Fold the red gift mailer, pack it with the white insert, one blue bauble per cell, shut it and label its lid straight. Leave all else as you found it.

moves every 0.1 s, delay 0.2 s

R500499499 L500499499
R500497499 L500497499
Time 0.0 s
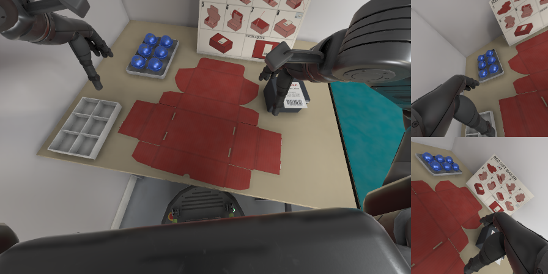C565 R542572318500600500492500600096t515488623i521606624m504606625r487607622l472604602e616555288 L433565332500600500508500400096t515512623i521394624m504394625r487393622l472396602e373550270 E495556

R500492498e499497499 L500492498e502498500
R500485498501500500500e498492497 L501484498501500500500e504494500
R500479498e498485494 L501478498e505488498
R500475498e498481494 L500475498e505483497
R500471499e497478495 L500471499e506480498
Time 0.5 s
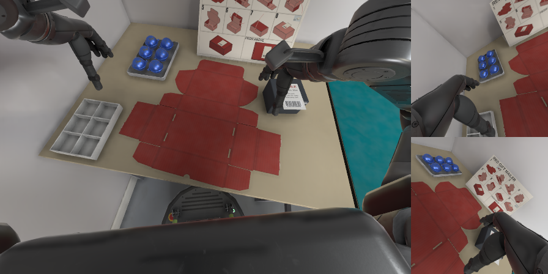C564 R542571319500600500492500600096t515488623i521606624m504606625r487607622l472604602e615556289 L433565333500600500508500400096t515512623i521394624m504394625r487393622l472396602e374551272 E495556

R500470499e497477495 L500470499e506479499
R500471500e498477495 L500472499e505478498
R500474499e498478494 L500474499e504478497
R500476499e499478494 L500475499e504478497
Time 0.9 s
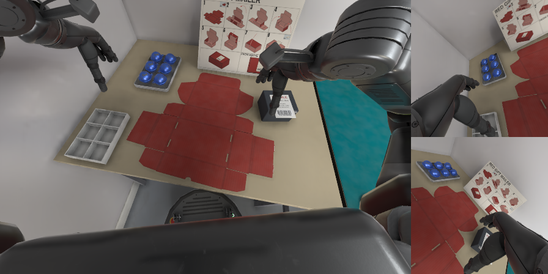C561 R541572325500600501492499600096t515488623i521606624m504606625r487607622l472604602e613558293 L432565339500600500508500400096t515512623i521394624m504394625r487393622l472396602e376554277 E495556

R500476499e499479494 L500476499e504479497
R500476499e499478495 L500476499e504479497
R500476499e499478495 L500476500e504479498
R500476499e499479495 L500476500e503479498
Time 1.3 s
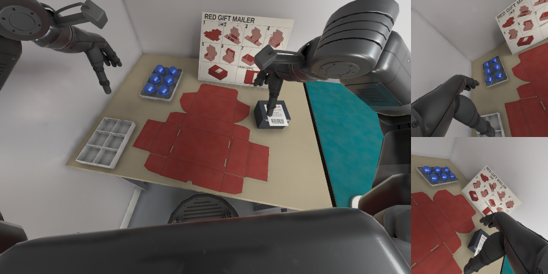C559 R541573329500600500492500600096t515488623i521606624m504606625r487607622l472604602e613560296 L432566343500600500508500400096t515512623i521394624m504394625r487393622l472396602e377557280 E495556

R501475500e498478496 L500475500e504478498
R501474500e498478497 L500474499e504478499
R500476500e498479497 L500476499e503480499
R500477499e498480498 L500478499e503481499
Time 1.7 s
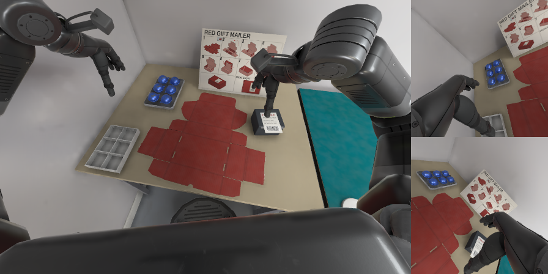C558 R541574333500600500492500600096t515488623i521606624m504606625r487607622l472604602e612562298 L432567347500600500508500400096t515512623i521394624m504394625r487393622l472396602e378559283 E495556

R500479499e499481498 L500479500e503482500
R500481499e498483498 L500481500e503484500
R500480500e498483499 L501481499e504484500
R500481500e498484498 L500481499e503485500
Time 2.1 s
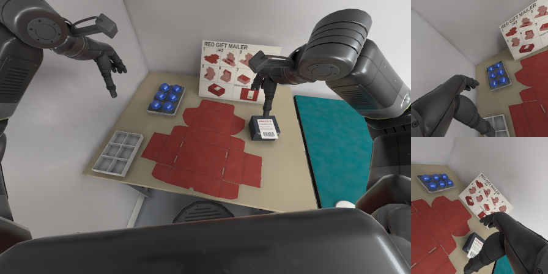C557 R540574335500600500492500600096t515488623i521606624m504606625r487607622l472604602e611563299 L431567349500600500508500400096t515512623i521394624m504394625r487393622l472396602e379560285 E495556

R500486499e499488497 L500486499500500500500e503488500
Re498495498 L500492499e503496500
R500497499
hold
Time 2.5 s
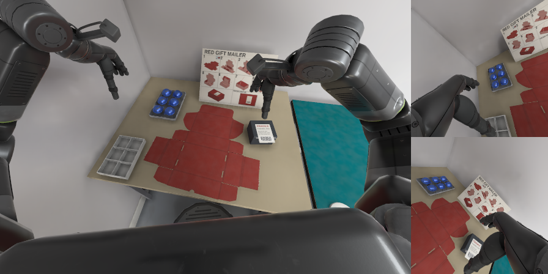C556 R540576337500600500492500600096t515488623i521606624m504606625r487607622l472604602e610566299 L431569350500600500508500400096t515512623i521394624m504394625r487393622l472396602e380563286 E495556

L500498499500500500500
hold
hold
E496500
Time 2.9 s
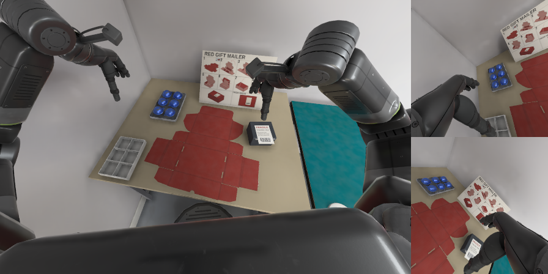C556 R540577337500600500492500600096t515488623i521606624m504606625r487607622l472604602e610567299 L431570350500600500508500400096t515512623i521394624m504394625r487393622l472396602e381565286 E495556

E479498
E449496
E414494
E384492
E364490
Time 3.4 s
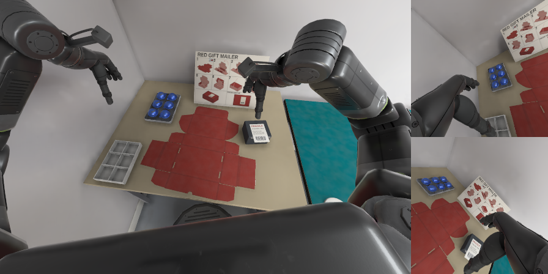C555 R528577341500600500481500598096t515488623i521606624m504606625r487607622l472604602e602567312 L418570342500600500520500402096t515512623i521394624m504394625r487393622l472396602e375565272 E488556

E360489
E370490
E394492
E429495
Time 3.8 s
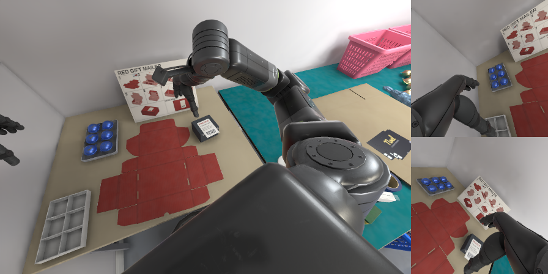C553 R466578340500600500431500573096t515488623i521606624m504606625r487607622l472604602e544568354 L373571282500600500569500428096t515512623i521394624m504394625r487393622l472396602e374566200 E456553

hold
hold
hold
hold
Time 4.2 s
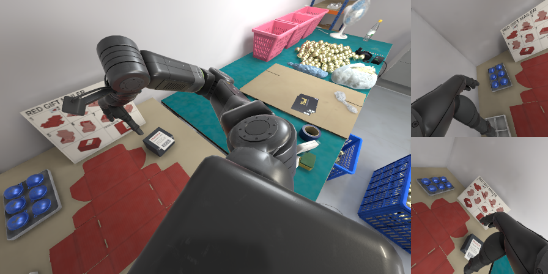C552 R437578325500600500413500549096t515488623i521606624m504606625r487607622l472604602e507568362 L364571243500600500587500451096t515512623i521394624m504394625r487393622l472396602e389566165 E439552

hold
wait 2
B496502496
B485507487
R503498498500500500500 B471515475
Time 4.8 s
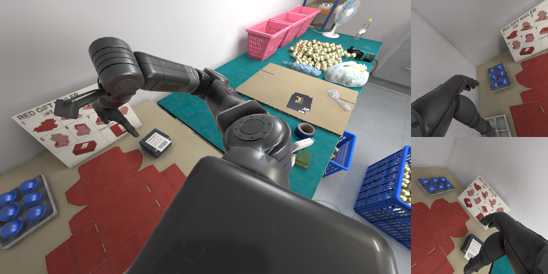C552 R435578324500600500412500548096t515488623i521606624m504606625r487607622l472604602e505568362 L364571240500600500588500453096t515512623i521394624m504394625r487393622l472396602e391566163 E438552

B460521465
B453526459
B451526457
B454524460
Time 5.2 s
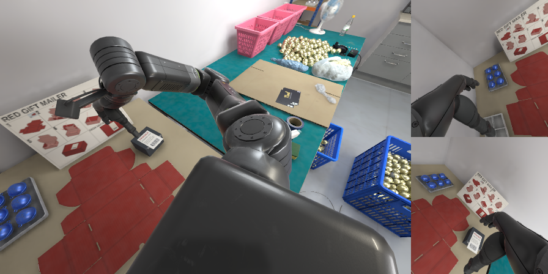C552 R436578323500600500412500548096t515488623i521606624m504606625r487607622l472604602e506568360 L365571239500600500588500452096t515512623i521394624m504394625r487393622l472396602e392566160 E438552

B463520467
B476513478
R495502504 B490505491
hold
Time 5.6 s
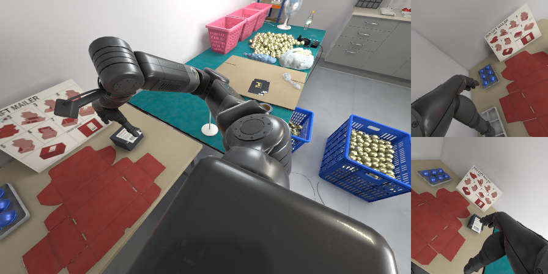C551 R435577325499600501412499548096t515488623i521606624m504606625r487607622l472604602e503568364 L364571241500600500588500453096t515512623i521394624m504394625r487393622l472396602e389566164 E438552

hold
hold
hold
hold
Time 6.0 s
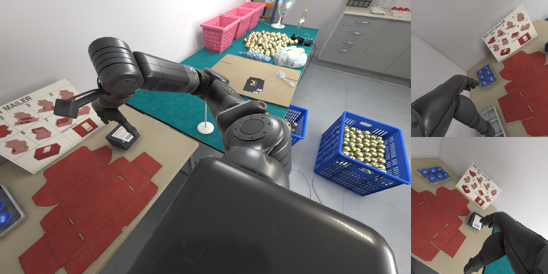C552 R435578325500600500412500548096t515488623i521606624m504606625r487607622l472604602e505569362 L364572241500600500588500452096t515512623i521394624m504394625r487393622l472396602e391566163 E438552

hold
hold
hold
hold
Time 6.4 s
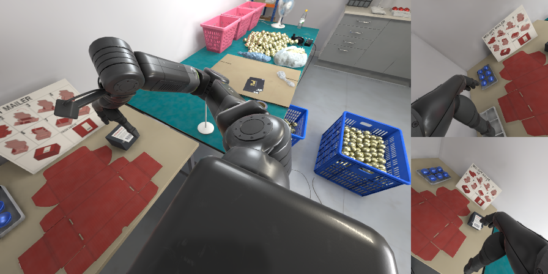C552 R435578324500600500412500548096t515488623i521606624m504606625r487607622l472604602e504568363 L364571240500600500588500453096t515512623i521394624m504394625r487393622l472396602e390566163 E438552

hold
E501500
E516501
E543504
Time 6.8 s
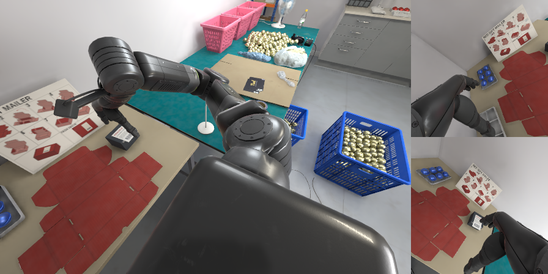C552 R435578324500600500412500548096t515488623i521606624m504606625r487607622l472604602e505568362 L364571240500600500588500453096t515512623i521394624m504394625r487393622l472396602e391566163 E438552

E577508
E609511
E632513
E643514
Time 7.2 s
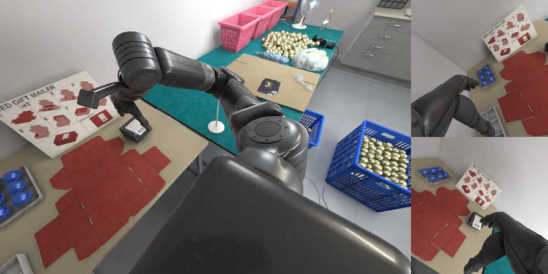C552 R449578333500600500420500560096t515488623i521606624m504606625r487607622l472604602e523568360 L367571260500600500580500440096t515512623i521394624m504394625r487393622l472396602e382566179 E446553

E641513
E626512
E599509
E563506
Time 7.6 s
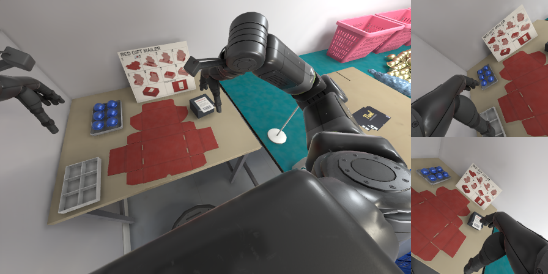C556 R511577344500600500466500594096t515488623i521606624m504606625r487607622l472604602e588567327 L403570328500600500534500406096t515512623i521394624m504394625r487393622l472396602e371565253 E480556

hold
hold
hold
hold
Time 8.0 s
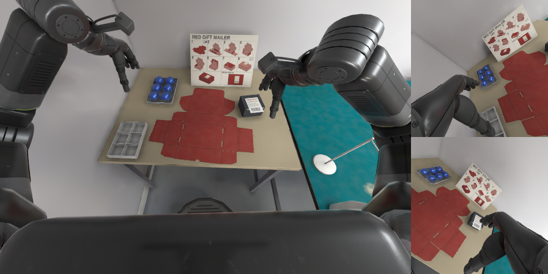C558 R548576334500600500500500600096t515488623i521606624m504606625r487607622l472604602e614567291 L440570356500600500501500400096t515512623i521394624m504394625r487393622l472396602e385564295 E499558

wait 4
Li501500500r500516501l500505502
Li502500500m501500500r500543492l502529507
Li502500500m502500500r502562465l506558491
Lr503548448l507558463
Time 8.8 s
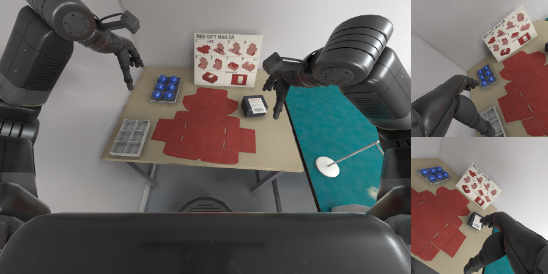C558 R549576333500600500501500600096t515488623i521606624m504606625r487607622l472604602e615567290 L442570356500600500499500400096t515512623i522395624m504394625r487403623l472400604e386564296 E500558

Ll505533455
Ll501507467
Lr500500495l500500489
Lr500499495l500500495
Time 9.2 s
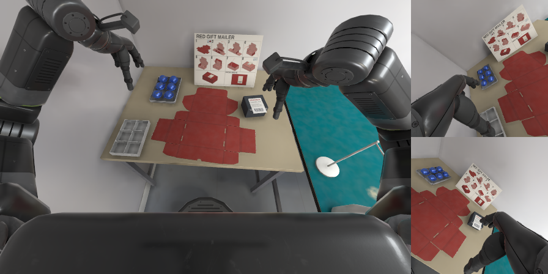C558 R549576333500600500501500600096t515488623i521606624m504606625r487607622l472604602e615567290 L442570356500600500499500400096t515512623i523394624m506394625r490460574l479462573e386564296 E500558

hold
Ri501500500m501500500r500484501l500495502 Lr500500498
Ri502500500r500456492l502471507
Ri502500500m502500500r502438465l506442491 Ll500499500
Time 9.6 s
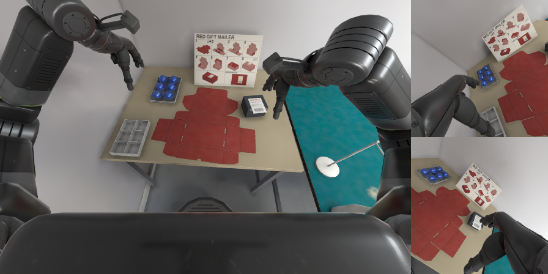C558 R549576333500600500501500600096t515488623i521606624m504606625r487606622l472604602e615567290 L442570356500600500499500400096t515512623i523394624m506394625r490460566l478462560e386564296 E500558

Rr503453448l507442463
Rr502479458l505467455
hold
Rl500500490
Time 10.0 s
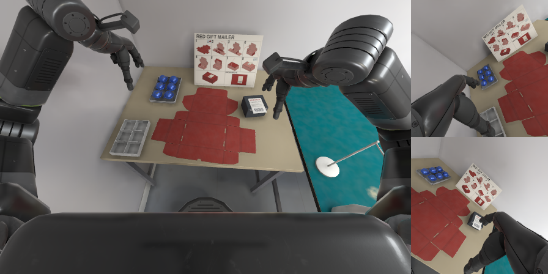C558 R549576333500600500501500600096t515488623i523606624m506606625r489543589l478546594e615567290 L442570356500600500499500400096t515512623i523394624m506394625r490460567l478461560e386564296 E500558

R499500499t500501500i501495501m500498500r500500496l500501494 L501501499
R493518505500496500500t500507501i500492501m500493500e504501495 L507520501500506500500
R485542511500491500500t500511501i500493501m500488500e504510491 L516545503500514500500
R480559516500487500500t500508501i500495500m500495500e501521489 L521564505500520500500
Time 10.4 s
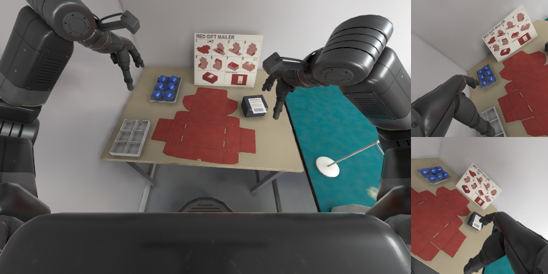C558 R549577333500600500501500600096t515489623i524602625m506605625r490540568l478539561e615567289 L442570357500600500499500400096t515512623i523394624m506394625r490460567l478461560e386565296 E500558

R478563518500486500500t500505500i500496500m500495500e495532491 L523569505500521500500
R478563518501486500500t500507501i500496500m500497500r500501499e490535492 L523568506501521500500
R478563517501487500500t500501500i500499500m500499500 L524568505501521500500
R478563517501487501500m500499500 L524568505501521499500
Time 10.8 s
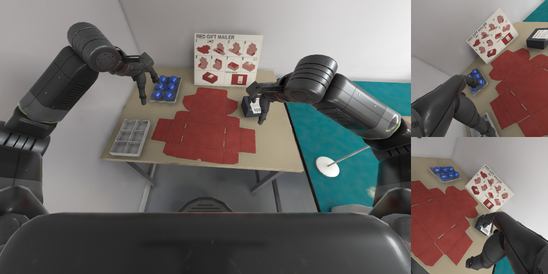C558 R542596339500600500486501599083t515498624i523595625m506597625r490540567l478539559e615574287 L449591359500600499477499403096t515512623i523394624m506394625r490460567l478461560e385574292 E500558

R478562518501486501500 L523568505500521499500
R478563518501486500500 L523568506500521500500
R478563517501486500500 L523569506501521500500
R478563517500487500500 L523568505501520499500
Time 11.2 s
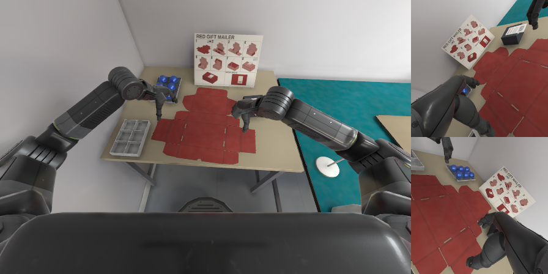C558 R533623347500600500466500594080t515500624i523594625m506595625r490541566l478539559e608588285 L459621361500600499448499415096t515512623i523394624m506394625r490460567l478461560e390588289 E500558

R478561517501487501500e477518507 L523566505501520499500
R484544512501491501500e483512506 L517547503501514500500
R493520506501495500500e492505503 L508521502501507500500
R499503501501499500500 L501503500
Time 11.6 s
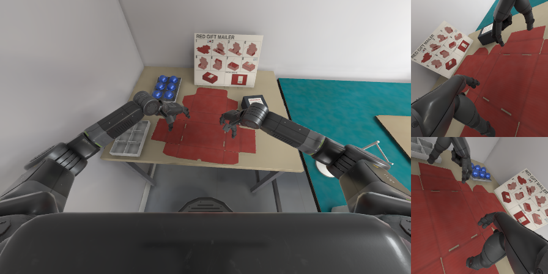C558 R524648354500600499450501587080t515499624i523594625m506594625r490541566l478539559e600595287 L468647363500600499427500432096t515512623i523394624m506394625r490460567l478461560e399596290 E500558

R500499498
hold
hold
hold
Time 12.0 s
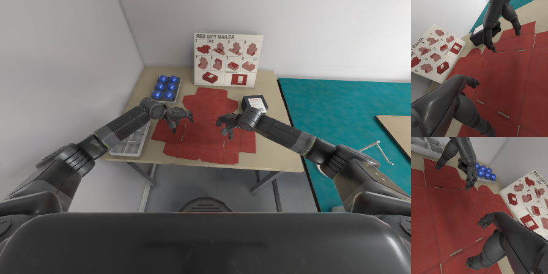C558 R523650355500600500449500586080t515499624i523594625m506594625r490541566l478539559e599595287 L469650364500600500424500435096t515512623i523394624m506394625r490460567l478461560e400596290 E500558

hold
L500498499
hold
L500498499
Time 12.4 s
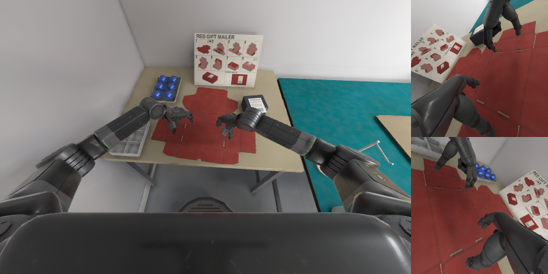C558 R523650355500600500449500586080t515499624i523594625m506594625r490541566l478539559e599595287 L469650364500600500425500434096t515512623i523394624m506394625r490460567l478461560e400596290 E500558

hold
hold
R501514500 L501515500
R501529500 L501529500
R501535499 L501535499
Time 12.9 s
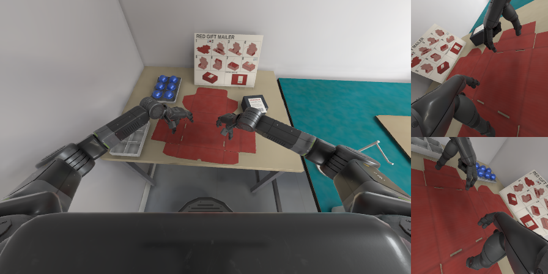C558 R523650355500600500449500586080t515499624i523594625m506594625r490541566l478539559e599595287 L469650364500600500425500434096t515512623i523394624m506394625r490460567l478461560e400596290 E500558

R500527500 L500527500
R500522500 L500522499
R500517499 L500518499
R501514498 L499513498
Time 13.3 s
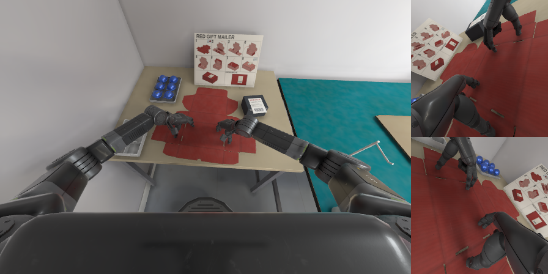C558 R523663356500600500449499586079t515499624i523594625m506593625r490541566l478539559e596600285 L469663364501600500425501434096t515512623i523394624m506394625r490460567l478461560e404600289 E500558

Rm501503501 L499512498
Rm501504501 Lm500499501
R502514497m502504501 Lm501498501
Rt501502501m502505502
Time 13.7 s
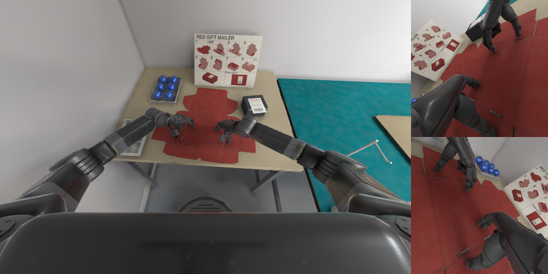C557 R523663358500600501449499586080t514498624i523594625m505592624r490541566l478539559e595600287 L470663366502600503425503434096t515513623i523394624m506395624r490460567l478461560e404601290 E500558

Lm500497502
R502515497m502506502 L499512497m500497502
R503515491499498500500t501502500m502507501 L500513490497499502500t501498501
R506515482498496500500 L502513477497497502500m500496501
R508516474498494500500t502502500m502507501 L504513465496495502500m501497501e488506482
R510516470499494500500t503497500 L505513458496494502500t508501500
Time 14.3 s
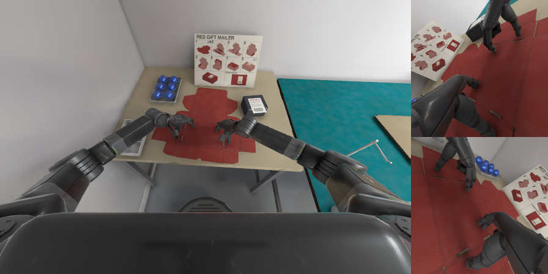C557 R523663357500600501449499586079t514499625i523594625m506593625r490541566l478539559e595600287 L470663366502600503425504434096t514512623i523394624m505394625r490460567l478461560e404601290 E500558

R510516467499493500500t503495500m501499501 L506512456497494501500t510501500m503505501
R510516467499493500500t504492500m501496500 L507512455497494501500t511502500m504507501
R510516467499494500500t505490500m501495500 L506512456497494500500t512502501m504508502
R510516468499494500500t506489500m500494500 L506512457497494500500t512501501m504509502
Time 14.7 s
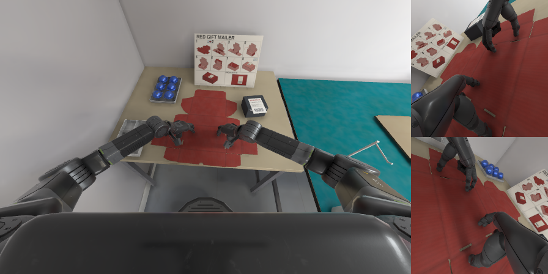C558 R526663349500600501442499581076t513506624i523594625m507601626r490541566l478539559e601599282 L471664353500600503430502428096t509511623i523394624m504387625r490460567l478461560e399603281 E500558

R509512473499495500500t507489499m500494500 L505508464497495501500t512500501m504510502
R507504482t507489499m500494500 L503500477m503510502
R505495491t507491499m500495501 L500492490m502511502
R502486497t501499500m500496501e507491501 L499484497m500510502
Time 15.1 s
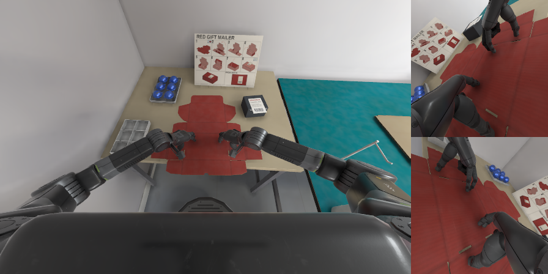C558 R528663339500600501435500576082t515499624i523594625m507598624r490541566l478539559e608597277 L474663338501600503436502423096t516513623i523394624m508389624r490460567l478461560e396608271 E500558

R500483500t497511501i500496500m499497500r500500499l501500499 L500482500t496499500m499504500
Rt497519502i500493501m499496500r500500497l501500497 L500488500t493500500m498496499
R500496498t497503500i500501500m499501500r500500501l501500501 Lt493500500m498494499
Rl500500501
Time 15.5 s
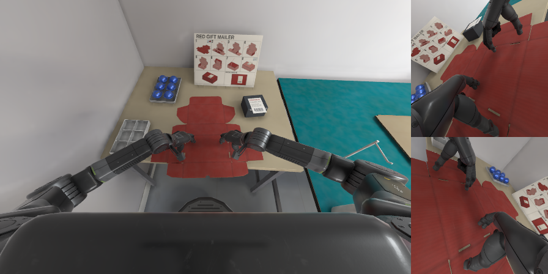C558 R528659337500600500435500576078t517500625i523592625m507593625r490541565l479539559e609595276 L474659336500600501437500423096t520512623i523394624m508400626r490460567l478461560e394606271 E500558

Rr500500502
R500500500
Li499500500m499506500
Li496500500m498526495
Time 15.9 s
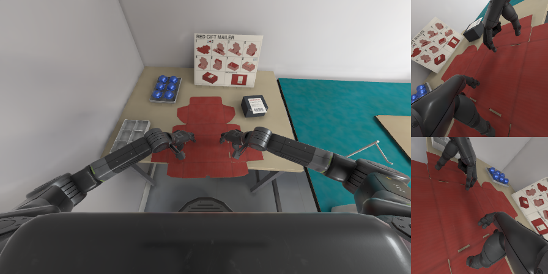C558 R529658336500600500435500576078t515501624i523594626m506594625r490540566l479539559e609595276 L474658336500600500437500423096t515512623i523394624m506394625r490460567l478461560e394606271 E500558

Li494500500m499556473
Li493500500m501553455
Lm503531460
hold
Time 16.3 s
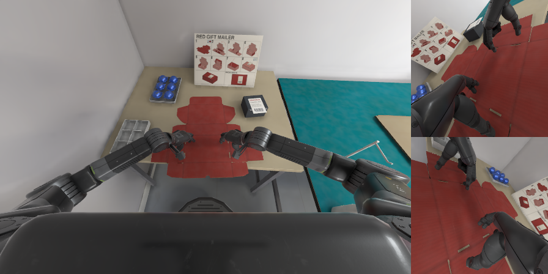C558 R529659336500600500435500576079t515500624i523594625m506594625r490540566l479539559e609595276 L473658336500600500437500423081t515512623i518394624m503439610r490460567l478461560e394606271 E500558

Lm500502493
Lm500501495
hold
Rt500498500i499502500m500495499
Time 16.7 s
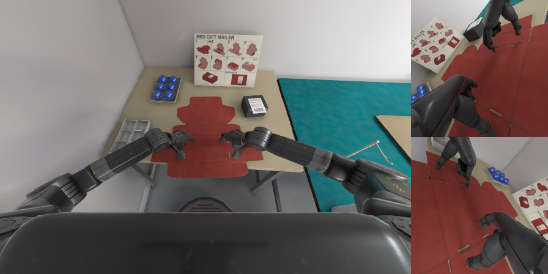C558 R529659336500600500435500576079t515500624i523594625m506594625r490540566l479539559e609595277 L473658336500600500437500423071t515512623i515396624m506456578r490460567l478461560e394606271 E500558

Rt500495500i496506500m499477492
Rt500491499i494509499m499456472
Rt500491499i493508498m500459457
Rt500493499m501476461
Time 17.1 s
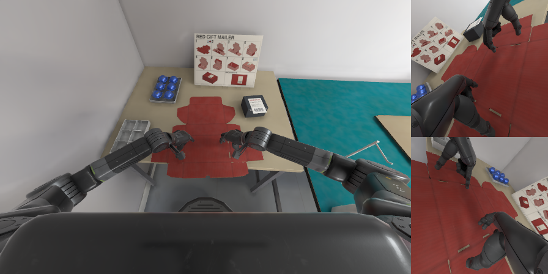C558 R529659336500600500435500576077t515496624i521599626m505578621r490540566l479539559e609595276 L474658336500600500437500423071t515512623i515396624m506457575r490460567l478461560e394606271 E500558

Rm501492477
Rm501498491
hold
hold
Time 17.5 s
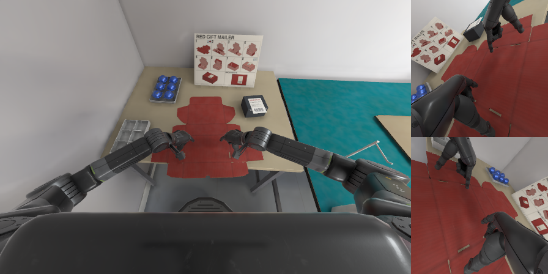C558 R528659336500600500435500576072t515488623i515605624m506544576r490540566l479539559e609595277 L474658336500600500437500423071t515512623i515396624m506457575r490460567l478461560e394606271 E500558

hold
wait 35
R499508505 L499509505
R498518509 L498518509
R498522508 L498522508
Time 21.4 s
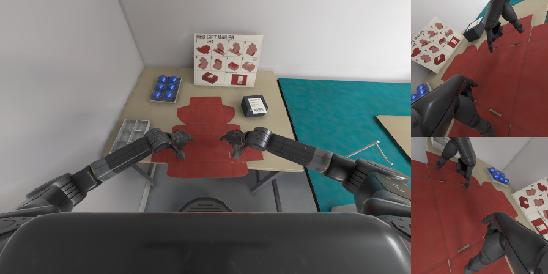C558 R529659337500600500435500576072t515488623i515605624m506544575r490540566l479539559e609595277 L473659336500600500437500423071t515512623i515396624m506457575r490460567l478461560e395606272 E500558

R499517504 L499517504
R500510500 L500510500
Rt500503501 L499510498
R501510497t501504502i501501500 L498510497t501497501i501496499
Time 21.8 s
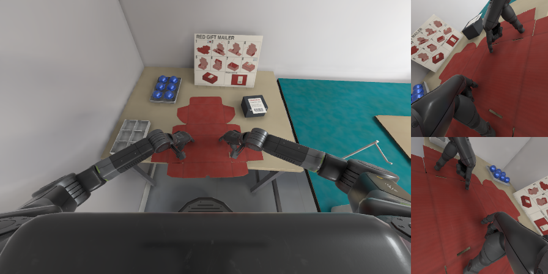C557 R528664341499600501435499576074t515485622i515605624m506544575r490540566l479539559e606597279 L473664340500600501436501423072t514514622i514397624m506457575r490460567l478461560e397607273 E500558

R501510493 L497510494
R501510490t501505502i501502500 L497509490t502497501i502496499
R501508488t503504502i502501500 L497507489499500500500t502497501
R500497490 L498497490
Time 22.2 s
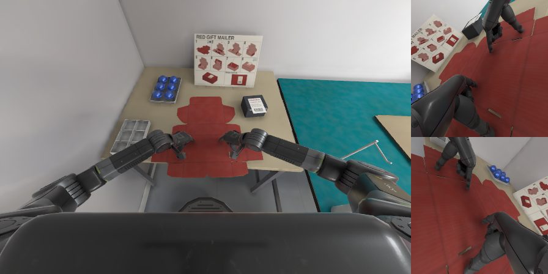C558 R528664339500600501435499576073t512487622i514606623m506544575r490540566l479539559e606597278 L473664338500600501437500423071t513512623i514393623m506457575r490460567l478461560e396607272 E500558

R500486492 L497486493t506501500
R500485496t506501501 L499484497i501502501
R500489499t501499500 Lt501502500i500502501
Rt499498499i499500500 Lt499502500i499502501
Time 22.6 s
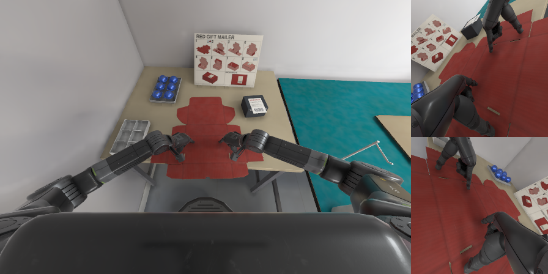C558 R528660336500600500435500576070t516490624i516606624m506544575r490540566l479539559e608596276 L473660335500600500437500423071t517511623i516392623m506457575r490460567l478461560e394606270 E500558

hold
Lt499500500
hold
hold
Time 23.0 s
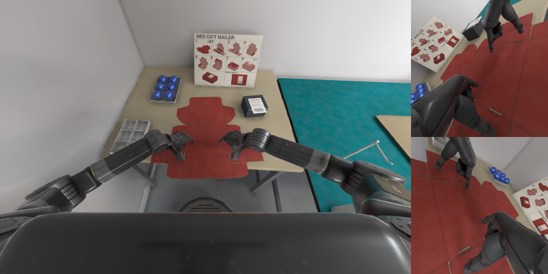C558 R528660336500600500435500576071t516488623i515606624m506544575r490540566l479539559e608596276 L473660335500600500437500423071t516512623i515396624m506457575r490460567l478461560e394606270 E500558

R500499499
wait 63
Re498507494
Re494516487
Re491522482
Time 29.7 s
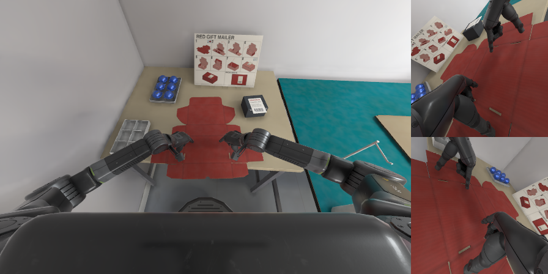C558 R528660336500600500435500576071t516488623i515606624m506544575r490540566l479539559e608597275 L473660335500600500437500423071t515512623i515396624m506457575r490460567l478461560e394606270 E500558

Re488523480
Re486524480
R500499500e484524479
Re481524479
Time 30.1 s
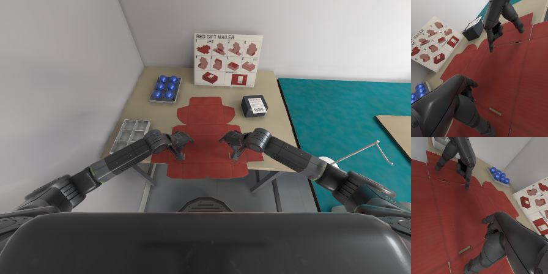C558 R528660336500600500435500576071t516488623i515606624m506544575r490540566l479539559e604605268 L473660335500600500437500423071t515512623i515396624m506457575r490460567l478461560e394606270 E500558

Re480522480
hold
Re493507494
hold
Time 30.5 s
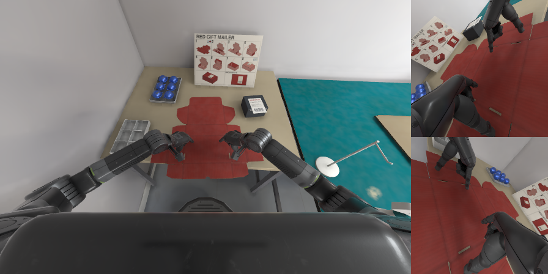C558 R528660336500600500435500576071t516488623i515606624m506544575r490540566l479539559e597613261 L473660335500600500437500423071t515512623i515396624m506457575r490460567l478461560e394606270 E500558

L500499500
hold
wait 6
Le506509492
Le513517484
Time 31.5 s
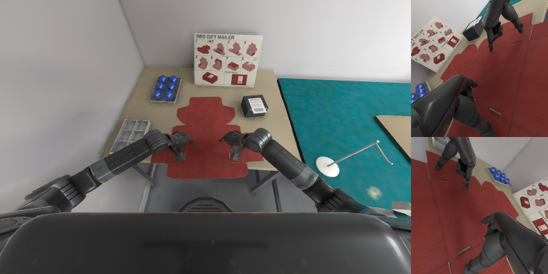C558 R528660336500600500435500576071t516488623i515606624m506544575r490540566l479539559e597614261 L473660335500600500437500423071t515512623i515396624m506457575r490460567l478461560e394606270 E500558

Le519523479
Le522523478
Le525523478
Le527521479
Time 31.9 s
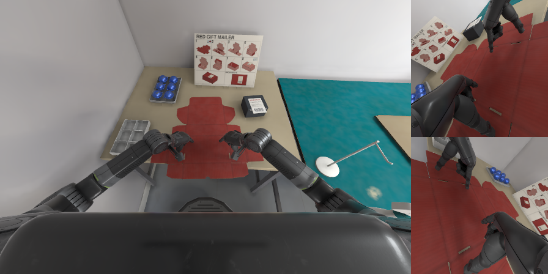C558 R528660336500600500435500576071t516488623i515606624m506544575r490540566l479539559e597614261 L473660335500600500436500423071t515512623i515396624m506457575r490460567l478461560e400614263 E500558

Le528519481
hold
hold
Le503502498
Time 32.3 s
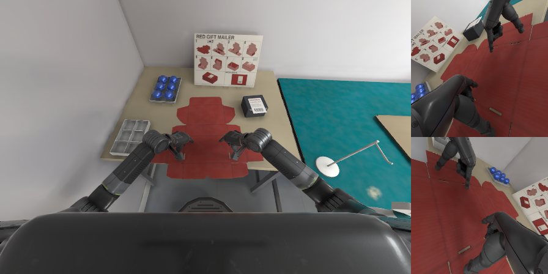C558 R528660336500600500435500576071t516488623i515606624m506544575r490540566l479539559e597614261 L473660335500600500437500423071t515512623i515396624m506457575r490460567l478461560e409621256 E500558

hold
hold
hold
hold
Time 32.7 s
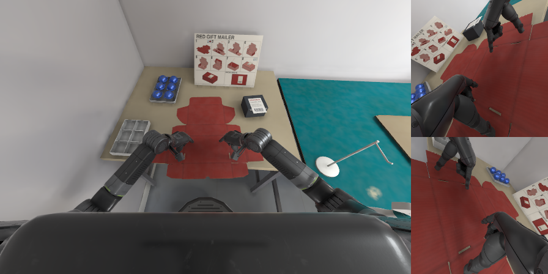C558 R528660336500600500435500576071t516488623i515606624m506544575r490540566l479539559e597614261 L473660335500600500437500423071t515512623i515396624m506457575r490460567l478461560e410621256 E500558

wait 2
R501483508501499500500t500510501i500496501 L500483506500501500500
R503469518503498499500t500515502i500490502 L502470515502503501500
R508472536509495497500t500515498i500489501 L504471529507510503500
R512489549514491495500t500513491i500487496 L506487538512518506500
R515501559518489494500t500512484i500489491 L506497544515523508500
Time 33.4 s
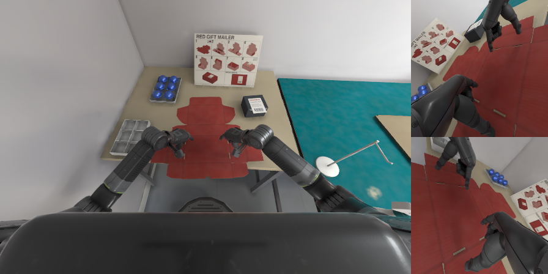C558 R528654339500600502434499575061t516497624i515601625m506544575r490540566l479539559e597612264 L473654338500600501435501424071t515512623i515396624m506457575r490460567l478461560e410620260 E500558

R515503562519489494500t500510486i500488485 L507500546517525508500
R515503562520489494500t501511490i501489486 L507501547517525508500
R516503561520489494500t501511496i501489491 L506501546517524507500
R516503561520488494500t501505499i501495497 L506501545517524507500
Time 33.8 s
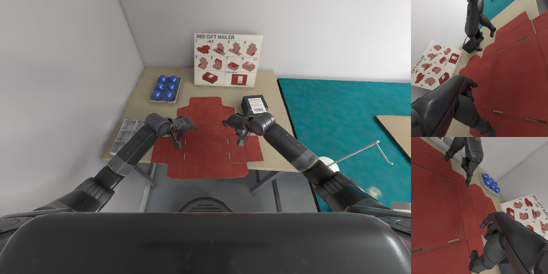C558 R534652361506597523425490565035t516514610i515583616m506544575r490540566l479539559e596608273 L475651354493598520417505445071t515512623i515396624m506457575r490460567l478461560e410615273 E500558

R515504559520489495500t500504499i501495498m500500498r500500499 L506501543516524507500
R513503551518491495500t499498500i500498500m500500499r500499500 L505501538514521506500
R512502541515493496500t500501500i500496500 L503500531512517505500
R510501535512493496500i500498501m500500501 L502500525510514504500
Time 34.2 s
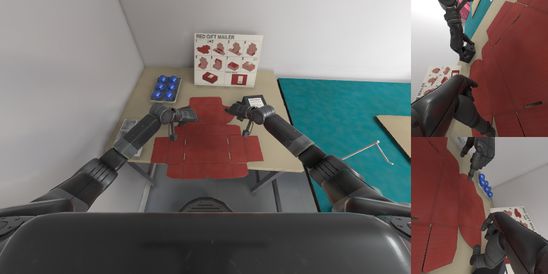C558 R540653385508587548415481548021t517522607i517573607m506544574r490540566l479539559e593603285 L478652373494590543403505476071t515512623i515396624m506457575r490460567l478461560e413608286 E500558

R509500528510495497500t500502499i500497499r500501500 L502499520509511504500
R504499515t501510497i502491496m500500498r500501498l500500498 L502499511
Rt500501500i500498500m499500500r500501500l501500500
Ri499502502m500500501
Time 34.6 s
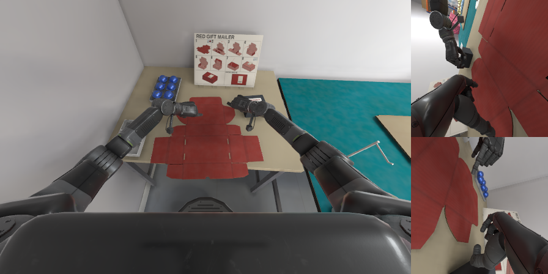C558 R544654401507578562410479537018t517523606i517569607m506543574r490540566l479539559e587599293 L479652385499583556400501497071t515512623i515396624m506457575r490460567l478461560e417604293 E500558

Rr500500501l500500501
hold
Ri500501500
L499499499500501500500
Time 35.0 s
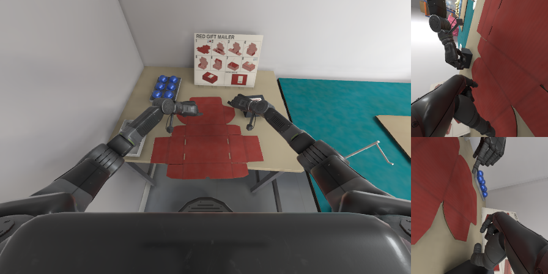C558 R545654402507577564409478536016t517525606i517568608m506543574r490541566l479539559e586599293 L480652386499582557400500498071t515512623i515396624m506457575r490460567l478461560e417604294 E500558

L499499498
hold
hold
L500499499
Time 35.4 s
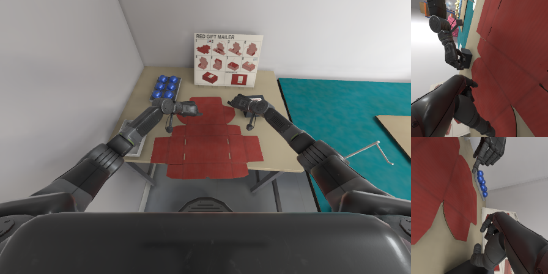C558 R544654402507577564409478536017t517525606i517569608m506544575r490540566l478539559e586599293 L479652385499582557400500499071t515512623i515396624m506457575r490460567l478461560e417604293 E500558

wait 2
Le507506497
Le513511494
Le517514492
Le518513492
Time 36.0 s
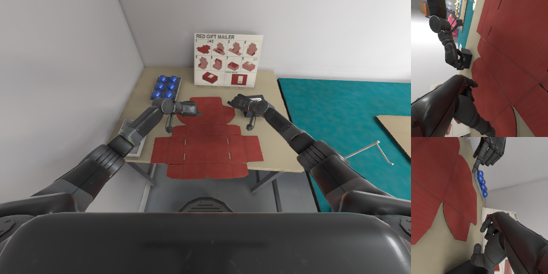C558 R545654402507577564409478536017t517525606i517569608m506544575r490540566l478539559e586599293 L479652385499582557400500499071t515512623i515396624m506457575r490460567l478461560e418604293 E500558

Le516510494
hold
hold
hold
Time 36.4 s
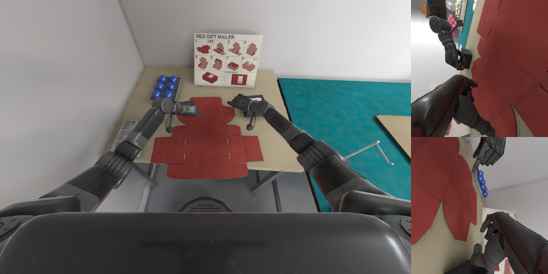C558 R544654402507577564409478536017t517525606i517569608m506544575r490540566l478539559e585599293 L479652385499582557400500499071t515512623i515396624m506457575r490460567l478461560e425610290 E500558

hold
L499514500
L499528500
L500530499
L500521499
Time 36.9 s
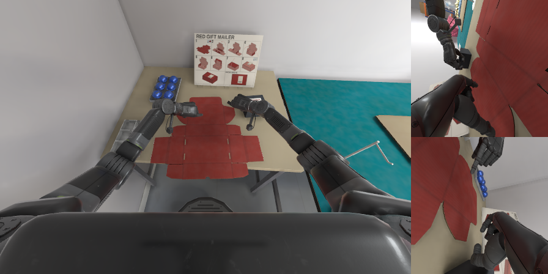C558 R544654402507577564409478536017t517525606i517569608m506544575r490540566l478539559e586599293 L479658386499582557400500499071t515512623i515396624m506457575r490460567l478461560e426610290 E500558

L500515499
L499513498
L499508499
R499499499 Li501498499
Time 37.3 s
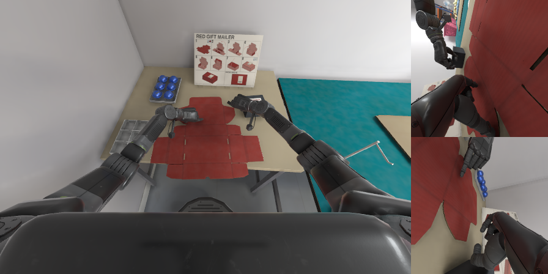C558 R544654402507577564409478536017t517525606i517569608m506544575r490540566l478539559e585599293 L480664386500582558400500499071t514513623i514396624m506457575r490460567l478461560e429611290 E500558

Li503498499
Lt503499501
Lt504499501i503496499
R499505501 L498507499i504496499
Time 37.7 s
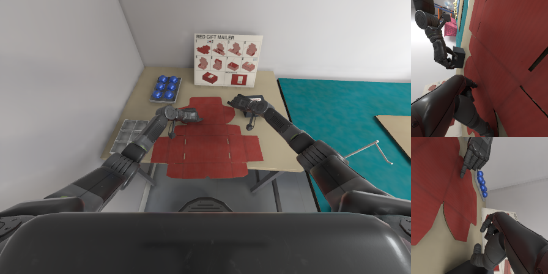C558 R544654402507577564409478536017t517525606i517569608m506544575r490540566l478539559e585599294 L480664386500581558400501499071t513513622i513397624m506457575r490460567l478461560e429611290 E500558

R499516502 Lt505498501i504496499
R498524502 L498508499i504496499
R498525501 Lt505498501i504496499
R497521501 L498509499t506498501i505496499
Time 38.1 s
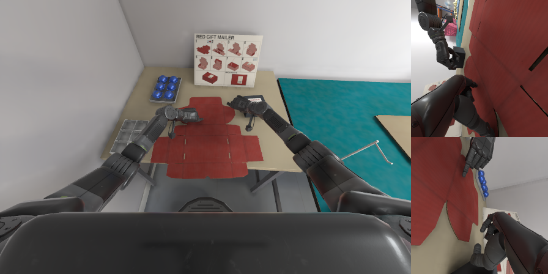C558 R544659403507577564409478536017t517525606i517569608m506544575r490540566l478539559e581602295 L480664387500581558400500499072t513513623i514396624m506457575r490460567l478461560e429611290 E500558

R497517500 Lt506498501i505496499
R498512500
hold
R500503501 Lt507498501i505496499
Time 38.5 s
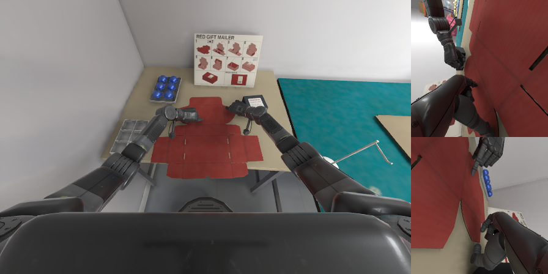C558 R543666403507577564409478536017t517525606i517569608m506544575r490540566l478539559e575603295 L479664387499581558400500498072t514513623i515395624m506457575r490460567l478461560e429611290 E500558

Rt502499501
Lt507498501
Rt502498502 Lt507498501
R500500500t503498502
R499499500 Lt508498501i505498500
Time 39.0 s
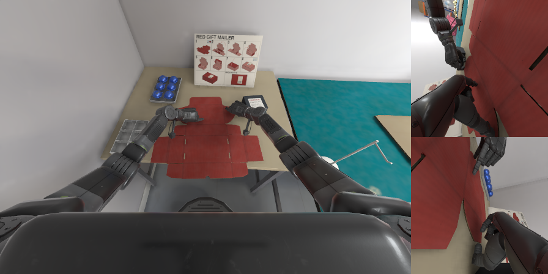C558 R543666403507576564409479536016t516525605i517569608m506544575r490540566l478539559e573604296 L479664387499581559400500498072t514512623i515393623m506457575r490460567l478461560e429611291 E500558

R494499500 Li505499500
R490500500
R490500500
Li504500500
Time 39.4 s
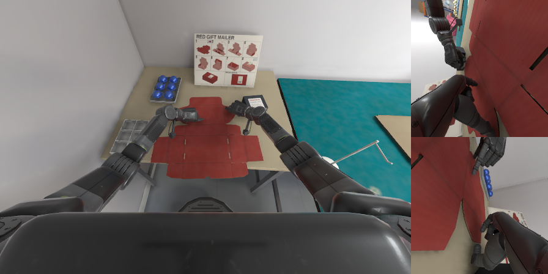C558 R542666403507577564409478536018t517524607i517569608m506544575r490540566l478539559e573604296 L479664387499581559400500498073t515513623i516393623m506457575r490460567l478461560e429611291 E500558

R495496500
R496492500 Li504500501
R495488500 Lt508497501i504501501
R494486500t502502498
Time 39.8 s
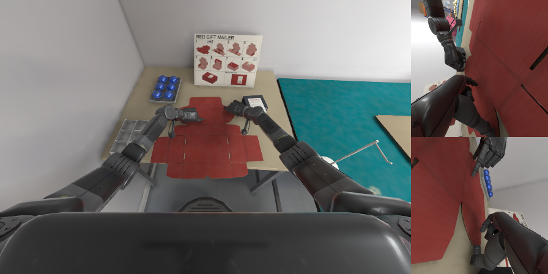C558 R541665403508577564409479536019t517522608i517569608m506544575r490540566l478539559e574603295 L479664387500581559400500499073t515513623i516393623m506457575r490460567l478461560e429611291 E500558

R492484500t502503498 Lt508496501
R490483499t502503497 Li504501501
R488483499t502504497e512492503 Li503502501
R486485499t502505497e509492504 Lt509495502
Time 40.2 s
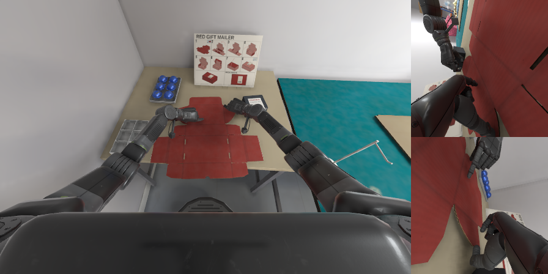C558 R540660403508576564409479536020t517521608i517569608m506544575r490540566l478539559e579602295 L479664387500581559400500499074t515514622i516393623m506457575r490460567l478461560e429611290 E500558

R489490499t502505497e505495503 Lt510495502
Rt502505497e501498501 Lt509494502
Rt503505498 Li503502501
Li503503501
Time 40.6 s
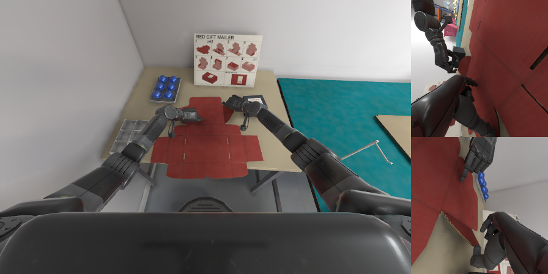C558 R537655403508576564409479536018t516523606i517569608m506544575r490540566l478539559e581599296 L479664387500581559400500499073t515514623i515393623m506457575r490460567l478461560e429611291 E500558

Rt503504499
Lt508494502
Li503505502
Lt508493502i503507502
R497501499502498502500t504503500 Li503508503
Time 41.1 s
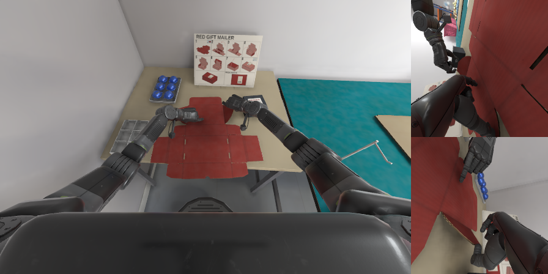C558 R537655403508576564409479536017t516525605i517569608m506544575r490540566l478539559e581599296 L479664387499581559400500499074t515514623i515393623m506457575r490460567l478461560e429611291 E500558

R501501498505495505500 Li503510503
R506501498507493508500 Lt508492503i503511504
R509500498509492509500 Li503513504
R512505499508494507500t499499501 Lt509491503i504514504
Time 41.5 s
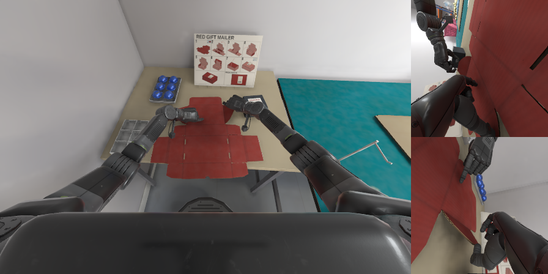C558 R538655402500573568409472530015t519527606i517569608m506544575r490540566l478539559e580603293 L480664387500581559400500499074t515514622i515394623m506457575r490460567l478461560e429611291 E500558

R511518500t497497501 Li504515504
R507525500502499501500 Lt508491503
R501522501
R495514500 Lt508490503
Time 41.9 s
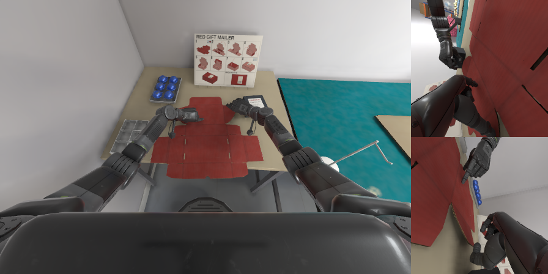C558 R542660402491568573410464523017t517525607i517569608m506544575r490540566l478539559e573606293 L480664387500581559400501499073t515514622i515395624m506457575r490460567l478461560e429611291 E500558

R489506500
R484495500500498500500
R479485501501495501500 Lt508489503i503513503
R478478503502493498500
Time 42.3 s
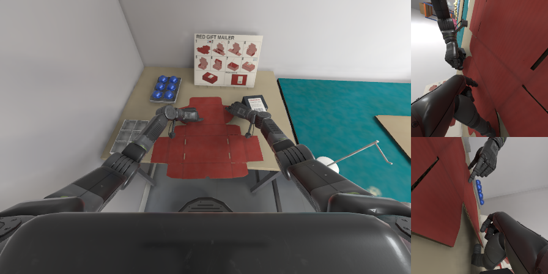C558 R538664402490568573409464522017t517524607i517569608m506544575r490540566l478539559e569606295 L480664387500581559400501499073t516514623i515395624m506457575r490460567l478461560e429611291 E500558

R477477505502492491500
R476480508504492485500e507489510 Lt507488503
R477485511506492480500e501486514
R481492514508492479500t499501499e492486516
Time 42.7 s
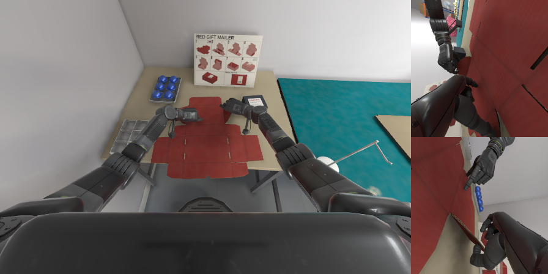C558 R530655404490566574405472511018t518523607i517569608m506544575r490540566l478539559e570604296 L480664387500581559400501499072t516514622i515397624m506457575r490460567l478461560e429611291 E500558

R483496516510492479500e484487516 Lt507487503
R489499513509494484500 Lt506488503
R494500506505496492500 Lt506489503
R499500502t499501500 Lt506490502i504512503
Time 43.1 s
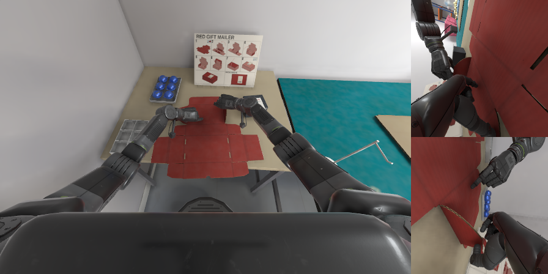C558 R524653409499558581400498500018t517524606i517569608m506544575r490540566l478539559e567599302 L480664387500581559400500499072t516514622i515397624m506457575r490460567l478461560e429611290 E500558

Lt506491502i505512503
Rt499501500 Lt506492502
hold
Lt506494501
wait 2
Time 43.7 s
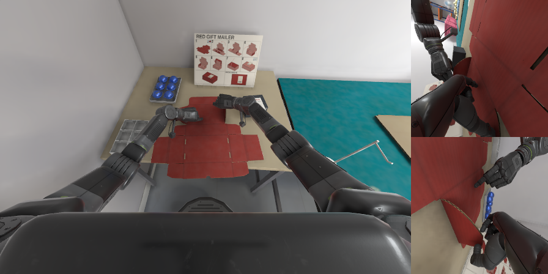C558 R524653410498557582400500498017t517524606i517569608m506544575r490540566l478539559e566598302 L480664387499581559400501498070t515512622i515397624m506457575r490460567l478461560e429611290 E500558

Lt507495501
Lt506496500
Rt500502500 Lt505496500
hold
Lt506496501
Lt505496501
Lt504496501i505511503
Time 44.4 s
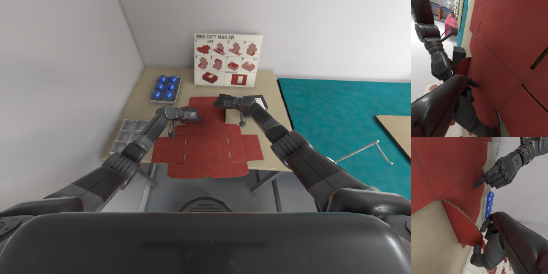C558 R524653410498557582400499498017t517525607i517569608m506544575r490540566l478539559e566598302 L480664387500581559400501498070t514513622i515397624m506457575r490460567l478461560e429611290 E500558

Rt500501499
hold
hold
hold
Li506511503
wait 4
Rt500500501
hold
hold
R501500501i500496500
R502500501i501495500
R503500501i501495500
R504501501i501495500
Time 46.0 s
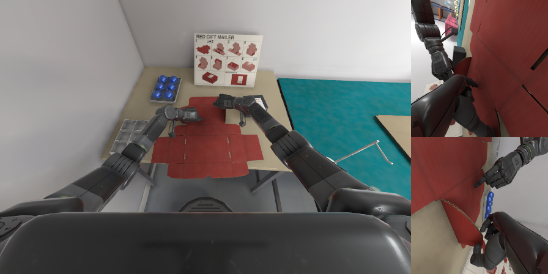C558 R524653410498557582400500498016t517524607i517567608m506544575r490540566l478539559e566598302 L480664387500581559400501498070t514512622i515397624m506457575r490460567l478461560e429611290 E500558

R504501501t500501499i500495500
R504500501i500495500
R503500501i500495500
R504500501500499499500i501495500 Li505511503
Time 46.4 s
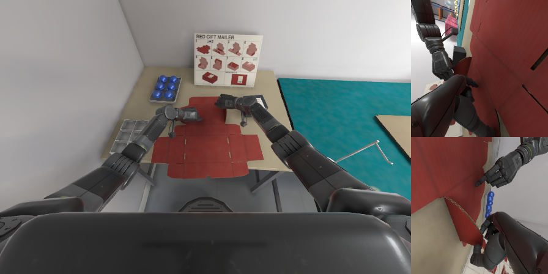C558 R526653410498557582400499498013t517524607i518562608m506544575r490540566l478539559e566598302 L480664387500581559400501498070t514512622i515397624m506457575r490460567l478461560e429611290 E500558

Ri501495500
Ri501495500
hold
Rt500504499i500498498m500500499r500500499
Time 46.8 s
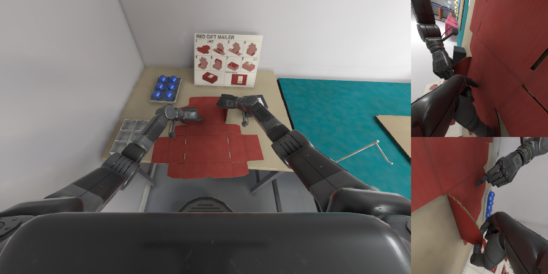C558 R527653410498557582400500497010t517525606i519555608m506544575r490540566l478539559e566598303 L480664387500581559400501498070t514512622i515398624m506457575r490460567l478461560e429611290 E500558

Rt500509497i501494495m500500497r500500497l501500498
Rt501513495i502491492
Rt501512495i502491494m500500497r500500497l501500497
Rt501511496i501491497m500500497r500500497
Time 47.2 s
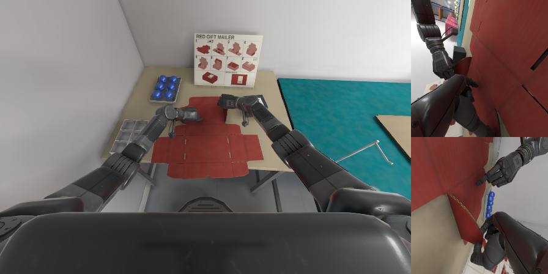C558 R527653410498557582400500497004t517528606i519551606m507544573r490540565l478539559e566598303 L480664387500581559400501498070t514512622i515398625m506457575r490460567l478461560e429611290 E500558

Rt501510496i502490496m500500497l501500498
Rt501510495i502489495m500500497r500500497l500500498
Ri502489493m500500497l500500498
Rm500500497r500501497l500500498
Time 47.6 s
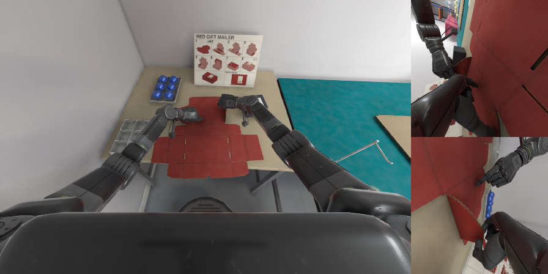C558 R527653410498557582400500497000t518534606i520549606m507544569r490540561l479540555e567598303 L480664387500581559400501498070t514512622i515398624m506457575r490460567l478461560e429611291 E500558

R500502502
R500504502m500500497r500501498l500501498
R500506502 L498508497
L498496497
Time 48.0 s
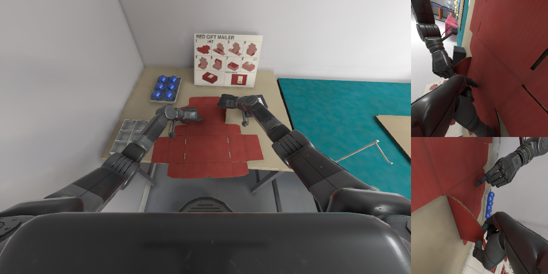C558 R527653410498557582400500497000t518534606i520549606m507544565r490541558l479540553e566598303 L480664387500581559400501498070t514512622i515398624m506457575r490460567l478461560e429611291 E500558

R500506501m500501499r499501499l500501499 L497482497498500501500
L493475495498494498500
L490475492497487494500t498502501i498493499
L484484486496479490500t497503501i496488497
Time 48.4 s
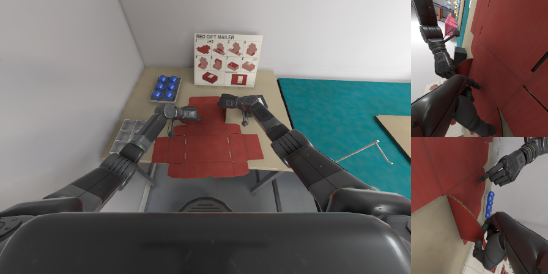C558 R527653411498557582400500497000t517534606i520549606m507544563r490542557l478541551e566597303 L479658386499582557400501496061t518509623i520408627m506457575r490460567l478461560e426611289 E500558

L481489484495474488500i495489497
L479494482495472487500t499501500e500521463
L479494482495472487500i499496499
L478495482495471487500
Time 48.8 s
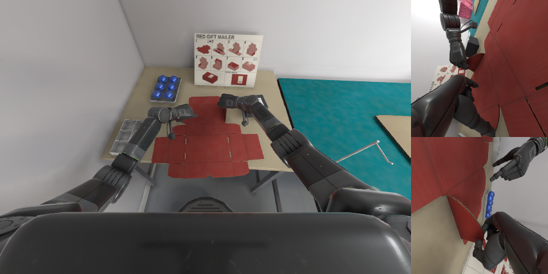C558 R527653411498557582400500497000t517534606i520549606m507545563r490542556l478541551e566597303 L472654380494586551408515465070t515512623i515396624m506457575r490460567l478461560e423617278 E500558

L478495482495471487500e510516466
L478496482495471487500e509513468
L478495482495471487500e503509472
L478495482495471487500e499506476
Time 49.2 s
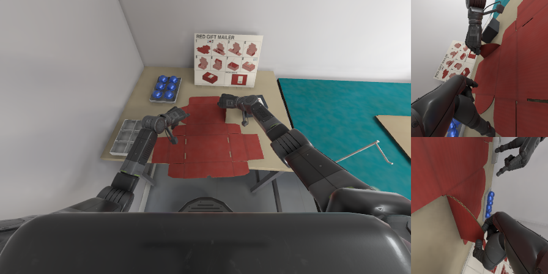C558 R527653411498557582400500497000t517534606i520549606m507545563r490542556l478541551e565597303 L463652372492590542432526432071t515512623i515396624m506457575r490460567l478461560e426624264 E500558

L478495483495471487500e498505479
L478496482494471487500e502505480
L479496483494472486500e501504482
L481500484495473487500e499502485
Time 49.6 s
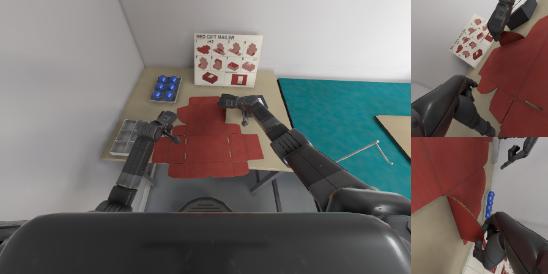C558 R527653411498557582400500497000t517534606i520549606m507545563r490542556l478541551e566597303 L455651366494594534463529412071t515512623i515396624m506457575r490460567l478461560e425626257 E500558

L483506487496476489500e496501488
L489517491497485494500e499501490
L495525496e501501492
L500525499
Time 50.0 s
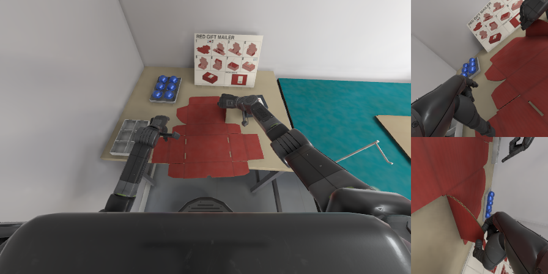C558 R527653411498557582400500497000t517534606i520549606m507545563r490542556l478541551e566597303 L448652360499596527500527404071t515512623i515396624m506457575r490460567l478461560e425627251 E500558

L501520500500500500500
L501516500
L500516500
L499517499
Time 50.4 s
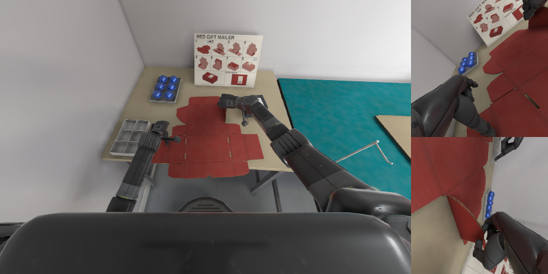C558 R527653411498557582400500497000t517534606i520549606m507545563r490542556l478541551e565597303 L448660359500597526502526404072t515513623i515396624m506457575r490460567l478461560e426627248 E500558

hold
Lt502497501
Lt502496501
hold
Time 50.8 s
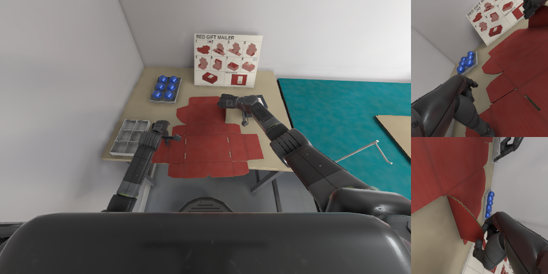C558 R527653411498557582400500497000t517534606i520549606m507545563r490542556l478541551e565597304 L447660360500597524502524403073t514515622i515396624m506457575r490460567l478461560e425627251 E500558

Lt502495502e508503489
L499515497e517505487
Lt503495502e524506485
Lt503494502
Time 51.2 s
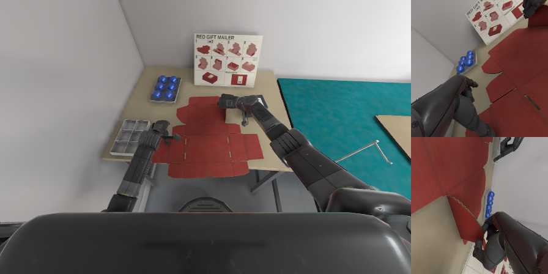C558 R527653411498557582400500497000t517534606i520549606m507545563r490542556l478541551e565597304 L448660360500597523502523403072t514514622i515396624m506457575r490460567l478461560e427627250 E500558

hold
hold
R501489493497500500500i502488492r500501499 Lt504494502
R501472486494500500500t501512492i503487489
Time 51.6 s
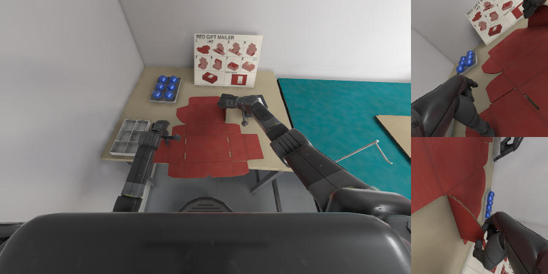C558 R527653411498557582400500497000t517534606i520549606m507545563r490542556l478541551e565597304 L447660360500597523502523403072t514513623i515396624m506457575r490460567l478461560e431628250 E500558

R500459481493500500500i503486489 Le496500491
R500458477492500500500t502516491i504483487 Lt504493502e492499491
R500462472492500500500
R499464468491500500500 Lt505492503e494500491
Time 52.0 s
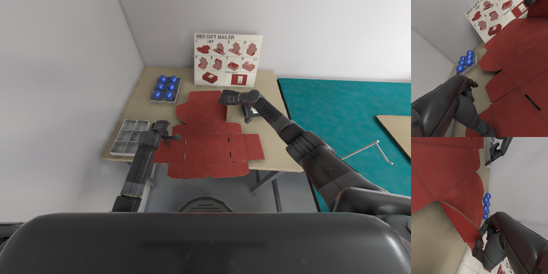C558 R527641404498564577400500497000t518534607i520548607m507545563r490543556l478541551e581595300 L447660360500597523502523403073t514514622i515396624m506457575r490460567l478461560e429628250 E500558

R500468464491500500500 L498515497e493500492
R500469463491500500500 Lt504490503e493500492
R500475461491500500500e529485490 L498514497504499500500
R499480459491500500500 Lt503489503
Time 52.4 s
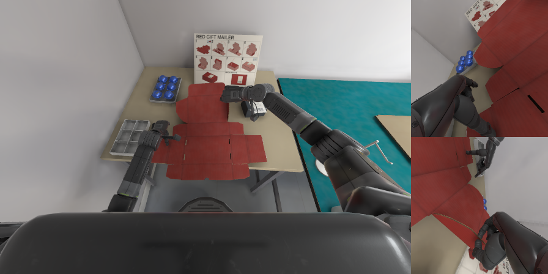C558 R528628391498571570400500497000t518534607i520548607m507545563r490543556l478541551e595589296 L447660360500597522502522403074t516515622i515396624m506457575r490460567l478461560e425627250 E500558

R500485456492500499500
R500487456493500500500 L498514498504500501500t503488504
R500491455495500500500t501517489i504484485 L500515498504504501500
R499496454 L502515498503509501500t503487504
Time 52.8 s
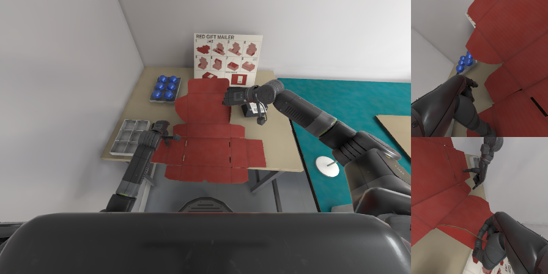C558 R528621374498578563400500497000t518534607i520548607m507545563r490543556l478541551e605585291 L447660360500597522502522403073t515515622i515396624m506457575r490460567l478461560e424627251 E500558

R499501453498499500500 L505515499502515500500e480494499
R499504453499499500500 L507515499501520500500t503487503
R500511455502500500500 L509515498501523500500
R500519456505500500500 L509515497501524500500t502487503
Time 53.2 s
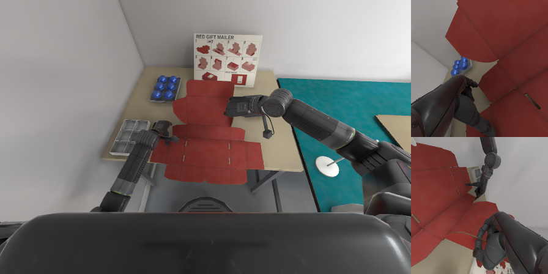C558 R529621358498579561400500497000t517534607i520548607m507545563r490543556l478541551e611584284 L449661360503598521489521403072t516513623i515396624m506457575r490460567l478461560e419625252 E500558

R500523459507500500500 L509515495503525499500
R500524462509500500500 L508514494506525498500t500487503
R500525468510500500500 L508513492507526497500t498488503
R500526473512500500500 L509513490508526496500t494490502m500499500
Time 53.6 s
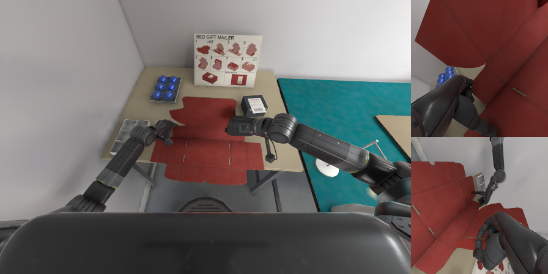C558 R529627339498573568400500497000t517534607i520548607m507545563r490543556l478541551e619587268 L454661359510598517455520413071t522512623i515395624m506457574r490460567l478461560e403616261 E500558

R500526477512500500500 L507512489509525494500t492492502
R501524479512500500500 L503511489511522491500t492492501i501498499e478483502
R500517487508499500500 L499510490513517489500t491491501
L497510491514512487500t490492501
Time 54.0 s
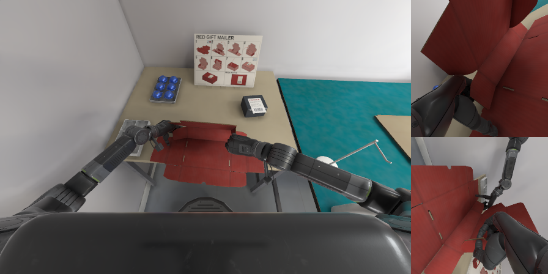C557 R529635330497563578400500497000t517534607i520548607m507545563r490543556l478541551e620592257 L457660356519596519435527429070t521511623i515396624m506456574r490460567l478461560e394609266 E500558

Rt503516490 L497511493511508485500t487492501i500496499
R499503505 L498511495507505484500t485495501
L501513498504503487500t483497500i500496499
Lt481498499
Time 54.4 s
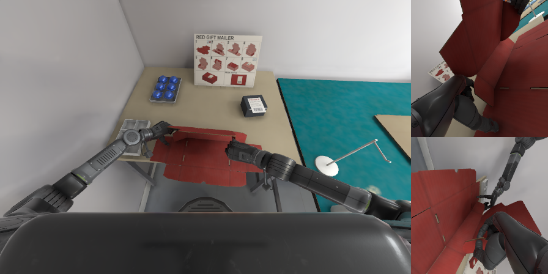C557 R529637328496558581400499496000t516534607i520548607m507545563r490543556l478541551e619595252 L456657355532590529428543446065t525506624i515395624m506456574r490460567l478461560e388605265 E500558

Lt480498498
Lt478498498i501500500
L503515501502501495500t478498498
Lt477498498
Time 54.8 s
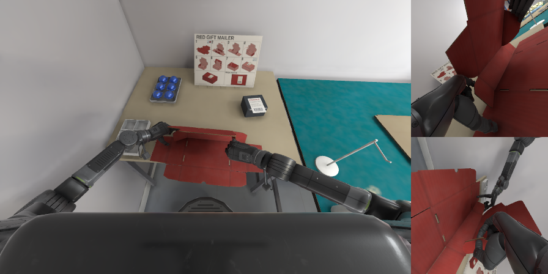C557 R529637328497558581400500496000t516534607i520548607m507545563r490543556l478541551e619595252 L456657354537588530430547447067t523506624i515393623m506456574r490460567l478461560e390607262 E500558

Lt477499497i502501500
Lt476498497
Lt477498497
Lt477498497
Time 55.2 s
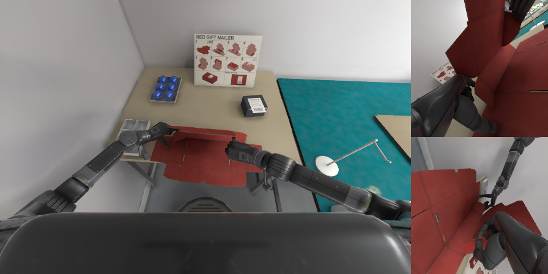C557 R529637328497559581400500496000t516534607i520548607m507545563r490543556l478541551e619595252 L457656353538588529430548447066t520507624i515395624m506456574r490460567l478461560e390608262 E500558

hold
Lt483502496
Lt487502497i501497499
Lt488502497
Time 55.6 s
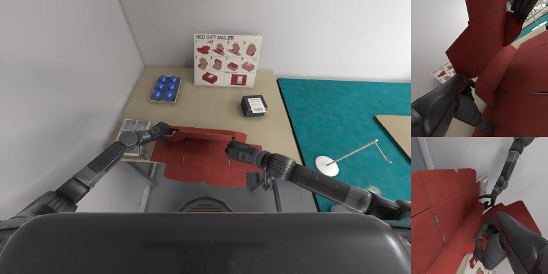C557 R529637328497559581400500496000t516534607i520548607m507545563r490543556l478541551e619595252 L457657353539587529431549446062t510503624i515396624m506456574r490460567l478461560e390608261 E500558

hold
Lt490502498i501497499
Rt503516491i504483484 Lt492502499i501497499
Lt493503499
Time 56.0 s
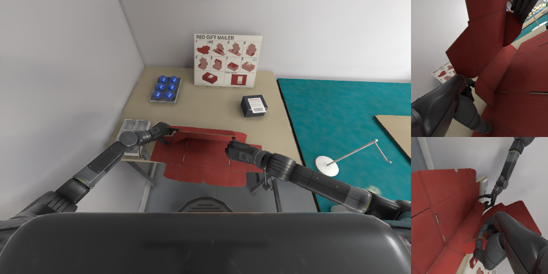C557 R529637328497559581400500496000t516534607i520548607m507545563r490543556l478541551e619595252 L457657353539587529431549446062t510503624i516395624m506456574r490460567l478461560e390608261 E500558

Lt494503499
Lt495504499i500498499
Lt496504499
Lt497504499
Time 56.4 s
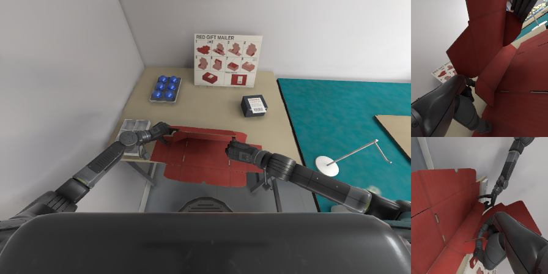C557 R529637328497559581400500496000t516534607i520548607m507545563r490543556l478541551e619595251 L457657354538587529431548446062t512502624i516394624m506456574r490460567l478461560e390608261 E500558

Lt497505498
Lt497505498
Lt498504499
hold
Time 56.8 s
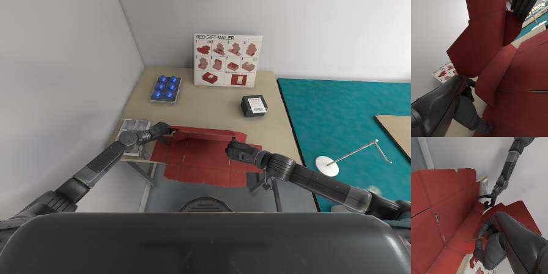C557 R529637328497559581400500496000t516534607i520548607m507545563r490543556l478541551e619595251 L456657354538587530431548446062t513503624i515395624m506456574r490460567l478461560e390608261 E500558

Lt499504499i500497498
L503514499502502497500t499504499
hold
L504514499t499504500
Li500496498
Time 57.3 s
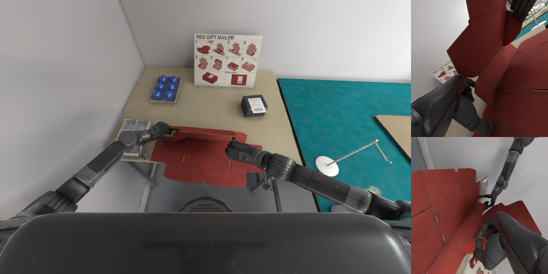C557 R529637327497559581400500496000t516534607i520548607m507545563r490543556l478541551e619595251 L456657354538587530431549447062t514503623i515395624m506456574r490460567l478461560e391608261 E500558

Lt500504500
Li501495498
Lt501505499i501495497
hold
Lt501505500
Lt502505500
Li501495497
hold
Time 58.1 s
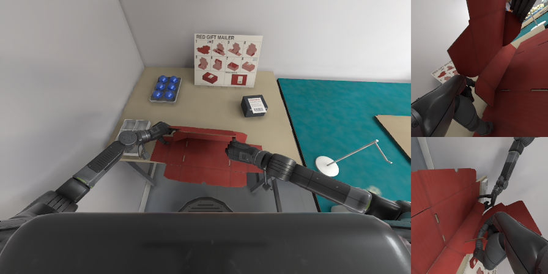C557 R529637327497559581400500496000t516534607i520548607m507545563r490543556l478541551e620595251 L456657354539587530430549447062t515502624i515393623m506456574r490460567l478461560e391608261 E500558

hold
Lt502505499
hold
Lt502505500i500496498
Rt504516492i505483483
Lt503505500
hold
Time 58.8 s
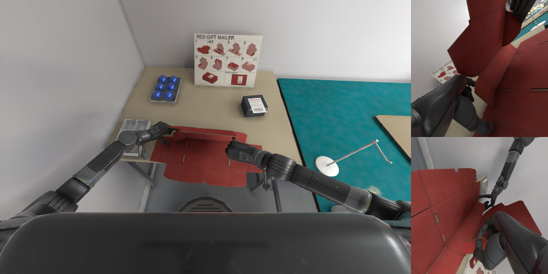C557 R529637327497559581400500496000t516534607i520548607m507545563r490543556l478541551e620595251 L456657354539587530430549447063t516502624i515392623m506456574r490460567l478461560e391608261 E500558

L505515498502504497500
L507515497501507498500
L508515496500510499500
L508515495500511499500
L508515495500511499500
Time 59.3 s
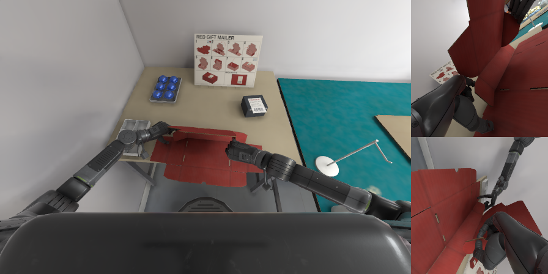C557 R530637327497559581400500496000t517534607i520548607m507545563r490543556l478541551e620595251 L456657354539588528428548450062t516502624i515392623m506456574r490460567l478461560e391608262 E500558

L508515494500510499500t502505500
R501501502 L507515494501508498500
R502501501499500499500 L506515494501507498500
R502500500 L506515494501507498500t502506499
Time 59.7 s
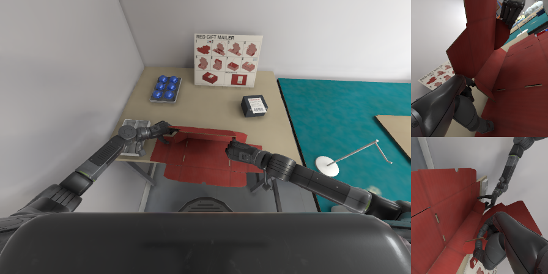C558 R529637327497559581400500496000t517534607i520548607m507545563r490543556l478541551e620595251 L458657353540589521421545459063t516502624i515392623m506456574r490460567l478461560e393608266 E500558

R502500500498500499500 L506516494500507498500i502496498
R502500500 L506515495500506498500i503496498
Li504495498
R501501502500500500500 Li505495498
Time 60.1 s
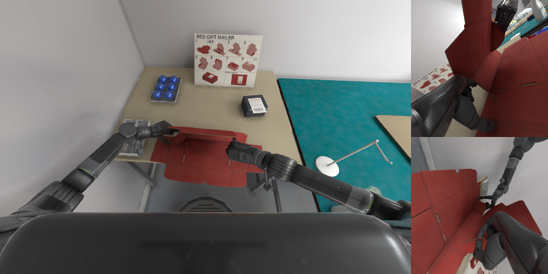C558 R530637326497560580400501496000t517534607i520548607m507545563r490543556l478541551e621594251 L458657352540590518418544464062t517501625i512393623m506456574r490460567l478461560e393607268 E500558

Lt501506499i506495498
hold
Li507494498
hold
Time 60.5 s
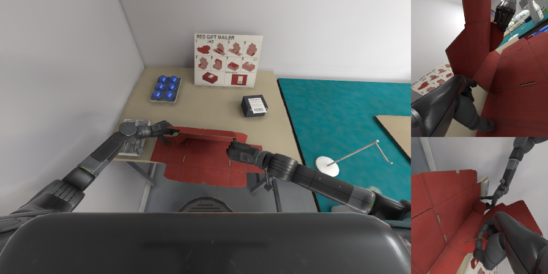C558 R530637326497560580400501496000t517534607i520548607m507545563r490543556l478541551e621593251 L458657352540590517417544465061t517501625i513394623m506456574r490460567l478461560e394607268 E500558

Lt500506499i507494498
L506515494i507494498
Li508494498
hold
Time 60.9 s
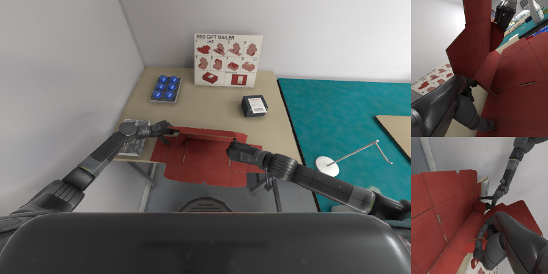C558 R530637326497560580400501496000t517534607i520548607m507545563r490543556l478541551e621593251 L458657352540590518417544465062t518501625i514393623m506456574r490460567l478461560e394607268 E500558

Lt500506499
Lt499506499
hold
hold
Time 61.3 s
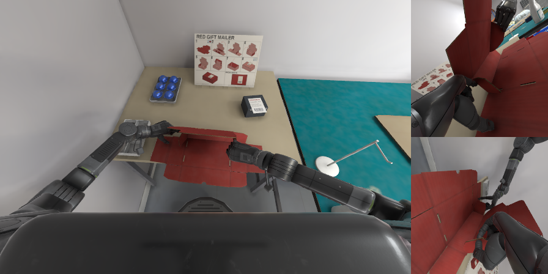C558 R530637326497560580400501496000t517534607i520548607m507545563r490543556l478541551e621593251 L458657352540590517417544465062t517502625i515393623m506456574r490460567l478461560e394607268 E500558

hold
hold
hold
Li503494497
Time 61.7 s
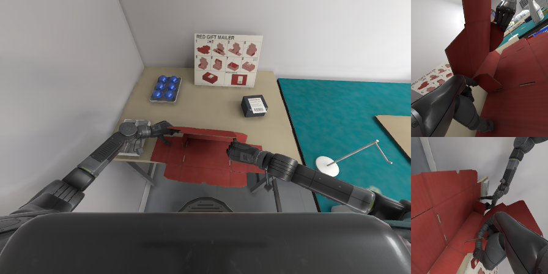C558 R531637326497560580400501496000t517534607i520548607m507545563r490543556l478541551e621593251 L458657352540590517417544465062t516501625i517393623m506456574r490460567l478461560e393607268 E500558

hold
Li502494497
hold
Lt501506499i501494497
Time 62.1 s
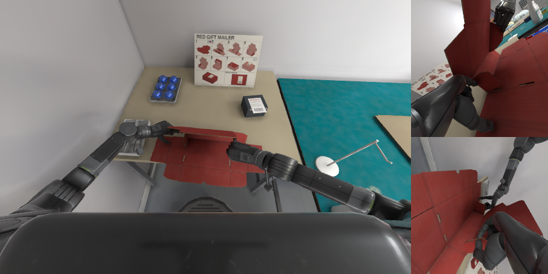C557 R530637326497560580400501496000t517534607i520548607m507545563r490543556l478541551e621593251 L458657352540590517417543465062t516501625i517393623m506456574r490460567l478461560e393607268 E500558

hold
Li501494497
Lt502506499i500494497
hold
Li500494497
L504515497500500497500i500494497
L505517500498494501500t503506499
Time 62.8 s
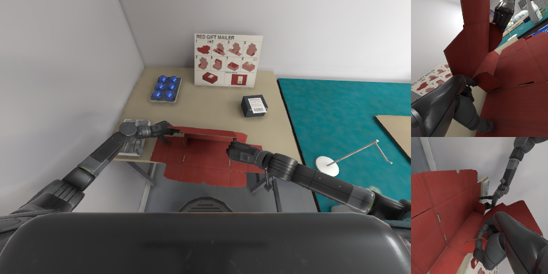C558 R530637326497560580400501496000t517534607i520548607m507545563r490543556l478541551e621594251 L458657351540590517417543466062t515502625i516393623m506456574r490460567l478461560e393607268 E500558

L505519503496487506500e497498498
L504520504495484507500e495496500
L503520504496485506500i500498499
L502519503497487504500i499502500
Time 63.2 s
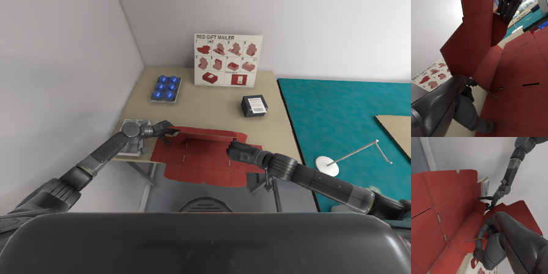C557 R530637327497560580400501496000t517534607i520548607m507545563r490543556l478541551e621594251 L459658353531593518418536455064t516503624i516391623m506456574r490460567l478461560e392606269 E500558

L501519502497488502500i499502501
R499500501 L501518499499492500500i499501500
L502517496500497498500
Lt501502499i500498499
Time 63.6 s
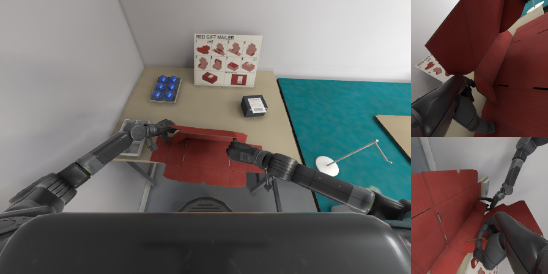C558 R530637326497560580400501496000t517534607i520547607m507545563r490543556l478541551e620594251 L458660356519597517426525438065t517506624i515396624m506456574r490460567l478461560e389602271 E500558

hold
Rt504516492i505483482 Li500495498
Lt504502500i500494498
Lt503502500
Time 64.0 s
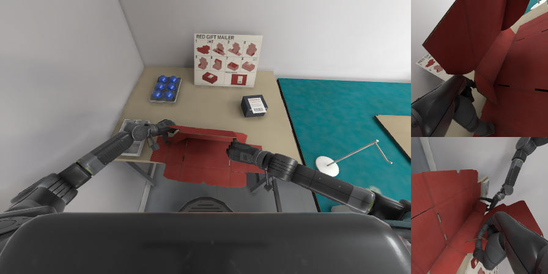C558 R530637326497560580400501496000t517534607i520547607m507545563r490543556l478541551e620594251 L458660356518597516426525437064t516506623i515398625m506456574r490460567l478461560e390603271 E500558

Lt502502500i500494498
Lt500500501i501492497
Lt499500500
Li502495498
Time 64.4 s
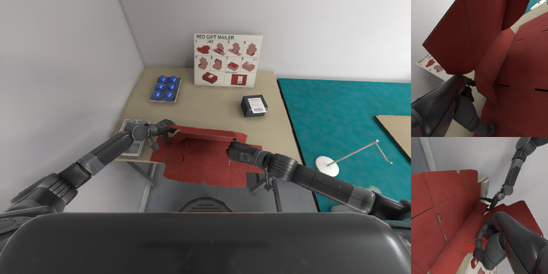C558 R530637326497560580400501496000t517534607i520547607m507545563r490543556l478541551e620594251 L458660356518597516426525437068t516506623i515391622m506456574r490460567l478461560e390603271 E500558

Li502495498
Lt501500500i502495497
Li501495497
Li499495497
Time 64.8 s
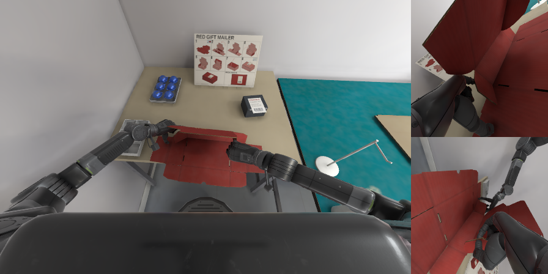C558 R530637326497560580400501496000t517534607i520547607m507545563r490543556l478541551e620594251 L458660356518597516427524437070t516506623i518385620m506456574r490460567l478461560e390603271 E500558

Li497495497
Li495495496
Li495495496
Li497495496
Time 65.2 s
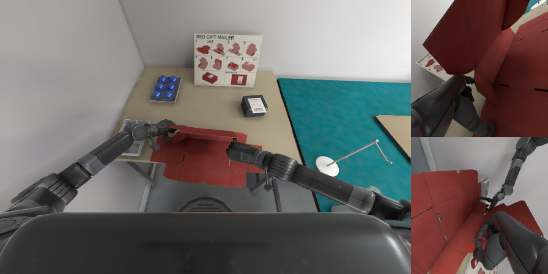C558 R530637326497560580400501496000t517534607i520547607m507545563r490543556l478541551e620594251 L458660356518597516426524437072t516506622i516382618m506456574r490460567l478461560e390603271 E500558

Li501495497
Li506494497
Li508495497
L502515493503506496500i509495497
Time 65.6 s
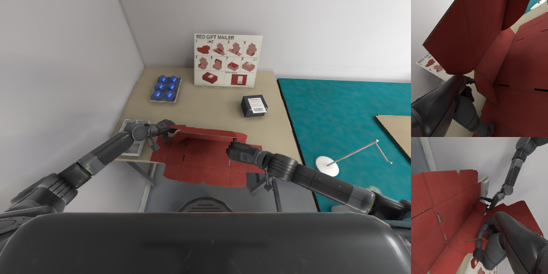C558 R530637326497560580400501496000t517534607i520547607m507545563r490543556l478541551e620594251 L458660356518597516426524437073t516506622i513380616m506456574r490460567l478461560e390603271 E500558

L503514491504511494500i506495497
L503513490504513493500i501495497
L503513490504514493500
L504513490504515493500i494499499
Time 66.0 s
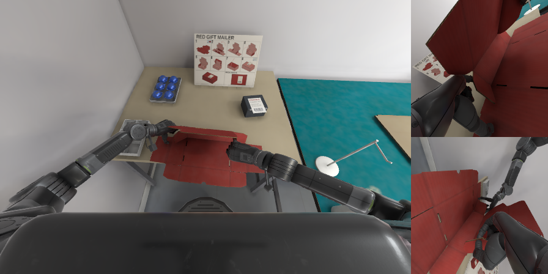C558 R530637326497560580400501496000t517534607i520547607m507545563r490543556l478541551e620594251 L458660355522596516422527443074t516505622i523377616m506456574r490460567l478461560e389602272 E500558

L504513491504514494500i491501499
L504514491503511495500i491501499
L504514493i496498497
Li503495497
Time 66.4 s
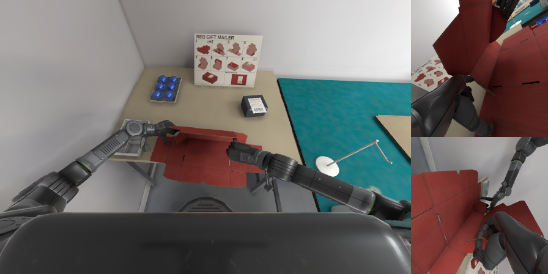C558 R530637326497560580400501496000t517534607i520547607m507545563r490543556l478541551e620594250 L459659353528595514415531458072t516504623i510378614m506456574r490460567l478461560e390603272 E500558

Li509494497
hold
hold
hold
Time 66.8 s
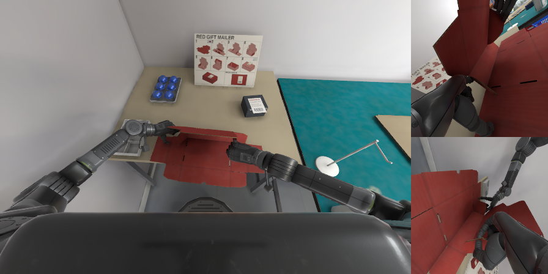C558 R530637326497560580400501496000t517534607i520547607m507545563r490543556l478541551e621594250 L459659353528595514415532459072t517504623i512377614m506456574r490460567l478461560e391603272 E500558

L504515493501506497500
L505515492501509497500
R500501503 L506515491501511497500
L506515489501512497500i508495498
L507515488501512497500t499502500i509494498
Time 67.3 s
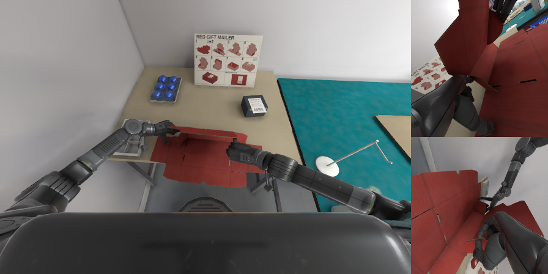C558 R530637326497560580400501496000t517534607i520547607m507545563r490543556l478541551e621594250 L459659353529595513413531461071t518503623i511377614m506456574r490460567l478461560e391603273 E500558

L508515487501513498500
Li509495498
hold
Li509497500
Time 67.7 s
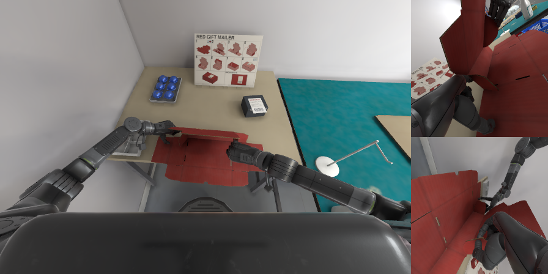C558 R531637325498560580400501496000t518533607i520547606m507545563r490543556l478541551e621593250 L459659351530595509410532469068t522499623i509375612m506456574r490460567l478461560e393603274 E500558

hold
hold
R500501503
R500501502
R500501502
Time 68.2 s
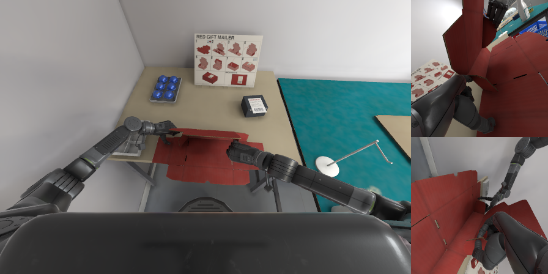C558 R531637326498560580400501496000t518533607i520547606m507545563r490543556l478541551e621594250 L460659351531595509410532470067t523498623i509375612m506456574r490460567l478461560e393603275 E500558

R500501502
hold
hold
hold
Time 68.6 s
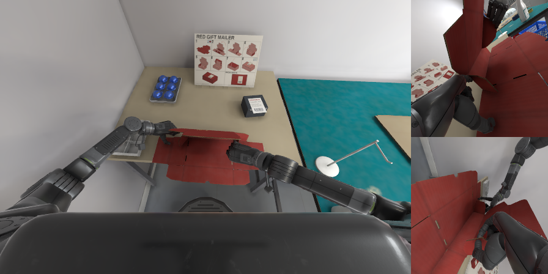C558 R531637325498560580400501496000t518533607i520547606m507545563r490543556l478541551e621594249 L460659351531595509410532470067t522498623i509375612m506456574r490460567l478461560e393603275 E500558

Lt499500500i501494495
Lt500501500i501495496
Lt500501500i502495496
Lt500501501i503491494
R500500503 Li504489492
Li504489492
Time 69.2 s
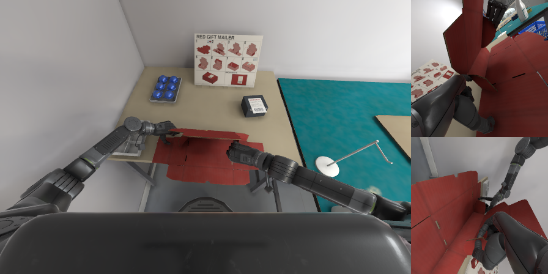C558 R531637325498560580400501496000t518533607i520547606m507545563r490543556l478541551e621594249 L459660351530595509410532471067t522496622i509373611m506456574r490460567l478461560e393603275 E500558

hold
hold
hold
R499501502
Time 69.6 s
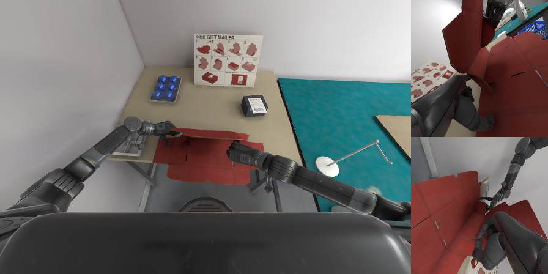C558 R531637325498560580400501496000t518533608i520547606m507545563r490543556l478541551e621594249 L459660351530595509409531471067t523494623i509368607m506456574r490460567l478461560e393603275 E500558

R499501501 L508512494
R500500500 L508513496501500499500
R500500500 L508514499500495501500
R500500500 L506515501499491503500i501496497e499501496
L505515502499490503500i500496496
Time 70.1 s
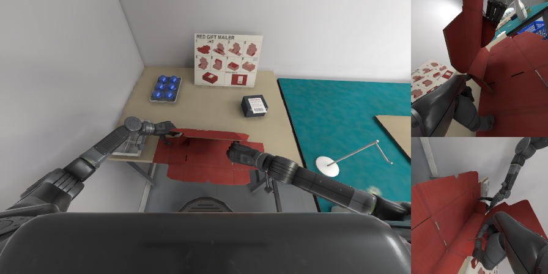C558 R531637324498560580400502496000t518533608i520547606m507545563r490543556l478541551e621594249 L460660351528595509410530469068t522495623i510366605m506456574r490460567l478461560e393603275 E500558

R499500501 L504515501500492501500i498496495
hold
L503514498i499497497
hold
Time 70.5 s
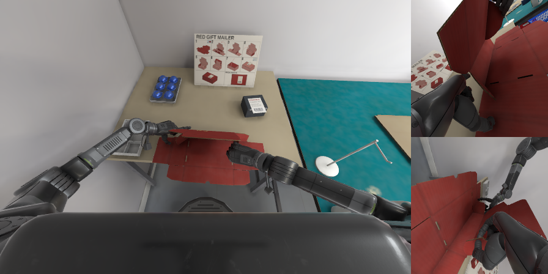C558 R530637324498560580400501496000t518533608i520547606m507545563r490543556l478541551e621594249 L459660353521597511413523457073t522497623i510362601m506456574r490460567l478461560e390601275 E500558

hold
Li509508509
hold
hold
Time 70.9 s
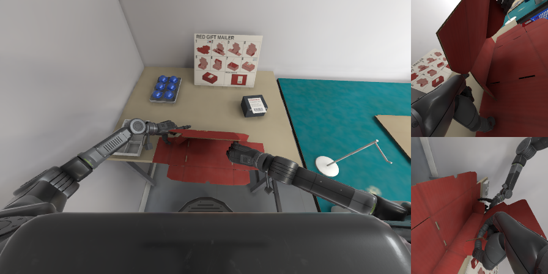C558 R530637324498560580400501496000t518533608i520547606m507545563r490543556l478541551e621594249 L459660353520597510413523457074t523497623i510360599m506456574r490460567l478461560e391601276 E500558

hold
hold
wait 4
L504514494501507498500
L506515491500513499500
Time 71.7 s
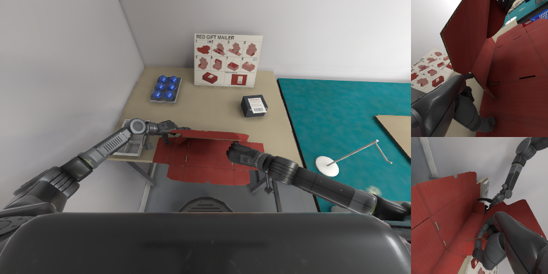C558 R530637324498560580400501496000t518533608i520547606m507545563r490543556l478541551e621594249 L459660353521597510413523457070t523497623i518368608m506456574r490460567l478461560e391601276 E500558

L506514491500514498500
R500498504499500499500 L506514492501510498500
R502488510494504499500
R504476518489507498500 L505515493501505498500
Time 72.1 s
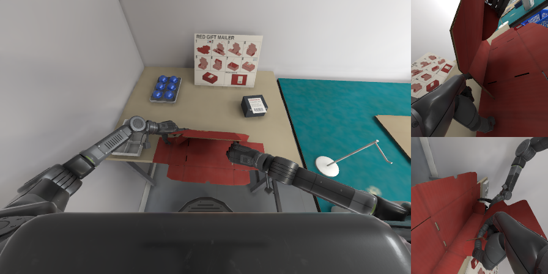C558 R530637324497560580400501496000t518533608i520547606m507545563r490543556l478541551e621594249 L460661352521598507409522466069t523496623i515368608m506456574r490460567l478461560e392601277 E500558

R505469524486506497500 L505515493
R506471528485502497500
R506474530486499497500 L505514493502505498500t499502500
R507476533487498498500
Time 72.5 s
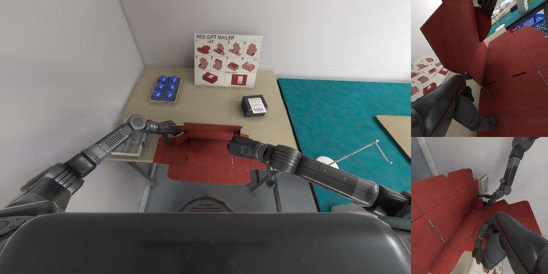C558 R532629329504570571400504502000t518533608i520547606m507545563r490543556l478541551e621589261 L460661352521598506408522468068t524495623i512369608m506456574r490460567l478461560e393601278 E500558

R507480534487497498500 L505514492
R508483537488497499500t501517492i504484485 L505514492501505497500
R507487539489498499500
R506492539491499499500 L505514492502505498500
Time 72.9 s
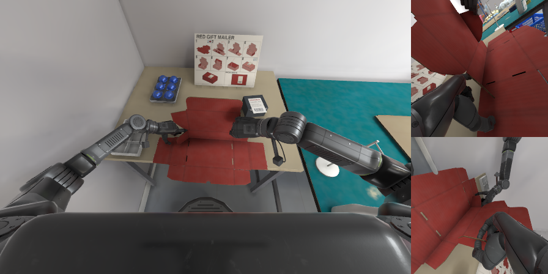C558 R534621338504581559400506499000t518533608i520547605m507545563r490543556l478541551e620584271 L460661351521598506407522469068t524496623i511369607m506456574r490460567l478461560e393601278 E500558

R505496538491499500500 L505514492502505498500
R505500536492499500500t502518490
R504503534492500500500
R504504531493501500500 L504514492501506498500
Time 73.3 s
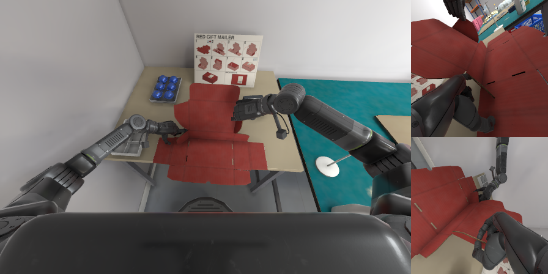C558 R536618353503589546400506495000t518533608i520547605m507545563r490543556l478541551e613581284 L460661351521598506407522470068t524496622i510369607m506456574r490460567l478461560e393601278 E500558

R502502520 L504514491
R501500509499500500500 L504514490502506497500
Rt501518489i503485488
L505514490
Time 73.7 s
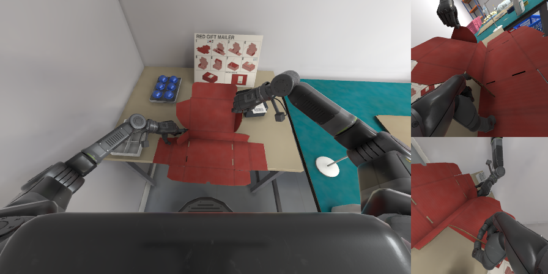C558 R537620362503592538400506495000t518532609i520547604m507545563r490543556l478541551e609581290 L460661351521598505407521471068t526495622i510369607m506456574r490460567l478461560e393601278 E500558

hold
hold
Lt498501501
R500498496501500500500 L504514490502506498500
R500497488503500500500 L504514489502509498500
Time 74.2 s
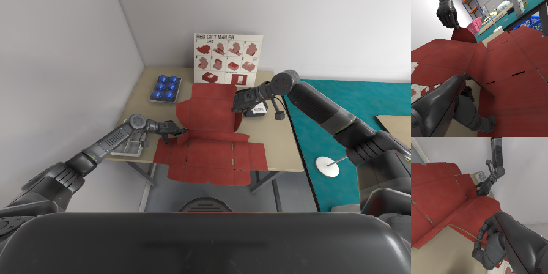C558 R537619362503592539400505494000t518532609i520547604m507545563r490543556l478541551e609581290 L460661351521598505407522472068t526496622i509369607m506456574r490460567l478461560e393601278 E500558

R500497481504500500500 L505514488502511497500
R499496478505500500500 L505513487502512497500
R499497477504500499500 L505513487502512497500
R498497478504500499500t501519488i503486489 L504513488502512497500
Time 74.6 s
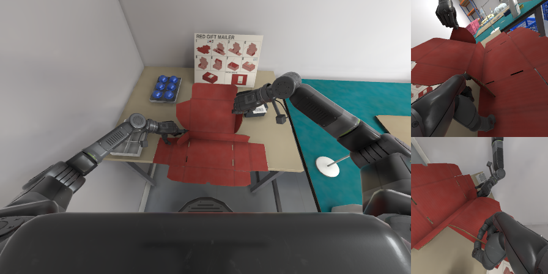C558 R537619357503591542400505495000t518532609i520547604m507545563r490543556l478541551e612581285 L460661350521598504405522477066t526494622i509369607m506456574r490460567l478461560e394601279 E500558

R498499478504500499500 L503513488502512498500
R497500477505500500500 L503513488502512498500
R497502477505500500500 L502513488501512498500
R497502477504500500500 L502513488501512497500
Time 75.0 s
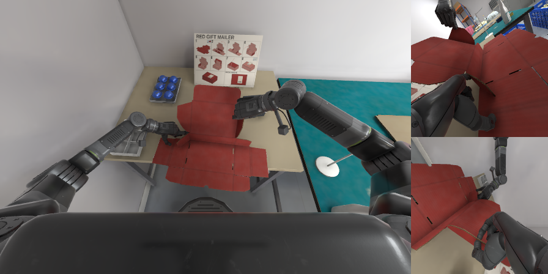C558 R537618349504588547400507495000t519533608i520547605m507545563r490543556l478541551e617581279 L461661348522598502403522486066t528493622i509368606m506456574r490460567l478461560e395601280 E500558

R498501482503500499500 L501513489502511497500
R498502489
hold
hold
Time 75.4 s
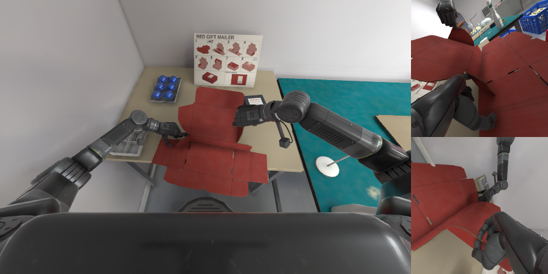C558 R536618342504586551400507497000t519533608i520547605m507545563r490543556l478541551e619581275 L461661347523597500403523494066t530492622i509367606m506456574r490460567l478461560e396601282 E500558

hold
R498501495501500499500 L500513492502503498500
R498500491501501499500 L500513492502502498500
R499499488502502499500 L500513493502500498500
R499499489502503499500 L499513494502500498500
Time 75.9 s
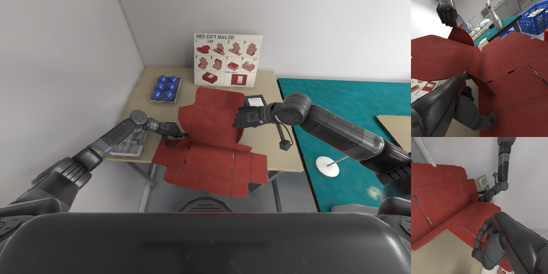C558 R536618341505585552400507497000t519533608i520547605m507545563r490543556l478541551e620580274 L461661347523597500403523494066t529493622i509367606m506456574r490460567l478461560e396601281 E500558

R499499490 L499513494502500498500
R499499491502502500500 L499513495502499498500
R499499492 L499513495502499498500
R499500492502502500500t499519487i503486489 L499513496501499498500
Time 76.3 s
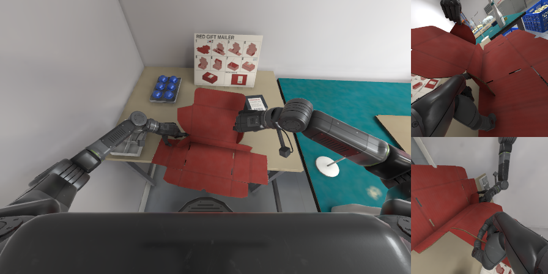C558 R536617337507584554400508500000t519533608i520547605m507545563r490543556l478541551e621580272 L461661348522598501403522489066t528492622i512367606m506456574r490460567l478461560e395601280 E500558

R499500493502502500500 L499513496501499497500
R499501493 L499513496501499497500
R499500496501501500500 Lt497504501
hold
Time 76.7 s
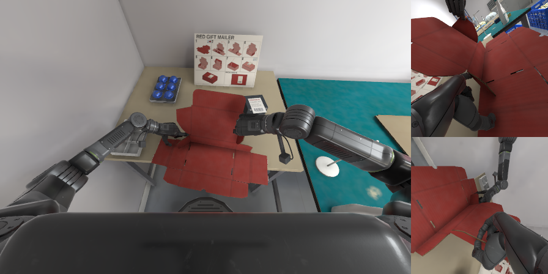C558 R536618334508582556400507503000t518533608i520547605m507545563r490543556l478541551e622580269 L461661348522598503404522485065t527492622i515367607m506456574r490460567l478461560e394602279 E500558

hold
hold
hold
hold
R500501503
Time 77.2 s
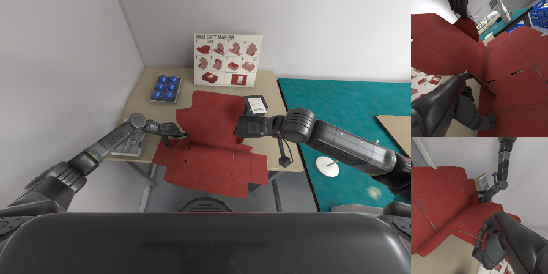C558 R536618333508582557400507503000t518533608i520547605m507545563r490543556l478541551e623580269 L461661348522598503404522484065t527492622i516367607m506456574r490460567l478461560e394602279 E500558

hold
hold
hold
Rt500513492i502490494
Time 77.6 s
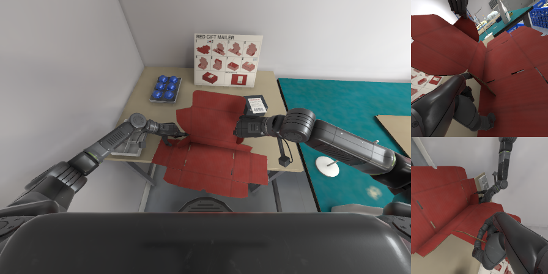C558 R536618333508582557400507504000t518533608i520547605m507545563r490543556l478541551e623581269 L461661348522598503404522484065t527492622i516367607m506456574r490460567l478461560e394602279 E500558

Rt500503499i501497499
Rt500499500i500501500
R499501502t500499499
R499501502t499498499i498501500
Rt499497499i499502501
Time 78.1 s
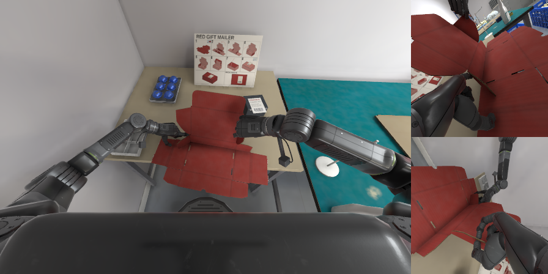C558 R536618333508582557400507504000t519532609i521548606m507545563r490543556l478541551e623580269 L461661348522598503404522484065t527492622i515368608m506456574r490460567l478461560e394602279 E500558

Rt500494499i499509501m500499503r500499502l500499501
Rt499490498i498517501m500500506r500497503l501497503
Rt498485499i497520501m500499507r500498506l501498505
Rt497484502i497520501m499500506r500499504
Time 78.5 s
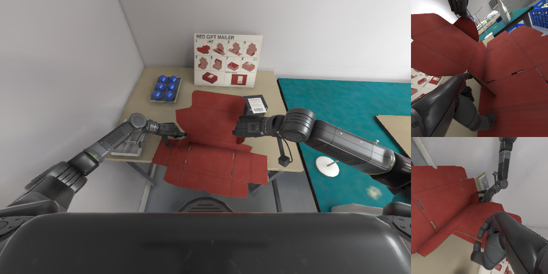C558 R536618333508582557400507504011t518525607i519557607m507544566r490541558l478540552e622581269 L461661348522598503404522484064t527492622i515368608m506456574r490460567l478461560e394602279 E500558

Rt497478510i497518506m499500505
Rt498484515i498518514r500500502l500500502
Rt501486513i499516516m500500502r500500502
Rt501490507i500516510r500500502l500500502
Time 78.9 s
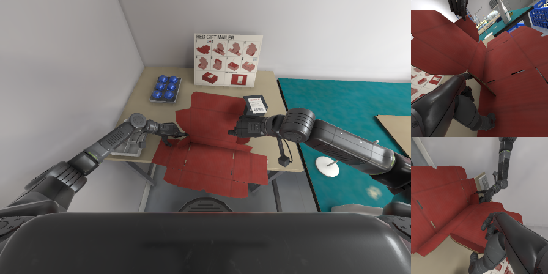C558 R536618333508582557400507504047t515501617i515583615m506544573r490540562l479539556e622581269 L461661348522598503404522484064t527492622i515368608m506456574r490460567l478461560e394602279 E500558

Rt502493502i501508504r500500502
Rt499498501i500505501r500500502l501500502
Rt499502500r500500502
hold
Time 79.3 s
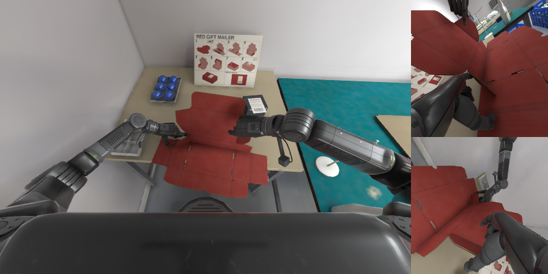C558 R536618333508582557400507504065t516491624i515598625m506544574r490540565l478539559e622581269 L461661348522598503404522484064t527491622i515368608m506456574r490460567l478461560e394602279 E500558

hold
hold
hold
hold
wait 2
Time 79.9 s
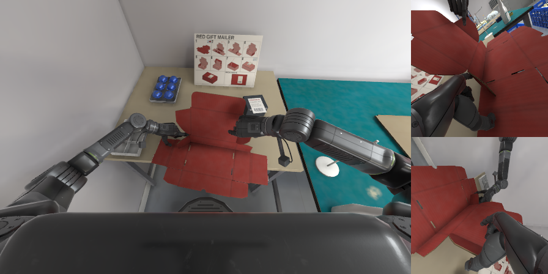C558 R536618333508582557400507504062t515494624i515599626m506544574r490540566l479539560e622581269 L461661348522598503404522484064t527492622i515368608m506456574r490460567l478461560e394602279 E500558

R500500497
R502500484
R508502473498502501500
R520509470494508505500
R532516474489515508500
R541522479486520510500
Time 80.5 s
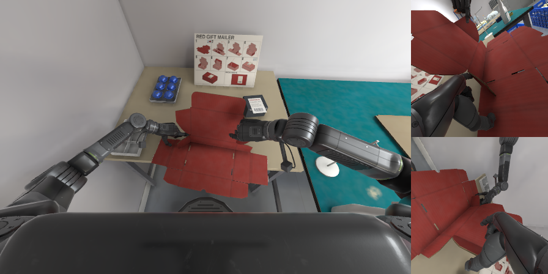C558 R538618328508582556400507504062t515494624i515599626m506544574r490540566l479539560e625579265 L461661348522598503404522484064t527491622i516368608m506456574r490460567l478461560e394602279 E500558

R544525488485521511500 L500513497501501498500
R542527505484517510500 L499512498501497497500
R537528523485512507500 L497512499501491497500
R532529542485507505500 L495512501502483496500e491504481
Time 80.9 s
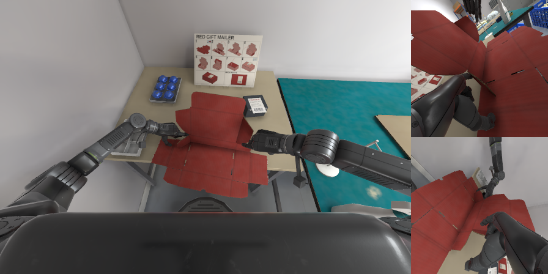C558 R552626318508591540404497527062t515494624i515599626m506544574r490540566l479539560e633566251 L461661348522598503404522484064t527492622i515368608m506456574r490460567l478461560e394602279 E500558

R530530554486504504500 L494512503502478495500
R527529559486502505500 L493512503502476495500
R524525552488501504500 L492512502502475496500i503502502
R514515532492501502500 L492512501502475497500t498506501i504504503
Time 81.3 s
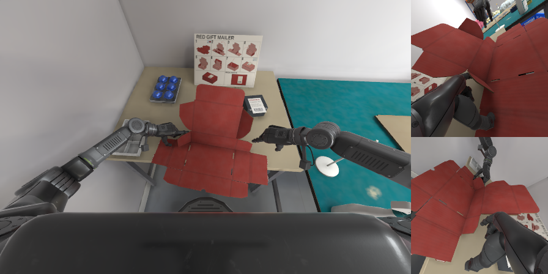C558 R567640333503598518408496540062t515494624i515599626m506544574r490540566l479539560e629574259 L459661350523597510411525461063t527490622i517368608m506456574r490460567l478461560e389601273 E500558

R505506513 L493512500502475497500i504505504
L494511499502477497500i503504503
L495511499502479498500
R499500501500500500500 L496511499502485499500
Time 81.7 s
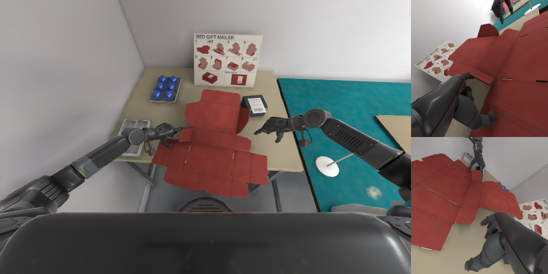C558 R572645343500600508409496541062t515494624i515599626m506544574r490540566l479539560e625579264 L456661351520596518430527434058t529487621i522372612m506456574r490460567l478461560e386602265 E500558

hold
hold
hold
L499501501500500500500
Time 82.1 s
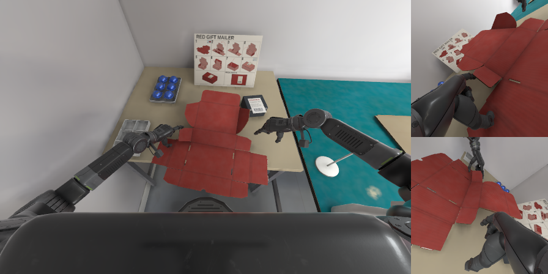C558 R572645344500600509409496541062t515494624i515599626m506544574r490540566l479539560e625579264 L455661352517596523442529423057t527487621i523374613m506456574r490460567l478461560e389607260 E500558

hold
L499501502
Lt499505500
Lt499504500
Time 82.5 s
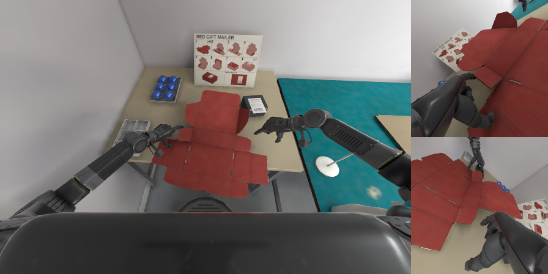C558 R572645343500600508409496541062t515494624i515599626m506544574r490540566l479539560e625579264 L455660352517596522443528423060t527490622i523374613m506456574r490460567l478461560e390607260 E500558

L498503499t499504501
R499499500 L496509499501496500500
L494516499501492500500t498505501
R499499500 L494518498501493500500
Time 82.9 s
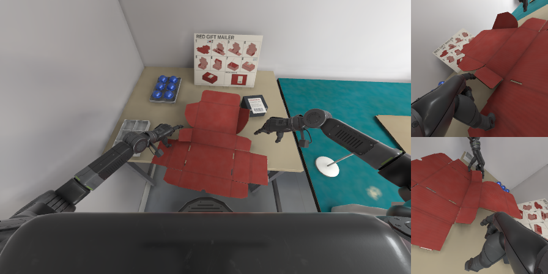C558 R572645343500600508409496541062t515494624i515599626m506544574r490540566l479539560e625579264 L455660352517596523443529423061t528491623i523374613m506456574r490460567l478461560e390608259 E500558

R499499501 Lt497506501
L497517499500499500500t498506501
hold
hold
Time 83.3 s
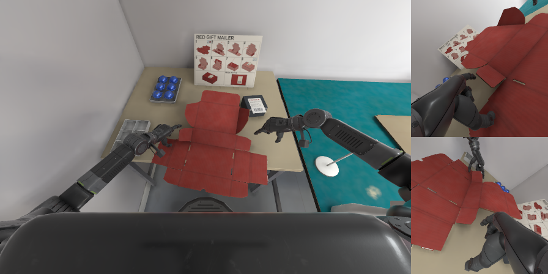C557 R572645344500600509409496541062t515494624i515599626m506544574r490540566l479539560e625579265 L454661353516596525449529419058t528488622i523374613m506456574r490460567l478461560e392611258 E500558

hold
hold
R499500502 Lt498505501
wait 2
L499515499502500500500
hold
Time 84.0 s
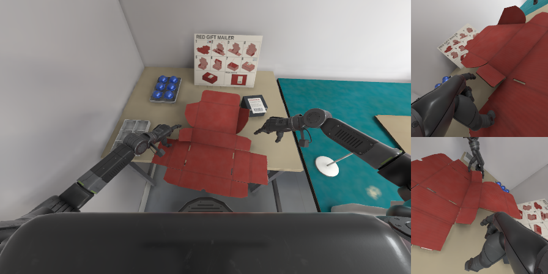C557 R572645344500600509409496541062t515494624i515599626m506544574r490540566l479539560e625579265 L454661353516596524449528419057t529487621i523374613m506456574r490460567l478461560e392610258 E500558

Lt498505501
R492503495 L499509499t485519504i492528513
R480510481497500500500 L499496499t485525502i492523512
R469516467495499500500 L497485490500502501500t484532497i495515508
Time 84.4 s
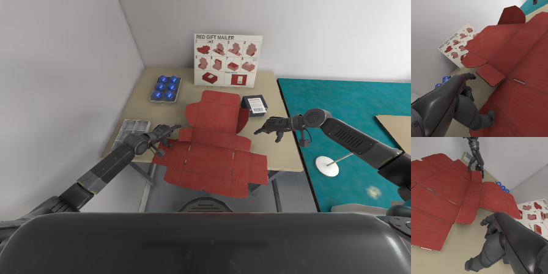C557 R572645344500600509409496541062t515494624i515599626m506544574r490540566l479539560e625579265 L454661353516596524449529419057t529487621i523375613m506456574r490460567l478461560e392611257 E500558

R464518461495499500500 L495478472498508503500t484528492i499502501
R466520462496499499500 L496472458496513504500t494510497
R475525471496500500500 L499475453494516505500t502497502
R484528482 L507482460494519506500
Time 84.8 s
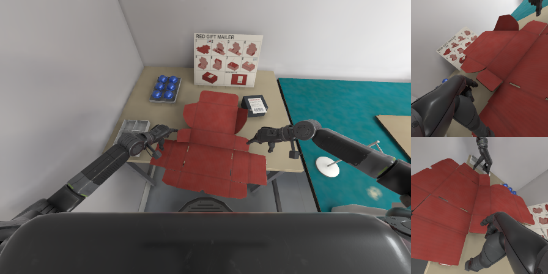C558 R559652329500600502409499540062t515494624i515599626m506544574r490540566l479539560e625581260 L453653342514597520442524422078t509519619i515395624m506456574r490460567l478461560e385604253 E500558

R493528493499500500500 L520491474494524506500
R498525498 L532501487495529507500t502497501
R500520501 L539508497496532507500
R501514501 L542511502496532507500
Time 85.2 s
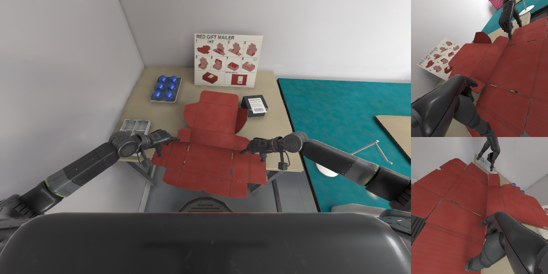C558 R555663324500600500408500540062t515494624i515599626m506544574r490540566l479539560e623586261 L459650331510599509420513442072t514513623i515395624m506456574r490460567l478461560e380597259 E500558

Rt499502501 L542512504496531507500
L538516505496528506500
Rt499503501i500502499 L528523504497520504500
Rt498504501 L516528503498511502500
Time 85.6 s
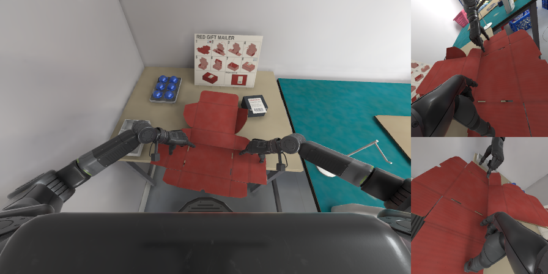C558 R555663325500600501408499540064t516492624i515598626m506544574r490540566l479539560e622587262 L475655332503600502402503479071t515512623i515395624m506456574r490460567l478461560e393602277 E500558

L507526501499505501500
Rt497505501 L502521501
Ri499502500 L500516501
Rt497505501 L499514501
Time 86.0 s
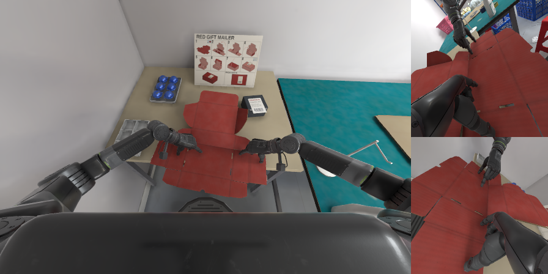C558 R555663325500600501409499540064t516492624i515599625m506544574r490540566l479539560e622587261 L479663332501600500401501490071t515512623i515395624m506456574r490460567l478461560e399605280 E500558

L498514501i500499500
Rt498504501
Rt499509502i500493502m500500499r500500499l500500499 Lt499497501
Rt500519503i501483503m500500497r500500497l500500498 Lt499496501i500498499
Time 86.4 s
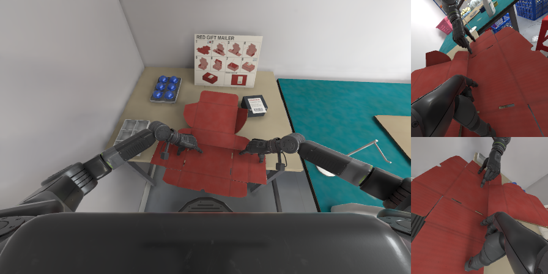C557 R555664326500600501409500541063t515493625i515599626m506544574r490540566l479539560e622587263 L479664333501600500401501490074t516515622i516396624m506456574r490460567l478461560e400605281 E500558

Rt500529502i501472502l501500497 Li499497499
Rt501535502i502468502m500500497r500500497 Lt498494502
R502513499t501535501i502468501m500500497r500500497l501501497
Rt501528500i502476500m500500497 L497514500t498494502i499497499
R503515499t500518500i501486500m500500497r500500497l500500498 Lt498494501
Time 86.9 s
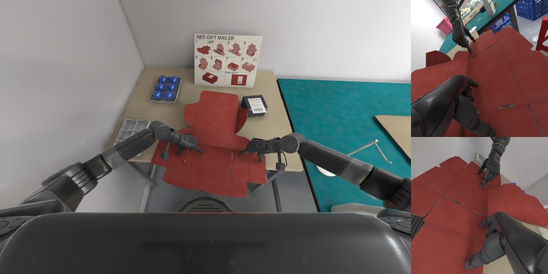C557 R555663327500600501409499540051t516501626i515590628m506544570r490540562l479539557e622587263 L479664333501600500401501490074t516514622i516395624m506456574r490460567l478461560e400605281 E500558

R501516511498496500500t500513500i501491500m500500497r500501497l500500498 L496514505500496500500t498493501
R500516525499493500500t500506500i501497500m500500497l500500498 L494514510500493500500
R499516537499491499500t498501500i499503500m500500497r500501497l500501498 L492514515499491500500i498498499
R500516543500492498500t496498499i497510499m500500497l500501498 L492514518499491499500t496493501
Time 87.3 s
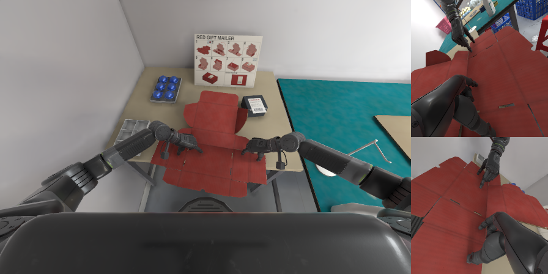C557 R554663329499600500407499538041t518506627i517581628m506544566r490541559l479540554e620589267 L479664334500600501401500487074t516514622i516393623m506456574r490460567l478461560e400605282 E500558

R498516541500492498500t493496499i497512499m500501498r500501499 L492513518500491498500i497503501
R498516536500492498500t494494499i498514498m500501501l500501500 L492513515501491498500t493495500
R498516534500492498500t493494499i497514498m500500503r500500502l500500502 L492513513501492498500t491495500i497505501
R497516530500493498500i497513498m500499504r500500503l500500503 L493513512500493498500t491494500i498506502
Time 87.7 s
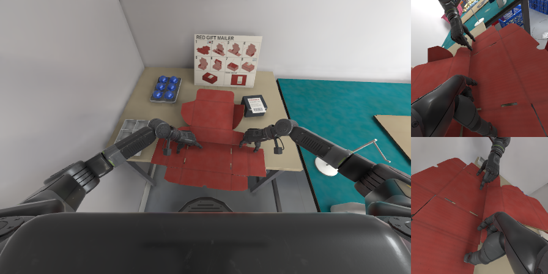C557 R553663342498600500404499528043t522504626i518581628m506544563r490541557l479541552e613593275 L477664339499600500403499477074t520513623i516390622m506456574r490460567l478461560e401605283 E500558

R499515522t492497500i498509499m500499504r500499504l501499503 L493513510t490494501
Rt494498500i498508499m500500504r500499503l501499503 Lt490494501i498507503
R502515504i498509498m500500503r500499503 Lt490493501i498508503
R502515502500500498500t495499499i497507498m500500503l500500502 L495513502t489492501
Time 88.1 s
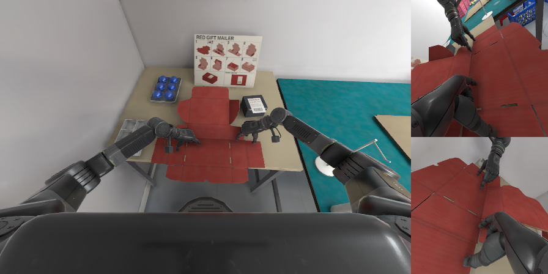C557 R552663352498600500402498520053t521498625i517589628m506544567r490541560l478540554e605595284 L476664343499600499405499469075t518514622i515390622m506456574r490460567l478461560e402606283 E500558

Rt496505500i497502499m500500501l500500501 Li498507502
Rt496506501i497500500m500500497r499501498l500501498 Lt489492501i499508503
Rt496504501i497502500r500500497 Lt488492501
Rt496502500i497504499r500501497 Li499509503
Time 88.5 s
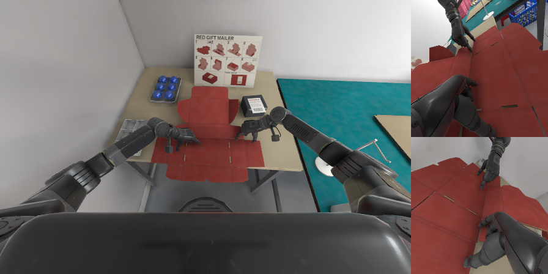C557 R552663353498600500402498519055t519497625i518590627m506544571r490540563l479540557e605595285 L476664343500600500405500468075t517514622i514392623m506456574r490460567l478461560e401606283 E500558

Rt496501500i497505499r500500499
Rt496503500i497503499m500500501r500500501 Lt488491501i499508503
Rm501500500r499500500 L493513502500500500500
Rt496502500i497504499 Li500508503
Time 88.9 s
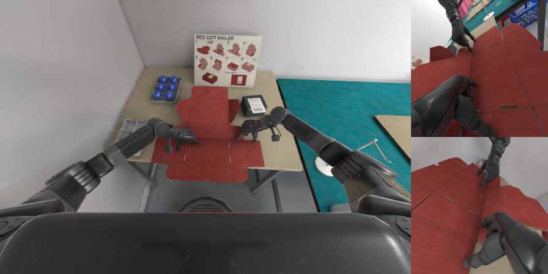C557 R552663353498600500402498519054t519498625i518590628m506544568r490541560l479541554e605595285 L477664343501600500405500468075t516515622i514394623m506456574r490460567l478461560e401606283 E500558

Rt496500500i497506499r500501500l500499501 L493510501500501500500t488491501
Rm500500501r500500501 L493503497500503500500t489491501
Rt496499500i497507498m499500502r500500502l501499502 L493501494500504500500t491492501i500509503
Rt496501500i497505498m499500503 L494504493500505500500t497495500i501507502
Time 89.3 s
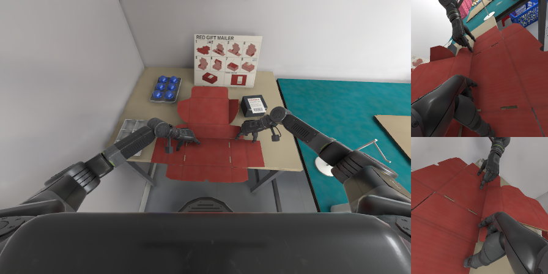C557 R552663353498600500402498519054t519497625i518590628m507544568r490541560l478540555e605594285 L476664342500600500405500468071t510512622i514395624m506456574r490460567l478461560e401606282 E500558

R502511501t496506501i497500499m500500501 L496509495500505500500t502498500
R505503499t496514501i497494499m500500498r500500498l500501498 L498515496t503500500i502502501
R510493499500502498500t497521501i498487499m500500497e511491496 L497517496t505500500
R514481500498504499500i499487500m500500497r500500497 L496517494t505498501i503498500
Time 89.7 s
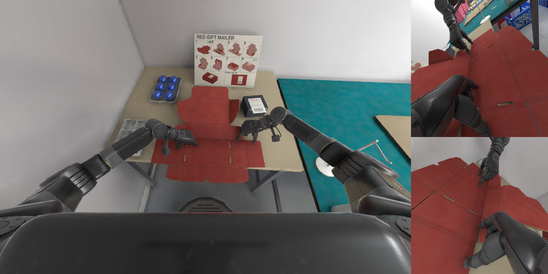C557 R552663351499600500402499519053t518498626i517588628m506544569r490541562l479540556e606594283 L476664340501600501404501473066t507509622i513401625m506456574r490460567l478461560e400605280 E500558

R518477505494509499500t499509500i500495499m500500497r500501497l500501498 L495517492i504497500
R521483512488517498500t499480498i499523497m500500506r500499505l500499505 Li503497499
R524492517484523497500m500499507 Li504496499
R516496513488518498500m500500506 Li504496499
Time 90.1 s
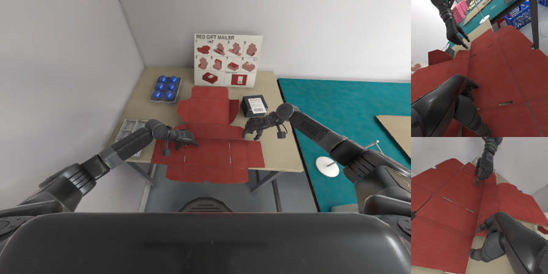C558 R557657351500600495404502527029t516516626i516577628m506544566r490541559l478541554e609590282 L475664339500600502404501473066t507509622i514399625m506456574r490460567l478461560e399605279 E500558

R507498506m500501503r500500502 Li505495499
R500500501r500500502 Li505494499
Rm500500501 Lt506498501i505494498
Li504495498
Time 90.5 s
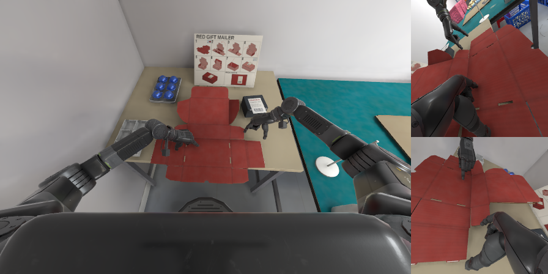C558 R563655354500598481411508545061t515495624i515599625m506544574r490540565l478539559e608588284 L475664339500600502404500473066t507509622i514398625m506456574r490460567l478461560e399605279 E500558

L499500501500500500500t508498501i504495498
Lt509498501i504494498
Lt507500501
Lt502503501
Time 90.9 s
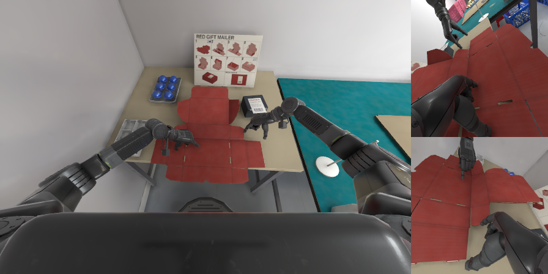C558 R563656354500598482411508544062t515495624i515599625m506543574r490540566l478539559e609588284 L475663339498600502404499473066t514507623i518396624m506456574r490460567l478461560e399605279 E500558

Lt501504501
Lt501504499i500495498
R500499499 Lt501504498
R505499503496505499500 L499507495499500499500t501504498
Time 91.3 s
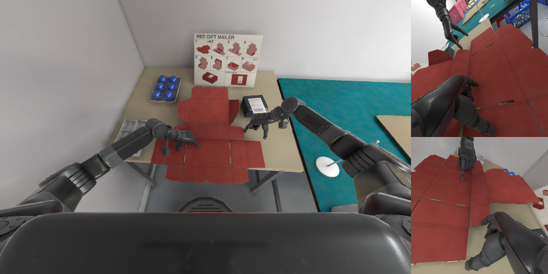C558 R563656354500598482411508544062t515495624i515599625m506543574r490540566l478539559e608588284 L475664339499600502404500474070t515510624i519394624m506456574r490460567l478461560e399605279 E500558

R513498507491512498500 L499513491498500499500i499497498
R513498508491513498500 L499515490i498498499
L498514491498500500500
R501500501499502500500 L497514493t504499502i500498499
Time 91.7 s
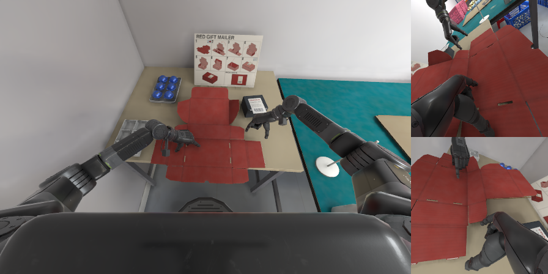C558 R567655356499596473417514553062t515495624i515599625m506543574r490540566l478539559e607587286 L476664338501600502404501474075t512514621i515393623m506456574r490460567l478461560e399606279 E500558

Lt506498502
Lt507498502i502499499
Lt508497502
Lt509496502i503498500
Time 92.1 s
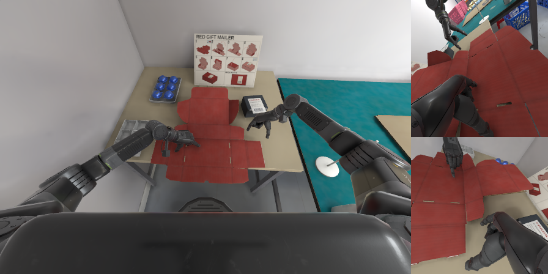C558 R567655357498596472418514555062t515495624i515599625m506543574r490540566l478539559e607587287 L476664338501600502404501474075t511515621i514394623m506456574r490460567l478461560e399606279 E500558

R499499500 Lt509495502
R499499499 Lt510495502i503499499
Lt510494502i503500500
Lt510494502
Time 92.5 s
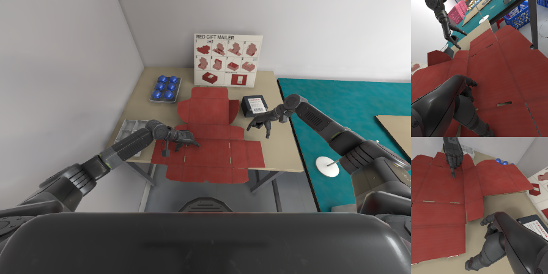C558 R567655356498596473418514555062t515495624i515599625m506543574r490540566l478539559e607587287 L476664338500600502403501474076t512515622i515392623m506456574r490460567l478461560e399605279 E500558

Lt510493502i502502501
Lt511493502
Lt511492503i502503502
Lt512492503i502504502
hold
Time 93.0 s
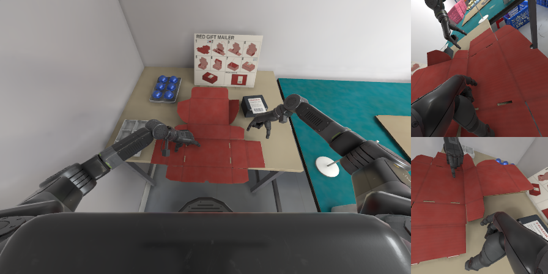C558 R567655356498596473418514555062t515495624i515599625m506543574r490540566l478539559e607587286 L475664339500600501403500474076t513515622i515391622m506456574r490460567l478461560e399605279 E500558

Lt512491503i502505502
hold
Lt512490503i502505502
Li502506502
hold
Lt512489503i501507502
Li501507503
Lt512488504i501508503
hold
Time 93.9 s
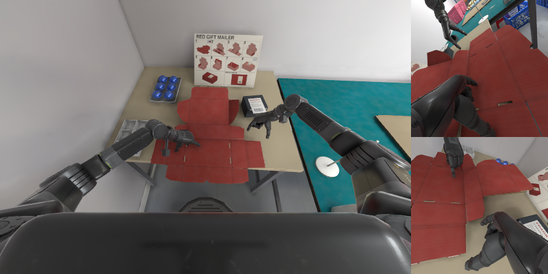C558 R567655356498596473418514555062t515495624i515599625m506543574r490540566l478539559e607587286 L476664339500600502403500474075t514514622i516392623m506456574r490460567l478461560e399605279 E500558

Lt511487504i501508503
R494502504 Li501509503
R484507510
R476508511 Lt512487504
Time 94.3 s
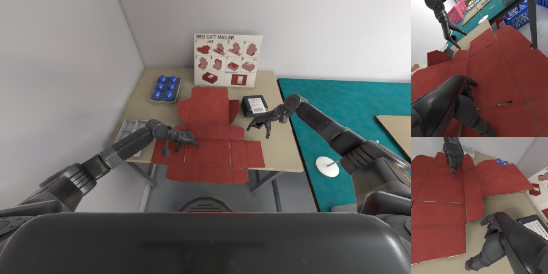C558 R567655356498596473418514555062t515495624i515599625m506543574r490540566l478539559e607587287 L476664339500600502403500474074t514514622i515393623m506456574r490460567l478461560e399605279 E500558

R475503504
R479493492500501499500 Lt512486504i501509503
R484483479500502499500
R488479471501505499500 Lt512485504
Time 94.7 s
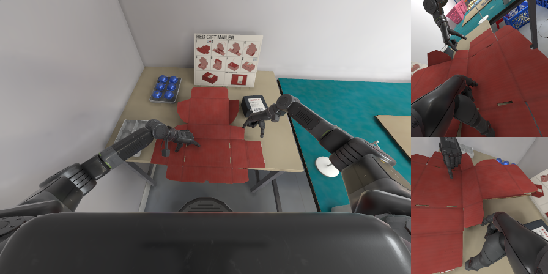C558 R561657359499596472418514555062t515495624i515599625m506543574r490540566l478539559e603589290 L476664338500600502403501474074t514514622i515393623m506456574r490460567l478461560e399605279 E500558

R485481468502507498500 Li501510503
R479486469504509497500
R474491471508510497500i502501500 Lt512484504
R470496474511510498500
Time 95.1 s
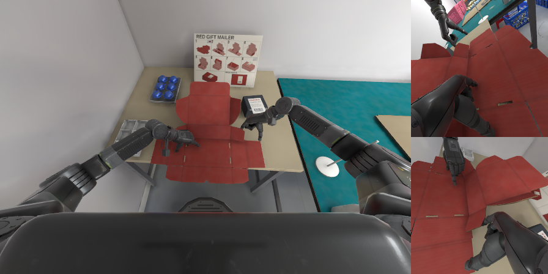C558 R555651350499597474422515560061t515495624i514599625m506543574r490540566l478539559e610587283 L475664339500600502403500475074t515514622i515394623m506456574r490460567l478461560e399605279 E500558

R467499479513510498500
R464503485513510499500 Lt513484504i501511503
R462508492511511499500 Lt513483504
R463513499508511499500e479526501 Li501512503
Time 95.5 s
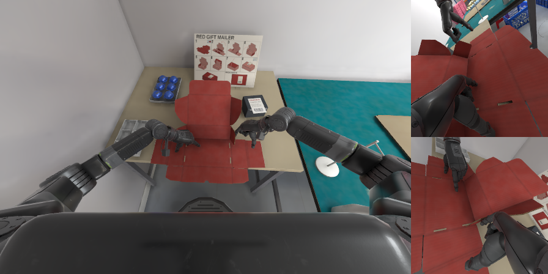C558 R544649341500599487431509572062t515495624i515599625m506543574r490540566l478539559e615587275 L475664339500600502403500475074t515513623i515393623m506456574r490460567l478461560e399605279 E500558

R466516505505512499500 Li501513503
R472518509502511500500i500501500 Li501514504
R479517509501509500500 Lt513483504i501516504
R487512508501506500500 Lt513482504
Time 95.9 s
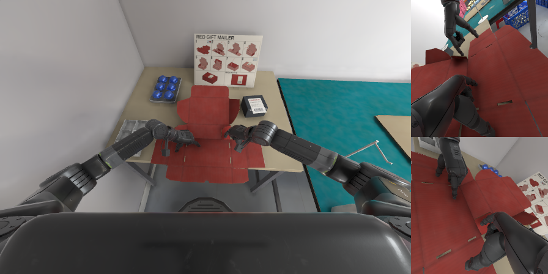C558 R529654340500600499444500583062t515495624i516599625m506543574r490540566l478539559e605600275 L476664339500600502403500475074t515513623i515393623m506456574r490460567l478461560e399605279 E500558

R494506504i500501500
hold
hold
Lt513481505
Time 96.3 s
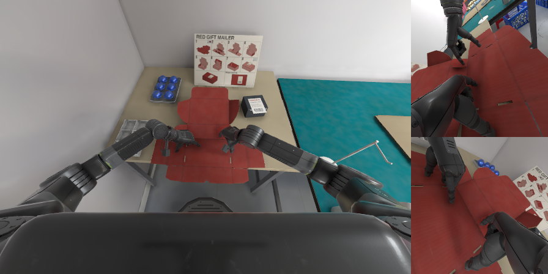C558 R525659342500600500451500587062t515495624i515600626m506543574r490540566l478539559e601603276 L476664339500600502403500475074t515514623i515393623m506456574r490460567l478461560e399605279 E500558

hold
R503498499499499500500 Lt512481505
R510493497499496500500
R519487494498492500500i499500500 Lt513481505
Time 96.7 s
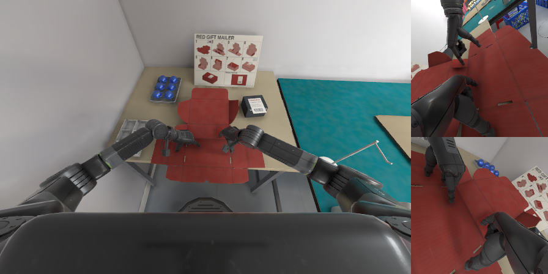C558 R525659342500600500450499587062t515495624i515600626m506543574r490540566l478539559e601603276 L476664339500600502403501475073t515513623i515394623m506456574r490460567l478461560e399605279 E500558

R529481491498489500500 Lt513481505
R536479492495487500500
R540482498491486501500i500499500 Lt513480504
R539488507487487502500
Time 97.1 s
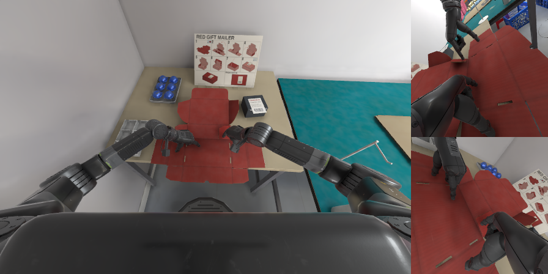C558 R533653339500600498441502581062t515495624i515600625m506543574r490540566l478539559e612594274 L476664339500600502403501475073t515513622i515394623m506456574r490460567l478461560e399605279 E500558

R534495513487489502500 Li501515504
R528500516488491502500
R525503517489492502500
R520502515491494502500
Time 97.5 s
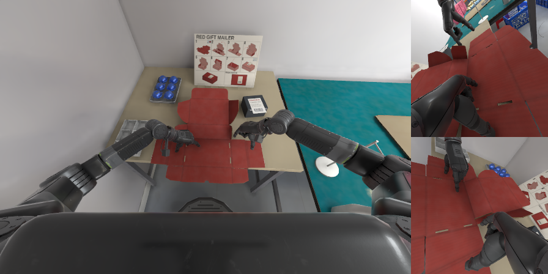C558 R547649341499599483429511569062t515495624i515599626m506543574r490540566l478539559e616585277 L475664339500600502403500475073t515513623i515394623m506456574r490460567l478461560e399605279 E500558

R510501508 Lt513479504
hold
R499500500500499500500
hold
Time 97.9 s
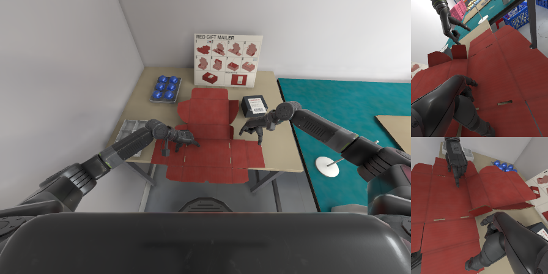C558 R554650345499596473424516563062t515495624i515599625m506543574r490540566l478539559e614585280 L475664339500600502403500475073t515513623i515394623m506456574r490460567l478461560e399605279 E500558

Lt513479505
hold
hold
hold
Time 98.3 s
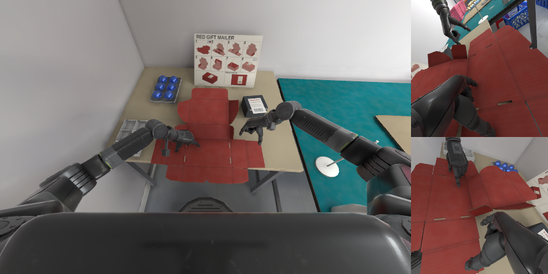C558 R554650345499596473423516562062t515495624i515599625m506543574r490540566l478539559e614585280 L476664339500600502403500475073t515513623i515394623m506456574r490460567l478461560e399605279 E500558

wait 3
Lt513480504
hold
Lt513481504
hold
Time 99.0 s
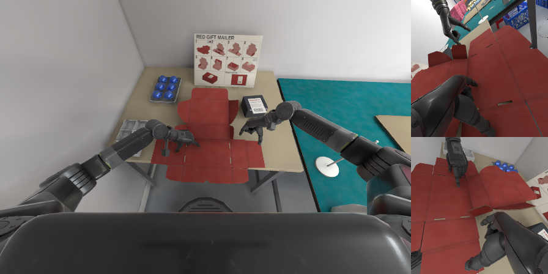C558 R554650345499596473423516562062t515495624i515599625m506543574r490540566l478539559e614585280 L476664339500600502403500475072t515513623i515394623m506456574r490460567l478461560e399605279 E500558

hold
hold
hold
hold
hold
hold
Li500515504
hold
hold
Lt513480504
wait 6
Li501515504
hold
hold
Lt512481504
Re502494503
Re504487506 Lt512482504
Re505484507
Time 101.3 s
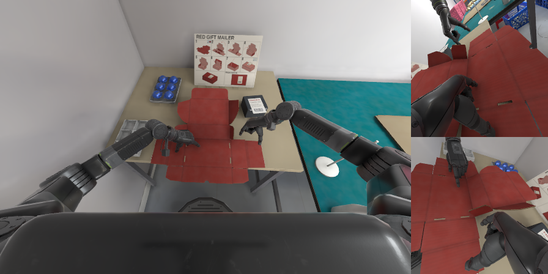C558 R554650345499596473423516562062t515495624i515599625m506543574r490540566l478539559e614584281 L476664339500600502403500475073t515513623i515394624m506456574r490460567l478461560e399605279 E500558

Re504484507 Lt511483504
R500499499t500501500i500499500e504484506
R507498482505500500500t500507500i500494500e517482487 Lt511483504
R516497457511499500500t500510498i500488495 Lt511484504
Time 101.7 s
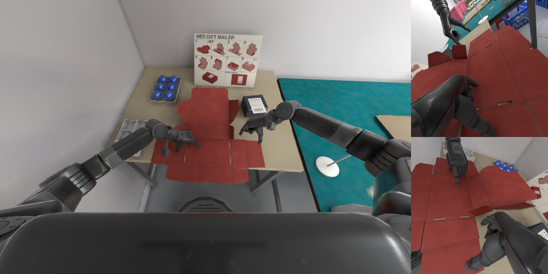C558 R554650345499596474423516562061t515495624i515599626m506543574r490540566l478539559e616578283 L476664339500600502403501475073t515513623i515395624m506456574r490460567l478461560e399605279 E500558

R523497437516497499500t500511493i500489494
R521496431518497500500t500512486i501490487 Li501514503
R505496441515501500500t500511485i501489486 Lt510484504
R484498456509506501500t501511488i501490489
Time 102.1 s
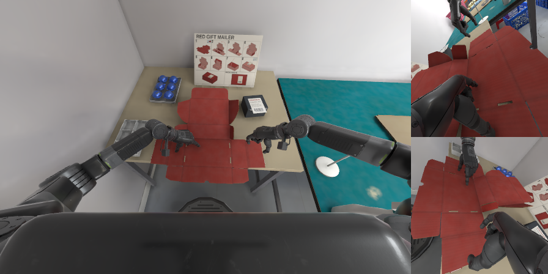C558 R560649329500599489422507562043t515507620i515586620m506543574r490540566l478539559e625571270 L476664339500600502403501475073t515514622i515395624m506456574r490460567l478461560e399605279 E500558

R466500468505509501500t501511494i501490495 Lt511485504
R456502474504512502500t500504497i500498498r500500499 Lt511485504
R449502476504515502500t500499500i500499500r500501500e487537502
R442502476504518503500t500501500i500498500 Li502514504
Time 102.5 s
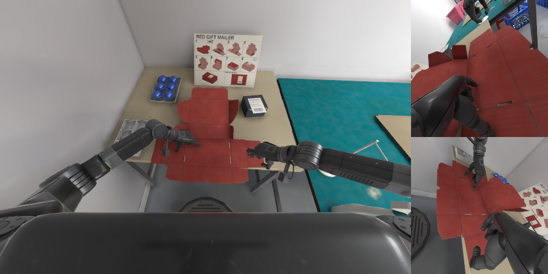C558 R552649311499600502429498570021t516522606i517572608m506543574r490540566l478539559e631570256 L476664339501600502403501474073t514514622i515395623m506456574r490460567l478461560e399605279 E500558

R437501476504519503500 Lt510486504
R436501475504519503500t500504500
R435501474504520502500t501504499i501496499r500500499
R437504477505519502500t500499500i500499500r500499500e433573488
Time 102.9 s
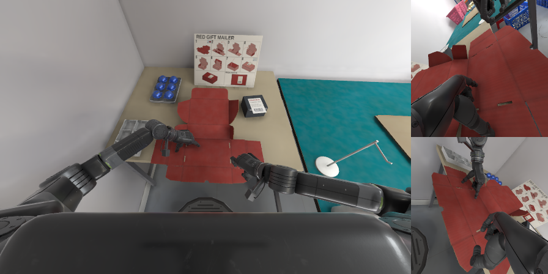C558 R531650302496600507445492583020t516522606i517570608m506543574r490541566l478539559e624586257 L476664339500600502403501474073t514514622i515395624m506456574r490460567l478461560e399605279 E500558

R439508482506518503500t500501500i500498500e429562484
R441513489508515502500t500500501i500502501e429549483
R440516495509513502500i500501500e429539483
R441518500511512502500e433529491 Li503514503
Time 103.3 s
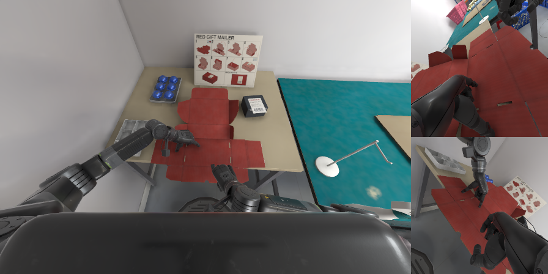C558 R508652294495599515468484593017t516524606i517568607m506543574r490540566l478539559e600614253 L476664339500600502403501474073t514514622i515395624m506456574r490460567l478461560e399605279 E500558

R444519502511511503500e438520502
R455521504512509503500e451512504
R470522506513506503500e467506501
R486524506514503502500e484503493 Li502514504
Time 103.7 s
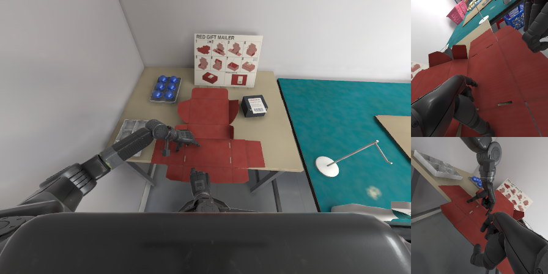C558 R483660295495595532485468593017t517524607i517569607m506543574r490540566l478539559e569627250 L476664339501600502403501474073t514514622i515395623m506456574r490460567l478461560e400605279 E500558

R496525506514501502500e493502491
R501519511511500502500
R502509520
R502495522496500500500
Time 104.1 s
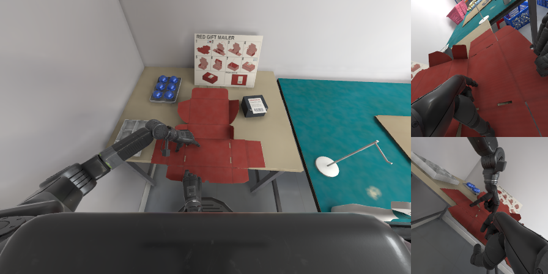C558 R480669298494587549489451586017t517524607i517569607m506543574r490540566l478539559e564628247 L476664339500600502403501474072t514513623i515395624m506456574r490460567l478461560e400605279 E500558

R503486516487500498500
R508478513483500498500
R516474515482500498500t500501499e511496515
R525475519484500498500
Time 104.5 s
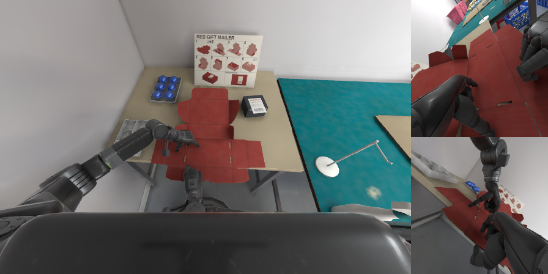C558 R481666303495591541489459590018t517523607i517569607m506543574r490540566l478539559e565628250 L476664339501600502403501474072t514513623i516395624m506456574r490460567l478461560e400605279 E500558

R533478523486501498500 Lt510487503
R538483525489502498500t498503498
R539487526491504499500
R539490527495507499500t497503497e522491511 Lt509488503
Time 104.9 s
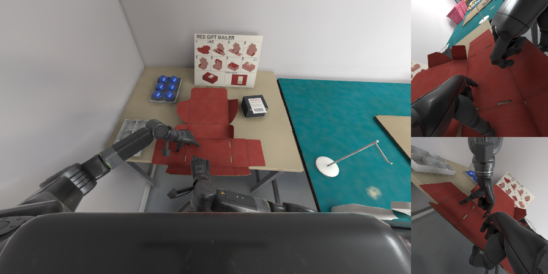C558 R490658309497598521489478597019t519522608i517569607m506543574r490540566l478539559e570626255 L476664339500600502403501474071t515512623i515396624m506456574r490460567l478461560e400605279 E500558

R537492528499510500500t497504497e519492508 Lt508489503
R536497529503512500500e517494505
R534502529505512500500t497504498 Lt507489503
R527504525505509499500
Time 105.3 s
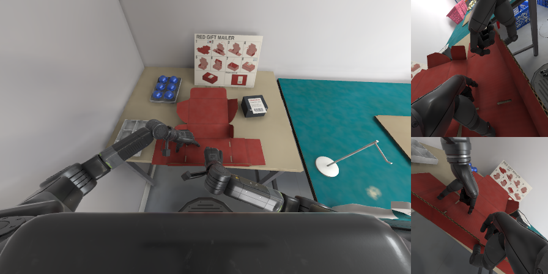C558 R504655318499599517498483599018t518523606i517569607m506543574r490540566l478539559e578623259 L476664339500600502403501474071t516513623i515396624m506456574r490460567l478461560e400605280 E500558

R521506519504507499500 Lt505490502
R515507514t496506498r500499499
Lt503494501
Rt497507497
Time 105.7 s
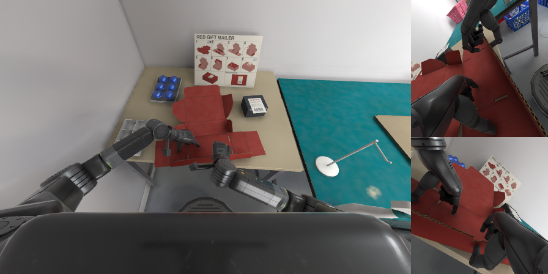C557 R512655326501598521508479597020t517521607i517569607m506543574r490541566l478539559e582622260 L477663339500600501404500473064t518507624i515400625m506456574r490460567l478461560e400605281 E500558

Rt498508497r500498500 Lt502495501
Rt498509497 Lt501496501
hold
Rt499510496r500498501 Lt500497500
Rt499511496 Li503508502
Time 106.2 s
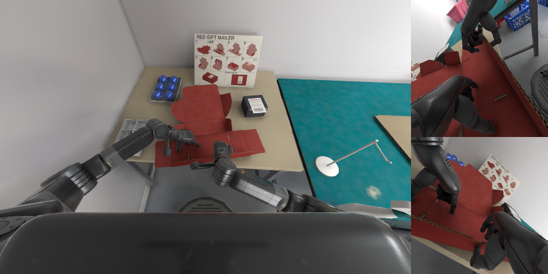C557 R512655326502598521508479597020t516521607i517569607m506543574r490541565l478539559e582622260 L477663339500600501404500473064t518507624i515400625m506456574r490460567l478461560e400605281 E500558

Lt500497500
Rr500498502 Lt500498501
Lt500498500
Lt500499500
Rt500512497r500498502 Li504507502
Lt500500499
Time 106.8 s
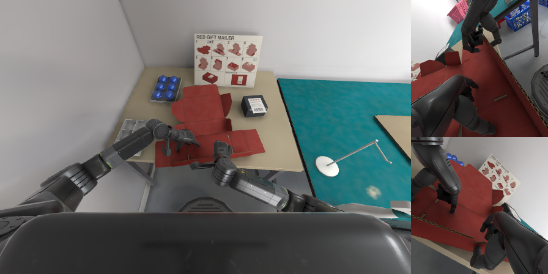C557 R512655326502598521508479597020t516521607i517569607m506543574r490540565l478539559e582622260 L477663339500600501404501473065t518508623i515400625m506456574r490460567l478461560e400606281 E500558

hold
Rt500512497
hold
Lt502500501i504507502
Rt501512498 Lt501499501
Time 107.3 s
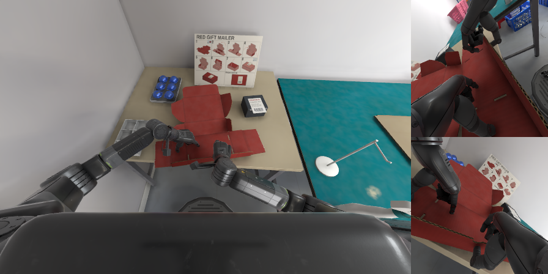C557 R512655326502598521508479597021t516521607i517569607m506543574r490540565l478539559e582622260 L477664339501600501404501473066t518509622i515400625m506456574r490460567l478461560e400606281 E500558

Li504506502
Rr499499502
Rt501512498 Li504505501
hold
R504504505r500499501 Lt500499500i504504501
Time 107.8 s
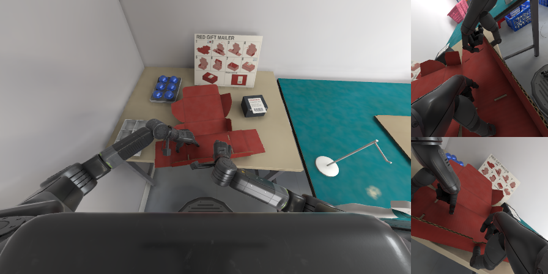C557 R513655326502598521508478597021t516520608i517569607m506543574r490539566l478539559e582622260 L476663339500600501404501473065t518509623i516400626m506456574r490460567l478461560e400605281 E500558

Lt499500500i503504501
Li503505501
hold
Rr501500500 Li503506502
Li503507502
Li503508502
Li503508502
Li503509502
R502502503 L496518494498501501500t499499500
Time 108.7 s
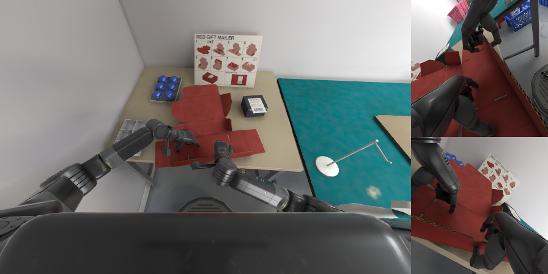C557 R513656326501598522508478597021t517521608i517569607m506543574r491540566l478539559e582622260 L476663339501600501404501472066t518509623i515400625m506456574r490460567l478461560e400605280 E500558

R501500501r499500500 L496518494498501502500
R500498499500500500500 L496518495498501503500
R498496498 L496519495497501504500
R501493498500497500500t502509497r500499499 L496519495497501505500
R505491499501492500500
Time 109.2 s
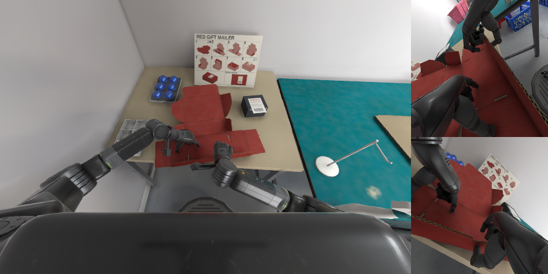C558 R513655325502598521508479597018t516523609i517569607m506543574r490540567l478540559e583622259 L477663339501600501404501472066t518509622i516400625m506456574r490460567l478461560e400605280 E500558

R507492500501492500500t502506497
Rt501503498
R502498502t500501499r500501500
Lt498499500
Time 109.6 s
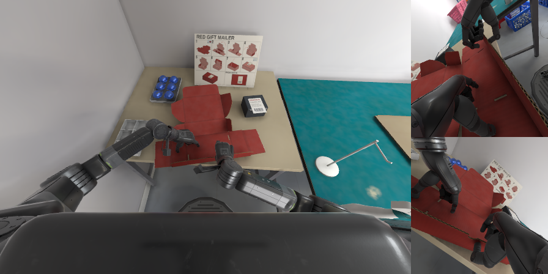C557 R514653324500598522500478598014t518528607i517569607m506543574r490539566l478539559e587620259 L476663339500600501404501473066t518509622i515400625m506456574r490460567l478461560e400605280 E500558

R500500502500500500500t500500499
R500500502
Rt499500499
hold
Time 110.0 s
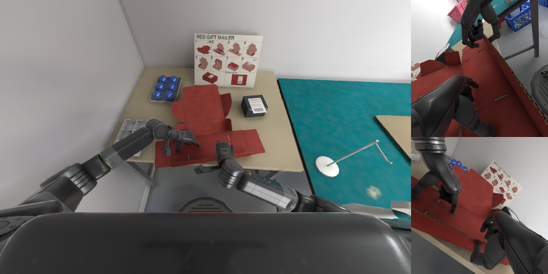C558 R514652324500597523500477597016t518526607i517569607m506543574r490540566l478539559e587620259 L477663339501600501404501473066t518509622i515400625m506456574r490460567l478461560e400605280 E500558

hold
hold
Rt499500499 Lt497499500
hold
hold
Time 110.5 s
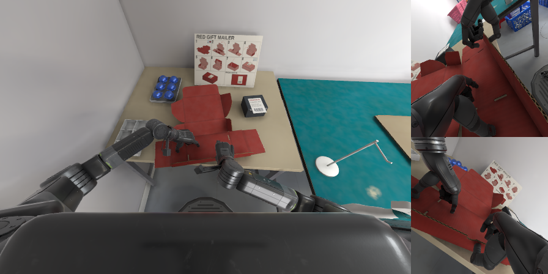C558 R514652324500597523500477597016t517525606i517569607m506543574r490540566l478539559e587620259 L477663339501600501404501472066t518509622i515400625m506456574r490460567l478461560e400605280 E500558

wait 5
Lt496498500
Li502509502
Rt499500500
hold
hold
Li503509502
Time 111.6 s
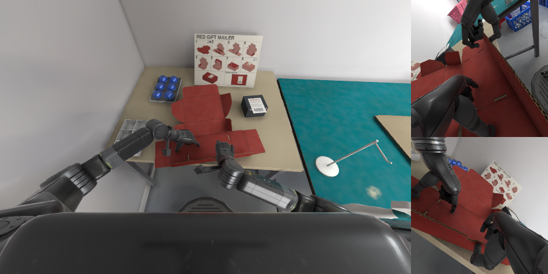C557 R514652324500597523500477597017t517524606i517569607m506543574r490540566l478539559e587620259 L477664339501600501404501472066t517509622i515400625m506456574r490460567l478461560e400606280 E500558

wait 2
Lt496498501
Rt500501499
hold
R501500505500499500500 L496519495i504509502
R502499513500497500500 Lt495498500
R503499521500496500500t500502500
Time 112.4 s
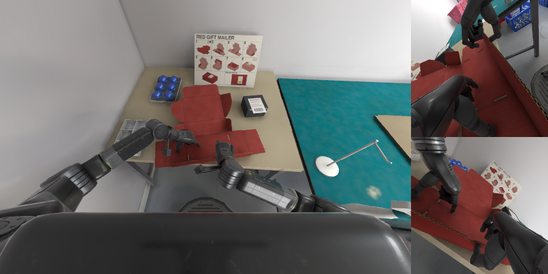C557 R514652324500597523500477597018t517524606i517569607m506543574r490540566l478539559e587620259 L477663339500600501404501472066t517509623i515400625m506456574r490460567l478461560e400606280 E500558

R504501525500496500500e506492515
R504503524499497500500
R505506524500497500500
R504508521500497500500
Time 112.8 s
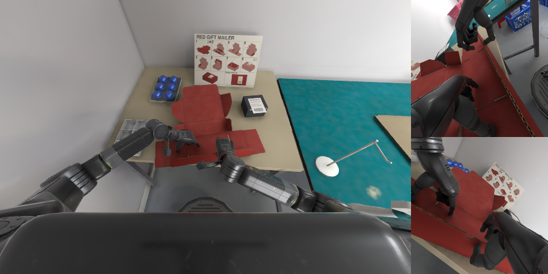C557 R515652330499597523495477597018t517523607i517569607m506543574r490540566l478539559e589617264 L477664339500600501404500472066t517509623i515400625m506456574r490460567l478461560e400606280 E500558

R505509518t499503499
R504508513500498500500
R503506508 Lt494498500
hold
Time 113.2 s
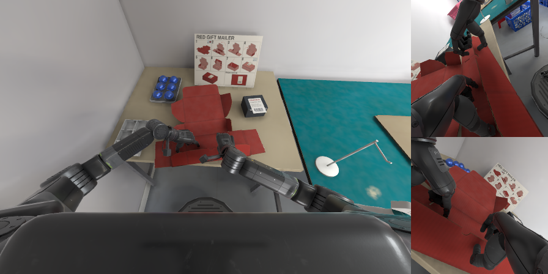C557 R516655337498597523492477597018t517524606i517569607m506543574r490540566l478539559e590616266 L477664339500600501404501472066t517509623i515400625m506456574r490460567l478461560e400606280 E500558

hold
hold
Li505509503
Rt499502500
hold
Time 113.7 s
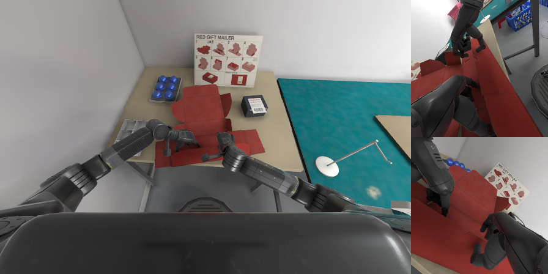C557 R516656338498597523491477597017t517524606i517569607m506543574r490540566l478539559e590616267 L477664339500600501404501472066t517509623i515400625m506456574r490460567l478461560e400606280 E500558

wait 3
Lt493499500
Li505508502
Rt499501501
Li505507502
hold
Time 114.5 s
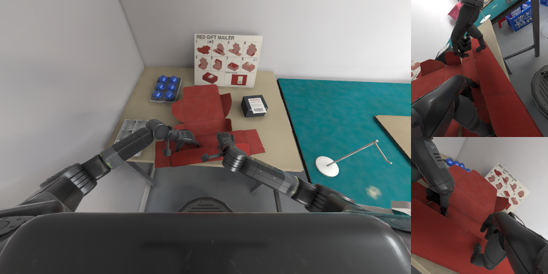C557 R516656338498597523491477597017t517525606i517569607m506543574r490540566l478539559e590616266 L477664339500600501404501472066t516509623i515400625m506456574r490460567l478461560e400606280 E500558

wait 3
Rt500500501
Lt493498499
Li504507501
R501502502499500500500
Rt500499500 Lt494498500i504507502
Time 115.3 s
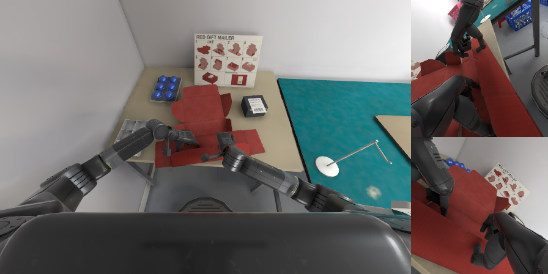C557 R516656338498597523491477597016t517525607i517569607m506543574r490540566l478539559e590616266 L476664339500600501404500472066t516509623i516400625m506456574r490460567l478461560e400606280 E500558

hold
Li504509502
Ri500501501 Li504509502
Rt500492508i499512506m499503509r500500503l501499501
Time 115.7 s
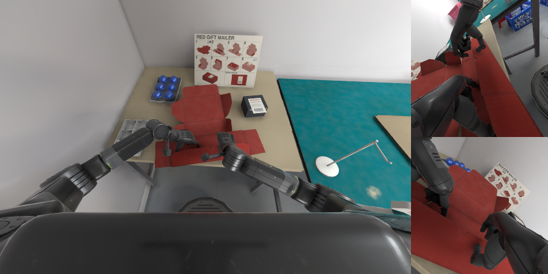C557 R517656338498597522491477597017t517524606i517569607m506543574r490540566l478539559e590616267 L476664339500600501404500472066t515509622i515399625m506456574r490460567l478461560e400606280 E500558

Rt500474515i500533508m498520531r499505523l501498510
Rt499455509i502545502m498558539r497536546l498514537
Rt496451494i505542495m499580523r494575539l493554542
R500501502t499468489i504526492m500562504r498579515l491581516
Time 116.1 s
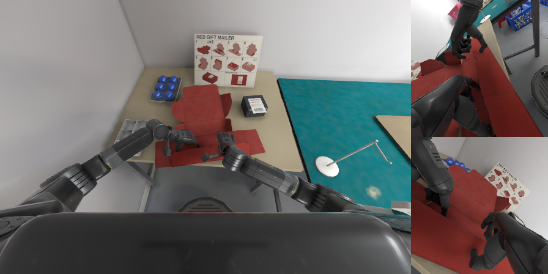C557 R517656338498597522491478597050t517508618i516592616m505553596r489541581l479537566e590616267 L476664339500600501404501472066t515509622i515399625m506456574r490460567l478461560e400606280 E500558

Rt499483488i503515494r501552495l492571487
Rt500493492m500512495r503519493l497537478 Lt495498500
Rt500496494r501510494l499511489
Rt500498496l500503496
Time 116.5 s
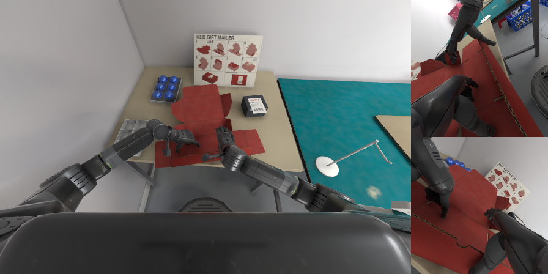C558 R517656338498597522491478597096t515464607i521629607m504626610r487624608l469622587e590616267 L476664339500600501404501472066t515509622i515399625m506456574r490460567l478461560e400606280 E500558

hold
hold
hold
Rt501499499
Rt502499499
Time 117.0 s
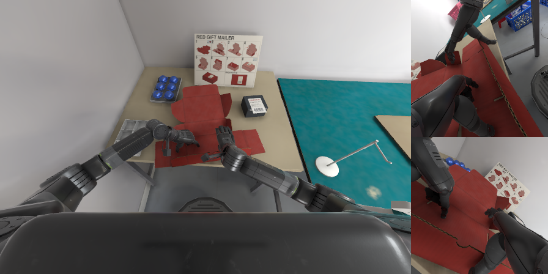C558 R517656338498597522491477597096t515463605i521630607m504630609r487631604l469625583e590616266 L476664339500600501404501472066t515509623i515399625m506456574r490460567l478461560e400606280 E500558

hold
hold
Rt501500500
hold
hold
hold
Rt500500501
Lt496498500
Rt500501501
Rt500501501
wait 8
Rt499500500
hold
hold
hold
hold
Rt500500499
hold
hold
Rt500501500
hold
Rt500501501
hold
hold
Li503509502
hold
hold
hold
hold
Rt499500501
Li504509503
hold
hold
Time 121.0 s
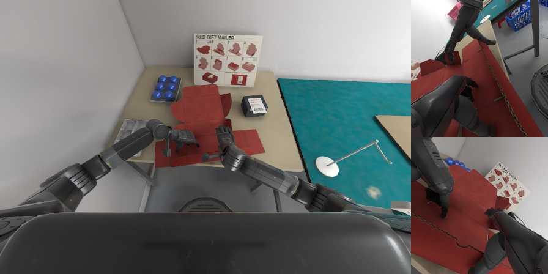C558 R517656338498597522491477597096t515464607i521630607m504630609r487631604l469625583e590616266 L476664339500600501404501472066t515509622i515399625m506456574r490460567l478461560e400606280 E500558

hold
Rt501500499
Li504508502
hold
R507496503503501500500 Li504507502
R518487505508503501500
R528480508512505501500
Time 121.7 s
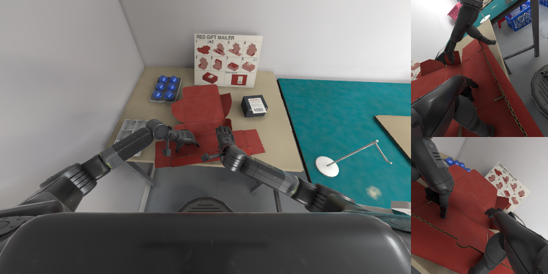C558 R517655338498597524491476597096t515463605i521630607m504630609r487631604l469625583e591616266 L476664339500600501404501472066t515509623i515400625m506456574r490460567l478461560e400606280 E500558

R531478510514506501500e521491487
R525484517510506500500e514492497 Li504506501
R513493529504503500500t499501500 Lt496499500
R502501537498501500500
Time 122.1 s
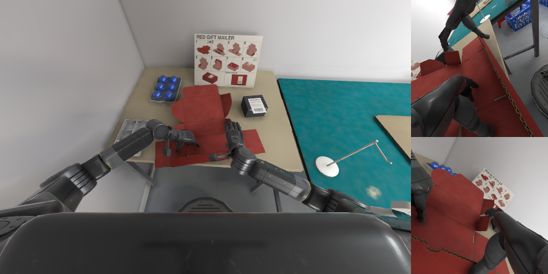C557 R528648342499592539498461592096t516463605i521630607m504631608r487631604l469625583e598613262 L476664339500600501404500472066t515509623i515399625m506456574r490460567l478461560e400606280 E500558

R496505539495500500500
R495508529492500500500 Li504508502
R496511517489500500500t500501501
R498509507490500500500 Li504509503
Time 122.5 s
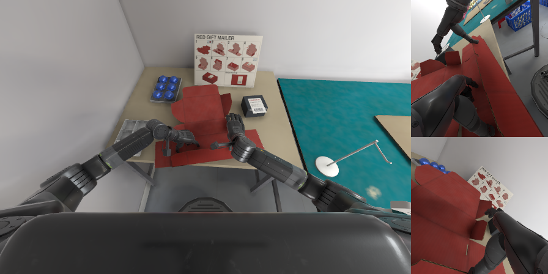C558 R528649354500594535499465594096t514463605i521630607m504631608r487631604l469625583e595612268 L476664339500600501404501472066t515509623i515399625m506456574r490460567l478461560e400606280 E500558

R499505502494500500500t501501501
R500502501 Lt497498500
Rt502501501 Li504509502
hold
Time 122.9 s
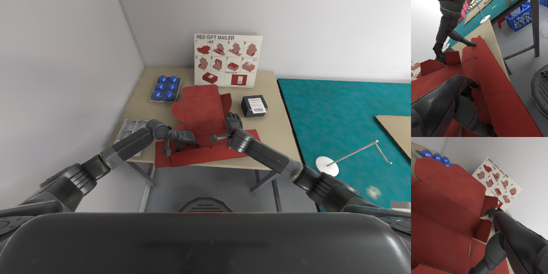C558 R527651355500597525499475597096t513463605i521630607m504631608r487631604l469625583e592612274 L476664339500600501404501472066t515509623i515400625m506456574r490460567l478461560e400606280 E500558

hold
Rt502501501
hold
hold
Rt502501501
hold
Rt503501501
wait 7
Lt496498500
hold
hold
hold
Rt501501501
hold
hold
Rt501501500
hold
hold
R500502498499500500500
R501503493498500500500
R502501487
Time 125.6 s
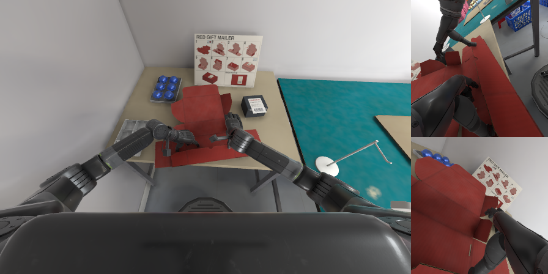C558 R527651355500597525499475597096t515463605i521630607m504631608r487631604l469625583e592611274 L476664339500600501404501472066t515509622i515400625m506456574r490460567l478461560e400606280 E500558

R503498483500501500500e509499490
R504498480e510499489
R504498480499500500500t501499499
R504500481498500500500
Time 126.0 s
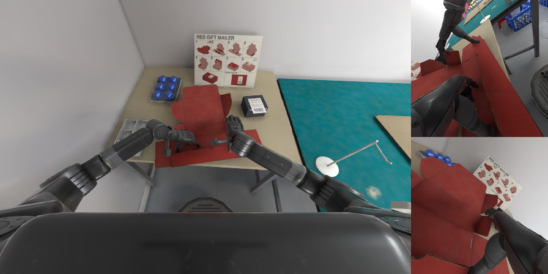C558 R528651349500597524499476597096t515464606i521630607m504631608r487631604l469625583e594612271 L476664339500600501404501472066t516509622i515400625m506456574r490460567l478461560e400606280 E500558

R504499484497500500500t500499499
R504500485497500500500t500499499
R505500487496500500500
R503500491
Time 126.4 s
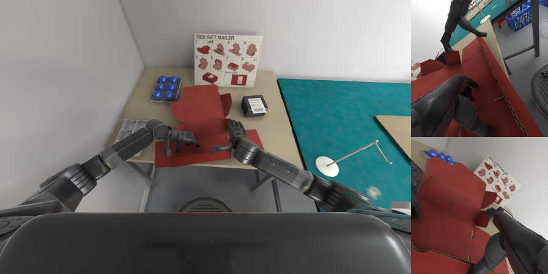C558 R529650342500598521499479598096t516463605i521630607m504631608r487631604l469625583e598611267 L476664339500600501404501472066t515509622i515400625m506456574r490460567l478461560e400606280 E500558

hold
Rt499500501
hold
Rt500501501
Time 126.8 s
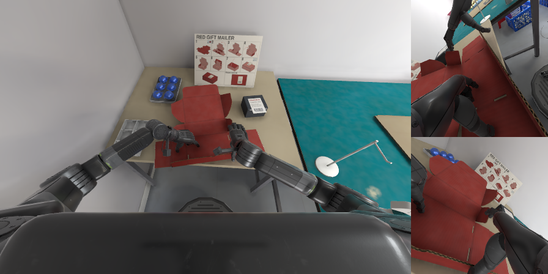C558 R530650338500598519499481598096t515463606i521630607m504631608r487631604l469625583e599611265 L476664339501600501404501472066t515509622i515400625m506456574r490460567l478461560e400606280 E500558

Rt500501501
hold
R501501502
R502501503
hold
R501501502
R500501502
hold
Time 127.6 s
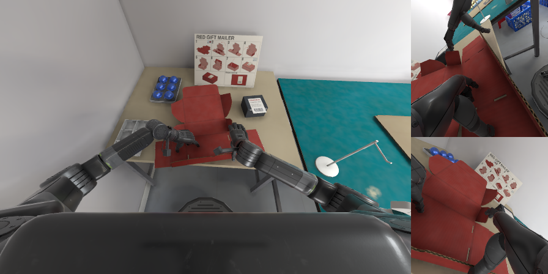C558 R531650338500598518500482598096t515464606i521630607m504631608r487631604l469625583e600611265 L476664339500600501404501472066t515509622i515400625m506456574r490460567l478461560e400606280 E500558

hold
hold
hold
Lt497498500
Rt500500499
hold
hold
hold
Rt500501501
hold
hold
Rt499501502
hold
Rt500501501
Rt500501500
hold
hold
Li503509502
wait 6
Lt498498500
hold
hold
hold
hold
Li504509502
hold
hold
Rt500500501
hold
hold
Rt500500499
Rt500500499
hold
hold
hold
hold
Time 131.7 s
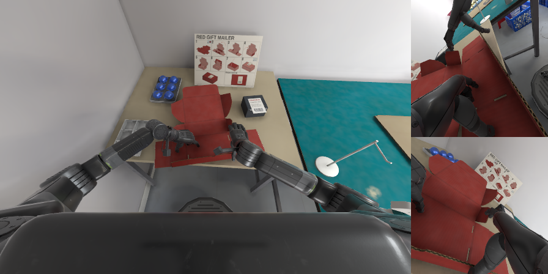C558 R531650338500598518500482598096t515463606i521630607m504631608r487631604l469625583e600611265 L476664339501600501404501472067t516509622i515399625m506456574r490460567l478461560e400606280 E500558

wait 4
Rt500501501 Lt498498501
hold
hold
hold
R500496507507500500500
R499492513514500500500
R498492519516500500500
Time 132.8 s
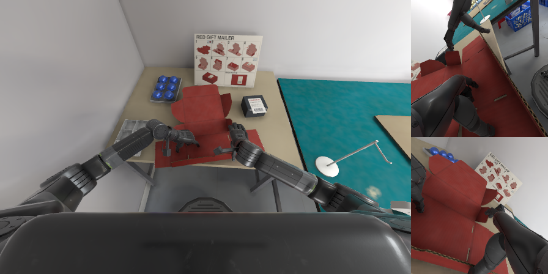C558 R531650339500598521500479598096t515464606i521630607m504631608r487631604l469625583e599611265 L476664339500600501404501472066t516509623i515400625m506456574r490460567l478461560e400606280 E500558

R498495524512500500500e496502503
R497501533e492500515
R496506539499500500500 Lt499499500
R495511533492500500500
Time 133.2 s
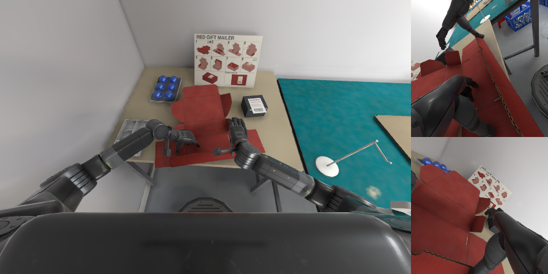C557 R530648348500593537500463593096t515464606i521630607m504631608r487631604l469625583e598612266 L476664339500600501404501472066t516509623i515400625m506456574r490460567l478461560e400606280 E500558

R495514519487500500500
R497512503488500500500
R499506492492500500500 Li503509502
R502502485496500500500
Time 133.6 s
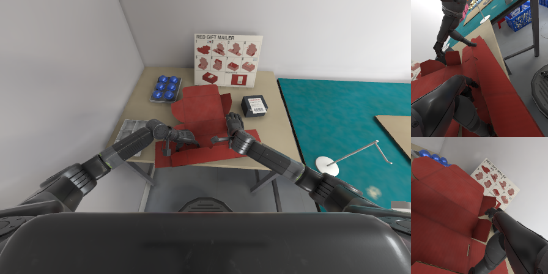C558 R528652356500597526499474597096t514464606i521630607m504631608r487631604l469625583e594611273 L476664339501600501404501472066t516509623i516400625m506456574r490460567l478461560e400605280 E500558

R503502483497500500500
R503502483497500500500m500498501
R502503485497500500500m500496502
R502503487497500500500m500494503
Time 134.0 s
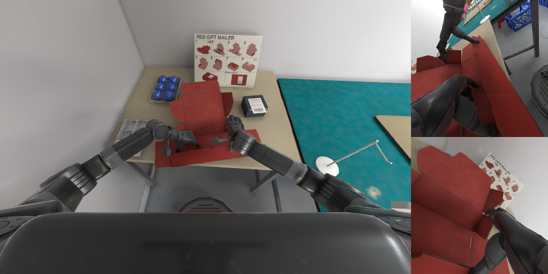C558 R529652349500598520499480598096t515464606i521630607m504635606r487631604l469625583e595611271 L476664339500600501404501472066t516509623i516400625m506456574r490460567l478461560e400606280 E500558

R502504489497500500500m500493504
R502504493t501500500m500492504
Rm500492504
Rm500491505
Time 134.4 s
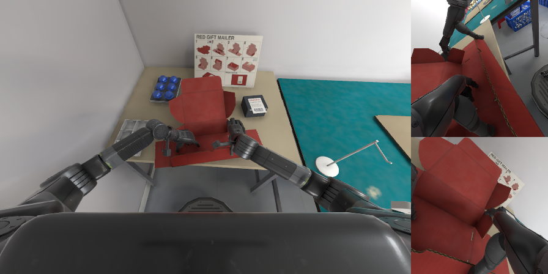C558 R529652345500598519499481598096t515464606i521630607m504634606r487631604l469625583e597611269 L476664339500600501404501472066t516509623i516400625m506456574r490460567l478461560e400606280 E500558

hold
Rm500492506
Rm500492506
Rm500491506 Lt500499500
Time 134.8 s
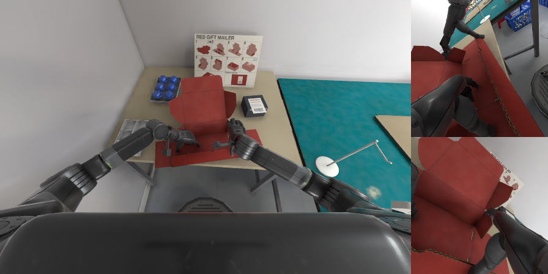C558 R529651345500598519499481598096t515463606i521630607m504632606r487631604l469625583e597611269 L476664339500600501404501472066t516509623i516400625m506456574r490460567l478461560e400606280 E500558

Rm500491505
hold
Li503509502
hold
Rt500501501m501492505
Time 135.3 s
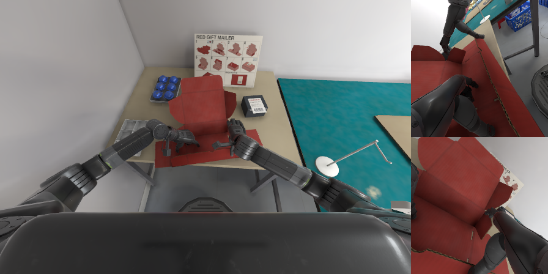C557 R529651345500598519499481598096t515463606i521630607m504631607r487631604l469625583e597611269 L476664339500600501404501472066t516509622i516400625m506456574r490460567l478461560e400606280 E500558

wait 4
Rm500492505
hold
Rt500501500
Rm501491505
hold
Li502509502
hold
Lt501499500
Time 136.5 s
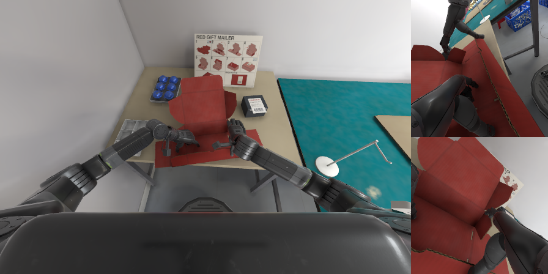C557 R529651345500598519499481598096t515464606i521630607m504630608r487631604l469625583e597611269 L476664339500600501404501473066t516509622i515400625m506456574r490460567l478461560e400606280 E500558

Rm500492505
hold
Rt500500501
R501506497496501500500 Li503509503
R501507491e503498498
R502508485496500500500e506498494
R503508483498500500500
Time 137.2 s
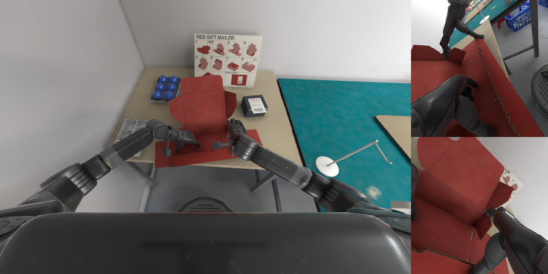C557 R530651344500598519499481598096t515464606i521630607m504630608r487631604l469625583e597611269 L476664339501600501404501473066t516509622i515400625m506456574r490460567l478461560e400605280 E500558

R504508485t500500499 Li503508502
R502507492498500500500m500493504
Lt502499501i504507502
R501505500m500495502
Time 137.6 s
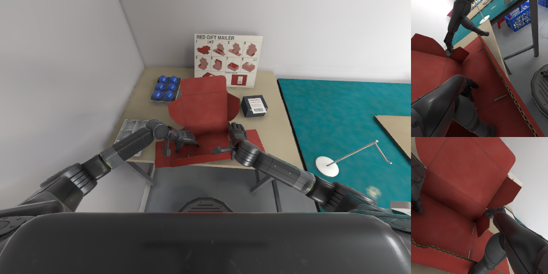C557 R530652339500598520500480598096t515463606i521630607m504628610r487631604l469625583e599611265 L476664339500600501404501473066t516509622i515400625m506456574r490460567l478461560e400606280 E500558

Li504506501
Rm501496502
Li503505501
Rm501497502 Lt501499500
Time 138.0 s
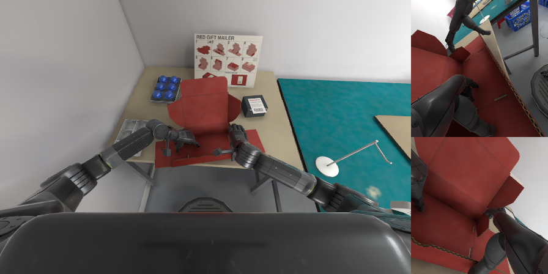C557 R530652339500598520499480598096t515463605i521630607m504628609r487631604l469625583e599611265 L476664339500600501404501473066t517509623i516400625m506456574r490460567l478461560e400606280 E500558

Rt493504503i502495505m500495506r498496506 Li503507502
Ri501495505r499496506
Ri501493506r499488507 Lt502500500i503509502
Rt500501502i499491506r500486507
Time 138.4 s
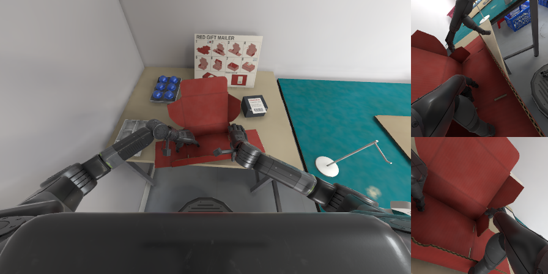C557 R530652338500598520499480598096t514464606i522629608m504630609r487630605l469625583e600611265 L476664339500600501404500473066t517509623i516399625m506456574r490460567l478461560e400605280 E500558

Rt503500501i499491506m499492505r500485507 Li502510503
Ri499490506r501488505
Ri500490505r501488505
Rt496501501i500488505m501494504r501489504
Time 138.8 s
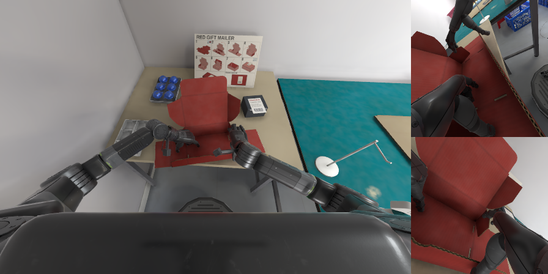C557 R530652339500598520499480598096t511466608i522618617m503630611r486613616l469625583e600611265 L476664339500600501404501473066t517509623i516400625m506456574r490460567l478461560e400606280 E500558

Ri500488505r501489504 Li503508502
Ri499489504r501489503 Li503507501
Ri499491503r501488503 Li503506501
Rr501488502 Li503506501
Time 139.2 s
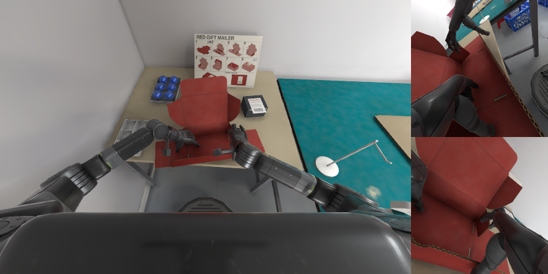C557 R530652339500598520499480598096t508467609i522603624m504630611r487599621l469625583e600611265 L476664339500600501404501473066t516509623i515400626m506456574r490460567l478461560e400606280 E500558

hold
Rr500499499 Li503507502
Rr500507499 Li503508502
Rr499509499 Li503509502
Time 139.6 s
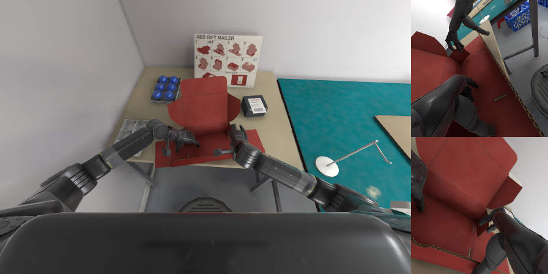C557 R530652339500598520499480598096t508467609i521596626m504631611r488587623l469625583e599611265 L476664339500600501404501473066t516509623i515399625m506456574r490460567l478461560e400606280 E500558

Rm500493504r499514498
Rr500514497
Rr500512497
Rt501502500r500499500
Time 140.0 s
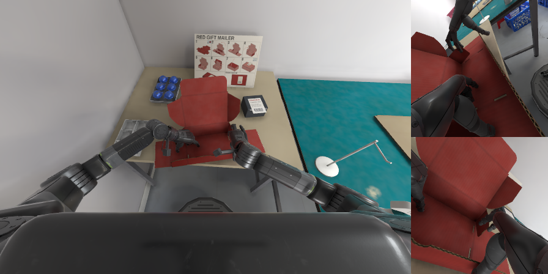C557 R530652339500598520499480598096t507466609i521596626m504631611r487599622l469625583e599611265 L476664339500600501404501473066t517509623i515399625m506456574r490460567l478461560e400606280 E500558

hold
hold
hold
hold
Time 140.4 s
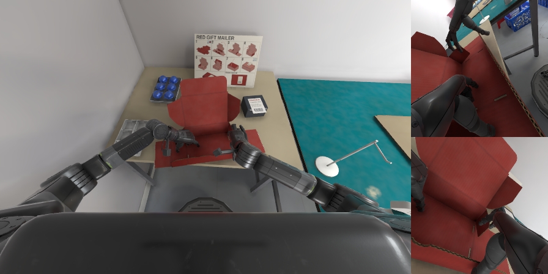C557 R530652339500598520499480598096t508467609i521596626m504631611r487602621l469625583e599611265 L476664339500600501404501473066t516509623i515400625m506456574r490460567l478461560e400606280 E500558

hold
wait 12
Rm500495506r501496501
Rm500494506
Rr501495501
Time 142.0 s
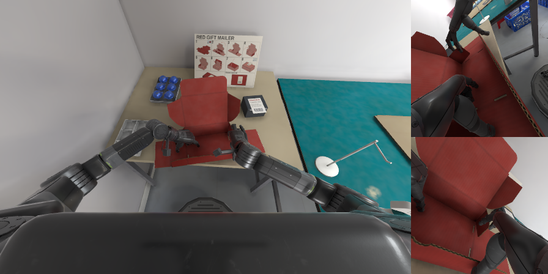C557 R530652339500598520499480598096t508467608i521596626m504631611r487600621l469625583e599611265 L476664339500600501404501473066t516509623i515400625m506456574r490460567l478461560e400606280 E500558

Rm500492506r501494501
Rt500501501m500492505r501494500
hold
Rr500499499
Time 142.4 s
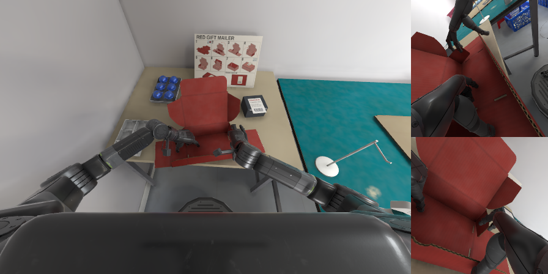C557 R530652339500598521499479598096t508467609i521596626m504632613r488594622l469625583e599611265 L476664339500600501404501473066t516509623i515400625m506456574r490460567l478461560e400606280 E500558

hold
hold
hold
Rr500505500
Rr500507500
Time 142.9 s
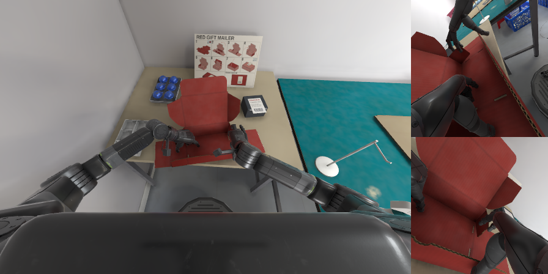C557 R530652339500598521499479598096t508468609i521596626m504631613r488593621l469625583e600611265 L476664339500600501404501473066t516509623i515400625m506456574r490460567l478461560e400606280 E500558

Rr500507500
Rr500506500
Rr500502501
Rr501498501
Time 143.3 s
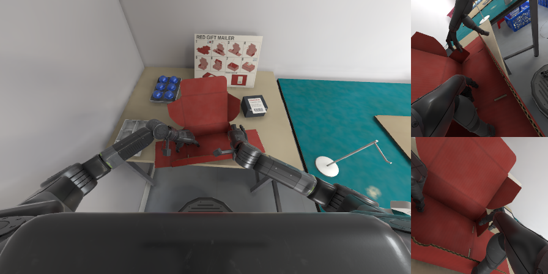C557 R530652339500598521499479598096t508468609i521596626m504631613r487599621l469625583e600611265 L476664339500600501404501473066t516509623i515400625m506456574r490460567l478461560e400606280 E500558

Rr500495500
Rr500495500
Rr500495499
Rr501495499
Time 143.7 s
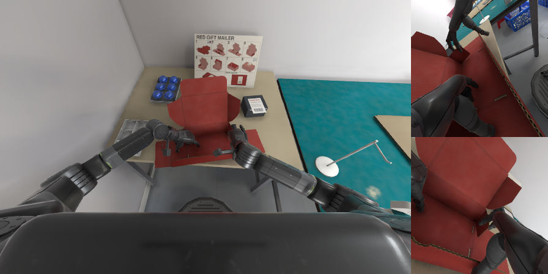C557 R530652339500598521499479598096t508468609i521596626m504631613r487598622l469625583e600611265 L476664339500600501404501473066t516509623i515400625m506456574r490460567l478461560e400606280 E500558

Rr501495499 Li503509503
hold
Rr501501501
Li503509502
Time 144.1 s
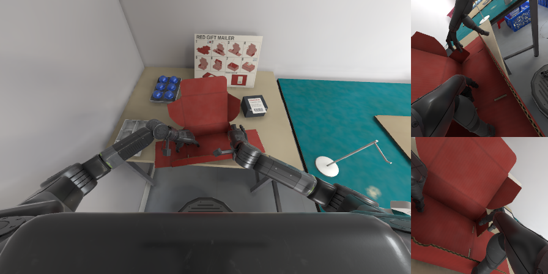C557 R530652339500598521499479598096t508468609i521596626m504631613r488593621l469625583e600611265 L476664339500600501404501473066t517509623i515400625m506456574r490460567l478461560e400606280 E500558

Li503508502
hold
Li503507502
hold
hold
Li503507501
Li503506501
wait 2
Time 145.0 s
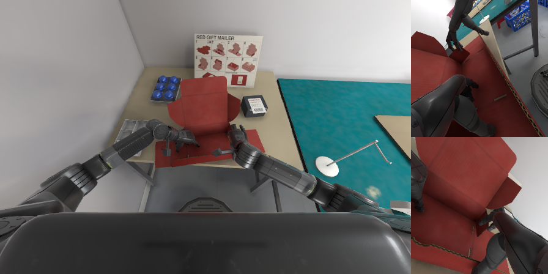C557 R530652339500598521499479598096t508468609i521596626m504631613r488594622l469625583e600611265 L476664339500600501404501473066t517509623i515399625m506456574r490460567l478461560e400606280 E500558

Li503507502
Li503508502
Li503509503
hold
Li503509502
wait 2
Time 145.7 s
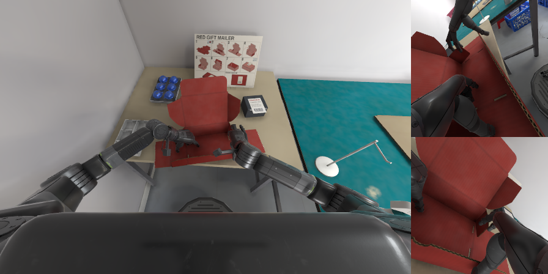C557 R530652339500598521499479598096t508468609i521596626m504631613r488594622l469625583e600611265 L476664339500600501404500473066t516509623i515400625m506456574r490460567l478461560e400606280 E500558

hold
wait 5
R501506500497500500500
R501506500498500500500
hold
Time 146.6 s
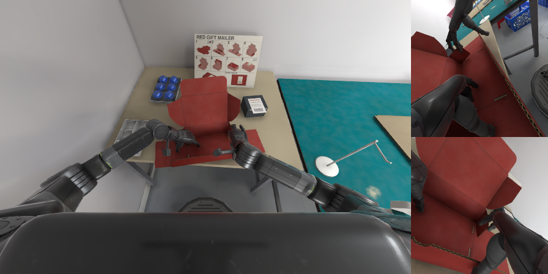C557 R530652339500598521499479598096t508468609i521596626m504631613r488594622l469625583e600611265 L476664339500600501404501473066t517509623i515400625m506456574r490460567l478461560e400606280 E500558

R501505500498500500500
hold
R501505500498500500500
R501504500499500500500
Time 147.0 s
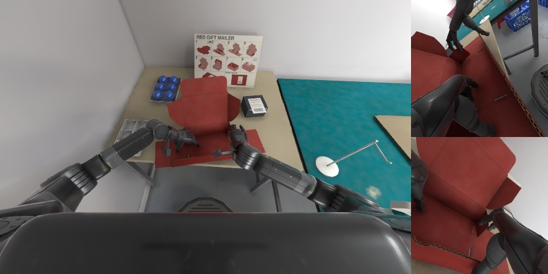C557 R530652338500597522499478597096t508468609i521596626m504630614r488594622l469625583e600611264 L476664339500600501404501473066t517509623i515400625m506456574r490460567l478461560e400606280 E500558

hold
R501504499499501500500 Lt502499500
Rr499504500
Rm500495504r498506499
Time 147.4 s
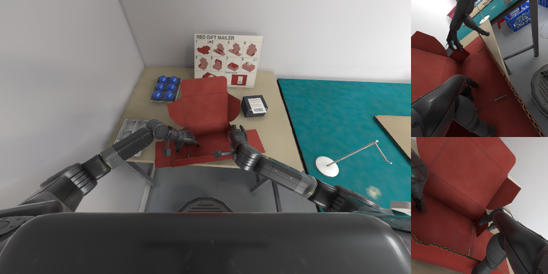C558 R530652338500597524499476597096t508468609i521596626m504630614r488594622l469625583e600611264 L476664339500600501404501473066t517509623i515400625m506456574r490460567l478461560e400606280 E500558

Rr497506499
Rm500495505r500501500
Rr501497500
hold
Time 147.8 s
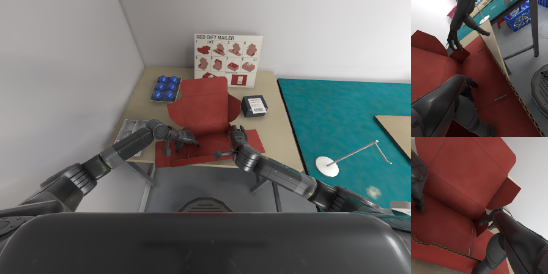C557 R531652338500597524500476597096t508468609i521596626m504630616r486600621l469625583e600611263 L476664339500600501404501473067t517510622i515400625m506456574r490460567l478461560e400606280 E500558

Rm500494504r501497500
Rm500494504r501497501
Rm500494505r501496501
Rr501496501
hold
Rr501499500
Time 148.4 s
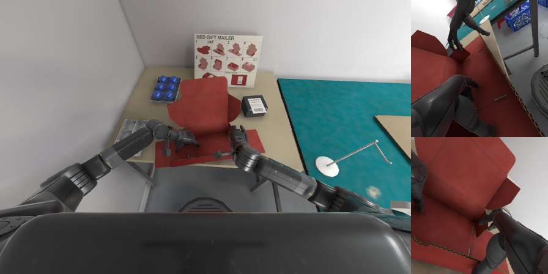C557 R531652338500597525500475597096t508468609i521596626m504630617r487596622l469625583e600611263 L476664339500600501404501473067t517509622i515399625m506456574r490460567l478461560e400606280 E500558

R501505501r501502500
Rr500505499
Rr500506498
hold
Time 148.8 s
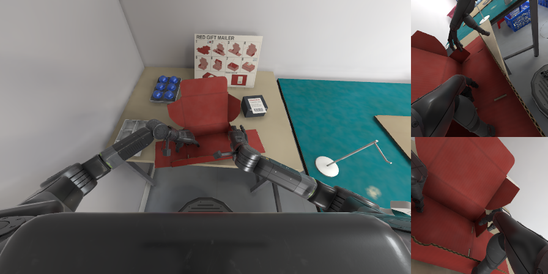C557 R530652338500597525500475597096t508468609i521596626m505630618r488595622l469625583e600611263 L476664339500600501404501473067t517509622i515399625m506456574r490460567l478461560e400606280 E500558

hold
Rr499495502
Rr499491503
Rr499490503
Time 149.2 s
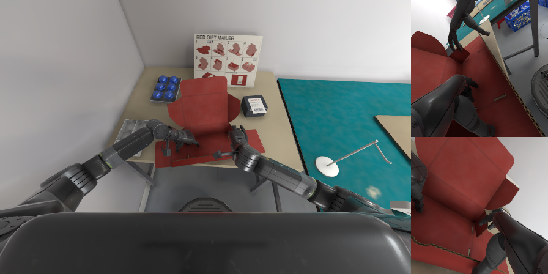C557 R531652338500597525500475597096t508468609i521596626m504631618r488600620l469625583e600611263 L476664339500600501404501473067t517509622i515399625m506456574r490460567l478461560e400606280 E500558

Rr500491502
Rr501497500
Rr501504499
hold
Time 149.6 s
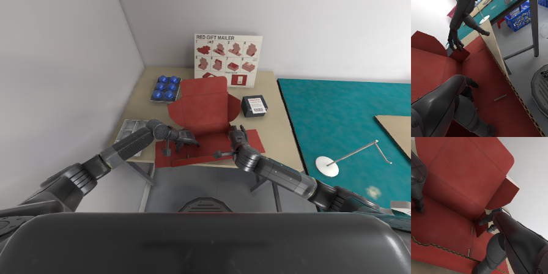C557 R531652338500597525500475597096t508468609i521596626m504631618r487589624l469625583e600611263 L476664339500600501404501473067t517509622i515399625m506456574r490460567l478461560e400606280 E500558

hold
Rr500508498
Rr501511497
Rr501511497
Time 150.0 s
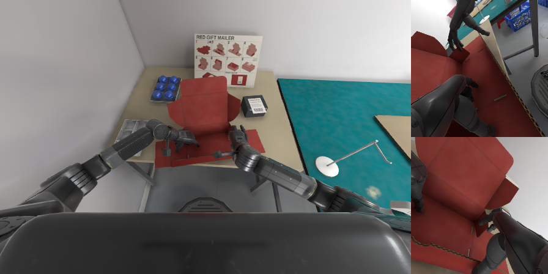C557 R531652338500597525500475597096t508468609i521596626m504632618r487592623l469625583e600611263 L476664339500600501404501473067t517509622i515399625m506456574r490460567l478461560e400606280 E500558

Rr501512497
Rr501511497
Rm500492505r501503500
hold
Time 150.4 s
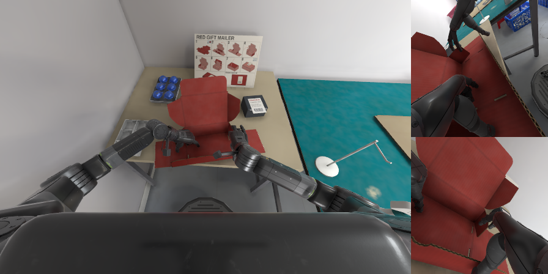C557 R531652338500597525500475597096t508468609i521596626m504632617r488605619l469625583e600611263 L476664339500600501404501473067t517509622i515399625m506456574r490460567l478461560e400606280 E500558

hold
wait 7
Rm500497502r499490502
Rm500484507r498484502
Rr498484502
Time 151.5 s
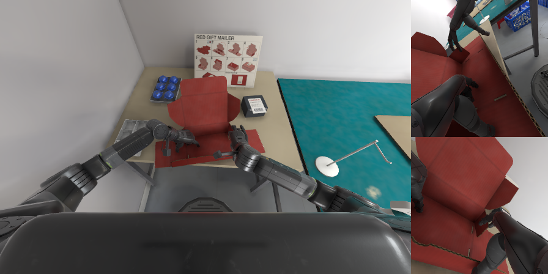C557 R531652338500597525500475597096t508468609i521596626m504632618r488605620l469625583e600611263 L476664339500600501404501473067t517509622i515399625m506456574r490460567l478461560e400606280 E500558

Rr499485501
Rt500502502m500490505r500498501
Rt500501500m500491504r501506500
Rr501510499
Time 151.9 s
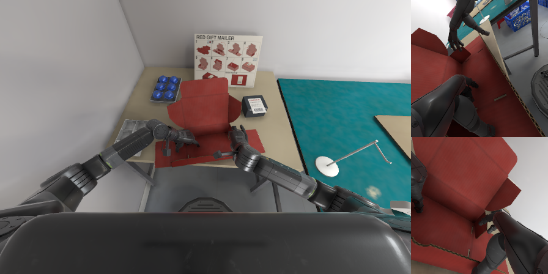C557 R531651338500597525500475597096t508468610i521596626m504625621r486585622l469625583e600611264 L476664339500600501404501473067t517509622i515399625m506456574r490460567l478461560e400606280 E500558

Rt500499499r501510499
Rt500500501r501505499 Li502509502
Rt500501501
Rr500499500
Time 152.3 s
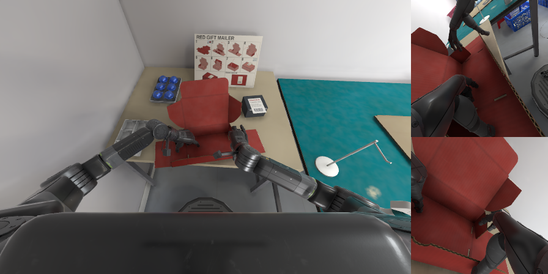C557 R531651338500597525500475597096t508468609i521596626m503625621r487597622l469625583e600611264 L476664339500600501404501473067t517509622i515399625m506456574r490460567l478461560e400606280 E500558

hold
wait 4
R500506500497499501500
R500505500498499501500 Li503509502
R501505500499500500500
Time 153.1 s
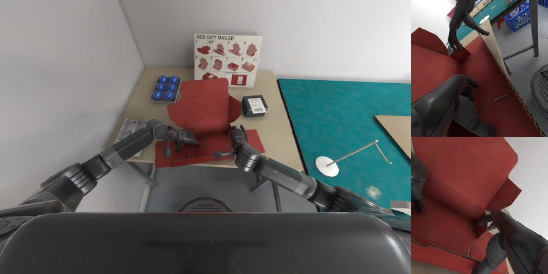C557 R530651338500597526500474597096t508468609i521596626m503624621r488596622l469625583e600611263 L476664339500600501404501473067t516509622i515399625m506456574r490460567l478461560e400606280 E500558

R501505501499500500500
R500504500499500500500
R500504500499500500500
R500503500500500500500
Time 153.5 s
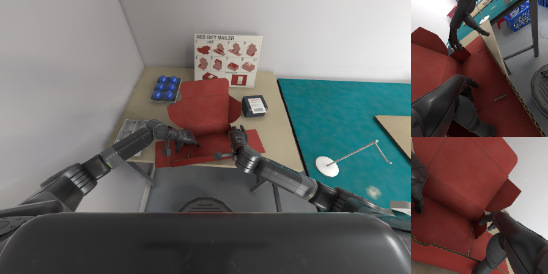C557 R531651338500596527499473596096t508468609i521596626m503622622r488596622l469625583e600611262 L476664339500600501404501473067t517510622i515399625m506456574r490460567l478461560e400606280 E500558

Rm500492503
Rm500491503
Rm500490503
Rm500491503
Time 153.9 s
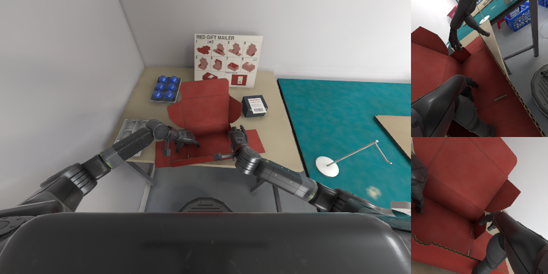C558 R530651338500596529499471596096t508469609i521596626m503620623r488596622l469625583e600612262 L476664339500600501404501473067t517510622i515399625m506456574r490460567l478461560e400606280 E500558

Rt501501501m500492503
Rm500492502
hold
hold
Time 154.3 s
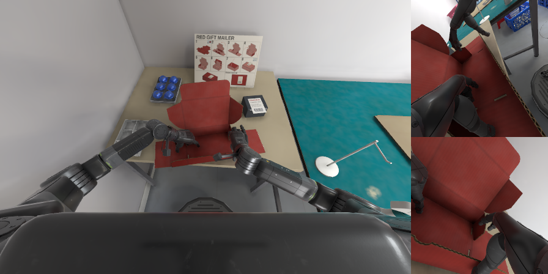C557 R530651338500596529499471596096t508469610i521596626m503616624r488596622l469625583e600611262 L476664339500600501404501473067t517510622i515399625m506456574r490460567l478461560e400606280 E500558

Rm501497501
Rm501486503
hold
hold
Rm500489502
hold
Rm500491502
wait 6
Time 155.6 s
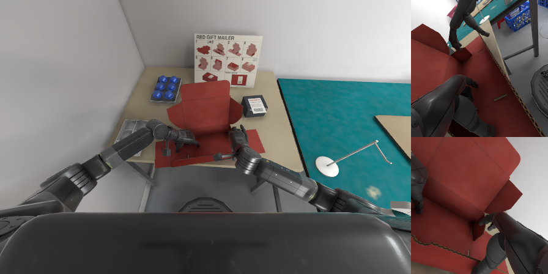C558 R530651338500596530499470596096t508469610i521596626m504611625r488596622l469625583e600611262 L476664339500600501404501473067t517510622i515399625m506456574r490460567l478461560e400606280 E500558

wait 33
Rm501495501
Rm501484503
hold
hold
Rm500486502
Rt500501501m500488502
hold
Rm500490502
hold
Rm500487502
hold
hold
hold
hold
hold
R501506499
R501507499495500500500
R501507499494500500500
R501508499494500500500
R501509500494500500500
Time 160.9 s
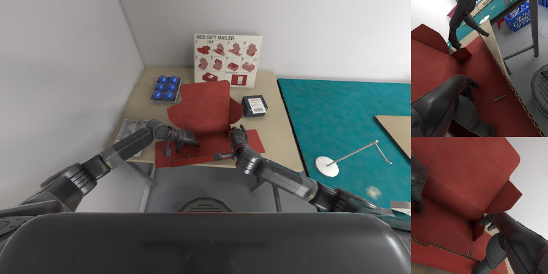C557 R530651338500596528499472596096t508470611i521596626m503610624r488596622l469625583e600611262 L476664339500600501404501473067t517510622i515399625m506456574r490460567l478461560e400606280 E500558

R501510500493500500500
hold
hold
R501511499
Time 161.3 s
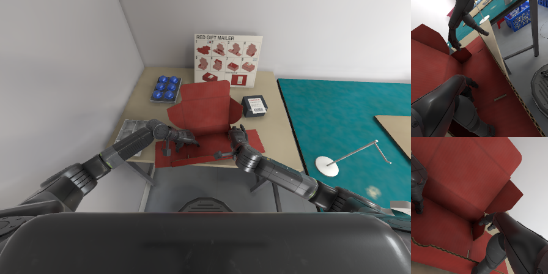C557 R530650339500596527499473596096t508470611i521596626m503610624r488596622l469625583e600611263 L476664339500600501404501473067t516509622i515399625m506456574r490460567l478461560e400606280 E500558

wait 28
Li503509502
hold
hold
hold
hold
hold
hold
hold
hold
R501512499493500500500
R501512499492500500500
R501513499491500500500
R501514499491500500500
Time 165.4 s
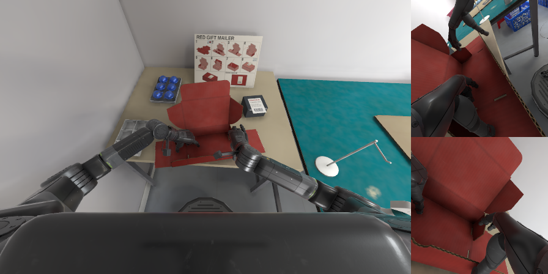C557 R530650339500597526499474597096t508470611i521596626m503610624r488596622l469625583e600611263 L476664339500600501404501473067t517509622i515399625m506456574r490460567l478461560e400606281 E500558

hold
R501515499492500500500
hold
Li504510503
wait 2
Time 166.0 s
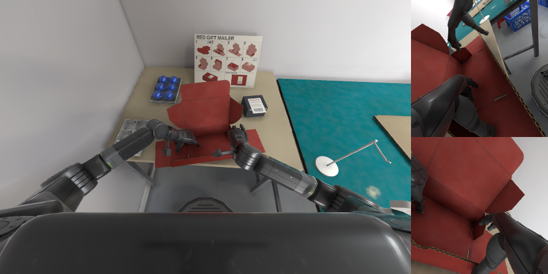C557 R530650339500597524499476597096t508470611i521596626m502610623r488596622l469625583e600611265 L476664340500600501404501473067t517509622i515399625m506456574r490460567l478461560e400606281 E500558

R502515499
hold
hold
Li503509502
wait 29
Li502509502
hold
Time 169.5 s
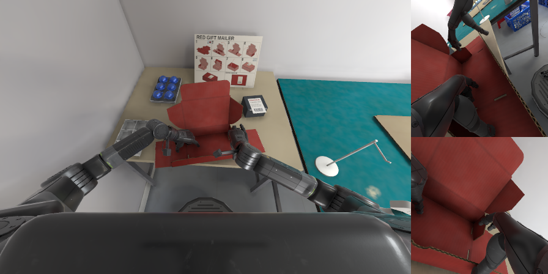C557 R530650339500597524499476597096t508470611i521596626m503610623r488596622l469625583e600611265 L477664340500600501404501473066t517509622i515399625m506456574r490460567l478461560e400606281 E500558

hold
L495503495t502495502i503514503
L491488493t501492503i502516504
L479480491498496503500t500494503
L466478489500490501500t498499501i500504501
L453484485500487499500t498502500i499491498
L446487484500486498500i498488497
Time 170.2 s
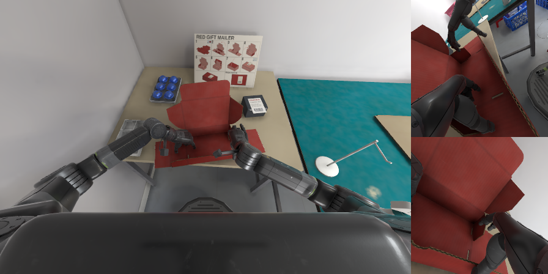C558 R530650339500597524499476597096t508469611i521596626m503609623r488596622l469625583e600611264 L473660336498600499404497472054t518503625i517413628m506456574r490460567l478461560e396603279 E500558

L445491489500487498500i498490497
L450495499500491499500t499501499
L460502516500497499500
L473508530500502500500
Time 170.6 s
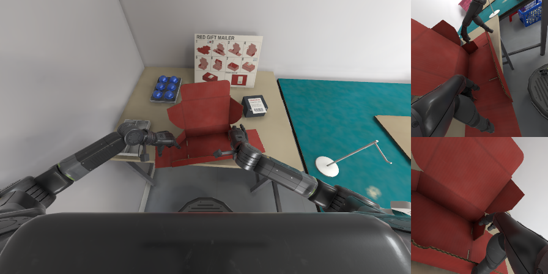C557 R531650339500597524499476597096t508470611i521596626m502610623r488596622l469625583e600611264 L451654330500600500411500453059t516505625i515406627m506456574r490460567l478461560e378593264 E500558

L496509530500502500500
L517507520500498501500
L529508501499490501500
L532509486500484501500
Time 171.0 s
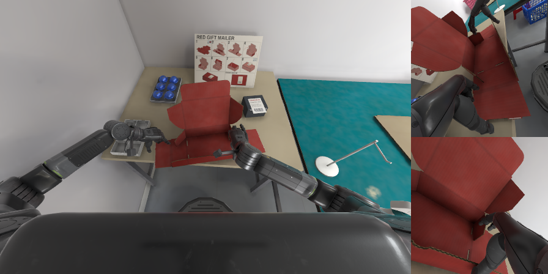C558 R531650339500597524499476597096t508470611i521596626m502610623r488596622l469625583e600611264 L443656339501600500411501454060t515506624i515406627m506456574r490460567l478461560e381594268 E500558

L535509480500481500500
L537506483501481500500
L539505490500482500500i500495498
L540504497500482500500i500494498
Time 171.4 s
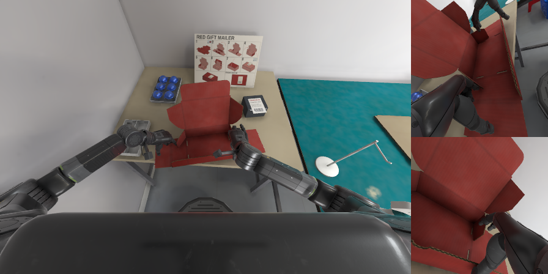C557 R530650339500597524499476597096t508470611i521596626m502610623r488596622l469625583e600611264 L455660334500600500423500436060t515506624i515406627m506456574r490460567l478461560e385601264 E500558

L541504506500482500500i501493497
L540503514500481500500i501490496
L536502524500480500500i501490496
L529501529500481500500i501491495
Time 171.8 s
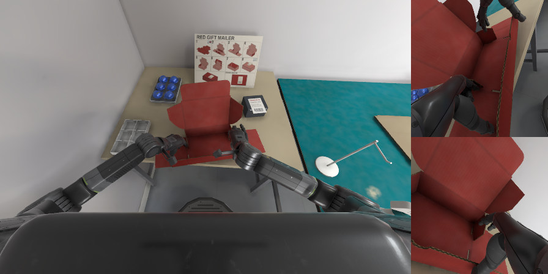C557 R531650339500597524499476597096t508470611i521596626m502610623r488596622l469625583e600611264 L471661333501600500441501420060t515506624i515405627m506456574r490460567l478461560e400614263 E500558

L517500522500487500500i500490495
Li500492495
L501501503
Li500497499
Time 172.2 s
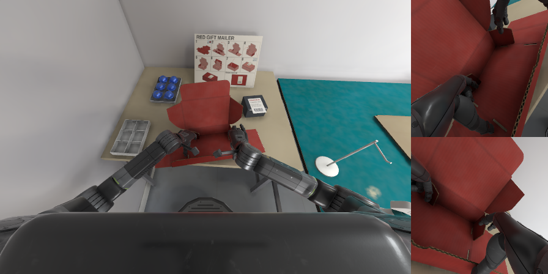C557 R530650339500597524499476597096t508470611i521596626m503610623r488596622l469625583e600611264 L480661341501600500458500409063t515506624i516398624m506456574r490460567l478461560e411619266 E500558

Li500500501
Li500501502
Li499503502
L498500500500502501500i499504502
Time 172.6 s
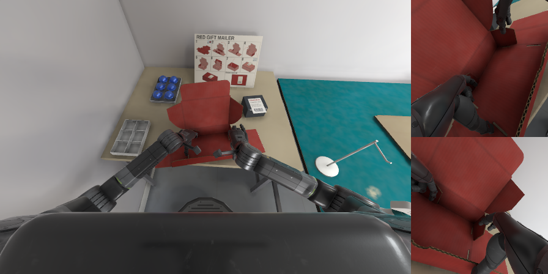C557 R530650339500597524499476597096t508470611i521596626m503610623r488596622l469625583e600611264 L480661342501600500460501409066t515506624i515394622m506456574r490460567l478461560e412619267 E500558

L486500491500509501500i499504502
L473500481500517500500
L463500477499521500500i500502501
L460498480499522500500i500502500
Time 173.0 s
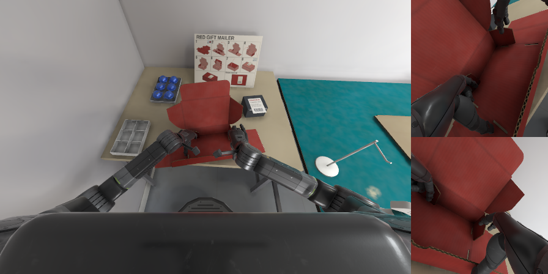C557 R530650339500597524499476597096t509470611i521596626m503610623r488596622l469625583e599611264 L477661339500600501453501412063t515506624i515398625m506456574r490460567l478461560e404616265 E500558

L459496491499521500500
L459494503499520499500
L461492513499518499500
L465492517500516499500
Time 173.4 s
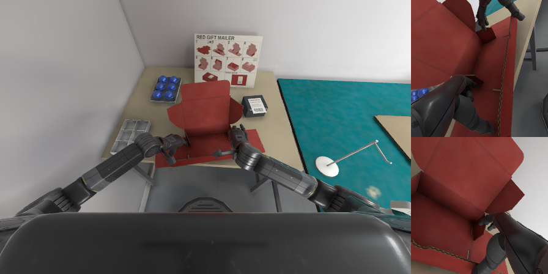C557 R530650339500597524499476597096t508470611i521596626m502610623r488596622l469625583e600611264 L464660333500600500432500427062t515506624i515401625m506456574r490460567l478461560e390607263 E500558

L478494513500510500500
hold
hold
L501500501
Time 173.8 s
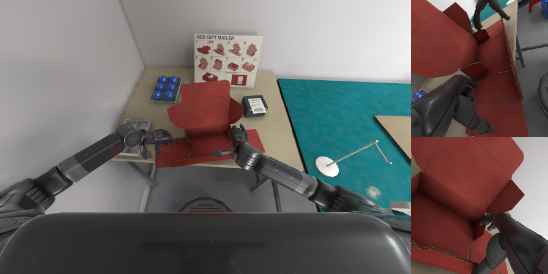C557 R530650339500597524499476597096t508469611i521596626m502610623r488596622l469625583e600611264 L450658337500600500418500443062t515506624i515401625m506456574r490460567l478461560e382596266 E500558

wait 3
L501501504
L502501504
hold
hold
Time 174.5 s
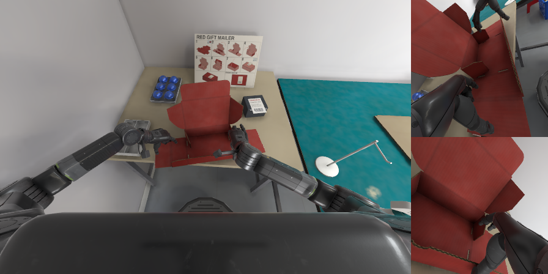C557 R530650339500597524499476597096t508470611i521596626m502610623r488596622l469625583e600611264 L450658337500600500418500443062t515506624i515401625m506456574r490460567l478461560e382596267 E500558

hold
L501500502e502505497
Le508514491
Le514523486
Le518526484
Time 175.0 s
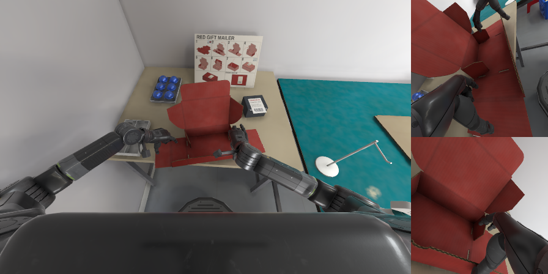C557 R530650339500597524499476597096t508470611i521596626m502610623r488596622l469625583e600611264 L450658338500600500418500443062t515506624i515401625m506456574r490460567l478461560e382596267 E500558

Le521526484
Le524526485
Le527526486
Le530526487
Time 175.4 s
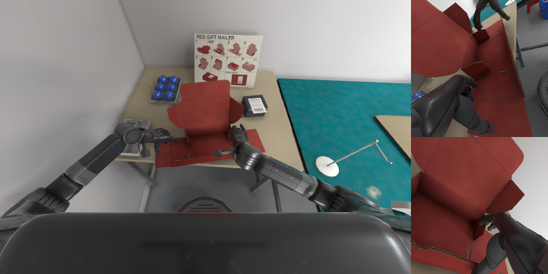C557 R530650339500597524499476597096t508470611i521596626m502610623r488596622l469625583e600611264 L450658338500600500418501443062t515506624i515401625m506456574r490460567l478461560e391608260 E500558

Le530523489
hold
Le510507497
hold
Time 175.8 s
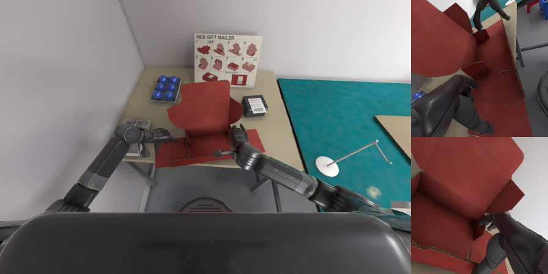C557 R530650339500597524499476597096t508470611i521596626m502610623r488596622l469625583e600611264 L450658338501600500418501443062t515506624i515401625m506456574r490460567l478461560e401617256 E500558

hold
L499500498
L492496482500496500500
L484493463500492500500
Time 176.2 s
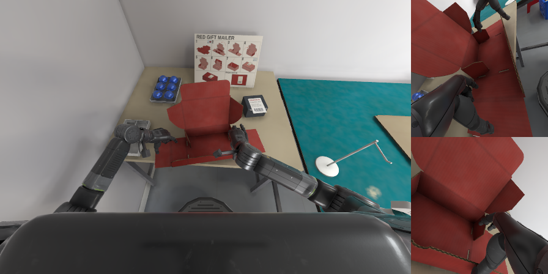C557 R530650339500597524499476597096t508470611i521596626m502610623r488596622l469625583e600611264 L450658338500600500418500443062t515506624i515401625m506456574r490460567l478461560e402617255 E500558

L481491451500489500500
L483491447499489500500e484488439
L492493448499493500500e491487442
L502496448499497500500
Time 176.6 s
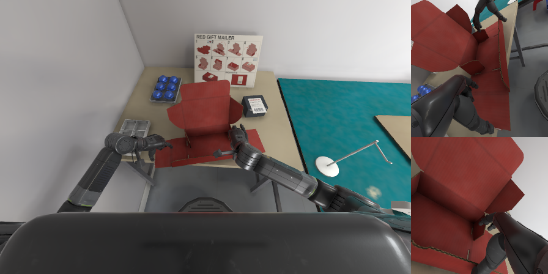C557 R530650339500597524499476597096t508470611i521596626m502610623r488596622l469625583e600611264 L444655323500600501425501434062t515506624i515401625m506456574r490460567l478461560e395614236 E500558

L511498451
L516498458
L523498481
L527499506
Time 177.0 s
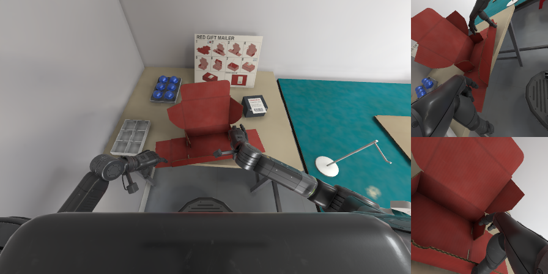C557 R530650339500597524499476597096t508470611i521596626m502610623r488596622l469625583e600611264 L445653303500600500428501431062t515506624i515401625m506456574r490460567l478461560e394609217 E500558

L520499528499499500500
L511498538500498500500e515520534
L509497540500496500500e517519533
L516498536500494500500
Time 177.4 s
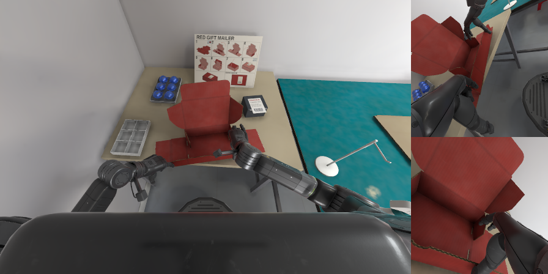C557 R530650339500597524499476597096t508470611i521596626m503610623r488596622l469625583e600611265 L453653306500600500429500430062t515506624i515401625m506456574r490460567l478461560e400616225 E500558

L525498530500492500500i500498500
L531499523500491500500
L523499514i500497500
L511500506500497500500
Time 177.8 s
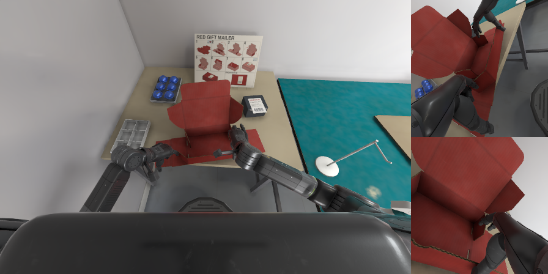C557 R530650339500597524499476597096t508470611i521596626m502610623r488596622l469625583e600611264 L458652317500600500433500425062t515506624i515403626m506456574r490460567l478461560e407621234 E500558

Li501497499
hold
R500500502500500500500 L500500502
hold
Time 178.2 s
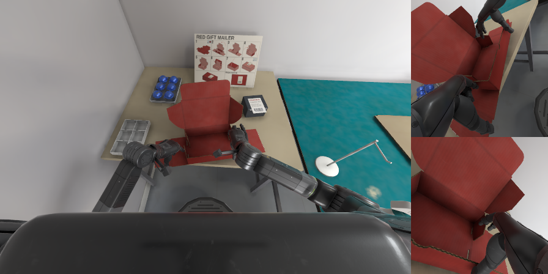C557 R530650339500597524499476597096t509470611i521596626m503610623r488596622l469625583e600611264 L464652320500600500438500422062t515506624i515402626m506456574r490460567l478461560e413624237 E500558

Rm501489503 Li500495498
Rt500502502m500497501 Li500494497
Rt501503502 Li500493497
Rm500498500 Li500493496
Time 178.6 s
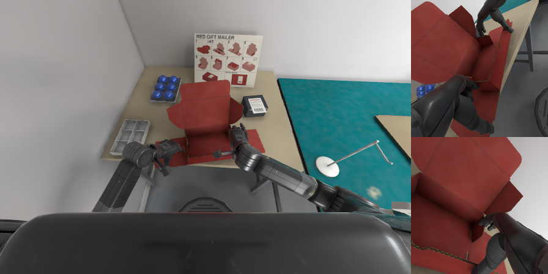C558 R530649339500596527499473596096t508469610i521596626m503602626r488596622l469625583e600611263 L464652319500600500438500422061t515506624i515404627m506456574r490460567l478461560e413624236 E500558

Rt500499500m501491501 Li500492496
R501510498494500500500t500499499m501489501 L510499501500498500500i500492495
R501518496489500500500m501488501 L524498502500495500500i500493497
R502522495488500500500 L535497498500493500500i500496499
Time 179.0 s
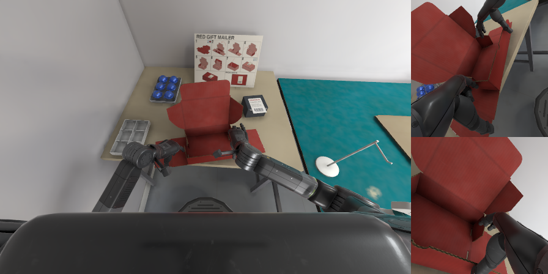C558 R530649339500597526499474597096t509471612i521596626m503603625r488596622l469625583e600611263 L464652319500600500438500421064t515506624i515399624m506456574r490460567l478461560e414624236 E500558

L538499493500492501500i501499501
R502521497 L534500488500494501500i501502502e525506490
L528501485500496500500i501503502e511502491
L517501488499498500500i501504502e500500494
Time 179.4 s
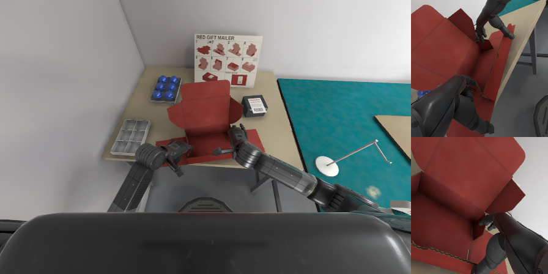C557 R530650339500597522499478597096t509470611i521596626m503607622r488596622l469625583e599611265 L476651318500600500446500416066t515506624i515394622m506456574r490460567l478461560e426627236 E500558

Li500504502
Li500505502
L500500502500500500500
Li500505501
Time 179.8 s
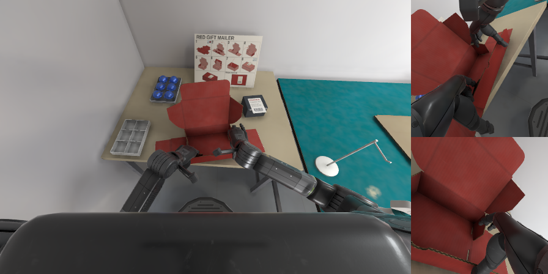C557 R530650339500597523499477597096t509469610i521596626m503607622r488596622l469625583e599611265 L482651314500600500448500414064t515506624i515397624m506456574r490460567l478461560e426627235 E500558

hold
L497500504
L493500508500501500500
L488501519500505500500
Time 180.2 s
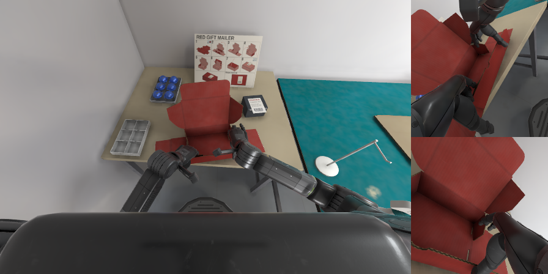C557 R530650339500597523499477597096t509469610i521596626m503607622r488596622l469625583e599611265 L482651314500600500448500414062t515506624i515402626m506456574r490460567l478461560e426627235 E500558

L484502529500510500500
L484503537499515500500
L486503540499518500500i500499500
L487502539500519500500
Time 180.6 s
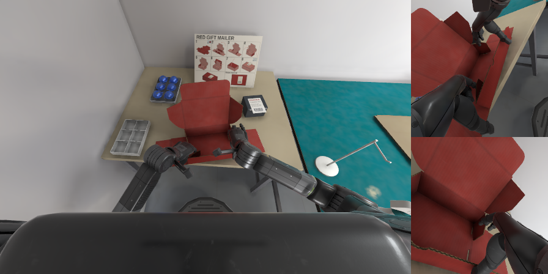C557 R530650339500597523499477597096t509469610i521596626m503607622r488596622l469625583e599611265 L477652321500600500441500419062t515506624i515402626m506456574r490460567l478461560e419626245 E500558

L486502534500517500500
L484502523500512500500i500499500
L482502512500507499500
L481503503500504499500
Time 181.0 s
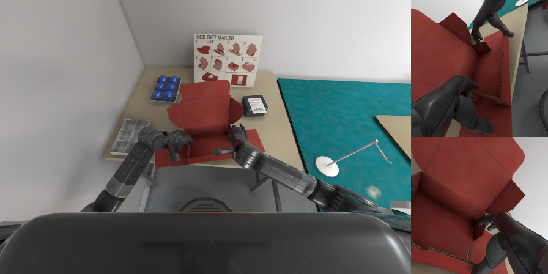C557 R530650339500597523499477597096t508469610i521596626m503606622r488596622l469625583e599611265 L473653333499600500425500434062t515506624i515401626m506456574r490460567l478461560e414623257 E500558

L481502500
L488493501500501501500i500502500
L497480503
L500468503i498506501
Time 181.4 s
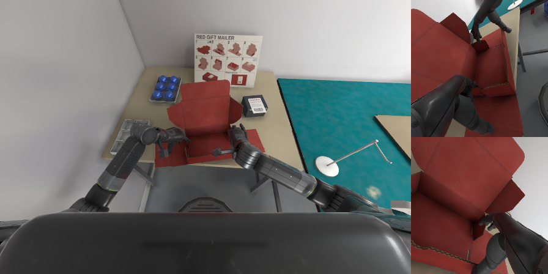C557 R530650339500597523499477597096t509469610i521596626m503607622r488596622l469625583e599611265 L465653336501600500420501440065t515506624i516396625m506456574r490460567l478461560e407620258 E500558

L498465500i498504500e497496508
L497474498i499502500
L499488499i500499500
hold
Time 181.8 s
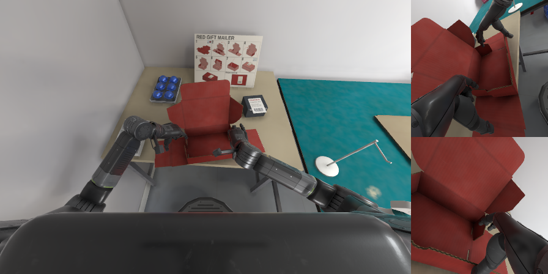C557 R530650339500597523499477597096t509469610i521596626m503607622r488596622l469625583e599611265 L465643336500600501420500440062t515506624i515402625m506456574r490460567l478461560e406618261 E500558

hold
hold
L484513498509499501500t500495500i500505500
R502520497491500500500 L466525493518497502500t500490500i500510499
R502519496492500500500 L454533489523496503500t500488495i500512493
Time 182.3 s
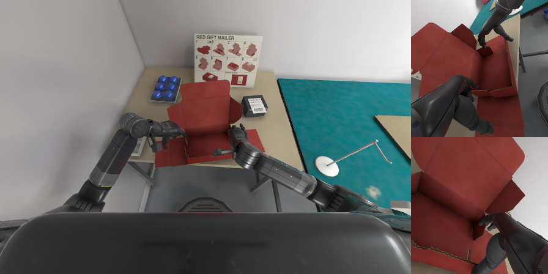C557 R530650339500597523499477597096t509469610i521596626m503607622r488596622l469625583e599611265 L464640335500600501420500440062t515506624i515401625m506456574r490460567l478461560e405618259 E500558

L455531491524496503500t500487488i500512487
R502518497492500501500 L458528498526499507500t501488483i502511484
L462524503527502512500t501491487i502510489
L469518507526504514500t501489493i502510495
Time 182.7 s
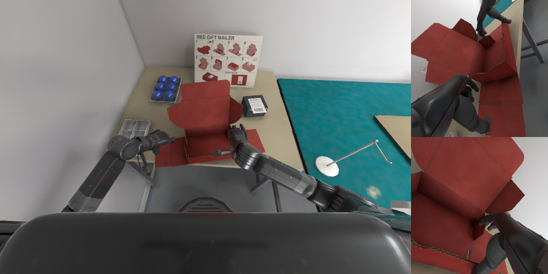C557 R530650339500597524499476597096t509469610i521596626m503607623r488596622l469625583e600611264 L447652332496595531423516439037t515490617i515418616m506456574r490460567l478461560e396614234 E500558

R502518498492500500500 L478513507522504513500t499498499i499500500r500499499
L486509506514503508500t501491498i501507498m500500498r500499498l501500498
L492507505t500497500i500503500m500501500r500499500l501500500
L496506504m500500501
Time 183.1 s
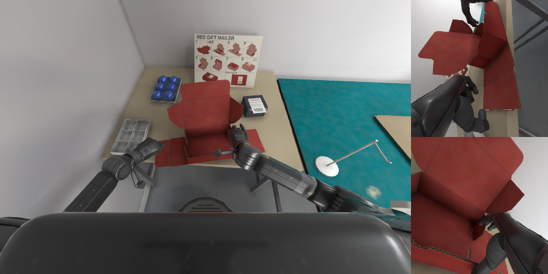C557 R530650339500597525499475597096t509469610i521596626m503607623r488596622l469625583e600611264 L436657335484580557417521448023t516480607i517427608m506456574r490460566l478461560e393611227 E500558

L498507503500500500500m500500501r500500501
L500507503t500500499i500503499
L501507502t501494498i502508497m500500497r500500498l500500498
L501507502t500499499i500501499m499500500r500501500l500501500
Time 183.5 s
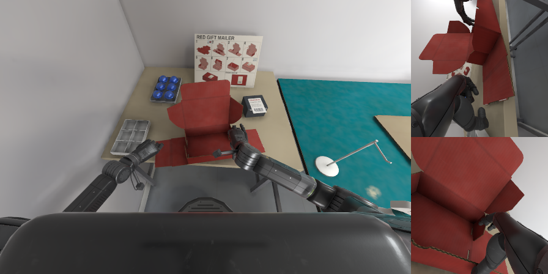C557 R530650339500597525499475597096t509469610i521596626m503607623r488596622l469625583e599612264 L433660336483577562416522450018t516477607i517430608m506457574r490459566l479461560e391609227 E500558

L502506502i499497501m500500501
L502505502t500502501i499495502r500500501l500500501
L502505502
L501505502
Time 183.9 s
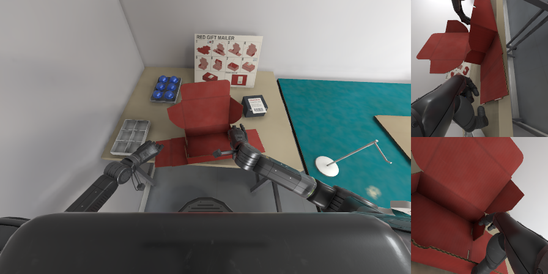C557 R530650339500597525499475597096t509469610i521596626m503607623r488596622l469625583e599612264 L434662336483576562416522450016t517475606i517432607m506457574r490460566l479461559e391610228 E500558

L501505502
L502507502
L503508502
L503506502
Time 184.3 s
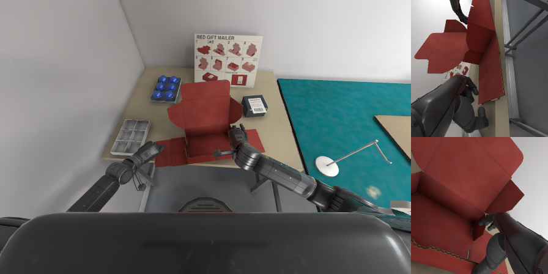C557 R530650339500597525499475597096t509469610i521596626m503607623r488596622l469625583e599612264 L434664336483576562416522450017t517475606i517430608m506456574r490460566l479461560e392610228 E500558

hold
L501502501
hold
hold
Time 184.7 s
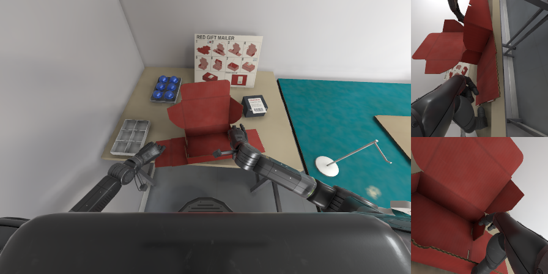C557 R530650339500597525499475597096t509469610i521596626m503607623r488596622l469625583e599612264 L434666337483576562416522450017t516475606i517430608m506456574r490460566l479461560e392611229 E500558

L501501501t502501501
L502500502
L507500502e509506496
L512500503
L511500503t502501500
hold
L503496502
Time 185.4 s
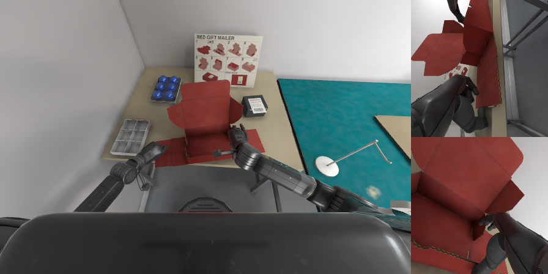C557 R530650339500597525499475597096t509469610i521596626m503607623r488596622l469625583e599612264 L437666337483576562416522450018t516476607i517430608m506456574r490460566l479461560e395613228 E500558

L503492502t503499499
L504487502t502498499
L505484502
L507482502
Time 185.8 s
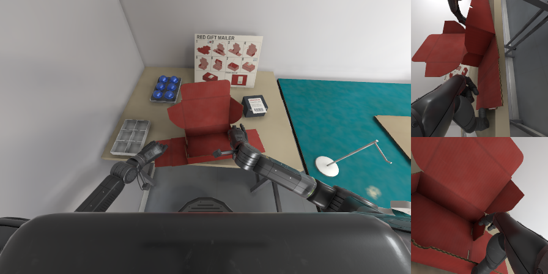C557 R530650339500597525499475597096t508469610i521596626m503607622r488596622l469625583e600612264 L438664337483576562416521450019t517478607i517430608m506456574r490460566l479461560e396614228 E500558

L510482502t501496498
L512482503
L514483503t501495498
L511488503t502495498
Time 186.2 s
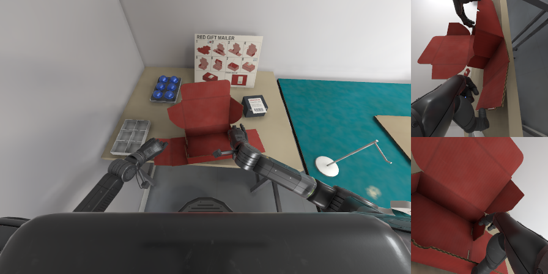C557 R530650339500597525499475597096t508469610i521596626m503607623r488596622l469625583e600612264 L439657337483576562416521450019t517478607i517430608m506456574r490460566l479461560e397614227 E500558

L507494503t502495498
Lt503495498
Lt503495498
hold
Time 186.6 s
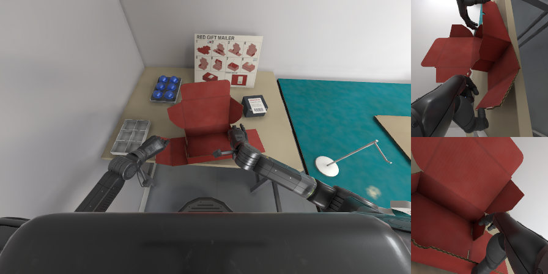C557 R530650339500597525499475597096t508469610i521596626m503607623r488596622l469625583e600612264 L442653338483576562416521450018t516477606i517430608m506456574r490460566l479461560e399615227 E500558

Lt503495499
hold
hold
L497503500502503497500
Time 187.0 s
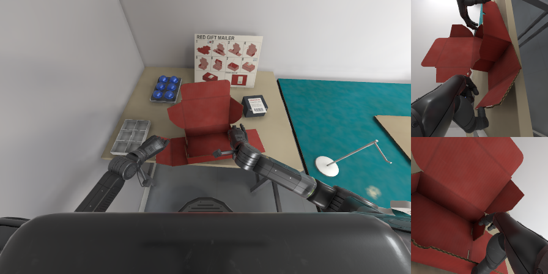C557 R530650339500597525499475597096t508469610i521596626m503607623r488596622l469625583e600612264 L442653338483576562416522450017t517476606i517430608m506456574r490460566l479461560e399615227 E500558

L491505498505506494500
L485507497506508492500
R502517497 L484508497506507492500
L486515499504504495500t501498500
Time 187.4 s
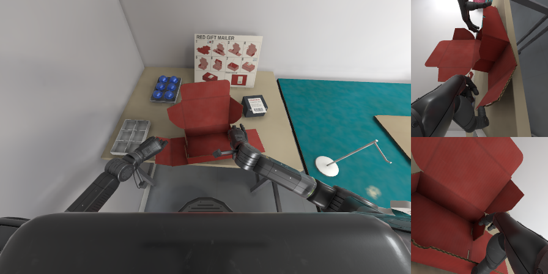C557 R530650339500597525499475597096t508469610i521596626m503607623r488596622l469625583e599612264 L439655337492574567414529457015t518474606i517430608m506456574r490460566l479461560e387607230 E500558

L491522500t500499500
L498522501t498503501
L503517502t498504501
L510510503
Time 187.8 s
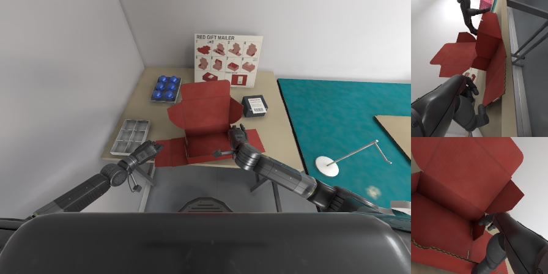C557 R530650339500597525499475597096t508469610i521596626m503607623r488596622l469625583e600612264 L435661336498572570415535461013t519472605i517430608m506456574r490460566l479461560e379598236 E500558

L514502504
L516488504499502498500
L517475503499503497500
L516467504497504498500
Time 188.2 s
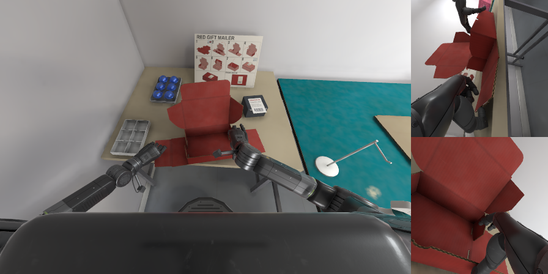C557 R530650339500597525499475597096t508469610i521596626m503607623r488596622l469625583e600612264 L440663337499572570414535462017t517476607i517430608m506456574r490460566l479461560e381602237 E500558

L517466504495504500500
L519466505494504501500e506507498
L521468505493504502500
L524471505493504502500
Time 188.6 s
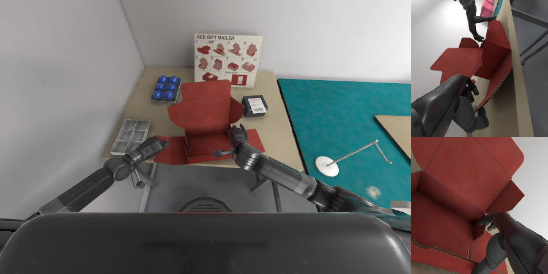C557 R530650339500597525499475597096t508469610i521596626m502607623r488596622l469625583e600611264 L446650337503575566413534465017t517476607i517430608m506456574r490460566l479461560e381602237 E500558

L527473506494505502500
L530477506494505502500
L531480506494505503500
L530481506494505503500
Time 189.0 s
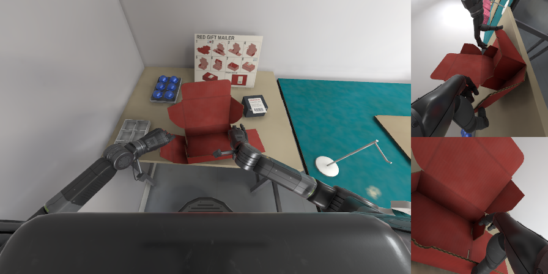C557 R530650339500597525499475597096t508470611i521596626m503607623r488596622l469625583e600612264 L454641338505580560410530467017t517476607i517430608m506456574r490460566l479461560e384605240 E500558

L526480505494504501500
L513476504492498497500
L498475502490491494500t499499500e505503506
L481484499487484490500t499499499e501502491
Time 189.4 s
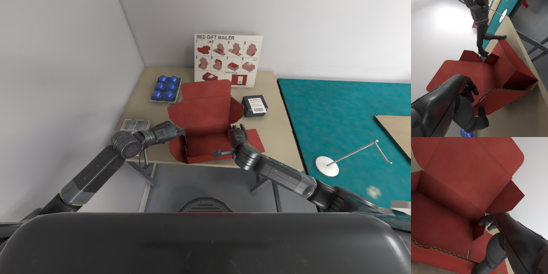C557 R530650339500597525499475597096t508469610i521596626m502607623r488596622l469625583e599612264 L464633339506585553408525470017t517476607i517430608m506456574r490460566l479461560e390609250 E500558

L470499497484479487500
L464511495482477486500
L463515495482476486500
L462515495483476486500t501501501
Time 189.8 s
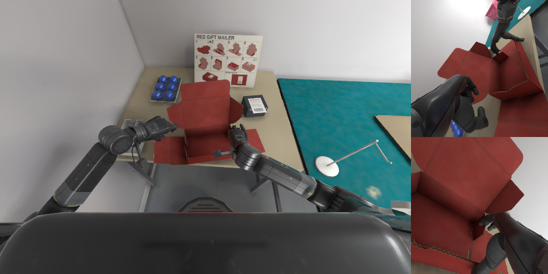C557 R530650339500597525499475597096t509469611i521596626m503608623r488596622l469625583e599612264 L455629337509593536424530442016t516475606i517430608m506456574r490460566l479461560e390610246 E500558

L462515495483476486500
L462515495483477487500
L462516495482476487500e504501480
L462515495482476486500e505502482
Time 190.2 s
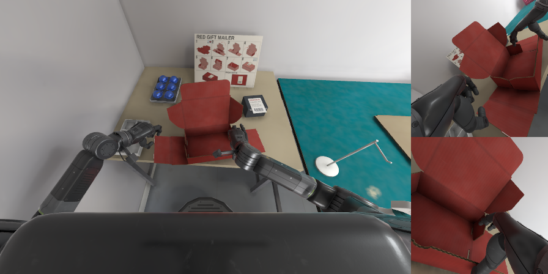C557 R530650339500597525499475597096t509470611i521596626m503608623r488596622l469625583e600612264 L442635334518596520449526418017t517476607i517430608m506456574r490460566l479461560e389609238 E500558

L465514495484478487500
L476510497489485492500
hold
hold
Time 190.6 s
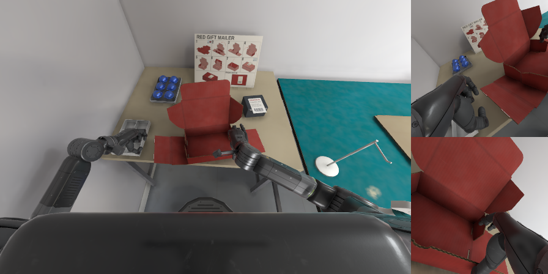C557 R530650339500597525499475597096t509470611i521596626m503607623r488596622l469625583e600611264 L428640331531595506480513403017t517476607i517430608m506456574r490460566l479461560e390610231 E500558

hold
hold
hold
Lt500500501i500499502
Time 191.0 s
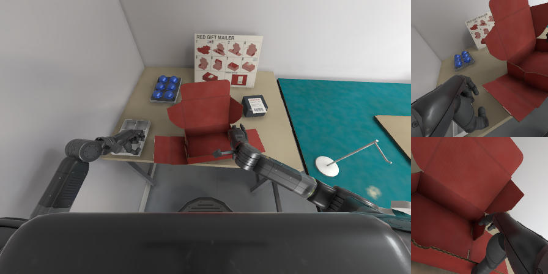C557 R530650339500597525499475597096t509469611i521596626m503607623r488596622l469625583e600612264 L427641331532595505483511402017t517476607i517430608m506456574r490460566l479461560e390610231 E500558

Lt501506508i500492510m499499511
Lt502518516i501478516m499490531
Lt499526516i503470513m499461547
Lt499528508i506475505m501441537
Lt498519501i505487500m501448518
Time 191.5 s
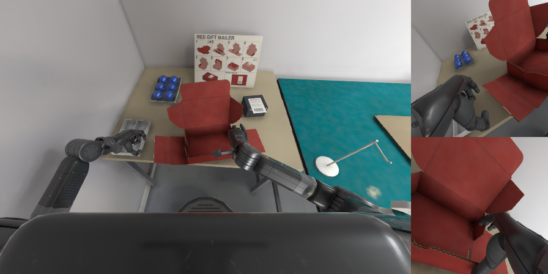C557 R530650339500597525499475597096t509470611i521596626m503607623r488596622l469625583e600612264 L427641331532595505483511402051t518492622i518408624m505446607r490460566l479461560e390610231 E500558

Lt498510499i504495500m501475502
Lt498504499m500491500
Lm500497500
Le507505498
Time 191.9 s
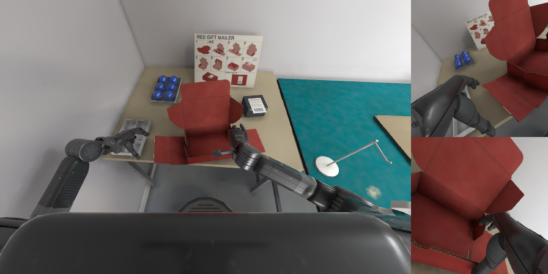C557 R530650339500597525499475597096t509469611i521596626m503607623r488596622l469625583e600612264 L427641331532595505483511402096t516512623i524394624m506396625r490460566l479461560e390610231 E500558

Le518514498
Le529521499
Le534523501
Le535521503
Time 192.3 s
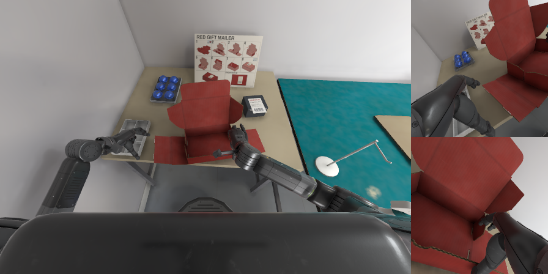C557 R530650339500597525499475597096t509470611i521596626m503607623r488596622l469625583e600611264 L427641331532595505483511402096t515512623i524395625m506394626r490460566l479461560e393612231 E500558

Le532518504
hold
hold
hold
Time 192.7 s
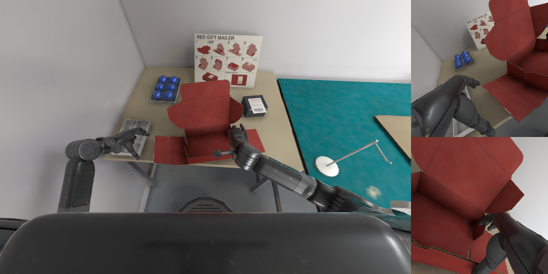C557 R530650339500597525499475597096t509469610i521596626m503607623r488596622l469625583e599612264 L427641331532595505483511402096t515512623i524396625m506394626r490460566l479461560e408621232 E500558

hold
L503519501t500497501i500503501m500502500
L506536501t500495502i500505501m500505500e516506491
L511542501
L514531503501499500500t500495501m500504500
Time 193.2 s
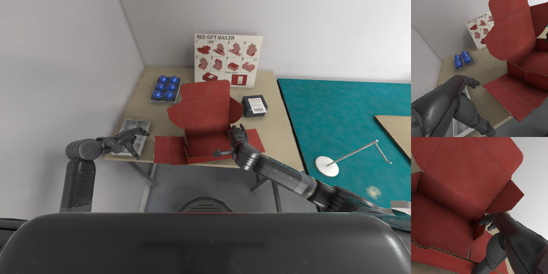C557 R530650339500597525499475597096t509470611i521596626m503607623r488596622l469625583e600612264 L427643331532595505483511402096t515512623i524396625m506394625r490460566l479461560e408621232 E500558

L519515504505499499500t500496500m500505500
L524501504510500497500i501496498
L526490502517502494500t500498500i500494498m502500500
L528487500522503493500t500487502i500500499m503505501r500500498l500500498
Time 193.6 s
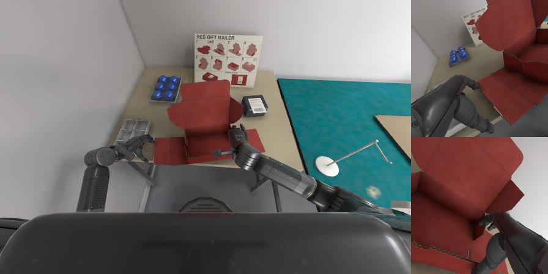C557 R530650339500597525499475597096t509470611i521596626m503607623r488596622l469625583e600612264 L431655331532594508484513402087t515505625i523405627m504401625r490460566l479461560e416624229 E500558

L529484501523502493500t500476501i500506501m503511500r500500497l500500497
L533483503522502493500t501471499i499511501m502514499l501500497
L536484504520502494500t501480498i499508500r500500497l501499497e505497485
L538487505518502495500t499521499i500490497m502489501r500500502l500500502e501496488
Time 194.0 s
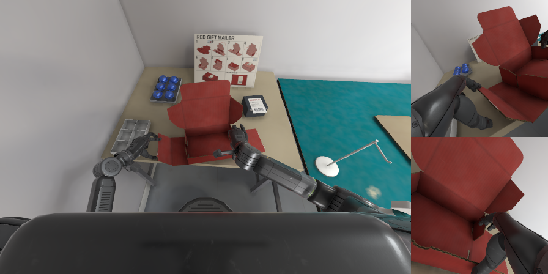C557 R530650339500597525499475597096t508470611i521596626m503608623r488596622l469625583e600611264 L442649333541584535486543411062t515487626i524409628m504410625r490460564l479461557e423624219 E500558

L539491505515501496500i500487496m502483501e500498493
L540495505512501496500i500486494m503480500r500500502l500500503e498499498
L540498507508502498500i499491494m504483499r500500501l500500502e502502504
L539500508504503501500i498493494m504486499l500500501e503503509
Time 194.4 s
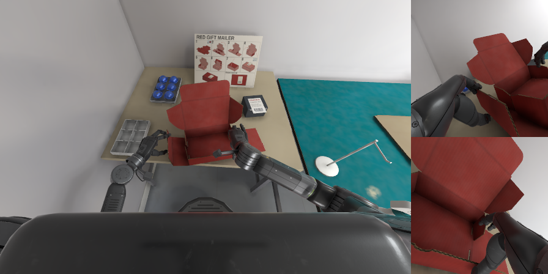C557 R530650339500597525499475597096t508469610i521596626m503608623r488596622l469625583e599612264 L454644335546573551488562422071t515494626i525404627m503412625r491460565l479461558e424623216 E500558

L540503509500505504500t504496501i497502502m503504501e508505512
L539505509498506505500t508488502i497511506m500515501r499499498l500500497e511507513
L526504507497504504500t508488502i497516507r500500497e510505509
Lt503490501i499510503m499506500e505502502
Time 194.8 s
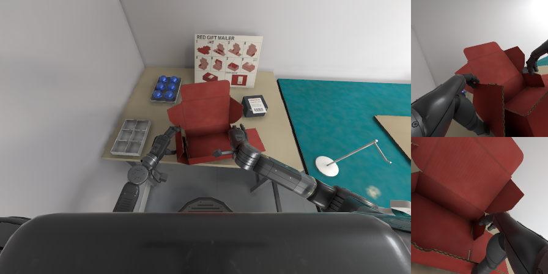C557 R531650340500597525499475597096t508469610i521596626m503608623r488596622l469625583e600612264 L470643337547570554483567428093t510503624i525391622m507400625r491460566l479461560e427625221 E500558

L502499501t502492500i500508501r500500497l501499498
Lt502493500i500507500r500500497l501499498
Lt501499500i500504500m500498500l501499498
Lt501504500m500497500r500500497l500500498
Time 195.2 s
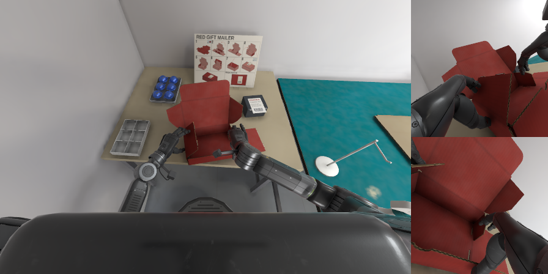C557 R530650339500597525499475597096t509469610i521596626m503608623r488596622l469625583e599612264 L474643337546572552480565427069t514492625i523405627m506410625r490460562l479460556e428626221 E500558

L501501502500500500500t501506500i500499500m500496500l500500498
L502502502499505502500t501494499i500503500m500510499r499499499
L505503501496512505500t501482498i500508500m500515498r499498500
L506504502495517509500t501481498i500509500m500514498
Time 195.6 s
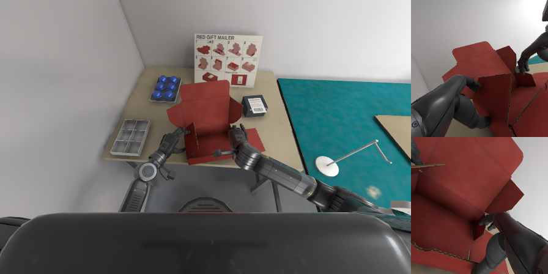C557 R530650339500597525499475597096t509469610i521596626m503608623r488596622l469625583e599612264 L475643337546572552480565427073t515495625i523407626m506407625r490460559l479460553e427625222 E500558

L507505503495517511500t502481497i500513499m500512498r500499499
L507506505497515513500t503481497i500514499m500511499
L507506505499513515500t503482496i500513498m500511499l500499499
L507507505502511516500t502487498i500508499m500510500
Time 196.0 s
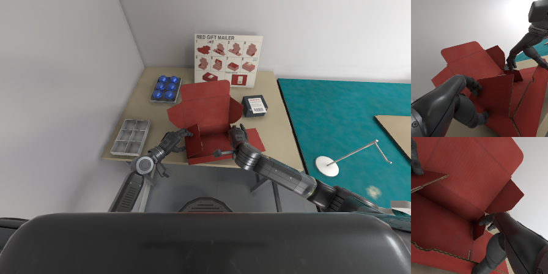C557 R530650339500597525499475597096t508470611i521596626m502608623r488596622l469625583e600611264 L476645337547579540460559430047t514481624i523414626m506424623r490458559l479460553e420625229 E500558

L507508505504509516500t502494499i500501500m500506500
L507509504504508515500t501500500i501496501m500503501l501500501
L506511503503507513500r500500501
L505511503502506512500e502501507
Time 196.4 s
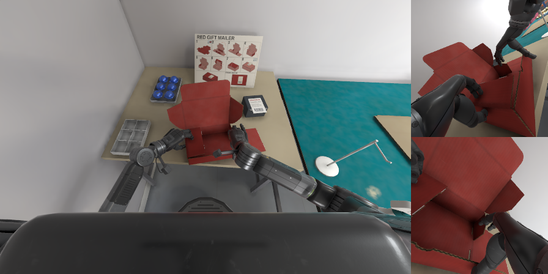C557 R530650339500597525499475597096t508470611i521596626m503608623r488596622l469625583e600612264 L477646338535586536439550439034t514477623i523427625m506429623r490458558l478459552e416625238 E500558

L504512502501505511500t501500500i500498500m501498502e503501505
L503512502500505510500t501501501i500498500e503501505
L503512503500505510500t501502501m501498503r500500501l500501501e501500506
L502510503500503508500t501502501i500498500r500501502l500501502e500500505
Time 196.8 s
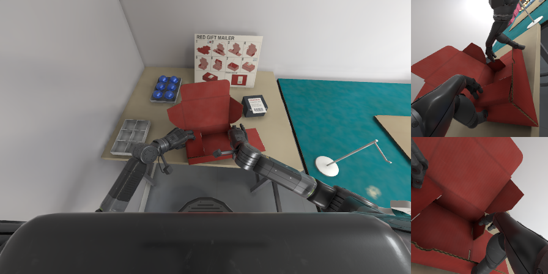C557 R530650339500597525499475597096t509470611i521596626m503608623r488596622l469625583e599612264 L477648339524589538427543446037t514478623i524422625m505431622r490458559l479459553e415625241 E500558

Lt501502500m500500501r500501503l500501502e500500502
L499505501499500502500l500501502
Lr500500502l500501502
Lt500501500r500500502
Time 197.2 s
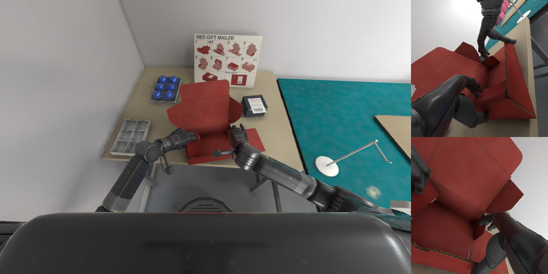C557 R530650339500597525499475597096t509469611i521596626m503608623r488596622l469625583e599612264 L478650339517591539421536450044t515482624i524420625m506426625r490459562l478460556e415625243 E500558

L500504502499500501500t500498500i500503500m500499500r500501504l501500503
L500506502501501505500t500496500i500508500
L500508502502502510500i500511500
L500509502504503514500t500496500i500505500m500500501l500500501
L499509502505505516500t500499500i500501500
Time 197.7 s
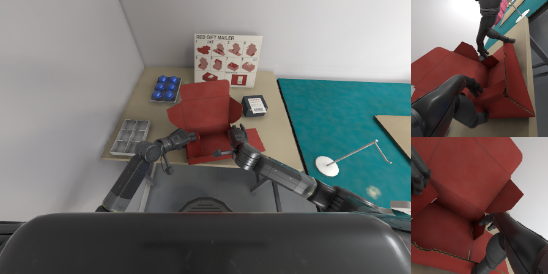C557 R530650339500597525499475597096t509469610i521596626m503608623r488596622l469625583e599612264 L478651339514591540419534452041t515480624i524424625m506423625r490460566l479461559e415625243 E500558

L500508501506510519500t500494499i500503499m500503499r500500499l500500499
L499506501507515523500m500503499r500499498
L499506501508517525500t500495499i500505499m500504499l500500498e492496517
L499506501508517524500t500497500r500499498e494496514
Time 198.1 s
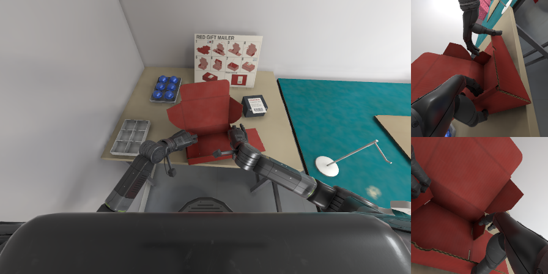C557 R530650339500597525499475597096t509469610i521596626m503608623r488596622l469625583e599612264 L477653339501589545411521459037t515477624i524425625m506424625r490460566l479461559e415625245 E500558

L499507500510512521500i500505500m500502500r500500498e499499504
L498507500512506518500t500498500m500502500
L498508499514503515500t500498500i500504500m500502500l501500499
L498507500514502513500t500496500i500505500m500503500
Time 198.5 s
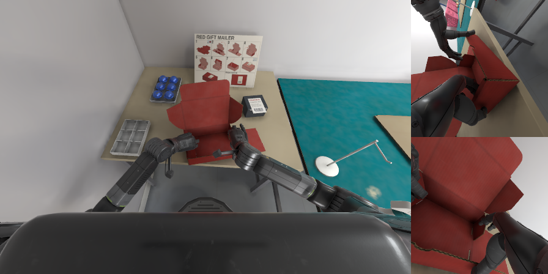C557 R530650339500597525499475597096t509469610i521596626m503608623r488596622l469625583e599612264 L476654339485581557402496480029t515472623i523428625m506428624r490459563l478461557e413623250 E500558

L498505501509501508500t500495499i500505499r500500499l500499499
L499503502504500504500t500506501i500501500m500501501r500500502l500500502
Li500499500l500500502
Li500499501r500500503l500501503
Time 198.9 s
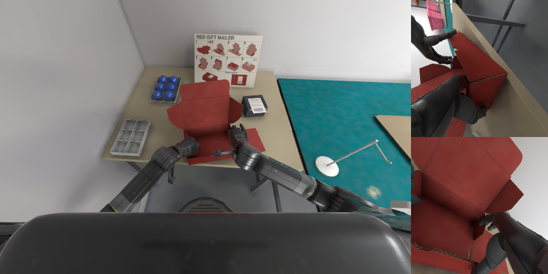C557 R530650339500597525499475597096t509470611i521596626m503609623r488596622l469625583e599612264 L475656339474566571403482481021t515467623i524432625m506431625r490459562l479460556e415625245 E500558

L499502502r500500504l500500502
hold
Lr500500504
Rm500493502 Li500502500
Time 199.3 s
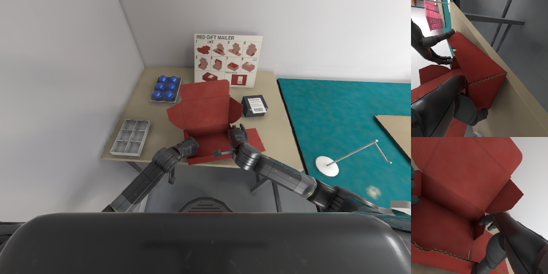C557 R530650339500597525499475597096t509470611i521596626m503609623r488596622l469625583e599612264 L475656339473565571404481481030t515475624i524429626m506431625r490459565l478461560e415625245 E500558

Rm500500501 Lr499501502
Rt500499499i500501500m500501500r500501500 Li500502499
Rt500498498i500502500m501500500r500502500 Li500502499
Ri500503500m502498501r500503500
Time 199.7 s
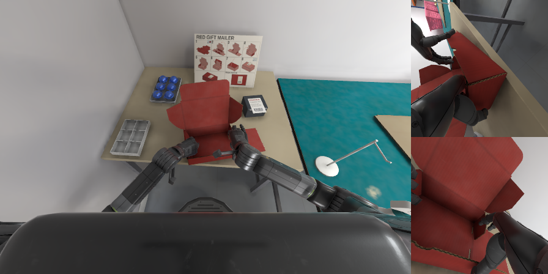C557 R530651339500597525499475597096t509470611i521596626m502612621r488596622l469625583e599612264 L475656339473565571404481481030t515476624i524430626m506431625r490460567l478461560e415625245 E500558

Rt500498498i500500501m503497502r500503500 Li501502500
Rt503497498i500512495m503505495r500513498 Lr501500500
Rt505496498i500521489m503509492r501521492 Lr501500499
Rt505497498i500525485m502508491r501525487
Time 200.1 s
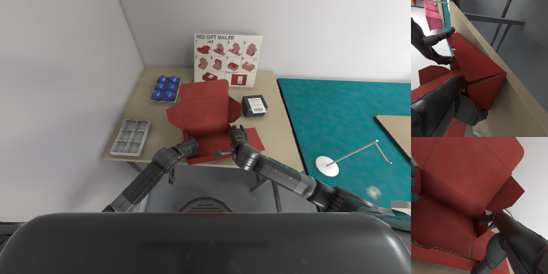C558 R530652338500597523500477597096t509466608i521601626m503622617r487603621l469625583e599612263 L475656339473565571404481481030t515476624i524431625m506431625r490460568l478461560e415625244 E500558

Rt503499499i500519487m501506493r502524482
Rm501504494 Li499501500r500499499
Rt501500500i500506495m500501497r500506494 Li499500500
Rr499498501
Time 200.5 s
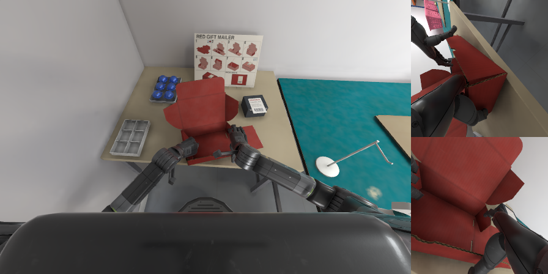C558 R530654337500598519499481598096t514464606i521627610m505634604r489633603l469625583e599612263 L475656338473565571404482481029t515476624i524431625m506431625r490460567l478461560e415625243 E500558

Rm499497503
Rm499497504 Lm500502500
L498500500500499500500m500505500
Rr500499501 L497500500500498500500m500505500
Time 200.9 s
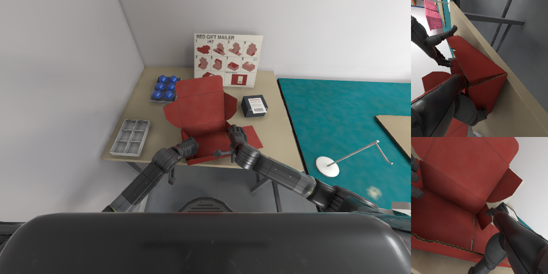C558 R530654337500598518499482598096t515464606i521630607m505632606r488631604l469625583e599611263 L475656338473565571404482481030t515476624i523431625m506431625r490460566l478461560e415625243 E500558

Rm500499501 L497500500500498500500m500505500
Lm500505500
Lm500505500
Lm500503500
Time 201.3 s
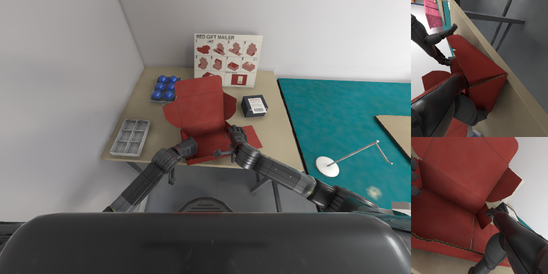C558 R530654337500598518499482598096t515464606i521630607m504630608r488631605l469625583e599611263 L474656338472565570404482479027t515476624i523431626m506437626r490460566l478461560e415625243 E500558

Lt501485496i499508498m500506497r500500498l500500498
R499498501501500500500 L499500501t503471490i499514496m499512493r500500497
R499496502503500500500 L498500501500499500500t504463485i498518494m499517491l501500497
L497499501500497500500t502478492i499510497m499512494r500500497
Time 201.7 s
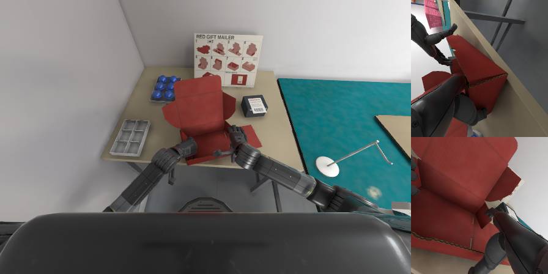C558 R530654337500598518499482598096t515464606i521630607m504630608r488631605l469625583e599611263 L474656338472566570404482479019t515472624i523434625m506440625r490460565l478461559e415625243 E500558

L496500500500496498500t502479492i499507498m500511495r500500497l501499497
L496499500502497492500t502476490i499508498m499512494r500500497
L496499500504499485500t502473488i499510497m499514493r500500497l500500498
L496499500505500482500r500500497l500500498
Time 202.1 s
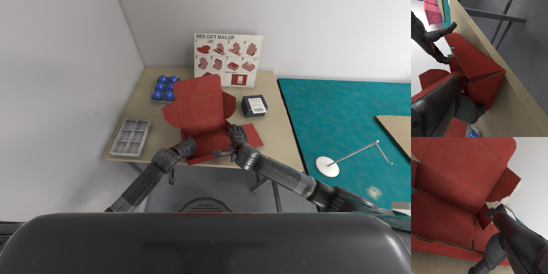C558 R530653337500598521499479598096t515464606i521630607m504630608r488631604l469625583e599612263 L473656338471566569404485475007t516465622i522441623m506444623r490458561l479460555e415625241 E500558

L496499500505500481500t503469486i499511496m500516493r500499498l500500498
L497499500505500482500m500517492r500499498l500499498
L498499500505500483500t503470486i498510497m500519491r500499498l500499498
L498498500504500485500m501520489
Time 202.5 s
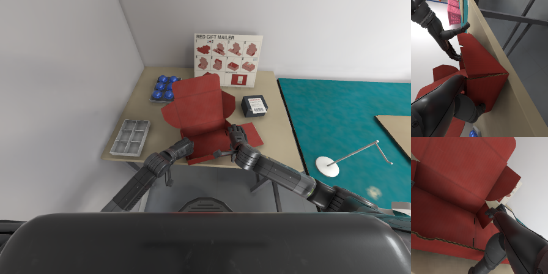C558 R530653337500598521499479598096t515464606i521630607m504630608r488631604l469625583e599612263 L472656338487567573404509475003t515463622i523444623m504444625r490457558l479460553e409622237 E500558

L498498500503500487500i498511496r500500498l500499499
L499499500502500492500t503476489i499511496l500499499
Lt504475488i499511495m499522487
Lt504473487i498512495m499523486
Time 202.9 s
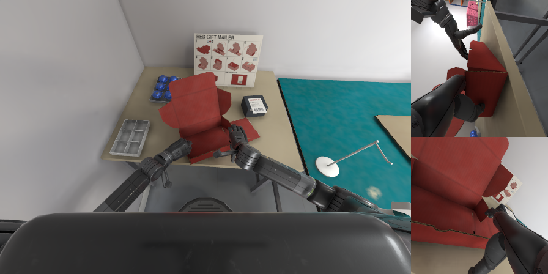C558 R530653337500598520499480598096t515464606i521630607m504630608r488631605l469625583e599612263 L472655338498565576407526475003t514461622i523443624m505443626r490457556l478458551e404620236 E500558

hold
Li498511495
hold
hold
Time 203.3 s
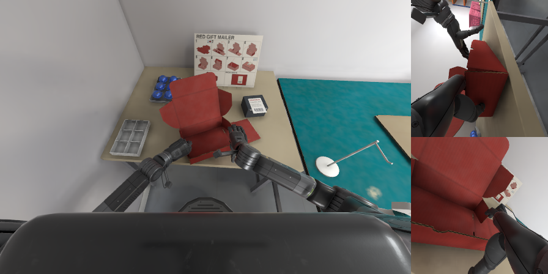C558 R530653337500598521499479598096t515464606i521630607m504630608r488631605l469625583e599612263 L472655338498565576407526475003t514462622i522444624m507443626r490457556l478458551e404620236 E500558

hold
hold
R500499499 L500499499
hold
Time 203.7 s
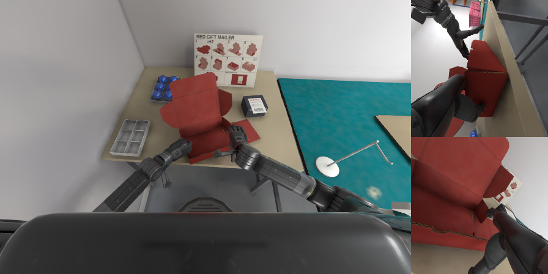C558 R530653337500598521499479598096t515464606i521630607m504630608r488631605l469625583e599612263 L472655338498565576407526475003t514462622i523444624m507443626r490457556l478458551e404620236 E500558

R500499499 Lt505473487m497524485
hold
hold
hold
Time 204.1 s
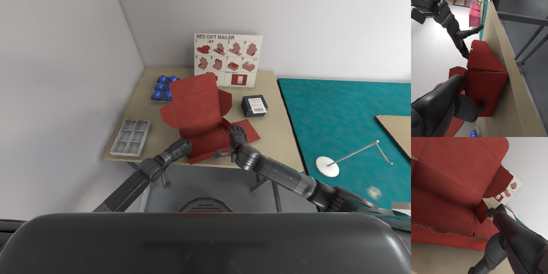C558 R530653337500598521499479598096t515464606i521630607m504630608r488631605l469625583e599612262 L472655338498565576407526475003t514462622i523444624m507443626r490457556l478458551e404620235 E500558

L501502501500500503500t504479491i499507497m498519489
L501505501499500507500t503483494i500505498m498517491
L501507501498500509500t503487495i500503498m499515491
L501509500497500510500t503489496i500503499m500514492
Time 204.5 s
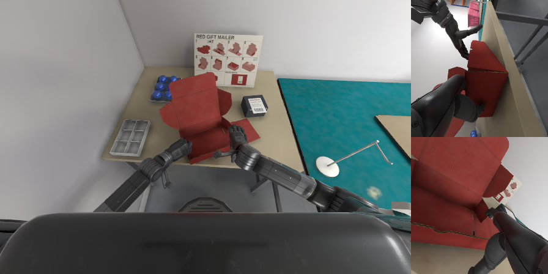C558 R530653337500598521499479598096t515464606i521630607m504630608r488631605l469625583e599612262 L472656338497565576406524475003t514462622i523444624m506443626r490457556l478458551e404620235 E500558

L501512500496500510500t503490497i499502499
L501514499496500510500t502491497m497513493
L500515499496500508500t502489496m498509496
Lt502489497
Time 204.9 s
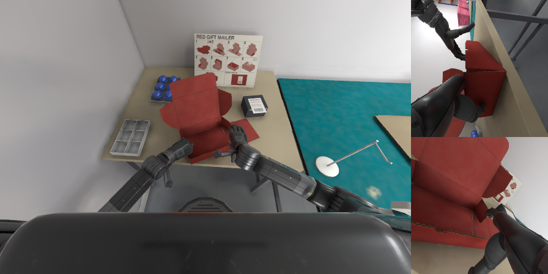C558 R530653337500598521499479598096t515464606i521630607m504630608r488631605l469625583e599612263 L473656339488566575404511475004t515463623i523443624m507444625r490457555l478458551e409622237 E500558

Lt502490497
Lt502491497m499508496
hold
hold
L499515499t502492498i500502499m499508497
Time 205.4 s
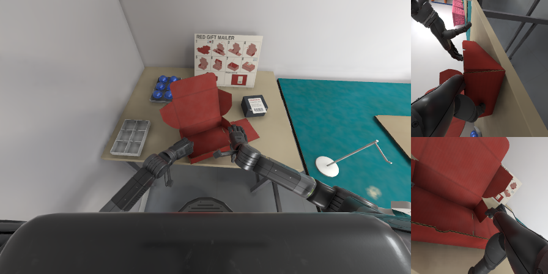C557 R530653338500598521499479598096t515464606i521630607m504630608r488631605l469625583e599612263 L473656339486566574403508475005t515463622i523442624m507444625r490457555l478458551e409622238 E500558

L499516499498499504500
L500517499t501493498m499507497
L500518499498500505500
L499519499497500505500
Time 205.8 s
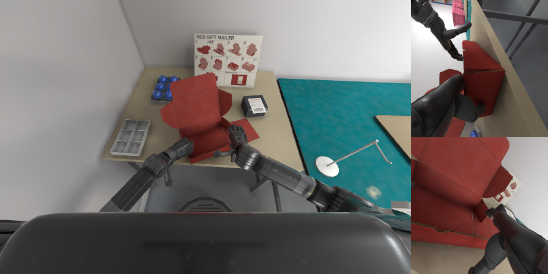C557 R530653338500598521499479598096t515464606i521630607m504630608r488631605l469625583e599612264 L473656339485566574403507475005t515463623i523442624m506443626r490457554l478458550e410623238 E500558

L499520499497500505500
Lt501493498i500501500
hold
L499520498
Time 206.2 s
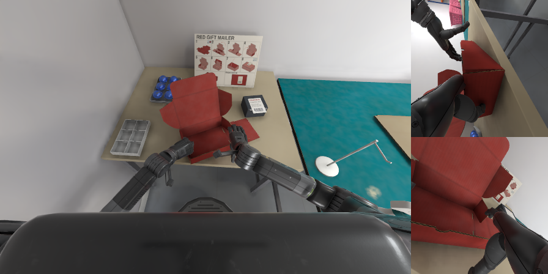C557 R530653338500598521499479598096t515464606i521630607m504630608r488631605l469625583e599612264 L473656340484566573403504475005t515463623i523442624m506444625r490457554l478458550e410623239 E500558

hold
hold
R501488499 L499515499499499502500t502485495i499506498m500511495r499501503l501501501
R503477497499499500500 L499510499499500501500t504473488i498512495m499516491
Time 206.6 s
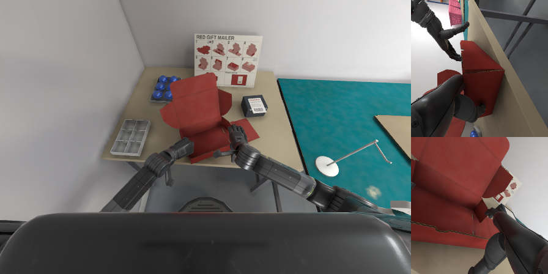C557 R530653338500598521499479598096t515464606i521630607m504630608r488631605l469625583e599612264 L473656340484566573403504475005t515463623i523442624m506444625r490457554l478458550e410623239 E500558

R509473497498495499500 L499505499499500500500t505470485i498514494m499518490
R514479497497490499500 L499501500500500499500t505469484m498519490r500499502
R518487498496486498500 L500501500i498514494r500499501l500499500
R520491497495484498500 Li497514494
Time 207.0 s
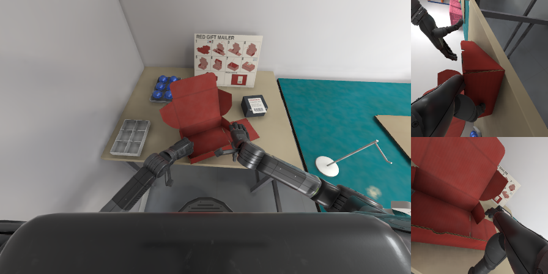C558 R532645336500598519495481598096t515464606i521630607m504630608r488631605l469625583e604607264 L472656339485567573403505475003t515462623i523443624m506444625r490458555l478459551e409622238 E500558

R521493497495484498500 L500501500500502500500
R521493498495484499500 L500501500500505500500e490495506
R520494498495484499500 L499501500500506500500
R520493498494484499500 L498501500500507500500t504472487i498513495m499518490l500500499
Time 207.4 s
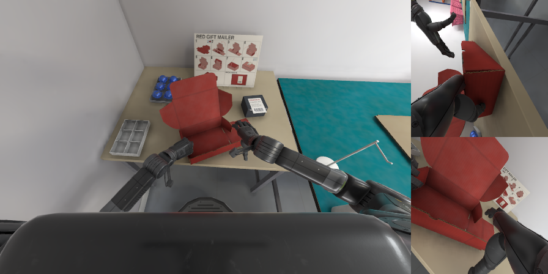C558 R540642334499599513474487596096t515464606i521630607m504630608r488631605l469625583e616595263 L472656339486567573403506477003t515462622i523443624m506444626r490457556l478458551e407622239 E500558

R520493498494484498500 L498501500500507499500t503478490i498510496m499515492r500500499
R521493498495484498500 L498501500500507500500t503474488i498512495m499517491
R520494498495484498500 L498501501500507500500t504471486i498514494m499519490
R519494498495485499500 L498501501500507500500t504470484i498515493m499519489l501500500
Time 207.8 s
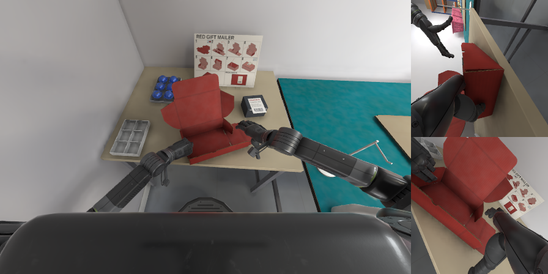C558 R548640333499600505453495588096t515464606i521630607m504630608r488631605l469625583e624583262 L472656338493567574401506485003t515462623i523443624m505444626r490457556l477458551e401618243 E500558

R512495499497489500500 L498501500500507499500
L498501500500507499500
R500499500499499500500 L498502500500506500500t504470485
R499500500 L498503500500504500500
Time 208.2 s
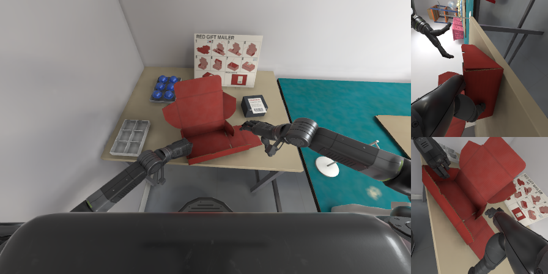C558 R554638332500600501439499580096t515464606i521630607m504630608r488631605l469625583e627576262 L472656338499567574400506493003t515462622i523443624m506445626r490457555l478458550e396615247 E500558

L499505500
L499507500
L499508500
L499510500
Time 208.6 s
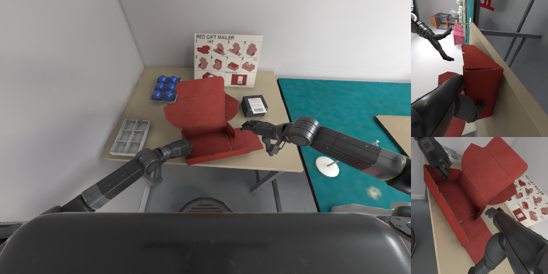C558 R554638332500600500439500579096t515464606i521630607m504630608r488631605l469625583e627576262 L472656339503567574400506498003t515462623i523443624m505445626r490457555l478458550e393612250 E500558

hold
hold
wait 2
R499500502 L498510500500501501500
R499500503
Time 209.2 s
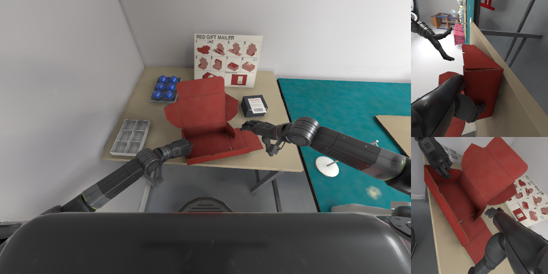C558 R554638332500600500439500579096t515464606i521630607m504630608r488631605l469625583e627576262 L472656339503567574400507498003t515462623i523443624m505445626r490457555l478458550e393612251 E500558

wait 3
Ri500499501m500499501
Rt500504505i498494506m499485506r499491505l500499502
Rt501511511i496487511m500442502r499456510l502480517
Rt500517513i495481513m501422478r501420488l506438519
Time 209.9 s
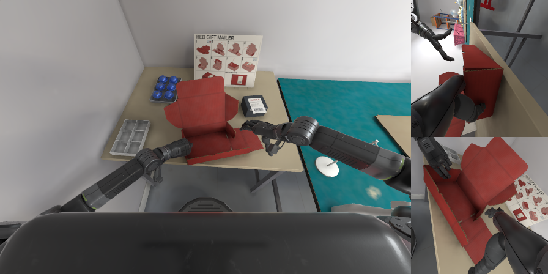C558 R554638332500600500439500579096t515464606i521629608m504629608r488630605l469625583e627576263 L472656339503567574400507498003t515462623i523443624m505445626r490457555l478458550e393612251 E500558

Rt498518511i496482511m502436462r502425464l509419490
Rt501513507i498489506r502457457l507438459
Ri499494503l503476458
Rt501503501m501498494l500498482
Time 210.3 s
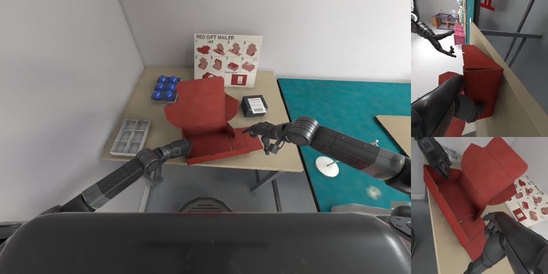C558 R554638332500600500439500579081t514482621i515610622m505548585r489546586l477549592e627576263 L472656339503567574400507498003t515462623i523443624m505445626r490457555l478458550e393612251 E500558

Rl501500497
R499503511500494500500t499506502i500495502r501500495l501500497 L499511500
R500508528500482500500t499507502 L499512500
R501511543500472500500r500500497 L499513500
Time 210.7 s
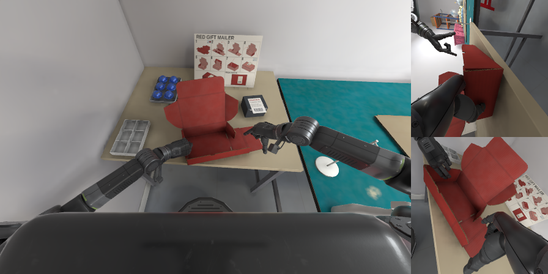C558 R554638332500600500439500579073t516487623i515606624m506544575r490540570l478539563e627576263 L472656339503567574400507498003t515462623i523443624m505445626r490457555l478458550e393612251 E500558

R501512550500468500500t500503501i500496501r500500499 L498515500
R501512549500468500500t500512502i500486503m500500498r500500498l500500498
R500512548500468500500t500503501i500496501m499500500r500500499l500500499 L498515500
R499516540501473500500t500511502i500490502m500500498r500500498l500500498
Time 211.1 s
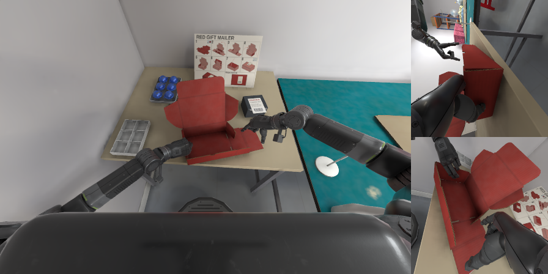C558 R555642348500600500415500552062t515494625i515599626m507544574r490540566l479539560e618581278 L472656339503567575400507498003t515462623i523443624m505445625r490456555l478458550e393612251 E500558

R498523525501483500500t500496499i500504499m500500501r500500501l500500501
R495528507501494500500t500505501i500494501m500500499r500500499l500500499
R490526491500504500500t501513501i501486501m500500497r500500497l500501498
R483521480500510499500t501521501i501479501r500500497l501501497
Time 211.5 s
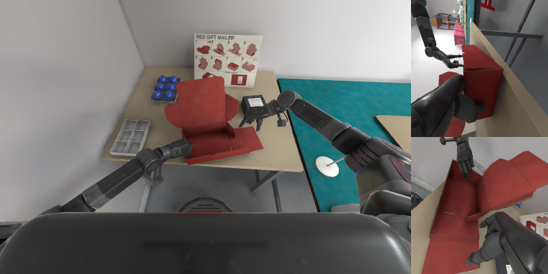C558 R555648360500600500403500525050t515502627i515591628m506544573r490540565l479539558e608585288 L473656339503567574400507498003t515462623i523443624m505445625r490456555l478458550e393612251 E500558

R477516474500514499500t501515500i501486500m500500497r500500497e513503483
R470511474500515500500t500506499i500495499m500500497r500500497l501501498
R465507479500517500500t499476497i499526497m500500502r500501503l500500502
R462506487500518500500m500500502
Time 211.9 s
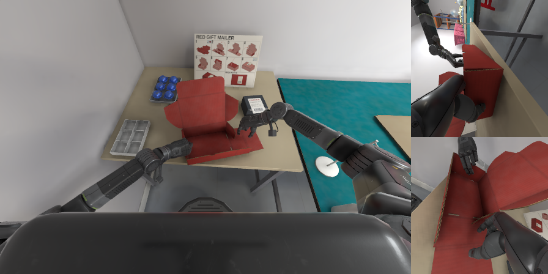C558 R547657352500600500407500537024t516519627i516573628m506544570r490540561l479540556e610588283 L472656339503567575400507498003t515462623i523443624m505445625r490456555l478458550e393612251 E500558

R460505495500519500500i499522497m500500505l499500503
R461504503500518501500r499500502l500500502
R464502512500518501500i500504499
R473501514500514500500r500499501l500499501
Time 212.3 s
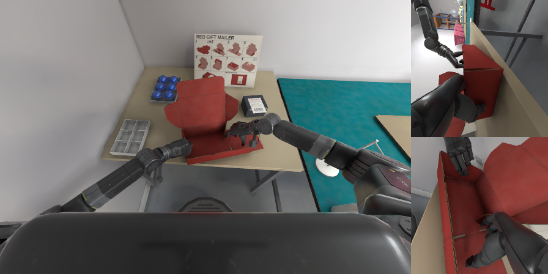C558 R533659347500600500418500558060t515496625i515599626m506544573r490541565l478540558e606593284 L472656339503567575400507498003t515462623i523443624m505445625r490456555l478458550e393612251 E500558

R486501509500508500500
hold
Ri500501500
R501500502l501500500
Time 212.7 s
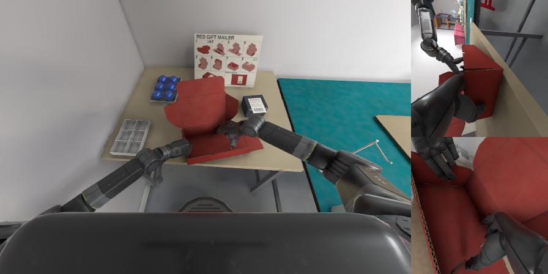C558 R524660351500600500428500570062t515495624i515601625m506544574r490540566l478539559e600598285 L473656339503567575400507498003t515462623i523443624m505445625r490456555l478458550e393612251 E500558

R503500501500499500500i500500499
R512500499500494499500i500499500
R528499494499486499500
R540497494499480500500
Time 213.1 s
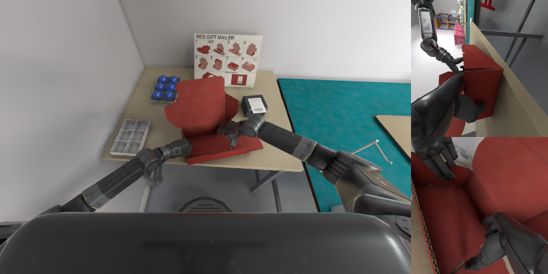C558 R524660351500600501428499570062t515495624i515600625m506544574r490540566l479539559e601597285 L473656339503567575400507498003t515462623i523443624m505445625r490456555l478458550e393612251 E500558

R545496498499478501500
R543494509500479500500
R539493520500480500500
R536492523500483500500
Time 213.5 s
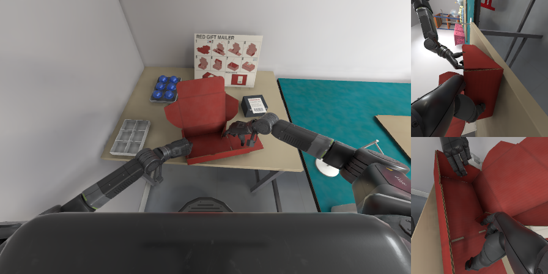C558 R540658349500600500413500548062t515495624i515600625m506544574r490540566l479539559e610588283 L472656339503567575400507498003t515462623i523443624m505445625r490456555l478458550e393612251 E500558

R534492517500487501500
R535493500499494500500
R538494480499502500500
R537494464500507500500
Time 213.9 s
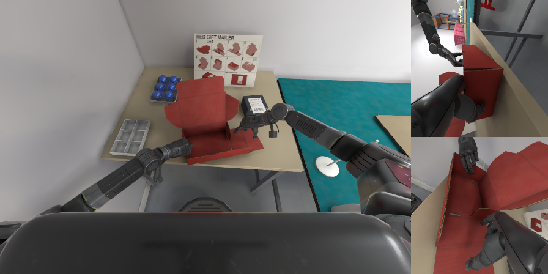C558 R552656355500600501405500531062t515495624i515600625m506544574r490540566l479539559e610586285 L473656339503567574400507498003t515462623i523443624m505445625r490456555l478458550e393612251 E500558

R533495457500509500500e536477456
R525496454500507500500e532473458
R517498449
R506499451
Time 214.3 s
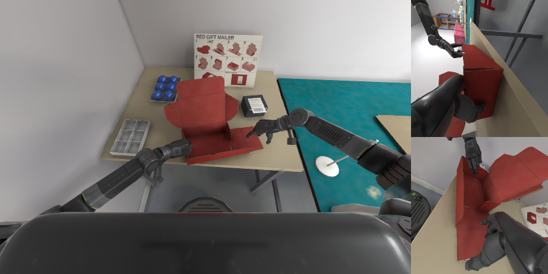C558 R566653343500600501407499536062t515495624i515600625m506544574r490540566l479539559e621580272 L472656339503567575400507498003t515462623i523443624m505445625r490456555l478458550e393612251 E500558

R496498458
R486498477
R478499498
R475498517499500500500
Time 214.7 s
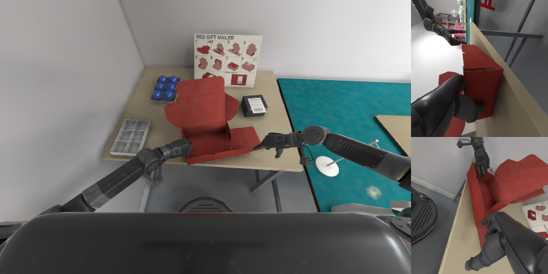C557 R569652323500600501408499539062t515495624i515600625m506544574r490540566l479539559e630571258 L472656340503567575400507498003t515462623i523443624m505445625r490456555l478458550e393612252 E500558

R477497529499502500500
R477497532499504500500
R473498529500507500500
R467498521500508500500
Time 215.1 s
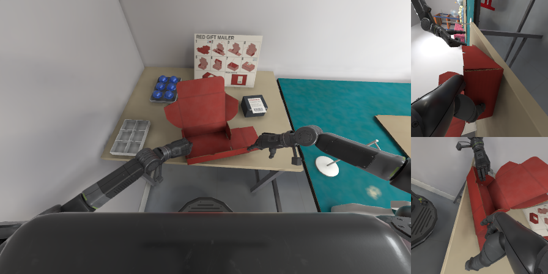C557 R562651327500600500408500540062t515495624i515599626m506544574r490540566l479539559e627575263 L472656340503567574400507498003t515462623i523443624m505445625r490456555l478458550e393612252 E500558

R463498512500509499500
R461499502500509500500
R462499493501509500500
R464500484500509500500
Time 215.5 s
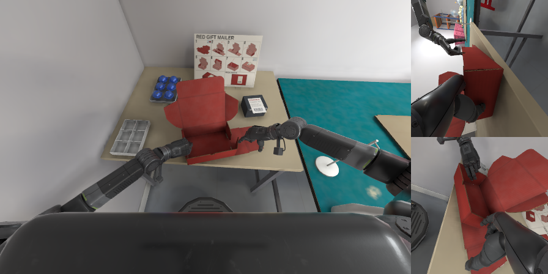C557 R550651335500600500413500549061t515495624i515598626m506544574r490540566l479539559e621581271 L472656339503567575400507498003t515462623i523443624m505445625r490456555l478458550e393612251 E500558

R469501477500508500500i500503499
R476501476500506500500
R483501478500504500500
R490501485
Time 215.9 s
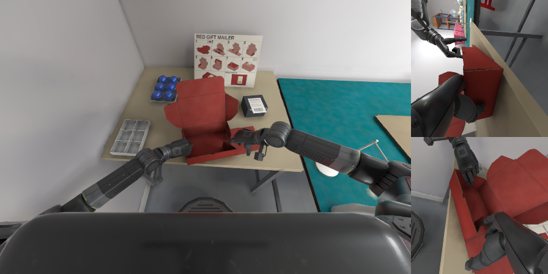C558 R537651330500600500419500559062t515495624i515599625m506544574r490540566l479539559e618587272 L472656339503567575400507498003t515462623i523443624m505445625r490456555l478458550e393612251 E500558

hold
Ri501499501
hold
Ri501497501
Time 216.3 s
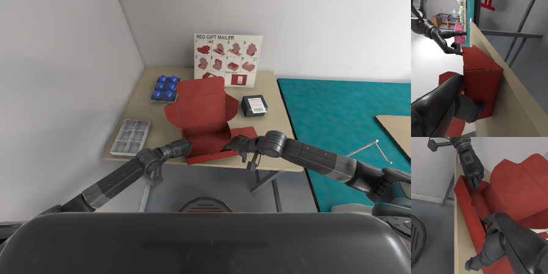C557 R532651323500600501421500562063t515495624i514601625m506544574r490540566l479539559e617590270 L473656339503567575400507498003t515462623i523443624m505445625r490456555l478458550e393612252 E500558

hold
R502501506i500497501
R506500514500499500500
R513500523500497500500i500498500
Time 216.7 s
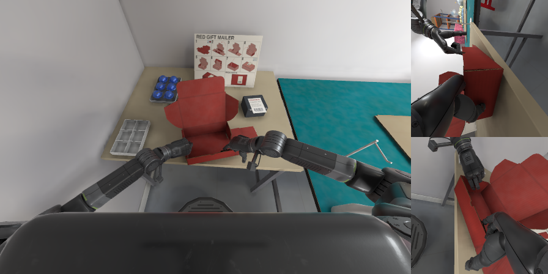C557 R532651323500600500421500562062t515495624i515600625m506544574r490540566l479539559e617590270 L473656339503567575400507498003t515462623i523443624m505445625r490456555l478458550e393612252 E500558

R523499529500494500500
R529499528499493500500i500499500
R531499520499493500500i500501500
R530500513500493500500
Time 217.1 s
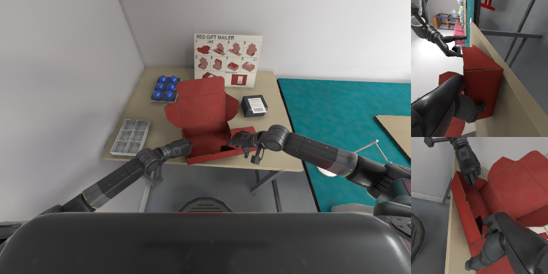C557 R538651331500600500418500557061t515495624i515598626m506544574r490540566l479539559e619585273 L473656339503567575400507498003t515462623i523443624m505445625r490456555l478458550e393612252 E500558

R528500507500493500500i500501500
R522500505500495500500
hold
R502500502
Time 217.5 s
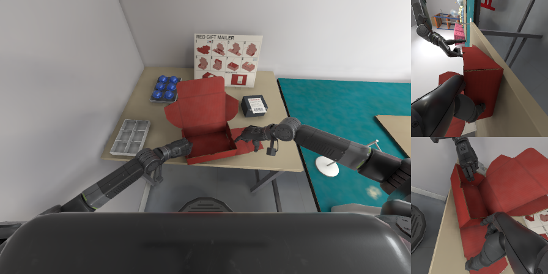C558 R550651336500600500413500550062t515495624i515599626m506544574r490540566l479539559e622580271 L472656339503567575400507498003t515462623i523443624m505445625r490456555l478458550e393612251 E500558

hold
hold
R509503518511495501500t500505500i500496500
R519506534521490503500t500509499i500490499
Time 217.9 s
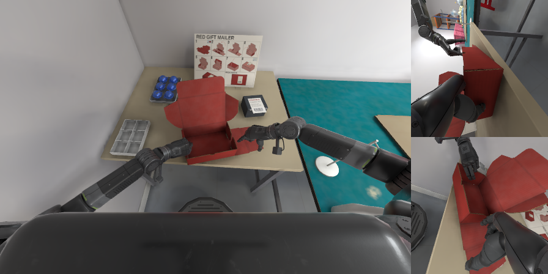C557 R552651336500600500413500549062t515495624i515599626m506544574r490540566l479539559e622580271 L472656339503567575400507498003t515462623i523443624m505445625r490456555l478458550e393612251 E500558

R525509541527488503500t500511494i500490496
R525510539528489502500t500511488i500490490
R526512534530491500500t501512484i501489484e493525483
R527515530531493497500t501510487i501489486e489533478
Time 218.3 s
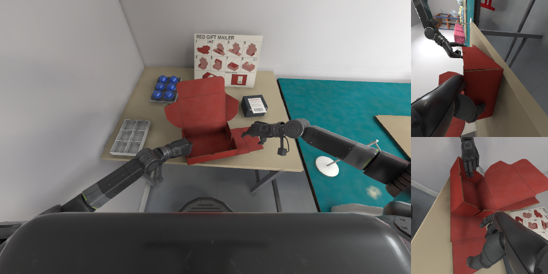C557 R557652346496598522408488538048t515504623i515589625m506544574r490540566l479539559e622582269 L473656339503567575400507498003t515462623i523443624m505445625r490456555l478458550e393612252 E500558

R523514520526495496500t501513493i501490492
R515510512520497496500t500506499i499501501
R508507508512498497500t501509498i501493497m500500499r500500498l500500499
R503506506t501501499i501495499m500500501r499500500l500499500
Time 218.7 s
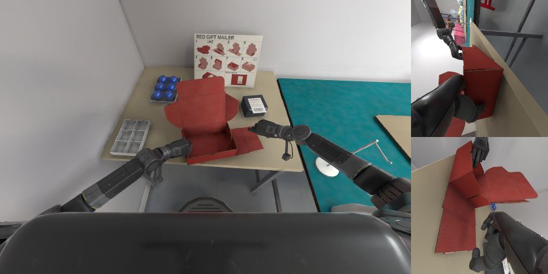C558 R568657359494581558405478521024t516520607i516574608m506544574r490540566l479539559e617595261 L472656339503567575400507498003t515462623i523443624m505445625r490456555l478458550e393612251 E500558

R502506505r500500501
R501507504t500499501m500500501r500500501l500500501
R500507503t499500500i500498500
R499507502t500508498i501491497m500500497r500501498l500501498
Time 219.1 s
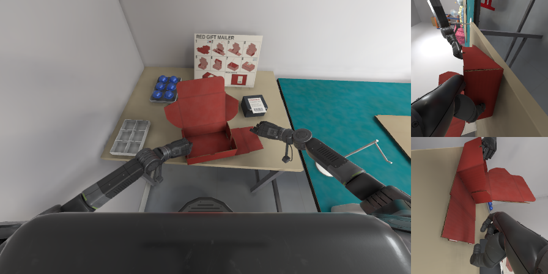C557 R570659361494576564404478518018t517523606i517570607m506544574r490540566l479539559e615597260 L472656339503567574400507498003t515462623i523443624m505445625r490456555l478458550e393612252 E500558

R499506501t500501500i500501500m500500499r500501500l501500500
R499506501
R498505502i499505501m500500502r500500501l500500501
R498505502m500500501
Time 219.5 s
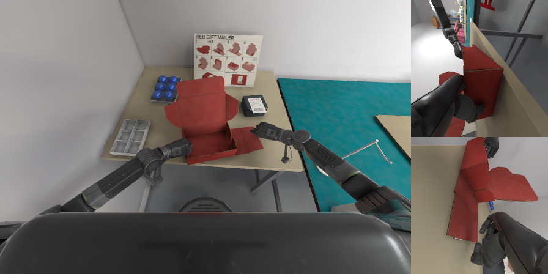C557 R570662361495577564404478518013t517527606i518566607m506544573r490541565l479539559e614600260 L472656339503567575400507498003t515462623i523443624m505445625r490456555l478458550e393612252 E500558

R499505501
R499505501
R498507501
R497508501
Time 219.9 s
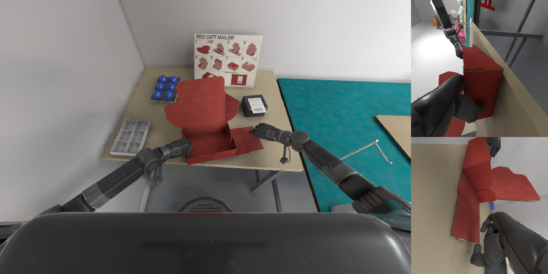C557 R570663361495576564404478518017t517525607i517570607m506544574r490541566l478539559e613600260 L472656339503567575400507498003t515462623i523443624m505445625r490456555l478458550e393612252 E500558

R498506501
R499503501
hold
R499501501500500500500
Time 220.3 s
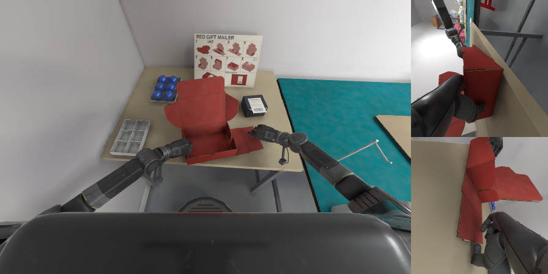C557 R569666361495576564404478518017t516525606i517570607m506544574r490541566l478539559e611602260 L472656339503567575400507498003t515462623i523443624m505445625r490456555l478458550e393612252 E500558

hold
R499501502t501499500
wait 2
R497501501
R491501500
R488501499t502500501
R491500499
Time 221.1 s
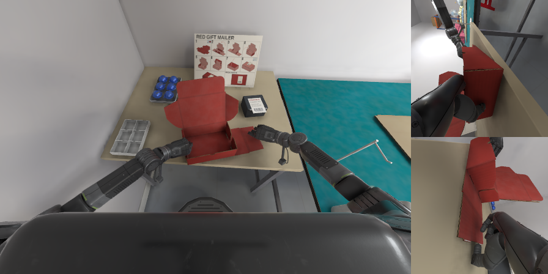C557 R568666361495576564404478518017t516524606i517570607m506544574r490541566l478539559e611602260 L472656339503567575400507498003t515462623i523443624m505445625r490456555l478458550e393612252 E500558

R493498500
R494495501t503502499
R494490501
R493486500t503504497
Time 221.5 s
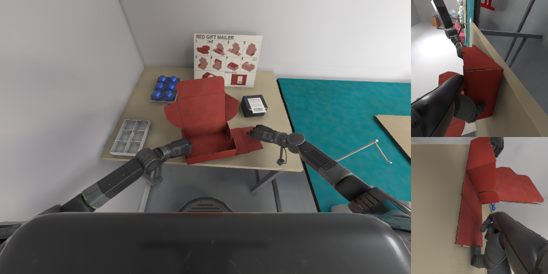C557 R567665360495576564404479518020t516522608i517570607m506544574r490541566l478539559e611602260 L472656339503567574400507498003t515463623i523444624m505445625r490456555l478458550e392612252 E500558

R492483500t503505497e510487501
R489483499e511486502
R487482499t503506497
R484482498t503507497
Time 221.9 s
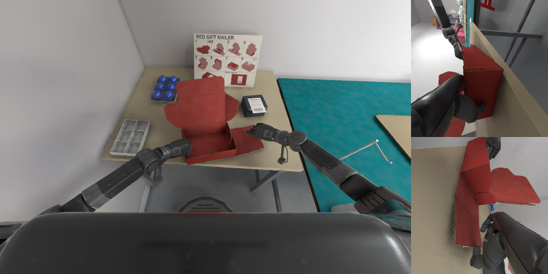C557 R566660360495576565404479518021t516521608i517570607m506544574r490541566l478539559e615597261 L472656339503567574400507498003t515462623i523444624m505445625r490456555l478458550e392612251 E500558

R484484498t504507496
R487492498t504508496
hold
Rt504507498
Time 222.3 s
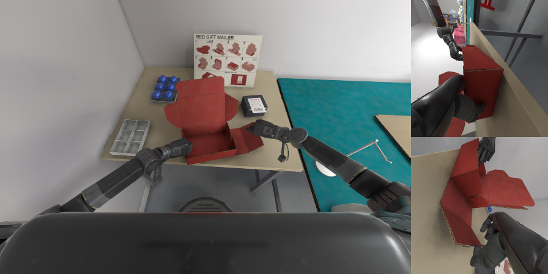C557 R563654360495576565404479518019t516522606i517570607m506544574r490541566l478539559e618593262 L472656339503567574400507498003t515462623i523444624m505445625r490456555l478458550e392612252 E500558

Rt505506499
Rt506505500
hold
R495503500
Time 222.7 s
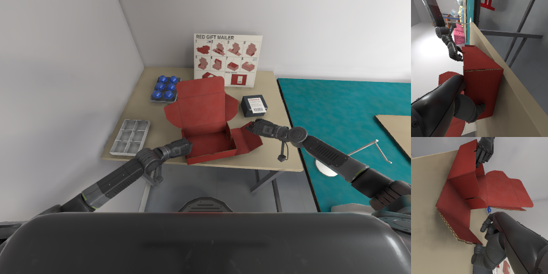C557 R562653360495576565404479518016t515525604i517570607m506544574r490541566l478539559e618592262 L472656340503567574400507498003t515462623i523444624m505445625r490456555l478458550e392612252 E500558

R500506501500497504500t506504501
R507508502502494507500t506504501
R512509502503493510500
R514509502503493510500t505504500
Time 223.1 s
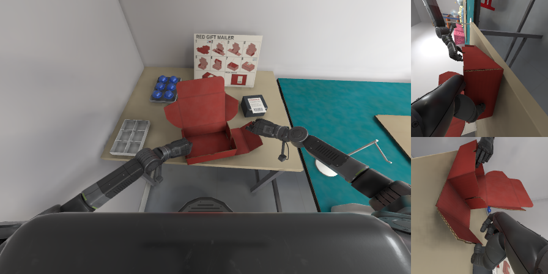C557 R563653360494576565404478517016t517525605i517570607m506544574r490541566l478539559e618594261 L472656340503567574400507498003t515462623i523444624m505445625r490456555l478458550e392612252 E500558

R512515502503495507500
R508521503t498497500
R501523502t496496500
R497518502t495496500
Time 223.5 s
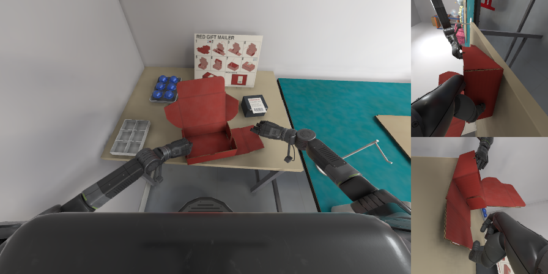C558 R568658360478571567406466506013t522529606i517570607m506544574r490541566l478539559e610604259 L472656339503567575400507498003t515462623i523443624m505445625r490456555l478458550e393612252 E500558

R492511500e496503501
R487503499499500500500t498499501
R486489498499499502500
R485477498498497503500
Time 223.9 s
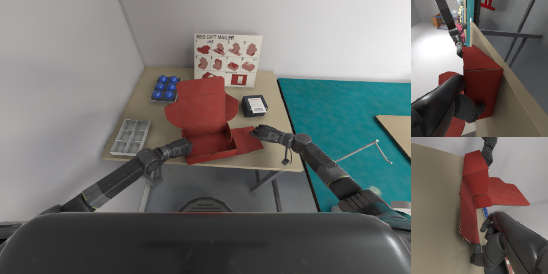C558 R566664360478571567406465506017t517524606i517570607m506544574r490541566l478539559e607606260 L472656339503567575400507498003t515462623i523443624m505445625r490456555l478458550e393612252 E500558

R485469498496496501500t501500500
R483466498495496499500
R482467498494496497500e520474509
R480469497494496496500e518473512
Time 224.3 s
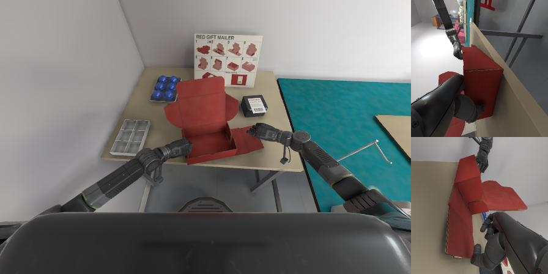C557 R561655358474573563407464504017t517524607i517570607m506544574r490541566l478539559e612601260 L472656339503567575400507498003t515462623i523444624m505445625r490456555l478458550e393612252 E500558

R478471497495496496500e514475514
R474474496495495496500
R472477495495494496500
R471480495495494496500
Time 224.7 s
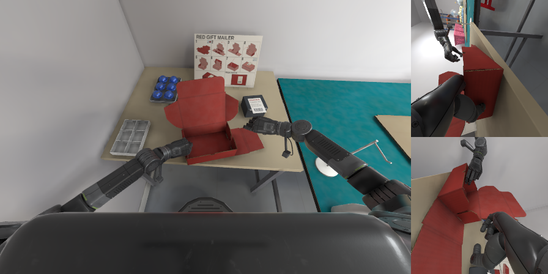C557 R553644356475579557405469502017t517524607i517570607m506544574r490541566l478539559e618592265 L472657339503567575400507498003t515462623i523444624m505445625r490456555l478458550e393612252 E500558

R472481495495495496500
R474480497495497496500
R486475499492502499500
R500472503489508502500
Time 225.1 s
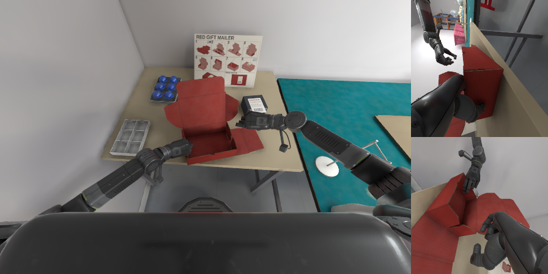C557 R543637354476583551404474497017t517524607i517570607m506544574r490541566l478539559e618588270 L472657339503567575400507498003t515462623i523444624m505445625r490456555l478458550e393612252 E500558

R518483506485515505500
R528498508481520507500
R536510509479523507500
R537513509479523507500
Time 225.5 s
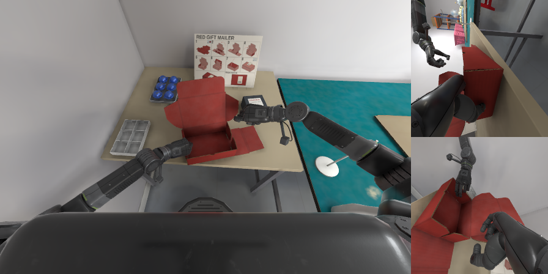C558 R544628354479590539405472513017t517524607i517570607m506544574r490541566l478539559e621582272 L473657339503567575400507498003t515462623i523443624m505445625r490456555l478458550e393612251 E500558

R538515509479524507500e507491494
R538515508478524507500e506491496
R538515509478524507500e505493497
R538516508479524507500e503495498
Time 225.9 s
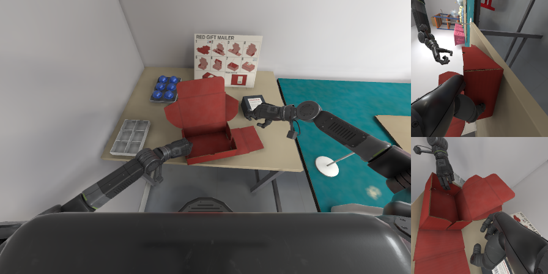C557 R556632355479595521416471546017t517524607i517570607m506544574r490541566l478539559e623580270 L472657339503567575400507498003t515462623i523444624m505445625r490456555l478458550e393612252 E500558

R538516509479524507500
R537514509480523506500
R525510506486516504500
R511505503494507502500
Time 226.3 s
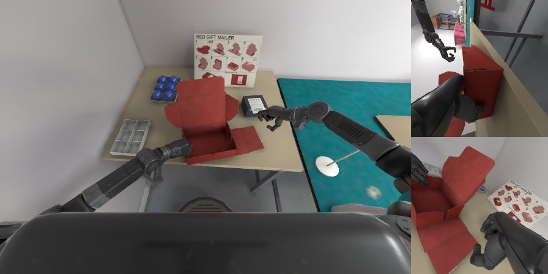C557 R571638357473596501439481577017t517524607i517570607m506544574r490541566l478539559e624578269 L472657339503567574400507498003t515462623i523443624m505445625r490456555l478458550e393612251 E500558

hold
hold
R498500502
hold
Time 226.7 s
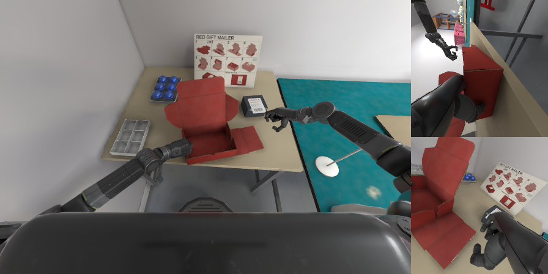C558 R578641358468594494451489586017t517524607i517570607m506544574r490541566l478539559e624578270 L472657339503567575400507498003t515462623i523444624m505445625r490456555l478458550e393612251 E500558

hold
R498500502
hold
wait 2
Ri500501502
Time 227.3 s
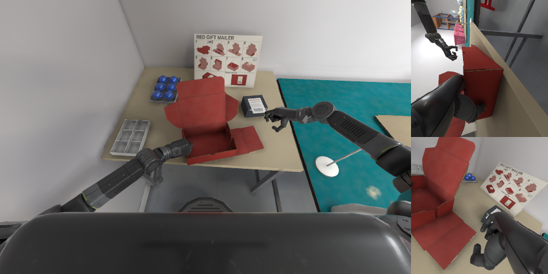C558 R578641358468595494451489586017t517524607i517570607m506544574r490541566l478539559e624578270 L472657339503567575400507498003t515462623i523444624m505445625r490456555l478458550e393612251 E500558

Rt501495507i500507510m499500509
Rt500483516i501520517m498511531
Rt500472516i504530514m499540547
Rt500471509i506524507m500553540
Rt499480502i506512501m502549519
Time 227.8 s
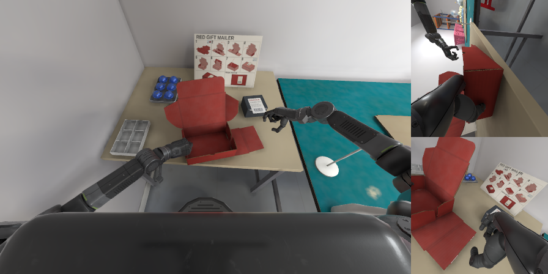C558 R578641358468595494451489586050t518508622i518591625m505554607r490541566l478539559e624578270 L472657339503567575400507498003t515462623i523444624m505445625r490456555l478458550e393612251 E500558

Rt498491499i504505499m502528503
Rt498497499m501513499
hold
Ri499503499m500501500
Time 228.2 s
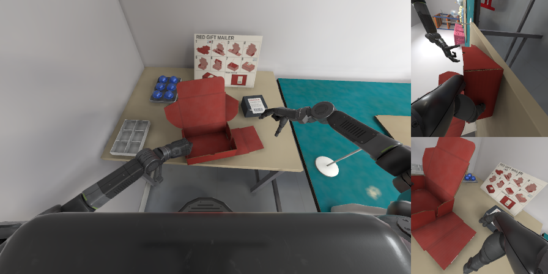C558 R578641358468595494451489586096t516489623i524603625m506603626r490541566l478539559e624578270 L472657339503567575400507498003t515462623i523444624m505445625r490456555l478458550e393612251 E500558

Ri497503499m499488501
Ri495502499m498460489
Ri493501499m499444466
Rm501454452
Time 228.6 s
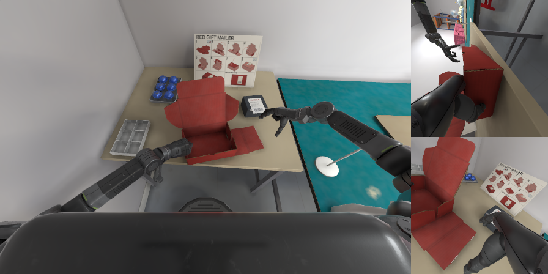C558 R578641358468595494451489586094t516488623i521606624m505589625r490541566l478539559e624578270 L472657339503567575400507498003t515462623i523444624m505445625r490456555l478458550e393612251 E500558

Rm502479462
hold
Ri499500500m500499494
hold
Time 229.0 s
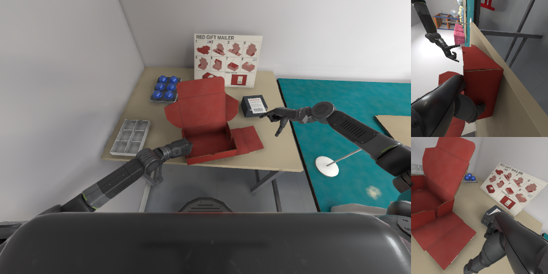C558 R578641358468595494451489586072t515488623i516606624m506544578r490541566l478539559e624578270 L472657339503567575400507498003t515462623i523444624m505445625r490456555l478458550e393612251 E500558

hold
hold
R496505502509494496500t500510502i500495502
R493510502519487492500t500515501i500490502
R490514501525483490500t500515499i500489502
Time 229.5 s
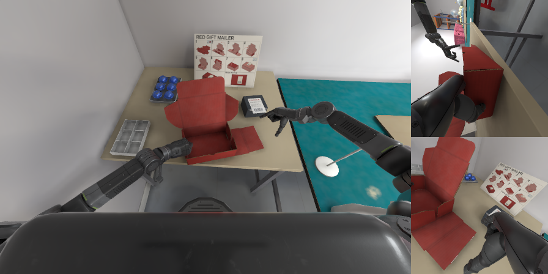C558 R578641358469595496449487585069t515490623i515605624m506543575r490541566l478539559e624578269 L472657339503567574400507498003t515462623i523444624m505445625r490456555l478458550e393612251 E500558

R491514501525483490500t500511494i500488498
R491514501525483491500t500510487i500490493
R492514501525483491500t500510485i500490488
R493515501525482490500t501510488i501489484
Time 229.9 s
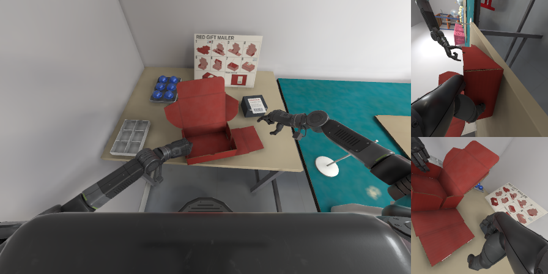C557 R575647359480595523428470563042t516509619i515588623m506543575r490541566l478539559e622584265 L472657339503567574400507498003t515462623i523444624m505445625r490456555l478458550e393612252 E500558

R493516501525482490500t501512494i501489489
R493515502526482490500i502490494e486527488
R494514502525484490500t500504498i500501501
R494512501522485491500t501509497i501495497m500500497r500500498l501500498
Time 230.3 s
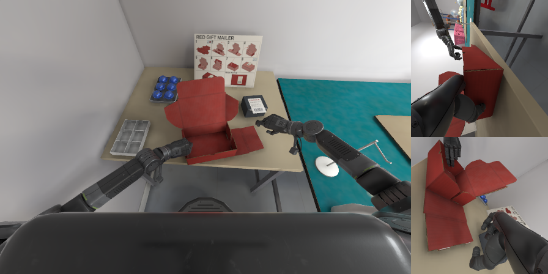C557 R572652360483585550413464533021t517522607i516574608m506543575r490541566l478539559e617594260 L472657339503567575400507498003t515462623i523444624m505445625r490456555l478458550e393612252 E500558

R496511501517488493500t500499500i500496500m501500500r500499500l501500500
R496510502510493496500t500499501i500495499
R496510502t500499500i500497499m500500501r500500501l500500501
R497510502t501510497i502490496m500500497r500501498l500500498
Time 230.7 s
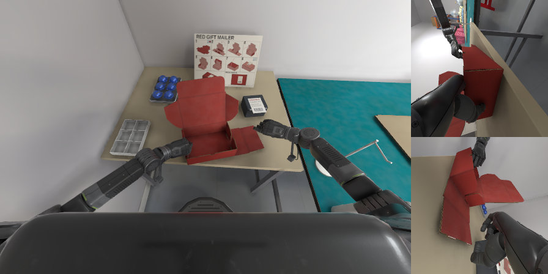C558 R571655361481573566406468509017t517525606i517570608m507543574r490540566l479539559e612602258 L472656339503567575400507498003t515462623i523444624m505445625r490456555l478458550e393612252 E500558

R497510502t500499500i500500501m499500500r500501500l500499500
R498509502t500497501m500500501r500500501l500500501
R498508502
R498507501
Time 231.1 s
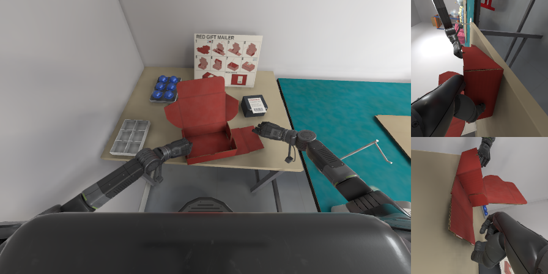C558 R570659361482573566406468509011t517528605i518566607m506543573r490541565l479539559e610604258 L472656339503567575400507498003t515462623i523444624m505445625r490456555l478458550e393612252 E500558

R498507501i500501500
R498507501
R498508501
R497508501
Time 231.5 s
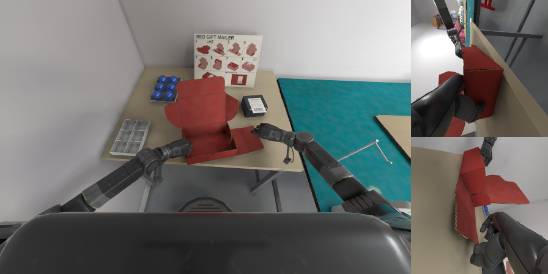C558 R569662361482573566406468509017t517524606i517569608m506543574r490540566l479539560e609605259 L472656339503567575400507498003t515462623i523444624m505445625r490456555l478458550e393612252 E500558

R495509501
R490506500
R486502498500500500500
R485497497501498502500
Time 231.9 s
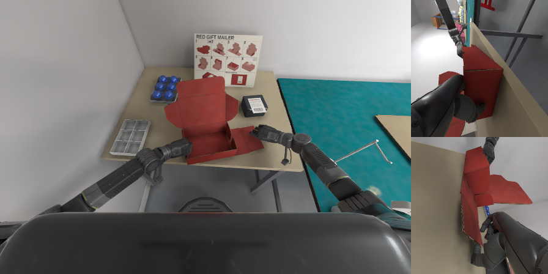C558 R568665360482573566406468509017t517524606i517569608m506543574r490540566l479539560e607607259 L472656339503567575400507498003t515462623i523444624m505445625r490456555l478458550e393612252 E500558

R486490497501496505500e501499499
R483480497499495505500
R480472497497495504500t504504499
R478471497495496501500t505504498
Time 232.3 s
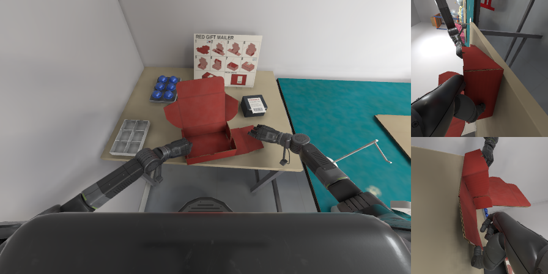C557 R564661360477571567407465506020t514522608i517569608m506543574r490540566l479539560e607606259 L472656339503567574400507498003t515463623i523444624m505445625r490456555l478458550e392612252 E500558

R479475497495496499500t505504498
R487474500496497498500t502503499
R488477499496497498500
R492485500
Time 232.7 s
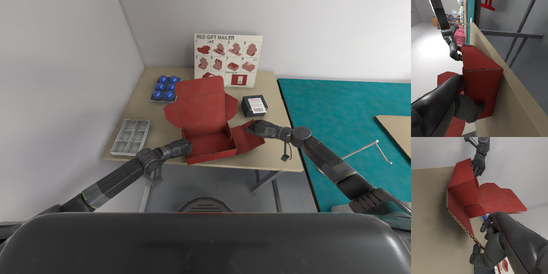C558 R558650358474575561406466503017t519525606i517569608m506543574r490540566l479539560e613600260 L473656339504567575400507498003t515462623i523443624m505445625r490456555l478458550e393612252 E500558

R496493500t500501500
R499499501499500500500t499501500
hold
Rt498500499
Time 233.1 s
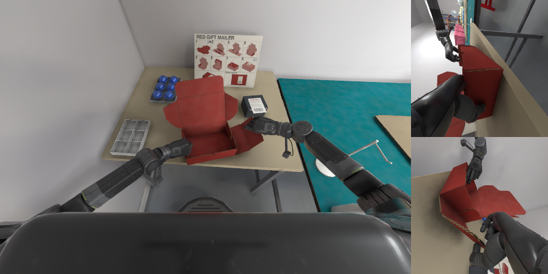C558 R556647357474577559406467502016t519525606i517569608m506543574r490540566l479539560e615598261 L472656339504567574400508498003t515462623i523443624m505445625r490456555l478458550e392612252 E500558

hold
Rt498500499
hold
R501500501
Rt499500500
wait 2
R489491500498498498500e506490507
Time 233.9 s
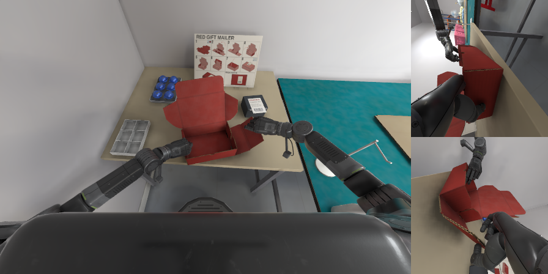C558 R556647357474577559406467503017t517525606i517569608m506543574r490540566l479539560e615598261 L472656339504567574400508498003t515462623i523443624m505445625r490456555l478458550e392612252 E500558

R478482498496496496500e508483513
R471476497496495496500e508481517
R470479496495495496500e504485517
R468482495496495495500t501500501
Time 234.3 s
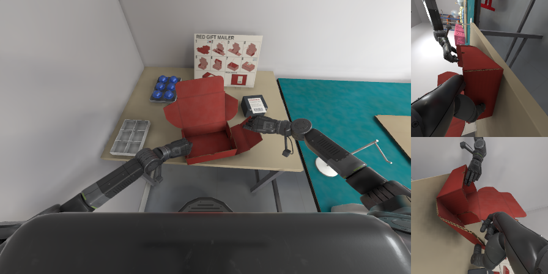C557 R551642356475579556405470500017t516525606i517569608m506543574r490540566l479539560e617593265 L472657339504567574400507498003t515462623i523443624m505445625r490456555l478458550e392612252 E500558

R469483495496495495500
R478477497494498498500
R490470501491503500500
R508476505486511503500
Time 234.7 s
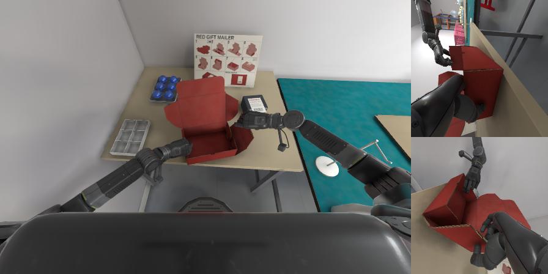C558 R541636354476583551403475496017t517524607i517569608m506543574r490540566l479539560e617590270 L472656339503567574400507498003t515462623i523443624m505445625r490456555l478458550e393612252 E500558

R523490507482518506500t500501499
R534505508479523507500
R539512509477525508500
R541515510477526508500
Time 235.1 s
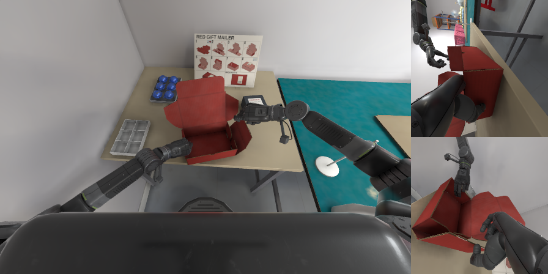C558 R544628354479591537406471517017t517524607i517570608m506543574r490540566l479539560e620584271 L473656339504567575400507498003t515462623i523443624m505445625r490456555l478458550e393612251 E500558

R541516510477526508500
R542516510477526507500
R541517509477526507500e504492500
R541516509477526507500e503492501
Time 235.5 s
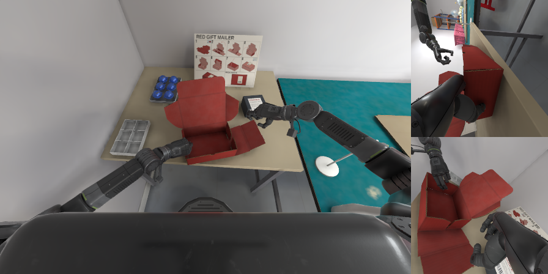C558 R558633356478596518419472552017t517524606i517570608m506543574r490540566l479539560e622582269 L472656339503567574400507498003t515462623i523443624m505445625r490456555l478458550e393612252 E500558

R539516509479524507500e502494501
R526511506486516504500e500498502
R511505504494507501500
hold
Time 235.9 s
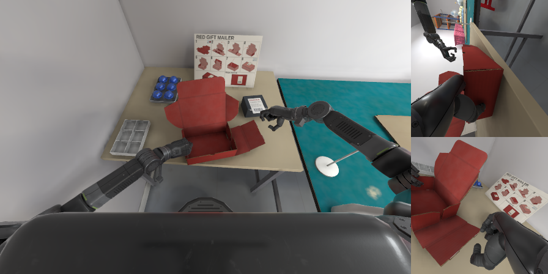C558 R576640358469595495448487584017t517524606i517570608m506543574r490540566l479539560e623580270 L472656339503567575400507498003t515462623i523444624m505445625r490456555l478458550e392612251 E500558

hold
hold
hold
hold
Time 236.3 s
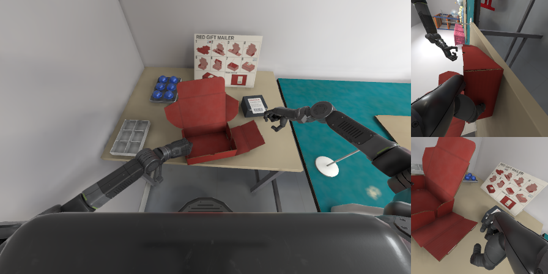C558 R577641358469595494450489586017t517524606i517570608m506543574r490540566l479539560e623580270 L472657339503567574400507498003t514462623i523443624m505445625r490456555l478458550e393612251 E500558

Rt500498504i499504506m500500504
Rt501489514i500515515m499505522
Rt502476518i501528516m498527543
Rt501469512i504528509m498552544
Rt499474503i506519501m499555527
Rt496486499i506508499m502534507
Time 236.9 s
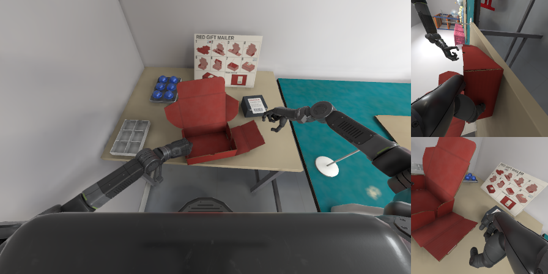C558 R577641358469595494450489586052t519507623i517593625m504557609r490540566l479539560e623580270 L472657339503567574400507498003t514462623i523443624m505445625r490456555l478458550e393612252 E500558

Rm502517500
hold
R499503501t499504501i500497501m501496500
R498517499t500505501i500495501m500495500
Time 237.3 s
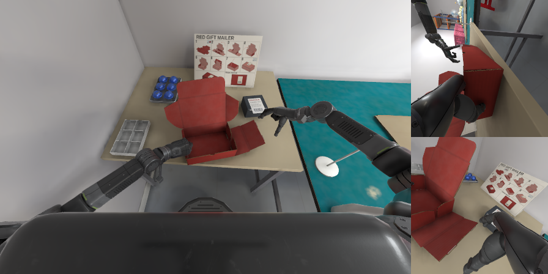C558 R577641358469595494450489586096t515488623i524606624m506604625r490540566l479539560e623580270 L472657339503567574400507498003t514462623i523443624m505445625r490456555l478458550e393612252 E500558

R496532497499501500500t500508501i500495501
R490537496i500498500m500496500
R485529497501501501500
R480514496505500504500
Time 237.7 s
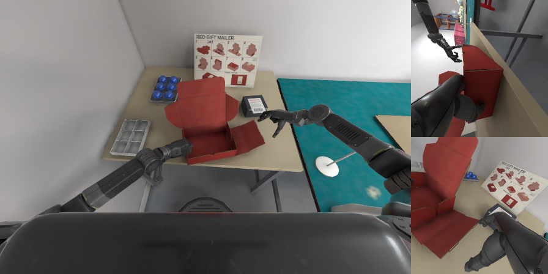C558 R577647358469595494450489586090t515494624i523598627m506600625r490540566l479539560e621582270 L472657339503567575400507498003t514462623i523443624m505445625r490456555l478458550e393612252 E500558

R478501496510499508500i501504498
R475493493515498512500i501504498
R475490492518498514500t500502500i501508498m502501500
R473486492519498515500t500507501i500505499m502498500r500500499l500500499
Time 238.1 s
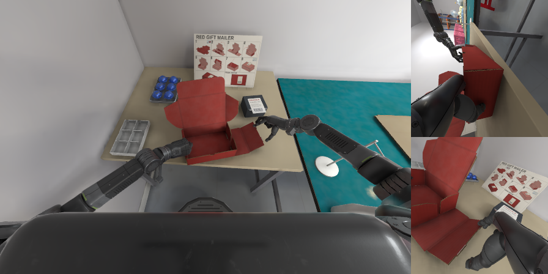C558 R570653356462592503453478585084t515497624i523595627m504595625r490540566l479539560e619589265 L472657339503567574400507498003t514462623i523444624m505445625r490456555l478458550e392612251 E500558

R469484492519498514500t500512501i499500500m502495500r500500497l500500497
R465485492517498513500t500498500i499497500m502501500r499500500l500499500e482530476
R463488491515498511500i499494499r500500501l500500501
R462493491512499509500m503505500
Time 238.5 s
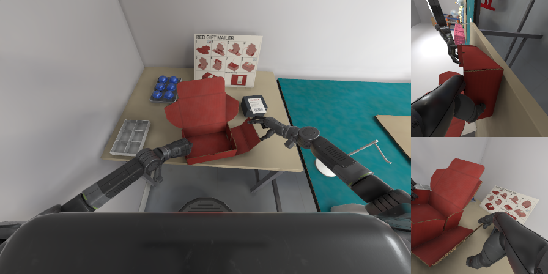C557 R559646354445580525458449575077t515505625i524601626m504593625r490540565l479539558e614601254 L472657339503567574400507498003t514462623i523443624m505445625r490456555l478458550e392612252 E500558

R460497490509499507500i499494499m503505501
R459500491506498504500i497493500
R459502492504496500500i495491501m507504501
R460505492501494496500i494488502m508504501
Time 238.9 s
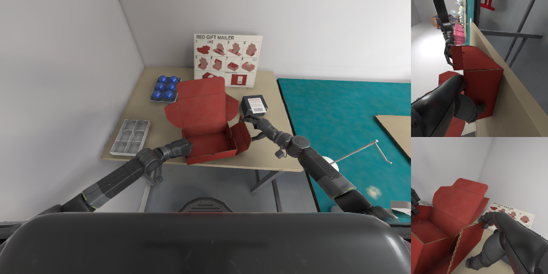C557 R546642351437569537465433566087t514497624i528603623m501596624r490540566l478539560e606610248 L472657340503567575400507498003t514462623i523443624m505445625r490456555l478458550e392612252 E500558

R462508493499493494500t507502501i493486503m509503502e503495515
R472509495497494495500t510504502i491482504m510501503e505494513
Rt513506502i489479505e502498507
Rt515507502i487476505m508499502
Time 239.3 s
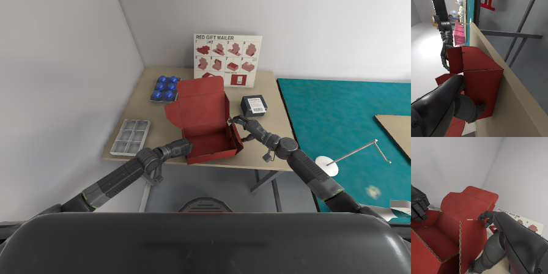C557 R533641349439570537458432560096t506492622i533607621m502599624r490540566l478539560e606609252 L472657340503567574400507498003t514462623i523443624m505445625r490456555l478458550e392612253 E500558

Rt513507503i487478505m506500501
Rt510511503i490481505m502496500r500500499l501500499
Rt501508501i501496501m497495499r500500497l501500498
Rt499509501m497495499l501500497
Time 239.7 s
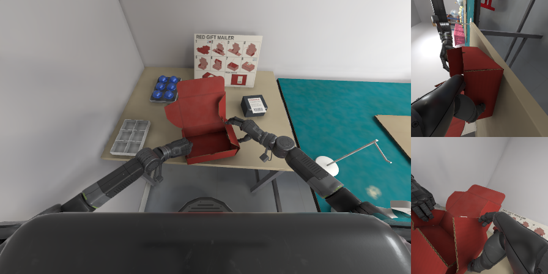C557 R531643348439572534456434561083t516497625i521592626m510599626r490540566l478539560e606609252 L472656340503567574400507498003t514462623i523444624m505445625r490456555l478458550e392612252 E500558

R495502501499495498500t500509501i502497500m499496500r500500497
R493503502498486494500t501510500i501495500m499496500r500500497l500500498
R491504503498480490500t501510500i501494500m500496500
R491505504499481487500t502511500i501493500m500495500r499501498l500501498e506482535
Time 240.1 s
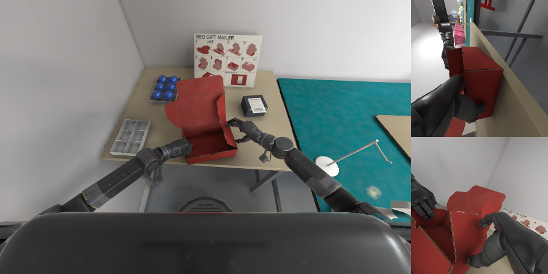C557 R531643348439572533455435561076t514503625i522593626m507594625r490540563l479539557e606609253 L472656340503567575400507498003t514462623i523443624m505445625r490456555l478458550e392612252 E500558

R491507502502484486500t502512500i501491500m500494500e505484529
R493507502505486486500t502514499i501491500m500494499
R493507501507488486500t502507500i501494500m500497500
R494506502509490486500t502502500i500498500m500499500
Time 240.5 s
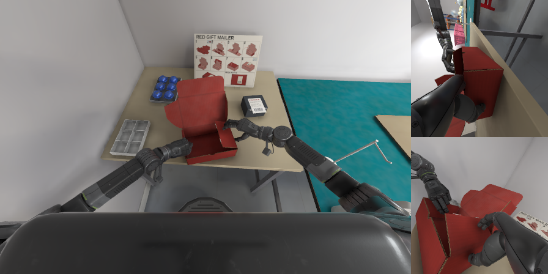C558 R529645348445581519433443548064t514508625i523588626m506588625r490541561l479540555e608603265 L472656339503567574400507498003t514462623i523444624m505445625r490456555l478458550e392612252 E500558

R494506501510492488500m500501500r500500501l500499501
R495507501509493489500t501505500i500496500m500497500
R496506502508494490500
R497505502507495491500t501506499i501495500m500496500r500500501l501500501
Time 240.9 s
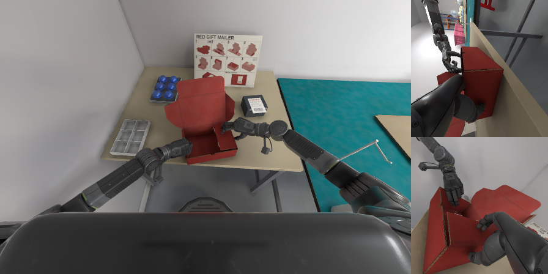C558 R528647349457588522418452532058t515511625i523583626m506586625r490541561l479540555e608600270 L472656339503567574400507498003t514462623i523443624m505445625r490456555l478458550e393612252 E500558

R498505502506495492500t501506499m500497500
R498505502505496492500t500506499i500495499m500497499
R499505502504497493500t500506500i500494500m500496500
R499503502
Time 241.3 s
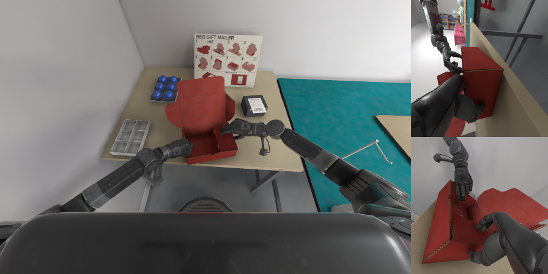C558 R528649349467590528410461521052t515515624i523581626m506582625r490541562l479540556e609599272 L473656339503567575400507498003t514462623i523443624m505445625r490456555l478458550e393612252 E500558

R499502502500499499500t501506500i500495500m500497500
R499501502t500506499i500494499m500497499
Rr500500499l500500499
Rt501506499r500501498l500501498
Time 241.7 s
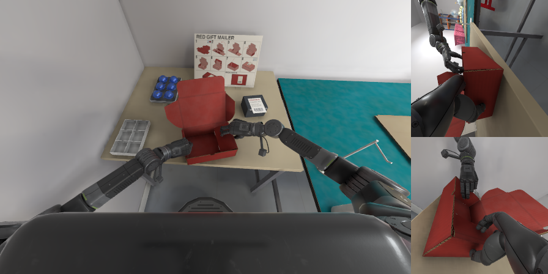C558 R528650349470591530408464518047t515516624i523578626m506579625r490541562l479540556e609598273 L473656339503567575400507498003t514462623i523443624m505445625r490456555l478458550e393612252 E500558

Rr500501497
R499501502501500499500t501507500
R499503502503499496500r500500501
R499505502506498493500l501499501
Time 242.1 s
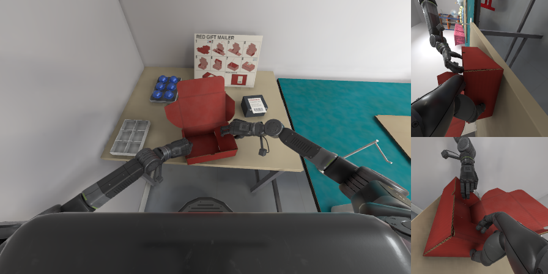C558 R528650349470591530408464518045t515517624i523577625m506578624r490541560l478540555e608598273 L473656339503567575400507498003t514462623i523443624m505445625r490456555l478458550e393612252 E500558

R499507502509497490500t501506499
R499508502510495488500t501506499i500495500m500497500r500500501l500499502
R499507501513490485500i500495500l500500501
R499506501515485482500
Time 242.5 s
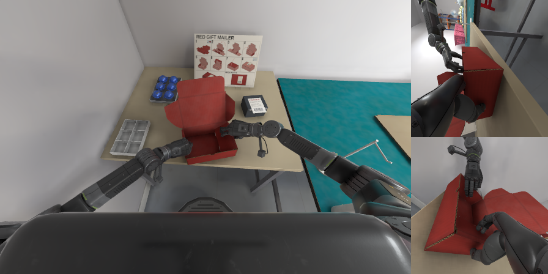C558 R528652350478590537405472512041t515520624i523575625m506577624r490541561l479540555e609597274 L473656339503567575400507498003t514462623i523443624m505445625r490456555l478458550e393612252 E500558

R500505501516482480500t500505500i500496500m500498501
R501505501517483481500
R502507501517489484500i500496500m500498500r500499501
R502508500518494489500t499504499i500495499m500497499
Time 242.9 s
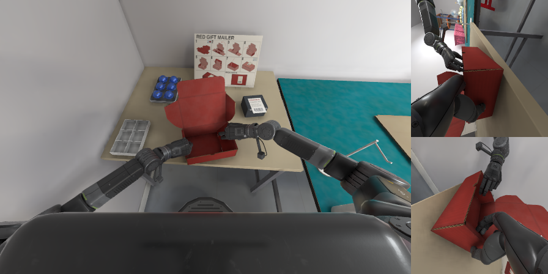C558 R528653350491585552401496489034t516524624i523572625m506574625r490541562l479540556e609595277 L473656339504567575400507498003t514462623i523443624m505445625r490456555l478458550e393612252 E500558

R503509500519497492500
R503507501518498493500t500504499i500496500m500497500
R502505502512499495500t501505499
Rt501505499i500496500m500497500r500501499
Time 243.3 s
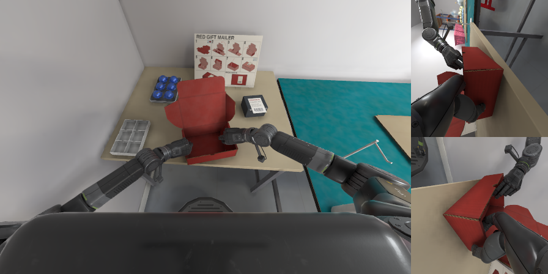C558 R529655350496573569402512482028t515527623i523568624m506571624r490540563l479540556e609597274 L473656339503567575400507498003t514462623i523443624m505445625r490456555l478458550e393612252 E500558

Rt501506499i500495499m500497499l500500499
Rt501507499i500494499m500496499r500501498
Rt500509498i500493498r500500497l500501498
Rt500510498i500492499m500497500
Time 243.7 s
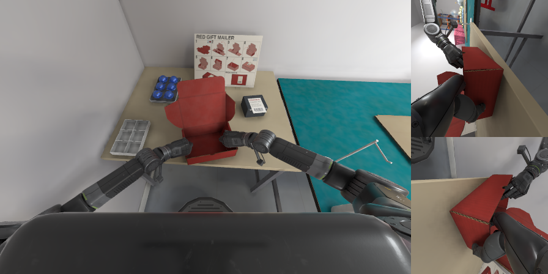C557 R530656351498565576403518482024t515529623i523568625m506568624r490541562l478540556e609599272 L473656340504567575400507498003t514462623i523443624m505445625r490456555l478458550e393612252 E500558

R502502502t501511497i499491498m500497499r500500499
Rt501512497i499490498m500497499
R503502503t501514496i499488497m500497499
R503502503498500504500t501515496m500497500
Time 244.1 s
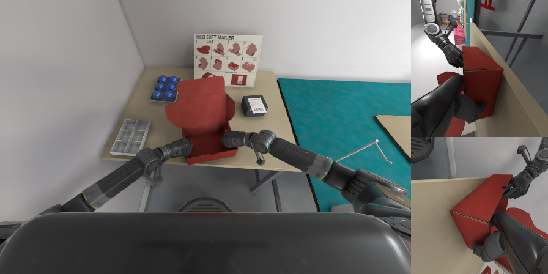C557 R530655351498565576403518483021t516530623i524568625m506564623r490541559l478541554e609599272 L473656340504567575400507498003t514462623i523443624m505445625r490456555l478458550e393612252 E500558

R503501502497500511500t501516495i499487497m500496499
R503501502496500515500e512478510
R503501503497500514500t502518494i498485496m500494498
R504501503497501511500t503520494i498485496
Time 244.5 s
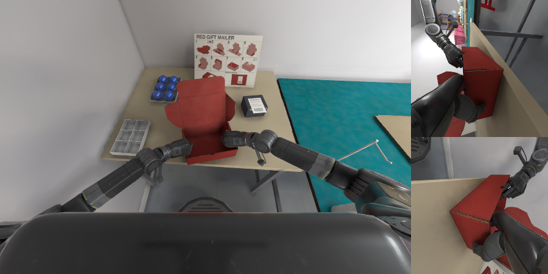C557 R530655351492566575402509482018t515531623i524567625m506562623r490541560l478541554e612595273 L473656340504567575400507498003t514462623i523443624m505445625r490456555l478458550e393612252 E500558

R503500503497501510500t504520493m499493497r500501499l501500499e503497499
R502500503497501511500t505521493i498484495m499491497
R501499503497500513500i498483495m499489496
R501499503497500514500t506522492i497482494m500488495
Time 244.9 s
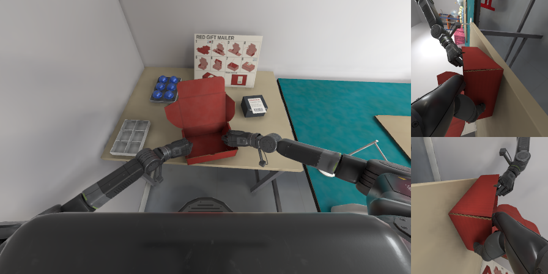C558 R531656351483567573402495482016t513534623i524566626m506563624r490541559l478541554e614591275 L473657339503567575400507498003t514462623i523443624m505445625r490456555l478458550e393612252 E500558

R502499503497500514500t507523491
R501499503499500510500t507524490m499487494r499500499l500500499
Rt508525490i498484494
R499500503500501501500t508525490i498483494m498485493
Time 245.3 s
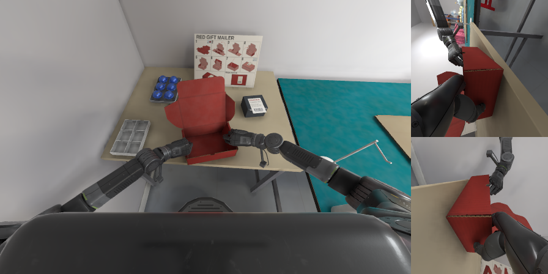C557 R531655351470565570405475483014t513534623i523563626m507563624r490542559l479541553e609603264 L473657340503567574400507498003t514462623i523443624m505445625r490456555l478458550e393612252 E500558

Rt509526489m499485492r500501499l500501499
R499499502
Rt509528488i497485494m500485492r500501499
hold
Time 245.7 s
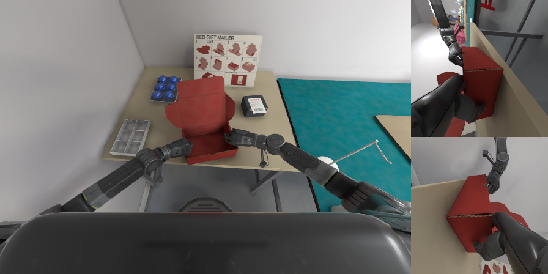C557 R531655351470565570405474483010t513536622i524559625m506561624r490542557l478541552e609603264 L472657340503567574400507498003t514462623i523443624m505445625r490456555l478458550e393612252 E500558

Rt508529486i498487494m499484492r500500499
hold
R497501501499499502500
R498501501498499507500
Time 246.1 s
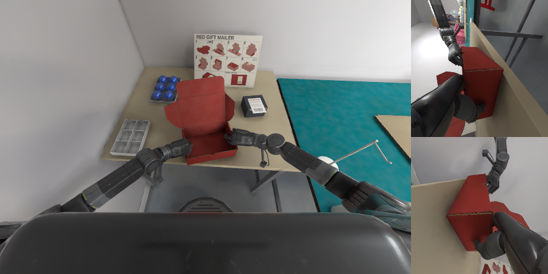C558 R531655351470565570405474484004t514538622i523555623m507559623r490543557l478542552e609603264 L472657339503567574400507498003t514462623i523443624m505445625r490456555l478458550e393612252 E500558

R498501501497500511500
R498500501497500514500
R498500501497500513500t509529486i497488495m498483491l500500499
R498500501498500510500
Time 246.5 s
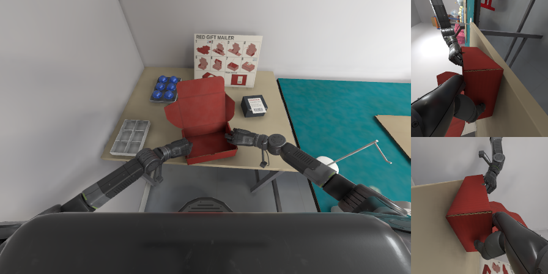C558 R531655351464563569408465484004t514538622i524555623m507559624r490543556l478542551e605607261 L472657339503567574400507498003t514462623i523443624m505445625r490456555l478458550e393612252 E500558

R498500502499500506500t511529486i497489496m500481490
hold
Rt515530485i497492496m505481488
hold
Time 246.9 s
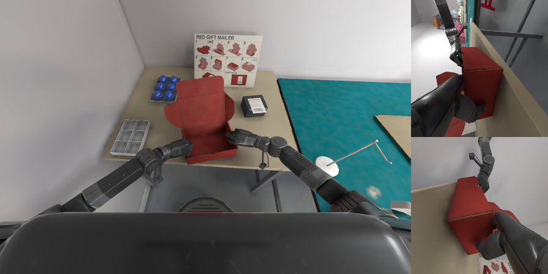C557 R531655351457560567412455484004t509538622i523553623m501560625r490543556l478542551e603610260 L473657340504567574400507498003t514462623i523443624m505445625r490456555l478458550e393612252 E500558

hold
hold
R497502503501501494500t516527487i499493497m505484490
R496505503502500486500t516521491i500496498m505486492e513486511
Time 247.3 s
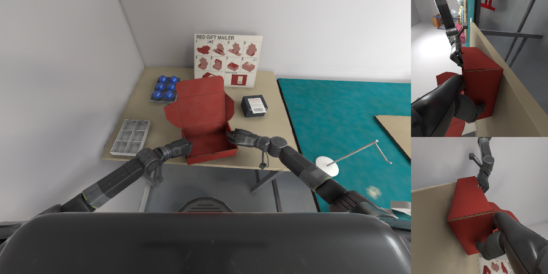C557 R531655351457560567412455484004t509538622i522553623m500560624r490543556l478542551e603610260 L472657340503567574400507498003t514462623i523443624m505445625r490456555l478458550e393612252 E500558

R495506503503500481500t515517494i500498500m504488494e516480517
R495508501503500480500t513514495i500498499m502491495e515477521
R494512501503500480500t510511497m501492496e513474526
R494514500503499481500t509509498i499497499e511469534
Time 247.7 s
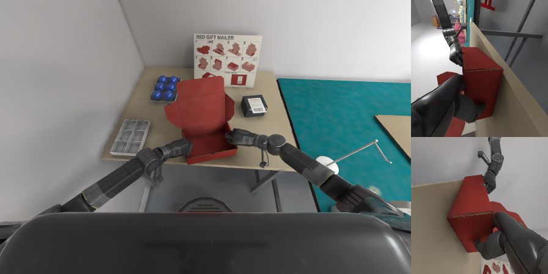C557 R531656352469564570405473483005t513538622i523556624m505559623r490543556l478542551e608602266 L472657340503567574400507498003t514462623i523443624m505445625r490456555l478458550e392612252 E500558

R496514499502499486500t501510497i500497499m500498500e507474529
R497515499500499492500t500510497i500498499m500500501e502484519
R498516499499500495500t500509497i500498499e498494510
R498516498499500495500e497498507
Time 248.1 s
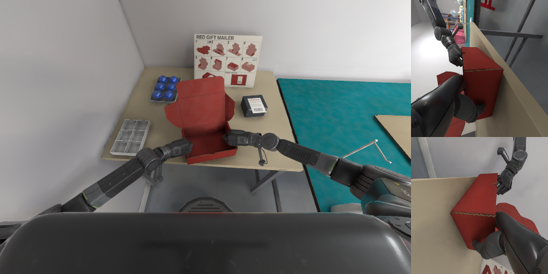C557 R531657353483565574402495482005t516536623i523556624m506557622r490543555l478542550e612592277 L472656340503567574400507498003t514462623i523443624m505445625r490456555l478458550e393612253 E500558

R498517498t500508498
hold
Ri500498500
Rt501508498
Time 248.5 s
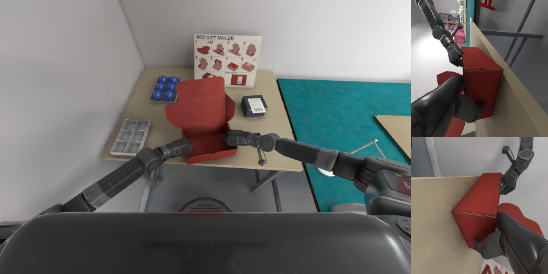C557 R531657353485565574402498482006t516536623i523556624m506558623r490543554l478542550e613590279 L472657340503567574400507498003t514462623i523443624m505445625r490456555l478458550e393612253 E500558

hold
hold
Le505505492
Le512511484
Le519516478
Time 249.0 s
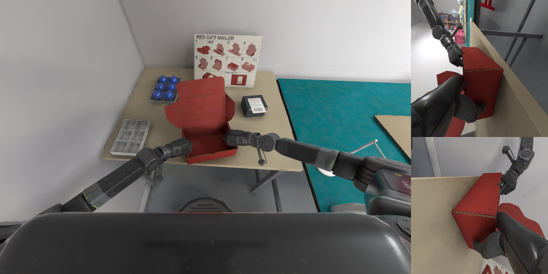C557 R531657353485566574402498482006t515536624i523556624m506558623r490543554l478542550e613590279 L472657340503567574400507498003t514462623i523443624m505445625r490456555l478458550e393613253 E500558

Le524518475
Le528518474
Le533518474
Le537517474
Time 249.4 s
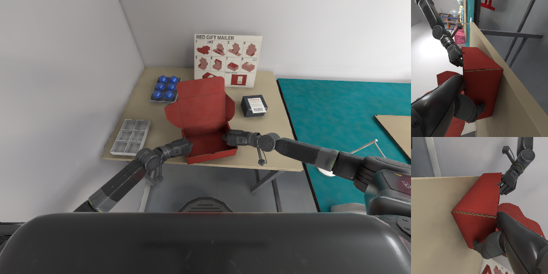C557 R530657353485566574402498482006t515536624i523556624m506558623r490543554l478542550e612590279 L472656341503567574400507498003t514462623i523443624m505445625r490456555l478458550e402619245 E500558

Le541516475
Le545514477
Le547512479
Le533507485
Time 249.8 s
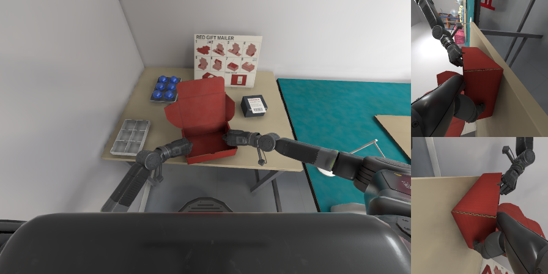C557 R530657353485566574402498482006t516536624i523556624m506558623r490543554l478542550e612590279 L472657341503567575400507498003t514462623i523443624m505445625r490456555l478458550e413624238 E500558

hold
hold
R499508499499499499500 L498506499e492498496
R498500499t501513495i499496498m500498499l501500501 L498498499500500500500t504473487i498511495m500516491e485497498
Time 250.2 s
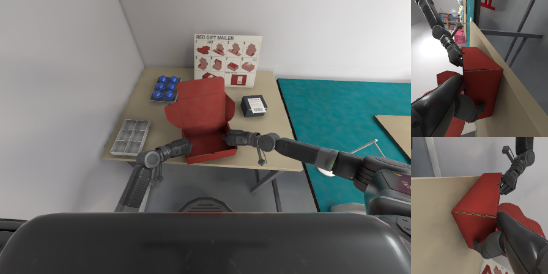C557 R530657353485566574402498482006t516536624i523556624m506558623r490543554l478542550e612590279 L472657341503567575400507498003t514462623i523443624m505445625r490456555l478458550e427628234 E500558

R495493500500500500500t501515494i499494498m500496499 L492491501t504477490i498510496m500515492
R490486501501501501500t502517494i499492497m500495498 L483485503502501499500t503479492i499509497m500514493
R478482501502502501500t501512496i499493498m500495499 L472482506502503499500t502486495i499505498m500510495
R467484501501503500500t500509497i499493498m500496499 L463485508501503500500t502488496
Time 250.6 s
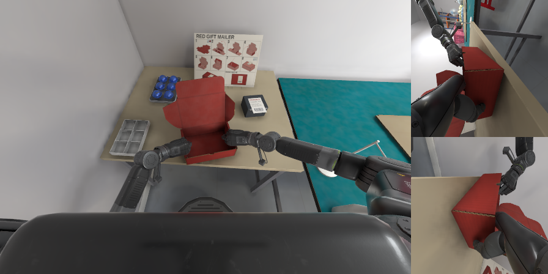C558 R529654351485566574402498482005t516538623i524557625m506558623r490543556l478542551e613590276 L470654339503567574400507498004t514462623i523443624m505444626r490457555l478458550e421626232 E500558

R460486503500504499500t500510496i498492497m499495498 L457487510500503500500t502487495i499507497m500512494e467488511
R459487504500505499500t500511496 L457488511500503500500t502489496i500506498m500511494e470487510
R459487504501505500500 L457487511500504500500e471487510
R459488503501504500500t501513496i499492497m500494498 L458487510500504500500t502488496i499506498
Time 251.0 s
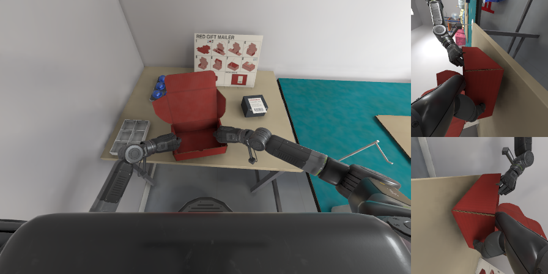C558 R515649353488566574401498486005t516538623i523557625m506558624r490543556l478542551e603602274 L456648343506567574400507502004t515462623i523442624m506444626r490457555l478458550e409622236 E500558

R458487503500504500500 L458487510500503500500t501490496i499505498m500510495
R458486503500504500500t501515495i498491497m500493497 L459487510500503500500t501488496i499506498m500511495
R458486503500504500500t501515494i498491497 L459488510500503500500t501490496i499505498m500510495
R461488502501503500500t501516494i498490497m500492497 L463489509500503500500t501490497i499504499m499509496
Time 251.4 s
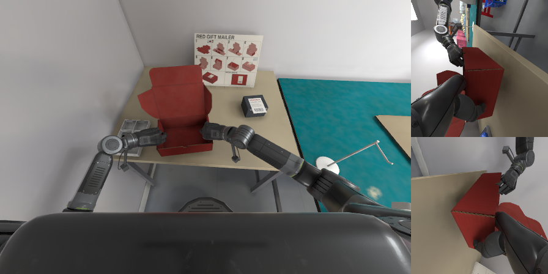C558 R501645354492566575400498491005t516538624i524557625m506558624r490543556l478542551e593610275 L441644346509567574400507506005t515463623i524442624m506444626r490457555l478458550e401618239 E500558

R474491501 L476492506t501489497
L491496502500501500500t501487496i499505498m499510495
R500498500500500500500 L501498500t501484495i499506498
Lt502484494m499511494
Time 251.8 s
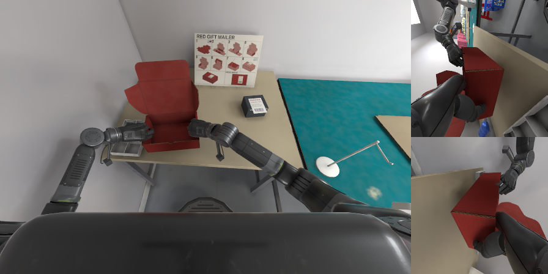C558 R489641355495565576400498495005t516537624i523556625m507557624r490543556l478542551e579615278 L429641349512567573401507510005t515463623i523442625m506444626r490457555l478458550e395613243 E500558

hold
R499500499
hold
L501500499
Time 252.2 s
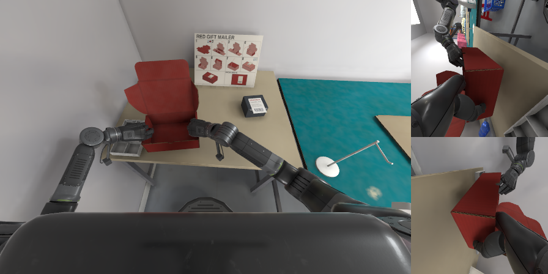C558 R489641355495565575400498495004t516537624i523556625m507557624r490543556l478542551e578615278 L429641349512567573401507510004t515463623i523442625m506444626r490457555l478458550e394613243 E500558

L502500499
hold
hold
R501502500 L502502500
R501509500e503505504 L501509500e497506500
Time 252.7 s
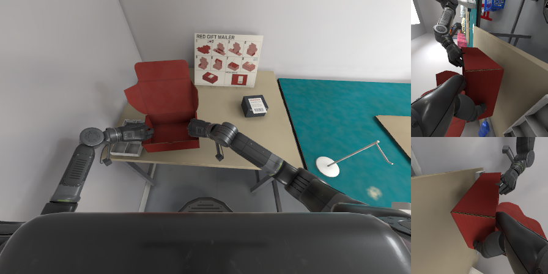C558 R489641355495565575400498495005t515537624i523556625m507557624r490543556l478542551e578615278 L429641349512567573401507510004t515463623i523443625m506445626r490457555l478458550e394613243 E500558

R501518499e506511508 L501518499e493512500
R501525499e507516510 L502524499e492518500
R501525500e506518509 L502524500e493519500
R500521500e505517509 L501520500e494519500
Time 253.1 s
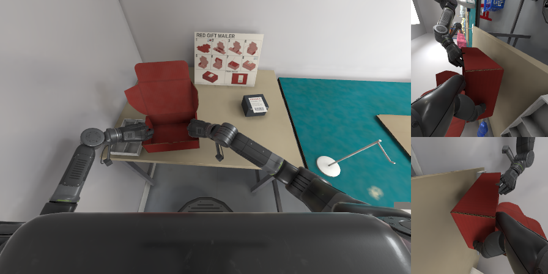C558 R489642354495566575400498495005t515537624i523556625m507557624r490543556l478542551e580615279 L429642348512567573401507510004t515463623i523442625m506445626r490457555l478458550e392613242 E500558

R500513500e505513509 L501513500e493514500
Rt502518493i499492497e504505507 Le495506500
hold
hold
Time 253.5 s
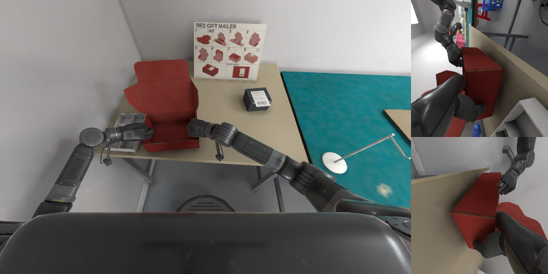C559 R488641353495565575400498495005t515537624i523555625m507557624r490543556l478542551e582612281 L429641347512567573401507510004t515463623i523443625m506445626r490457555l478458550e391610241 E500558

hold
Lt501484494
hold
B507499492
B520496478
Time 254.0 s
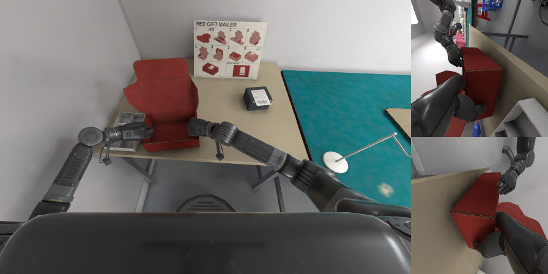C559 R489640353495565576400498495004t516537624i524555625m507557624r490543556l478542551e582611281 L429641347512567573401507510004t515463623i523443625m506445626r490457555l478458550e390610241 E500558

B534493462
B546490448
B553488440
B557487436
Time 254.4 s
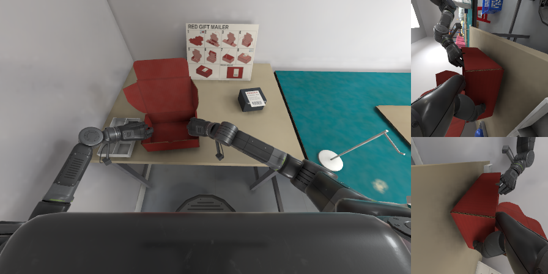C558 R489640354495565576400498495004t516537624i524555625m507557624r490543556l478542551e584611285 L430640349512566574401507510004t515463623i523443625m506445626r490457555l478458550e391610249 E500558

B554488439
B549489444
B538491456
Ri498493497m499493496 B525494472
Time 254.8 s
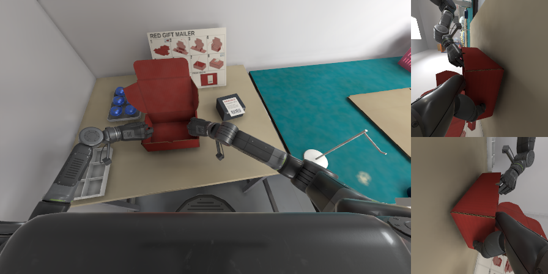C559 R489641352495566575400498495004t516537624i524555625m507557624r490543556l478542551e583611280 L430641347512567573401507510004t515463623i523443625m506445626r490457555l478458550e390610240 E500558

B511498488
hold
hold
hold
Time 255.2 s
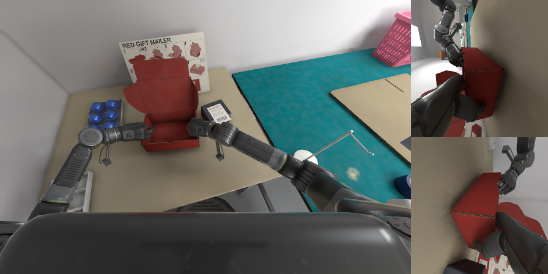C559 R488641351495566575400498495005t516537624i523556625m507557624r490543556l478542551e582611279 L429641346512567573401507510004t515463623i523443625m506445626r490457555l478458550e389610238 E500558

hold
hold
hold
hold
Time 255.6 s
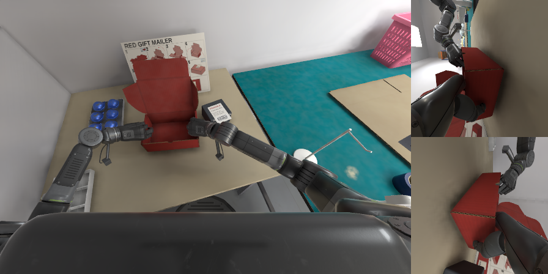C559 R489640353495565575400498495005t516537624i523556625m506557623r490543556l478542551e582611281 L429641347512567573401507510004t515463623i523443625m506445626r490457555l478458550e390610241 E500558

hold
R501503499 L501502499
R501507500 L501506500
R501509500 L501508500
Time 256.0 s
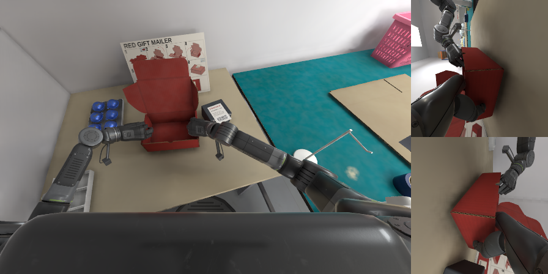C559 R489641353495565575400498495005t516537624i523556625m506557623r490543556l478542551e582611281 L429641347512567573401507510004t515463623i523443625m506445626r490457555l478458550e390610241 E500558

R501508500 L501507500
R501505500 L501505500
hold
hold
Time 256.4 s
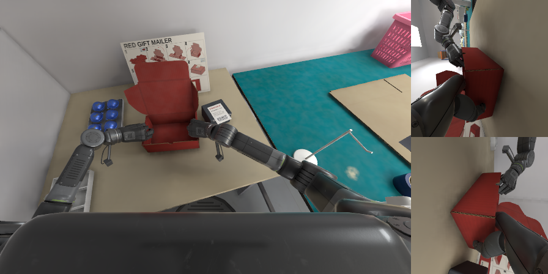C559 R489644353495565575400498495005t516537624i523556625m506557624r490543556l478542551e582612280 L429643347512567573401507510004t515463623i523443625m506445626r490457555l478458550e391611241 E500558

hold
hold
L501499500
Lt501484494m500510495
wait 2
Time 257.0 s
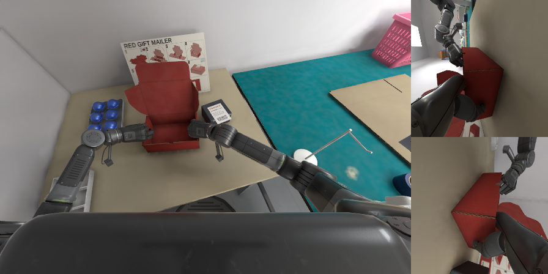C559 R489644353495565575400498495005t516537624i523556625m506557623r490543556l478542551e582612280 L429644347512567573401507510004t514463623i523443625m506444626r490457555l478458550e391611241 E500558

L501499500500500500500
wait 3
Rt502512496i499495498m499494497 Lt501489496i499504498m499507496
Rt500504499i500498499m500498499 Lt500497499i500501500m500502499
Rt500499500i500501500m500501500 Lt500501500i500499500m500499500
Rt500499500i500501500m500501500 Lt500501500i500499500m500499500
R501500500t500498500i500502500m500502500 Lt500502500i500498500m500498500
Rt500498500i500503500m500503500 Lt500502500i500497500m500498500
Rt500494500i500507500m500507500r500499502l500499501 Lt500507500i500494500m500492499r500501502l500501501
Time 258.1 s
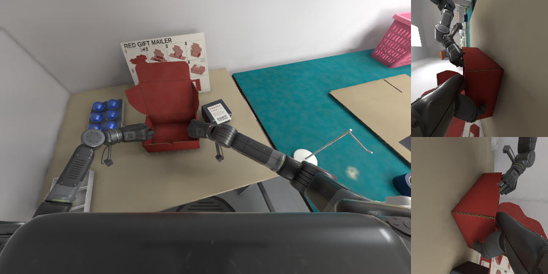C559 R489644353495565575400498495008t515535624i523558625m506558624r490543556l478542551e582612280 L429643347512567573401507510008t515465623i523441625m506442626r490457555l478458550e391611241 E500558

Rt500488500i500512500m500513501l501498503 Lt500513500i500488500m500486499r500501504l500501503
Ri500511500m500510501r500498507l501498505 Lt500511500r500502507l501502506
Rm500506501l500500504 Lt500507501r500501505l500501504
Rr500499506l500500503 Ll500500502
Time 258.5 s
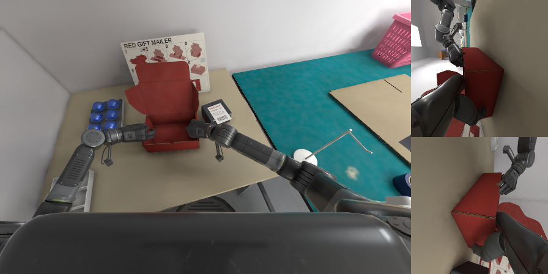C559 R489644353495565576400498495030t515524624i523569625m506570625r490541558l479540554e582612280 L429643347512567573401507510031t514476623i523430625m506430625r490458559l478460554e391611241 E500558

Rr500500505 Lr500500503l500500502
Rt500499500m500501500r500500506l500500502
Rr500500507 Lr500500504
R501499499i500501500r500500508 L501497499r500501504l501500502
R502488493r500501507l501500501 L500487492r500501504
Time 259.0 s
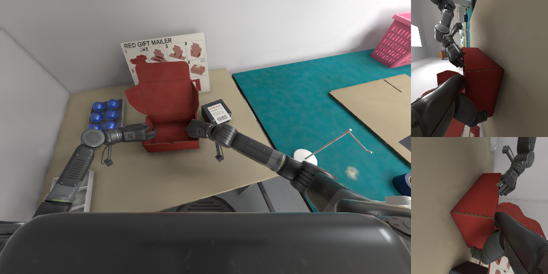C559 R488643353494565576400498495035t515522624i523572625m506572625r490540565l478540558e582612281 L429643347512567573401507510036t514479624i523428625m506428625r490459564l478460557e391611241 E500558

R502476486 L498475486
R503467483r500500501 L497468481r500500499l500501501
R505467482499502501500r500500499l500499501 L497468480499498500500
R511471486494508506500r500500498 L497471480494491497500
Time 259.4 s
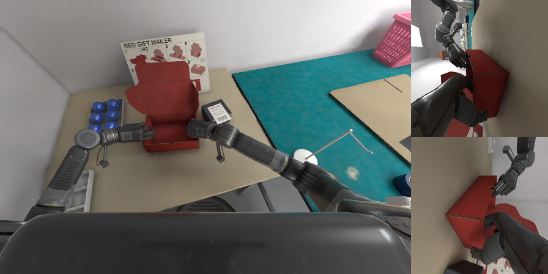C559 R489636348495565575400498495036t515521624i523572625m506572625r490541571l479540559e584611279 L428636342512567573401507510036t514479624i523428625m506428625r490460568l479460559e387607237 E500558

R516475491488515511500r500500498 L495475481488483494500
R521480495485520514500r500500498 L493478479484477492500
R523482497484522516500r500500498 L490481477482475491500
R524484497484523516500r500500498 L486485476483474491500e500494477
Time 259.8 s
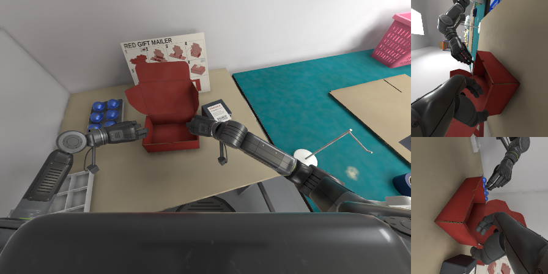C559 R495626344498574567402486512036t515521624i523573625m506572625r490540569l478539560e586613276 L426626334503576565401513489036t514479624i523428625m506428625r490460566l478461560e382602229 E500558

R525484498483523516500r500500498 L481490476484473491500e506499474
R525485498483523516500r500500498 L474495472487472491500e513502465
R523487499485521514500 L467499468489471491500
R515492499491513509500 L462501464491470491500
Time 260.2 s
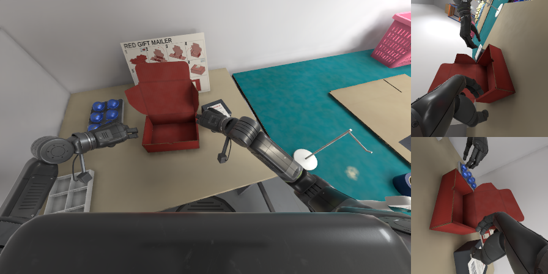C559 R504621342498587549416472546036t515521624i523573625m506572625r490540567l478539560e585617269 L418622324493588547414519452036t514479624i523428625m506428625r490460566l478461560e384600219 E500558

L459502462491469491500
R502499501 L459502462491470492500
L458502463491470492500
L457502462490470491500
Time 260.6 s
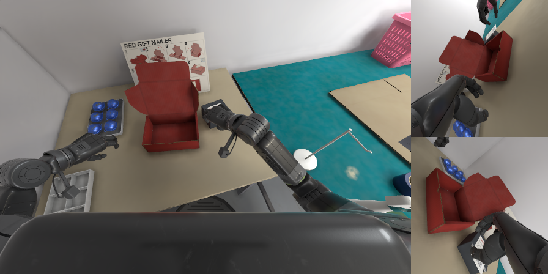C559 R507619341496590542424470557036t515521624i523573625m506572625r490540566l478539560e584618267 L404623311489593534439521424036t514479624i523428625m506428625r490460566l478461560e391601205 E500558

L457502463491470491500
L457503462491470491500
L458504463491470492500e517499485
L463508467491472492500e514501491
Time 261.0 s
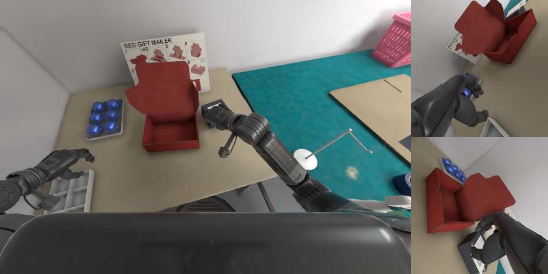C559 R507619341496590543424470557036t515521624i523573625m506572625r490540566l478539560e584618267 L387624295490598518477515404036t514479624i523428625m506428625r490460566l478461560e400599193 E500558

L470513475492474493500
L482520486493478494500
L493524496494483495500
L499517501496490497500
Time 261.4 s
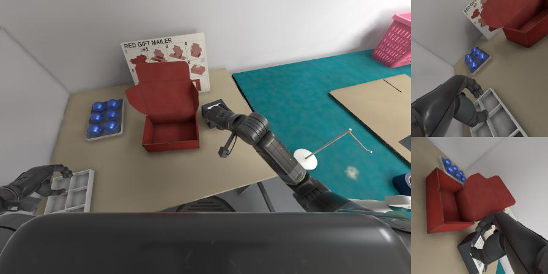C558 R507619342496590543424470557036t515521624i523573625m506572625r490540566l478539560e584618268 L373628282496600505514505401036t514479624i523428625m506428625r490460566l478461560e406599188 E500558

hold
hold
hold
hold
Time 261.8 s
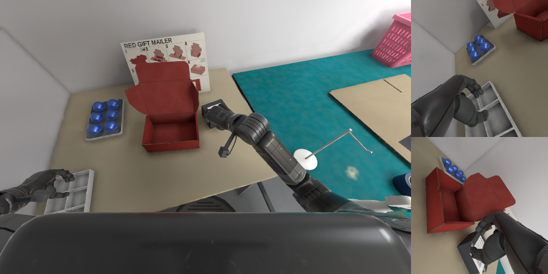C559 R507619341496590543424470557036t515521624i523573625m506572625r490540566l478539560e584618268 L372634282500600500527500404036t514479624i523428625m506428625r490460566l478461560e408602190 E500558

hold
R502500501
R502500500 L501498502
hold
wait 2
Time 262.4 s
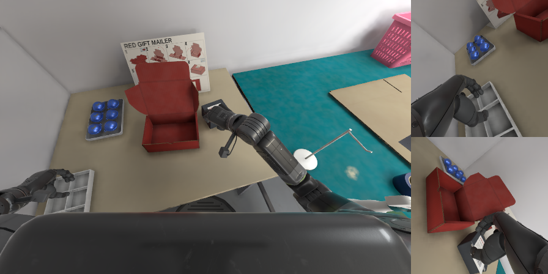C558 R508619341496590543424470557036t515521624i523573625m506572625r490540566l478539560e584618267 L372633282500600500526500404036t514479624i523428625m506428625r490460566l478461560e408602190 E500558

L502515502t501496500i500502501m500504500
L502530503t501494500i500503501m500505500
L502534503i500504500m500505500
L501526502t500495500i500506500m500505500
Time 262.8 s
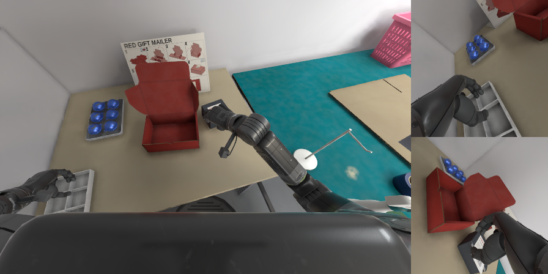C558 R508619341496590543424470557036t515521624i523573625m506572625r490540566l478539560e584618267 L372639282500600500526500404031t515475624i523429626m506431625r490460566l478461560e410604190 E500558

L501519501t500496500i500506500m500505500
L501515501t500496500i500505500m500505500
L501509501t500496500i500506500m500505500
Lt500496500i500506500m500505500
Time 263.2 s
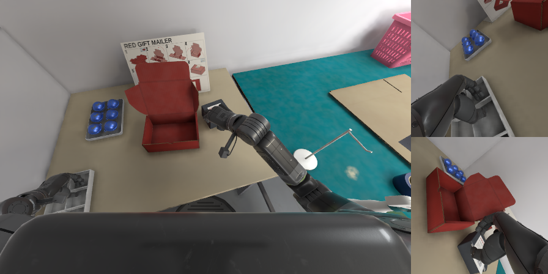C558 R508619341496590543424470557036t515521624i523573625m506572625r490540566l478539560e584618267 L373647283500600500526500404020t515471624i523435626m506436625r490460566l478461560e412605191 E500558

Lt500496500i500506500m500505500
Lt500495500i500506500m500505500
Lt500495500i500506500m500506500
Lt500495500i500507500m500506500
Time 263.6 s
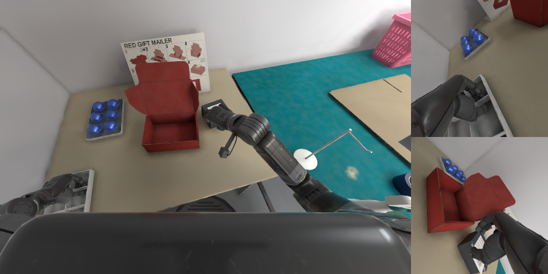C558 R508619341496590543424470557036t515521624i523573625m506572625r490540566l478539560e584618267 L372649283500600500526500404007t515465625i523443626m506443626r490460566l478461560e413606191 E500558

Lt499495500m500505500
L501497501t500495498i500504498m500503498
L501485501t501484494i498508497m499507496r500500498l501499498
L502472502500502500500t503474488i497512494m499511493r500500497
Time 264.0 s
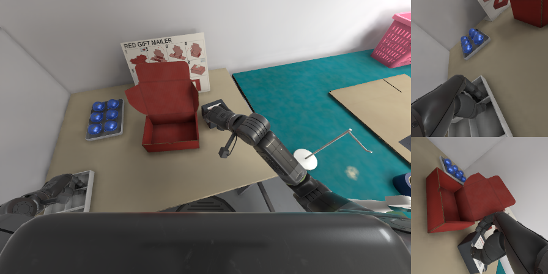C558 R508619341496590543424470557036t515521624i523573625m506572625r490540566l478539560e584618267 L372649283500600500526500404000t515463625i524448626m507447626r490460566l478461560e413606191 E500558

L508465508500508500500t504472487i496513494m499513493r500500497l501499497
L516467515500516500500t504472487i496514494r500500497
L522470522500523500500m497514492r500500497l500500498
L526472525500527500500r500500497l500500498
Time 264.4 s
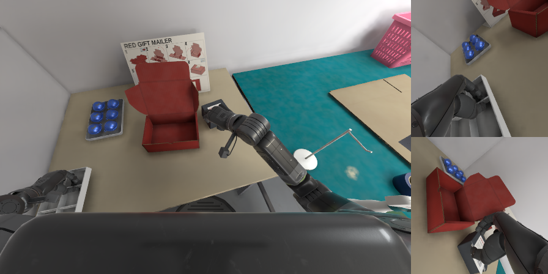C558 R508619341496590543424470557036t515521624i523573625m506572625r490540566l478539560e584618267 L374639284500600500520500402000t516461624i523448625m509448625r490460563l479460557e409604191 E500558

L529473527500528500500r500500497l500500498
L531475527500529500500
L533481526500529500500i496515493m503511494r500499497l500499498
L536486525500530500500
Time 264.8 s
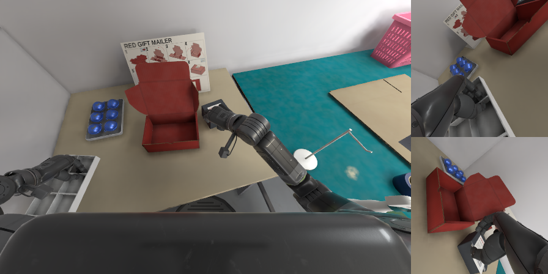C559 R508619341496590543424470557036t515521624i523573625m506572625r490540566l478539560e584618267 L384628294500600500485500401000t515461624i523448626m502449625r490460560l479460554e396598196 E500558

L539492524500529500500e473493534
L542496523500529499500i501516493r500499498l500499498
L543498522500529499500
L543499521500529500500t501472487
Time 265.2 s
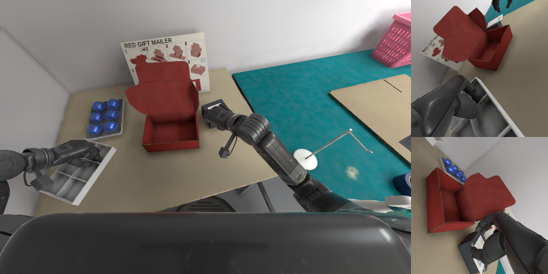C559 R508619341496590543424470557036t515521624i523573625m506572625r490540566l478539560e584618267 L399624303499600500447500415000t516461624i518448626m506450625r490459558l478459553e383594207 E500558

L544499522500530500500t500472487i494513494r499498499
L544499522500530500500
L543499522500529499500e489492556
L542499522501528499500e501504557
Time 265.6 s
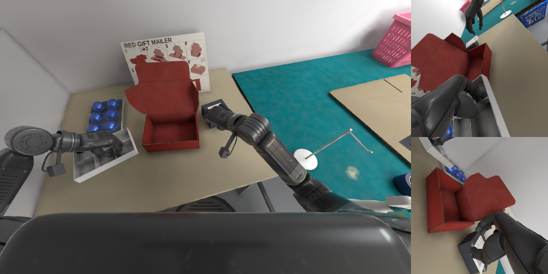C559 R508618341496590543424470557036t515521624i523573625m506572625r490540566l478539560e584618267 L415624310499600500418499443000t516461624i524449625m507448626r490457556l478458551e374589224 E500558

L544499523501529499500e513517560
L547499523501528499500
L549498524500520499500
L549498524500510500500
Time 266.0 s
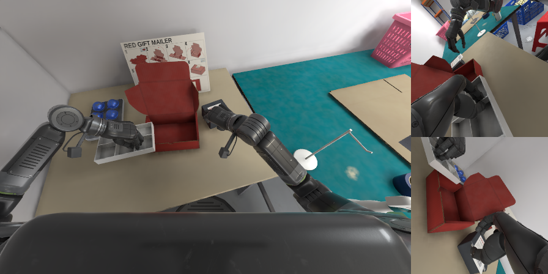C559 R508619341496590543424470557036t515521624i523573625m506572625r490540566l478539560e584618267 L432624319500600500402500478000t515461624i521448626m506448625r490457556l478458551e373589247 E500558

L550498524
L551499524
L551499525
L549500525
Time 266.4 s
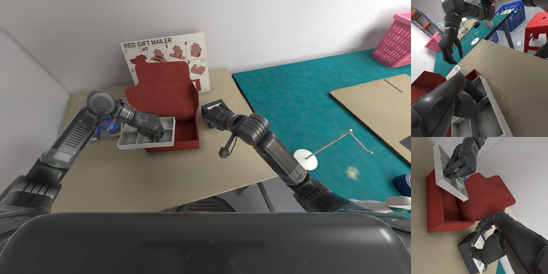C559 R508619341496590543424470557036t515521624i523573625m506572625r490540566l478539560e584618267 L451624328500600499400500492000t515461624i521448626m506448625r490457556l478458551e384598267 E500558

L536505524
L521510522
L507509514
hold
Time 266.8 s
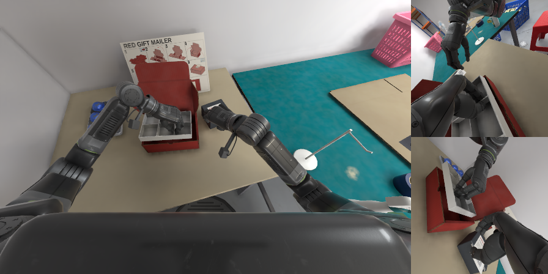C559 R507619341496590543424470557036t515521624i523573625m506572625r490540566l478539560e584618266 L467625337500600499400499492000t515461624i521448626m506448625r490457556l478458551e398602281 E500558

hold
L500499499501500500500
hold
L501503502
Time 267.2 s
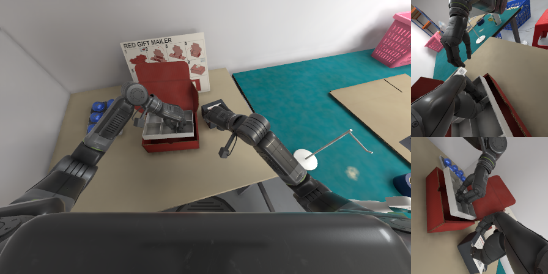C559 R508619341496590543424470557036t515521624i523573625m506572625r490540566l478539560e584618267 L468627340500600500400500491000t515461624i521448626m506448625r490457556l478458551e401603283 E500558

L501512507500499500500
L501521508
L501529505
L501531501
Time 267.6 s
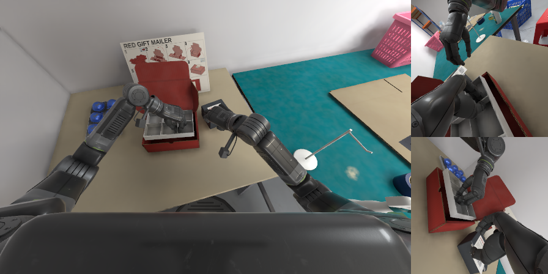C559 R508619341496590543424470557036t515521624i523573625m506572625r490540566l478539560e584618267 L468630342500600500400500491000t515461624i521448626m506448625r490457556l478458551e401603283 E500558

L500531499
L500527499
L500523499
L501515499
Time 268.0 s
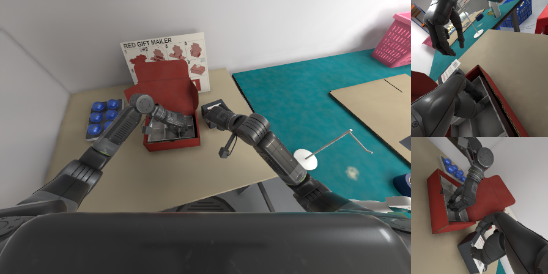C559 R508619341496590543424470557036t515521624i523573625m506572625r490540566l478539560e584618267 L468644342500600500400500491000t515461624i521448626m506448625r490457556l478458551e403607279 E500558

L500508500
hold
L500499500
hold
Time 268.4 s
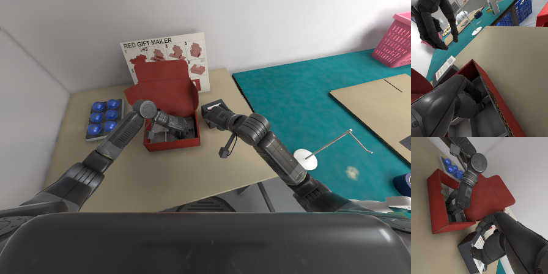C559 R508619341496590543424470557036t515521624i523573625m506572625r490540566l478539560e584618267 L468648342500600500400500491000t515461624i521448626m506449625r490457556l478458551e404608278 E500558

hold
hold
L500499499
L500499498t501472487i499514494m499512493
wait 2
Li497511495m496512493
L500499500499500500500
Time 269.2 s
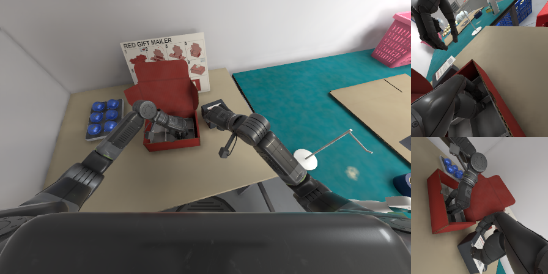C559 R508619341496590543424470557036t515521624i523573625m506572625r490540566l478539560e584618267 L468648342500600500400500491000t516461624i525449626m509449625r490457556l478458551e404608278 E500558

hold
L500496499500500500500
L501494499
L502496499
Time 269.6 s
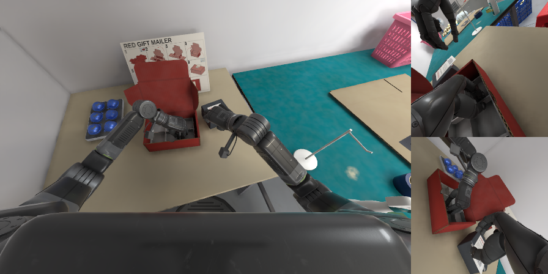C559 R508619341496590543424470557036t515521624i523573625m506572625r490540566l478539560e584618267 L468648342500600500400500491000t516461624i525448626m509449625r490457556l478458551e404608278 E500558

L504499499
L504501499500499500500
L503501499
L501502499
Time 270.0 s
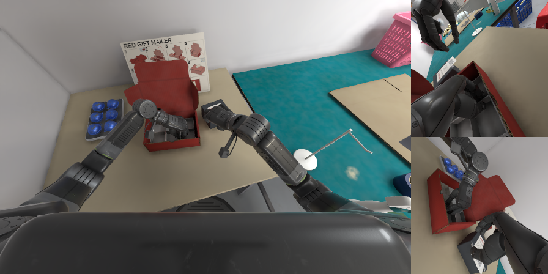C559 R508619341496590543424470557036t515521624i523573625m506572625r490540566l478539560e584618267 L469647342500600500400500490000t516461624i525448626m509449625r490457556l478458551e404608278 E500558

L501502499
hold
hold
L500500500
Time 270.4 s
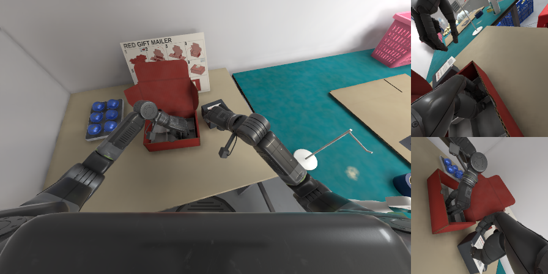C559 R508619341496590543424470557036t515521624i523573625m506572625r490540566l478539560e584618267 L469648342500600500401500490000t516461624i525448626m509449625r490457556l478458551e404608278 E500558

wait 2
L500496499
L500494499
L500495499500502500500
L500498499500503500500t501472486
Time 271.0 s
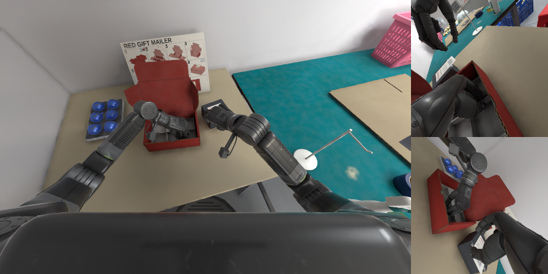C559 R508619341496590543424470557036t515521624i523573625m506572625r490540566l478539560e584618267 L469648342500600500401500490000t516461624i525448626m509449625r490457556l478458551e404608278 E500558

L500501499500504500500
L500502499
L500502499
L500502499500501500500
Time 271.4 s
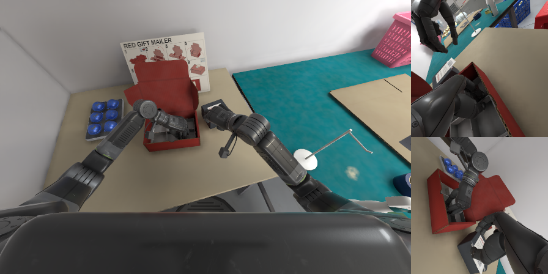C559 R508619341496590543424470557036t515521624i523573625m506572625r490540566l478539560e584618267 L469647341500600500400500493000t517461624i525448626m509449625r490457556l478458551e404608279 E500558

hold
L501500499
hold
hold
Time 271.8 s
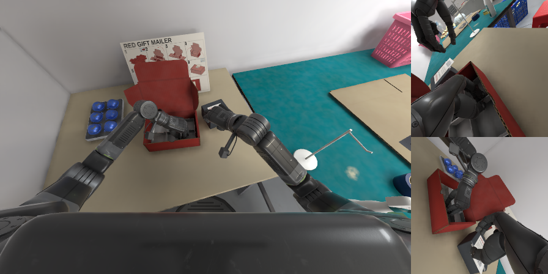C559 R508619341496590543424470557036t515521624i523573625m506572625r490540566l478539560e584618267 L469648341500600501400500494000t517461624i525448626m509449625r490457556l478458551e404608279 E500558

hold
L500497499
L500494499
L500495500500502500500
L500498500500503500500
L501501500
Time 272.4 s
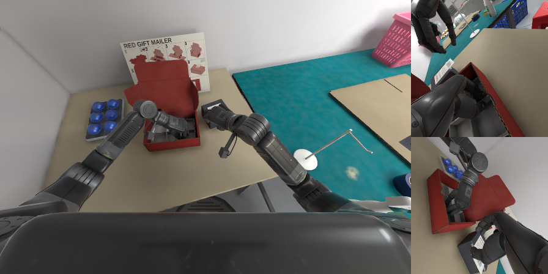C559 R508619341496590543424470557036t515521624i523573625m506572625r490540566l478539560e584618267 L469647341500600501400500495000t517460624i525448626m509449625r490457556l478458551e404608279 E500558

L501501499500502500500
L501502499
L500502499
hold
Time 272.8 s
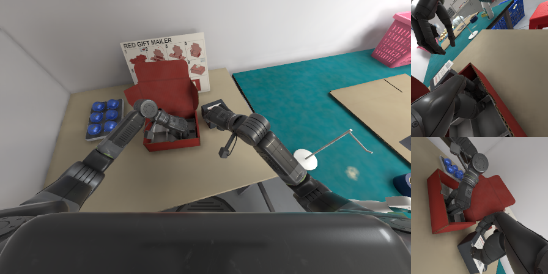C559 R508619341496590543424470557036t515521624i523573625m506572625r490540566l478539560e584618266 L469648341500600501400500498000t517460624i525448626m509449625r490457556l478458551e404608279 E500558

L500500500
hold
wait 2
L500497499
L500495499t502472486
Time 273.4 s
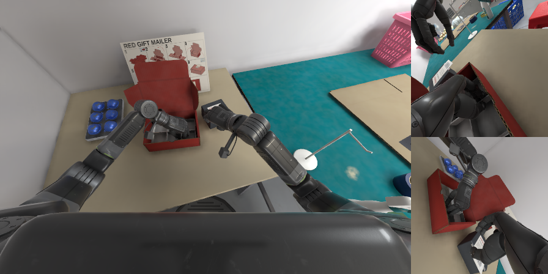C559 R508619341496590543424470557036t515521624i523573625m506572625r490540566l478539560e584618267 L469648341500600501400500498000t517460624i525448626m509449625r490457556l478458551e404608279 E500558

L500496500500498500500
L499498501500495500500
L499500501500494500500
L499500501500495500500
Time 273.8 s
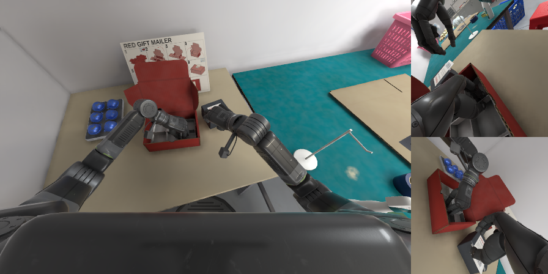C559 R508619341496590543424470557036t515521624i523573625m506572625r490540566l478539560e584618267 L469647341500600501400500496000t517460624i525448626m509448625r490457556l478458551e404608279 E500558

L500501501
L500502500
hold
hold
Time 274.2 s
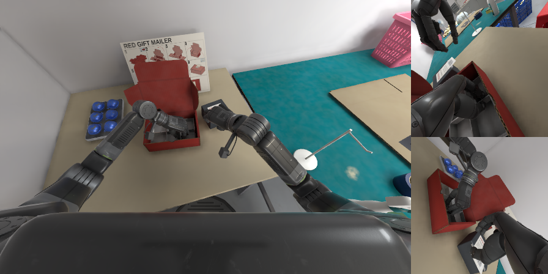C559 R508619341496590543424470557036t515521624i523573625m506572625r490540566l478539560e584618267 L469648342501600501400501491000t517460624i525448626m509448625r490457556l478458551e404608278 E500558

L500500500
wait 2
Lt500485495i498506498m498507497
Lt500499500i500501500m500501500
Lt500501500i500499500m500499500
Lt500501500i500498500m500498500
Lt500501499i500497499m500498499
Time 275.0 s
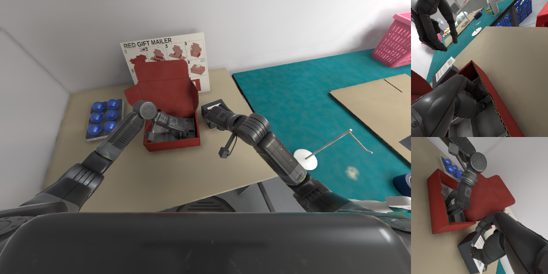C559 R508619341496590543424470557036t515521624i523573625m506572625r490540566l478539560e584618267 L469648342501600501400501491000t517462625i526447626m509448625r490457556l478458551e404608278 E500558

Lt500502499m500497499
Lt499509500i499491500m500490500r500502504l501502502
Lt498513500i499486500m500486500l501502503
Lt498517501i499483500m499483501r500502507l501502506
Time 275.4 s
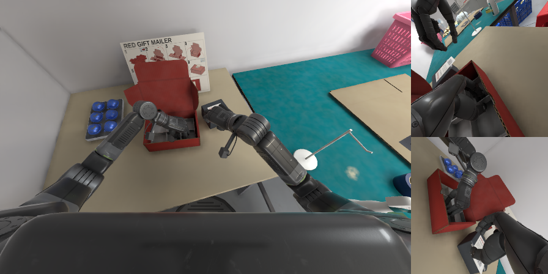C559 R508619341496590543424470557036t515521624i523573625m506572625r490540566l478539560e584618267 L469648342500600501400500491008t517465624i525443625m509443624r490457556l478459551e404608278 E500558

Lt499518500i499483500m498483501
Lt499514500i499486500m498486500r500500504
Lt500507500r500500502l500500502
Lr500500502l500500502
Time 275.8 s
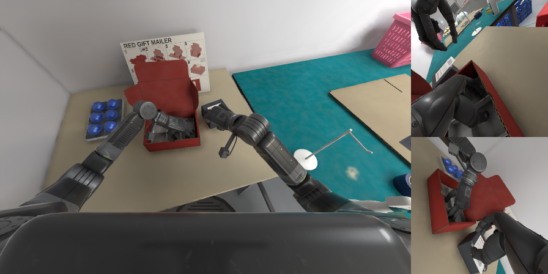C559 R508619341496590543424470557036t515521624i523573625m506572625r490540566l478539560e584618267 L469648342500600501400500491049t515486624i524422626m507422625r490459563l479461557e404608278 E500558

hold
Lr500500502
hold
L501496500
L501490500
L500478500
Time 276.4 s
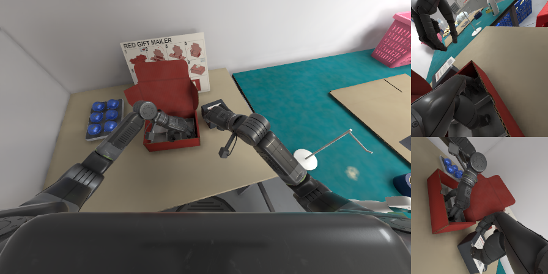C559 R508619341496590543424470557036t515521624i523573625m506572625r490540566l478539560e584618267 L469648342500600501400501491055t515488625i524418625m507418625r490459566l479461559e404608278 E500558

L500465499
L496456499500499500500
L489453498e491489507
L473462496500497500500
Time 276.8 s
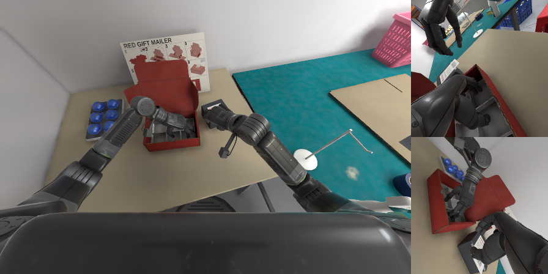C559 R508619341496590543424470557036t515521624i523573625m506572625r490540566l478539560e584618266 L469639341501600501400501491055t515488625i524418625m507418625r490459566l479461559e402605280 E500558

L454476493500495500500
L437489491499493500500
L430494490499492500500
L428496489499492500500
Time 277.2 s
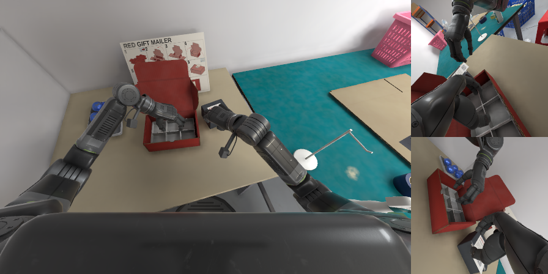C559 R507619341496590542424470557036t515521624i523573625m506572625r490540566l478539560e584618266 L456626340500600501401500486055t515488625i524418625m507418625r490459566l479461559e391600275 E500558

L427496489500492501500
L428497490500492501500
L428496490500491501500
L430497492499491500500
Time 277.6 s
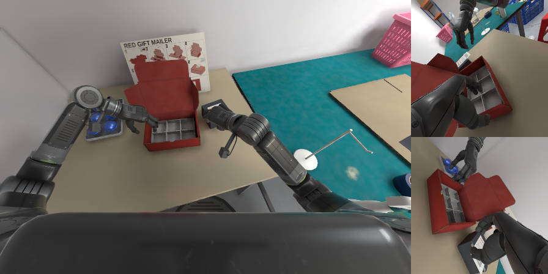C559 R508619341496590543424470557036t515521624i523573625m506572625r490540566l478539560e584618267 L432625337501600501403501477055t515488625i524418625m507418625r490459566l479461559e381595265 E500558

L434497495499492500500
L441499502499492500500
L449502512500493501500
L458506524500493501500
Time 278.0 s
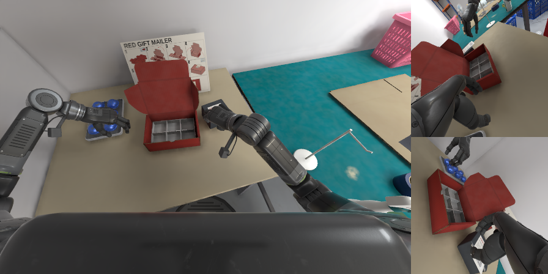C559 R508619341496590543424470557036t515521624i523573625m506572625r490540566l478539560e585618267 L401624334501600500407501464055t515488625i524418625m507418625r490459566l479461559e371584253 E500558

L467509536500494501500
L475511544500494501500
L479512548500494501500
L485509540500495501500
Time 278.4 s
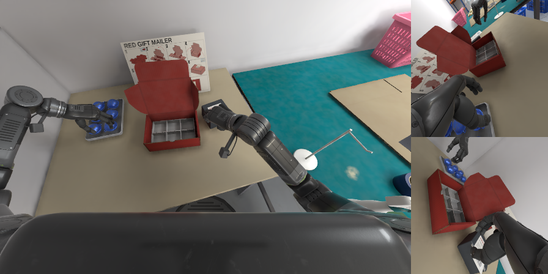C559 R508619341496590543424470557036t515521624i523573625m506572625r490540566l478539560e585618267 L386626342501600501410501456055t515488625i524418625m507418625r490459566l479461559e373585259 E500558

L493504522
hold
hold
hold
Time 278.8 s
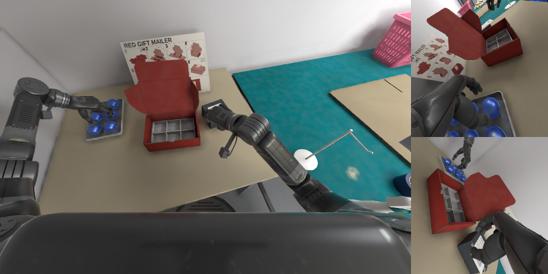C559 R508619341496590542424470557036t515521624i523573625m506572625r490540566l478539560e584618266 L379630356501600500413501451055t515488625i524418625m507418625r490459566l479461559e380585275 E500558

hold
hold
L502498500
hold
L502498500
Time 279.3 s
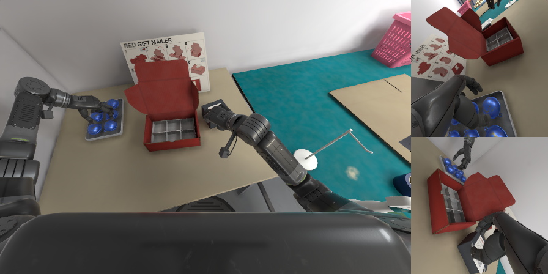C559 R508619341496590543424470557036t515521624i523573625m506572625r490540566l478539560e584618267 L379630357500600500413500451055t515488625i524418625m507418625r490459566l479461559e380585275 E500558

hold
hold
L501516500
L502532501
L502538500
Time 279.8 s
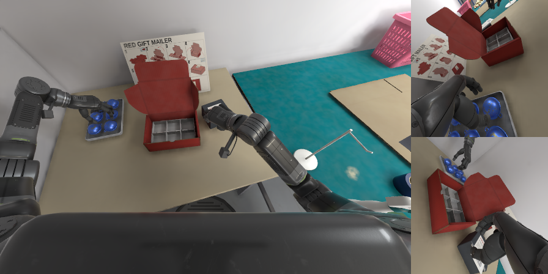C559 R508619341496590543424470557036t515521624i523573625m506572625r490540566l478539560e584618266 L380630357500600500413500451055t515488625i524418625m507418625r490459566l479461559e380585275 E500558

L501528500
L501515500
L501505500
hold
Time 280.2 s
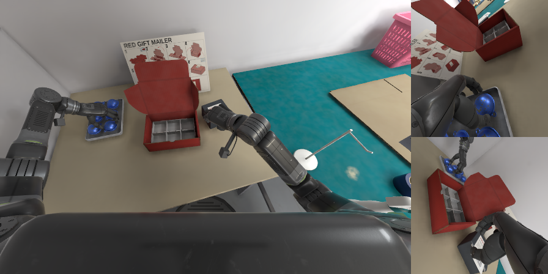C559 R508619341496590543424470557036t515521624i523573625m506572625r490540566l478539560e585618266 L380642357500600500413500451055t515488625i524418625m507418625r490459566l479461559e383588277 E500558

hold
hold
L501499499t500497500i500503500m500502501
Lt500492500i500508500m500508501
Lt500498500i500501500m500501500
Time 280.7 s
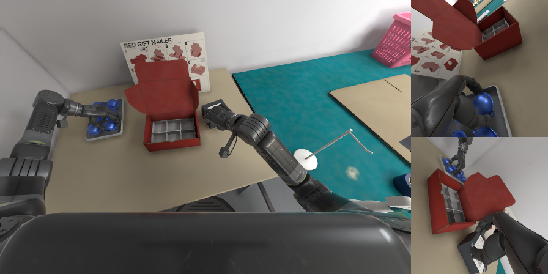C559 R508619341496590543424470557036t515521624i523573625m506572625r490540566l478539560e584618267 L380643357500600500413500451055t515488625i524418625m507418625r490459566l479461559e383589277 E500558

Lt500493499i500501500m499502499r500500498l500500499
Lt500487498i499503499m499504498r500500497l501500497
Lt501485498i499506499m500507498
Lt500485498i499508499m500509498r500500497
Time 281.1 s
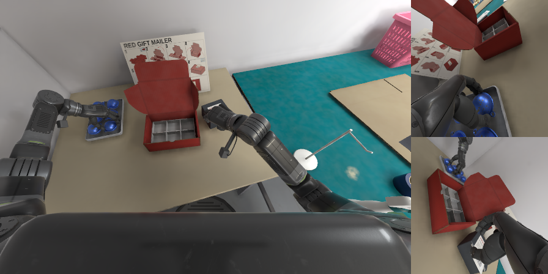C559 R508619341496590543424470557036t515521624i523573625m506572625r490540566l478539560e584618267 L380643357500600500413500451053t515487625i524420625m507418625r490459566l478461559e383589277 E500558

Lt500491499i500506500m500506500r500500497l500500498
Lt500490499i500507500l500500498
Lt501488499m500506500r500500497l500499498
L501498499t501487498i499507499m500507499l501499498
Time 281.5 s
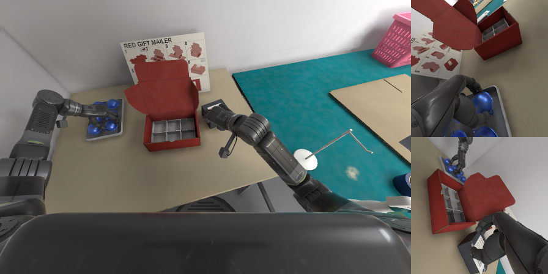C559 R508619341496590543424470557036t515521624i523573625m506572625r490540566l478539560e584618267 L380643357500600501413500451046t515483624i523422625m506421625r490460562l479461555e383589277 E500558

L501484499t501485498i499508499m500508499r500499497l500499498
L502469496
L507460483501498500500
L513464467502496499500i500506499r500499498l500499498
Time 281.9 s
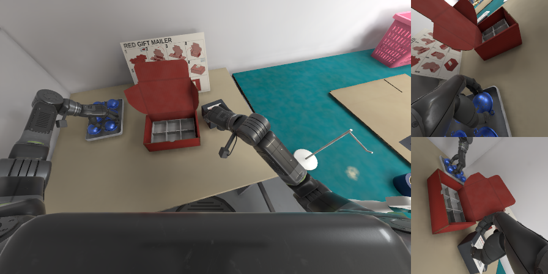C559 R508619341496590543424470557036t515521624i523573625m506572625r490540566l478539560e584618266 L380642357500600500413500451045t515483624i523423625m506421625r490459559l479460553e383589276 E500558

L518470456503495499500
L522473453504494499500e472482435
L531477459504494498500m500508498r500499499
L541481470504494498500
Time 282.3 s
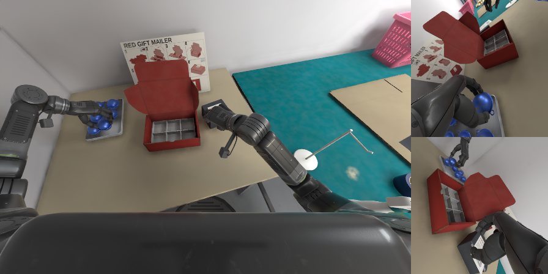C559 R508619341496590543424470557036t515521624i523573625m506572625r490540566l478539560e585618267 L385627345500600504416502447045t515483625i524424625m506421625r490458557l478459551e372585254 E500558

L552487487504494498500
L560493502504494498500
L566498513504494498500
L567499517505494498500
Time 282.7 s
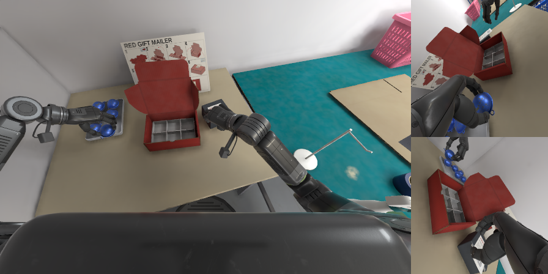C559 R508619341496590543424470557036t515521624i523573625m506572625r490540566l478539560e585618267 L398621335501600509420506441045t515483625i524424625m506421625r490457556l478458551e368581244 E500558

L567499518505494498500
L568499518505494498500
L568500518505494499500e534538532
L567499518505494499500
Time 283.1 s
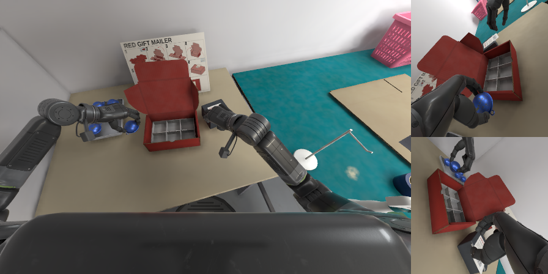C559 R508619341496590543424470557036t515521624i523573625m506572625r490540566l478539560e584618267 L427621341502599515426512434045t515483625i524424625m506421625r490457556l478458551e375592253 E500558

L568499518505493499500
L568499518505493499500t502485497i499506499
L566501517505494498500
L563502517505494498500
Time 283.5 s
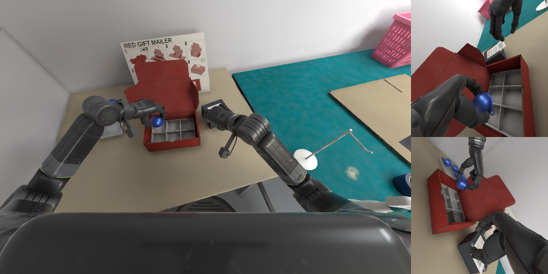C559 R508619341496590543424470557036t515521624i523573625m506572625r490540566l478539560e584618267 L449621348502598521431516430045t515483625i524424625m506421625r490457556l478458551e387603263 E500558

L548512517504495499500
L528525517
L509536514
L500539509
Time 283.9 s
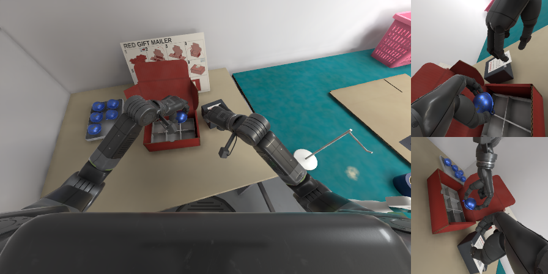C559 R507619341496590543424470557036t515521624i523573625m506572625r490540566l478539560e584618267 L474624355502596527438522425045t517483624i524424625m506421625r490457556l478458551e408613274 E500558

L498533505
L498525501
L500516500
L500511499
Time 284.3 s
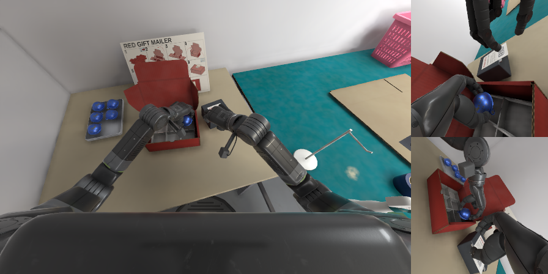C559 R508619341496590543424470557036t515521624i523573625m506572625r490540566l478539560e584618267 L475638359502596527438522425045t517483624i524424625m506421625r490457556l478458551e410616271 E500558

L500506500
hold
hold
L500501499t500487498
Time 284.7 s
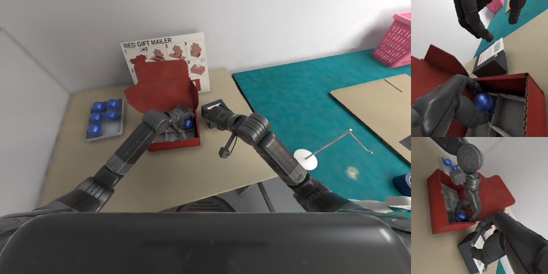C559 R507619341496590543424470557036t515521624i523573625m506572625r490540566l478539560e584618267 L475641359502596527438523425045t516482624i524423625m506421625r490457556l478458551e410616270 E500558

L500499499t500494499i499503500m500504499
L500495498t500501500i500499500m500499500
L500483496
L499470492t500501500i500498500m500498500
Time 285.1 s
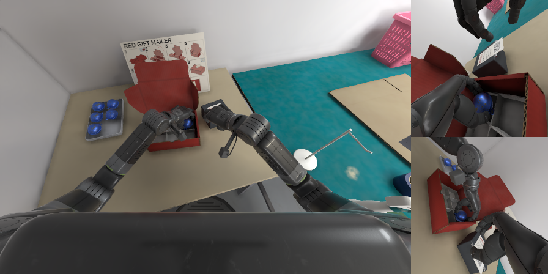C559 R508619341496590543424470557036t515521624i523573625m506572625r490540566l478539560e584618267 L475641359502596527438522425046t516483624i524423625m506421625r490457556l478458551e410616270 E500558

L493463486t500502500i500498500m500498500
L483466481499499500500t500503500i500497500m500497500
L462476479497498500500t500504500m500499500r500502502l500501501
L443487480495498500500t499503500r500502506l500502505e457483475
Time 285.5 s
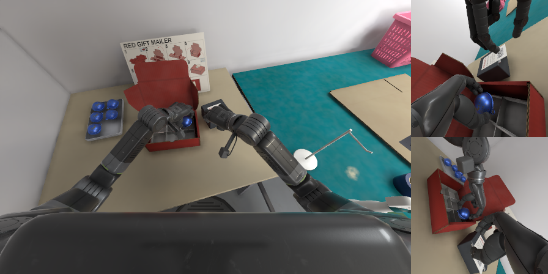C559 R507619341496590543424470557036t515521624i523573625m506572625r490540566l478539560e584618267 L474630355502596527438523425050t516485624i524420625m506418625r490457556l478458551e406614270 E500558

L430494481495498500500r500500505l500501504
L428496482495498500500r500501503l501502504
L429497482495498500500r500500502l501501504
L429496482495497500500r500500502l501501504
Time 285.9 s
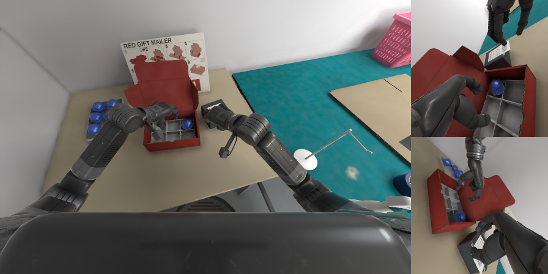C559 R508619341496590543424470557036t515521624i523573625m506572625r490540566l478539560e584618267 L452625347502597522440519422055t515488624i524419625m506418625r490459561l478460555e388605259 E500558

L430496482495497500500r500500502l500499503e461457464
L430496482495497501500r500500502l500500501e467456465
L432497483495498501500r500500502l500500501e474458468
L433497485495498501500r500500502e481463473
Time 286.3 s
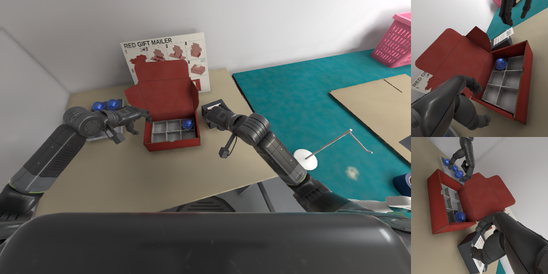C559 R508619341496590543424470557036t515521624i523573625m506572625r490540566l478539560e584618267 L427624341501599517443514419055t515488624i524419625m506418625r490459563l479461559e375593247 E500558

L436498491495498500500e489475482
L440500498495497500500
L442503508495497500500
L445506516495498501500
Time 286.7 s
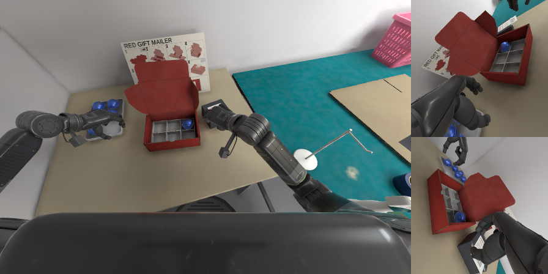C559 R508619341496590543424470557036t515521624i523573625m506572625r490540566l478539560e584618267 L398624335501599510445509417055t515488624i524419625m506418625r490459565l479461560e367578236 E500558

L448508526496498501500
L451509532496498501500
L453510535496498500500
L458509533496498501500
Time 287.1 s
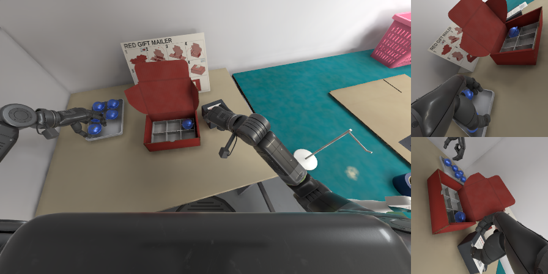C559 R508619341496590543424470557036t515521624i523573625m506572625r490540566l478539560e585618267 L376626342500600504448504415055t515488624i524419625m506418625r490459566l479461560e367578247 E500558

L474506522
hold
hold
hold
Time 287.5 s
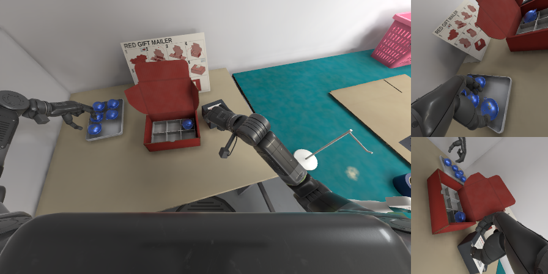C559 R508619341496590543424470557036t515521624i523573625m506572625r490540566l478539560e585618266 L362630352500600500449500414055t515488624i524419625m506418625r490459566l479461560e372581261 E500558

hold
L500517500500500500500
L499533500
L499538500
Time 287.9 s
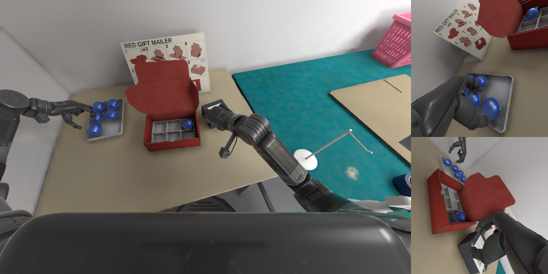C559 R508619341496590543424470557036t515521624i523573625m506572625r490540566l478539560e585618267 L362630353500600500449500414055t515488624i524419625m506418625r490459566l479461560e372582261 E500558

L499528500
L501514500
hold
L501499500
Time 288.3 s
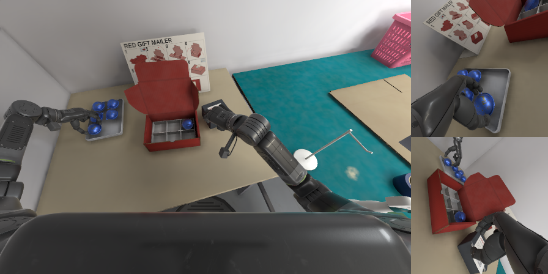C559 R508619341496590543424470557036t515521624i523573625m506572625r490540566l478539560e585618266 L362643353500600500449500414055t515488624i524419625m506418625r490459566l479461560e375587263 E500558

hold
hold
Lm500501500
Lt500494500i500505500m500506500
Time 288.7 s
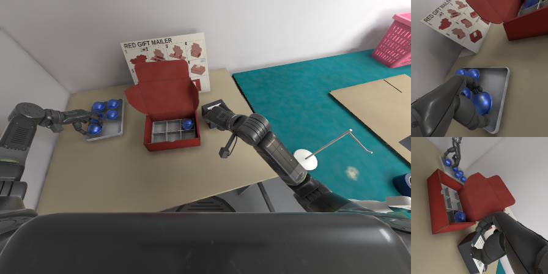C559 R508619341496590543424470557036t515521624i523573625m506572625r490540566l478539560e585618267 L361644353500600500449500414055t515488624i524419625m506417625r490459566l479461560e375587263 E500558

Lt500489500m500511500
Lt500499500i500505500m500500499
Lt500497500i499501500m500502499
Lt500491499i499503499m500504498r500500499l500499498
Lt501484498i499505499m500507499r500500497l501500497
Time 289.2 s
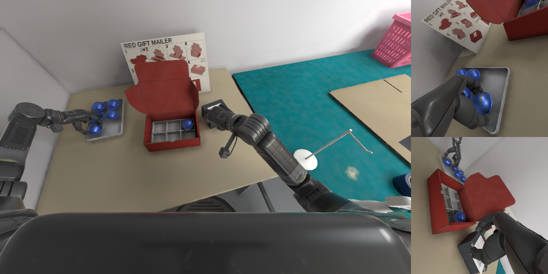C559 R508619341496590543424470557036t515521624i523573625m506572625r490540566l478539560e585618267 L361643353500600500449500414052t515488625i524422625m506419626r490459566l479461560e375587263 E500558

Lt501484498i499506499m500508499l501500497
Lt501484498i499507500m500508499r500500497l501499497
Lt500488499i500505500m500506499r500500497l501500498
Lt500488499i500506500m500507499l500500498
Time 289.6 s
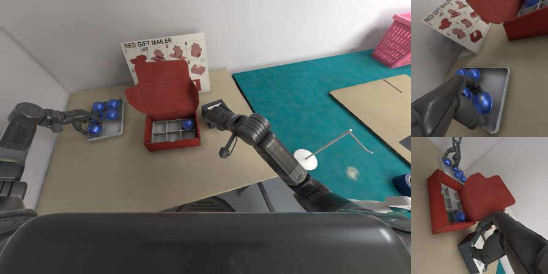C559 R508619341496590543424470557036t515521624i523573625m506572625r490540566l478539560e585618267 L361643353500600500449500414049t515485624i524423625m506420625r490459563l479461557e375587263 E500558

L501492500t500487498i500507499m500508499r499500497l500500498
L502477499t500485498i499508499m500509499l500500498
L509465493501500501500r500499497l500499498
L522464483502501502500
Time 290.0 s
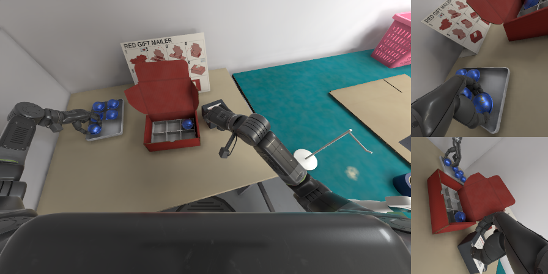C559 R508619341496590543424470557036t515521624i523573625m506572625r490540566l478539560e585618267 L362642353500600500449500414045t515483624i524424625m506422625r490460560l479460554e374586262 E500558

L535470473503502503500e479474455
L542475469504502504500t501484497r499499498l500499499e479467453
L547479468504503503500e488479457
L552482471504503503500e498498464
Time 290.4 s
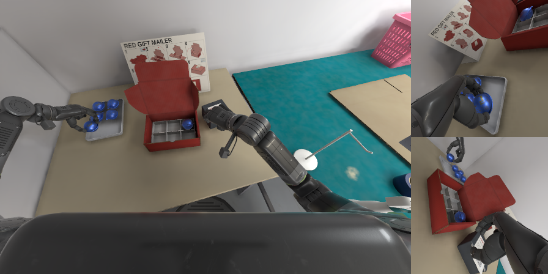C559 R508619341496590543424470557036t515521624i523573625m506572625r490540566l478539560e585618266 L368630347497600502449500414045t515484624i524425625m506422626r490459557l479460552e369580251 E500558

L555482475505503504500e503507472
L559486487505502505500
L563491499505502505500
L566496510504503505500e504512524
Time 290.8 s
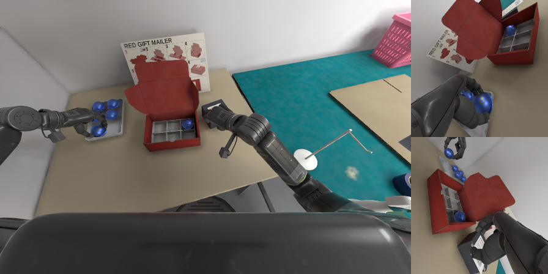C559 R508619341496590543424470557036t515521624i523573625m506572625r490540566l478539560e585618267 L390622335491599510445503417045t515483624i524425625m506422626r490458556l478459551e366576236 E500558

L567499516504503504500e514530535
L567500520505503504500e525545540
L567500520505503504500
L568499520505503505500
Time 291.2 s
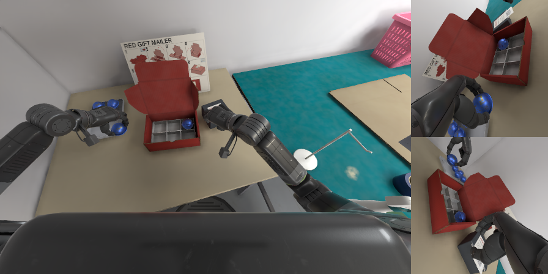C559 R508619341496590543424470557036t515521624i523573625m506572625r490540566l478539560e584618267 L415621339485598516442504419045t515483624i524425625m506422626r490458556l478459551e371586248 E500558

L567499519505503505500t502485498r500499500
L566499519506503505500
L565501519505503504500
L553509519504502504500
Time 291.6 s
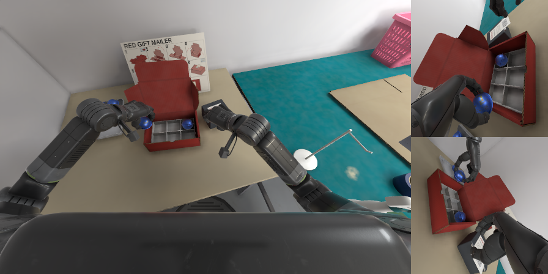C559 R508619341496590543424470557036t515521624i523573625m506572625r490540566l478539560e584618267 L440621347479595523439506421045t516483624i524425625m506422626r490458556l478459551e387601265 E500558

L537520518503501503500
L518531515
L505537512501501500500
L499537507
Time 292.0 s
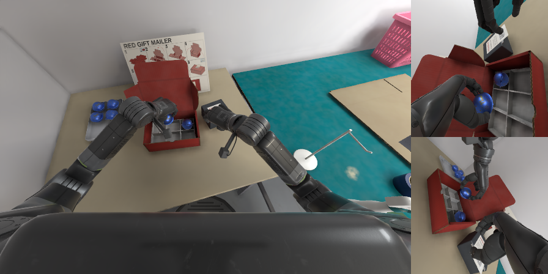C559 R507619341496590543424470557036t515521624i523573625m506572625r490540566l478539560e584618266 L458625353475593528437506423045t516484625i524425625m506422626r490457556l478459551e399607274 E500558

L499532503
L500522500
L500514500
L500506500
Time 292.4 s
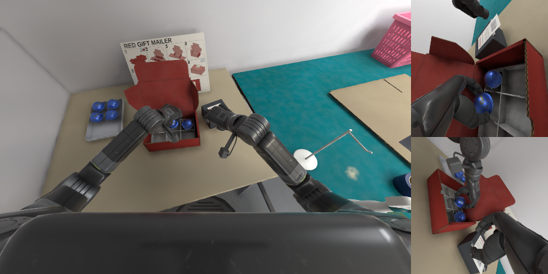C559 R508619341496590543424470557036t515521624i523573625m506572625r490540566l478539560e584618267 L459638357475593529436506423045t516484625i524425625m506422626r490457556l478459551e402611271 E500558

L500502499
hold
hold
hold
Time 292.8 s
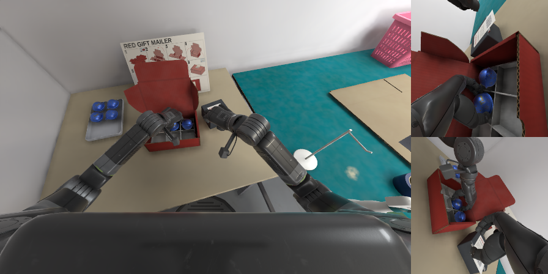C559 R508619341496590543424470557036t515521624i523573625m506572625r490540566l478539560e584618267 L459642357475593529436507423045t516484625i524425625m506422626r490457556l478459551e402612269 E500558

L500499500
hold
L499499500
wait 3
L501497500t500491499i499504500m500505499
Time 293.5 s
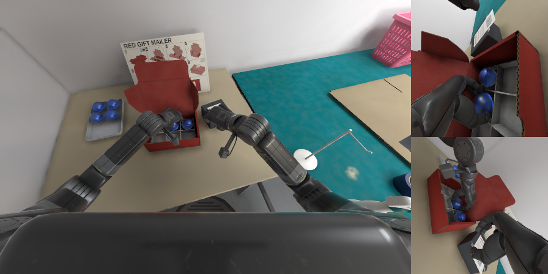C559 R508619341496590543424470557036t515521624i523573625m506572625r490540566l478539560e584618267 L459642357475593529436507423045t516484625i524425625m506422626r490457556l478459551e402612269 E500558

L501493499t500499500i500501500m500501500
L502481496t500501500i500499500m500499500
L501471492t500501500i500498500m500498500
L494464486500499500500t500502500i500498500m500497500
L483465480499498500500t500502500i500497500m500497500
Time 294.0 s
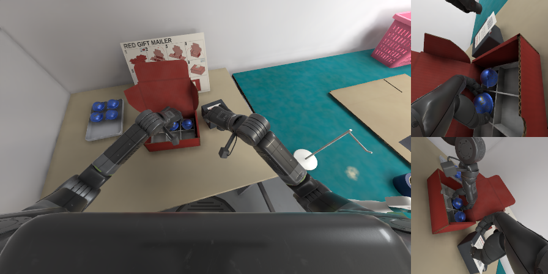C559 R508619341496590543424470557036t515521624i523573625m506572625r490540566l478539560e584618267 L459640356475593529436507423047t516485625i524424626m506422626r490457556l478459551e402611270 E500558

L461474478498496499500t500503500i500495500r500502502l500501502
L443486478498495498500t499502500i500496500r500501504l500501503
L431494479497495498500r500501503
L429495479497495498500r500501506l501502503
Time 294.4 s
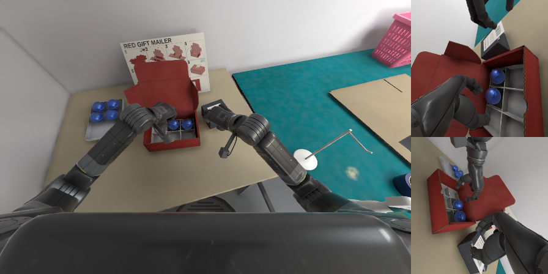C559 R507619341496590543424470557036t515521624i523573625m506572625r490540566l478539560e584618266 L449626349475593527439507421054t516488625i524419626m506418626r490459557l478459552e389604264 E500558

L429496480497494498500l501502503
L430496480497494498500r500501505l501501503
L435496482497494498500r500500502e466442461
L441496485497494499500r500500502l500500502e475447467
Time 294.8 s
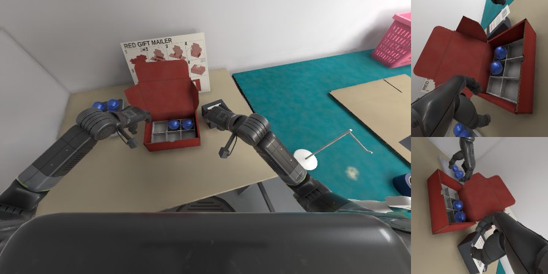C559 R508619341496590543424470557036t515521624i523573625m506572625r490540566l478539560e584618267 L426625342476594523444506417055t515488625i524418626m506418626r490460563l478461556e375592251 E500558

L445497493498494499500e488469476
L447499504497495499500e494483487
L455502517497495498500e497491504
L464503529498495499500l501499501e501502520
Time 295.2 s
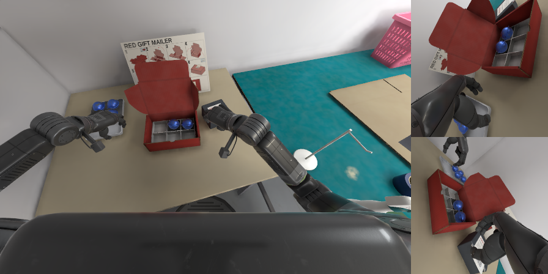C559 R508619341496590543424470557036t515521624i523573625m506572625r490540566l478539560e584618267 L399624336477596518451505413055t515488625i524418626m506418626r490460566l478462559e364572237 E500558

L472505537498495499500e508522529
L477506547498495499500e521547539
L480508556498495499500e530552552
L482509563498495498500e534539563
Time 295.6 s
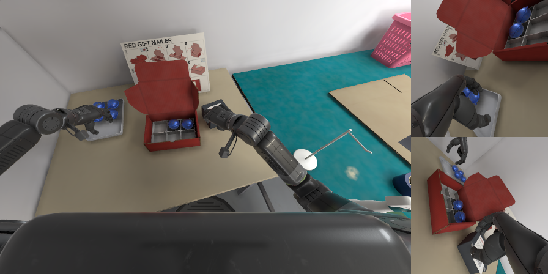C559 R508619341496590543424470557036t515521624i523573625m506572625r490540566l478539560e585618267 L386625345478597513457503410055t515488625i524418626m506418626r490460566l479461560e365574243 E500558

L480510568498494499500
L485507554498495499500
L494503528
hold
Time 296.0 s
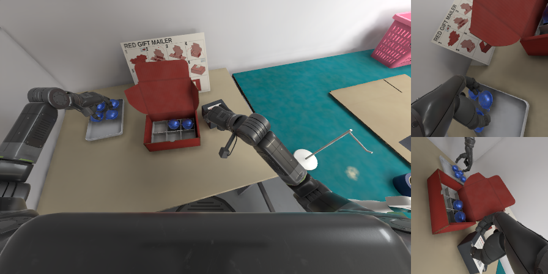C559 R508619341496590543424470557036t515521624i523573625m506572625r490540566l478539560e585618266 L377630372481598508464500407055t515488625i524418626m506418626r490460566l479461560e380589272 E500558

hold
L500498498501500501500
L500502499
L501518501
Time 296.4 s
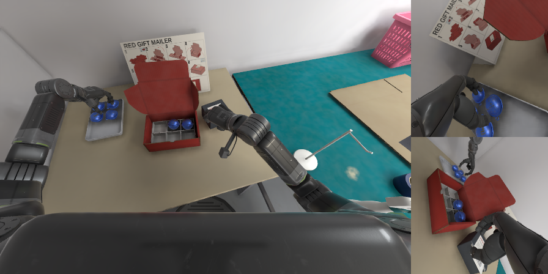C559 R508619341496590543424470557036t515521624i523573625m506572625r490540566l478539560e584618266 L376630375481598507465500406055t515488625i524418626m506418626r490460566l479461560e381589274 E500558

L500532501
L500536500
L500527500
L501514500
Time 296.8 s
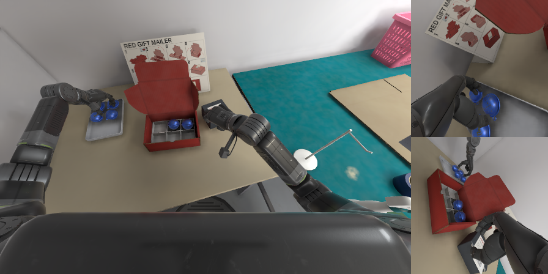C559 R508619341496590543424470557036t515521624i523573625m506572625r490540566l478539560e584618266 L375638376481598507465500406055t515488625i524418626m506418626r490460566l479461560e384592274 E500558

hold
L501499499
hold
Lm500501499
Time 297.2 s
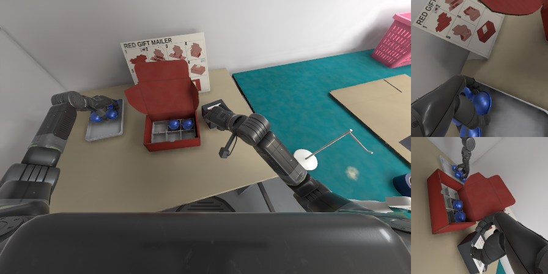C559 R508619341496590543424470557036t515521624i523573625m506572625r490540566l478539560e584618266 L375644376481598507465500406056t515489625i524418626m506417626r490460566l479461560e385593274 E500558

hold
hold
L501498499
hold
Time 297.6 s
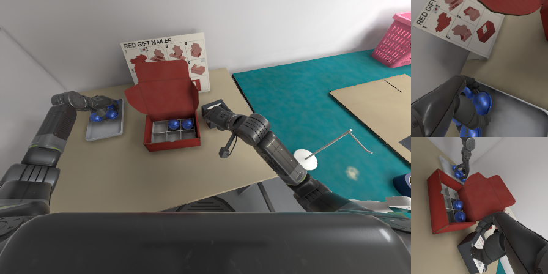C559 R508619341496590543424470557036t515521624i523573625m506572625r490540566l478539560e584618266 L375644376480598507465500406056t515489625i524418626m506418625r490460566l479461560e385593274 E500558

hold
hold
Lt500497499i500503499m500503500
Lt500492500i500509500m500509501
Lt500499500i500501500m500501500
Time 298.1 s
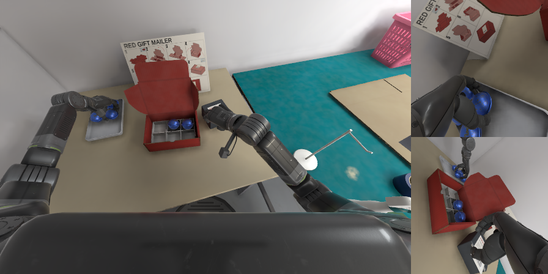C559 R508619341496590543424470557036t515521624i523573625m506572625r490540566l478539560e584618266 L375644376480598507465500406056t515489625i524418626m506418625r490460566l479461560e385593274 E500558

Lt500493500i500501500m500502499r500500499l500500499
L501499499t501486498i499502499m500503498r500500497l500500497
Lt501485498i499505499m500506498
Lt501485498i499508499m500509498r500500497l501500497
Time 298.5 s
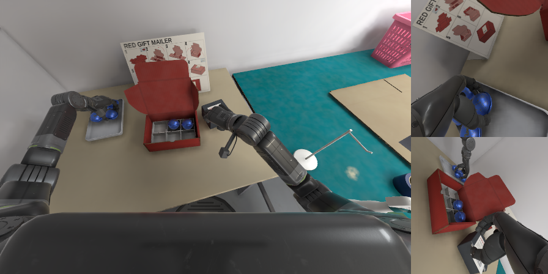C559 R508619341496590543424470557036t515521624i523573625m506572625r490540566l478539560e584618266 L375644376480598507465500406053t515488625i524421626m506419625r490460566l479461560e385593274 E500558

Lt500486498m500510498r500500497l501499498
Ll501499498
Lr500500497l500500498
L501495499
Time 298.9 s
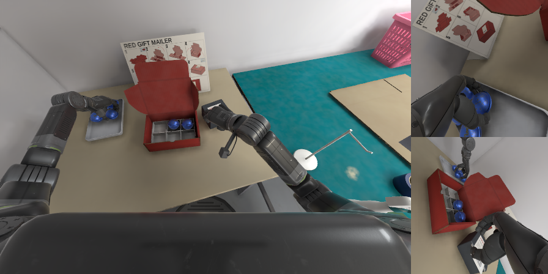C559 R508619341496590543424470557036t515521624i523573625m506572625r490540566l478539560e584618266 L375644376480598507465500406051t516486624i524421625m506419625r490460562l479460556e385594274 E500558

L501481499r500499497l500500498
L502468494t500487498i500506499m500508499l500499498
L507464480501502501500i500507499r500499498l500499498
L513470462502504501500t500486498r500499498
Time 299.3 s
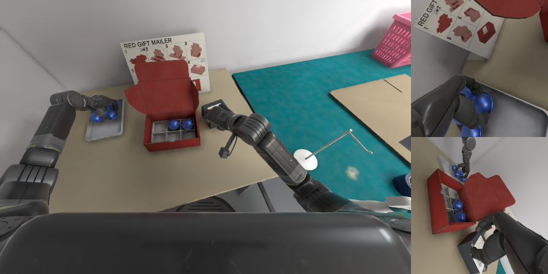C559 R508619341496590543424470557036t515521624i523573625m506572625r490540566l478539560e584618266 L375640375480598507465500406046t515483624i523424625m506422624r490460559l479460553e383592273 E500558

L518476446502505502500l500499499
L521479438503506502500
L521482440502506502500t501486498r499499499l500499499e470464441
L521484447502506501500e479467450
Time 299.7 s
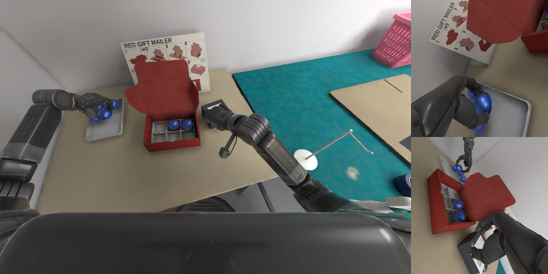C559 R508619341496590542424470557036t515521624i523573625m506572625r490540566l478539560e585618266 L380629360478597511461502408045t515484624i524424625m506422625r490459557l478459552e372586253 E500558

L523486455501506501500e491483458
L529488462501506501500e500499465
L537489473502506502500e503505479
L549493490502506502500
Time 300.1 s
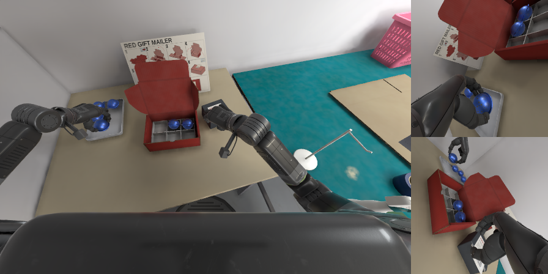C559 R508619341496590543424470557036t515521624i523573625m506572625r490540566l478539560e585618267 L388623341477596516453504412045t515484624i524424625m506422625r490458556l478458551e367579237 E500558

L558496506502506502500
L563499518502506502500e514528538
L565500522503506502500e525541544
L567500524503507502500e533546547
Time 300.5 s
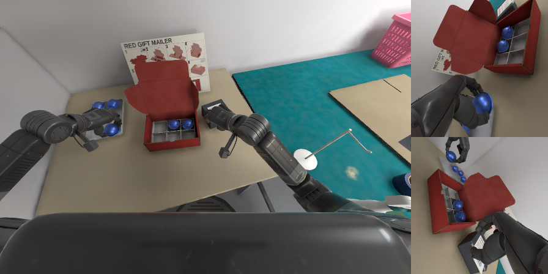C559 R508619341496590543424470557036t515521624i523573625m506572625r490540566l478539560e584618267 L407621338476595521446505416045t515484624i524424625m506422625r490458556l478458551e370584242 E500558

L565500523503507502500
L560502523503506502500
L548510521503505501500
L529524520
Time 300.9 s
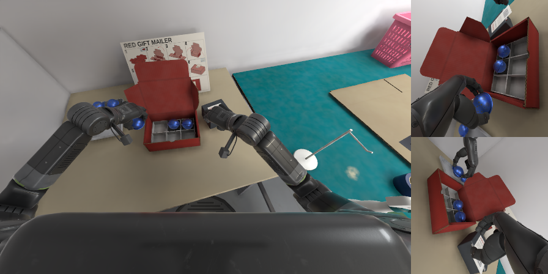C559 R508619341496590543424470557036t515521624i523573625m506572625r490540566l478539560e584618267 L432621346475593526439506421045t515484624i524425625m506422625r490458556l478458551e383600260 E500558

L512535516
L502540511
L499537505
L499529501
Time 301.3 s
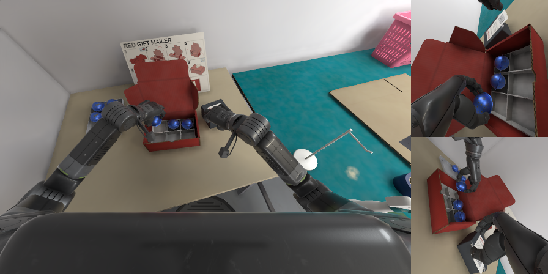C559 R507619341496590543424470557036t515521624i523573625m506572625r490540566l478539560e584618267 L442631354475592529436507423045t515484624i524425625m506422625r490458556l478458551e391606263 E500558

L500520499
L501509499
Lt502486498m500508498r500499500
hold
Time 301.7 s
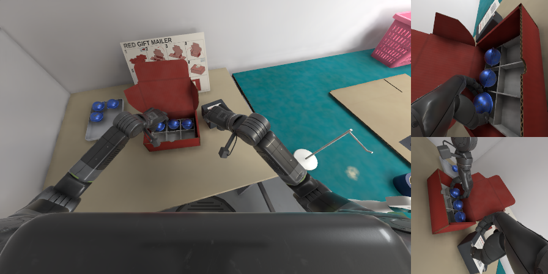C559 R508619341496590543424470557036t515521624i523573625m506572625r490540566l478539560e584618267 L442641355475592529436507423045t515484624i524425625m506422625r490458556l478458551e392608261 E500558

L500499500
hold
hold
hold
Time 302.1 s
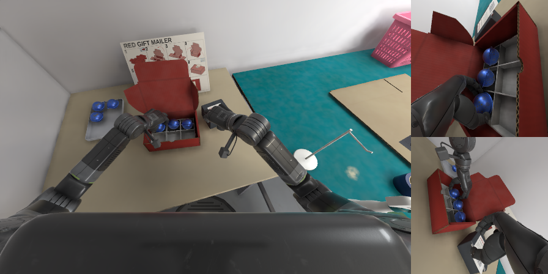C559 R508619341496590543424470557036t515521624i523573625m506572625r490540566l478539560e584618267 L442642355475592529436507423045t516484624i524425625m506422625r490457556l478458551e393609261 E500558

L500500501
hold
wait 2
L501496499t500491499i499503500m500505499
L501492498t500499500i500501500m500501500
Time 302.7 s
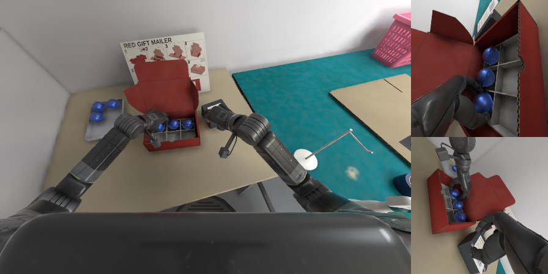C559 R508619341496590543424470557036t515521624i523573625m506572625r490540566l478539560e584618267 L442642355475592529436507423045t516484624i524425625m506422625r490457556l478458551e393609261 E500558

L502481496t500501500i500499500m500499500
L502471493t500501500i500498500m500498500
L495463486499500500500t500502500i500498500m500498500
L483464479t500502500i500497500m500497500
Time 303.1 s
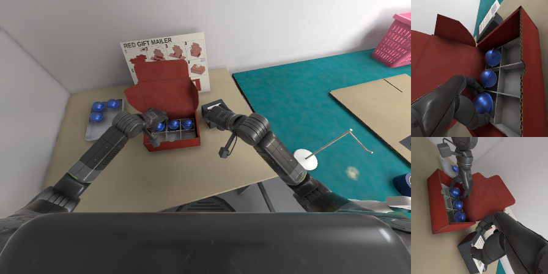C559 R508619341496590543424470557036t515521624i523573625m506572625r490540566l478539560e584618267 L442636354475592529436508423048t516485624i524423625m506421625r490457556l478458551e391607261 E500558

L461474476498498499500t500503500i500496500m500498500r500502502l500501501
L443486475497497498500r500501504l501502505
L432493475496497498500t499501500r500503505l500501503
L430494476497497498500r500501506l501502505e459441455
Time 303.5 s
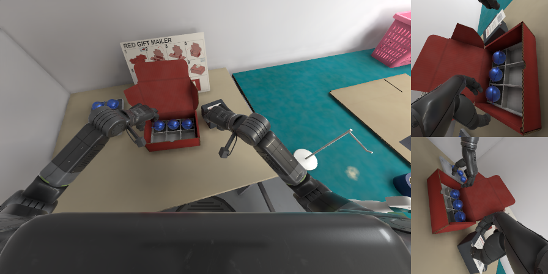C559 R508619341496590543424470557036t515521624i523573625m506572625r490540566l478539560e584618267 L429626345476593527438507422054t516488624i524419625m506418625r490459558l478459552e379597253 E500558

L433495479497497498500l501501504e467439460
L437495484497497499500r500499503e481457465
L439497494497497499500r500500502e491474478
L441500506496497499500r500500502l500500502e496487493
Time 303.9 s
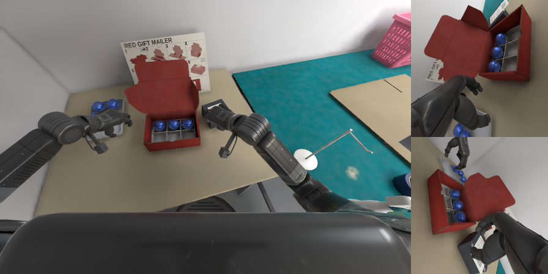C559 R508619341496590543424470557036t515521624i523573625m506572625r490540566l478539560e585618267 L403624337478595522441505419055t515488624i524419625m506418625r490460564l479461558e366575238 E500558

L447502520496497498500e495487512
L455503531497497499500e498495526
L460505537498497499500e506517532
L461506542498497499500e519542541
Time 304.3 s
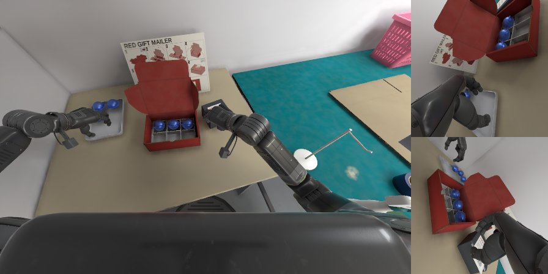C559 R508619341496590543424470557036t515521624i523573625m506572625r490540566l478539560e585618267 L382625342480596517444503417055t515488624i524419625m506418625r490460566l479461560e364571240 E500558

L463507546498497499500e529550551
L465507548497497499500e533540561
L466508547497498499500e530519565
L468508543497498499500
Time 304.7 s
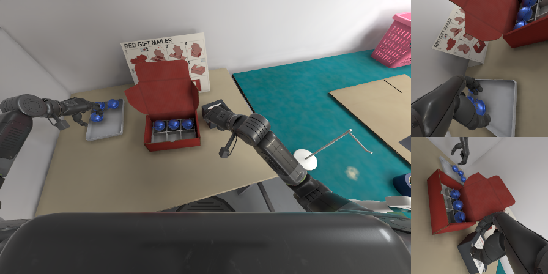C559 R508619341496590543424470557036t515521624i523573625m506572625r490540566l478539560e585618267 L368627357481597514447502415055t515488624i524419625m506418625r490460566l479461560e370583252 E500558

L478504529
hold
hold
L501499498
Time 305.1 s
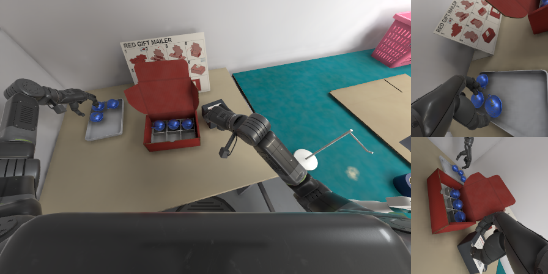C559 R508619341496590542424470557036t515521624i523573625m506572625r490540566l478539560e585618266 L358630371483598510449500414055t515488624i524419625m506418625r490460566l479461560e380585275 E500558

hold
L501507500
L500523501
L500534501
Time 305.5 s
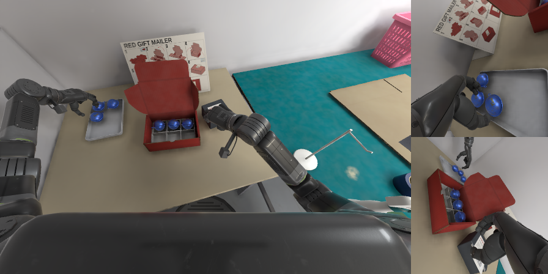C559 R508619341496590543424470557036t515521624i523573625m506572625r490540566l478539560e585618267 L357631371482598511449500414055t515488624i524419625m506418625r490460566l479461560e381586276 E500558

L500533500
L501522500
L500510499
L501502499
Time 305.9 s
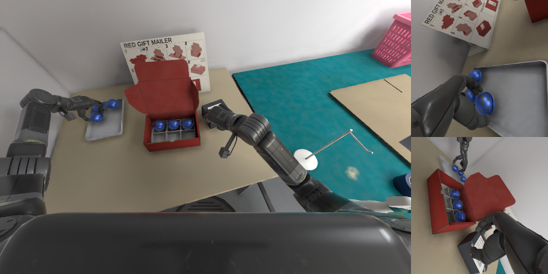C559 R508619341496590543424470557036t515521624i523573625m506572625r490540566l478539560e585618266 L357643372482598510449500414055t515488624i524419625m506418625r490460566l479461560e384589278 E500558

hold
hold
Lt500499500
Lt500493500i499503501m500503500r500500499l500500499
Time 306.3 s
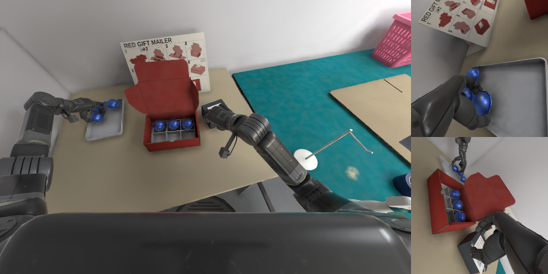C559 R508619341496590543424470557036t515521624i523573625m506572625r490540566l478539560e584618267 L357644372482598511449500414055t515489624i524418625m506418625r490460566l479461560e384589278 E500558

Lt500492499i499504500r500500497l500500498
Lm500504500l501500497
Lt500492499i500505499m500505499r500500497
Lt501491500i500506500m500507499r500500497l501499498
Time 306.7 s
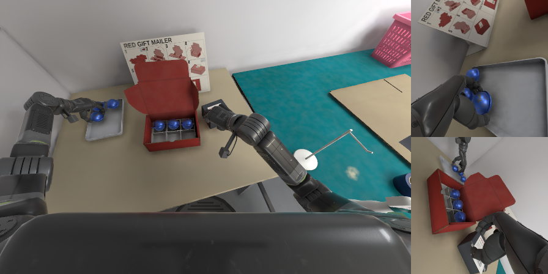C559 R508619341496590543424470557036t515521624i523573625m506572625r490540566l478539560e584618266 L357644372482598511449500414053t515486624i524419625m506418625r490460564l478461558e384589278 E500558

L501497500t501490500l500500498
L501484499t501488499i499506500m500507499r500500497l500500498
L503469497t501486498i499507499m500508498l500500498
L511464486500500499500t501484498r500499497l501499498
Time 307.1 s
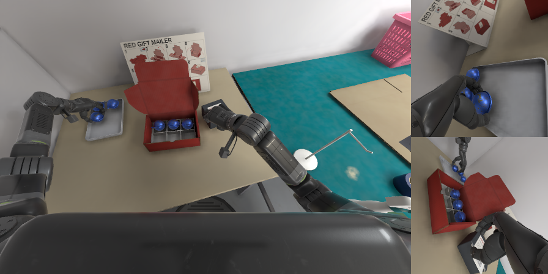C559 R508619341496590543424470557036t515521624i523573625m506572625r490540566l478539560e584618266 L357642371482598510449500414052t515487625i524420626m506419625r490460561l479460555e384589278 E500558

L523469472499501498500
L534476458498502496500t501485498i500508499m500508499r500499498l500499498
L542480449498502495500t500492499i500507500m500506500r500499498
L545482445498502495500t499506502i501499501m500498502r500501506l500501505
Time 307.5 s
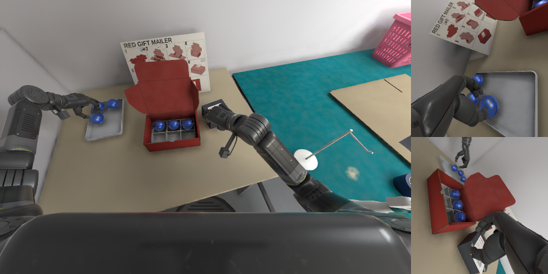C559 R508619341496590542424470557036t515521624i523573625m506572625r490540566l478539560e585618266 L364630362484598510449500414029t516471623i523427624m506427623r490459558l479459553e377589264 E500558

L533487461t499507502i500498501m500498502r500501509l500502507
Lt499508501i500498500m500499501
Li500501500
L500500501499500499500t500502500
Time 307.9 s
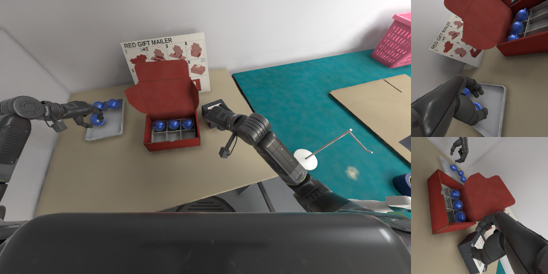C559 R508619341496590543424470557036t515521624i523573625m506572625r490540566l478539560e585618267 L376625348487599509447501415033t515475624i524428625m506427625r490460564l479461558e372587249 E500558

hold
hold
L500499501t500501500i500499500
L493500509500500501500t500506500i500493500m500494500
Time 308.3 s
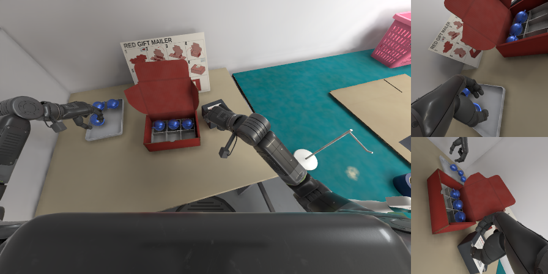C559 R508619341496590543424470557036t515521624i523573625m506572625r490540566l478539560e585618266 L377626347489599508447501415034t515478624i524429625m506428625r490460566l478461559e372587248 E500558

L486502518501499502500t500512500i500488500m500488500
L480503524501499502500i500489500
L480504525501499502500
L479503525501499503500
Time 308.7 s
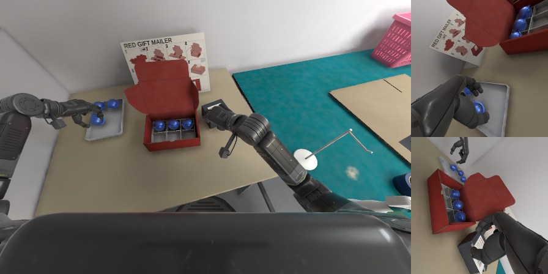C559 R508619341496590543424470557036t515521624i523573625m506572625r490540566l478539560e584618267 L373626352487599509448501415051t515486624i524420625m506420625r490460566l478461559e372587252 E500558

L480503525502499503500
L480503525502499503500
L481503523501499503500
L488501515
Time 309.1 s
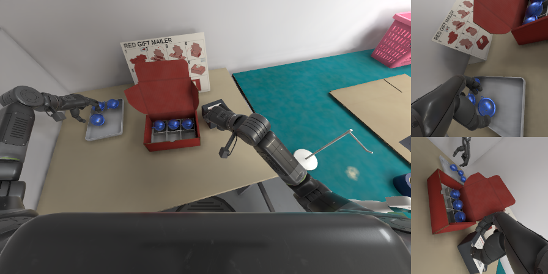C559 R508619341496590543424470557036t515521624i523573625m506572625r490540566l478539560e585618267 L363628363484598510449500414058t515490624i524416625m506416625r490460566l478461559e376587265 E500558

L496500506
hold
hold
hold
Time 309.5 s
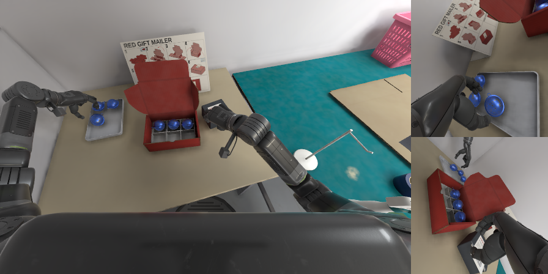C559 R508619341496590543424470557036t515521624i523573625m506572625r490540566l478539560e585618266 L360629367482598510449500414058t515490624i524416625m506416625r490460566l478461559e378587270 E500558

hold
hold
L501498500
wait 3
L503500495503509505500t500498500i500502500m500502500
L506501492506518510500
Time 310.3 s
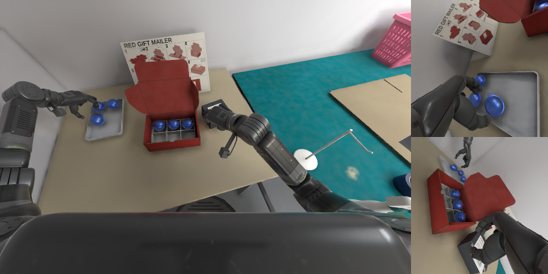C559 R508619341496590543424470557036t515521624i523573625m506572625r490540566l478539560e585618266 L360629367482598510449500414058t515490624i524416625m506416625r490460566l478461559e378587270 E500558

L507503489508524513500
L507503489508525513500
L506504488508525513500
L506503489508525513500
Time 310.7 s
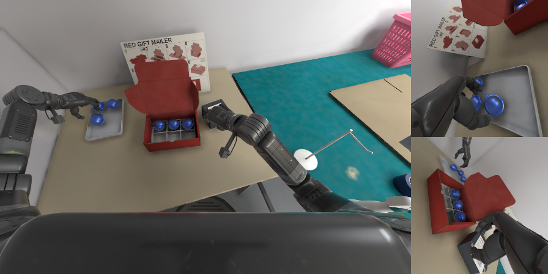C559 R508619341496590543424470557036t515521624i523573625m506572625r490540566l478539560e585618267 L361630365474594523431498428055t515488624i524418625m506418625r490460566l478461559e376588264 E500558

L505505490508525513500
L504508492507523512500
L501512497505517509500
L499516503503510505500
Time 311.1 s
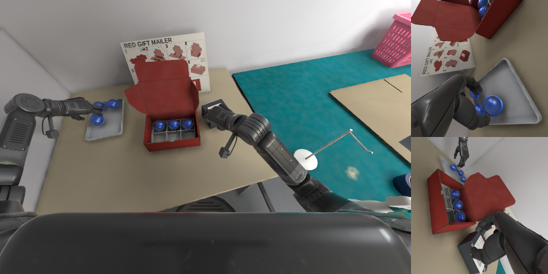C559 R508619341496590543424470557036t515521624i523573625m506572625r490540566l478539560e585618267 L363632361469585543412491454055t515488624i524418625m506418625r490460566l478461559e375589258 E500558

L497520508
L495521510
L495518510
L495514509
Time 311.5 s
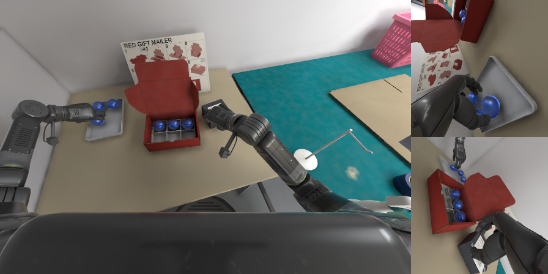C559 R508619341496590543424470557036t515521624i523573625m506572625r490540566l478539560e585618267 L362639363470581550407486465055t515488624i524418625m506418625r490460566l478461559e378592262 E500558

L498508505
hold
hold
hold
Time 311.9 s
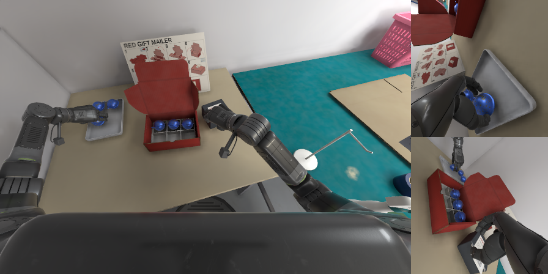C559 R508619341496590543424470557036t515521624i523573625m506572625r490540566l478539560e585618266 L360644366469581550407486465055t515488624i524418625m506418625r490460566l478461559e380593266 E500558

L500500500t500495500i500506500m500506500
L499501501t500490500i500511500m500511500
Lt500496500i500502500m500502500r500500499
Lt501491499i500501500m500502499r500500497l501499498
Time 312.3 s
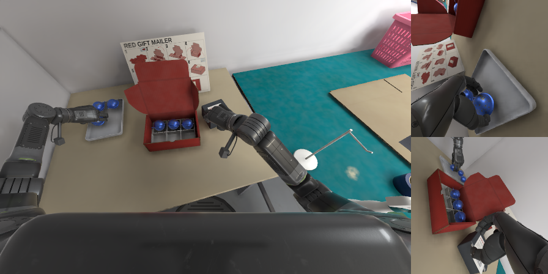C559 R508619341496590543424470557036t515521624i523573625m506572625r490540566l478539560e585618267 L360644366469581550407486465053t515487624i524419625m506419625r490460566l478461559e380593266 E500558

Lt502485498i499502499m500504498
Lt502486498i499504499m500506498r500500497l501499497
L501497500t501485498i499507499m500509498r500500497
L502491500r500500497l500500498
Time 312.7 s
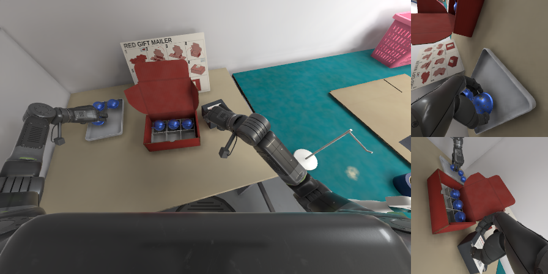C559 R508619341496590543424470557036t515521624i523573625m506572625r490540566l478539560e584618267 L360644366469581550407486465046t515483624i524423625m506421625r490460563l479460557e380593267 E500558

L504478498r500500497l500500498
L507466493r500500497l500500498
L517464479498497497500
L530470466495494494500r500499497l500499498
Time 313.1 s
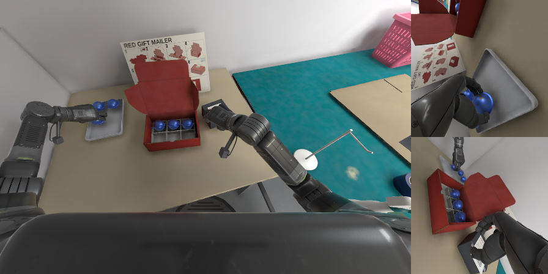C559 R508619341496590542424470557036t515521624i523573625m506572625r490540566l478539560e585618266 L361639365469581550407486465046t515483624i523424625m506422625r490460560l479460554e378591263 E500558

L541476455493492492500
L546478451493492491500
L548478450492492490500r499499499l500499499
L548480454492492490500
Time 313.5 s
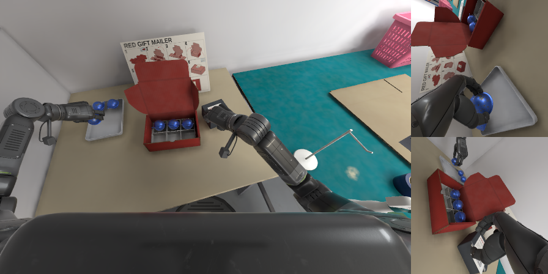C559 R508619341496590543424470557036t515521624i523573625m506572625r490540566l478539560e585618267 L370629355471585544409490460045t515483624i523424625m506422625r490459557l479459552e373588251 E500558

L552484464492491490500
L556488476492491491500r500498499l500500499
L562492492492491491500
L566496503493492491500
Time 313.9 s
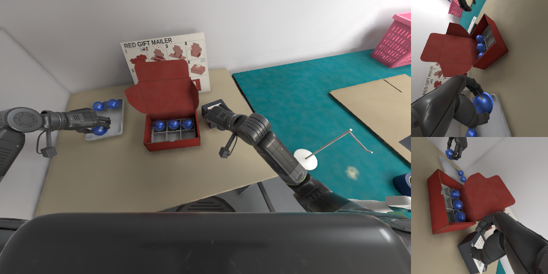C559 R508619341496590543424470557036t515521624i523573625m506572625r490540566l478539560e585618267 L392622335479593530414497449045t515483624i523424625m506422625r490458556l478458551e369583236 E500558

L567498510493492491500e510519532
L567499511493492491500e519529537
L567499511493492491500e526534540
L568499511494492491500e531535540
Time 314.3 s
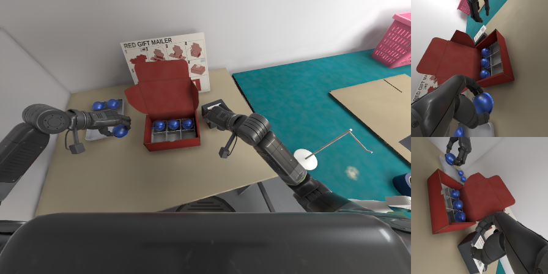C559 R508619341496590543424470557036t515521624i523573625m506572625r490540566l478539560e584618267 L417621335487597519420501440045t515483624i523424625m506422625r490457556l478458551e373589247 E500558

L568499511494492491500
L568499511494492491500
L568499511493492491500
L567500510493492491500
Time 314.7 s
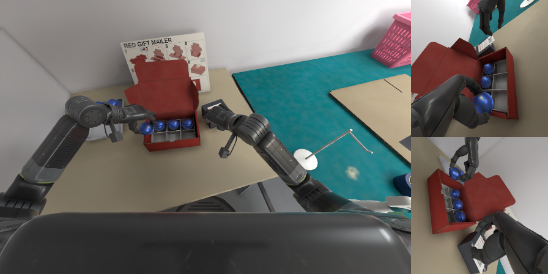C559 R508619341496590543424470557036t515521624i523573625m506572625r490540566l478539560e584618267 L443621339497600509428504431045t515483624i523424625m506422625r490457556l478458551e386602262 E500558

L564501510493492491500
L558505509494492492500
L540518506497495495500
L521533502499498498500
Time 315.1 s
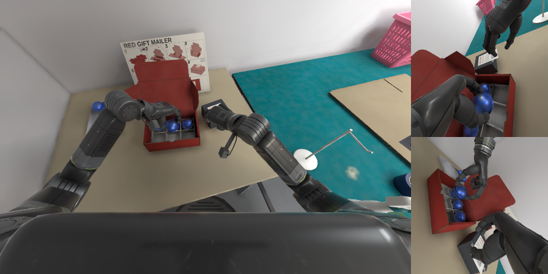C559 R508619341496590543424470557036t515521624i523573625m506572625r490540566l478539560e584618267 L466621342507600500435505424045t515483624i523424625m506422625r490457556l478458551e399608272 E500558

L506541500
L501538499
L499531500
L500523499e504507488
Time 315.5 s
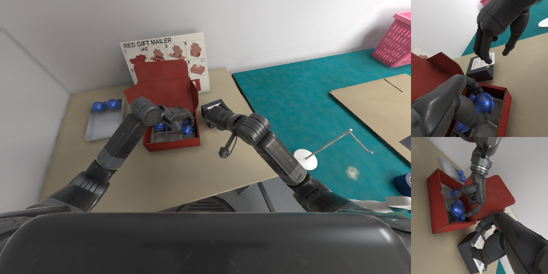C559 R507619341496590543424470557036t515521624i523573625m506572625r490540566l478539560e584618267 L477634343511599497439505421045t515483624i523424625m506422625r490457556l478458551e408614271 E500558

L500513500
hold
hold
hold
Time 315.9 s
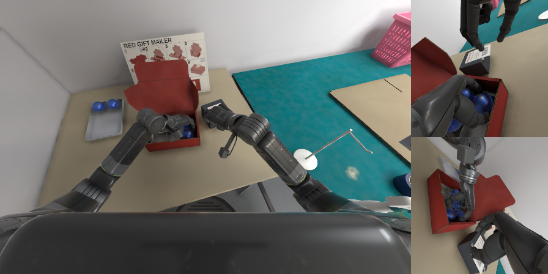C559 R508619341496590543424470557036t515521624i523573625m506572625r490540566l478539560e584618267 L477642343511599498439505421045t515483624i523424625m506422625r490457556l478458551e409616268 E500558

hold
hold
L500500499
hold
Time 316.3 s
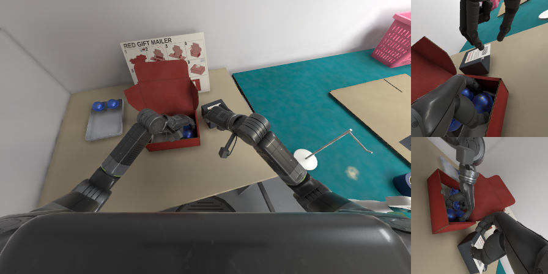C559 R508619341496590543424470557036t515521624i523573625m506572625r490540566l478539560e584618267 L477642343511599498439505421045t515483624i523424625m506422625r490457556l478458551e409616268 E500558

hold
hold
hold
hold
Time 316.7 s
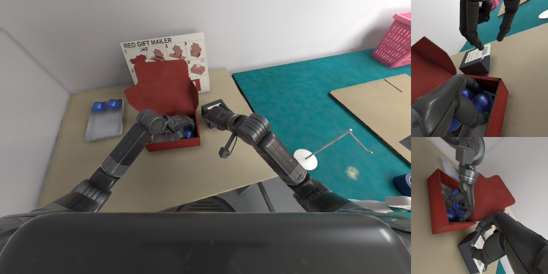C559 R508619341496590543424470557036t515521624i523573625m506572625r490540566l478539560e584618267 L477642343511599498439505421045t515483624i523424625m506422625r490457556l478458551e409616268 E500558

hold
hold
hold
hold
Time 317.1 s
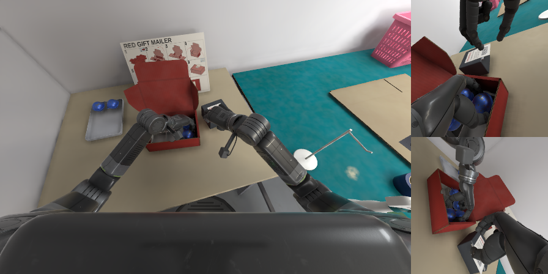C559 R508619341496590543424470557036t515521624i523573625m506572625r490540566l478539560e584618267 L477642343511599498439505421045t515483624i523424625m506422625r490457556l478458551e409616268 E500558

hold
hold
hold
Lt499485498i500506500m500508499
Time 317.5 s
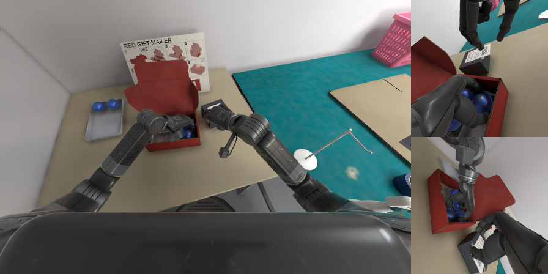C559 R508619341496590543424470557036t515521624i523573625m506572625r490540566l478539560e584618267 L477642343511599498439505421045t515483624i523424625m506422625r490457556l478458551e409616268 E500558

L500500500
hold
hold
hold
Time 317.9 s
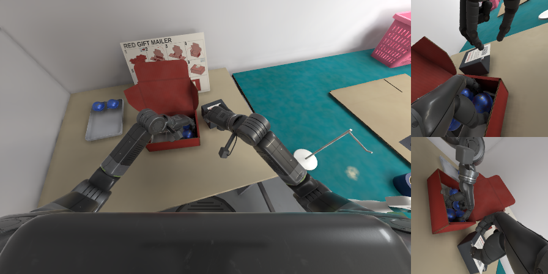C559 R508619341496590543424470557036t515521624i523573625m506572625r490540566l478539560e584618267 L477642343511599498439505421045t514483624i524424626m506421625r490457556l478458551e409616268 E500558

L499498500t501488498i499505499m500508498
L499494500t501495500i500502500m500503500
L499481500t500501500i500499500m500499500
L498469500500499500500t500501500
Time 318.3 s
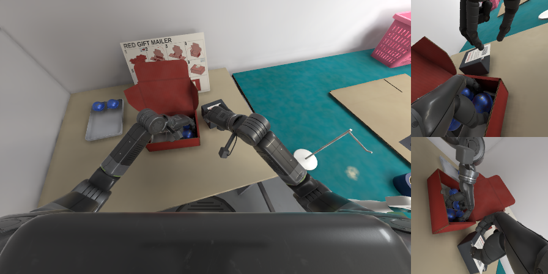C559 R507619341496590543424470557036t515521624i523573625m506572625r490540566l478539560e584618267 L477642343511599498439505421045t514483624i524424626m506421625r490457556l478458551e408616268 E500558

L490463499500498500500t500501500i500498500m500498500
L478465497500496501500t500502500i500497500m500498500
L457475493500493503500t500504500i500496500m500496500
L439487491500489504500i500496500m500498500r500501502l500501501
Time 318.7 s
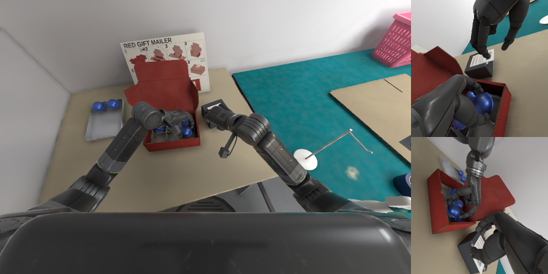C559 R507619341496590543424470557036t515521624i523573625m506572625r490540566l478539560e584618267 L474631343511599498440505420050t514485625i524422626m506419626r490457556l478458551e405613271 E500558

L428495489500487505500t501502500m500500499r500502506l501502505
L426497489500487505500i500499500m500501500r500502504l500501504
L427496489500488505500m500501500r500503504l501502504
L428496489500488505500r500502504l501501505e467477462
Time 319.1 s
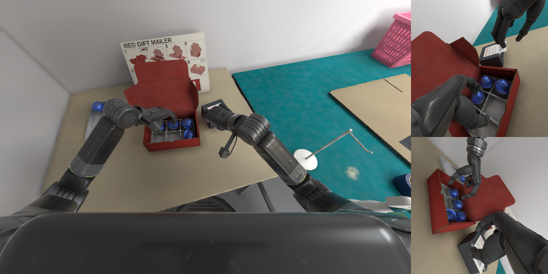C559 R508619341496590543424470557036t515521624i523573625m506572625r490540566l478539560e584618267 L454626340507600499450503413056t514488625i524418626m507417625r490458558l478459552e394609263 E500558

L430496490500487505500l501501504
L429497490499487505500
L429497492499487505500i499501500r500500502l500500501
L430497495500487505500
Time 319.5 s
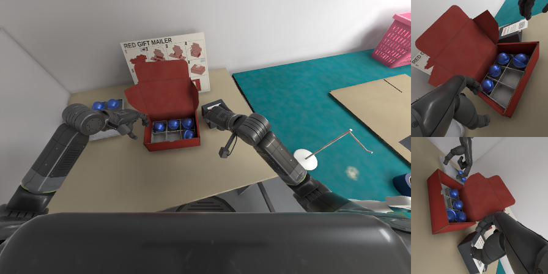C559 R508619341496590543424470557036t515521624i523573625m506572625r490540566l478539560e584618267 L422625336500600501468501405056t515488625i524418626m506418625r490461564l479461559e378597245 E500558

L437498506500487505500r500499501
L445500519500487505500r500499501
L457503538500487506500e502502530
L467505554500487506500e510509548
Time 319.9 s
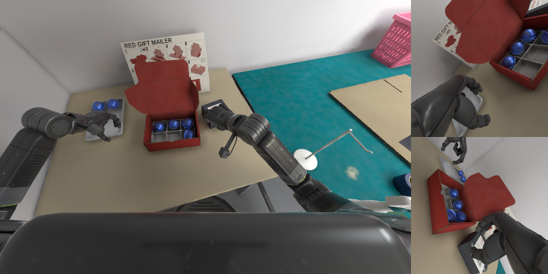C559 R508619341496590543424470557036t515521624i523573625m506572625r490540566l478539560e584618267 L396624336495600500484499401055t515488625i523418626m506418625r490460565l479461559e373591240 E500558

L475506566500487505500e519513562
L478506572500486505500
L481507575501487506500
L482507576501487506500
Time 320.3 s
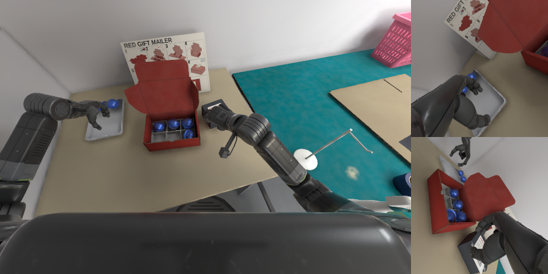C559 R508619341496590543424470557036t515521624i523573625m506572625r490540566l478539560e584618267 L382626357489599498502498400055t515488625i523418626m506418625r490460566l479461559e379594262 E500558

L484506569501488506500
L486504561501489505500
L489502549501492505500
L495500529
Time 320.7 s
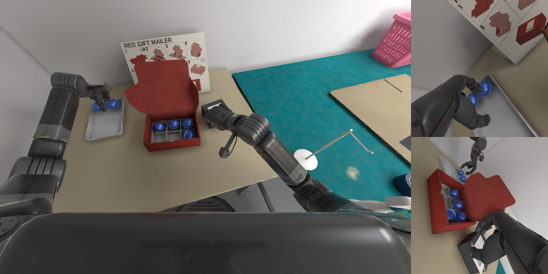C559 R508619341496590543424470557036t515521624i523573625m506572625r490540566l478539560e584618266 L374629384483598495520498402055t515488625i523418626m506418625r490460566l479461559e394590288 E500558

L500498511
hold
L502498500501500501500
hold
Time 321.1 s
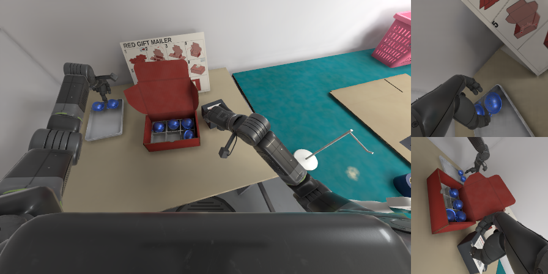C559 R508619341496590543424470557036t515521624i523573625m506572625r490540566l478539560e584618266 L371630394481598494525499403055t515488625i523418626m506418625r490460566l479461559e398586296 E500558

hold
L501510501
L500526502
L500535502
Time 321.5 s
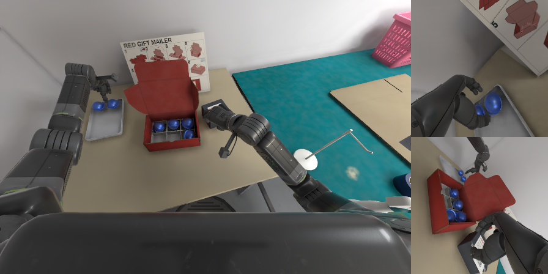C559 R508619341496590542424470557036t515521624i523573625m506572625r490540566l478539560e584618266 L371630394480598494525499403055t515488625i523418626m506418625r490460566l479461559e399586296 E500558

L501530501
L501518500
L501507499
hold
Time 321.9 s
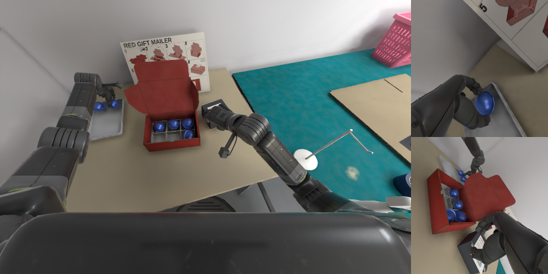C559 R508619341496590542424470557036t515521624i523573625m506572625r490540566l478539560e584618266 L371642395480598494525499403055t515488625i523418626m506418625r490460566l479461559e402587298 E500558

hold
hold
Lm500501500
hold
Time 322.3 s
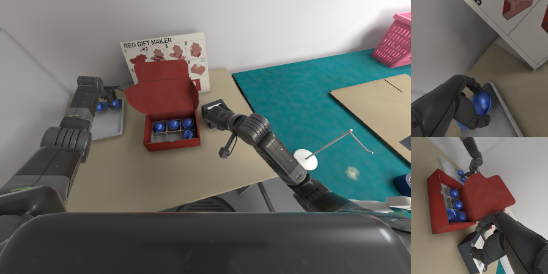C559 R508619341496590543424470557036t515521624i523573625m506572625r490540566l478539560e584618266 L371644395480598494525500403056t515489625i523418626m507418625r490460566l479461559e403587299 E500558

L502497499
Lt501499500
hold
Lt501499499
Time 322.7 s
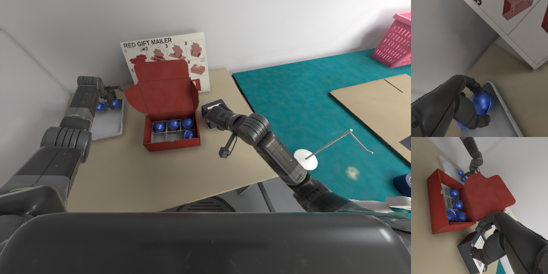C559 R508619341496590542424470557036t515521624i523573625m506572625r490540566l478539560e584618266 L371644395480598494525500403056t515489625i523418626m506418625r490460566l479461559e403587299 E500558

hold
hold
Lt500499500
Li500504500m500505500
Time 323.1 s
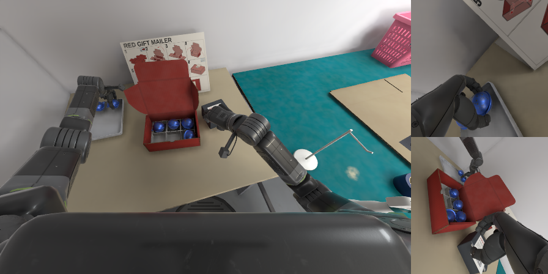C559 R508619341496590542424470557036t515521624i523573625m506572625r490540566l478539560e584618266 L371644395480598494525500403055t516488624i523418626m506418625r490460566l479461559e403587298 E500558

Li500509500m500510500
Lt500495500i500501499m500501499
Lt500487499i500500499m500501499r500500498l500499498
Lt501481498i500501499m500502498r500500497l501500497
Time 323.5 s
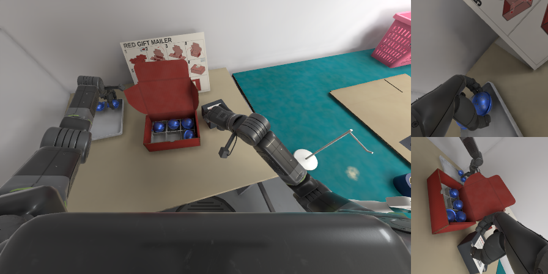C559 R508619341496590542424470557036t515521624i523573625m506572625r490540566l478539560e584618266 L371644395480598494525500403053t516490624i523422626m507421626r490460566l479461559e403587298 E500558

Li500506500m500506499l501499497
Li499509499m499510498r500500497l501499498
Li499510499r500500497l500500498
Lt500487499i499509499l500500498
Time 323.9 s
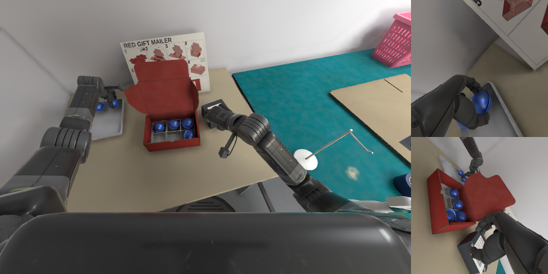C559 R508619341496590542424470557036t515521624i523573625m506572625r490540566l478539560e584618266 L371644395480598494525500403050t516484624i524419625m507418625r490460563l479460556e403587298 E500558

Lr500500497l500500498
L501493499
L501478498t501486498r500499497l500499498
L503466492
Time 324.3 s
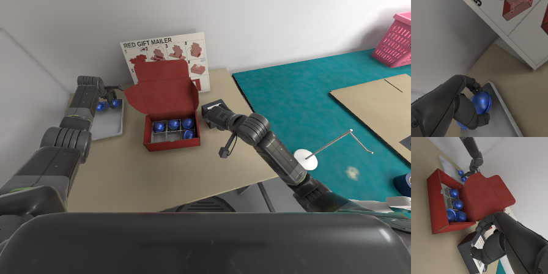C559 R508619341496590542424470557036t515521624i523573625m506572625r490540566l478539560e584618266 L371644395480598494525500403048t515485624i524422625m506420625r490460560l479460554e403587298 E500558

L507466477500504499500
L512474459500508498500m501508499r500499498l500499498
L516481442500512497500
L520483433499513496500
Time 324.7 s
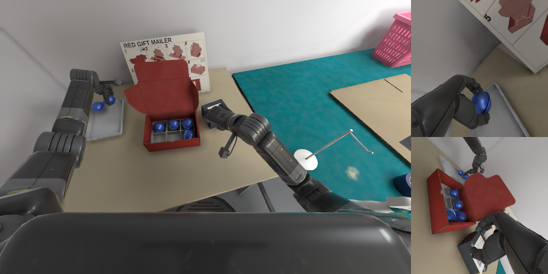C559 R508619341496590542424470557036t515521624i523573625m506572625r490540566l478539560e584618266 L373633390480598495522500403048t516484624i524422625m506420625r490459558l478459552e394591288 E500558

L522485429498514496500t500486498r499498499e461503432
L522485429498514496500
L522486428498515496500
L523485431498515496500
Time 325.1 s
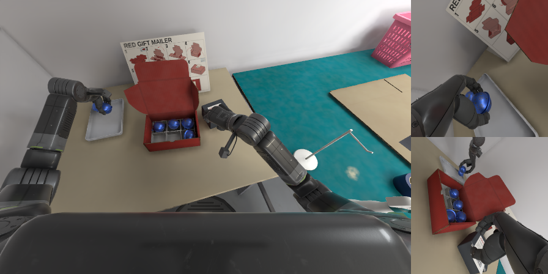C559 R508619341496590542424470557036t515521624i523573625m506572625r490540566l478539560e584618267 L380627365483599498505499400048t515484624i524422625m507420625r490457556l478458551e380594263 E500558

L527486438498514496500
L533489450498514496500
L544493468498514496500
L554495484499514496500
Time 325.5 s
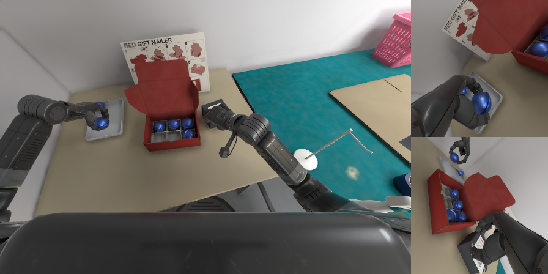C559 R508619341496590543424470557036t515521624i523573625m506572625r490540566l478539560e585618267 L389622340487599500486498401048t515484624i524422625m507420625r490457556l478458551e371587241 E500558

L562498499499513496500e508512519
L568499506499513496500e514519531
L569500511499513496500e520524539
L569499511499513497500e524525540
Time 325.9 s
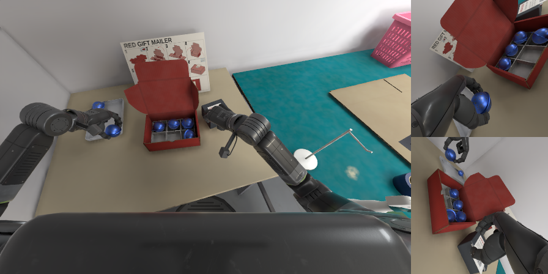C559 R508619341496590543424470557036t515521624i523573625m506572625r490540566l478539560e584618267 L411621334492600501468498405048t515484624i524422625m507420625r490457556l478458551e374591246 E500558

L568499510499513497500e529525540
L569499509499513496500t502486498e533524540
L567500509499513496500
L563504509500512497500
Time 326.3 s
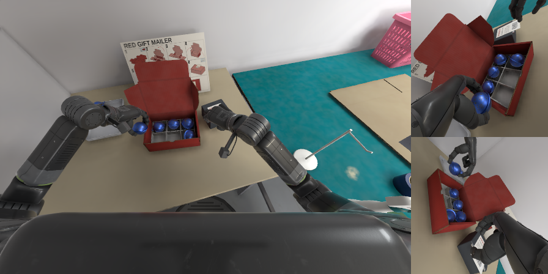C559 R508619341496590543424470557036t515521624i523573625m506572625r490540566l478539560e584618267 L437621338496600500452498412048t515484624i524422625m507420625r490457556l478458551e384600261 E500558

L547515507500509498500
L530527504500506498500
L513536501
L503538500
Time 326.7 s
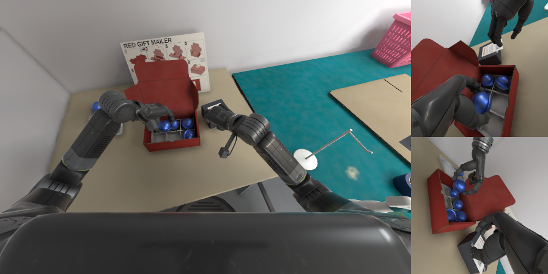C559 R508619341496590543424470557036t515521624i523573625m506572625r490540566l478539560e584618267 L457623341499600500440499420048t516484624i524422625m507420625r490457556l478458551e394605270 E500558

L500534499
L500525500
L501515500
L500509499
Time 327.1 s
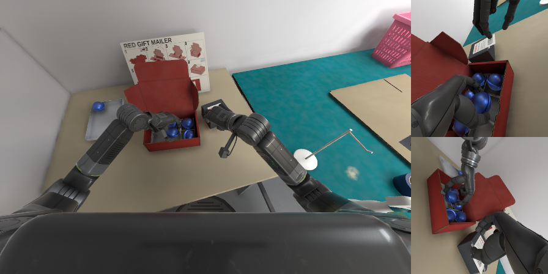C559 R508619341496590543424470557036t515521624i523573625m506572625r490540566l478539560e584618267 L461637341500600499439500421048t516484624i524422625m507420625r490457556l478458551e397609266 E500558

hold
hold
L500500500
hold
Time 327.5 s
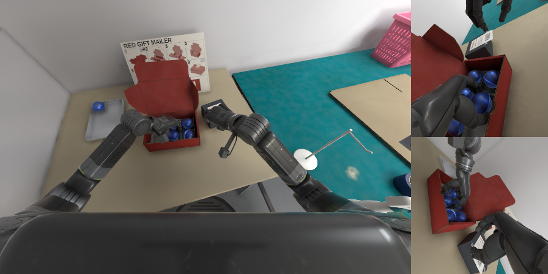C559 R508619341496590543424470557036t515521624i523573625m506572625r490540566l478539560e584618267 L461642341500600500439500421048t516484624i524422625m507420625r490457556l478458551e397611264 E500558

Lt500487498i499506499m500507498
L501497500t500494500i500503500m500503500
L501494500t500501500i500499500m500499500
L500484500t500501500
L500472500t500501500i500498500m500498500
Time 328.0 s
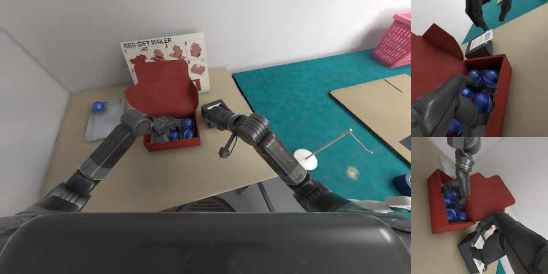C559 R508619341496590543424470557036t515521624i523573625m506572625r490540566l478539560e584618267 L461642341500600500439500421049t516485624i524421625m507420626r490457556l478458551e397610264 E500558

L493464499501498501500t500501500i500498500m500498500
L483463497500496502500t500501500
L463472495500493503500t500501500m500500499r500501502l500501501
L444484492501490504500m500501500r500502504l500502504
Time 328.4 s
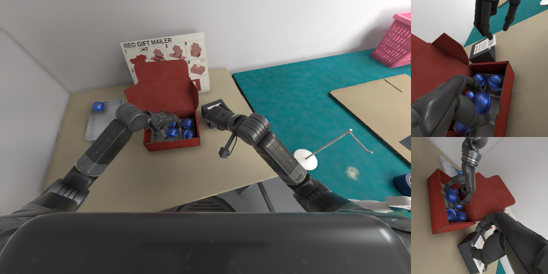C559 R508619341496590543424470557036t515521624i523573625m506572625r490540566l478539560e584618267 L460633341500600500439500421053t516487624i524419625m507418626r490457556l478458551e396608267 E500558

L431493489501487505500t499501500r501503505l500501503
L428495489501486506500r500501506l501501505e465475462
L429496489501486506500e469473462
L430496490501487507500r500500504l500500503e472470463
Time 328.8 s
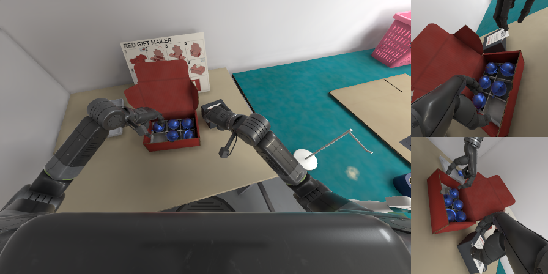C559 R508619341496590543424470557036t515521624i523573625m506572625r490540566l478539560e584618267 L437625338494600501452498412054t516488624i524418625m507418626r490459560l478460554e381598256 E500558

L431496492501487507500r500500502l500500502e475469466
L430496494501487507500r500500502l500500502e481471470
L434498503501486506500
L438499515501486506500
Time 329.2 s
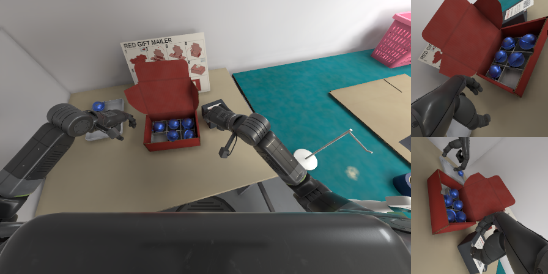C559 R508619341496590543424470557036t515521624i523573625m506572625r490540566l478539560e584618267 L409624335486599501469496405054t515488624i524418625m507418626r490459565l478460558e371587242 E500558

L446502532500485507500
L452504548501485507500l501501501
L457506560501485507500
L459508566501485507500
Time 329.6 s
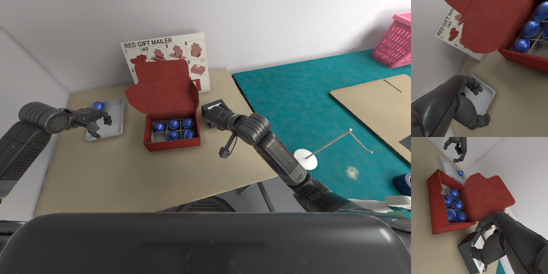C559 R508619341496590543424470557036t515521624i523573625m506572625r490540566l478539560e584618267 L385624342478598498488496401054t515488624i524418625m507418626r490459566l478460559e371585248 E500558

L461507569502485508500
L462507569502485508500
L466505562502487507500
L472504553502489506500
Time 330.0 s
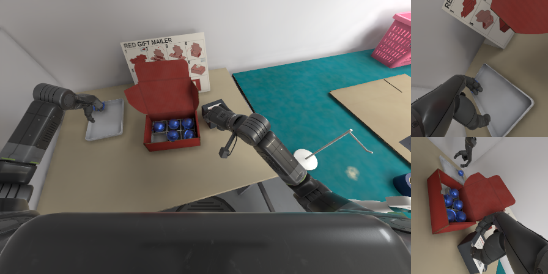C559 R508619341496590543424470557036t515521624i523573625m506572625r490540566l478539560e584618267 L370627363472596495506496400054t515488624i524418625m507418626r490459566l479461560e378590265 E500558

L476504545502491506500
L482502536502493505500
L491499521
hold
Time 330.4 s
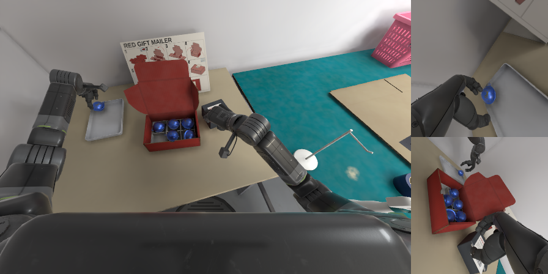C559 R508619341496590543424470557036t515521624i523573625m506572625r490540566l478539560e584618266 L357630384466594491523498403054t515488624i524418625m507418626r490459566l479461560e391587288 E500558

hold
hold
L500516501
L499532503
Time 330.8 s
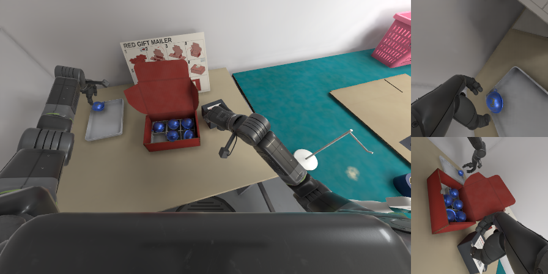C559 R508619341496590543424470557036t515521624i523573625m506572625r490540566l478539560e584618266 L354630390464593490526500403054t515488624i524418625m507418626r490459566l479461560e395583295 E500558

L500537503
L500527502
L501514500
hold
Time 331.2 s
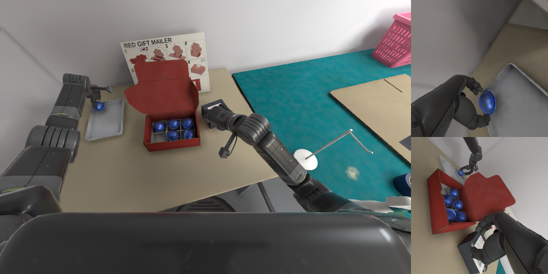C559 R508619341496590542424470557036t515521624i523573625m506572625r490540566l478539560e584618266 L354640391464593490526500403054t515488624i524418625m507418626r490459566l479461560e399583298 E500558

hold
hold
hold
L501499499t500494500i500506500m500506500
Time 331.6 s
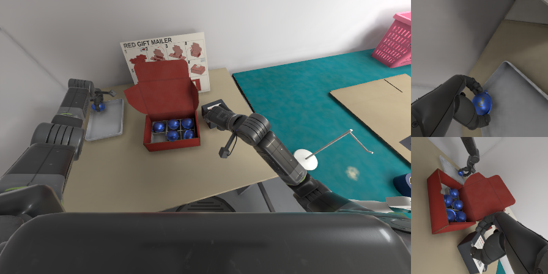C559 R508619341496590543424470557036t515521624i523573625m506572625r490540566l478539560e584618266 L354644391464593491526500403055t515488624i524418625m507418626r490459566l479461560e400583299 E500558

L501500499i500507500m500508500
Li499502500m500503499l500500499
Lt500490499i499501500m499504498r500500497l500500498
Lt500493500i500499500m500502499l500500497
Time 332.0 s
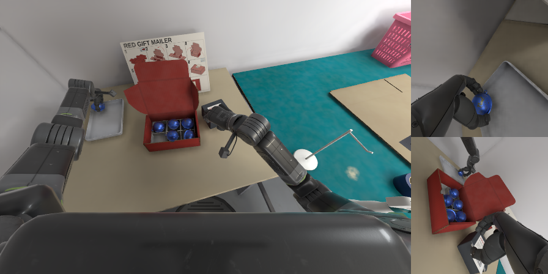C559 R508619341496590542424470557036t515521624i523573625m506572625r490540566l478539560e584618266 L353644391464593491526500403051t515487624i524423625m507420626r490459566l479461560e400583299 E500558

L500498499t500492499i500502500m500505499r500500497
L500491499r500500497l500499498
L501482499
L504472494500501500500t500493499i500503499m500506499r500499498l500499498
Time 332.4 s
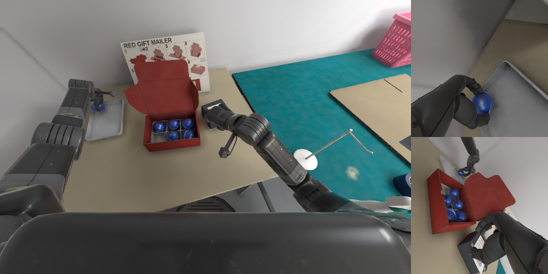C559 R508619341496590543424470557036t515521624i523573625m506572625r490540566l478539560e584618266 L353644391464593491526500403050t515486625i524422625m506419625r490459563l479461557e400583299 E500558

L508466487500503499500t500493499i500503499m500506499
L515472474499506498500t500493500i500504500m500505500r500499498l500499498
L522481463499509496500t501493499i500504500m500504500
L523489463499509496500t500502501i500502501m500501501r500501506l501501505
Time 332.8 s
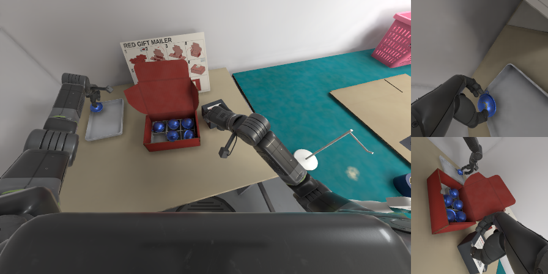C559 R508619341496590542424470557036t515521624i523573625m506572625r490540566l478539560e584618266 L355634388464593492523500403035t515476623i523427625m506427624r490459560l478460555e393587290 E500558

L514493478t500499500i500501500m500501500
L506497492499502498500t499505501i500499500m500500501r500500504l500501504
Lr500500502l500500502
hold
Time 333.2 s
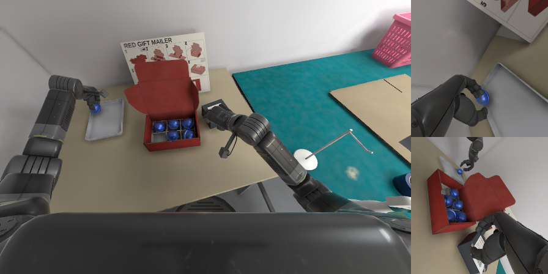C559 R508619341496590543424470557036t515521624i523573625m506572625r490540566l478539560e585618267 L362630378467594494514499401030t515474624i523429625m506429625r490459565l479461559e386591279 E500558

hold
L493498501508493495500t500502500i500499500m500498500
L486498502516485490500t500508500i500493500m500493500
L481498503520481487500t500511500i500490500m500489500
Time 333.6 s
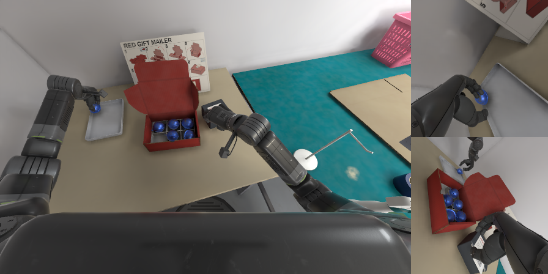C559 R508619341496590542424470557036t515521624i523573625m506572625r490540566l478539560e584618266 L362630377468594493514498401033t515477624i523429625m506429625r490459566l479461560e386591279 E500558

L482498504521481487500
L482498504521481487500
L482499504521480487500m500499500
L482499503521480487500
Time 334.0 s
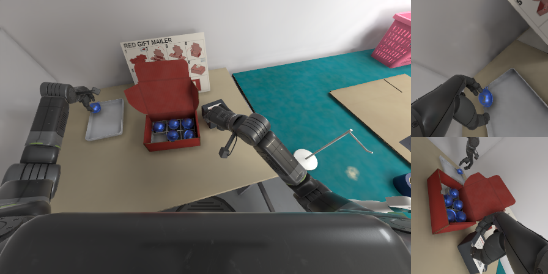C559 R508619341496590543424470557036t515521624i523573625m506572625r490540566l478539560e584618267 L355630380484598514539519410053t515487624i523419625m506418625r490459566l479461560e387596274 E500558

L484500503520482488500
L489500501513488493500
hold
L500498500
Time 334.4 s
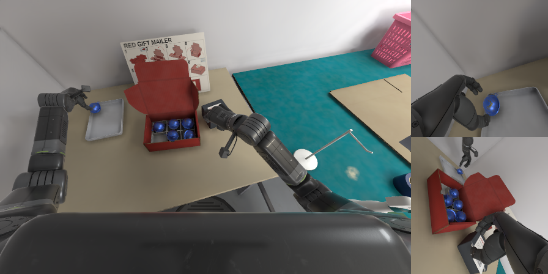C559 R508619341496590543424470557036t515521624i523573625m506572625r490540566l478539560e584618267 L349630382495593537564531430055t515488624i523418625m506418625r490459566l479461560e390601272 E500558

hold
L501498500500500500500
L500506502501501499500
L499518507503503496500
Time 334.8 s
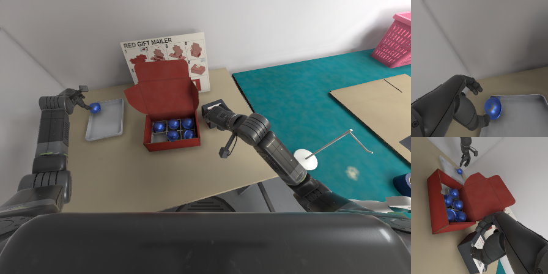C559 R508619341496590543424470557036t515521624i523573625m506572625r490540566l478539560e584618266 L348630382495592539566532432055t515488624i523418625m506418625r490459566l479461560e391601272 E500558

L499527509503504495500
L498525509503504496500
L500520508
L500515507501501499500
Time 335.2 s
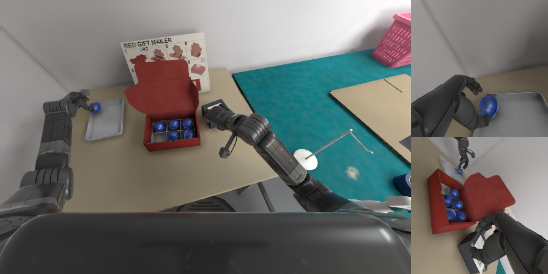C559 R508619341496590543424470557036t515521624i523573625m506572625r490540566l478539560e584618266 L348639385502591542565531430055t515488624i523418625m506418625r490459566l479461560e392600275 E500558

L502510504
L501504502
hold
hold
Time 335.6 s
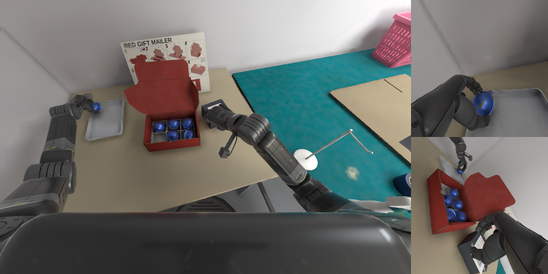C559 R508619341496590543424470557036t515521624i523573625m506572625r490540566l478539560e584618266 L348644388503591542564531430055t515488624i523418625m507418625r490459566l479461560e393599278 E500558

L501499499
hold
Lt500499501
hold
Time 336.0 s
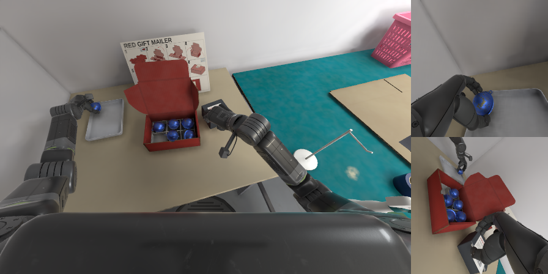C559 R508619341496590543424470557036t515521624i523573625m506572625r490540566l478539560e584618267 L348644388503591542564531430056t515489624i523418625m507417626r490459566l479461560e393599279 E500558

hold
L501500500m499501499
hold
Lm500502500
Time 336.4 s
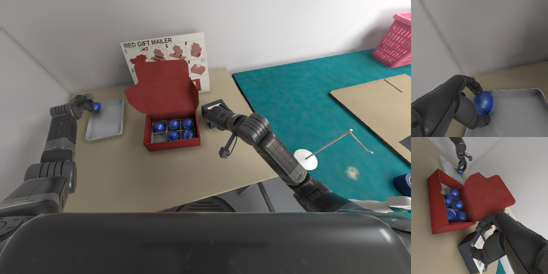C559 R508619341496590543424470557036t515521624i523573625m506572625r490540566l478539560e584618267 L348644388503591542564531430055t515489625i523418625m506417625r490459566l479461560e393599279 E500558

hold
Lt500499499
hold
Lt500501500i500503501m500501500
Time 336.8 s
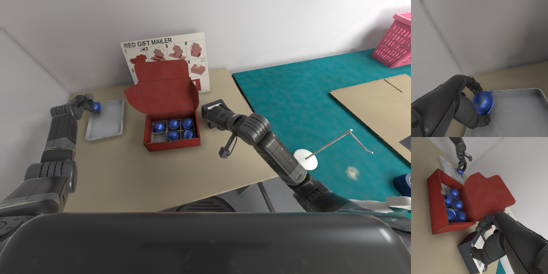C559 R508619341496590543424470557036t515521624i523573625m506572625r490540566l478539560e584618266 L348644388503591542564531430055t515488625i524418625m506418625r490459566l479461560e393599279 E500558

L500499500i500508500
Lt500497500i500501500m500502500
L500499500t501490499i500502499m500504499r500500498l500500498
Lt501484498i499504499m500506498r500500497
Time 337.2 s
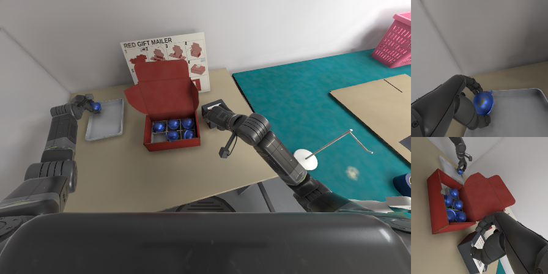C559 R508619341496590543424470557036t515521624i523573625m506572625r490540566l478539560e584618267 L347644388503590543564531430055t515490625i524421625m506419625r490459566l479461560e393599279 E500558

Lt501485498i499507499m500507498l501500497
Lt500485499i499508500m500508499r500500497
Lm500509499r500500497l501499497
hold
Lt501485498r500500497l500500498
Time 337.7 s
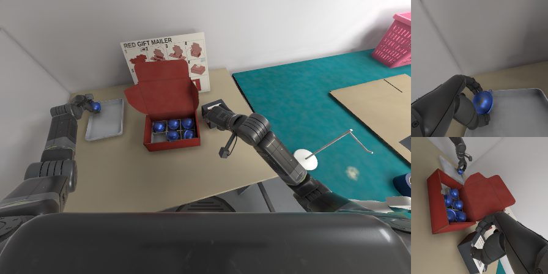C559 R508619341496590543424470557036t515521624i523573625m506572625r490540566l478539560e584618266 L347644388503591542564531430052t515487624i524420625m506419625r490460562l479461557e393598279 E500558

Ll500500498
Lr500500497l500500498
L501492500
L501481499r499499498l500499498
L503471496500501500500
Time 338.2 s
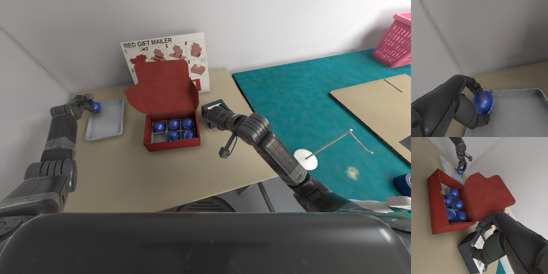C559 R508619341496590543424470557036t515521624i523573625m506572625r490540566l478539560e584618266 L347644388503591542564531430052t515487625i524420626m506419626r491460558l479460553e393598279 E500558

L507470489499504501500
L517474476498509502500r500499499l500499499
L529480460496515504500
L540484447495520505500
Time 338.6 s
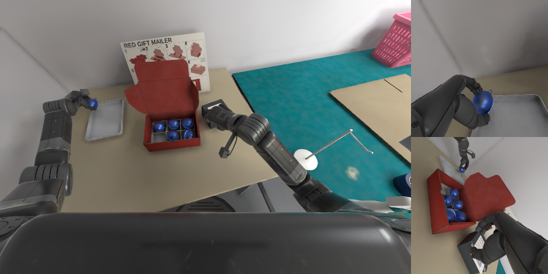C559 R508619341496590542424470557036t515521624i523573625m506572625r490540566l478539560e584618266 L348636386503591542563531429052t515487625i524420626m506419626r490459557l479459552e391599275 E500558

L545485442494523505500r500498499
L546485442494524505500
L546485443493524505500
L545486444493523504500
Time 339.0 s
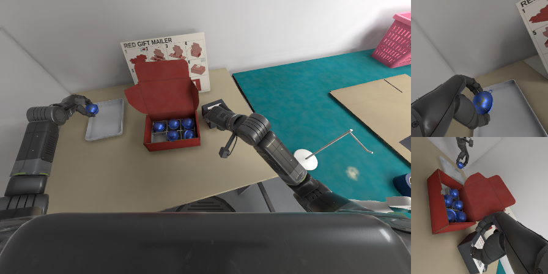C559 R508619341496590543424470557036t515521624i523573625m506572625r490540566l478539560e585618267 L364629366507594534539529413052t515486625i524420626m506419626r490457556l478458551e378597247 E500558

L545486445493523504500
L548487450493523504500
L551489460494523505500
L556492475494523505500
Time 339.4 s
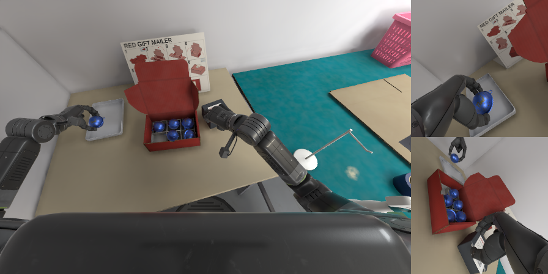C559 R508619341496590543424470557036t515521624i523573625m506572625r490540566l478539560e585618267 L379624346509596525513524404052t515487625i524420626m506419626r490457556l478458551e372589233 E500558

L562495490494522505500
L566497502493522504500
L563499508494520504500e493492543
L561500510495519504500e508518545
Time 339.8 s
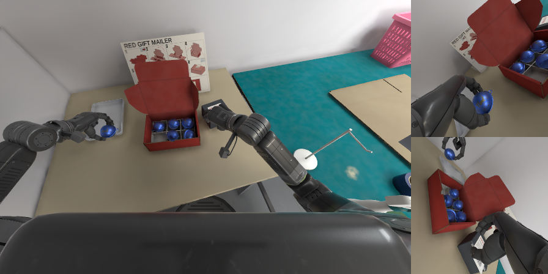C559 R508619341496590543424470557036t515521624i523573625m506572625r490540566l478539560e584618267 L403621334507599514478515404052t515486625i524420626m506420626r490457556l478458551e368580233 E500558

L565500511495520504500e521536550
L567500511495520504500e527538554
L561505511495518504500
L548515508496514503500
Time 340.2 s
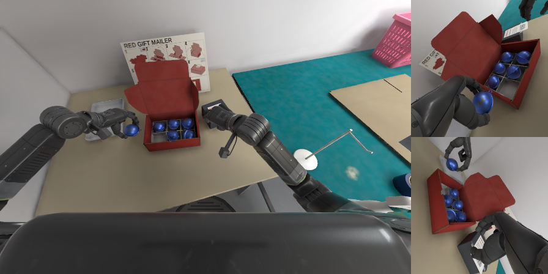C559 R508619341496590543424470557036t515521624i523573625m506572625r490540566l478539560e584618267 L424622336504600506456507410052t515486625i524420626m506420626r490457556l478458551e371586246 E500558

L528528505498508501500
L511539501
L502540499
L500535499501500500500
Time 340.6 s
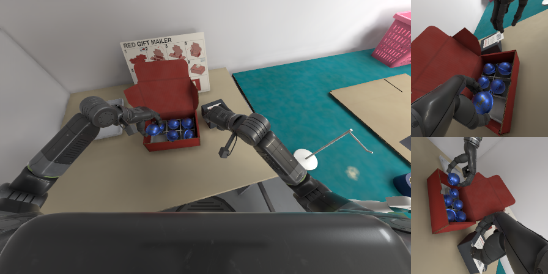C559 R508619341496590543424470557036t515521624i523573625m506572625r490540566l478539560e584618266 L442627339500600500439500420052t515486625i524420626m506420626r490457556l478458551e380596261 E500558

L500523500
L501515500
hold
hold
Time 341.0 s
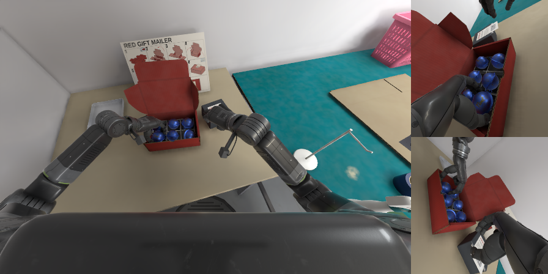C559 R508619341496590543424470557036t515521624i523573625m506572625r490540566l478539560e584618267 L443641339500600500439500421052t515486625i524420626m506420626r490457556l478458551e383600258 E500558

hold
hold
hold
hold
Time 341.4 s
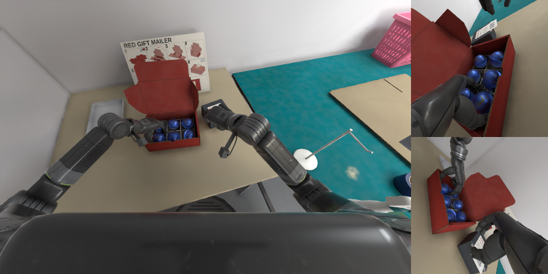C559 R508619341496590543424470557036t515521624i523573625m506572625r490540566l478539560e584618267 L443643339500600500439500421052t515486625i524420626m506420626r490457556l478458551e383601257 E500558

hold
hold
hold
hold
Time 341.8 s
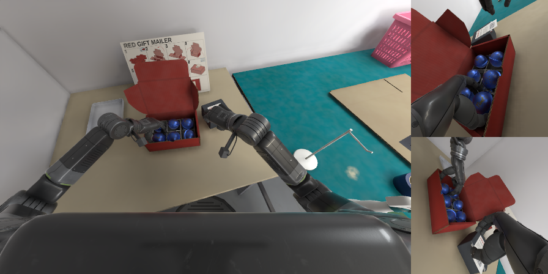C559 R508619341496590543424470557036t515521624i523573625m506572625r490540566l478539560e584618267 L443642339500600500439500421052t515486625i524420626m506420626r490457556l478458551e383601257 E500558

Lt501488498i500506499m500506498
Lt500496500i500502500m500502500
Lt500501500i500499500m500499500
Lt500501500
Lt500501500i500498500m500498500
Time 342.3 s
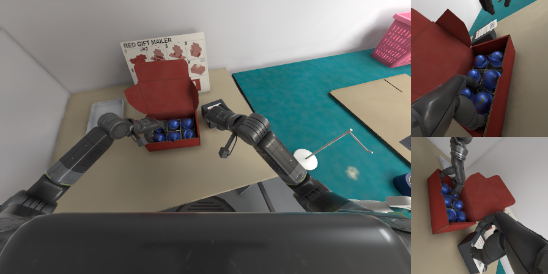C559 R508619341496590543424470557036t515521624i523573625m506572625r490540566l478539560e584618267 L443642339500600500439500421054t515488624i524419626m506419626r490457556l478458551e383601257 E500558

Lt500502500i500497500m500497500
Lm500498500
L500494500i500499500r500501502l500501501
L500487500r500504504l501503503
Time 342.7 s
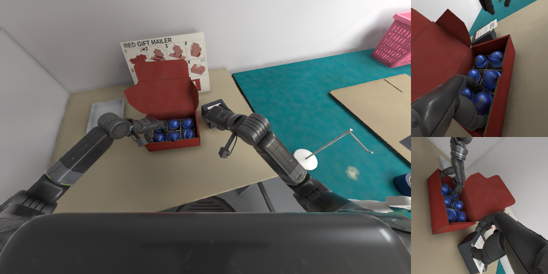C559 R508619341496590543424470557036t515521624i523573625m506572625r490540566l478539560e584618267 L443642339500600500439500421058t515489624i524417626m506417626r490457556l478458551e383601257 E500558

L501477500r500501505l500501504
L502471500r500501503l500501503
L501467500r500499505l500499504
L500468500l501501504
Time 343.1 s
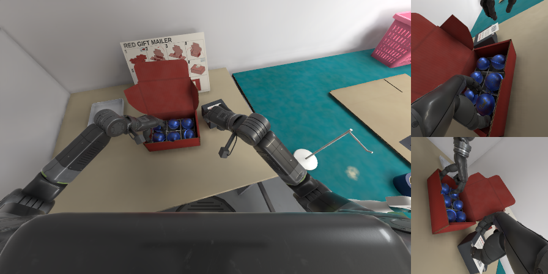C559 R508619341496590543424470557036t515521624i523573625m506572625r490540566l478539560e584618267 L443635339500600501439500421059t515490624i524416626m506416626r490459560l478460555e382599259 E500558

L500478500l501501504
Lt500499500r500500502
hold
L501499500r500501501
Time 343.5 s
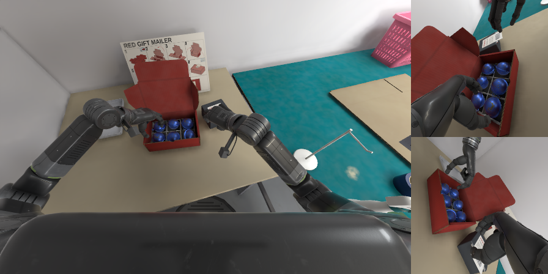C559 R508619341496590543424470557036t515521624i523573625m506572625r490540566l478539560e584618267 L443627339500600500439500421059t515490624i524416626m506416626r490459564l479461559e380596261 E500558

Lr500501501
B499502504
B496508518
B491516535
B488521545
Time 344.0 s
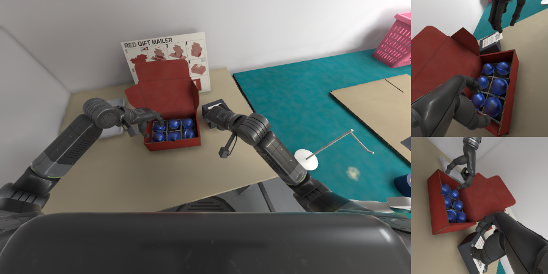C559 R507619341496590542424470557036t515521624i523573625m506572625r490540566l478539560e583618266 L442627339500600500439500421058t515490624i524416626m506416626r490460566l479461559e379596261 E500558

B489520542
B493514528
hold
hold
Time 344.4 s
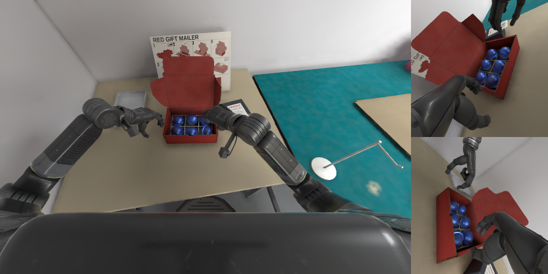C559 R508618341496590543423470557036t515521624i523573625m506572625r490540566l478539560e587618267 L443627339500600501439501421058t515490624i524416626m506416626r490460566l479461559e383596263 E500558

hold
hold
hold
hold
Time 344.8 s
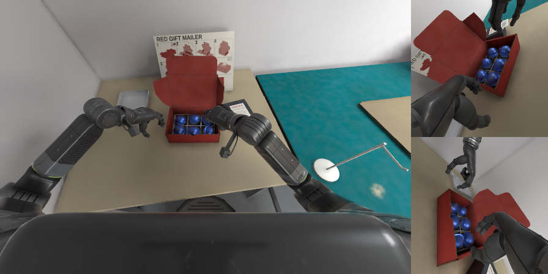C559 R507619341496590542424470557036t515521624i523573625m506572625r490540566l478539560e583618266 L443627339500600500439500421058t515490624i524416626m506416626r490460566l479461559e380596261 E500558

hold
hold
hold
R497486505494511503500t500503500i500497500m500497500 L508496506497490493500t500495500i500505500m500505500
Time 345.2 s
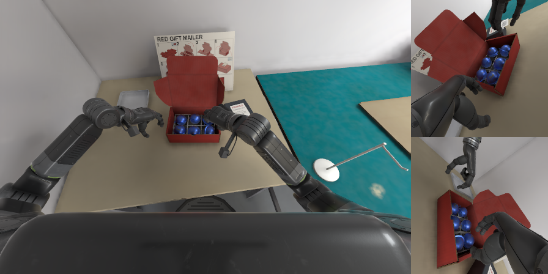C559 R508619341496590543424470557036t515521624i523573625m506572625r490540566l478539560e584618267 L443627339500600500439500421058t515490624i524416626m506416626r490460566l479461559e381596261 E500558

R491473510488522505500t500505500i500499500m500498500r500500499l500500499 L514492512495481487500t500490500i500510500m500511500
R487465513485529507500t500501500r500500499l501500500e445496540 L518490516493475483500t500489500i500512500m500512500
R487464514484531507500t500502500i500499500m500499500e457482551 L518491516493474482500t500499500i500501500m500501500
R489462516484531507500t500509498i500495499m500495499r500500498l500500499e468468559 L518493515493474482500t501495499i499503499m500503499r500500499l500500499
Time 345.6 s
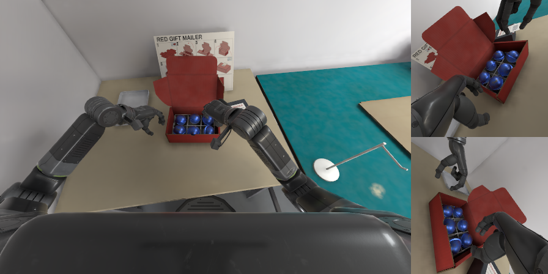C559 R505611344499595532441474576031t515525624i523571625m506570625r490540566l479539559e571618275 L447624342514599496457503410041t515481625i524425626m506426626r490460566l479461559e385600263 E500558

R491459517485529506500t500501500i500501500m500500501r500500501l500500501e475457560 L516496512493476484500t500499500i500504500m500503500r499500500l500499500
R494456517489525505500t500506499i500497500m500497500r500500499l500500499e484451555 L512503508495483489500t500496500m500505500l500500501
R498453519494520504500t500495501i500501501m500502501r500500501l500500501e495447549 L508510504t500501500i500499500m500501500r500500501l500500501
R502446522500514503500m500501500e507440546 L504517501t500493499i500502499m500503499r500500499l500500499
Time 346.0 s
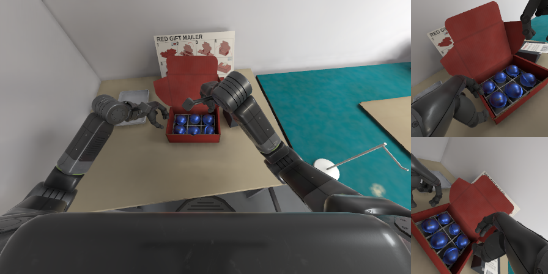C559 R501598348499599514473486595025t515529623i523569625m506568625r490540565l479539559e562609292 L454623347535593495485500401035t515479624i524429625m506428625r490460566l479461559e391606264 E500558

R506441527503510501500e515432541 L502518500t500498500i500501500m500501500r501500500l501500500
R507446531503507501500e517431533 L501512499t500497500i500503500m500502500
R507456536500506501500e515436524 L501504499t501493499i499505499m500504499r500500498l500500498
R505475543494504500500e509443517 Lt500501500i499500500m500499500r499500500l499500500
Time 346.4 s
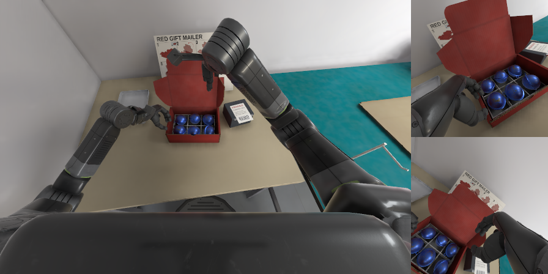C559 R502575359499599514493486599029t515525624i523569625m506569625r490540566l478539560e565579313 L455630348537593495488500401029t515475624i524431625m506431625r490460566l479461560e394609262 E500558

R503490551489503500500e501447513 Lt500502500i500499500r500500501l500500501
R503502555486503500500e493454509 Lm500498501
R503505554486502500500e480462507 Ll501500500
R502504547488502500500 Lm500499501
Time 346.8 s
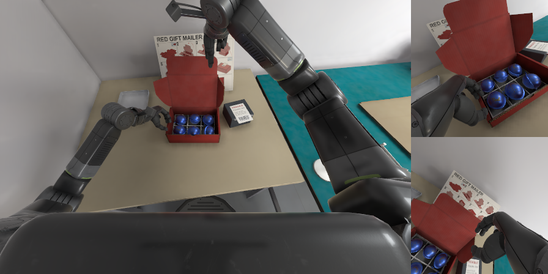C559 R503570378500600501498499600029t515525624i523569625m506569625r490540566l478539560e566558319 L455630348537593496488500401029t515475624i523431625m506432625r490460566l479461560e394609262 E500558

R501504538491501500500 Lm500498501
R501505533492501500500
R501504525494500500500
R501503513
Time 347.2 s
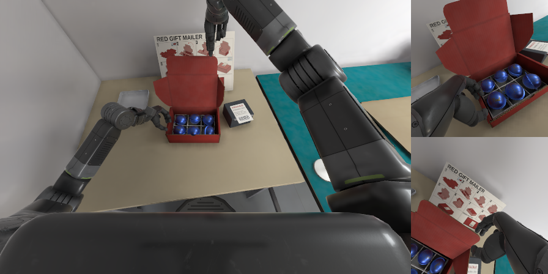C559 R504571394500599485501515599030t515525624i523569625m506569625r490540566l478539560e553547320 L455630347537593496488500401029t515476624i523431625m506432625r490460566l479461559e394609262 E500558

Lm500497501
R501501499501500500500
hold
hold
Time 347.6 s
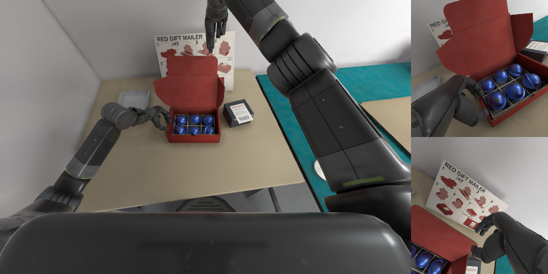C559 R504572397500598483501517598030t515525624i523569625m506569625r490540566l478539560e548544320 L455630347537593496488500401029t515476624i523431625m506431625r490460566l479461559e394609262 E500558

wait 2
R501498498
R501498497e504499499
R501498497e504499499
Re501498500 Lm501497501
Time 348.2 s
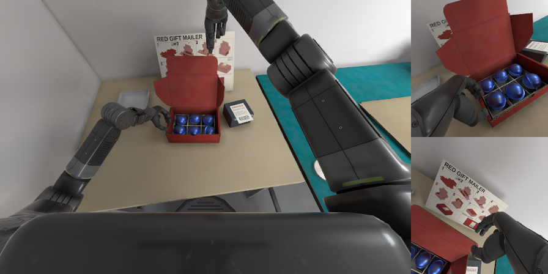C559 R504572397500599483501517599030t515525624i523569625m506569625r490540566l478539560e548544320 L455630347537593496488500401029t515476624i523431625m506431625r490460566l479461559e394609262 E500558

hold
hold
R501512497t500501500i500498500m500498500 L502501499
R501523496t500504500i500495500m500495500 L502503499
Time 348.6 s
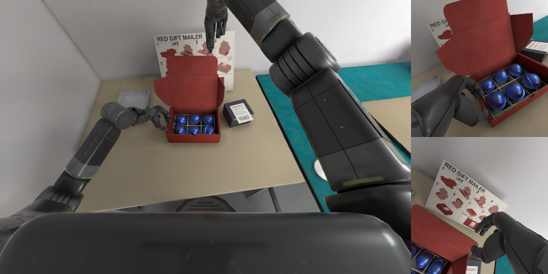C559 R504572397500599483501517599030t515525624i523569625m506569625r490540566l478539560e549543320 L455629347537593496488500401030t515476624i523431625m507431625r490460566l479461559e394609262 E500558

R502529495499500500500i500495500m500495500 L502508499
R502524496t500504500i500495500m500495500 L502512499m500497501
R501515497t500504500i500495500m500495500 L501512498m499496502
R500506499i500495500m500495500 Lm499496502
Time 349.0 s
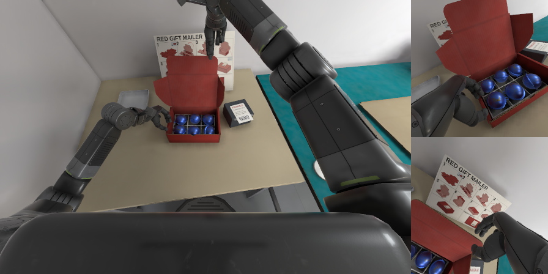C559 R504579396500598483501517598023t515528624i523565626m506565625r490540566l478539560e551548320 L455630348537593496488501401029t515476624i523431625m507432624r490460566l479461559e394609262 E500558

Rt500503500i500494500m500495500 Lt500494500i500502500m499500501r500500499l500500499
Rt500504500i500494500m500495500 Lt500488498i500505499m499503500r500500497l500500497
R502499500505500500500i500494500m500495500 Lt500483496i499507498m500506499
R502499498511500500500t499504500i500494500m500495500 Lt499486497i499505499r500500497
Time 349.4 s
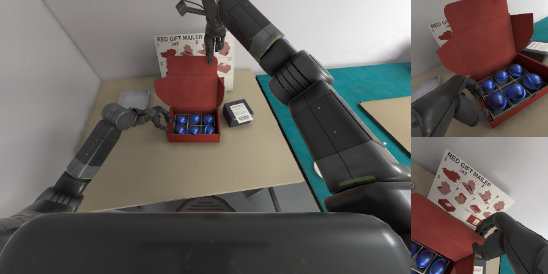C559 R504583396500598482501518598012t515532624i523558626m506558625r490540566l478539560e551551320 L455630349538593497488501401028t517475624i523432625m506432624r490460566l479461559e394609262 E500558

R503500497520500500500t499504500i500495500m500495500 Lt499490498i500501500m500501500r500500497l501499497
R502501495527500501500t500504500m500496500 Lt497502501i500497501m500498501
R501501493531499501500e540526492 Lt497507502i501497501m500496502r499500497
R501502491532499500500t501510497i498492497m499496497r500500499l501500499e535524490 Lt496508503i500496501l500499498
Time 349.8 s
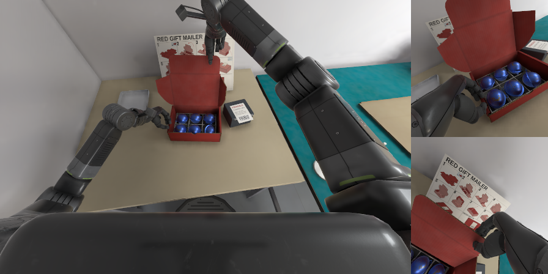C559 R504583396501600501501499600002t515536624i524553626m506553626r490540566l478539560e563559319 L455631348538593496488500401011t519463621i523437624m506437623r491460562l479460555e394609262 E500558

R501503488532500500500t502521491i496486494m499492494r500500497l501500497 Lt496509503m500496502r499499499l500499499
R501504484531500500500t503529487i495481492m499488493 Lt496509503r500499500l500500501
R501505482532500500500r500500497l501500497 L502507498t496510503i500498500r500499502l500501502
R501506482532500500500m499489494r500500497l501500497 Ll500501503
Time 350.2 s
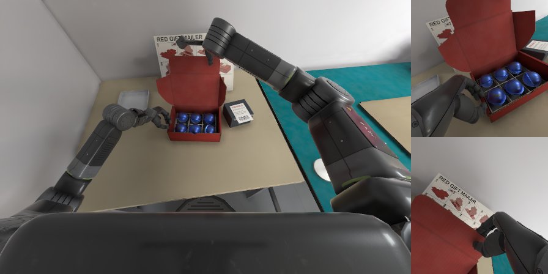C559 R504583394500593537500463593001t515536624i524553626m506551624r490540565l479539559e572566316 L455631348538593496488501401014t519464621i523434625m506435624r490460559l479459553e394609262 E500558

R501507481532500500500i496484493e513529485 Lr500500502
R502510480531500500500r500500497l500500498e510527485 Lt496511502m500497500r500501502l501500502
R502516477529500500500r500500497l500500498e508528484 Lr500501502
R503525477525500500500e504530483
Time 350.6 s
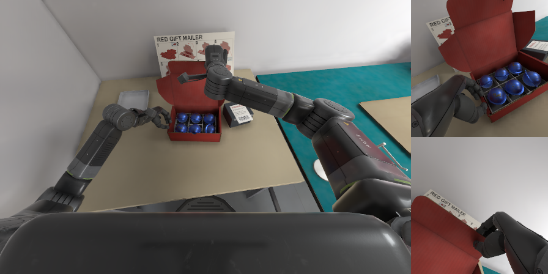C559 R504584388500570571500429570000t514537624i522551626m502550624r490540561l479539555e579577311 L455631348538593496488501401016t519464622i523432625m506434625r490459562l478460556e394610262 E500558

R503535486522501500500m503488493r500501498l500501498e497529485 Lt496510503r500500501l500500501
R503543499519501500500e490526488 Lr500500501
R503544507516501500500e486522491
R501538508513500500500t502525488m498489494r499501499l500501499
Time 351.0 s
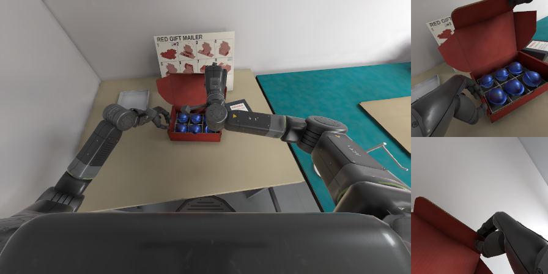C559 R504591380500538592501408538000t514539624i520551625m505551624r490540558l479540552e579590304 L455631349538593496488501401018t519465621i523432625m506431625r490460564l479460558e394610262 E500558

R501526506
R501517502501500499500
Rt503524489i500482492m499483491r500501499l500501499
R502507499 Lt496512503i501499501m500499501r500500502l500500501
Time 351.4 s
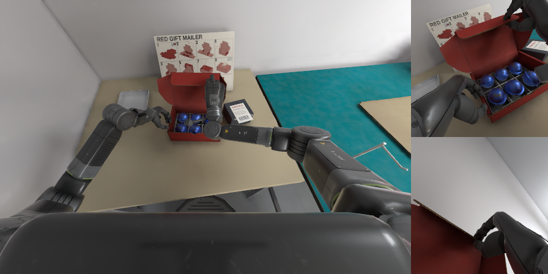C559 R504601382500522597501403522000t514539624i520553626m506554625r490541557l478541551e575594303 L455631348538593496488501401019t519465622i523432625m506431625r490460564l479460558e394610262 E500558

R502503498495500499500 Lt495514503
R502497495493501500500i502482492m499485492r500501500 Lt494516503
R502485490489501500500 Lt493518503l501501501
R502474485484501500500t502524489m498484491e516488503 Lt493520503m501499500
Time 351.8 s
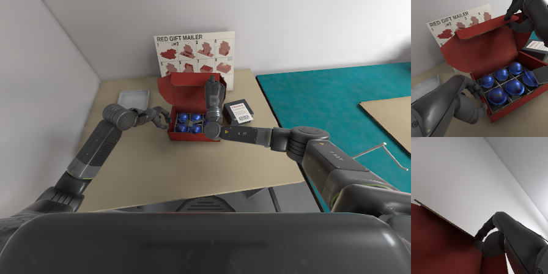C559 R504600382499523597500403523000t514539623i517553626m506554625r490542556l478542551e576594302 L455631349538592496488501401020t519466622i524431626m506431625r490460566l478460559e394610262 E500558

R501467481480500499500t500524489i498485494e516483505 Lt492521503
R501467480480500499500e512483506 Lt492522503
R500477486486500499500t500525489i496488495m497488493 Lt492522503
Ri494490496 Lt493521502
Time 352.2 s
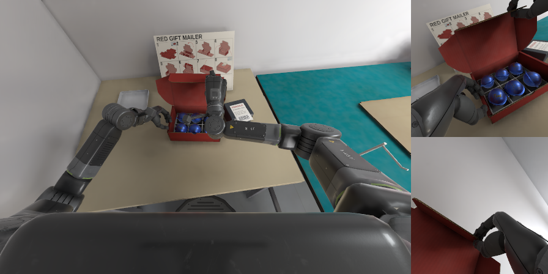C559 R504592376500539592501408539000t516538624i525551626m508551624r490543556l478542551e580590303 L455631349538593496488501401023t517469623i524431626m506431625r490460566l479461560e394609262 E500558

Lt493520501m500498501
R501499501t500526488i495488495m497489494
hold
Rt500513496i497494498m498494497 Lt494514500
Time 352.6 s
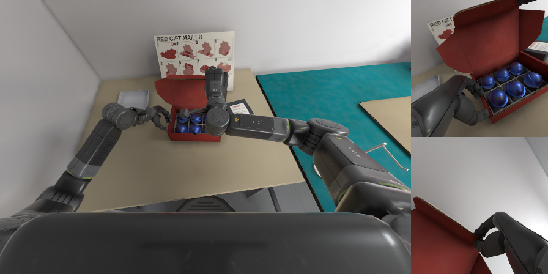C559 R504587373501550587500413550000t515538624i525551626m508550624r490543556l478542551e582587304 L455631349538592496488501401032t515478625i524431626m507431625r490460566l479461560e394609262 E500558

Rt500499500i500501500m500500499 Lt496507500i499500499
Rm500501499 Lt499501500
Rt500498500i501504501m500501499 Lt504488500
Rt500499500i501504501m500502500 Lt505487499i499502500
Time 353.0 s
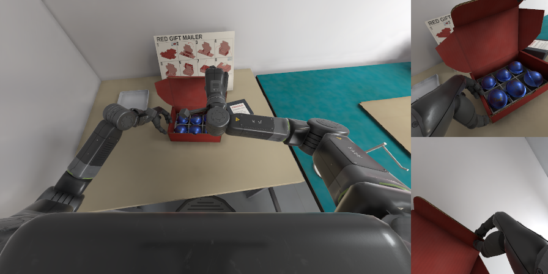C559 R504587373501550587500413550000t515537624i525551626m509551625r490543556l478542551e582587304 L455632348538593496488500401045t510490625i525430625m506430625r490460566l479461560e394610261 E500558

Rt500498499i501507501m501503500 Lt504489499
Rt500492500i501513499m500510501r500499502l500499503 Lt504492499i498503500
Rt500487500i500520498m499515501r500498506 Lt504493499
Rt500490501i500515499m499513501r500499505l501498506 Lt505493499
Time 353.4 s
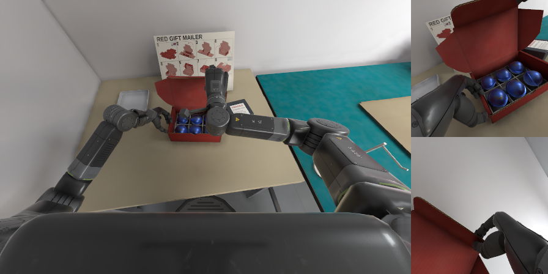C559 R504587373501550587500413550003t515535624i525552626m509553624r490543556l478542551e582587304 L455632348538593496488501401035t512480625i525429625m506430625r490460566l479461560e394610261 E500558

Rt500496500i499508499m498508500r500499503l501499503 Lt506493499m501500500
Ri499501500r500500502l500500502 Li498504499
Rt500501500r500500502l500500502 Lt506493500
Rr500500502 Lt507493500i497505500
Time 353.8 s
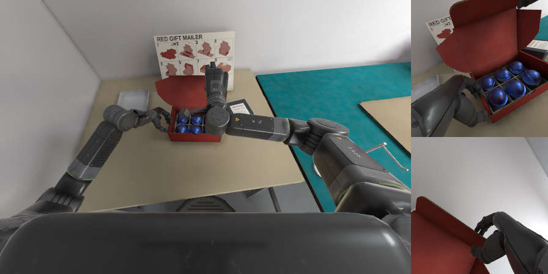C559 R504587373501550587500413550031t515524624i524570625m507569625r490541562l479540556e582587304 L455632348538593496488501401033t512477624i525429626m506430625r490460566l479461560e394610261 E500558

Rr500500502 Lm501501500
R501498496r500500502l500500502 L499500499t508493499i497506499
R501494490 L495493499i497506499
R502489481r500499501 L489482501t508493499
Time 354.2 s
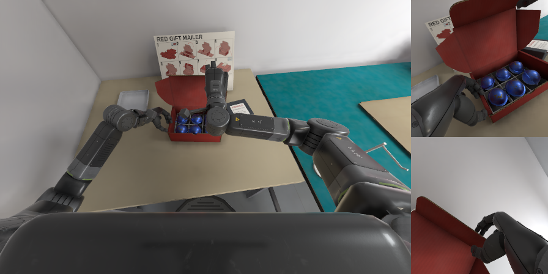C559 R504587373501550587500413550030t515524624i524570625m507569625r490541564l478540558e582587304 L455632348538593496487501401032t513476625i525429626m506430625r490460566l479461560e394610261 E500558

R503484472r500499501l501499501 L483468505
R509487475496502504500e506499498 L482458514499498500500t504497499i497506498
R521496489489505510500e509499496 L485451527499498499500t503499500
R528505504481508515500 L489447539498497499500t502500500m501497501
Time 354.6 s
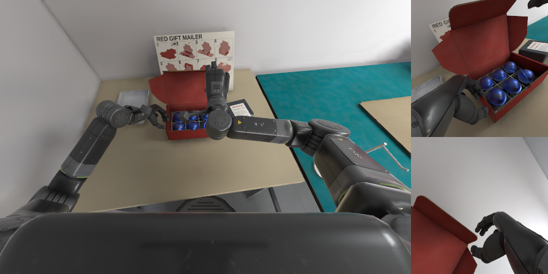C559 R504584366500550587500413550030t515524624i524570625m507569625r490540566l478539559e583588303 L451627348537593495488500401025t518472624i524430626m506433625r490460566l479461560e392607262 E500558

R529509511477511518500 L491445547497497499500t497503500i501499500m500499500
R525508511475512519500 L491447550497496498500t495504500i502496501m499500500
R521507510475512520500e496502501 L490455550496495498500t495504500i502496501
R518505509476511520500 L489469550493490496500
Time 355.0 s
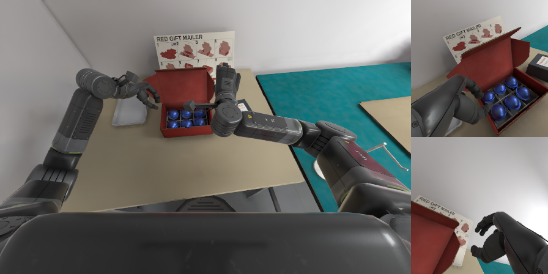C559 R514586365497570572524431568030t515524624i524570625m507569625r490540566l479539560e585589301 L445604364539592494492497400025t519472624i522434624m507430625r490460566l479461560e394596284 E500558

R517504508476511519500 L489484551489484493500
R515504507476511519500 L491496540489484493500
R513503506475512519500 L495500521493490496500
R512503505476512520500 L499500505
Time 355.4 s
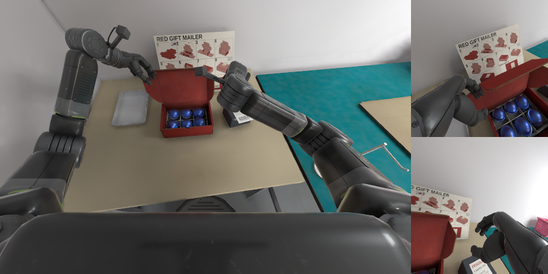C559 R520589368485587547549466580030t515524624i524570625m507569625r490540566l479539560e583589302 L441594384547588490506485401029t515475624i523431625m506431625r490460566l479461560e403585300 E500558

R511502505476512520500
R509502503481509515500e491497505
R505500502489505508500
hold
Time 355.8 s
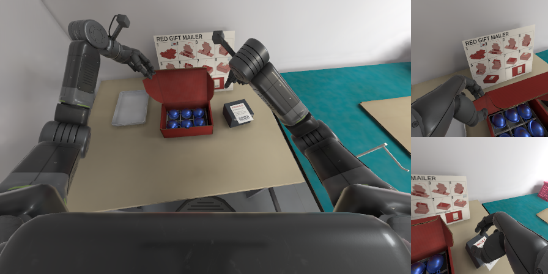C559 R524591369465592521565507575030t515524624i524570625m507569625r490540566l479539560e578590304 L441594387549586489511481402029t515475624i523431625m506431625r490460566l479461560e404584301 E500558

hold
hold
hold
hold
R490499511499496500500 L486500504498496500500
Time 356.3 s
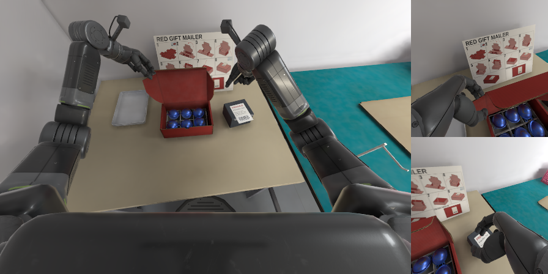C559 R524591370462591516567515573030t515524624i524570625m507569625r490540566l479539560e577589304 L441594387549586489511481402029t515475624i523431625m506431625r490460566l479461560e404584300 E500558

R478499523498494500500 L473502507497492500500
R472501528497493500500 L467507509496491500500
R474504526498494500500e481483514 L472511507497492500500
R478506522499495500500e489481512 L483508503
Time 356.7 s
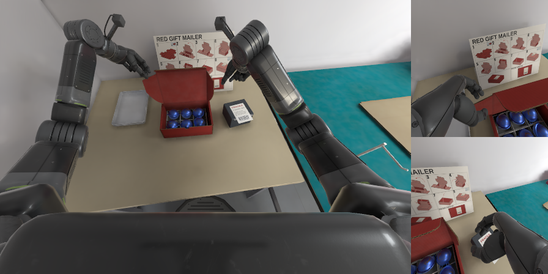C559 R519591375462591512563516576030t515524624i524570625m507569625r490540566l479539560e574587307 L434595389550586490517479404029t515475624i523431625m506431625r490460566l479461560e402583301 E500558

R482507518499496500500e493481510
R489504511
hold
hold
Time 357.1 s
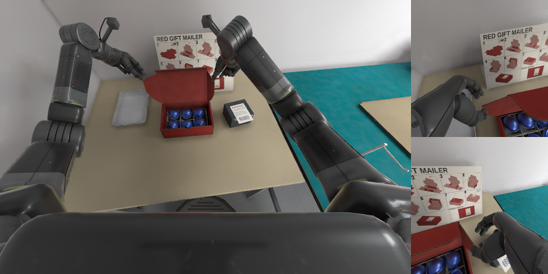C559 R510594384461592507558518580030t515524624i524570625m507569625r490540566l479539560e568579312 L428598391551586491523476405029t515475624i523431625m506431625r490460566l479461560e402582300 E500558

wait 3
R502499500 L501498499
hold
hold
L501498498
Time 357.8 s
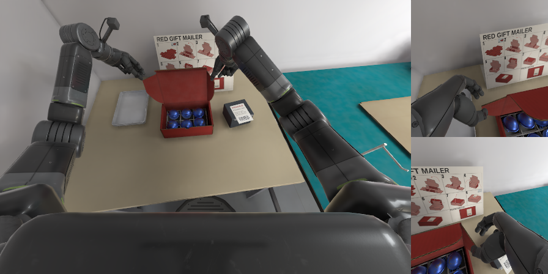C559 R510594385461592507558518580030t515524624i524570625m507569625r490540566l479539560e568579312 L428598391550586491523477405029t515475624i523431625m506431625r490460566l479461560e401582300 E500558

hold
hold
R499500497500507498500e497494503 L502500499
R497501496500514497500e493488506 L504502499499500500500
R495502496500519495500e489484508 L505503499
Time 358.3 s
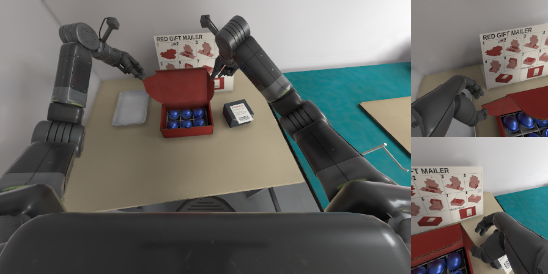C559 R510594385461592508558518579030t515524624i524570625m507569625r490540566l479539560e567579312 L428598391550586491523477405029t515475624i523431625m506431625r490460566l479461560e401582300 E500558

R496502496500519495500e486485508 L505503498
R498501497500513497500e489490505
hold
hold
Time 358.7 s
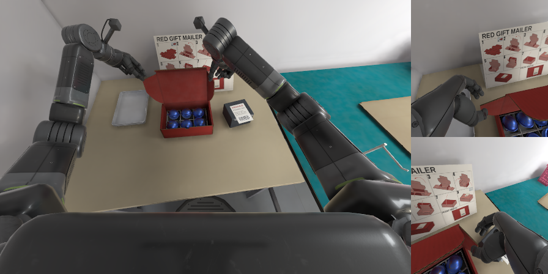C559 R509595384470594516576514563030t515524624i524570625m507569625r490540566l479539560e563573315 L430599390551586490522476406029t515475624i523431625m506431625r490460566l479461560e402583300 E500558

hold
hold
R498507500t500505500i500496500m500496500e500498501 L505506498t500496500i500504500m500505500
R495514501e500496502 L508512498
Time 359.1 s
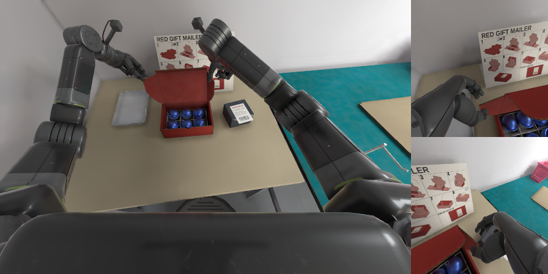C559 R509596384470594516578514562030t515524624i524570625m507569625r490540566l479539560e563573315 L430599390550586490522476406029t515475624i523431625m506431625r490460566l479461560e402583300 E500558

R495518502i500496500m500496500 L511517497i500504500m500505500
R496516502500500500500t500504500i500496500m500496500 L511515497t500497500i500504500m500505500
R497511501t500504500i500496500m500496500 L508509497t500497500i500504500m500505500
Ri500496500m500496500 L504503498i500504500m500505500
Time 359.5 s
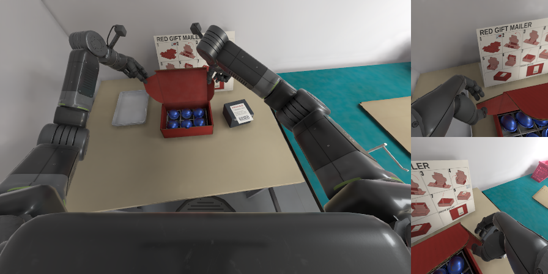C559 R507600385470594516578514562022t515529624i524566625m507566625r490540566l479539560e563573315 L432603390550586490523476406021t515472624i523435625m506436625r490460566l479461560e403585299 E500558

Rt500504500i500496500m500496500 Lt500497500i500504500m500505500
Rt500504500i500496500m500496500 Lt500497500i500504500m500505500
Rt499504500i500495500m500496500 Lt500497500i500505500m500505500
Rt499504500i500495500m500496500 Lt500497501i500505500m500505500
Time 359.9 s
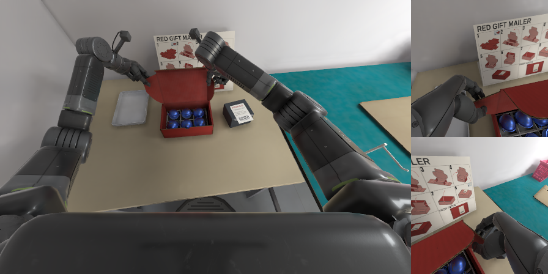C559 R506603385470594516578514562012t516534624i524560625m507560625r490540566l479539560e562574315 L434606390550586490522476406012t515468624i523440625m506443626r490460566l479461560e403587298 E500558

Rt500504500i500499500m500496500 Lt500497501i500505500m500505500
Rt500504500i500501500m500495500 L501498499t500496500i500505500
Rt501500500m500495500 Lt500494500i500504500m500501500
Rt500502500i499498500m499500500 Lt500494498i500502499m500503498
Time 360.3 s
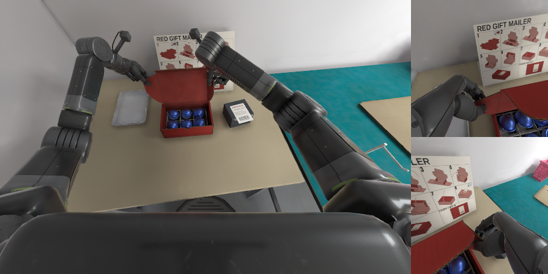C559 R506603385470594516578514562004t515537625i524557626m507556625r490540566l479539560e562574315 L434606390550586490522476406004t515465625i523446626m506447626r490460566l479461560e403587298 E500558

Rt501508497i499495499m499498498r500500499l500501498 Lt501488496i499503498m499507496r500500497l500499498
Rt501515494i498492497m499496496r500500497l501500497 Lt502483493i498506497m499510494l500500497
Rt501517493i498491496m500493496l501500497 Lr500500497l501500497
Rt501515494r500500497l501500497 Lt502484494m499511495r500500497l501500497
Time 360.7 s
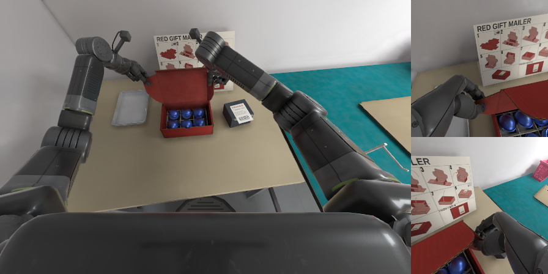C559 R506603385470594516578514562001t515539625i524557626m506554625r490540566l479539559e562574315 L434606390550586490522476406000t515463625i523449625m506448626r490460566l479461559e403587298 E500558

Rr500500497 Li499506497r500500497
R502499496502499500500r500500497l500500498 L502497494502495501500r500500497l500500498
R504500492506496501500i499492497r500500497l500500498 L504496484505487503500r500500497l500500498
R505501488509494502500 L507495474508479505500
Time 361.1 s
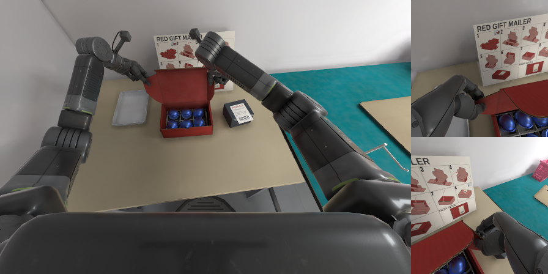C559 R506603385470594516578514562000t515541624i523556625m507553624r490540561l479539555e563574314 L434606390550586490523476406000t515462624i523450624m506449626r490460561l479461555e403588297 E500558

R506501486511495503500r500501497l500501498 L509495469510476505500r500499497l500499498
R505502485511496502500 L512496470511475504500
R504503486512497502500 L513499472512475504500
R503505487512498502500r499501499l500501499 L515502473512474503500i499504498m500512493r499499499l500499499
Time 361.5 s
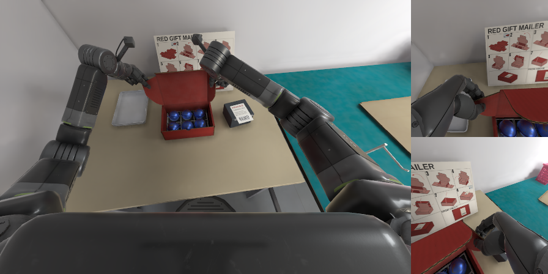C559 R508604381467591526573507568000t516541624i524556625m507553624r491540558l479540553e571580311 L436605381545588513549488413000t514462624i523450624m506448626r490460558l479460553e399597287 E500558

R503506487512498502500e517511489 L517503474512474501500
R499506486511500501500e510510492 L519503478510475500500
R493505487507505501500t499514494i498490496m499495498r500501499l500501499 L521503484507478499500t504485495m496514492r500499499l500499499
R487503490503509501500 L522503490504482499500
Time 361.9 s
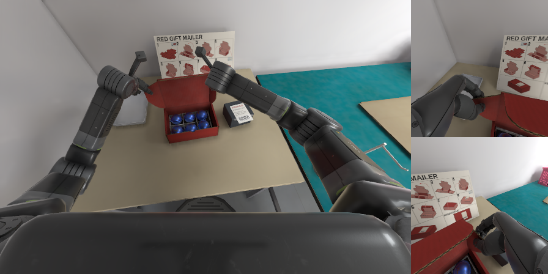C559 R509605377465585539572497570000t517541624i524558625m507553624r490541557l478541552e578584308 L440606372532585541576503434000t514461624i523450624m509447627r490459557l478459552e404606280 E500558

R482502493501510501500 L522502496501487499500t505486495m495516491r500498499
R481504492503508502500t495513495i498487496m499496498r500501499 L521504496502491499500
R484508487508504502500 L519508492508494500500t507488496i498507498
R490513481514502502500 L514513485515496501500i497510497m496513493
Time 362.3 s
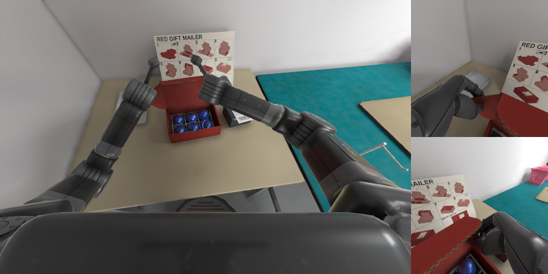C559 R506606375470582549580494559001t520542623i523562626m506553624r490542556l478542551e570587308 L445605369522582552589505454000t514460623i524447625m509447626r490457556l478458551e413610283 E500558

R495517477520500503500t493512495i499486496e509520485 L509517480520499502500t502484494m497511494e488516461
R497520476522499503500e513520483 L506520478522500502500i498510496m497508495e483514456
R498522478522498503500e511522481 L504522480522501502500
R498521482519497502500e507526478 L504522483519502502500
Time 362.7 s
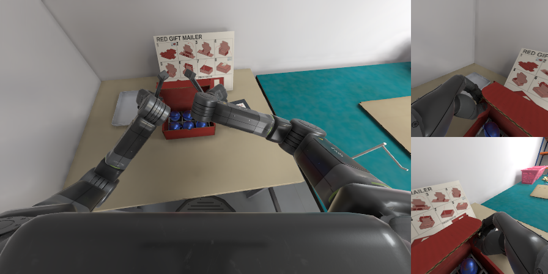C559 R503609370471572563583486554000t518542624i523562626m506553624r490543556l478542551e570592305 L448609365518572567591514461000t519463625i524446626m508451624r490457556l478458551e412615275 E500558

R498521485516497501500e504527475 L504522486516502502500t499483494i497509497m499506498
R499519487513497501500t492512495e503525475 L505520488513502502500
R499519489510496499500e504520479 L504520490509504502500t498483494i497511496m500504498
R500519491508495498500 L502520492507505503500t498484494i497514495m500505497
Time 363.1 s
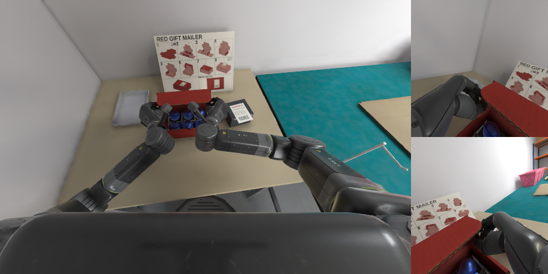C559 R504615363469552580583474549000t518542624i524561626m506552624r490543556l478542551e574601297 L449615358516552584591526466000t519462624i525445626m505453624r490457556l478458551e407618260 E500558

R500517494507494497500 L500518494506506504500t497484494i498512496
R501516495507493496500t492513494m500498499 L499517496506506505500
R502516496507493496500 L499517496506507506500
R502515497506494496500 L499516497505506505500
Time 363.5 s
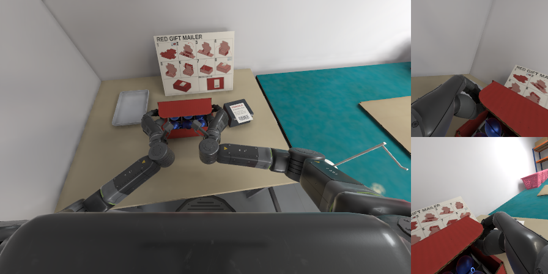C559 R505621360466540585580466549000t517541624i524561626m506552624r490543556l478542551e577607290 L448621355519540590588534466000t519462624i524444627m506452625r490457556l478458551e402618252 E500558

hold
Lt495483493i497512495m500503498
hold
hold
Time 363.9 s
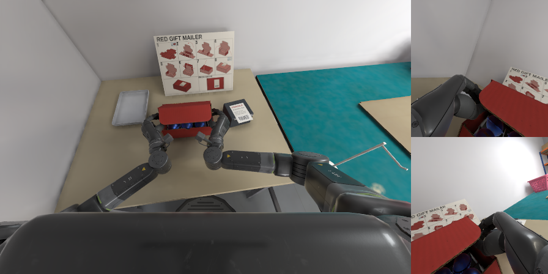C559 R506625358463535586577459550001t516540624i524560626m506552624r490543556l478542551e579607289 L448625354521535591584541465000t520463625i525444627m506453624r490457556l478458551e401617250 E500558

R500500501500500500500 Lt493483494m499503499
Ri498487495m501499500
hold
Lt493483494m500502500
R500500500500500500500t493516494m500501501
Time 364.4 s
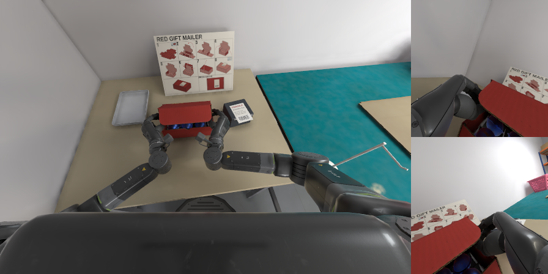C559 R506625358463534586577460549001t516539624i524559626m506551623r490543556l478542551e579607288 L448625353521535591584540465000t519463625i524444626m506453624r490457556l478458551e401617250 E500558

hold
Lt492483493m500501499
Rt494515494m499495497
hold
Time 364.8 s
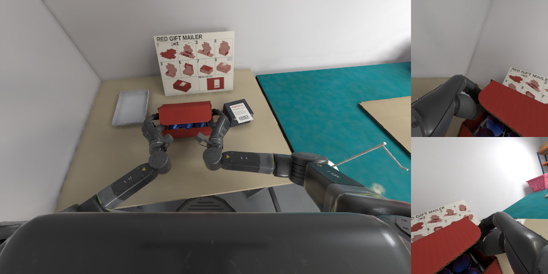C559 R506625358463534587578460548001t516539625i524559626m506551624r490543556l478542551e578608288 L448625353521535591584540465000t519463624i524444626m506452624r490457556l478458551e401617250 E500558

Rt497508497i499494498m500498499 Lt491484493
Rt500501500i500501500m501501501
R500500501t500499500m501503501
Rt499499500i500502500m500503501
Rt499498500i500502500m500504501
Rt499497500i500503500m500503500
Rt499490499i500508500m500510500r500500503l501498502 Lm500500501
Rt499487499i499513499m500515500r500499504l501498503
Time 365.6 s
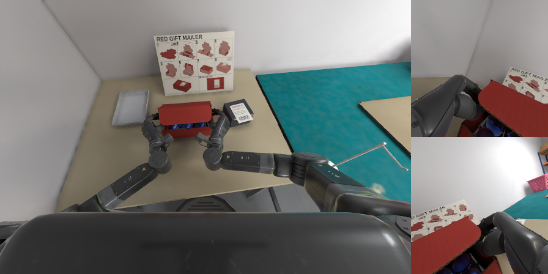C559 R506625358463534586577460549007t516537625i524562626m506555625r490543556l478542551e579608288 L448625354522535591584540465000t518463624i524444626m506452624r490457556l478458551e401617250 E500558

Rt499483500i499515500m500519501r500498507l501498506
Rt499486500i500512500m500515500l500499505
Rt500491500i500505500m500509500r500500504l500499503
Ri500500499r500500502l500500502
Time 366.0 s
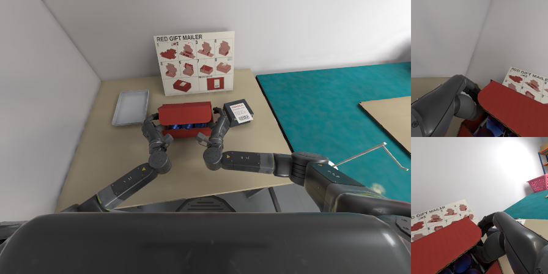C559 R506625358463534586577460549038t515521624i524577625m507572625r490541561l479539556e579607288 L448625353522535591584540464000t518463624i524444626m506452625r490457556l478458551e401617250 E500558

Ri500498500r500500502l500500502
Ri500499500 L500504500499501502500
Rr500500502
hold
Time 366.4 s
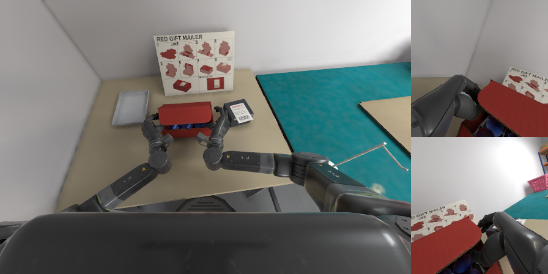C559 R506625358463534586577460549048t515515624i524578625m507578625r490541565l478539559e579607288 L448625353522535591584540464000t518463624i524444626m506452625r490457556l478458551e401617250 E500558

R500500499
R500502497499499499500
R502502490498498498500
R505501481
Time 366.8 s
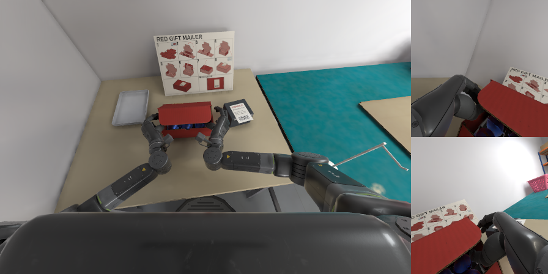C559 R506625357463534586577459549048t515515624i524578625m507578625r490541566l478539559e579608288 L448625353522535591584541465000t518463624i524444626m506452625r490457556l478458551e401617250 E500558

R508499476498497494500 L501503500
R508499479494493485500e521490500
R508499486490489476500e524481507
R506500491488487472500e524477510
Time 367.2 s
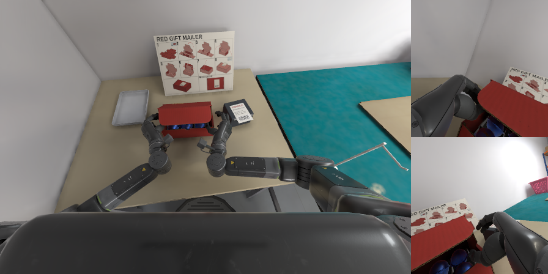C559 R508626350462539584573456553048t515515624i524578625m507578625r490541566l478539559e582608286 L448625353521535591584541465000t518463624i524444626m506452625r490457556l478458551e401617250 E500558

R506501492488486470500e521476511
R505501491488486470500e518475512
R506498493488487470500e514474514
R505494495488486470500e511472517
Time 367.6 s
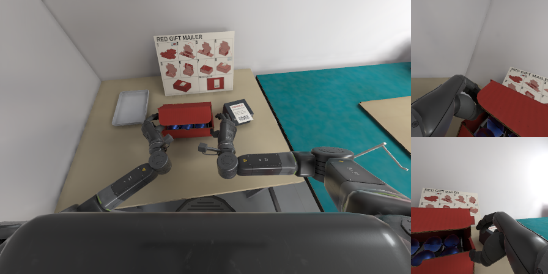C559 R510627346469565569543444571048t515515624i524578625m507578625r490541566l478539559e591600289 L448625353522535591584541465000t518463624i524444626m506452625r490457556l478458551e401617250 E500558

R503489500487487472500e507470520
R502484505487488475500e503468521
R501473512486491481500e500466521
R502464518486496489500e500464520
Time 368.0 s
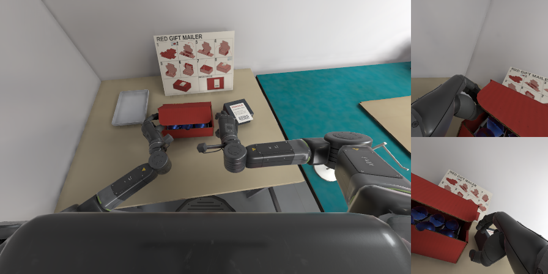C559 R513624344489586551504449586048t515515624i524578625m507578625r490541566l478539559e596586297 L448625353522535591584541465000t518463624i524444626m506452625r490457556l478458551e400617250 E500558

R497454522486498495500e496463521
R490451521485498498500e490463522
R475455513485493497500e480467524
R458463502486486496500e469471525
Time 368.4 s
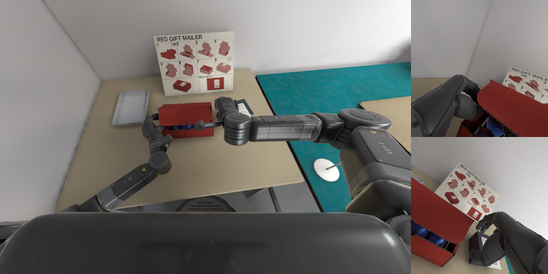C559 R513611350496593536495464593048t515515624i524578625m507578625r490541566l478539559e595576303 L448625353522535591584541465000t518463624i524444626m506452625r490457556l478458551e401617250 E500558

R444475494487484496500e458479525
R438485492488488497500e447486523
R440496496489498498500e439494519
R447506503491510499500e435500514
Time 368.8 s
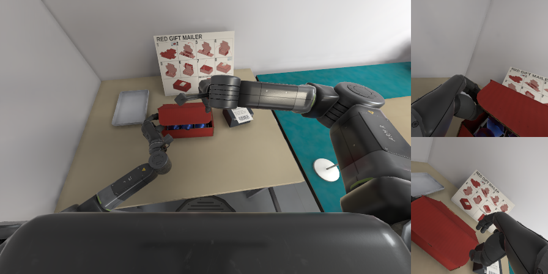C559 R496598350497598517478483596048t515515624i524578625m507578625r490541566l478539559e585564312 L448625353521535591584541465000t518463624i524444626m506452625r490457556l478458551e401617249 E500558

R462514506495515500500
R479518504
R493518502501504501500
R500517501
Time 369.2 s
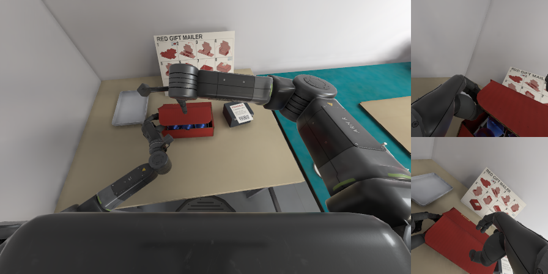C559 R478601350500600507488493599048t515515624i524578625m507578625r490541566l478539559e562563318 L449625353522535591584541464000t518463624i524444626m506452625r490457556l478458551e401617249 E500558

R502513501
R501507500501500500500
Lt492484494i498513495m500501499
hold
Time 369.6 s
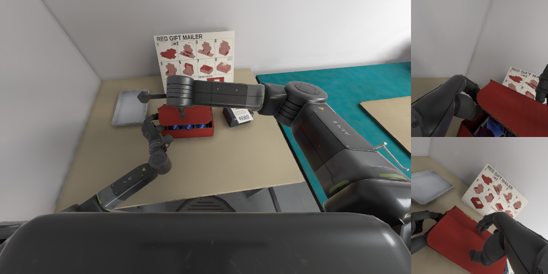C559 R476608351499600508490492599048t515515624i524578625m507578625r490541566l478539559e559568318 L448625353522535591584541464000t518463624i524444626m506452625r490457556l478458551e401617249 E500558

hold
L501499500500500500500t491484494i497512496m499506496
hold
Lm500504498
hold
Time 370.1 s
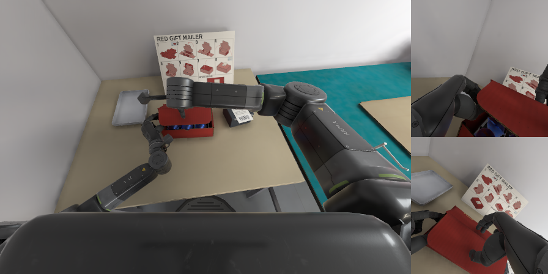C559 R476608351499600508490492599048t515515624i524578625m507578625r490541566l478539559e559568318 L448625353521535591585540465000t518463625i525445626m506453624r490457556l478458551e401617249 E500558

L501499499500500500500
Lt492483493i497512495m500502498
hold
L501499500
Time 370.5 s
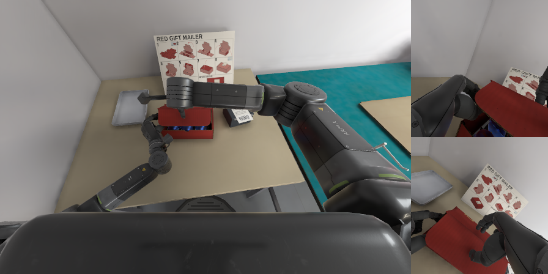C559 R476608351499600508490492599048t515515624i524578625m507578625r490541566l478539559e559568318 L448625353521534592585540465000t517464625i525446626m506454624r490457556l478458551e401617249 E500558

Lt495484494i497510496m500502499
Lt496492497i498505498m500501499
Lt499500500i500499500m500500501
Lt500501500m500499500
Lt500502500i501498500m500498500
Lt499502500i500498500m500497500
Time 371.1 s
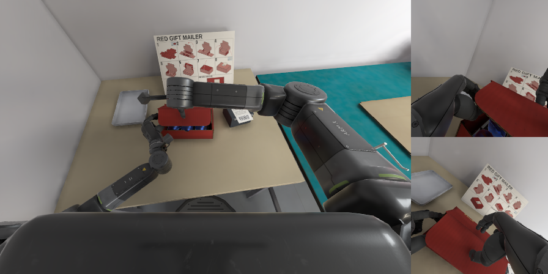C559 R476608351499600508490492599048t515515624i524578625m507578625r490541566l478539559e559568317 L448625353521534592585540466001t518465625i524445626m506454624r490457556l478458551e401617249 E500558

Lt499503500i500497500m500496500
Lt498508499i500490499m500486501r500501502l500501501
Lt498512499i499487499m500481501r500502506l501502505
Lt498515500i499484500m500478502r500502504l500502504
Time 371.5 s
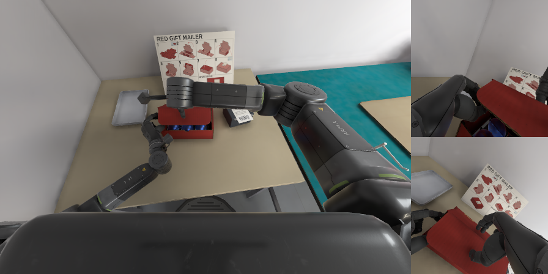C559 R476608351499600508490492599048t515515624i524578625m507578625r490541566l478539559e559568317 L448625353521534591585540465011t517469625i525440626m506447623r490457556l478458551e401617249 E500558

Lt499517500i499484500m500480501r500502506l501501506
Lt499518500i500484500m500481501r500501505
Lt500514500i500486500m500484500l501501504
Lt500507500l500500502
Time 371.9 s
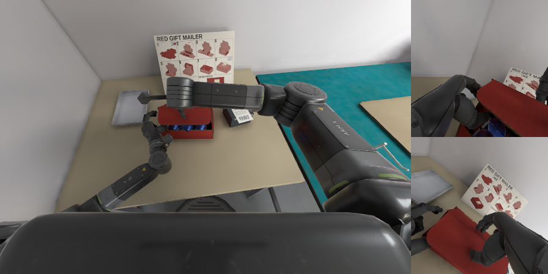C559 R476608351499600508490492599048t515515624i524578625m507578625r490541566l478539559e559568317 L448625353521534591585540465048t515486625i524422626m506423625r490460562l478460557e401617249 E500558

Rt499500500 Lt500502500r500500501l500500501
Lm500499500
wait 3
Rt500500501 L501500498500501501500
L501502496499501502500
L500502488498501502500
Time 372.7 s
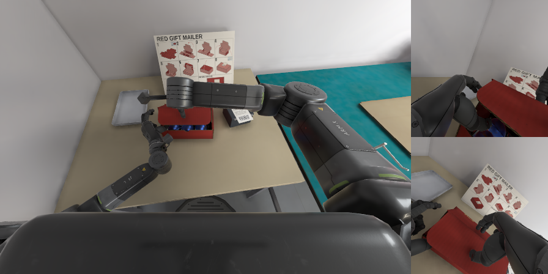C559 R476608351499600508490492599048t515515624i524578625m507578625r490541566l478539559e559568317 L448625353521534591585540465070t515496624i524411626m506411625r490460566l478461559e401617249 E500558

L499500478499501501500
L497498476497504506500
Rt500500499 L496497483492509515500
L495496491488513523500e465473503
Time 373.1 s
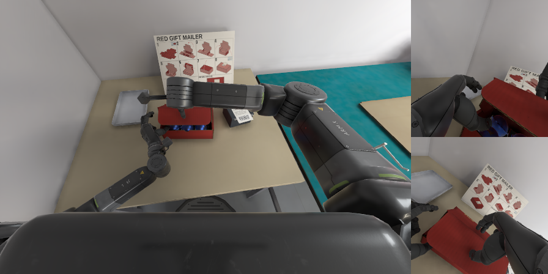C559 R476608351499600508490492599048t515515625i524578625m507578625r490541566l478539559e559568317 L448625349522536591584541463070t515496624i524411626m506411625r490460566l478461559e399616246 E500558

L494495495486515527500e462467509
L493495497486516528500
L495495498486517528500
L495495499486517528500
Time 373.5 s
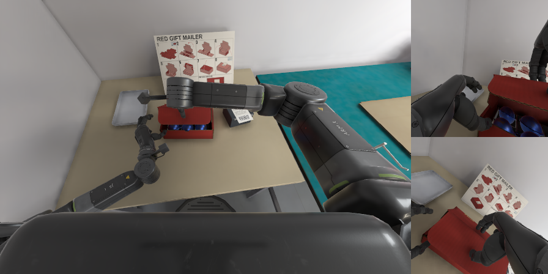C559 R476608351499600508490492599048t515515624i524578625m507578625r490541566l478539559e559568318 L445625344522557579560556443070t515496624i524411626m506411625r490460566l478461559e384604247 E500558

L495495500485516528500
L494494502485516528500
L495492505486516528500
L496490508486516528500
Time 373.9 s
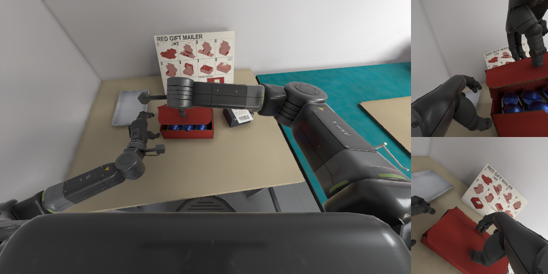C559 R477608351499600508490492599048t515515624i524578625m507578625r490541566l478539559e559568318 L443625343514575564527559424070t515496624i524411626m506411625r490460566l478461559e377594251 E500558

L498489512485516528500e494474530
Rt501500501 L498488516483517522500e495473529
L497487521481518511500
L499482530479517501500
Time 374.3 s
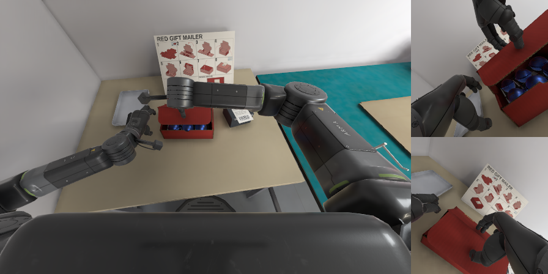C559 R477608351499600508490492599048t515515624i524578625m507578625r490541566l478539559e559568318 L440622345495588547489546412070t515496624i524411626m506411625r490460566l478461559e372584260 E500558

L503477541479516496500
L513474549483518496500
L528479551492524501500
Rt500501499 L540486548500529506500
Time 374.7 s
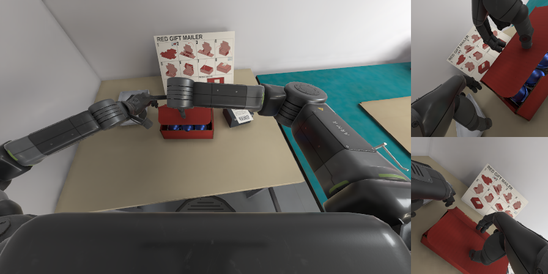C559 R477608351499600508490492599048t515515625i524578625m507578625r490541566l478539559e559568318 L439617356495597524466521408070t515496624i524411626m506411625r490460566l478461559e373574272 E500558

Rt500501499 L546493545505532509500
L545499540505532509500
R501499499 L541509533503532508500
L537520527501533507500
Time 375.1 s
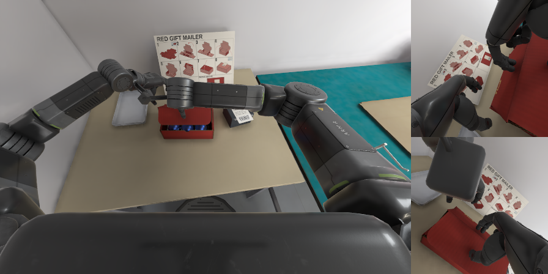C559 R477608351499600508490492599048t515515624i524578625m507578625r490541566l478539559e559568317 L455611377497598520430512429070t515496624i524411626m506411625r490460566l478461559e389572295 E500558

L532531521500534506500
L527536515500532505500
L521538509500526504500
Rt499500500 L515534503500518503500
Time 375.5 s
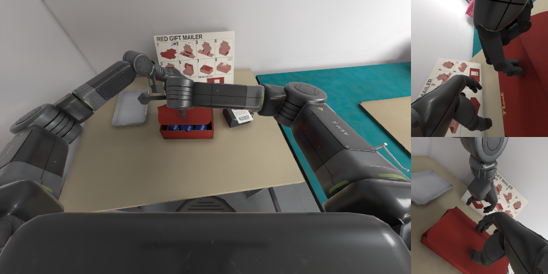C559 R476608351499600508490492599048t515515624i524578625m507578625r490541566l478539559e559568317 L467618387497597522408506461070t515496624i524411626m506411625r490460566l478461559e402574305 E500558

L509529498500509502500
L505521496
L502512494
L501506494
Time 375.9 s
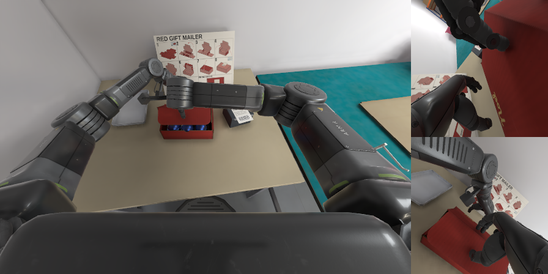C559 R476608350499600508490492599048t515515624i524578625m507578625r490541566l478539559e558568317 L473633389499598522401502487070t515496624i524411626m506411625r490460566l478461559e416579309 E500558

hold
hold
L501498499
hold
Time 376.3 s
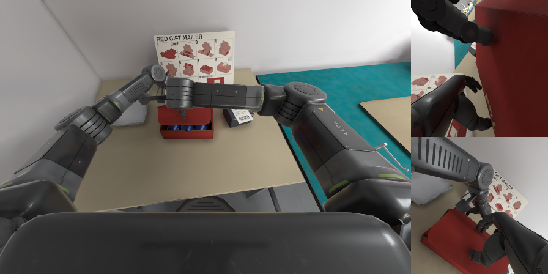C559 R476608351499600508490492599048t515515624i524578625m507578625r490541566l478539559e559568317 L474635388499597522401502487070t515496624i524411626m506411625r490460566l478461559e416580308 E500558

hold
R500499495501505500500t500501501 L502499497500501500500
R498499491503510500500 L504499495500503500500
R497505487511509501500 L505499493500504500500
R498512487520505501500t500499500 L505498493500504500500
R500517489527501500500 L503499495500503500500
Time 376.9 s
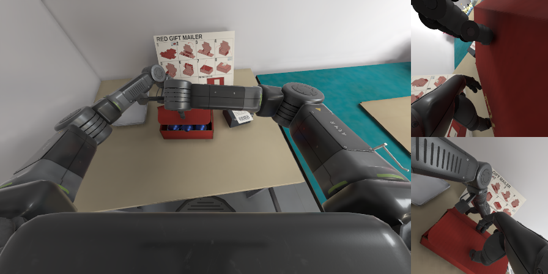C559 R476608349500599511498489599048t515516625i524579625m507579625r490541566l478539559e555569317 L474635387500598522401502489070t515496624i524411626m506411625r490460566l478461559e415581308 E500558

R501518494528500500500t501499499e494511497
R501519501523499500500
R501519509514500500500 L501499499
R501520509510500500500
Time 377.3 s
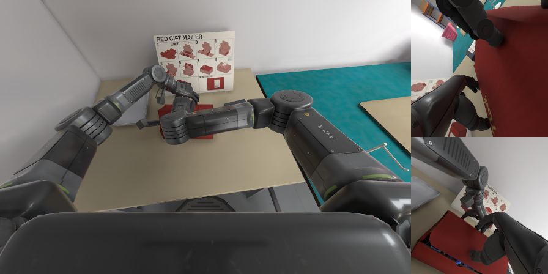C559 R476614347500590543500457590048t514515624i524578625m507578625r490541566l478539559e553574316 L475635386501598522400502493070t515496624i523411626m506411625r490460566l478461559e416581308 E500558

R501521504511500500500
R501519496514500500500
R501516493515500500500
R501510494511500500500t501501500 Li501500499
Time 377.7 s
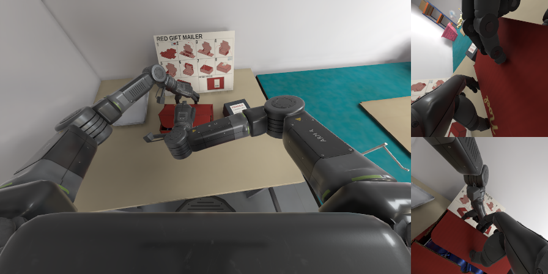C559 R476621350500582557500443582049t515514624i524578625m507578625r490541566l478539559e551579313 L475635386501598522400502493070t515496624i523411626m506411625r490460566l478461559e416581308 E500558

Rt501502501
hold
Li501499500
hold
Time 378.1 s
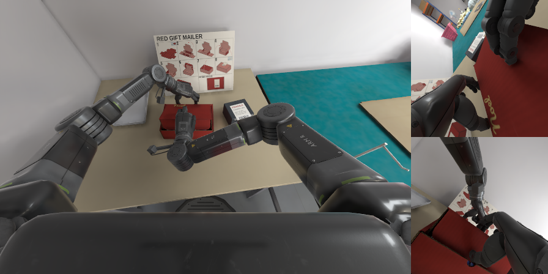C559 R476624349500575566500434575050t515514624i524579625m507579625r490541566l478539559e550581312 L475635386501598522400502493070t515496624i523412625m506411625r490460566l478461559e416581308 E500558

R501499500496500500500t501502500e501495502
R501496500485500500500e507491504 Li501499500
R501495499474500500500m499499500e512489505
R501498496469500501500e513492504 Li501499501
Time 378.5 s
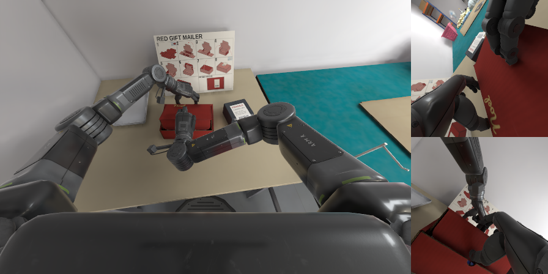C559 R476625348501578563500437578049t515515625i524579625m507579625r490541566l478539559e550581312 L475635386500598522400502493070t515496624i523411625m506411625r490460566l478461559e416581309 E500558

R501505494472500501500e509497502
R500515492482500500500t500500499m500498500e504504499
R500521492t499499500
R500522493500500500500m500496499
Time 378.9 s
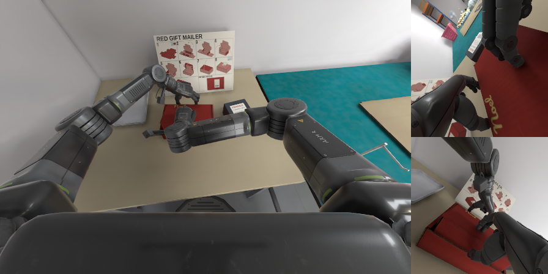C559 R475626346500595531501469595048t516516625i524579625m506581626r490541566l478539559e554578314 L475635385501598522400502493070t515496624i524410626m506411625r490460566l478461559e416581308 E500558

R501516495503500501500
R501509497503500500500m500495499
R501504499502500500500 Li500501499
hold
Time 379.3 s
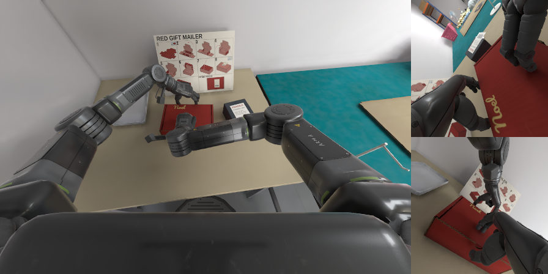C559 R475633344500595530501470595049t515515625i524578625m506579625r490541566l478539559e553582312 L475635385501598522400502493071t515496624i524410626m506411625r490460566l478461559e416581308 E500558

hold
Rm501497500
Rm501497501
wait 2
R501485497t500502499i500498500m500496500 L501482501t500499500i500504501m500502500e496489503
R501470496t500505500i500495500m500494500 L499467502t500493500i500509501m500507500
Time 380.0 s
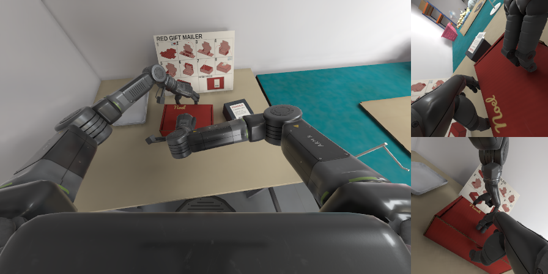C559 R475633344500595532501468595048t515515625i524578625m507578625r490541566l478539559e553582312 L475635386500598522400502493070t515496624i524411625m506411625r490460566l478461559e416581309 E500558

R506459497t500505500m500494500e507480508 L490460499501498499500t500488500i500513500m500512500
R515464497501499500500t500504500i500495500m500495500e515481507 L480467491501495497500t500489500i500511500m500512500
R534480499507497501500t500504500i500495500e537487503 L465475484502492494500t500491500i500505500m500505500
R552498500512494502500t500504500e558495495 L456481479503490492500t500497500i500502500m500504500
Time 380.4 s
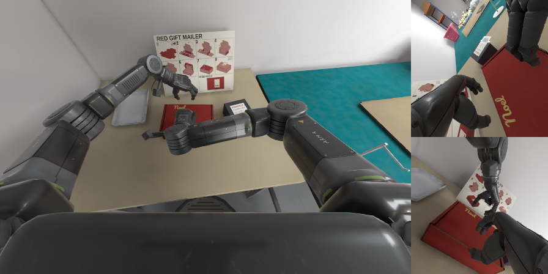C559 R478621343500595532500468595037t515520624i524573625m507571625r490541566l478539559e556576314 L472623385501597523401504490048t515486625i524423625m506422625r490460566l478461559e409575308 E500558

R568511501516492503500t500506499m500496499r500500499e575497486 L449485476503489492500t500497500
R575515501517491503500t500501500m499500500r500499500e582496477 L449484476502489491500i499503499m500503499
R578517501517491503500t500506499i499497500m500497499r500500499e582494468 L449485475502489491500t501489498i499507499m500506498r500500498l500500498
R579517501518491503500t500499500i500499500m500502500r500500501e579492460 L449485476502488491500t500499500i499500500m500500501r500500501l501500500
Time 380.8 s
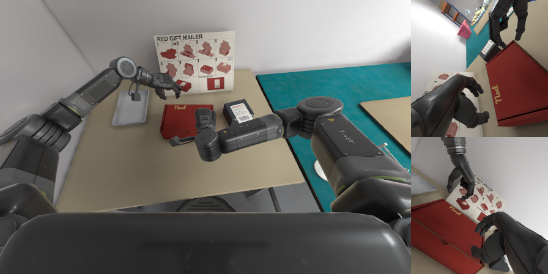C559 R497622344495588546494453588029t515525624i524570625m507568625r490541566l478539559e574575312 L456617378507596527403513478042t515482625i524425625m506425625r490460566l478461559e393576297 E500558

R578516501518491503500i500501500e571491453 L454486478503489492500i500498501m500498501r500500501
R577517501517491503500i500501500m500502501e564495445 L463490482502490494500m500497501l500500501
R578517502517491503500i500501500e555496442 L482496490499494505500
R575517502516491503500r500500499e542498447 L500503499495499518500
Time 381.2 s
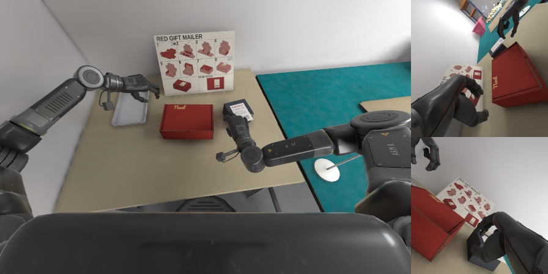C559 R527628346485575565486434573029t515525624i524569625m506569625r490540567l478539559e605572298 L437612370514594532410525464038t515479624i523426626m506426626r490460566l479461559e377573280 E500558

R549511501511493502500e523499467 L516508507492502526500
R522505501 L521510511492502527500
L515507508495501518500
hold
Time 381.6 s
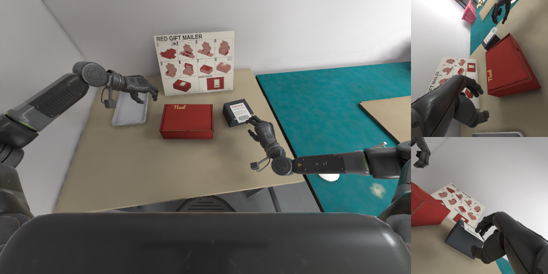C559 R550633347475562575481421559030t515524624i524569625m506569626r490540566l478539559e621571278 L436613370491596526408502462040t515480625i523426626m506426625r490460566l478461559e376570282 E500558

L499499499
hold
hold
hold
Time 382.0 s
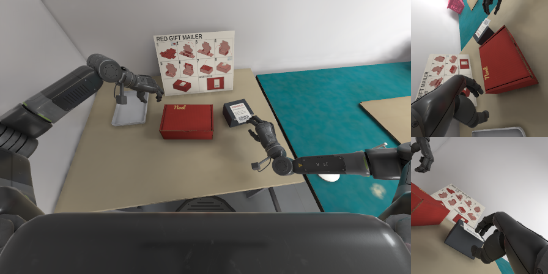C559 R550633346475561575481421559030t515524624i524569625m506569626r490540566l478539559e622571278 L438615371481595523408491462040t515480625i523426626m506426625r490460566l478461559e381569289 E500558

hold
L500500500
R499499500
hold
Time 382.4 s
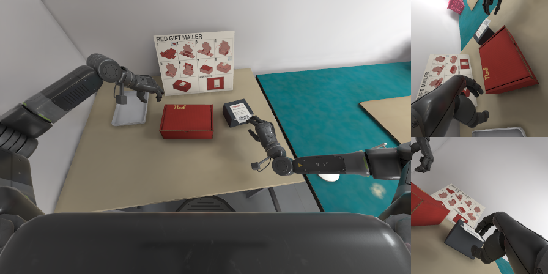C559 R550633347475561575482421559030t515524624i524569625m506569626r490540566l478539559e621571277 L438615371481595524408491463040t515480625i523426626m506426625r490460566l478461559e381569289 E500558

hold
hold
R496500509500501500500t500504500i500496500m500495499
R492500519m500495499
R489500526500501500500i500496500m500495500
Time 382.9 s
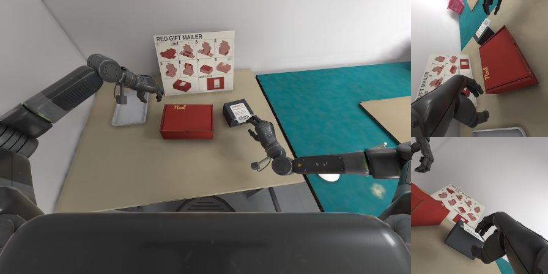C559 R550633347475561575482421559030t515524624i524569625m506569626r490540566l478539559e621571278 L438615371481595524408491463040t515480625i523426626m506426625r490460566l478461559e381569289 E500558

R491500525500501499500t500503500i500495500m500496500 L499500500
R493500516t500503500m500496500
R497499506500501500500i500495500m500495500 L500499499
R500497500t500503500i500495500m500496500
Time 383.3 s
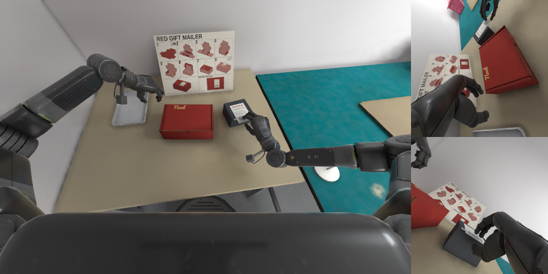C559 R547634355476562575482421559021t515528624i524564625m506564625r490540566l478539559e618573282 L438615371481595524408491463040t515480625i523426626m506426625r490460566l478461559e381569289 E500558

R501495499t500503500i500495500m500496500
R501495500t500503500i500495500m500495500
R500495500t500503500i500495500
R500496499t500503500i500495500m500495500
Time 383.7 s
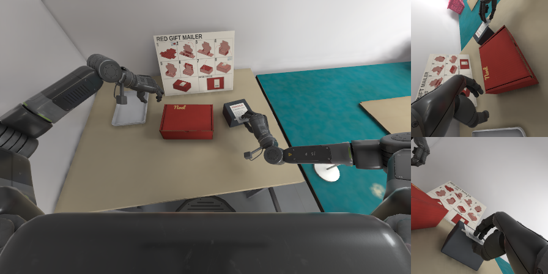C559 R546633357477562575483421559010t515532624i524557625m506558625r490540566l478539559e617573283 L438615371481595524408491463040t515480625i523426626m506426625r490460566l478461559e381569289 E500558

R500496499t500504500i500495500m500495500
hold
hold
Rt500505498i499496498m500497498
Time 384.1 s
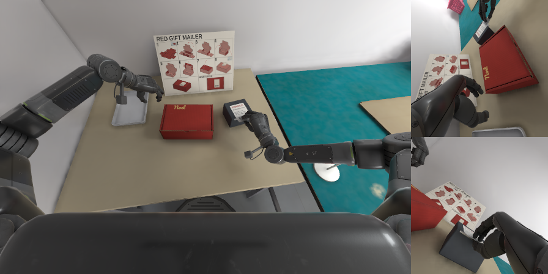C559 R546632357477562575483421559002t516535624i524553626m506553625r490540566l478539559e617572283 L438615371481595523408491463040t515480625i523426626m506426625r490460566l478461559e381569289 E500558

Rt501512496i498494497m499495496r500500497l501500498
Rt501516494i498492496m499492495
Rr500500497l501501497
Ri498491497r500500497
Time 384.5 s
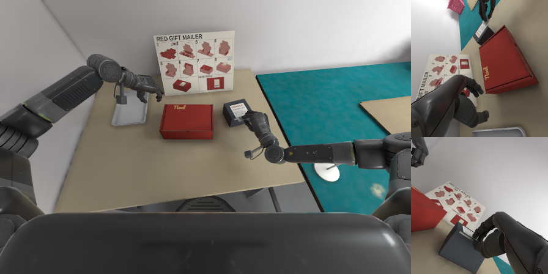C559 R546632358477562575483421559000t515537624i524551625m507551625r490540565l479539559e617572283 L438615371481595524408491463040t515480625i523426626m506426625r490460566l478461559e381569289 E500558

Rr500500497l501500498
Rr500500497l500500498
Rr500500497l500500498
Rl500500498
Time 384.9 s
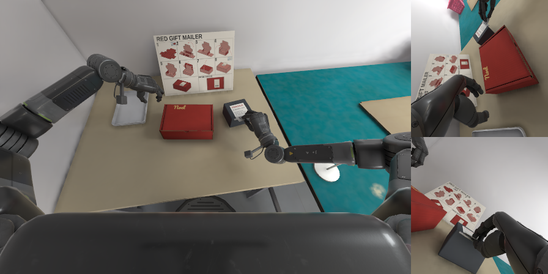C559 R546632358477561576483421559000t515538623i524550625m506551625r490540561l479540555e617572283 L438615371481595524408491463040t515480625i523426626m506426625r490460566l478461559e381569289 E500558

Rr500501497l500501498
R501499494e501497500
R504498485e505496495
R507495475t502513495i497492496r499501499l500501499e510494488
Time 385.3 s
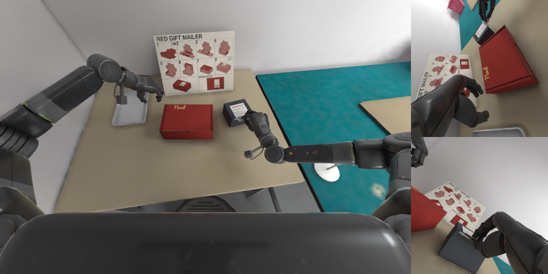C559 R546632358477561576483421559000t515538623i524550625m506551625r491541558l479540553e617572283 L438615371481595523408491463040t515480625i523426626m506426625r490460566l478461559e381569289 E500558

R510492469
R511488467
R511486465t501513496i498492497m499492497r500502499
R508483466
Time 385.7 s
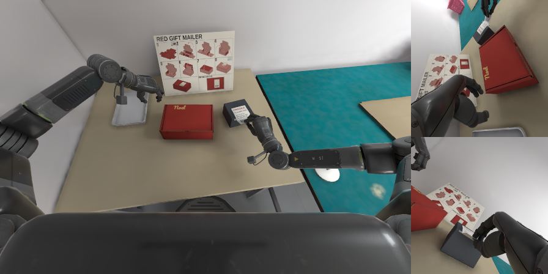C559 R549630349477562575483421559000t516539623i524550625m506551624r490542556l478542552e622570277 L438615371481595524408491463040t515480625i523426626m506426625r490460566l478461559e381569289 E500558

R501483470501500500500
R487484481502502500500t501513495i497491496m499492495l500500499e500501501
R467487497502504500500e483514525
R450488510503506501500e468526542
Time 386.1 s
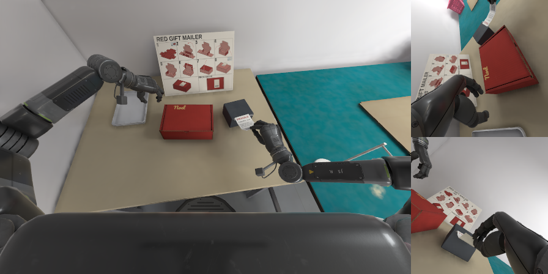C559 R551624336478561576483421559000t516539624i524550625m506550625r490543556l478542551e626568271 L438615371481595524408491463040t515480625i523426626m506426625r490460566l478461559e381569290 E500558

R442489516503507501500e457532547
R441489517503507500500e450532545
R440488517503507500500e445530542
R440488517504507500500e440528537
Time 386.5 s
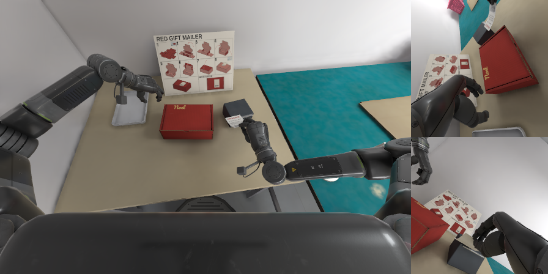C559 R532619340483558580488419557000t515539623i524549625m506550625r490544556l478542551e612578287 L438615371481595523408491463040t515480625i523426626m506426625r490460566l478461559e381569289 E500558

R440488517504508501500e436526532
R441488517503508501500e435521526
R441489516503507501500e434518522
R441488516504507500500e434515516
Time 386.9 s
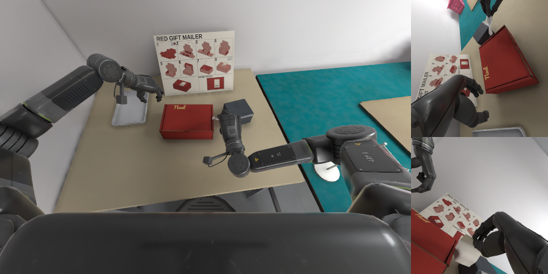C559 R509615348491554583494416554000t517539623i524549625m506549624r490544556l478542551e588588300 L438615371481595524408491463040t515480625i523426626m506426625r490460566l478461559e382569289 E500558

R441488517504507500500t502515494i498495498m500494497e434519506
R452489514503506501500t501512496i499496499m500496499e446516499
R474494507
R493497501i498493497
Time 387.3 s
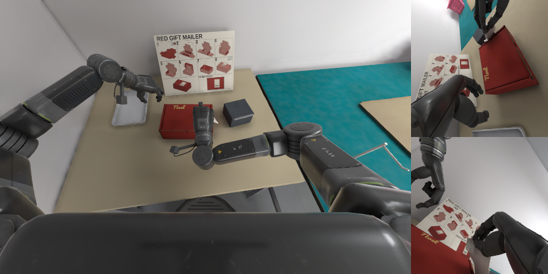C559 R489611354499551586499414551000t516541623i523547624m506546623r490544556l478542551e568593304 L438615371481595523408491463040t515480625i523426626m506426625r490460566l478461559e382569289 E500558

Rt501513495i498494497m499496498
R502499499
hold
R500498499
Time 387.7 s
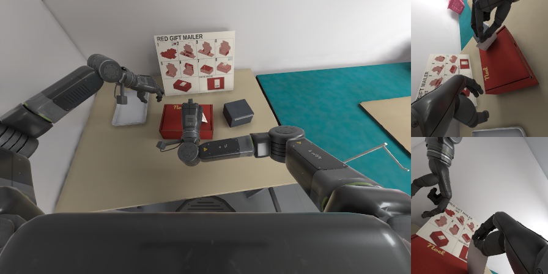C559 R483610356501550587501413550000t516542623i523548625m506546623r490544556l478542551e561596304 L438615371481595523408491463040t515480625i523426626m506426625r490460566l478461559e382569289 E500558

R500497499
R501497499
hold
hold
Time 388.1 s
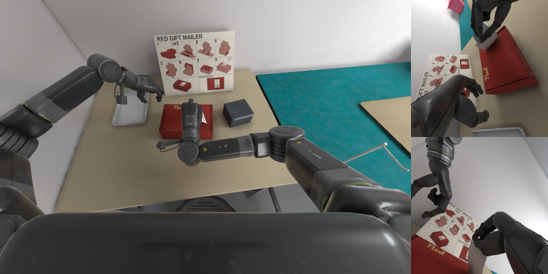C559 R482610356500550587501413550000t515542623i524548625m505546623r490544556l478542551e561595304 L438615371481595524408491463040t515480625i523426626m506426625r490460566l478461559e382569289 E500558

hold
hold
hold
hold
R502499498
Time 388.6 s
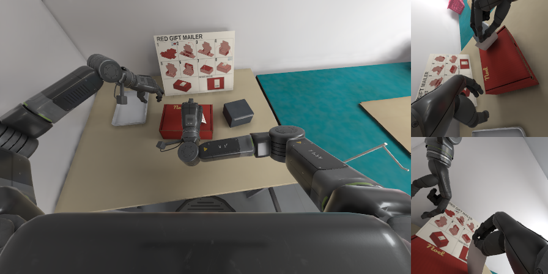C559 R482610356500550587501413550000t515542623i524548625m505546623r490544556l478542551e561595304 L438615371481595524408491463040t515480625i523426626m506426625r490460566l478461559e382569289 E500558

hold
hold
hold
R500496500502498492500
R500494500504497485500
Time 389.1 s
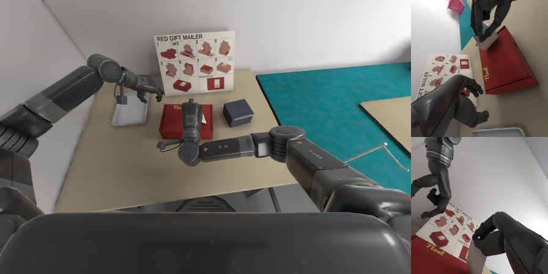C559 R483610356500550587501413550000t515542623i524548625m505546623r490544556l478542551e561596304 L438615371481595524408491463040t515480625i523426626m506426625r490460566l478461559e382569289 E500558

R500492500506496481500
R500493499506495481500
R500494499506493483500e509483510
R501495500506489485500
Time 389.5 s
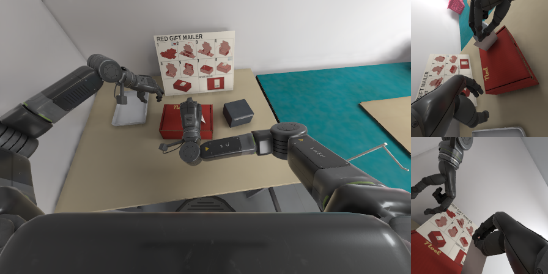C559 R482608356505546589485412546000t515542623i524548625m505546623r490544556l478542551e562593306 L438615371481595524408491463040t515480625i523426626m506426625r490460566l478461559e382569289 E500558

R501496502505485489500
R502496503505481491500
R503497503505479492500e529474506
R503497503505478493500
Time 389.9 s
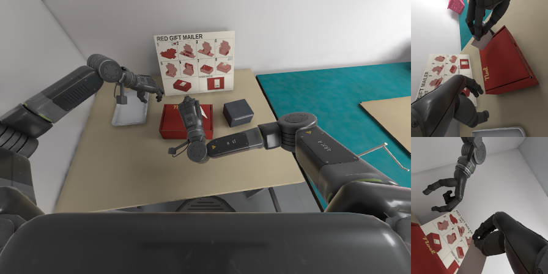C559 R482606357499537593459415534000t515542623i524548625m505546623r490544556l478542551e570584309 L438615371481595524408491463040t515480625i523426626m506426625r490460566l478461559e382569289 E500558

R502498503505478493500
R502498503505479493500e522474503
R503498504504478494500
R503498504503478496500
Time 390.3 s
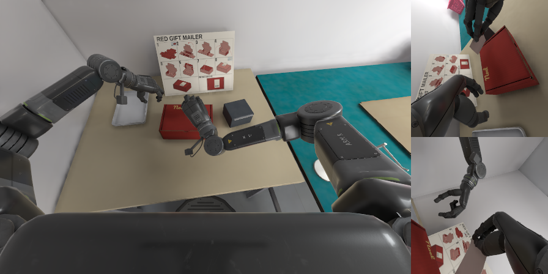C559 R481605358476532592444418513000t515543623i524548625m505546623r490544556l478542551e580574311 L438615371481595524408491463040t515480625i523426626m506426625r490460566l478461559e382569289 E500558

R504499504502477498500e512478502
R504499504501477500500e507479503
R504500505500476500500e502480504
R503500505499476500500e497482505
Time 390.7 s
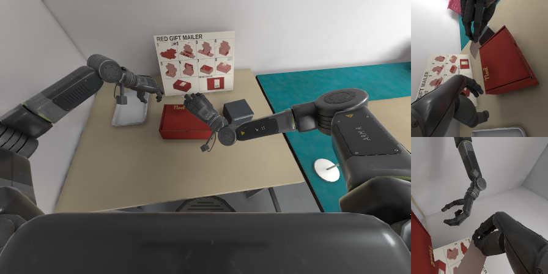C559 R481605360451530582439421492000t515543623i524548625m505546623r490544556l478542551e585565312 L438615371481595523408491463040t515480625i523426626m506426625r490460566l478461559e382569289 E500558

R503500505499476500500e492485506
R502501504500477500500e488493506
R502502503500478500500e485496506
R502503501499481500500
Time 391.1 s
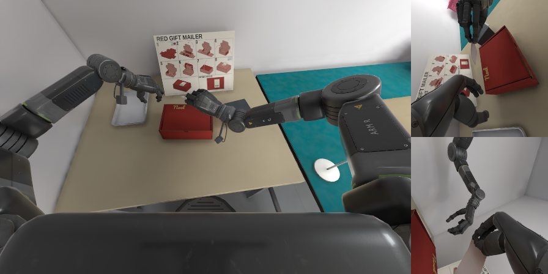C559 R481605361430530565443421476000t515543623i524548625m505546623r490544556l478542551e584560313 L438615371481595524408491463040t515480625i523426626m506426625r490460566l478461559e382569289 E500558

R502507498499488500500
R501511495
R500509494
hold
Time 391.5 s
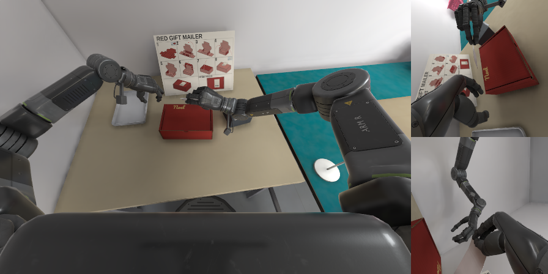C559 R482608361416530546451421463000t515543623i524548625m505546623r490544556l478542551e578560315 L438615371481595523408491463040t515480625i523426626m506426625r490460566l478461559e382569289 E500558

hold
hold
R502505493 L513502499
R503511487500501500500 L525504499
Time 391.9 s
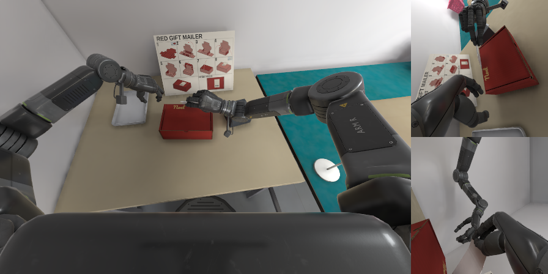C559 R481609360416530545451421463000t515543623i524548625m505546623r490544556l478542551e578561315 L438615371481595524408491463040t515480625i523426626m506426625r490460566l478461559e382569289 E500558

R503516483 L533506498
R502517484 L534506498
R501517484501500500500 L533506498
R500517485 L533506499
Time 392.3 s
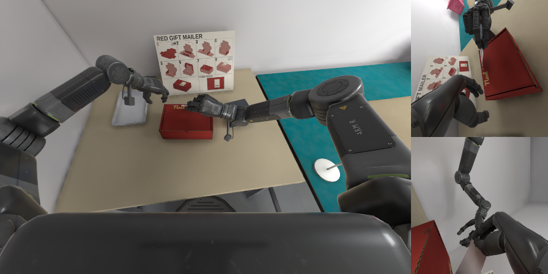C559 R482613357417531546451421463000t515543623i524548625m505546623r490544556l478542551e579563314 L445617371481595523408491462040t515480625i523426626m506426625r490460566l478461559e385571292 E500558

R500515487502500500500 L532506499
R500515489503500500500 L532506499
R501514490504500500500 L532506498
R501514491503500500500 L533506498
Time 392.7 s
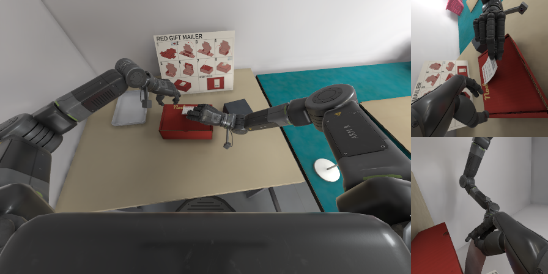C559 R482620351417530547451422462000t515543623i524548625m505546623r490544556l478542551e579568313 L458619371481595523408491463040t515480625i523426626m506426625r490460566l478461559e391574297 E500558

R501508494 L532506498e519503513
R500503496 L530505499
L520502499
R500499499
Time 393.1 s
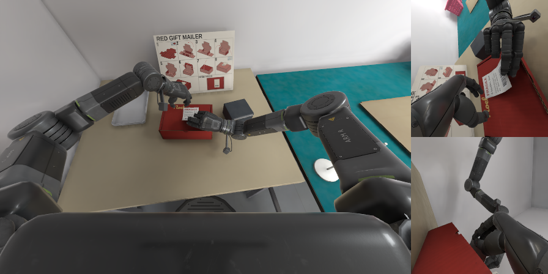C559 R482625348417528548451423459000t515543623i524548625m505546623r490544556l478542551e578572312 L470622370481595523408491463040t515480625i523426626m506426625r490460566l478461559e398576301 E500558

hold
hold
hold
hold
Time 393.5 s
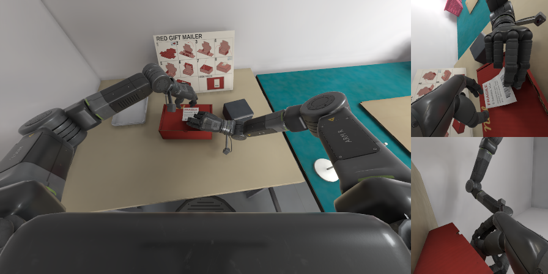C559 R482625348417528548451423459000t515543623i524548625m505546623r490544556l478542551e578572312 L475623370481595523408491463040t515480625i523426626m506426625r490460566l478461559e401576303 E500558

R500499499501501500500 L501502499
R499499498501502500500 L500505499
R498499498500503500500 L500510498
R498499498 L500513497
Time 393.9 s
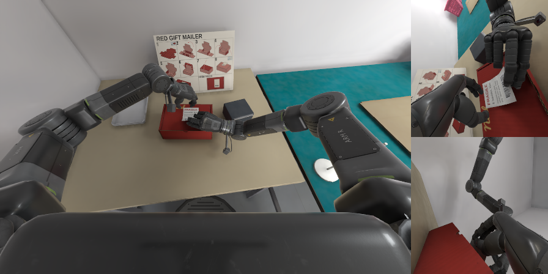C559 R482625348417528549450423459000t515543623i524548625m505546623r490544556l478542551e579572312 L475624370481595523408491463040t515480625i523426626m506426625r490460566l478461559e401577303 E500558

R499499498500502500500 L501513497
L501511498
R500499499 L500510499
L499512499i501498500
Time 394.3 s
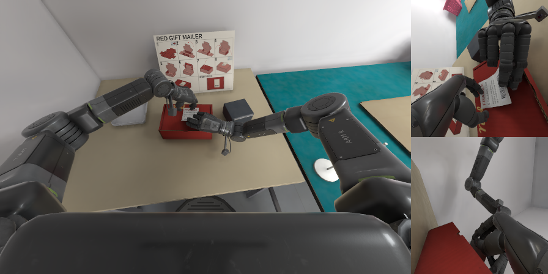C559 R481625348419528551449423461000t515543623i524548625m505546623r490544556l478542551e579573311 L475629370481595524408491463039t515480625i523427626m506426625r490460566l478461559e402579302 E500558

L498512499
L497512499499500502500i502495501
hold
Li502492502
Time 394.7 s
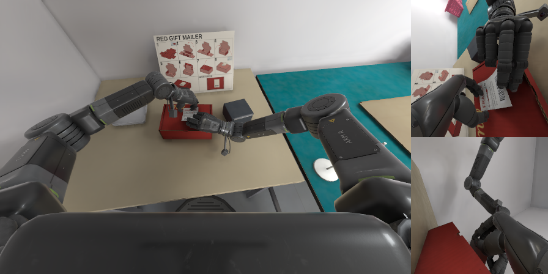C559 R481625348419528551449423461000t515543623i524548625m505546623r490544556l478542551e579573312 L476629371483595525407493463038t515480625i523430624m506426625r490460566l478461559e402580303 E500558

Li502491502
hold
Li503490502
R499499501 Li503489502
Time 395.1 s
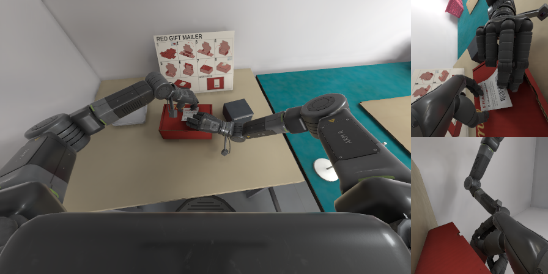C559 R481626348419528551449423461000t515542623i524548625m505546623r490544556l478542551e579573312 L476629371483595525407493463038t515480625i523430624m506426625r490460566l478461559e402580302 E500558

Li503488503
Li503487503
hold
L497512498i503486502
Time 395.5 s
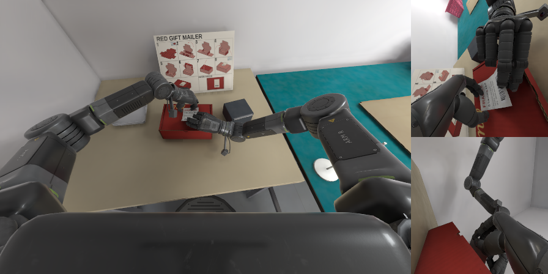C559 R481625348419528551449423461000t515543623i524548625m505546623r490544556l478542551e579573312 L476629371483595525407494463038t515480625i523430624m506426625r490460566l478461559e402580302 E500558

Li503485502
R499499500t501510496i498496498m500498498r500499501l500500501 Li503485501
R498498499t501500499i499504500m501506500r500498503 Li503484501
R498497499t500490501i502513501m501514501r500499505l501498505 Li503484501
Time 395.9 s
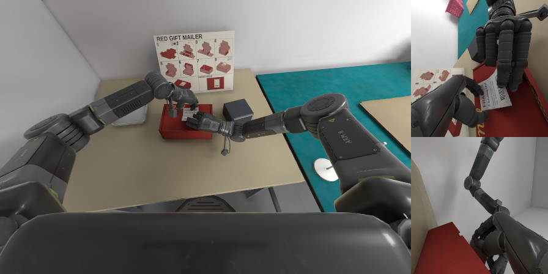C559 R481625348419528551449423461000t515542623i524548625m505546623r490543556l478542551e579573312 L476629371483595525407494463038t515480625i523429625m506426625r490460566l478461559e401580303 E500558

R498496498t500486502i501514501m501514502r500498506l501498508 Li503484501
R498496498t500486502i500512501m501514502r500499504 Li503483501
R499497499t500489501r500500502
R499497499t500493500m500504501r500500502 Li503483501
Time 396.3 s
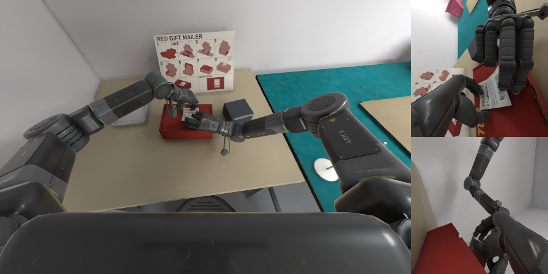C559 R480624348419528551449423461013t515533624i525561626m506560624r490541562l478539557e579573312 L476629371483595525407494463039t515480625i524427625m506426625r490460566l478461559e402580303 E500558

R500497499t499495500r500500502
R500497494t499497500r500500502
R500497485t499499500r500500502
R501497477t499501500
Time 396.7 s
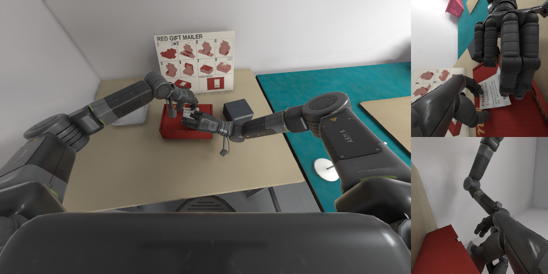C559 R479623347419528551449423461026t516525624i524565626m506566626r490541564l478540559e580572312 L476629371483595525407494463039t515481625i524427625m506426625r490460566l478461559e402580303 E500558

R501497472t500504500r500499501e516505492 Li503483502
R501497478t500504500e514507491
R500499489t500503500e508505494
R500499498t500502500
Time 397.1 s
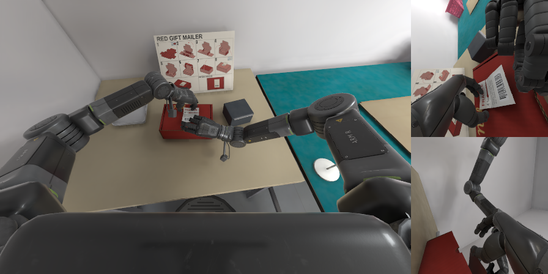C559 R479622338419528551449424461025t515525625i524565626m506565626r490540566l478540559e585574310 L476629371483595525407494463040t515481625i524426625m506426625r490460566l478461559e402580303 E500558

Li504484500
hold
hold
R501500501
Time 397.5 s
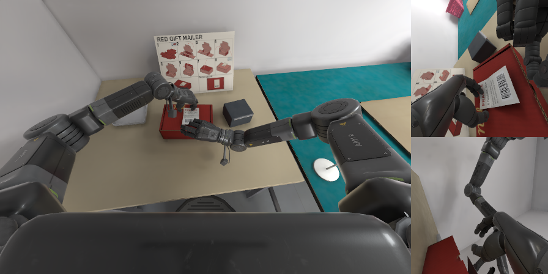C559 R479622336419528551449424461022t515528625i524565626m506565626r490540566l478540559e586574309 L476629371483595525407494463040t515481625i524426626m506426625r490460566l478461559e402580303 E500558

hold
R502501502
hold
Li503484500
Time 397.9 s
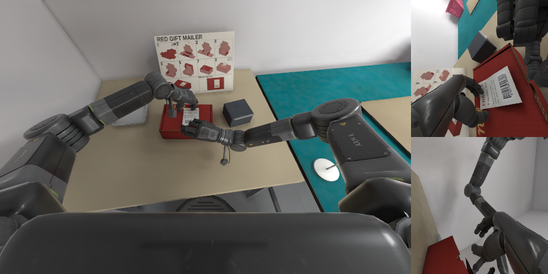C559 R479622336419528551449423461022t515528625i524565626m506565626r490540566l478540559e586574309 L476629371483595525407494463040t515481625i524426626m506426625r490460566l478461559e402580303 E500558

R501501501
hold
hold
R514485497492503500500 L499502493
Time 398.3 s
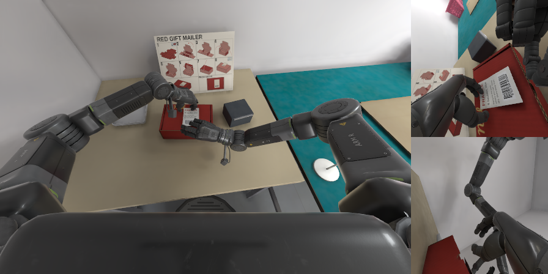C559 R479623336419528551449423461022t515528625i524565626m506565626r490540566l478540559e586574309 L476629371483595525407494463040t515481625i524425625m506426625r490460566l478461559e402580303 E500558

R530471495485508500500 L499493487
R548463497478512499500 L501494477
R558467499476513499500 L502498473i501497500
R563468501474513500500 L501506477i498511500
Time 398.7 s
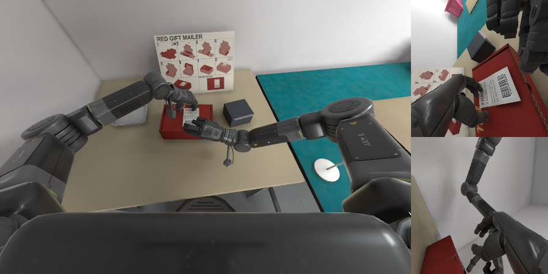C559 R484618335421533552447420471022t515528625i524565626m506565626r490540566l478540559e593571306 L475629368482595524408492463046t515481625i525414626m506426625r490460566l478461559e401579301 E500558

R559472502475512500500e552473454 L500510487i497514500
R538481502483508500500 L499505495i498513500
R516493502 L497500495i499511499
R501499501 L496495485i500510499
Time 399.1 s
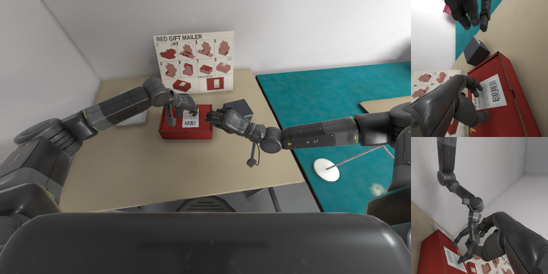C559 R507607335431551551445417508022t515528625i524565626m506565626r490540566l478540559e615558292 L475629361482595525408492463044t515481625i524417626m506426625r490460566l478461559e397581299 E500558

L497493475i500506499
L499500474i501500500
L500509481i500497501
L500506491
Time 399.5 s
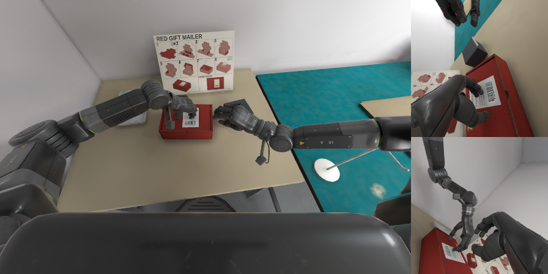C559 R511605336432554549445418515022t515528625i524565626m506565626r490540566l478540559e619556287 L475628354481595524408491463038t515481625i523429625m506426625r490460566l478461559e394581295 E500558

L499495497i500498500
L495480499
L487467501
L468465503
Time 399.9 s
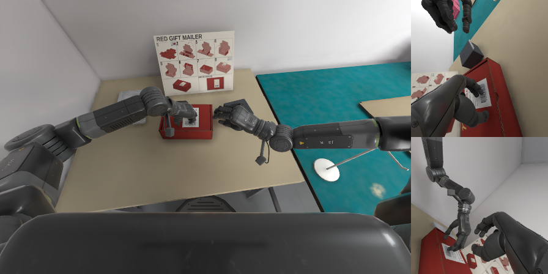C559 R511605336432554549445418515022t515528625i524565626m506565626r490540566l478540559e619556287 L475629351481595524408491463039t515480625i523426626m506426625r490460566l478461559e393582295 E500558

L448471503
L434476504e462473470
L430477504e464473467
L430477505e468476465
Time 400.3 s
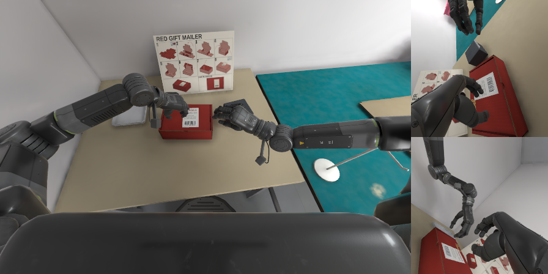C559 R511605336432554549445418515022t515528625i524565626m506565626r490540566l478540559e618556287 L460616352481595524408491463040t515480625i524425625m506426625r490460566l478461559e381572288 E500558

L434478505e475478469
L457485503e485486480
L482493501
hold
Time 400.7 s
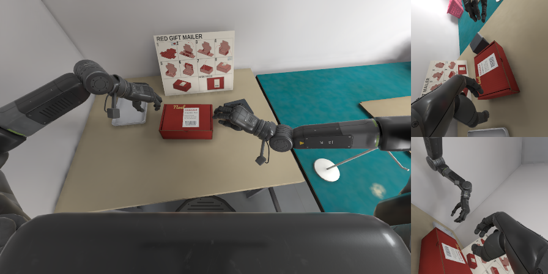C559 R511605336432554549445418515022t515528625i524565626m506565626r490540566l478540559e619556287 L434608354481595524408491463040t515480625i524425625m506426625r490460566l478461559e371563276 E500558

hold
hold
hold
hold
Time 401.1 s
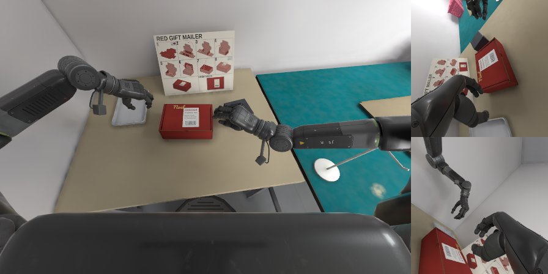C559 R511605336432554549445418515022t515528625i524565626m506565626r490540566l478540559e619556287 L432607354481595524408491463040t515480625i524425625m506426625r490460566l478461559e371563276 E500558

R500498498
hold
hold
hold
hold
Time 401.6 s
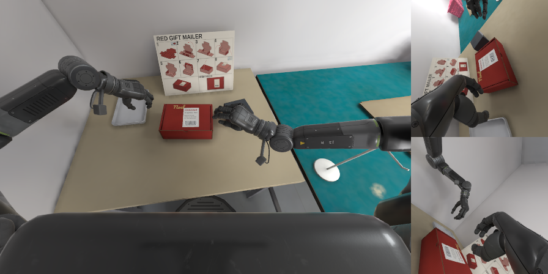C559 R511604335432554550445418515022t515528625i524565626m506565626r490540566l478540559e619556287 L432607354481595524408491463040t515480625i524425625m506426625r490460566l478461559e371563276 E500558

hold
hold
hold
hold
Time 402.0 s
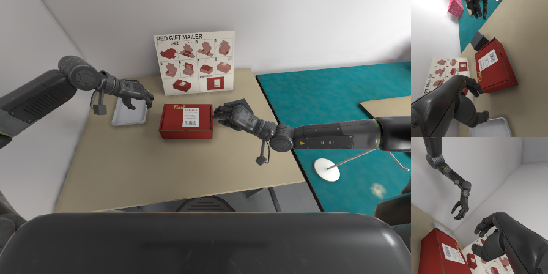C559 R511604335432554549445418515022t515528625i524565626m506565626r490540566l478540559e619556287 L432607354481595524408491463040t515480625i524425625m506426625r490460566l478461559e371563276 E500558

hold
hold
hold
hold
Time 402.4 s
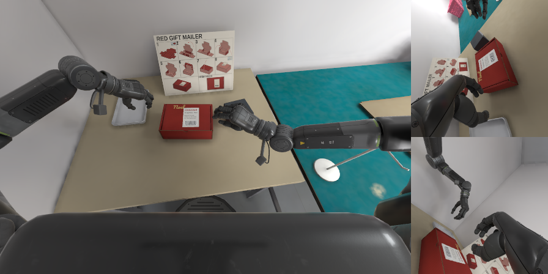C559 R511604335432554549445418515022t515528625i524565626m506565626r490540566l478540559e619556287 L432607354481595524408491463040t515480625i524425625m506426625r490460566l478461559e371563276 E500558

done
